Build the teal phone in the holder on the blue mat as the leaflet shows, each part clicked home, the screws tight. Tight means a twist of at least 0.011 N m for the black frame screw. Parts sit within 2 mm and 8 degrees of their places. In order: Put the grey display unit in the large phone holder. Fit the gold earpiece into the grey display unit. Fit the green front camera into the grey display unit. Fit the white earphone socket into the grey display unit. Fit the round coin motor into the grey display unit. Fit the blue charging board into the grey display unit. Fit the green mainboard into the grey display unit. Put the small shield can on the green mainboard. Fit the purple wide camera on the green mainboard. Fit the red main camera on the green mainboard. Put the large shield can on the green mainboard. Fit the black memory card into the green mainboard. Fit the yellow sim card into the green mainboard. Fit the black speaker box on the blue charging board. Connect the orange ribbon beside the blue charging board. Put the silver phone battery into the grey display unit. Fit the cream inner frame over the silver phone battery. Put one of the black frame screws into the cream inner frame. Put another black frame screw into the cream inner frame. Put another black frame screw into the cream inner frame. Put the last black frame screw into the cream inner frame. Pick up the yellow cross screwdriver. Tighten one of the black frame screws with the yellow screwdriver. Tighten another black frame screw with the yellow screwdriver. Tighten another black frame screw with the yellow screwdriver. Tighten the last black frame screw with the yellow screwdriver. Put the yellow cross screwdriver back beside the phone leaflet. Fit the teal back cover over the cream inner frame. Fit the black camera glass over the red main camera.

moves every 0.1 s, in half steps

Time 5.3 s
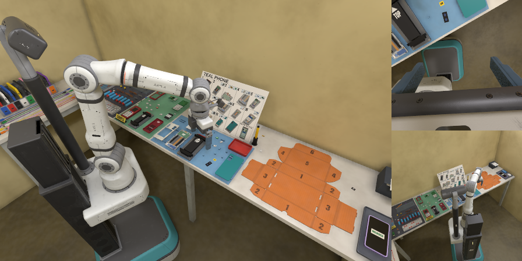C543 R500662404500600501550501413110e408583401

hold
R499504509500498500500
R498512520500496500496
R491528543500492500500
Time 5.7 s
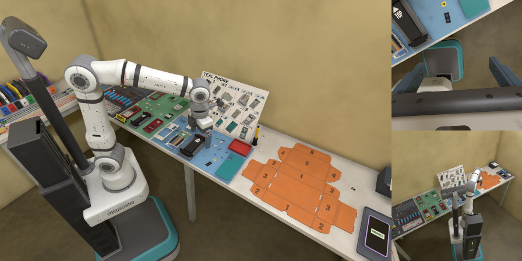C543 R499663407500600501551501414106e408583401

R486544567500490500496
R480556582500486500500
R475562588500484500497
R470564589500484500500
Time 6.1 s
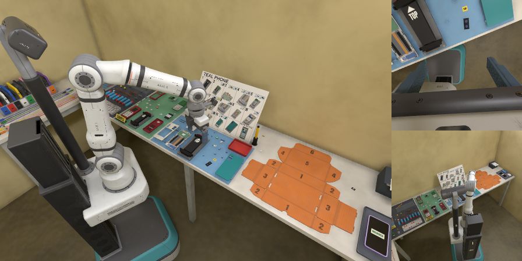C543 R495675423500600500559500419099e409583403

R466562591500484500496
R463562589503484500500
R458562585503482500497
R453564582500482500500
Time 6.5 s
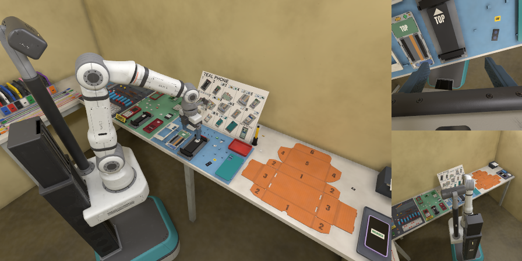C543 R487687441500600500568500427092e412584406

R448564581500482500496
R445564579502484501500
R440564575502484501497
R443562568500484500500
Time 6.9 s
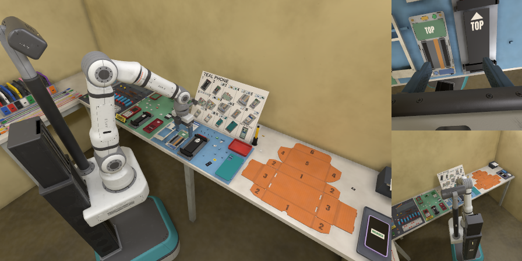C543 R476701457500600499576500435085e415585412

R448560558501486498500
R461548541503490500500
R476534522
R491518509502498501500
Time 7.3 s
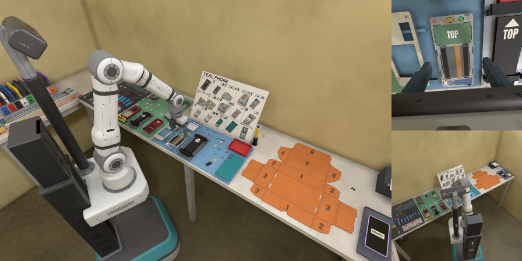C543 R469710464500600500580500440085e418586418

hold
hold
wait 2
R500500500500500500497
R498508499
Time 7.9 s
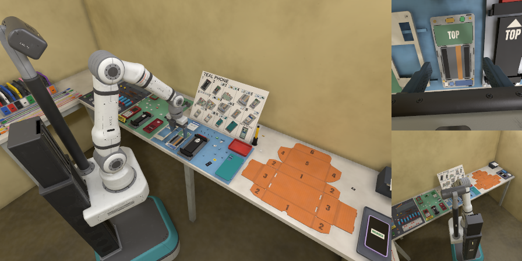C543 R469710464500600500580500440085e419586419

R497520498
R497532498
R496538499
R496534499
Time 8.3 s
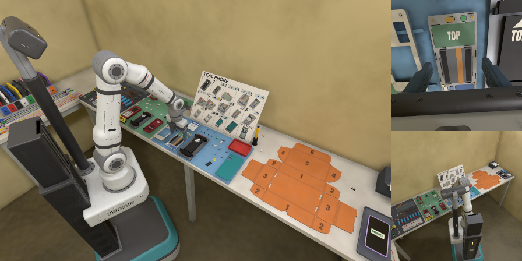C543 R468716464500600500580500440082e421588421

R498524499
R498514499
R500508500
R500506500
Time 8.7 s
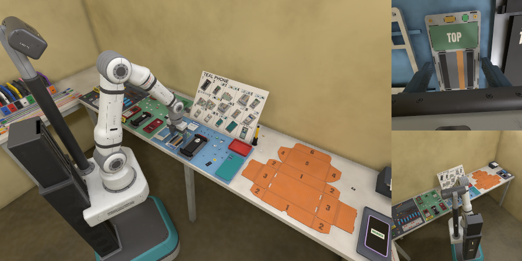C543 R468719464500600500580500440082e424589423

R500506500
hold
hold
hold
R500500500500502500460
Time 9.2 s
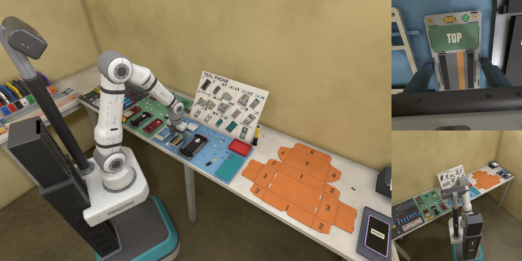C543 R468720464500600500580500440082e424589424

R500500500500502500460
R500500500500500500460
R500498500500500500460
R500498500500500500490
R500498500500500500490
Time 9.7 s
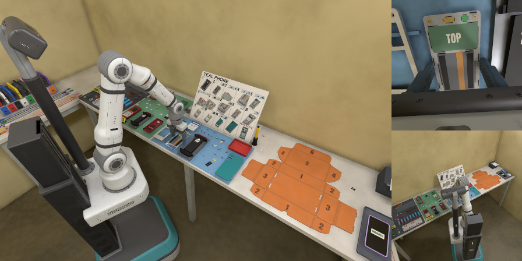C543 R468720464500600500580500439075e424589424

R500500500500500500490
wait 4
R501494498
R507486497
R519472494
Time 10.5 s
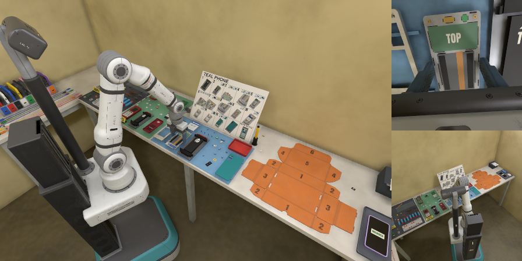C543 R469719464500600500580500440075e424589423

R533462489
R542460486
R542466486500498500500
R534476490
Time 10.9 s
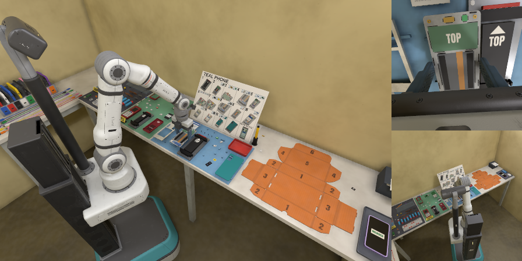C543 R477711461500600500580500440075e423588420

R521488495
R508496499
hold
hold
R504500495
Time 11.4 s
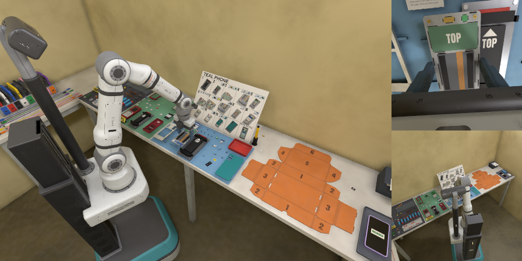C543 R479710461500600500580500440075e424588419

R511500488
R522500479
R533500472
R539502467500502500500
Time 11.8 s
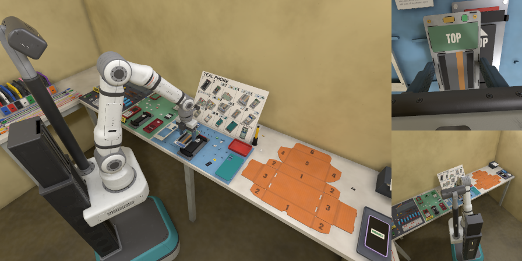C543 R483711457500600500580500440075e425588418

R540506465
R533510472
R524512480498500499500
R513512489
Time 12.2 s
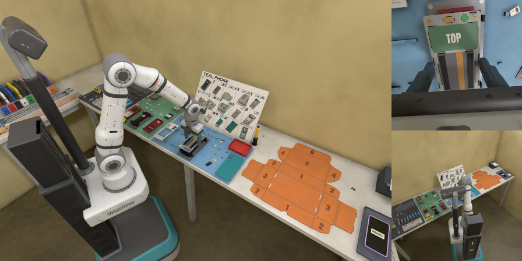C543 R489712451500600500580500440075e430589418

R505512496
R501506498
hold
hold
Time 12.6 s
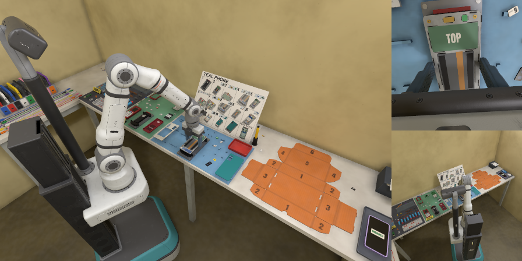C543 R490714450500600500580500440075e431590418

hold
R500504500
R500506500
R500510500
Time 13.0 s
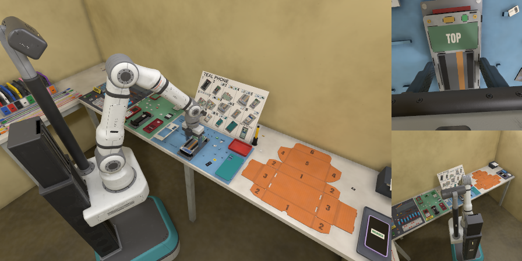C543 R490715450500600500580500440075e431590419

R499512502
R497512500
R500510500
R498510499
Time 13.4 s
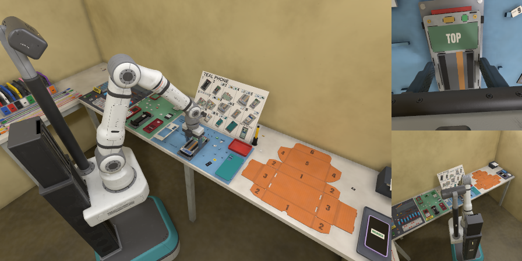C543 R490717451500600500580500440075e433591419

R498512499
R498516499
R498520499
R498522499
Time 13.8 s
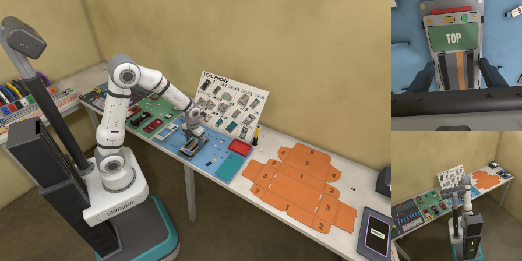C543 R490717451501600500580500440075e433591419

R498524499
hold
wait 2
R498524499
R498526499
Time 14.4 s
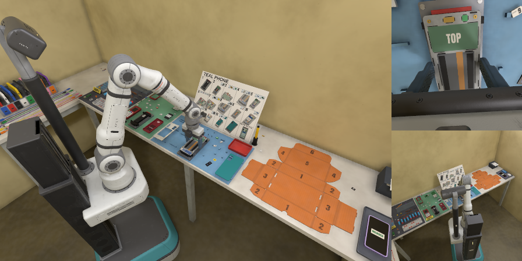C543 R490717451501600500580499440075e433591419

R498530499
R498530499
R497530500
R497532500
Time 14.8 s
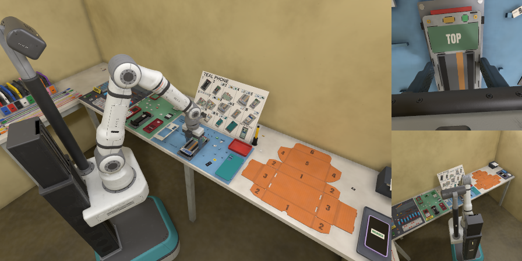C543 R490718451501600500580499440075e434591420

hold
hold
R497524500
R497518500
R497510500
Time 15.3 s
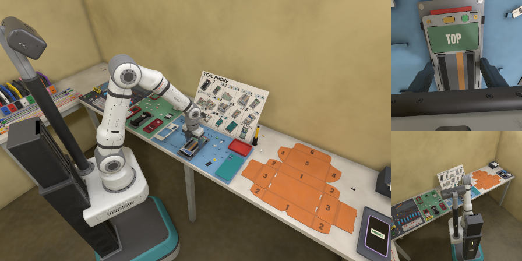C543 R490718451501600500580499440075e433591420

R497504500
R497500500
R498498499
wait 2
R498498499500500503510
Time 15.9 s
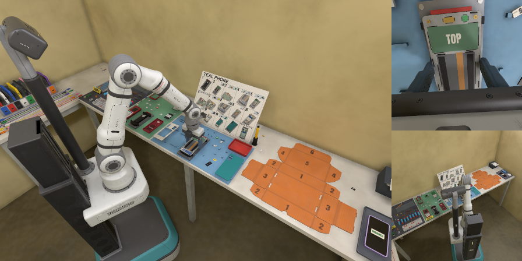C543 R490718451501600500580499440075e433591420

R498498499500500503505
hold
hold
hold
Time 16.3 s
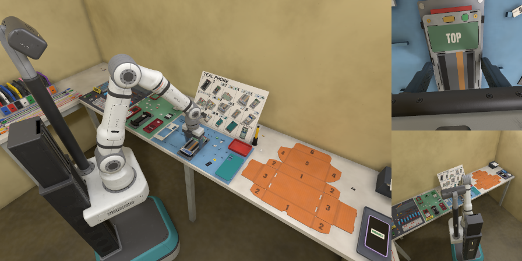C543 R490718450500600500580500440080e433591419

hold
hold
hold
R499490502
R499478502
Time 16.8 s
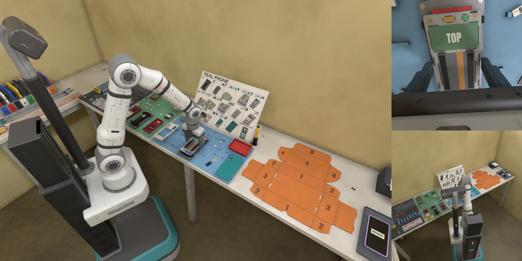C543 R490716451500600500580500440080e433591419

R498456499
R500440497
R500440500
R500456500
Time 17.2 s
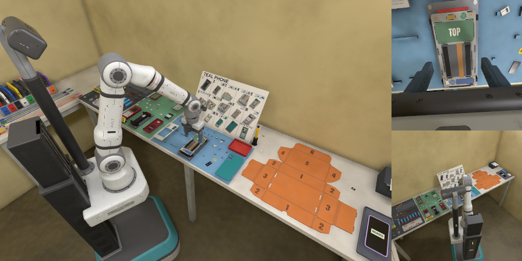C543 R490706451500600501580500440080e427588416

R500480500
hold
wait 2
B500500501
B500500505
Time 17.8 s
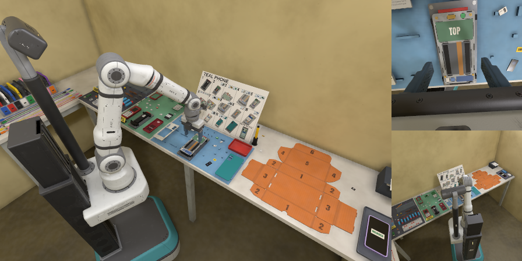C543 R490704450500600500580500440080e425587415

B501500511
R500498500 B501500519
B501500528
R499500502 B501500537
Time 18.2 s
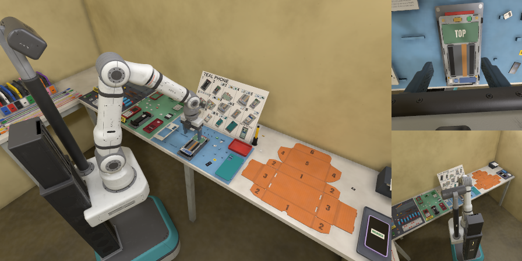C543 R488704454500600500582500442080e425587416

B503501545
B503501553
B503501560
R499500502 B503502567
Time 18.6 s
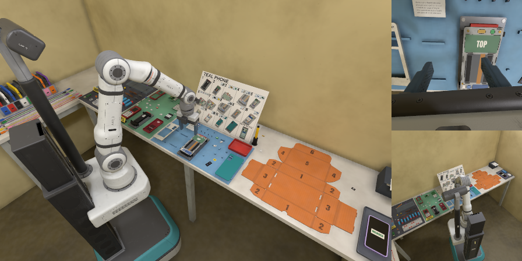C543 R482704464500600500587500451080e423587420

B504503573
B504503580
B504504586
B505505589
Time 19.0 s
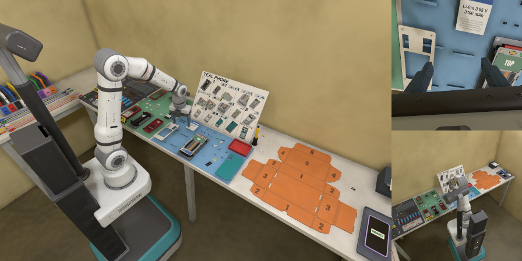C543 R473704478500600500593500464080e420587426

B505506594
R499500502 B505507598
B505508602
B505510604
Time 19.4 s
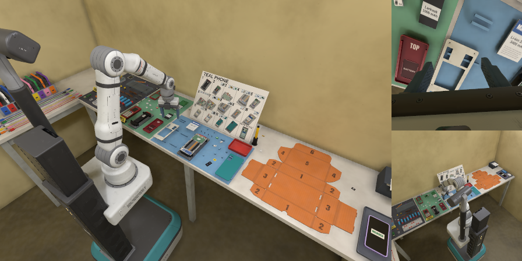C543 R453704497500600500599500487080e415587433

B505512607
B504513610
B505515611
B506517612
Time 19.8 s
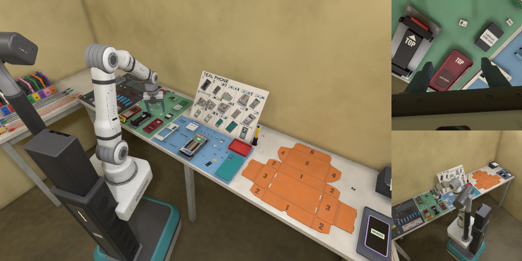C543 R428704511500600500599500512080e408587439

B507519613
B508520607
R500500500 B508522607
B510524606
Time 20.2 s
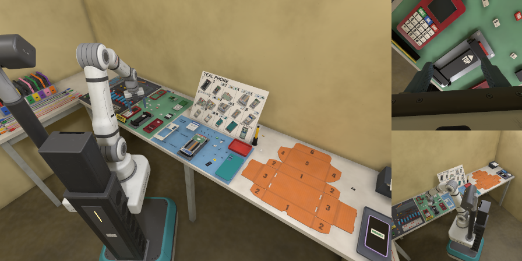C543 R402704517499600500593500536080e398587444

B511524604
B511524603
B512528599
B510527597
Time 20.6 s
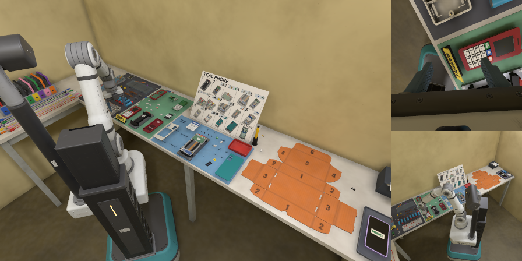C543 R365705519500600500578500562080e386587447

B508526593
B509531583
B507530581
R508498499500500500500 B505530580
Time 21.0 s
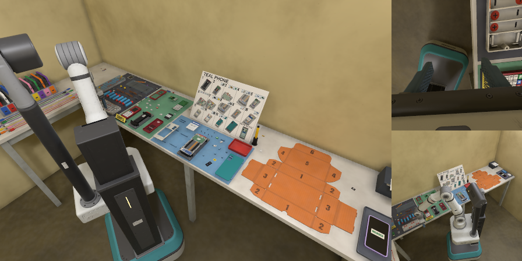C543 R339704512499600500561500580080e375588448

B508535571
B505533569
B504534568
B504537561
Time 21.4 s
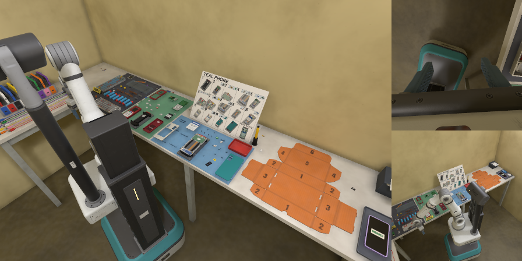C543 R317704503500600500544500590080e366587447

B501536561
B501537557
B502540548
B500540543
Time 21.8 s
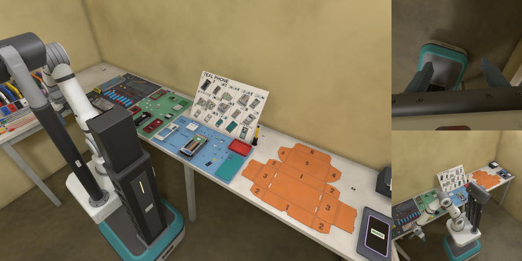C543 R302704493500600500529500596080e359587445

B500540538
B500542530
R497502500 B499542525
R503498502 B498543521
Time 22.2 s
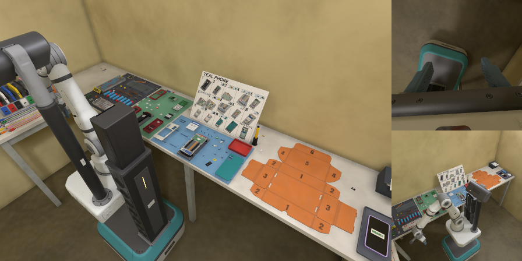C543 R296704487500600500522500598080e355587443

B498544518
B497544518
hold
B496544513
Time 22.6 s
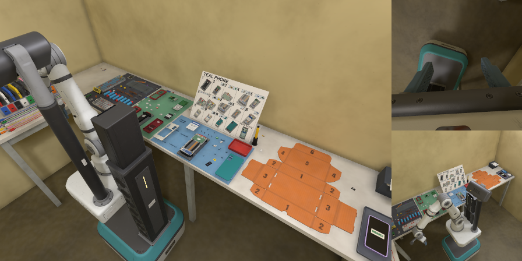C543 R295704485500600500520500598080e355587442

B491544512
B484544511
B477543514
B471542515
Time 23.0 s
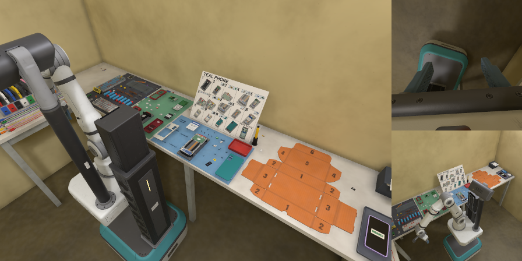C543 R301704483500600500522500598080e360587439

B465541515
B459541515
B453540514
B448539514
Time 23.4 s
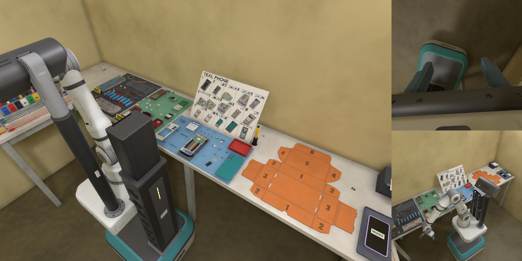C543 R317704473500600500523500597080e374587430

B443538514
B440537513
B437536513
B435535513
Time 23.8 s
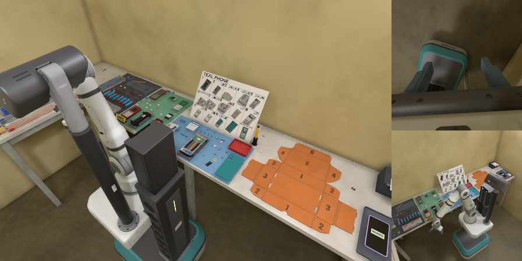C543 R337704459500600500524500597080e393587416

B433534513
R503498500 B433533512
B434532512
B435531512
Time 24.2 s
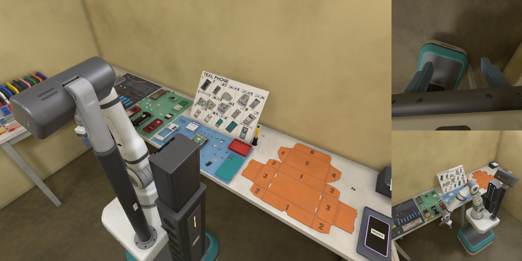C543 R360704444500600500525500597080e415587400

B437530513
B439529513
R500500500 B443528513
B447527513
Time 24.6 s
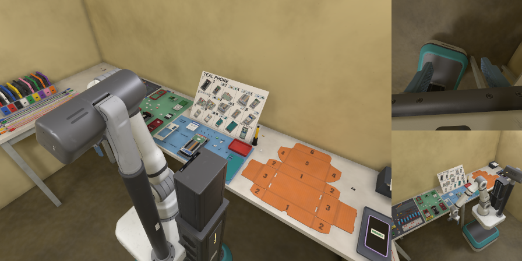C543 R380704430500600500526500596080e435587385

B453527514
B458526515
B464526515
B470526516
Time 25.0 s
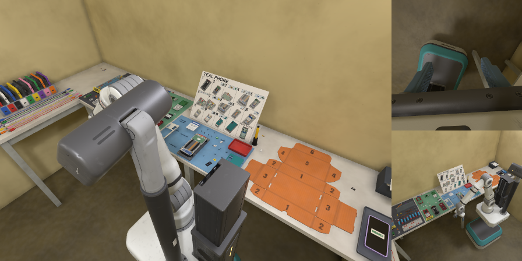C543 R393704421500600500527500596080e449587375

B477526516
B484525517
B492525517
hold
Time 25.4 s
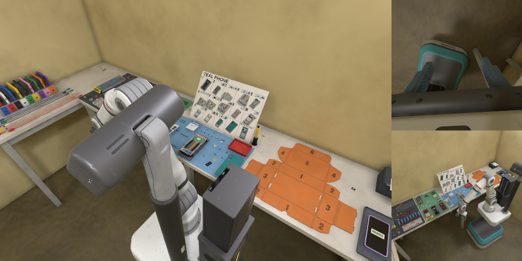C543 R397704417500600500526500597080e454587370

hold
hold
hold
hold
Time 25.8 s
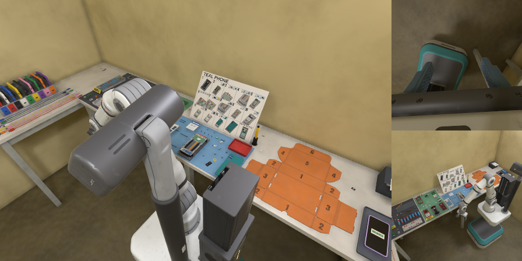C543 R395704416500600500525500597080e453587370

hold
R500486500 B500500500
R500470500
R500444500
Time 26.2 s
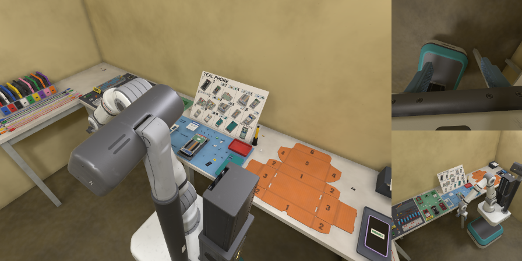C543 R395700416500600500525500597080e454587369

R503424500
R500408500
R501404498
R500402500
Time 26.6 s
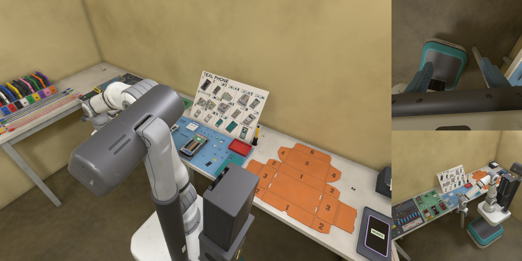C543 R395682416500600500525500597080e462585363

R502404501
R503406502
R508412506500502500497
R529430518
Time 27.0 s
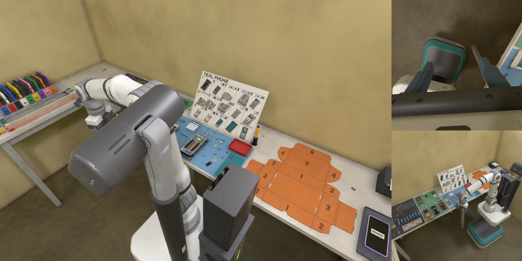C543 R396663416500600500525500597077e467584359

R551454532500504503494
R575478550500504503500
R591492559502506504496
R597500563502506504500
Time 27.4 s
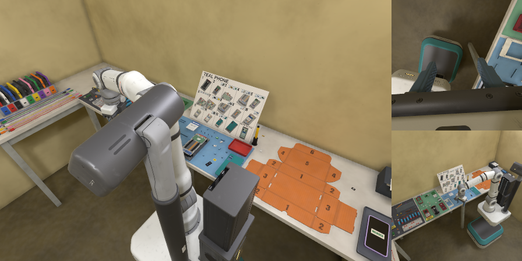C543 R412659426497600501528500596068e473583356

R600500563502506504495
R603500560502506504500
R604500558504508505495
R605502556504508505500
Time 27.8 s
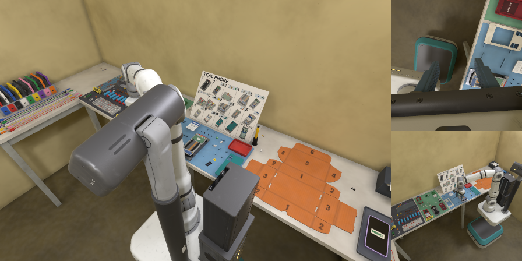C543 R433659438493600502533500594058e476583353

R605502556502506504496
R605502556502506504500
R606500555502506504495
R607500553502506504500
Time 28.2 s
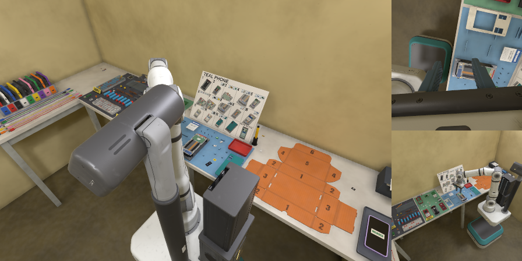C543 R454659449489599504537501593049e476583355

R608500552502506504496
R608502552502506504500
R610500550503506502496
R611502548503506502500
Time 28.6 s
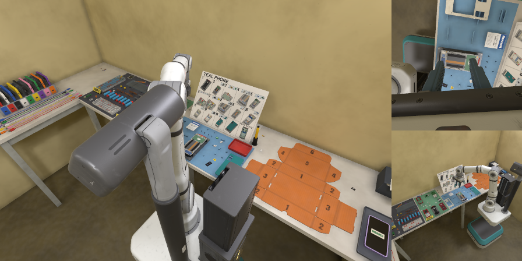C543 R476659459486599506540500591041e478583362

R610502546503506502496
R613500542502506504500
R612500539502506504497
R615500536
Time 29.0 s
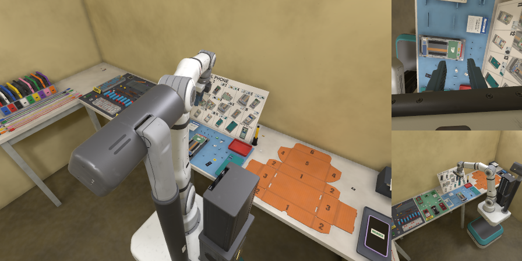C543 R499659467483598508544500590034e483585372

R614500533503504502497
R615500529503506502500
R616502525502506504497
R616500520500504503500
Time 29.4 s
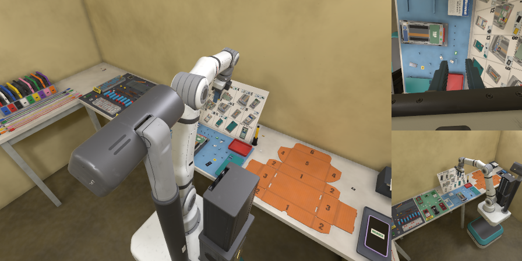C543 R520659472481598510547500588028e491589382

R617500519502504501497
R618500514502504501500
R617500509502506501497
R618500504503504502500
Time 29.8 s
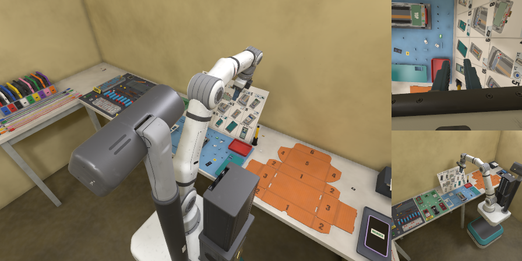C543 R547659474479597512550500587022e503595390

R619500500503504502497
R620500495500504503500
R618500494500504503496
R617500491502504501500
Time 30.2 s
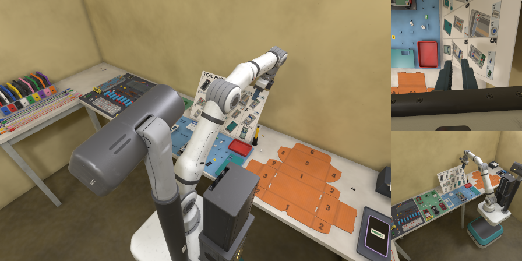C543 R571659473477596513552500586015e518604396

R615502487502504501500
R601514487502504501500
R583530488
R550554492502502501500
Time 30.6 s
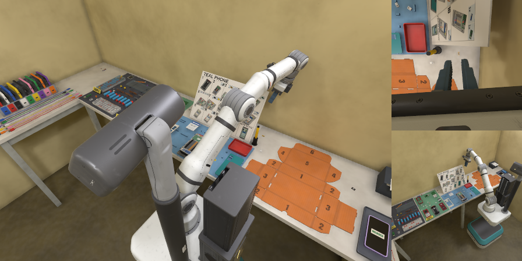C543 R590663470477596515553500585015e533616400

R524578498
R506592499
R500596500
R500596500
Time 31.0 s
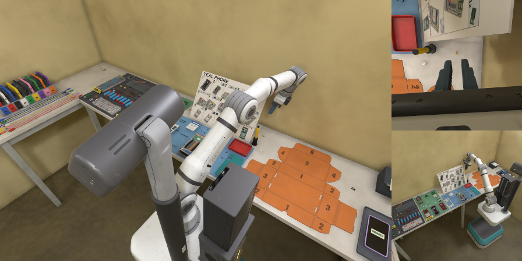C543 R592681470476596515554500584015e535617400

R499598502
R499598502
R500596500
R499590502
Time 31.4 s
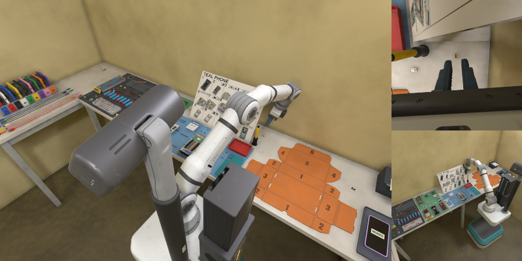C543 R592701470476596515554500584015e536620402

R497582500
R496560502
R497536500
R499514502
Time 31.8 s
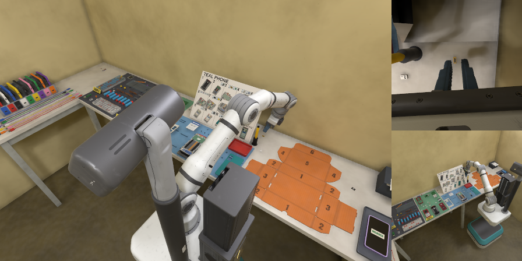C543 R591712470477596515554500584015e538623404

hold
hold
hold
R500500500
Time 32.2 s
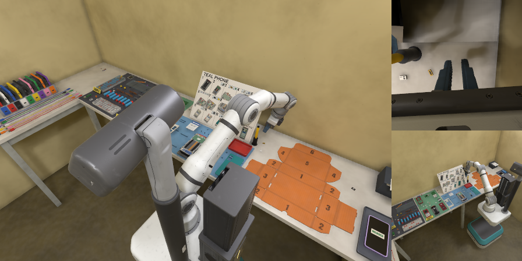C543 R591712471477596515554500584015e538624404

hold
hold
R497492493500496500500
R496486485500490500497
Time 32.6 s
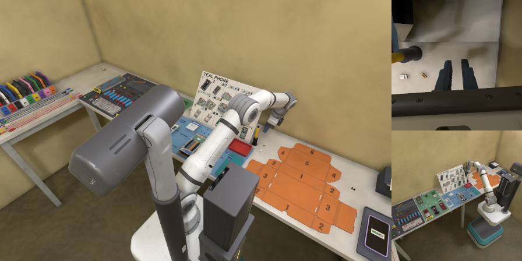C543 R591711470476596515552500585015e538623404

R490482463500478500500
R483488441500464500500
R482502430500458500500
R482522433500462500500
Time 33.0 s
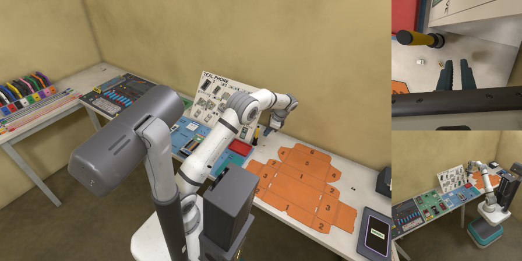C543 R588710458474596509531499595012e536618399

R487544456499474502500
R491554479
R495546496498496499500
R497532500
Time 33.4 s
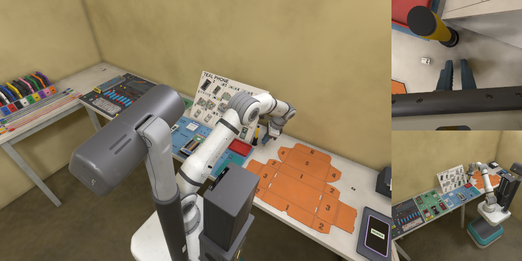C543 R586720454473596506523500597012e537618399

R497516500
R498512499
R500508500
R500512500
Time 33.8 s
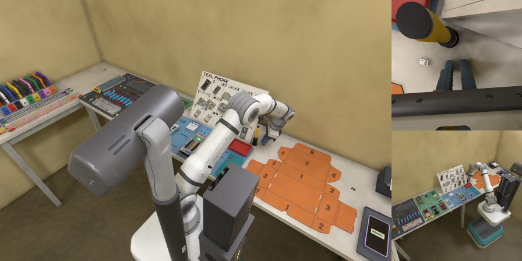C543 R586721454474596506523500597012e537619399

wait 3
R500508500
R500504500
R503502500
R503500500
hold
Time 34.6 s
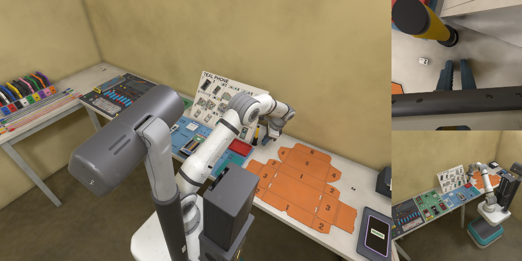C543 R586721454473596506523500597012e538619399

R500500500
hold
hold
R500500500500500500488
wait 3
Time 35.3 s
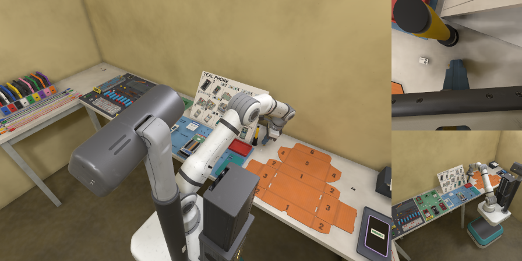C543 R586721454473596506523500597000e538619399

hold
hold
R500498500500498500500
R501494498500496500510
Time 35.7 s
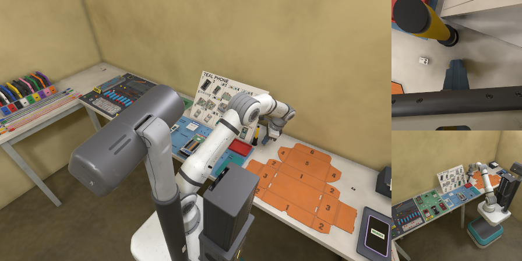C543 R586721454473596506522500597000e538619399

R498490496500488500509
R496488492500478500515
R493490490500468500500
R491492489500464500500
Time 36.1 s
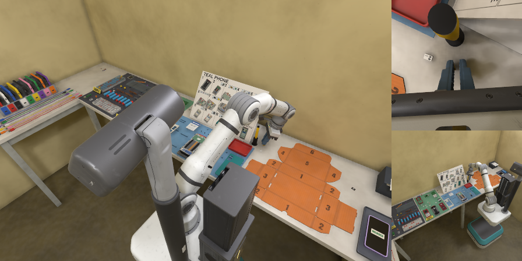C543 R586719453473596502509500600013e537619399

R491496489500472500500
R493498493500480500500
hold
hold
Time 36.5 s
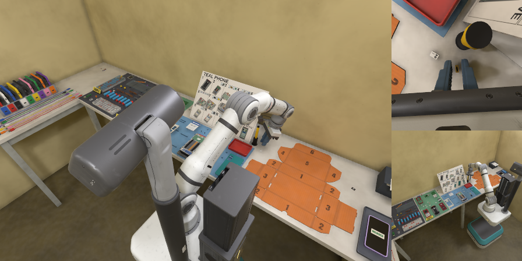C543 R584719451473596498493500600015e536618400

hold
R503504500499498502500
R506508499
R506512499500496500500
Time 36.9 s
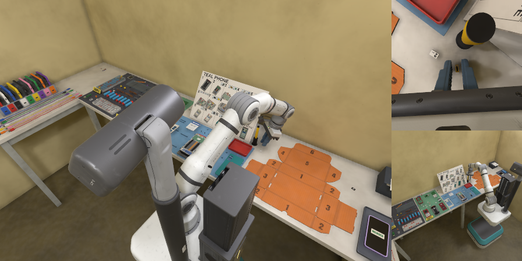C543 R585719451472596497492500600015e537619400

R504512501
R502512501
R500510500
R498508499
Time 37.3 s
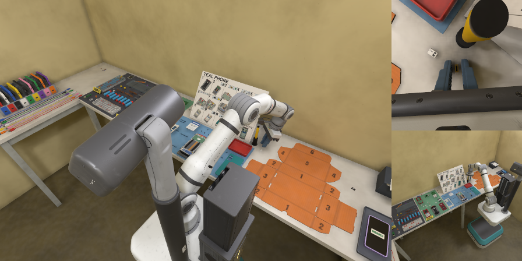C543 R585722451472596497491500600015e538620401

R500508500
hold
hold
R502502501
R502498501
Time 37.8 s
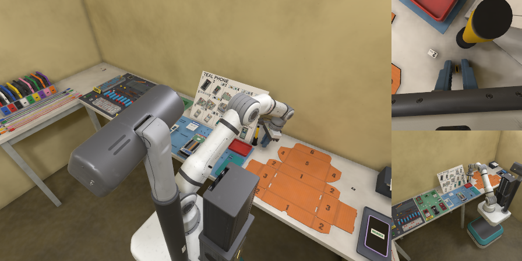C543 R585722451472596497491500600015e538621401

hold
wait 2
R500500500500500500485
hold
hold
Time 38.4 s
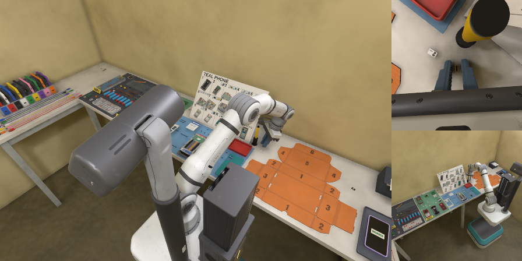C543 R585722451472596497491500600013e538620401

hold
hold
hold
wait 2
R503490500
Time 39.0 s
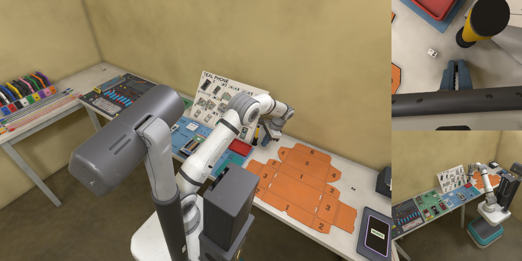C543 R585722451472596497491500600004e538620401

R503476500
R503450500
R503430500
R503412500
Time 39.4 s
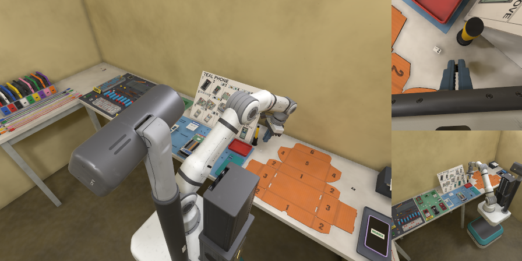C543 R586711451473596498491500600004e536617399

R500406500
R500404500
R497406500
R486416502500504500500
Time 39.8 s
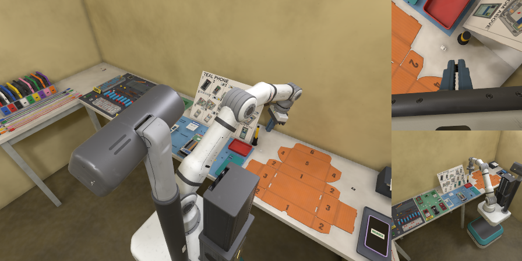C543 R586692451473596498491500600004e532612396

R466430505500508500500
R434456509500516500500
R406478513499522502500
R388494518499526502500
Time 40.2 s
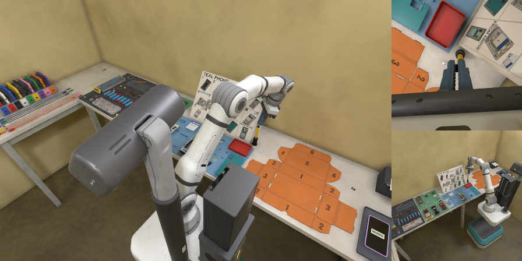C543 R572684454472596501503500600004e523604392

R383498519500528500500
R383500519502528501500
R381498517502528501500
R383500519500528500500
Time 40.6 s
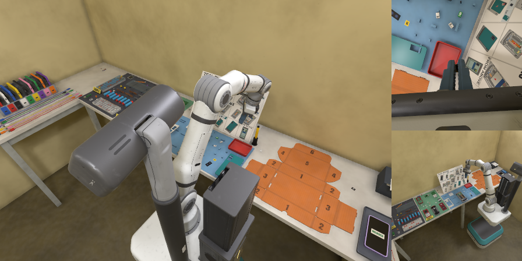C543 R548684458473596506523500597004e509595387

R383500519500528500500
R383500519500528500500
R383498519502528501500
R383498519502528501500
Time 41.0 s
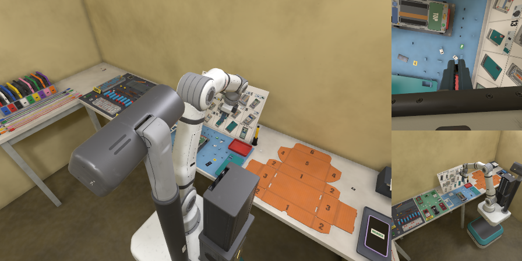C543 R524684462475596512542500591004e496590382

R384500517502528501500
R389506516500528500500
R402514516499524502500
R429536513500518503500
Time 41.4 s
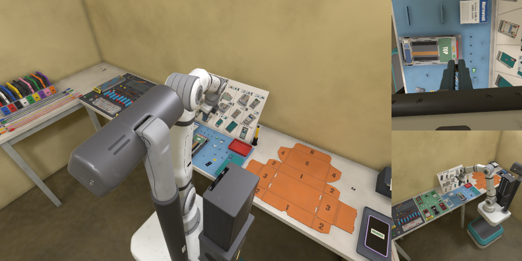C543 R503686465478596516557500582004e487587377

R457560508502510501500
R482582501
R494590501
R499590502
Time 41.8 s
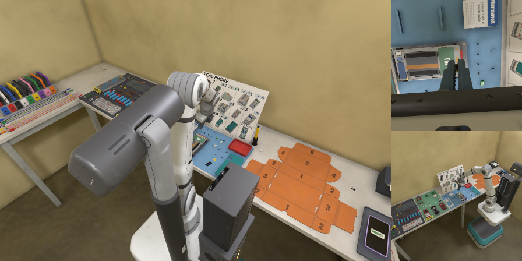C543 R499702466478596517560500580004e488589383

R500580503
R499560502500500500500
R499536502
R497516500
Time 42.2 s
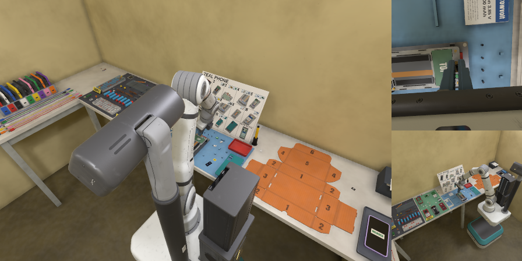C543 R499713466478596517560500580004e490592391

hold
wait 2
R500502500
R499504502
R497508500
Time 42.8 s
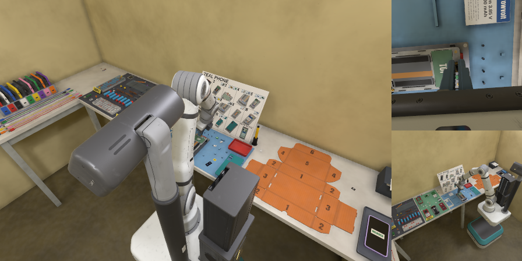C543 R498714466478596517560500580004e490592392

R496508502
R497508500
R499506502
hold
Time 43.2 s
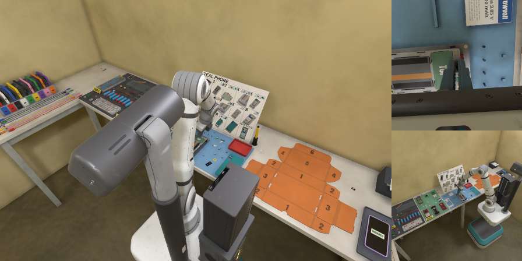C543 R498715466478596517560500580004e490593393

hold
R499502502
R500500500500500500510
R500500500500500500505
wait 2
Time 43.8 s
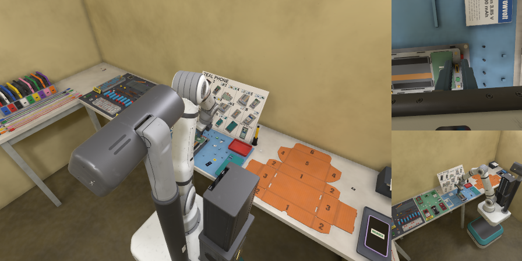C543 R498715466478596517560500580014e490593393

hold
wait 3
R500496500
R500494500
R500494500496500495500
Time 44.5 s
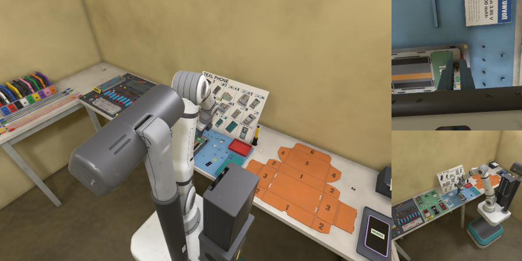C543 R498714466478596517560500580009e490593393

R501498498489500487500
R502500497484500478500
R505502496478500472500
R507502497482500474500
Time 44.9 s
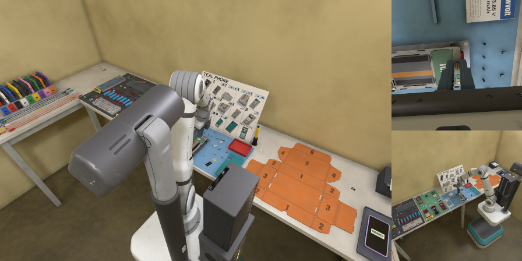C543 R498714466490599507560500580009e488593394

R506502499487500481500
R503498500494500488500
R500498500
hold
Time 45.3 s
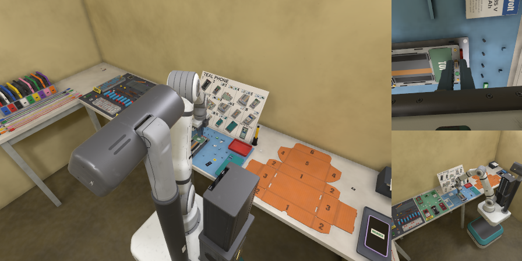C543 R499714466500600500560500580009e486594396

R501500498500500500491
hold
R500500500
hold
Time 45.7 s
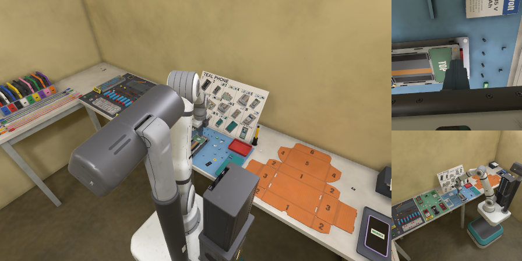C543 R499714466500600500560500580000e486594396

hold
R500502500
R500504500
R500508500
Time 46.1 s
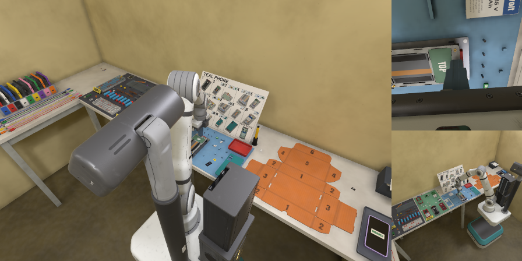C543 R499715466500600500560500580000e486594396

R500508500
R500512500
R500516500
R500520500
R500522500
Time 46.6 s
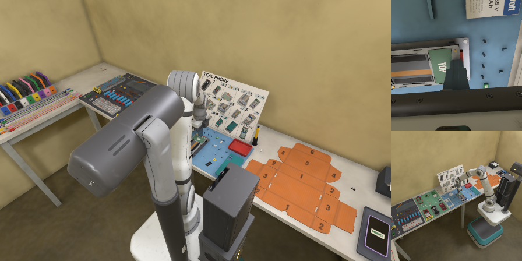C543 R499715466500600501560499580000e486594397

R500524500
R500526500
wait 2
R500520500
R500510500
R500498500
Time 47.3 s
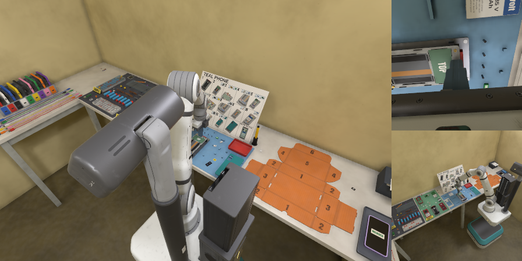C543 R499715466500600500560500580000e486594397

R500486500
R500478500
R501474498
R500468500
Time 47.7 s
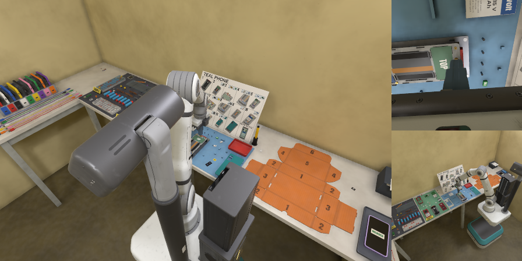C543 R499712466500600500560500580000e485593395

R500460500
R500460500
R500470500
R500484500
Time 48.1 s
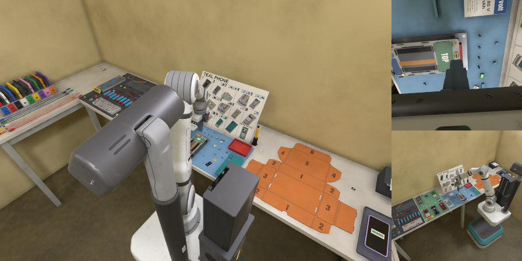C543 R499705466500600500560500580000e485591391

hold
hold
hold
B498500500
B491500500
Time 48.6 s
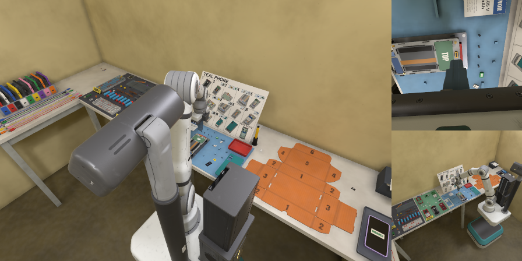C543 R499704466500600500560500580000e485591390

B481500500
B470500500
B461500500
B454500500
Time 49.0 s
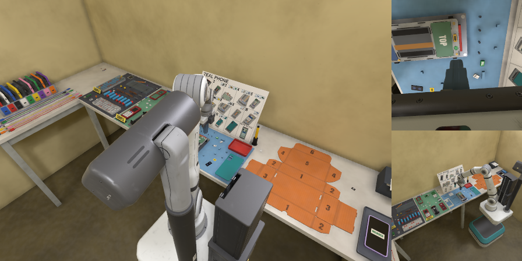C543 R508704459500600500560500580000e493591383

B448500499
B444500499
B442500499
B443500499
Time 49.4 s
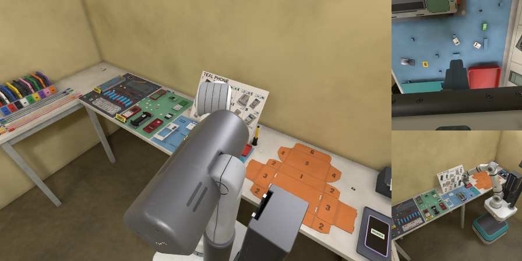C543 R525704446500600500560500580000e511591370

B445500499
B450500499
B456500499
B464500499
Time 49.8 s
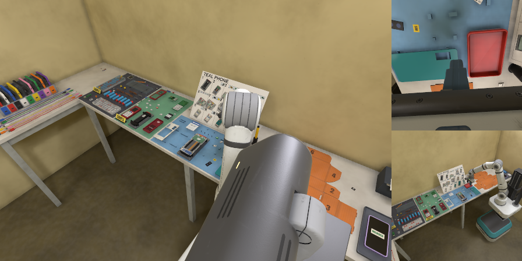C543 R542704433500600500560500580000e527591358

B474500499
B485500499
hold
B502500499
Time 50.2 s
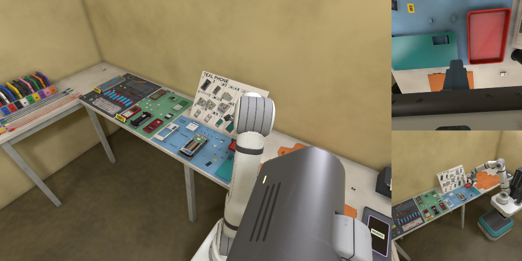C543 R547704429500600500560500580000e533591353

B508500500
B513500501
B517500502
B520500503
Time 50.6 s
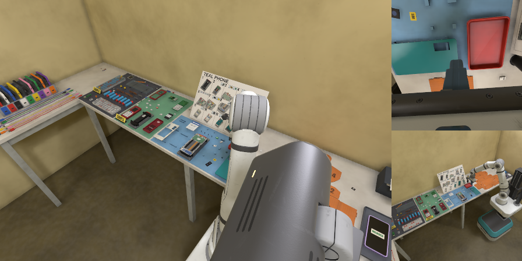C543 R544704432500600500560500580000e529591356

B524500505
B529501507
B533501509
B536501511
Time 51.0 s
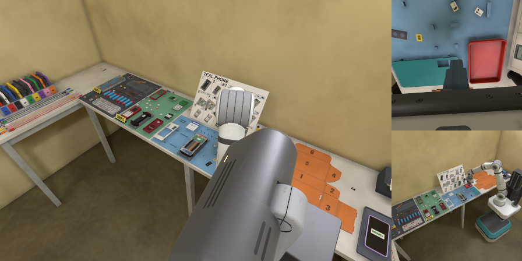C543 R534704438500600500559500580000e520591363

B540501511
B544501511
B547501510
B549501510
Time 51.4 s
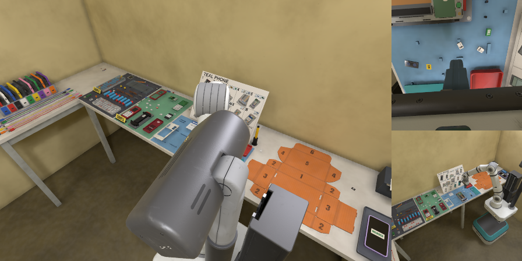C543 R517704449500600500558500582000e505591373

B552501511
B554501511
B557501511
B559501511
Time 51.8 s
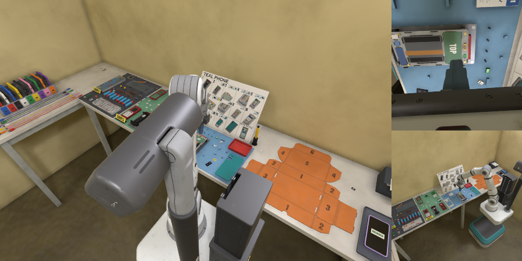C543 R497704461500600500556500583000e486591385

B561501511
B562501511
B563502511
B564502512
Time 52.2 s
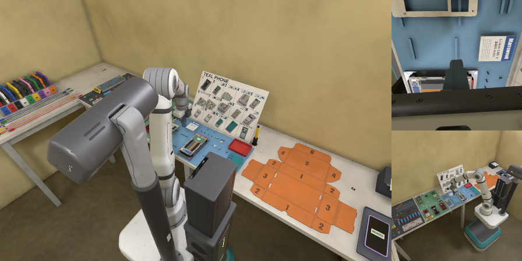C543 R473704475500600500553500585000e464591399

B565502511
B565502509
B565502509
B565502508
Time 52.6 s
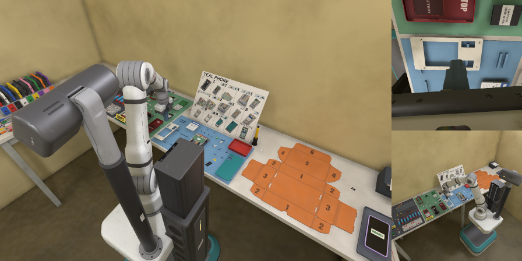C543 R446704489500600500551500586000e440591412

B564502508
B563501506
B562501506
B561501506
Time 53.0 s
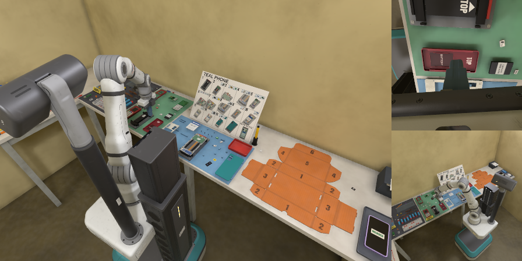C543 R421704502500600500548500588000e417591425

B559501507
B557501507
B554501506
B551501506
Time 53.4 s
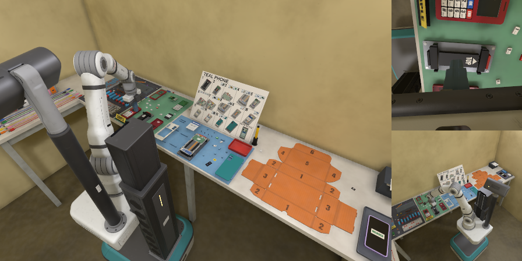C543 R397704513500600500546500589000e395591436

B549502506
B546502505
B543502504
B539501502
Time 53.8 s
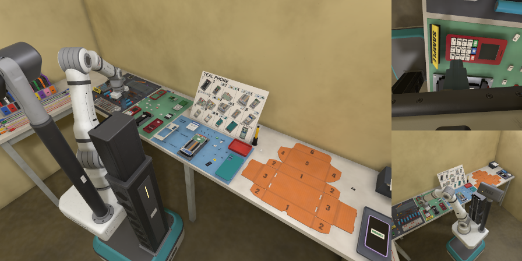C543 R378704521500600500544500590000e378591444

B536502501
B532502500
B528502499
B524502497
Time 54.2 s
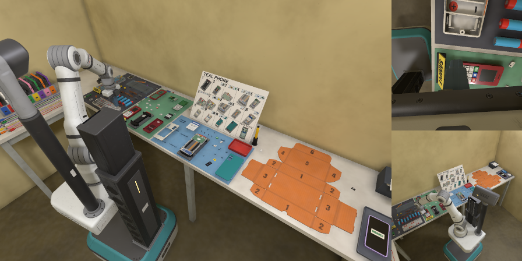C543 R364704527500600500543500590000e365591450

B520502498
B515502498
B511502499
B507502499
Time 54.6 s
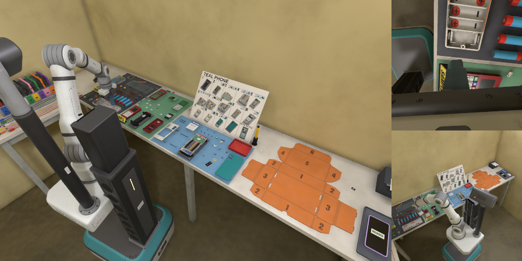C543 R359704530500600500543500590000e359591453

hold
B501502495
B502502489
B503502480
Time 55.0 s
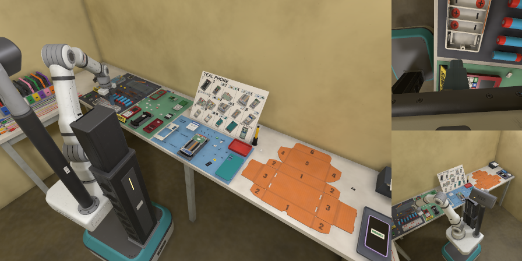C543 R358704530500600500543500590000e358591454

B504502471
R503500500 B504502461
B505501452
B506501442
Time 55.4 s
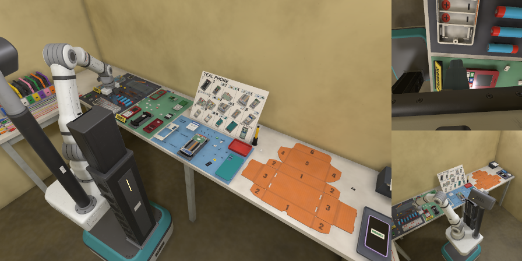C543 R364704532500600500548500588000e360591455

B508501433
R502500501 B509501424
R502500501500502500500 B510501415
B510500406
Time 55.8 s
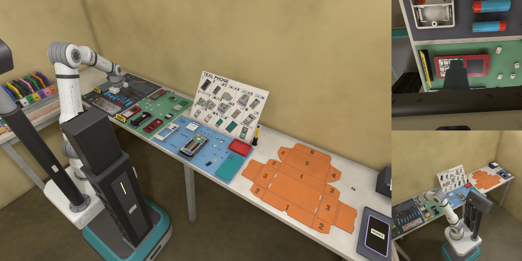C543 R377704533500600500559500581000e363591458

R501500498 B511500398
B512499393
B512499387
R502500501 B513498383
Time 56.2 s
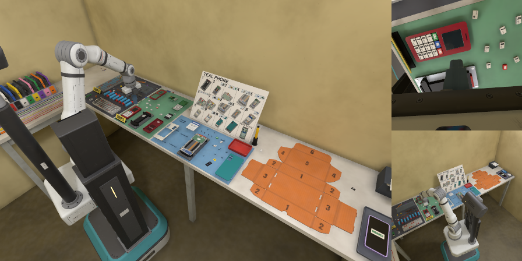C543 R398704532500600500574500568000e370591460

B513497376
B515496372
B514497371
B514496370
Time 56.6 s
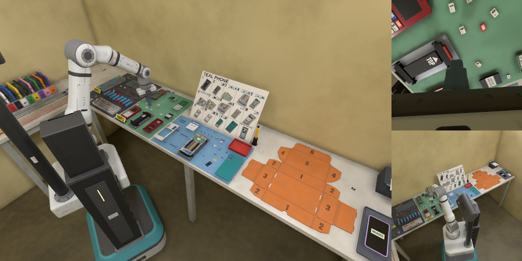C543 R422704524500600500588500548000e378591461

B516494368
B514497373
B513495373
B516491378
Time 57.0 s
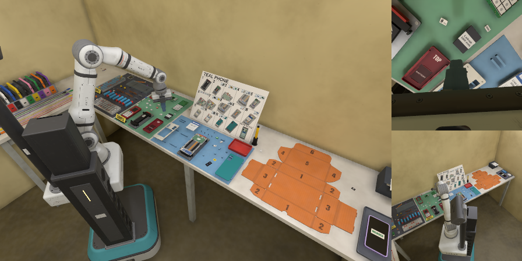C543 R448703508501600501598499521000e388591461

B512497387
B511495389
B513491395
B511495400
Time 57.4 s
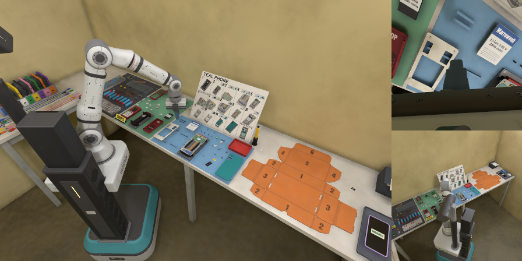C543 R469705489500600500600500495000e397591458

B510494400
R502500501 B513490408
B509495418
B509493420
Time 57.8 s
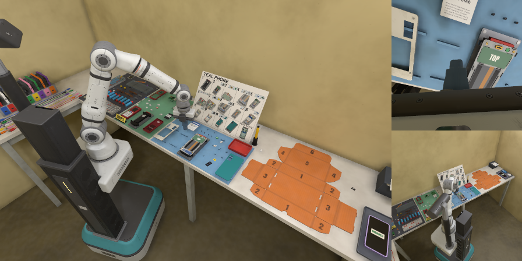C543 R479705469500600500597500474000e403591453

B510491427
R505506504 B506494434
R491492499 B505493436
B505491442
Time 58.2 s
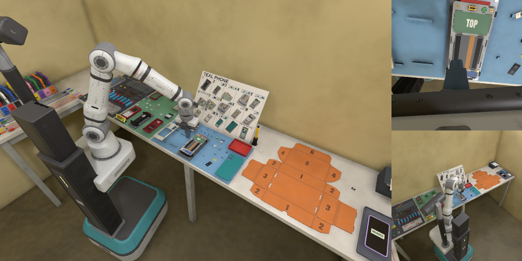C543 R485703449501600500590499455000e408591449

B503492448
R494496498 B503491452
B503491460
B501491467
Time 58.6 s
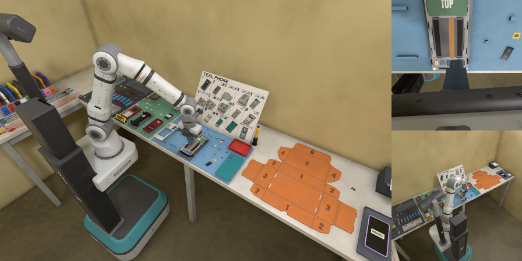C543 R487704438500600500584500446000e410591446

B500491473
R502500501 B499490480
hold
R499498502500498500500
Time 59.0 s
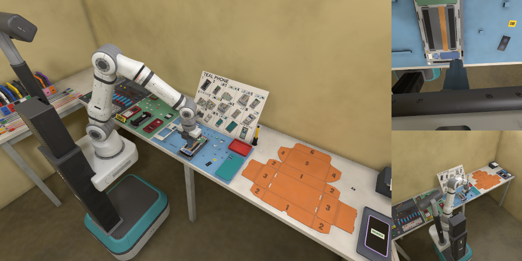C543 R486704433500600500582500443000e411591445

hold
hold
hold
R499500502 B500500500
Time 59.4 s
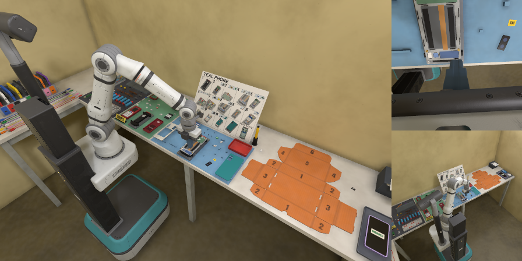C543 R486704433500600500582500443000e411591445

R498500516500498500500
R494500535500496500500
R488502568500494500500
R481504595500492500510
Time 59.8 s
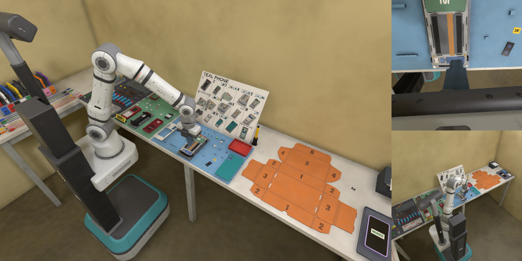C543 R485704440500600500584500445000e409590447

R476504611500490500507
R471502615500488500500
R467502614500488500500
R464504615502488501503
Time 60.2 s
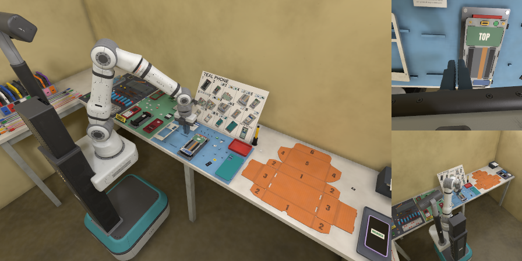C543 R480705463500600499588499452004e406589455

R459504614502488501500
R454504610503488500500
R450504610503488500500
R448504608502488501500
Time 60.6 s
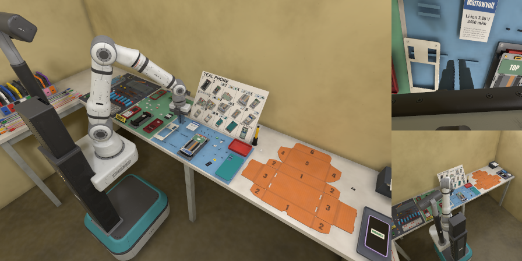C543 R471705485501600500591499459007e402588461

R444504608502486501500
R441504605500486500503
R436504602500488500500
R434504601502488501500
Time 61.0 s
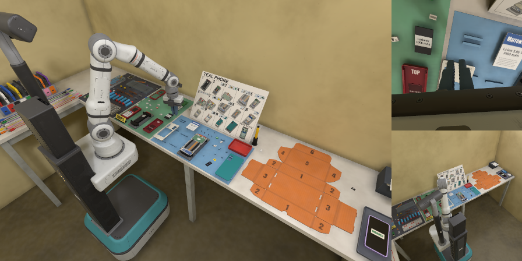C543 R460706507501600499595499468010e398588468

R433504599502488501500
R429504597502486501503
R425504596502486501500
R422504594502488501500
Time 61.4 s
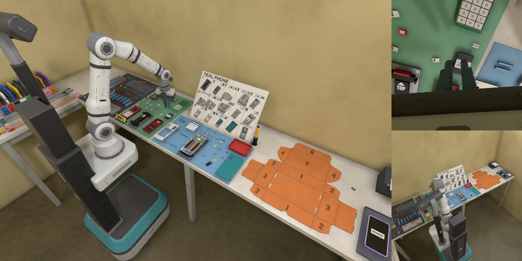C543 R446707526500600499597499476013e395589475

R421502591502488501500
R418504589502488501500
R416504585502488501500
R411504581502488501503
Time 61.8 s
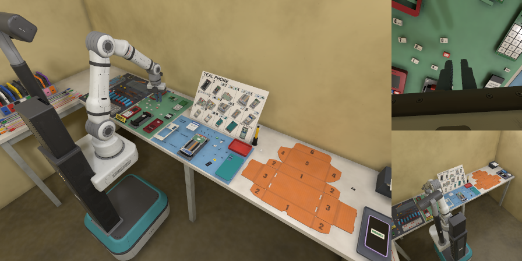C543 R429708544500600500599500484013e391590483

R408502579502488501500
R406502575502488501500
R404504571500490500500
R403504565500490500500
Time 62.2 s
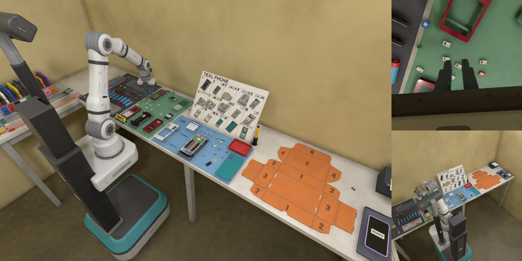C543 R410709560501600500600499492016e385592490

R413512555502490501500
R431518544502492501500
R460522525
R482518511
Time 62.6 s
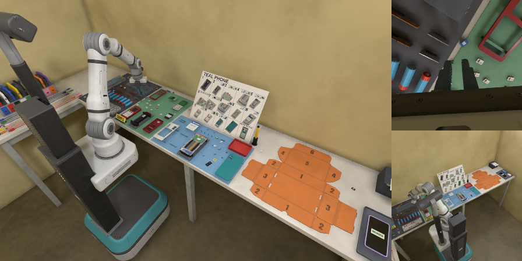C543 R397711569501600500600499497016e381595497

R496512502
hold
R500500500
hold
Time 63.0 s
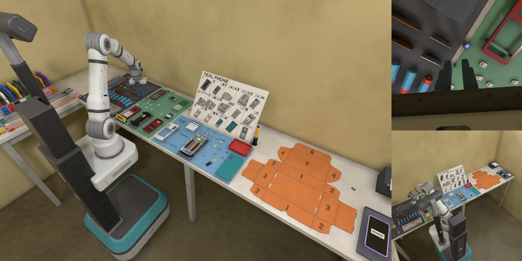C543 R396713569500600500600500498016e381595498

hold
hold
R497508493500500500497
R495516486
R493528483
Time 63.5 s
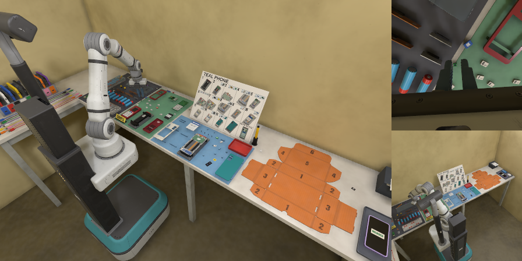C543 R395714569500600500600500497014e381595498

R494532481499502502500
R495530484499502502500
R497520490
R498514496
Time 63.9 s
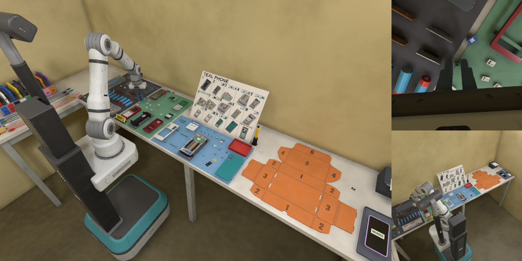C543 R394720565500600500600500497013e381596500

R500510500
R500510500
R500508500
hold
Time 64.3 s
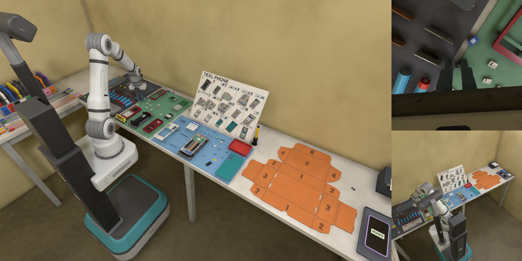C543 R394722565500600500600500497013e381596501

hold
R500504500
R500502500
R500498500
R500496500
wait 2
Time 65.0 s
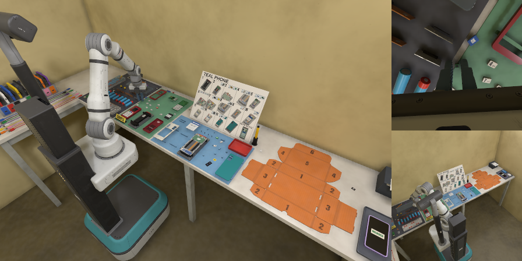C543 R394722565500600500600500497013e381596500

hold
R498500499500500500487
hold
hold
hold
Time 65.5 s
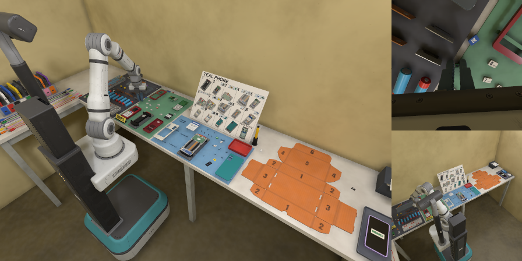C543 R394722565500600500600500497006e381596500

hold
hold
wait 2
R501490498
R503476500
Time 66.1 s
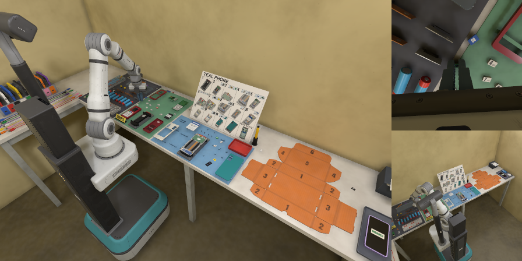C543 R394720565500600500600500497005e381596500

R505454496
R511442491500498500500
R532446476500492500500
R558464461500486500500
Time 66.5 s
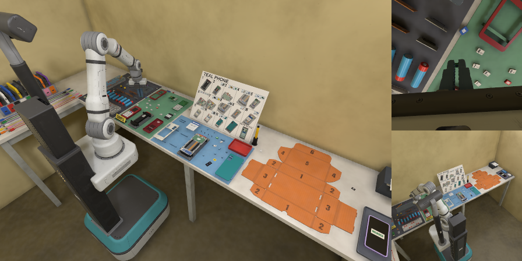C543 R398710562500600500600500500005e381592493

R582484446500482500500
R591494435498480499500
R595500431498478499500
R595500428498478499500
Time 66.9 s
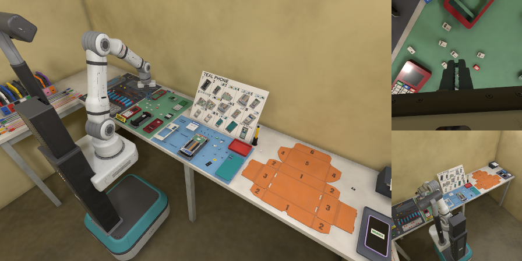C543 R416709549499600500599501514005e386590485

R594500425500476500500
R594500425500476500500
R592502424498476499500
R592500424500476497500
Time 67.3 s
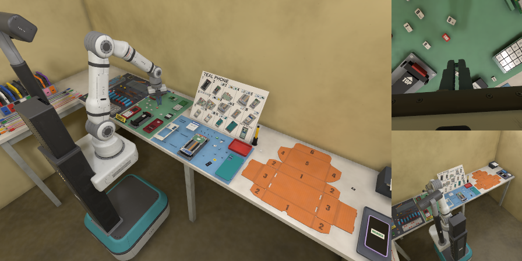C543 R435709534499600500595501531005e391589478

R592500421500476497500
R592500421498476499500
R592500421498474499500
R592500421498474499500
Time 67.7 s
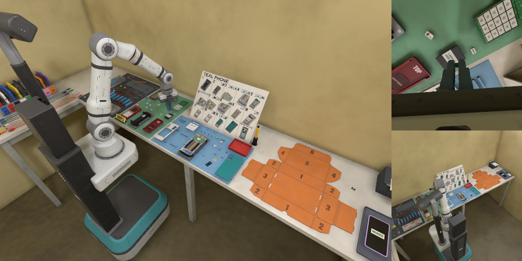C543 R453709517499600500588500547005e397589473

R590500420498476499500
R590500420498478499500
R590500420498478499500
R589500419498478499500
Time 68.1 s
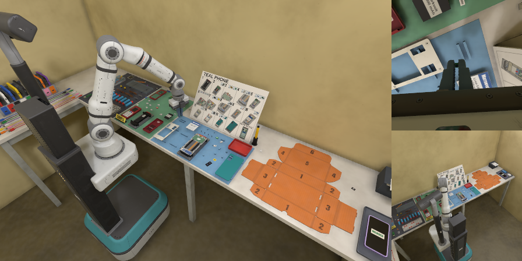C543 R471709501499600500580500560005e405590469

R586500416500478500500
R584500415500480500500
R580500410498480499500
R579500409498480499500
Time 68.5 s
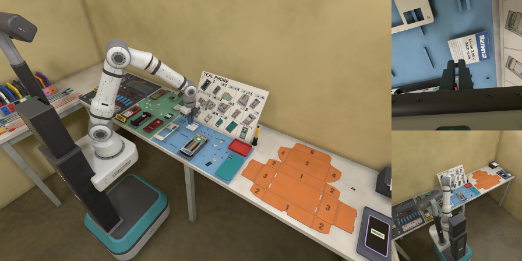C543 R488709483499600500570500571005e415594464

R575500406498482499500
R571502408500482500500
R560510420498484499500
R545518439498488499500
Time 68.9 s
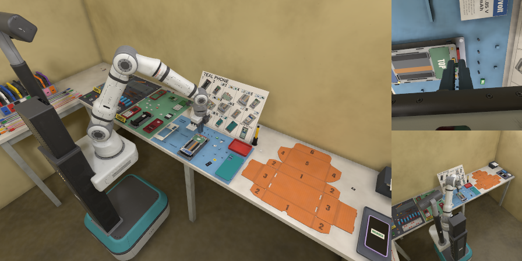C543 R501710466499600500561500579005e424598457

R526522464
R512520484
R502514497
hold
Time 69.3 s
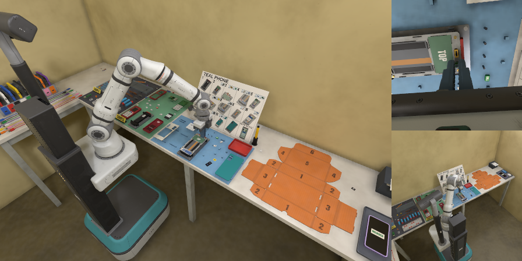C543 R503714462500600500560500580005e428600456

hold
hold
R501502498500498500500
R504506498
R504510498
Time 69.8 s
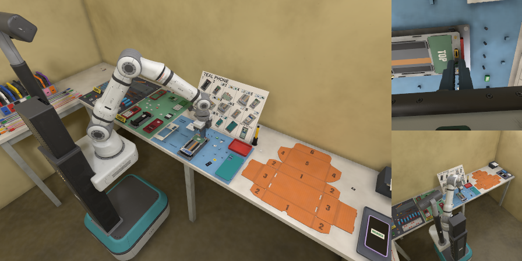C543 R504714462500600500560500580005e428600456

R503510500
R502510501
R500510500
R500512500
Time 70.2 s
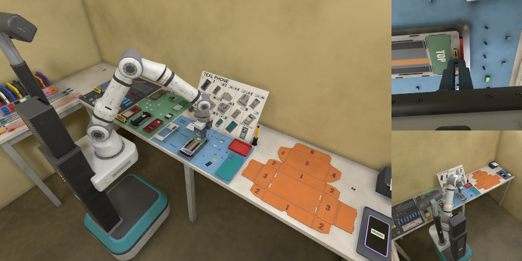C543 R504716462500600499560500580005e429601456

R500516500
R500520500
R500522500502500501500
R500526500
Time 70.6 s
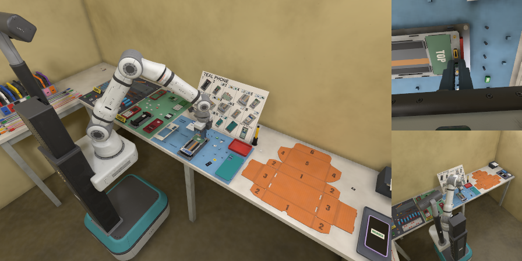C543 R504716462501600500560500580005e429601456

R500528500
hold
hold
R500524500
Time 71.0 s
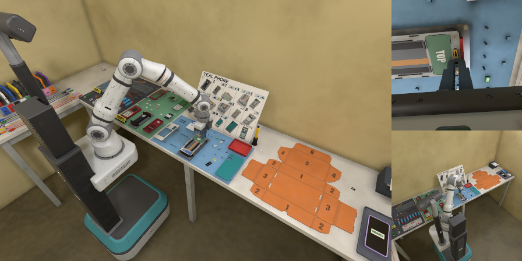C543 R504716462501600500560499580005e429601456

R500518500
R500510500
R500504500
R500500500
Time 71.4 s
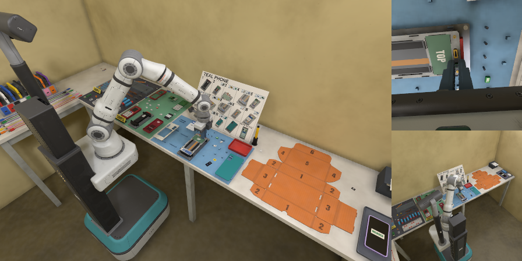C543 R504716462500600500560500580005e429601456

R500498500
hold
hold
R500496500500500500510
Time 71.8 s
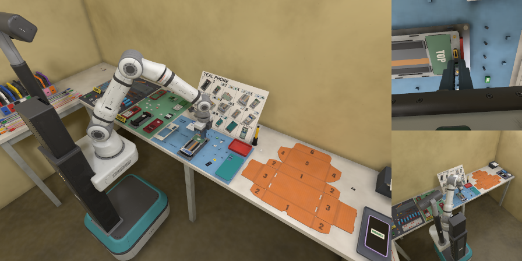C543 R504716462500600500560500580005e429601456

R500498500500500500505
R500498500
hold
hold
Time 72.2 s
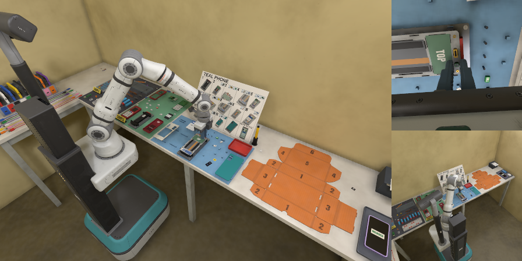C543 R504716462500600500560500580010e429601456

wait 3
R500492500
R498482503
R489470515
R477466528500500500503
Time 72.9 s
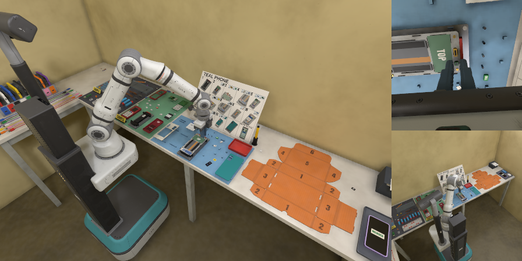C543 R503712463500600500560500580010e427600456

R460474552
R444488573500502500500
R434496588
R431498591500502500500
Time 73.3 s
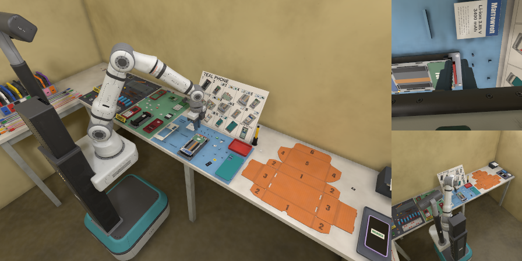C543 R493709477500600500560500580013e419595461

R430500590500502500500
R431500591500502500503
R431500591502502501500
R431500591502502501500
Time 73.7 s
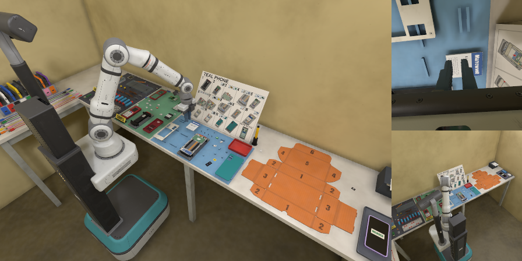C543 R480709495500600500562500579016e411592467

R431500591502504501500
R431500591
R430500590
R434502588500502500500
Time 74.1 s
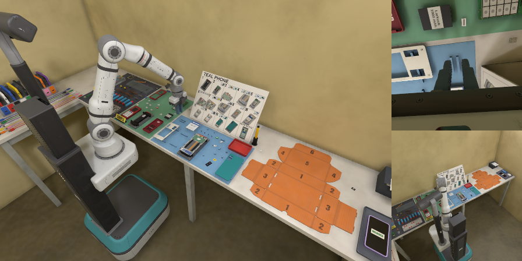C543 R466709514500600500563500578016e405591473

R442508576
R457516560
R475520534
R489518515
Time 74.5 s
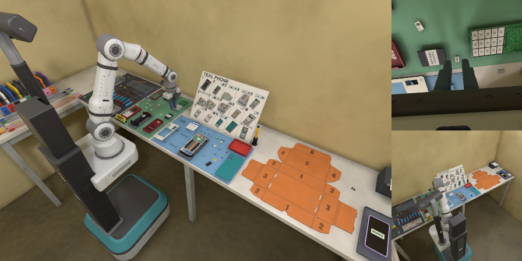C543 R456712526500600499564500577016e403592479

R498510503
hold
hold
hold
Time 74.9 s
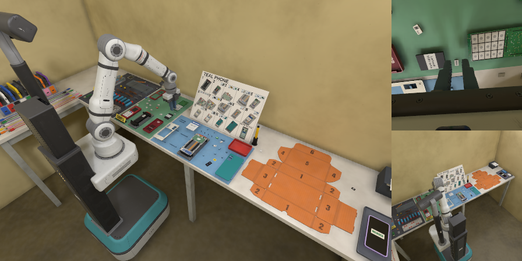C543 R456713527500600500564500577016e403592480

R500502500500512500503
R501502498500526500500
R502504497500548500500
R505506496501568498500
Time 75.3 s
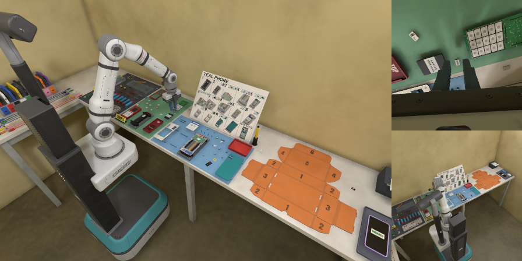C543 R456713526500600500580500560019e404593480

R505510496501582498500
R505510496502588501500
R505510496502590501500
R505508496500590500500
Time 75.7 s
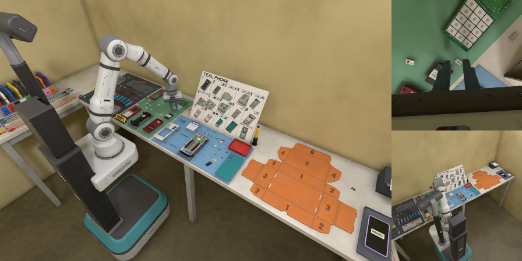C543 R458716526500600500600500503019e405593480

R504508495500590500500
R505508496500590500500
R505512496500580500500
R503514500500566500500
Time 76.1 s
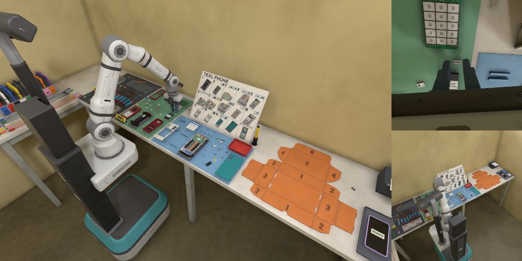C543 R459718525500600500585500448019e406594481

R501514498500544500500
R501512498500524500500
R500510500
R500508500500502500500
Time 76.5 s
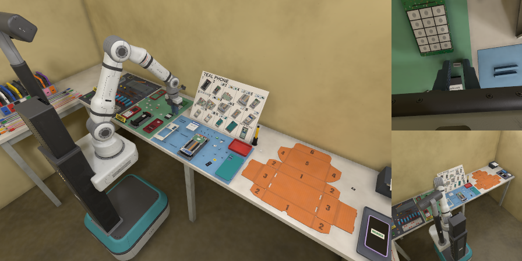C543 R459720525500600500576500435019e408595482

R498508499
R498508499
hold
hold
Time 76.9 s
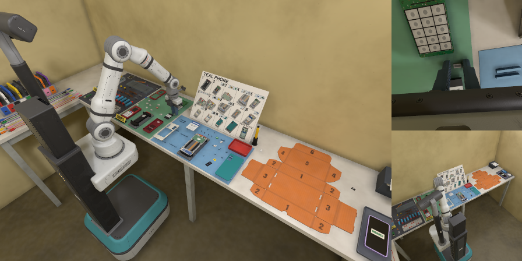C543 R458721525500600500576500435019e409595483

hold
R502500501500500500480
hold
R500500500
hold
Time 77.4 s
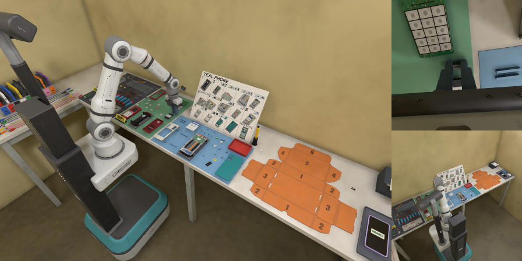C543 R459721525500600500576500435011e409596483

hold
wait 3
R500490500
R501478498
R502456494500502500500
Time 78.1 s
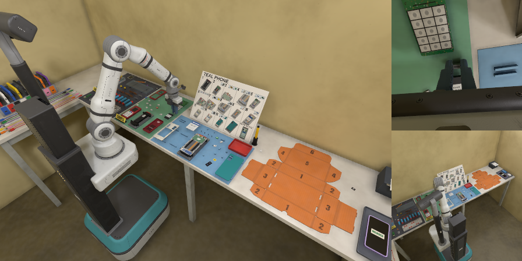C543 R459719525500600500576500435011e408595482

R505444486500506500500
R514448463500518500500
R525462439500532500500
R533480413500544500500
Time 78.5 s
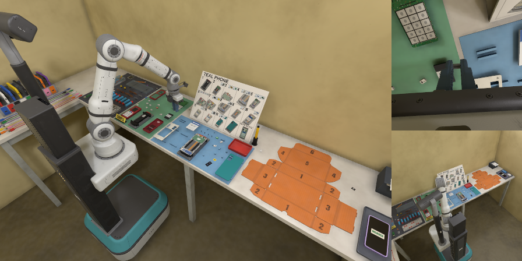C543 R461710518500600500568500426011e403591475

R536492400500552500500
R536500393498556499500
R534502389498556499500
R529500388498556499500
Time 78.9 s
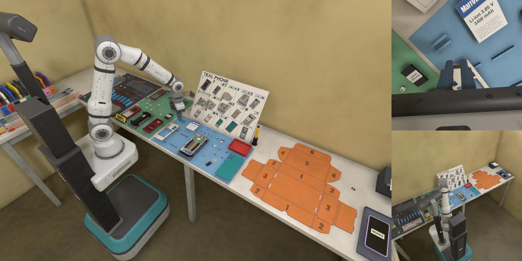C543 R469709494500600500531500405011e404589466

R526500386500558500500
R522500385500560500500
R519500385498560499500
R516500386497560500500
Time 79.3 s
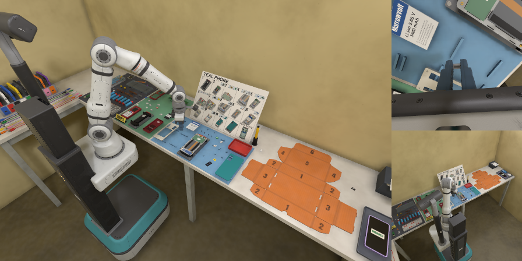C543 R473709474500600501495501400011e404588458

R513500386497560500500
R511502387500562500500
R506502390498558499500
R503512408498548499500
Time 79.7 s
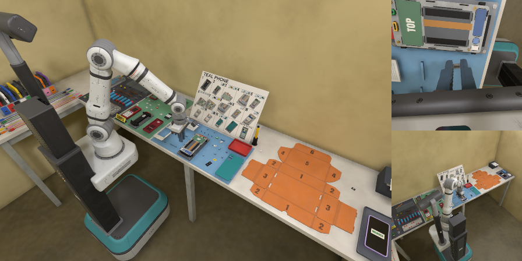C543 R475709448500600501451501413011e404588451

R501522431497536500500
R501524461499522502500
R502520484
R502512497
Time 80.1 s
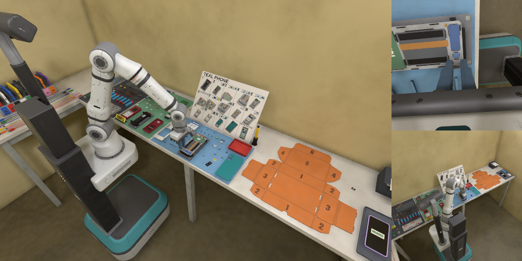C543 R475714441499600500440500420011e408590447

hold
R500500500
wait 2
R501502498
R502506497
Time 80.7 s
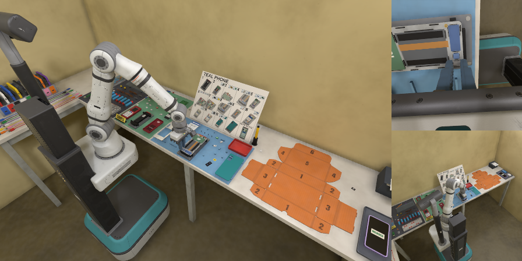C543 R475714441500600500440500420011e408590447

R504508498
R503508500
R500510500
R500512500
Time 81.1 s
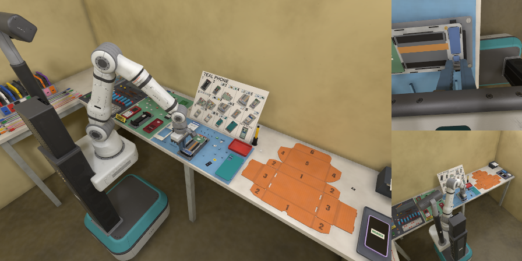C543 R475715441500600500440500420011e410590447

R500516500
R500520500500500500500
R500522500
R500526500
hold
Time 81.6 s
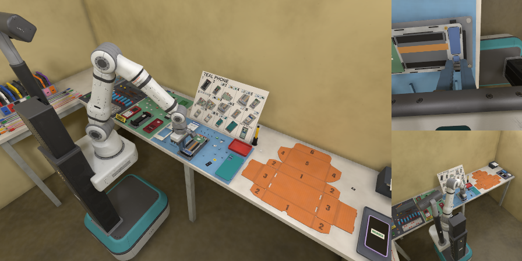C543 R475716441500600501440501420011e410590447

hold
R500528500
R500530500
R500532500
R500534500
R500536500
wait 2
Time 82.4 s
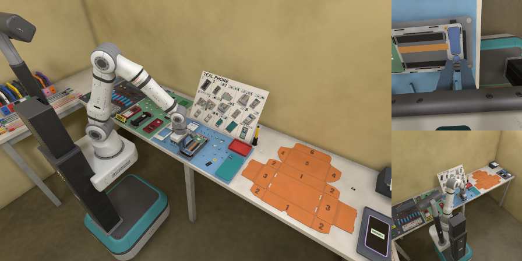C543 R475716441501600502440502420011e410590447

R500528500
R500522500
R500512500
R500504500
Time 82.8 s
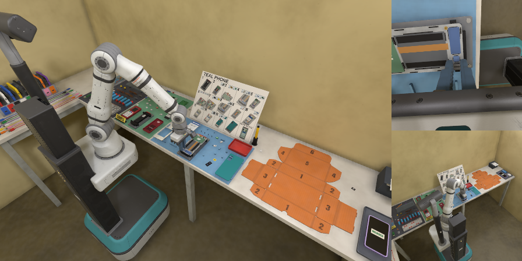C543 R475716441500600501440501420011e409591447

R500500500
R500498500
hold
hold
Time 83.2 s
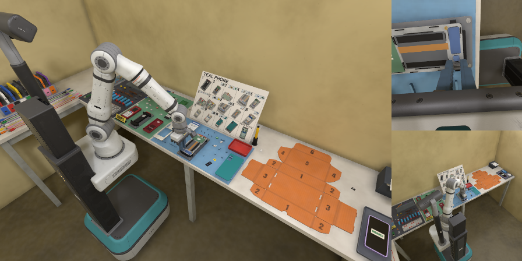C543 R475715441500600500440500420011e409590447

R500500500
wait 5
R500500500500500500510
R500500500500500500504
hold
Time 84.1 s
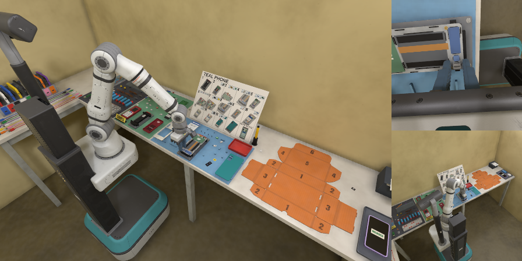C543 R475715441500600500440500420021e409590447

hold
hold
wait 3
R500496500
R500492500
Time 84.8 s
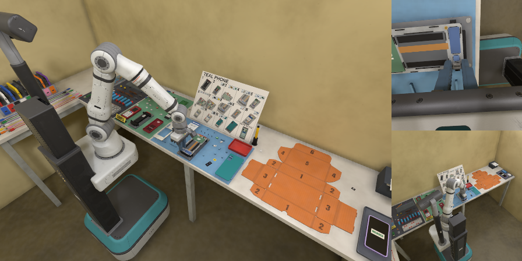C543 R475715441500600500440500420015e409590447

hold
R499498502
R499500502500502500500
R496500502500502500484
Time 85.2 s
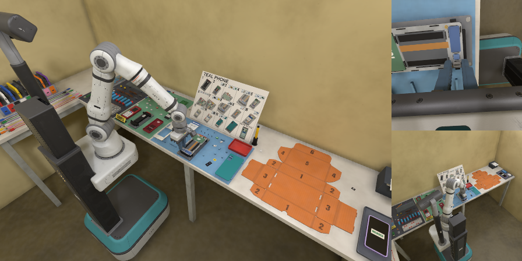C543 R475714441500600500440500420015e408590447

hold
hold
hold
hold
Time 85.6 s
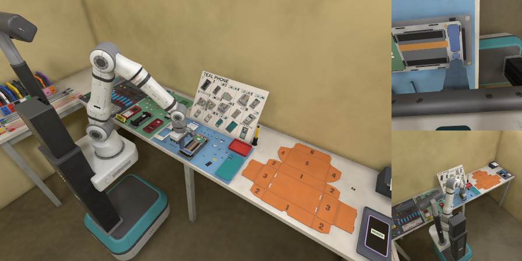C543 R475714441500600500439500420000e408590447

R500502500
R500506500
R500508500
R500508500
R500510500
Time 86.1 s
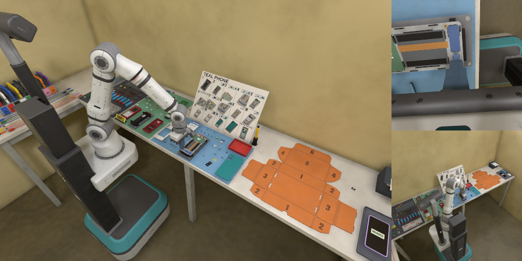C543 R475715441500600500439500420000e409590447

R500514500
R500518500
R500520500
R500524500
hold
R500524500
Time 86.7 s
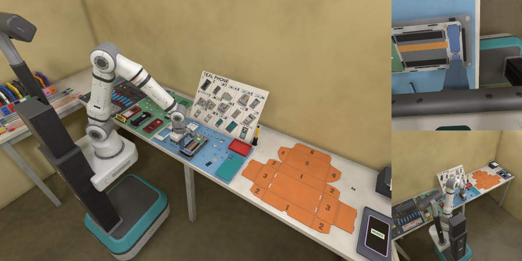C543 R475715441500600500439500420000e409590447

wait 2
R502516501
R502510501
R500498500
R500488500
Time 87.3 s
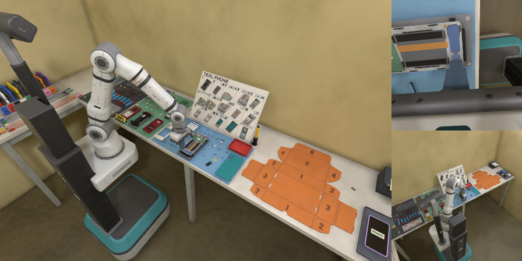C543 R475715441500600500439500420000e409590447

R500478503
R499476509
R494478533
R488480561500502500510
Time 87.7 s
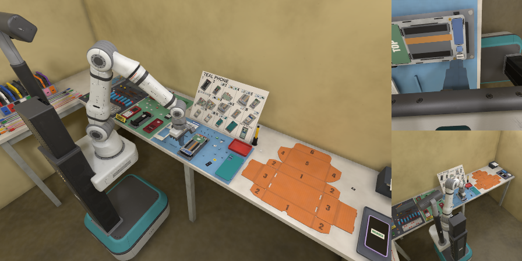C543 R474710445500600500439500421000e405589449

R481486588500502500507
R476494604
R471500612500502500500
R469500614
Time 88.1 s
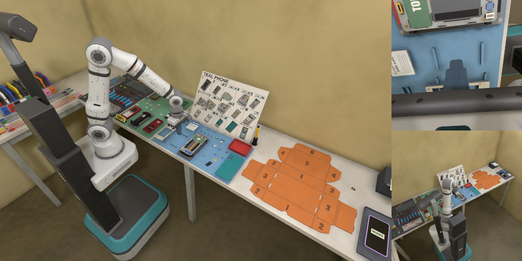C543 R469709466500600499438499422000e401587455

R465500613501502498500
R462500611503502500509
R457500610
R456500609502502501500
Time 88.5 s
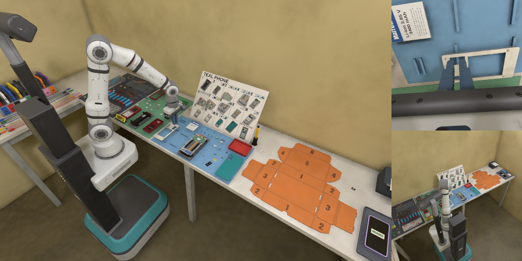C543 R461709489500600500437500422008e398587461

R453500609
R450500607502502501500
R446500604503502500500
R444502605
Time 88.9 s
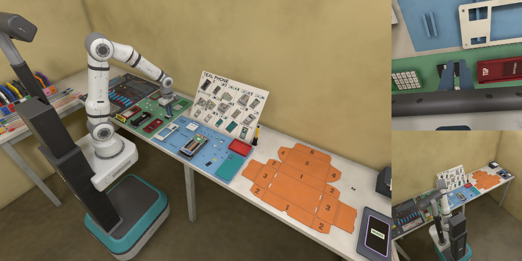C543 R451709510500600500436500423008e395587468

R442500604502502501505
R440500603
R439500601500502500500
R434500598500502500500
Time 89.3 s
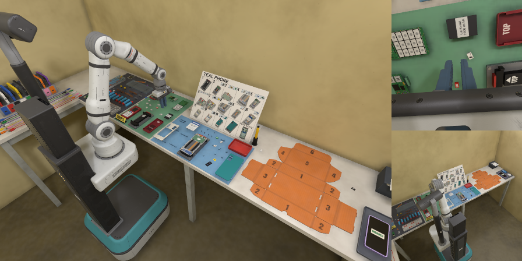C543 R439709531500600499435500424013e393588476

R432500597502502501500
R431500595502502501500
R427500593502502501500
R424500591502502501500
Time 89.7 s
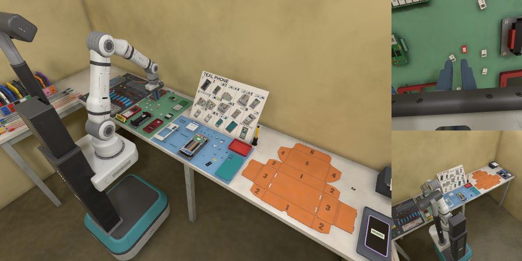C543 R425709550500600499434500425013e391591485

R421500588503502500500
R418500586503502500503
R416500582502502501500
R414500578
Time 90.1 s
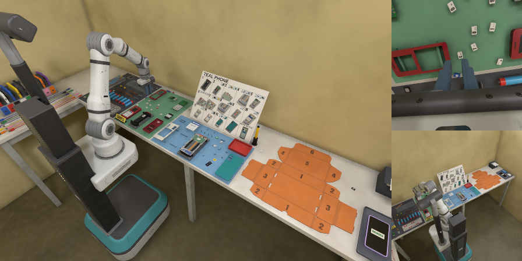C543 R410709565500600500433500426016e386594494

R410500576500502500500
R407500573500502500500
R405498569
R405500567
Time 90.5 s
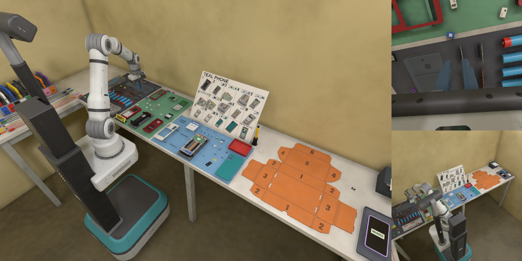C543 R392709580501600500432500427016e379598503

R401500562502502501500
R398500559502502501503
R396498555
R395500552
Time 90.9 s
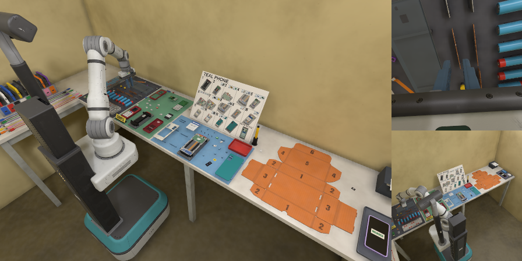C543 R369709594500600500431500427019e371603511

R394500547502502501500
R392500543
R389500541
R391502537500502500500
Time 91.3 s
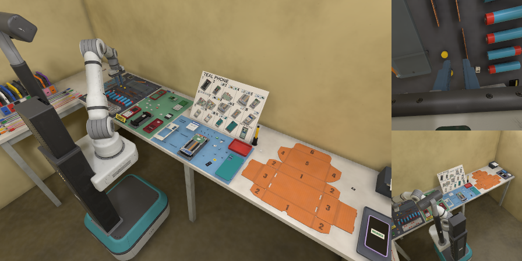C543 R347709603500600500431500428019e362609518

R409510530
R430518521
R462520512
R484518505
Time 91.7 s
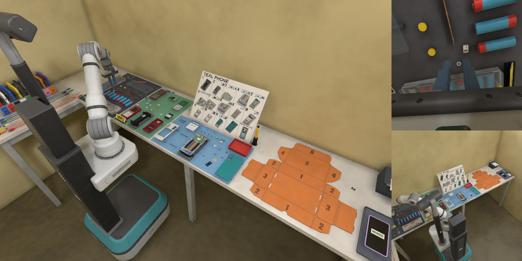C543 R335712607501600500430500428019e354615523

R496510502
hold
R500500500
hold
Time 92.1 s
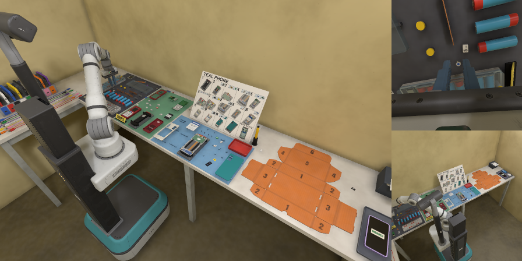C543 R334713607500600500430500428019e354616524

hold
R496508502
R492518504500498500500
R489530509
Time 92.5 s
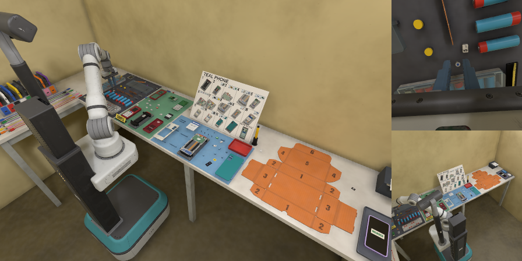C543 R333716607500600500431500428019e353617524

R489534509500498500500
R493530507500498500500
R495520504
R499512502
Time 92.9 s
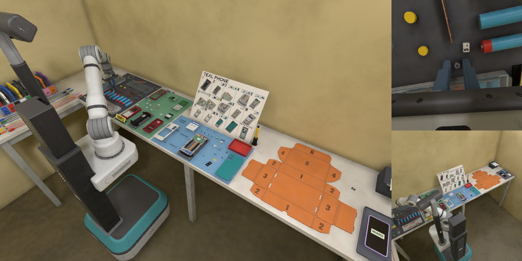C543 R332721609500600500432500427019e352620527

R500510500
R501510498
R500508500
hold
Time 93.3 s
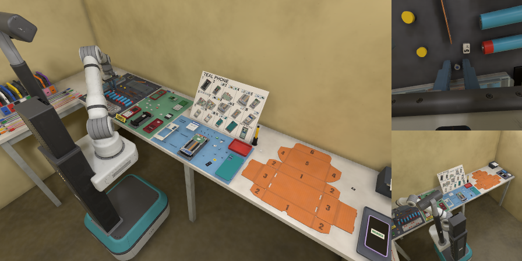C543 R332722609500600500431500427019e352621527

hold
R500504500
R500500500
R500498500
R500496500
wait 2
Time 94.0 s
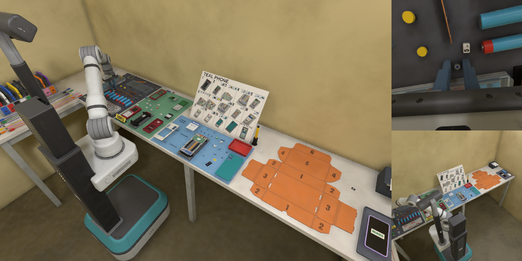C543 R332722609500600500431500427019e352621527

hold
R500500500500500500481
hold
hold
hold
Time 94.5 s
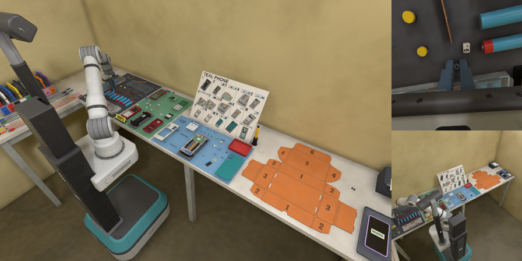C543 R332722609500600500431500427009e352621527

hold
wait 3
R500488500
R501476498
R504454498
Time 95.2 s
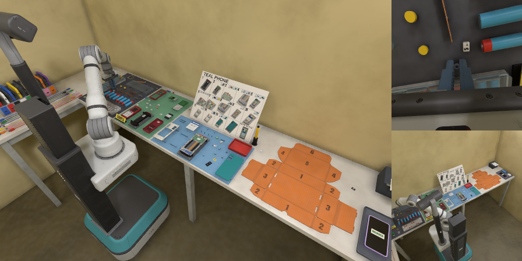C543 R332720609500600500431500427008e352620527

R514442495
R541444488
R568462478
R594482469
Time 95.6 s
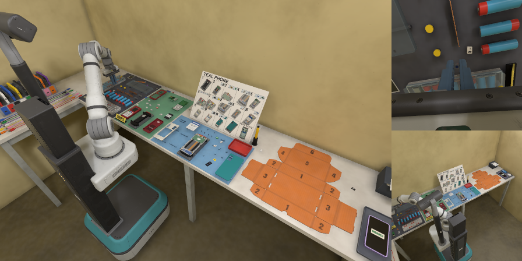C543 R339710606500600500432500427008e357614522

R607494464500498500500
R614498459
R612500455
R610500451
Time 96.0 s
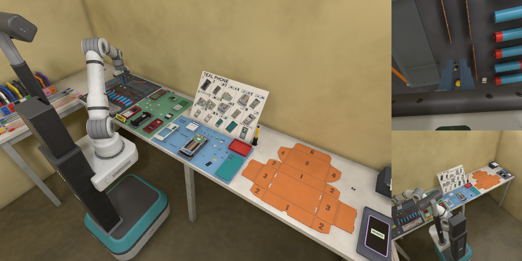C543 R361709598500600501432500427008e367606515

R608500447498498499500
R606498443
R605500440
R603500436
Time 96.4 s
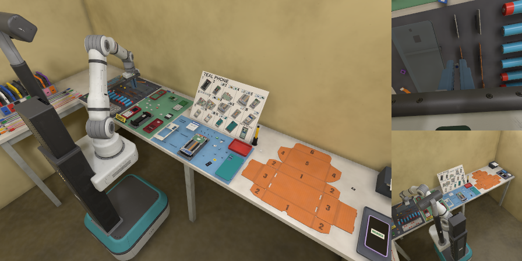C543 R383709587500600500433500426008e376600507

R600500434
R596498429500498500500
R594500425
R591500423498498499500
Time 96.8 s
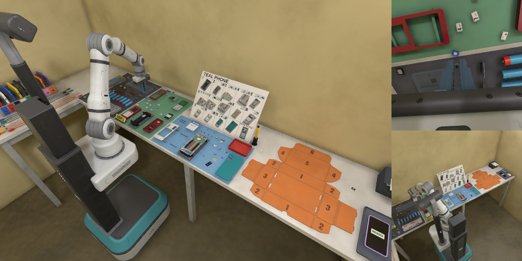C543 R403709573499600501433500425008e384595498

R588500420
R587500417498498499500
R585500413
R580500410
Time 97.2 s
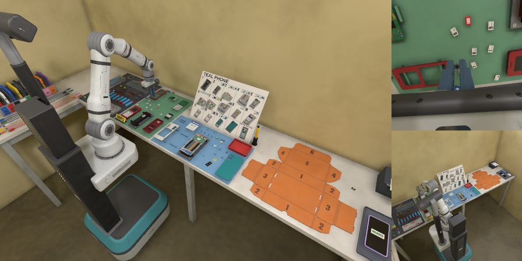C543 R420709556500600500434500425008e389592489

R576498409
R575500406498498499500
R574500405
R571500403500498500500
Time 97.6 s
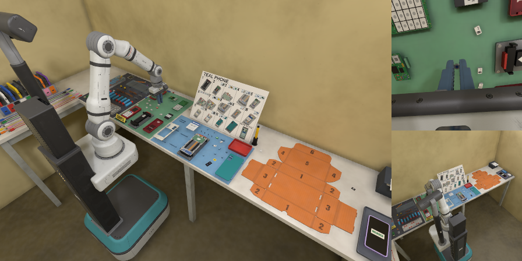C543 R436709537500600500435500424008e393589480

R567498401500498500500
R564500398
R562500397498498499500
R562500397
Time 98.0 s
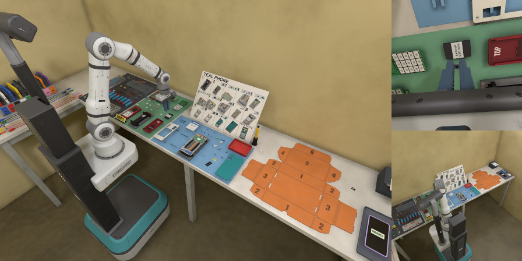C543 R449709516499600501436500423008e395588471

R559500395498498499500
R556500395498498499500
R555500394
R552500392498498499500
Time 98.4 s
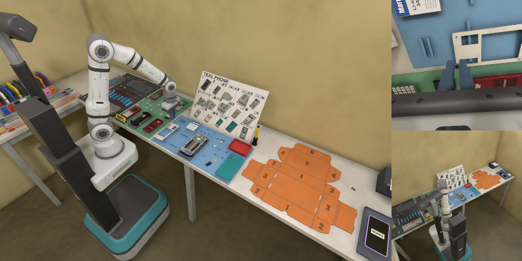C543 R459709498500600501437501423008e398587464

R550500390
R547498388497498500500
R545500387497498500500
R541500386
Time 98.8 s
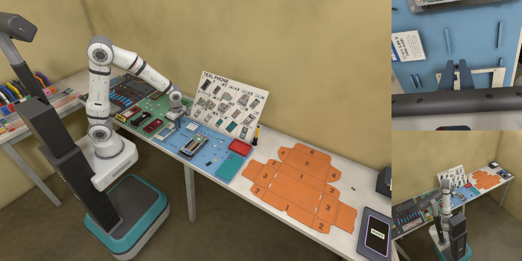C543 R469709472500600501438500422008e401587457

R538500387498498499500
R533498386
R529502388
R525512404500498500500
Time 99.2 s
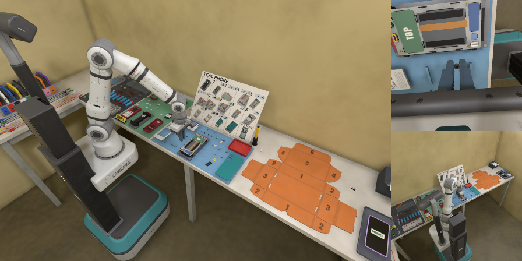C543 R475709449500600501439501421008e405589450

R518522427
R511526458
R506522482
R502512497
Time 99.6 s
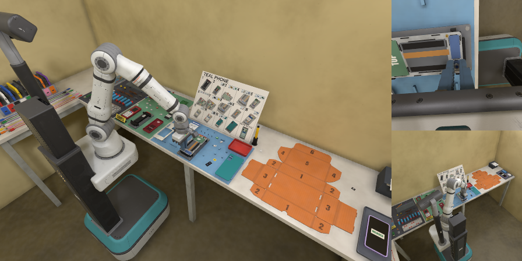C543 R478713439500600501439501421008e410591446

hold
hold
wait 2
R500504500
R500508500
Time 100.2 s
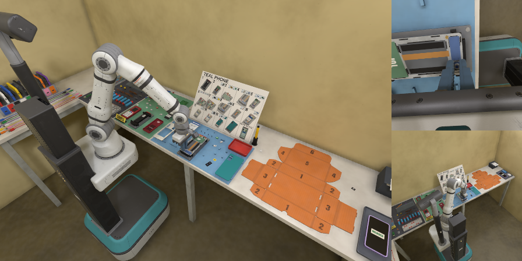C543 R478715439500600501439500421008e410591446

R500510500
R502510501
R502510501
R500514500
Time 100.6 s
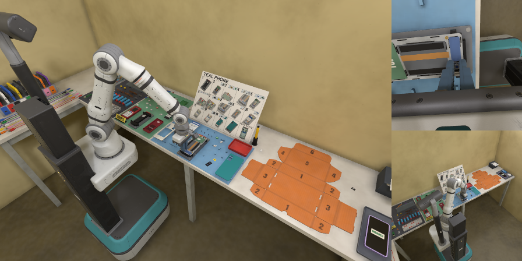C543 R478716439500600501439500421008e412591446

R500516500
R502520501
R502522501
R502524501
R502526501
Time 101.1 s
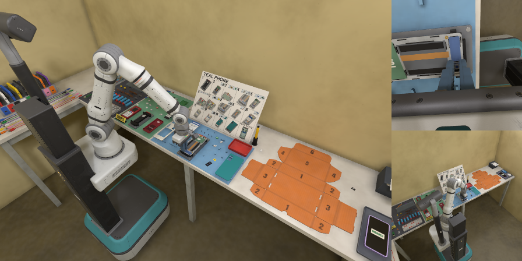C543 R478716439500600501439501421008e412591446

hold
hold
R502520501
R502516501
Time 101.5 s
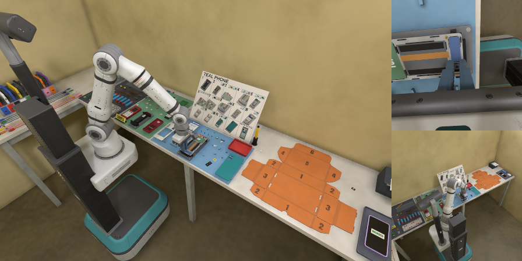C543 R478716439500600501439501420008e412591446

R502510501
R502504501
R502500501
R502498501
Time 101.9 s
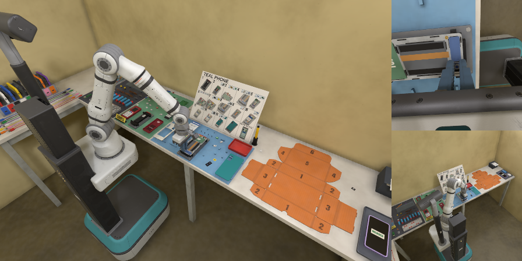C543 R478716439500600501439501420008e411591446

hold
hold
R502498501498500499510
R502498501498500499505
hold
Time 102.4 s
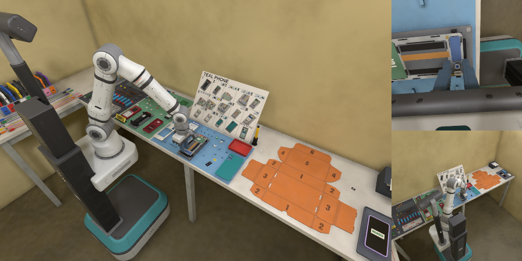C543 R478715439501600500439500421018e411591446

hold
hold
hold
hold
hold
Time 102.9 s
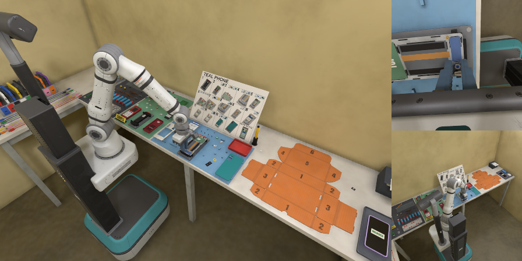C543 R478715439501600500439500420013e411591446

hold
hold
R498490499
R499482502
R495472516500494500500
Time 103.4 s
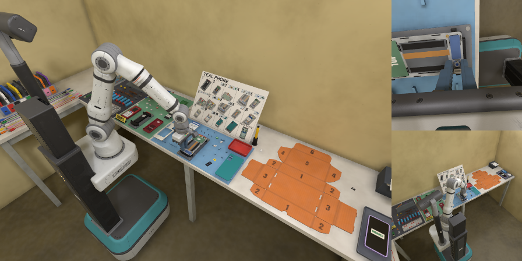C543 R478713439501600500439500420013e410591447

R490468537498488499500
R480476565496478495500
R475486588496470492500
R472496603496464492500
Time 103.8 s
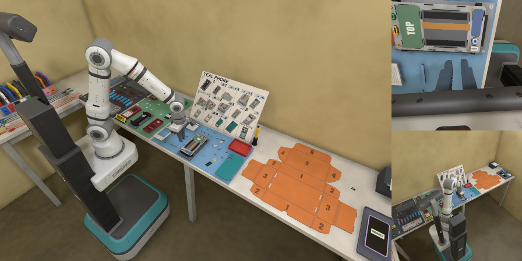C543 R474709454504600498454500411013e403588451

R473500609496462492500
R472500610497462490500
R472500610498460489500
R473500612500460490500
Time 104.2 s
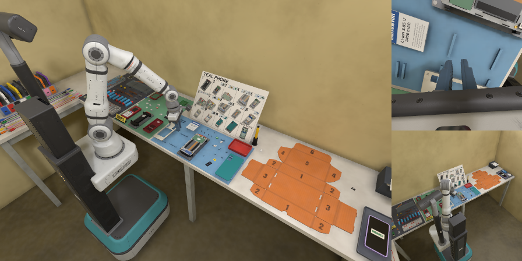C543 R469709476512599497480499402013e397586458

R476500611500460490500
R479500614500460490500
R481500615500460490505
R483500616501462491500
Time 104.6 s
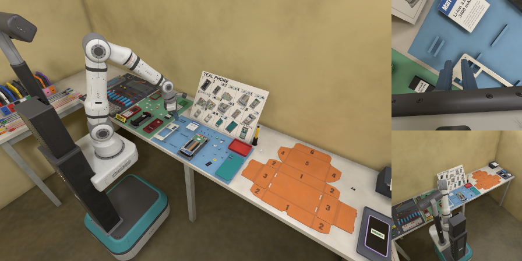C543 R464709499519598500507499400018e394586464

R484500617504464491500
R484498617504466491500
R483498616504468491500
R481500617503468492500
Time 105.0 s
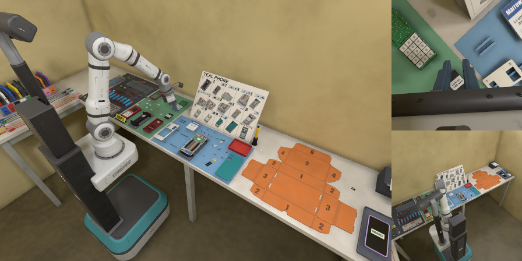C543 R461709522525597507530499405018e395588471

R481500617505470494500
R480500616505470494500
R478500615505472494500
R474498614505472494500
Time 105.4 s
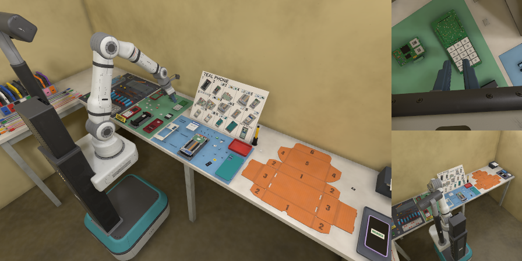C543 R457709546527595514549499413018e396591481

R471498615505474494500
R468498613506476495500
R463500612505476496500
R460500609505476496500
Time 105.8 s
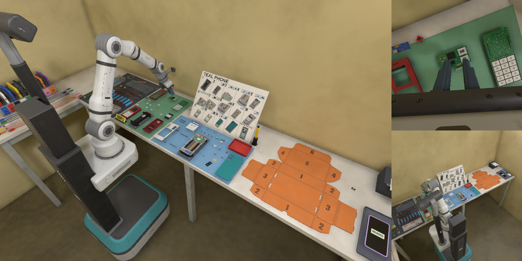C543 R450708568527594522563500422018e396595491

R457498610505476496500
R454498608505478496500
R454500605505478496500
R459504591505482496500
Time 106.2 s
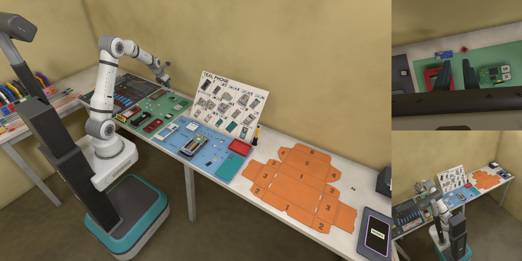C543 R441709590526592529574500433018e395600502

R469508574504486498500
R483510547504492498500
R493512527
R499508509500498500500
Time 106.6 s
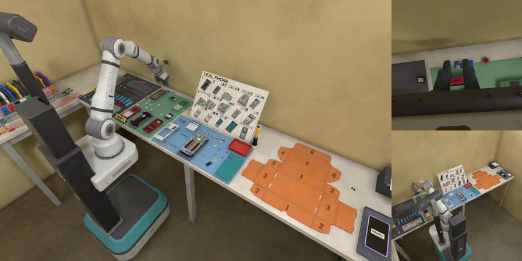C543 R438711599526591532577500437018e394604508

hold
hold
hold
hold
R500508497
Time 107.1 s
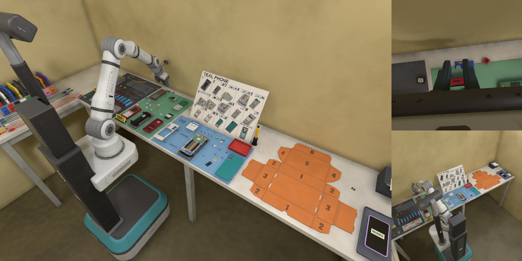C543 R438711599525592531578500437018e394604509

R500520497501502498495
R500534497
R500540497500504500500
R501532498
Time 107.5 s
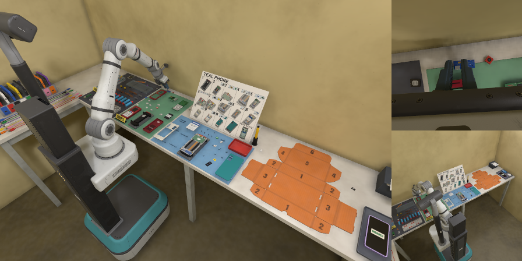C543 R438718598526591531576500436013e395606511

R502522501
R502514501
R502510501
R500506500
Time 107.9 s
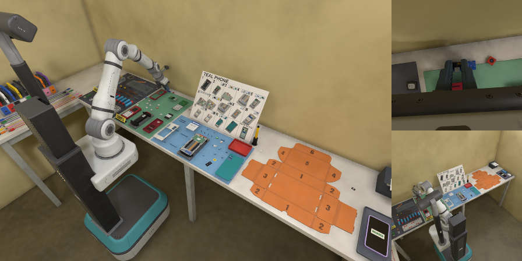C543 R438721599526591531576500435013e396608513

R500506500
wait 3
R500500500
R500498500
hold
hold
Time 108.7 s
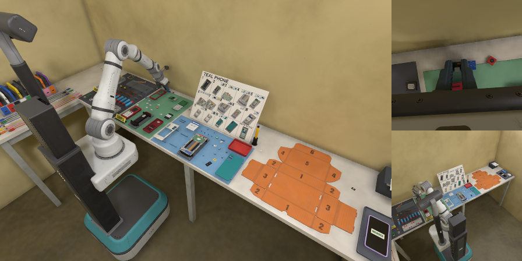C543 R438721599526591531576500435013e396608513

hold
R500498500500500500494
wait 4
R498500499500500500497
hold
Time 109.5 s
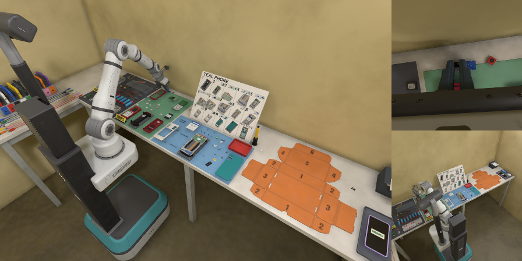C543 R438721599526591531576500435008e396608513

R500500500
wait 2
R498492499
R498482496
R495462494
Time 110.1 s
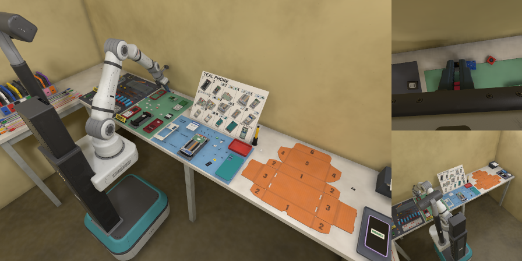C543 R438719598526591531576500435008e395607512

R494448488498500503500
R487442471487500511500
R479446450476500520500
R467458429466502527500
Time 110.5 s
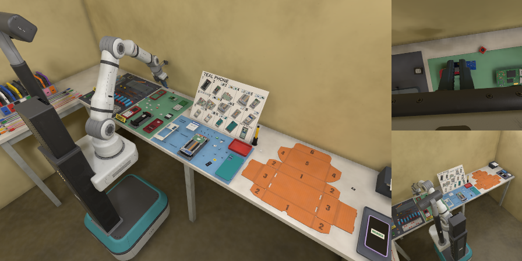C543 R435709593520595524576500436008e394602506

R461472417461502533500
R466482431466500530500
R478488452476498520500
R488496476486500509500
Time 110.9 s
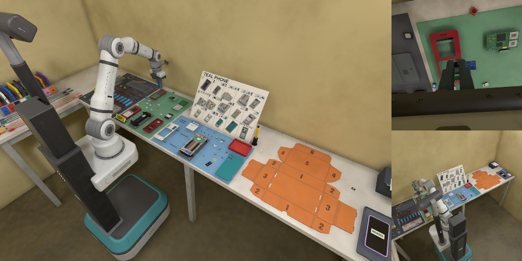C543 R429704580502600503576500435008e394600503

hold
hold
R501500498
hold
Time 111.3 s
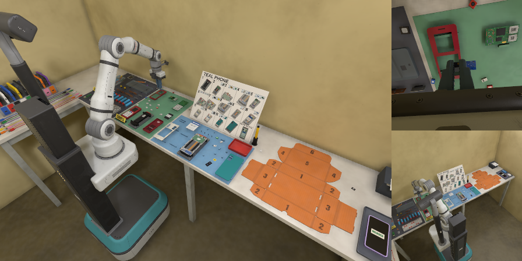C543 R428704579500600500576500435008e394601503

B496500500
B485500498
R498498499 B471500496
B459500494
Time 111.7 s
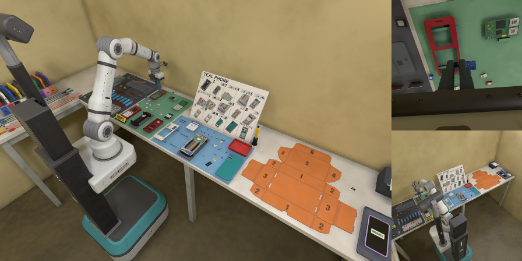C543 R425704574500600500576500435008e391601499

B453500492
B454501490
B462501490
B475500492
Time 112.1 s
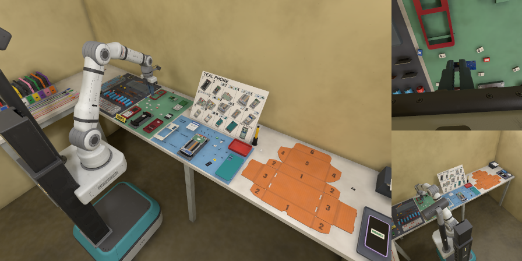C543 R416703559500600500575500434008e382601484

hold
hold
hold
hold
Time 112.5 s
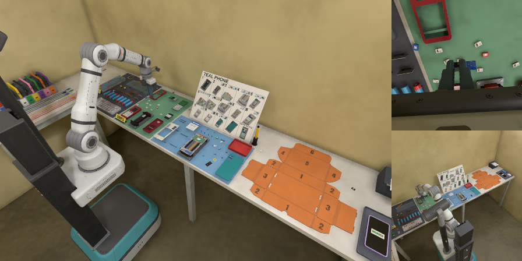C543 R416704557500600500575500434008e380601482

hold
hold
R507500487 B500500500
R517500470501500498500
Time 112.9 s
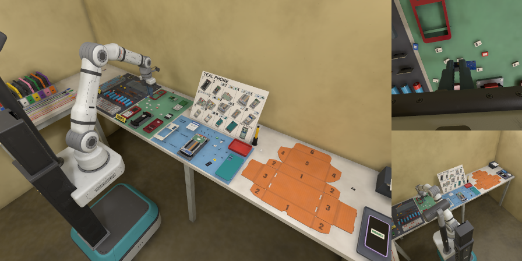C543 R416704556500600500575500434008e381600481

R532502442505500496500
R543502420506498495500
R551504406507498493500
R554504401507498493500
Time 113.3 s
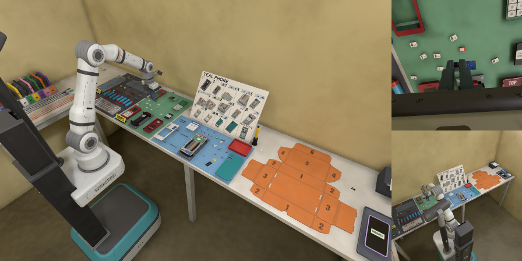C543 R424704542504600504576500435008e381595471

R554504398507498493500
R554502398506498495500
R553504400507498493500
R554504401507498493500
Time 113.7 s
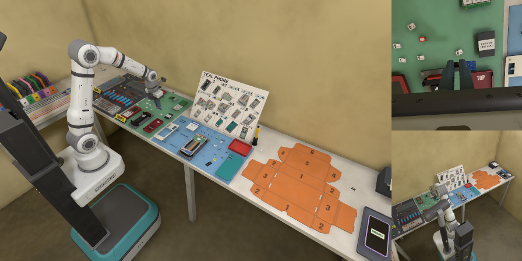C543 R435705521508599510577500436008e381590459

R554504401507498493500
R556504400506498495500
R556504400506500495500
R554504401507500493500
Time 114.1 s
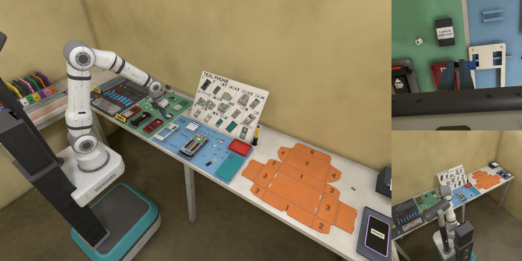C543 R446706501512598515577501437008e382588449

R554504401506498492500
R554504401506498492500
R556502402507498493500
R554504401506498495500
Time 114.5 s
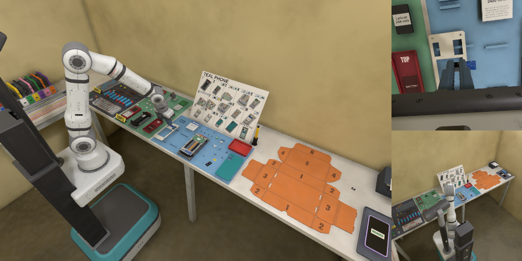C543 R457707481516596521578500437008e383587441

R556504400506498495500
R554504401507500493500
R554502401507500493500
R556502402507498493500
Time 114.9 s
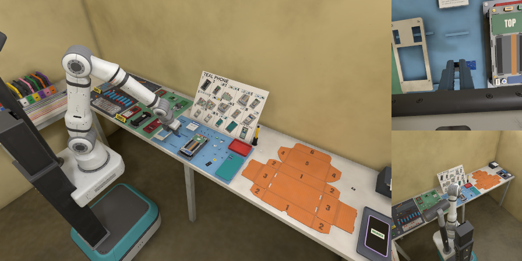C543 R468707460520594527578501438008e388588434

R556504402506498495500
R554506406506498495500
R546512420505498494500
R538520441504498495500
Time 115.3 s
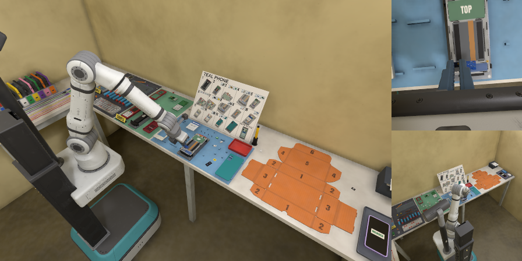C543 R478709441524592532579500439008e396591427

R522524469502500497500
R511520491
hold
hold
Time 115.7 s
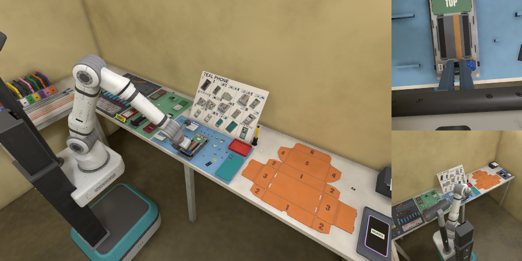C543 R481713437525591533580500439008e400593425

R500500500
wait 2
R500502500
R499504502
R500506503500498500500
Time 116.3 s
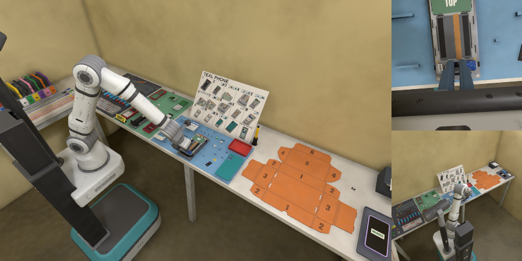C543 R481713437525591532579500439008e401593425

R500506503
R500506500
R500504500
hold
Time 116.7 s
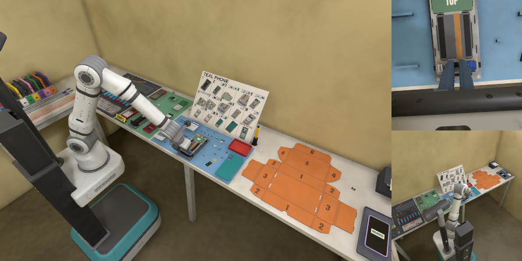C543 R481714438525591533580500440008e401594425

hold
R500502500500500500505
hold
hold
hold
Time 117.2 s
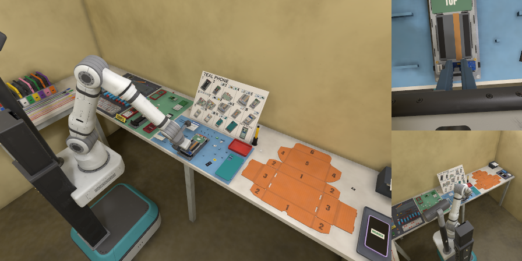C543 R481714437525591533580500440012e402594425

hold
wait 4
R500502500500502500495
hold
hold
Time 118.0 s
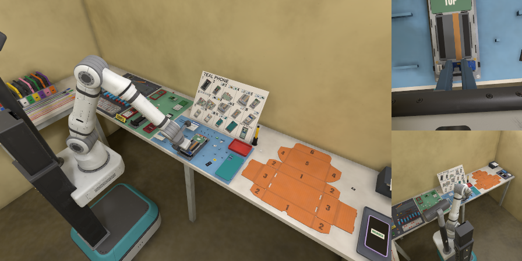C543 R481714437525591532579500439012e401594425

hold
hold
hold
R503504500
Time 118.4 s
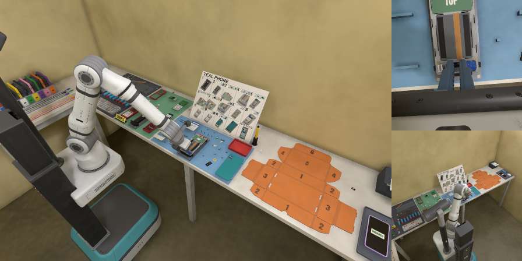C543 R481714437525591533579500439008e401594425

hold
R502504501500502500497
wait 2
R500500500
R500498500500498500500
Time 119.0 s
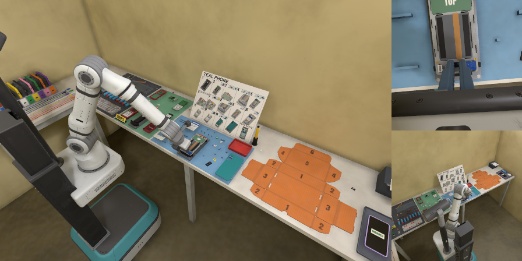C543 R481714438525591532579500439008e401594425

hold
R500496500
hold
hold
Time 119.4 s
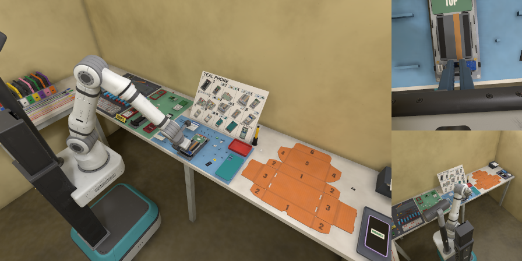C543 R481714438525591533579500439008e401593425

hold
R497500500499498502500
hold
R499502502
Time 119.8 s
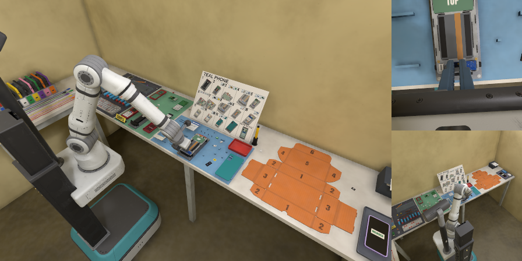C543 R481714438524592532580500440008e401593425

hold
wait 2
R500500500500500500505
hold
hold
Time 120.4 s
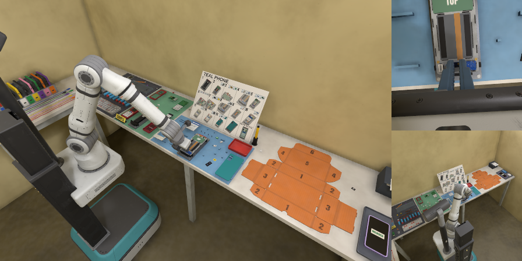C543 R481714438524592532580500440009e401593425

hold
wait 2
R500498500
R500496500
R501496498491500506500
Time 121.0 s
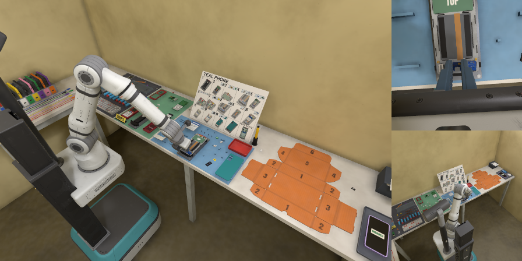C543 R481714438524592532580500440013e401593425

R505500496481500513500
R510504493467500525500
R517504487458500531500
R516502485460502528500
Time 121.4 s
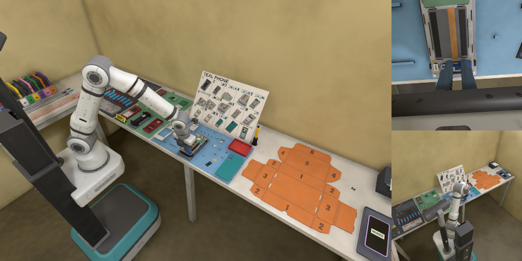C543 R483714436507599510580500440013e406596429

R511500488469502519487
R505500494483502510500
hold
hold
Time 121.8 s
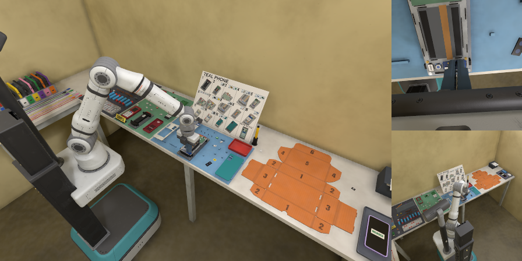C543 R484714435500600500579500439000e410598432

R498498499
hold
hold
R500504500
R500506500
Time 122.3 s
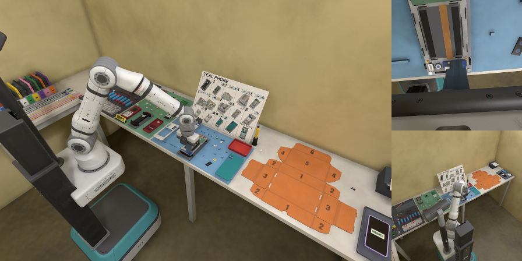C543 R484715435500600500580500439000e410598432

R500508500
R500508500
R500508500
R500510500
R500512500
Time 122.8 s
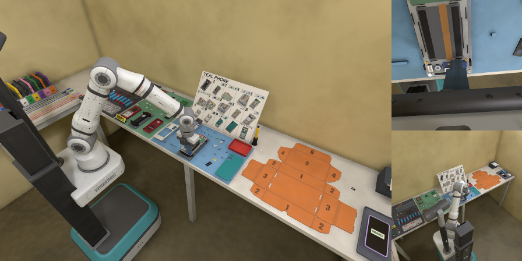C543 R484716435501600500580499439000e411599432

R500516500
R500520500
R500522500
R500524500
R500526500500500503500
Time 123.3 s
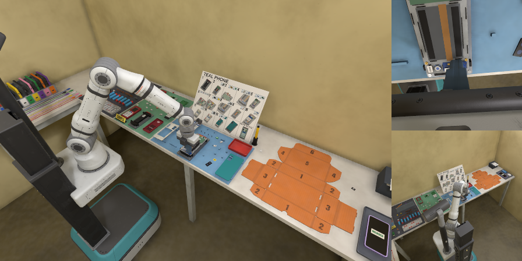C543 R484716435501600500580499439000e411599432

hold
hold
R500520500
R499512502
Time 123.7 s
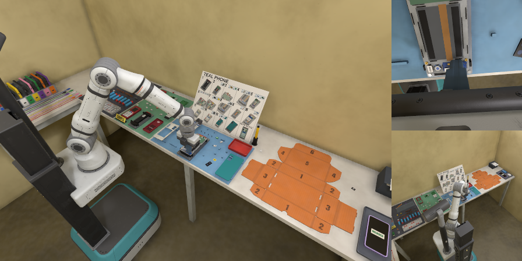C543 R484716435500600500580500439000e411599432

R499500502
R500488500
R500478500
R498472499
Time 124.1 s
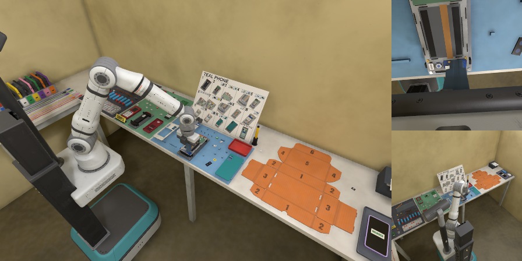C543 R484713435500600500580500439000e410598432

R500464500
R500456500
R500458500
R500468500
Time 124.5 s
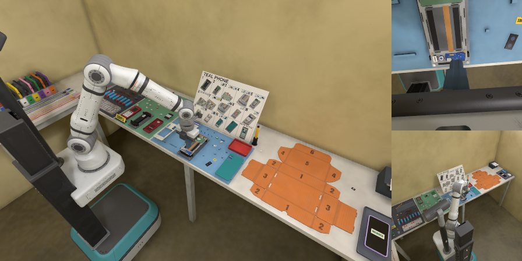C543 R484705435500600500580500439000e406596432

R500484500
hold
hold
hold
B503500500
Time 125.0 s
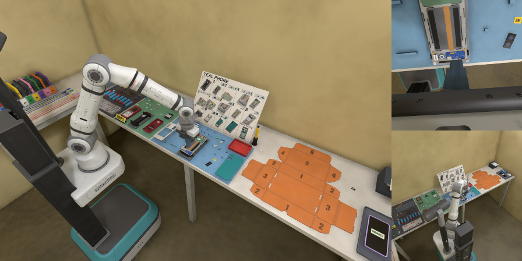C543 R484704435500600500580500439000e405595432

B512500500
B525500500
B535500500
B542500501
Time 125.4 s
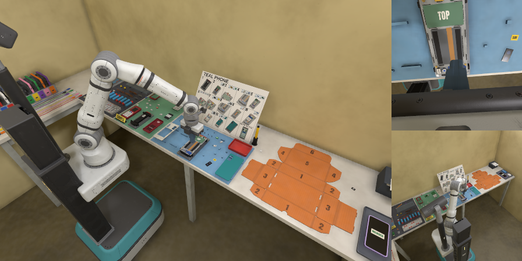C543 R490704444500600500580500439000e410595439

B543500501
B540500501
B531500501
B519500501
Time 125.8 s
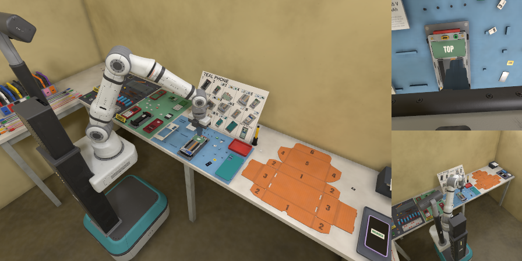C543 R499704456500600500580500439000e419595451

hold
hold
hold
hold
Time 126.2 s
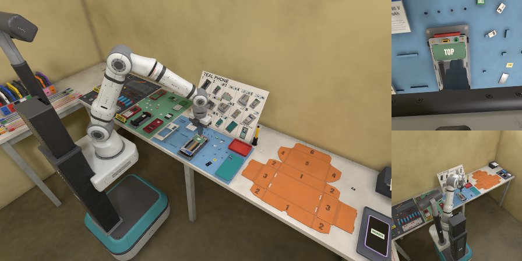C543 R499704456500600500580500439000e420595453

hold
hold
R494500515500500500510 B500500500
R486502532500500500506
R474502560
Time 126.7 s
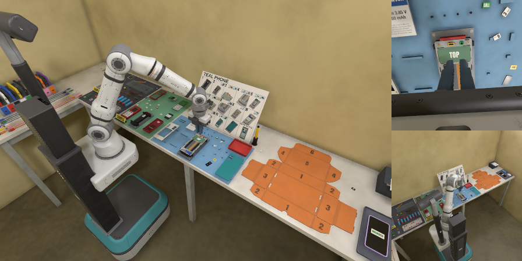C543 R498704461500600500580500439008e419595454

R464504583
R457504600500500500504
R455506606500500500508
R452504606
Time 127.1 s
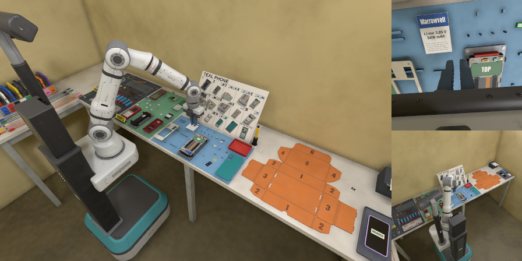C543 R489705480500600500580500439010e415593461

R452504606500500500504
R454504608
R455506606
R455504606503500500500
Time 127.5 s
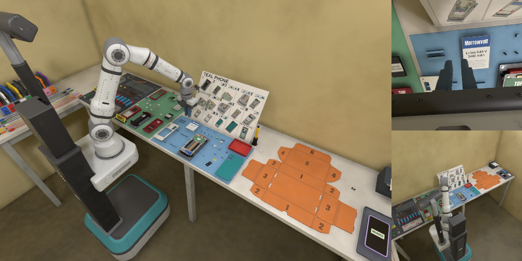C543 R480706502500600499580499439013e412593469

R455504606503500500503
R454504608
R454506608502500501503
R454504608
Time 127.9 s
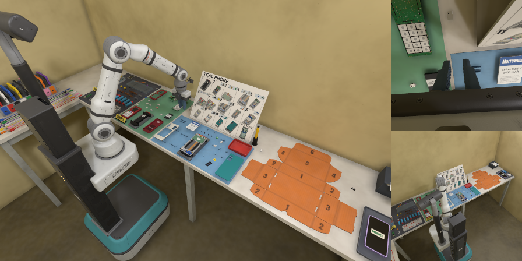C543 R471707524500600500579500439019e409594477

R455504606500500500503
R455506606
R455504606502500501504
R455504606
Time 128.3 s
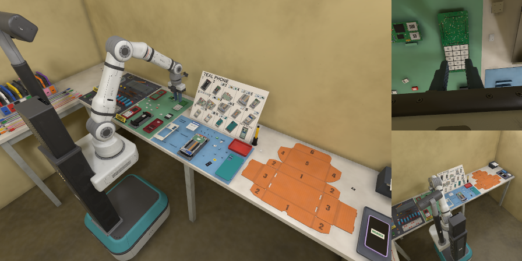C543 R463708543500600499579500439026e408597488

R456506604
R463514589
R469520569
R483520540
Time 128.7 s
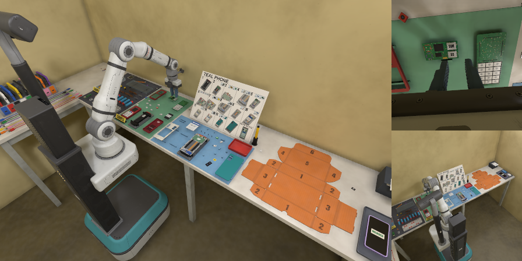C543 R455711562500600500579500439026e408602498

R493518520
hold
R500504500
hold
hold
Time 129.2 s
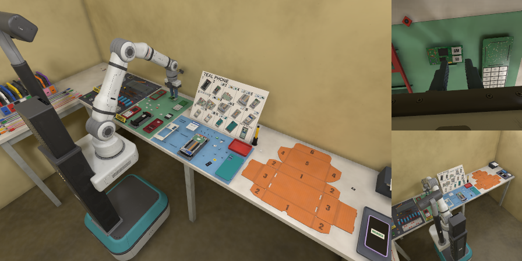C543 R455713564500600500579500439026e408604500

hold
R498504499
R498512496500500500494
R498518496
R500520497501502498500
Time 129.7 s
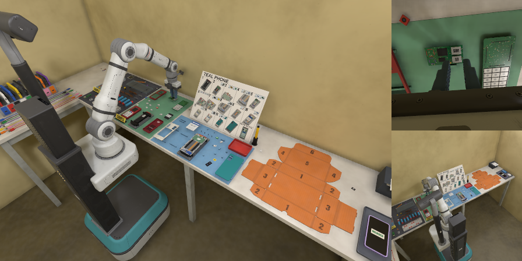C543 R454715563499600500579500439020e408604500

R498518499
R498514499
R498510499
R500508497
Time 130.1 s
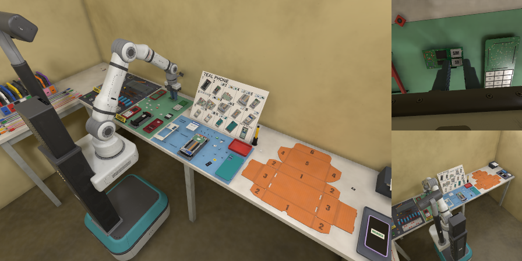C543 R454718563500600501579500438020e409605501

R500508500
R500508500
hold
hold
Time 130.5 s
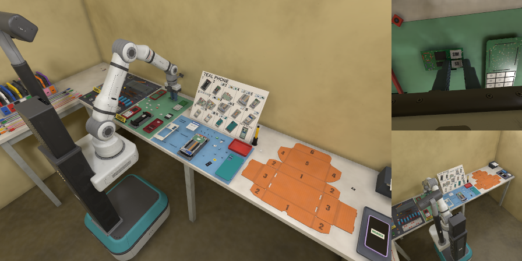C543 R454720563500600500579500438020e409605502

hold
hold
R500500500500500500493
hold
hold
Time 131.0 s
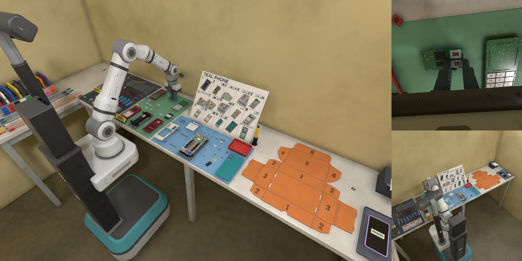C543 R454720563500600500579500438016e409605502

hold
hold
R500498500500500500496
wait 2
R500500500
hold
R500496500
R500488500
R501472496
R503456492
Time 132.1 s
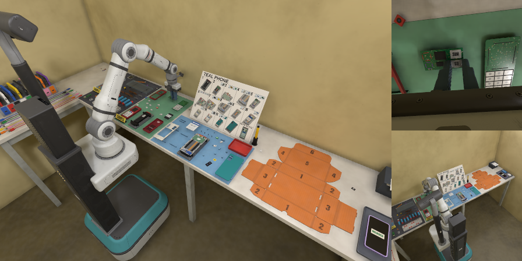C543 R454717563500600500579500439016e409604501

R510450475
R521458451
R531476426
R539488409
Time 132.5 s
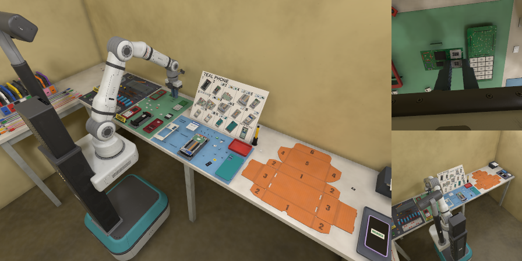C543 R458709554500600501579500439016e407599493

R543498400
R544500396497500500500
R544500396
R545500397
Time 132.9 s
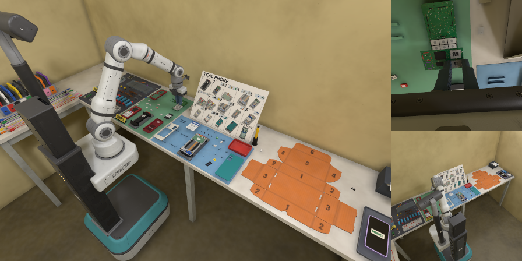C543 R467709534500600500579500439016e409596483

R545500397
R545500397
R545498397
R544500396500498500500
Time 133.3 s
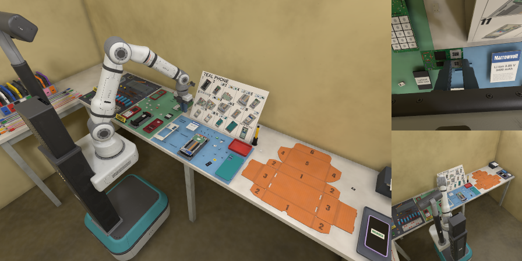C543 R476709512500600500579500439016e411594474

R544500399
R544500399
R544498399
R544498396
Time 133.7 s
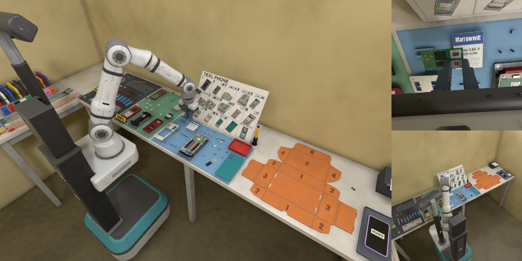C543 R483709494500600501579501439016e414593466

R545500397
R545500397
R544500399
R544500399
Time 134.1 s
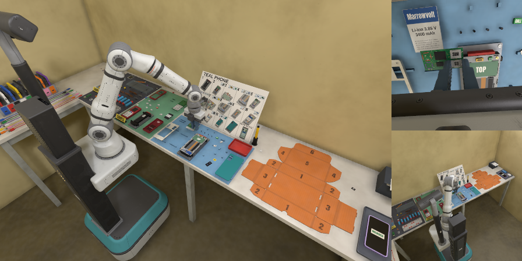C543 R493709471500600501580501439016e418595458

R540506408
R532514425
R521520451
R512520477
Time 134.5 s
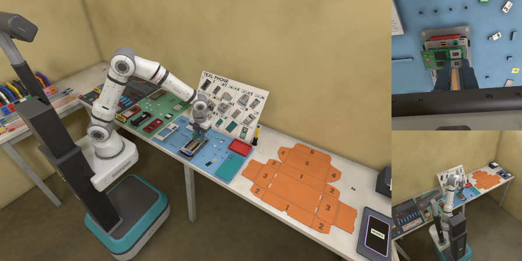C543 R500711455500600501579501439016e424597452

R505514494
R501506498
hold
R500500500
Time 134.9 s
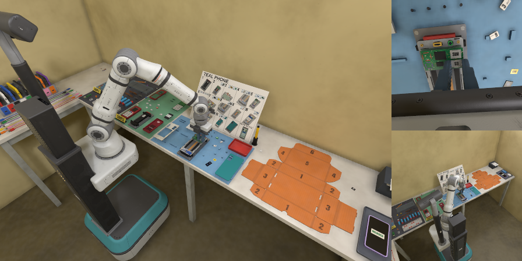C543 R500713454500600500579500439016e425598452

hold
hold
R499502502
R499504502
R497506500
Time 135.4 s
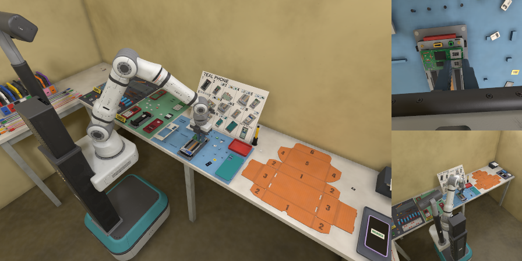C543 R500714454500600500579500439016e425598452

R497508500
R497508500
hold
R500502500
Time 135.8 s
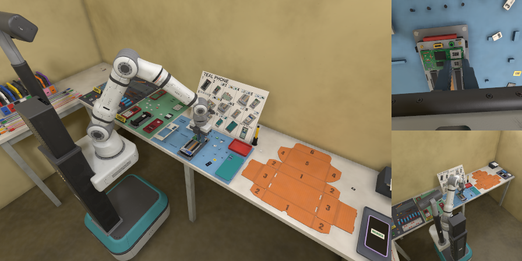C543 R500715454500600500579500439016e426599452

hold
hold
R500500500500500500510
R500500500500500500505
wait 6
R500496500
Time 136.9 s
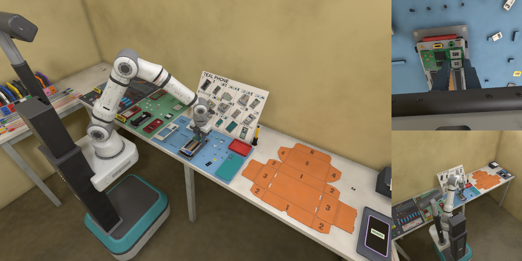C543 R500715454500600500579500439021e426599452

R499492502
R496492505
R492496511
R488500521
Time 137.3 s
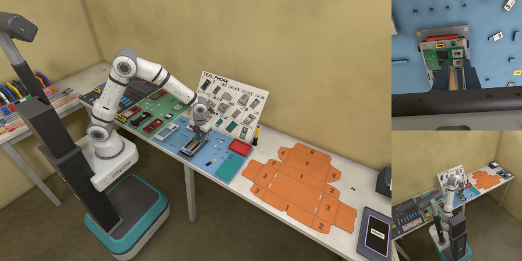C543 R499714455500600500579500439021e425598452

R486500527
R487500525
R490500517500498500500
R496502509
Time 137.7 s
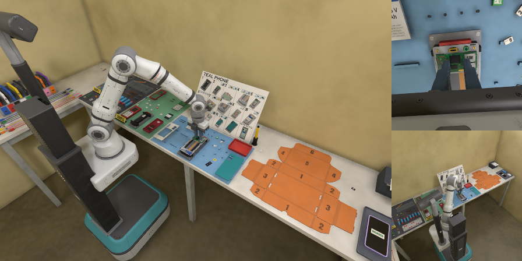C543 R497714460500600500580500440021e423597454

hold
R500500500
R498498499500500500478
hold
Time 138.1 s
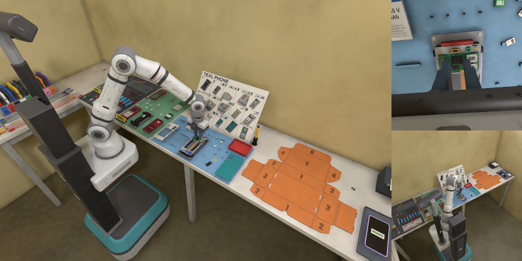C543 R496714460500600500580500440020e423597455

R500500500
hold
hold
hold
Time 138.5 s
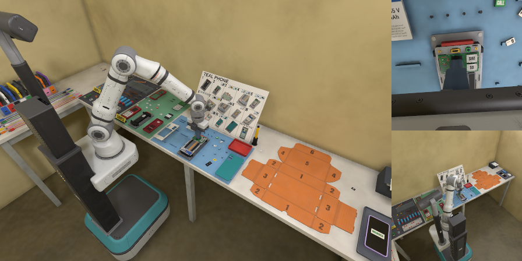C543 R496714460500600500580500440000e423597455

hold
R500502500
R500506500
R500508500
R500508500
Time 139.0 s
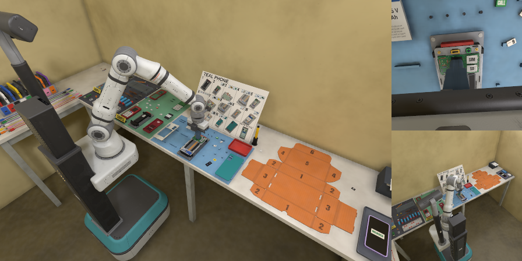C543 R497715460500600500580500440000e424597455

R500508500
R500512500
R500516500
R500520500
R500522500
R500526500
R500528500
R500530500
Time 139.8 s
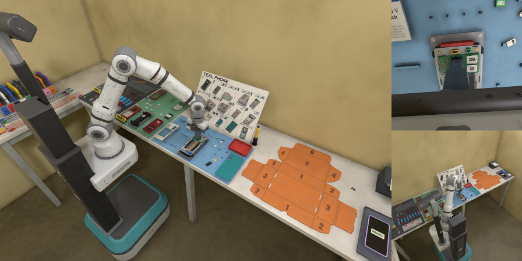C543 R497715460501600500580499440000e424598455

hold
hold
R500522500
R500512500
R500500500
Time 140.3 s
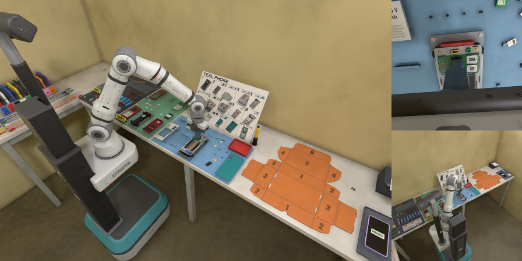C543 R496716460500600500580500440000e424598455

R500488500
R500478503500502500500
R499472509501506498500
R492472531502516497500
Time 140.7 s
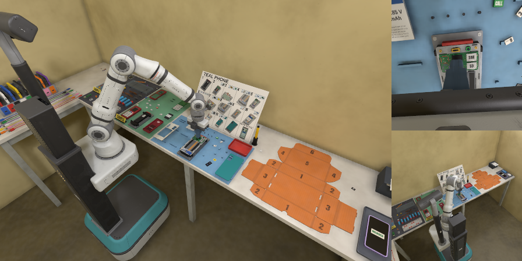C543 R497712461500600500579500439000e422596455

R482472559504530495510
R474480587506544495507
R471488605507554493509
R469494614506558492500
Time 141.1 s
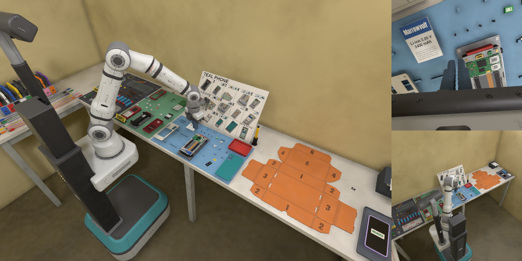C543 R492708477504600503559500419004e416593460

R468492615504560491507
R468494613504560491500
R468494613505560489510
R469492614505560489500
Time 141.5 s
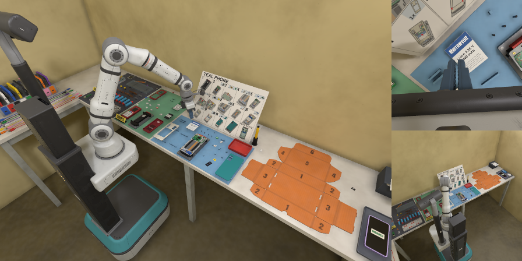C543 R486707500512599502522499402004e410592468

R471492612503562490513
R469494611503562490500
R469494611501562488503
R467492610500560490500
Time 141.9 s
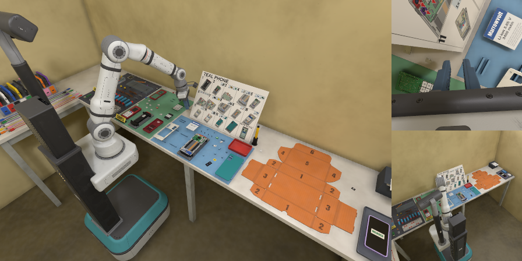C543 R480705522519598495479500402020e408594478

R470492606498560489503
R474496597497556490500
R482498579497550493500
R501506540498534496500
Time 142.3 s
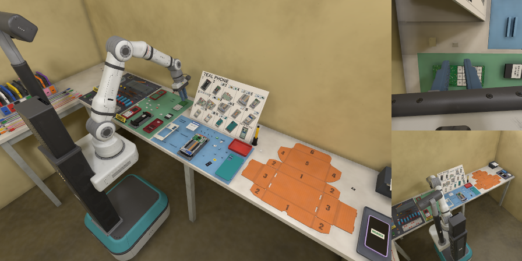C543 R474704542522596485444499417023e408599491

R520512502500518497500
R533518475
R539520464
R538524461500500500500
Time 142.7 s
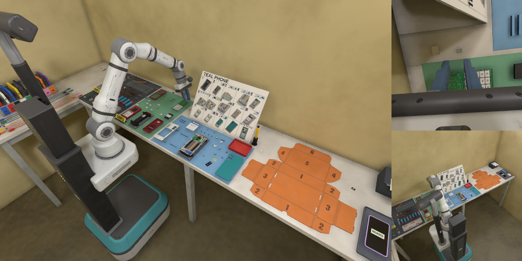C543 R480708540521596483437500422023e412601493

R535524466
R525522476
R514516488
R505508494
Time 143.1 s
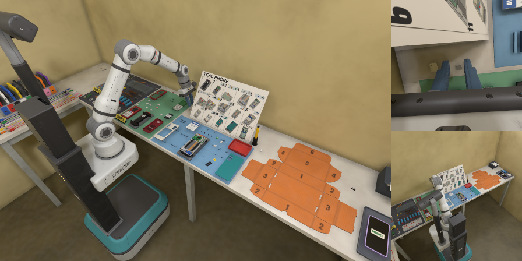C543 R485712535521596483437500422023e416603492

R501504498
hold
hold
R495508504503500502500
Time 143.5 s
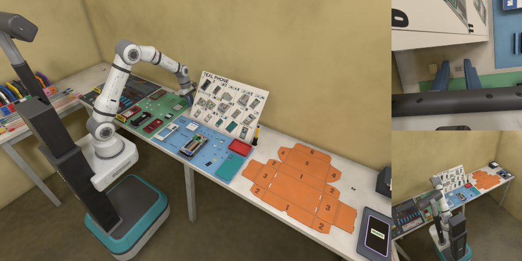C543 R485713534522596483437500422023e416603492

R491518506505498506500
R490532507507498510500
R490538507509496511500
R491534506507498510500
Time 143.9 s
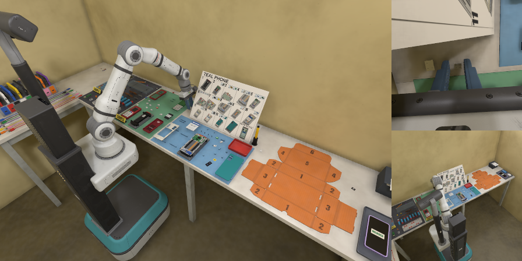C543 R483719536515598488439500421023e418605493

R494522501
R497514500
R500508500
R500508500
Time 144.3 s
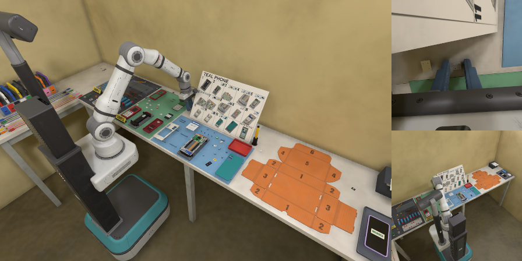C543 R483722536514598489439500421023e420606493

R500506500
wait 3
R500500500
hold
hold
R500500500500500500487
hold
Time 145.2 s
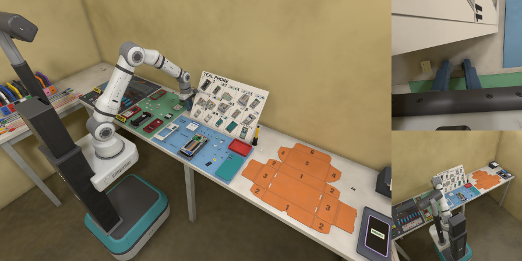C543 R483722536514598489439500421017e420606494

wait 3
R500500500500500500496
hold
hold
R498490499
R498478499
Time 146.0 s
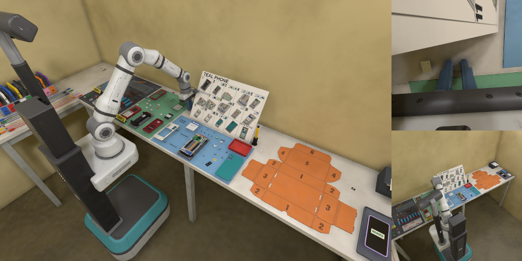C543 R483722536514598489439500421013e420606493

R497454500
R499434502
R499418502
R500410500
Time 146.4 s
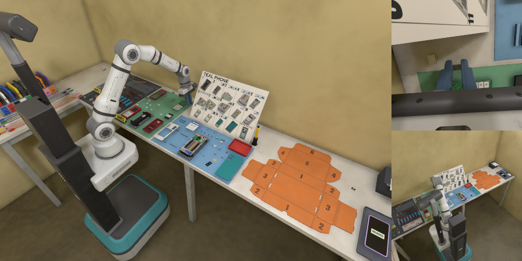C543 R483710536514598489439500421013e415602490

R500410497
R500412493500504500500
R503428475500514500500
R508446451500528500500
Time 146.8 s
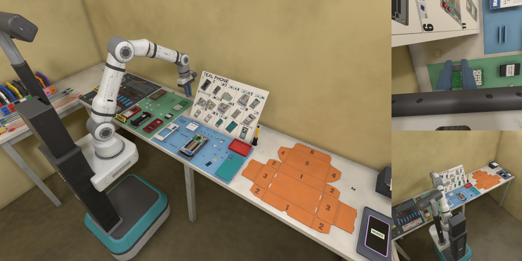C543 R483693535514598489436500423013e410597484

R512472422500542500500
R517488401500556500500
R518498390500562500500
R518500387500564500500
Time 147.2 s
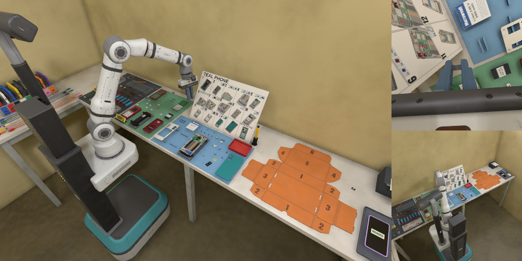C543 R486689516509599485413500450013e409594476

R517500389500564500500
R517498389500566500500
R518500390499566502500
R518500390497564500500
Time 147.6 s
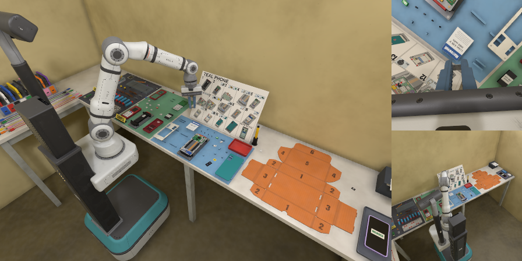C543 R489689494501599483400500494013e411592468

R518500390498564499500
R517500389498564499500
R517500391500562500500
R518506400500558500500
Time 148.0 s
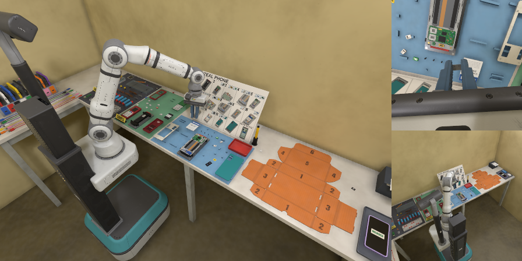C543 R492689471493599484407500538013e413592461

R513524421498548499500
R508546444498534499500
R506568472
R504580491500506500500
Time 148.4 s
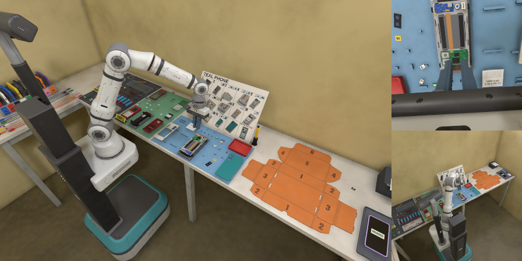C543 R495697459490599486420500560013e419595457

R498584499
R498576499
R498554499
R500532500
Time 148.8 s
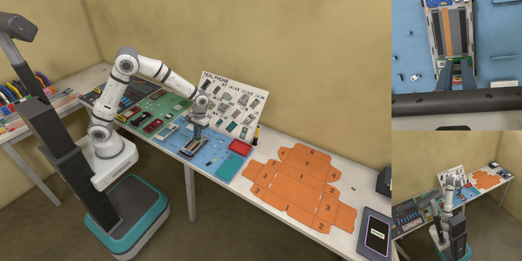C543 R494711458489598486420500561013e426599457

R500514500
hold
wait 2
R498500499
R498502499
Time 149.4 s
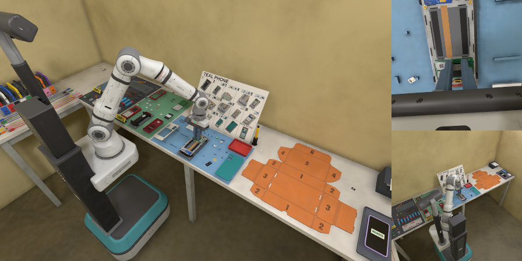C543 R494714458490599486420500561013e426599457

R498504499
R498504499
hold
hold
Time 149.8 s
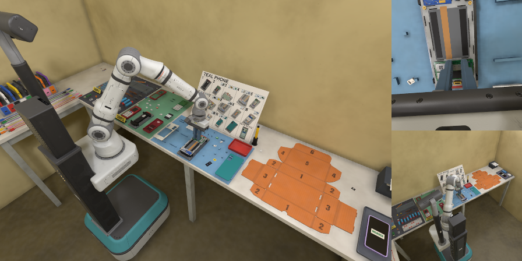C543 R494715458490599486420500561013e427599457

R500500500
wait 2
R500500500500502500510
R500500500500502500505
R500500500500500500500
hold
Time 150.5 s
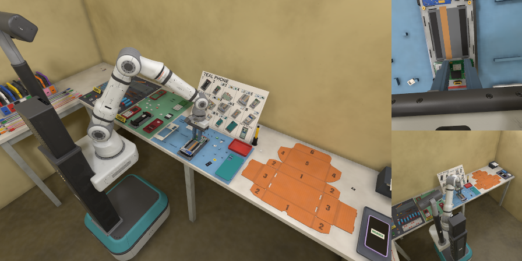C543 R494715458490599486421500561022e427599457

hold
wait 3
R500496500
R500494500500500500482
R500494500
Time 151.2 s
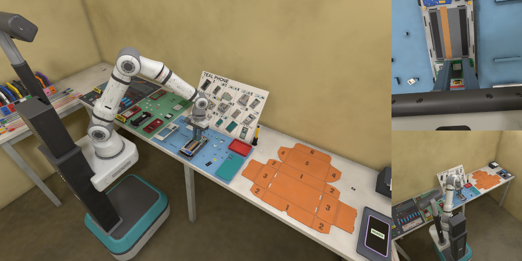C543 R494714458490599486421500561018e426599457

hold
hold
hold
hold
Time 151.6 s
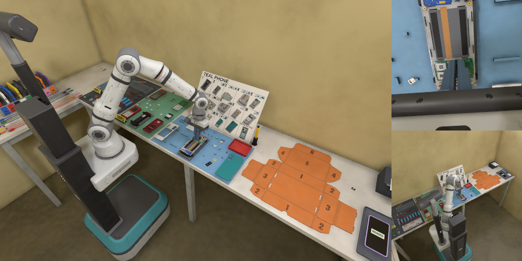C543 R494714458490599486421500561000e426599457

hold
R502502501506500495500
R502502504515500489500
R502504504521500485500
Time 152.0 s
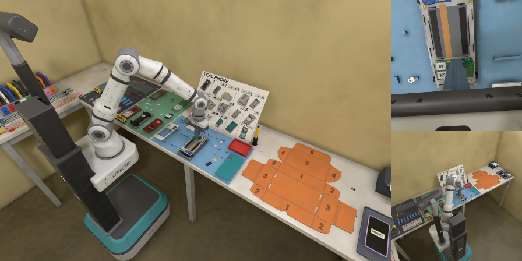C543 R494714459493599491421500561000e425598456

R502504504521498485500
R503508502
R502508501505500496500
R500512500
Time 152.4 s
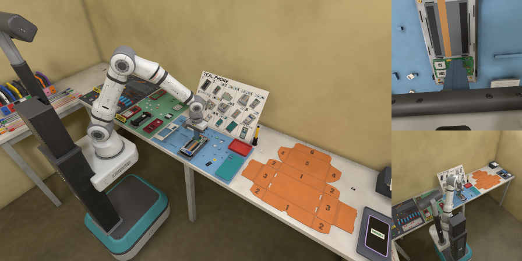C543 R495715459500600500420500560000e423597454

R500516500
R500520500
R500522500
R500526500
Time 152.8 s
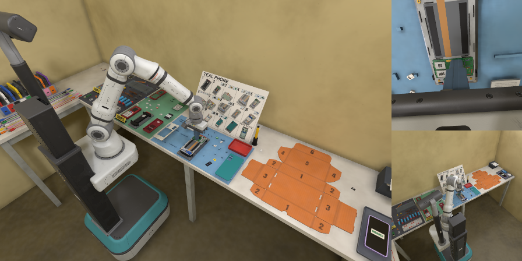C543 R495715459501600500420500561000e423597454

R502526501
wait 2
R502520501
R502512501
R500500500
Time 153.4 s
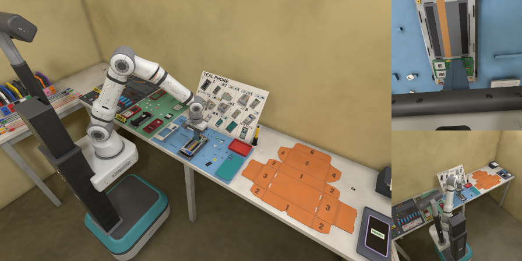C543 R495715459500600500420500561000e423597454

R500488500
R499478502
R495474506500496500500
R485476524500488500500
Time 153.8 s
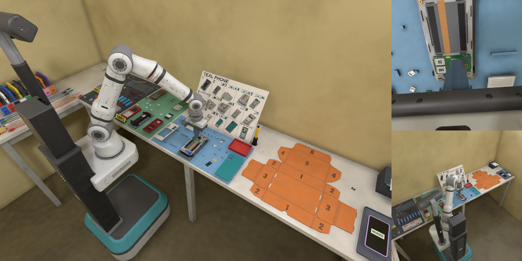C543 R494712460500600500419500559000e421596454

R472478546500480500500
R454484570500470500500
R445492586500464500510
R439498594500460500507
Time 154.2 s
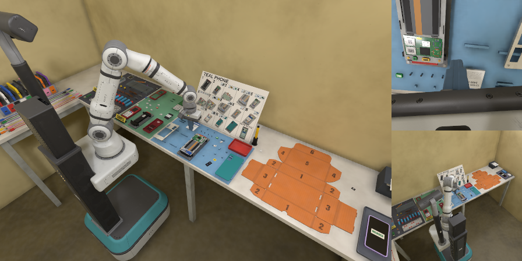C543 R485709475500600500409500541000e414592459

R438500596500458500500
R438500596500458500500
R439500597502458501500
R438500596502458501500
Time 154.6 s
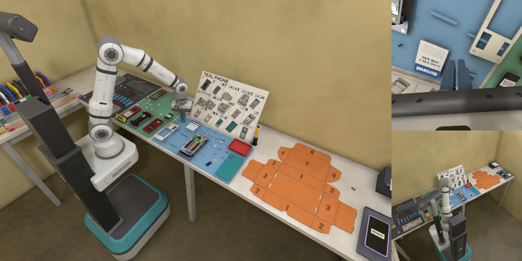C543 R473709494500600500401500512004e407590465

R438500596502458501506
R438500596500458500500
R439500597500458500500
R439500597502458501500
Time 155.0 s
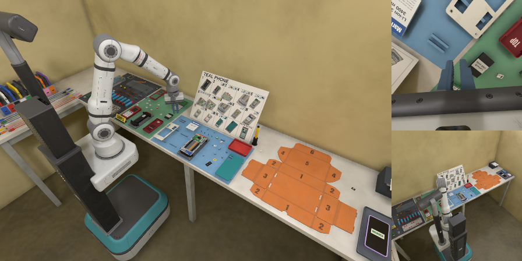C543 R460709514501600499402501483010e402590471

R439500597502460501500
R439500597502460501500
R439500597502458501500
R439500597500458503503
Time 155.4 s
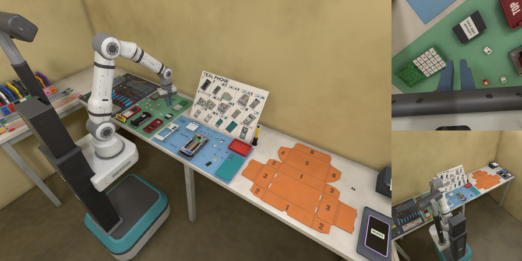C543 R448709534500600500411500455010e399591479

R439500597499458502500
R439500597500458500500
R438500596502458501500
R438500596502458501500
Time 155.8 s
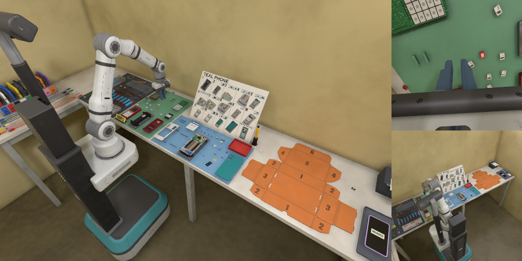C543 R436709553500600499428500431013e396593488

R439500597502460501503
R439500597502460501500
R438498596502458501500
R438500596500458500500
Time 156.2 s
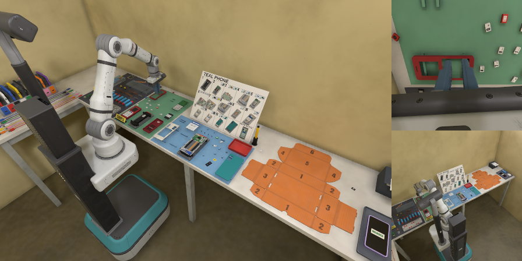C543 R425709570500600500447500415016e393598499

R438500596500458500500
R439500597500458500500
R439498597502458501503
R438500599502460501500
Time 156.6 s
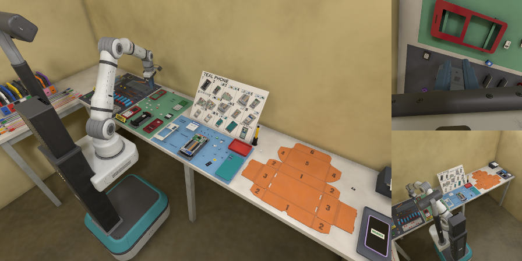C543 R411709593500600500478500402019e389605511

R438500596502460501500
R438500596500458500500
R440500593500460500500
R450508580500466500500
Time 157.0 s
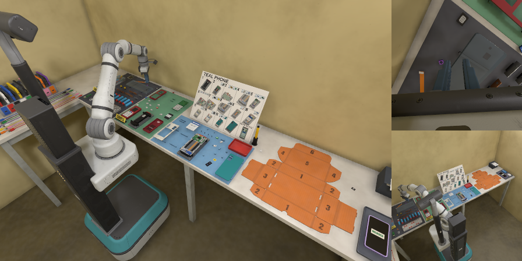C543 R399709612500600499506499400019e385616524

R461518561502474501500
R477520535502484501500
R491518516
R499510504
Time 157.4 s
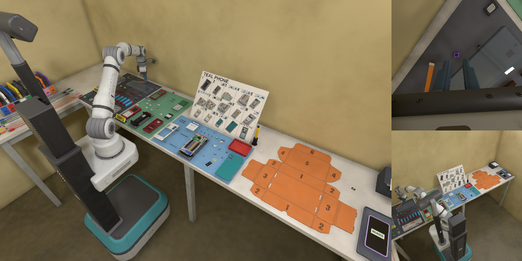C543 R395713618500600500516500401019e383623531

hold
hold
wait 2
R498508499500500500497
R498516499
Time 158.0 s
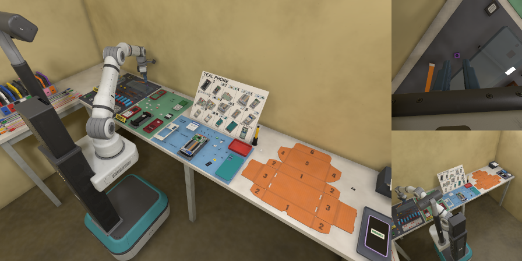C543 R395713618500600500516500401019e383624531

R498526499
R500530500
R501526498
R501520498
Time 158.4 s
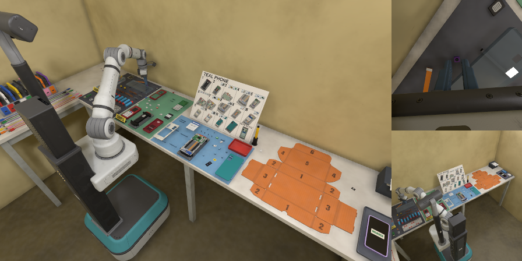C543 R395719618500600500516500401016e383625532

R500512500
R500510500
R500508500
R500506500
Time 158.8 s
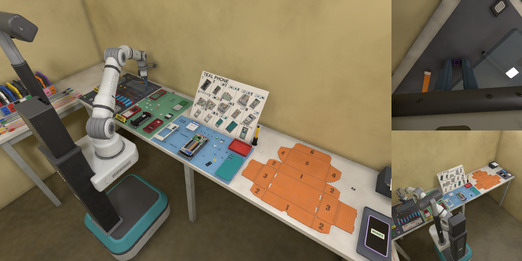C543 R395721618500600500516500401016e383626533

R500504500
hold
hold
hold
R500498500500500500484
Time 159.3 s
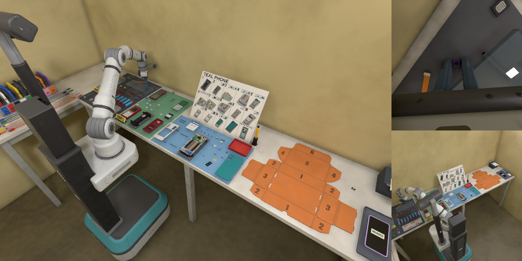C543 R395722618500600500516500401016e383627533

hold
hold
hold
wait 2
R500490500
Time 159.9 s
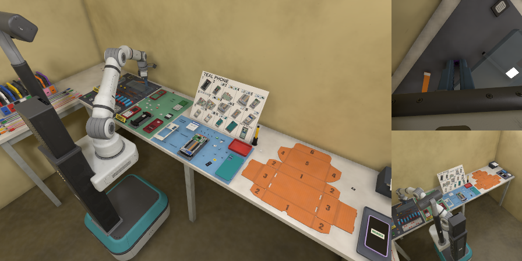C543 R395722618500600500516500401008e383627533

R498476499
R501454496
R507442487500502500500
R522446466500506500500
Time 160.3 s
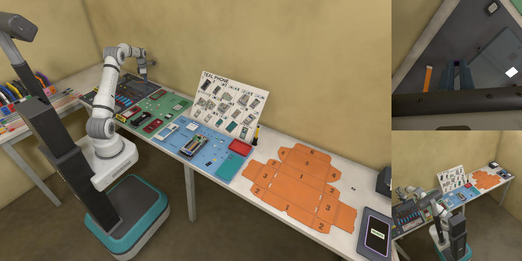C543 R395714617500600500515500401008e383623530

R537460443500508500500
R549478419500512500500
R555492407500514500500
R561500399498514499500
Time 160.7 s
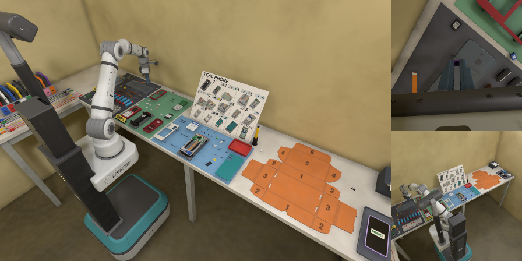C543 R404709603500600501507501400008e386611519

R564500398498514499500
R563500400500516500500
R563500400500516500500
R563500400498514499500
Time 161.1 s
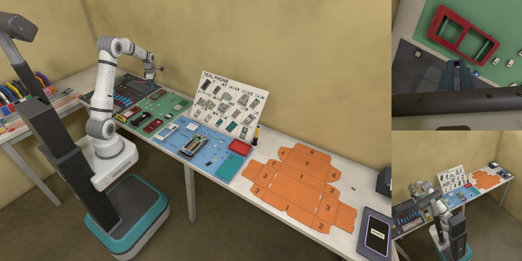C543 R417709583500600501497501400008e391602506

R561500399498514499500
R561500399499514502500
R563500400500516500500
R563500400498516499500
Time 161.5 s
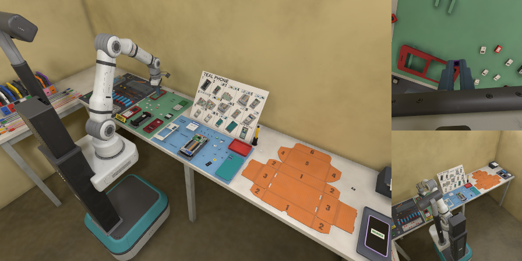C543 R429709562500600501487501401008e394595494

R560500400498514499500
R562498401498514499500
R563498400500514500500
R563500400500514500500
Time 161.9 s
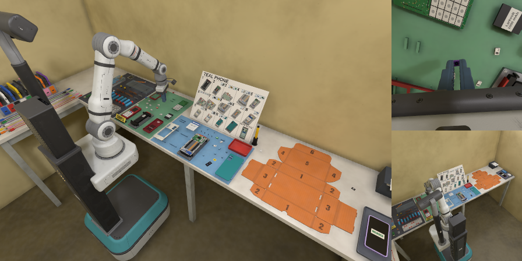C543 R442709542500600501477501403008e397592483

R563500400498516499500
R562500401497516500500
R562500401497516500500
R563500400498514499500
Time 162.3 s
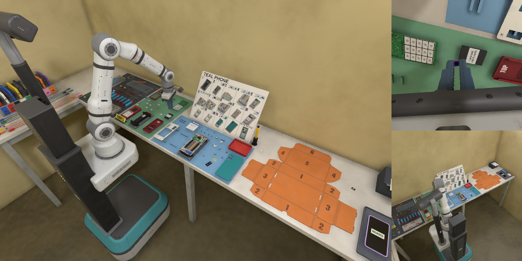C543 R454709521499600500466500406008e400590475

R563500400498514499500
R563498400498514499500
R563500400500516500500
R563500400500516500500
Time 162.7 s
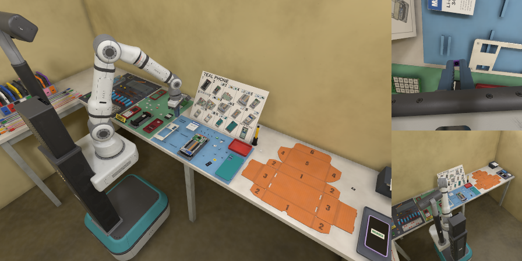C543 R465709504500600500458500409008e403589467

R564500401498514499500
R564500401498514499500
R563498403498514499500
R562500401498516499500
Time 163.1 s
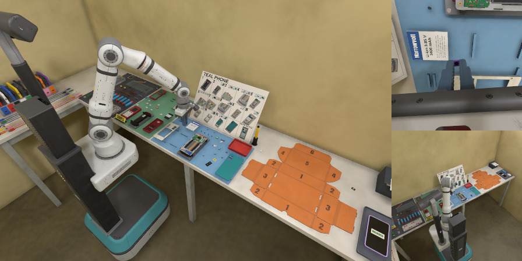C543 R479709481500600501448501415008e409591461

R561502406498514499500
R553512420498512499500
R539522439500508500500
R522524466498506499500
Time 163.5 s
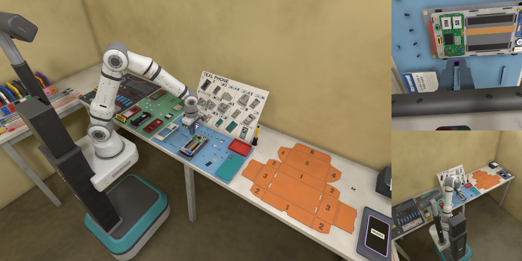C543 R489711464500600501441500420008e416593456

R509522487
hold
hold
R500500500
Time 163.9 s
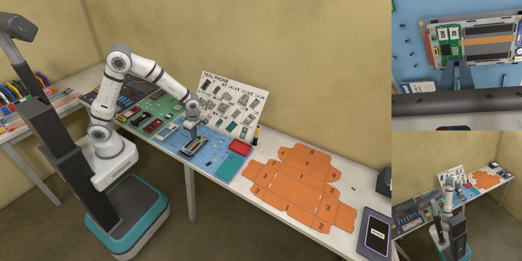C543 R490714462500600500439500420008e419595455

hold
hold
R500502500502498501500
R500504500
R501508498500498500500
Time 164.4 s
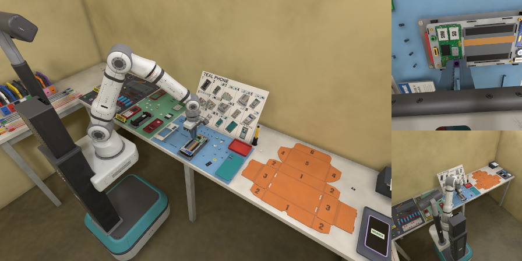C543 R490715462500600500440500420008e419595455

R500508500
R500508500
R500510500
R500512500
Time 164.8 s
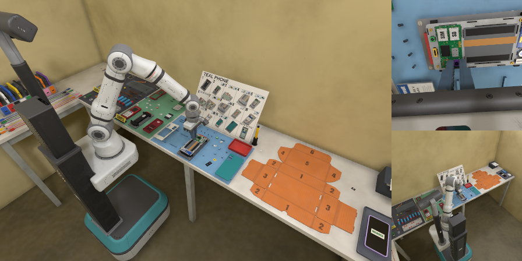C543 R490715462500600500441500420008e420595455

R500514500
R500518500
R500522500
R500524500
R500526500
hold
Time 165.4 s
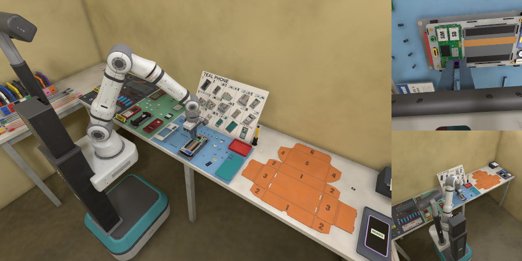C543 R490716462501600500441501420008e420595455

hold
R500522500
R500516500
R500510500
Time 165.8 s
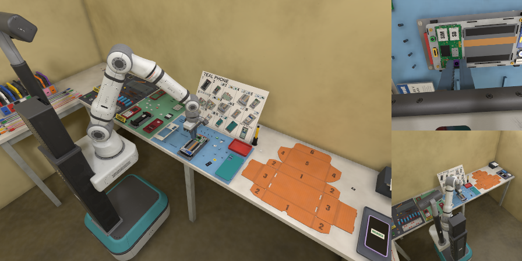C543 R490716462501600500441500420008e420595455

R500504500
R500500500
R500498500
hold
hold
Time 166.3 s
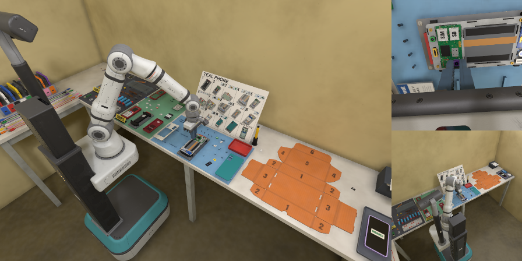C543 R490715462500600500441500420008e420595455

R500498500500500500510
R500498500500500500505
hold
hold
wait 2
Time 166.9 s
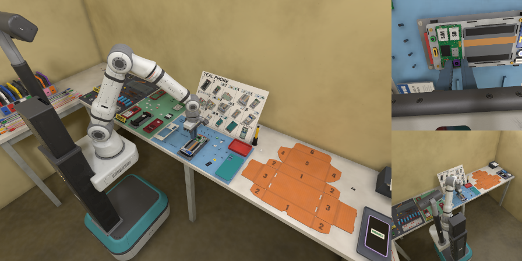C543 R490715462500600500441500420013e420595455

R500490500
R499480504500498500500
R494470523498492499500
R485470544497484498503
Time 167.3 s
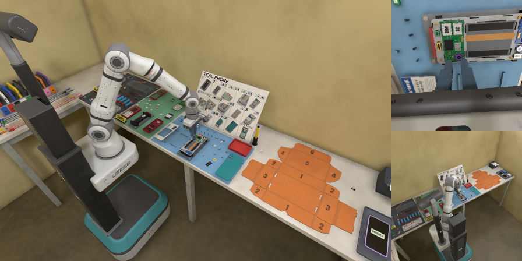C543 R490711465501600499443500418013e417594456

R476478574498472496500
R468490595497464493500
R464498610497460493500
R465500613497458493500
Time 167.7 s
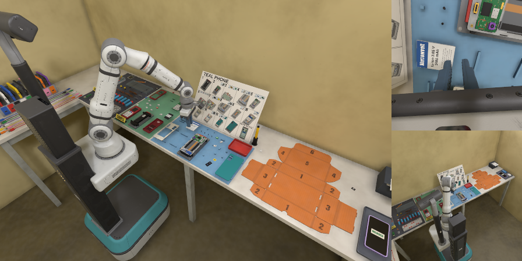C543 R483709484505600498466500406016e411592462

R465500613497458493500
R463500612499458492503
R464500615500458493500
R464500615500458493500
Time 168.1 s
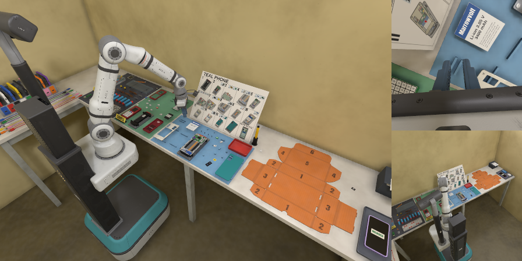C543 R476709507511599499494499400019e407591470

R465500616501458491500
R464498615503458492500
R462500613503458492500
R464500615503458492500
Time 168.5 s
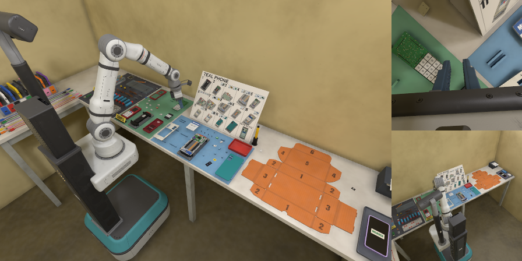C543 R469709531517598504524499403019e405592479

R465500616503458492500
R464498615505460494503
R463498616505460494500
R463498616505458494500
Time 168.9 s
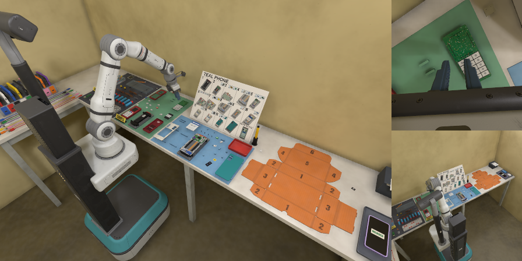C543 R462709554520597511550499414022e403595488

R463500616505458494500
R463500616506458495500
R463500616506458495500
R463502612508460496500
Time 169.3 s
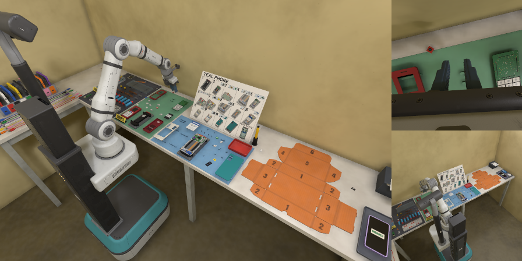C543 R454709578519596520573499432022e402600498

R469512594507466497500
R478522571504476498500
R489526542504486498500
R496522519
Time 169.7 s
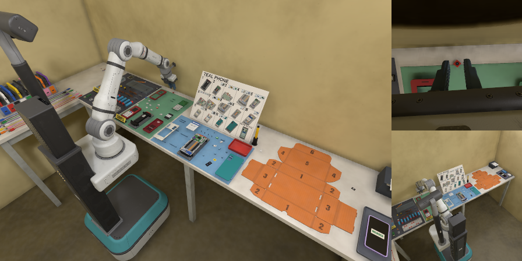C543 R451713591517595525583500444022e402606507

R500512503
R503504500500500500500
hold
hold
hold
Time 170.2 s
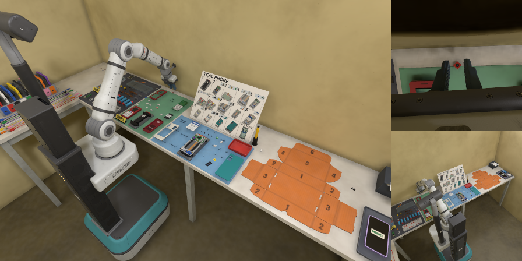C543 R451714591517595526583500444022e403606507

R500510500
R500522500
R500532500
R500532500
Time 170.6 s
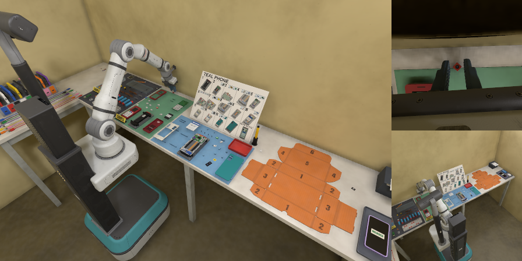C543 R451719591517595525583500444022e404608509

R500524500
R500514500
R500506500
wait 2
R500500500500500500490
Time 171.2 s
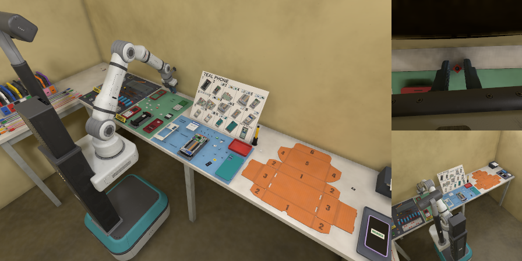C543 R451721591517595526583500444022e404609510

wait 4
R500500500500500500496
hold
hold
R500494500
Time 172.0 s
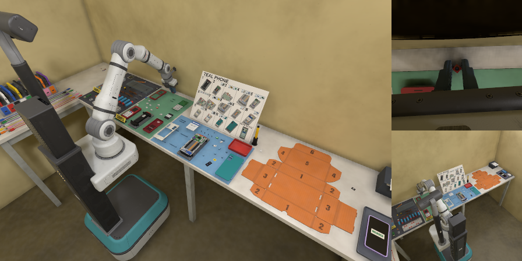C543 R451721591517595526583500444015e404609510

R498490496
R487486483
R479486468
R470490453
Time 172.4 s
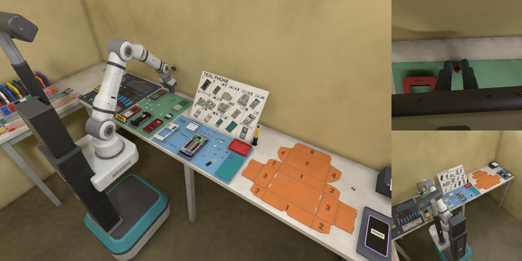C543 R449719588517595526583500444015e403606507

R466496448
R470504456
R480510470
R491512486
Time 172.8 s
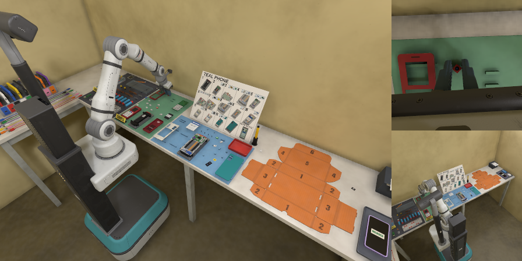C543 R443720579517595526583500444015e399602502

R496508495
hold
R500502500
hold
hold
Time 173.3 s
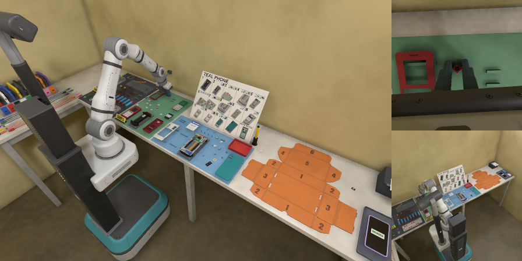C543 R443721579517595526583500444015e399602503

hold
R500498500500500500510
R500498500500500500507
hold
hold
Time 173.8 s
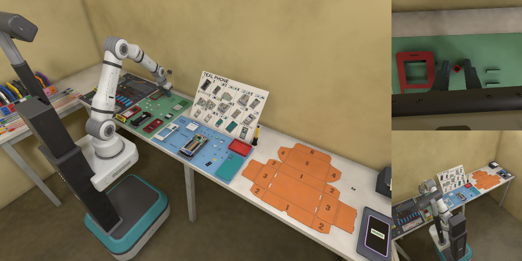C543 R443721579517595526583500444022e399602503

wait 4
R500496500500498500500
R500492500499494502500
R498490499492480504500
R497492498485464507500
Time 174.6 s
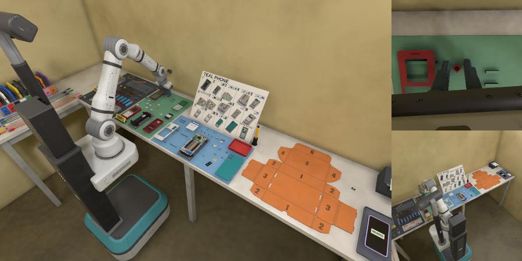C543 R442719579515596525586500449022e400602502

R494496498480446508500
R494498498474434508500
R495500496471428506500
R500500497470432503500
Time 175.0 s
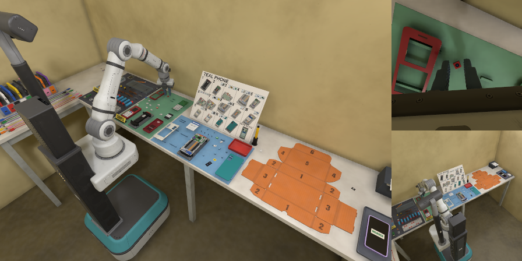C543 R441719578502599512599500489022e403605506

R500500497477446501500
R500500497486464499500
R500500497493482500500
hold
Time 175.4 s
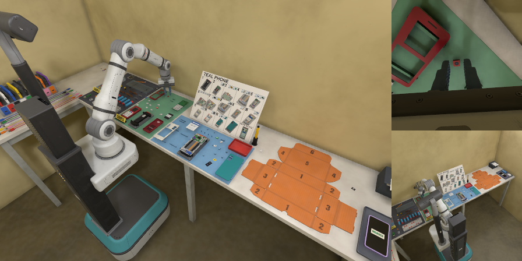C543 R441719578499600500598501517022e404608509

hold
hold
R500502500501500498494
R498502499501500498491
R497504500
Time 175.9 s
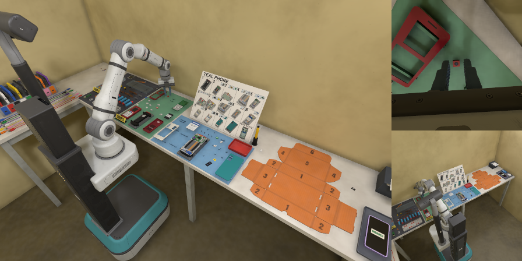C543 R441719578500600500598500518022e404608509

R498504499
R500508500
R500508500
R500508500
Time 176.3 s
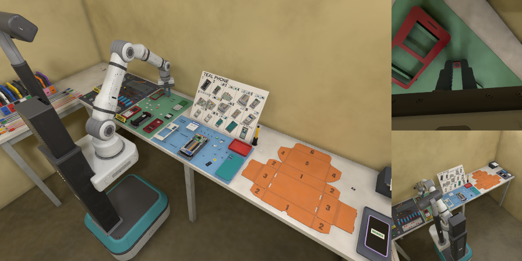C543 R441721578500600500598500518013e404609510

R500506500
R500504500
R500502500
hold
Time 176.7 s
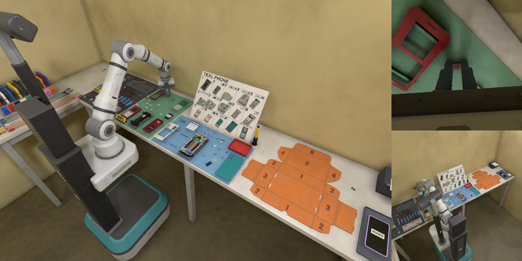C543 R441722578500600500598500518013e404609510

hold
R500500500500500500486
hold
hold
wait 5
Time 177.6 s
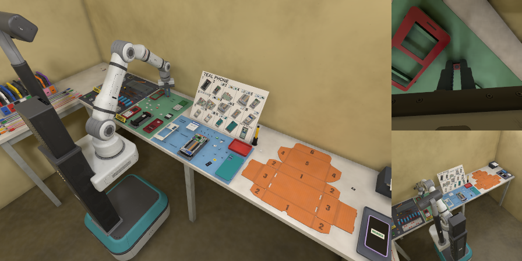C543 R441722578500600500598500518010e404609510

R498488499
R500476497
R502456494
R507442487500502500500
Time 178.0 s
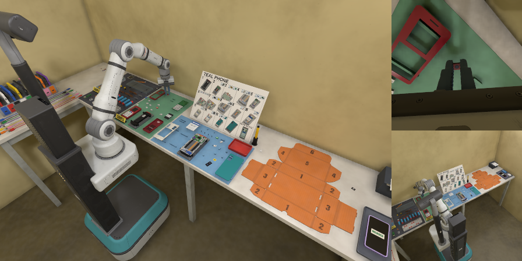C543 R441716577500600501598500518010e403607508

R517444466500508500500
R527462438499514502500
R541482413499518502500
R548494399500520500500
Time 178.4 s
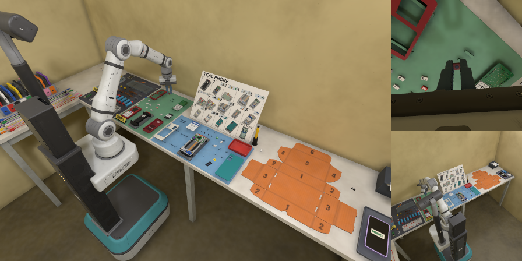C543 R448709564500600501600500508010e403601499

R552498392498522499500
R552500392498522499500
R550500393498522499500
R550500393500524500500
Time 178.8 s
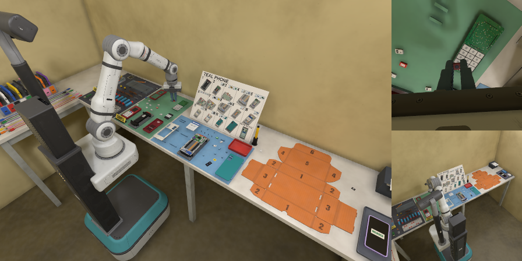C543 R458709542500600501600500492010e405596488

R550500393500524500500
R552500392498522499500
R553500393498522499500
R552498394498522499500
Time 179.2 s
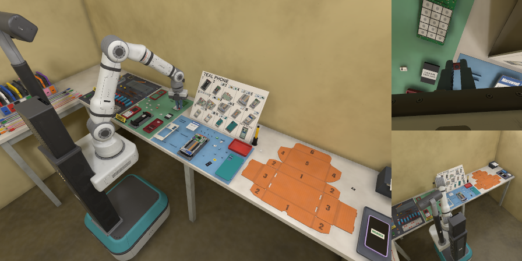C543 R468709521500600501597500476010e407593478

R550500393499524502500
R550500393499522502500
R550500393500522500500
R550500393498522499500
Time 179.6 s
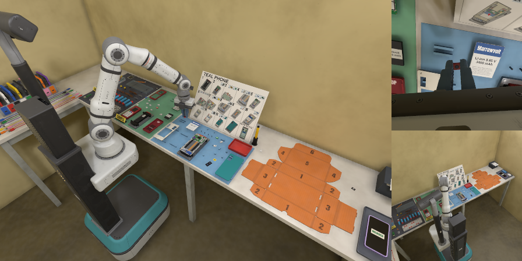C543 R478709499500600501592501461010e411592469

R550500393498524499500
R553500393498524499500
R552500394498522499500
R550502398498522499500
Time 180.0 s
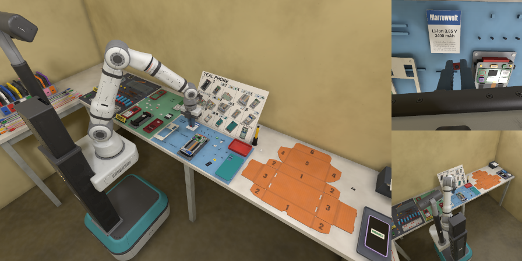C543 R488709477500600501585500447010e415593461

R542512415499518502500
R533522435500514500500
R519524464498508499500
R506520485
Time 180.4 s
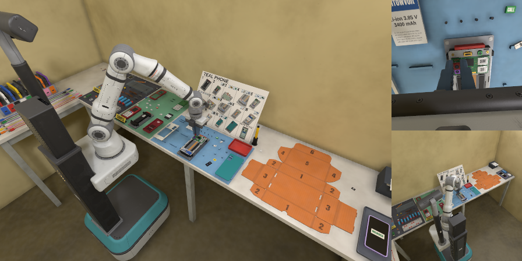C543 R494713465500600500580500440010e421596457

R500512497
R500506500
hold
hold
R499502502
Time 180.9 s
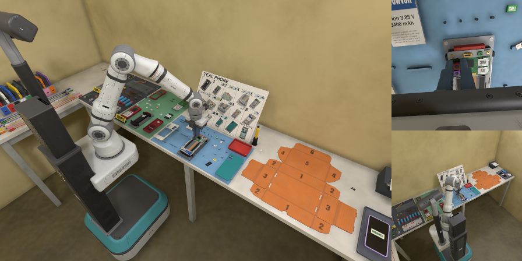C543 R494714465500600500580500440010e422596457

R499506502500498500500
R499508502
R500508500500498500500
R500508500
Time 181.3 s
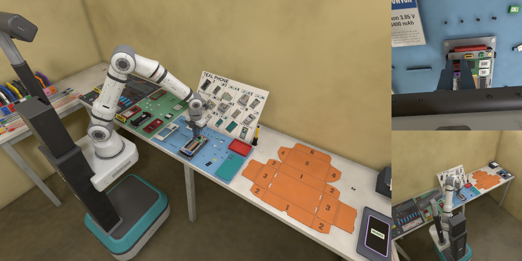C543 R494715465500600500580500440010e422597457

R500510500
R500514500
R502516501
R502520501
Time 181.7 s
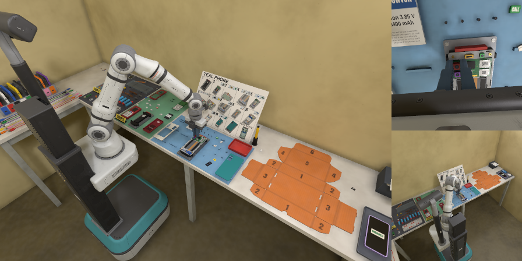C543 R494716465500600500580499441010e422597457

R502524501
R502526501
R502528501
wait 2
R502522501
R502516501
R502510501
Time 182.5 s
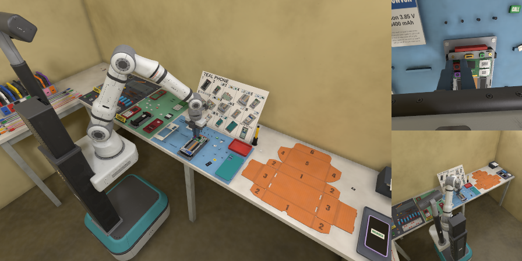C543 R494716465500600500580500441010e422597457

R500504500
R502500501
R502498501
hold
hold
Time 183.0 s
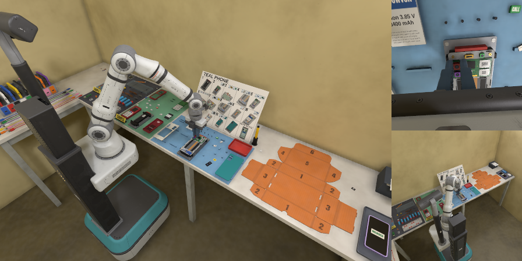C543 R494715465500600500580500441010e422597457

R502498501500500500510
R502498501500500500505
R500498500
hold
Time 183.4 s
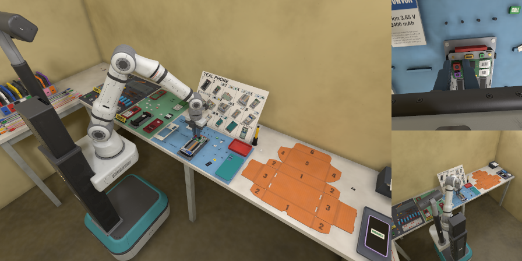C543 R494715466500600500580500441015e422597457

hold
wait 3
R500490500
R500476500
R500452500
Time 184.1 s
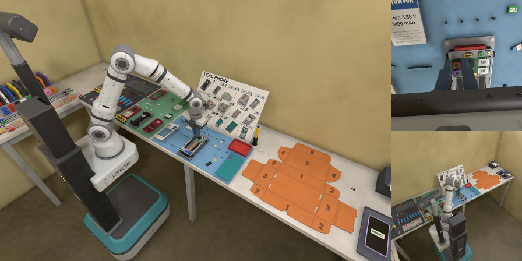C543 R494713466500600500580500441015e421596457

R500432500
R500414500
R500408500
R500406500
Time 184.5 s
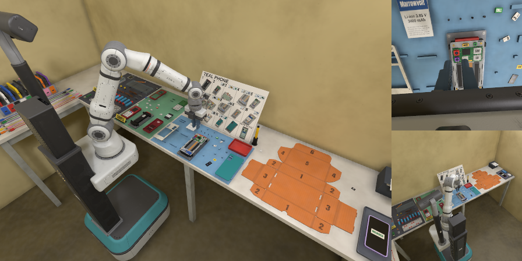C543 R494700466500600500580500441015e413592456

R498404499
R498404499
R499408502500502500503
R501420518501510498500
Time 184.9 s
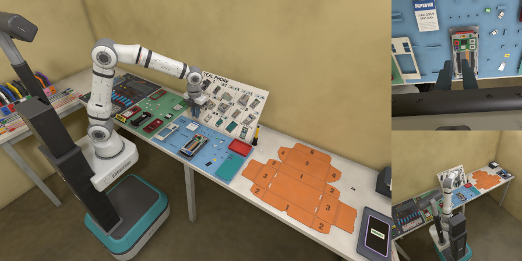C543 R494678466500600500580500440015e405589455

R499436539504520498500
R497462572505536496500
R497484596507552493500
R497496614507560490500
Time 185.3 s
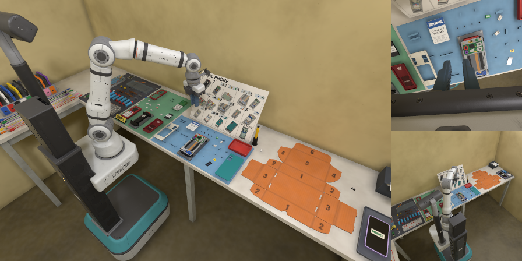C543 R493669478503600503564500424018e402588457

R495498615507562490503
R497500616505562489500
R499500618505564489500
R497500616504564488500
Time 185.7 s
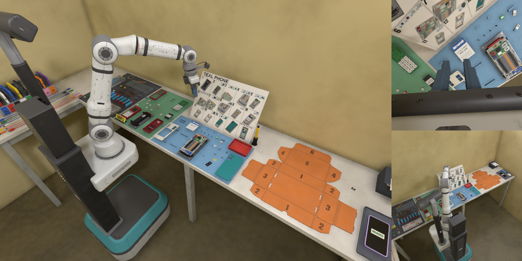C543 R493669502512599502526499403021e402588464

R497498614504564488503
R497500614502564487500
R497500614502564487500
R497500614499564487500
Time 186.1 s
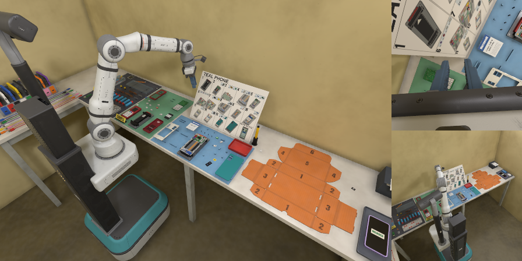C543 R492669525520598496482499402024e406592475

R496502608498562489500
R497516592499552492500
R497534569499540492500
R499558539499524494500
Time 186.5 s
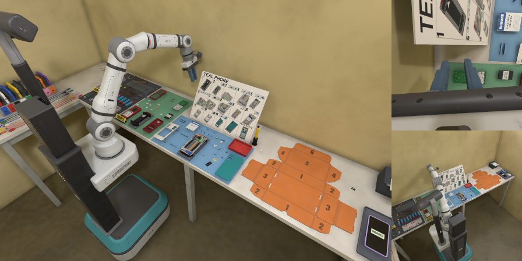C543 R492672544523596486448500415024e411599489

R499580519
R500592503500502500500
R500596500
R500596500
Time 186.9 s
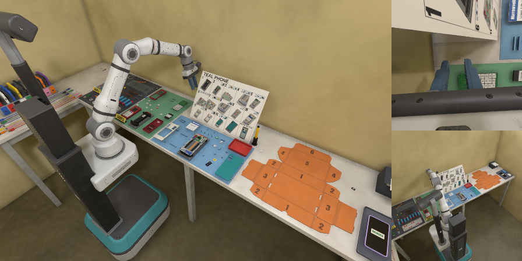C543 R492689546523596484444500417024e415603493

R500596500502500501500
R501588498
R501580498
R502558497
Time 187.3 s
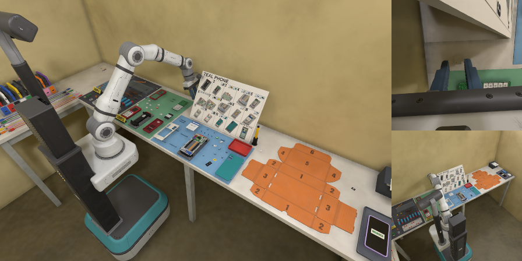C543 R492708546523596484444500417024e419608497

R502536497
hold
R500504500
hold
hold
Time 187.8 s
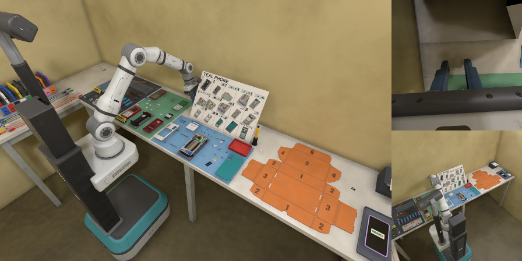C543 R492712546523596485444500417024e420609498

R500508500502500501500
R499518502504502505500
R498532499504502508500
R500538500504502508500
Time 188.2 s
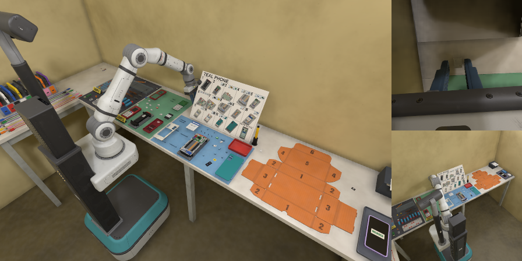C543 R492716546520597486443500418024e422611499

R498534499504500505500
R500522500503500502500
R500512500
R500508500
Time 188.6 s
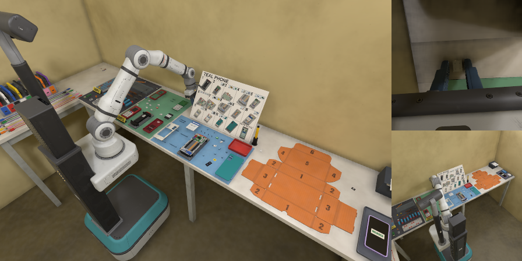C543 R492721546517598488443500418024e424613499

R500508500
R500506500
hold
R500502500
hold
hold
R500500500
hold
R500498500
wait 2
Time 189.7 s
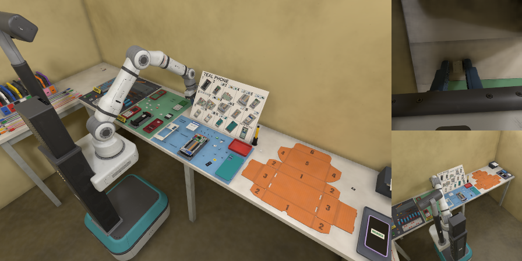C543 R492722546517598488443500418024e424613500

hold
R500500500500500500487
hold
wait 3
R498500499500500500495
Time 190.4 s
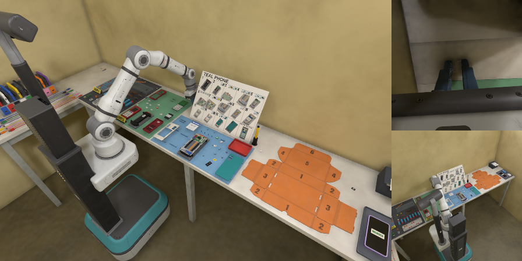C543 R492722546517598488443500418015e424613500

hold
hold
hold
R500490500
R499476502
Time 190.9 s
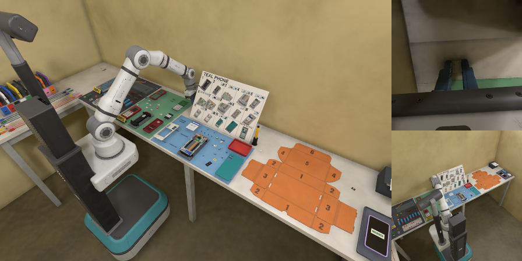C543 R492721546517598488443500418015e424613499

R499450502
R497430500
R497412500
R500406500
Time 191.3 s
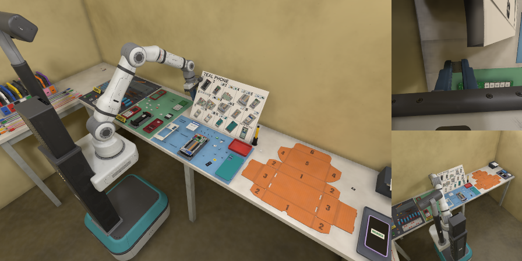C543 R491707546517598488443500418015e420608496

R500402500
R501402498
R498402499
R498404499
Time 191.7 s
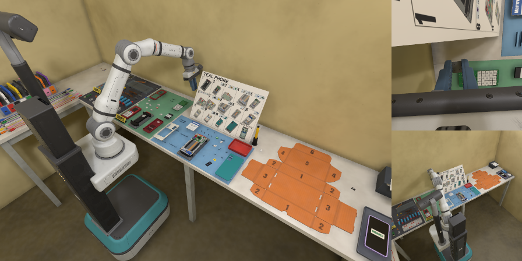C543 R491687546517598488443500418015e416603492

R500404500
R500406497
R502414487
R502426470499502502500
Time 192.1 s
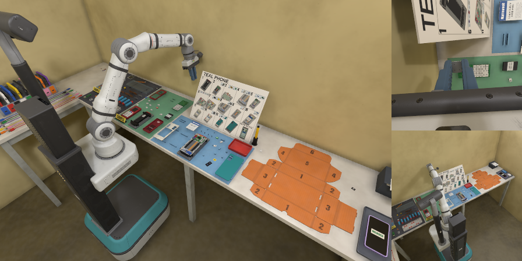C543 R492669545517598488443500418015e413600489

R505452442
R508474414500502500500
R510492391
R509498383
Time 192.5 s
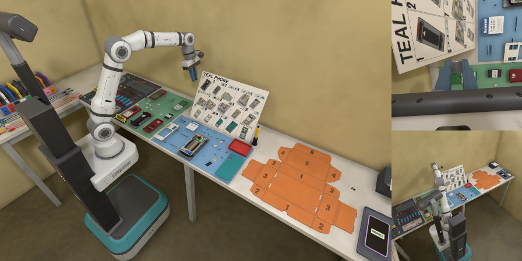C543 R493664527517598488442500419015e409595480

R510500381
R510500381498502499500
R510500381
R510500384499502502500
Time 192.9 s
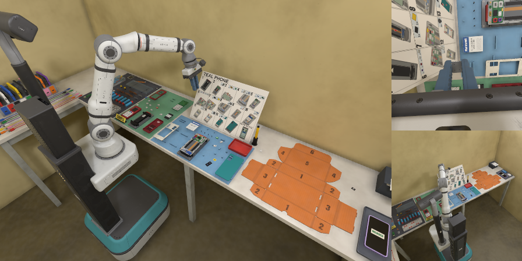C543 R495664503517598488441501419015e404590468

R510498384499502502500
R511500382
R510500381
R510502384500502500500
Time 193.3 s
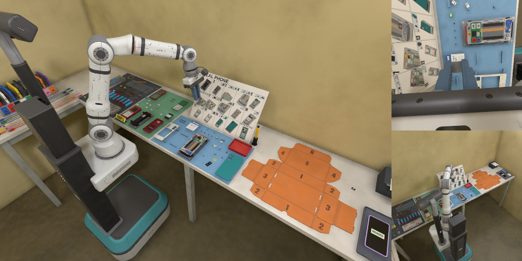C543 R497664479517598488441500420015e400587460

R509508393
R508518407
R504542436
R503566465
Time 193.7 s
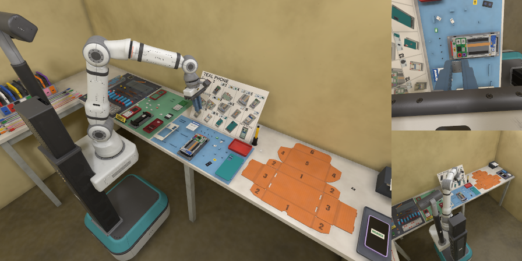C543 R498670462517598488440501420015e399587455

R502586487
R501592496
R500596500
R500594503
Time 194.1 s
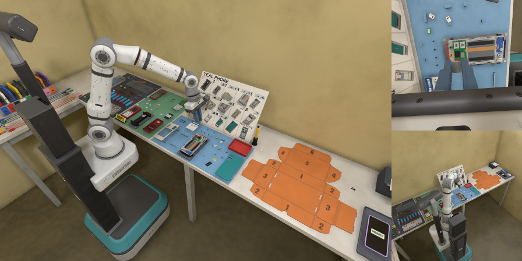C543 R498688461516598488440500420015e405588456

R499596502
R500594500
R500590500
R503580500
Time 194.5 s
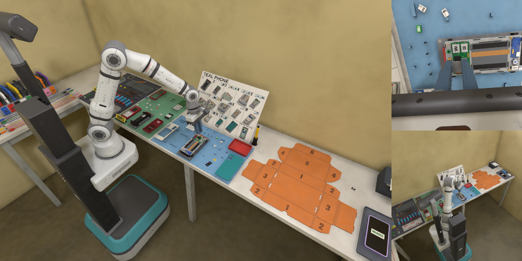C543 R498707461516598488440500420015e414592457

R501558498
R501534498
R500514500
R500506500
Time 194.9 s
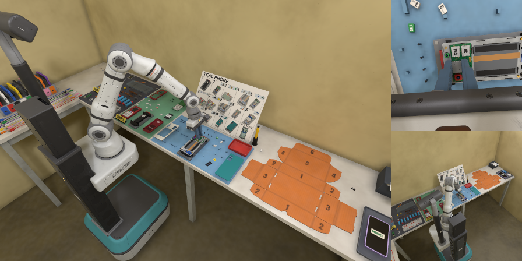C543 R499714461517598488440500420015e419595458

hold
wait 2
R501500498
R501502498
R501504498
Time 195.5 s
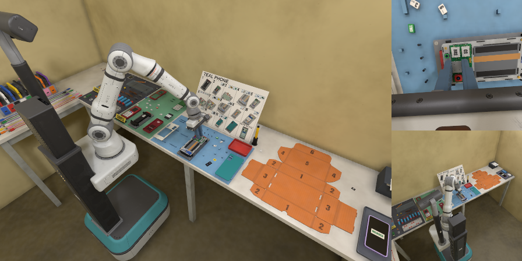C543 R499714461517598488440500420015e419595458

hold
R498502499
hold
R500500500
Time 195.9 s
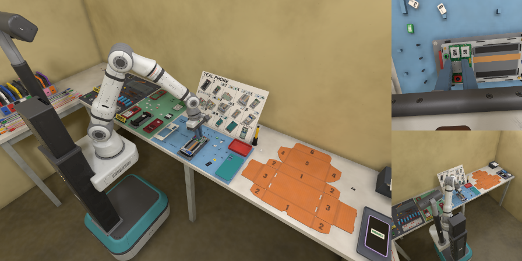C543 R499715461517598488440500420015e419595458

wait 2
R500500500500502500510
R500500500500502500505
R500500500500500500500
hold
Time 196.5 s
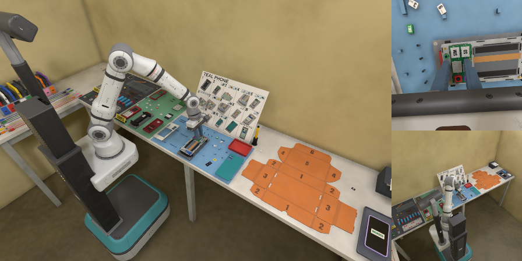C543 R499715461516598488439500421023e419595458

hold
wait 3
R500496500
hold
R499496502506500509500
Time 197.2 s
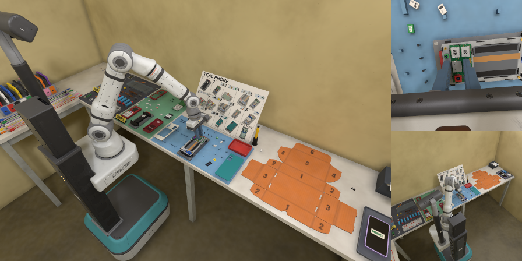C543 R499714461516598488439500420020e419595458

R496500502513500519500
R497502500517500525500
R496502502518500523500
R498500503512500514500
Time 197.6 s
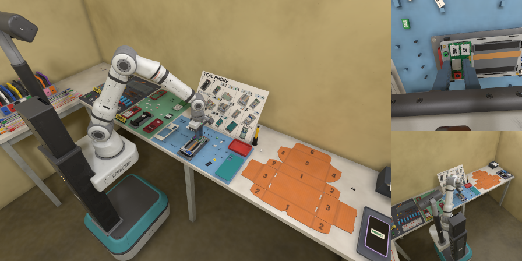C543 R498714461501600499439500420020e423597456

hold
hold
R500500500500500500480
hold
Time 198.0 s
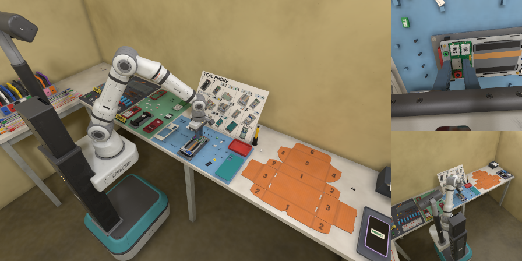C543 R498714462500600500439500420015e424598455

hold
hold
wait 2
R500500500
R500502500
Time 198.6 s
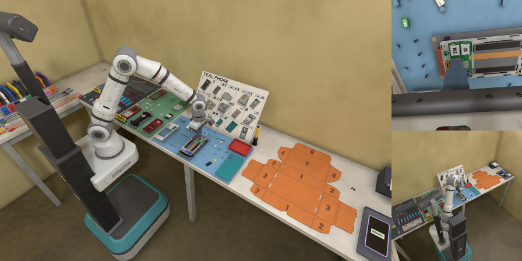C543 R498714462500600500439500420000e424598455

R500506500
R500508500
R500508500
R500510500
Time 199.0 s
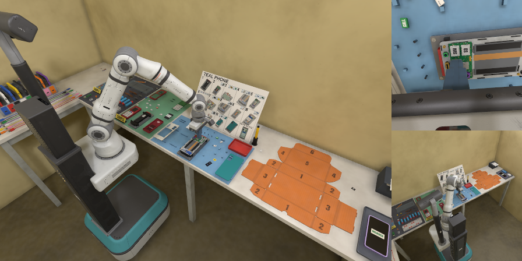C543 R498715462500600500439500421000e425598455

R500514500
R500518500
R500520500
R500524500
R500526500
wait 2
R500520500
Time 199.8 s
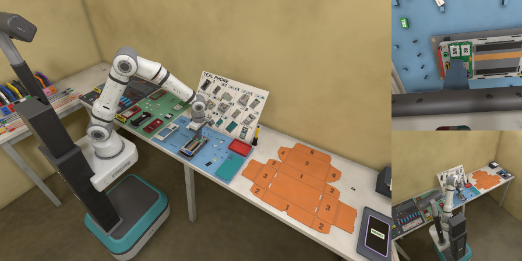C543 R498715462501600500439501421000e425598455

R500510500
R500498500499500502500
R500486500
R500478500
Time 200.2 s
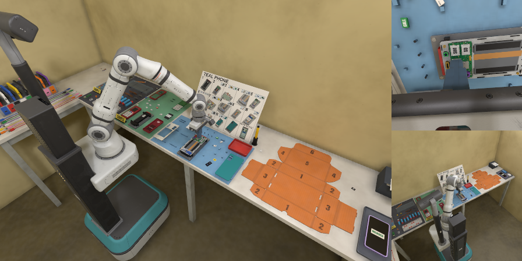C543 R498714462500600500439500420000e424598455

R500474500
R500468500
R500458500
R498458499
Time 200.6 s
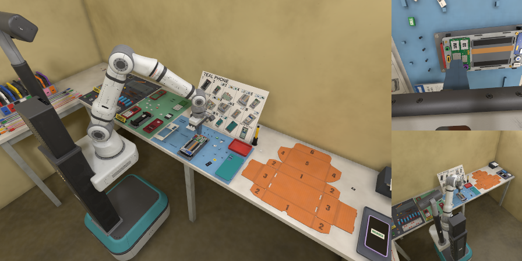C543 R498707462500600500439500420000e421596455

R498470499
R500484500
hold
hold
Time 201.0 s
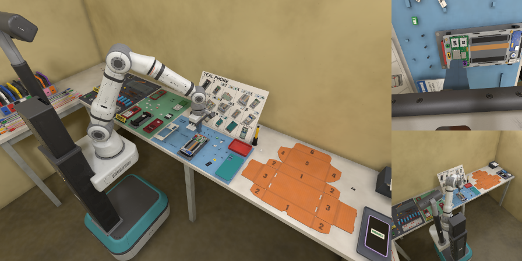C543 R498704462500600500439500420000e419595455

hold
B500500502
B499500506
B498500514
B497500525
B496500536
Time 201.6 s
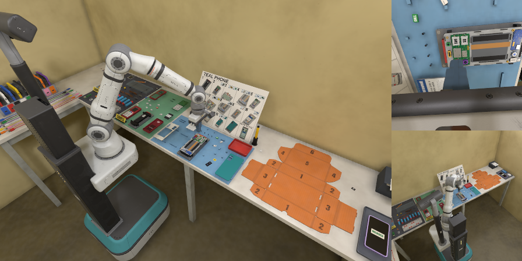C543 R497704463500600500441500420000e418595455

R500500503 B494500546
B493500556
B492501565
R499500502 B492501575
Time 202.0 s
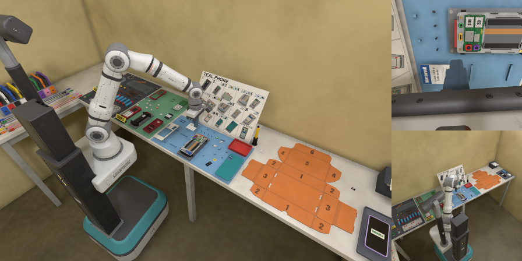C543 R493704474500600500449500414000e415595458

B490501584
R499500502500498500500 B490501593
B489501601
B489502609
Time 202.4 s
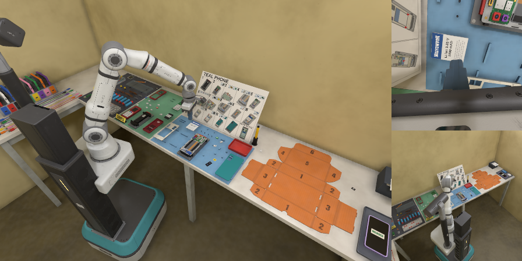C543 R485704489500600500462500408000e410595463

B488502616
R499500502 B487502623
B487503629
B487504632
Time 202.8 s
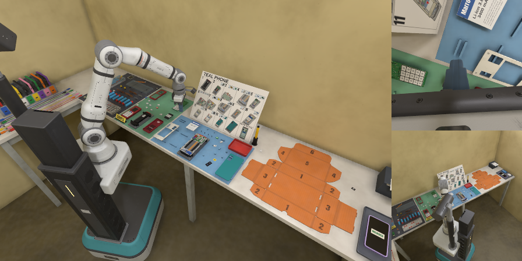C543 R468704511500600500484500401000e402595468

R499500502 B487504638
B487505642
B488506643
B487506645
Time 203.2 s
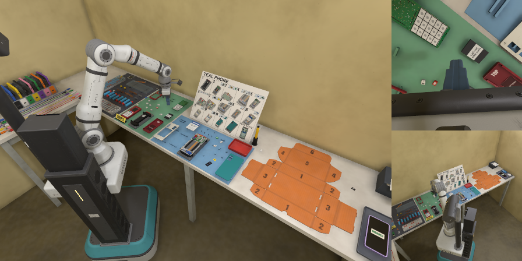C543 R446704530500600500508500400000e392595471

B487506646
B489508641
B488507639
B487507636
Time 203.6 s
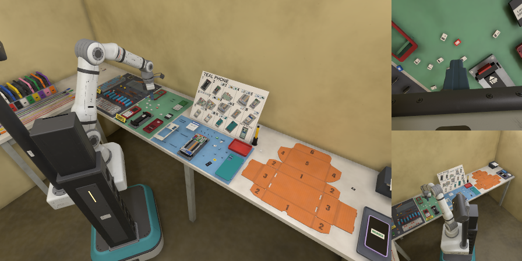C543 R417704544500600500534500406000e380595474

B489510626
B487509620
B488510615
R500500500 B490513604
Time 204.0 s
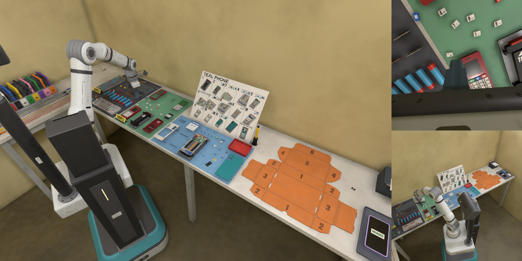C543 R391704550500600500554500416000e369595473

B489511598
B490513590
R498500499 B491515578
B490514569
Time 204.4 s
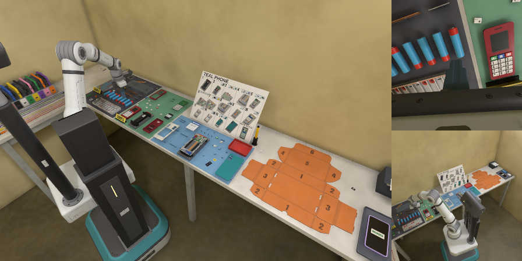C543 R369704551500600500567500426000e362595472

B492516560
R497500500 B493516549
B493516540
R504500501 B495517528
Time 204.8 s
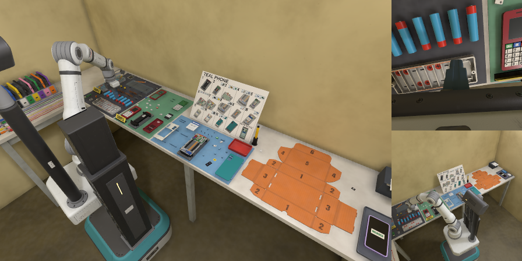C543 R358704550500600500574500432000e358595471

B495517520
R500500500500502500500 B493517514
R503500500 B489517511
B485517511
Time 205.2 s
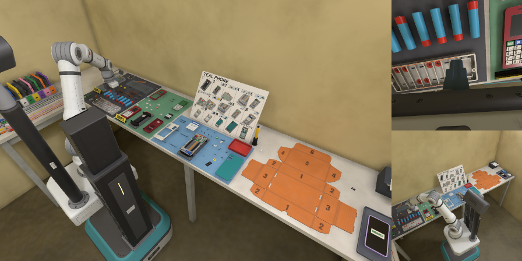C543 R358704548500600500574500433000e358595469

B481517512
B478516515
B474515517
B470515518
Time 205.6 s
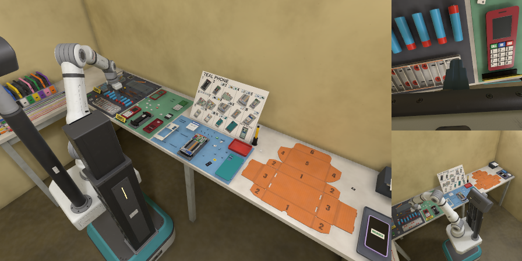C543 R366704543500600500574500432000e365595464

B465514519
R503498500 B462514520
R500498500 B458513520
B455512521
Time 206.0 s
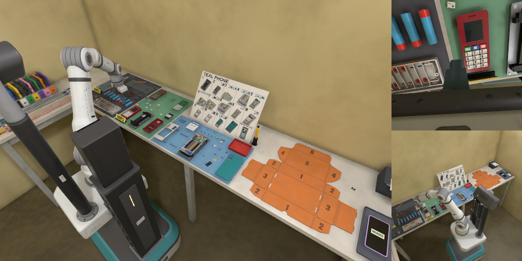C543 R377704533500600500574500432000e376595454

R498500499 B452512522
B449511522
B446510523
B443509524
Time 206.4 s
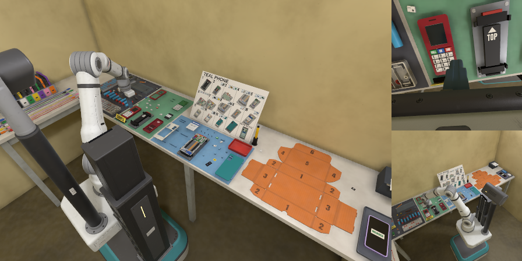C543 R389704522500600500574500432000e391595441

B440508524
B438507525
B436506526
B435505527
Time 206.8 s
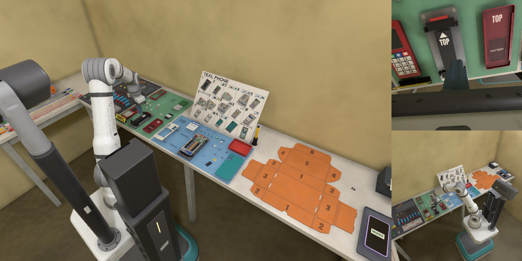C543 R410704504500600500574500432000e409595425

B433503528
B432502528
B431501527
B431500525
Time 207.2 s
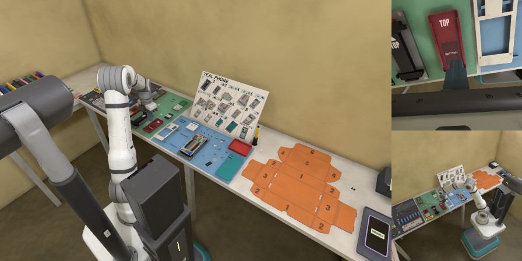C543 R429704486500600500574500433000e429595407

B430499525
B430499522
B430498520
R502500501 B430498519
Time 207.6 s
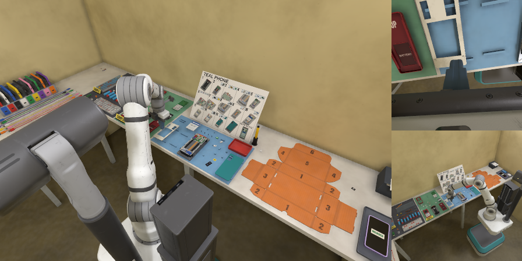C543 R448704468500600500575500434000e450595389

B430497517
B432497516
B433497514
R500500500 B434497511
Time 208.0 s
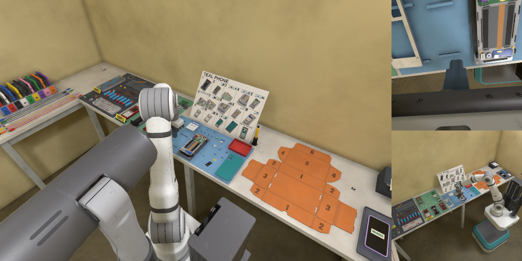C543 R467704450500600500577500436000e470595371

B436497510
B438497508
B440497507
B442497504
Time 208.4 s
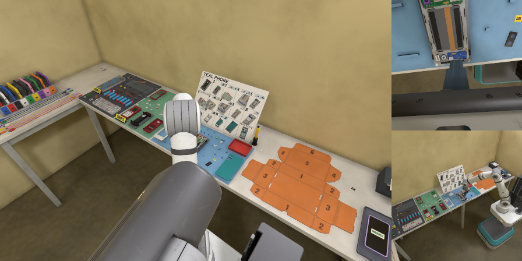C543 R485704434500600500578500437000e489595355

B445497503
B447497501
B450497499
B454498497
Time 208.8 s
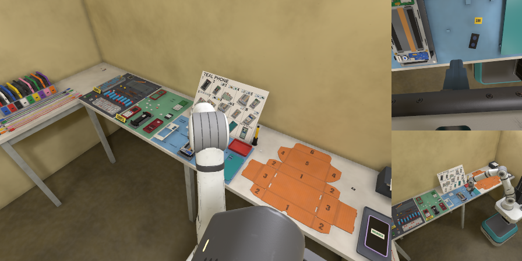C543 R500704421500600500579500438000e506595342

B457498496
B460498496
B464498497
B468498497
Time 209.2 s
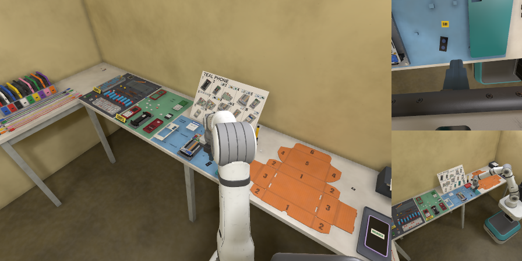C543 R513704411500600500579500439000e518595332

B472498497
B476498495
B480498495
B484498495
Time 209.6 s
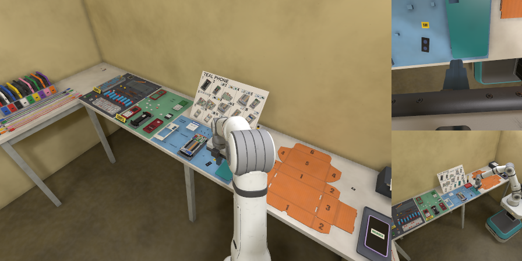C543 R520704405500600500579500439000e526595326

B488498495
B492499495
hold
hold
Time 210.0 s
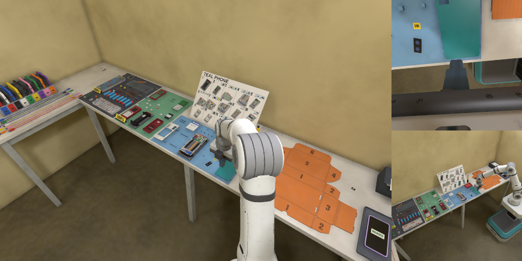C543 R523704403500600500579500439000e529595324

hold
hold
hold
R514500498500496500510 B500500500
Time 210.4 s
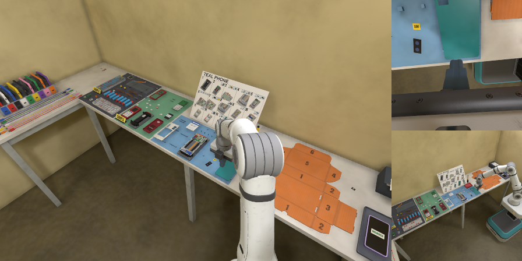C543 R523704403500600500579500439000e529595324

R534502495500490500512
R565502488500482500500
R589502483500476500518
R604504479500470500500
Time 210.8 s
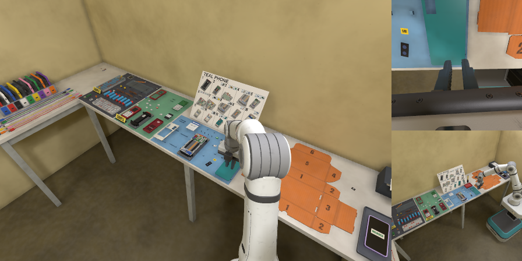C543 R535704401500600500585500448020e534594322

R611504479502468501509
R613504481499468502500
R614504479500468500511
R613504481500468500500
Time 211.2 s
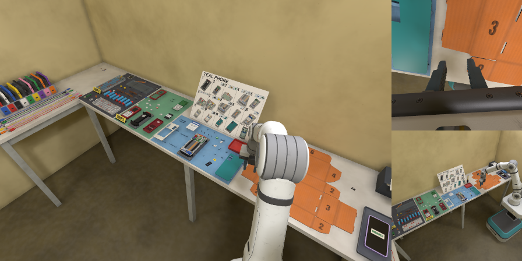C543 R554705397499600500594501465034e542593320

R612504478500468500511
R614504479500468500500
R612504478500468500510
R611502479500468500500
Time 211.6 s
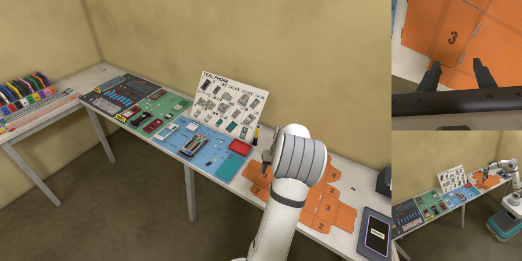C543 R577706392498600501599502487054e551594320

R611504479498468499510
R613504481498468499500
R614504479500468500510
R614504479500468500500
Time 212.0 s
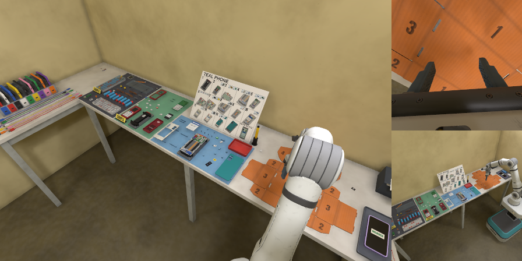C543 R603707387497600500599503512077e562598321

R614504479500468500510
R611504479498468499500
R613504481500468500509
R611504479499468502500
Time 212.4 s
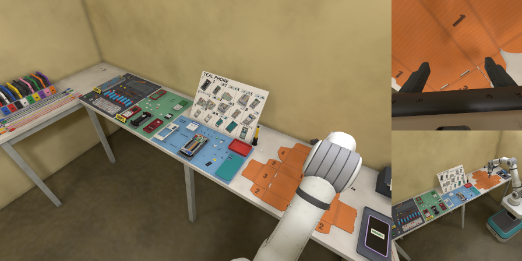C543 R626708383497600499594503534095e573603322

R614504479500468500509
R611506479498468499500
R606508480498470499506
R588518485500476500500
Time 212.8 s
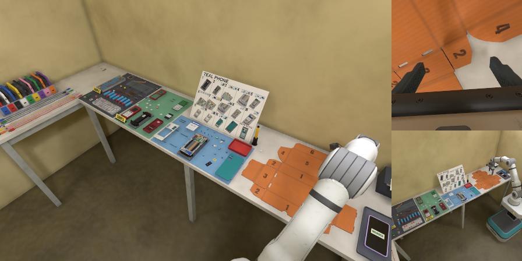C543 R648709378496600498584504554110e586612323

R563526489500482500500
R534526495
R511522498
R503512500
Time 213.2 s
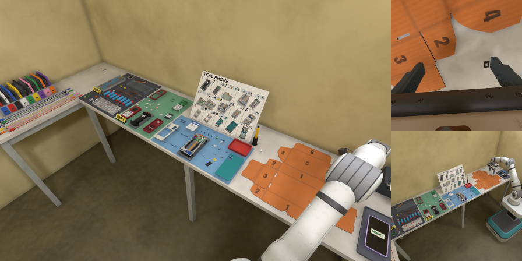C543 R657714377496600497579505561110e592618324

hold
R500500500
hold
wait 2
R500508500
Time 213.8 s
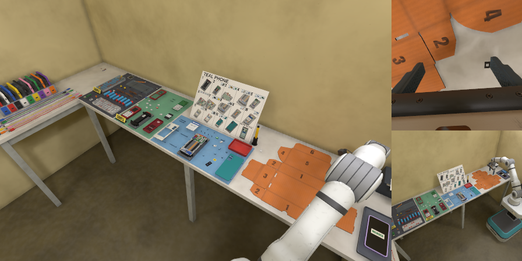C543 R657715377497600498579504561110e592618324

R502516501
R502524501
R502526501
R500524500500502500500
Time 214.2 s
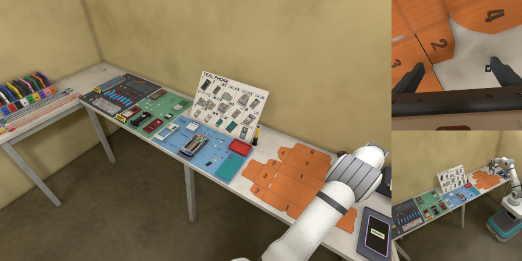C543 R657719377496600497579504561110e594620325

R500518500
R500512500
R500510500
R500508500
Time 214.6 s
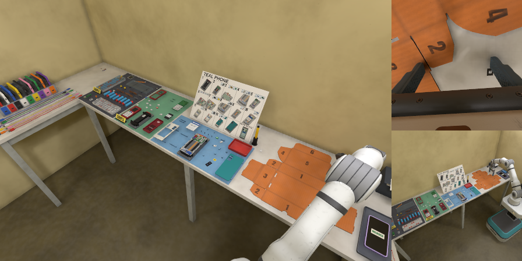C543 R657722377496600497580504560110e594621326

R500508500
hold
hold
R501504498
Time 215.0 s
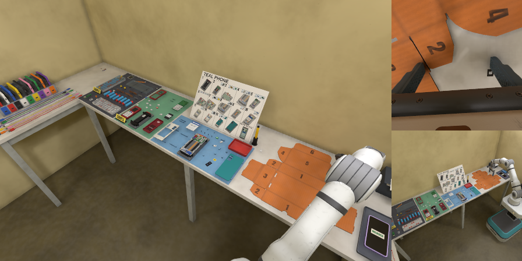C543 R657722377497600498580504560109e594621326

R501504498499502502500
R504502498499512502500
R504502498499522502500
R506502499497530500500
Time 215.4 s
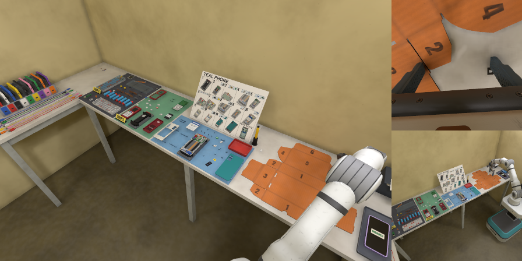C543 R658722377497600499585504552110e595621325

R504502501497534500500
R505502504500534500500
R503502502500536500500
R503502502499536502500
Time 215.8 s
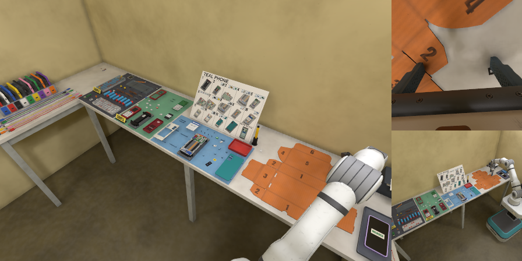C543 R659722377497600499595503530110e595621326

R503502502499536502500
R506502502499536502500
R506502502500536500500
R506502502500536500500
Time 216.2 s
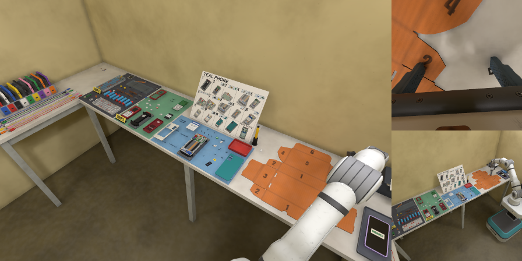C543 R660722378497600500600503506110e596622326

R506502499499536502500
R506502499500536503500
R506502499502536501500
R504502498500534500500
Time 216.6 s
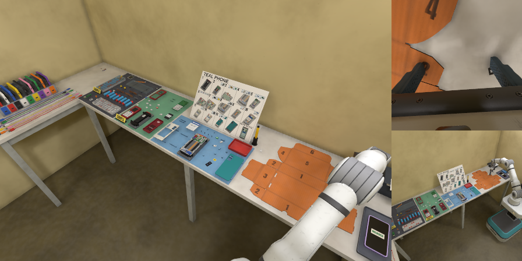C543 R661722378496600501598504481110e597623325

R504502501499534502500
R504502501499536502500
R506502499502536501500
R505502496502536501500
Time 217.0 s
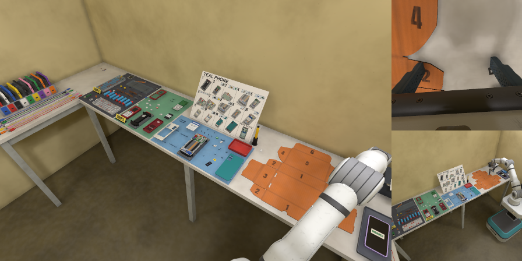C543 R662722377497600502590504458110e597623325

R505502496502534501500
R501502496500530500500
R497502493500522500500
R494502491500512503500
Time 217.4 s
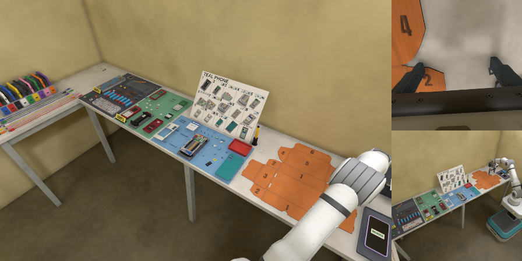C543 R662722376497600502581503441110e597622324

R495500494500506503500
R495502496
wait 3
R502502501
hold
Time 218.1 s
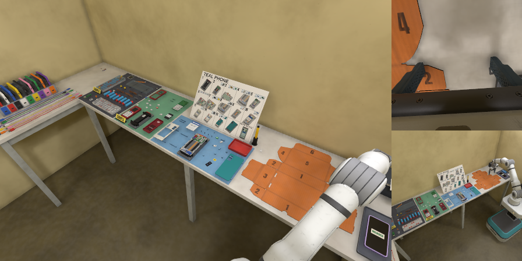C543 R662722375497600502580504440109e597622324

R504502501502502501500
R507502500502508501500
R505502496500516500500
R500502493500520500500
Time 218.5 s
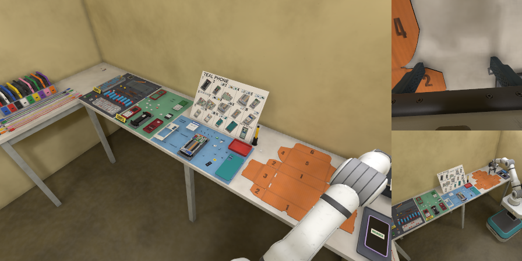C543 R663722375497600502575503434110e597622324

R491500489502514501500
R487500488502504501500
R486502485502492501500
R485502487500486500500
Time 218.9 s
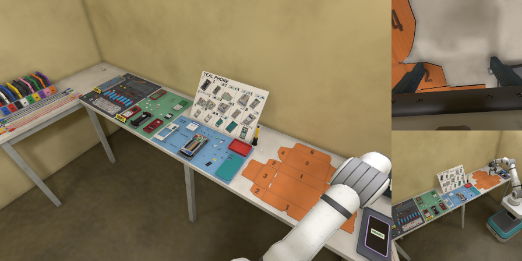C543 R660722372497600503574504433110e596619322

R483502485500484500500
R483502485500484500500
R488500486500488503500
R493500490
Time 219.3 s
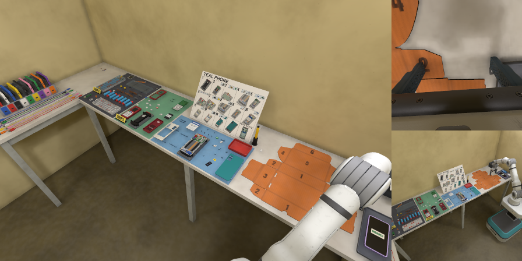C543 R657722370497600502580504440110e594616321

hold
hold
hold
R500502500500506500500
R501502498500514500500
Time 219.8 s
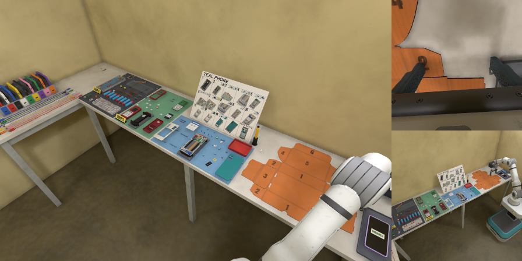C543 R657722369497600502579504439110e594616320

R496502495500514500500
R491502489502510501500
R483500483502496501500
R479502478502486501500
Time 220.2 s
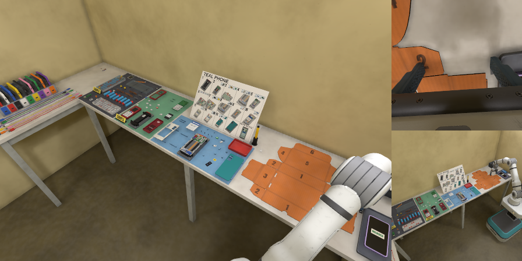C543 R656722367497600503576504435110e593614319

R478502476500486500500
R479502475500492500500
R479502475
R480500473
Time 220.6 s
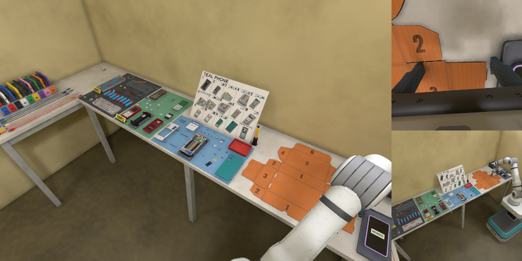C543 R652722362498600502580503440110e590610316

R479500475
R480500476
R480500473
R480500473
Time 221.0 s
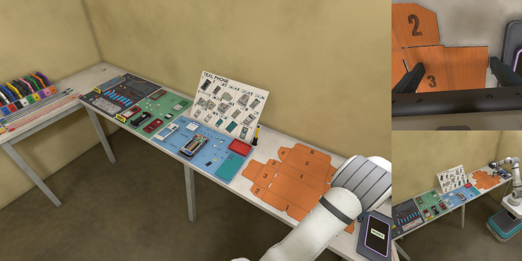C543 R647722357497600503580504440110e587607313

R480502473
R482502474
R480500473
R480500473
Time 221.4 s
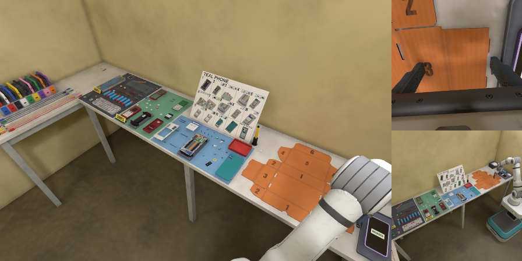C543 R644722351497600503580504440110e584604310

R479500475
R479500475
R480500473
R482502474
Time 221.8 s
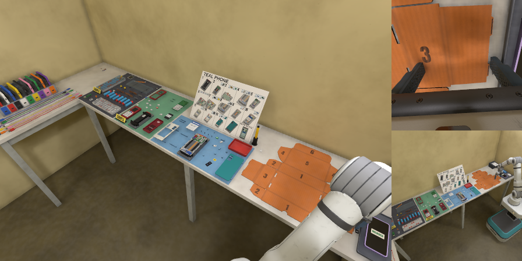C543 R639722346497600503580504440110e582601307

R482502474
R480500476499504502500
R480500476500510503500
R480500476502516501500
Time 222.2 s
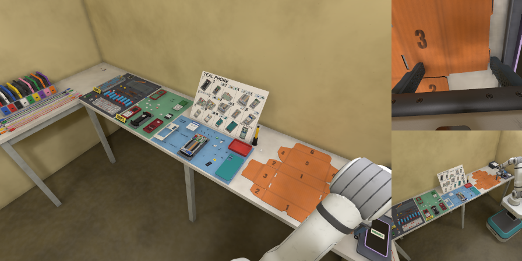C543 R636722341497600503578504438110e579599305

R479502475500518500500
R479502478500518500500
R479502478
R479500478500506503500
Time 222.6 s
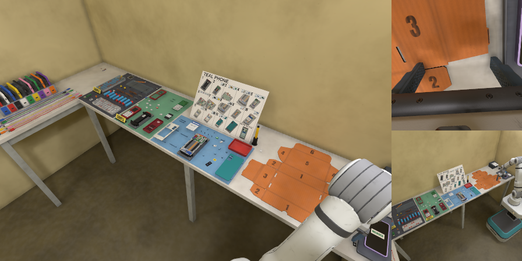C543 R632722337498600503571504430110e576596302

R483500483
R488502489
R495502494500500500500
hold
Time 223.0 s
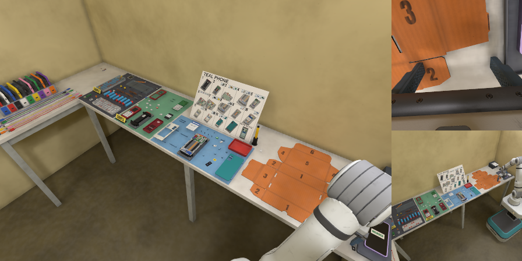C543 R629722334497600503570504429110e575595300

hold
R499500502
hold
R499498502
R499492502
R503482500500502500496
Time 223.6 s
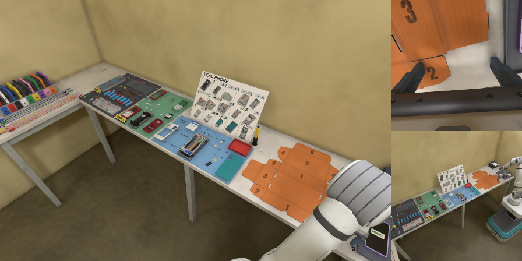C543 R629721334497600503570504429110e574595300

R504476498500508500500
R507478493500520500483
R509488487500534500500
R512496479498544499480
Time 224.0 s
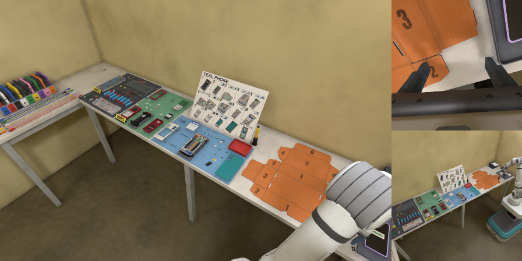C543 R630717332498600503557504418088e573593298

R514500478498548499500
R514500478498548499481
R514500478498548499500
R514500478498548499481
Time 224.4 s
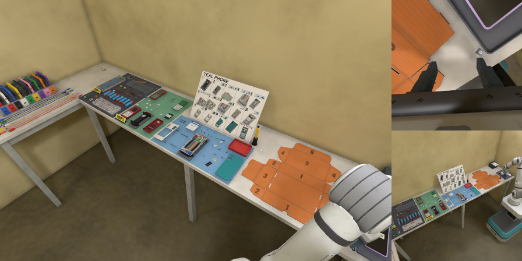C543 R633717327499600502527503404060e573593296

R514500478498548499500
R511500478498550499481
R512502477497550500500
R512502477497548500481
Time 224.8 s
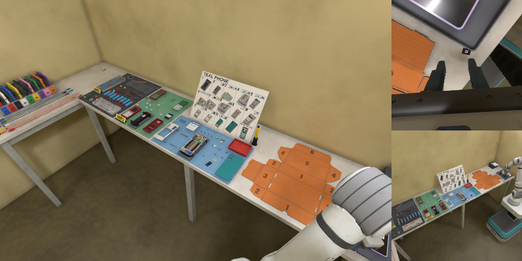C543 R636718323500600501492501400033e574593295

R512502479497546500500
R510500483498540499491
R507500487500528500500
R505502494500516500500
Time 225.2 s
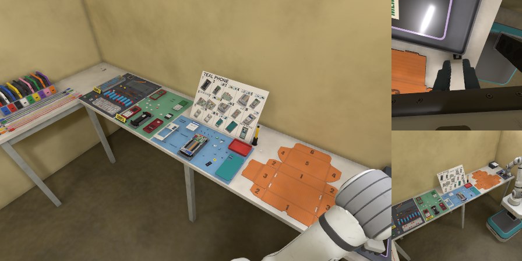C543 R637718319500600500468500405019e575594294

hold
R500500500
hold
hold
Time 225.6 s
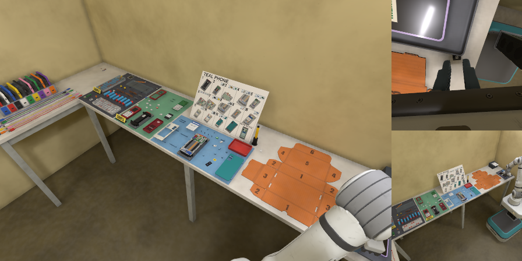C543 R638718319500600500467500406019e575594294

R500506500
R501512498
R501516498
R501516498
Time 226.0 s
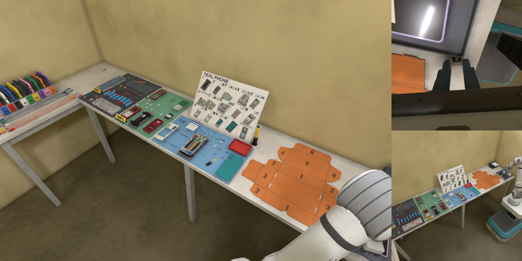C543 R638719319500600500467500406019e576594294

R501518498
R501520498
R501524498
R501526498
hold
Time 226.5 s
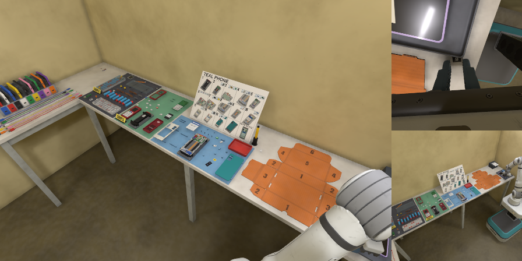C543 R638719319501600500467500406019e577594294

hold
R501524498
R501522498
R500516497
R500510497502502501500
R499506494502504501500
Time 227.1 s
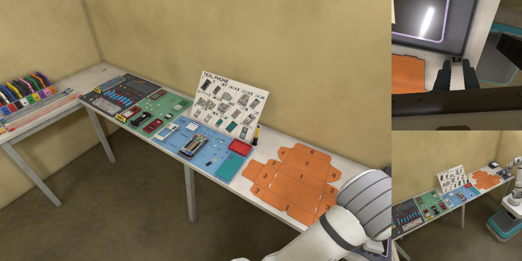C543 R638719319500600500466500406019e576594294

R497502490502508501500
R493502483500516500500
R489502477500526500500
R488500476500532500500
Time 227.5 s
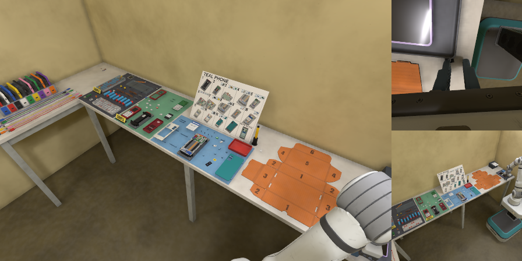C543 R636720316500600500454500411019e575594293

R486498478500532500500
R489500482500526500500
R492500487500518500500
R496500495
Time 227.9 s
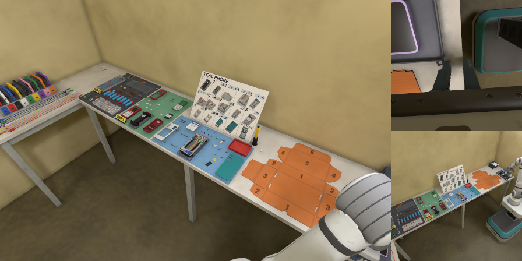C543 R634720313500600500440501420019e574592291

R498500496
hold
hold
hold
R501498506500500500503
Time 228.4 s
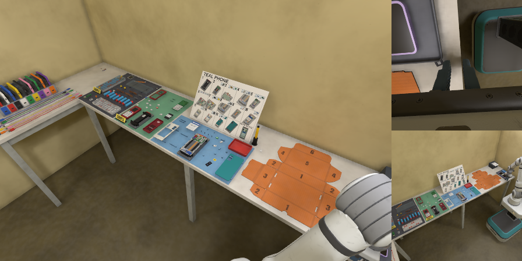C543 R634720312500600500440500420019e574592291

R503494512
R511494523
R520492537
R525494543
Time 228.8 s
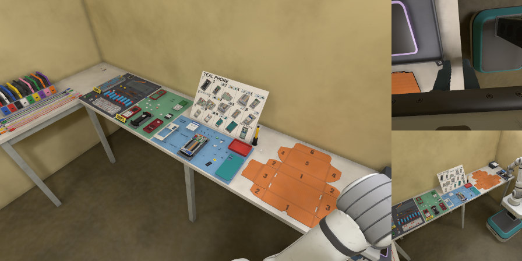C543 R634719313498600498439497421018e575593292

R529494548
R529494548
R503502507500500500500
hold
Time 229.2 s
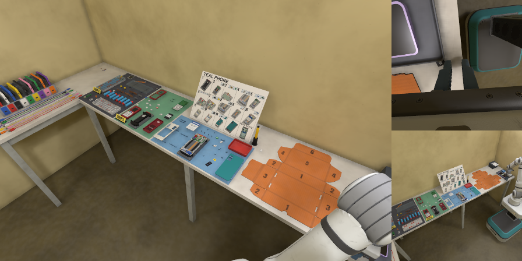C543 R634719313495600493438491422019e576594293

R506504509504498498496
hold
hold
R503500507508496496506
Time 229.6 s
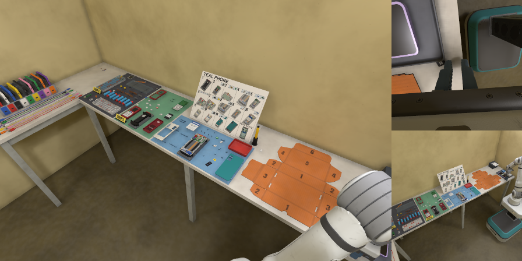C543 R635719313495600493438492422014e576594293

R498496506510494493500
R497492508513494492500
R499488512513494492500
hold
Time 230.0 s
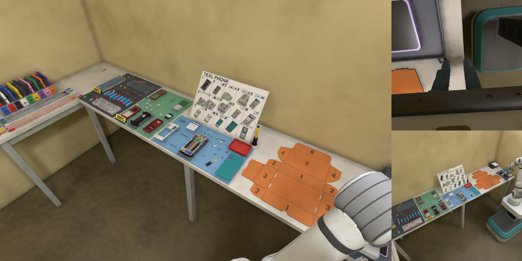C543 R634718314500600500440500420022e573592291

hold
hold
R504500505
R506500512
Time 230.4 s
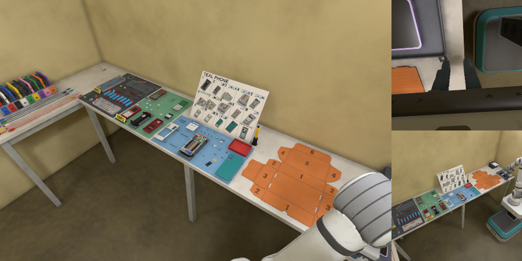C543 R634718314501600501441502419022e572592291

R514500522
R518500526
R516500522
R511502515
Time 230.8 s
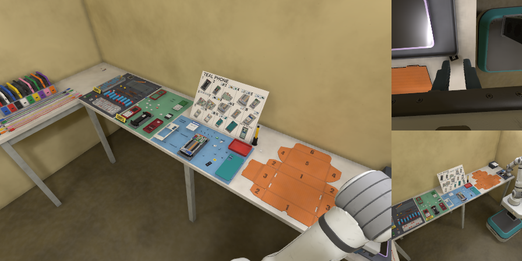C543 R637718319500600501441501419022e575593293

R506500509
hold
hold
hold
R498502499499502502500
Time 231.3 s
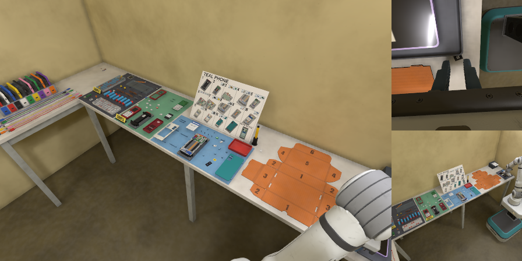C543 R638718320500600501441501419022e576594294

R500504497497502500500
R500506497497502500500
R498508499
R498510499
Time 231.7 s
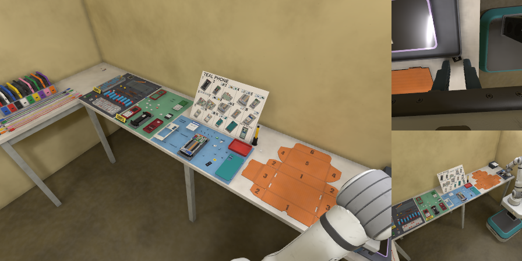C543 R638719319500600500440500420022e576594294

R500512500
R500512500
R500512500
R500510500
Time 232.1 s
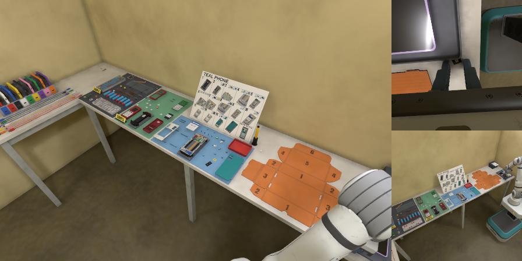C543 R638721319500600500440500420022e578595295

R500508500
R500506500
hold
hold
R500500500
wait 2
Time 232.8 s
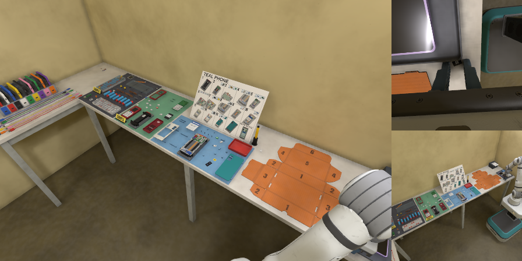C543 R638722319500600500440500420022e578595295

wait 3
R498500499
R496502495
R491502491
R488502486
R486502482
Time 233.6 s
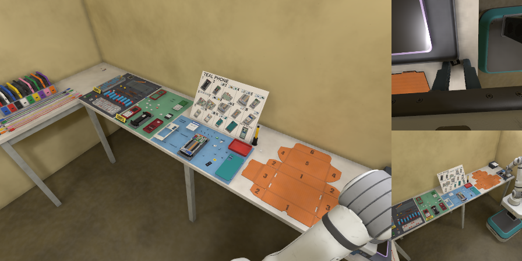C543 R637722318500600500440500420021e578595294

R485502479
R488502479
R489502482
R492502484
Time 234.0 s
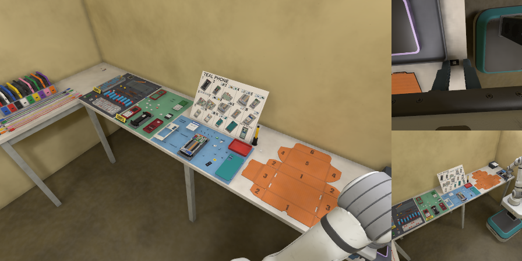C543 R634722314500600500440500420021e576594292

R492502487
hold
hold
hold
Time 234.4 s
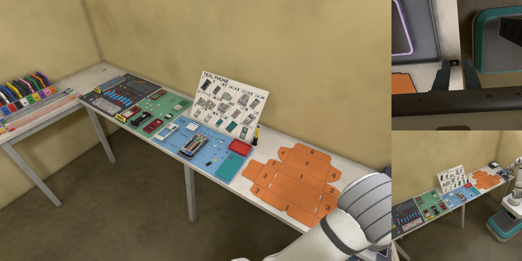C543 R633722313500600500440500420022e575593292

hold
R500502497
R498502496
R496502495
R495502494
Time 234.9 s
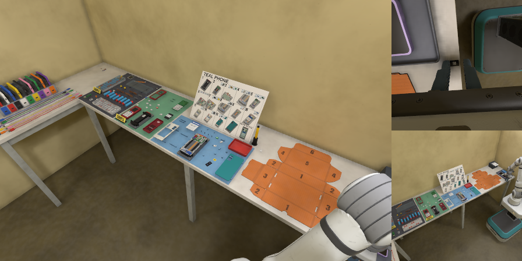C543 R633722312500600500440500420022e575593291

R495502494
R496502495
hold
hold
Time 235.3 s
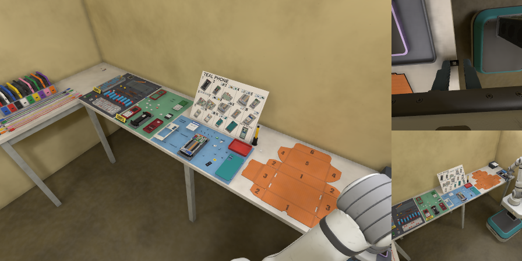C543 R632722311500600500440500420022e574593291

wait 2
R500500503
R500496503
R500494503499504502500
R501492498500520500500
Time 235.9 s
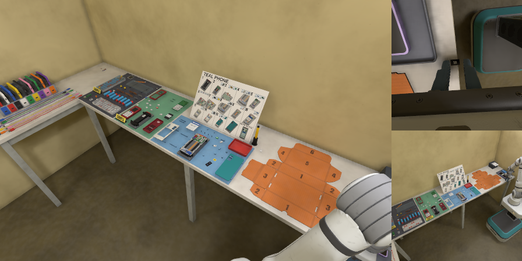C543 R632722311500600500439500421022e574593291

R500492497500540500500
R498494496498564499500
R498498496498580499495
R499500494500586500500
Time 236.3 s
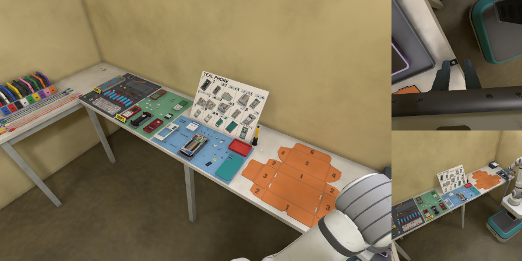C543 R632721311500600499413499451022e573592291

R497500493501588498500
R497500493501590498500
R496500495498590499500
R499500494500590500500
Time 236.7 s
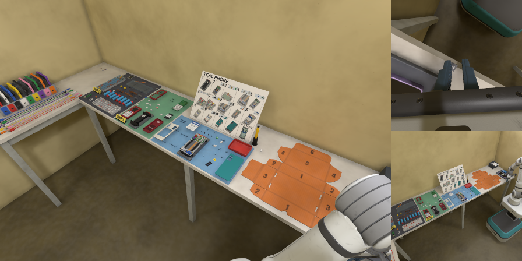C543 R632721309500600500401500510017e573592290

R499500494500586500500
R499500494500570500500
R498500496500550500500
R498500499500528500500
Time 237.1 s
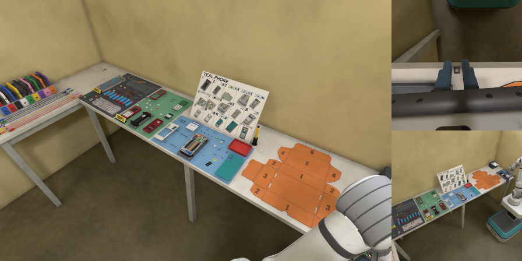C543 R631721308499600500417500556017e573592289

R500500500
hold
hold
hold
R500502500
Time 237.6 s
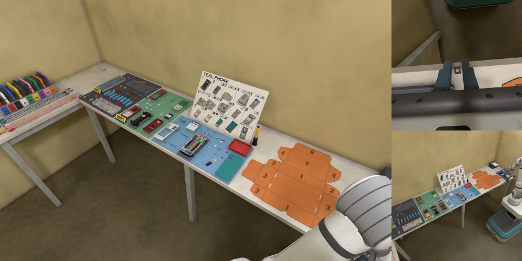C543 R631721308499600500420500560017e573592289

R500504500
R500506500
R500504500
R500504500
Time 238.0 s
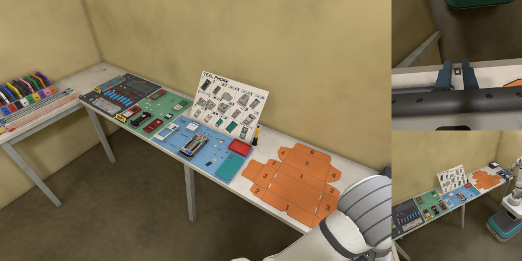C543 R631722308499600500420500560017e574592290

R500504500
R500504500
hold
R500502500
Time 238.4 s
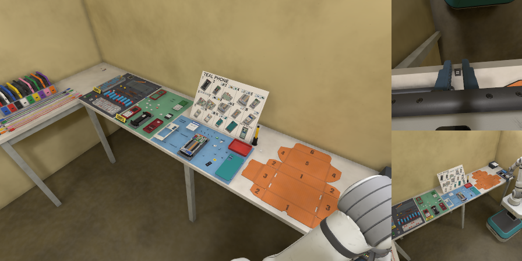C543 R631723308499600500420500560017e574592290

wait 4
R500498503
hold
hold
R502498501501500498493
hold
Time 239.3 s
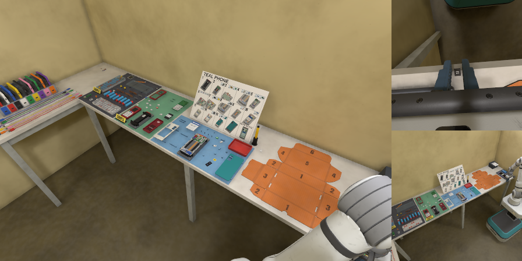C543 R631723309499600500420500560016e574593290

hold
hold
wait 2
R502490501
R502476501
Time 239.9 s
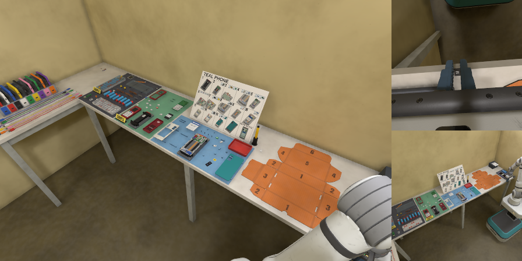C543 R631722308500600500420500560010e574592290

R498454503
R491438509500498500500
R475440524500490500500
R458456544500482500500
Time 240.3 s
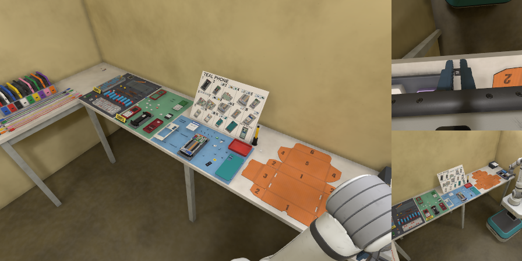C543 R630712311500600500419500558010e565589288

R440478565499472502500
R428492582499466502500
R425500589500464500500
R423502590500462500500
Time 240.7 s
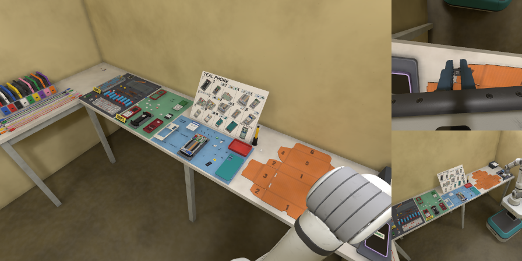C543 R617709326500600499408500539010e557587291

R424500591502462501500
R425500594502460501500
R428500596502462501500
R429502597502462501500
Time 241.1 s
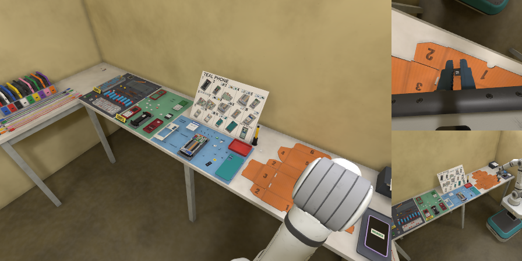C543 R602709345500600499401501513010e553587296

R431502598502464501500
R433500599502464501500
R434500601500466500500
R436500602500466500500
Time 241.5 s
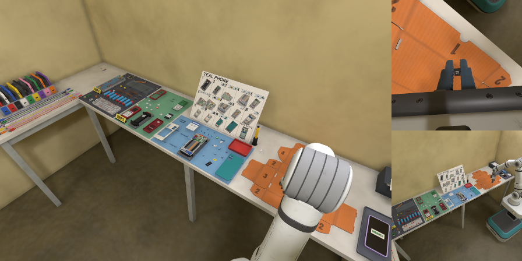C543 R588709364501600499401501489010e551588305

R436502602500468503500
R434500601500470503500
R433500599502474501500
R431500598502474501500
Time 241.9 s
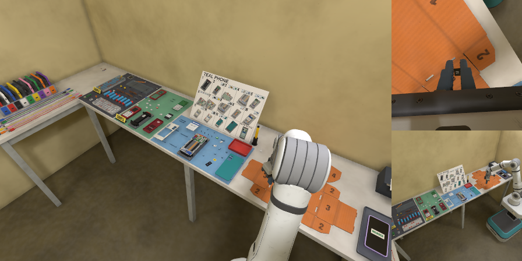C543 R577709382500600499405500470010e548592316

R431502595502474501500
R429502594502476501500
R426500592500478500500
R421498591500478500500
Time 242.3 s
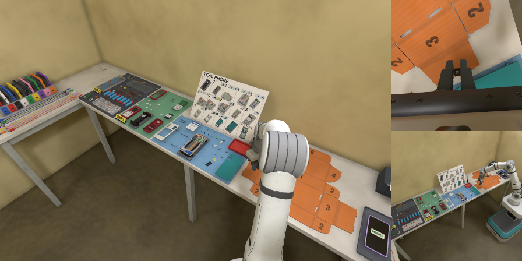C543 R561709404500600499412500453010e544598328

R421500588502478501500
R418500586502478501500
R416500582502480501500
R414500581502480501500
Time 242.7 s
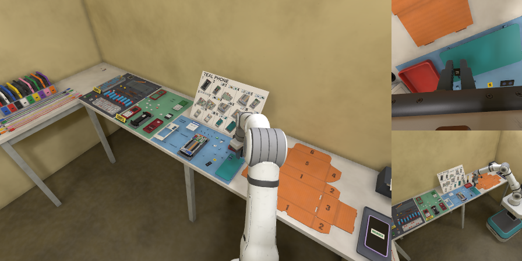C543 R544709421500600499420500440010e538605340

R412500577502482501500
R409500575500482500500
R405500572500482500500
R404500571500482500500
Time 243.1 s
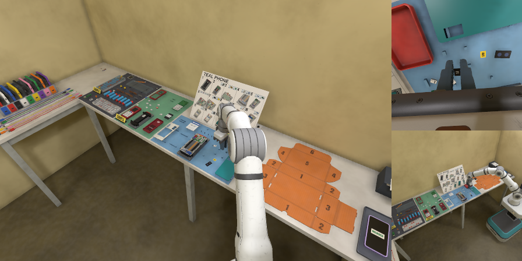C543 R526709437500600499429500430010e530615350

R405500567502482501500
R405502562502484501500
R420512553502486501500
R439522540500490500500
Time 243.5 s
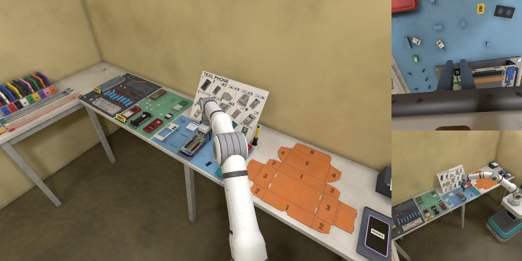C543 R507710449500600499437500422010e521629360

R466526523
R486522509502498501500
hold
R500504500
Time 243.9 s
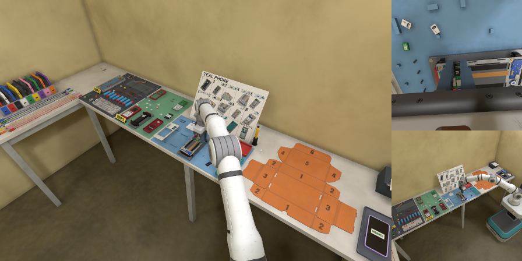C543 R503714453500600500439500420010e518634363

hold
hold
R498502499
R496504499
R496506499500498500500
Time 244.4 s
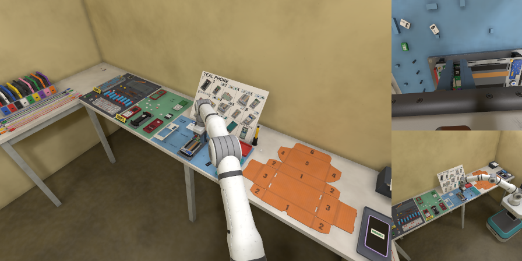C543 R502715452500600500439500420010e518634363

R497504500
R500502500
hold
R500500500
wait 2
R500500500500500500505
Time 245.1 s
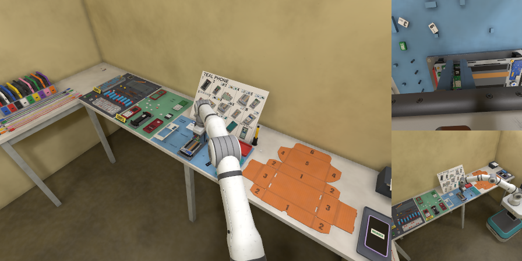C543 R502716453500600500440500420010e518635363

hold
hold
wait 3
R500494500
R500490500
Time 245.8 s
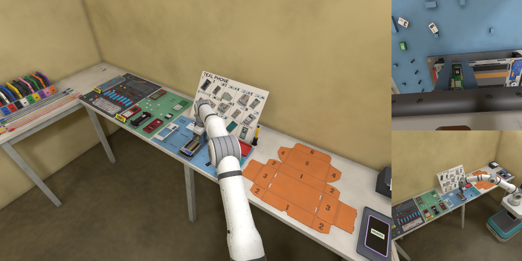C543 R502715453500600500440500420015e518635363

R495492504
R491498506
R487502508
R489500509
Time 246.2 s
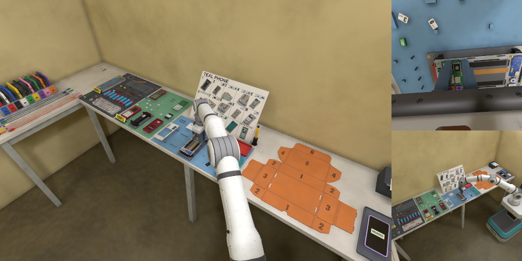C543 R500714454500600500440500420015e517636364

hold
R498500503
hold
R500500500500500500484
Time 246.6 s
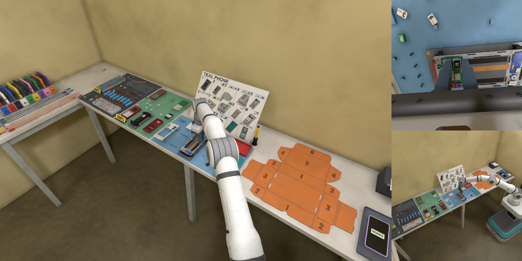C543 R499714454500600500440500420015e517638364

hold
hold
hold
hold
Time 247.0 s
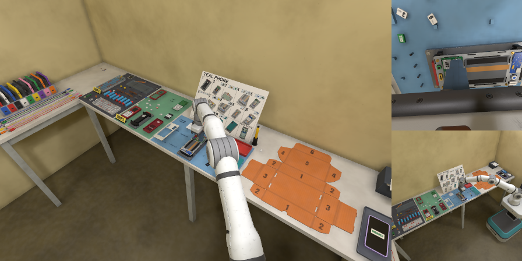C543 R499715454500600500440500420000e517638364

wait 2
R500502500
R500504500
R500508500
R500508500
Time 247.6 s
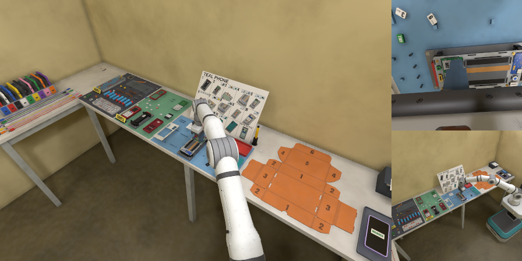C543 R499715454500600500440500420000e517638364

R500510500
R500512500
R500516500
R500520500
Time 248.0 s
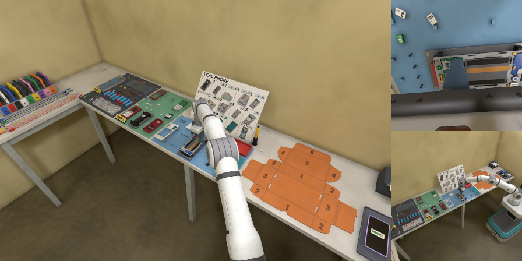C543 R499716454500600500440500420000e516638365

R500524500
R500526500
R500530500
R500534500
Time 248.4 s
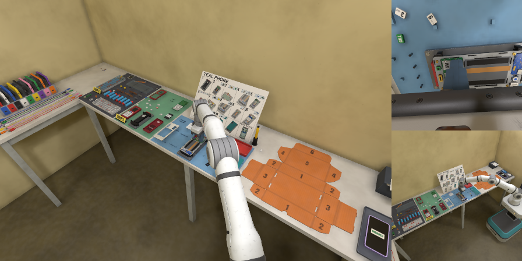C543 R499716454500600501440501420000e516638365

R500536500
hold
hold
hold
hold
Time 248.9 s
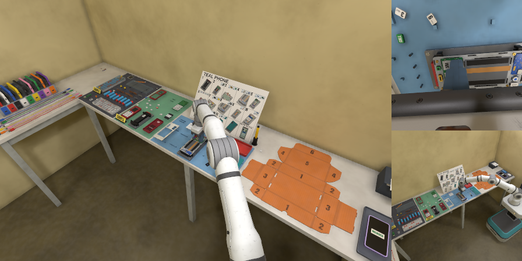C543 R499716454500600501440501420000e516638365

hold
R500528500
R500516500
R500502500
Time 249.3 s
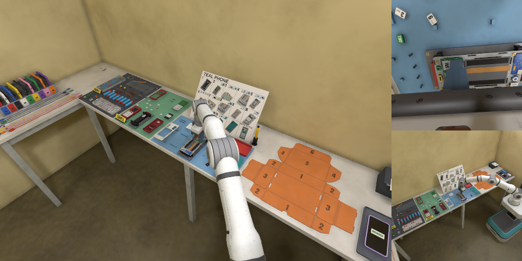C543 R499716454500600501440500420000e516638365

R500488500
R501478498
R506472492500502500510
R518474476500504500507
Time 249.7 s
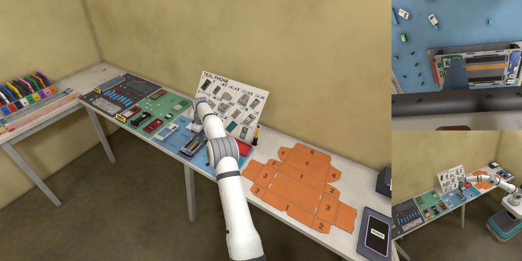C543 R500712454500600500440500420000e517636364

R531476454500508500511
R547480428500512500500
R558492414500514500513
R563500407500514500500
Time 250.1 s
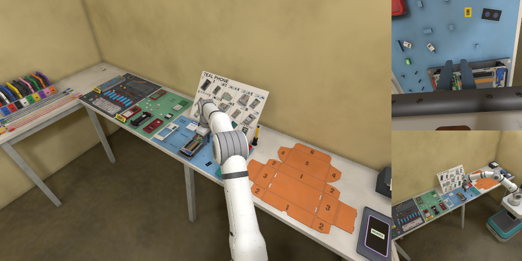C543 R508709441500600500434500425016e521620354

R561504409500514500505
R552512422500512500500
R540524442498508499500
R521526468
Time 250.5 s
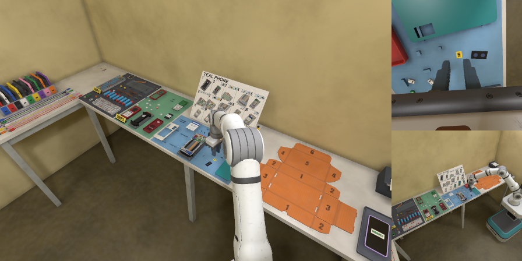C543 R519711426500600501428500430021e527608343

R508522486498502499500
R502512497
hold
hold
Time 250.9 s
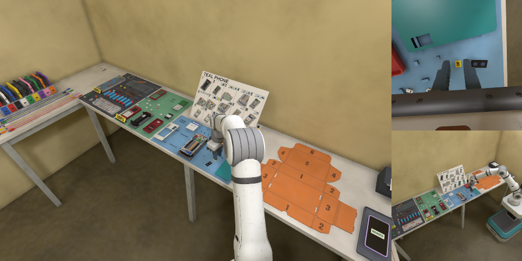C543 R520714424500600500428500431021e527608343

R500500500
hold
R500502500500494500497
R499502502500484500500
R499504502499466502500
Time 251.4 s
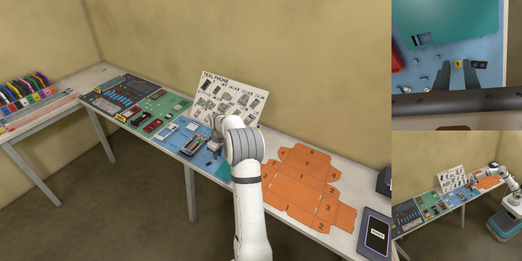C543 R520714424500600500433500426018e527608343

R498504503499446502500
R496506502500430500500
R495508504500420500500
R495510504500416500500
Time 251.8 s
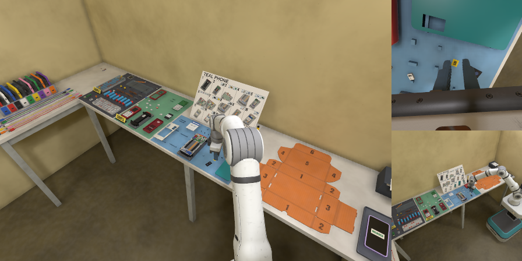C543 R519716425500600500476500403018e527609344

R496510505500414500500
R495508504500412500500
R495506504500412500500
R495508504500416500500
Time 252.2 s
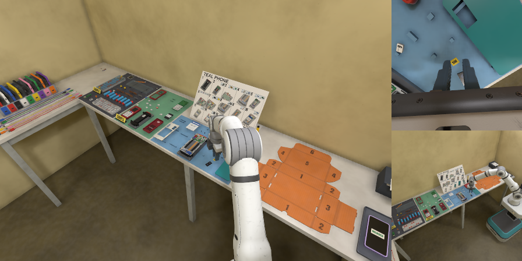C543 R518717426500600500536500407018e526610345

R495508504500420500500
R495506504500434500500
R496504502500454500500
R499502502500474500500
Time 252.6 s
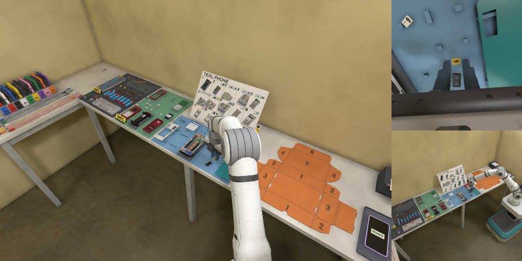C543 R517719426500600500570500429018e526611346

hold
hold
R500500500500500500500
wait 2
R500504500
R500508500
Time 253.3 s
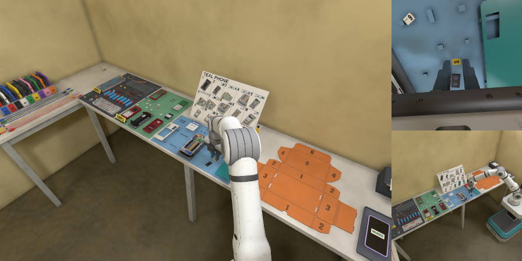C543 R517719426500600500572500431018e526612346

R500512500
R499512502
R499510502
R500508500
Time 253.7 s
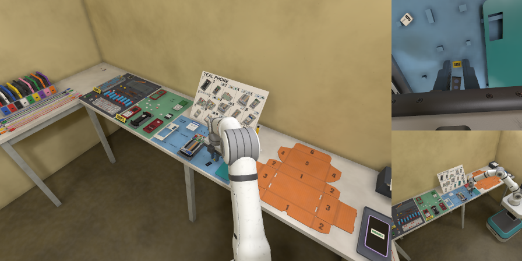C543 R517721427500600500572500431018e525613348

R501506498
R501506498
R500504500
hold
hold
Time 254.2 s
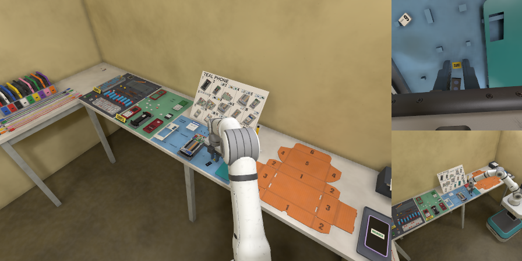C543 R517722426500600500572500431018e525613348

R497504500500496500500
R496504502500492500500
R494504505500480500500
R491504506498470499500
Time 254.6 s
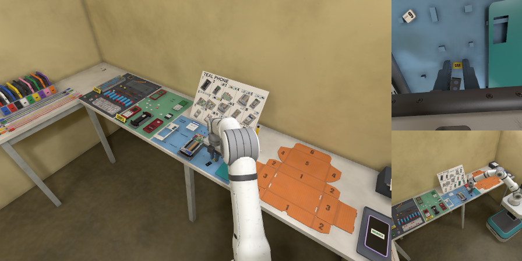C543 R516722427500600500578500437018e525613348

R489504505498462499500
R489504505500460500500
R489504502499458502500
R489504502499458502500
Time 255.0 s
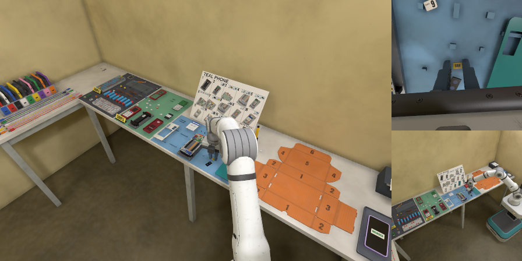C543 R515722428500600500592500461018e524614349

R487504501500458500500
R487504501500460500500
R486504499498460499500
R486504499498460499500
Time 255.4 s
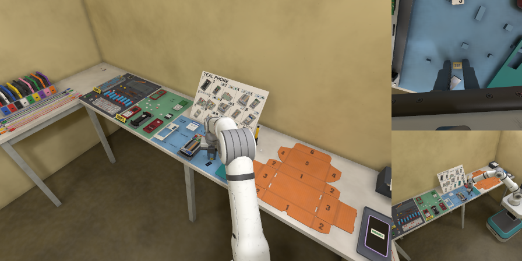C543 R513722429500600500599500487018e523615349

R482504497500460500500
R481504496499462502500
R478504496499462502500
R476504495500462500500
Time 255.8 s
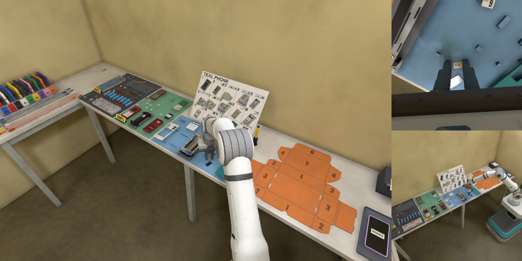C543 R509722428500600500599500514018e522615349

R473504493500464500500
R471504489498466499500
R469504488498470499500
R468504486500472500500
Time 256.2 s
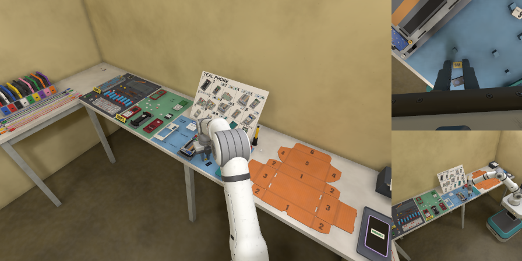C543 R504722427500600500593500536018e519614348

R469504485499474502500
R469504485499474502500
R469504482500472500500
R470504480500470500500
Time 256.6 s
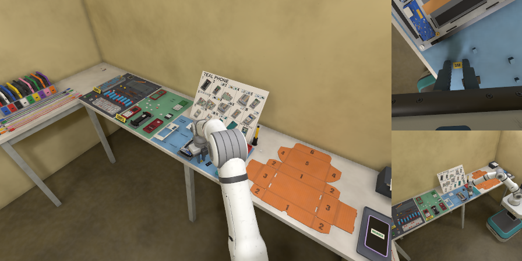C543 R498722424500600500585500553018e517613347

R472504480498468499500
R477504481498464499500
R480504480500462500500
R484504481499464502500
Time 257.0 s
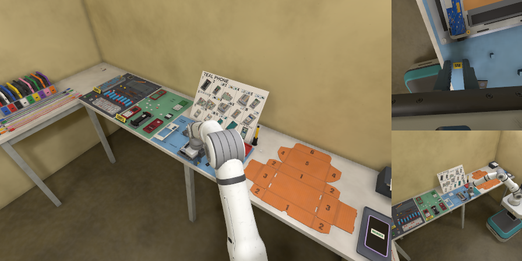C543 R494722421500600500570500572018e515612345

R489504485499470502500
R493504490498478499500
hold
hold
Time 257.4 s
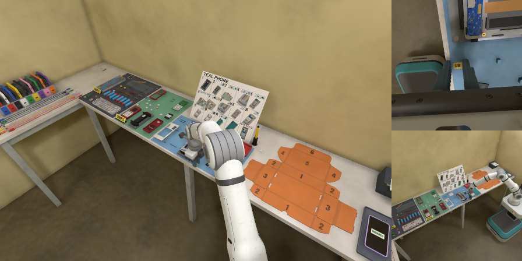C543 R493722419500600500560500580018e514611344

R500504497499500502500
hold
hold
hold
R498502496
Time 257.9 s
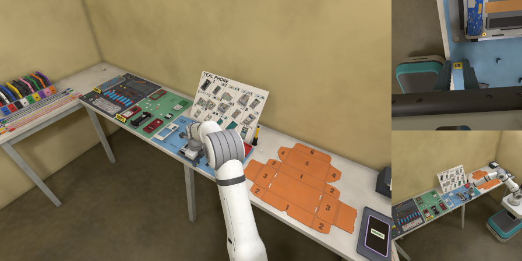C543 R493722419500600500560500580018e514611344

R496502495
R496502492
R496502492500500500500
R496502492
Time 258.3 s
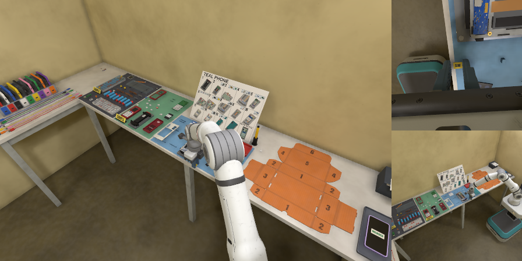C543 R491722417500600500560500580018e514611343

hold
hold
R500502500
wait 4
R502500501
R500498503
R502494501500504500500
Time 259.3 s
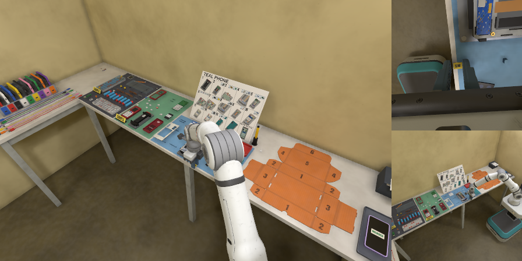C543 R491722417500600500560500580018e513611343

R500492500500520500500
R500490497500540500500
R498494496500564500500
R498496496500580500500
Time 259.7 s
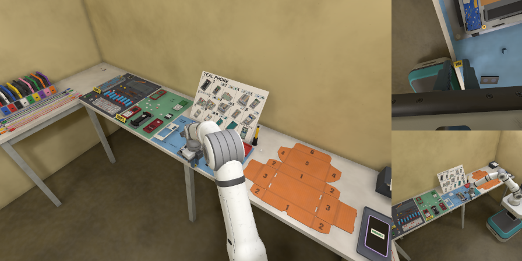C543 R491721417500600500578500563018e513610342

R496500495500588500500
R496500495500588500500
R497500493500588500500
R497500493500588500500
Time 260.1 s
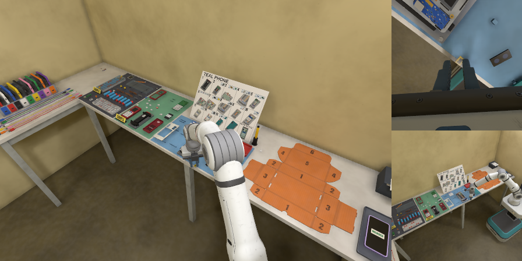C543 R490721416500600500600500506018e513609342

R496500495500590500500
R496500495500586500500
R498500496500570500500
R498500496500552500500
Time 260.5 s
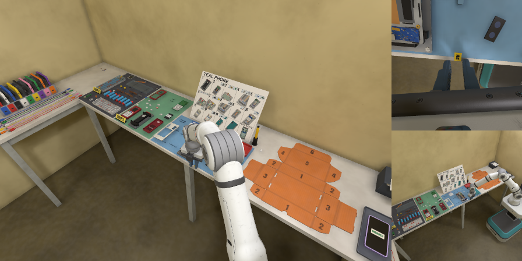C543 R490721415500600499590500455018e513609341

R498500499500528500500
hold
hold
R501502498
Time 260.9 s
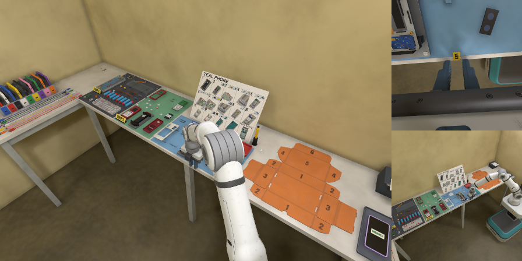C543 R489721415500600499580500441018e513609341

R501504498
R501506498
hold
R500504500
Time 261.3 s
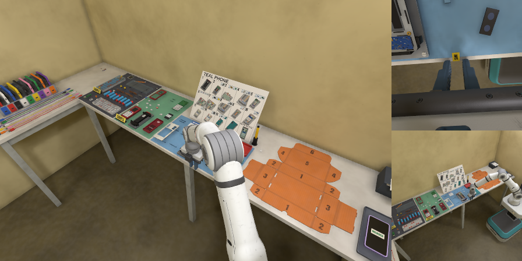C543 R490722414500600499581500441018e513609341

R500504500
R500504500
R500502500
R500502500
hold
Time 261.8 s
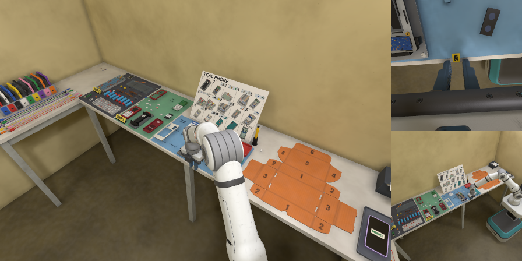C543 R489723414500600499581500441018e513610342

hold
R502500501
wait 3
R502500501501500498493
hold
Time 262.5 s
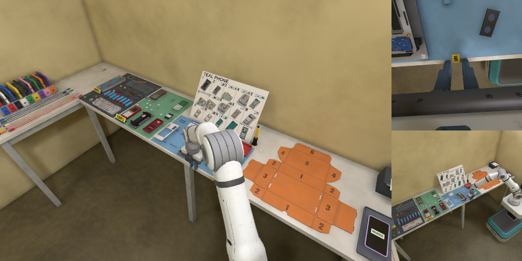C543 R490723415500600500581500441012e513610342

hold
R500500500500500500497
hold
R500500500500500500494
R500500500500500500494
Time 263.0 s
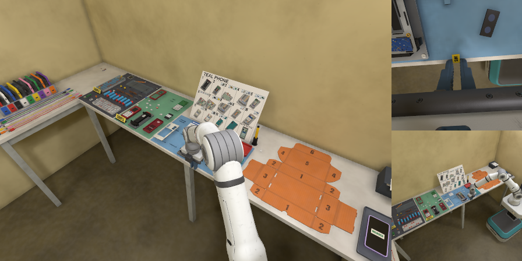C543 R490723415500600500581500441010e513610342

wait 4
R500492500
R500482500
R500462500
R501446498
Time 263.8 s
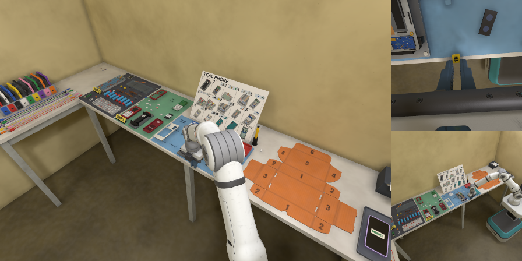C543 R490719415500600500581500441010e513608340

R500432500
R500428500
R500442500
R501462498
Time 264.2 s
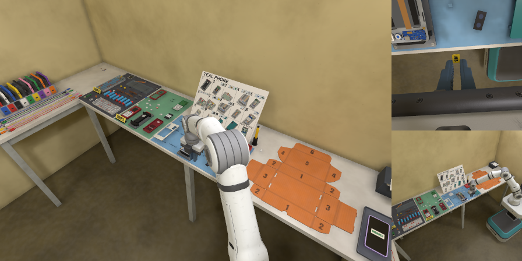C543 R490706415500600500581500441010e515604335

R501484498
R500494500
hold
hold
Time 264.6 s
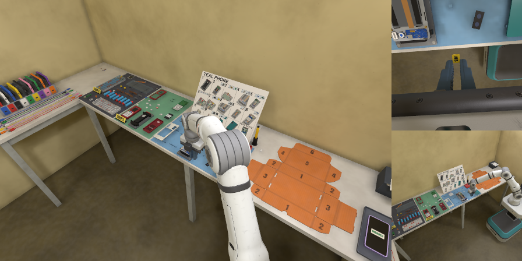C543 R490704415500600500581500441010e515603334

hold
hold
B502500500
B505500500
B508500500
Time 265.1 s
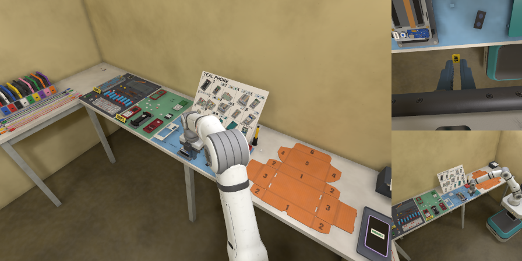C543 R489704415500600500581500441010e514603335

B511500500
B513500501
B516500501
B519500501
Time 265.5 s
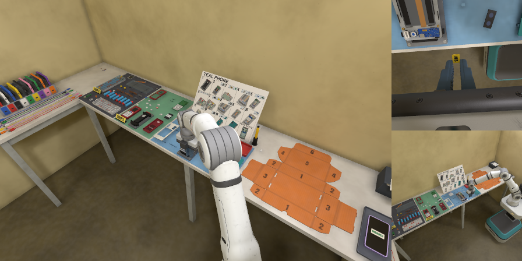C543 R484704419500600500581500441010e510603338

R500500500 B522500501
B524500502
B526500502
B529500502
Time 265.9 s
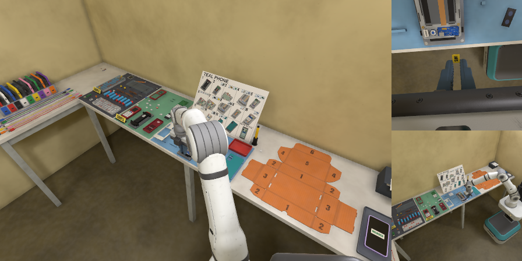C543 R476704425500600500581500441010e502603344

B532500503
B534500503
B536500504
B538500504
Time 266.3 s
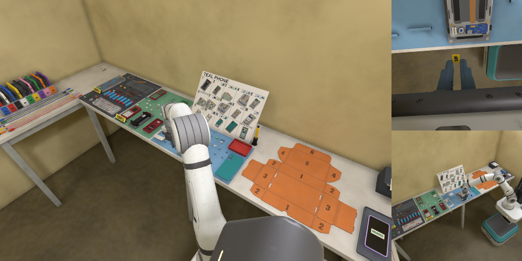C543 R467704432500600500581500441010e492603352

B541501504
B543501505
B545501504
B546501502
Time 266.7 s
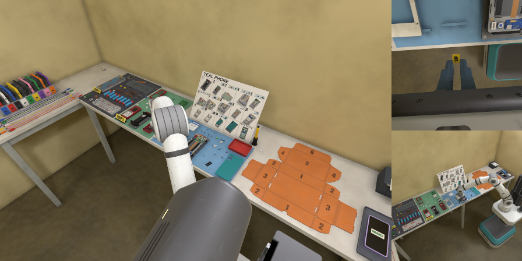C543 R449704443500600500581500442010e477603362

B548501502
B550501501
B552502500
B553502500
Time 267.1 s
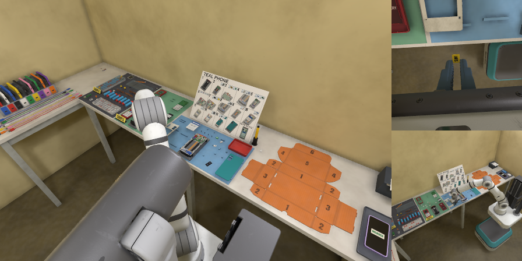C543 R432704454500600500582500443010e461603373

B555502499
B556502497
B557502497
B558502497
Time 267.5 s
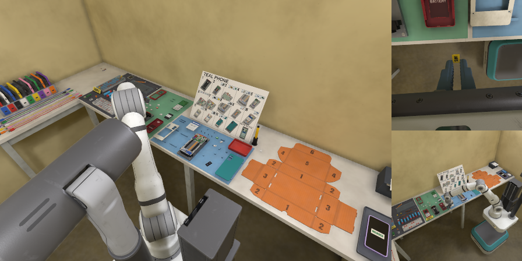C543 R412704467500600500582500443010e442603386

B559501497
B559501496
B560501496
B561501496
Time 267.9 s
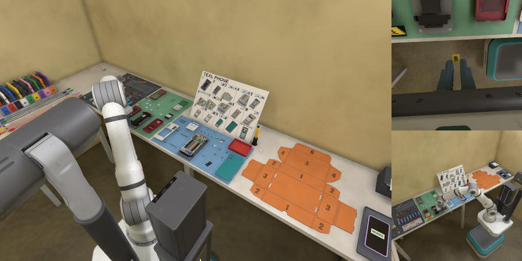C543 R392704481500600500583500444010e422603400

B561501496
B561501496
B561501496
B561501496
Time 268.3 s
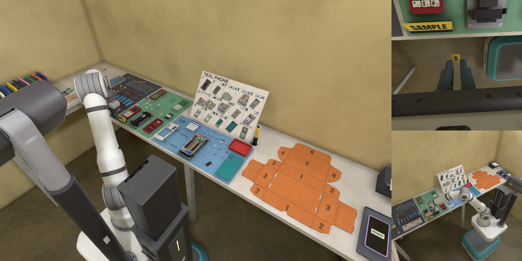C543 R371704495500600500583500444010e401603414

B561501497
B561500497
B561500496
B560500496
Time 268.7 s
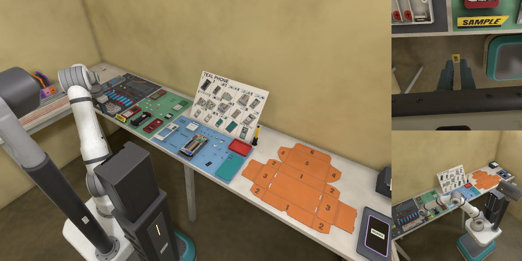C543 R350704508500600500583500444010e381603428

B560500497
B559500498
B558500498
B556500499
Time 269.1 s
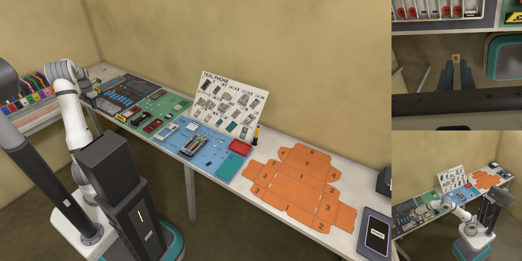C543 R330704522500600500583500444010e361603441

B556500499
B555500499
B553500499
B551500499
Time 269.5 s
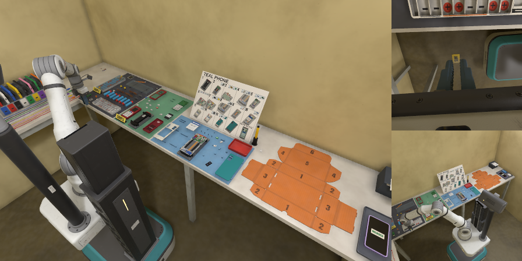C543 R311704534500600500583500445010e342603453

B550500499
B548500500
B546500500
B545500500
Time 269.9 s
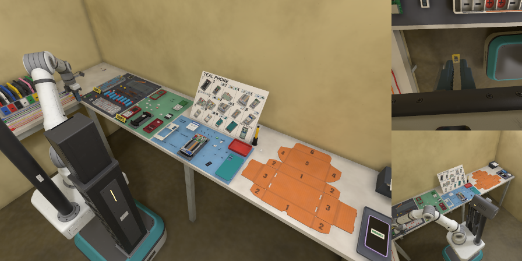C543 R295704544500600500584500445010e326603464

B543500499
B540500500
B538500500
B536500500
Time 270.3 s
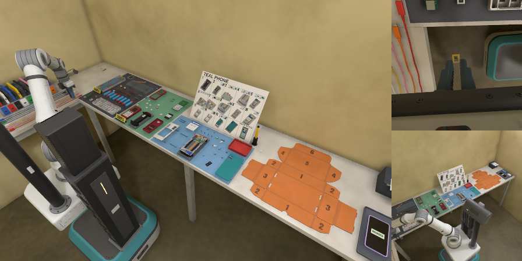C543 R281704553500600500584500445010e312603473

B534500500
B532500500
B529500500
B526500500
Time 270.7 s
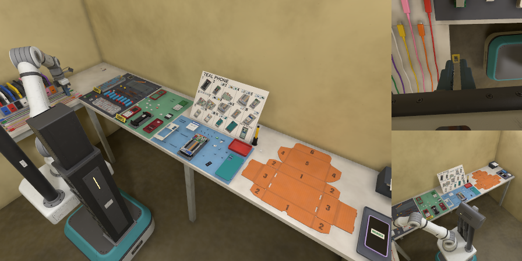C543 R271704560500600500584500445010e301603481

B524500500
B522500500
B519500501
B516500501
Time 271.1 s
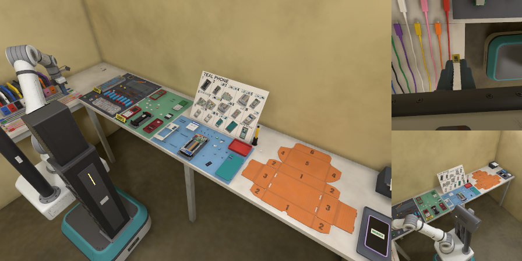C543 R264704565500600500584500445010e294603486

B513500501
B510500501
B507500501
B505500501
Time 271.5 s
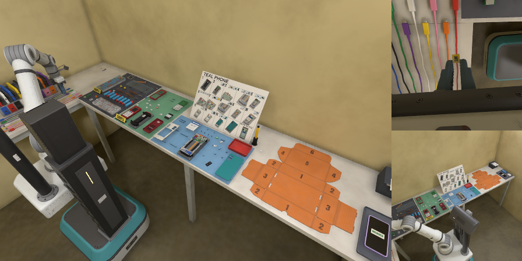C543 R261704567500600500584500445010e290603488

hold
B501500498
B501500492
B502500483
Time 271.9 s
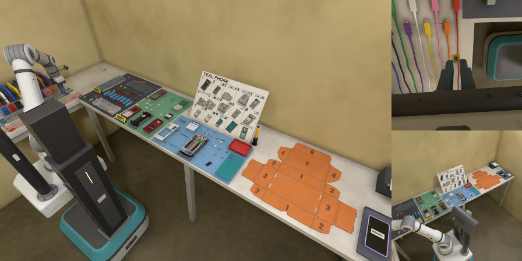C543 R260704567500600500584500445010e290603488

B503500472
R503500500 B504500462
R502500501 B505499452
B507499442
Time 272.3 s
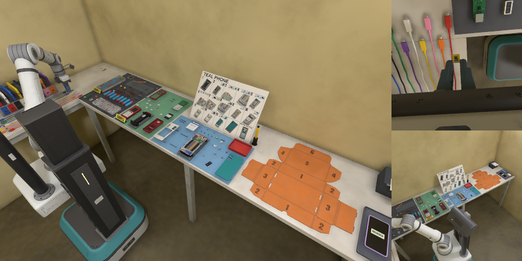C543 R270704572500600500579500439010e292603491

R502500501 B508498435
B508497426
R503500500 B509496417
B510495412
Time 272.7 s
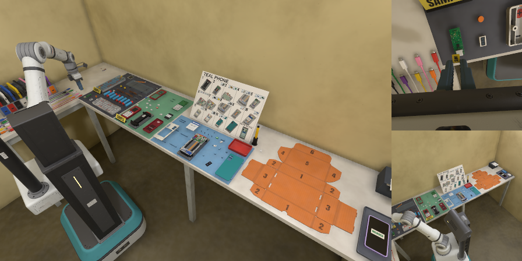C543 R290704579500600500569500428010e299603496

R502500501 B511493407
R500502503500502500500 B512492401
B512490398
B513487402
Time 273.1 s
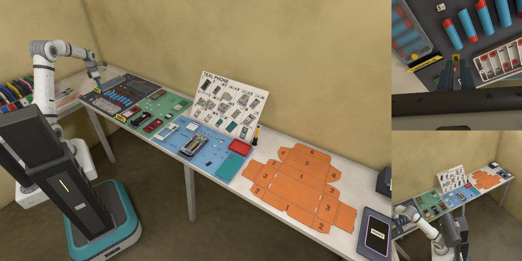C543 R323704585500600500550500413010e312603501

B514485403
B515483403
B516480401
R502502501 B517479399
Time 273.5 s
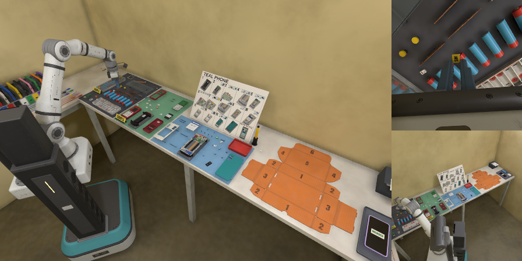C543 R358704582500600500526500404010e326603503

B517477400
B518474403
B517474401
B517471403
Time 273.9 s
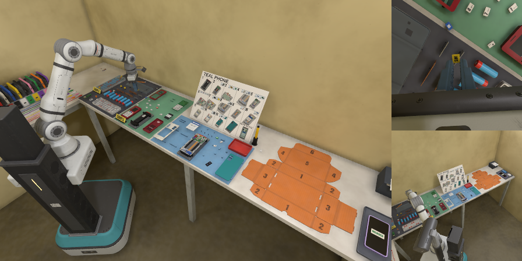C543 R392703570500600500500500400010e341603502

B519468408
B516469409
B514467411
B514463421
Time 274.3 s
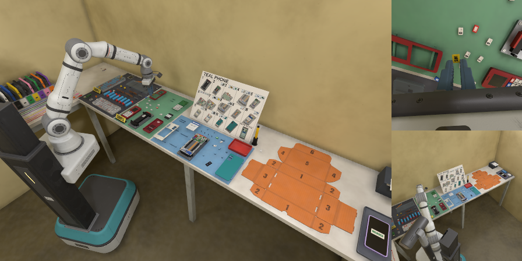C543 R421704554500600500476500403010e355603500

B512463422
B512461426
B511458433
B508458436
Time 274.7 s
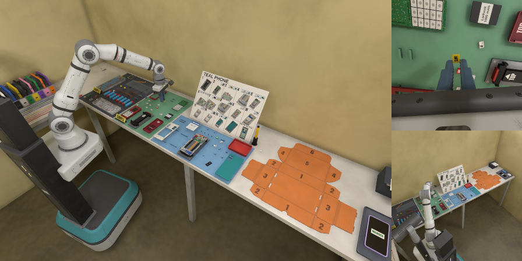C543 R439704538500600500459500409010e365603496

R498496499 B508456444
R500500503 B507453455
B505453460
B503452467
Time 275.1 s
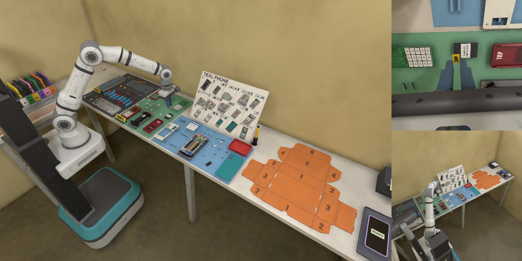C543 R452704520500600500444500417010e373603492

R500500500500498500500 B502450476
B500450481
B499449489
R499498502 B498448495
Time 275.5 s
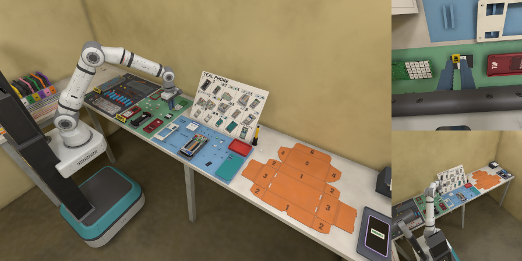C543 R456704515500600500441500419010e376603490

hold
hold
hold
hold
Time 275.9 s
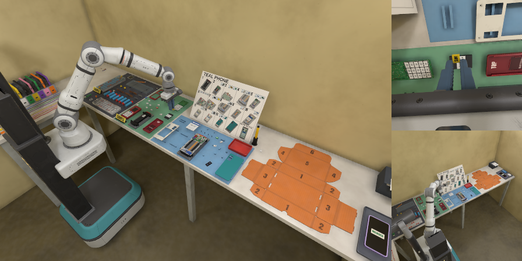C543 R456704514500600500441500419010e375603490

hold
hold
hold
R509500487 B500500500
R523502472
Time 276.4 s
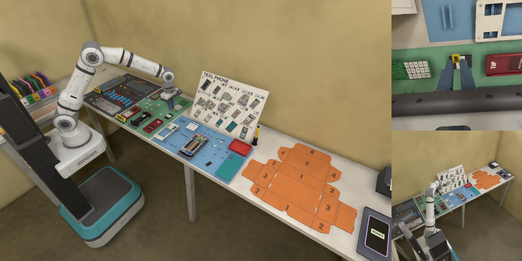C543 R456704514500600500441500419010e375603489

R546506444
R559506429
R569508415
R576508409
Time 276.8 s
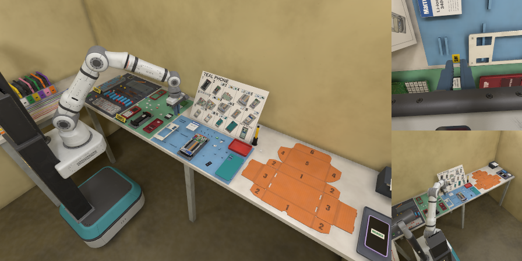C543 R467705500500600500441500419010e383608484

R577508408
R576508409498502499500
R576508409
R576508409
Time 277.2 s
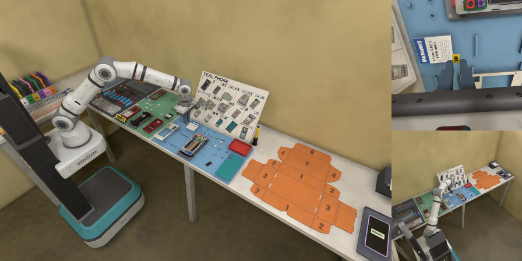C543 R482707482500600500440500420010e393618476

R577510408
R572512411
R561520426
R546526444500502500500
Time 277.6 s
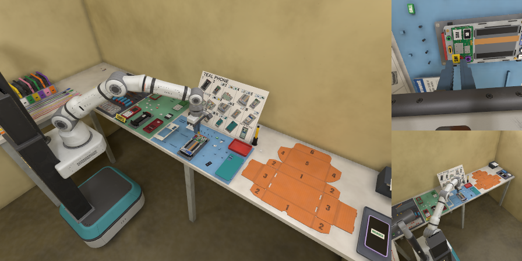C543 R496709464500600500440500420010e404634468

R528528468
R512524487
hold
hold
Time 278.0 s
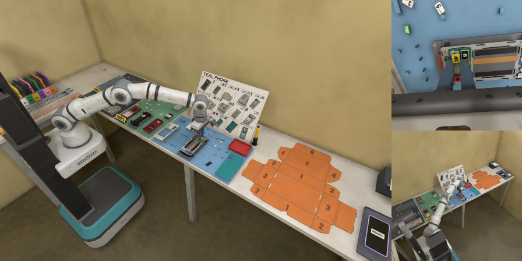C543 R500714460500600500440500420010e408641466

hold
hold
R502504501
R503506502500498500500
R503508502
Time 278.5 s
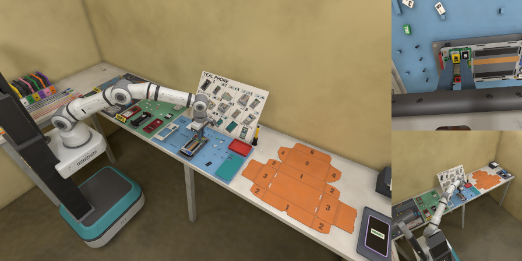C543 R500715460500600500440500420010e408641466

R502506501
hold
hold
hold
R500500500500500500510
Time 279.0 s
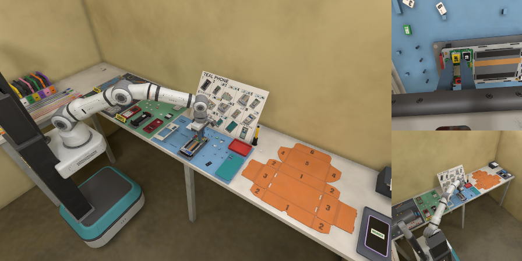C543 R500716460500600500440500420010e408642466

R500500500500500500505
hold
hold
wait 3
R500496500
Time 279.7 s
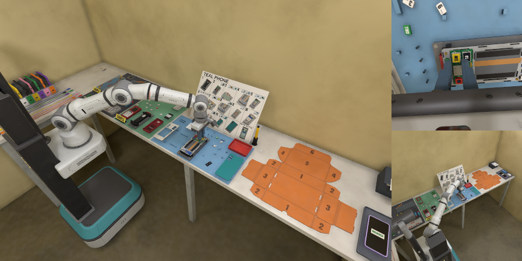C543 R500716460500600500440500420015e408642466

R501492498
R505492496
R509498491
R511502491
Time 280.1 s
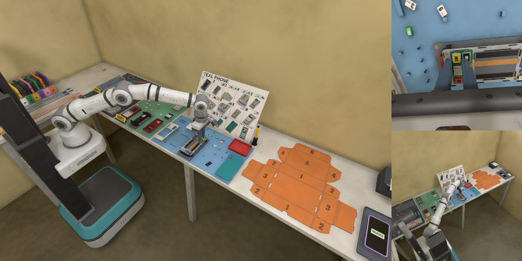C543 R501715459500600500440500420015e409643465

R511500491500502500500
hold
hold
R500500500
R500500500500500500484
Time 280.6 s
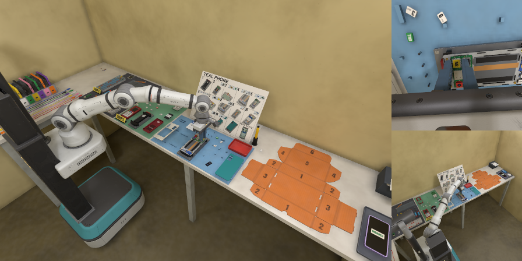C543 R502715458500600500440500420015e410646465

hold
R500498500
hold
hold
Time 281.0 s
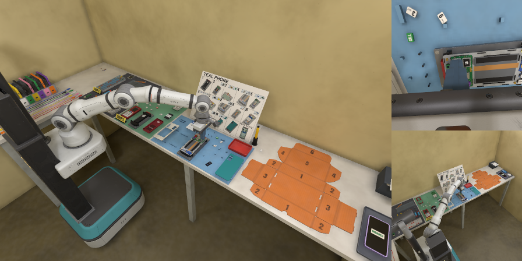C543 R503715458500600500440500420000e410646465

hold
R500502500
R500504500
R500506500
R500506500
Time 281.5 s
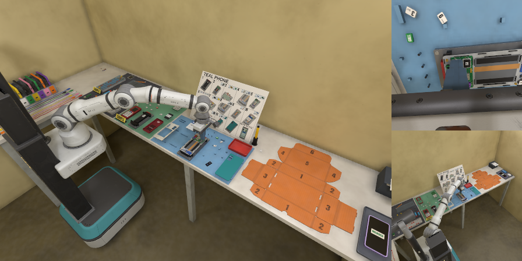C543 R503715458500600500440500420000e410646465

R500508500
R500512500
R500514500
R500518500
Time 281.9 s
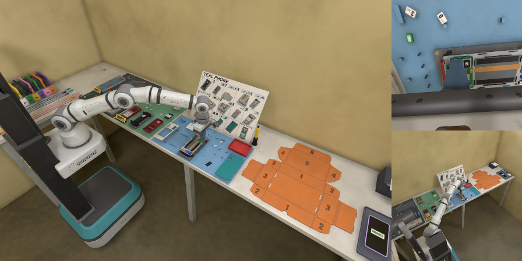C543 R503716458500600500440500420000e410646465

R500522500
R500524500
R500528500
R500532500
R500536500
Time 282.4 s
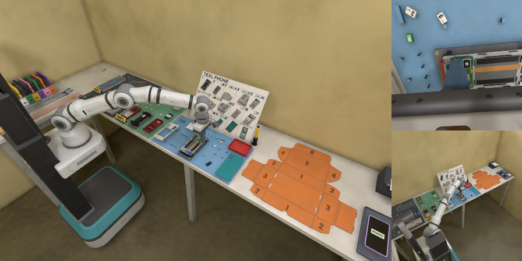C543 R503716458501600500440501420000e410646465

R500538500
hold
hold
hold
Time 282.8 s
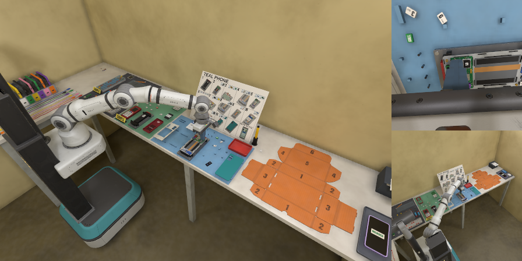C543 R503716458501600500440501420000e410646465

R500528500
R500518500
R500504500
R500488500
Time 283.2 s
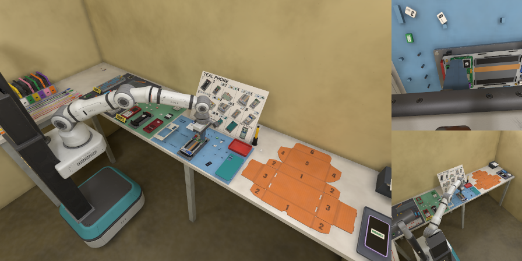C543 R503716458500600500440500420000e410646465

R499478502
R494472508500498500500
R483474527500492500500
R471476550500484500510
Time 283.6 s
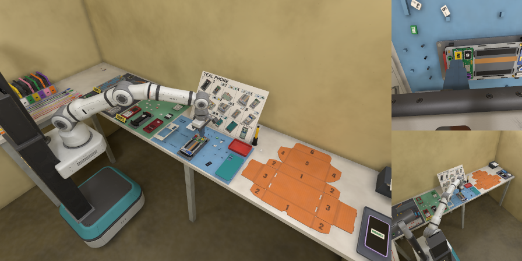C543 R501711462500600500443500418000e409643466

R455482576500478500507
R443492592500474500500
R437498600500472500500
R437498600500472500506
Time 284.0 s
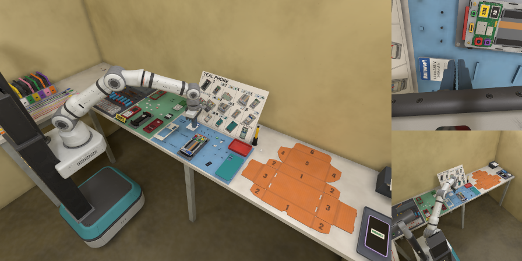C543 R490709480500600500458500409004e400627474

R437500600500472500500
R439502601502470501500
R439500601502470501500
R437500600500470500503
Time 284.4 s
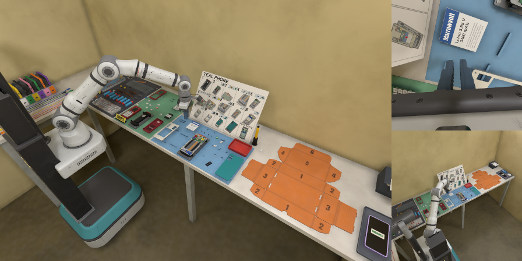C543 R477709501500600500478500403013e392618484

R437498600500472500500
R437498600500472500500
R440500600502472501500
R439500601502470501504
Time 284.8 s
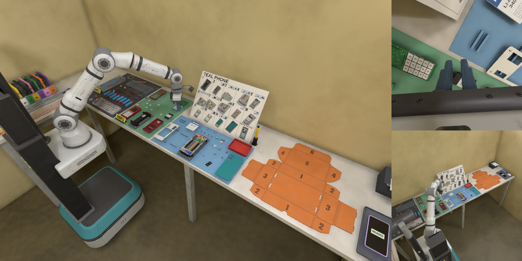C543 R465709521500600500497500400016e385612493

R439500601502470501500
R437500600500472500500
R437500600500472500500
R437498600500472500504
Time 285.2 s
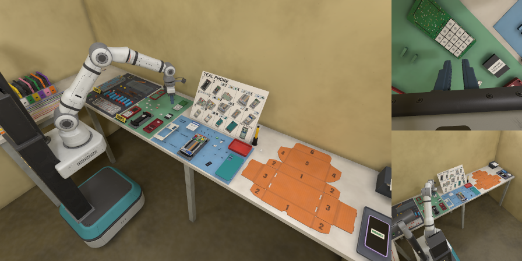C543 R452709542500600500518500402020e378609502

R439500601502472501500
R439500601502472501500
R440500600502470501500
R440498600500470500504
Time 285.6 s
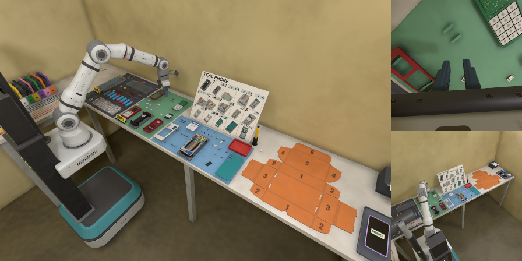C543 R440709562500600500537500407024e373609511

R439500601500472500500
R437500600500472500500
R437500600502472501500
R437500600502470501503
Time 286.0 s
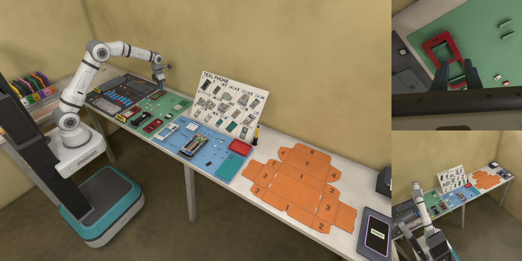C543 R428709583500600500555500417028e368612521

R439500601500472500500
R441502598500472500500
R450510582500476500500
R461518563502482501500
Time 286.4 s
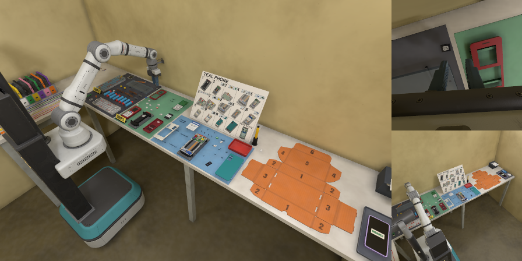C543 R418710600500600500568500427028e364617531

R477520538502490501500
R491520516
R498510503500498500500
hold
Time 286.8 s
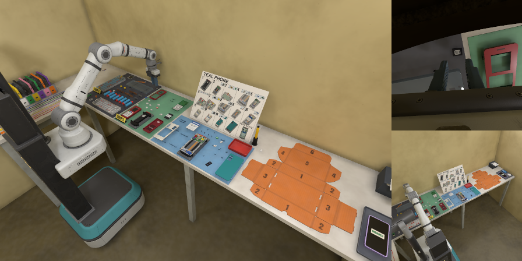C543 R415713605500600500572500430028e363620534

R500500500
hold
hold
R501508498500500500497
R503516500
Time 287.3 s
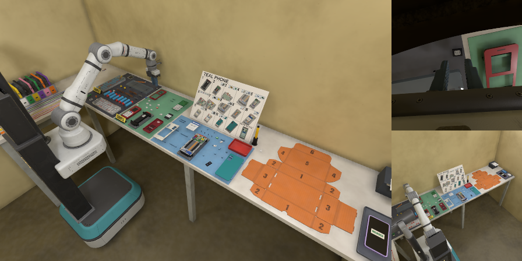C543 R415714605500600500572500431025e363620535

R504526501
R506530502
R504526501
R503520502
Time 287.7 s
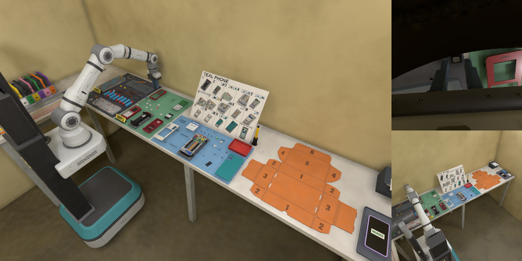C543 R416720605500600500572500430025e365623536

R500512500
R500508500
R500504500
R500504500
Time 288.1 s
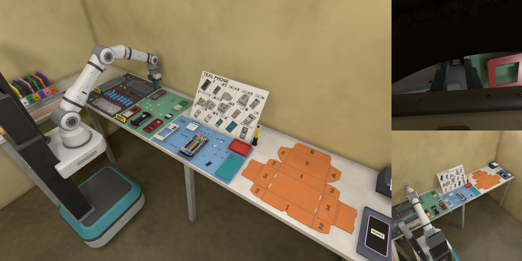C543 R416722605500600500572500430025e365624537

R500504500
hold
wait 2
R500498500500500500490
hold
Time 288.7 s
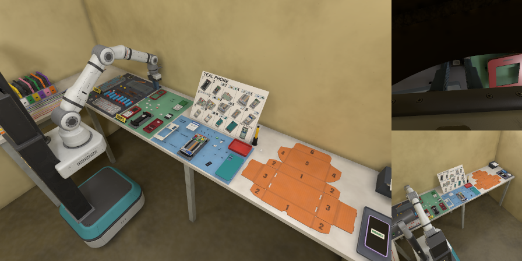C543 R416722605500600500572500430025e365624537

hold
hold
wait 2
R498500499500500500496
hold
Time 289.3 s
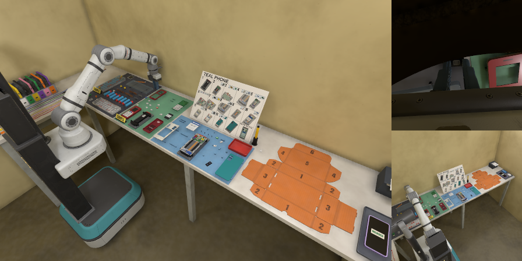C543 R416722605500600500572500430018e365624537

hold
hold
R500490500
R500476500
R502454497
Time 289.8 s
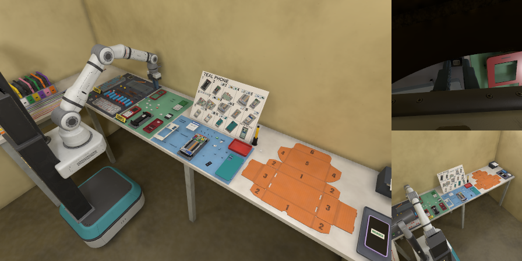C543 R416720605500600500572500430018e365623536

R504440488
R514446463
R524460436500498500500
R535480411
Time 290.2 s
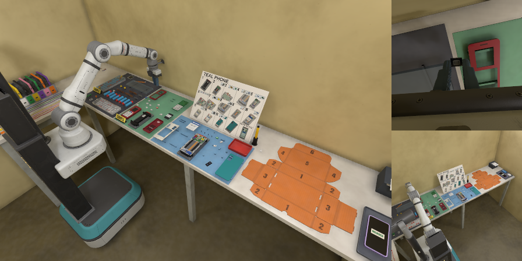C543 R420709596500600500572500431018e364617530

R541492396500498500500
R544500389
R545500387500498500500
R546500390
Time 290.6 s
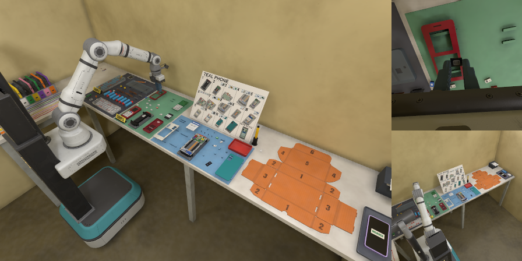C543 R428709574500600501573501432018e366609518

R546500390498496499500
R544500389
R544500389
R545498387499498502500
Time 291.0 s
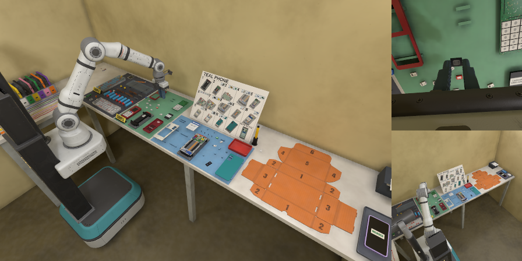C543 R437709552500600500574500433018e368605507

R546500390
R544500389500498500500
R544500389498498499500
R544498389498498499500
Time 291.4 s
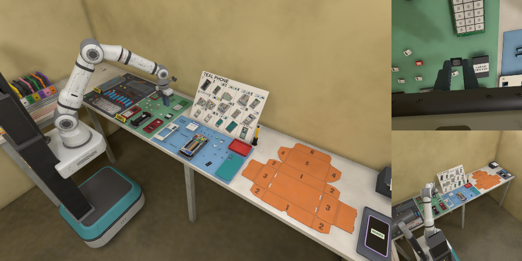C543 R445709532500600501575500434018e372603497

R546500390
R546500390500498500500
R546500390
R546500390500498500500
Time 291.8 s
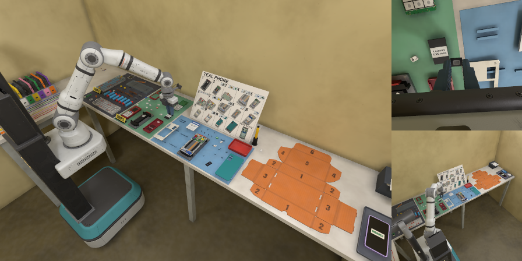C543 R455709506500600501576501435018e376603487

R544500389498498499500
R544498389498496499500
R544500389
R546500390
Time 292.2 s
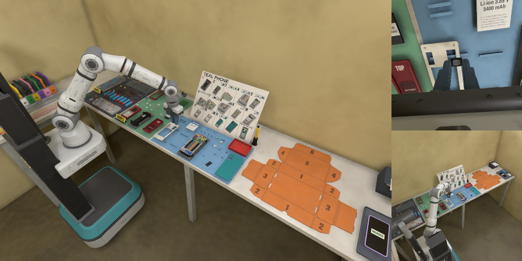C543 R464709484500600501578500437018e380606478

R546500390499498502500
R546498390
R544500389498498499500
R544500389498498499500
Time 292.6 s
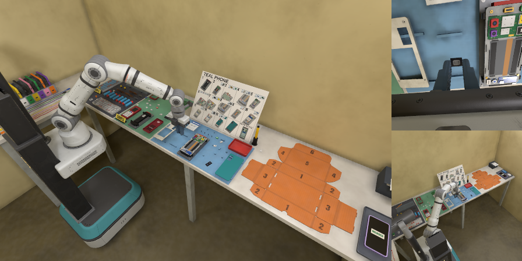C543 R473709461500600500578500438018e387611468

R546500390
R546500390500498500500
R543504393
R535512411
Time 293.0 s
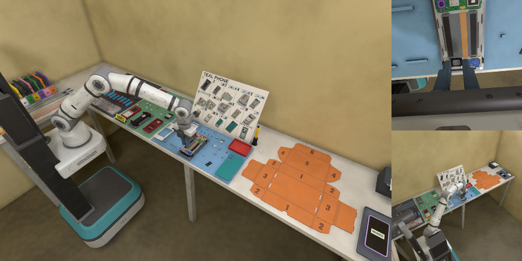C543 R481709439500600501579501439018e393620457

R527524436498498499500
R516526465
R506524485
hold
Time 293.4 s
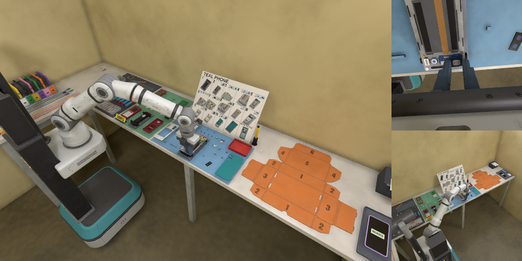C543 R484714432500600500580500440018e397626453

R499506502
hold
hold
R502500501
R503502502500498500500
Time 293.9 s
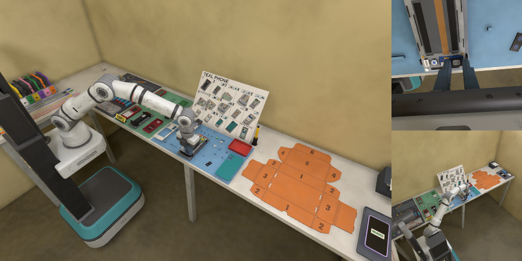C543 R484715433500600500580500440018e397626453

R503504502
R502504501
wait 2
R500500500500500500510
R500500500500500500505
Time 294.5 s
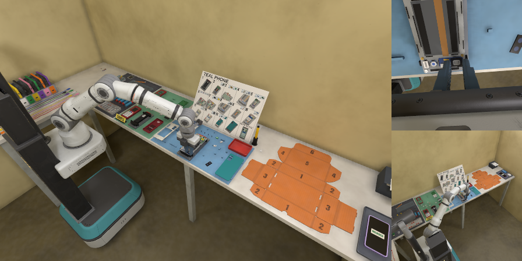C543 R484715433500600500580500440018e398627453

hold
hold
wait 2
R500496500
R500492500
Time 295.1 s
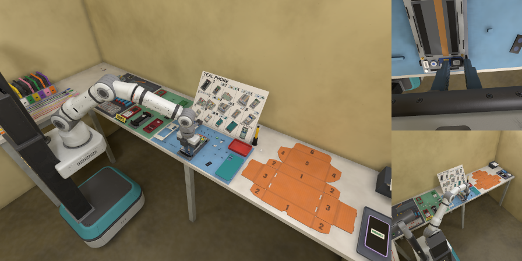C543 R484715433500600500580500440023e398627453

R502492501
R502496504
R504500505
R504502505
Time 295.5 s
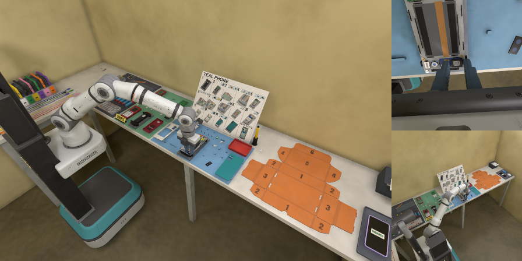C543 R485714434500600500580500440023e398626453

R502500504500502500500
hold
hold
R500500500500500500477
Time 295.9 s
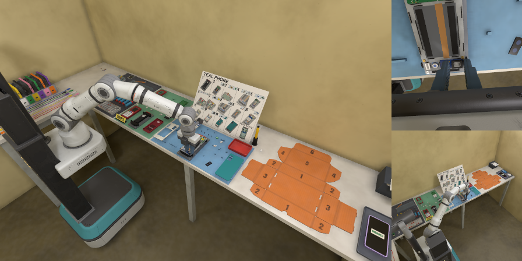C543 R485714434500600500580500440023e398627453

hold
hold
hold
hold
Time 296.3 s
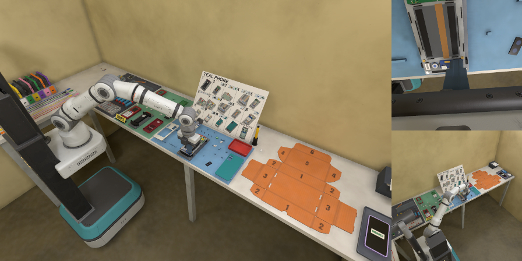C543 R485714434500600500580500440000e398627453

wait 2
R500502500
R500506500
R498508499
R498510499
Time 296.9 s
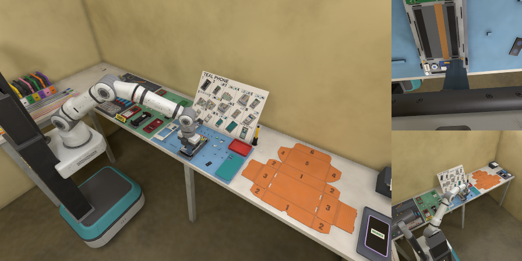C543 R485715434500600500580500440000e398627453

R498512499
R500516500
R500520500
R498522499
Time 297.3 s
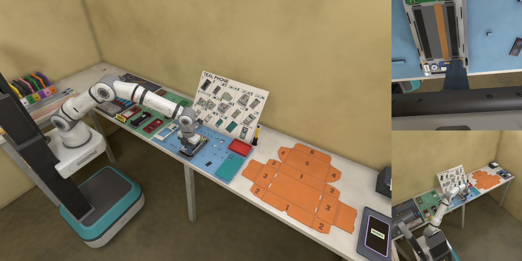C543 R485715434501600500580499440000e398627453

R498526499
R498530499
R498534499
R498536499
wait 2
R498526499
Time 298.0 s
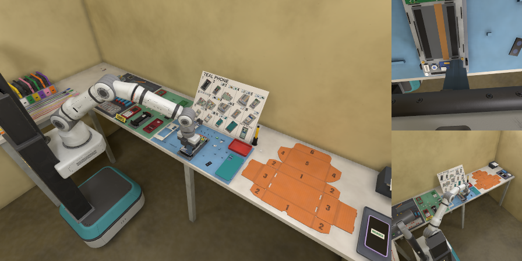C543 R485716434501600500580499440000e398627453

R498516499
R498502499
R498488499
R497478500
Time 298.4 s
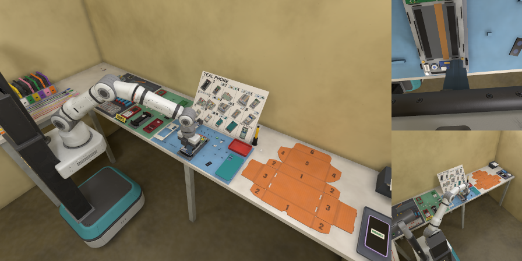C543 R485715434500600500580500440000e398627453

R494472508500500500510
R483474530500498500507
R470476555500496500510
R457482580500494500500
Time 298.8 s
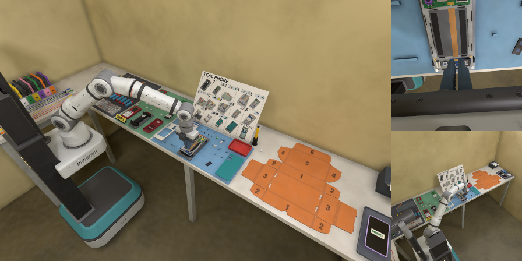C543 R482710439500600500581500441004e395621456

R447492597500494500512
R441500605500492500500
R440500607500492500505
R441500605502494501500
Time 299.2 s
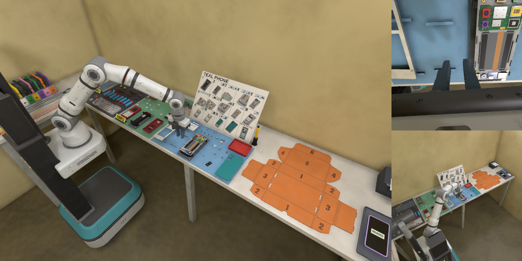C543 R471709460500600499583499445021e386610466

R441500605502494501506
R441500605502494501500
R441500605500492500506
R444500605500492500500
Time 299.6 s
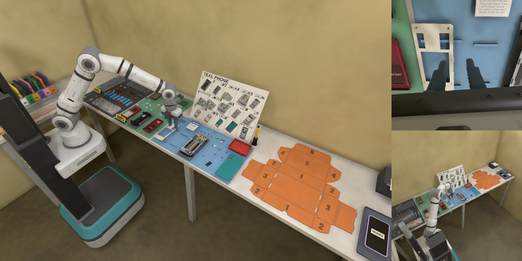C543 R461709479500600500585500448031e378603476

R441500605502492501506
R441500605502494501500
R441500605502494501506
R442500606500494500500
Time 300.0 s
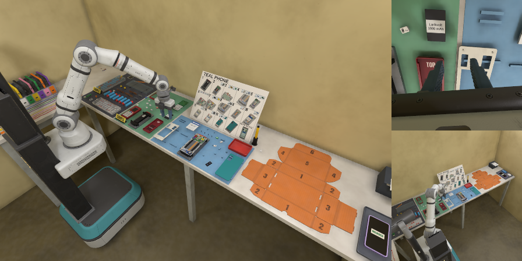C543 R448709503500600500588500453045e371599484

R442500604500492500506
R442500604502492501500
R442498604502494501505
R441500605502494501500
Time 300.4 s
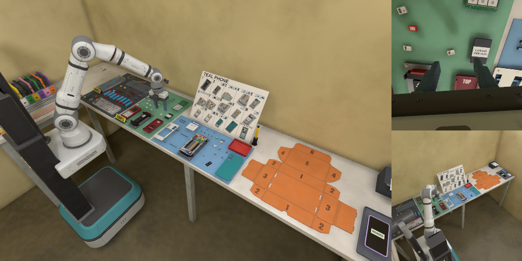C543 R436709524500600500590500457056e365598493

R441500605500494500506
R442500606500492500500
R442500606502492501506
R442500606502494501500
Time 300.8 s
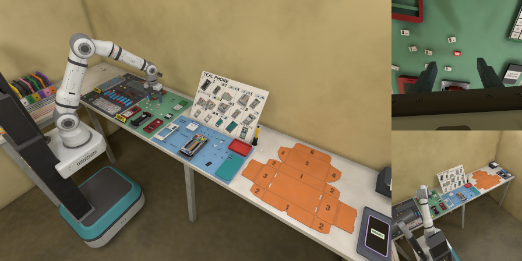C543 R424709546500600499592500462068e360598502

R442500604502494501506
R441500605501494498500
R441500605503492500506
R441500605502492501500
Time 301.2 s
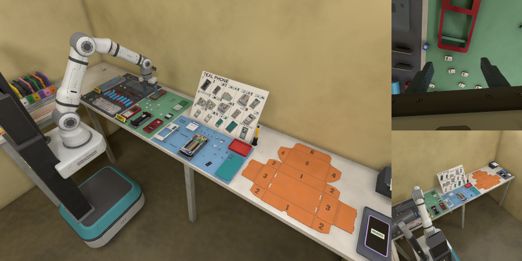C543 R412709567500600500594499466080e356600511

R444498605502494501506
R444498605500494500500
R441500605500494500505
R441500605500492500500
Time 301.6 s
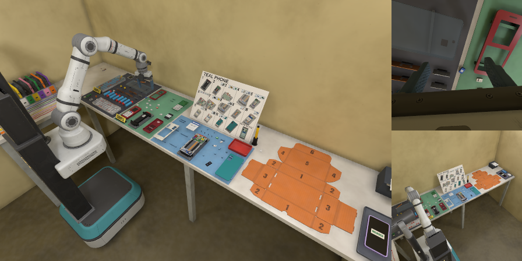C543 R401709589500600499595500470091e353604522

R441500605502492501506
R442498606502494501500
R442500606502494501506
R441500605500494500500
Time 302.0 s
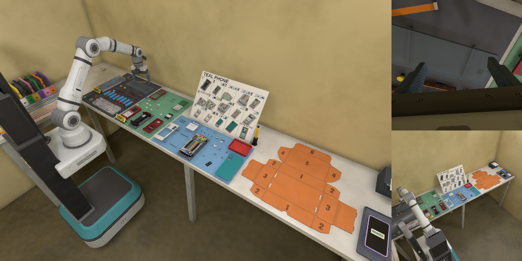C543 R389709610500600499597500475103e350612534

R443502602501494498504
R450508590503494500500
R461516571502494501500
R477520542
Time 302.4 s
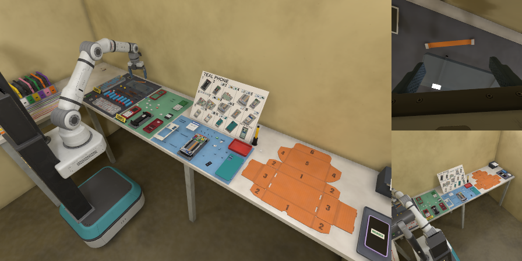C543 R379710629500600500598500479107e346623546

R489518519
R498510506
R500504500
hold
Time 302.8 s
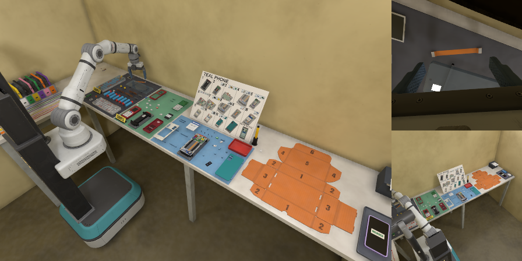C543 R378713631500600500598500479107e346625548

hold
hold
R501504508507500497497
R501508516514502498500
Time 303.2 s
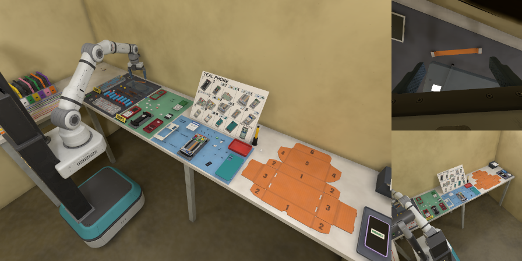C543 R378713632500600501598500479107e346625548

R501512518518502496500
R501510518517502497500
R502506511
R501502506506500499500
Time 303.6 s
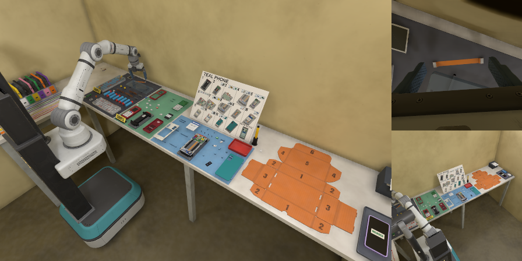C543 R378715635502599511598500478104e346623547

R500500500501500498500
hold
R500500500
R500506500
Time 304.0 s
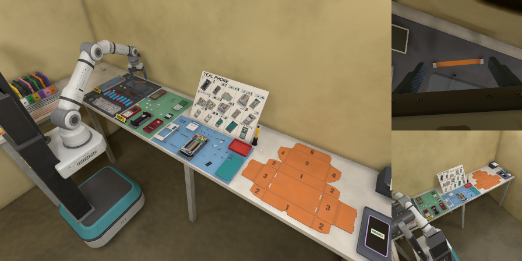C543 R378715635503599512598500478104e346623547

R501512498
R501518498
R503520500
R502518501
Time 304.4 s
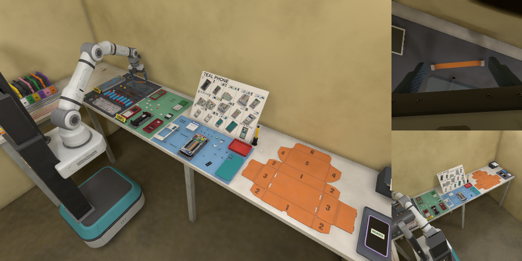C543 R379719635503599512598500478104e346624547

R502512501
R500508500
R500506500
R499506502
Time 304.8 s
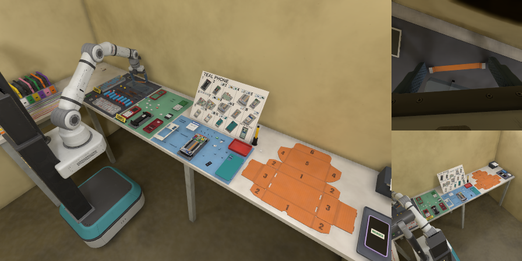C543 R379721635503599512598500478104e346625548

hold
hold
hold
R501500498500500500490
hold
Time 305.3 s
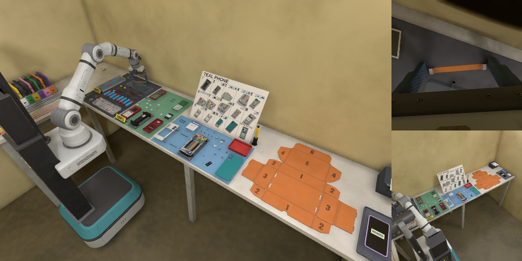C543 R379721635503599512598500478104e346625548

hold
hold
hold
hold
R498490499500500500496
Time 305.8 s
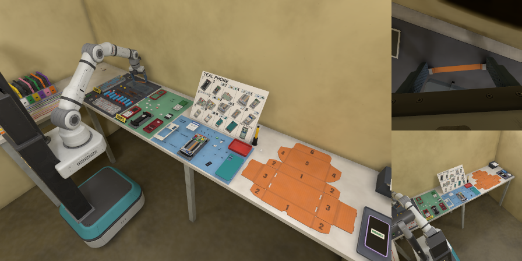C543 R379721635503599512598500478097e346625548

R498476499
R501456496
R507442487500498500500
R520444465500494500500
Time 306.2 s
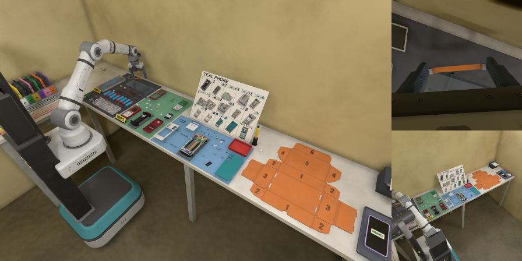C543 R379712634503599512598500479097e346622546

R534460443500490500500
R548480421499486502500
R555494407499484502500
R558500399500482500500
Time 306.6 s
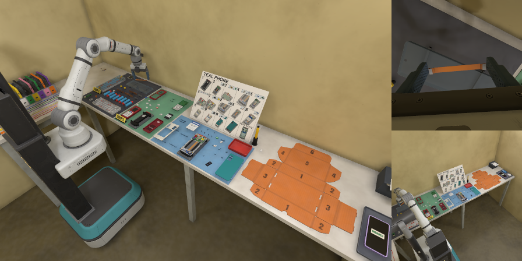C543 R389709617501599512599500489097e349613536

R560500397500482500500
R558500399498482499500
R558500399498482499500
R558500399498482499500
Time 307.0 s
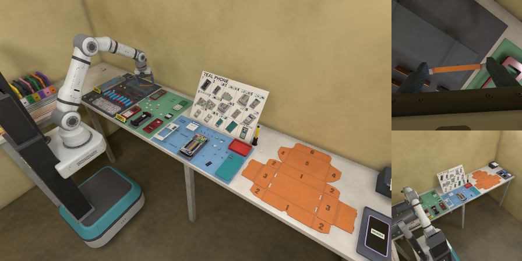C543 R401709597500599513600500502097e353606524

R560500397500482500500
R561500399499484502500
R560500400499484502500
R558500399498482499500
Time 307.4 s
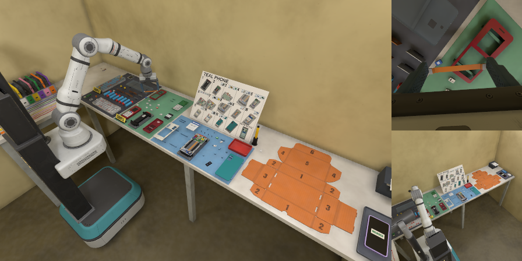C543 R413709576498599513599501513097e357602514

R560500400498482499500
R558498399498482499500
R560500400500482500500
R558500399500482500500
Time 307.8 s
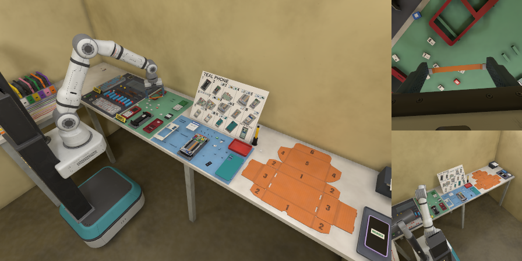C543 R425709556497599513596500526097e362600504

R561500399498482499500
R560500400498482499500
R560500400498482499500
R558500399499484502500
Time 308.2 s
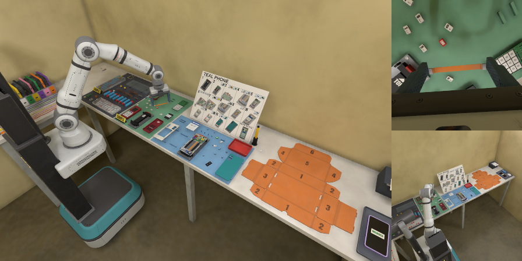C543 R437709535495599512592500538097e367600496

R561500399499484502500
R558500399500482500500
R560500400498482499500
R558498399498482499500
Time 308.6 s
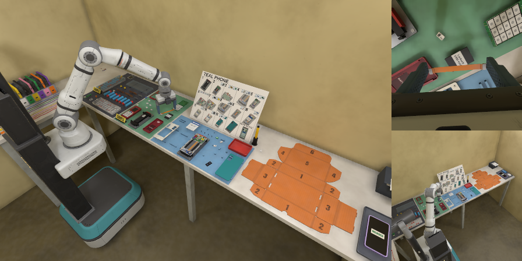C543 R449709515494599511587500549097e374602488

R561498399498482499500
R561500399500482500500
R560500400500484500500
R560500400500484500500
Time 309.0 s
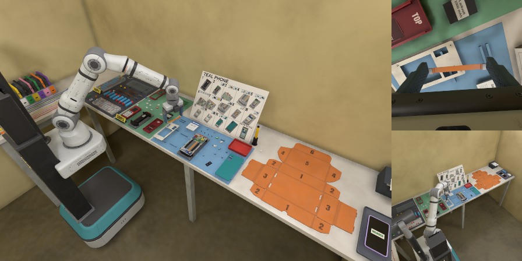C543 R459709497492599510581500558097e382607480

R560500400498482499500
R561500399498482499500
R561500399498482499500
R558500399500482500500
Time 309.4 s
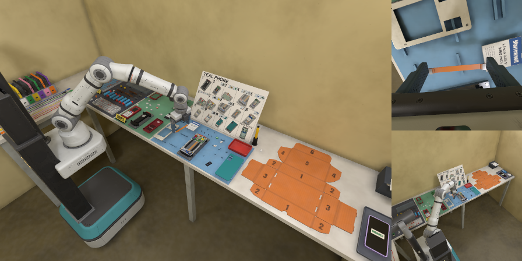C543 R473709474491599509572500569097e390614471

R558500399500482500500
R560500400500484500500
R558502404498484499500
R548512421498486499500
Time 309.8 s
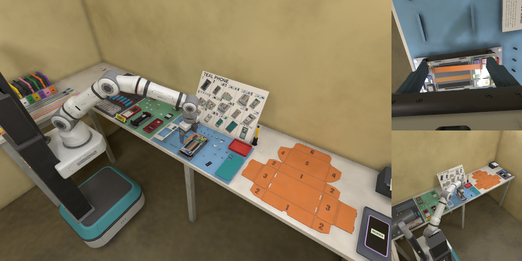C543 R484709454490599508563500578097e399626462

R535522441500490500500
R519526467500494500500
R509522487
R501512498
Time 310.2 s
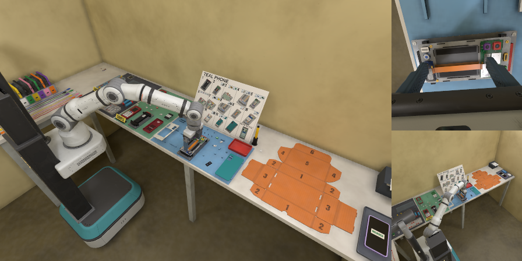C543 R488714448490599508560500580097e404634457

hold
hold
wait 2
R499502502
R497504500500498500500
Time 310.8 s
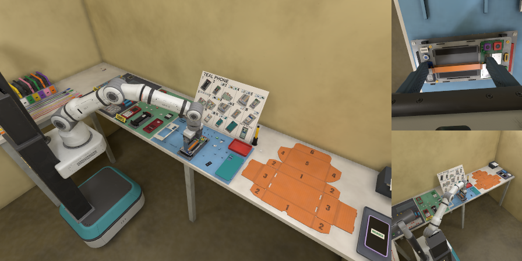C543 R488714448490599508560500580097e404634458

R497506500
R498506499
hold
hold
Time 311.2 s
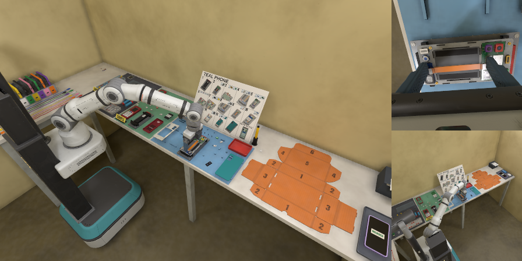C543 R488715448490599508559500580097e404634457

hold
R500500500500500500510
R500500500500500500506
hold
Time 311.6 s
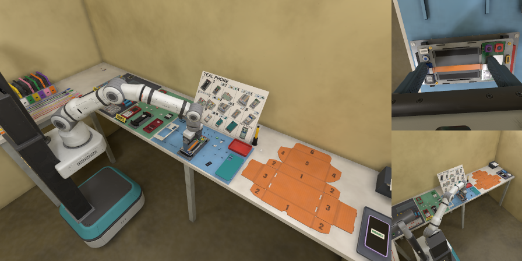C543 R488715448490599508559500580103e404634457

hold
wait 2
R500496500
R500492500500500500479
hold
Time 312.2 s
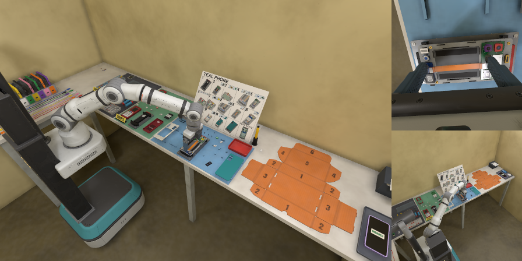C543 R488715448490599508559500580101e403634457

hold
hold
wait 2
R500500500498500499500
R501500498493500493500
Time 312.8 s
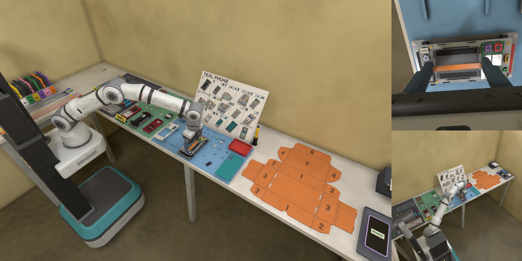C543 R488714448491599507559500580082e403634458

R504502498489500487500
R504504498491500486500
R504506498493500490500
R501508498495500494500
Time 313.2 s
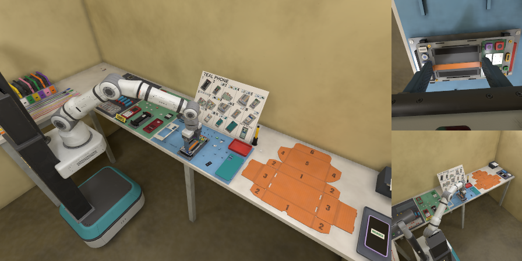C543 R488715447499600501560500580082e401629459

R501510498
R500514500
R500518500
R500522500
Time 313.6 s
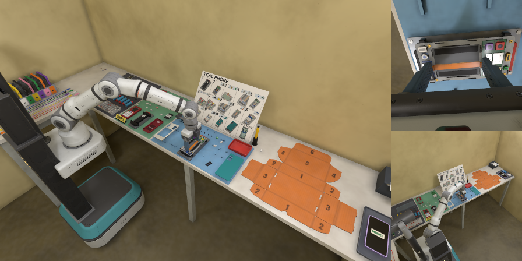C543 R488715447501600500559499580082e400628459

R500526500
R500530500
R500532500
R500534500
R500536500
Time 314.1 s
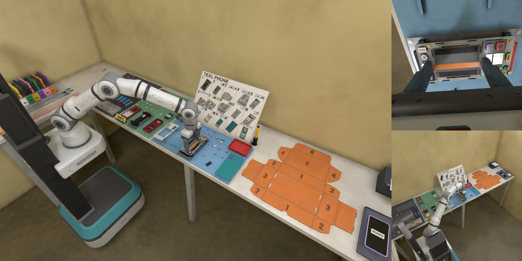C543 R488715447502600500560499580082e400628459

hold
R501538498
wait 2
R500528500
R500516500
R500502500
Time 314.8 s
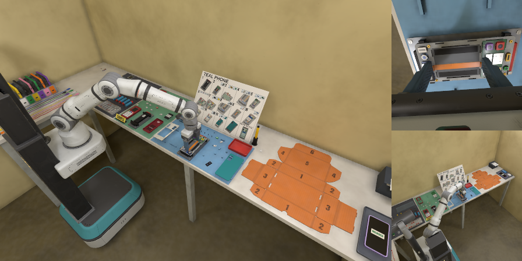C543 R488715447501600501560499580082e400628459

R500488500
R498480499
R492474501
R469470505
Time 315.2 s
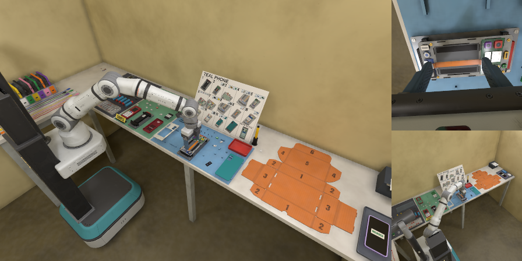C543 R488712447500600500560500580082e399627460

R443466508
R414470509
R397478512
R391482514
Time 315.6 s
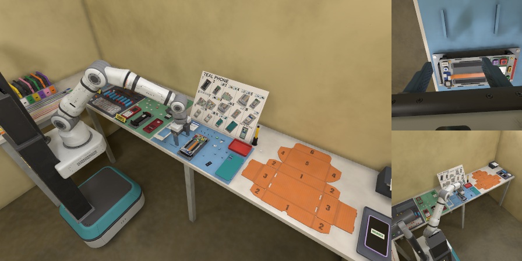C543 R473707449500600500560500580082e387612461

R396484514
R420488511
R448494507
R475498504
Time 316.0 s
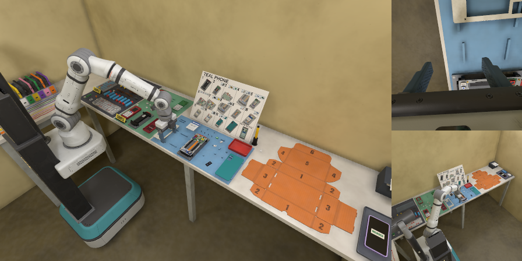C543 R456704452500600500560500580082e374601463

hold
hold
hold
hold
hold
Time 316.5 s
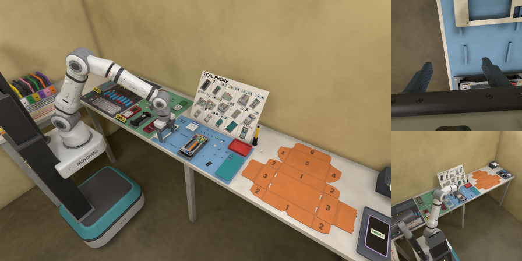C543 R455704452500600500560500580082e373600463

B500500504
B500500510
B500500520
B500500531
R500500503 B500500541
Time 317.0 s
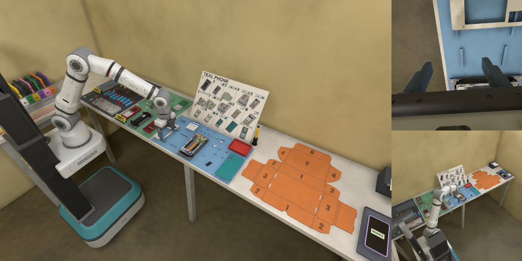C543 R455704455500600500558500582082e374601465

B500500552
B500500561
R499500502 B500501571
B500501579
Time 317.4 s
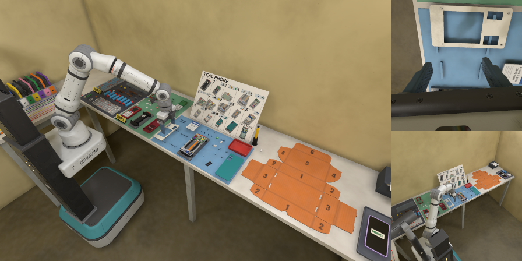C543 R455704472500600500548500587082e373600472

R500500503 B500501588
B500502596
B500502605
R498500503 B499502612
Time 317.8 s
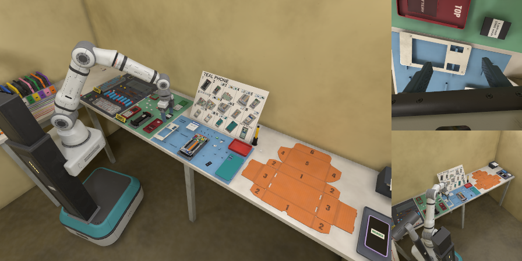C543 R451704498500600500532500595082e370601484

R500500500 B499503618
B500505620
R498500503500498500500 B500504625
R502502497 B499504628
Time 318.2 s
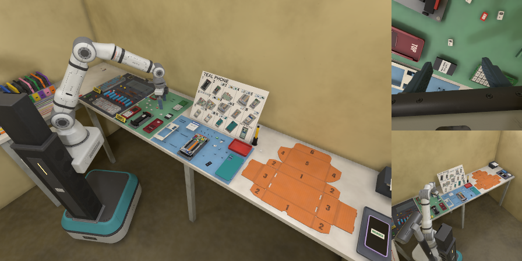C543 R439704530500600500509500600082e364600497

B501507627
R495498506 B498505628
B499507627
B501511621
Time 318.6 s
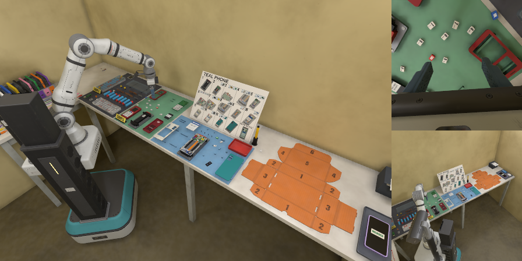C543 R417704562499600500482500598082e352601511

B499507619
B499509616
B501513608
B498509604
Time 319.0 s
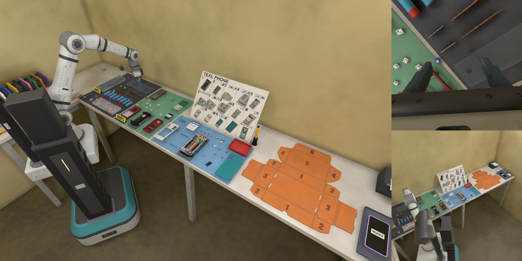C543 R387704587500600499459501591082e339600521

R511502495 B497512601
B498515590
R497498500 B496513587
B497516582
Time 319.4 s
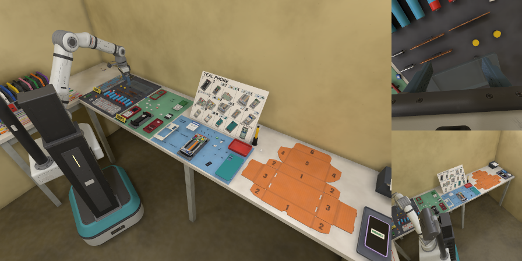C543 R363704601500600499441500581082e327600526

B497516573
R500500500 B495515565
R508502499 B496517556
B496518548
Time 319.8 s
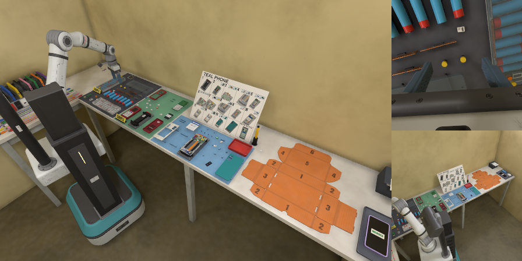C543 R343704607500600500431500572082e318600529

B496518540
R504500498500502500500 B496519529
R498500499 B496519519
B494519513
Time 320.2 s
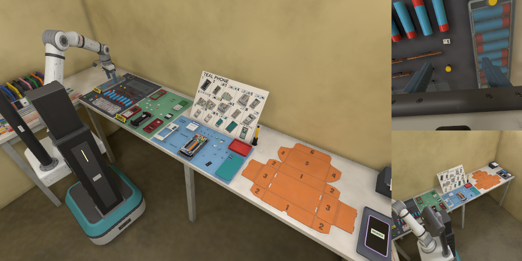C543 R335704609500600499427501569082e314600529

R503500500 B491519511
B486519510
R503498500 B481519511
B476518515
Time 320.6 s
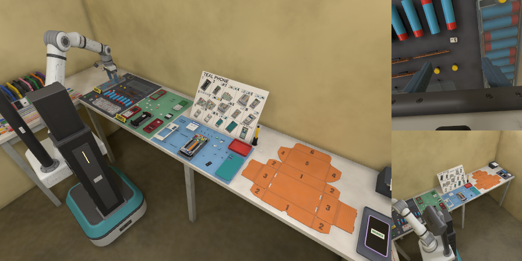C543 R339704606500600499428501569082e318600526

B472517518
B467517520
B463516521
B459516523
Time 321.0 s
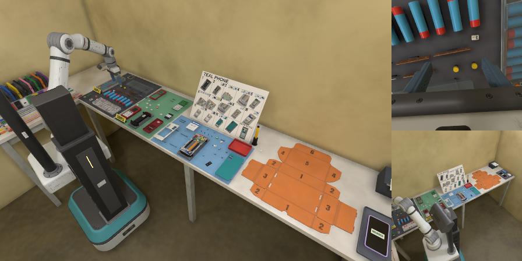C543 R348704597500600499428500569082e326600518

R500500500 B455515524
B451514526
B447513528
B444512530
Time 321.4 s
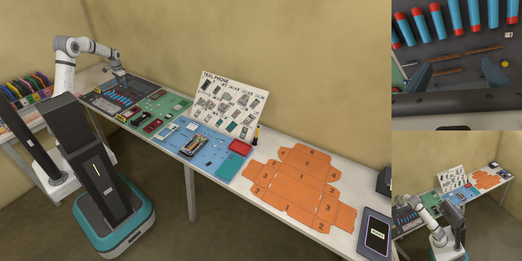C543 R361704584500600499428501569082e340601505

B441510532
B439509534
B437507536
B435506538
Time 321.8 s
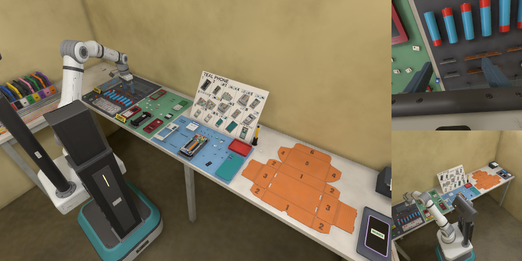C543 R378704568500600499428501569082e357601489

B433505539
B432503538
B431502538
B431501536
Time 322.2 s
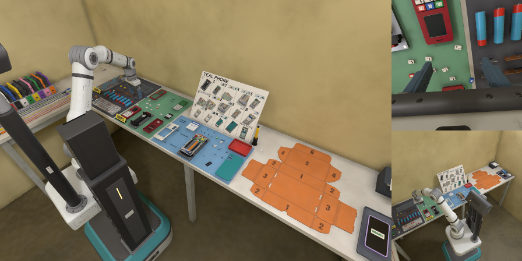C543 R394704551500600500426500567082e375600470

R500500500 B431500533
B432499531
B433498529
B434497526
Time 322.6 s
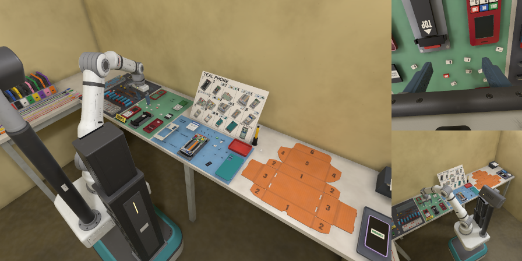C543 R410704533500600500424500565082e393601453

B435497524
B437497521
R502500501 B440496519
B443496517
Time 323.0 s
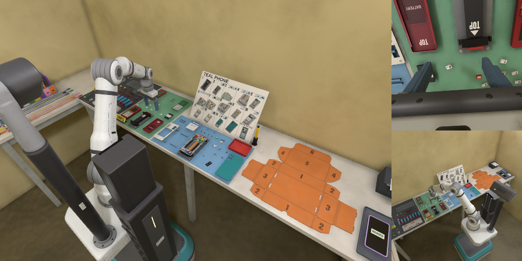C543 R425704517500600500422500562082e411601436

B445496514
B448496510
R501500498 B451496508
B455496505
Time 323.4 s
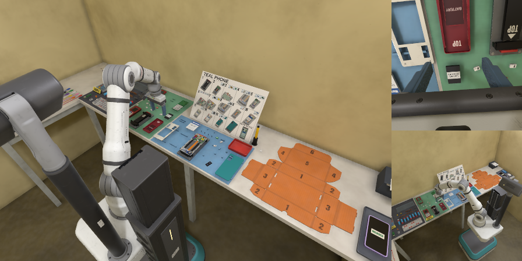C543 R437704505500600500420500560082e426601423

R500500500 B459496502
B464496499
B468496496
B472497494
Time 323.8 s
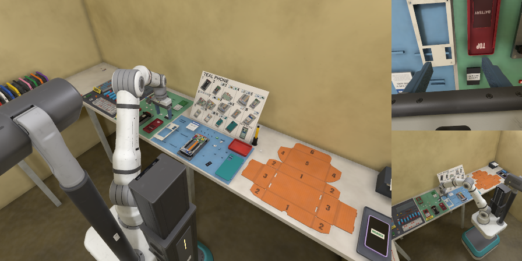C543 R446704496500600500418500558082e437600414

B477497492
B482497492
B487497493
B492497493
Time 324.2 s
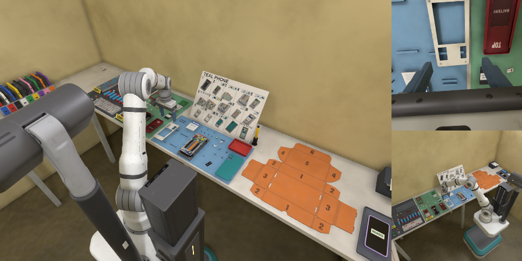C543 R453704491500600500418500558082e443601410

hold
hold
hold
hold
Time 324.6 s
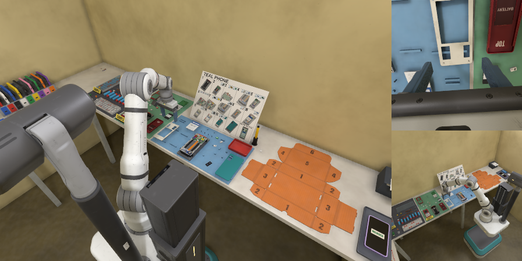C543 R454704491500600500419500558082e444601409

R502500497500502500500 B500500500
R508502489500512500500
R520502475500526500500
R541504451500550500500
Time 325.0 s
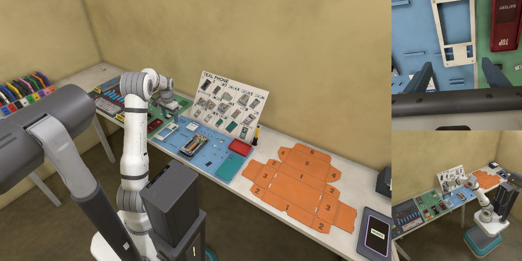C543 R456704489500600500424500565082e445600408

R556508430500572500500
R566510417500586500500
R569510412500592500500
R570510410500594500500
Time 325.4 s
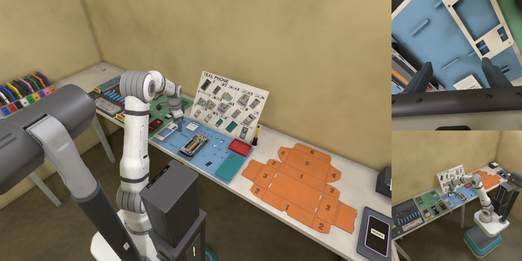C543 R468706473500600500470500595082e449594398

R570510410500594500500
R569510412500592500500
R567512415500590500500
R558518426498576499500
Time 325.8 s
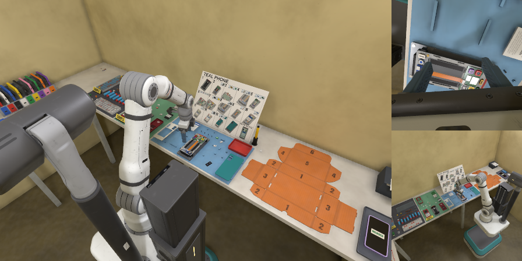C543 R482708455499600500534500594082e453591388

R546524444498560499500
R526526467498536499500
R511520485500516500500
R502512497
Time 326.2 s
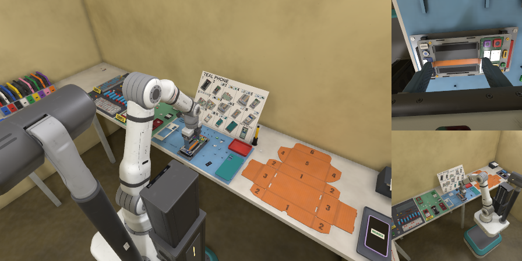C543 R488713447499600500560500580082e456590386

hold
hold
hold
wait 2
R498500499
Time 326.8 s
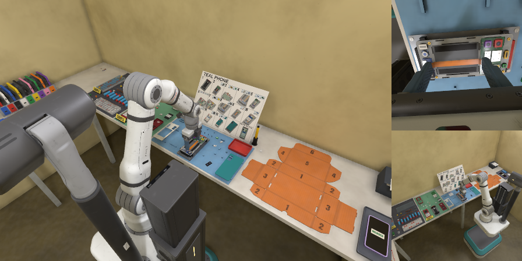C543 R488713447499600500560500580082e456591387

R497502500500502497500
R497504500
R497504500
hold
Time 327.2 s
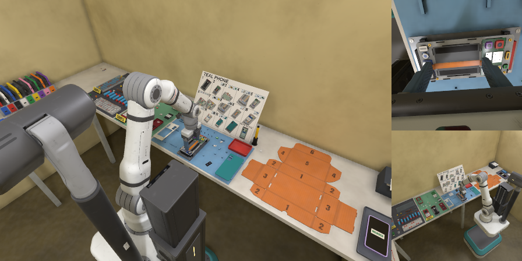C543 R488714447500600500560500580082e456591387

hold
R499502502
R500504500
R500506500
R502508501
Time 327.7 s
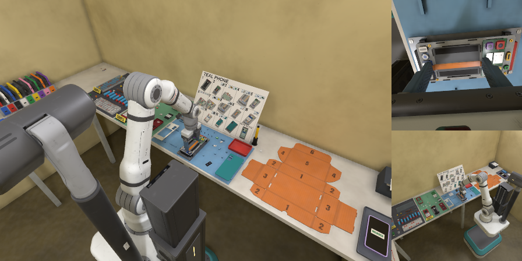C543 R488715447500600500560500580082e456591388

R502510501
R500514500
R500516500
R500518500
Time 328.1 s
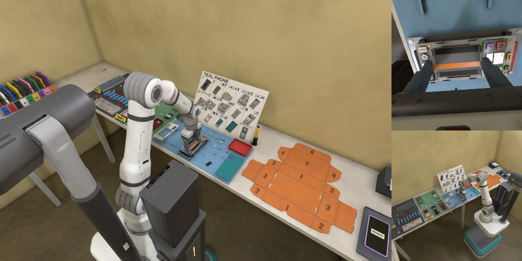C543 R488715447500600500560500580082e456591388

R500520500
R500522500
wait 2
R500520500
R500518500
R500512500
R500508500
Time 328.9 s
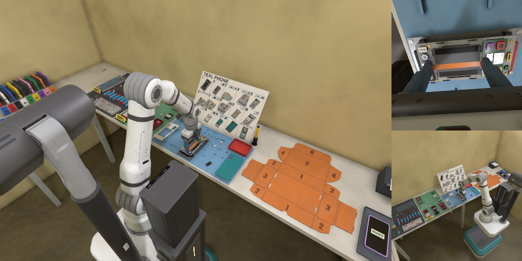C543 R488715447500600500560500580082e456591388

R500504500
R500500500
R500496500
R500494500
R500492500
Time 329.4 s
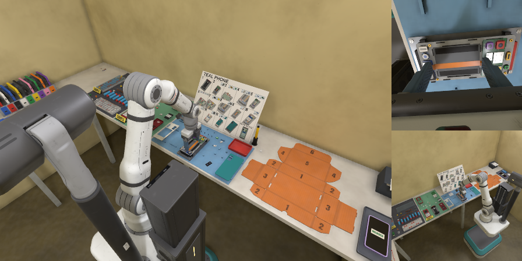C543 R488714447500600500560500580082e456591387

R500492500
R500494500
hold
hold
R499494502
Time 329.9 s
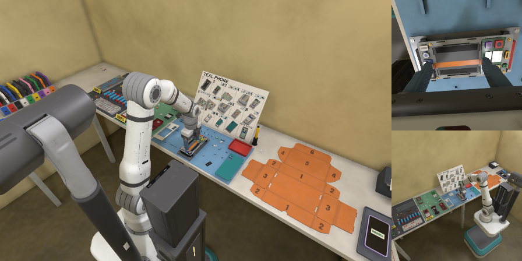C543 R488713447500600500560500580082e455590387

R499486504500504500500
R500478517500518500500
R501478533500534500496
R500484557500556500500
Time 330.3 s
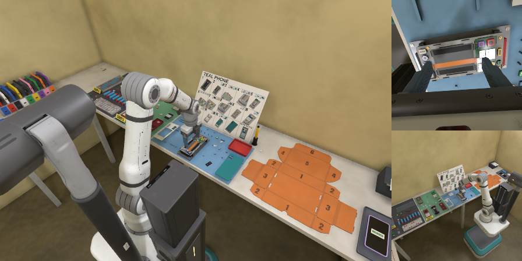C543 R488710449500600500566500575082e455590387

R502492576500574500493
R502498586502584501500
R504500587502586501497
R501500587502588501500
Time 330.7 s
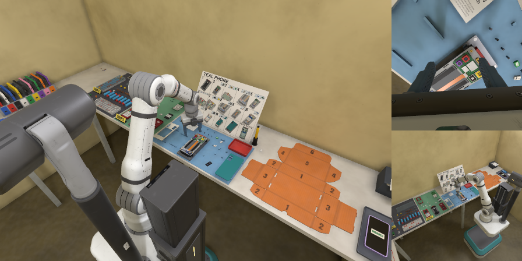C543 R488709464500600500594500533072e457595397

R501500590500588500495
R503500588501588498500
R502500586501584498500
R503504571503572500500
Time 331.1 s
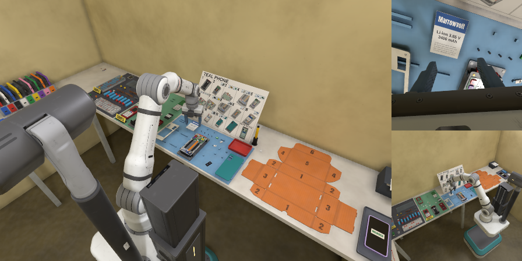C543 R489709484500600500594500466067e459603409

R502510556502556501500
R501514533502534501500
R498512516500516500500
R499508504
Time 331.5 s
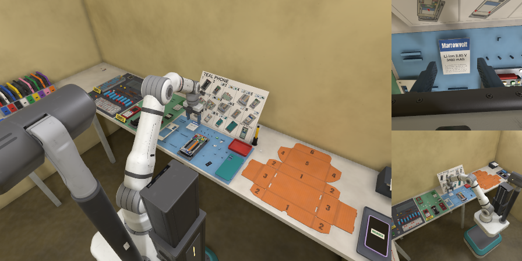C543 R489711492500600500581500442067e460608415

hold
hold
hold
R498506499500502500500
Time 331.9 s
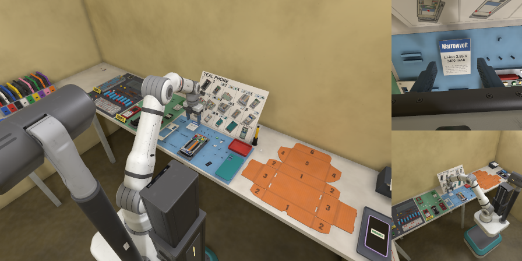C543 R489712492500600500581500441067e460608415

R498514499
R498524499500502500500
R498528499
R497526498500502500500
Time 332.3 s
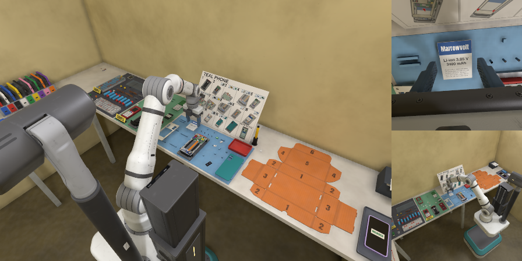C543 R489716492500600500580500440067e461609416

R497518500
R499512502
R500510500
R500508500
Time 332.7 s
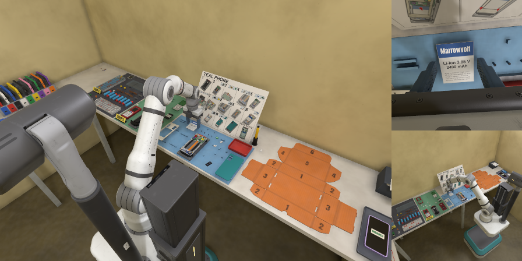C543 R488719492500600500580500440067e461610417

R500508500
hold
hold
hold
R500500500500500500460
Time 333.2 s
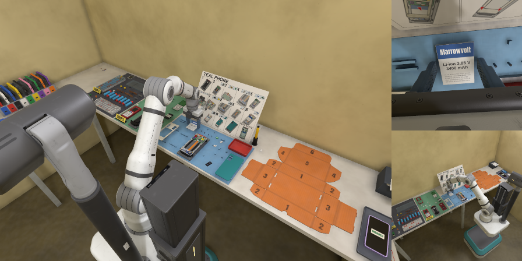C543 R488720492500600500580500440067e461611418

R500500500500500500460
R500500500500500500460
R500500500500500500460
R500500500500500500490
R500500500500500500490
R500500500500500500490
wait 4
R500492500
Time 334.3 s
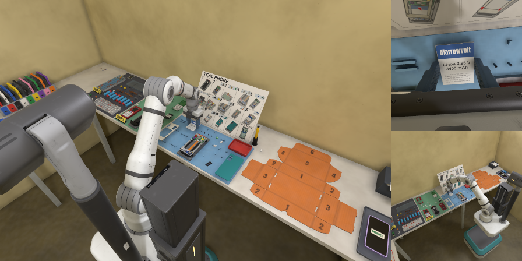C543 R488720492500600500580500440056e461611418

R501482498
R501464496
R500452490
R498450469
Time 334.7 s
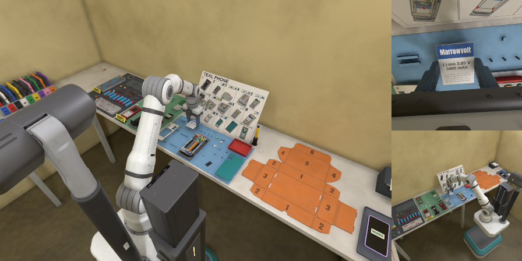C543 R489714491500600500580500440056e460608415

R498462444
R500478418
R499492403
R498500394
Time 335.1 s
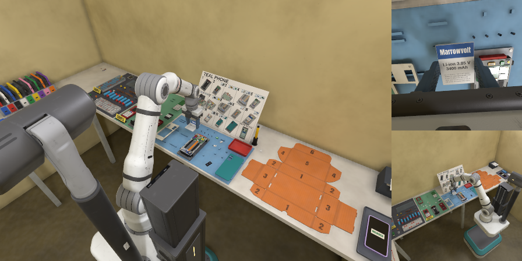C543 R488709477500600500580500440056e458599404

R499500393
R498502394
R498504400
R499514420
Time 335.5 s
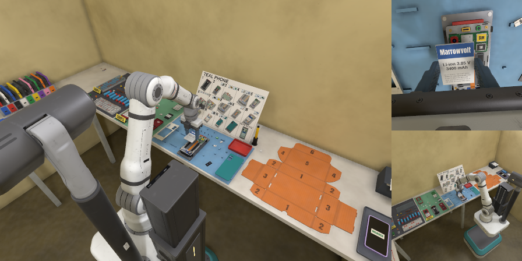C543 R488709456500600500580500440056e455592390

R500522443
R500524470
R498518489
R500510500
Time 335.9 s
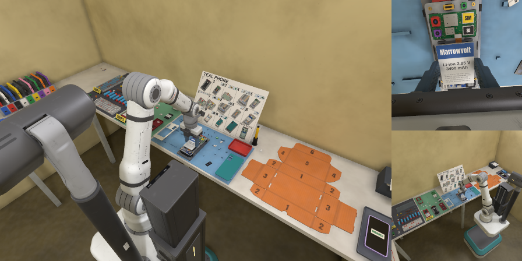C543 R487713448500600500580500440056e455591387

R500504500
hold
hold
hold
R502502501
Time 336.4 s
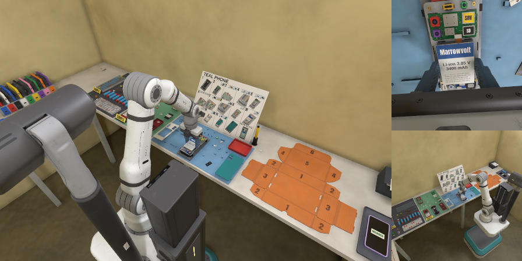C543 R488714448500600500580500440056e456591387

R502506501
R502508501
R502508501
R500510500
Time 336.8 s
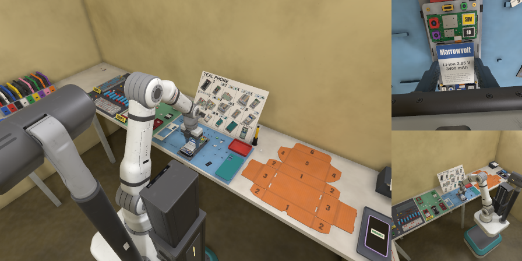C543 R488715448500600500580500440056e456591388

R500512500
R500516500
R500518500500500500500
R500522500
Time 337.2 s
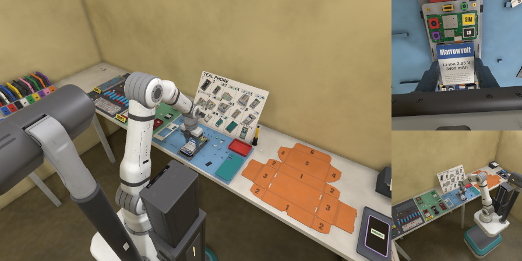C543 R488715448500600500580500440056e456591389

R500522500
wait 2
R500514500
R500508500
R500502500
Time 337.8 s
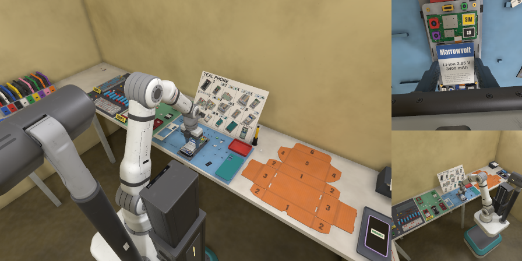C543 R488715448500600500580500440056e456591389

R500498500
R500496500
hold
hold
R500500500
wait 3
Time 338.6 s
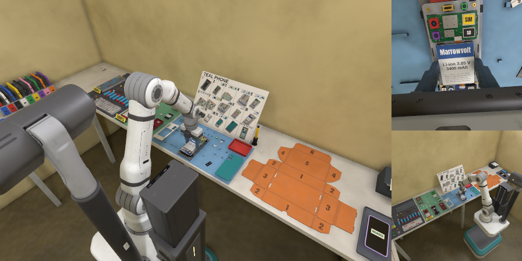C543 R488715448500600500580500440056e456591389

R500500500500500500510
R500500500500500500505
hold
hold
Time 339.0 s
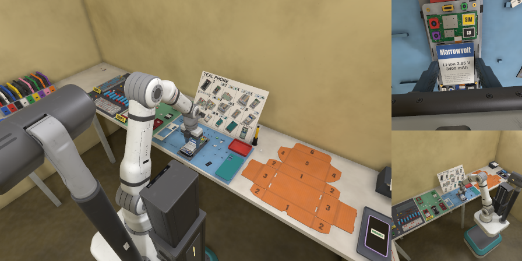C543 R488715448500600500580500440061e456591389

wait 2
R500488500
R495478504500500500503
R481468516
R463468530500500500508
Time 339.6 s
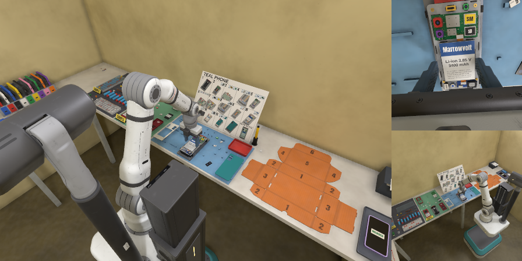C543 R486712449500600500580500440063e455590387

R441476551
R422488567500498500506
R410498576
R406500578500498500506
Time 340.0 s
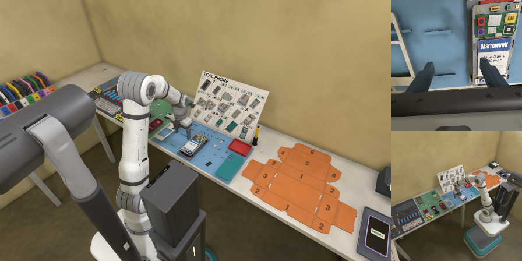C543 R472709461501600500580499440075e450591392

R409500577
R410502576502500501504
R419506567
R433510555502498501500
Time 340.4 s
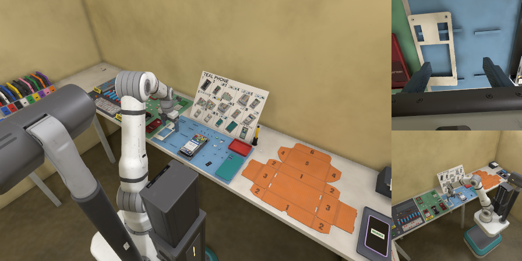C543 R454709477501600500580499441085e444595401

R459512537
R480512518
R494508505
hold
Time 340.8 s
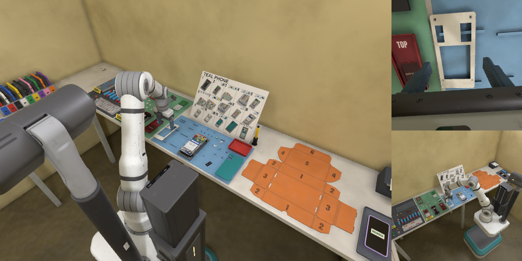C543 R449711482501600500581500441085e442598405

hold
hold
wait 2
R500510500497502498497
R499520502494502495500
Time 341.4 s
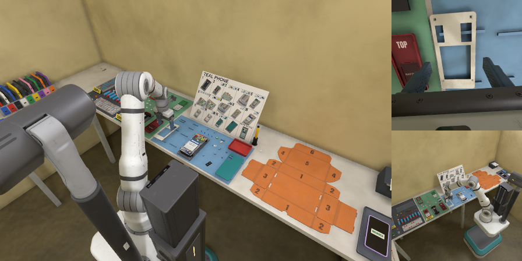C543 R449712482500600500581500441085e442598406

R498526503491502491500
R496522502493502493500
R499514502496502495500
hold
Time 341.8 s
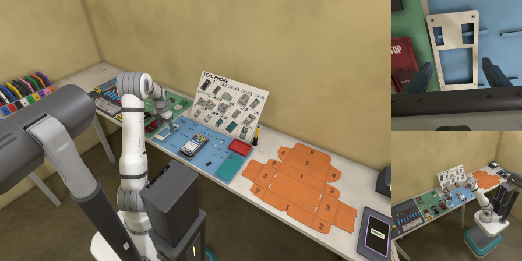C543 R448716482505600495580493440082e441601410

hold
hold
R498504499
R498508499
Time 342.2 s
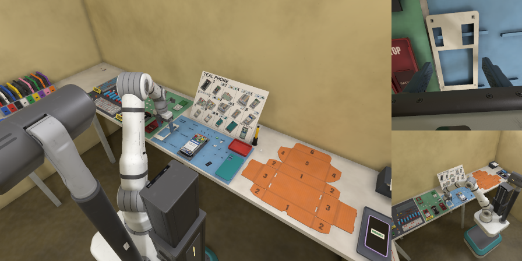C543 R448717482506600495580493440082e440601410

R500512500
R500512500
R501510498
R501510498
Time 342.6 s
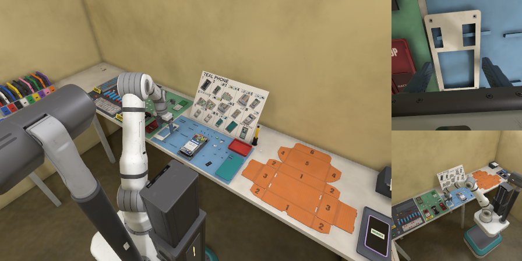C543 R448719482506600495580493440082e441602412

R500510500
R500510500
hold
hold
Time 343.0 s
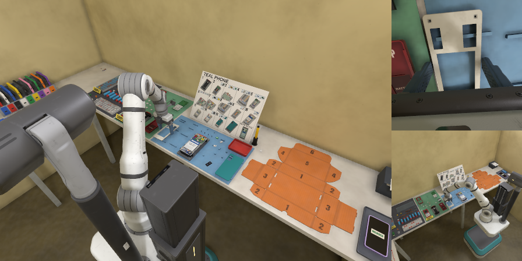C543 R448721482506600495580493440082e441603412

hold
R500500500498500499460
R500500500498500499460
R500500500500500500460
R500500500500502500490
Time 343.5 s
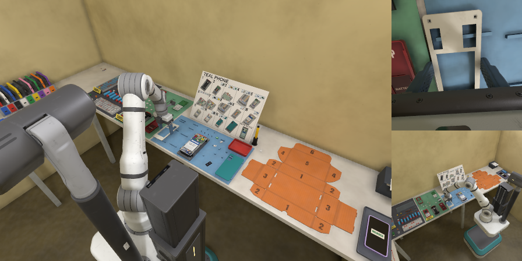C543 R448721482506600495580492440076e441603413

R500500500500502500490
R500500500500500500490
hold
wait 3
R500490500
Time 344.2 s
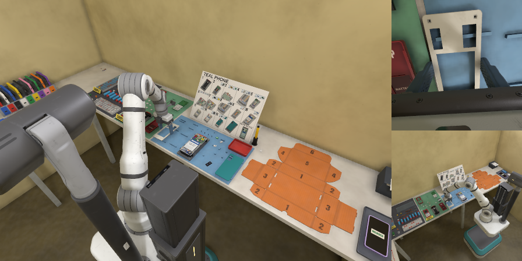C543 R448721482506600494579492440076e441603413

R500476500
R504456498
R511442491
R533448475502500501500
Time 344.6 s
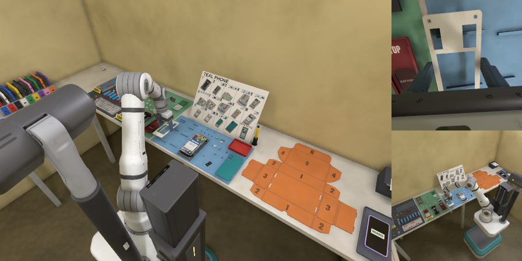C543 R449713481506600495579492440076e441600408

R557464460
R578484443502500504500
R590494434502500504500
R593500429502500504500
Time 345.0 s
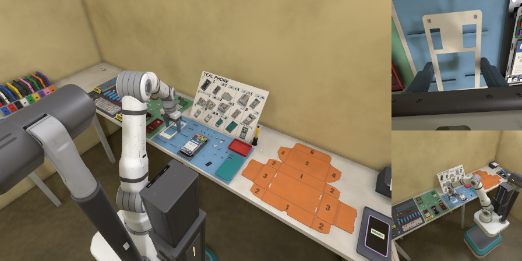C543 R461709472504600496580495440076e446594399

R593500429503500502500
R592502431503500502500
R591502433503500502500
R577512445
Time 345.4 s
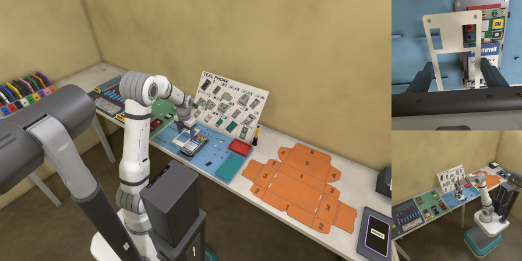C543 R482709456501600499580499440076e453591390

R558522458502500501500
R532526476
R514522491
R501514498
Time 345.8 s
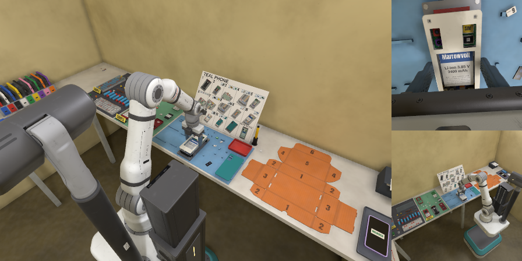C543 R490713450500600500580500440076e457592389

hold
R500500500
hold
hold
R500502500
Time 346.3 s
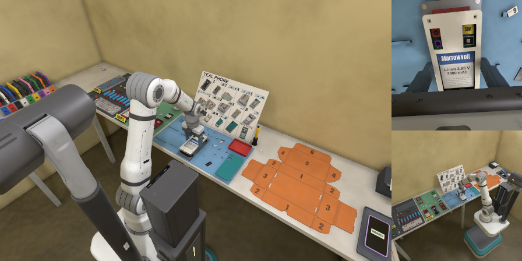C543 R490714450500600500580500440076e457592390

R499504502
R499508502
R502508501
R500508500
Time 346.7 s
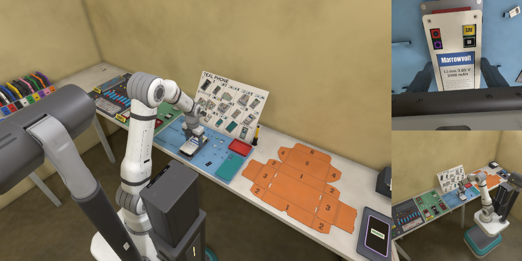C543 R490716451500600500580500440076e457592391

R500508500
R500510500
R500514500
R500516500500500500500
R500520500
R500522500
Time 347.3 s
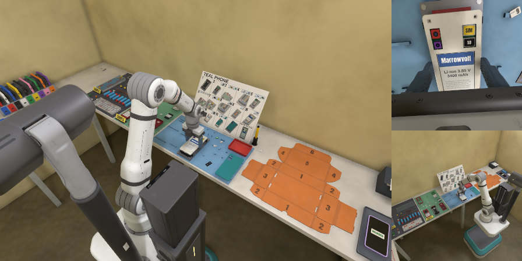C543 R490716451500600500580500440076e458593391

R500524500
hold
hold
R500514500
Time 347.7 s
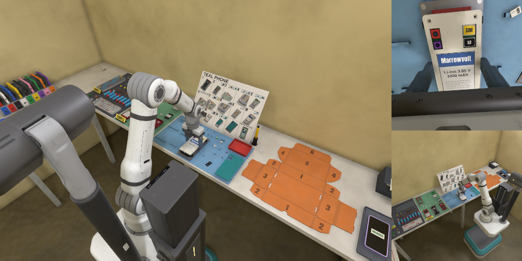C543 R490716451500600500580500440076e458593391

R500508500
R500502500
R500498500
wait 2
R500498500500500500510
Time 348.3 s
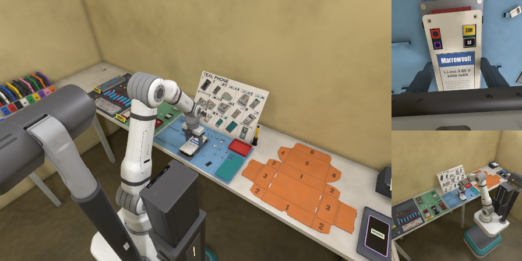C543 R490716451500600500580500440076e458593391

R500498500500500500505
hold
R500498500
hold
hold
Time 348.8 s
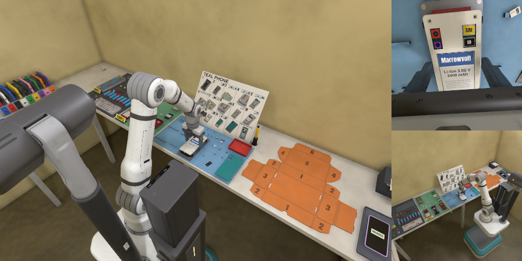C543 R490716451500600500580500440081e458592391

hold
R502494501
R501486506500500500488
R508480520
R515478541500500500465
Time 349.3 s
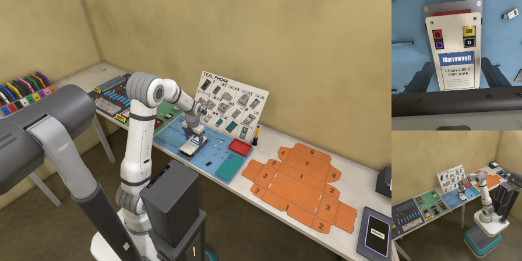C543 R490714451500600500580500440080e457592390

R525484568
R531492587500500500460
R534500596500500500466
R535504595500500500463
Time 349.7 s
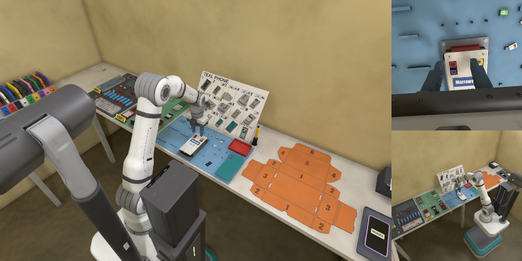C543 R496711468500600500580500440039e461598400

R530512578
R520520557
R512522531
R505518514
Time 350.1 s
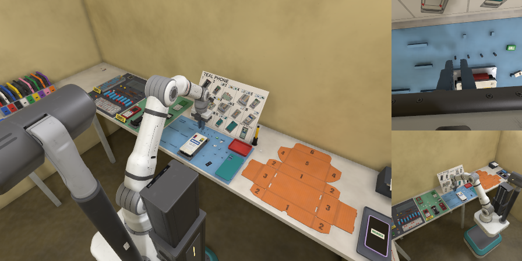C543 R501715480500600500580500440011e466606410

R500512503
hold
hold
hold
R500504500
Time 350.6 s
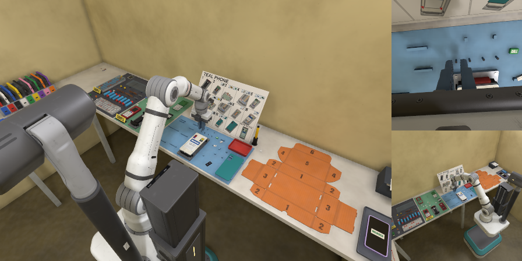C543 R501716481500600500580500440011e466606410

R498508499
R498514499
R497516500
R499514502
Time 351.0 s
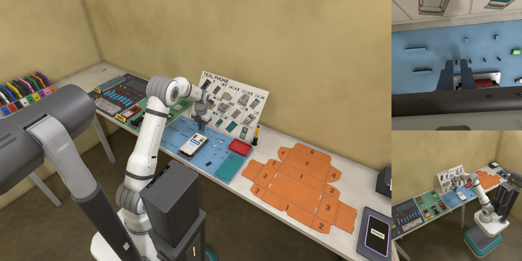C543 R501719480500600500580500440011e466607411

R500510500
hold
hold
hold
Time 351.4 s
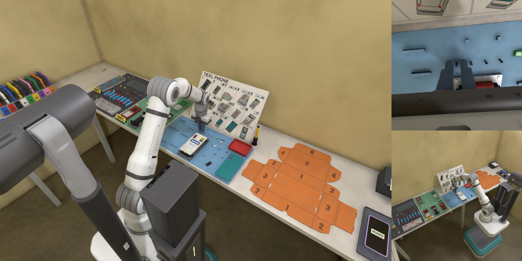C543 R501720480500600500580500440011e467607412

R500498500500500500495
hold
hold
R500500500500500500497
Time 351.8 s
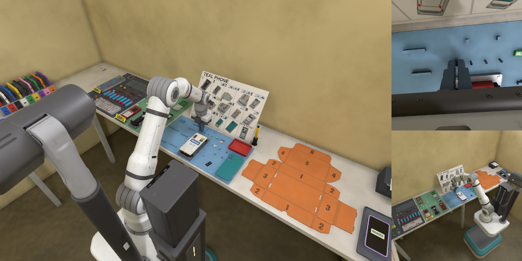C543 R501720480500600500580500440003e466607412

hold
R500502500500500500505
R500500500500500500504
hold
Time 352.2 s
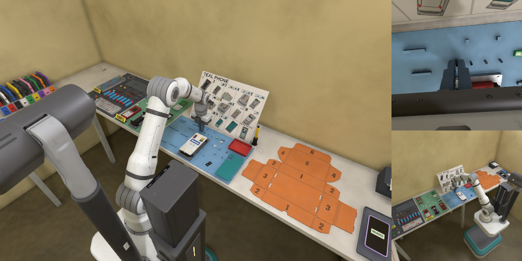C543 R501720481500600500580500440005e466607412

hold
R500500500500500500497
hold
R500500500500500500504
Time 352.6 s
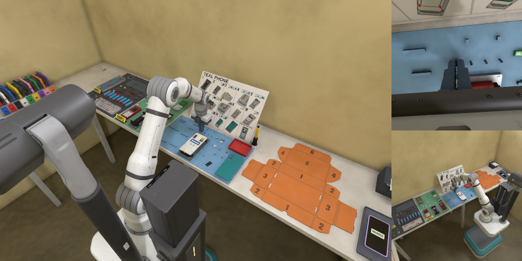C543 R501720481500600500580500440002e466607412

hold
R500502500
R494504505
hold
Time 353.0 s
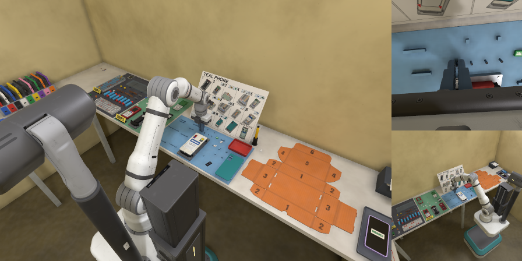C543 R501720481500600500580500440004e466607412

hold
hold
hold
R500490500500500500497
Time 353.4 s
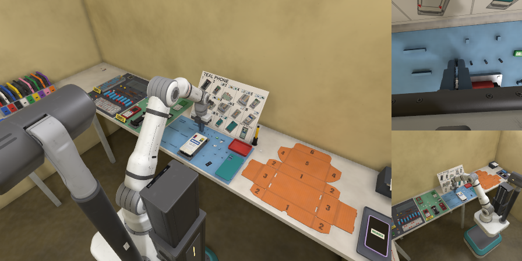C543 R501720481500600500580500440004e466607412

R500480497
R494466488
R487460473
R477470456
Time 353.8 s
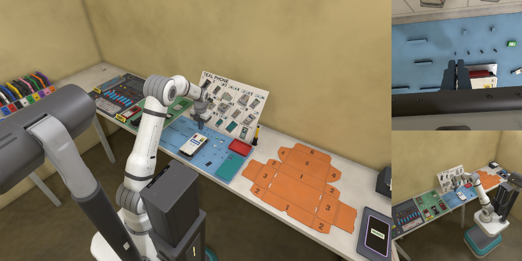C543 R499713477500600500580500440003e465604408

R471488444
R476502455
R486506472
R494506488
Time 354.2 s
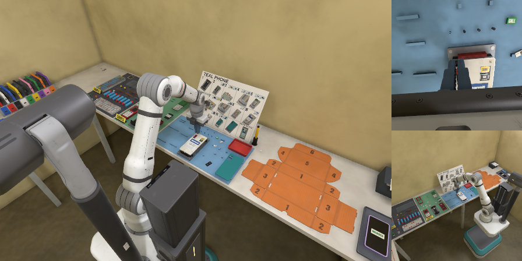C543 R495713469500600500580500440003e461599402

hold
hold
hold
R499504502
R498508503
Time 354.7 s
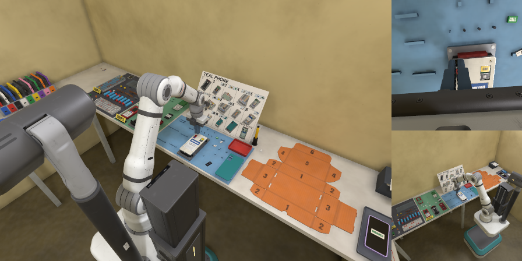C543 R495714469500600500580500440003e461599402

R499508502
R500506500
R500504500
hold
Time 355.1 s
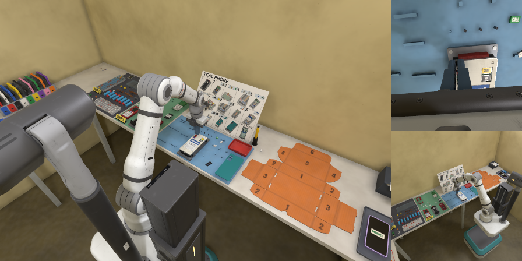C543 R494715469500600500580500440003e462599402

hold
hold
hold
R500500500500500500510
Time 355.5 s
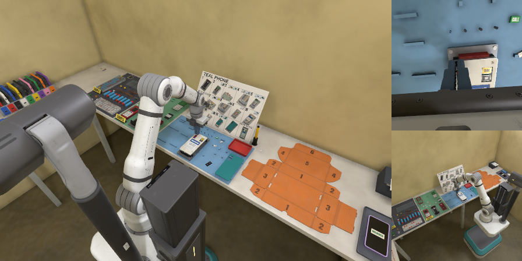C543 R494715469500600500580500440002e462599402

R500500500500500500507
hold
hold
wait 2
R503494502500500500503
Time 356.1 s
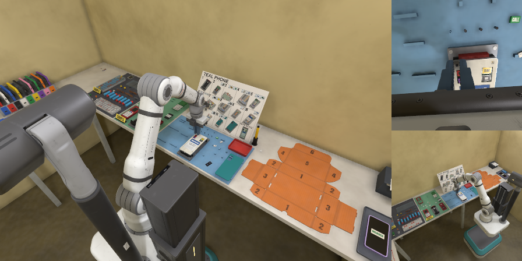C543 R494715470500600500580500440009e462599402

R508488506
R524484518
R542486528
R551500535
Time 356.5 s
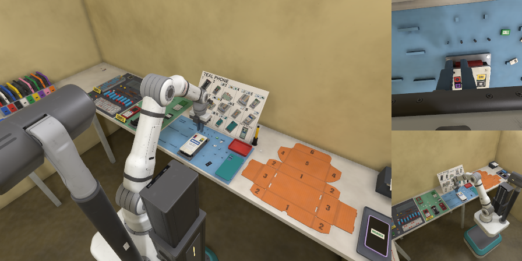C543 R500712473500600500580500440012e463601404

R546516531
R530522520
R513520509
R503510502
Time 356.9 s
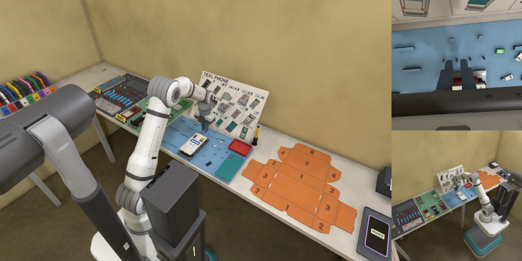C543 R506716477500600500580500440012e468606408

hold
R500500500
hold
hold
R500504500
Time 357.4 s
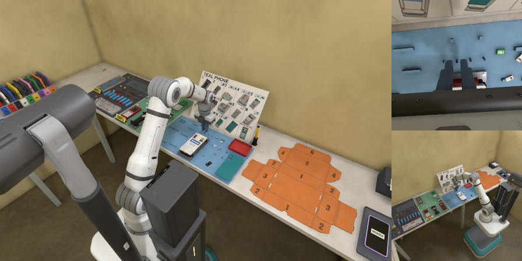C543 R506716477500600500580500440012e468606409

R500508500
R498514499
R498516499
R498514499
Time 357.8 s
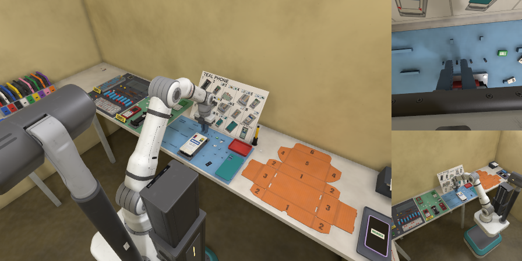C543 R506719477500600500580500440012e468606409

R500510500
hold
hold
R500500500
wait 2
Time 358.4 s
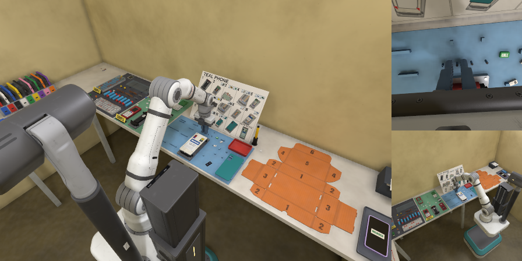C543 R506720477500600500580500440012e469607410

R500500500500500500494
hold
hold
hold
hold
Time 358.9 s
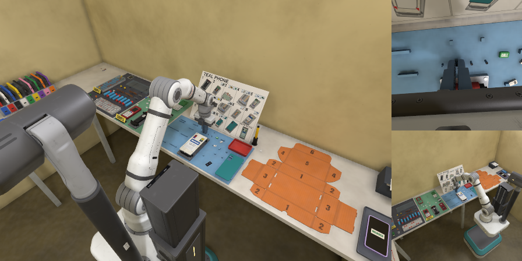C543 R506720477500600500580500440004e469607410

hold
R500492500
R498484499
R500470493
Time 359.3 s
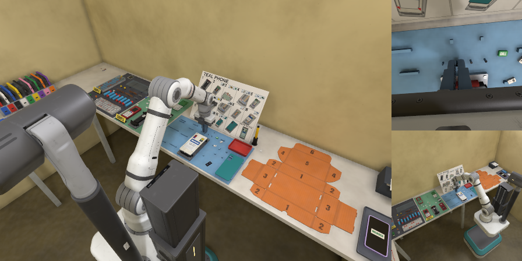C543 R505718477500600500580500440003e468606409

R500462483
R503464462
R502474442
R504490434
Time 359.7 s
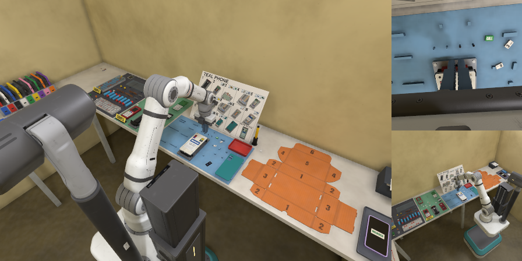C543 R506712468500600500580500440003e466601403

R503502438
R502510457500500500500
R502508477
R500504493
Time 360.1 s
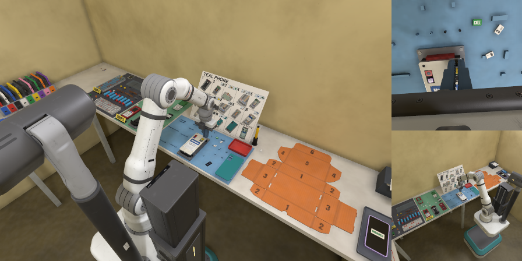C543 R506713461500600500580500440003e466598397

hold
hold
R500504500
R501508498
R501508498
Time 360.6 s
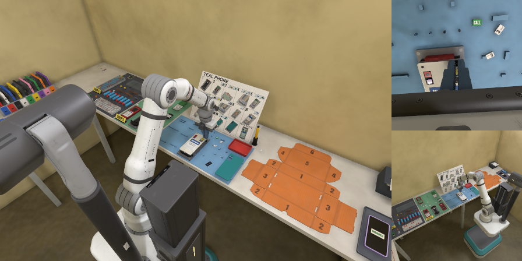C543 R506714460500600500580500440003e466598398

R500506500
R498504499
hold
hold
R500500500500500500507
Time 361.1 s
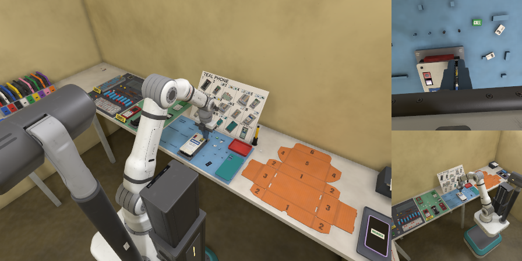C543 R506715460500600500580500440003e466598398

hold
hold
hold
hold
hold
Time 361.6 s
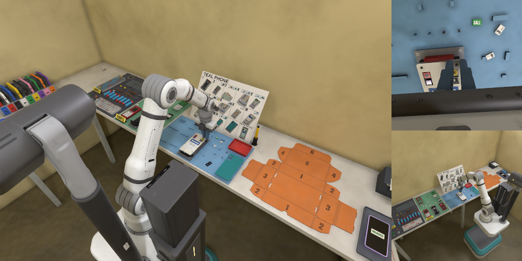C543 R506715460500600500580500440010e466598398

R500494503
R503488510
R509484529
R516486549
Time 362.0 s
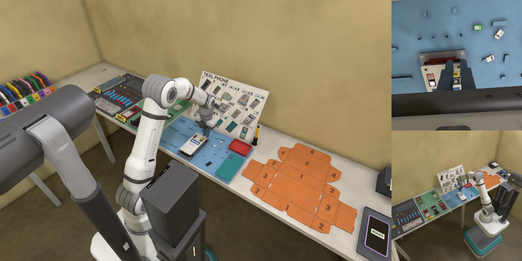C543 R508712464500600500580500440010e466599399

R519500559500502500500
R517516555
R511524535
R505520516
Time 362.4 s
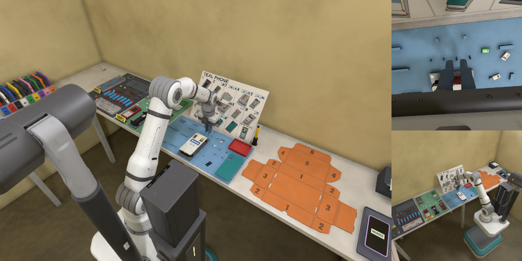C543 R511715473500600500579500439010e470604406

R502510504
R500504500
hold
hold
hold
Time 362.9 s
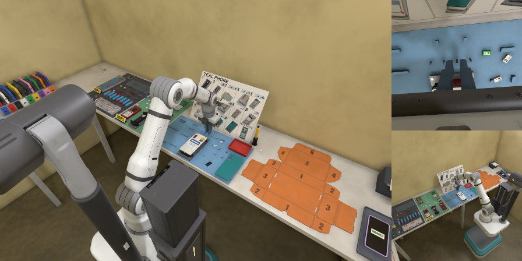C543 R511716473500600500579500439010e470605407

R500504500
R498508499
R498514499
R500516500
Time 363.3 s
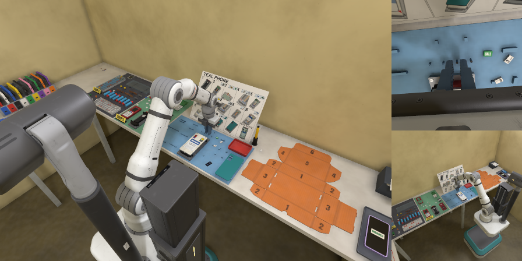C543 R510718473500600500579500439010e470606407

R500514500
R500508500
R500504500
hold
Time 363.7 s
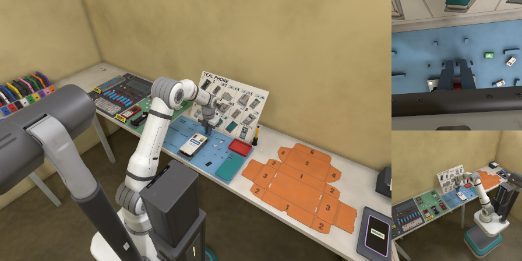C543 R511720473500600500579500439010e471606408

hold
hold
R500500500500500500496
hold
hold
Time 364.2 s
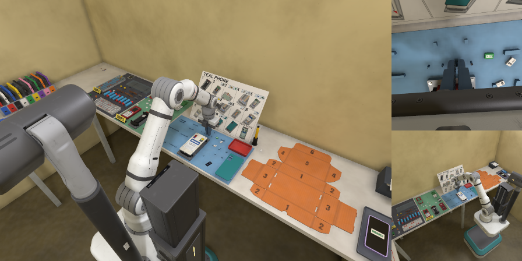C543 R511720473500600500579500439004e471607408

R500498500500500500497
hold
hold
R500498500500500500509
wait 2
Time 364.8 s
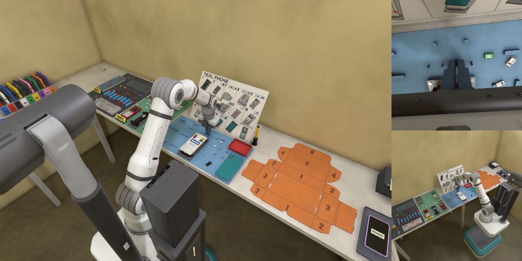C543 R511720473500600500579500439003e471607408

hold
hold
hold
R498492499
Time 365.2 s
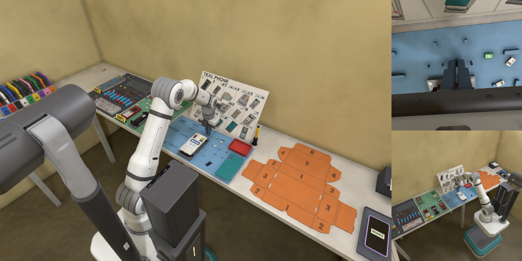C543 R511720473500600500579500439004e471606408

R497482498
R490466493
R480458483
R456464465
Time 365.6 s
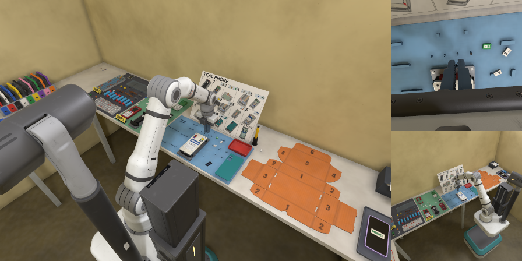C543 R508713471500600501579500439003e468603405

R434478447
R420492437
R415498431
R413500429
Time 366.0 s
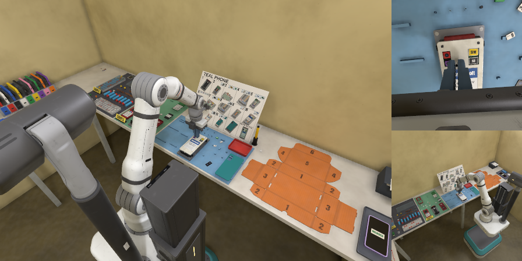C543 R492711458501600501579500439003e459595395

R412500431
R420504437
R433508446
R457510464
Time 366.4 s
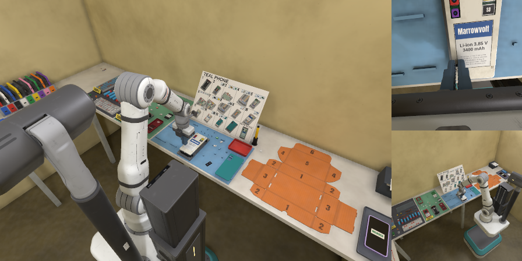C543 R476712446501600500579500439003e451589385

R477510481
R492506494
hold
hold
hold
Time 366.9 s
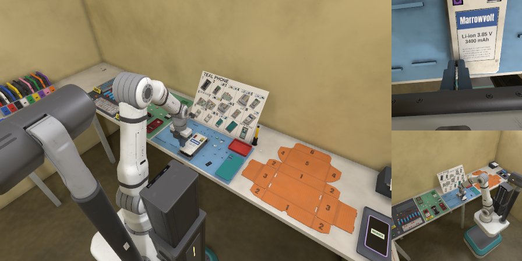C543 R475713445500600500579500439003e450588383

R503502500
R501506498
R501506498
R500506500
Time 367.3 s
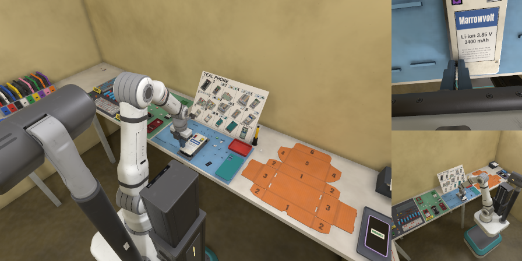C543 R475714445500600500579500439003e450589384

hold
hold
hold
R499500502500500500510
R499500502500500500507
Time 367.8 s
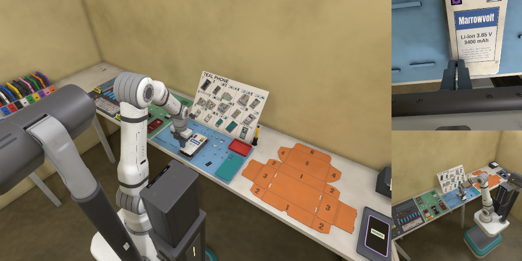C543 R475715445500600500579500439003e450589384

hold
hold
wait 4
R504494501
R509488504
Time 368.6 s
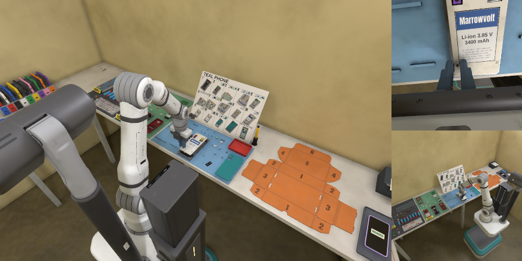C543 R475714445500600500579500439010e450589384

R527482517
R548484530
R573490546
R587496553
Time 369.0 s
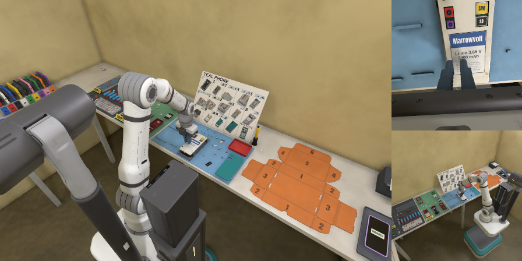C543 R484711450500600500579500439010e454590387

R595498559
R595500559
R594500558
R590504556
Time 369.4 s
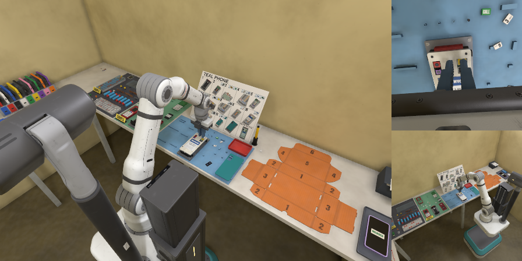C543 R503711462500600500579500439010e464597397

R576512548
R556520536
R532522521
R514520508
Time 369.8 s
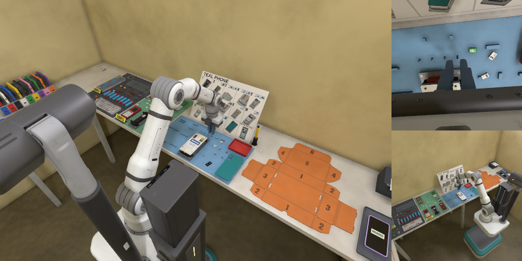C543 R515715469500600500579500439010e472604404

R503512502
hold
hold
hold
R498504499
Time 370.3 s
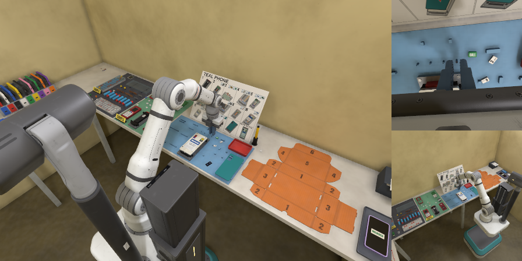C543 R516716470500600500579500439010e472605405

R498508499
R498514499
R500516500
R500514500
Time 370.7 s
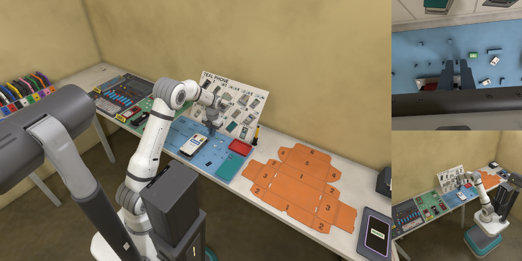C543 R516719469500600500579500439010e473606406

R500508500
hold
hold
hold
R498502499
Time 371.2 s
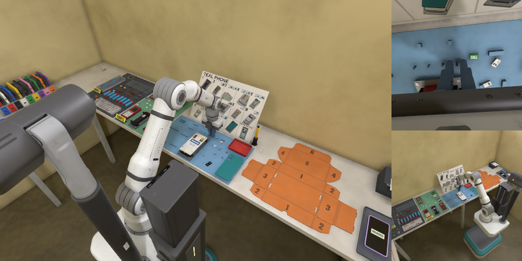C543 R516720469500600500579500439010e473606406

hold
hold
hold
R500500500500498500496
hold
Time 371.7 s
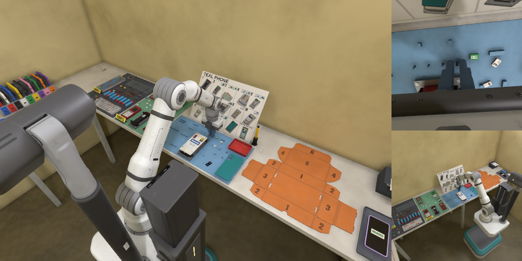C543 R515720469500600500580500440005e473606406

R500500500500500500500
R499500502500502500497
hold
hold
R499500502500498500509
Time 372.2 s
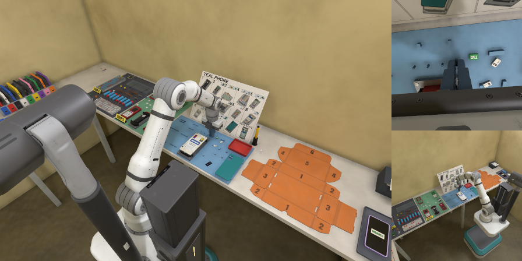C543 R516720469500600500579500439003e473606406

hold
hold
hold
hold
R497490500
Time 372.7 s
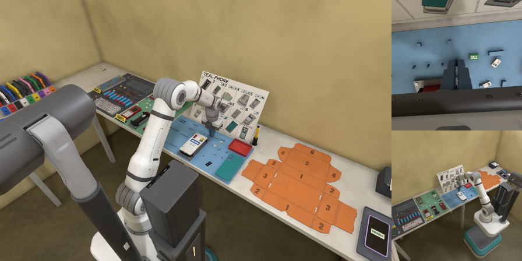C543 R516720469500600500580499440004e473606406

R498480499
R491464491
R485458479
R468464459
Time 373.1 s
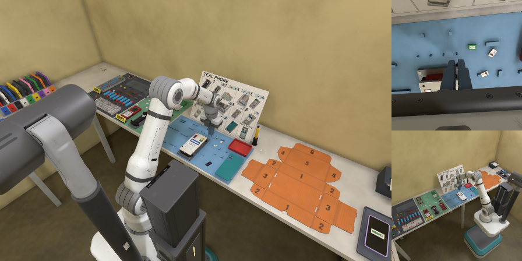C543 R513713467500600500580500440004e471603403

R453478439
R440490422
R433496415
R431500411
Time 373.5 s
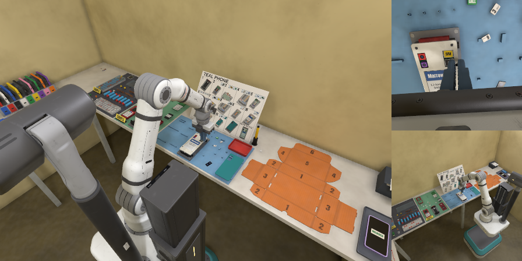C543 R501711451501600500580500440004e462594392

R432500413
R439504421
R448506432
R464510454
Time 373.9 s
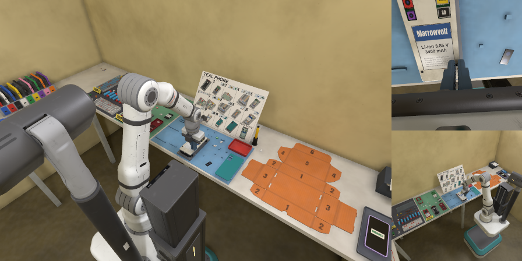C543 R489712436501600500580500440004e454588380

R480508476
R493506493
hold
hold
hold
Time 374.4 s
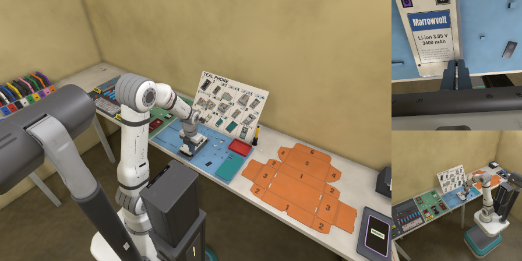C543 R488713434500600500580500440004e453587378

R502504501
R503506500
R503508500
R502506501
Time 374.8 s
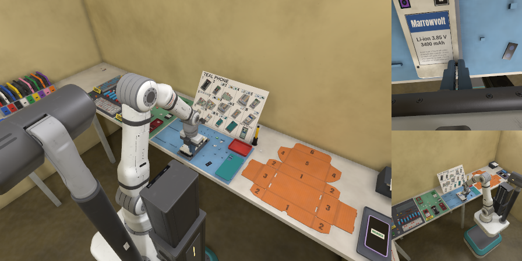C543 R488714434500600500580500440004e454588379

hold
hold
hold
R500500500502500501510
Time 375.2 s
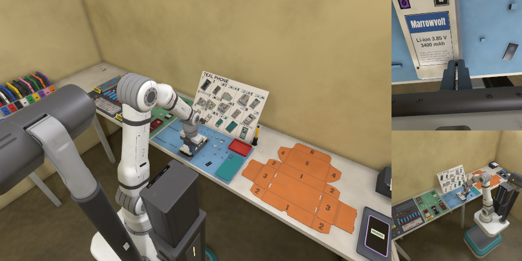C543 R488715434500600500580500440004e454588380

R500500500502500501507
hold
hold
hold
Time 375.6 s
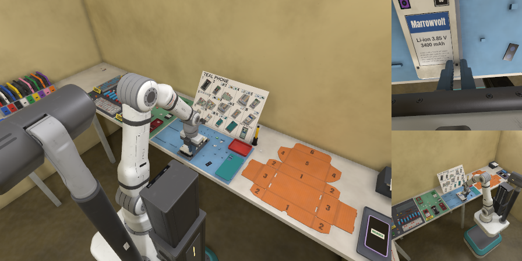C543 R488715434500600501580500440011e454588379

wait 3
R500492500
R504480501500500500503
R522464501500496500500
R546456501500492500500
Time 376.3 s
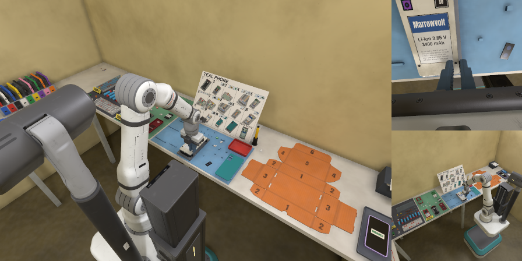C543 R490711435500600501580500440013e453587377

R575456502498488499500
R595460505498484499504
R607462506500482500500
R612464505500482500500
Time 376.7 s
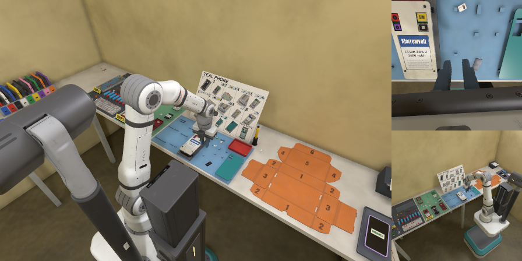C543 R507702435500600500586500449018e458588377

R612464505500482500500
R612464505498480499504
R611462504498480499500
R611464504498480499500
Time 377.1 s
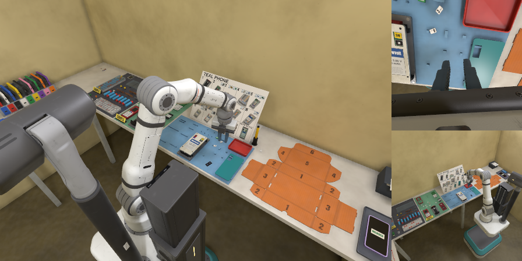C543 R530695436499600500592501461022e469592381

R610464506500482500500
R611464507501482498504
R612464505501482498500
R610464506498480499500
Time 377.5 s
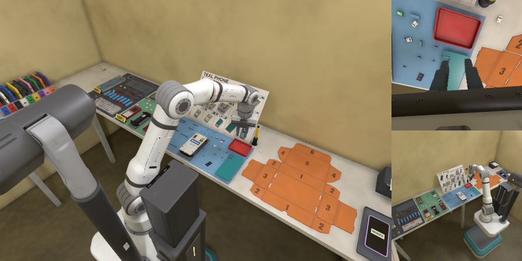C543 R553688437500600500596501474026e481599384

R606466508498482499500
R599470510501484498500
R578482522501488498500
R553494533500492500500
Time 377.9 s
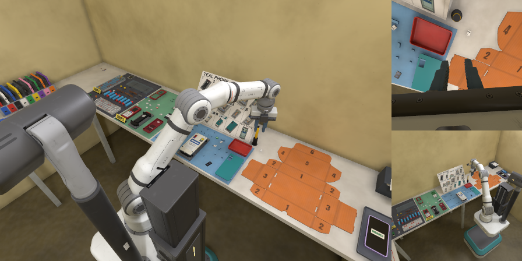C543 R572682438500600500599501485026e494609389

R524508549
R507516555501498498500
R499518556
R498516553
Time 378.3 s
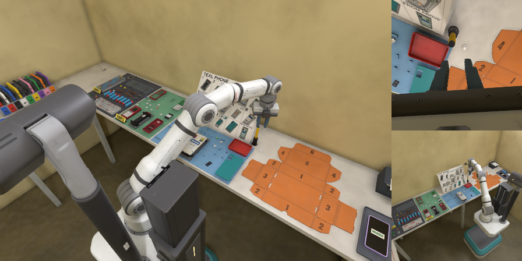C543 R575684449500600500599500487026e499617395

R498514540
R500510527
R501504513500500500500
R499502504
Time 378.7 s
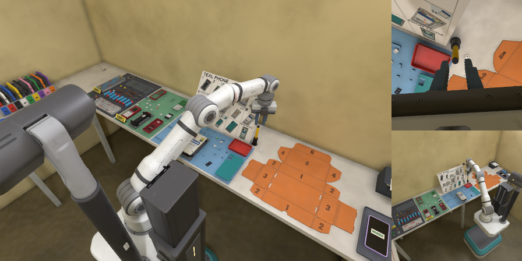C543 R575687455500600500599500487026e500621399

hold
hold
hold
R500508500
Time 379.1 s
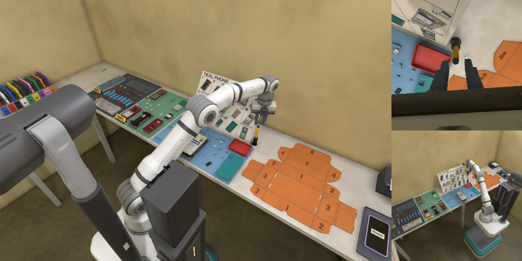C543 R575687455500600500599500487026e500621399

R497518500
R496532499
R496544499
R496552499
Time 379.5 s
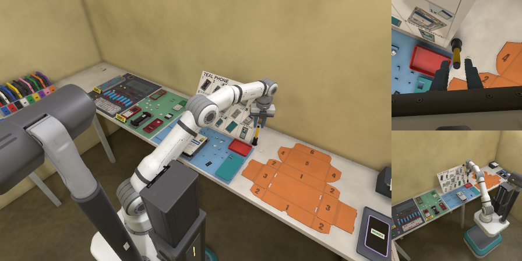C543 R575692455500600500599500487026e500621399

R497554500
R499546502
R500532500
R500518500
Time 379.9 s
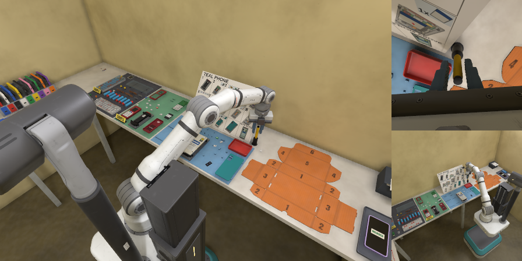C543 R574702455500600500599500487026e501622400

hold
hold
R500500500500500500474
hold
hold
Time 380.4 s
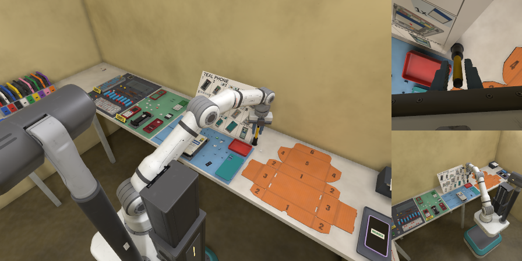C543 R574703455500600500599500487021e501623400

hold
hold
hold
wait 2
R498492499
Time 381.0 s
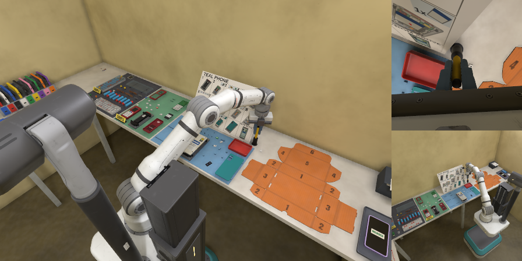C543 R575703455500600500599500487012e501622400

R498482499
R500466500
R500454500
R500444500
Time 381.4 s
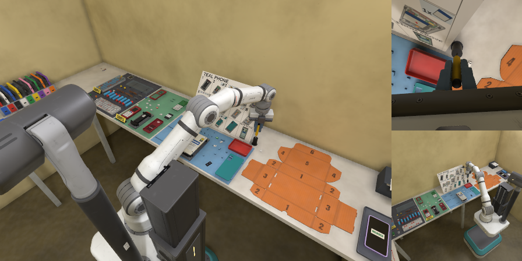C543 R574697455500600500599500487012e501621400

R497442500500498500500
R484450501500488500500
R466462503500474500500
R438480504500452500500
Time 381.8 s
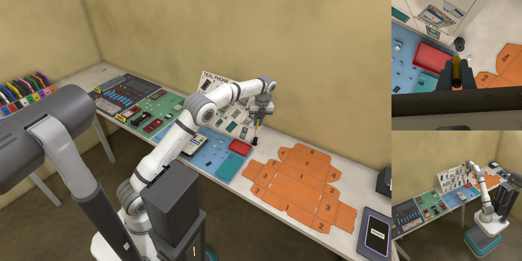C543 R571687455500600500600500496012e498617399

R415494505500432500500
R396506506499420502500
R392508506499416502500
R391510507500414500500
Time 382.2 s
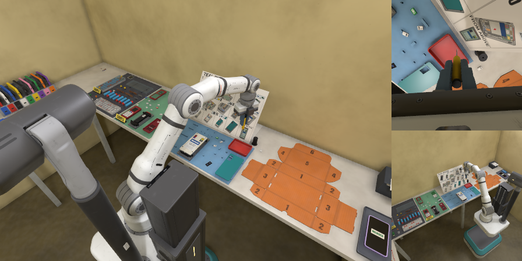C543 R553687457500600500589500546012e485606396

R391510507500412500500
R391510507500412500500
R391510507499412502500
R391510507499412502500
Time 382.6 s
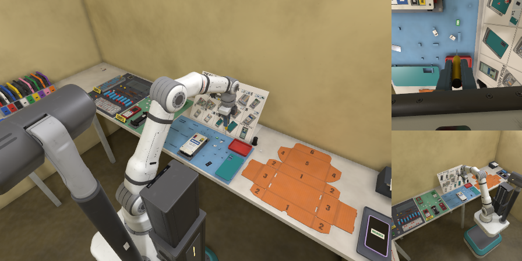C543 R530689458500600500546500589012e472598392

R394510507499414502500
R404512507500422500500
R419514506500434500500
R445514504499456502500
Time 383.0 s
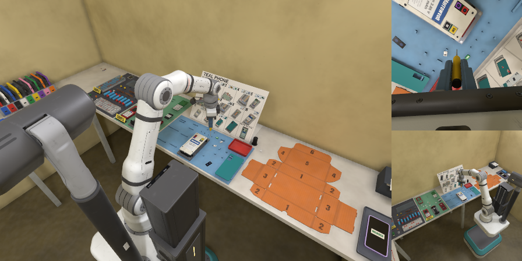C543 R511692460501600500493500600012e463593390

R470512500500476503500
R490508500502490501500
hold
hold
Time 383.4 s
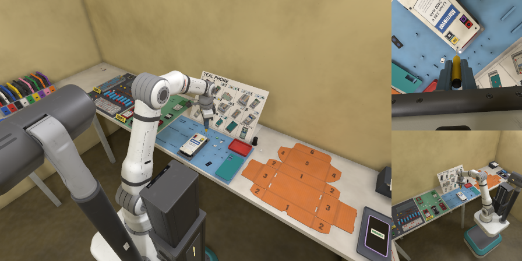C543 R507694460500600500482500598012e461593389

R499500502
R496500502
R496504502
R496506502
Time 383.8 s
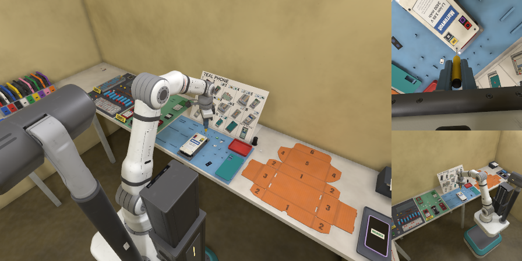C543 R506694460500600500482500598012e461593390

R497506500
R499504502
R500504500
hold
hold
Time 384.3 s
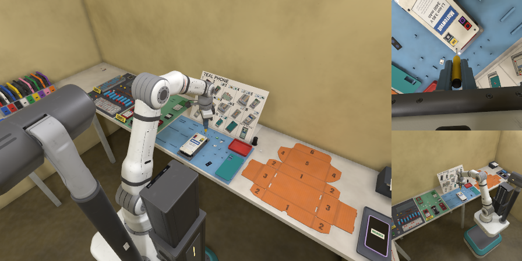C543 R506694461500600500482500598012e461593390

R500504500500544500500
R500504500500590500500
R499504502500614500500
R499504502500616500500
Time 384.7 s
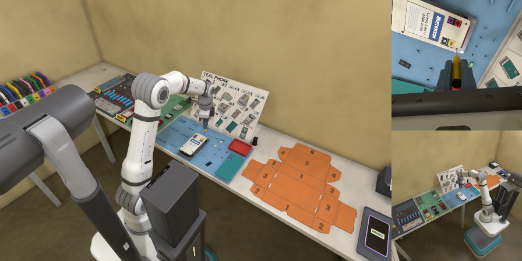C543 R506694461500600500530500595012e461593390

R499504502500616500500
R500504500502618501500
R500504500502618501500
R500504500502616501500
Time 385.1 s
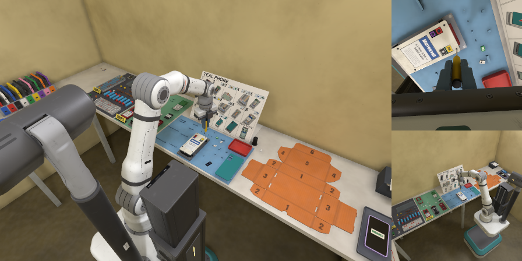C543 R506694461500600500590500544012e461593390

R499504502500616500500
R499504502500616500500
R500504500502616501500
R502504501502616501500
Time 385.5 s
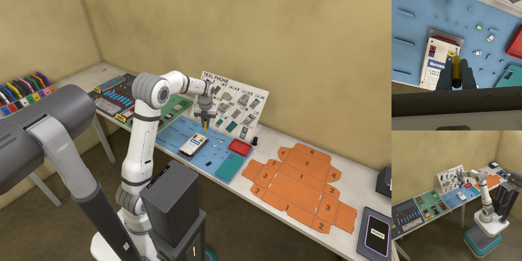C543 R506694461500600500594500467012e461593390

R502504501502618501500
R500504503500618500500
R500504500501618498500
R498502499501616498500
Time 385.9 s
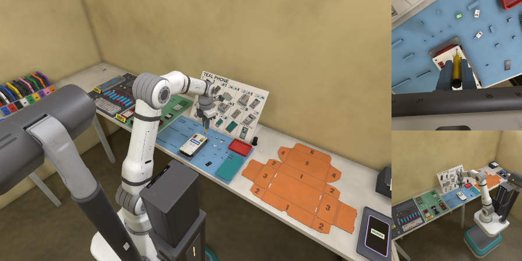C543 R506695461500600499541500409012e461593391

R500502497503616500500
R501502498502616501500
R500502500502616501500
R500502500500614500500
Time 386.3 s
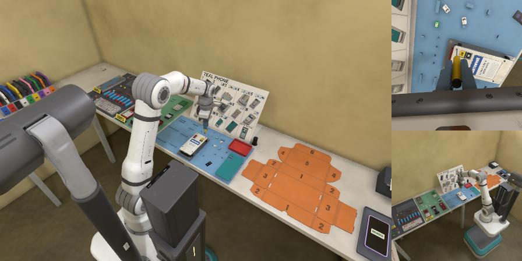C543 R506695460500600500463500407012e461593390

R500502500500614500500
R499502502500616500500
R499502502500616500500
R497502500501616498500
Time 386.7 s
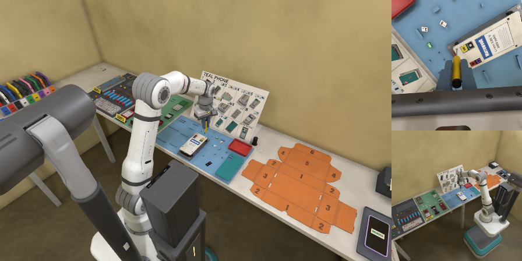C543 R506695460500600500407500462012e461593390

R498502499503616500500
R500500500502608501500
R499496502500570500500
R500492500500530500500
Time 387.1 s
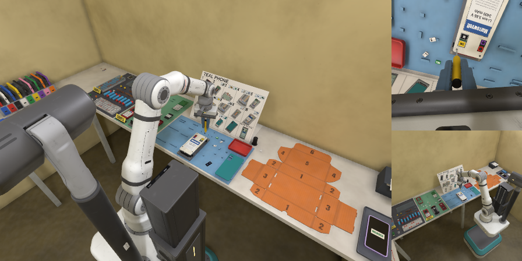C543 R506695460500600500405500530012e461593390

R500492500
R500496500500492500500
R500500500500452500500
R500500500500408500500
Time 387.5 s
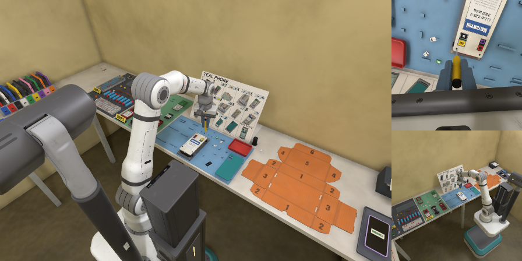C543 R506694460500600500402500521012e461593390

R501500498500382500500
R503500502499378502500
R500500503497378500500
R500500500500378500500
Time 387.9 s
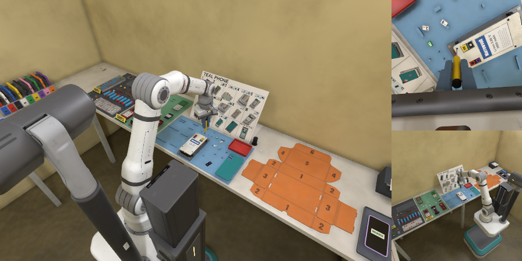C543 R507694461500600500418500442012e461593390

R498500499500376500500
R500498500500376500500
R500500503497376500500
R502500501499378502500
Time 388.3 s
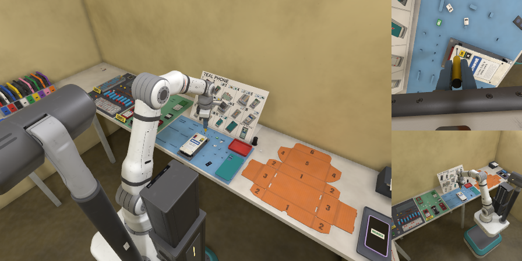C543 R506694461500600500490500400012e461593390

R498500499500378500500
R500498500500376500500
R498498499500376500500
R502500501499376502500
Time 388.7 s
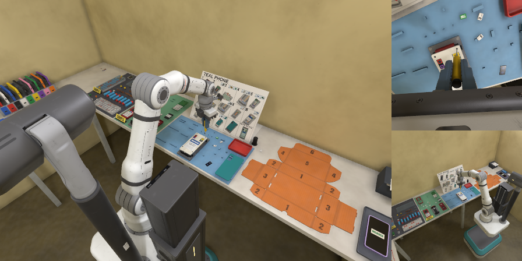C543 R506694461500600500569500427012e461593390

R500500500500378500500
R499500502498378499500
R497500500498376499500
R498500499500376500500
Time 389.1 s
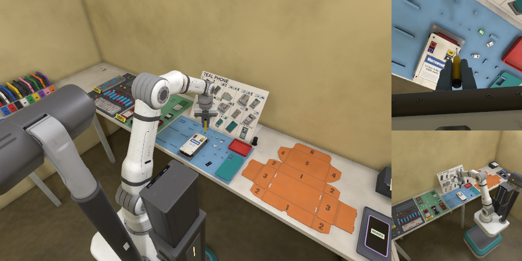C543 R506694461500600500600500504012e461593390

R498500499500376500500
R501500498500378500500
R501500498500376500500
R501500498500384500500
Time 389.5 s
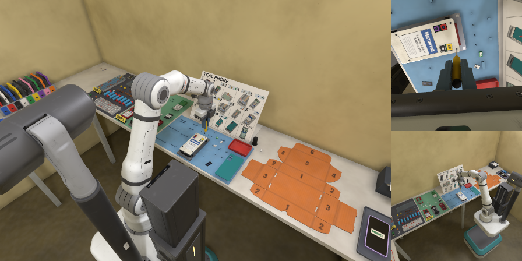C543 R506694461500600500562500578012e461593390

R498500499500424500500
R497504500
R500506500500494500500
R500506500
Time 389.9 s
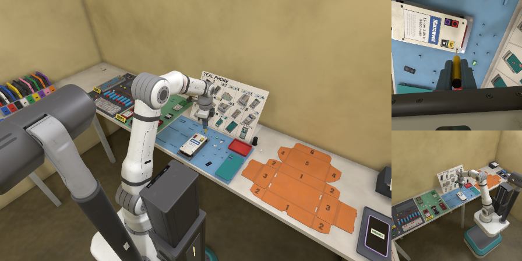C543 R506695460500600501533500595012e461593390

hold
hold
R499502502498548499500
R500502500500596500500
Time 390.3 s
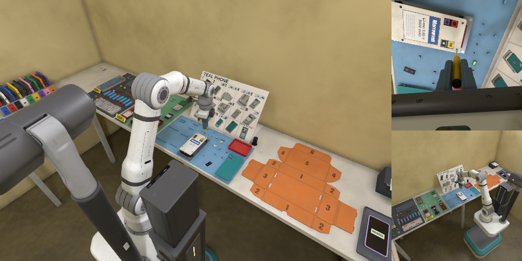C543 R506695460500600500542500591012e461593390

R500502500500622500500
R501502498502624501500
R500502500500624500500
R500502500500624500500
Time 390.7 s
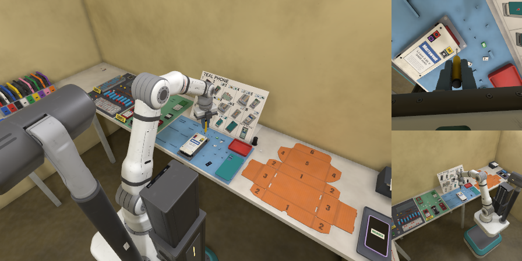C543 R506695461500600501596499529012e461593390

R502502501499622502500
R502502501499622502500
R500502500500624500500
R498502499501624498500
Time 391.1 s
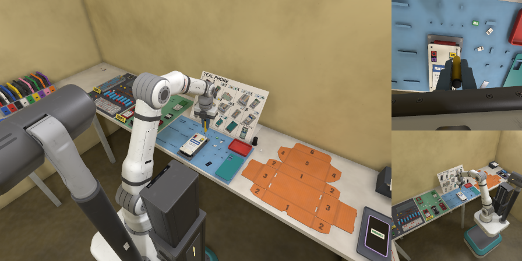C543 R506695461500600500585500447012e461593391

R498502499501624498500
R501502498502624501500
R500502500502624501500
R501502498502624501500
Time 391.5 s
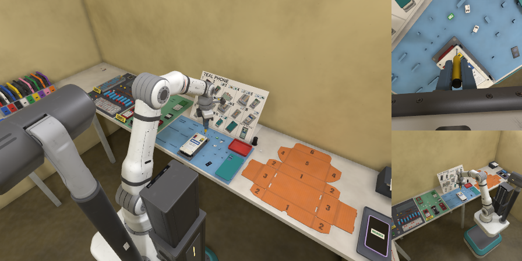C543 R506695460500600500515500401012e461593390

R500502500500624500500
R500502500500624500500
R500502500500622500500
R500502500500622500500
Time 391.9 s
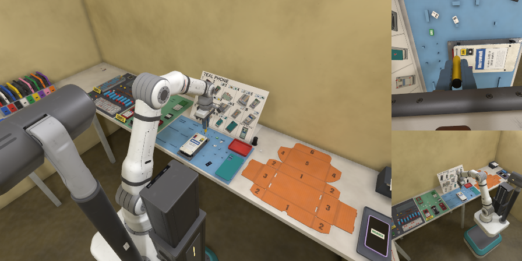C543 R506695460500600500435500424012e461593390

R497502500501624498500
R498502499501624498500
R498502499503624500500
R500500500502616501500
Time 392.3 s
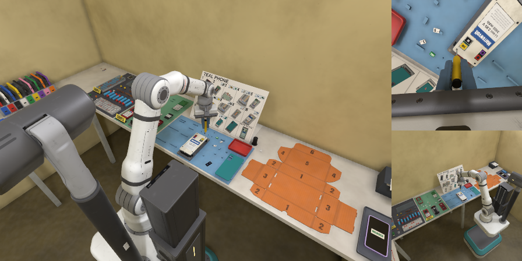C543 R506695460500600500400500499012e461593390

R500498500500576500500
R500494500500532500500
hold
R500496500500492500500
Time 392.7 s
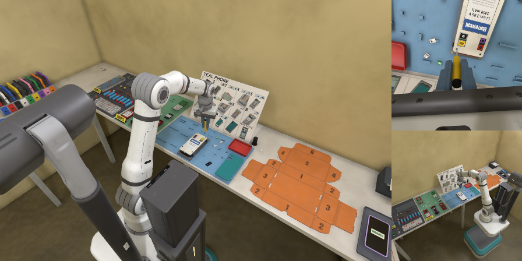C543 R506694460500600500406500533012e461593390

R500500500500452500500
R500500500500408500500
R500500500500382500500
R502500501499378502500
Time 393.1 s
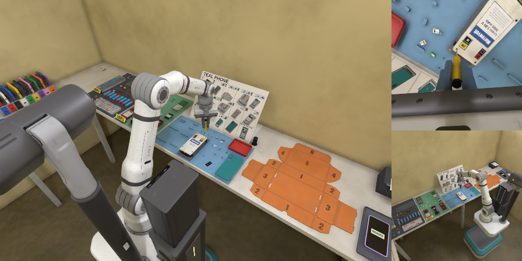C543 R506694460500600500402500481012e461593390

R500500503497378500500
R500500500500378500500
R500498500500376500500
R501498498500376500500
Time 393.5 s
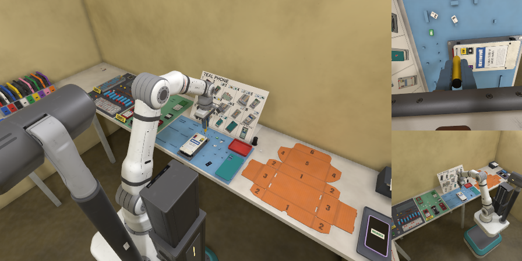C543 R506694460500600500450500414012e461593390

R500500503497376500500
R500500500499378502500
R498500499500378500500
R498500499500376500500
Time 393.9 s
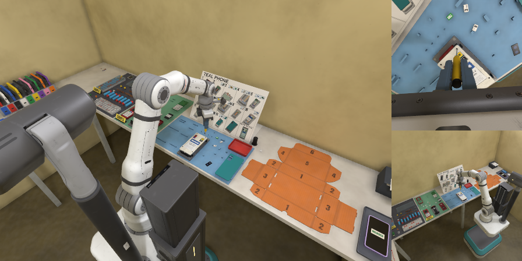C543 R506694460500600500532500405012e461593390

R497500500498376499500
R500500503497376500500
R502500501499376502500
R500500500500376500500
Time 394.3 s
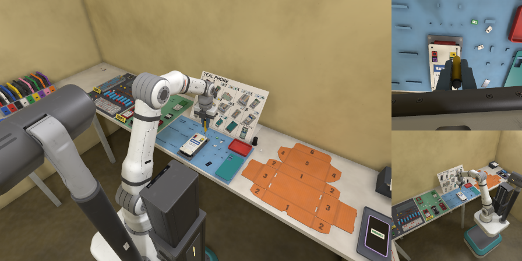C543 R506694461500600500593500463012e461593390

R498500499500378500500
R498498499500378500500
R498498499500376500500
R500500500500376500500
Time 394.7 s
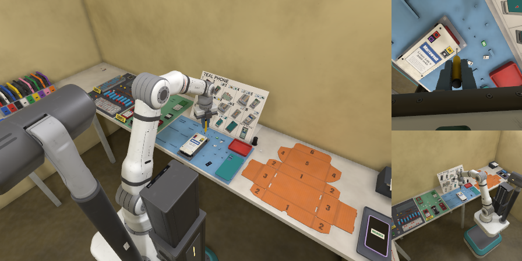C543 R506694461500600500589500546012e461593390

R501500498500376500500
R500500500498386499500
R500502500500424500500
R498504499500468500500
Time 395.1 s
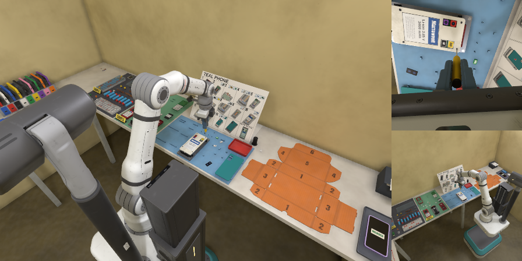C543 R506694460500600500535500594012e461593390

R500508500
R500506500
R500506500
hold
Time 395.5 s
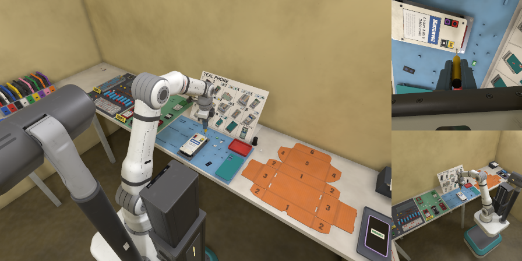C543 R506695460500600501532499595012e461593390

hold
R500506500500548500500
R500506500500596500500
R500506500500622500500
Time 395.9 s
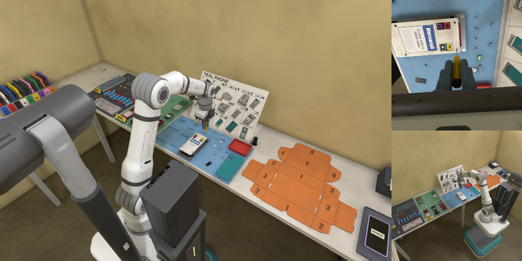C543 R506695460500600501567499574012e461593390

R500506500500624500500
R500506500500626500500
R502506501499626502500
R502506501499624502500
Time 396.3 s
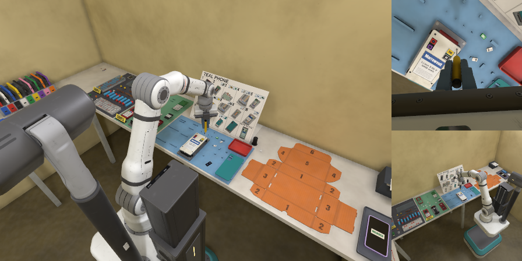C543 R506695461500600500600500498012e461593390

R500506500500624500500
R498506499501626498500
R500506500500626500500
R501506498502626501500
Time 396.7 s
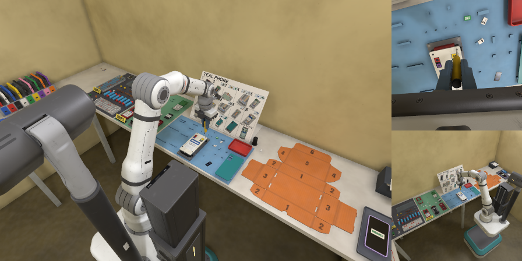C543 R506695461500600500564500423012e461593390

R501506498502626501500
R500506500500626500500
R498506499500624500500
R500506500500624500500
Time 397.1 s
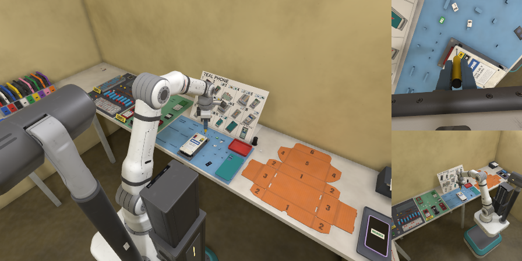C543 R506695460500600500484500401012e461593390

R501506498502626501500
R498506499502626501500
R500506500500626500500
R498504499500626500500
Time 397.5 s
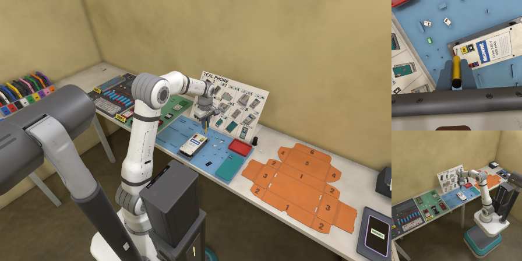C543 R506695460500600500415500448012e461593390

R499506502500626500500
R499504502500624500500
R499504502500616500500
R500500500502578501500
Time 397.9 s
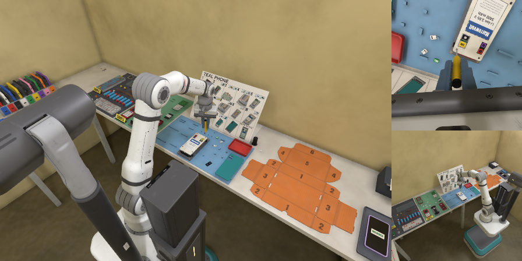C543 R506695460500600500403500526012e461593390

R501496498
R500494500500508500500
R500496500500494500500
R500498500500454500500
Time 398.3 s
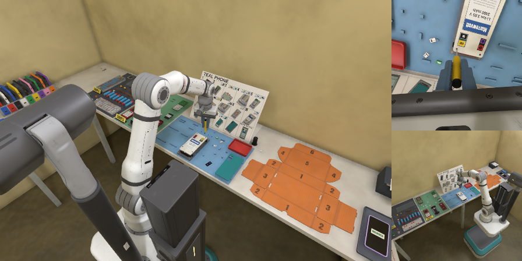C543 R506694460500600500404500528012e461593390

R500500500500408500500
R500500500500382500500
R499500502498378499500
R500500500498378499500
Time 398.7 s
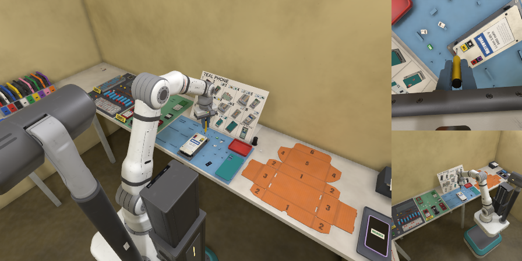C543 R506694460500600500413500451012e461593390

R502498501499378502500
R500500500499376502500
R502500501499376502500
R498500499500376500500
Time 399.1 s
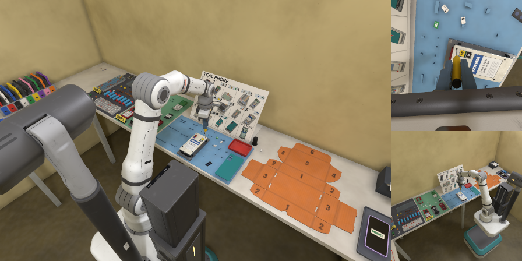C543 R506694461500600500480500402012e461593390

R500500500500378500500
R500500500500378500500
R499500502498378499500
R497500500498376499500
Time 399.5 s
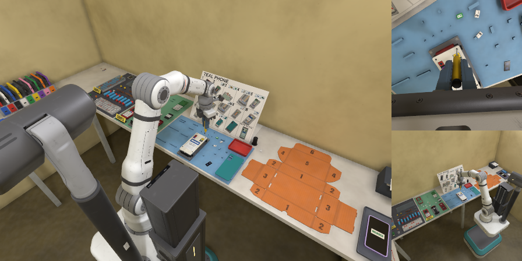C543 R506694461500600500560500420012e461593390

R500498500499376502500
R500498500499376502500
R500500500500378500500
R498500499500376500500
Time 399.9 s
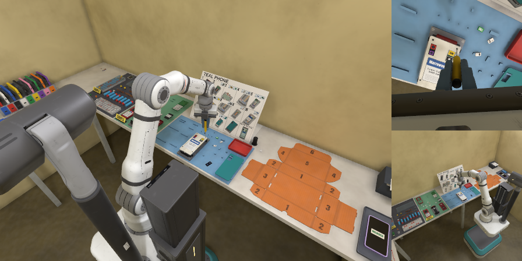C543 R506694461500600500600500493012e461593390

R500500500500376500500
R500500500498376499500
R499500502498378499500
R498498499500378500500
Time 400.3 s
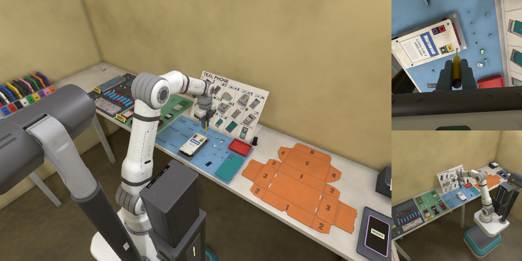C543 R506694461500600500570500571012e461593390

R502500501499384502500
R501502498500424500500
R500504500500468500500
R498506499
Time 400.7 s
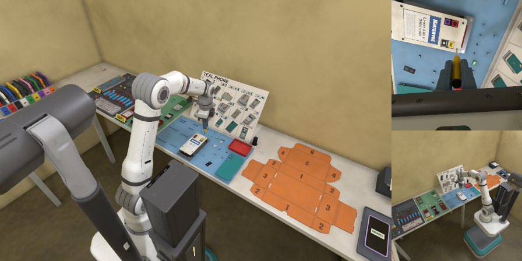C543 R506695460500600500532500595012e461593390

R500506500
hold
hold
R500506500500548500500
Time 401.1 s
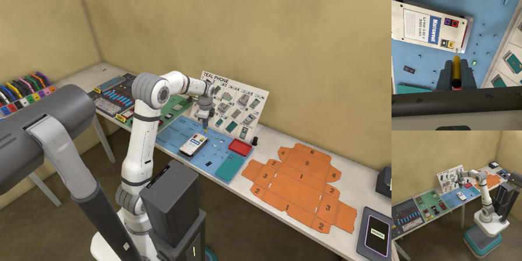C543 R506695460500600500534500594012e461593390

R500506500500596500500
R500506500500622500500
R500506500500624500500
R500506500500624500500
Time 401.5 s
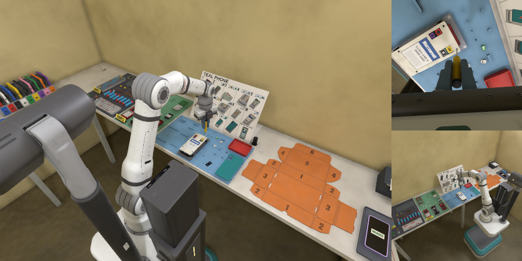C543 R506695461500600500592500540012e461593390

R500506500500626500500
R500506500500626500500
R500506500500626500500
R500506500500624500500
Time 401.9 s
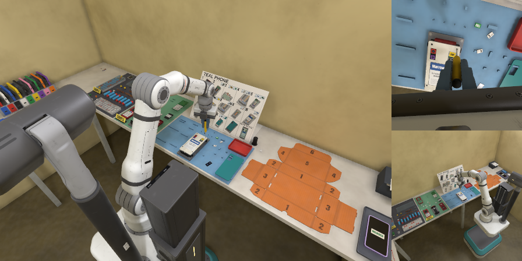C543 R506695461500600500590500456012e461593390

R500506500500624500500
R500506500500626500500
R501506498502626501500
R501506498502626501500
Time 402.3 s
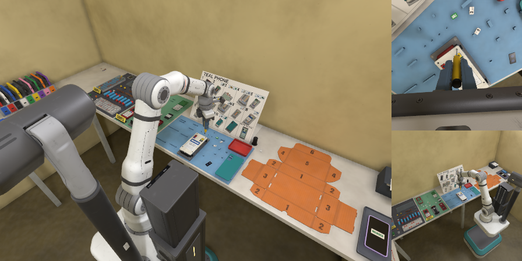C543 R506695460500600500526500403012e461593390

R500504500502624501500
R499504502500624500500
R499504502500624500500
R499504502500626500500
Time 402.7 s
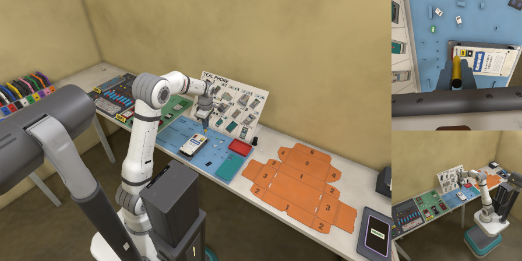C543 R506695460500600500444500417012e461593390

R500504500502626501500
R498504499503624500500
R498504499503624500500
R497504500501624498500
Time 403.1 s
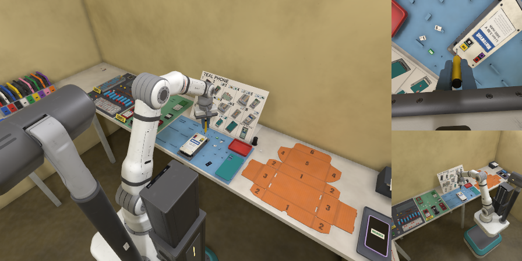C543 R506695460500600500403500477012e461593390

R499502502500618500500
R499498502500578500500
R500494500
R501492498502506501500
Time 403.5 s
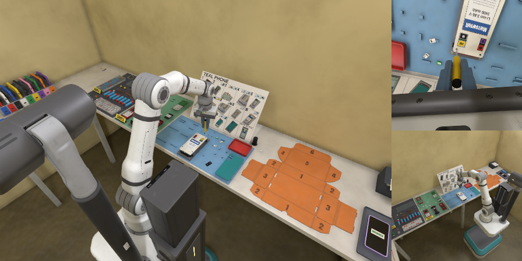C543 R506694460500600500405500532012e461593390

R501494498502494501500
R500500500500454500500
R499500502498408499500
R499500502498382499500
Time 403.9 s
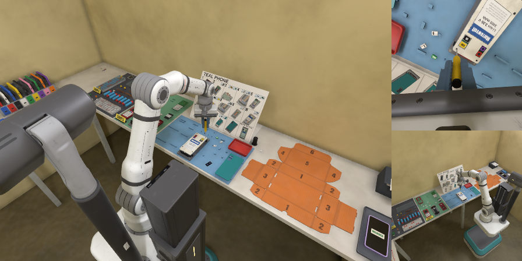C543 R506694460500600500400500492012e461593390

R502500501499378502500
R502500501499378502500
R502500501499378502500
R498500499500376500500
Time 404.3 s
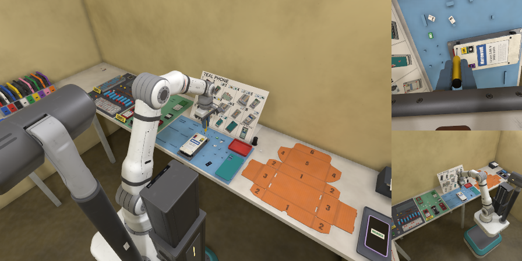C543 R506694461500600500440500420012e461593390

R498500499500376500500
R500500500500376500500
R500498500500378500500
R502500501499378502500
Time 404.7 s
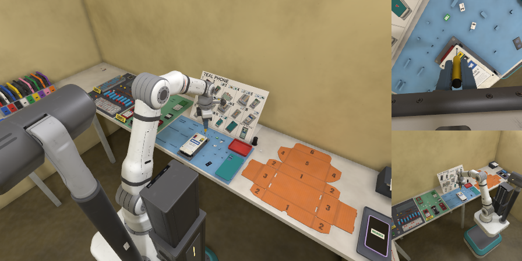C543 R506694460500600501522501402012e461593390

R499500502497376500500
R499500502498376499500
R498500499500376500500
R500498497500378500500
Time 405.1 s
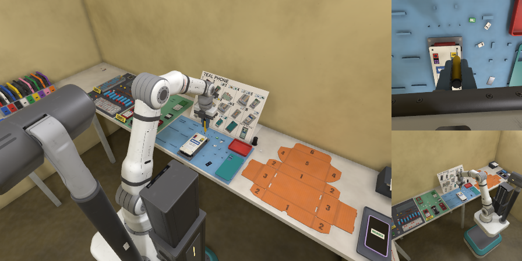C543 R506694460500600500588500453012e461593390

R501500498500378500500
R500500500500376500500
R498500499500376500500
R499500502498376499500
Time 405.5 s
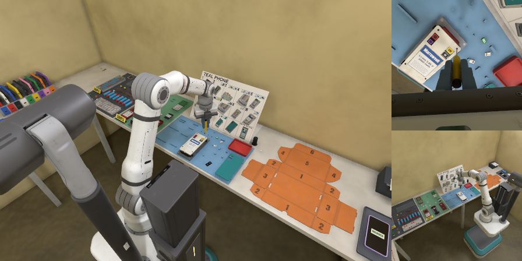C543 R506694460500600500593500536012e461593390

R499498502498376499500
R500498503497376500500
R501500498499386502500
R498504499500426500500
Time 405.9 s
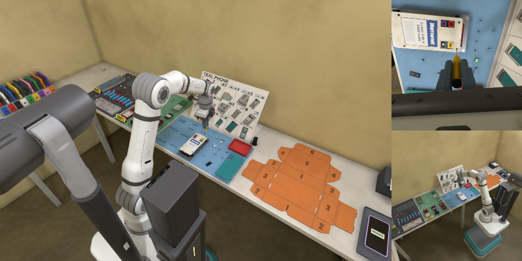C543 R506694461500600500538500592012e461593390

R500506500500468500500
R499506502
R502506501
hold
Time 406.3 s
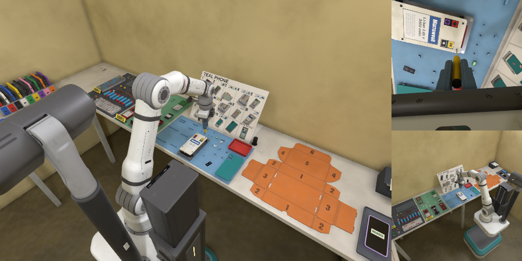C543 R506695461500600500532500595012e461593391

hold
R500504500500548500500
R498504499501596498500
R500504500501622498500
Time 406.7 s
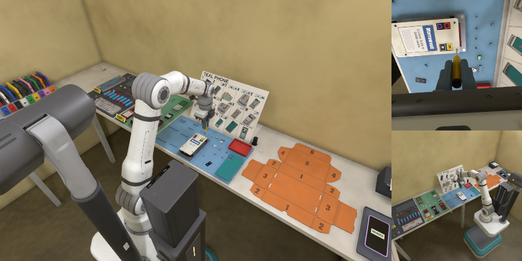C543 R506695461501600500567500574012e461593390

R501504498502624501500
R501504498502624501500
R500502500500626500500
R500502500500626500500
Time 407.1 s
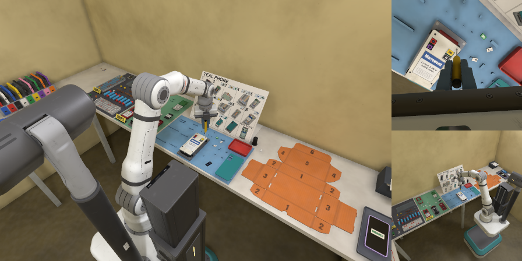C543 R506695461500600500600500497012e461593390

R502502501499626502500
R501502498502624501500
R500502500500624500500
R500502500500624500500
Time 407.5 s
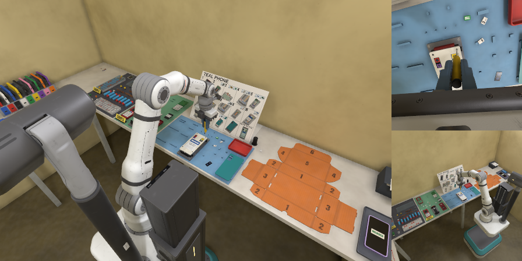C543 R506695461500600500563500422012e461593390

R500502500500624500500
R501502498502622501500
R498502499501622498500
R500502500500624500500
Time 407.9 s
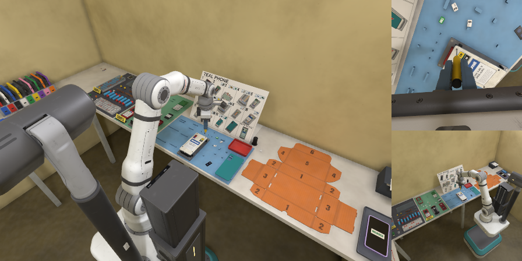C543 R506695460500600500483500401012e461593390

R500502500500624500500
R501502498502624501500
R498502499503624500500
R498502499501624498500
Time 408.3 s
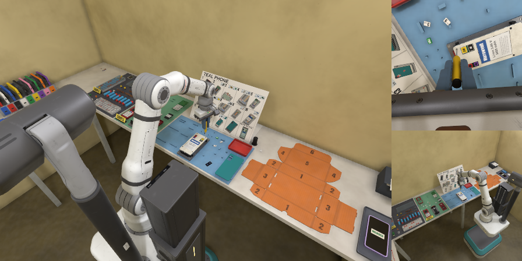C543 R506695460500600500414500449012e461593390

R500502500500622500500
R499502502500622500500
R499502502500616500500
R500498500500576500500
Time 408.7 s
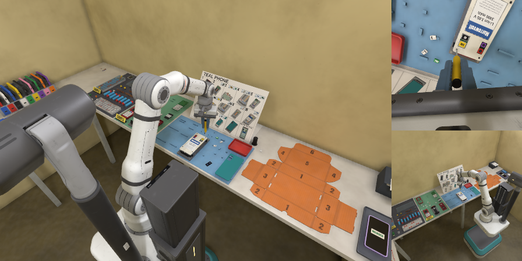C543 R506695460500600500404500527012e461593390

R501494498502532501500
hold
R500496500500494500500
R499500502498456499500
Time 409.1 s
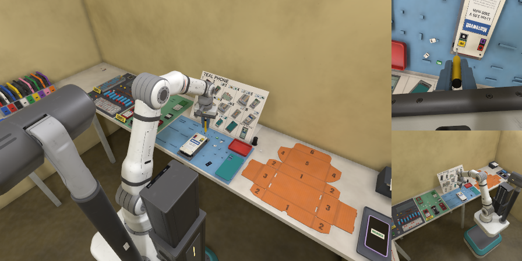C543 R506694460500600500404500529012e461593390

R500500500500416500500
R498500499500392500500
R500500500500388500500
R500500500500388500500
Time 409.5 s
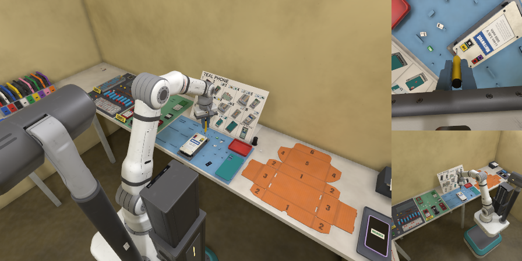C543 R506695460500600500409500458012e461593390

R502500501499388502500
R502498501499386502500
R500500500500386500500
R500500500500388500500
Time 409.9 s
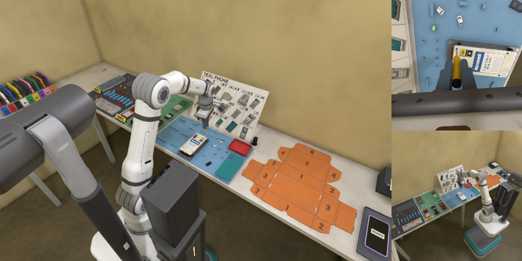C543 R506695460500600500466500406012e461593390

R500500500500388500500
R499500502498388499500
R497500500498386499500
R500498500500386500500
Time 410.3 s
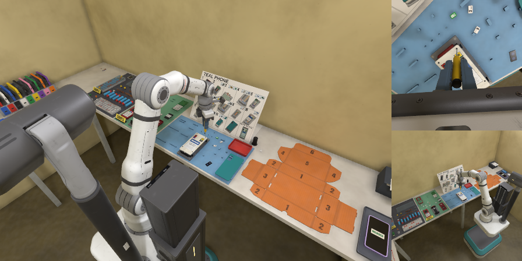C543 R506694460500600500543500410012e461593390

R502498501499386502500
R502500501499388502500
R498500499500396500500
R500502500500432500500
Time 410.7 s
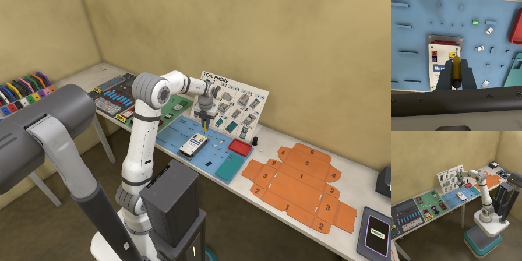C543 R506695461500600500592500462012e461593390

R500504500500470500500
R500508500
R500508500
hold
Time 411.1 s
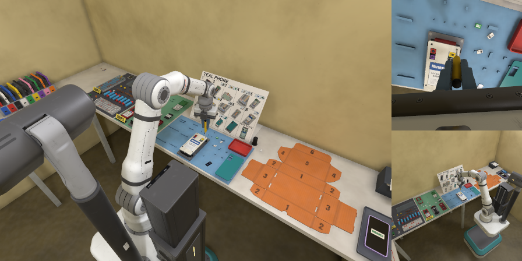C543 R506695461500600501595500468012e461593390

hold
R500506500500534500500
R500506500500566500500
R500506500500584500500
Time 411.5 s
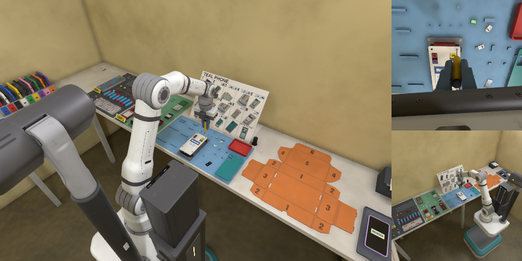C543 R506695461500600500582500443012e461593390

R500504500500586500500
R500504500500588500500
R500504500500582500500
R498504499500554500500
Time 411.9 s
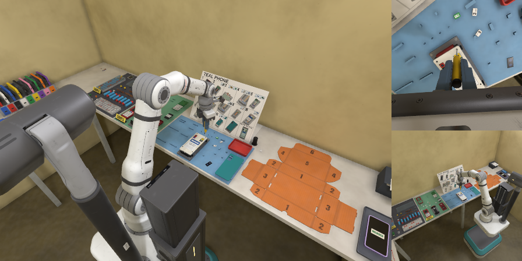C543 R506695461500600500539500408012e461593390

R498504499500524500500
hold
hold
R498504499500506500500
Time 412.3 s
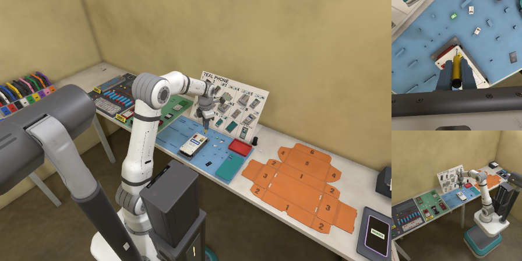C543 R506695461500600500534500406012e461593390

R498504499500512500500
R500504500499516502500
R500504500499516502500
R500504500499516502500
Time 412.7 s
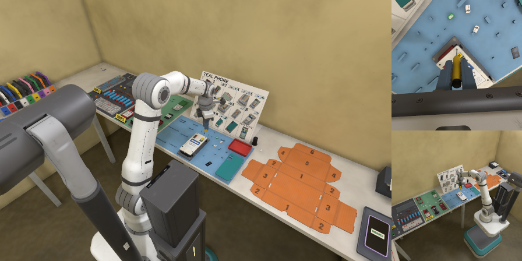C543 R506695460500600500525500403012e461593390

R498504499500516500500
R498504499500516500500
R498504499500516500500
R500504500499516502500
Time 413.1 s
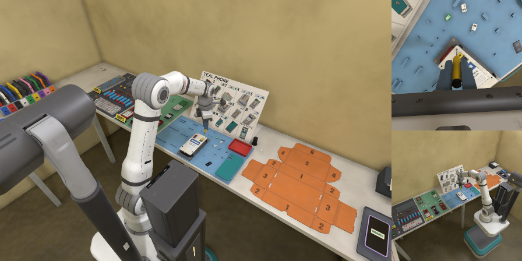C543 R506695460501600501515501401012e461593390

R500504500499516502500
R500504500499516502500
R498504499500516500500
R498504499500518500500
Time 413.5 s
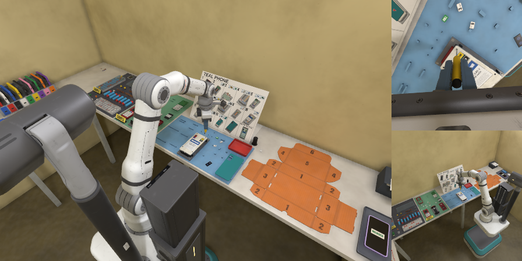C543 R506695460500600500506500400012e461593390

R498504499500518500500
R500504500499520502500
R500500500500500500500
hold
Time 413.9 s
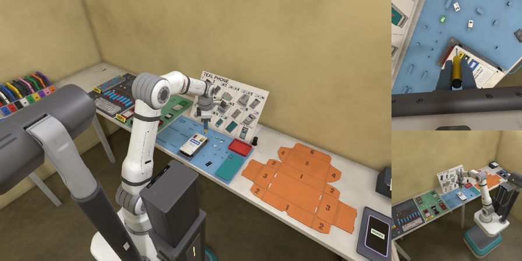C543 R506695460500600500501500400013e461593390

hold
hold
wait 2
R502494501500496500500
R499486502500488500500
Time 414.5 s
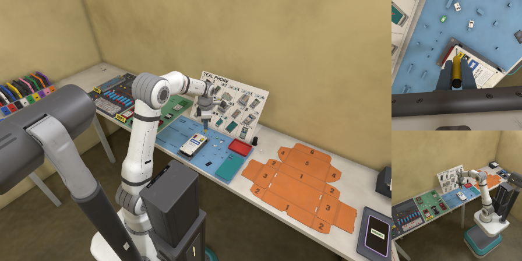C543 R506695460500600501501501400013e461593390

R498482503500466500500
R492482504500442500500
R489488509498414499500
R486494509498396499500
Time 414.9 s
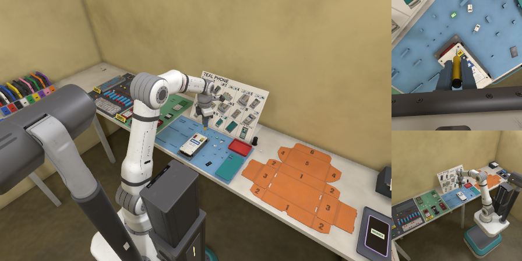C543 R505692461500600501537501407013e460592389

R487500511499388502500
R489500509499388502500
R487500511499386502500
R483500510498386499500
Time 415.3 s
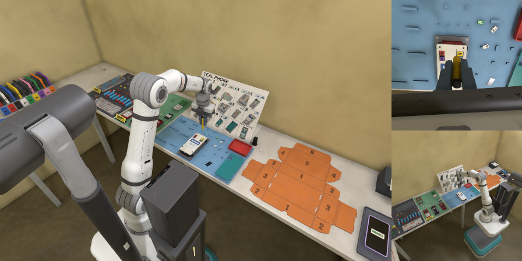C543 R503691463500600500592500461013e459593390

R486500509500386500500
R486500509500386500500
R489498509500386500500
R487500511498386499500
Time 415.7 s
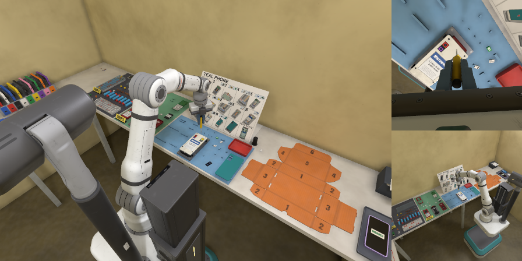C543 R500692465500600500592500538012e459593391

R487500511498386499500
R486500509500384500500
R487500511499384502500
R487500511499388502500
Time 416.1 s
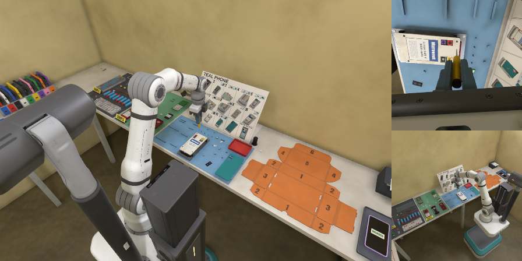C543 R497692467500600500537500593012e458593392

R489504509500396500500
R489506509500410500500
R494508505500438500500
R496510505500466500500
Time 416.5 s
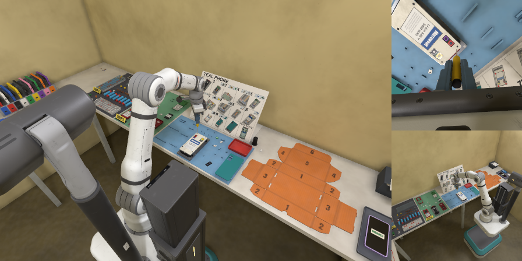C543 R495693469500600500476500597012e457594394

R497506500500486500500
R498502499
hold
hold
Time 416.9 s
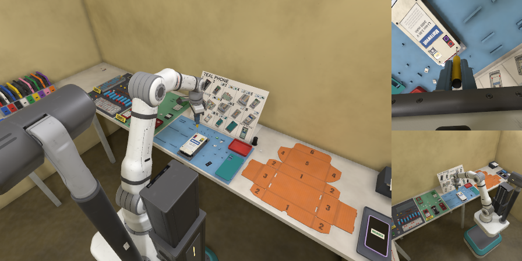C543 R495694469500600500470500595012e457594394

hold
hold
R497502500
R496504499
R497506500
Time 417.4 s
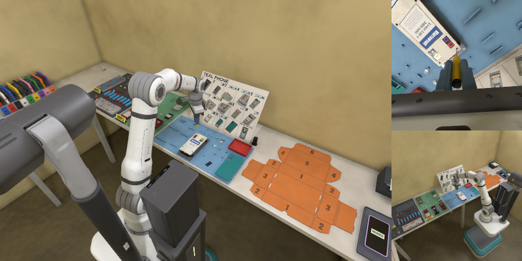C543 R494694469500600500470500596012e457594394

R500506500
hold
R500504500
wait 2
R500504500500544500500
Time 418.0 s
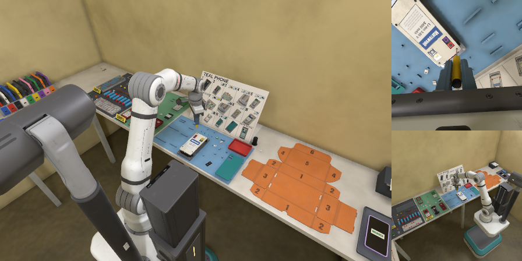C543 R494695469500600500472500596012e457594394

R501504498502588501500
R501504498502614501500
R501504498500616500500
R500504500498618499500
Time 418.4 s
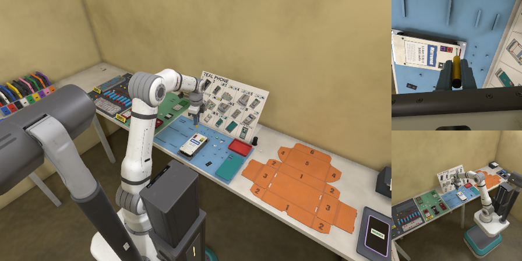C543 R494695469499600501546500589012e457594394

R500504500498618499500
R501504498500616500500
R500504500500616500500
R500504500500618500500
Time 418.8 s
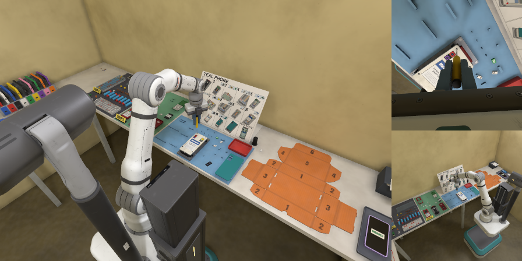C543 R494695469500600501596500528012e457594394

R500504500498618499500
R500504500500616500500
R500504500500616500500
R500504500500618500500
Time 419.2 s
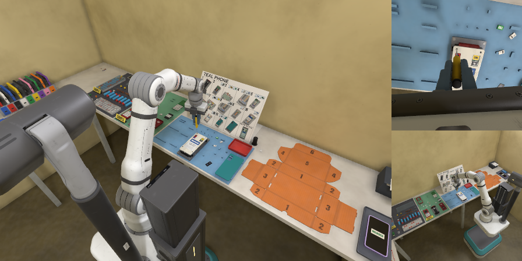C543 R494695469500600500587500451012e457594394

R500504500500618500500
R500504500500616500500
R500504500500616500500
R500504500500618500500
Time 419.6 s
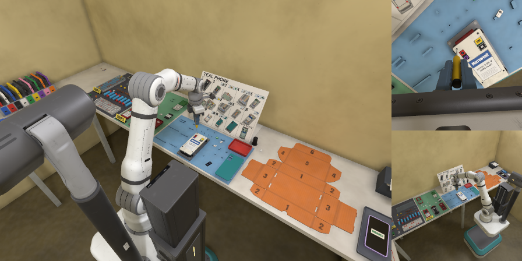C543 R494695469500600500525500403012e457594394

R500504500500618500500
R500504497503618500500
R500504497503616500500
R500504500500616500500
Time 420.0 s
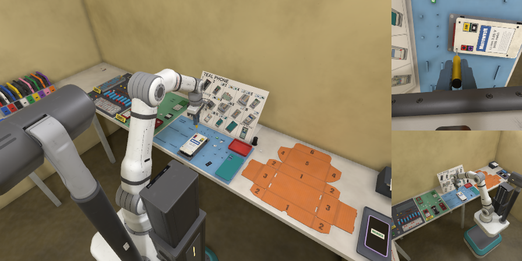C543 R494695469500600501447501415012e457594393

R502504501499618502500
R500504500500618500500
R500504500501618498500
R502504501500616500500
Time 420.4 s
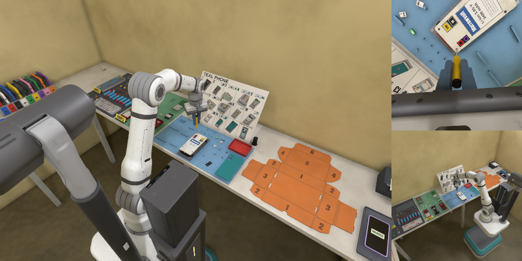C543 R494695469500600500405500470012e457594394

R502504501500610500500
R500500500501572498500
R500496500501532498500
R501494498
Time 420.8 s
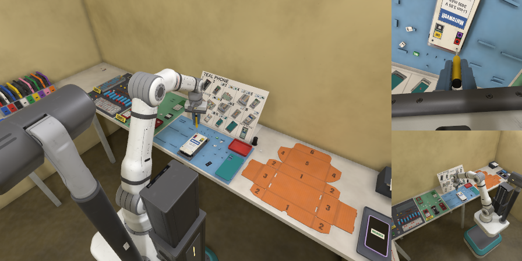C543 R494694469500600500402500521012e457594394

R501496498500492500500
R500498500500452500500
R499500502500408500500
R500500500500384500500
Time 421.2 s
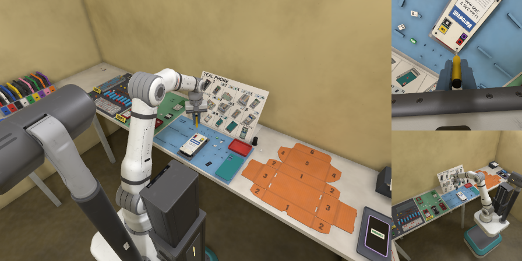C543 R494694469500600500402500480012e457594394

R501500498500378500500
R499498502497378500500
R499500502497376500500
R500500500500376500500
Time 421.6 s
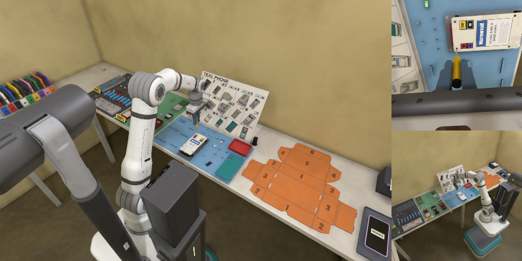C543 R494694470500600500451500413012e457594394

R501500498500378500500
R501498498500378500500
R497500500498376499500
R498500499500376500500
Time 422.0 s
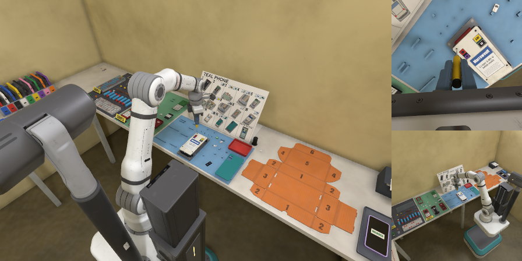C543 R494694469500600500533500406012e457594393

R500500500499376502500
R502500501497378500500
R500500500498378499500
R500498500500376500500
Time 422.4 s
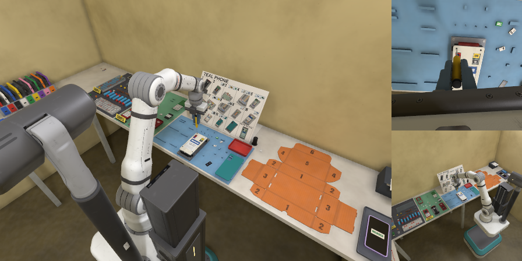C543 R494694469500600500593500463012e457594394

R500498500500376500500
R500500500500376500500
R500500500500378500500
R500500500498378499500
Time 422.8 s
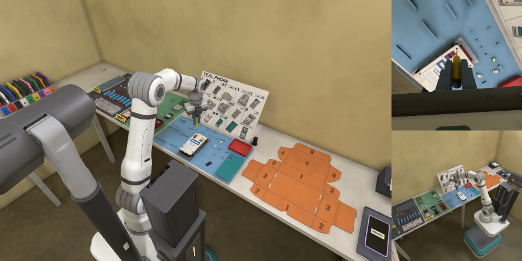C543 R494694469500600500589500546012e457594393

R500500500498376499500
R500500500500376500500
R501500498500384500500
R500502500500424500500
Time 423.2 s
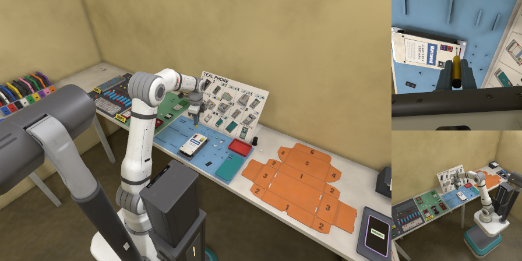C543 R494694469500600500535500594012e457594394

R497504500
R498506499
R500506500500500500500
R500506500
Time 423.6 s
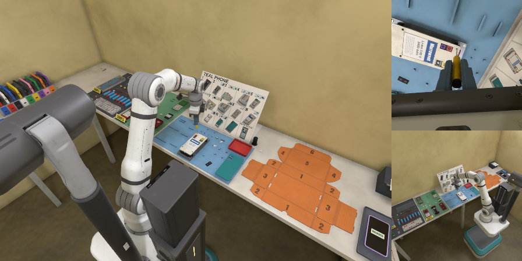C543 R494695469500600501521499598012e457594394

hold
hold
R501506498500508500500
R500506500500548500500
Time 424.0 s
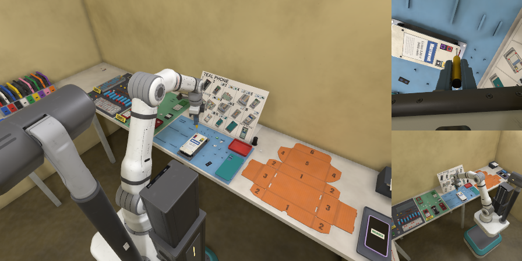C543 R494695469500600501525499597012e457594394

R500506500500592500500
R500506500500618500500
R500506500500624500500
R500506500500626500500
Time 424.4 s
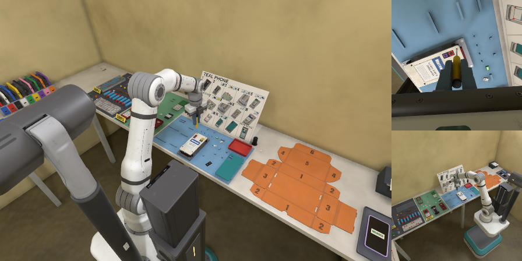C543 R494695469500600501586499550012e457594394

R500506500500626500500
R501506498502626501500
R500506500502626501500
R499506502500626500500
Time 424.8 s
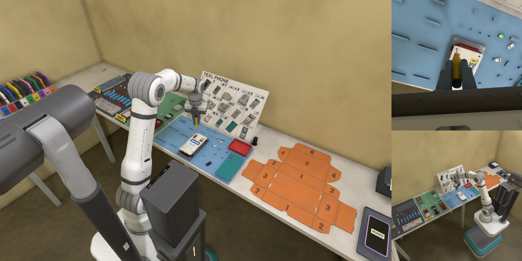C543 R494695469500600501594500467012e457594394

R500506500499624502500
R500506500502624501500
R500506500502626501500
R499506502500626500500
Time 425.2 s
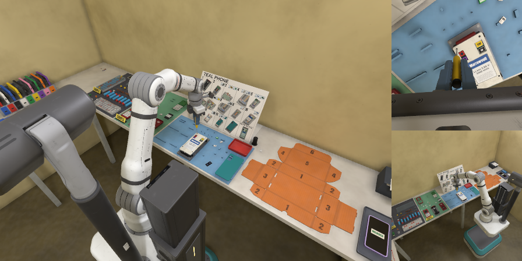C543 R494695469500600500537500407012e457594394

R499506502500626500500
R500506500502624501500
R500506500502624501500
R500506500502626501500
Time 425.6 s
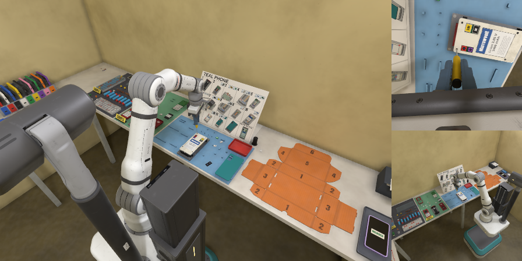C543 R494695469500600500464500407012e457594394

R500506500502626501500
R498506499503626500500
R500506500500626500500
R500506500500626500500
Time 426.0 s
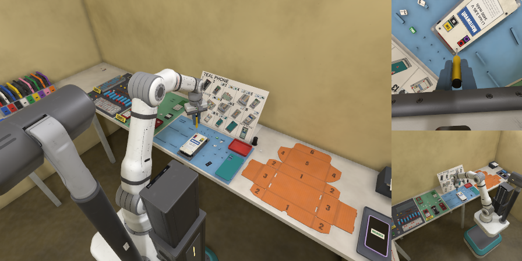C543 R494695469500600500403500477012e457594394

R499504502500618500500
R502500501500578500500
R500496500500534500500
hold
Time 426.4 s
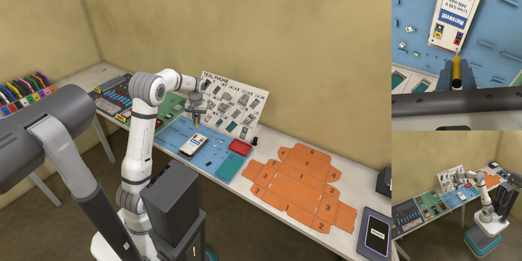C543 R494694469500600500402500521012e457594394

R498496499501492498500
R500498500500452500500
R500498500500408500500
R500500500500384500500
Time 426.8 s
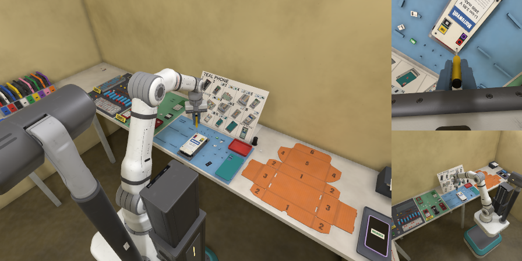C543 R494694469500600500402500480012e457594394

R500500500500378500500
R499500502497378500500
R500500500497376500500
R502500501499376502500
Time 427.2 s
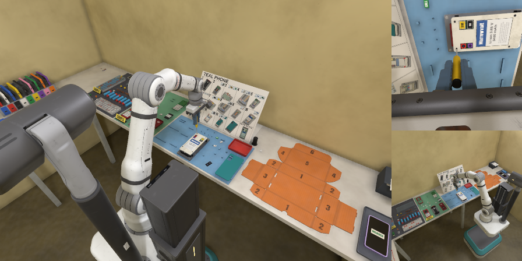C543 R494694469500600500451500413012e457594394

R500500500500376500500
R500500500500378500500
R498500499500378500500
R501498498499378502500
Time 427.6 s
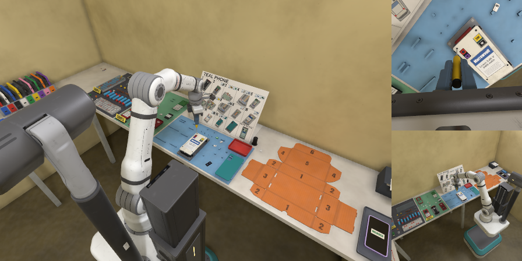C543 R494694469500600500533500406012e457594394

R498498499498376499500
R499500502498376499500
R500500500500376500500
R503500500499376502500
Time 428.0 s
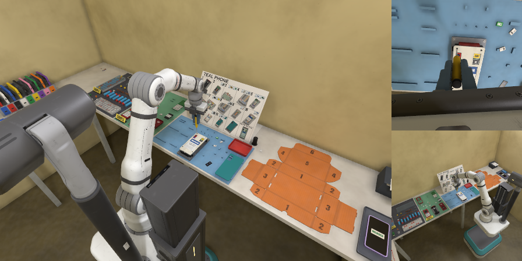C543 R494694469500600500593500463012e457594394

R501500498500378500500
R497500500498378499500
R497500500498376499500
R501498498500376500500
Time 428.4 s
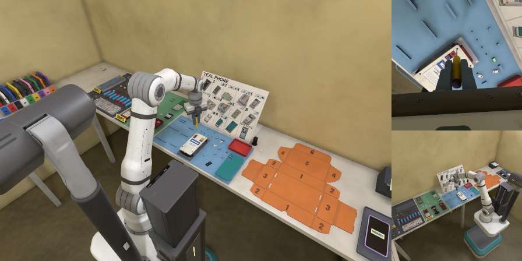C543 R494694469500600500589500547012e457594394

R501500498500376500500
R501500498500378500500
R499500502498384499500
R500502500500424500500
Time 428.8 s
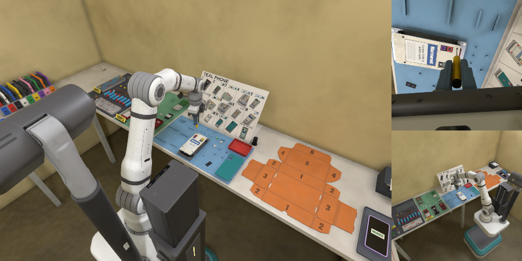C543 R494694469500600500527500596012e457594393

R500504500500468500500
R500506500
R500506500
hold
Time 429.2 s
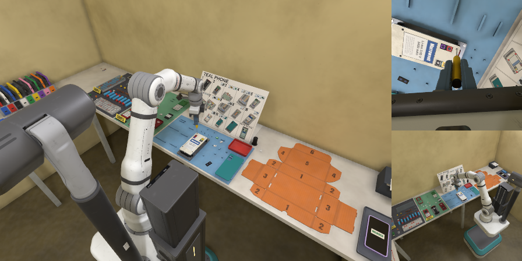C543 R494695469500600501521499598012e457594394

hold
R503506500499508502500
R500506500500548500500
R500506500500592500500
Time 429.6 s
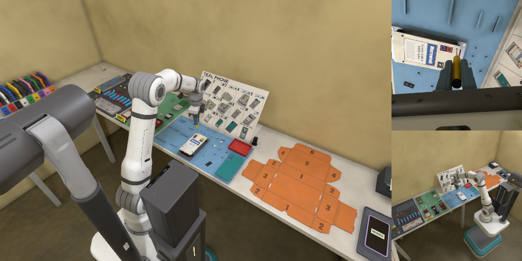C543 R494695469500600501540499591012e457594394

R499506502498618499500
R500506500500624500500
R500504500500626500500
R501504498502626501500
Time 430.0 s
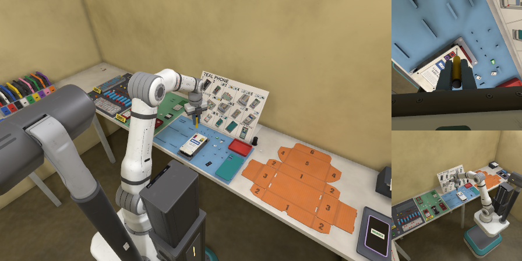C543 R494695469500600500595500530012e457594394

R500504500500626500500
R500504500500626500500
R500504500500624500500
R500504500502624501500
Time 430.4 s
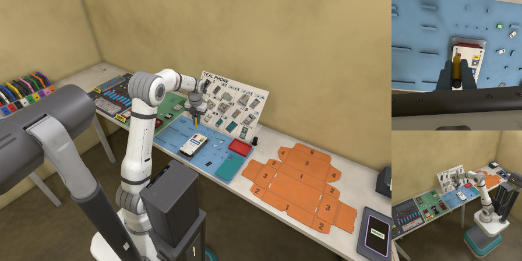C543 R494695469500600500586500448012e457594394

R500504500502626501500
R499504502500626500500
R499504502500626500500
R500504500502626501500
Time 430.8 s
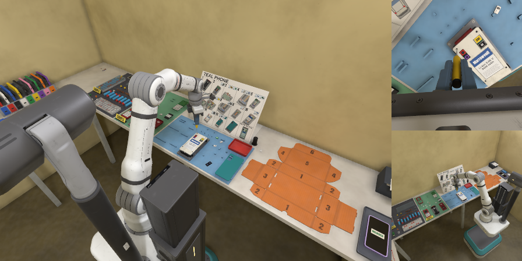C543 R494695469500600500516500401012e457594394

R500504500502626501500
R500504500502624501500
R499504502500624500500
R499504502501626498500
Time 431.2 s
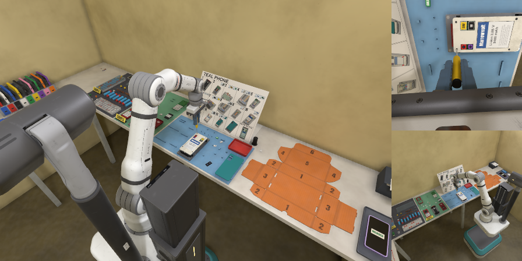C543 R494695469500600500437500423012e457594394

R500504500502626501500
R500504500503626500500
R503504500502626501500
R500504500500618500500
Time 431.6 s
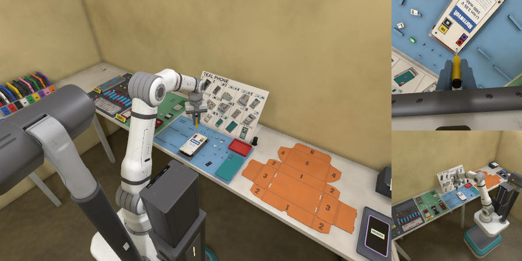C543 R494695469499600500400499498012e457594394

R500500500500578500500
R500496500
hold
R500496500500494500500
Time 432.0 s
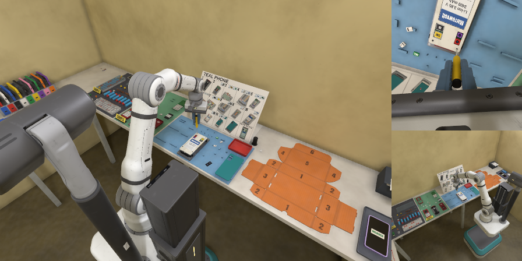C543 R494694469500600500402500521012e457594394

R500498500500454500500
R499498502500408500500
R500500500500382500500
R500500500500378500500
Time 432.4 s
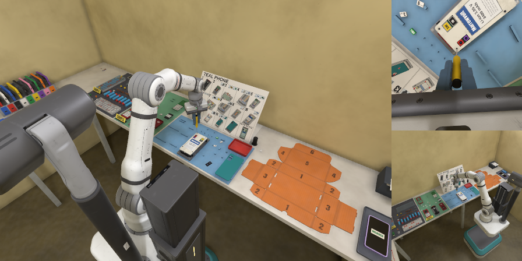C543 R494694469500600500405500470012e457594394

R500500500500378500500
R500498500500378500500
R499500502497376500500
R500500500497376500500
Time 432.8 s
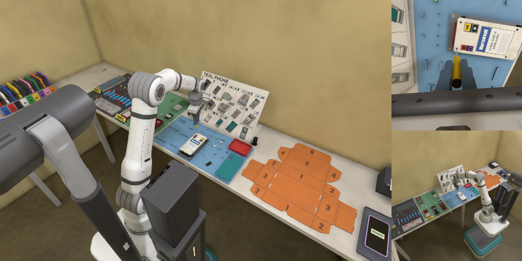C543 R494694469500600500470500405012e457594394

R500500500500376500500
R498500499500378500500
R498498499500378500500
R499500502497376500500
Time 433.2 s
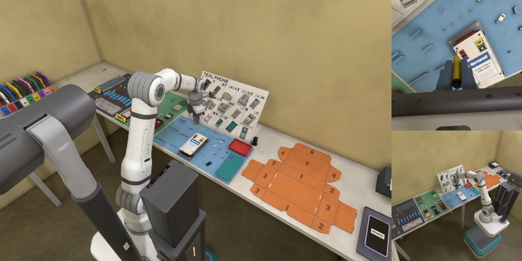C543 R494694469500600500552500415012e457594394

R501500498500376500500
R501500498500376500500
R501500498500378500500
R500500500498378499500
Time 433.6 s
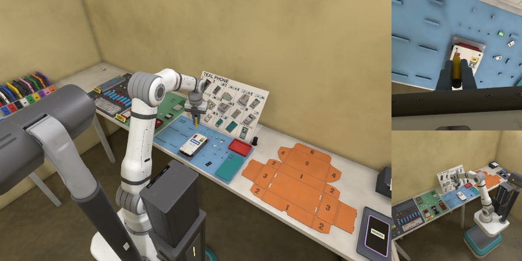C543 R494694469500600500599500484012e457594394

R499500502498376499500
R497498500498376499500
R501498498500376500500
R501500498500378500500
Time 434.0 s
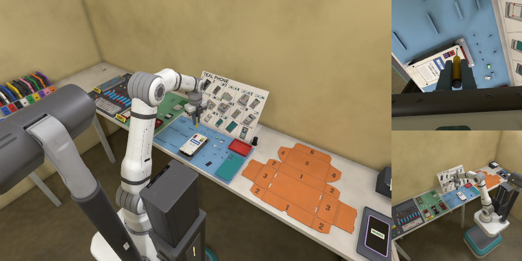C543 R494694469500600500577500564012e457594394

R501500498500378500500
R499500502498384499500
R499502502498424499500
R500504500500468500500
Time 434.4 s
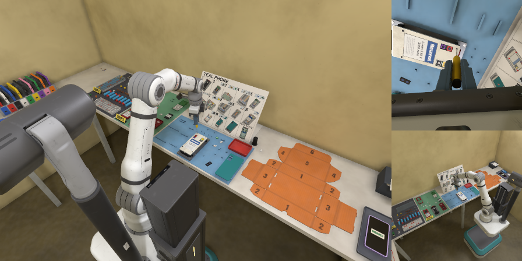C543 R494694469500600500522500598012e457594394

R501506498
R501506498
hold
hold
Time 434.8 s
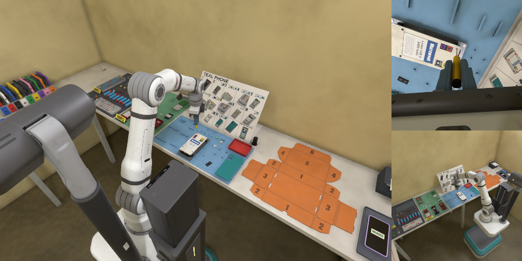C543 R494695469500600501521499598012e457594394

R502506501499548502500
R500506500500596500500
R500506500500622500500
R500506500500624500500
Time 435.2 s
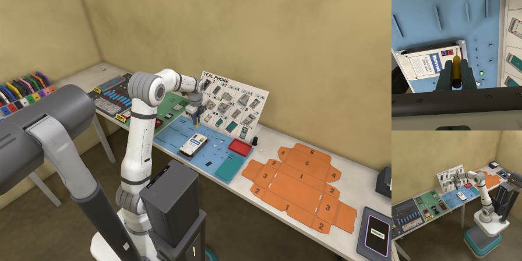C543 R494695469500600501574499567012e457594394

R500506500500624500500
R500504500500626500500
R500504500500626500500
R500504500500626500500
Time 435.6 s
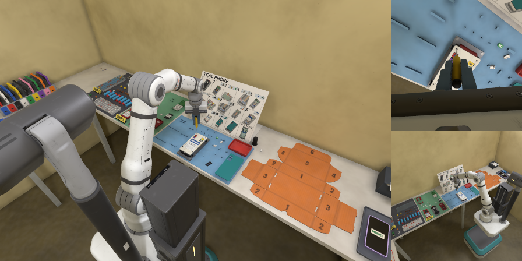C543 R494695469500600500599500488012e457594394

R500504500500624500500
R500504500500624500500
R500504500502626501500
R500504500502626501500
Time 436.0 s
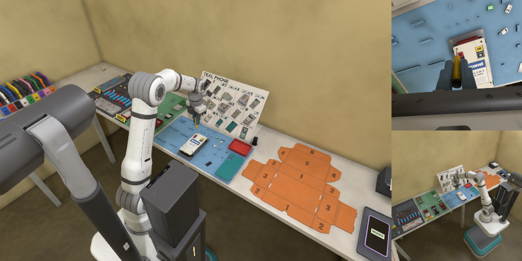C543 R494695469500600500556500417012e457594394

R500504500502626501500
R499504502500624500500
R499504502500624500500
R499504502500626500500
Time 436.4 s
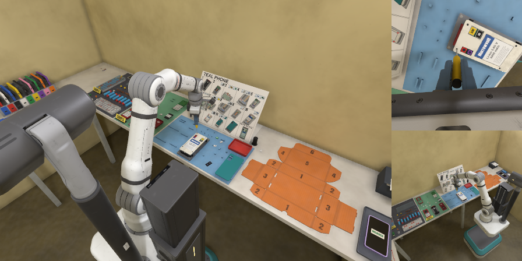C543 R494695469500600500485500401012e457594394

R500504500502626501500
R500504500502626501500
R500504500503624500500
R499504502501626498500
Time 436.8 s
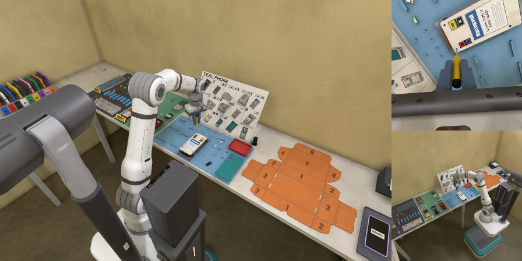C543 R494695469500600500410500456012e457594394

R502504501500626500500
R500504500502618501500
R501500498503578500500
R498496499
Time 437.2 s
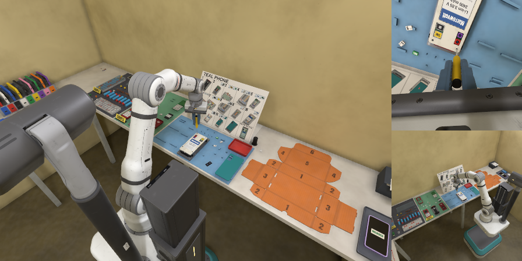C543 R494695469500600501402500520012e457594394

hold
R502496501499494502500
R502498501499454502500
R500500500500408500500
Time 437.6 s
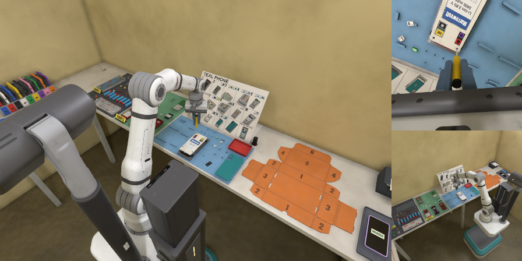C543 R494694469500600500400500501012e457594394

R500500500500382500500
R500498500500378500500
R499500502498378499500
R500500500500376500500
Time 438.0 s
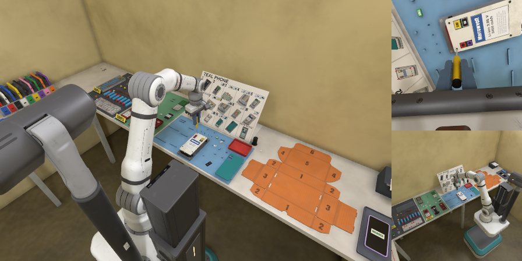C543 R494694469500600500426500433012e457594394

R498500499500376500500
R502500501499378502500
R497498500498378499500
R499500502498376499500
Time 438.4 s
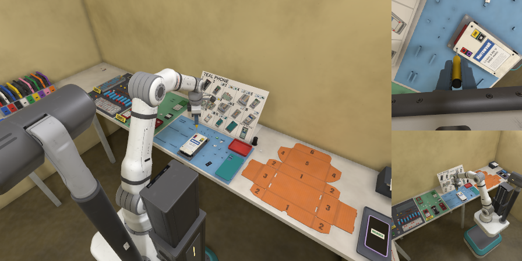C543 R494694470500600500512500401012e457594394

R500500497500376500500
R503500500499376502500
R503498500499378502500
R499500502498378499500
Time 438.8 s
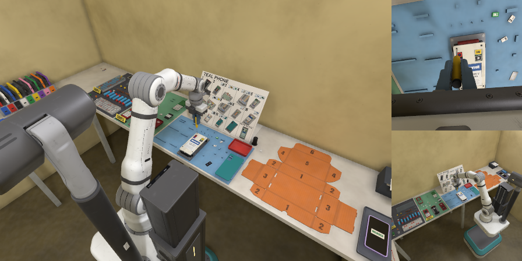C543 R494694469499600500583501444012e457594394

R498500499500376500500
R498500499500376500500
R501498498500378500500
R499500502498378499500
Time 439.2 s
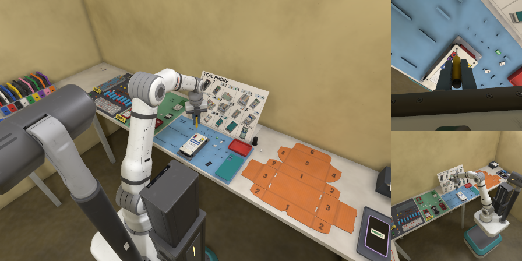C543 R494694469500600500597500526012e457594394

R499500502498376499500
R501500498500376500500
R501498498500376500500
R501500498500384500500
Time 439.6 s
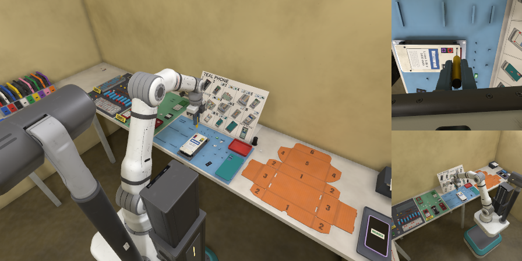C543 R494694469500600500543500590012e457594394

R500502500500424500500
R500506500
R500506500500494500500
R500506500
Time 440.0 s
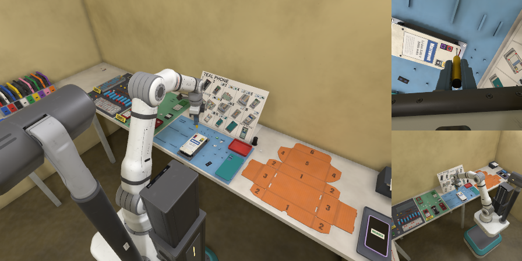C543 R494695469500600500521500598012e457594394

R500506500
hold
hold
R500506500500548500500
R499506502500596500500
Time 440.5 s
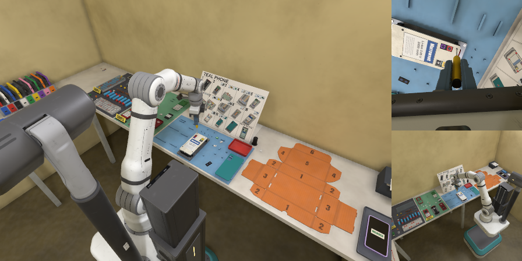C543 R494695469500600500530500595012e457594394

R499506502500624500500
R499506502500624500500
R500506500502624501500
R500506500502626501500
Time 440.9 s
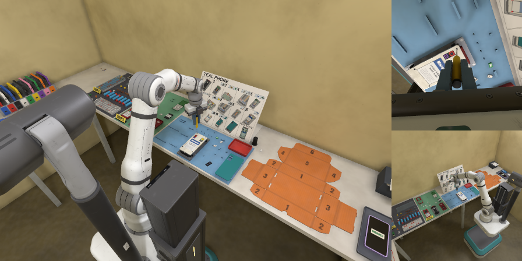C543 R494695469500600500586500550012e457594394

R500506500502626501500
R499506502500626500500
R499506502500626500500
R502506501500626500500
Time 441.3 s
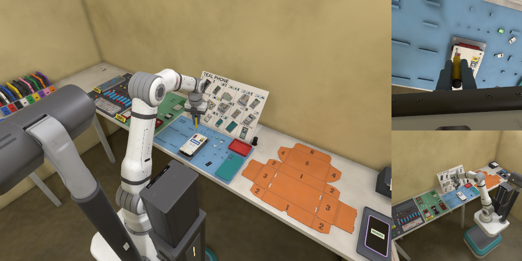C543 R494695469500600500590500457012e457594394

R503506500502624501500
R500506500503624500500
R500506500501626498500
R500506503498626499500
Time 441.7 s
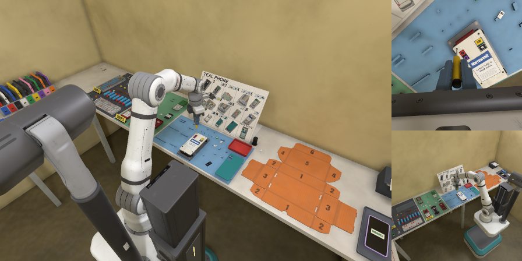C543 R494695469500600501538501407012e457594394

R500506500500626500500
R502506501500626500500
R500506500501626498500
R500506500500626500500
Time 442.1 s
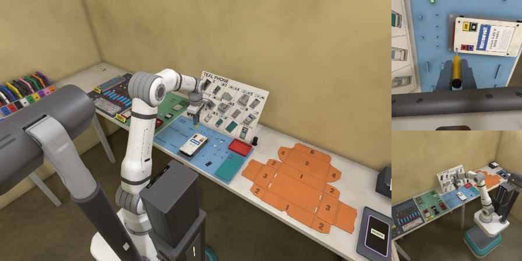C543 R494695470500600500445500417012e457594394

R500506500501624498500
R501506498502624501500
R501506498502626501500
R500506500500618500500
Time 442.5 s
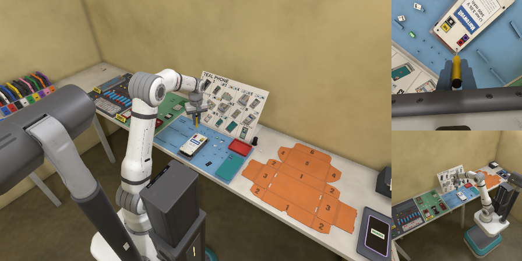C543 R494695469500600501401500487012e457594394

R499500502498578499500
R500496500500534500500
hold
R501496498500494500500
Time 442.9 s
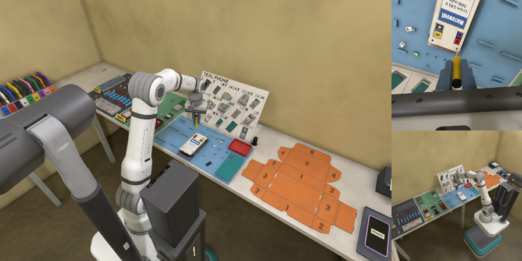C543 R494694469500600501402500521012e457594394

R499498502498456499500
R500500500500416500500
R498500499500394500500
R500500500500388500500
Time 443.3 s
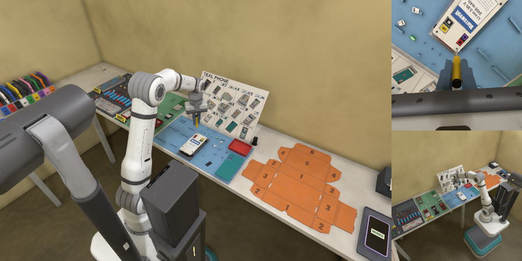C543 R494694469500600500403500474012e457594394

R500498500500388500500
R502498501499388502500
R500500500497388500500
R497502500498386499500
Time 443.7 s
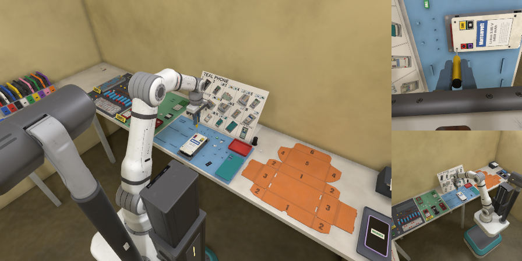C543 R494694469500600500450500414012e457594394

R498500499500386500500
R500498500500388500500
R500500500500388500500
R500500500500386500500
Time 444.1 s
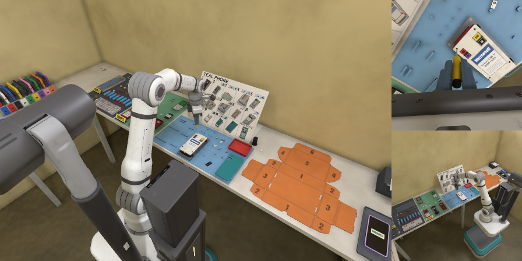C543 R494694470500600500526500403012e457594394

R500500500497386500500
R500498500497388500500
R500500500500388500500
R500500500500394500500
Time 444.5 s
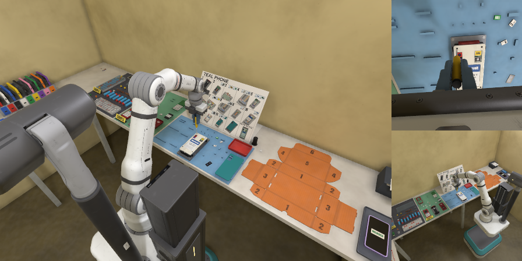C543 R494694469500600500586500450012e457594394

R500502500500430500500
R499506502
R500506500
R500506500500500500500
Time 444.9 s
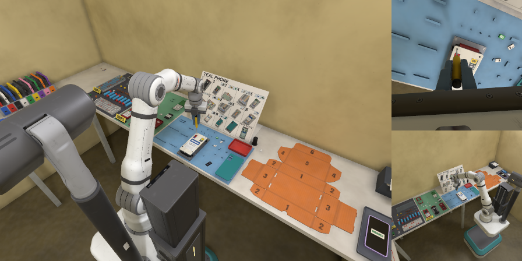C543 R494695470500600500598500478012e457594394

R500506500
hold
hold
R500506500500532500500
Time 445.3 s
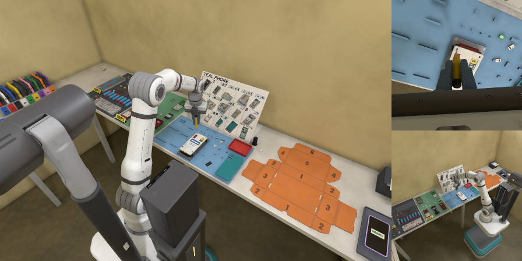C543 R494695470500600500598500479012e457594394

R500506500500566500500
R500506500500584500500
R500506500500586500500
R498506499500586500500
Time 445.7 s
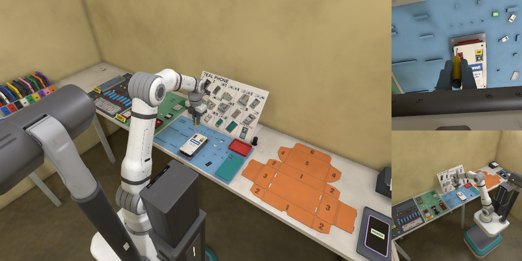C543 R494695470500600500571500429012e457594394

R498506499500580500500
R498506499500552500500
R500506500499524502500
R500506500499506502500
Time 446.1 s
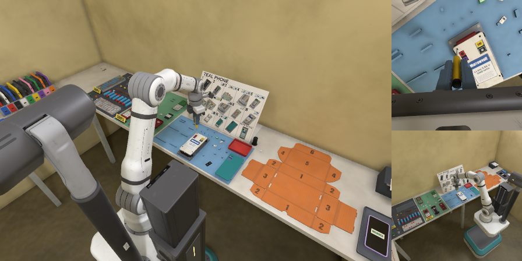C543 R494695470500600500546500411012e457594394

hold
hold
R498506499500506500500
R498506499500512500500
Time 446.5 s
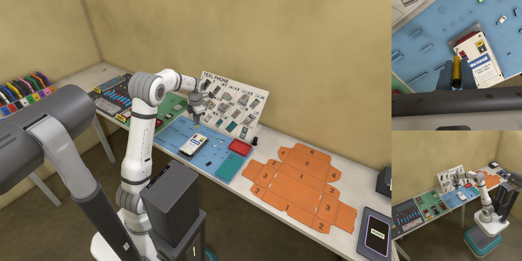C543 R494695470500600500544500410012e457594394

R498506499500516500500
R500506500499516502500
R500506500499516502500
R500506500499516502500
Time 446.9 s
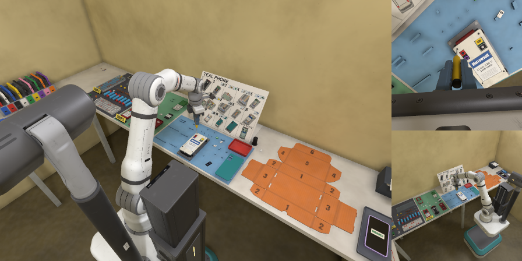C543 R494695470500600500536500407012e457594394

R498506499500516500500
R498506499500516500500
R498506499500516500500
R500506500499516502500
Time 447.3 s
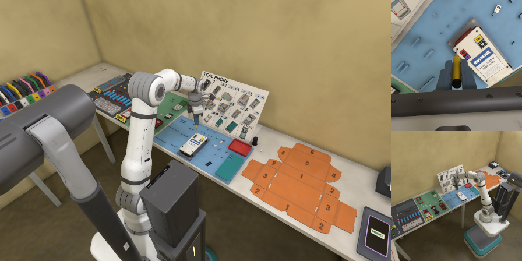C543 R494695470500600501524500403012e457594394

R500506500499516502500
R498506499500516500500
R498506499500516500500
R498506499500516500500
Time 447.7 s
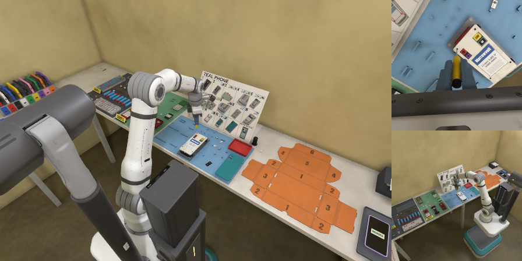C543 R494695470501600501514501401012e457594394

R500506500499520502500
R500506500499522502500
R500506500499524502500
R498506499500526500500
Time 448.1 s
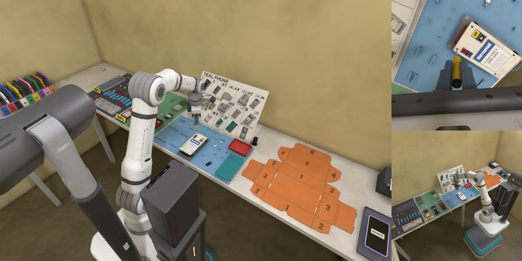C543 R494695470500600500499500400012e457594394

R498506499500526500500
R498506499500526500500
R500506500499526502500
R500506500499526502500
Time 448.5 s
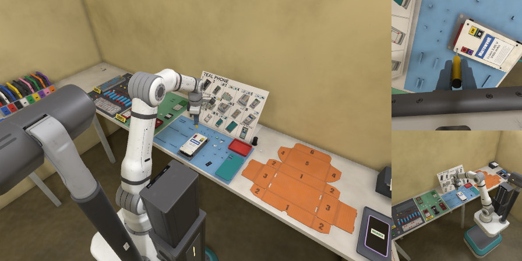C543 R494695470500600500482500402012e457594394

R500506500499526502500
R498506499500526500500
R498506499500526500500
R498506499500526500500
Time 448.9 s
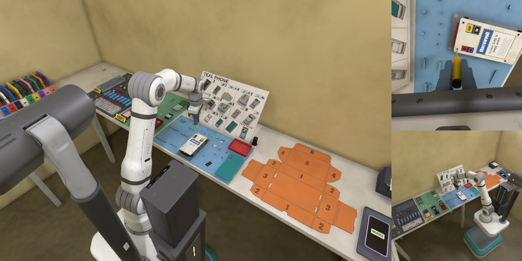C543 R494695470501600500465501406012e457594394

R500506500499526502500
R500506500499526502500
R498506499500526500500
R497506500500526500500
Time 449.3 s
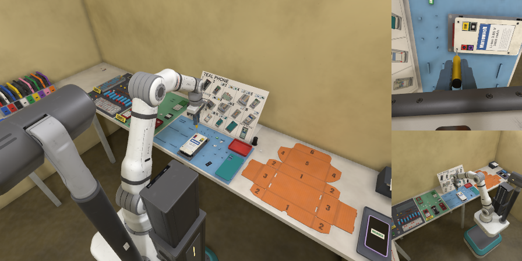C543 R494695469501600500449501414012e457594394

R497506500500526500500
R499506502499526502500
R498506499502526501500
R498506499502526501500
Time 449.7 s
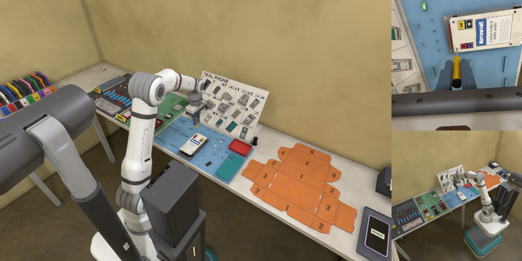C543 R494695469501600500435501424012e457594394

R498506499502526501500
R499506502499526502500
R499506502499526502500
R499506502499526502500
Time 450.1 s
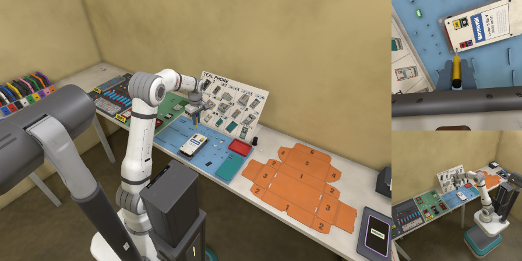C543 R494695470500600500423500436012e457594394

R498506499502526501500
R498506499502524501500
R498506499502524501500
R499506502499526502500
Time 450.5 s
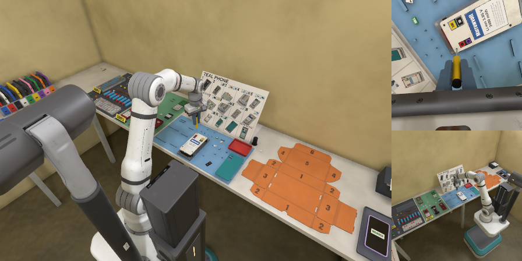C543 R494695469500600500414501450012e457594394

R499506502499526502500
R499506502500526500500
R500504500502526501500
R500504500502526501500
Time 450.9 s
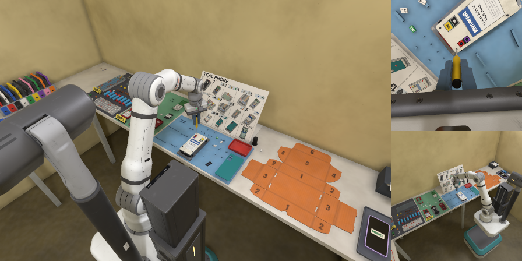C543 R494695469500600500406500466012e457594394

R500504500502526501500
R499504502500526500500
R499504502500526500500
R500500500500494500500
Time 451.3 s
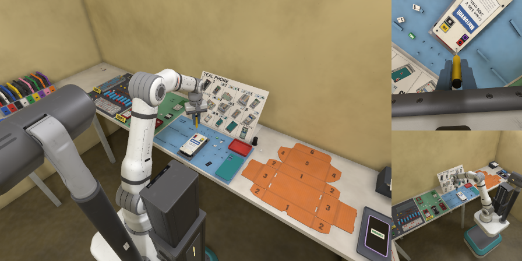C543 R494695470500600500402500480013e457594394

hold
hold
hold
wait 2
R500494497500496500500
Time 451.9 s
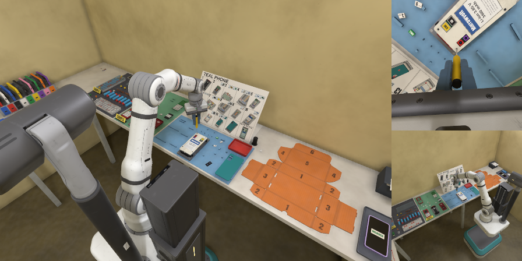C543 R494695470500600501404500472012e457594394

R498486496498488499500
R494480491498466499500
R489482487500442500500
R486488482499414502500
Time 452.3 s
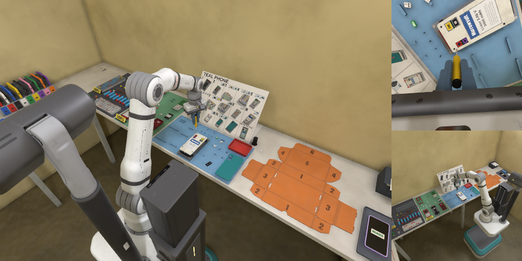C543 R493692467500600500416500446012e456593392

R482496477499396502500
R480500476499388502500
R482500474499386502500
R482498474499386502500
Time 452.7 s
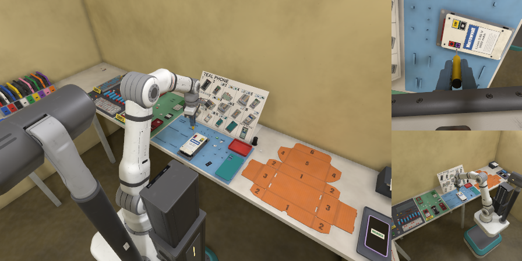C543 R489692463500600500478500402012e454590388

R482500474499386502500
R480500473500384500500
R480500473500384500500
R482500474499386502500
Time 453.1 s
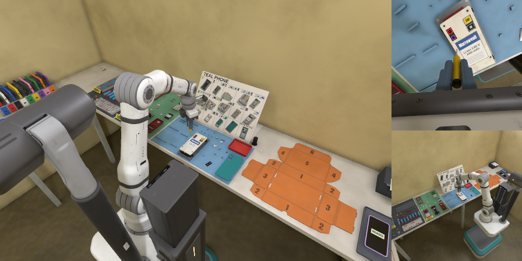C543 R485692458500600500546500411012e451588383

R482500474499386502500
R480500476499386502500
R480498473500384500500
R482498474500384500500
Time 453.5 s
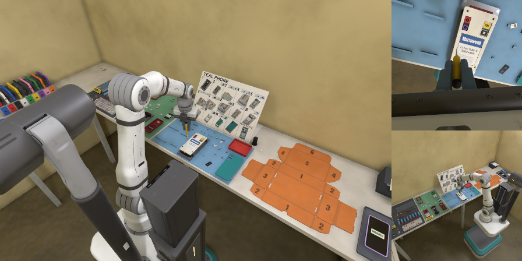C543 R481691452499600500598500481012e449587378

R482500474500386500500
R480500476500386500500
R480502476500388500500
R483502475500396500500
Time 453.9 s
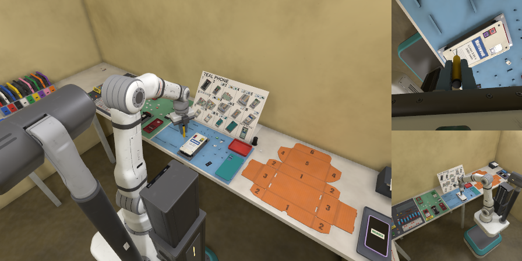C543 R477692447500600500583500556012e446585373

R487506481499410502500
R491508486499436502500
R493510493500464500500
R497506498500486500500
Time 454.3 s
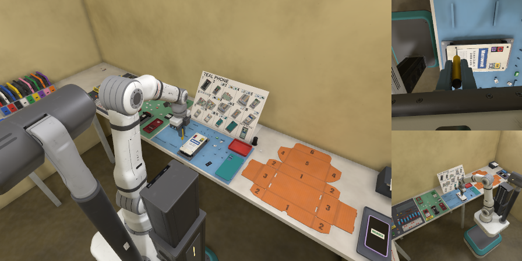C543 R475693445500600500555500583012e445585371

R500502500500496500500
hold
hold
hold
R498500499
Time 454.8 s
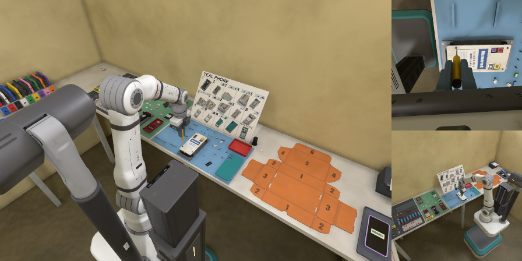C543 R475693445499600500555501584012e445585372

R498502499
R497504498501500498500
R497508498
R497506498
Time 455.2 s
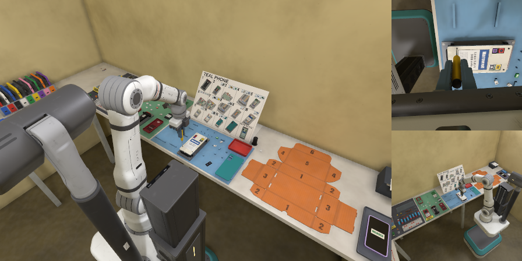C543 R475694444500600500555500584012e445585371

R500506500
hold
hold
R498504499500546500500
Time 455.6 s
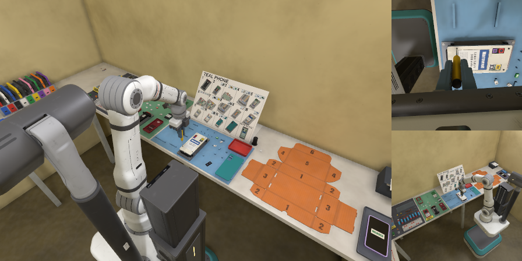C543 R475694444500600500556500583012e445585371

R498506499500594500500
R498506499500622500500
R497504500500624500500
R497504500500624500500
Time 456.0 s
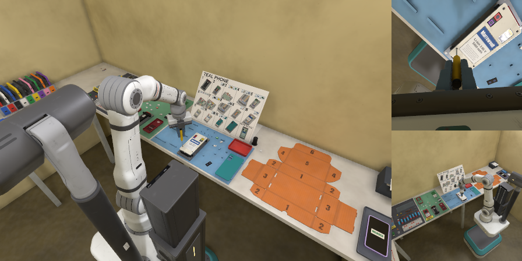C543 R474694444501600500597499526012e445585371

R498504499502624501500
R498504499502624501500
R497504500502624501500
R499504502499624502500
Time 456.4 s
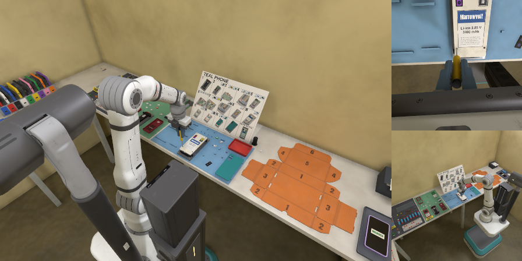C543 R474695444501600500576499436012e445585371

R499504502500624503500
R497504500502624501500
R497504500503624500500
R499502502502624501500
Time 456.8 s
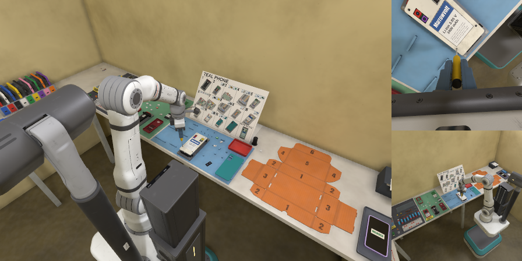C543 R474695444501600500501500400012e445585371

R500502503500624503500
R499502502502624501500
R499502502500622500500
R500502500502622501500
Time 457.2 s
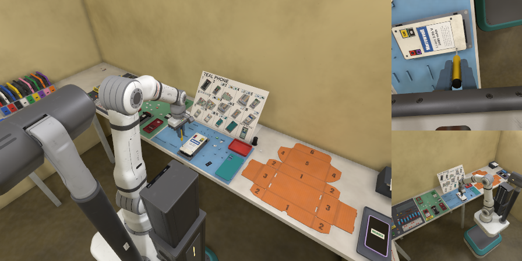C543 R474695445501600500426500433012e445585372

R500502500502624501500
R500502500503624500500
R499502502500616500500
R499498502500576500500
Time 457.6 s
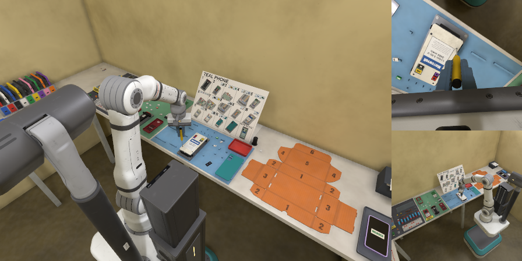C543 R475695445500600500400500509012e445585372

R499494502
hold
R502496501500492503500
R502500501499452502500
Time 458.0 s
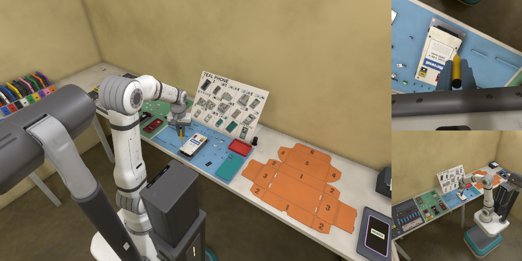C543 R475694445500600500401500510012e445585372

R498500499500408500500
R498500499500384500500
R500498497500378500500
R500500500499378502500
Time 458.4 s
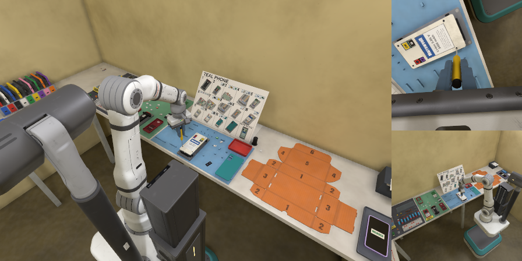C543 R474694445500600500423500436012e445585371

R498500499499378502500
R500500497500378500500
R500500497500376500500
R498498499498376499500
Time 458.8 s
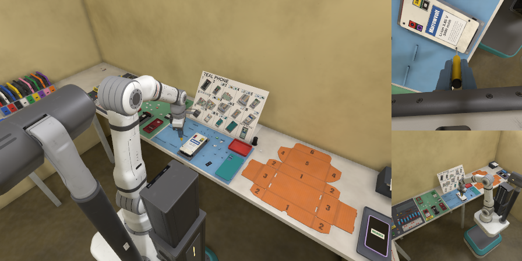C543 R474694444500600500487500401012e445585371

R498500499498376499500
R501500498500376500500
R501500498499378502500
R502500501497378500500
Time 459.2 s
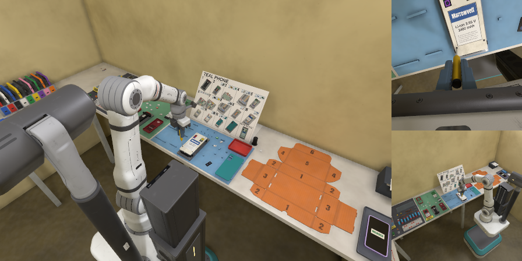C543 R474694444500600500574500433012e445585371

R500500500498376499500
R501500498500376500500
R501498498500376500500
R503500500499378502500
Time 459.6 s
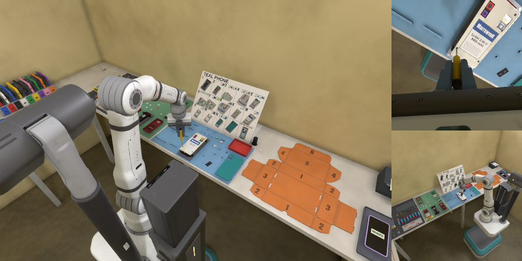C543 R474694444500600500599500512012e445585371

R500500500498378499500
R503500500500376500500
R502498501500376500500
R503500502499376502500
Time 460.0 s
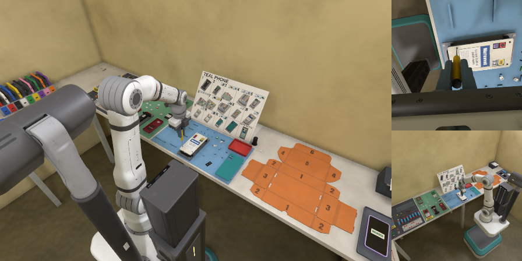C543 R475694444500600500556500583012e445585371

R499500502498384499500
R500502500500424500500
R500502500
R502506501
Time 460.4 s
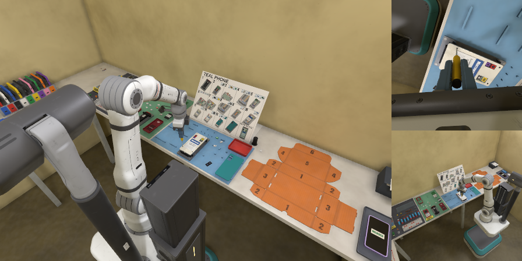C543 R475694444500600500515500599012e445585371

R500506500500500500500
hold
hold
hold
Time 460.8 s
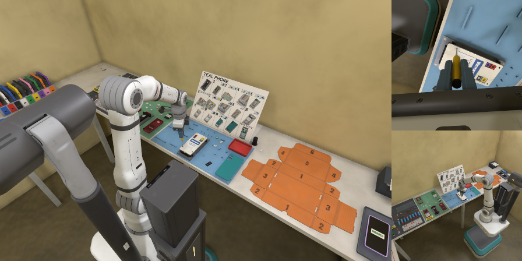C543 R475695444500600500515500599012e445585371

R498502499500548500500
R498502499500596500500
R498502499500622500500
R498502499500622500500
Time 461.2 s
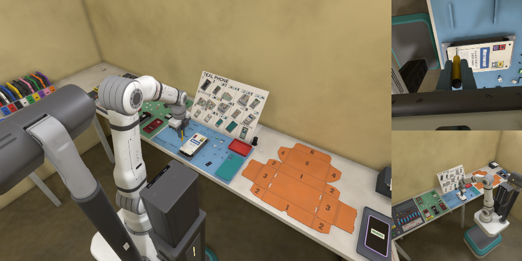C543 R475695444500600500570499572012e445585371

R498502499500624500500
R497502500500624500500
R497502498502624501500
R498502499502624501500
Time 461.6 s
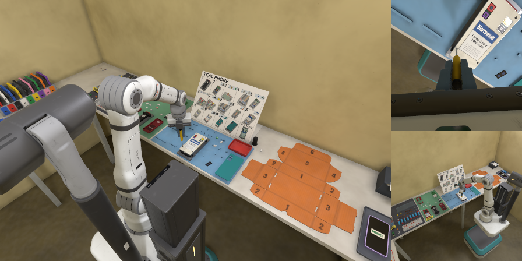C543 R474695444501600501600499494012e445585371

R498502499502624501500
R498502503499624502500
R498502503499624502500
R497502500502622501500
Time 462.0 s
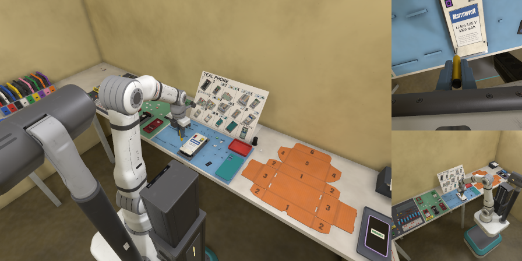C543 R474695445501600499561499420012e445585372

R499502502502622501500
R499502502502624501500
R499502502502624501500
R497502500503622500500
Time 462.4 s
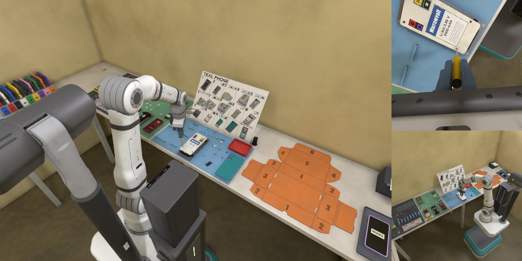C543 R474695445501600500480500402012e445585372

R499502502502622501500
R499502502502624501500
R499502502502624501500
R502502501502624501500
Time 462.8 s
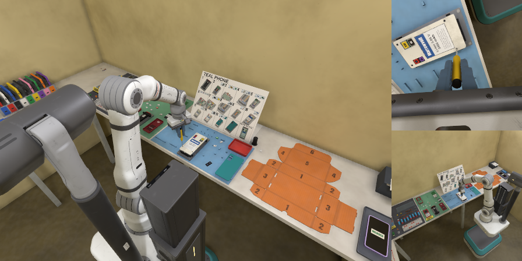C543 R474695445501600500413501451012e445585372

R502502501502622501500
R500502500502616501500
R499498502500576500500
R499496502500532500500
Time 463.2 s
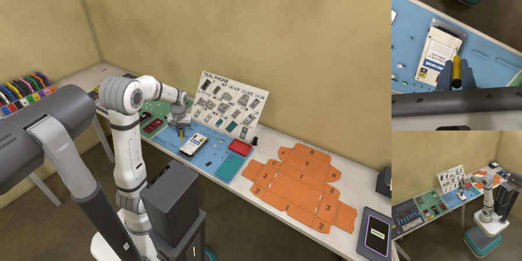C543 R475695445500600500401500514012e445585372

hold
R500496500502492501500
R500498500500452500500
R498498499500408500500
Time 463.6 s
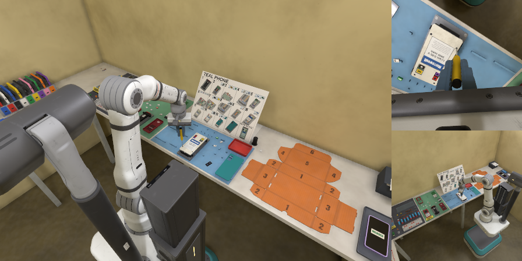C543 R474694445500600500400500494012e445585372

R498500499500382500500
R500500500499378502500
R499500502497378500500
R497500500498378499500
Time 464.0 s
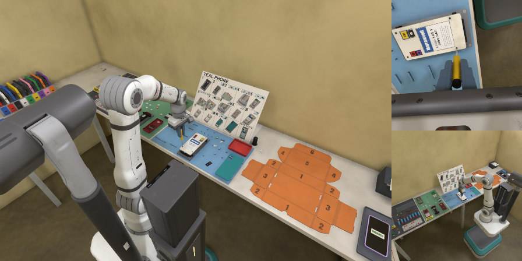C543 R474694445500600500438500421012e445585372

R497500498500376500500
R500500497499376502500
R501500498499376502500
R501500498500376500500
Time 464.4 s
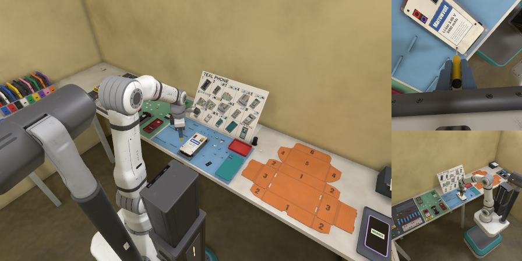C543 R474694445500600500519500402012e445585371

R500498497500378500500
R500498497498378499500
R502500501497376500500
R502500501497376500500
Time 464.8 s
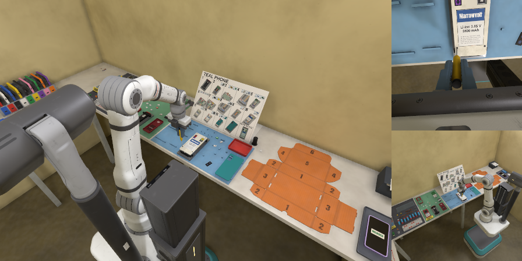C543 R474694444500600500587500450012e445585371

R501500498500376500500
R501500498500378500500
R501500498500378500500
R503500502497376500500
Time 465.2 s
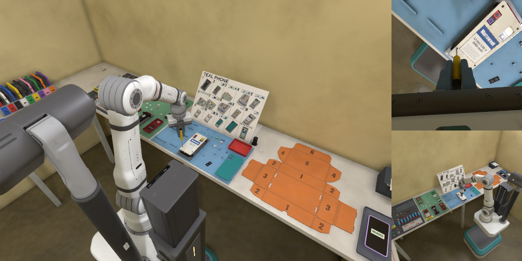C543 R474694444500600500595500533012e445585371

R501500498500376500500
R501500498500376500500
R502500501500378500500
R500500503498384499500
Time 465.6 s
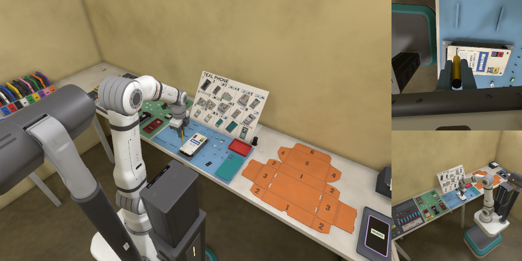C543 R475694444500600500537500593012e445585371

R502502501500424500500
R500504500500468500500
R500504500
R500506500
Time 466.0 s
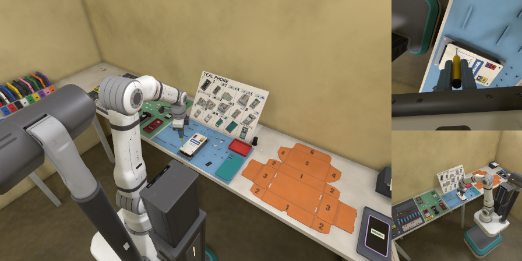C543 R475695444500600500515500599012e445585372

hold
hold
R498504499500548500500
R498504499500596500500
R498504499500622500500
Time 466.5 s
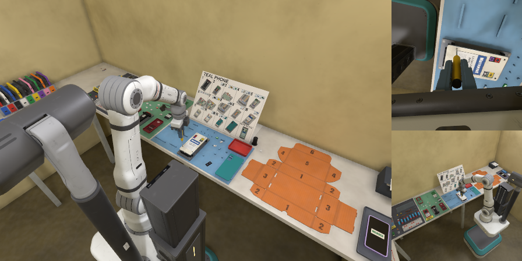C543 R475695444501600500543499590012e445585371

R498504499502624501500
R498504499502626501500
R498504499502626501500
R499504502499626502500
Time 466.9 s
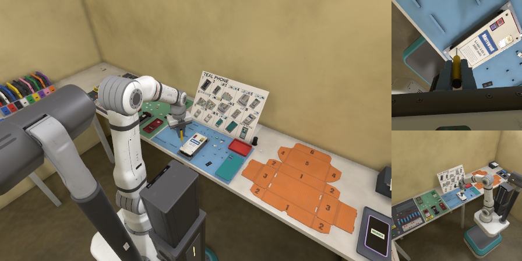C543 R475695444501600501593499537012e445585371

R499504502499624502500
R497504500500624500500
R496504499503626500500
R496504499503626500500
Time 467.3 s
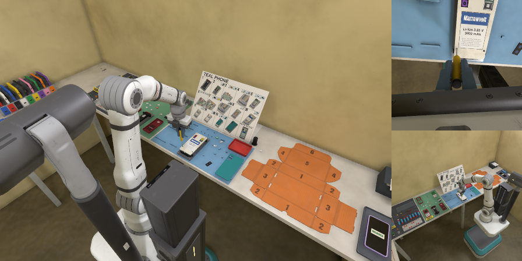C543 R474695444501600500583499445012e445585371

R497504500502626501500
R499504502500624503500
R499504502500624503500
R499504502502626501500
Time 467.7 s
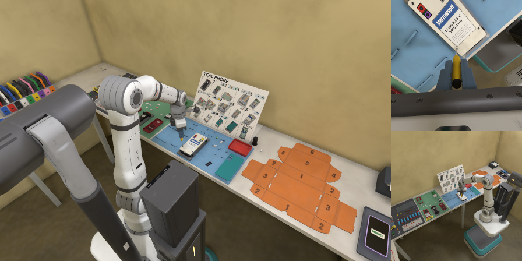C543 R474695445500600500513500401012e445585372

R499504502502626501500
R499504502502626501500
R499504502502626501500
R499504502502626501500
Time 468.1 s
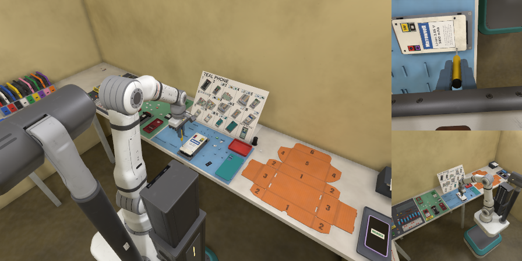C543 R474695445500600500433500426012e445585372

R502504501502624501500
R502504501502624501500
R500504503500618500500
R499500502500578500500
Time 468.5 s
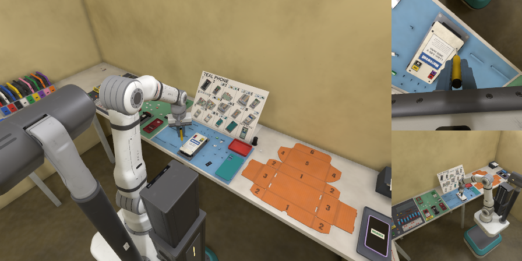C543 R475695445500600500400500500012e445585372

R499496502500534500500
hold
R500496500502494501500
R500498500500452500500
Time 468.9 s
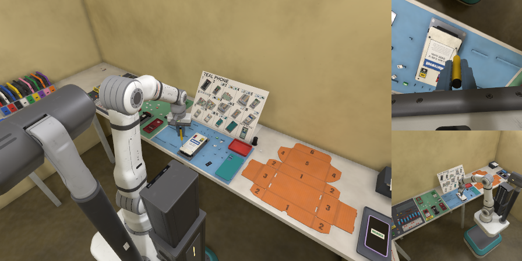C543 R474694445500600500401500513012e445585372

R498498499500408500500
R498500499500384500500
R498500499500378500500
R500500500499376502500
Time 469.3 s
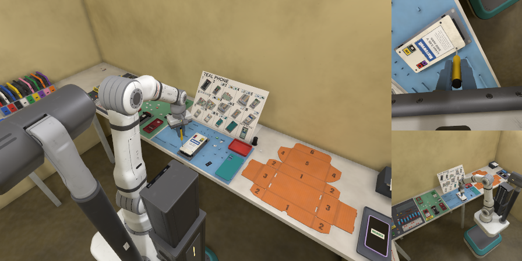C543 R474694445500600500417500445012e445585371

R497500500497376500500
R497500500498378499500
R498500499500378500500
R501500498499376502500
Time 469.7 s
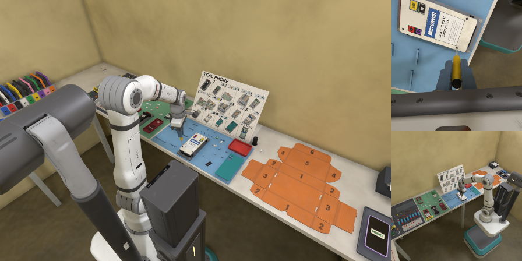C543 R474694445500600500487500401012e445585371

R502500497499376502500
R500500497500378500500
R500498497500378500500
R500500500498376499500
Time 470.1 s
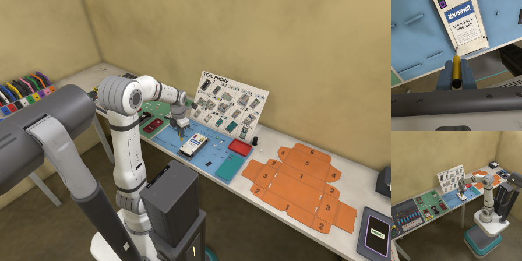C543 R474694444500600500566500425012e445585371

R502500501497376500500
R502500501497376500500
R501500498500378500500
R501500498500378500500
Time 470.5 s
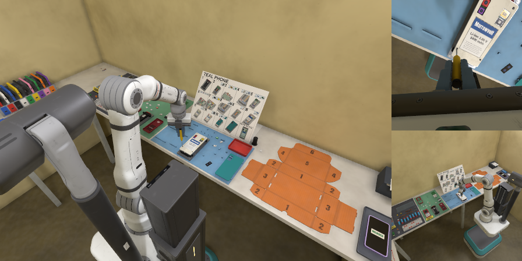C543 R474694444500600500600500501012e445585371

R501498498500376500500
R503500500500376500500
R503500500500376500500
R500500500498378499500
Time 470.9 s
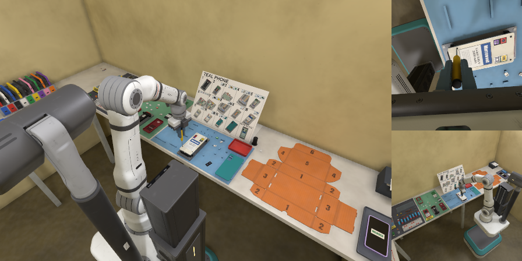C543 R475694444500600500564500577012e445585371

R500500503498384499500
R500502503499424502500
R502504501499468502500
R502506501
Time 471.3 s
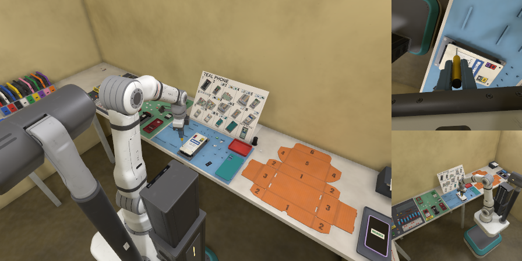C543 R475695445500600500515500599012e445585372

R500506500
hold
hold
R498506499501548498500
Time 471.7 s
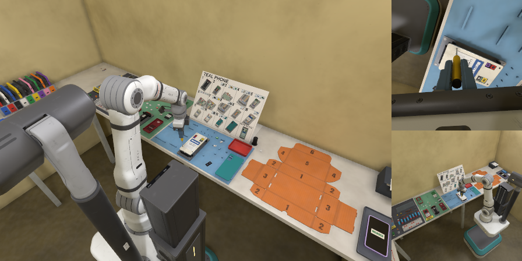C543 R475695445500600500516500599012e445585372

R497506498501596498500
R498506499500622500500
R498506499502624501500
R498506499502626501500
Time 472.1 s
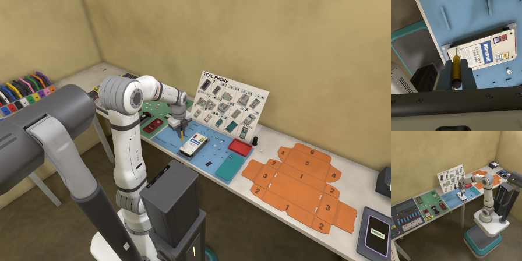C543 R475695444500600500576500564012e445585372

R498506499502626501500
R497506500500626500500
R497506500500624500500
R497506500502624501500
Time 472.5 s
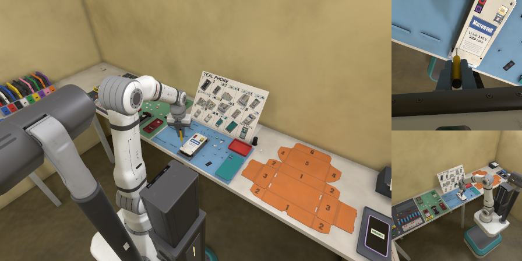C543 R474695444501600500597499474012e445585372

R497506500502626501500
R497506500502626501500
R497506500502626501500
R499506502502624501500
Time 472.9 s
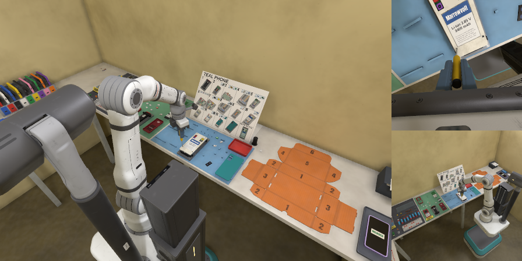C543 R474695444501600500543500410012e445585371

R499504502502626501500
R499504502502626501500
R499504502502626501500
R499504502502624501500
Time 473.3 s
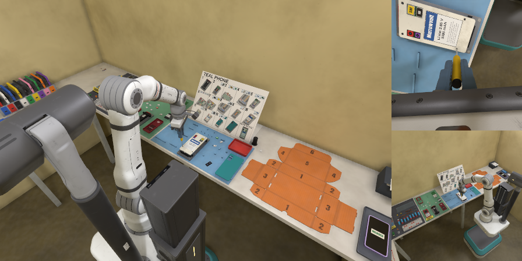C543 R474695445500600500460500408012e445585372

R499504502502624501500
R500504503502626501500
R502504501502626501500
R502504501502626501500
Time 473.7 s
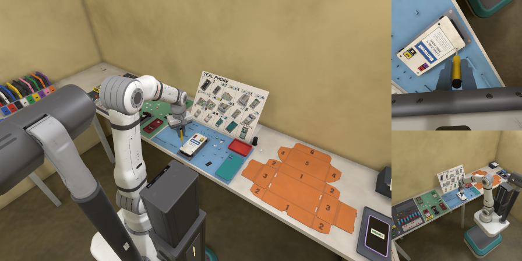C543 R475695445500600500405500470012e445585372

R499504502501618498500
R499500502501578498500
R499496502500534500500
hold
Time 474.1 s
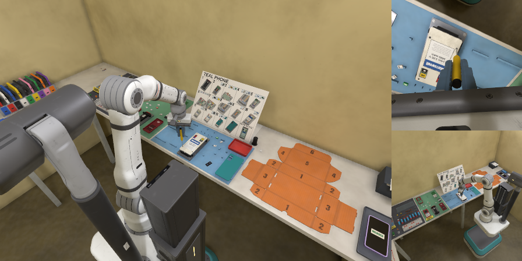C543 R474695445500600500401500515012e445585372

R500496500502494501500
R500498500500452500500
R498498499500408500500
R498500499500382500500
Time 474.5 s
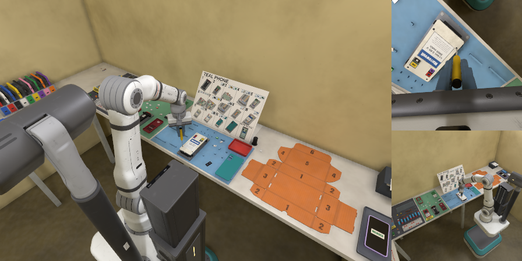C543 R474694445500600500404500474012e445585372

R500500500499378502500
R499500502497378500500
R497500500498378499500
R497500498500376500500
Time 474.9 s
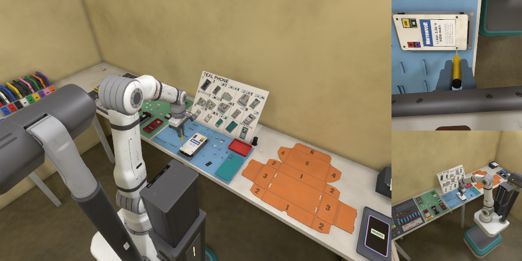C543 R474694445501600500456500410012e445585372

R500500497499376502500
R501500498499376502500
R501500498499378502500
R500500497500378500500
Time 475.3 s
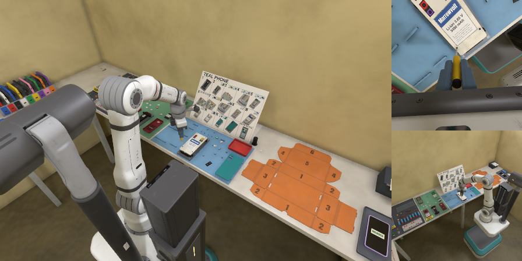C543 R474694444500600500539500408012e445585371

R501500498500376500500
R500500500498376499500
R500500500498376499500
R500500500498378499500
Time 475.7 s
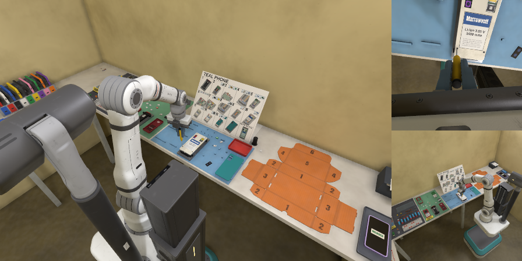C543 R474694444500600500595500470012e445585371

R503500500499378502500
R503498500499376502500
R501500498500376500500
R501500498500376500500
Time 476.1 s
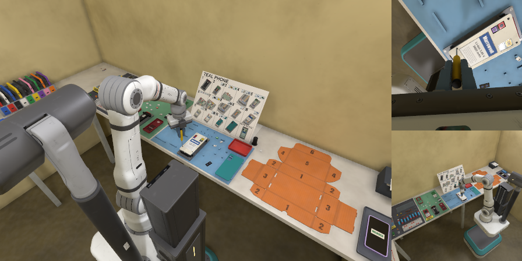C543 R474694444500600500590500543012e445585371

R501500498500376500500
R500500503498378499500
R500500503498386499500
R502502501500424500500
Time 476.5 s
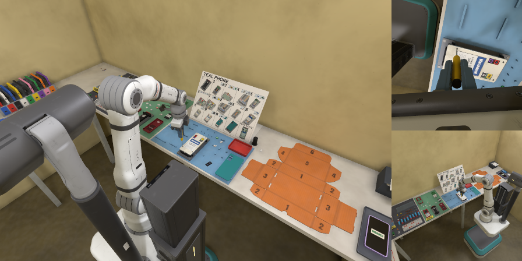C543 R475694445501600500521500598012e445585371

R503504500
R500504500500494500500
R499504502
hold
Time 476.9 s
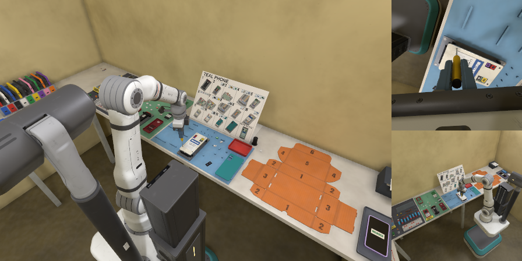C543 R475695445501600500514500599012e445585372

R500504500
hold
hold
R498504499500548500500
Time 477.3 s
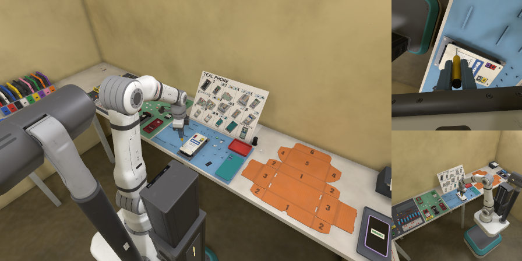C543 R475695445500600500516500599012e445585372

R498504499500596500500
R500504497502622501500
R498504499502624501500
R497504500500626500500
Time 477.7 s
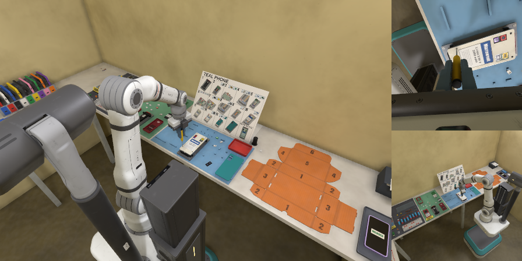C543 R475695444500600500583499556012e445585371

R496504499500626500500
R497504498502624501500
R497504500502624501500
R497504500500626503500
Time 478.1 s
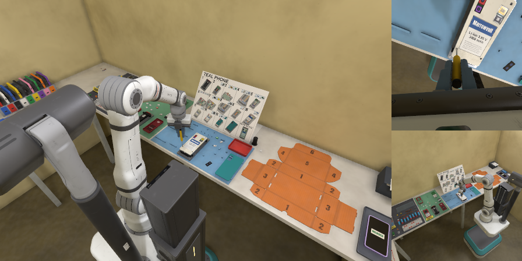C543 R474695444501600501599499484012e445585371

R498504503499626502500
R497504500502626501500
R497504500502624501500
R499504502502624501500
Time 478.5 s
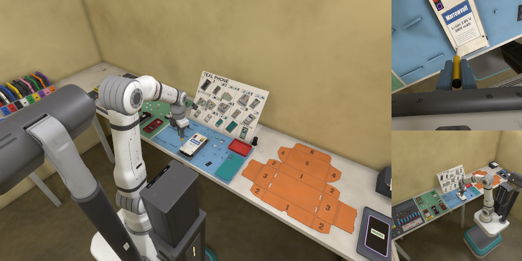C543 R474695444501600500544500410012e445585372

R499504502502626501500
R499504502502626501500
R497504500503626500500
R499504502502624501500
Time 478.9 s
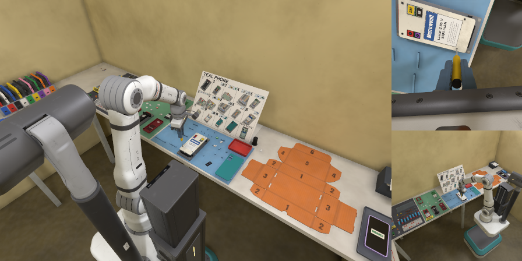C543 R474695445501600500460500408012e445585372

R499504502502624501500
R500504503502626501500
R502504501502626501500
R502504501502626501500
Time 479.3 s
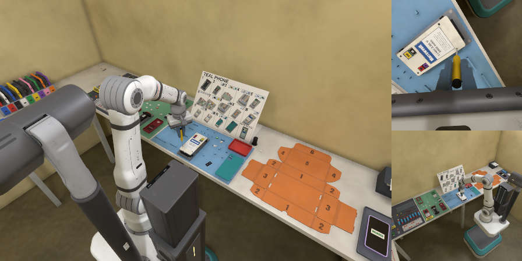C543 R475695445500600500405500470012e445585372

R500504503500618500500
R499500502501578498500
R497496500
hold
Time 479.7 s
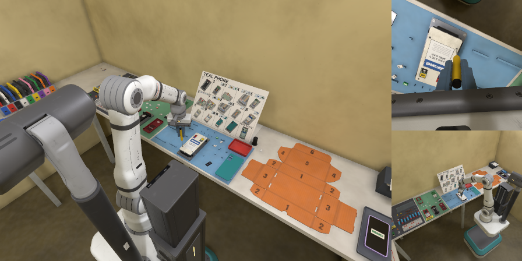C543 R474695445501600500401501514012e445585372

R499496502500494500500
R502500501499454502500
R500500500499408502500
R500500500499382502500
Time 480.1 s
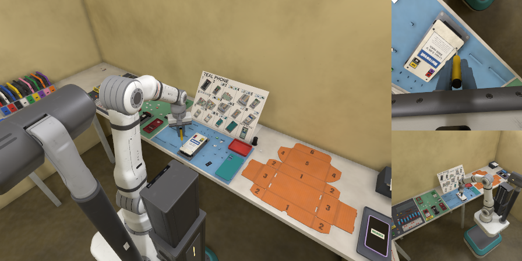C543 R474694445500600500404500473012e445585372

R498498499500378500500
R498500499500378500500
R497500498500378500500
R497500500497378500500
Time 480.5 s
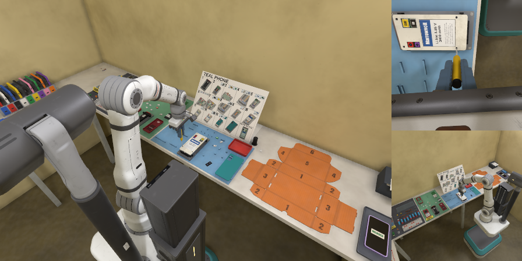C543 R474694445500600500456500410012e445585372

R499500502497376500500
R501500498499376502500
R500500497500376500500
R500498497500378500500
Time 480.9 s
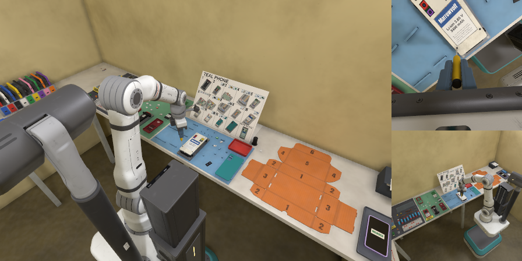C543 R474694445500600500540500408012e445585372

R500500497500378500500
R504500498499376502500
R503500500497376500500
R500500500498376499500
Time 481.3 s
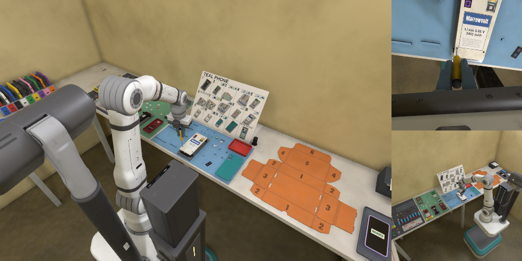C543 R474694444500600500595500470012e445585371

R500500500500378500500
R501498498500378500500
R503500500500376500500
R503500500500376500500
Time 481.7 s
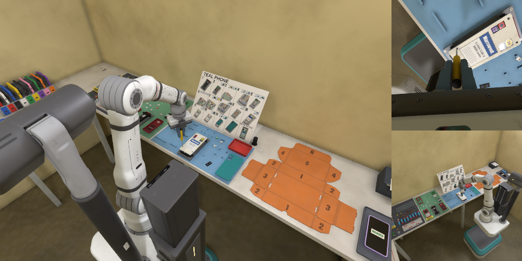C543 R474694444500600500585500552012e445585371

R500500500498376499500
R500498503498378499500
R500500503497384500500
R502502501499424502500
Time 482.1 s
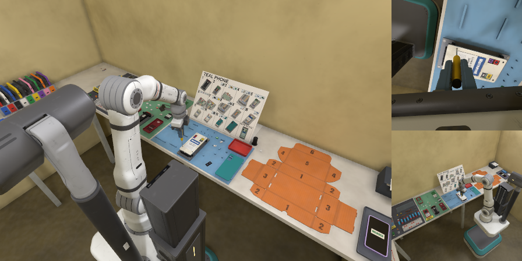C543 R475694445500600499521501598012e445585372

R500504500500468500500
R500506500
R500506500
hold
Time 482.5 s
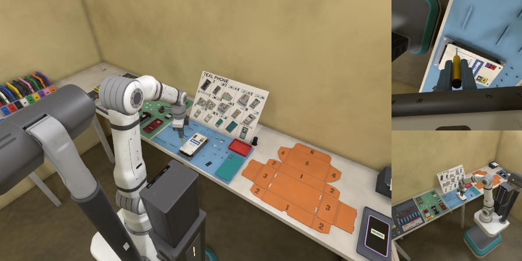C543 R475695445500600500515500599012e445585372

hold
R500506500500540500500
R500506497502582501500
R500506497502604501500
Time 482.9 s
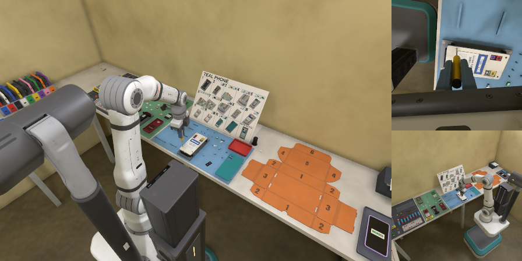C543 R475695444500600500547500588012e445585372

R498506499500606500500
R498506499500608500500
R497506500500608500500
R498506499502606501500
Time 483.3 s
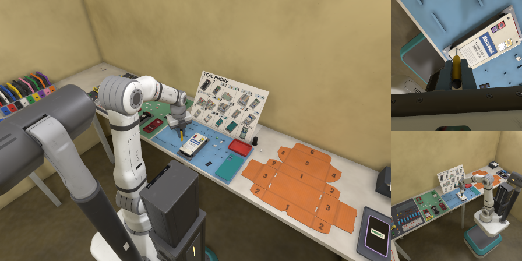C543 R475695444501600500594499534012e445585371

R499504502499606502500
R497504498502608501500
R497504500500600500500
R498504499502566501500
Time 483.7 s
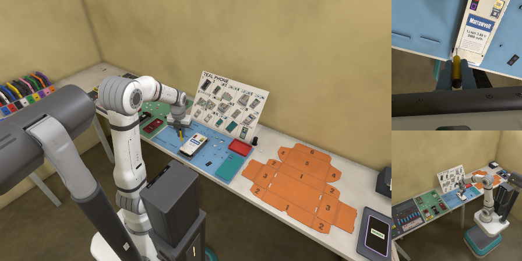C543 R474695444501600500594499466012e445585371

R497504500499528502500
hold
hold
hold
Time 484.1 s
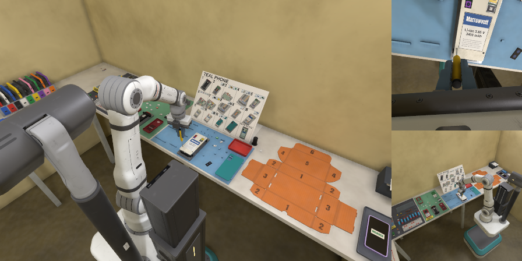C543 R474695444501600500592499461012e445585371

R498504499500508503500
R500504500500514503500
R499504502499516502500
R499504502499516502500
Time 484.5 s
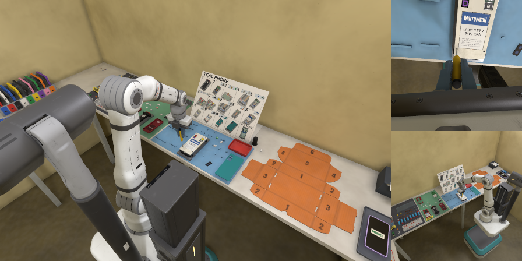C543 R474695444501600500589499454012e445585372

R497504500500516500500
R498504499502516501500
R498504499502514501500
R500504500500516503500
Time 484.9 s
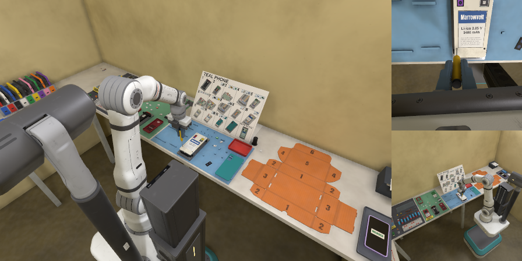C543 R474695444501600500584500445012e445585372

R499504502499516502500
R499504502499516502500
R497504500500516500500
R498504499502516501500
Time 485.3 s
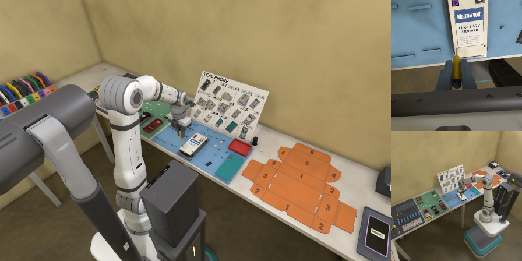C543 R474695444501600500577499436012e445585372

R498504499502516501500
R497504500500516500500
R497504500500520500500
R499504502499522502500
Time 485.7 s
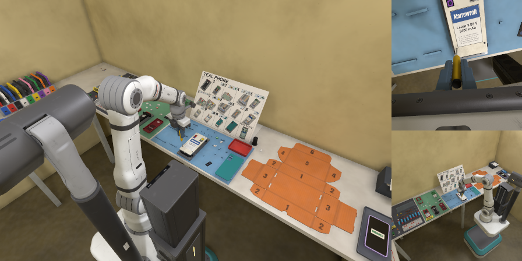C543 R474695444501600500571499430013e445585372

R500500500500500500500
hold
hold
hold
hold
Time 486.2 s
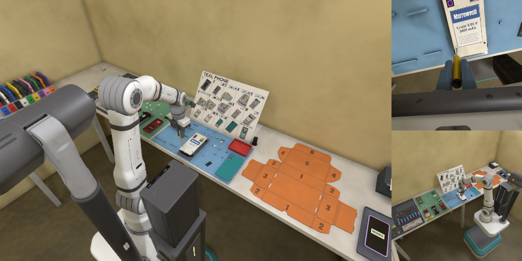C543 R474695444501600500571499430012e445585371

R500494500500496500500
R501488498500490500500
R506484495500472500500
R513484492500450500500
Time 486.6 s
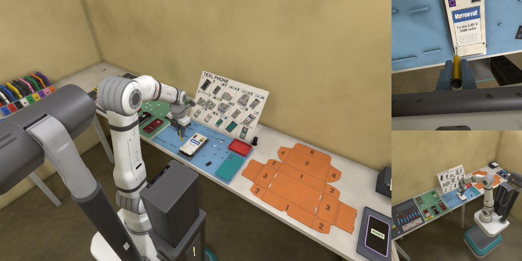C543 R475693444501600500577499436012e444585370

R521488488499426502500
R525494483499408502500
R525498483498398499500
R525500483498394499500
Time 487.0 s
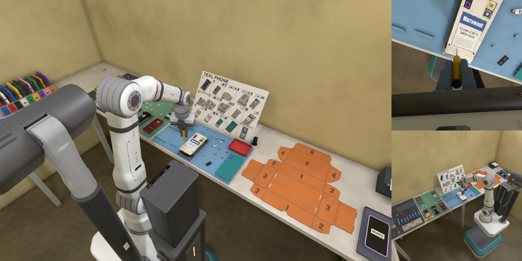C543 R479692441500600501599500490012e445584368

R525500483498394499500
R529500481499394502500
R527500483499394502500
R526500484497396500500
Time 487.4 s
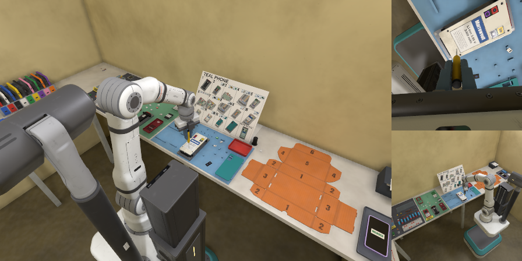C543 R484692437500600500580500559012e445584367

R522504486498406499500
R518506486498420499500
R513510489500446500500
R508508496500470500500
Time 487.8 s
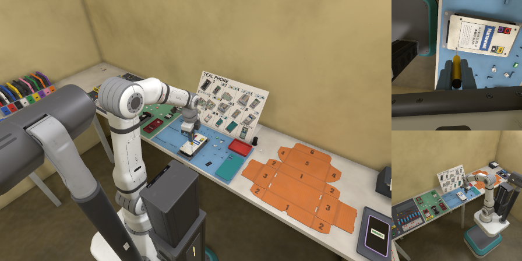C543 R488693435500600500537500593012e446584367

R503506500
hold
R498500499500500500500
hold
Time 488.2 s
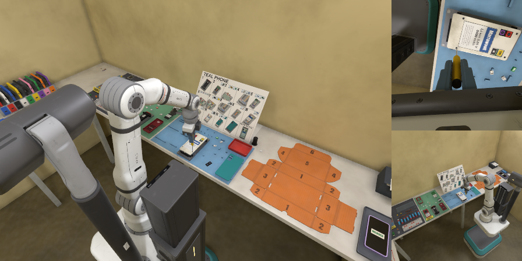C543 R489694435500600500532500595012e447584368

hold
hold
R498502499
R497504500
R497506500
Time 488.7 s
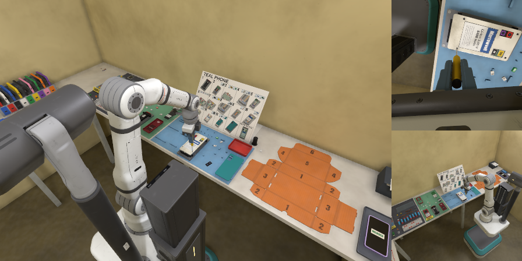C543 R488694435500600500532500595012e447584368

R500506500
R500504500
hold
R500504500
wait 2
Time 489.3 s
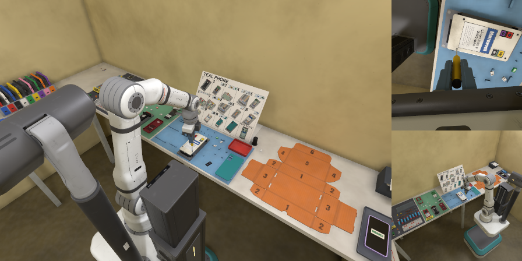C543 R488694435500600500532500595012e447584368

R498504499500546500500
R498504499500594500500
R498504499500622500500
R500502497502622501500
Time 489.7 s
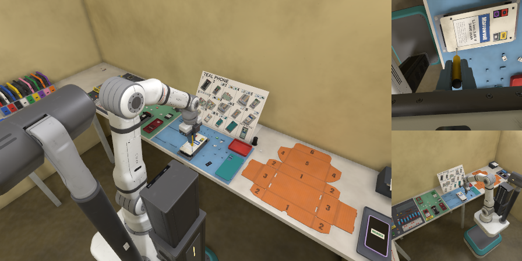C543 R488695434500600500575500566012e447584368

R498502499502622501500
R497502500500624500500
R497502500499624502500
R498502499502622501500
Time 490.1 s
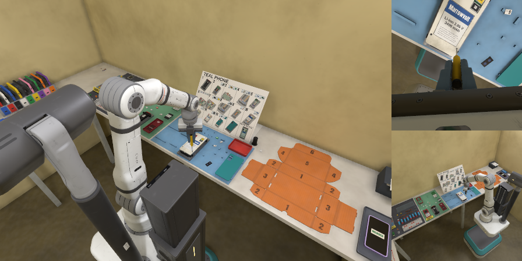C543 R488695435501600500599499487012e446584368

R498502499502622501500
R497502500500622500500
R499502502499624502500
R497502500502624501500
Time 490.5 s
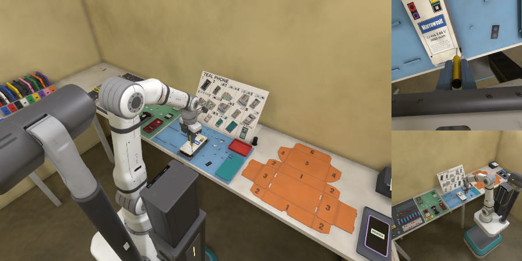C543 R488695435501600500556499417012e446584368

R499502502502622501500
R499502502502622501500
R499502502502622501500
R500502500502624501500
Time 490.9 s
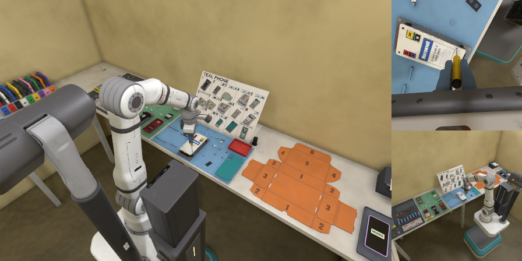C543 R488695435501600500474500403012e447584368

R500502500502622501500
R500502500502622501500
R500502500502622501500
R500502503500624500500
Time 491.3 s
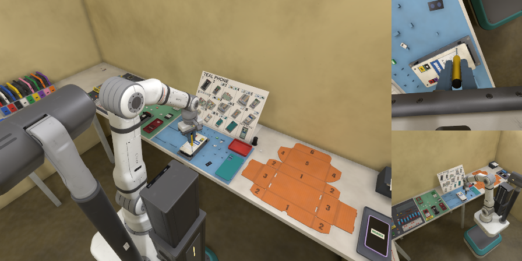C543 R488695435500600500410501456012e447584368

R500502503500624500500
R501502498502614501500
R501498498502574501500
R501494498502532501500
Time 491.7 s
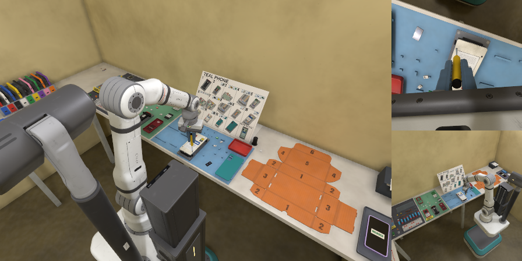C543 R488695435500600501404500527012e447584368

R500494500
R500494500500492500500
R499498502500452500500
R499500502500408500500
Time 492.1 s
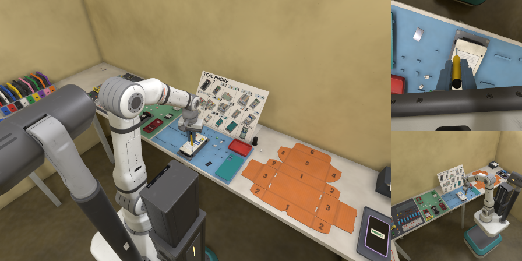C543 R488694435500600500402500519012e446584368

R498500499500384500500
R497500500498378499500
R497500500498378499500
R500500500499376502500
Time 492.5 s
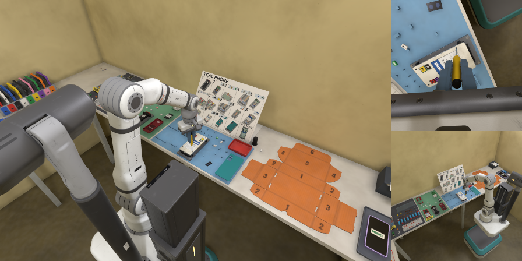C543 R488694435500600500420500440012e446584368

R501498498499376502500
R501498498500378500500
R498500499500378500500
R498500499500376500500
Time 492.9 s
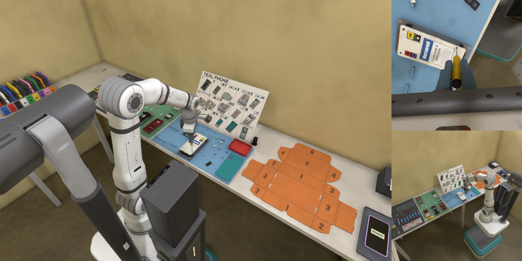C543 R488694435500600500492500400012e446584367

R500500500497376500500
R498500499498376499500
R501500498500378500500
R501500498500378500500
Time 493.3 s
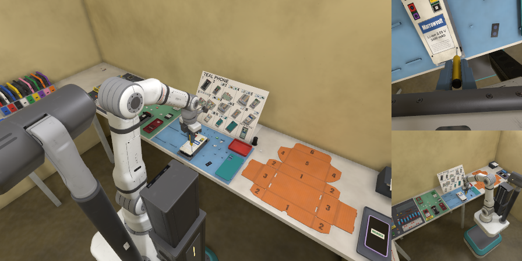C543 R488694434500600500570500429012e446584367

R503500500499376502500
R502500501497376500500
R501500498500376500500
R500498500500376500500
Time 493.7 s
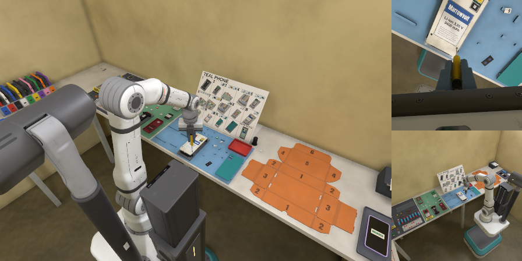C543 R488694434500600500600500507012e446584367

R501498498500378500500
R500500503498378499500
R502500501500376500500
R500500500500384500500
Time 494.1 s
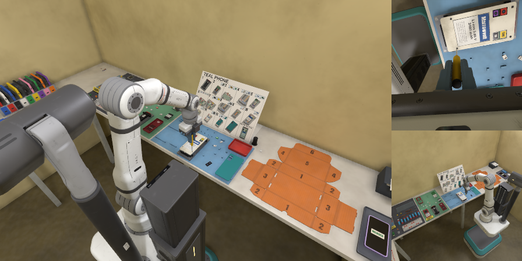C543 R488694434500600500560500580012e446584368

R501502498500424500500
R500504500
R500506500500494500500
R500506500
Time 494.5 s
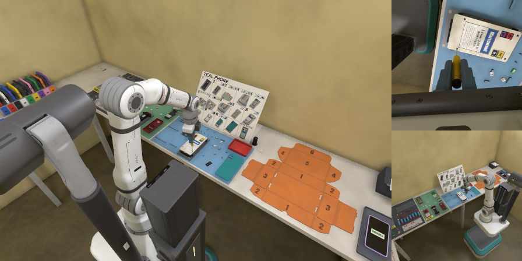C543 R488694434500600500530500595012e447584368

R500506500
hold
hold
R498504499500548500500
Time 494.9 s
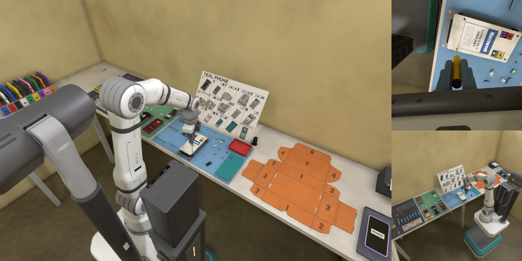C543 R488695435500600500530500595012e447584368

R498504499500596500500
R498504499500622500500
R498504499500624500500
R498504499500624500500
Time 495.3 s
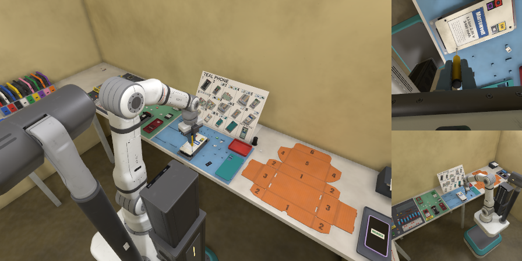C543 R488695434500600500586499551012e447584368

R497504500500626500500
R497504498502626501500
R498504499502626501500
R497504500502624501500
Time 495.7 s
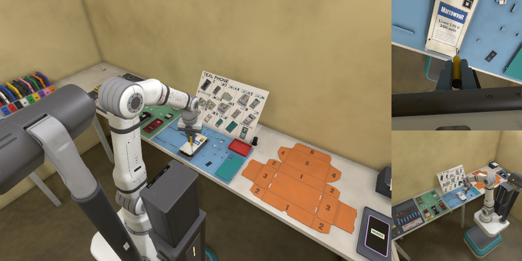C543 R488695434501600501595499468012e446584367

R498504503499624502500
R499504502500624503500
R497504500502626501500
R499502502502626501500
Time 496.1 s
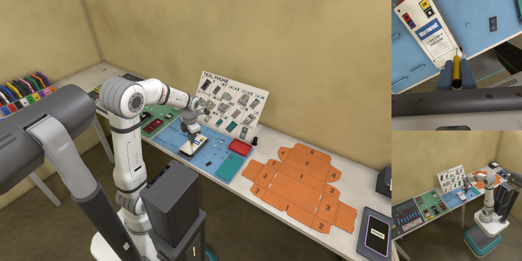C543 R488695435500600500539500408012e447584368

R499502502502626501500
R499502502502626501500
R499502502502626501500
R499502502502624501500
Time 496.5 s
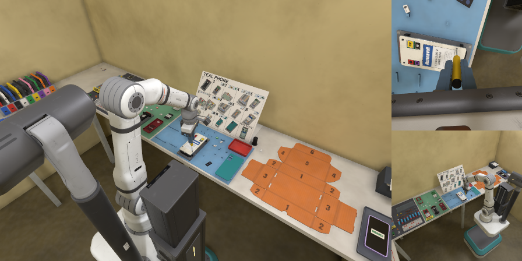C543 R488695435501600500455500411012e447584368

R502502501502624501500
R502502501502624501500
R502502501502624501500
R500502500503624500500
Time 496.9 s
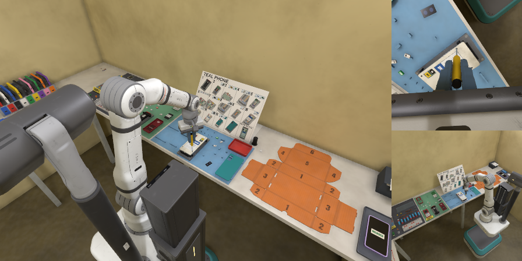C543 R488695435500600500403500475012e447584368

R500502500501618498500
R500498500500578500500
R500496500
R499494502500506500500
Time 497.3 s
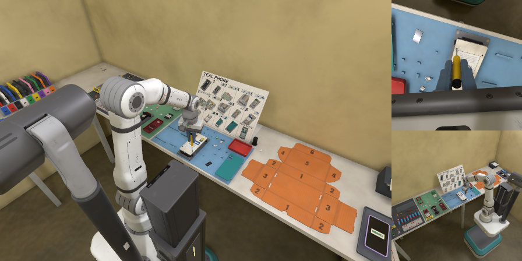C543 R488694435500600500405500530012e447584368

R499496502500494500500
R500498500500452500500
R500500500500408500500
R498500499500382500500
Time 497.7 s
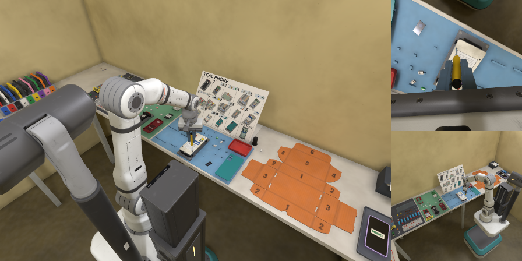C543 R488694435500600500400500510012e447584368

R498500499500378500500
R500500500499378502500
R500500500499378502500
R500500500499376502500
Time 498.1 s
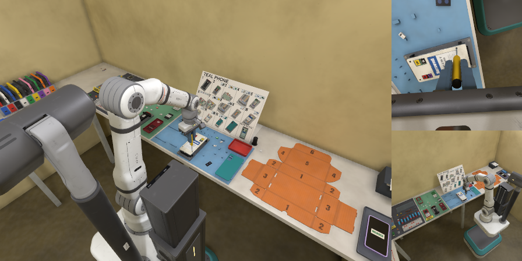C543 R488694435500600500434500425012e447584368

R498498499500376500500
R498498499500378500500
R498500499500378500500
R500500497500376500500
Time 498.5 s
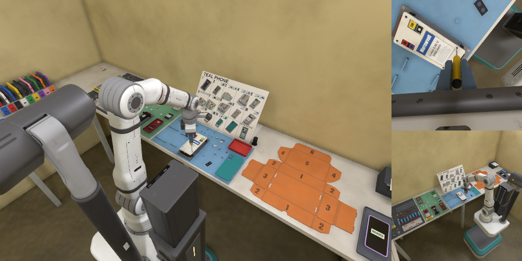C543 R488694435500600500514500401012e446584368

R500500497500376500500
R498500499498376499500
R500500500498378499500
R501500498498378499500
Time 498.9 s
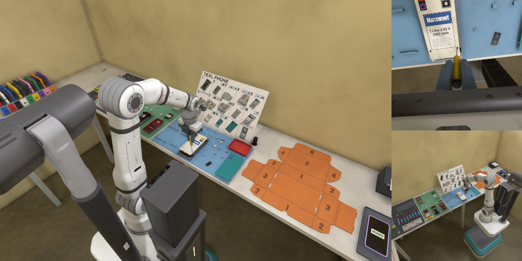C543 R487694434500600500584500446012e446584367

R504500498499376502500
R503500500499376502500
R503500500500376500500
R502500501500378500500
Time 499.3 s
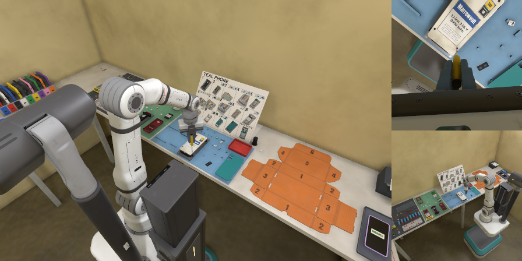C543 R488694434500600500596500528012e446584367

R502500501500378500500
R502500501500376500500
R500500500500384500500
R500500500500424500500
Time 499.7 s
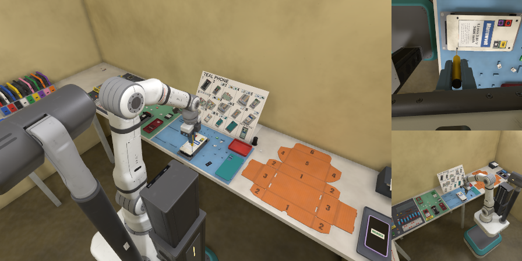C543 R488694434500600500543500590012e447584368

R500504500500468500500
R500504500
R500504500
R500506500
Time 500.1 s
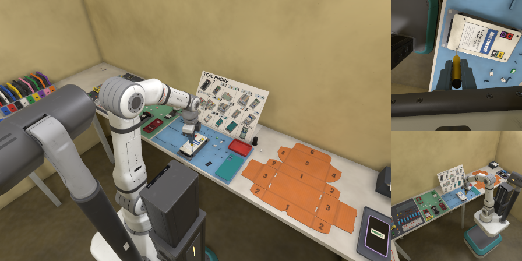C543 R488695434500600501530499595012e447584368

hold
hold
R497504500498548499500
R498504499500596500500
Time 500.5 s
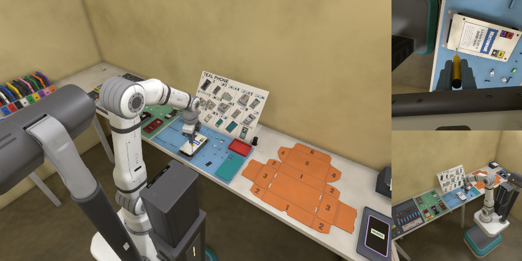C543 R488695434500600500539500592012e447584368

R498504499500622500500
R500504497502624501500
R498504499500626500500
R496504499500626500500
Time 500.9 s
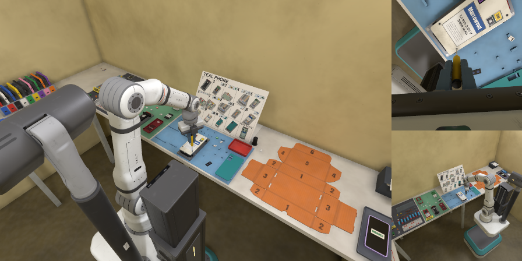C543 R488695434500600501595500532012e447584368

R496504499500624500500
R497502500500624500500
R500502500500626503500
R499502502500626503500
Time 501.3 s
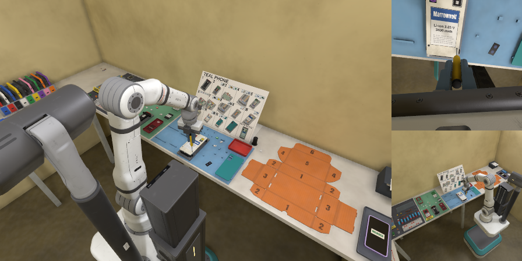C543 R488695435501600500586499449012e446584368

R497502500502624501500
R497502500500624500500
R497502500502624501500
R499502502502624501500
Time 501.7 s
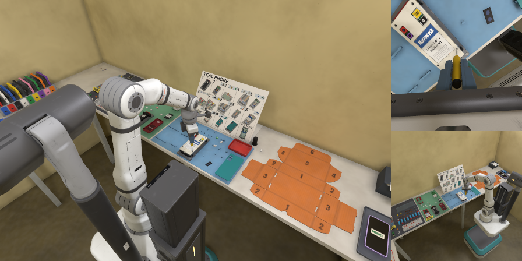C543 R488695435501600500517500402012e447584368

R499502502502624501500
R499502502502624501500
R499502502502624501500
R500502500502624501500
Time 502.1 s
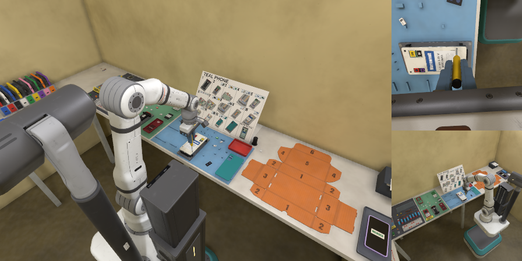C543 R488695435501600500437500423012e447584368

R502502501502624501500
R502502501502624501500
R502502501502624501500
R502502501500616500500
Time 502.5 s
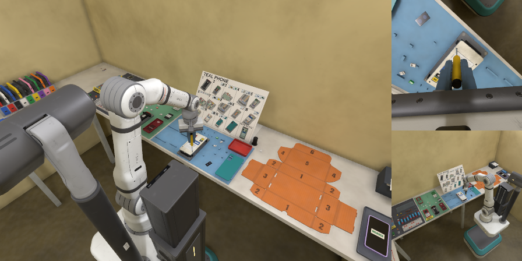C543 R488695435500600500400500497012e447584368

R500498500500576500500
R500496500
R500494500
R499496502500492500500
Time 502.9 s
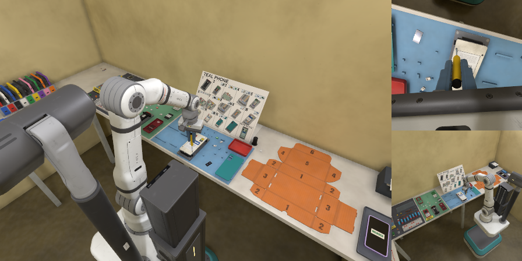C543 R488694435500600500405500530012e447584368

R499498502500452500500
R497500500500408500500
R498500499500384500500
R498500499500378500500
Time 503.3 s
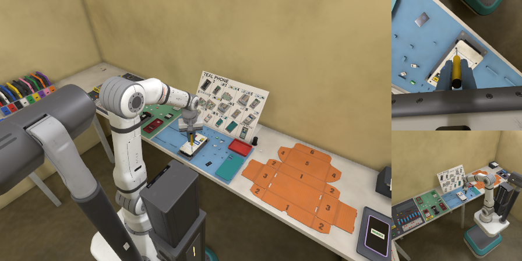C543 R488694435500600500402500479012e447584368

R498498499500378500500
R500498500499376502500
R500500500499376502500
R500502500499378502500
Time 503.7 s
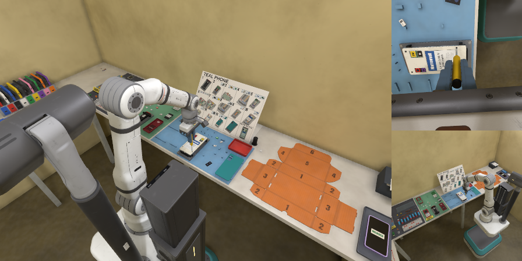C543 R488694435500600500452500412012e447584368

R500500497500378500500
R500500497500376500500
R500500497500376500500
R500500497500378500500
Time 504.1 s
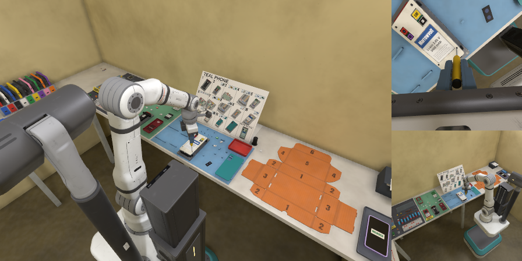C543 R488694435500600500535500406012e446584368

R501498498500378500500
R500500500498376499500
R500500500498376499500
R500500500498376499500
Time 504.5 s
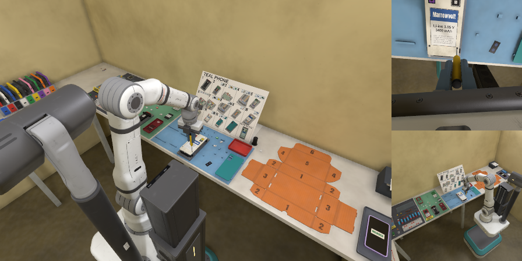C543 R488694434500600500594500465012e446584367

R503498500499376502500
R503500500499376502500
R503500500500378500500
R502500501500378500500
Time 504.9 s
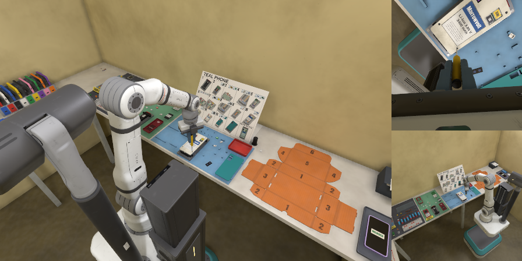C543 R488694434500600500588500548012e446584368

R502500501500376500500
R502500501500384500500
R500502500500424500500
hold
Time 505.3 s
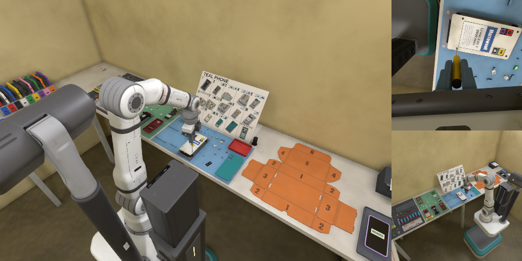C543 R488694434500600500533500594012e447584368

R500506500500494500500
R500506500
hold
hold
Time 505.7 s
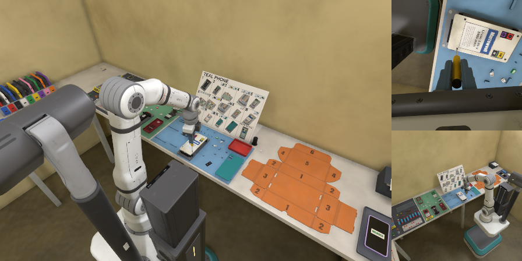C543 R488694434500600500530500595012e447584368

R500506500500548500500
R500506500500596500500
R500506500500622500500
R498506499501626498500
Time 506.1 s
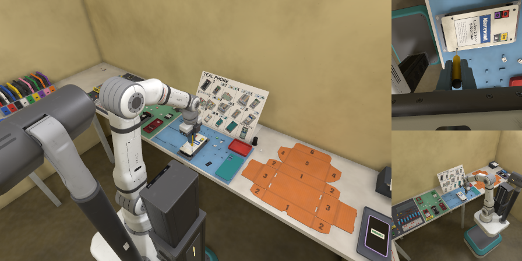C543 R488694434499600500573500569012e447584368

R497506498501626498500
R498506499500626500500
R500506500499624502500
R500506500499626502500
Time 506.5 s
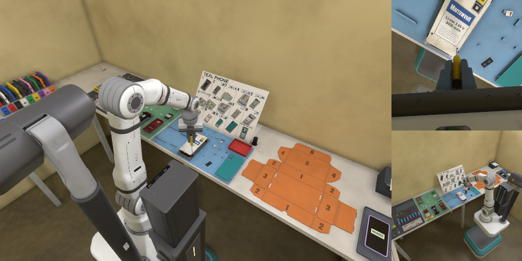C543 R488694434500600501599500490012e447584368

R498506499500626500500
R498506499500626500500
R498506499500624500500
R500506500499626502500
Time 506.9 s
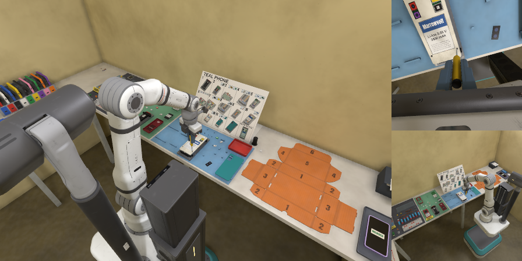C543 R488695434500600501557501418012e446584367

R499506502499626502500
R496504502500626500500
R499504502500624500500
R499504502502624501500
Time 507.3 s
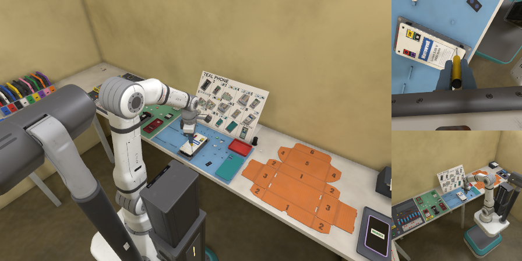C543 R488695435501600500476500403012e446584368

R499504502502626501500
R500504500502626501500
R500504500502626501500
R502504501502626501500
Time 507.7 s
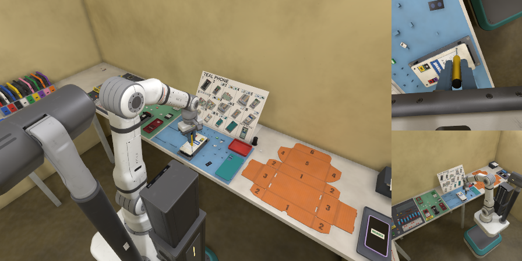C543 R488695435500600500411500455012e447584368

R500504503500626500500
R502504501500618500500
R501500498502578501500
R498494499503534500500
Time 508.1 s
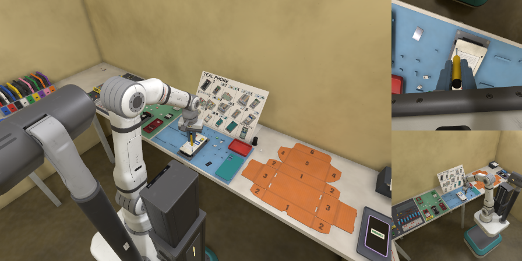C543 R488695435500600500404500527012e447584368

R498494499
R500496500500494500500
R502500501499452502500
R502500501499408502500
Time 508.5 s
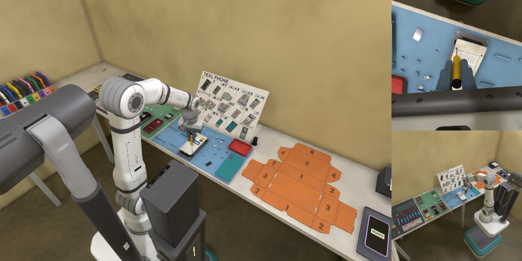C543 R488694435500600500402500519012e447584368

R497500500500382500500
R497500500500378500500
R498498499500378500500
R498498499500378500500
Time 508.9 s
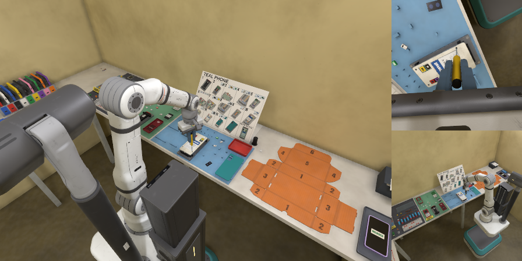C543 R488694435500600500414500449012e446584368

R498500499500378500500
R498500499500376500500
R498500499498376499500
R500500497498376499500
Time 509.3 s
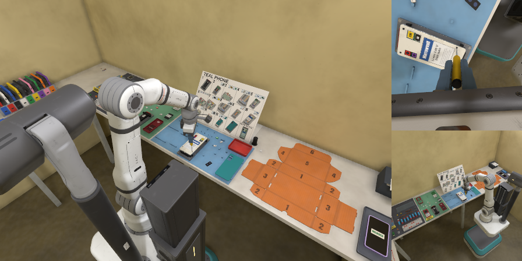C543 R488694435500600500493500400012e446584367

R500500500497378500500
R503500500499378502500
R503500500499376502500
R500500497500376500500
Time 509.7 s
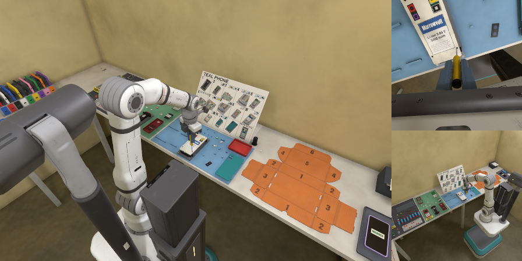C543 R488694434500600500570500429012e446584368

R501500498500376500500
R501500498500378500500
R501500498500378500500
R500500500498376499500
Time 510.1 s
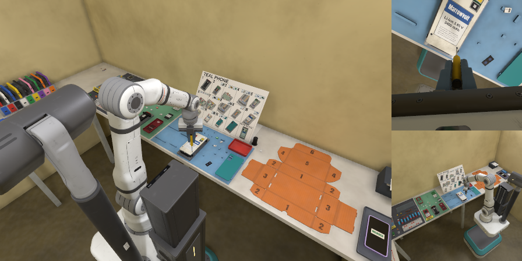C543 R488694434500600500600500506012e446584367

R500498503498376499500
R502500501500376500500
R500500500500376500500
R501500498500384500500
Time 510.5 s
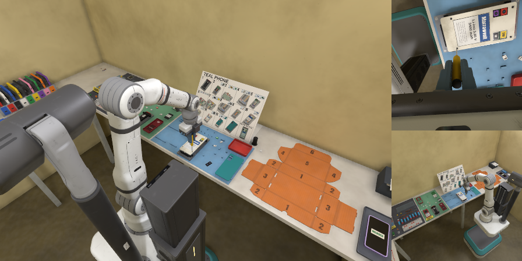C543 R488694434500600500560500580012e446584367

R502502501500424500500
R502504501
R502506501
R500506500500500500500
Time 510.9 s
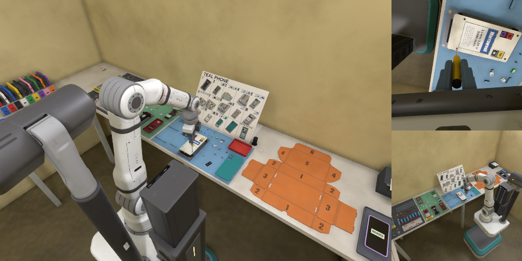C543 R488695434500600501531500595012e447584368

hold
hold
R499504502498548499500
R498504499500596500500
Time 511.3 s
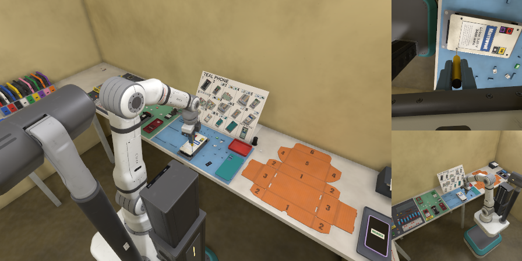C543 R488695435500600500548500587012e447584368

R498504499500622500500
R500504497502624501500
R498504499500624500500
R497504500500626500500
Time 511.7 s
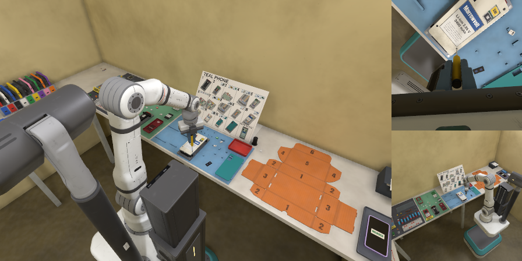C543 R488695434500600500598500522012e447584368

R497504500500626500500
R497504500500626500500
R498504499502624501500
R497504500502624501500
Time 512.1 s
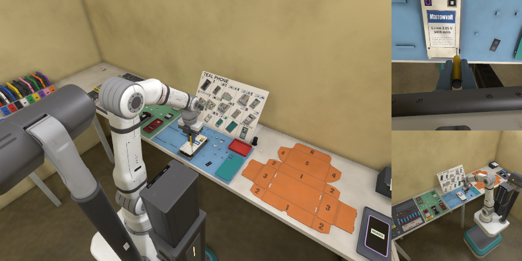C543 R488695434501600500580500440012e446584368

R497504500502626501500
R497504500502626501500
R499504502502626501500
R499504502502624501500
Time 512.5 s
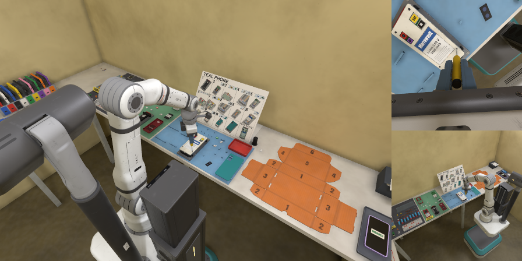C543 R488695435501600500507500400012e446584368

R500504503500624503500
R499504502502626501500
R500504503502626501500
R502504501502626501500
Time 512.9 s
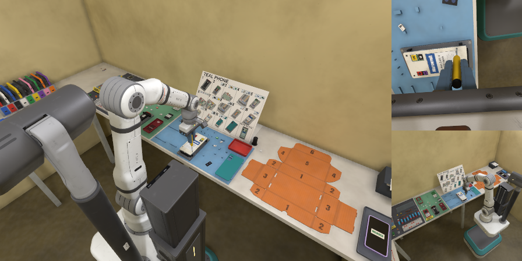C543 R488695435500600500430500429012e447584368

R502504501502624501500
R500504500503626500500
R499504502501626498500
R502502501500618500500
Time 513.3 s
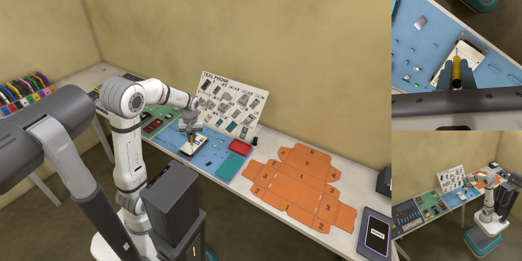C543 R488695435500600500400500507012e447584368

R500498500502578501500
R500496500
R500494500
R500496500500494500500
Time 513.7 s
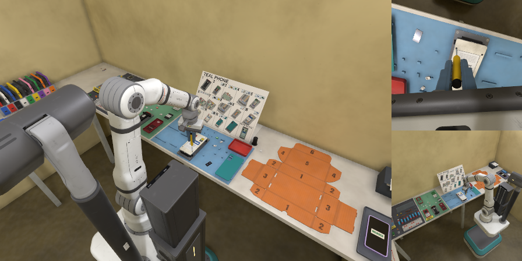C543 R488694435500600500405500530012e447584368

R499498502498454499500
R497500500498408499500
R498500499500382500500
R500500500499378502500
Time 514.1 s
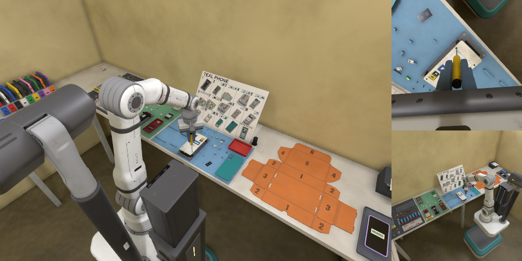C543 R488694435500600500405500468012e446584368

R500500500499378502500
R500500500499378502500
R498500499500376500500
R498498499500376500500
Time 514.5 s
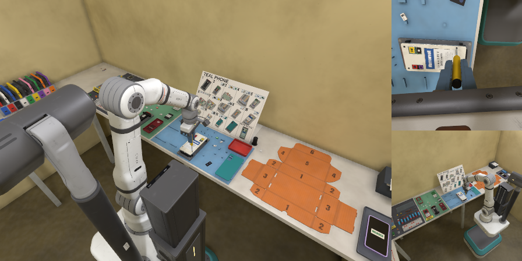C543 R488694435500600500462500408012e447584368

R498500499500376500500
R500500497500378500500
R501500496500378500500
R498500499498376499500
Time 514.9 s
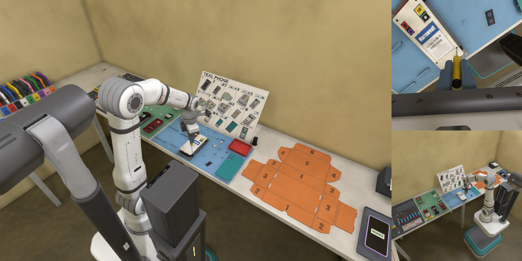C543 R488694434500600501534501406012e446584367

R502500501497376500500
R502500501497376500500
R501500498500378500500
R501500498500378500500
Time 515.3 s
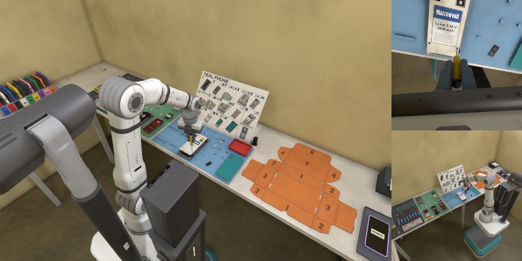C543 R488694434500600500597500475012e446584368

R501498498500376500500
R503500500500376500500
R501500498500376500500
R500500500498378499500
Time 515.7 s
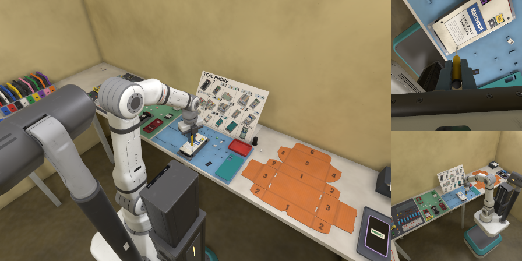C543 R488694434500600500582500557012e446584367

R500500503498378499500
R500500503500384500500
R502502501500424500500
R500504500500468500500
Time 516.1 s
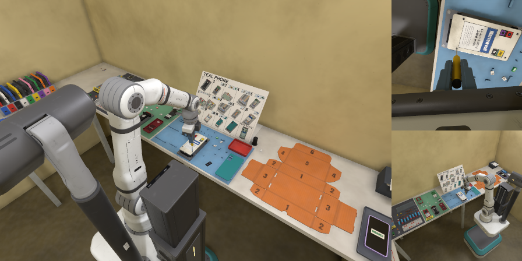C543 R488694435500600500531500595012e447584368

R500506500
R500504500
R500504500
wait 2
R500504500500540500500
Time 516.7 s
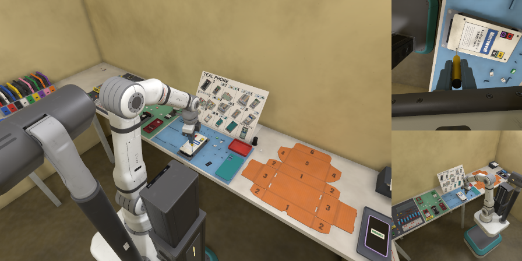C543 R488695435500600500530500595012e447584368

R498504499500578500500
R498504499500600500500
R498504499500604500500
R500504497502604501500
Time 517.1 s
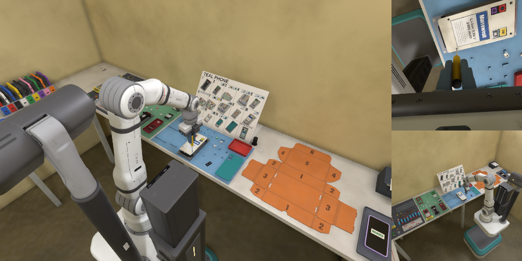C543 R488695434500600500579500562012e447584368

R498504499502604501500
R497504500500604500500
R499504502499598502500
R497504500500564500500
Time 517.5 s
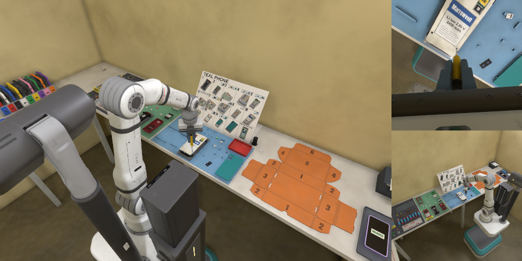C543 R488695434501600500600499497012e447584368

R498504499502528501500
hold
hold
hold
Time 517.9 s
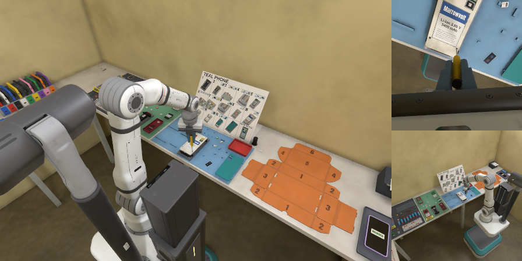C543 R488695434501600500599500485012e446584368

R500504500499506502500
R500504500499512502500
R497504500500516500500
R497504500500516500500
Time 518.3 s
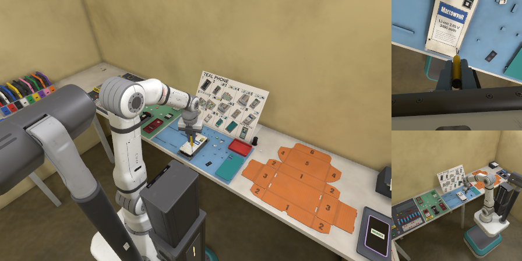C543 R488695434501600500597499478012e447584368

R497504500500516500500
R500504500500516503500
R498504499502516501500
R498504499502516501500
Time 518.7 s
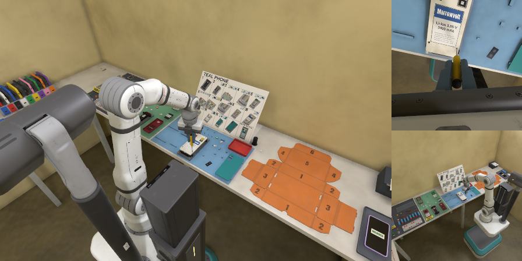C543 R488695434501600500595499468012e447584368

R497504500500516500500
R499504502499516502500
R499504502499516502500
R500504500500516503500
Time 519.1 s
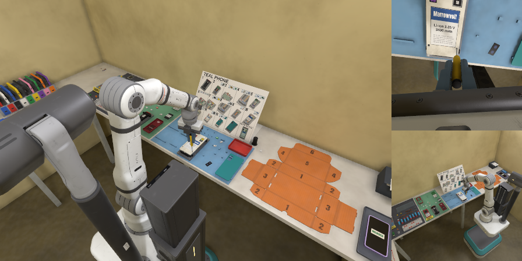C543 R488695435501600500591499458012e447584368

R498504499502516501500
R498504499502518501500
R497504500500520500500
R499504502499524502500
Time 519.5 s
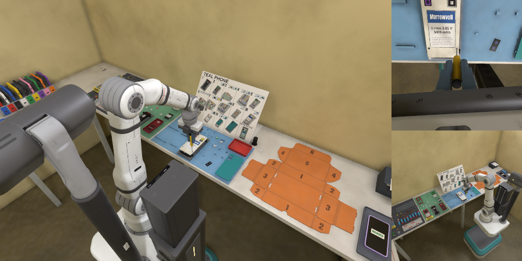C543 R488695435501600500585499447012e446584368

R500504500500526503500
R498504499502526501500
R498504499502526501500
R497504500500526500500
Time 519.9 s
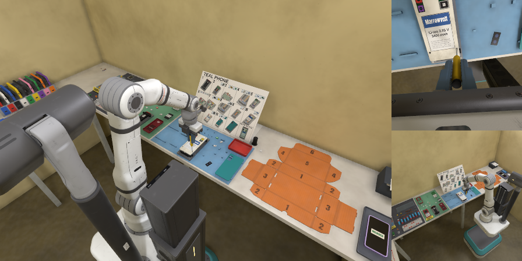C543 R488695434501600500575500433012e446584368

R499504502499526502500
R499504502499526502500
R498504499502526501500
R498504499502528501500
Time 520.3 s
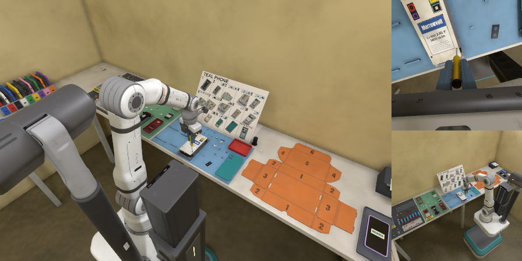C543 R488695434501600500562500422012e447584368

R498504499502528501500
R499504502499526502500
R499504502499526502500
R497504500500526500500
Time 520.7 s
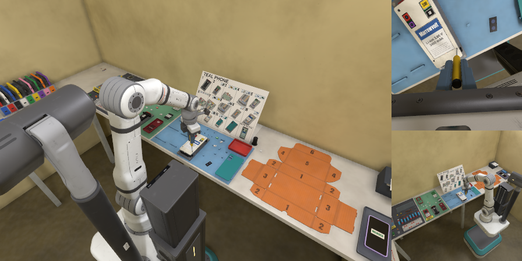C543 R488695435500600500547499412012e447584368

R498504499502526501500
R498504499502526501500
R500504500500526503500
R499504502499526502500
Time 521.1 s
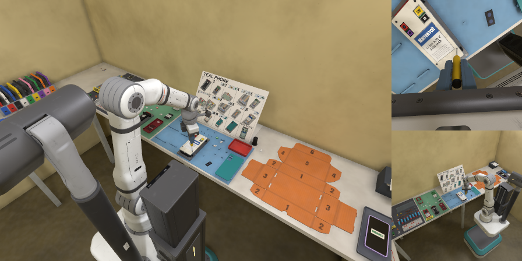C543 R488695435500600500531500405012e446584368

R497504500500526500500
R497504500500528500500
R498504499502528501500
R500504500500526503500
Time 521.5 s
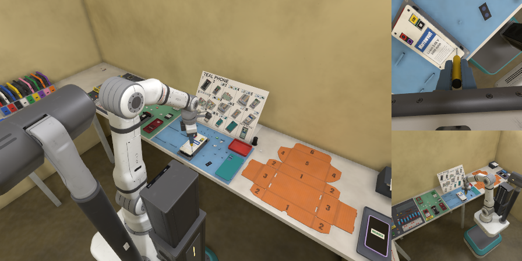C543 R488695435501600500514500401012e446584368

R500504500500526503500
R500504500500526503500
R499504502500526500500
R499504502500526500500
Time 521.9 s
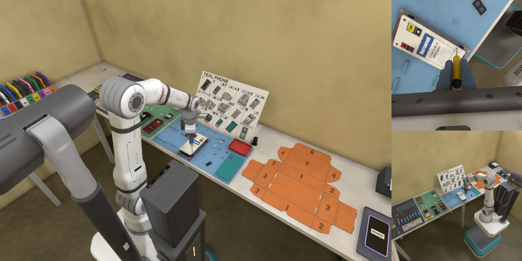C543 R488695435501600500497500400012e447584368

R499504502500526500500
R500504500502526501500
R500502500502526501500
R500502500502526501500
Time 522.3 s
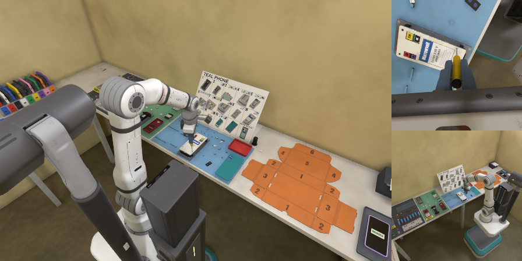C543 R488695435500600500480500402012e447584368

R499502502500526500500
R499502502500526500500
R499502502500526500500
R499502502502526501500
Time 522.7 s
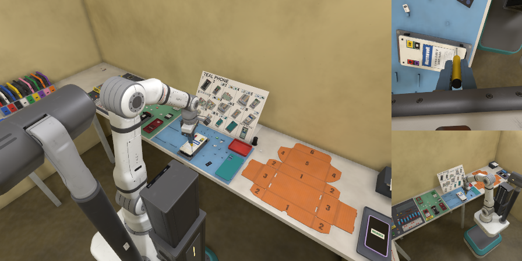C543 R488695435500600499464500407013e447584368

R500500500500500500500
hold
hold
hold
hold
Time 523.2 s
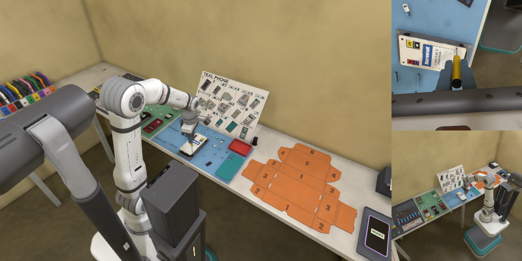C543 R488695435500600500465500406012e447584368

R500490500
R504478501500498500500
R521466505500488500500
R542464511500476500500
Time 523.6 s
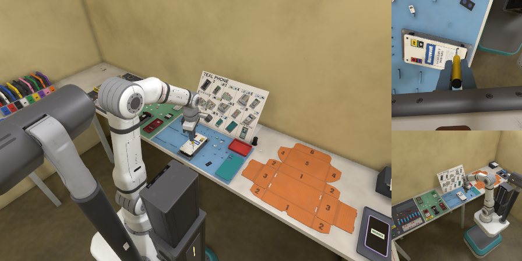C543 R490690436500600500470500404012e446584367

R570474519498460499500
R596486525498446499500
R613496528499438502500
R618498529500436500500
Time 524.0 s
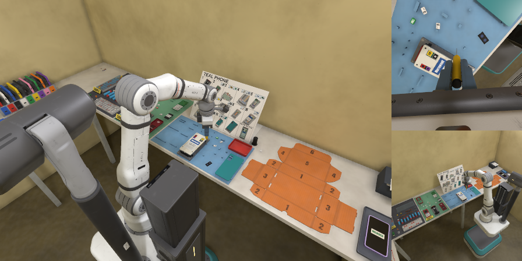C543 R510688440500600499507499400012e454587374

R618500529500436500500
R618500529500434500500
R619500530500434500500
R618498529501434498500
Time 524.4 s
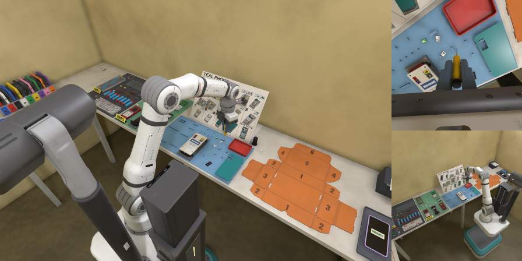C543 R534687446499600500551500414012e469593384

R615498529501436498500
R615500532498436499500
R616500530498434499500
R616502530500436500500
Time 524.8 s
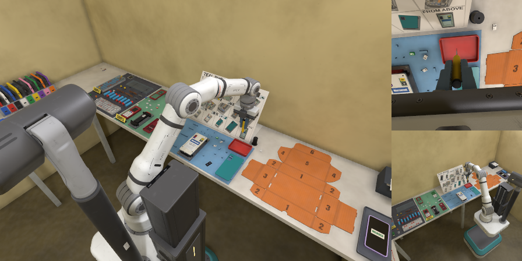C543 R557688451500600499583500445012e485605393

R607504526500442500500
R592510523500450500500
R558512515501466498500
R530512507501482498500
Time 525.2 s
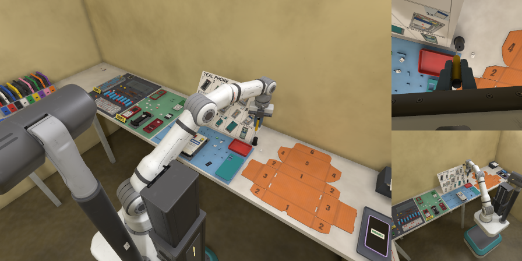C543 R573690455499600500596500472012e499619399

R510506503
hold
hold
hold
hold
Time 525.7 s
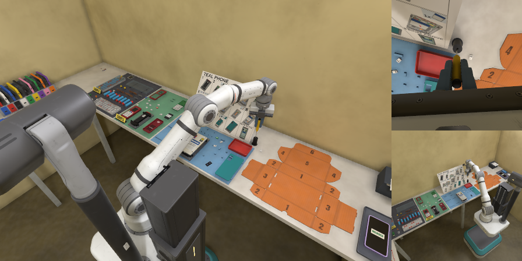C543 R574690455500600500596500473012e500620400

hold
R501502498497500500500
R501506498
R501508498497500500500
R500506500
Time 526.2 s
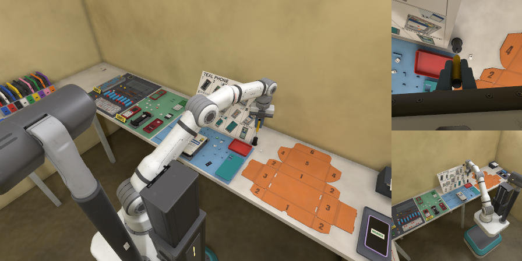C543 R574691455500600498596500473012e500621400

R500506500
hold
hold
hold
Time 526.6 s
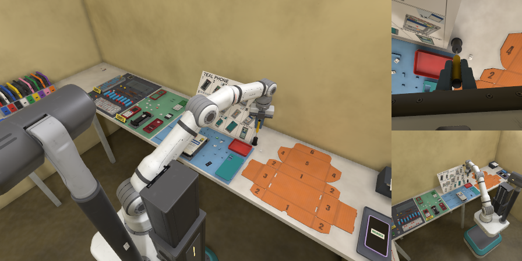C543 R574692455500600498596500473012e500621400

R500506500
R500516500
R500532500
R500540500
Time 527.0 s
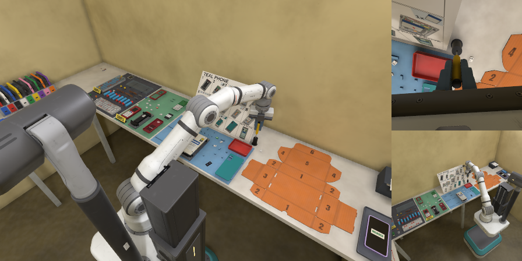C543 R574697455500600498596500473012e501622400

R500540500
R500532500
R500520500
R499510502
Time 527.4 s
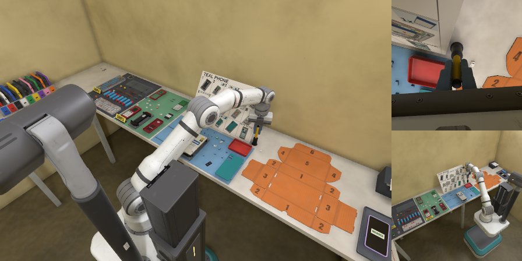C543 R574702455500600498596500473012e502623401

hold
hold
hold
R500500500500500500511
hold
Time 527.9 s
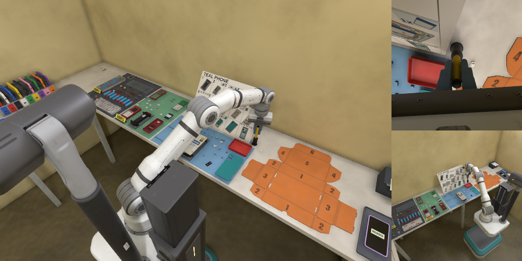C543 R574703455500600497596499473014e502623401

hold
hold
hold
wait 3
R500492500
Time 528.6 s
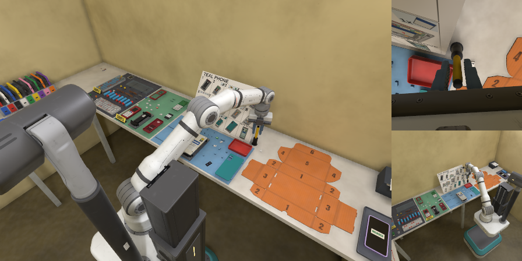C543 R574703455500600498596500473023e502623401

R499482502
R499464502
R499452502
R500442500
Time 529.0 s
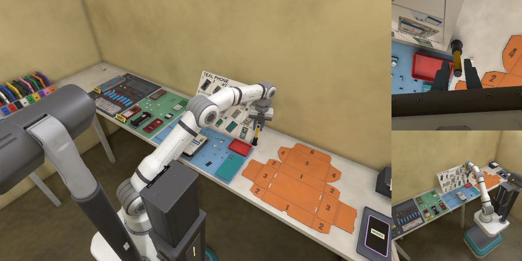C543 R574695455500600498596499473023e501622401

R500442500
R497444498
R493452493500502500509
R476474475502506501500
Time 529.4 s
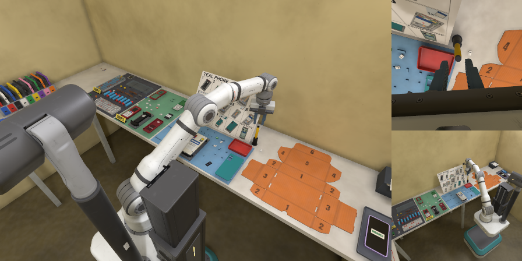C543 R574685455500600498596499473027e499620400

R462500457502510501518
R443526439500516500500
R435542430500518500515
R428548425500518500500
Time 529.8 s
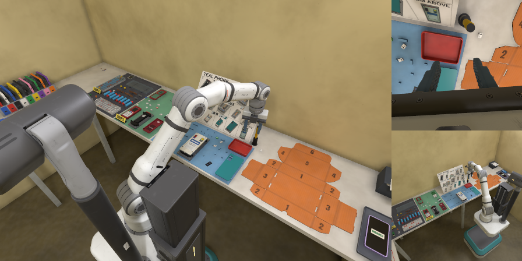C543 R562690442500600499593500462056e490607391

R429548424500518500515
R429550424500520500500
R429550424502520501516
R429548424502518501500
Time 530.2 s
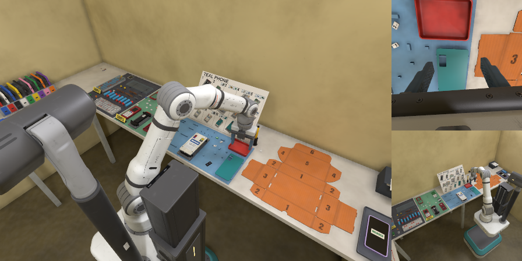C543 R548700427500600500587500450081e481598382

R431548425500518500511
R439548434500516500500
R452544448500514500500
R471534469500508500500
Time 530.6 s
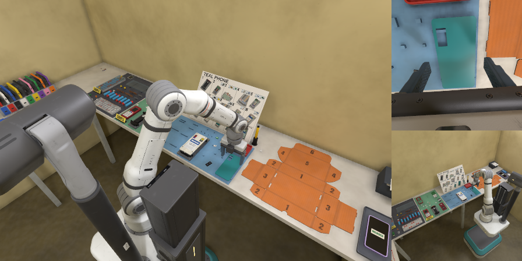C543 R536709415500600500581500441089e474593376

R486524485
R496512495
R498504499
hold
hold
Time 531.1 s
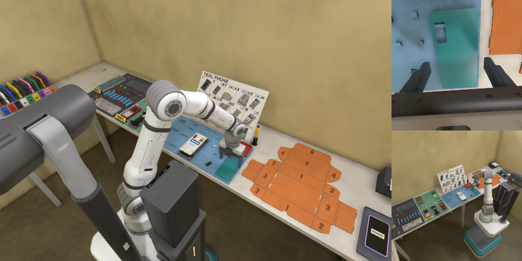C543 R535712414500600500580500441089e474593376

hold
R500508500
R502516501500502500500
R502528501
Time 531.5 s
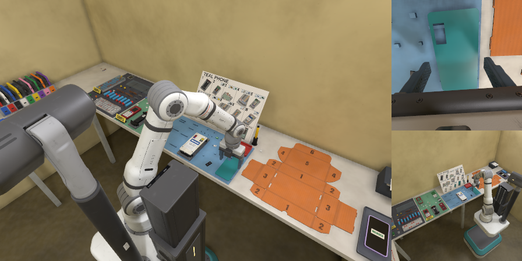C543 R535714414500600500580500440089e475593376

R503530502
R502526501
R502518501
R500512500
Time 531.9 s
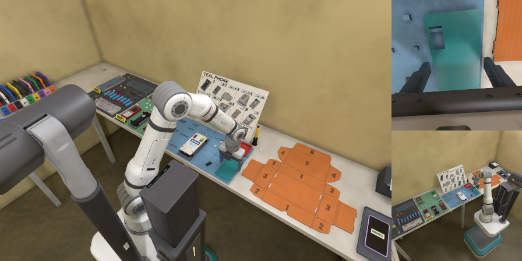C543 R536719414500600500580500440089e478595378

R500508500
R500508500
R499506502
R499504502
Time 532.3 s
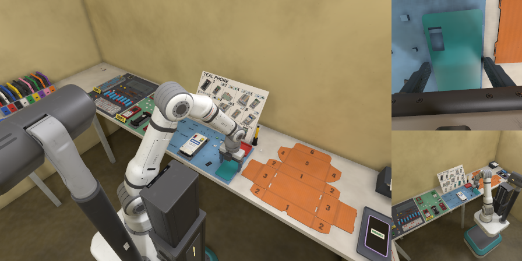C543 R536720414500600500580500440089e479596379

hold
hold
hold
R500500500500500500487
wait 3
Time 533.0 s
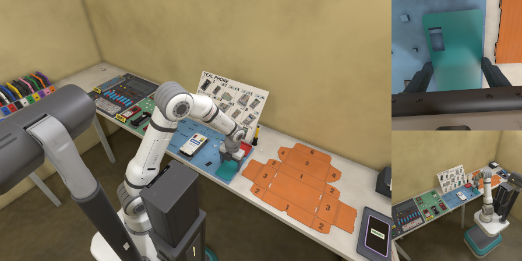C543 R536720414500600500580500440079e479596379

hold
hold
R500500500500500500496
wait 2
R500490500
R500480500
R496460502
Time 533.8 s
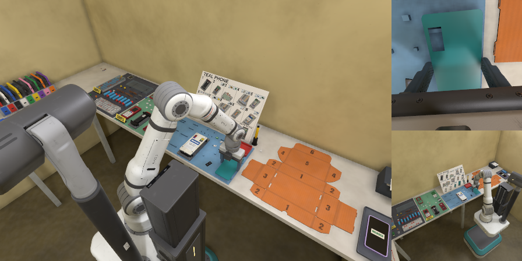C543 R536719414500600500580500440079e478595378

R490448507
R472450522
R450464538
R431482554
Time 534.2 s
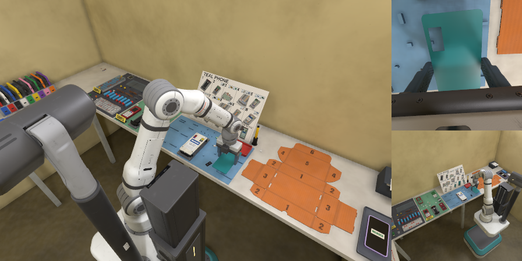C543 R531710418500600500580500440079e471592376

R419494564
R413500568
R412500570
R412500570
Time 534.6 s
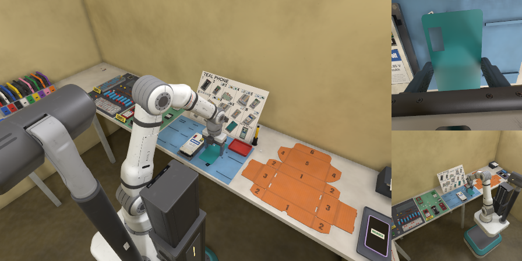C543 R514709432500600499580499440079e463590380

R412500570
R413502568
R419504564
R435516552
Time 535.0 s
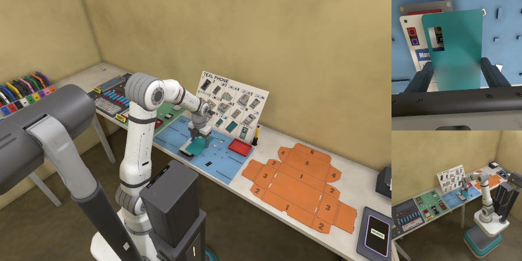C543 R496709445500600499580499440079e458590385

R453524538502502501500
R475526521
R490520507
R499512502
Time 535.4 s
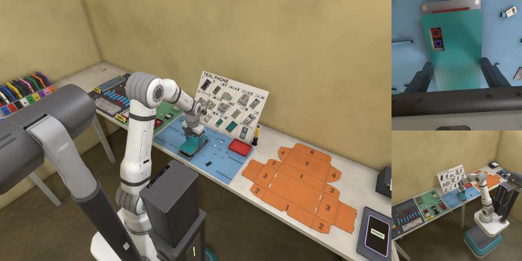C543 R490714451500600500579500439079e457592390

hold
R500500500
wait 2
R500502500500498500500
R500504500
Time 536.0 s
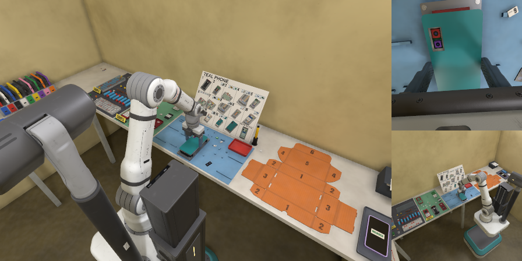C543 R490715451500600500580500440079e457592390

R500504500
hold
R500502500
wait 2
R500502500498500499510
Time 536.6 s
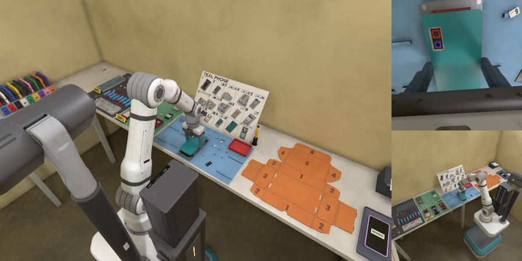C543 R490715451500600500580500440079e458592390

R500502500498500499505
hold
hold
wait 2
R500492500
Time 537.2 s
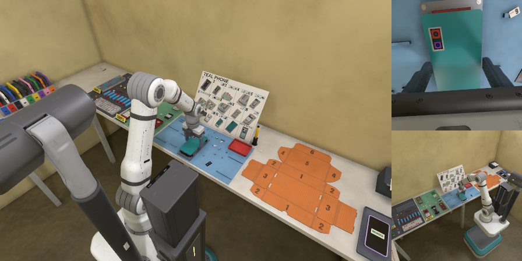C543 R490715451500600499580500440084e458593391

R500486500500500500460
R500488500503500500460
R500494500501500498460
R500500500500500500460
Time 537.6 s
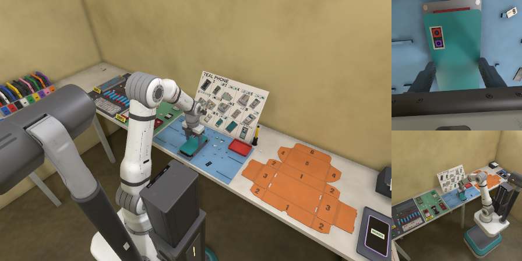C543 R490713451500600500580500440067e457592389

R500500500499500502460
R501500498500500500460
R500500500500500500460
R500500500500500500460
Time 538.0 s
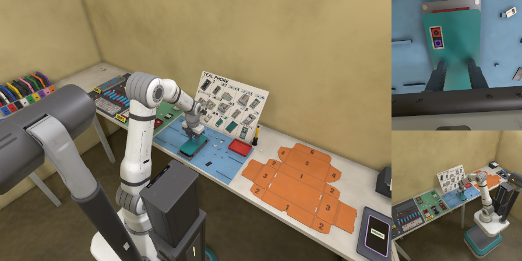C543 R490713451500600500580500440031e457592389

R500500500
hold
hold
hold
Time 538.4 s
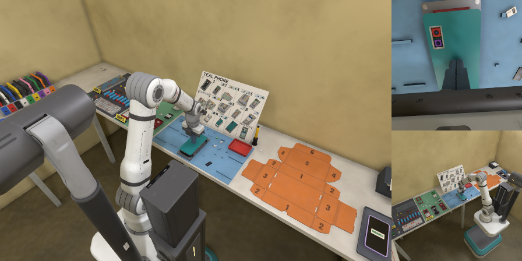C543 R490713451500600500580500440000e457592389

hold
R500502500
R500506500
R500508500
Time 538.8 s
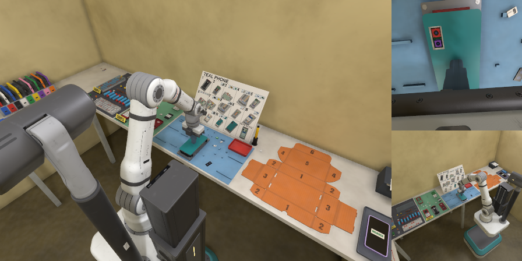C543 R490714451500600500580500440000e457592390

R500508500
R500510500
R500514500
R498518499
R498522499
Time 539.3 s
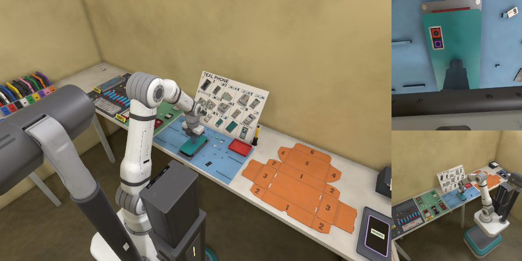C543 R490714451500600500580500440000e457592390

R498524499
R498526499
hold
hold
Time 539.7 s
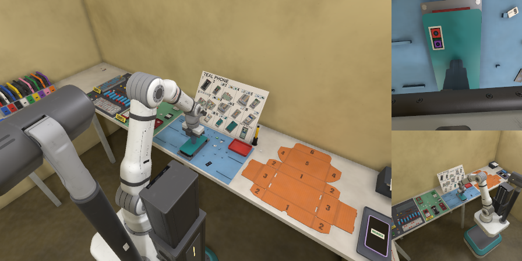C543 R490715451500600500580500440000e457592390

hold
hold
hold
R498518499
R498510499
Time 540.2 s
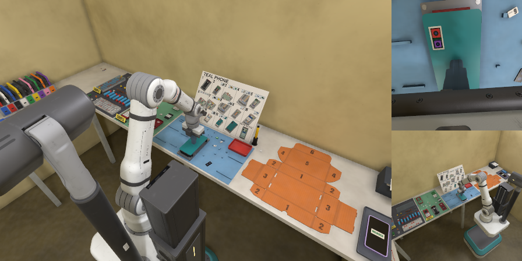C543 R490715451500600500580500440000e457592390

R498498499
R498488499
R500480497
R506478492500502500510
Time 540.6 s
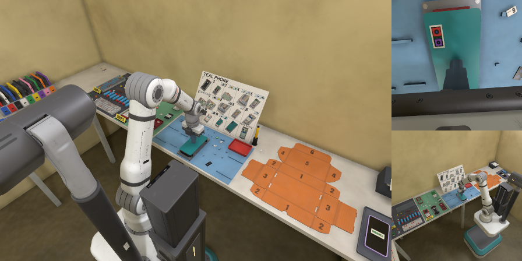C543 R490713450500600500580500440000e456592389

R520480475500508500508
R535480456500512500514
R551486433500518500500
R563496420500522500514
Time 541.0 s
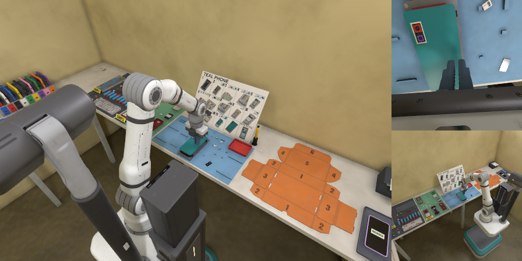C543 R496709442500600500575500434006e457589383

R568500413500524500500
R564504415500522500510
R553510430498518499500
R540520448498514499500
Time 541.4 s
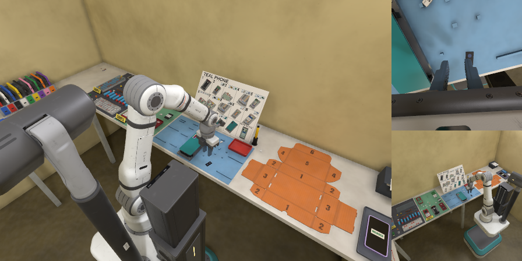C543 R509709426500600500564501423025e460588376

R523522472
R509520487
hold
hold
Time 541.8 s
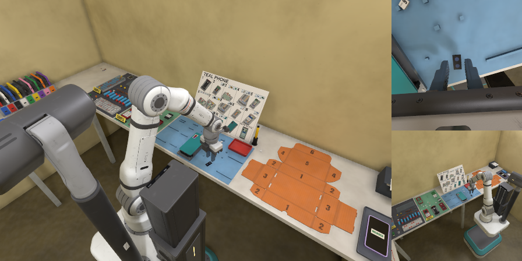C543 R512713422500600500562500421025e463589376

R500500500
hold
R500500500500502500500
hold
hold
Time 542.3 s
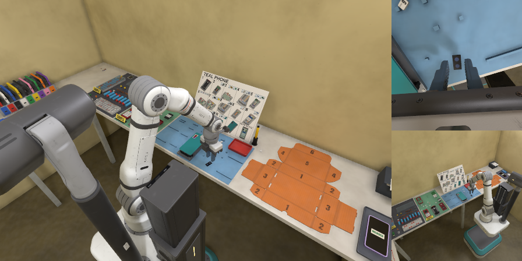C543 R512713422500600500561500421025e463589376

R497508498
R494518495
R490528493500502500500
R489532492
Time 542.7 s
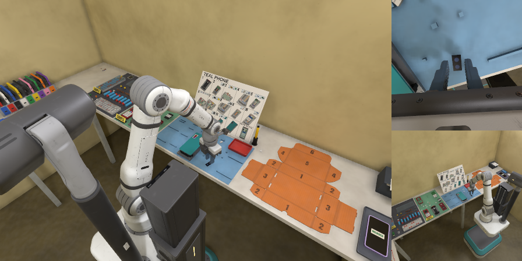C543 R510717421500600500560500420025e463589377

R490528493
R495520496
R498512499
R500508500
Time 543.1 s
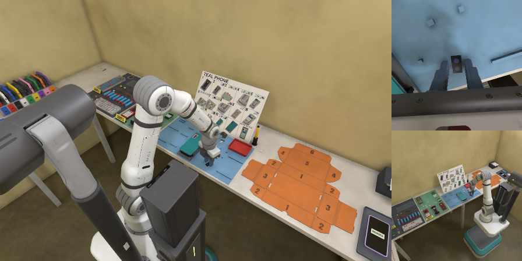C543 R509721420500600500560500420025e465590379

R500506500
hold
R500502500
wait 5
R500502500500500500487
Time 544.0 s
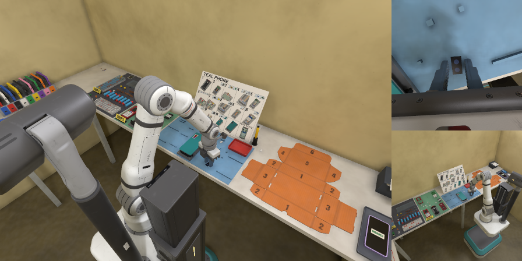C543 R509722420500600500560500420025e466591379

hold
hold
hold
hold
hold
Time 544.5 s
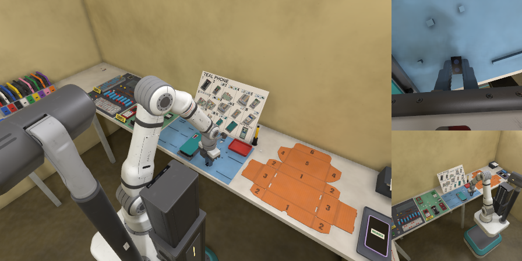C543 R509722420500600500560500420016e466591379

R500500500500500500496
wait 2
R500492500
R500482500
R499460502
R495444506
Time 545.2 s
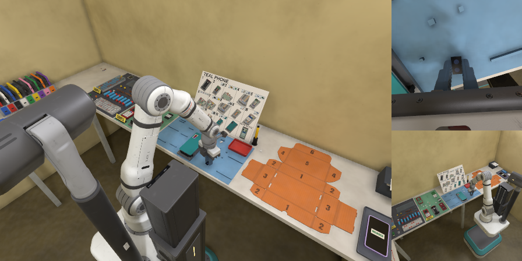C543 R509718420500600500560500420016e464590377

R490442525500496500500
R480456548500490500500
R470476575500486500500
R462490593500484500500
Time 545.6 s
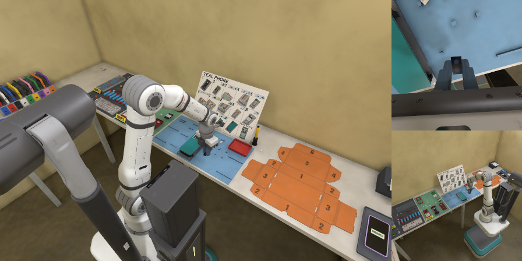C543 R506709429500600500565500424016e459588377

R458498603500482500500
R458500605500480500500
R456502604502480501500
R459504601502482501500
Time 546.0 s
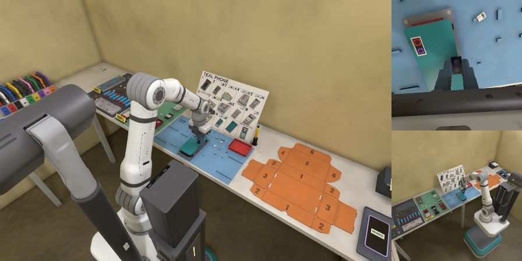C543 R497709450500600500574499433016e459592388

R466512584502484501500
R474518563500488500500
R487522535500492500500
R494520515
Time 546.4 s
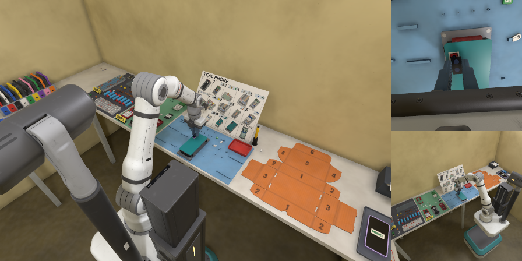C543 R492712463500600499580499440016e459596397

hold
R500504500
hold
hold
R500502500
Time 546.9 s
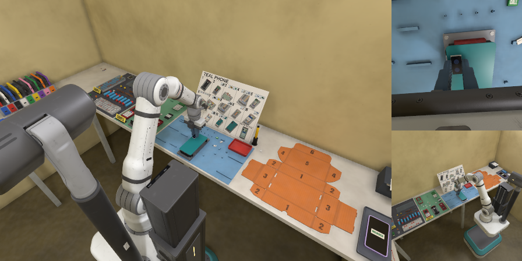C543 R492714464500600500580500440016e459596398

hold
R500504500
R500504500
hold
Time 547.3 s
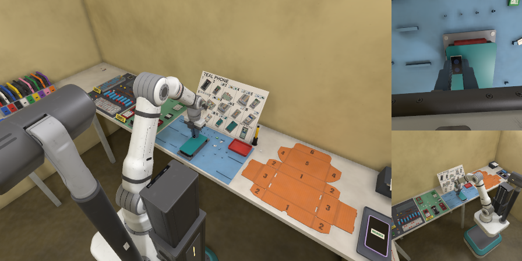C543 R492714464500600500580500440016e460597398

hold
hold
R500500500500500500510
R500500500500500500505
hold
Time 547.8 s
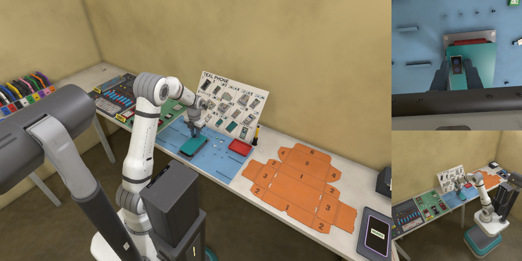C543 R492714464500600500580500440025e460597398

hold
hold
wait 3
R500494500
R500490500500500500479
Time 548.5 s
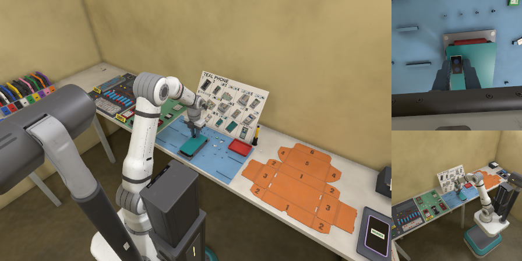C543 R492714464500600500580500440021e459597398

hold
hold
R500500500
hold
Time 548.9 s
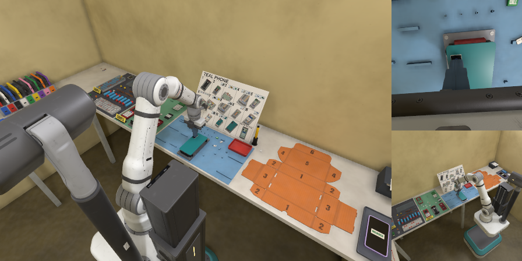C543 R492713464500600500580500440000e459596398

hold
hold
R500502500
R500504500500502500500
R500508500
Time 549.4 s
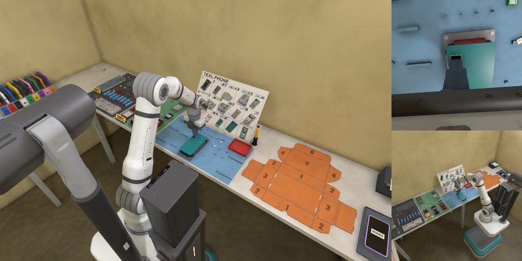C543 R492714464500600500580500439000e459596398

R500510500
R500512500
R500516500
R500520500
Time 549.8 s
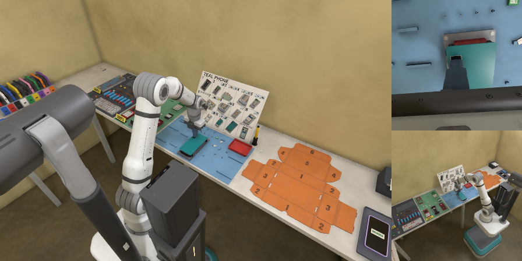C543 R492714464500600500579500439000e460597399

R500522500
R500524500
R500526500
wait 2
R500520500
R500512500
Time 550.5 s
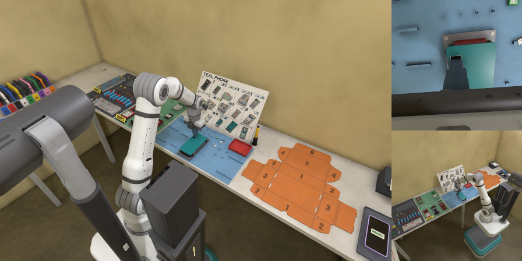C543 R492714464500600500579500439000e460597399

R500500500
R498488499
R500480500
R500474497502500501510
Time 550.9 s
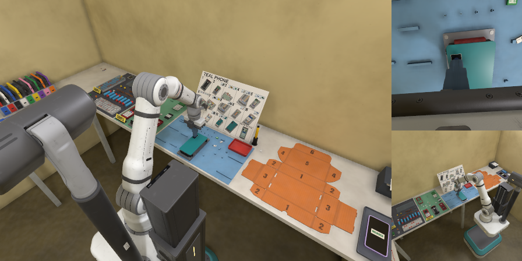C543 R492712464500600500579500439000e459596397

R496468492500500500507
R491458481500500500520
R481448464
R476446445500500500528
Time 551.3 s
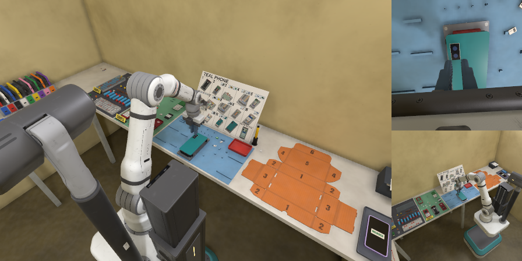C543 R490704460500600500580500439019e456592391

R469446433
R466446428500500500526
R467448429
R468452435499500502514
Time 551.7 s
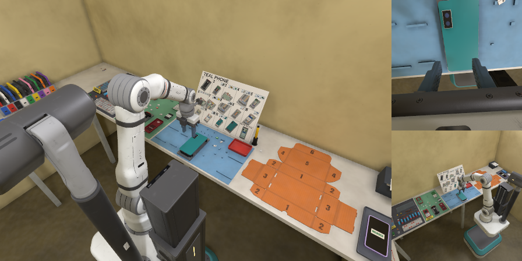C543 R483693447500600501580500439054e448586374

R476464451
R484478468
R492490484
hold
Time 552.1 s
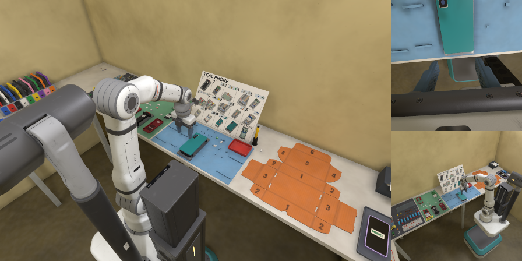C543 R480688439500600500580500439060e443584365

hold
hold
hold
hold
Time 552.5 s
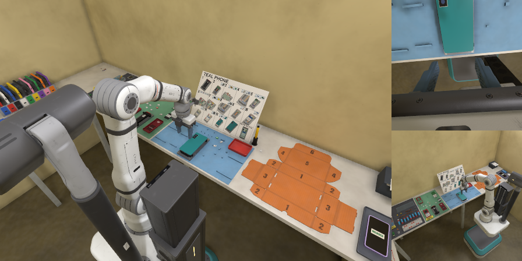C543 R480688439500600500580500439060e443584365

hold
hold
hold
hold
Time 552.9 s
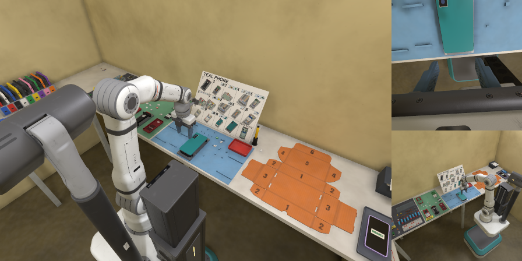C543 R480688439500600500580500439060e443584365

hold
hold
hold
hold
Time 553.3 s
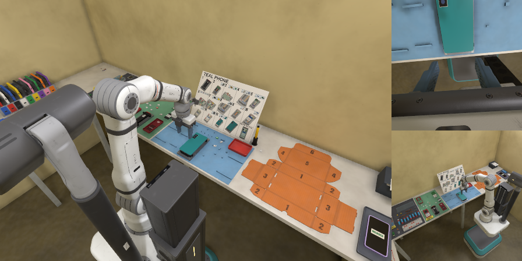C543 R480688439500600500580500439060e443584365

done
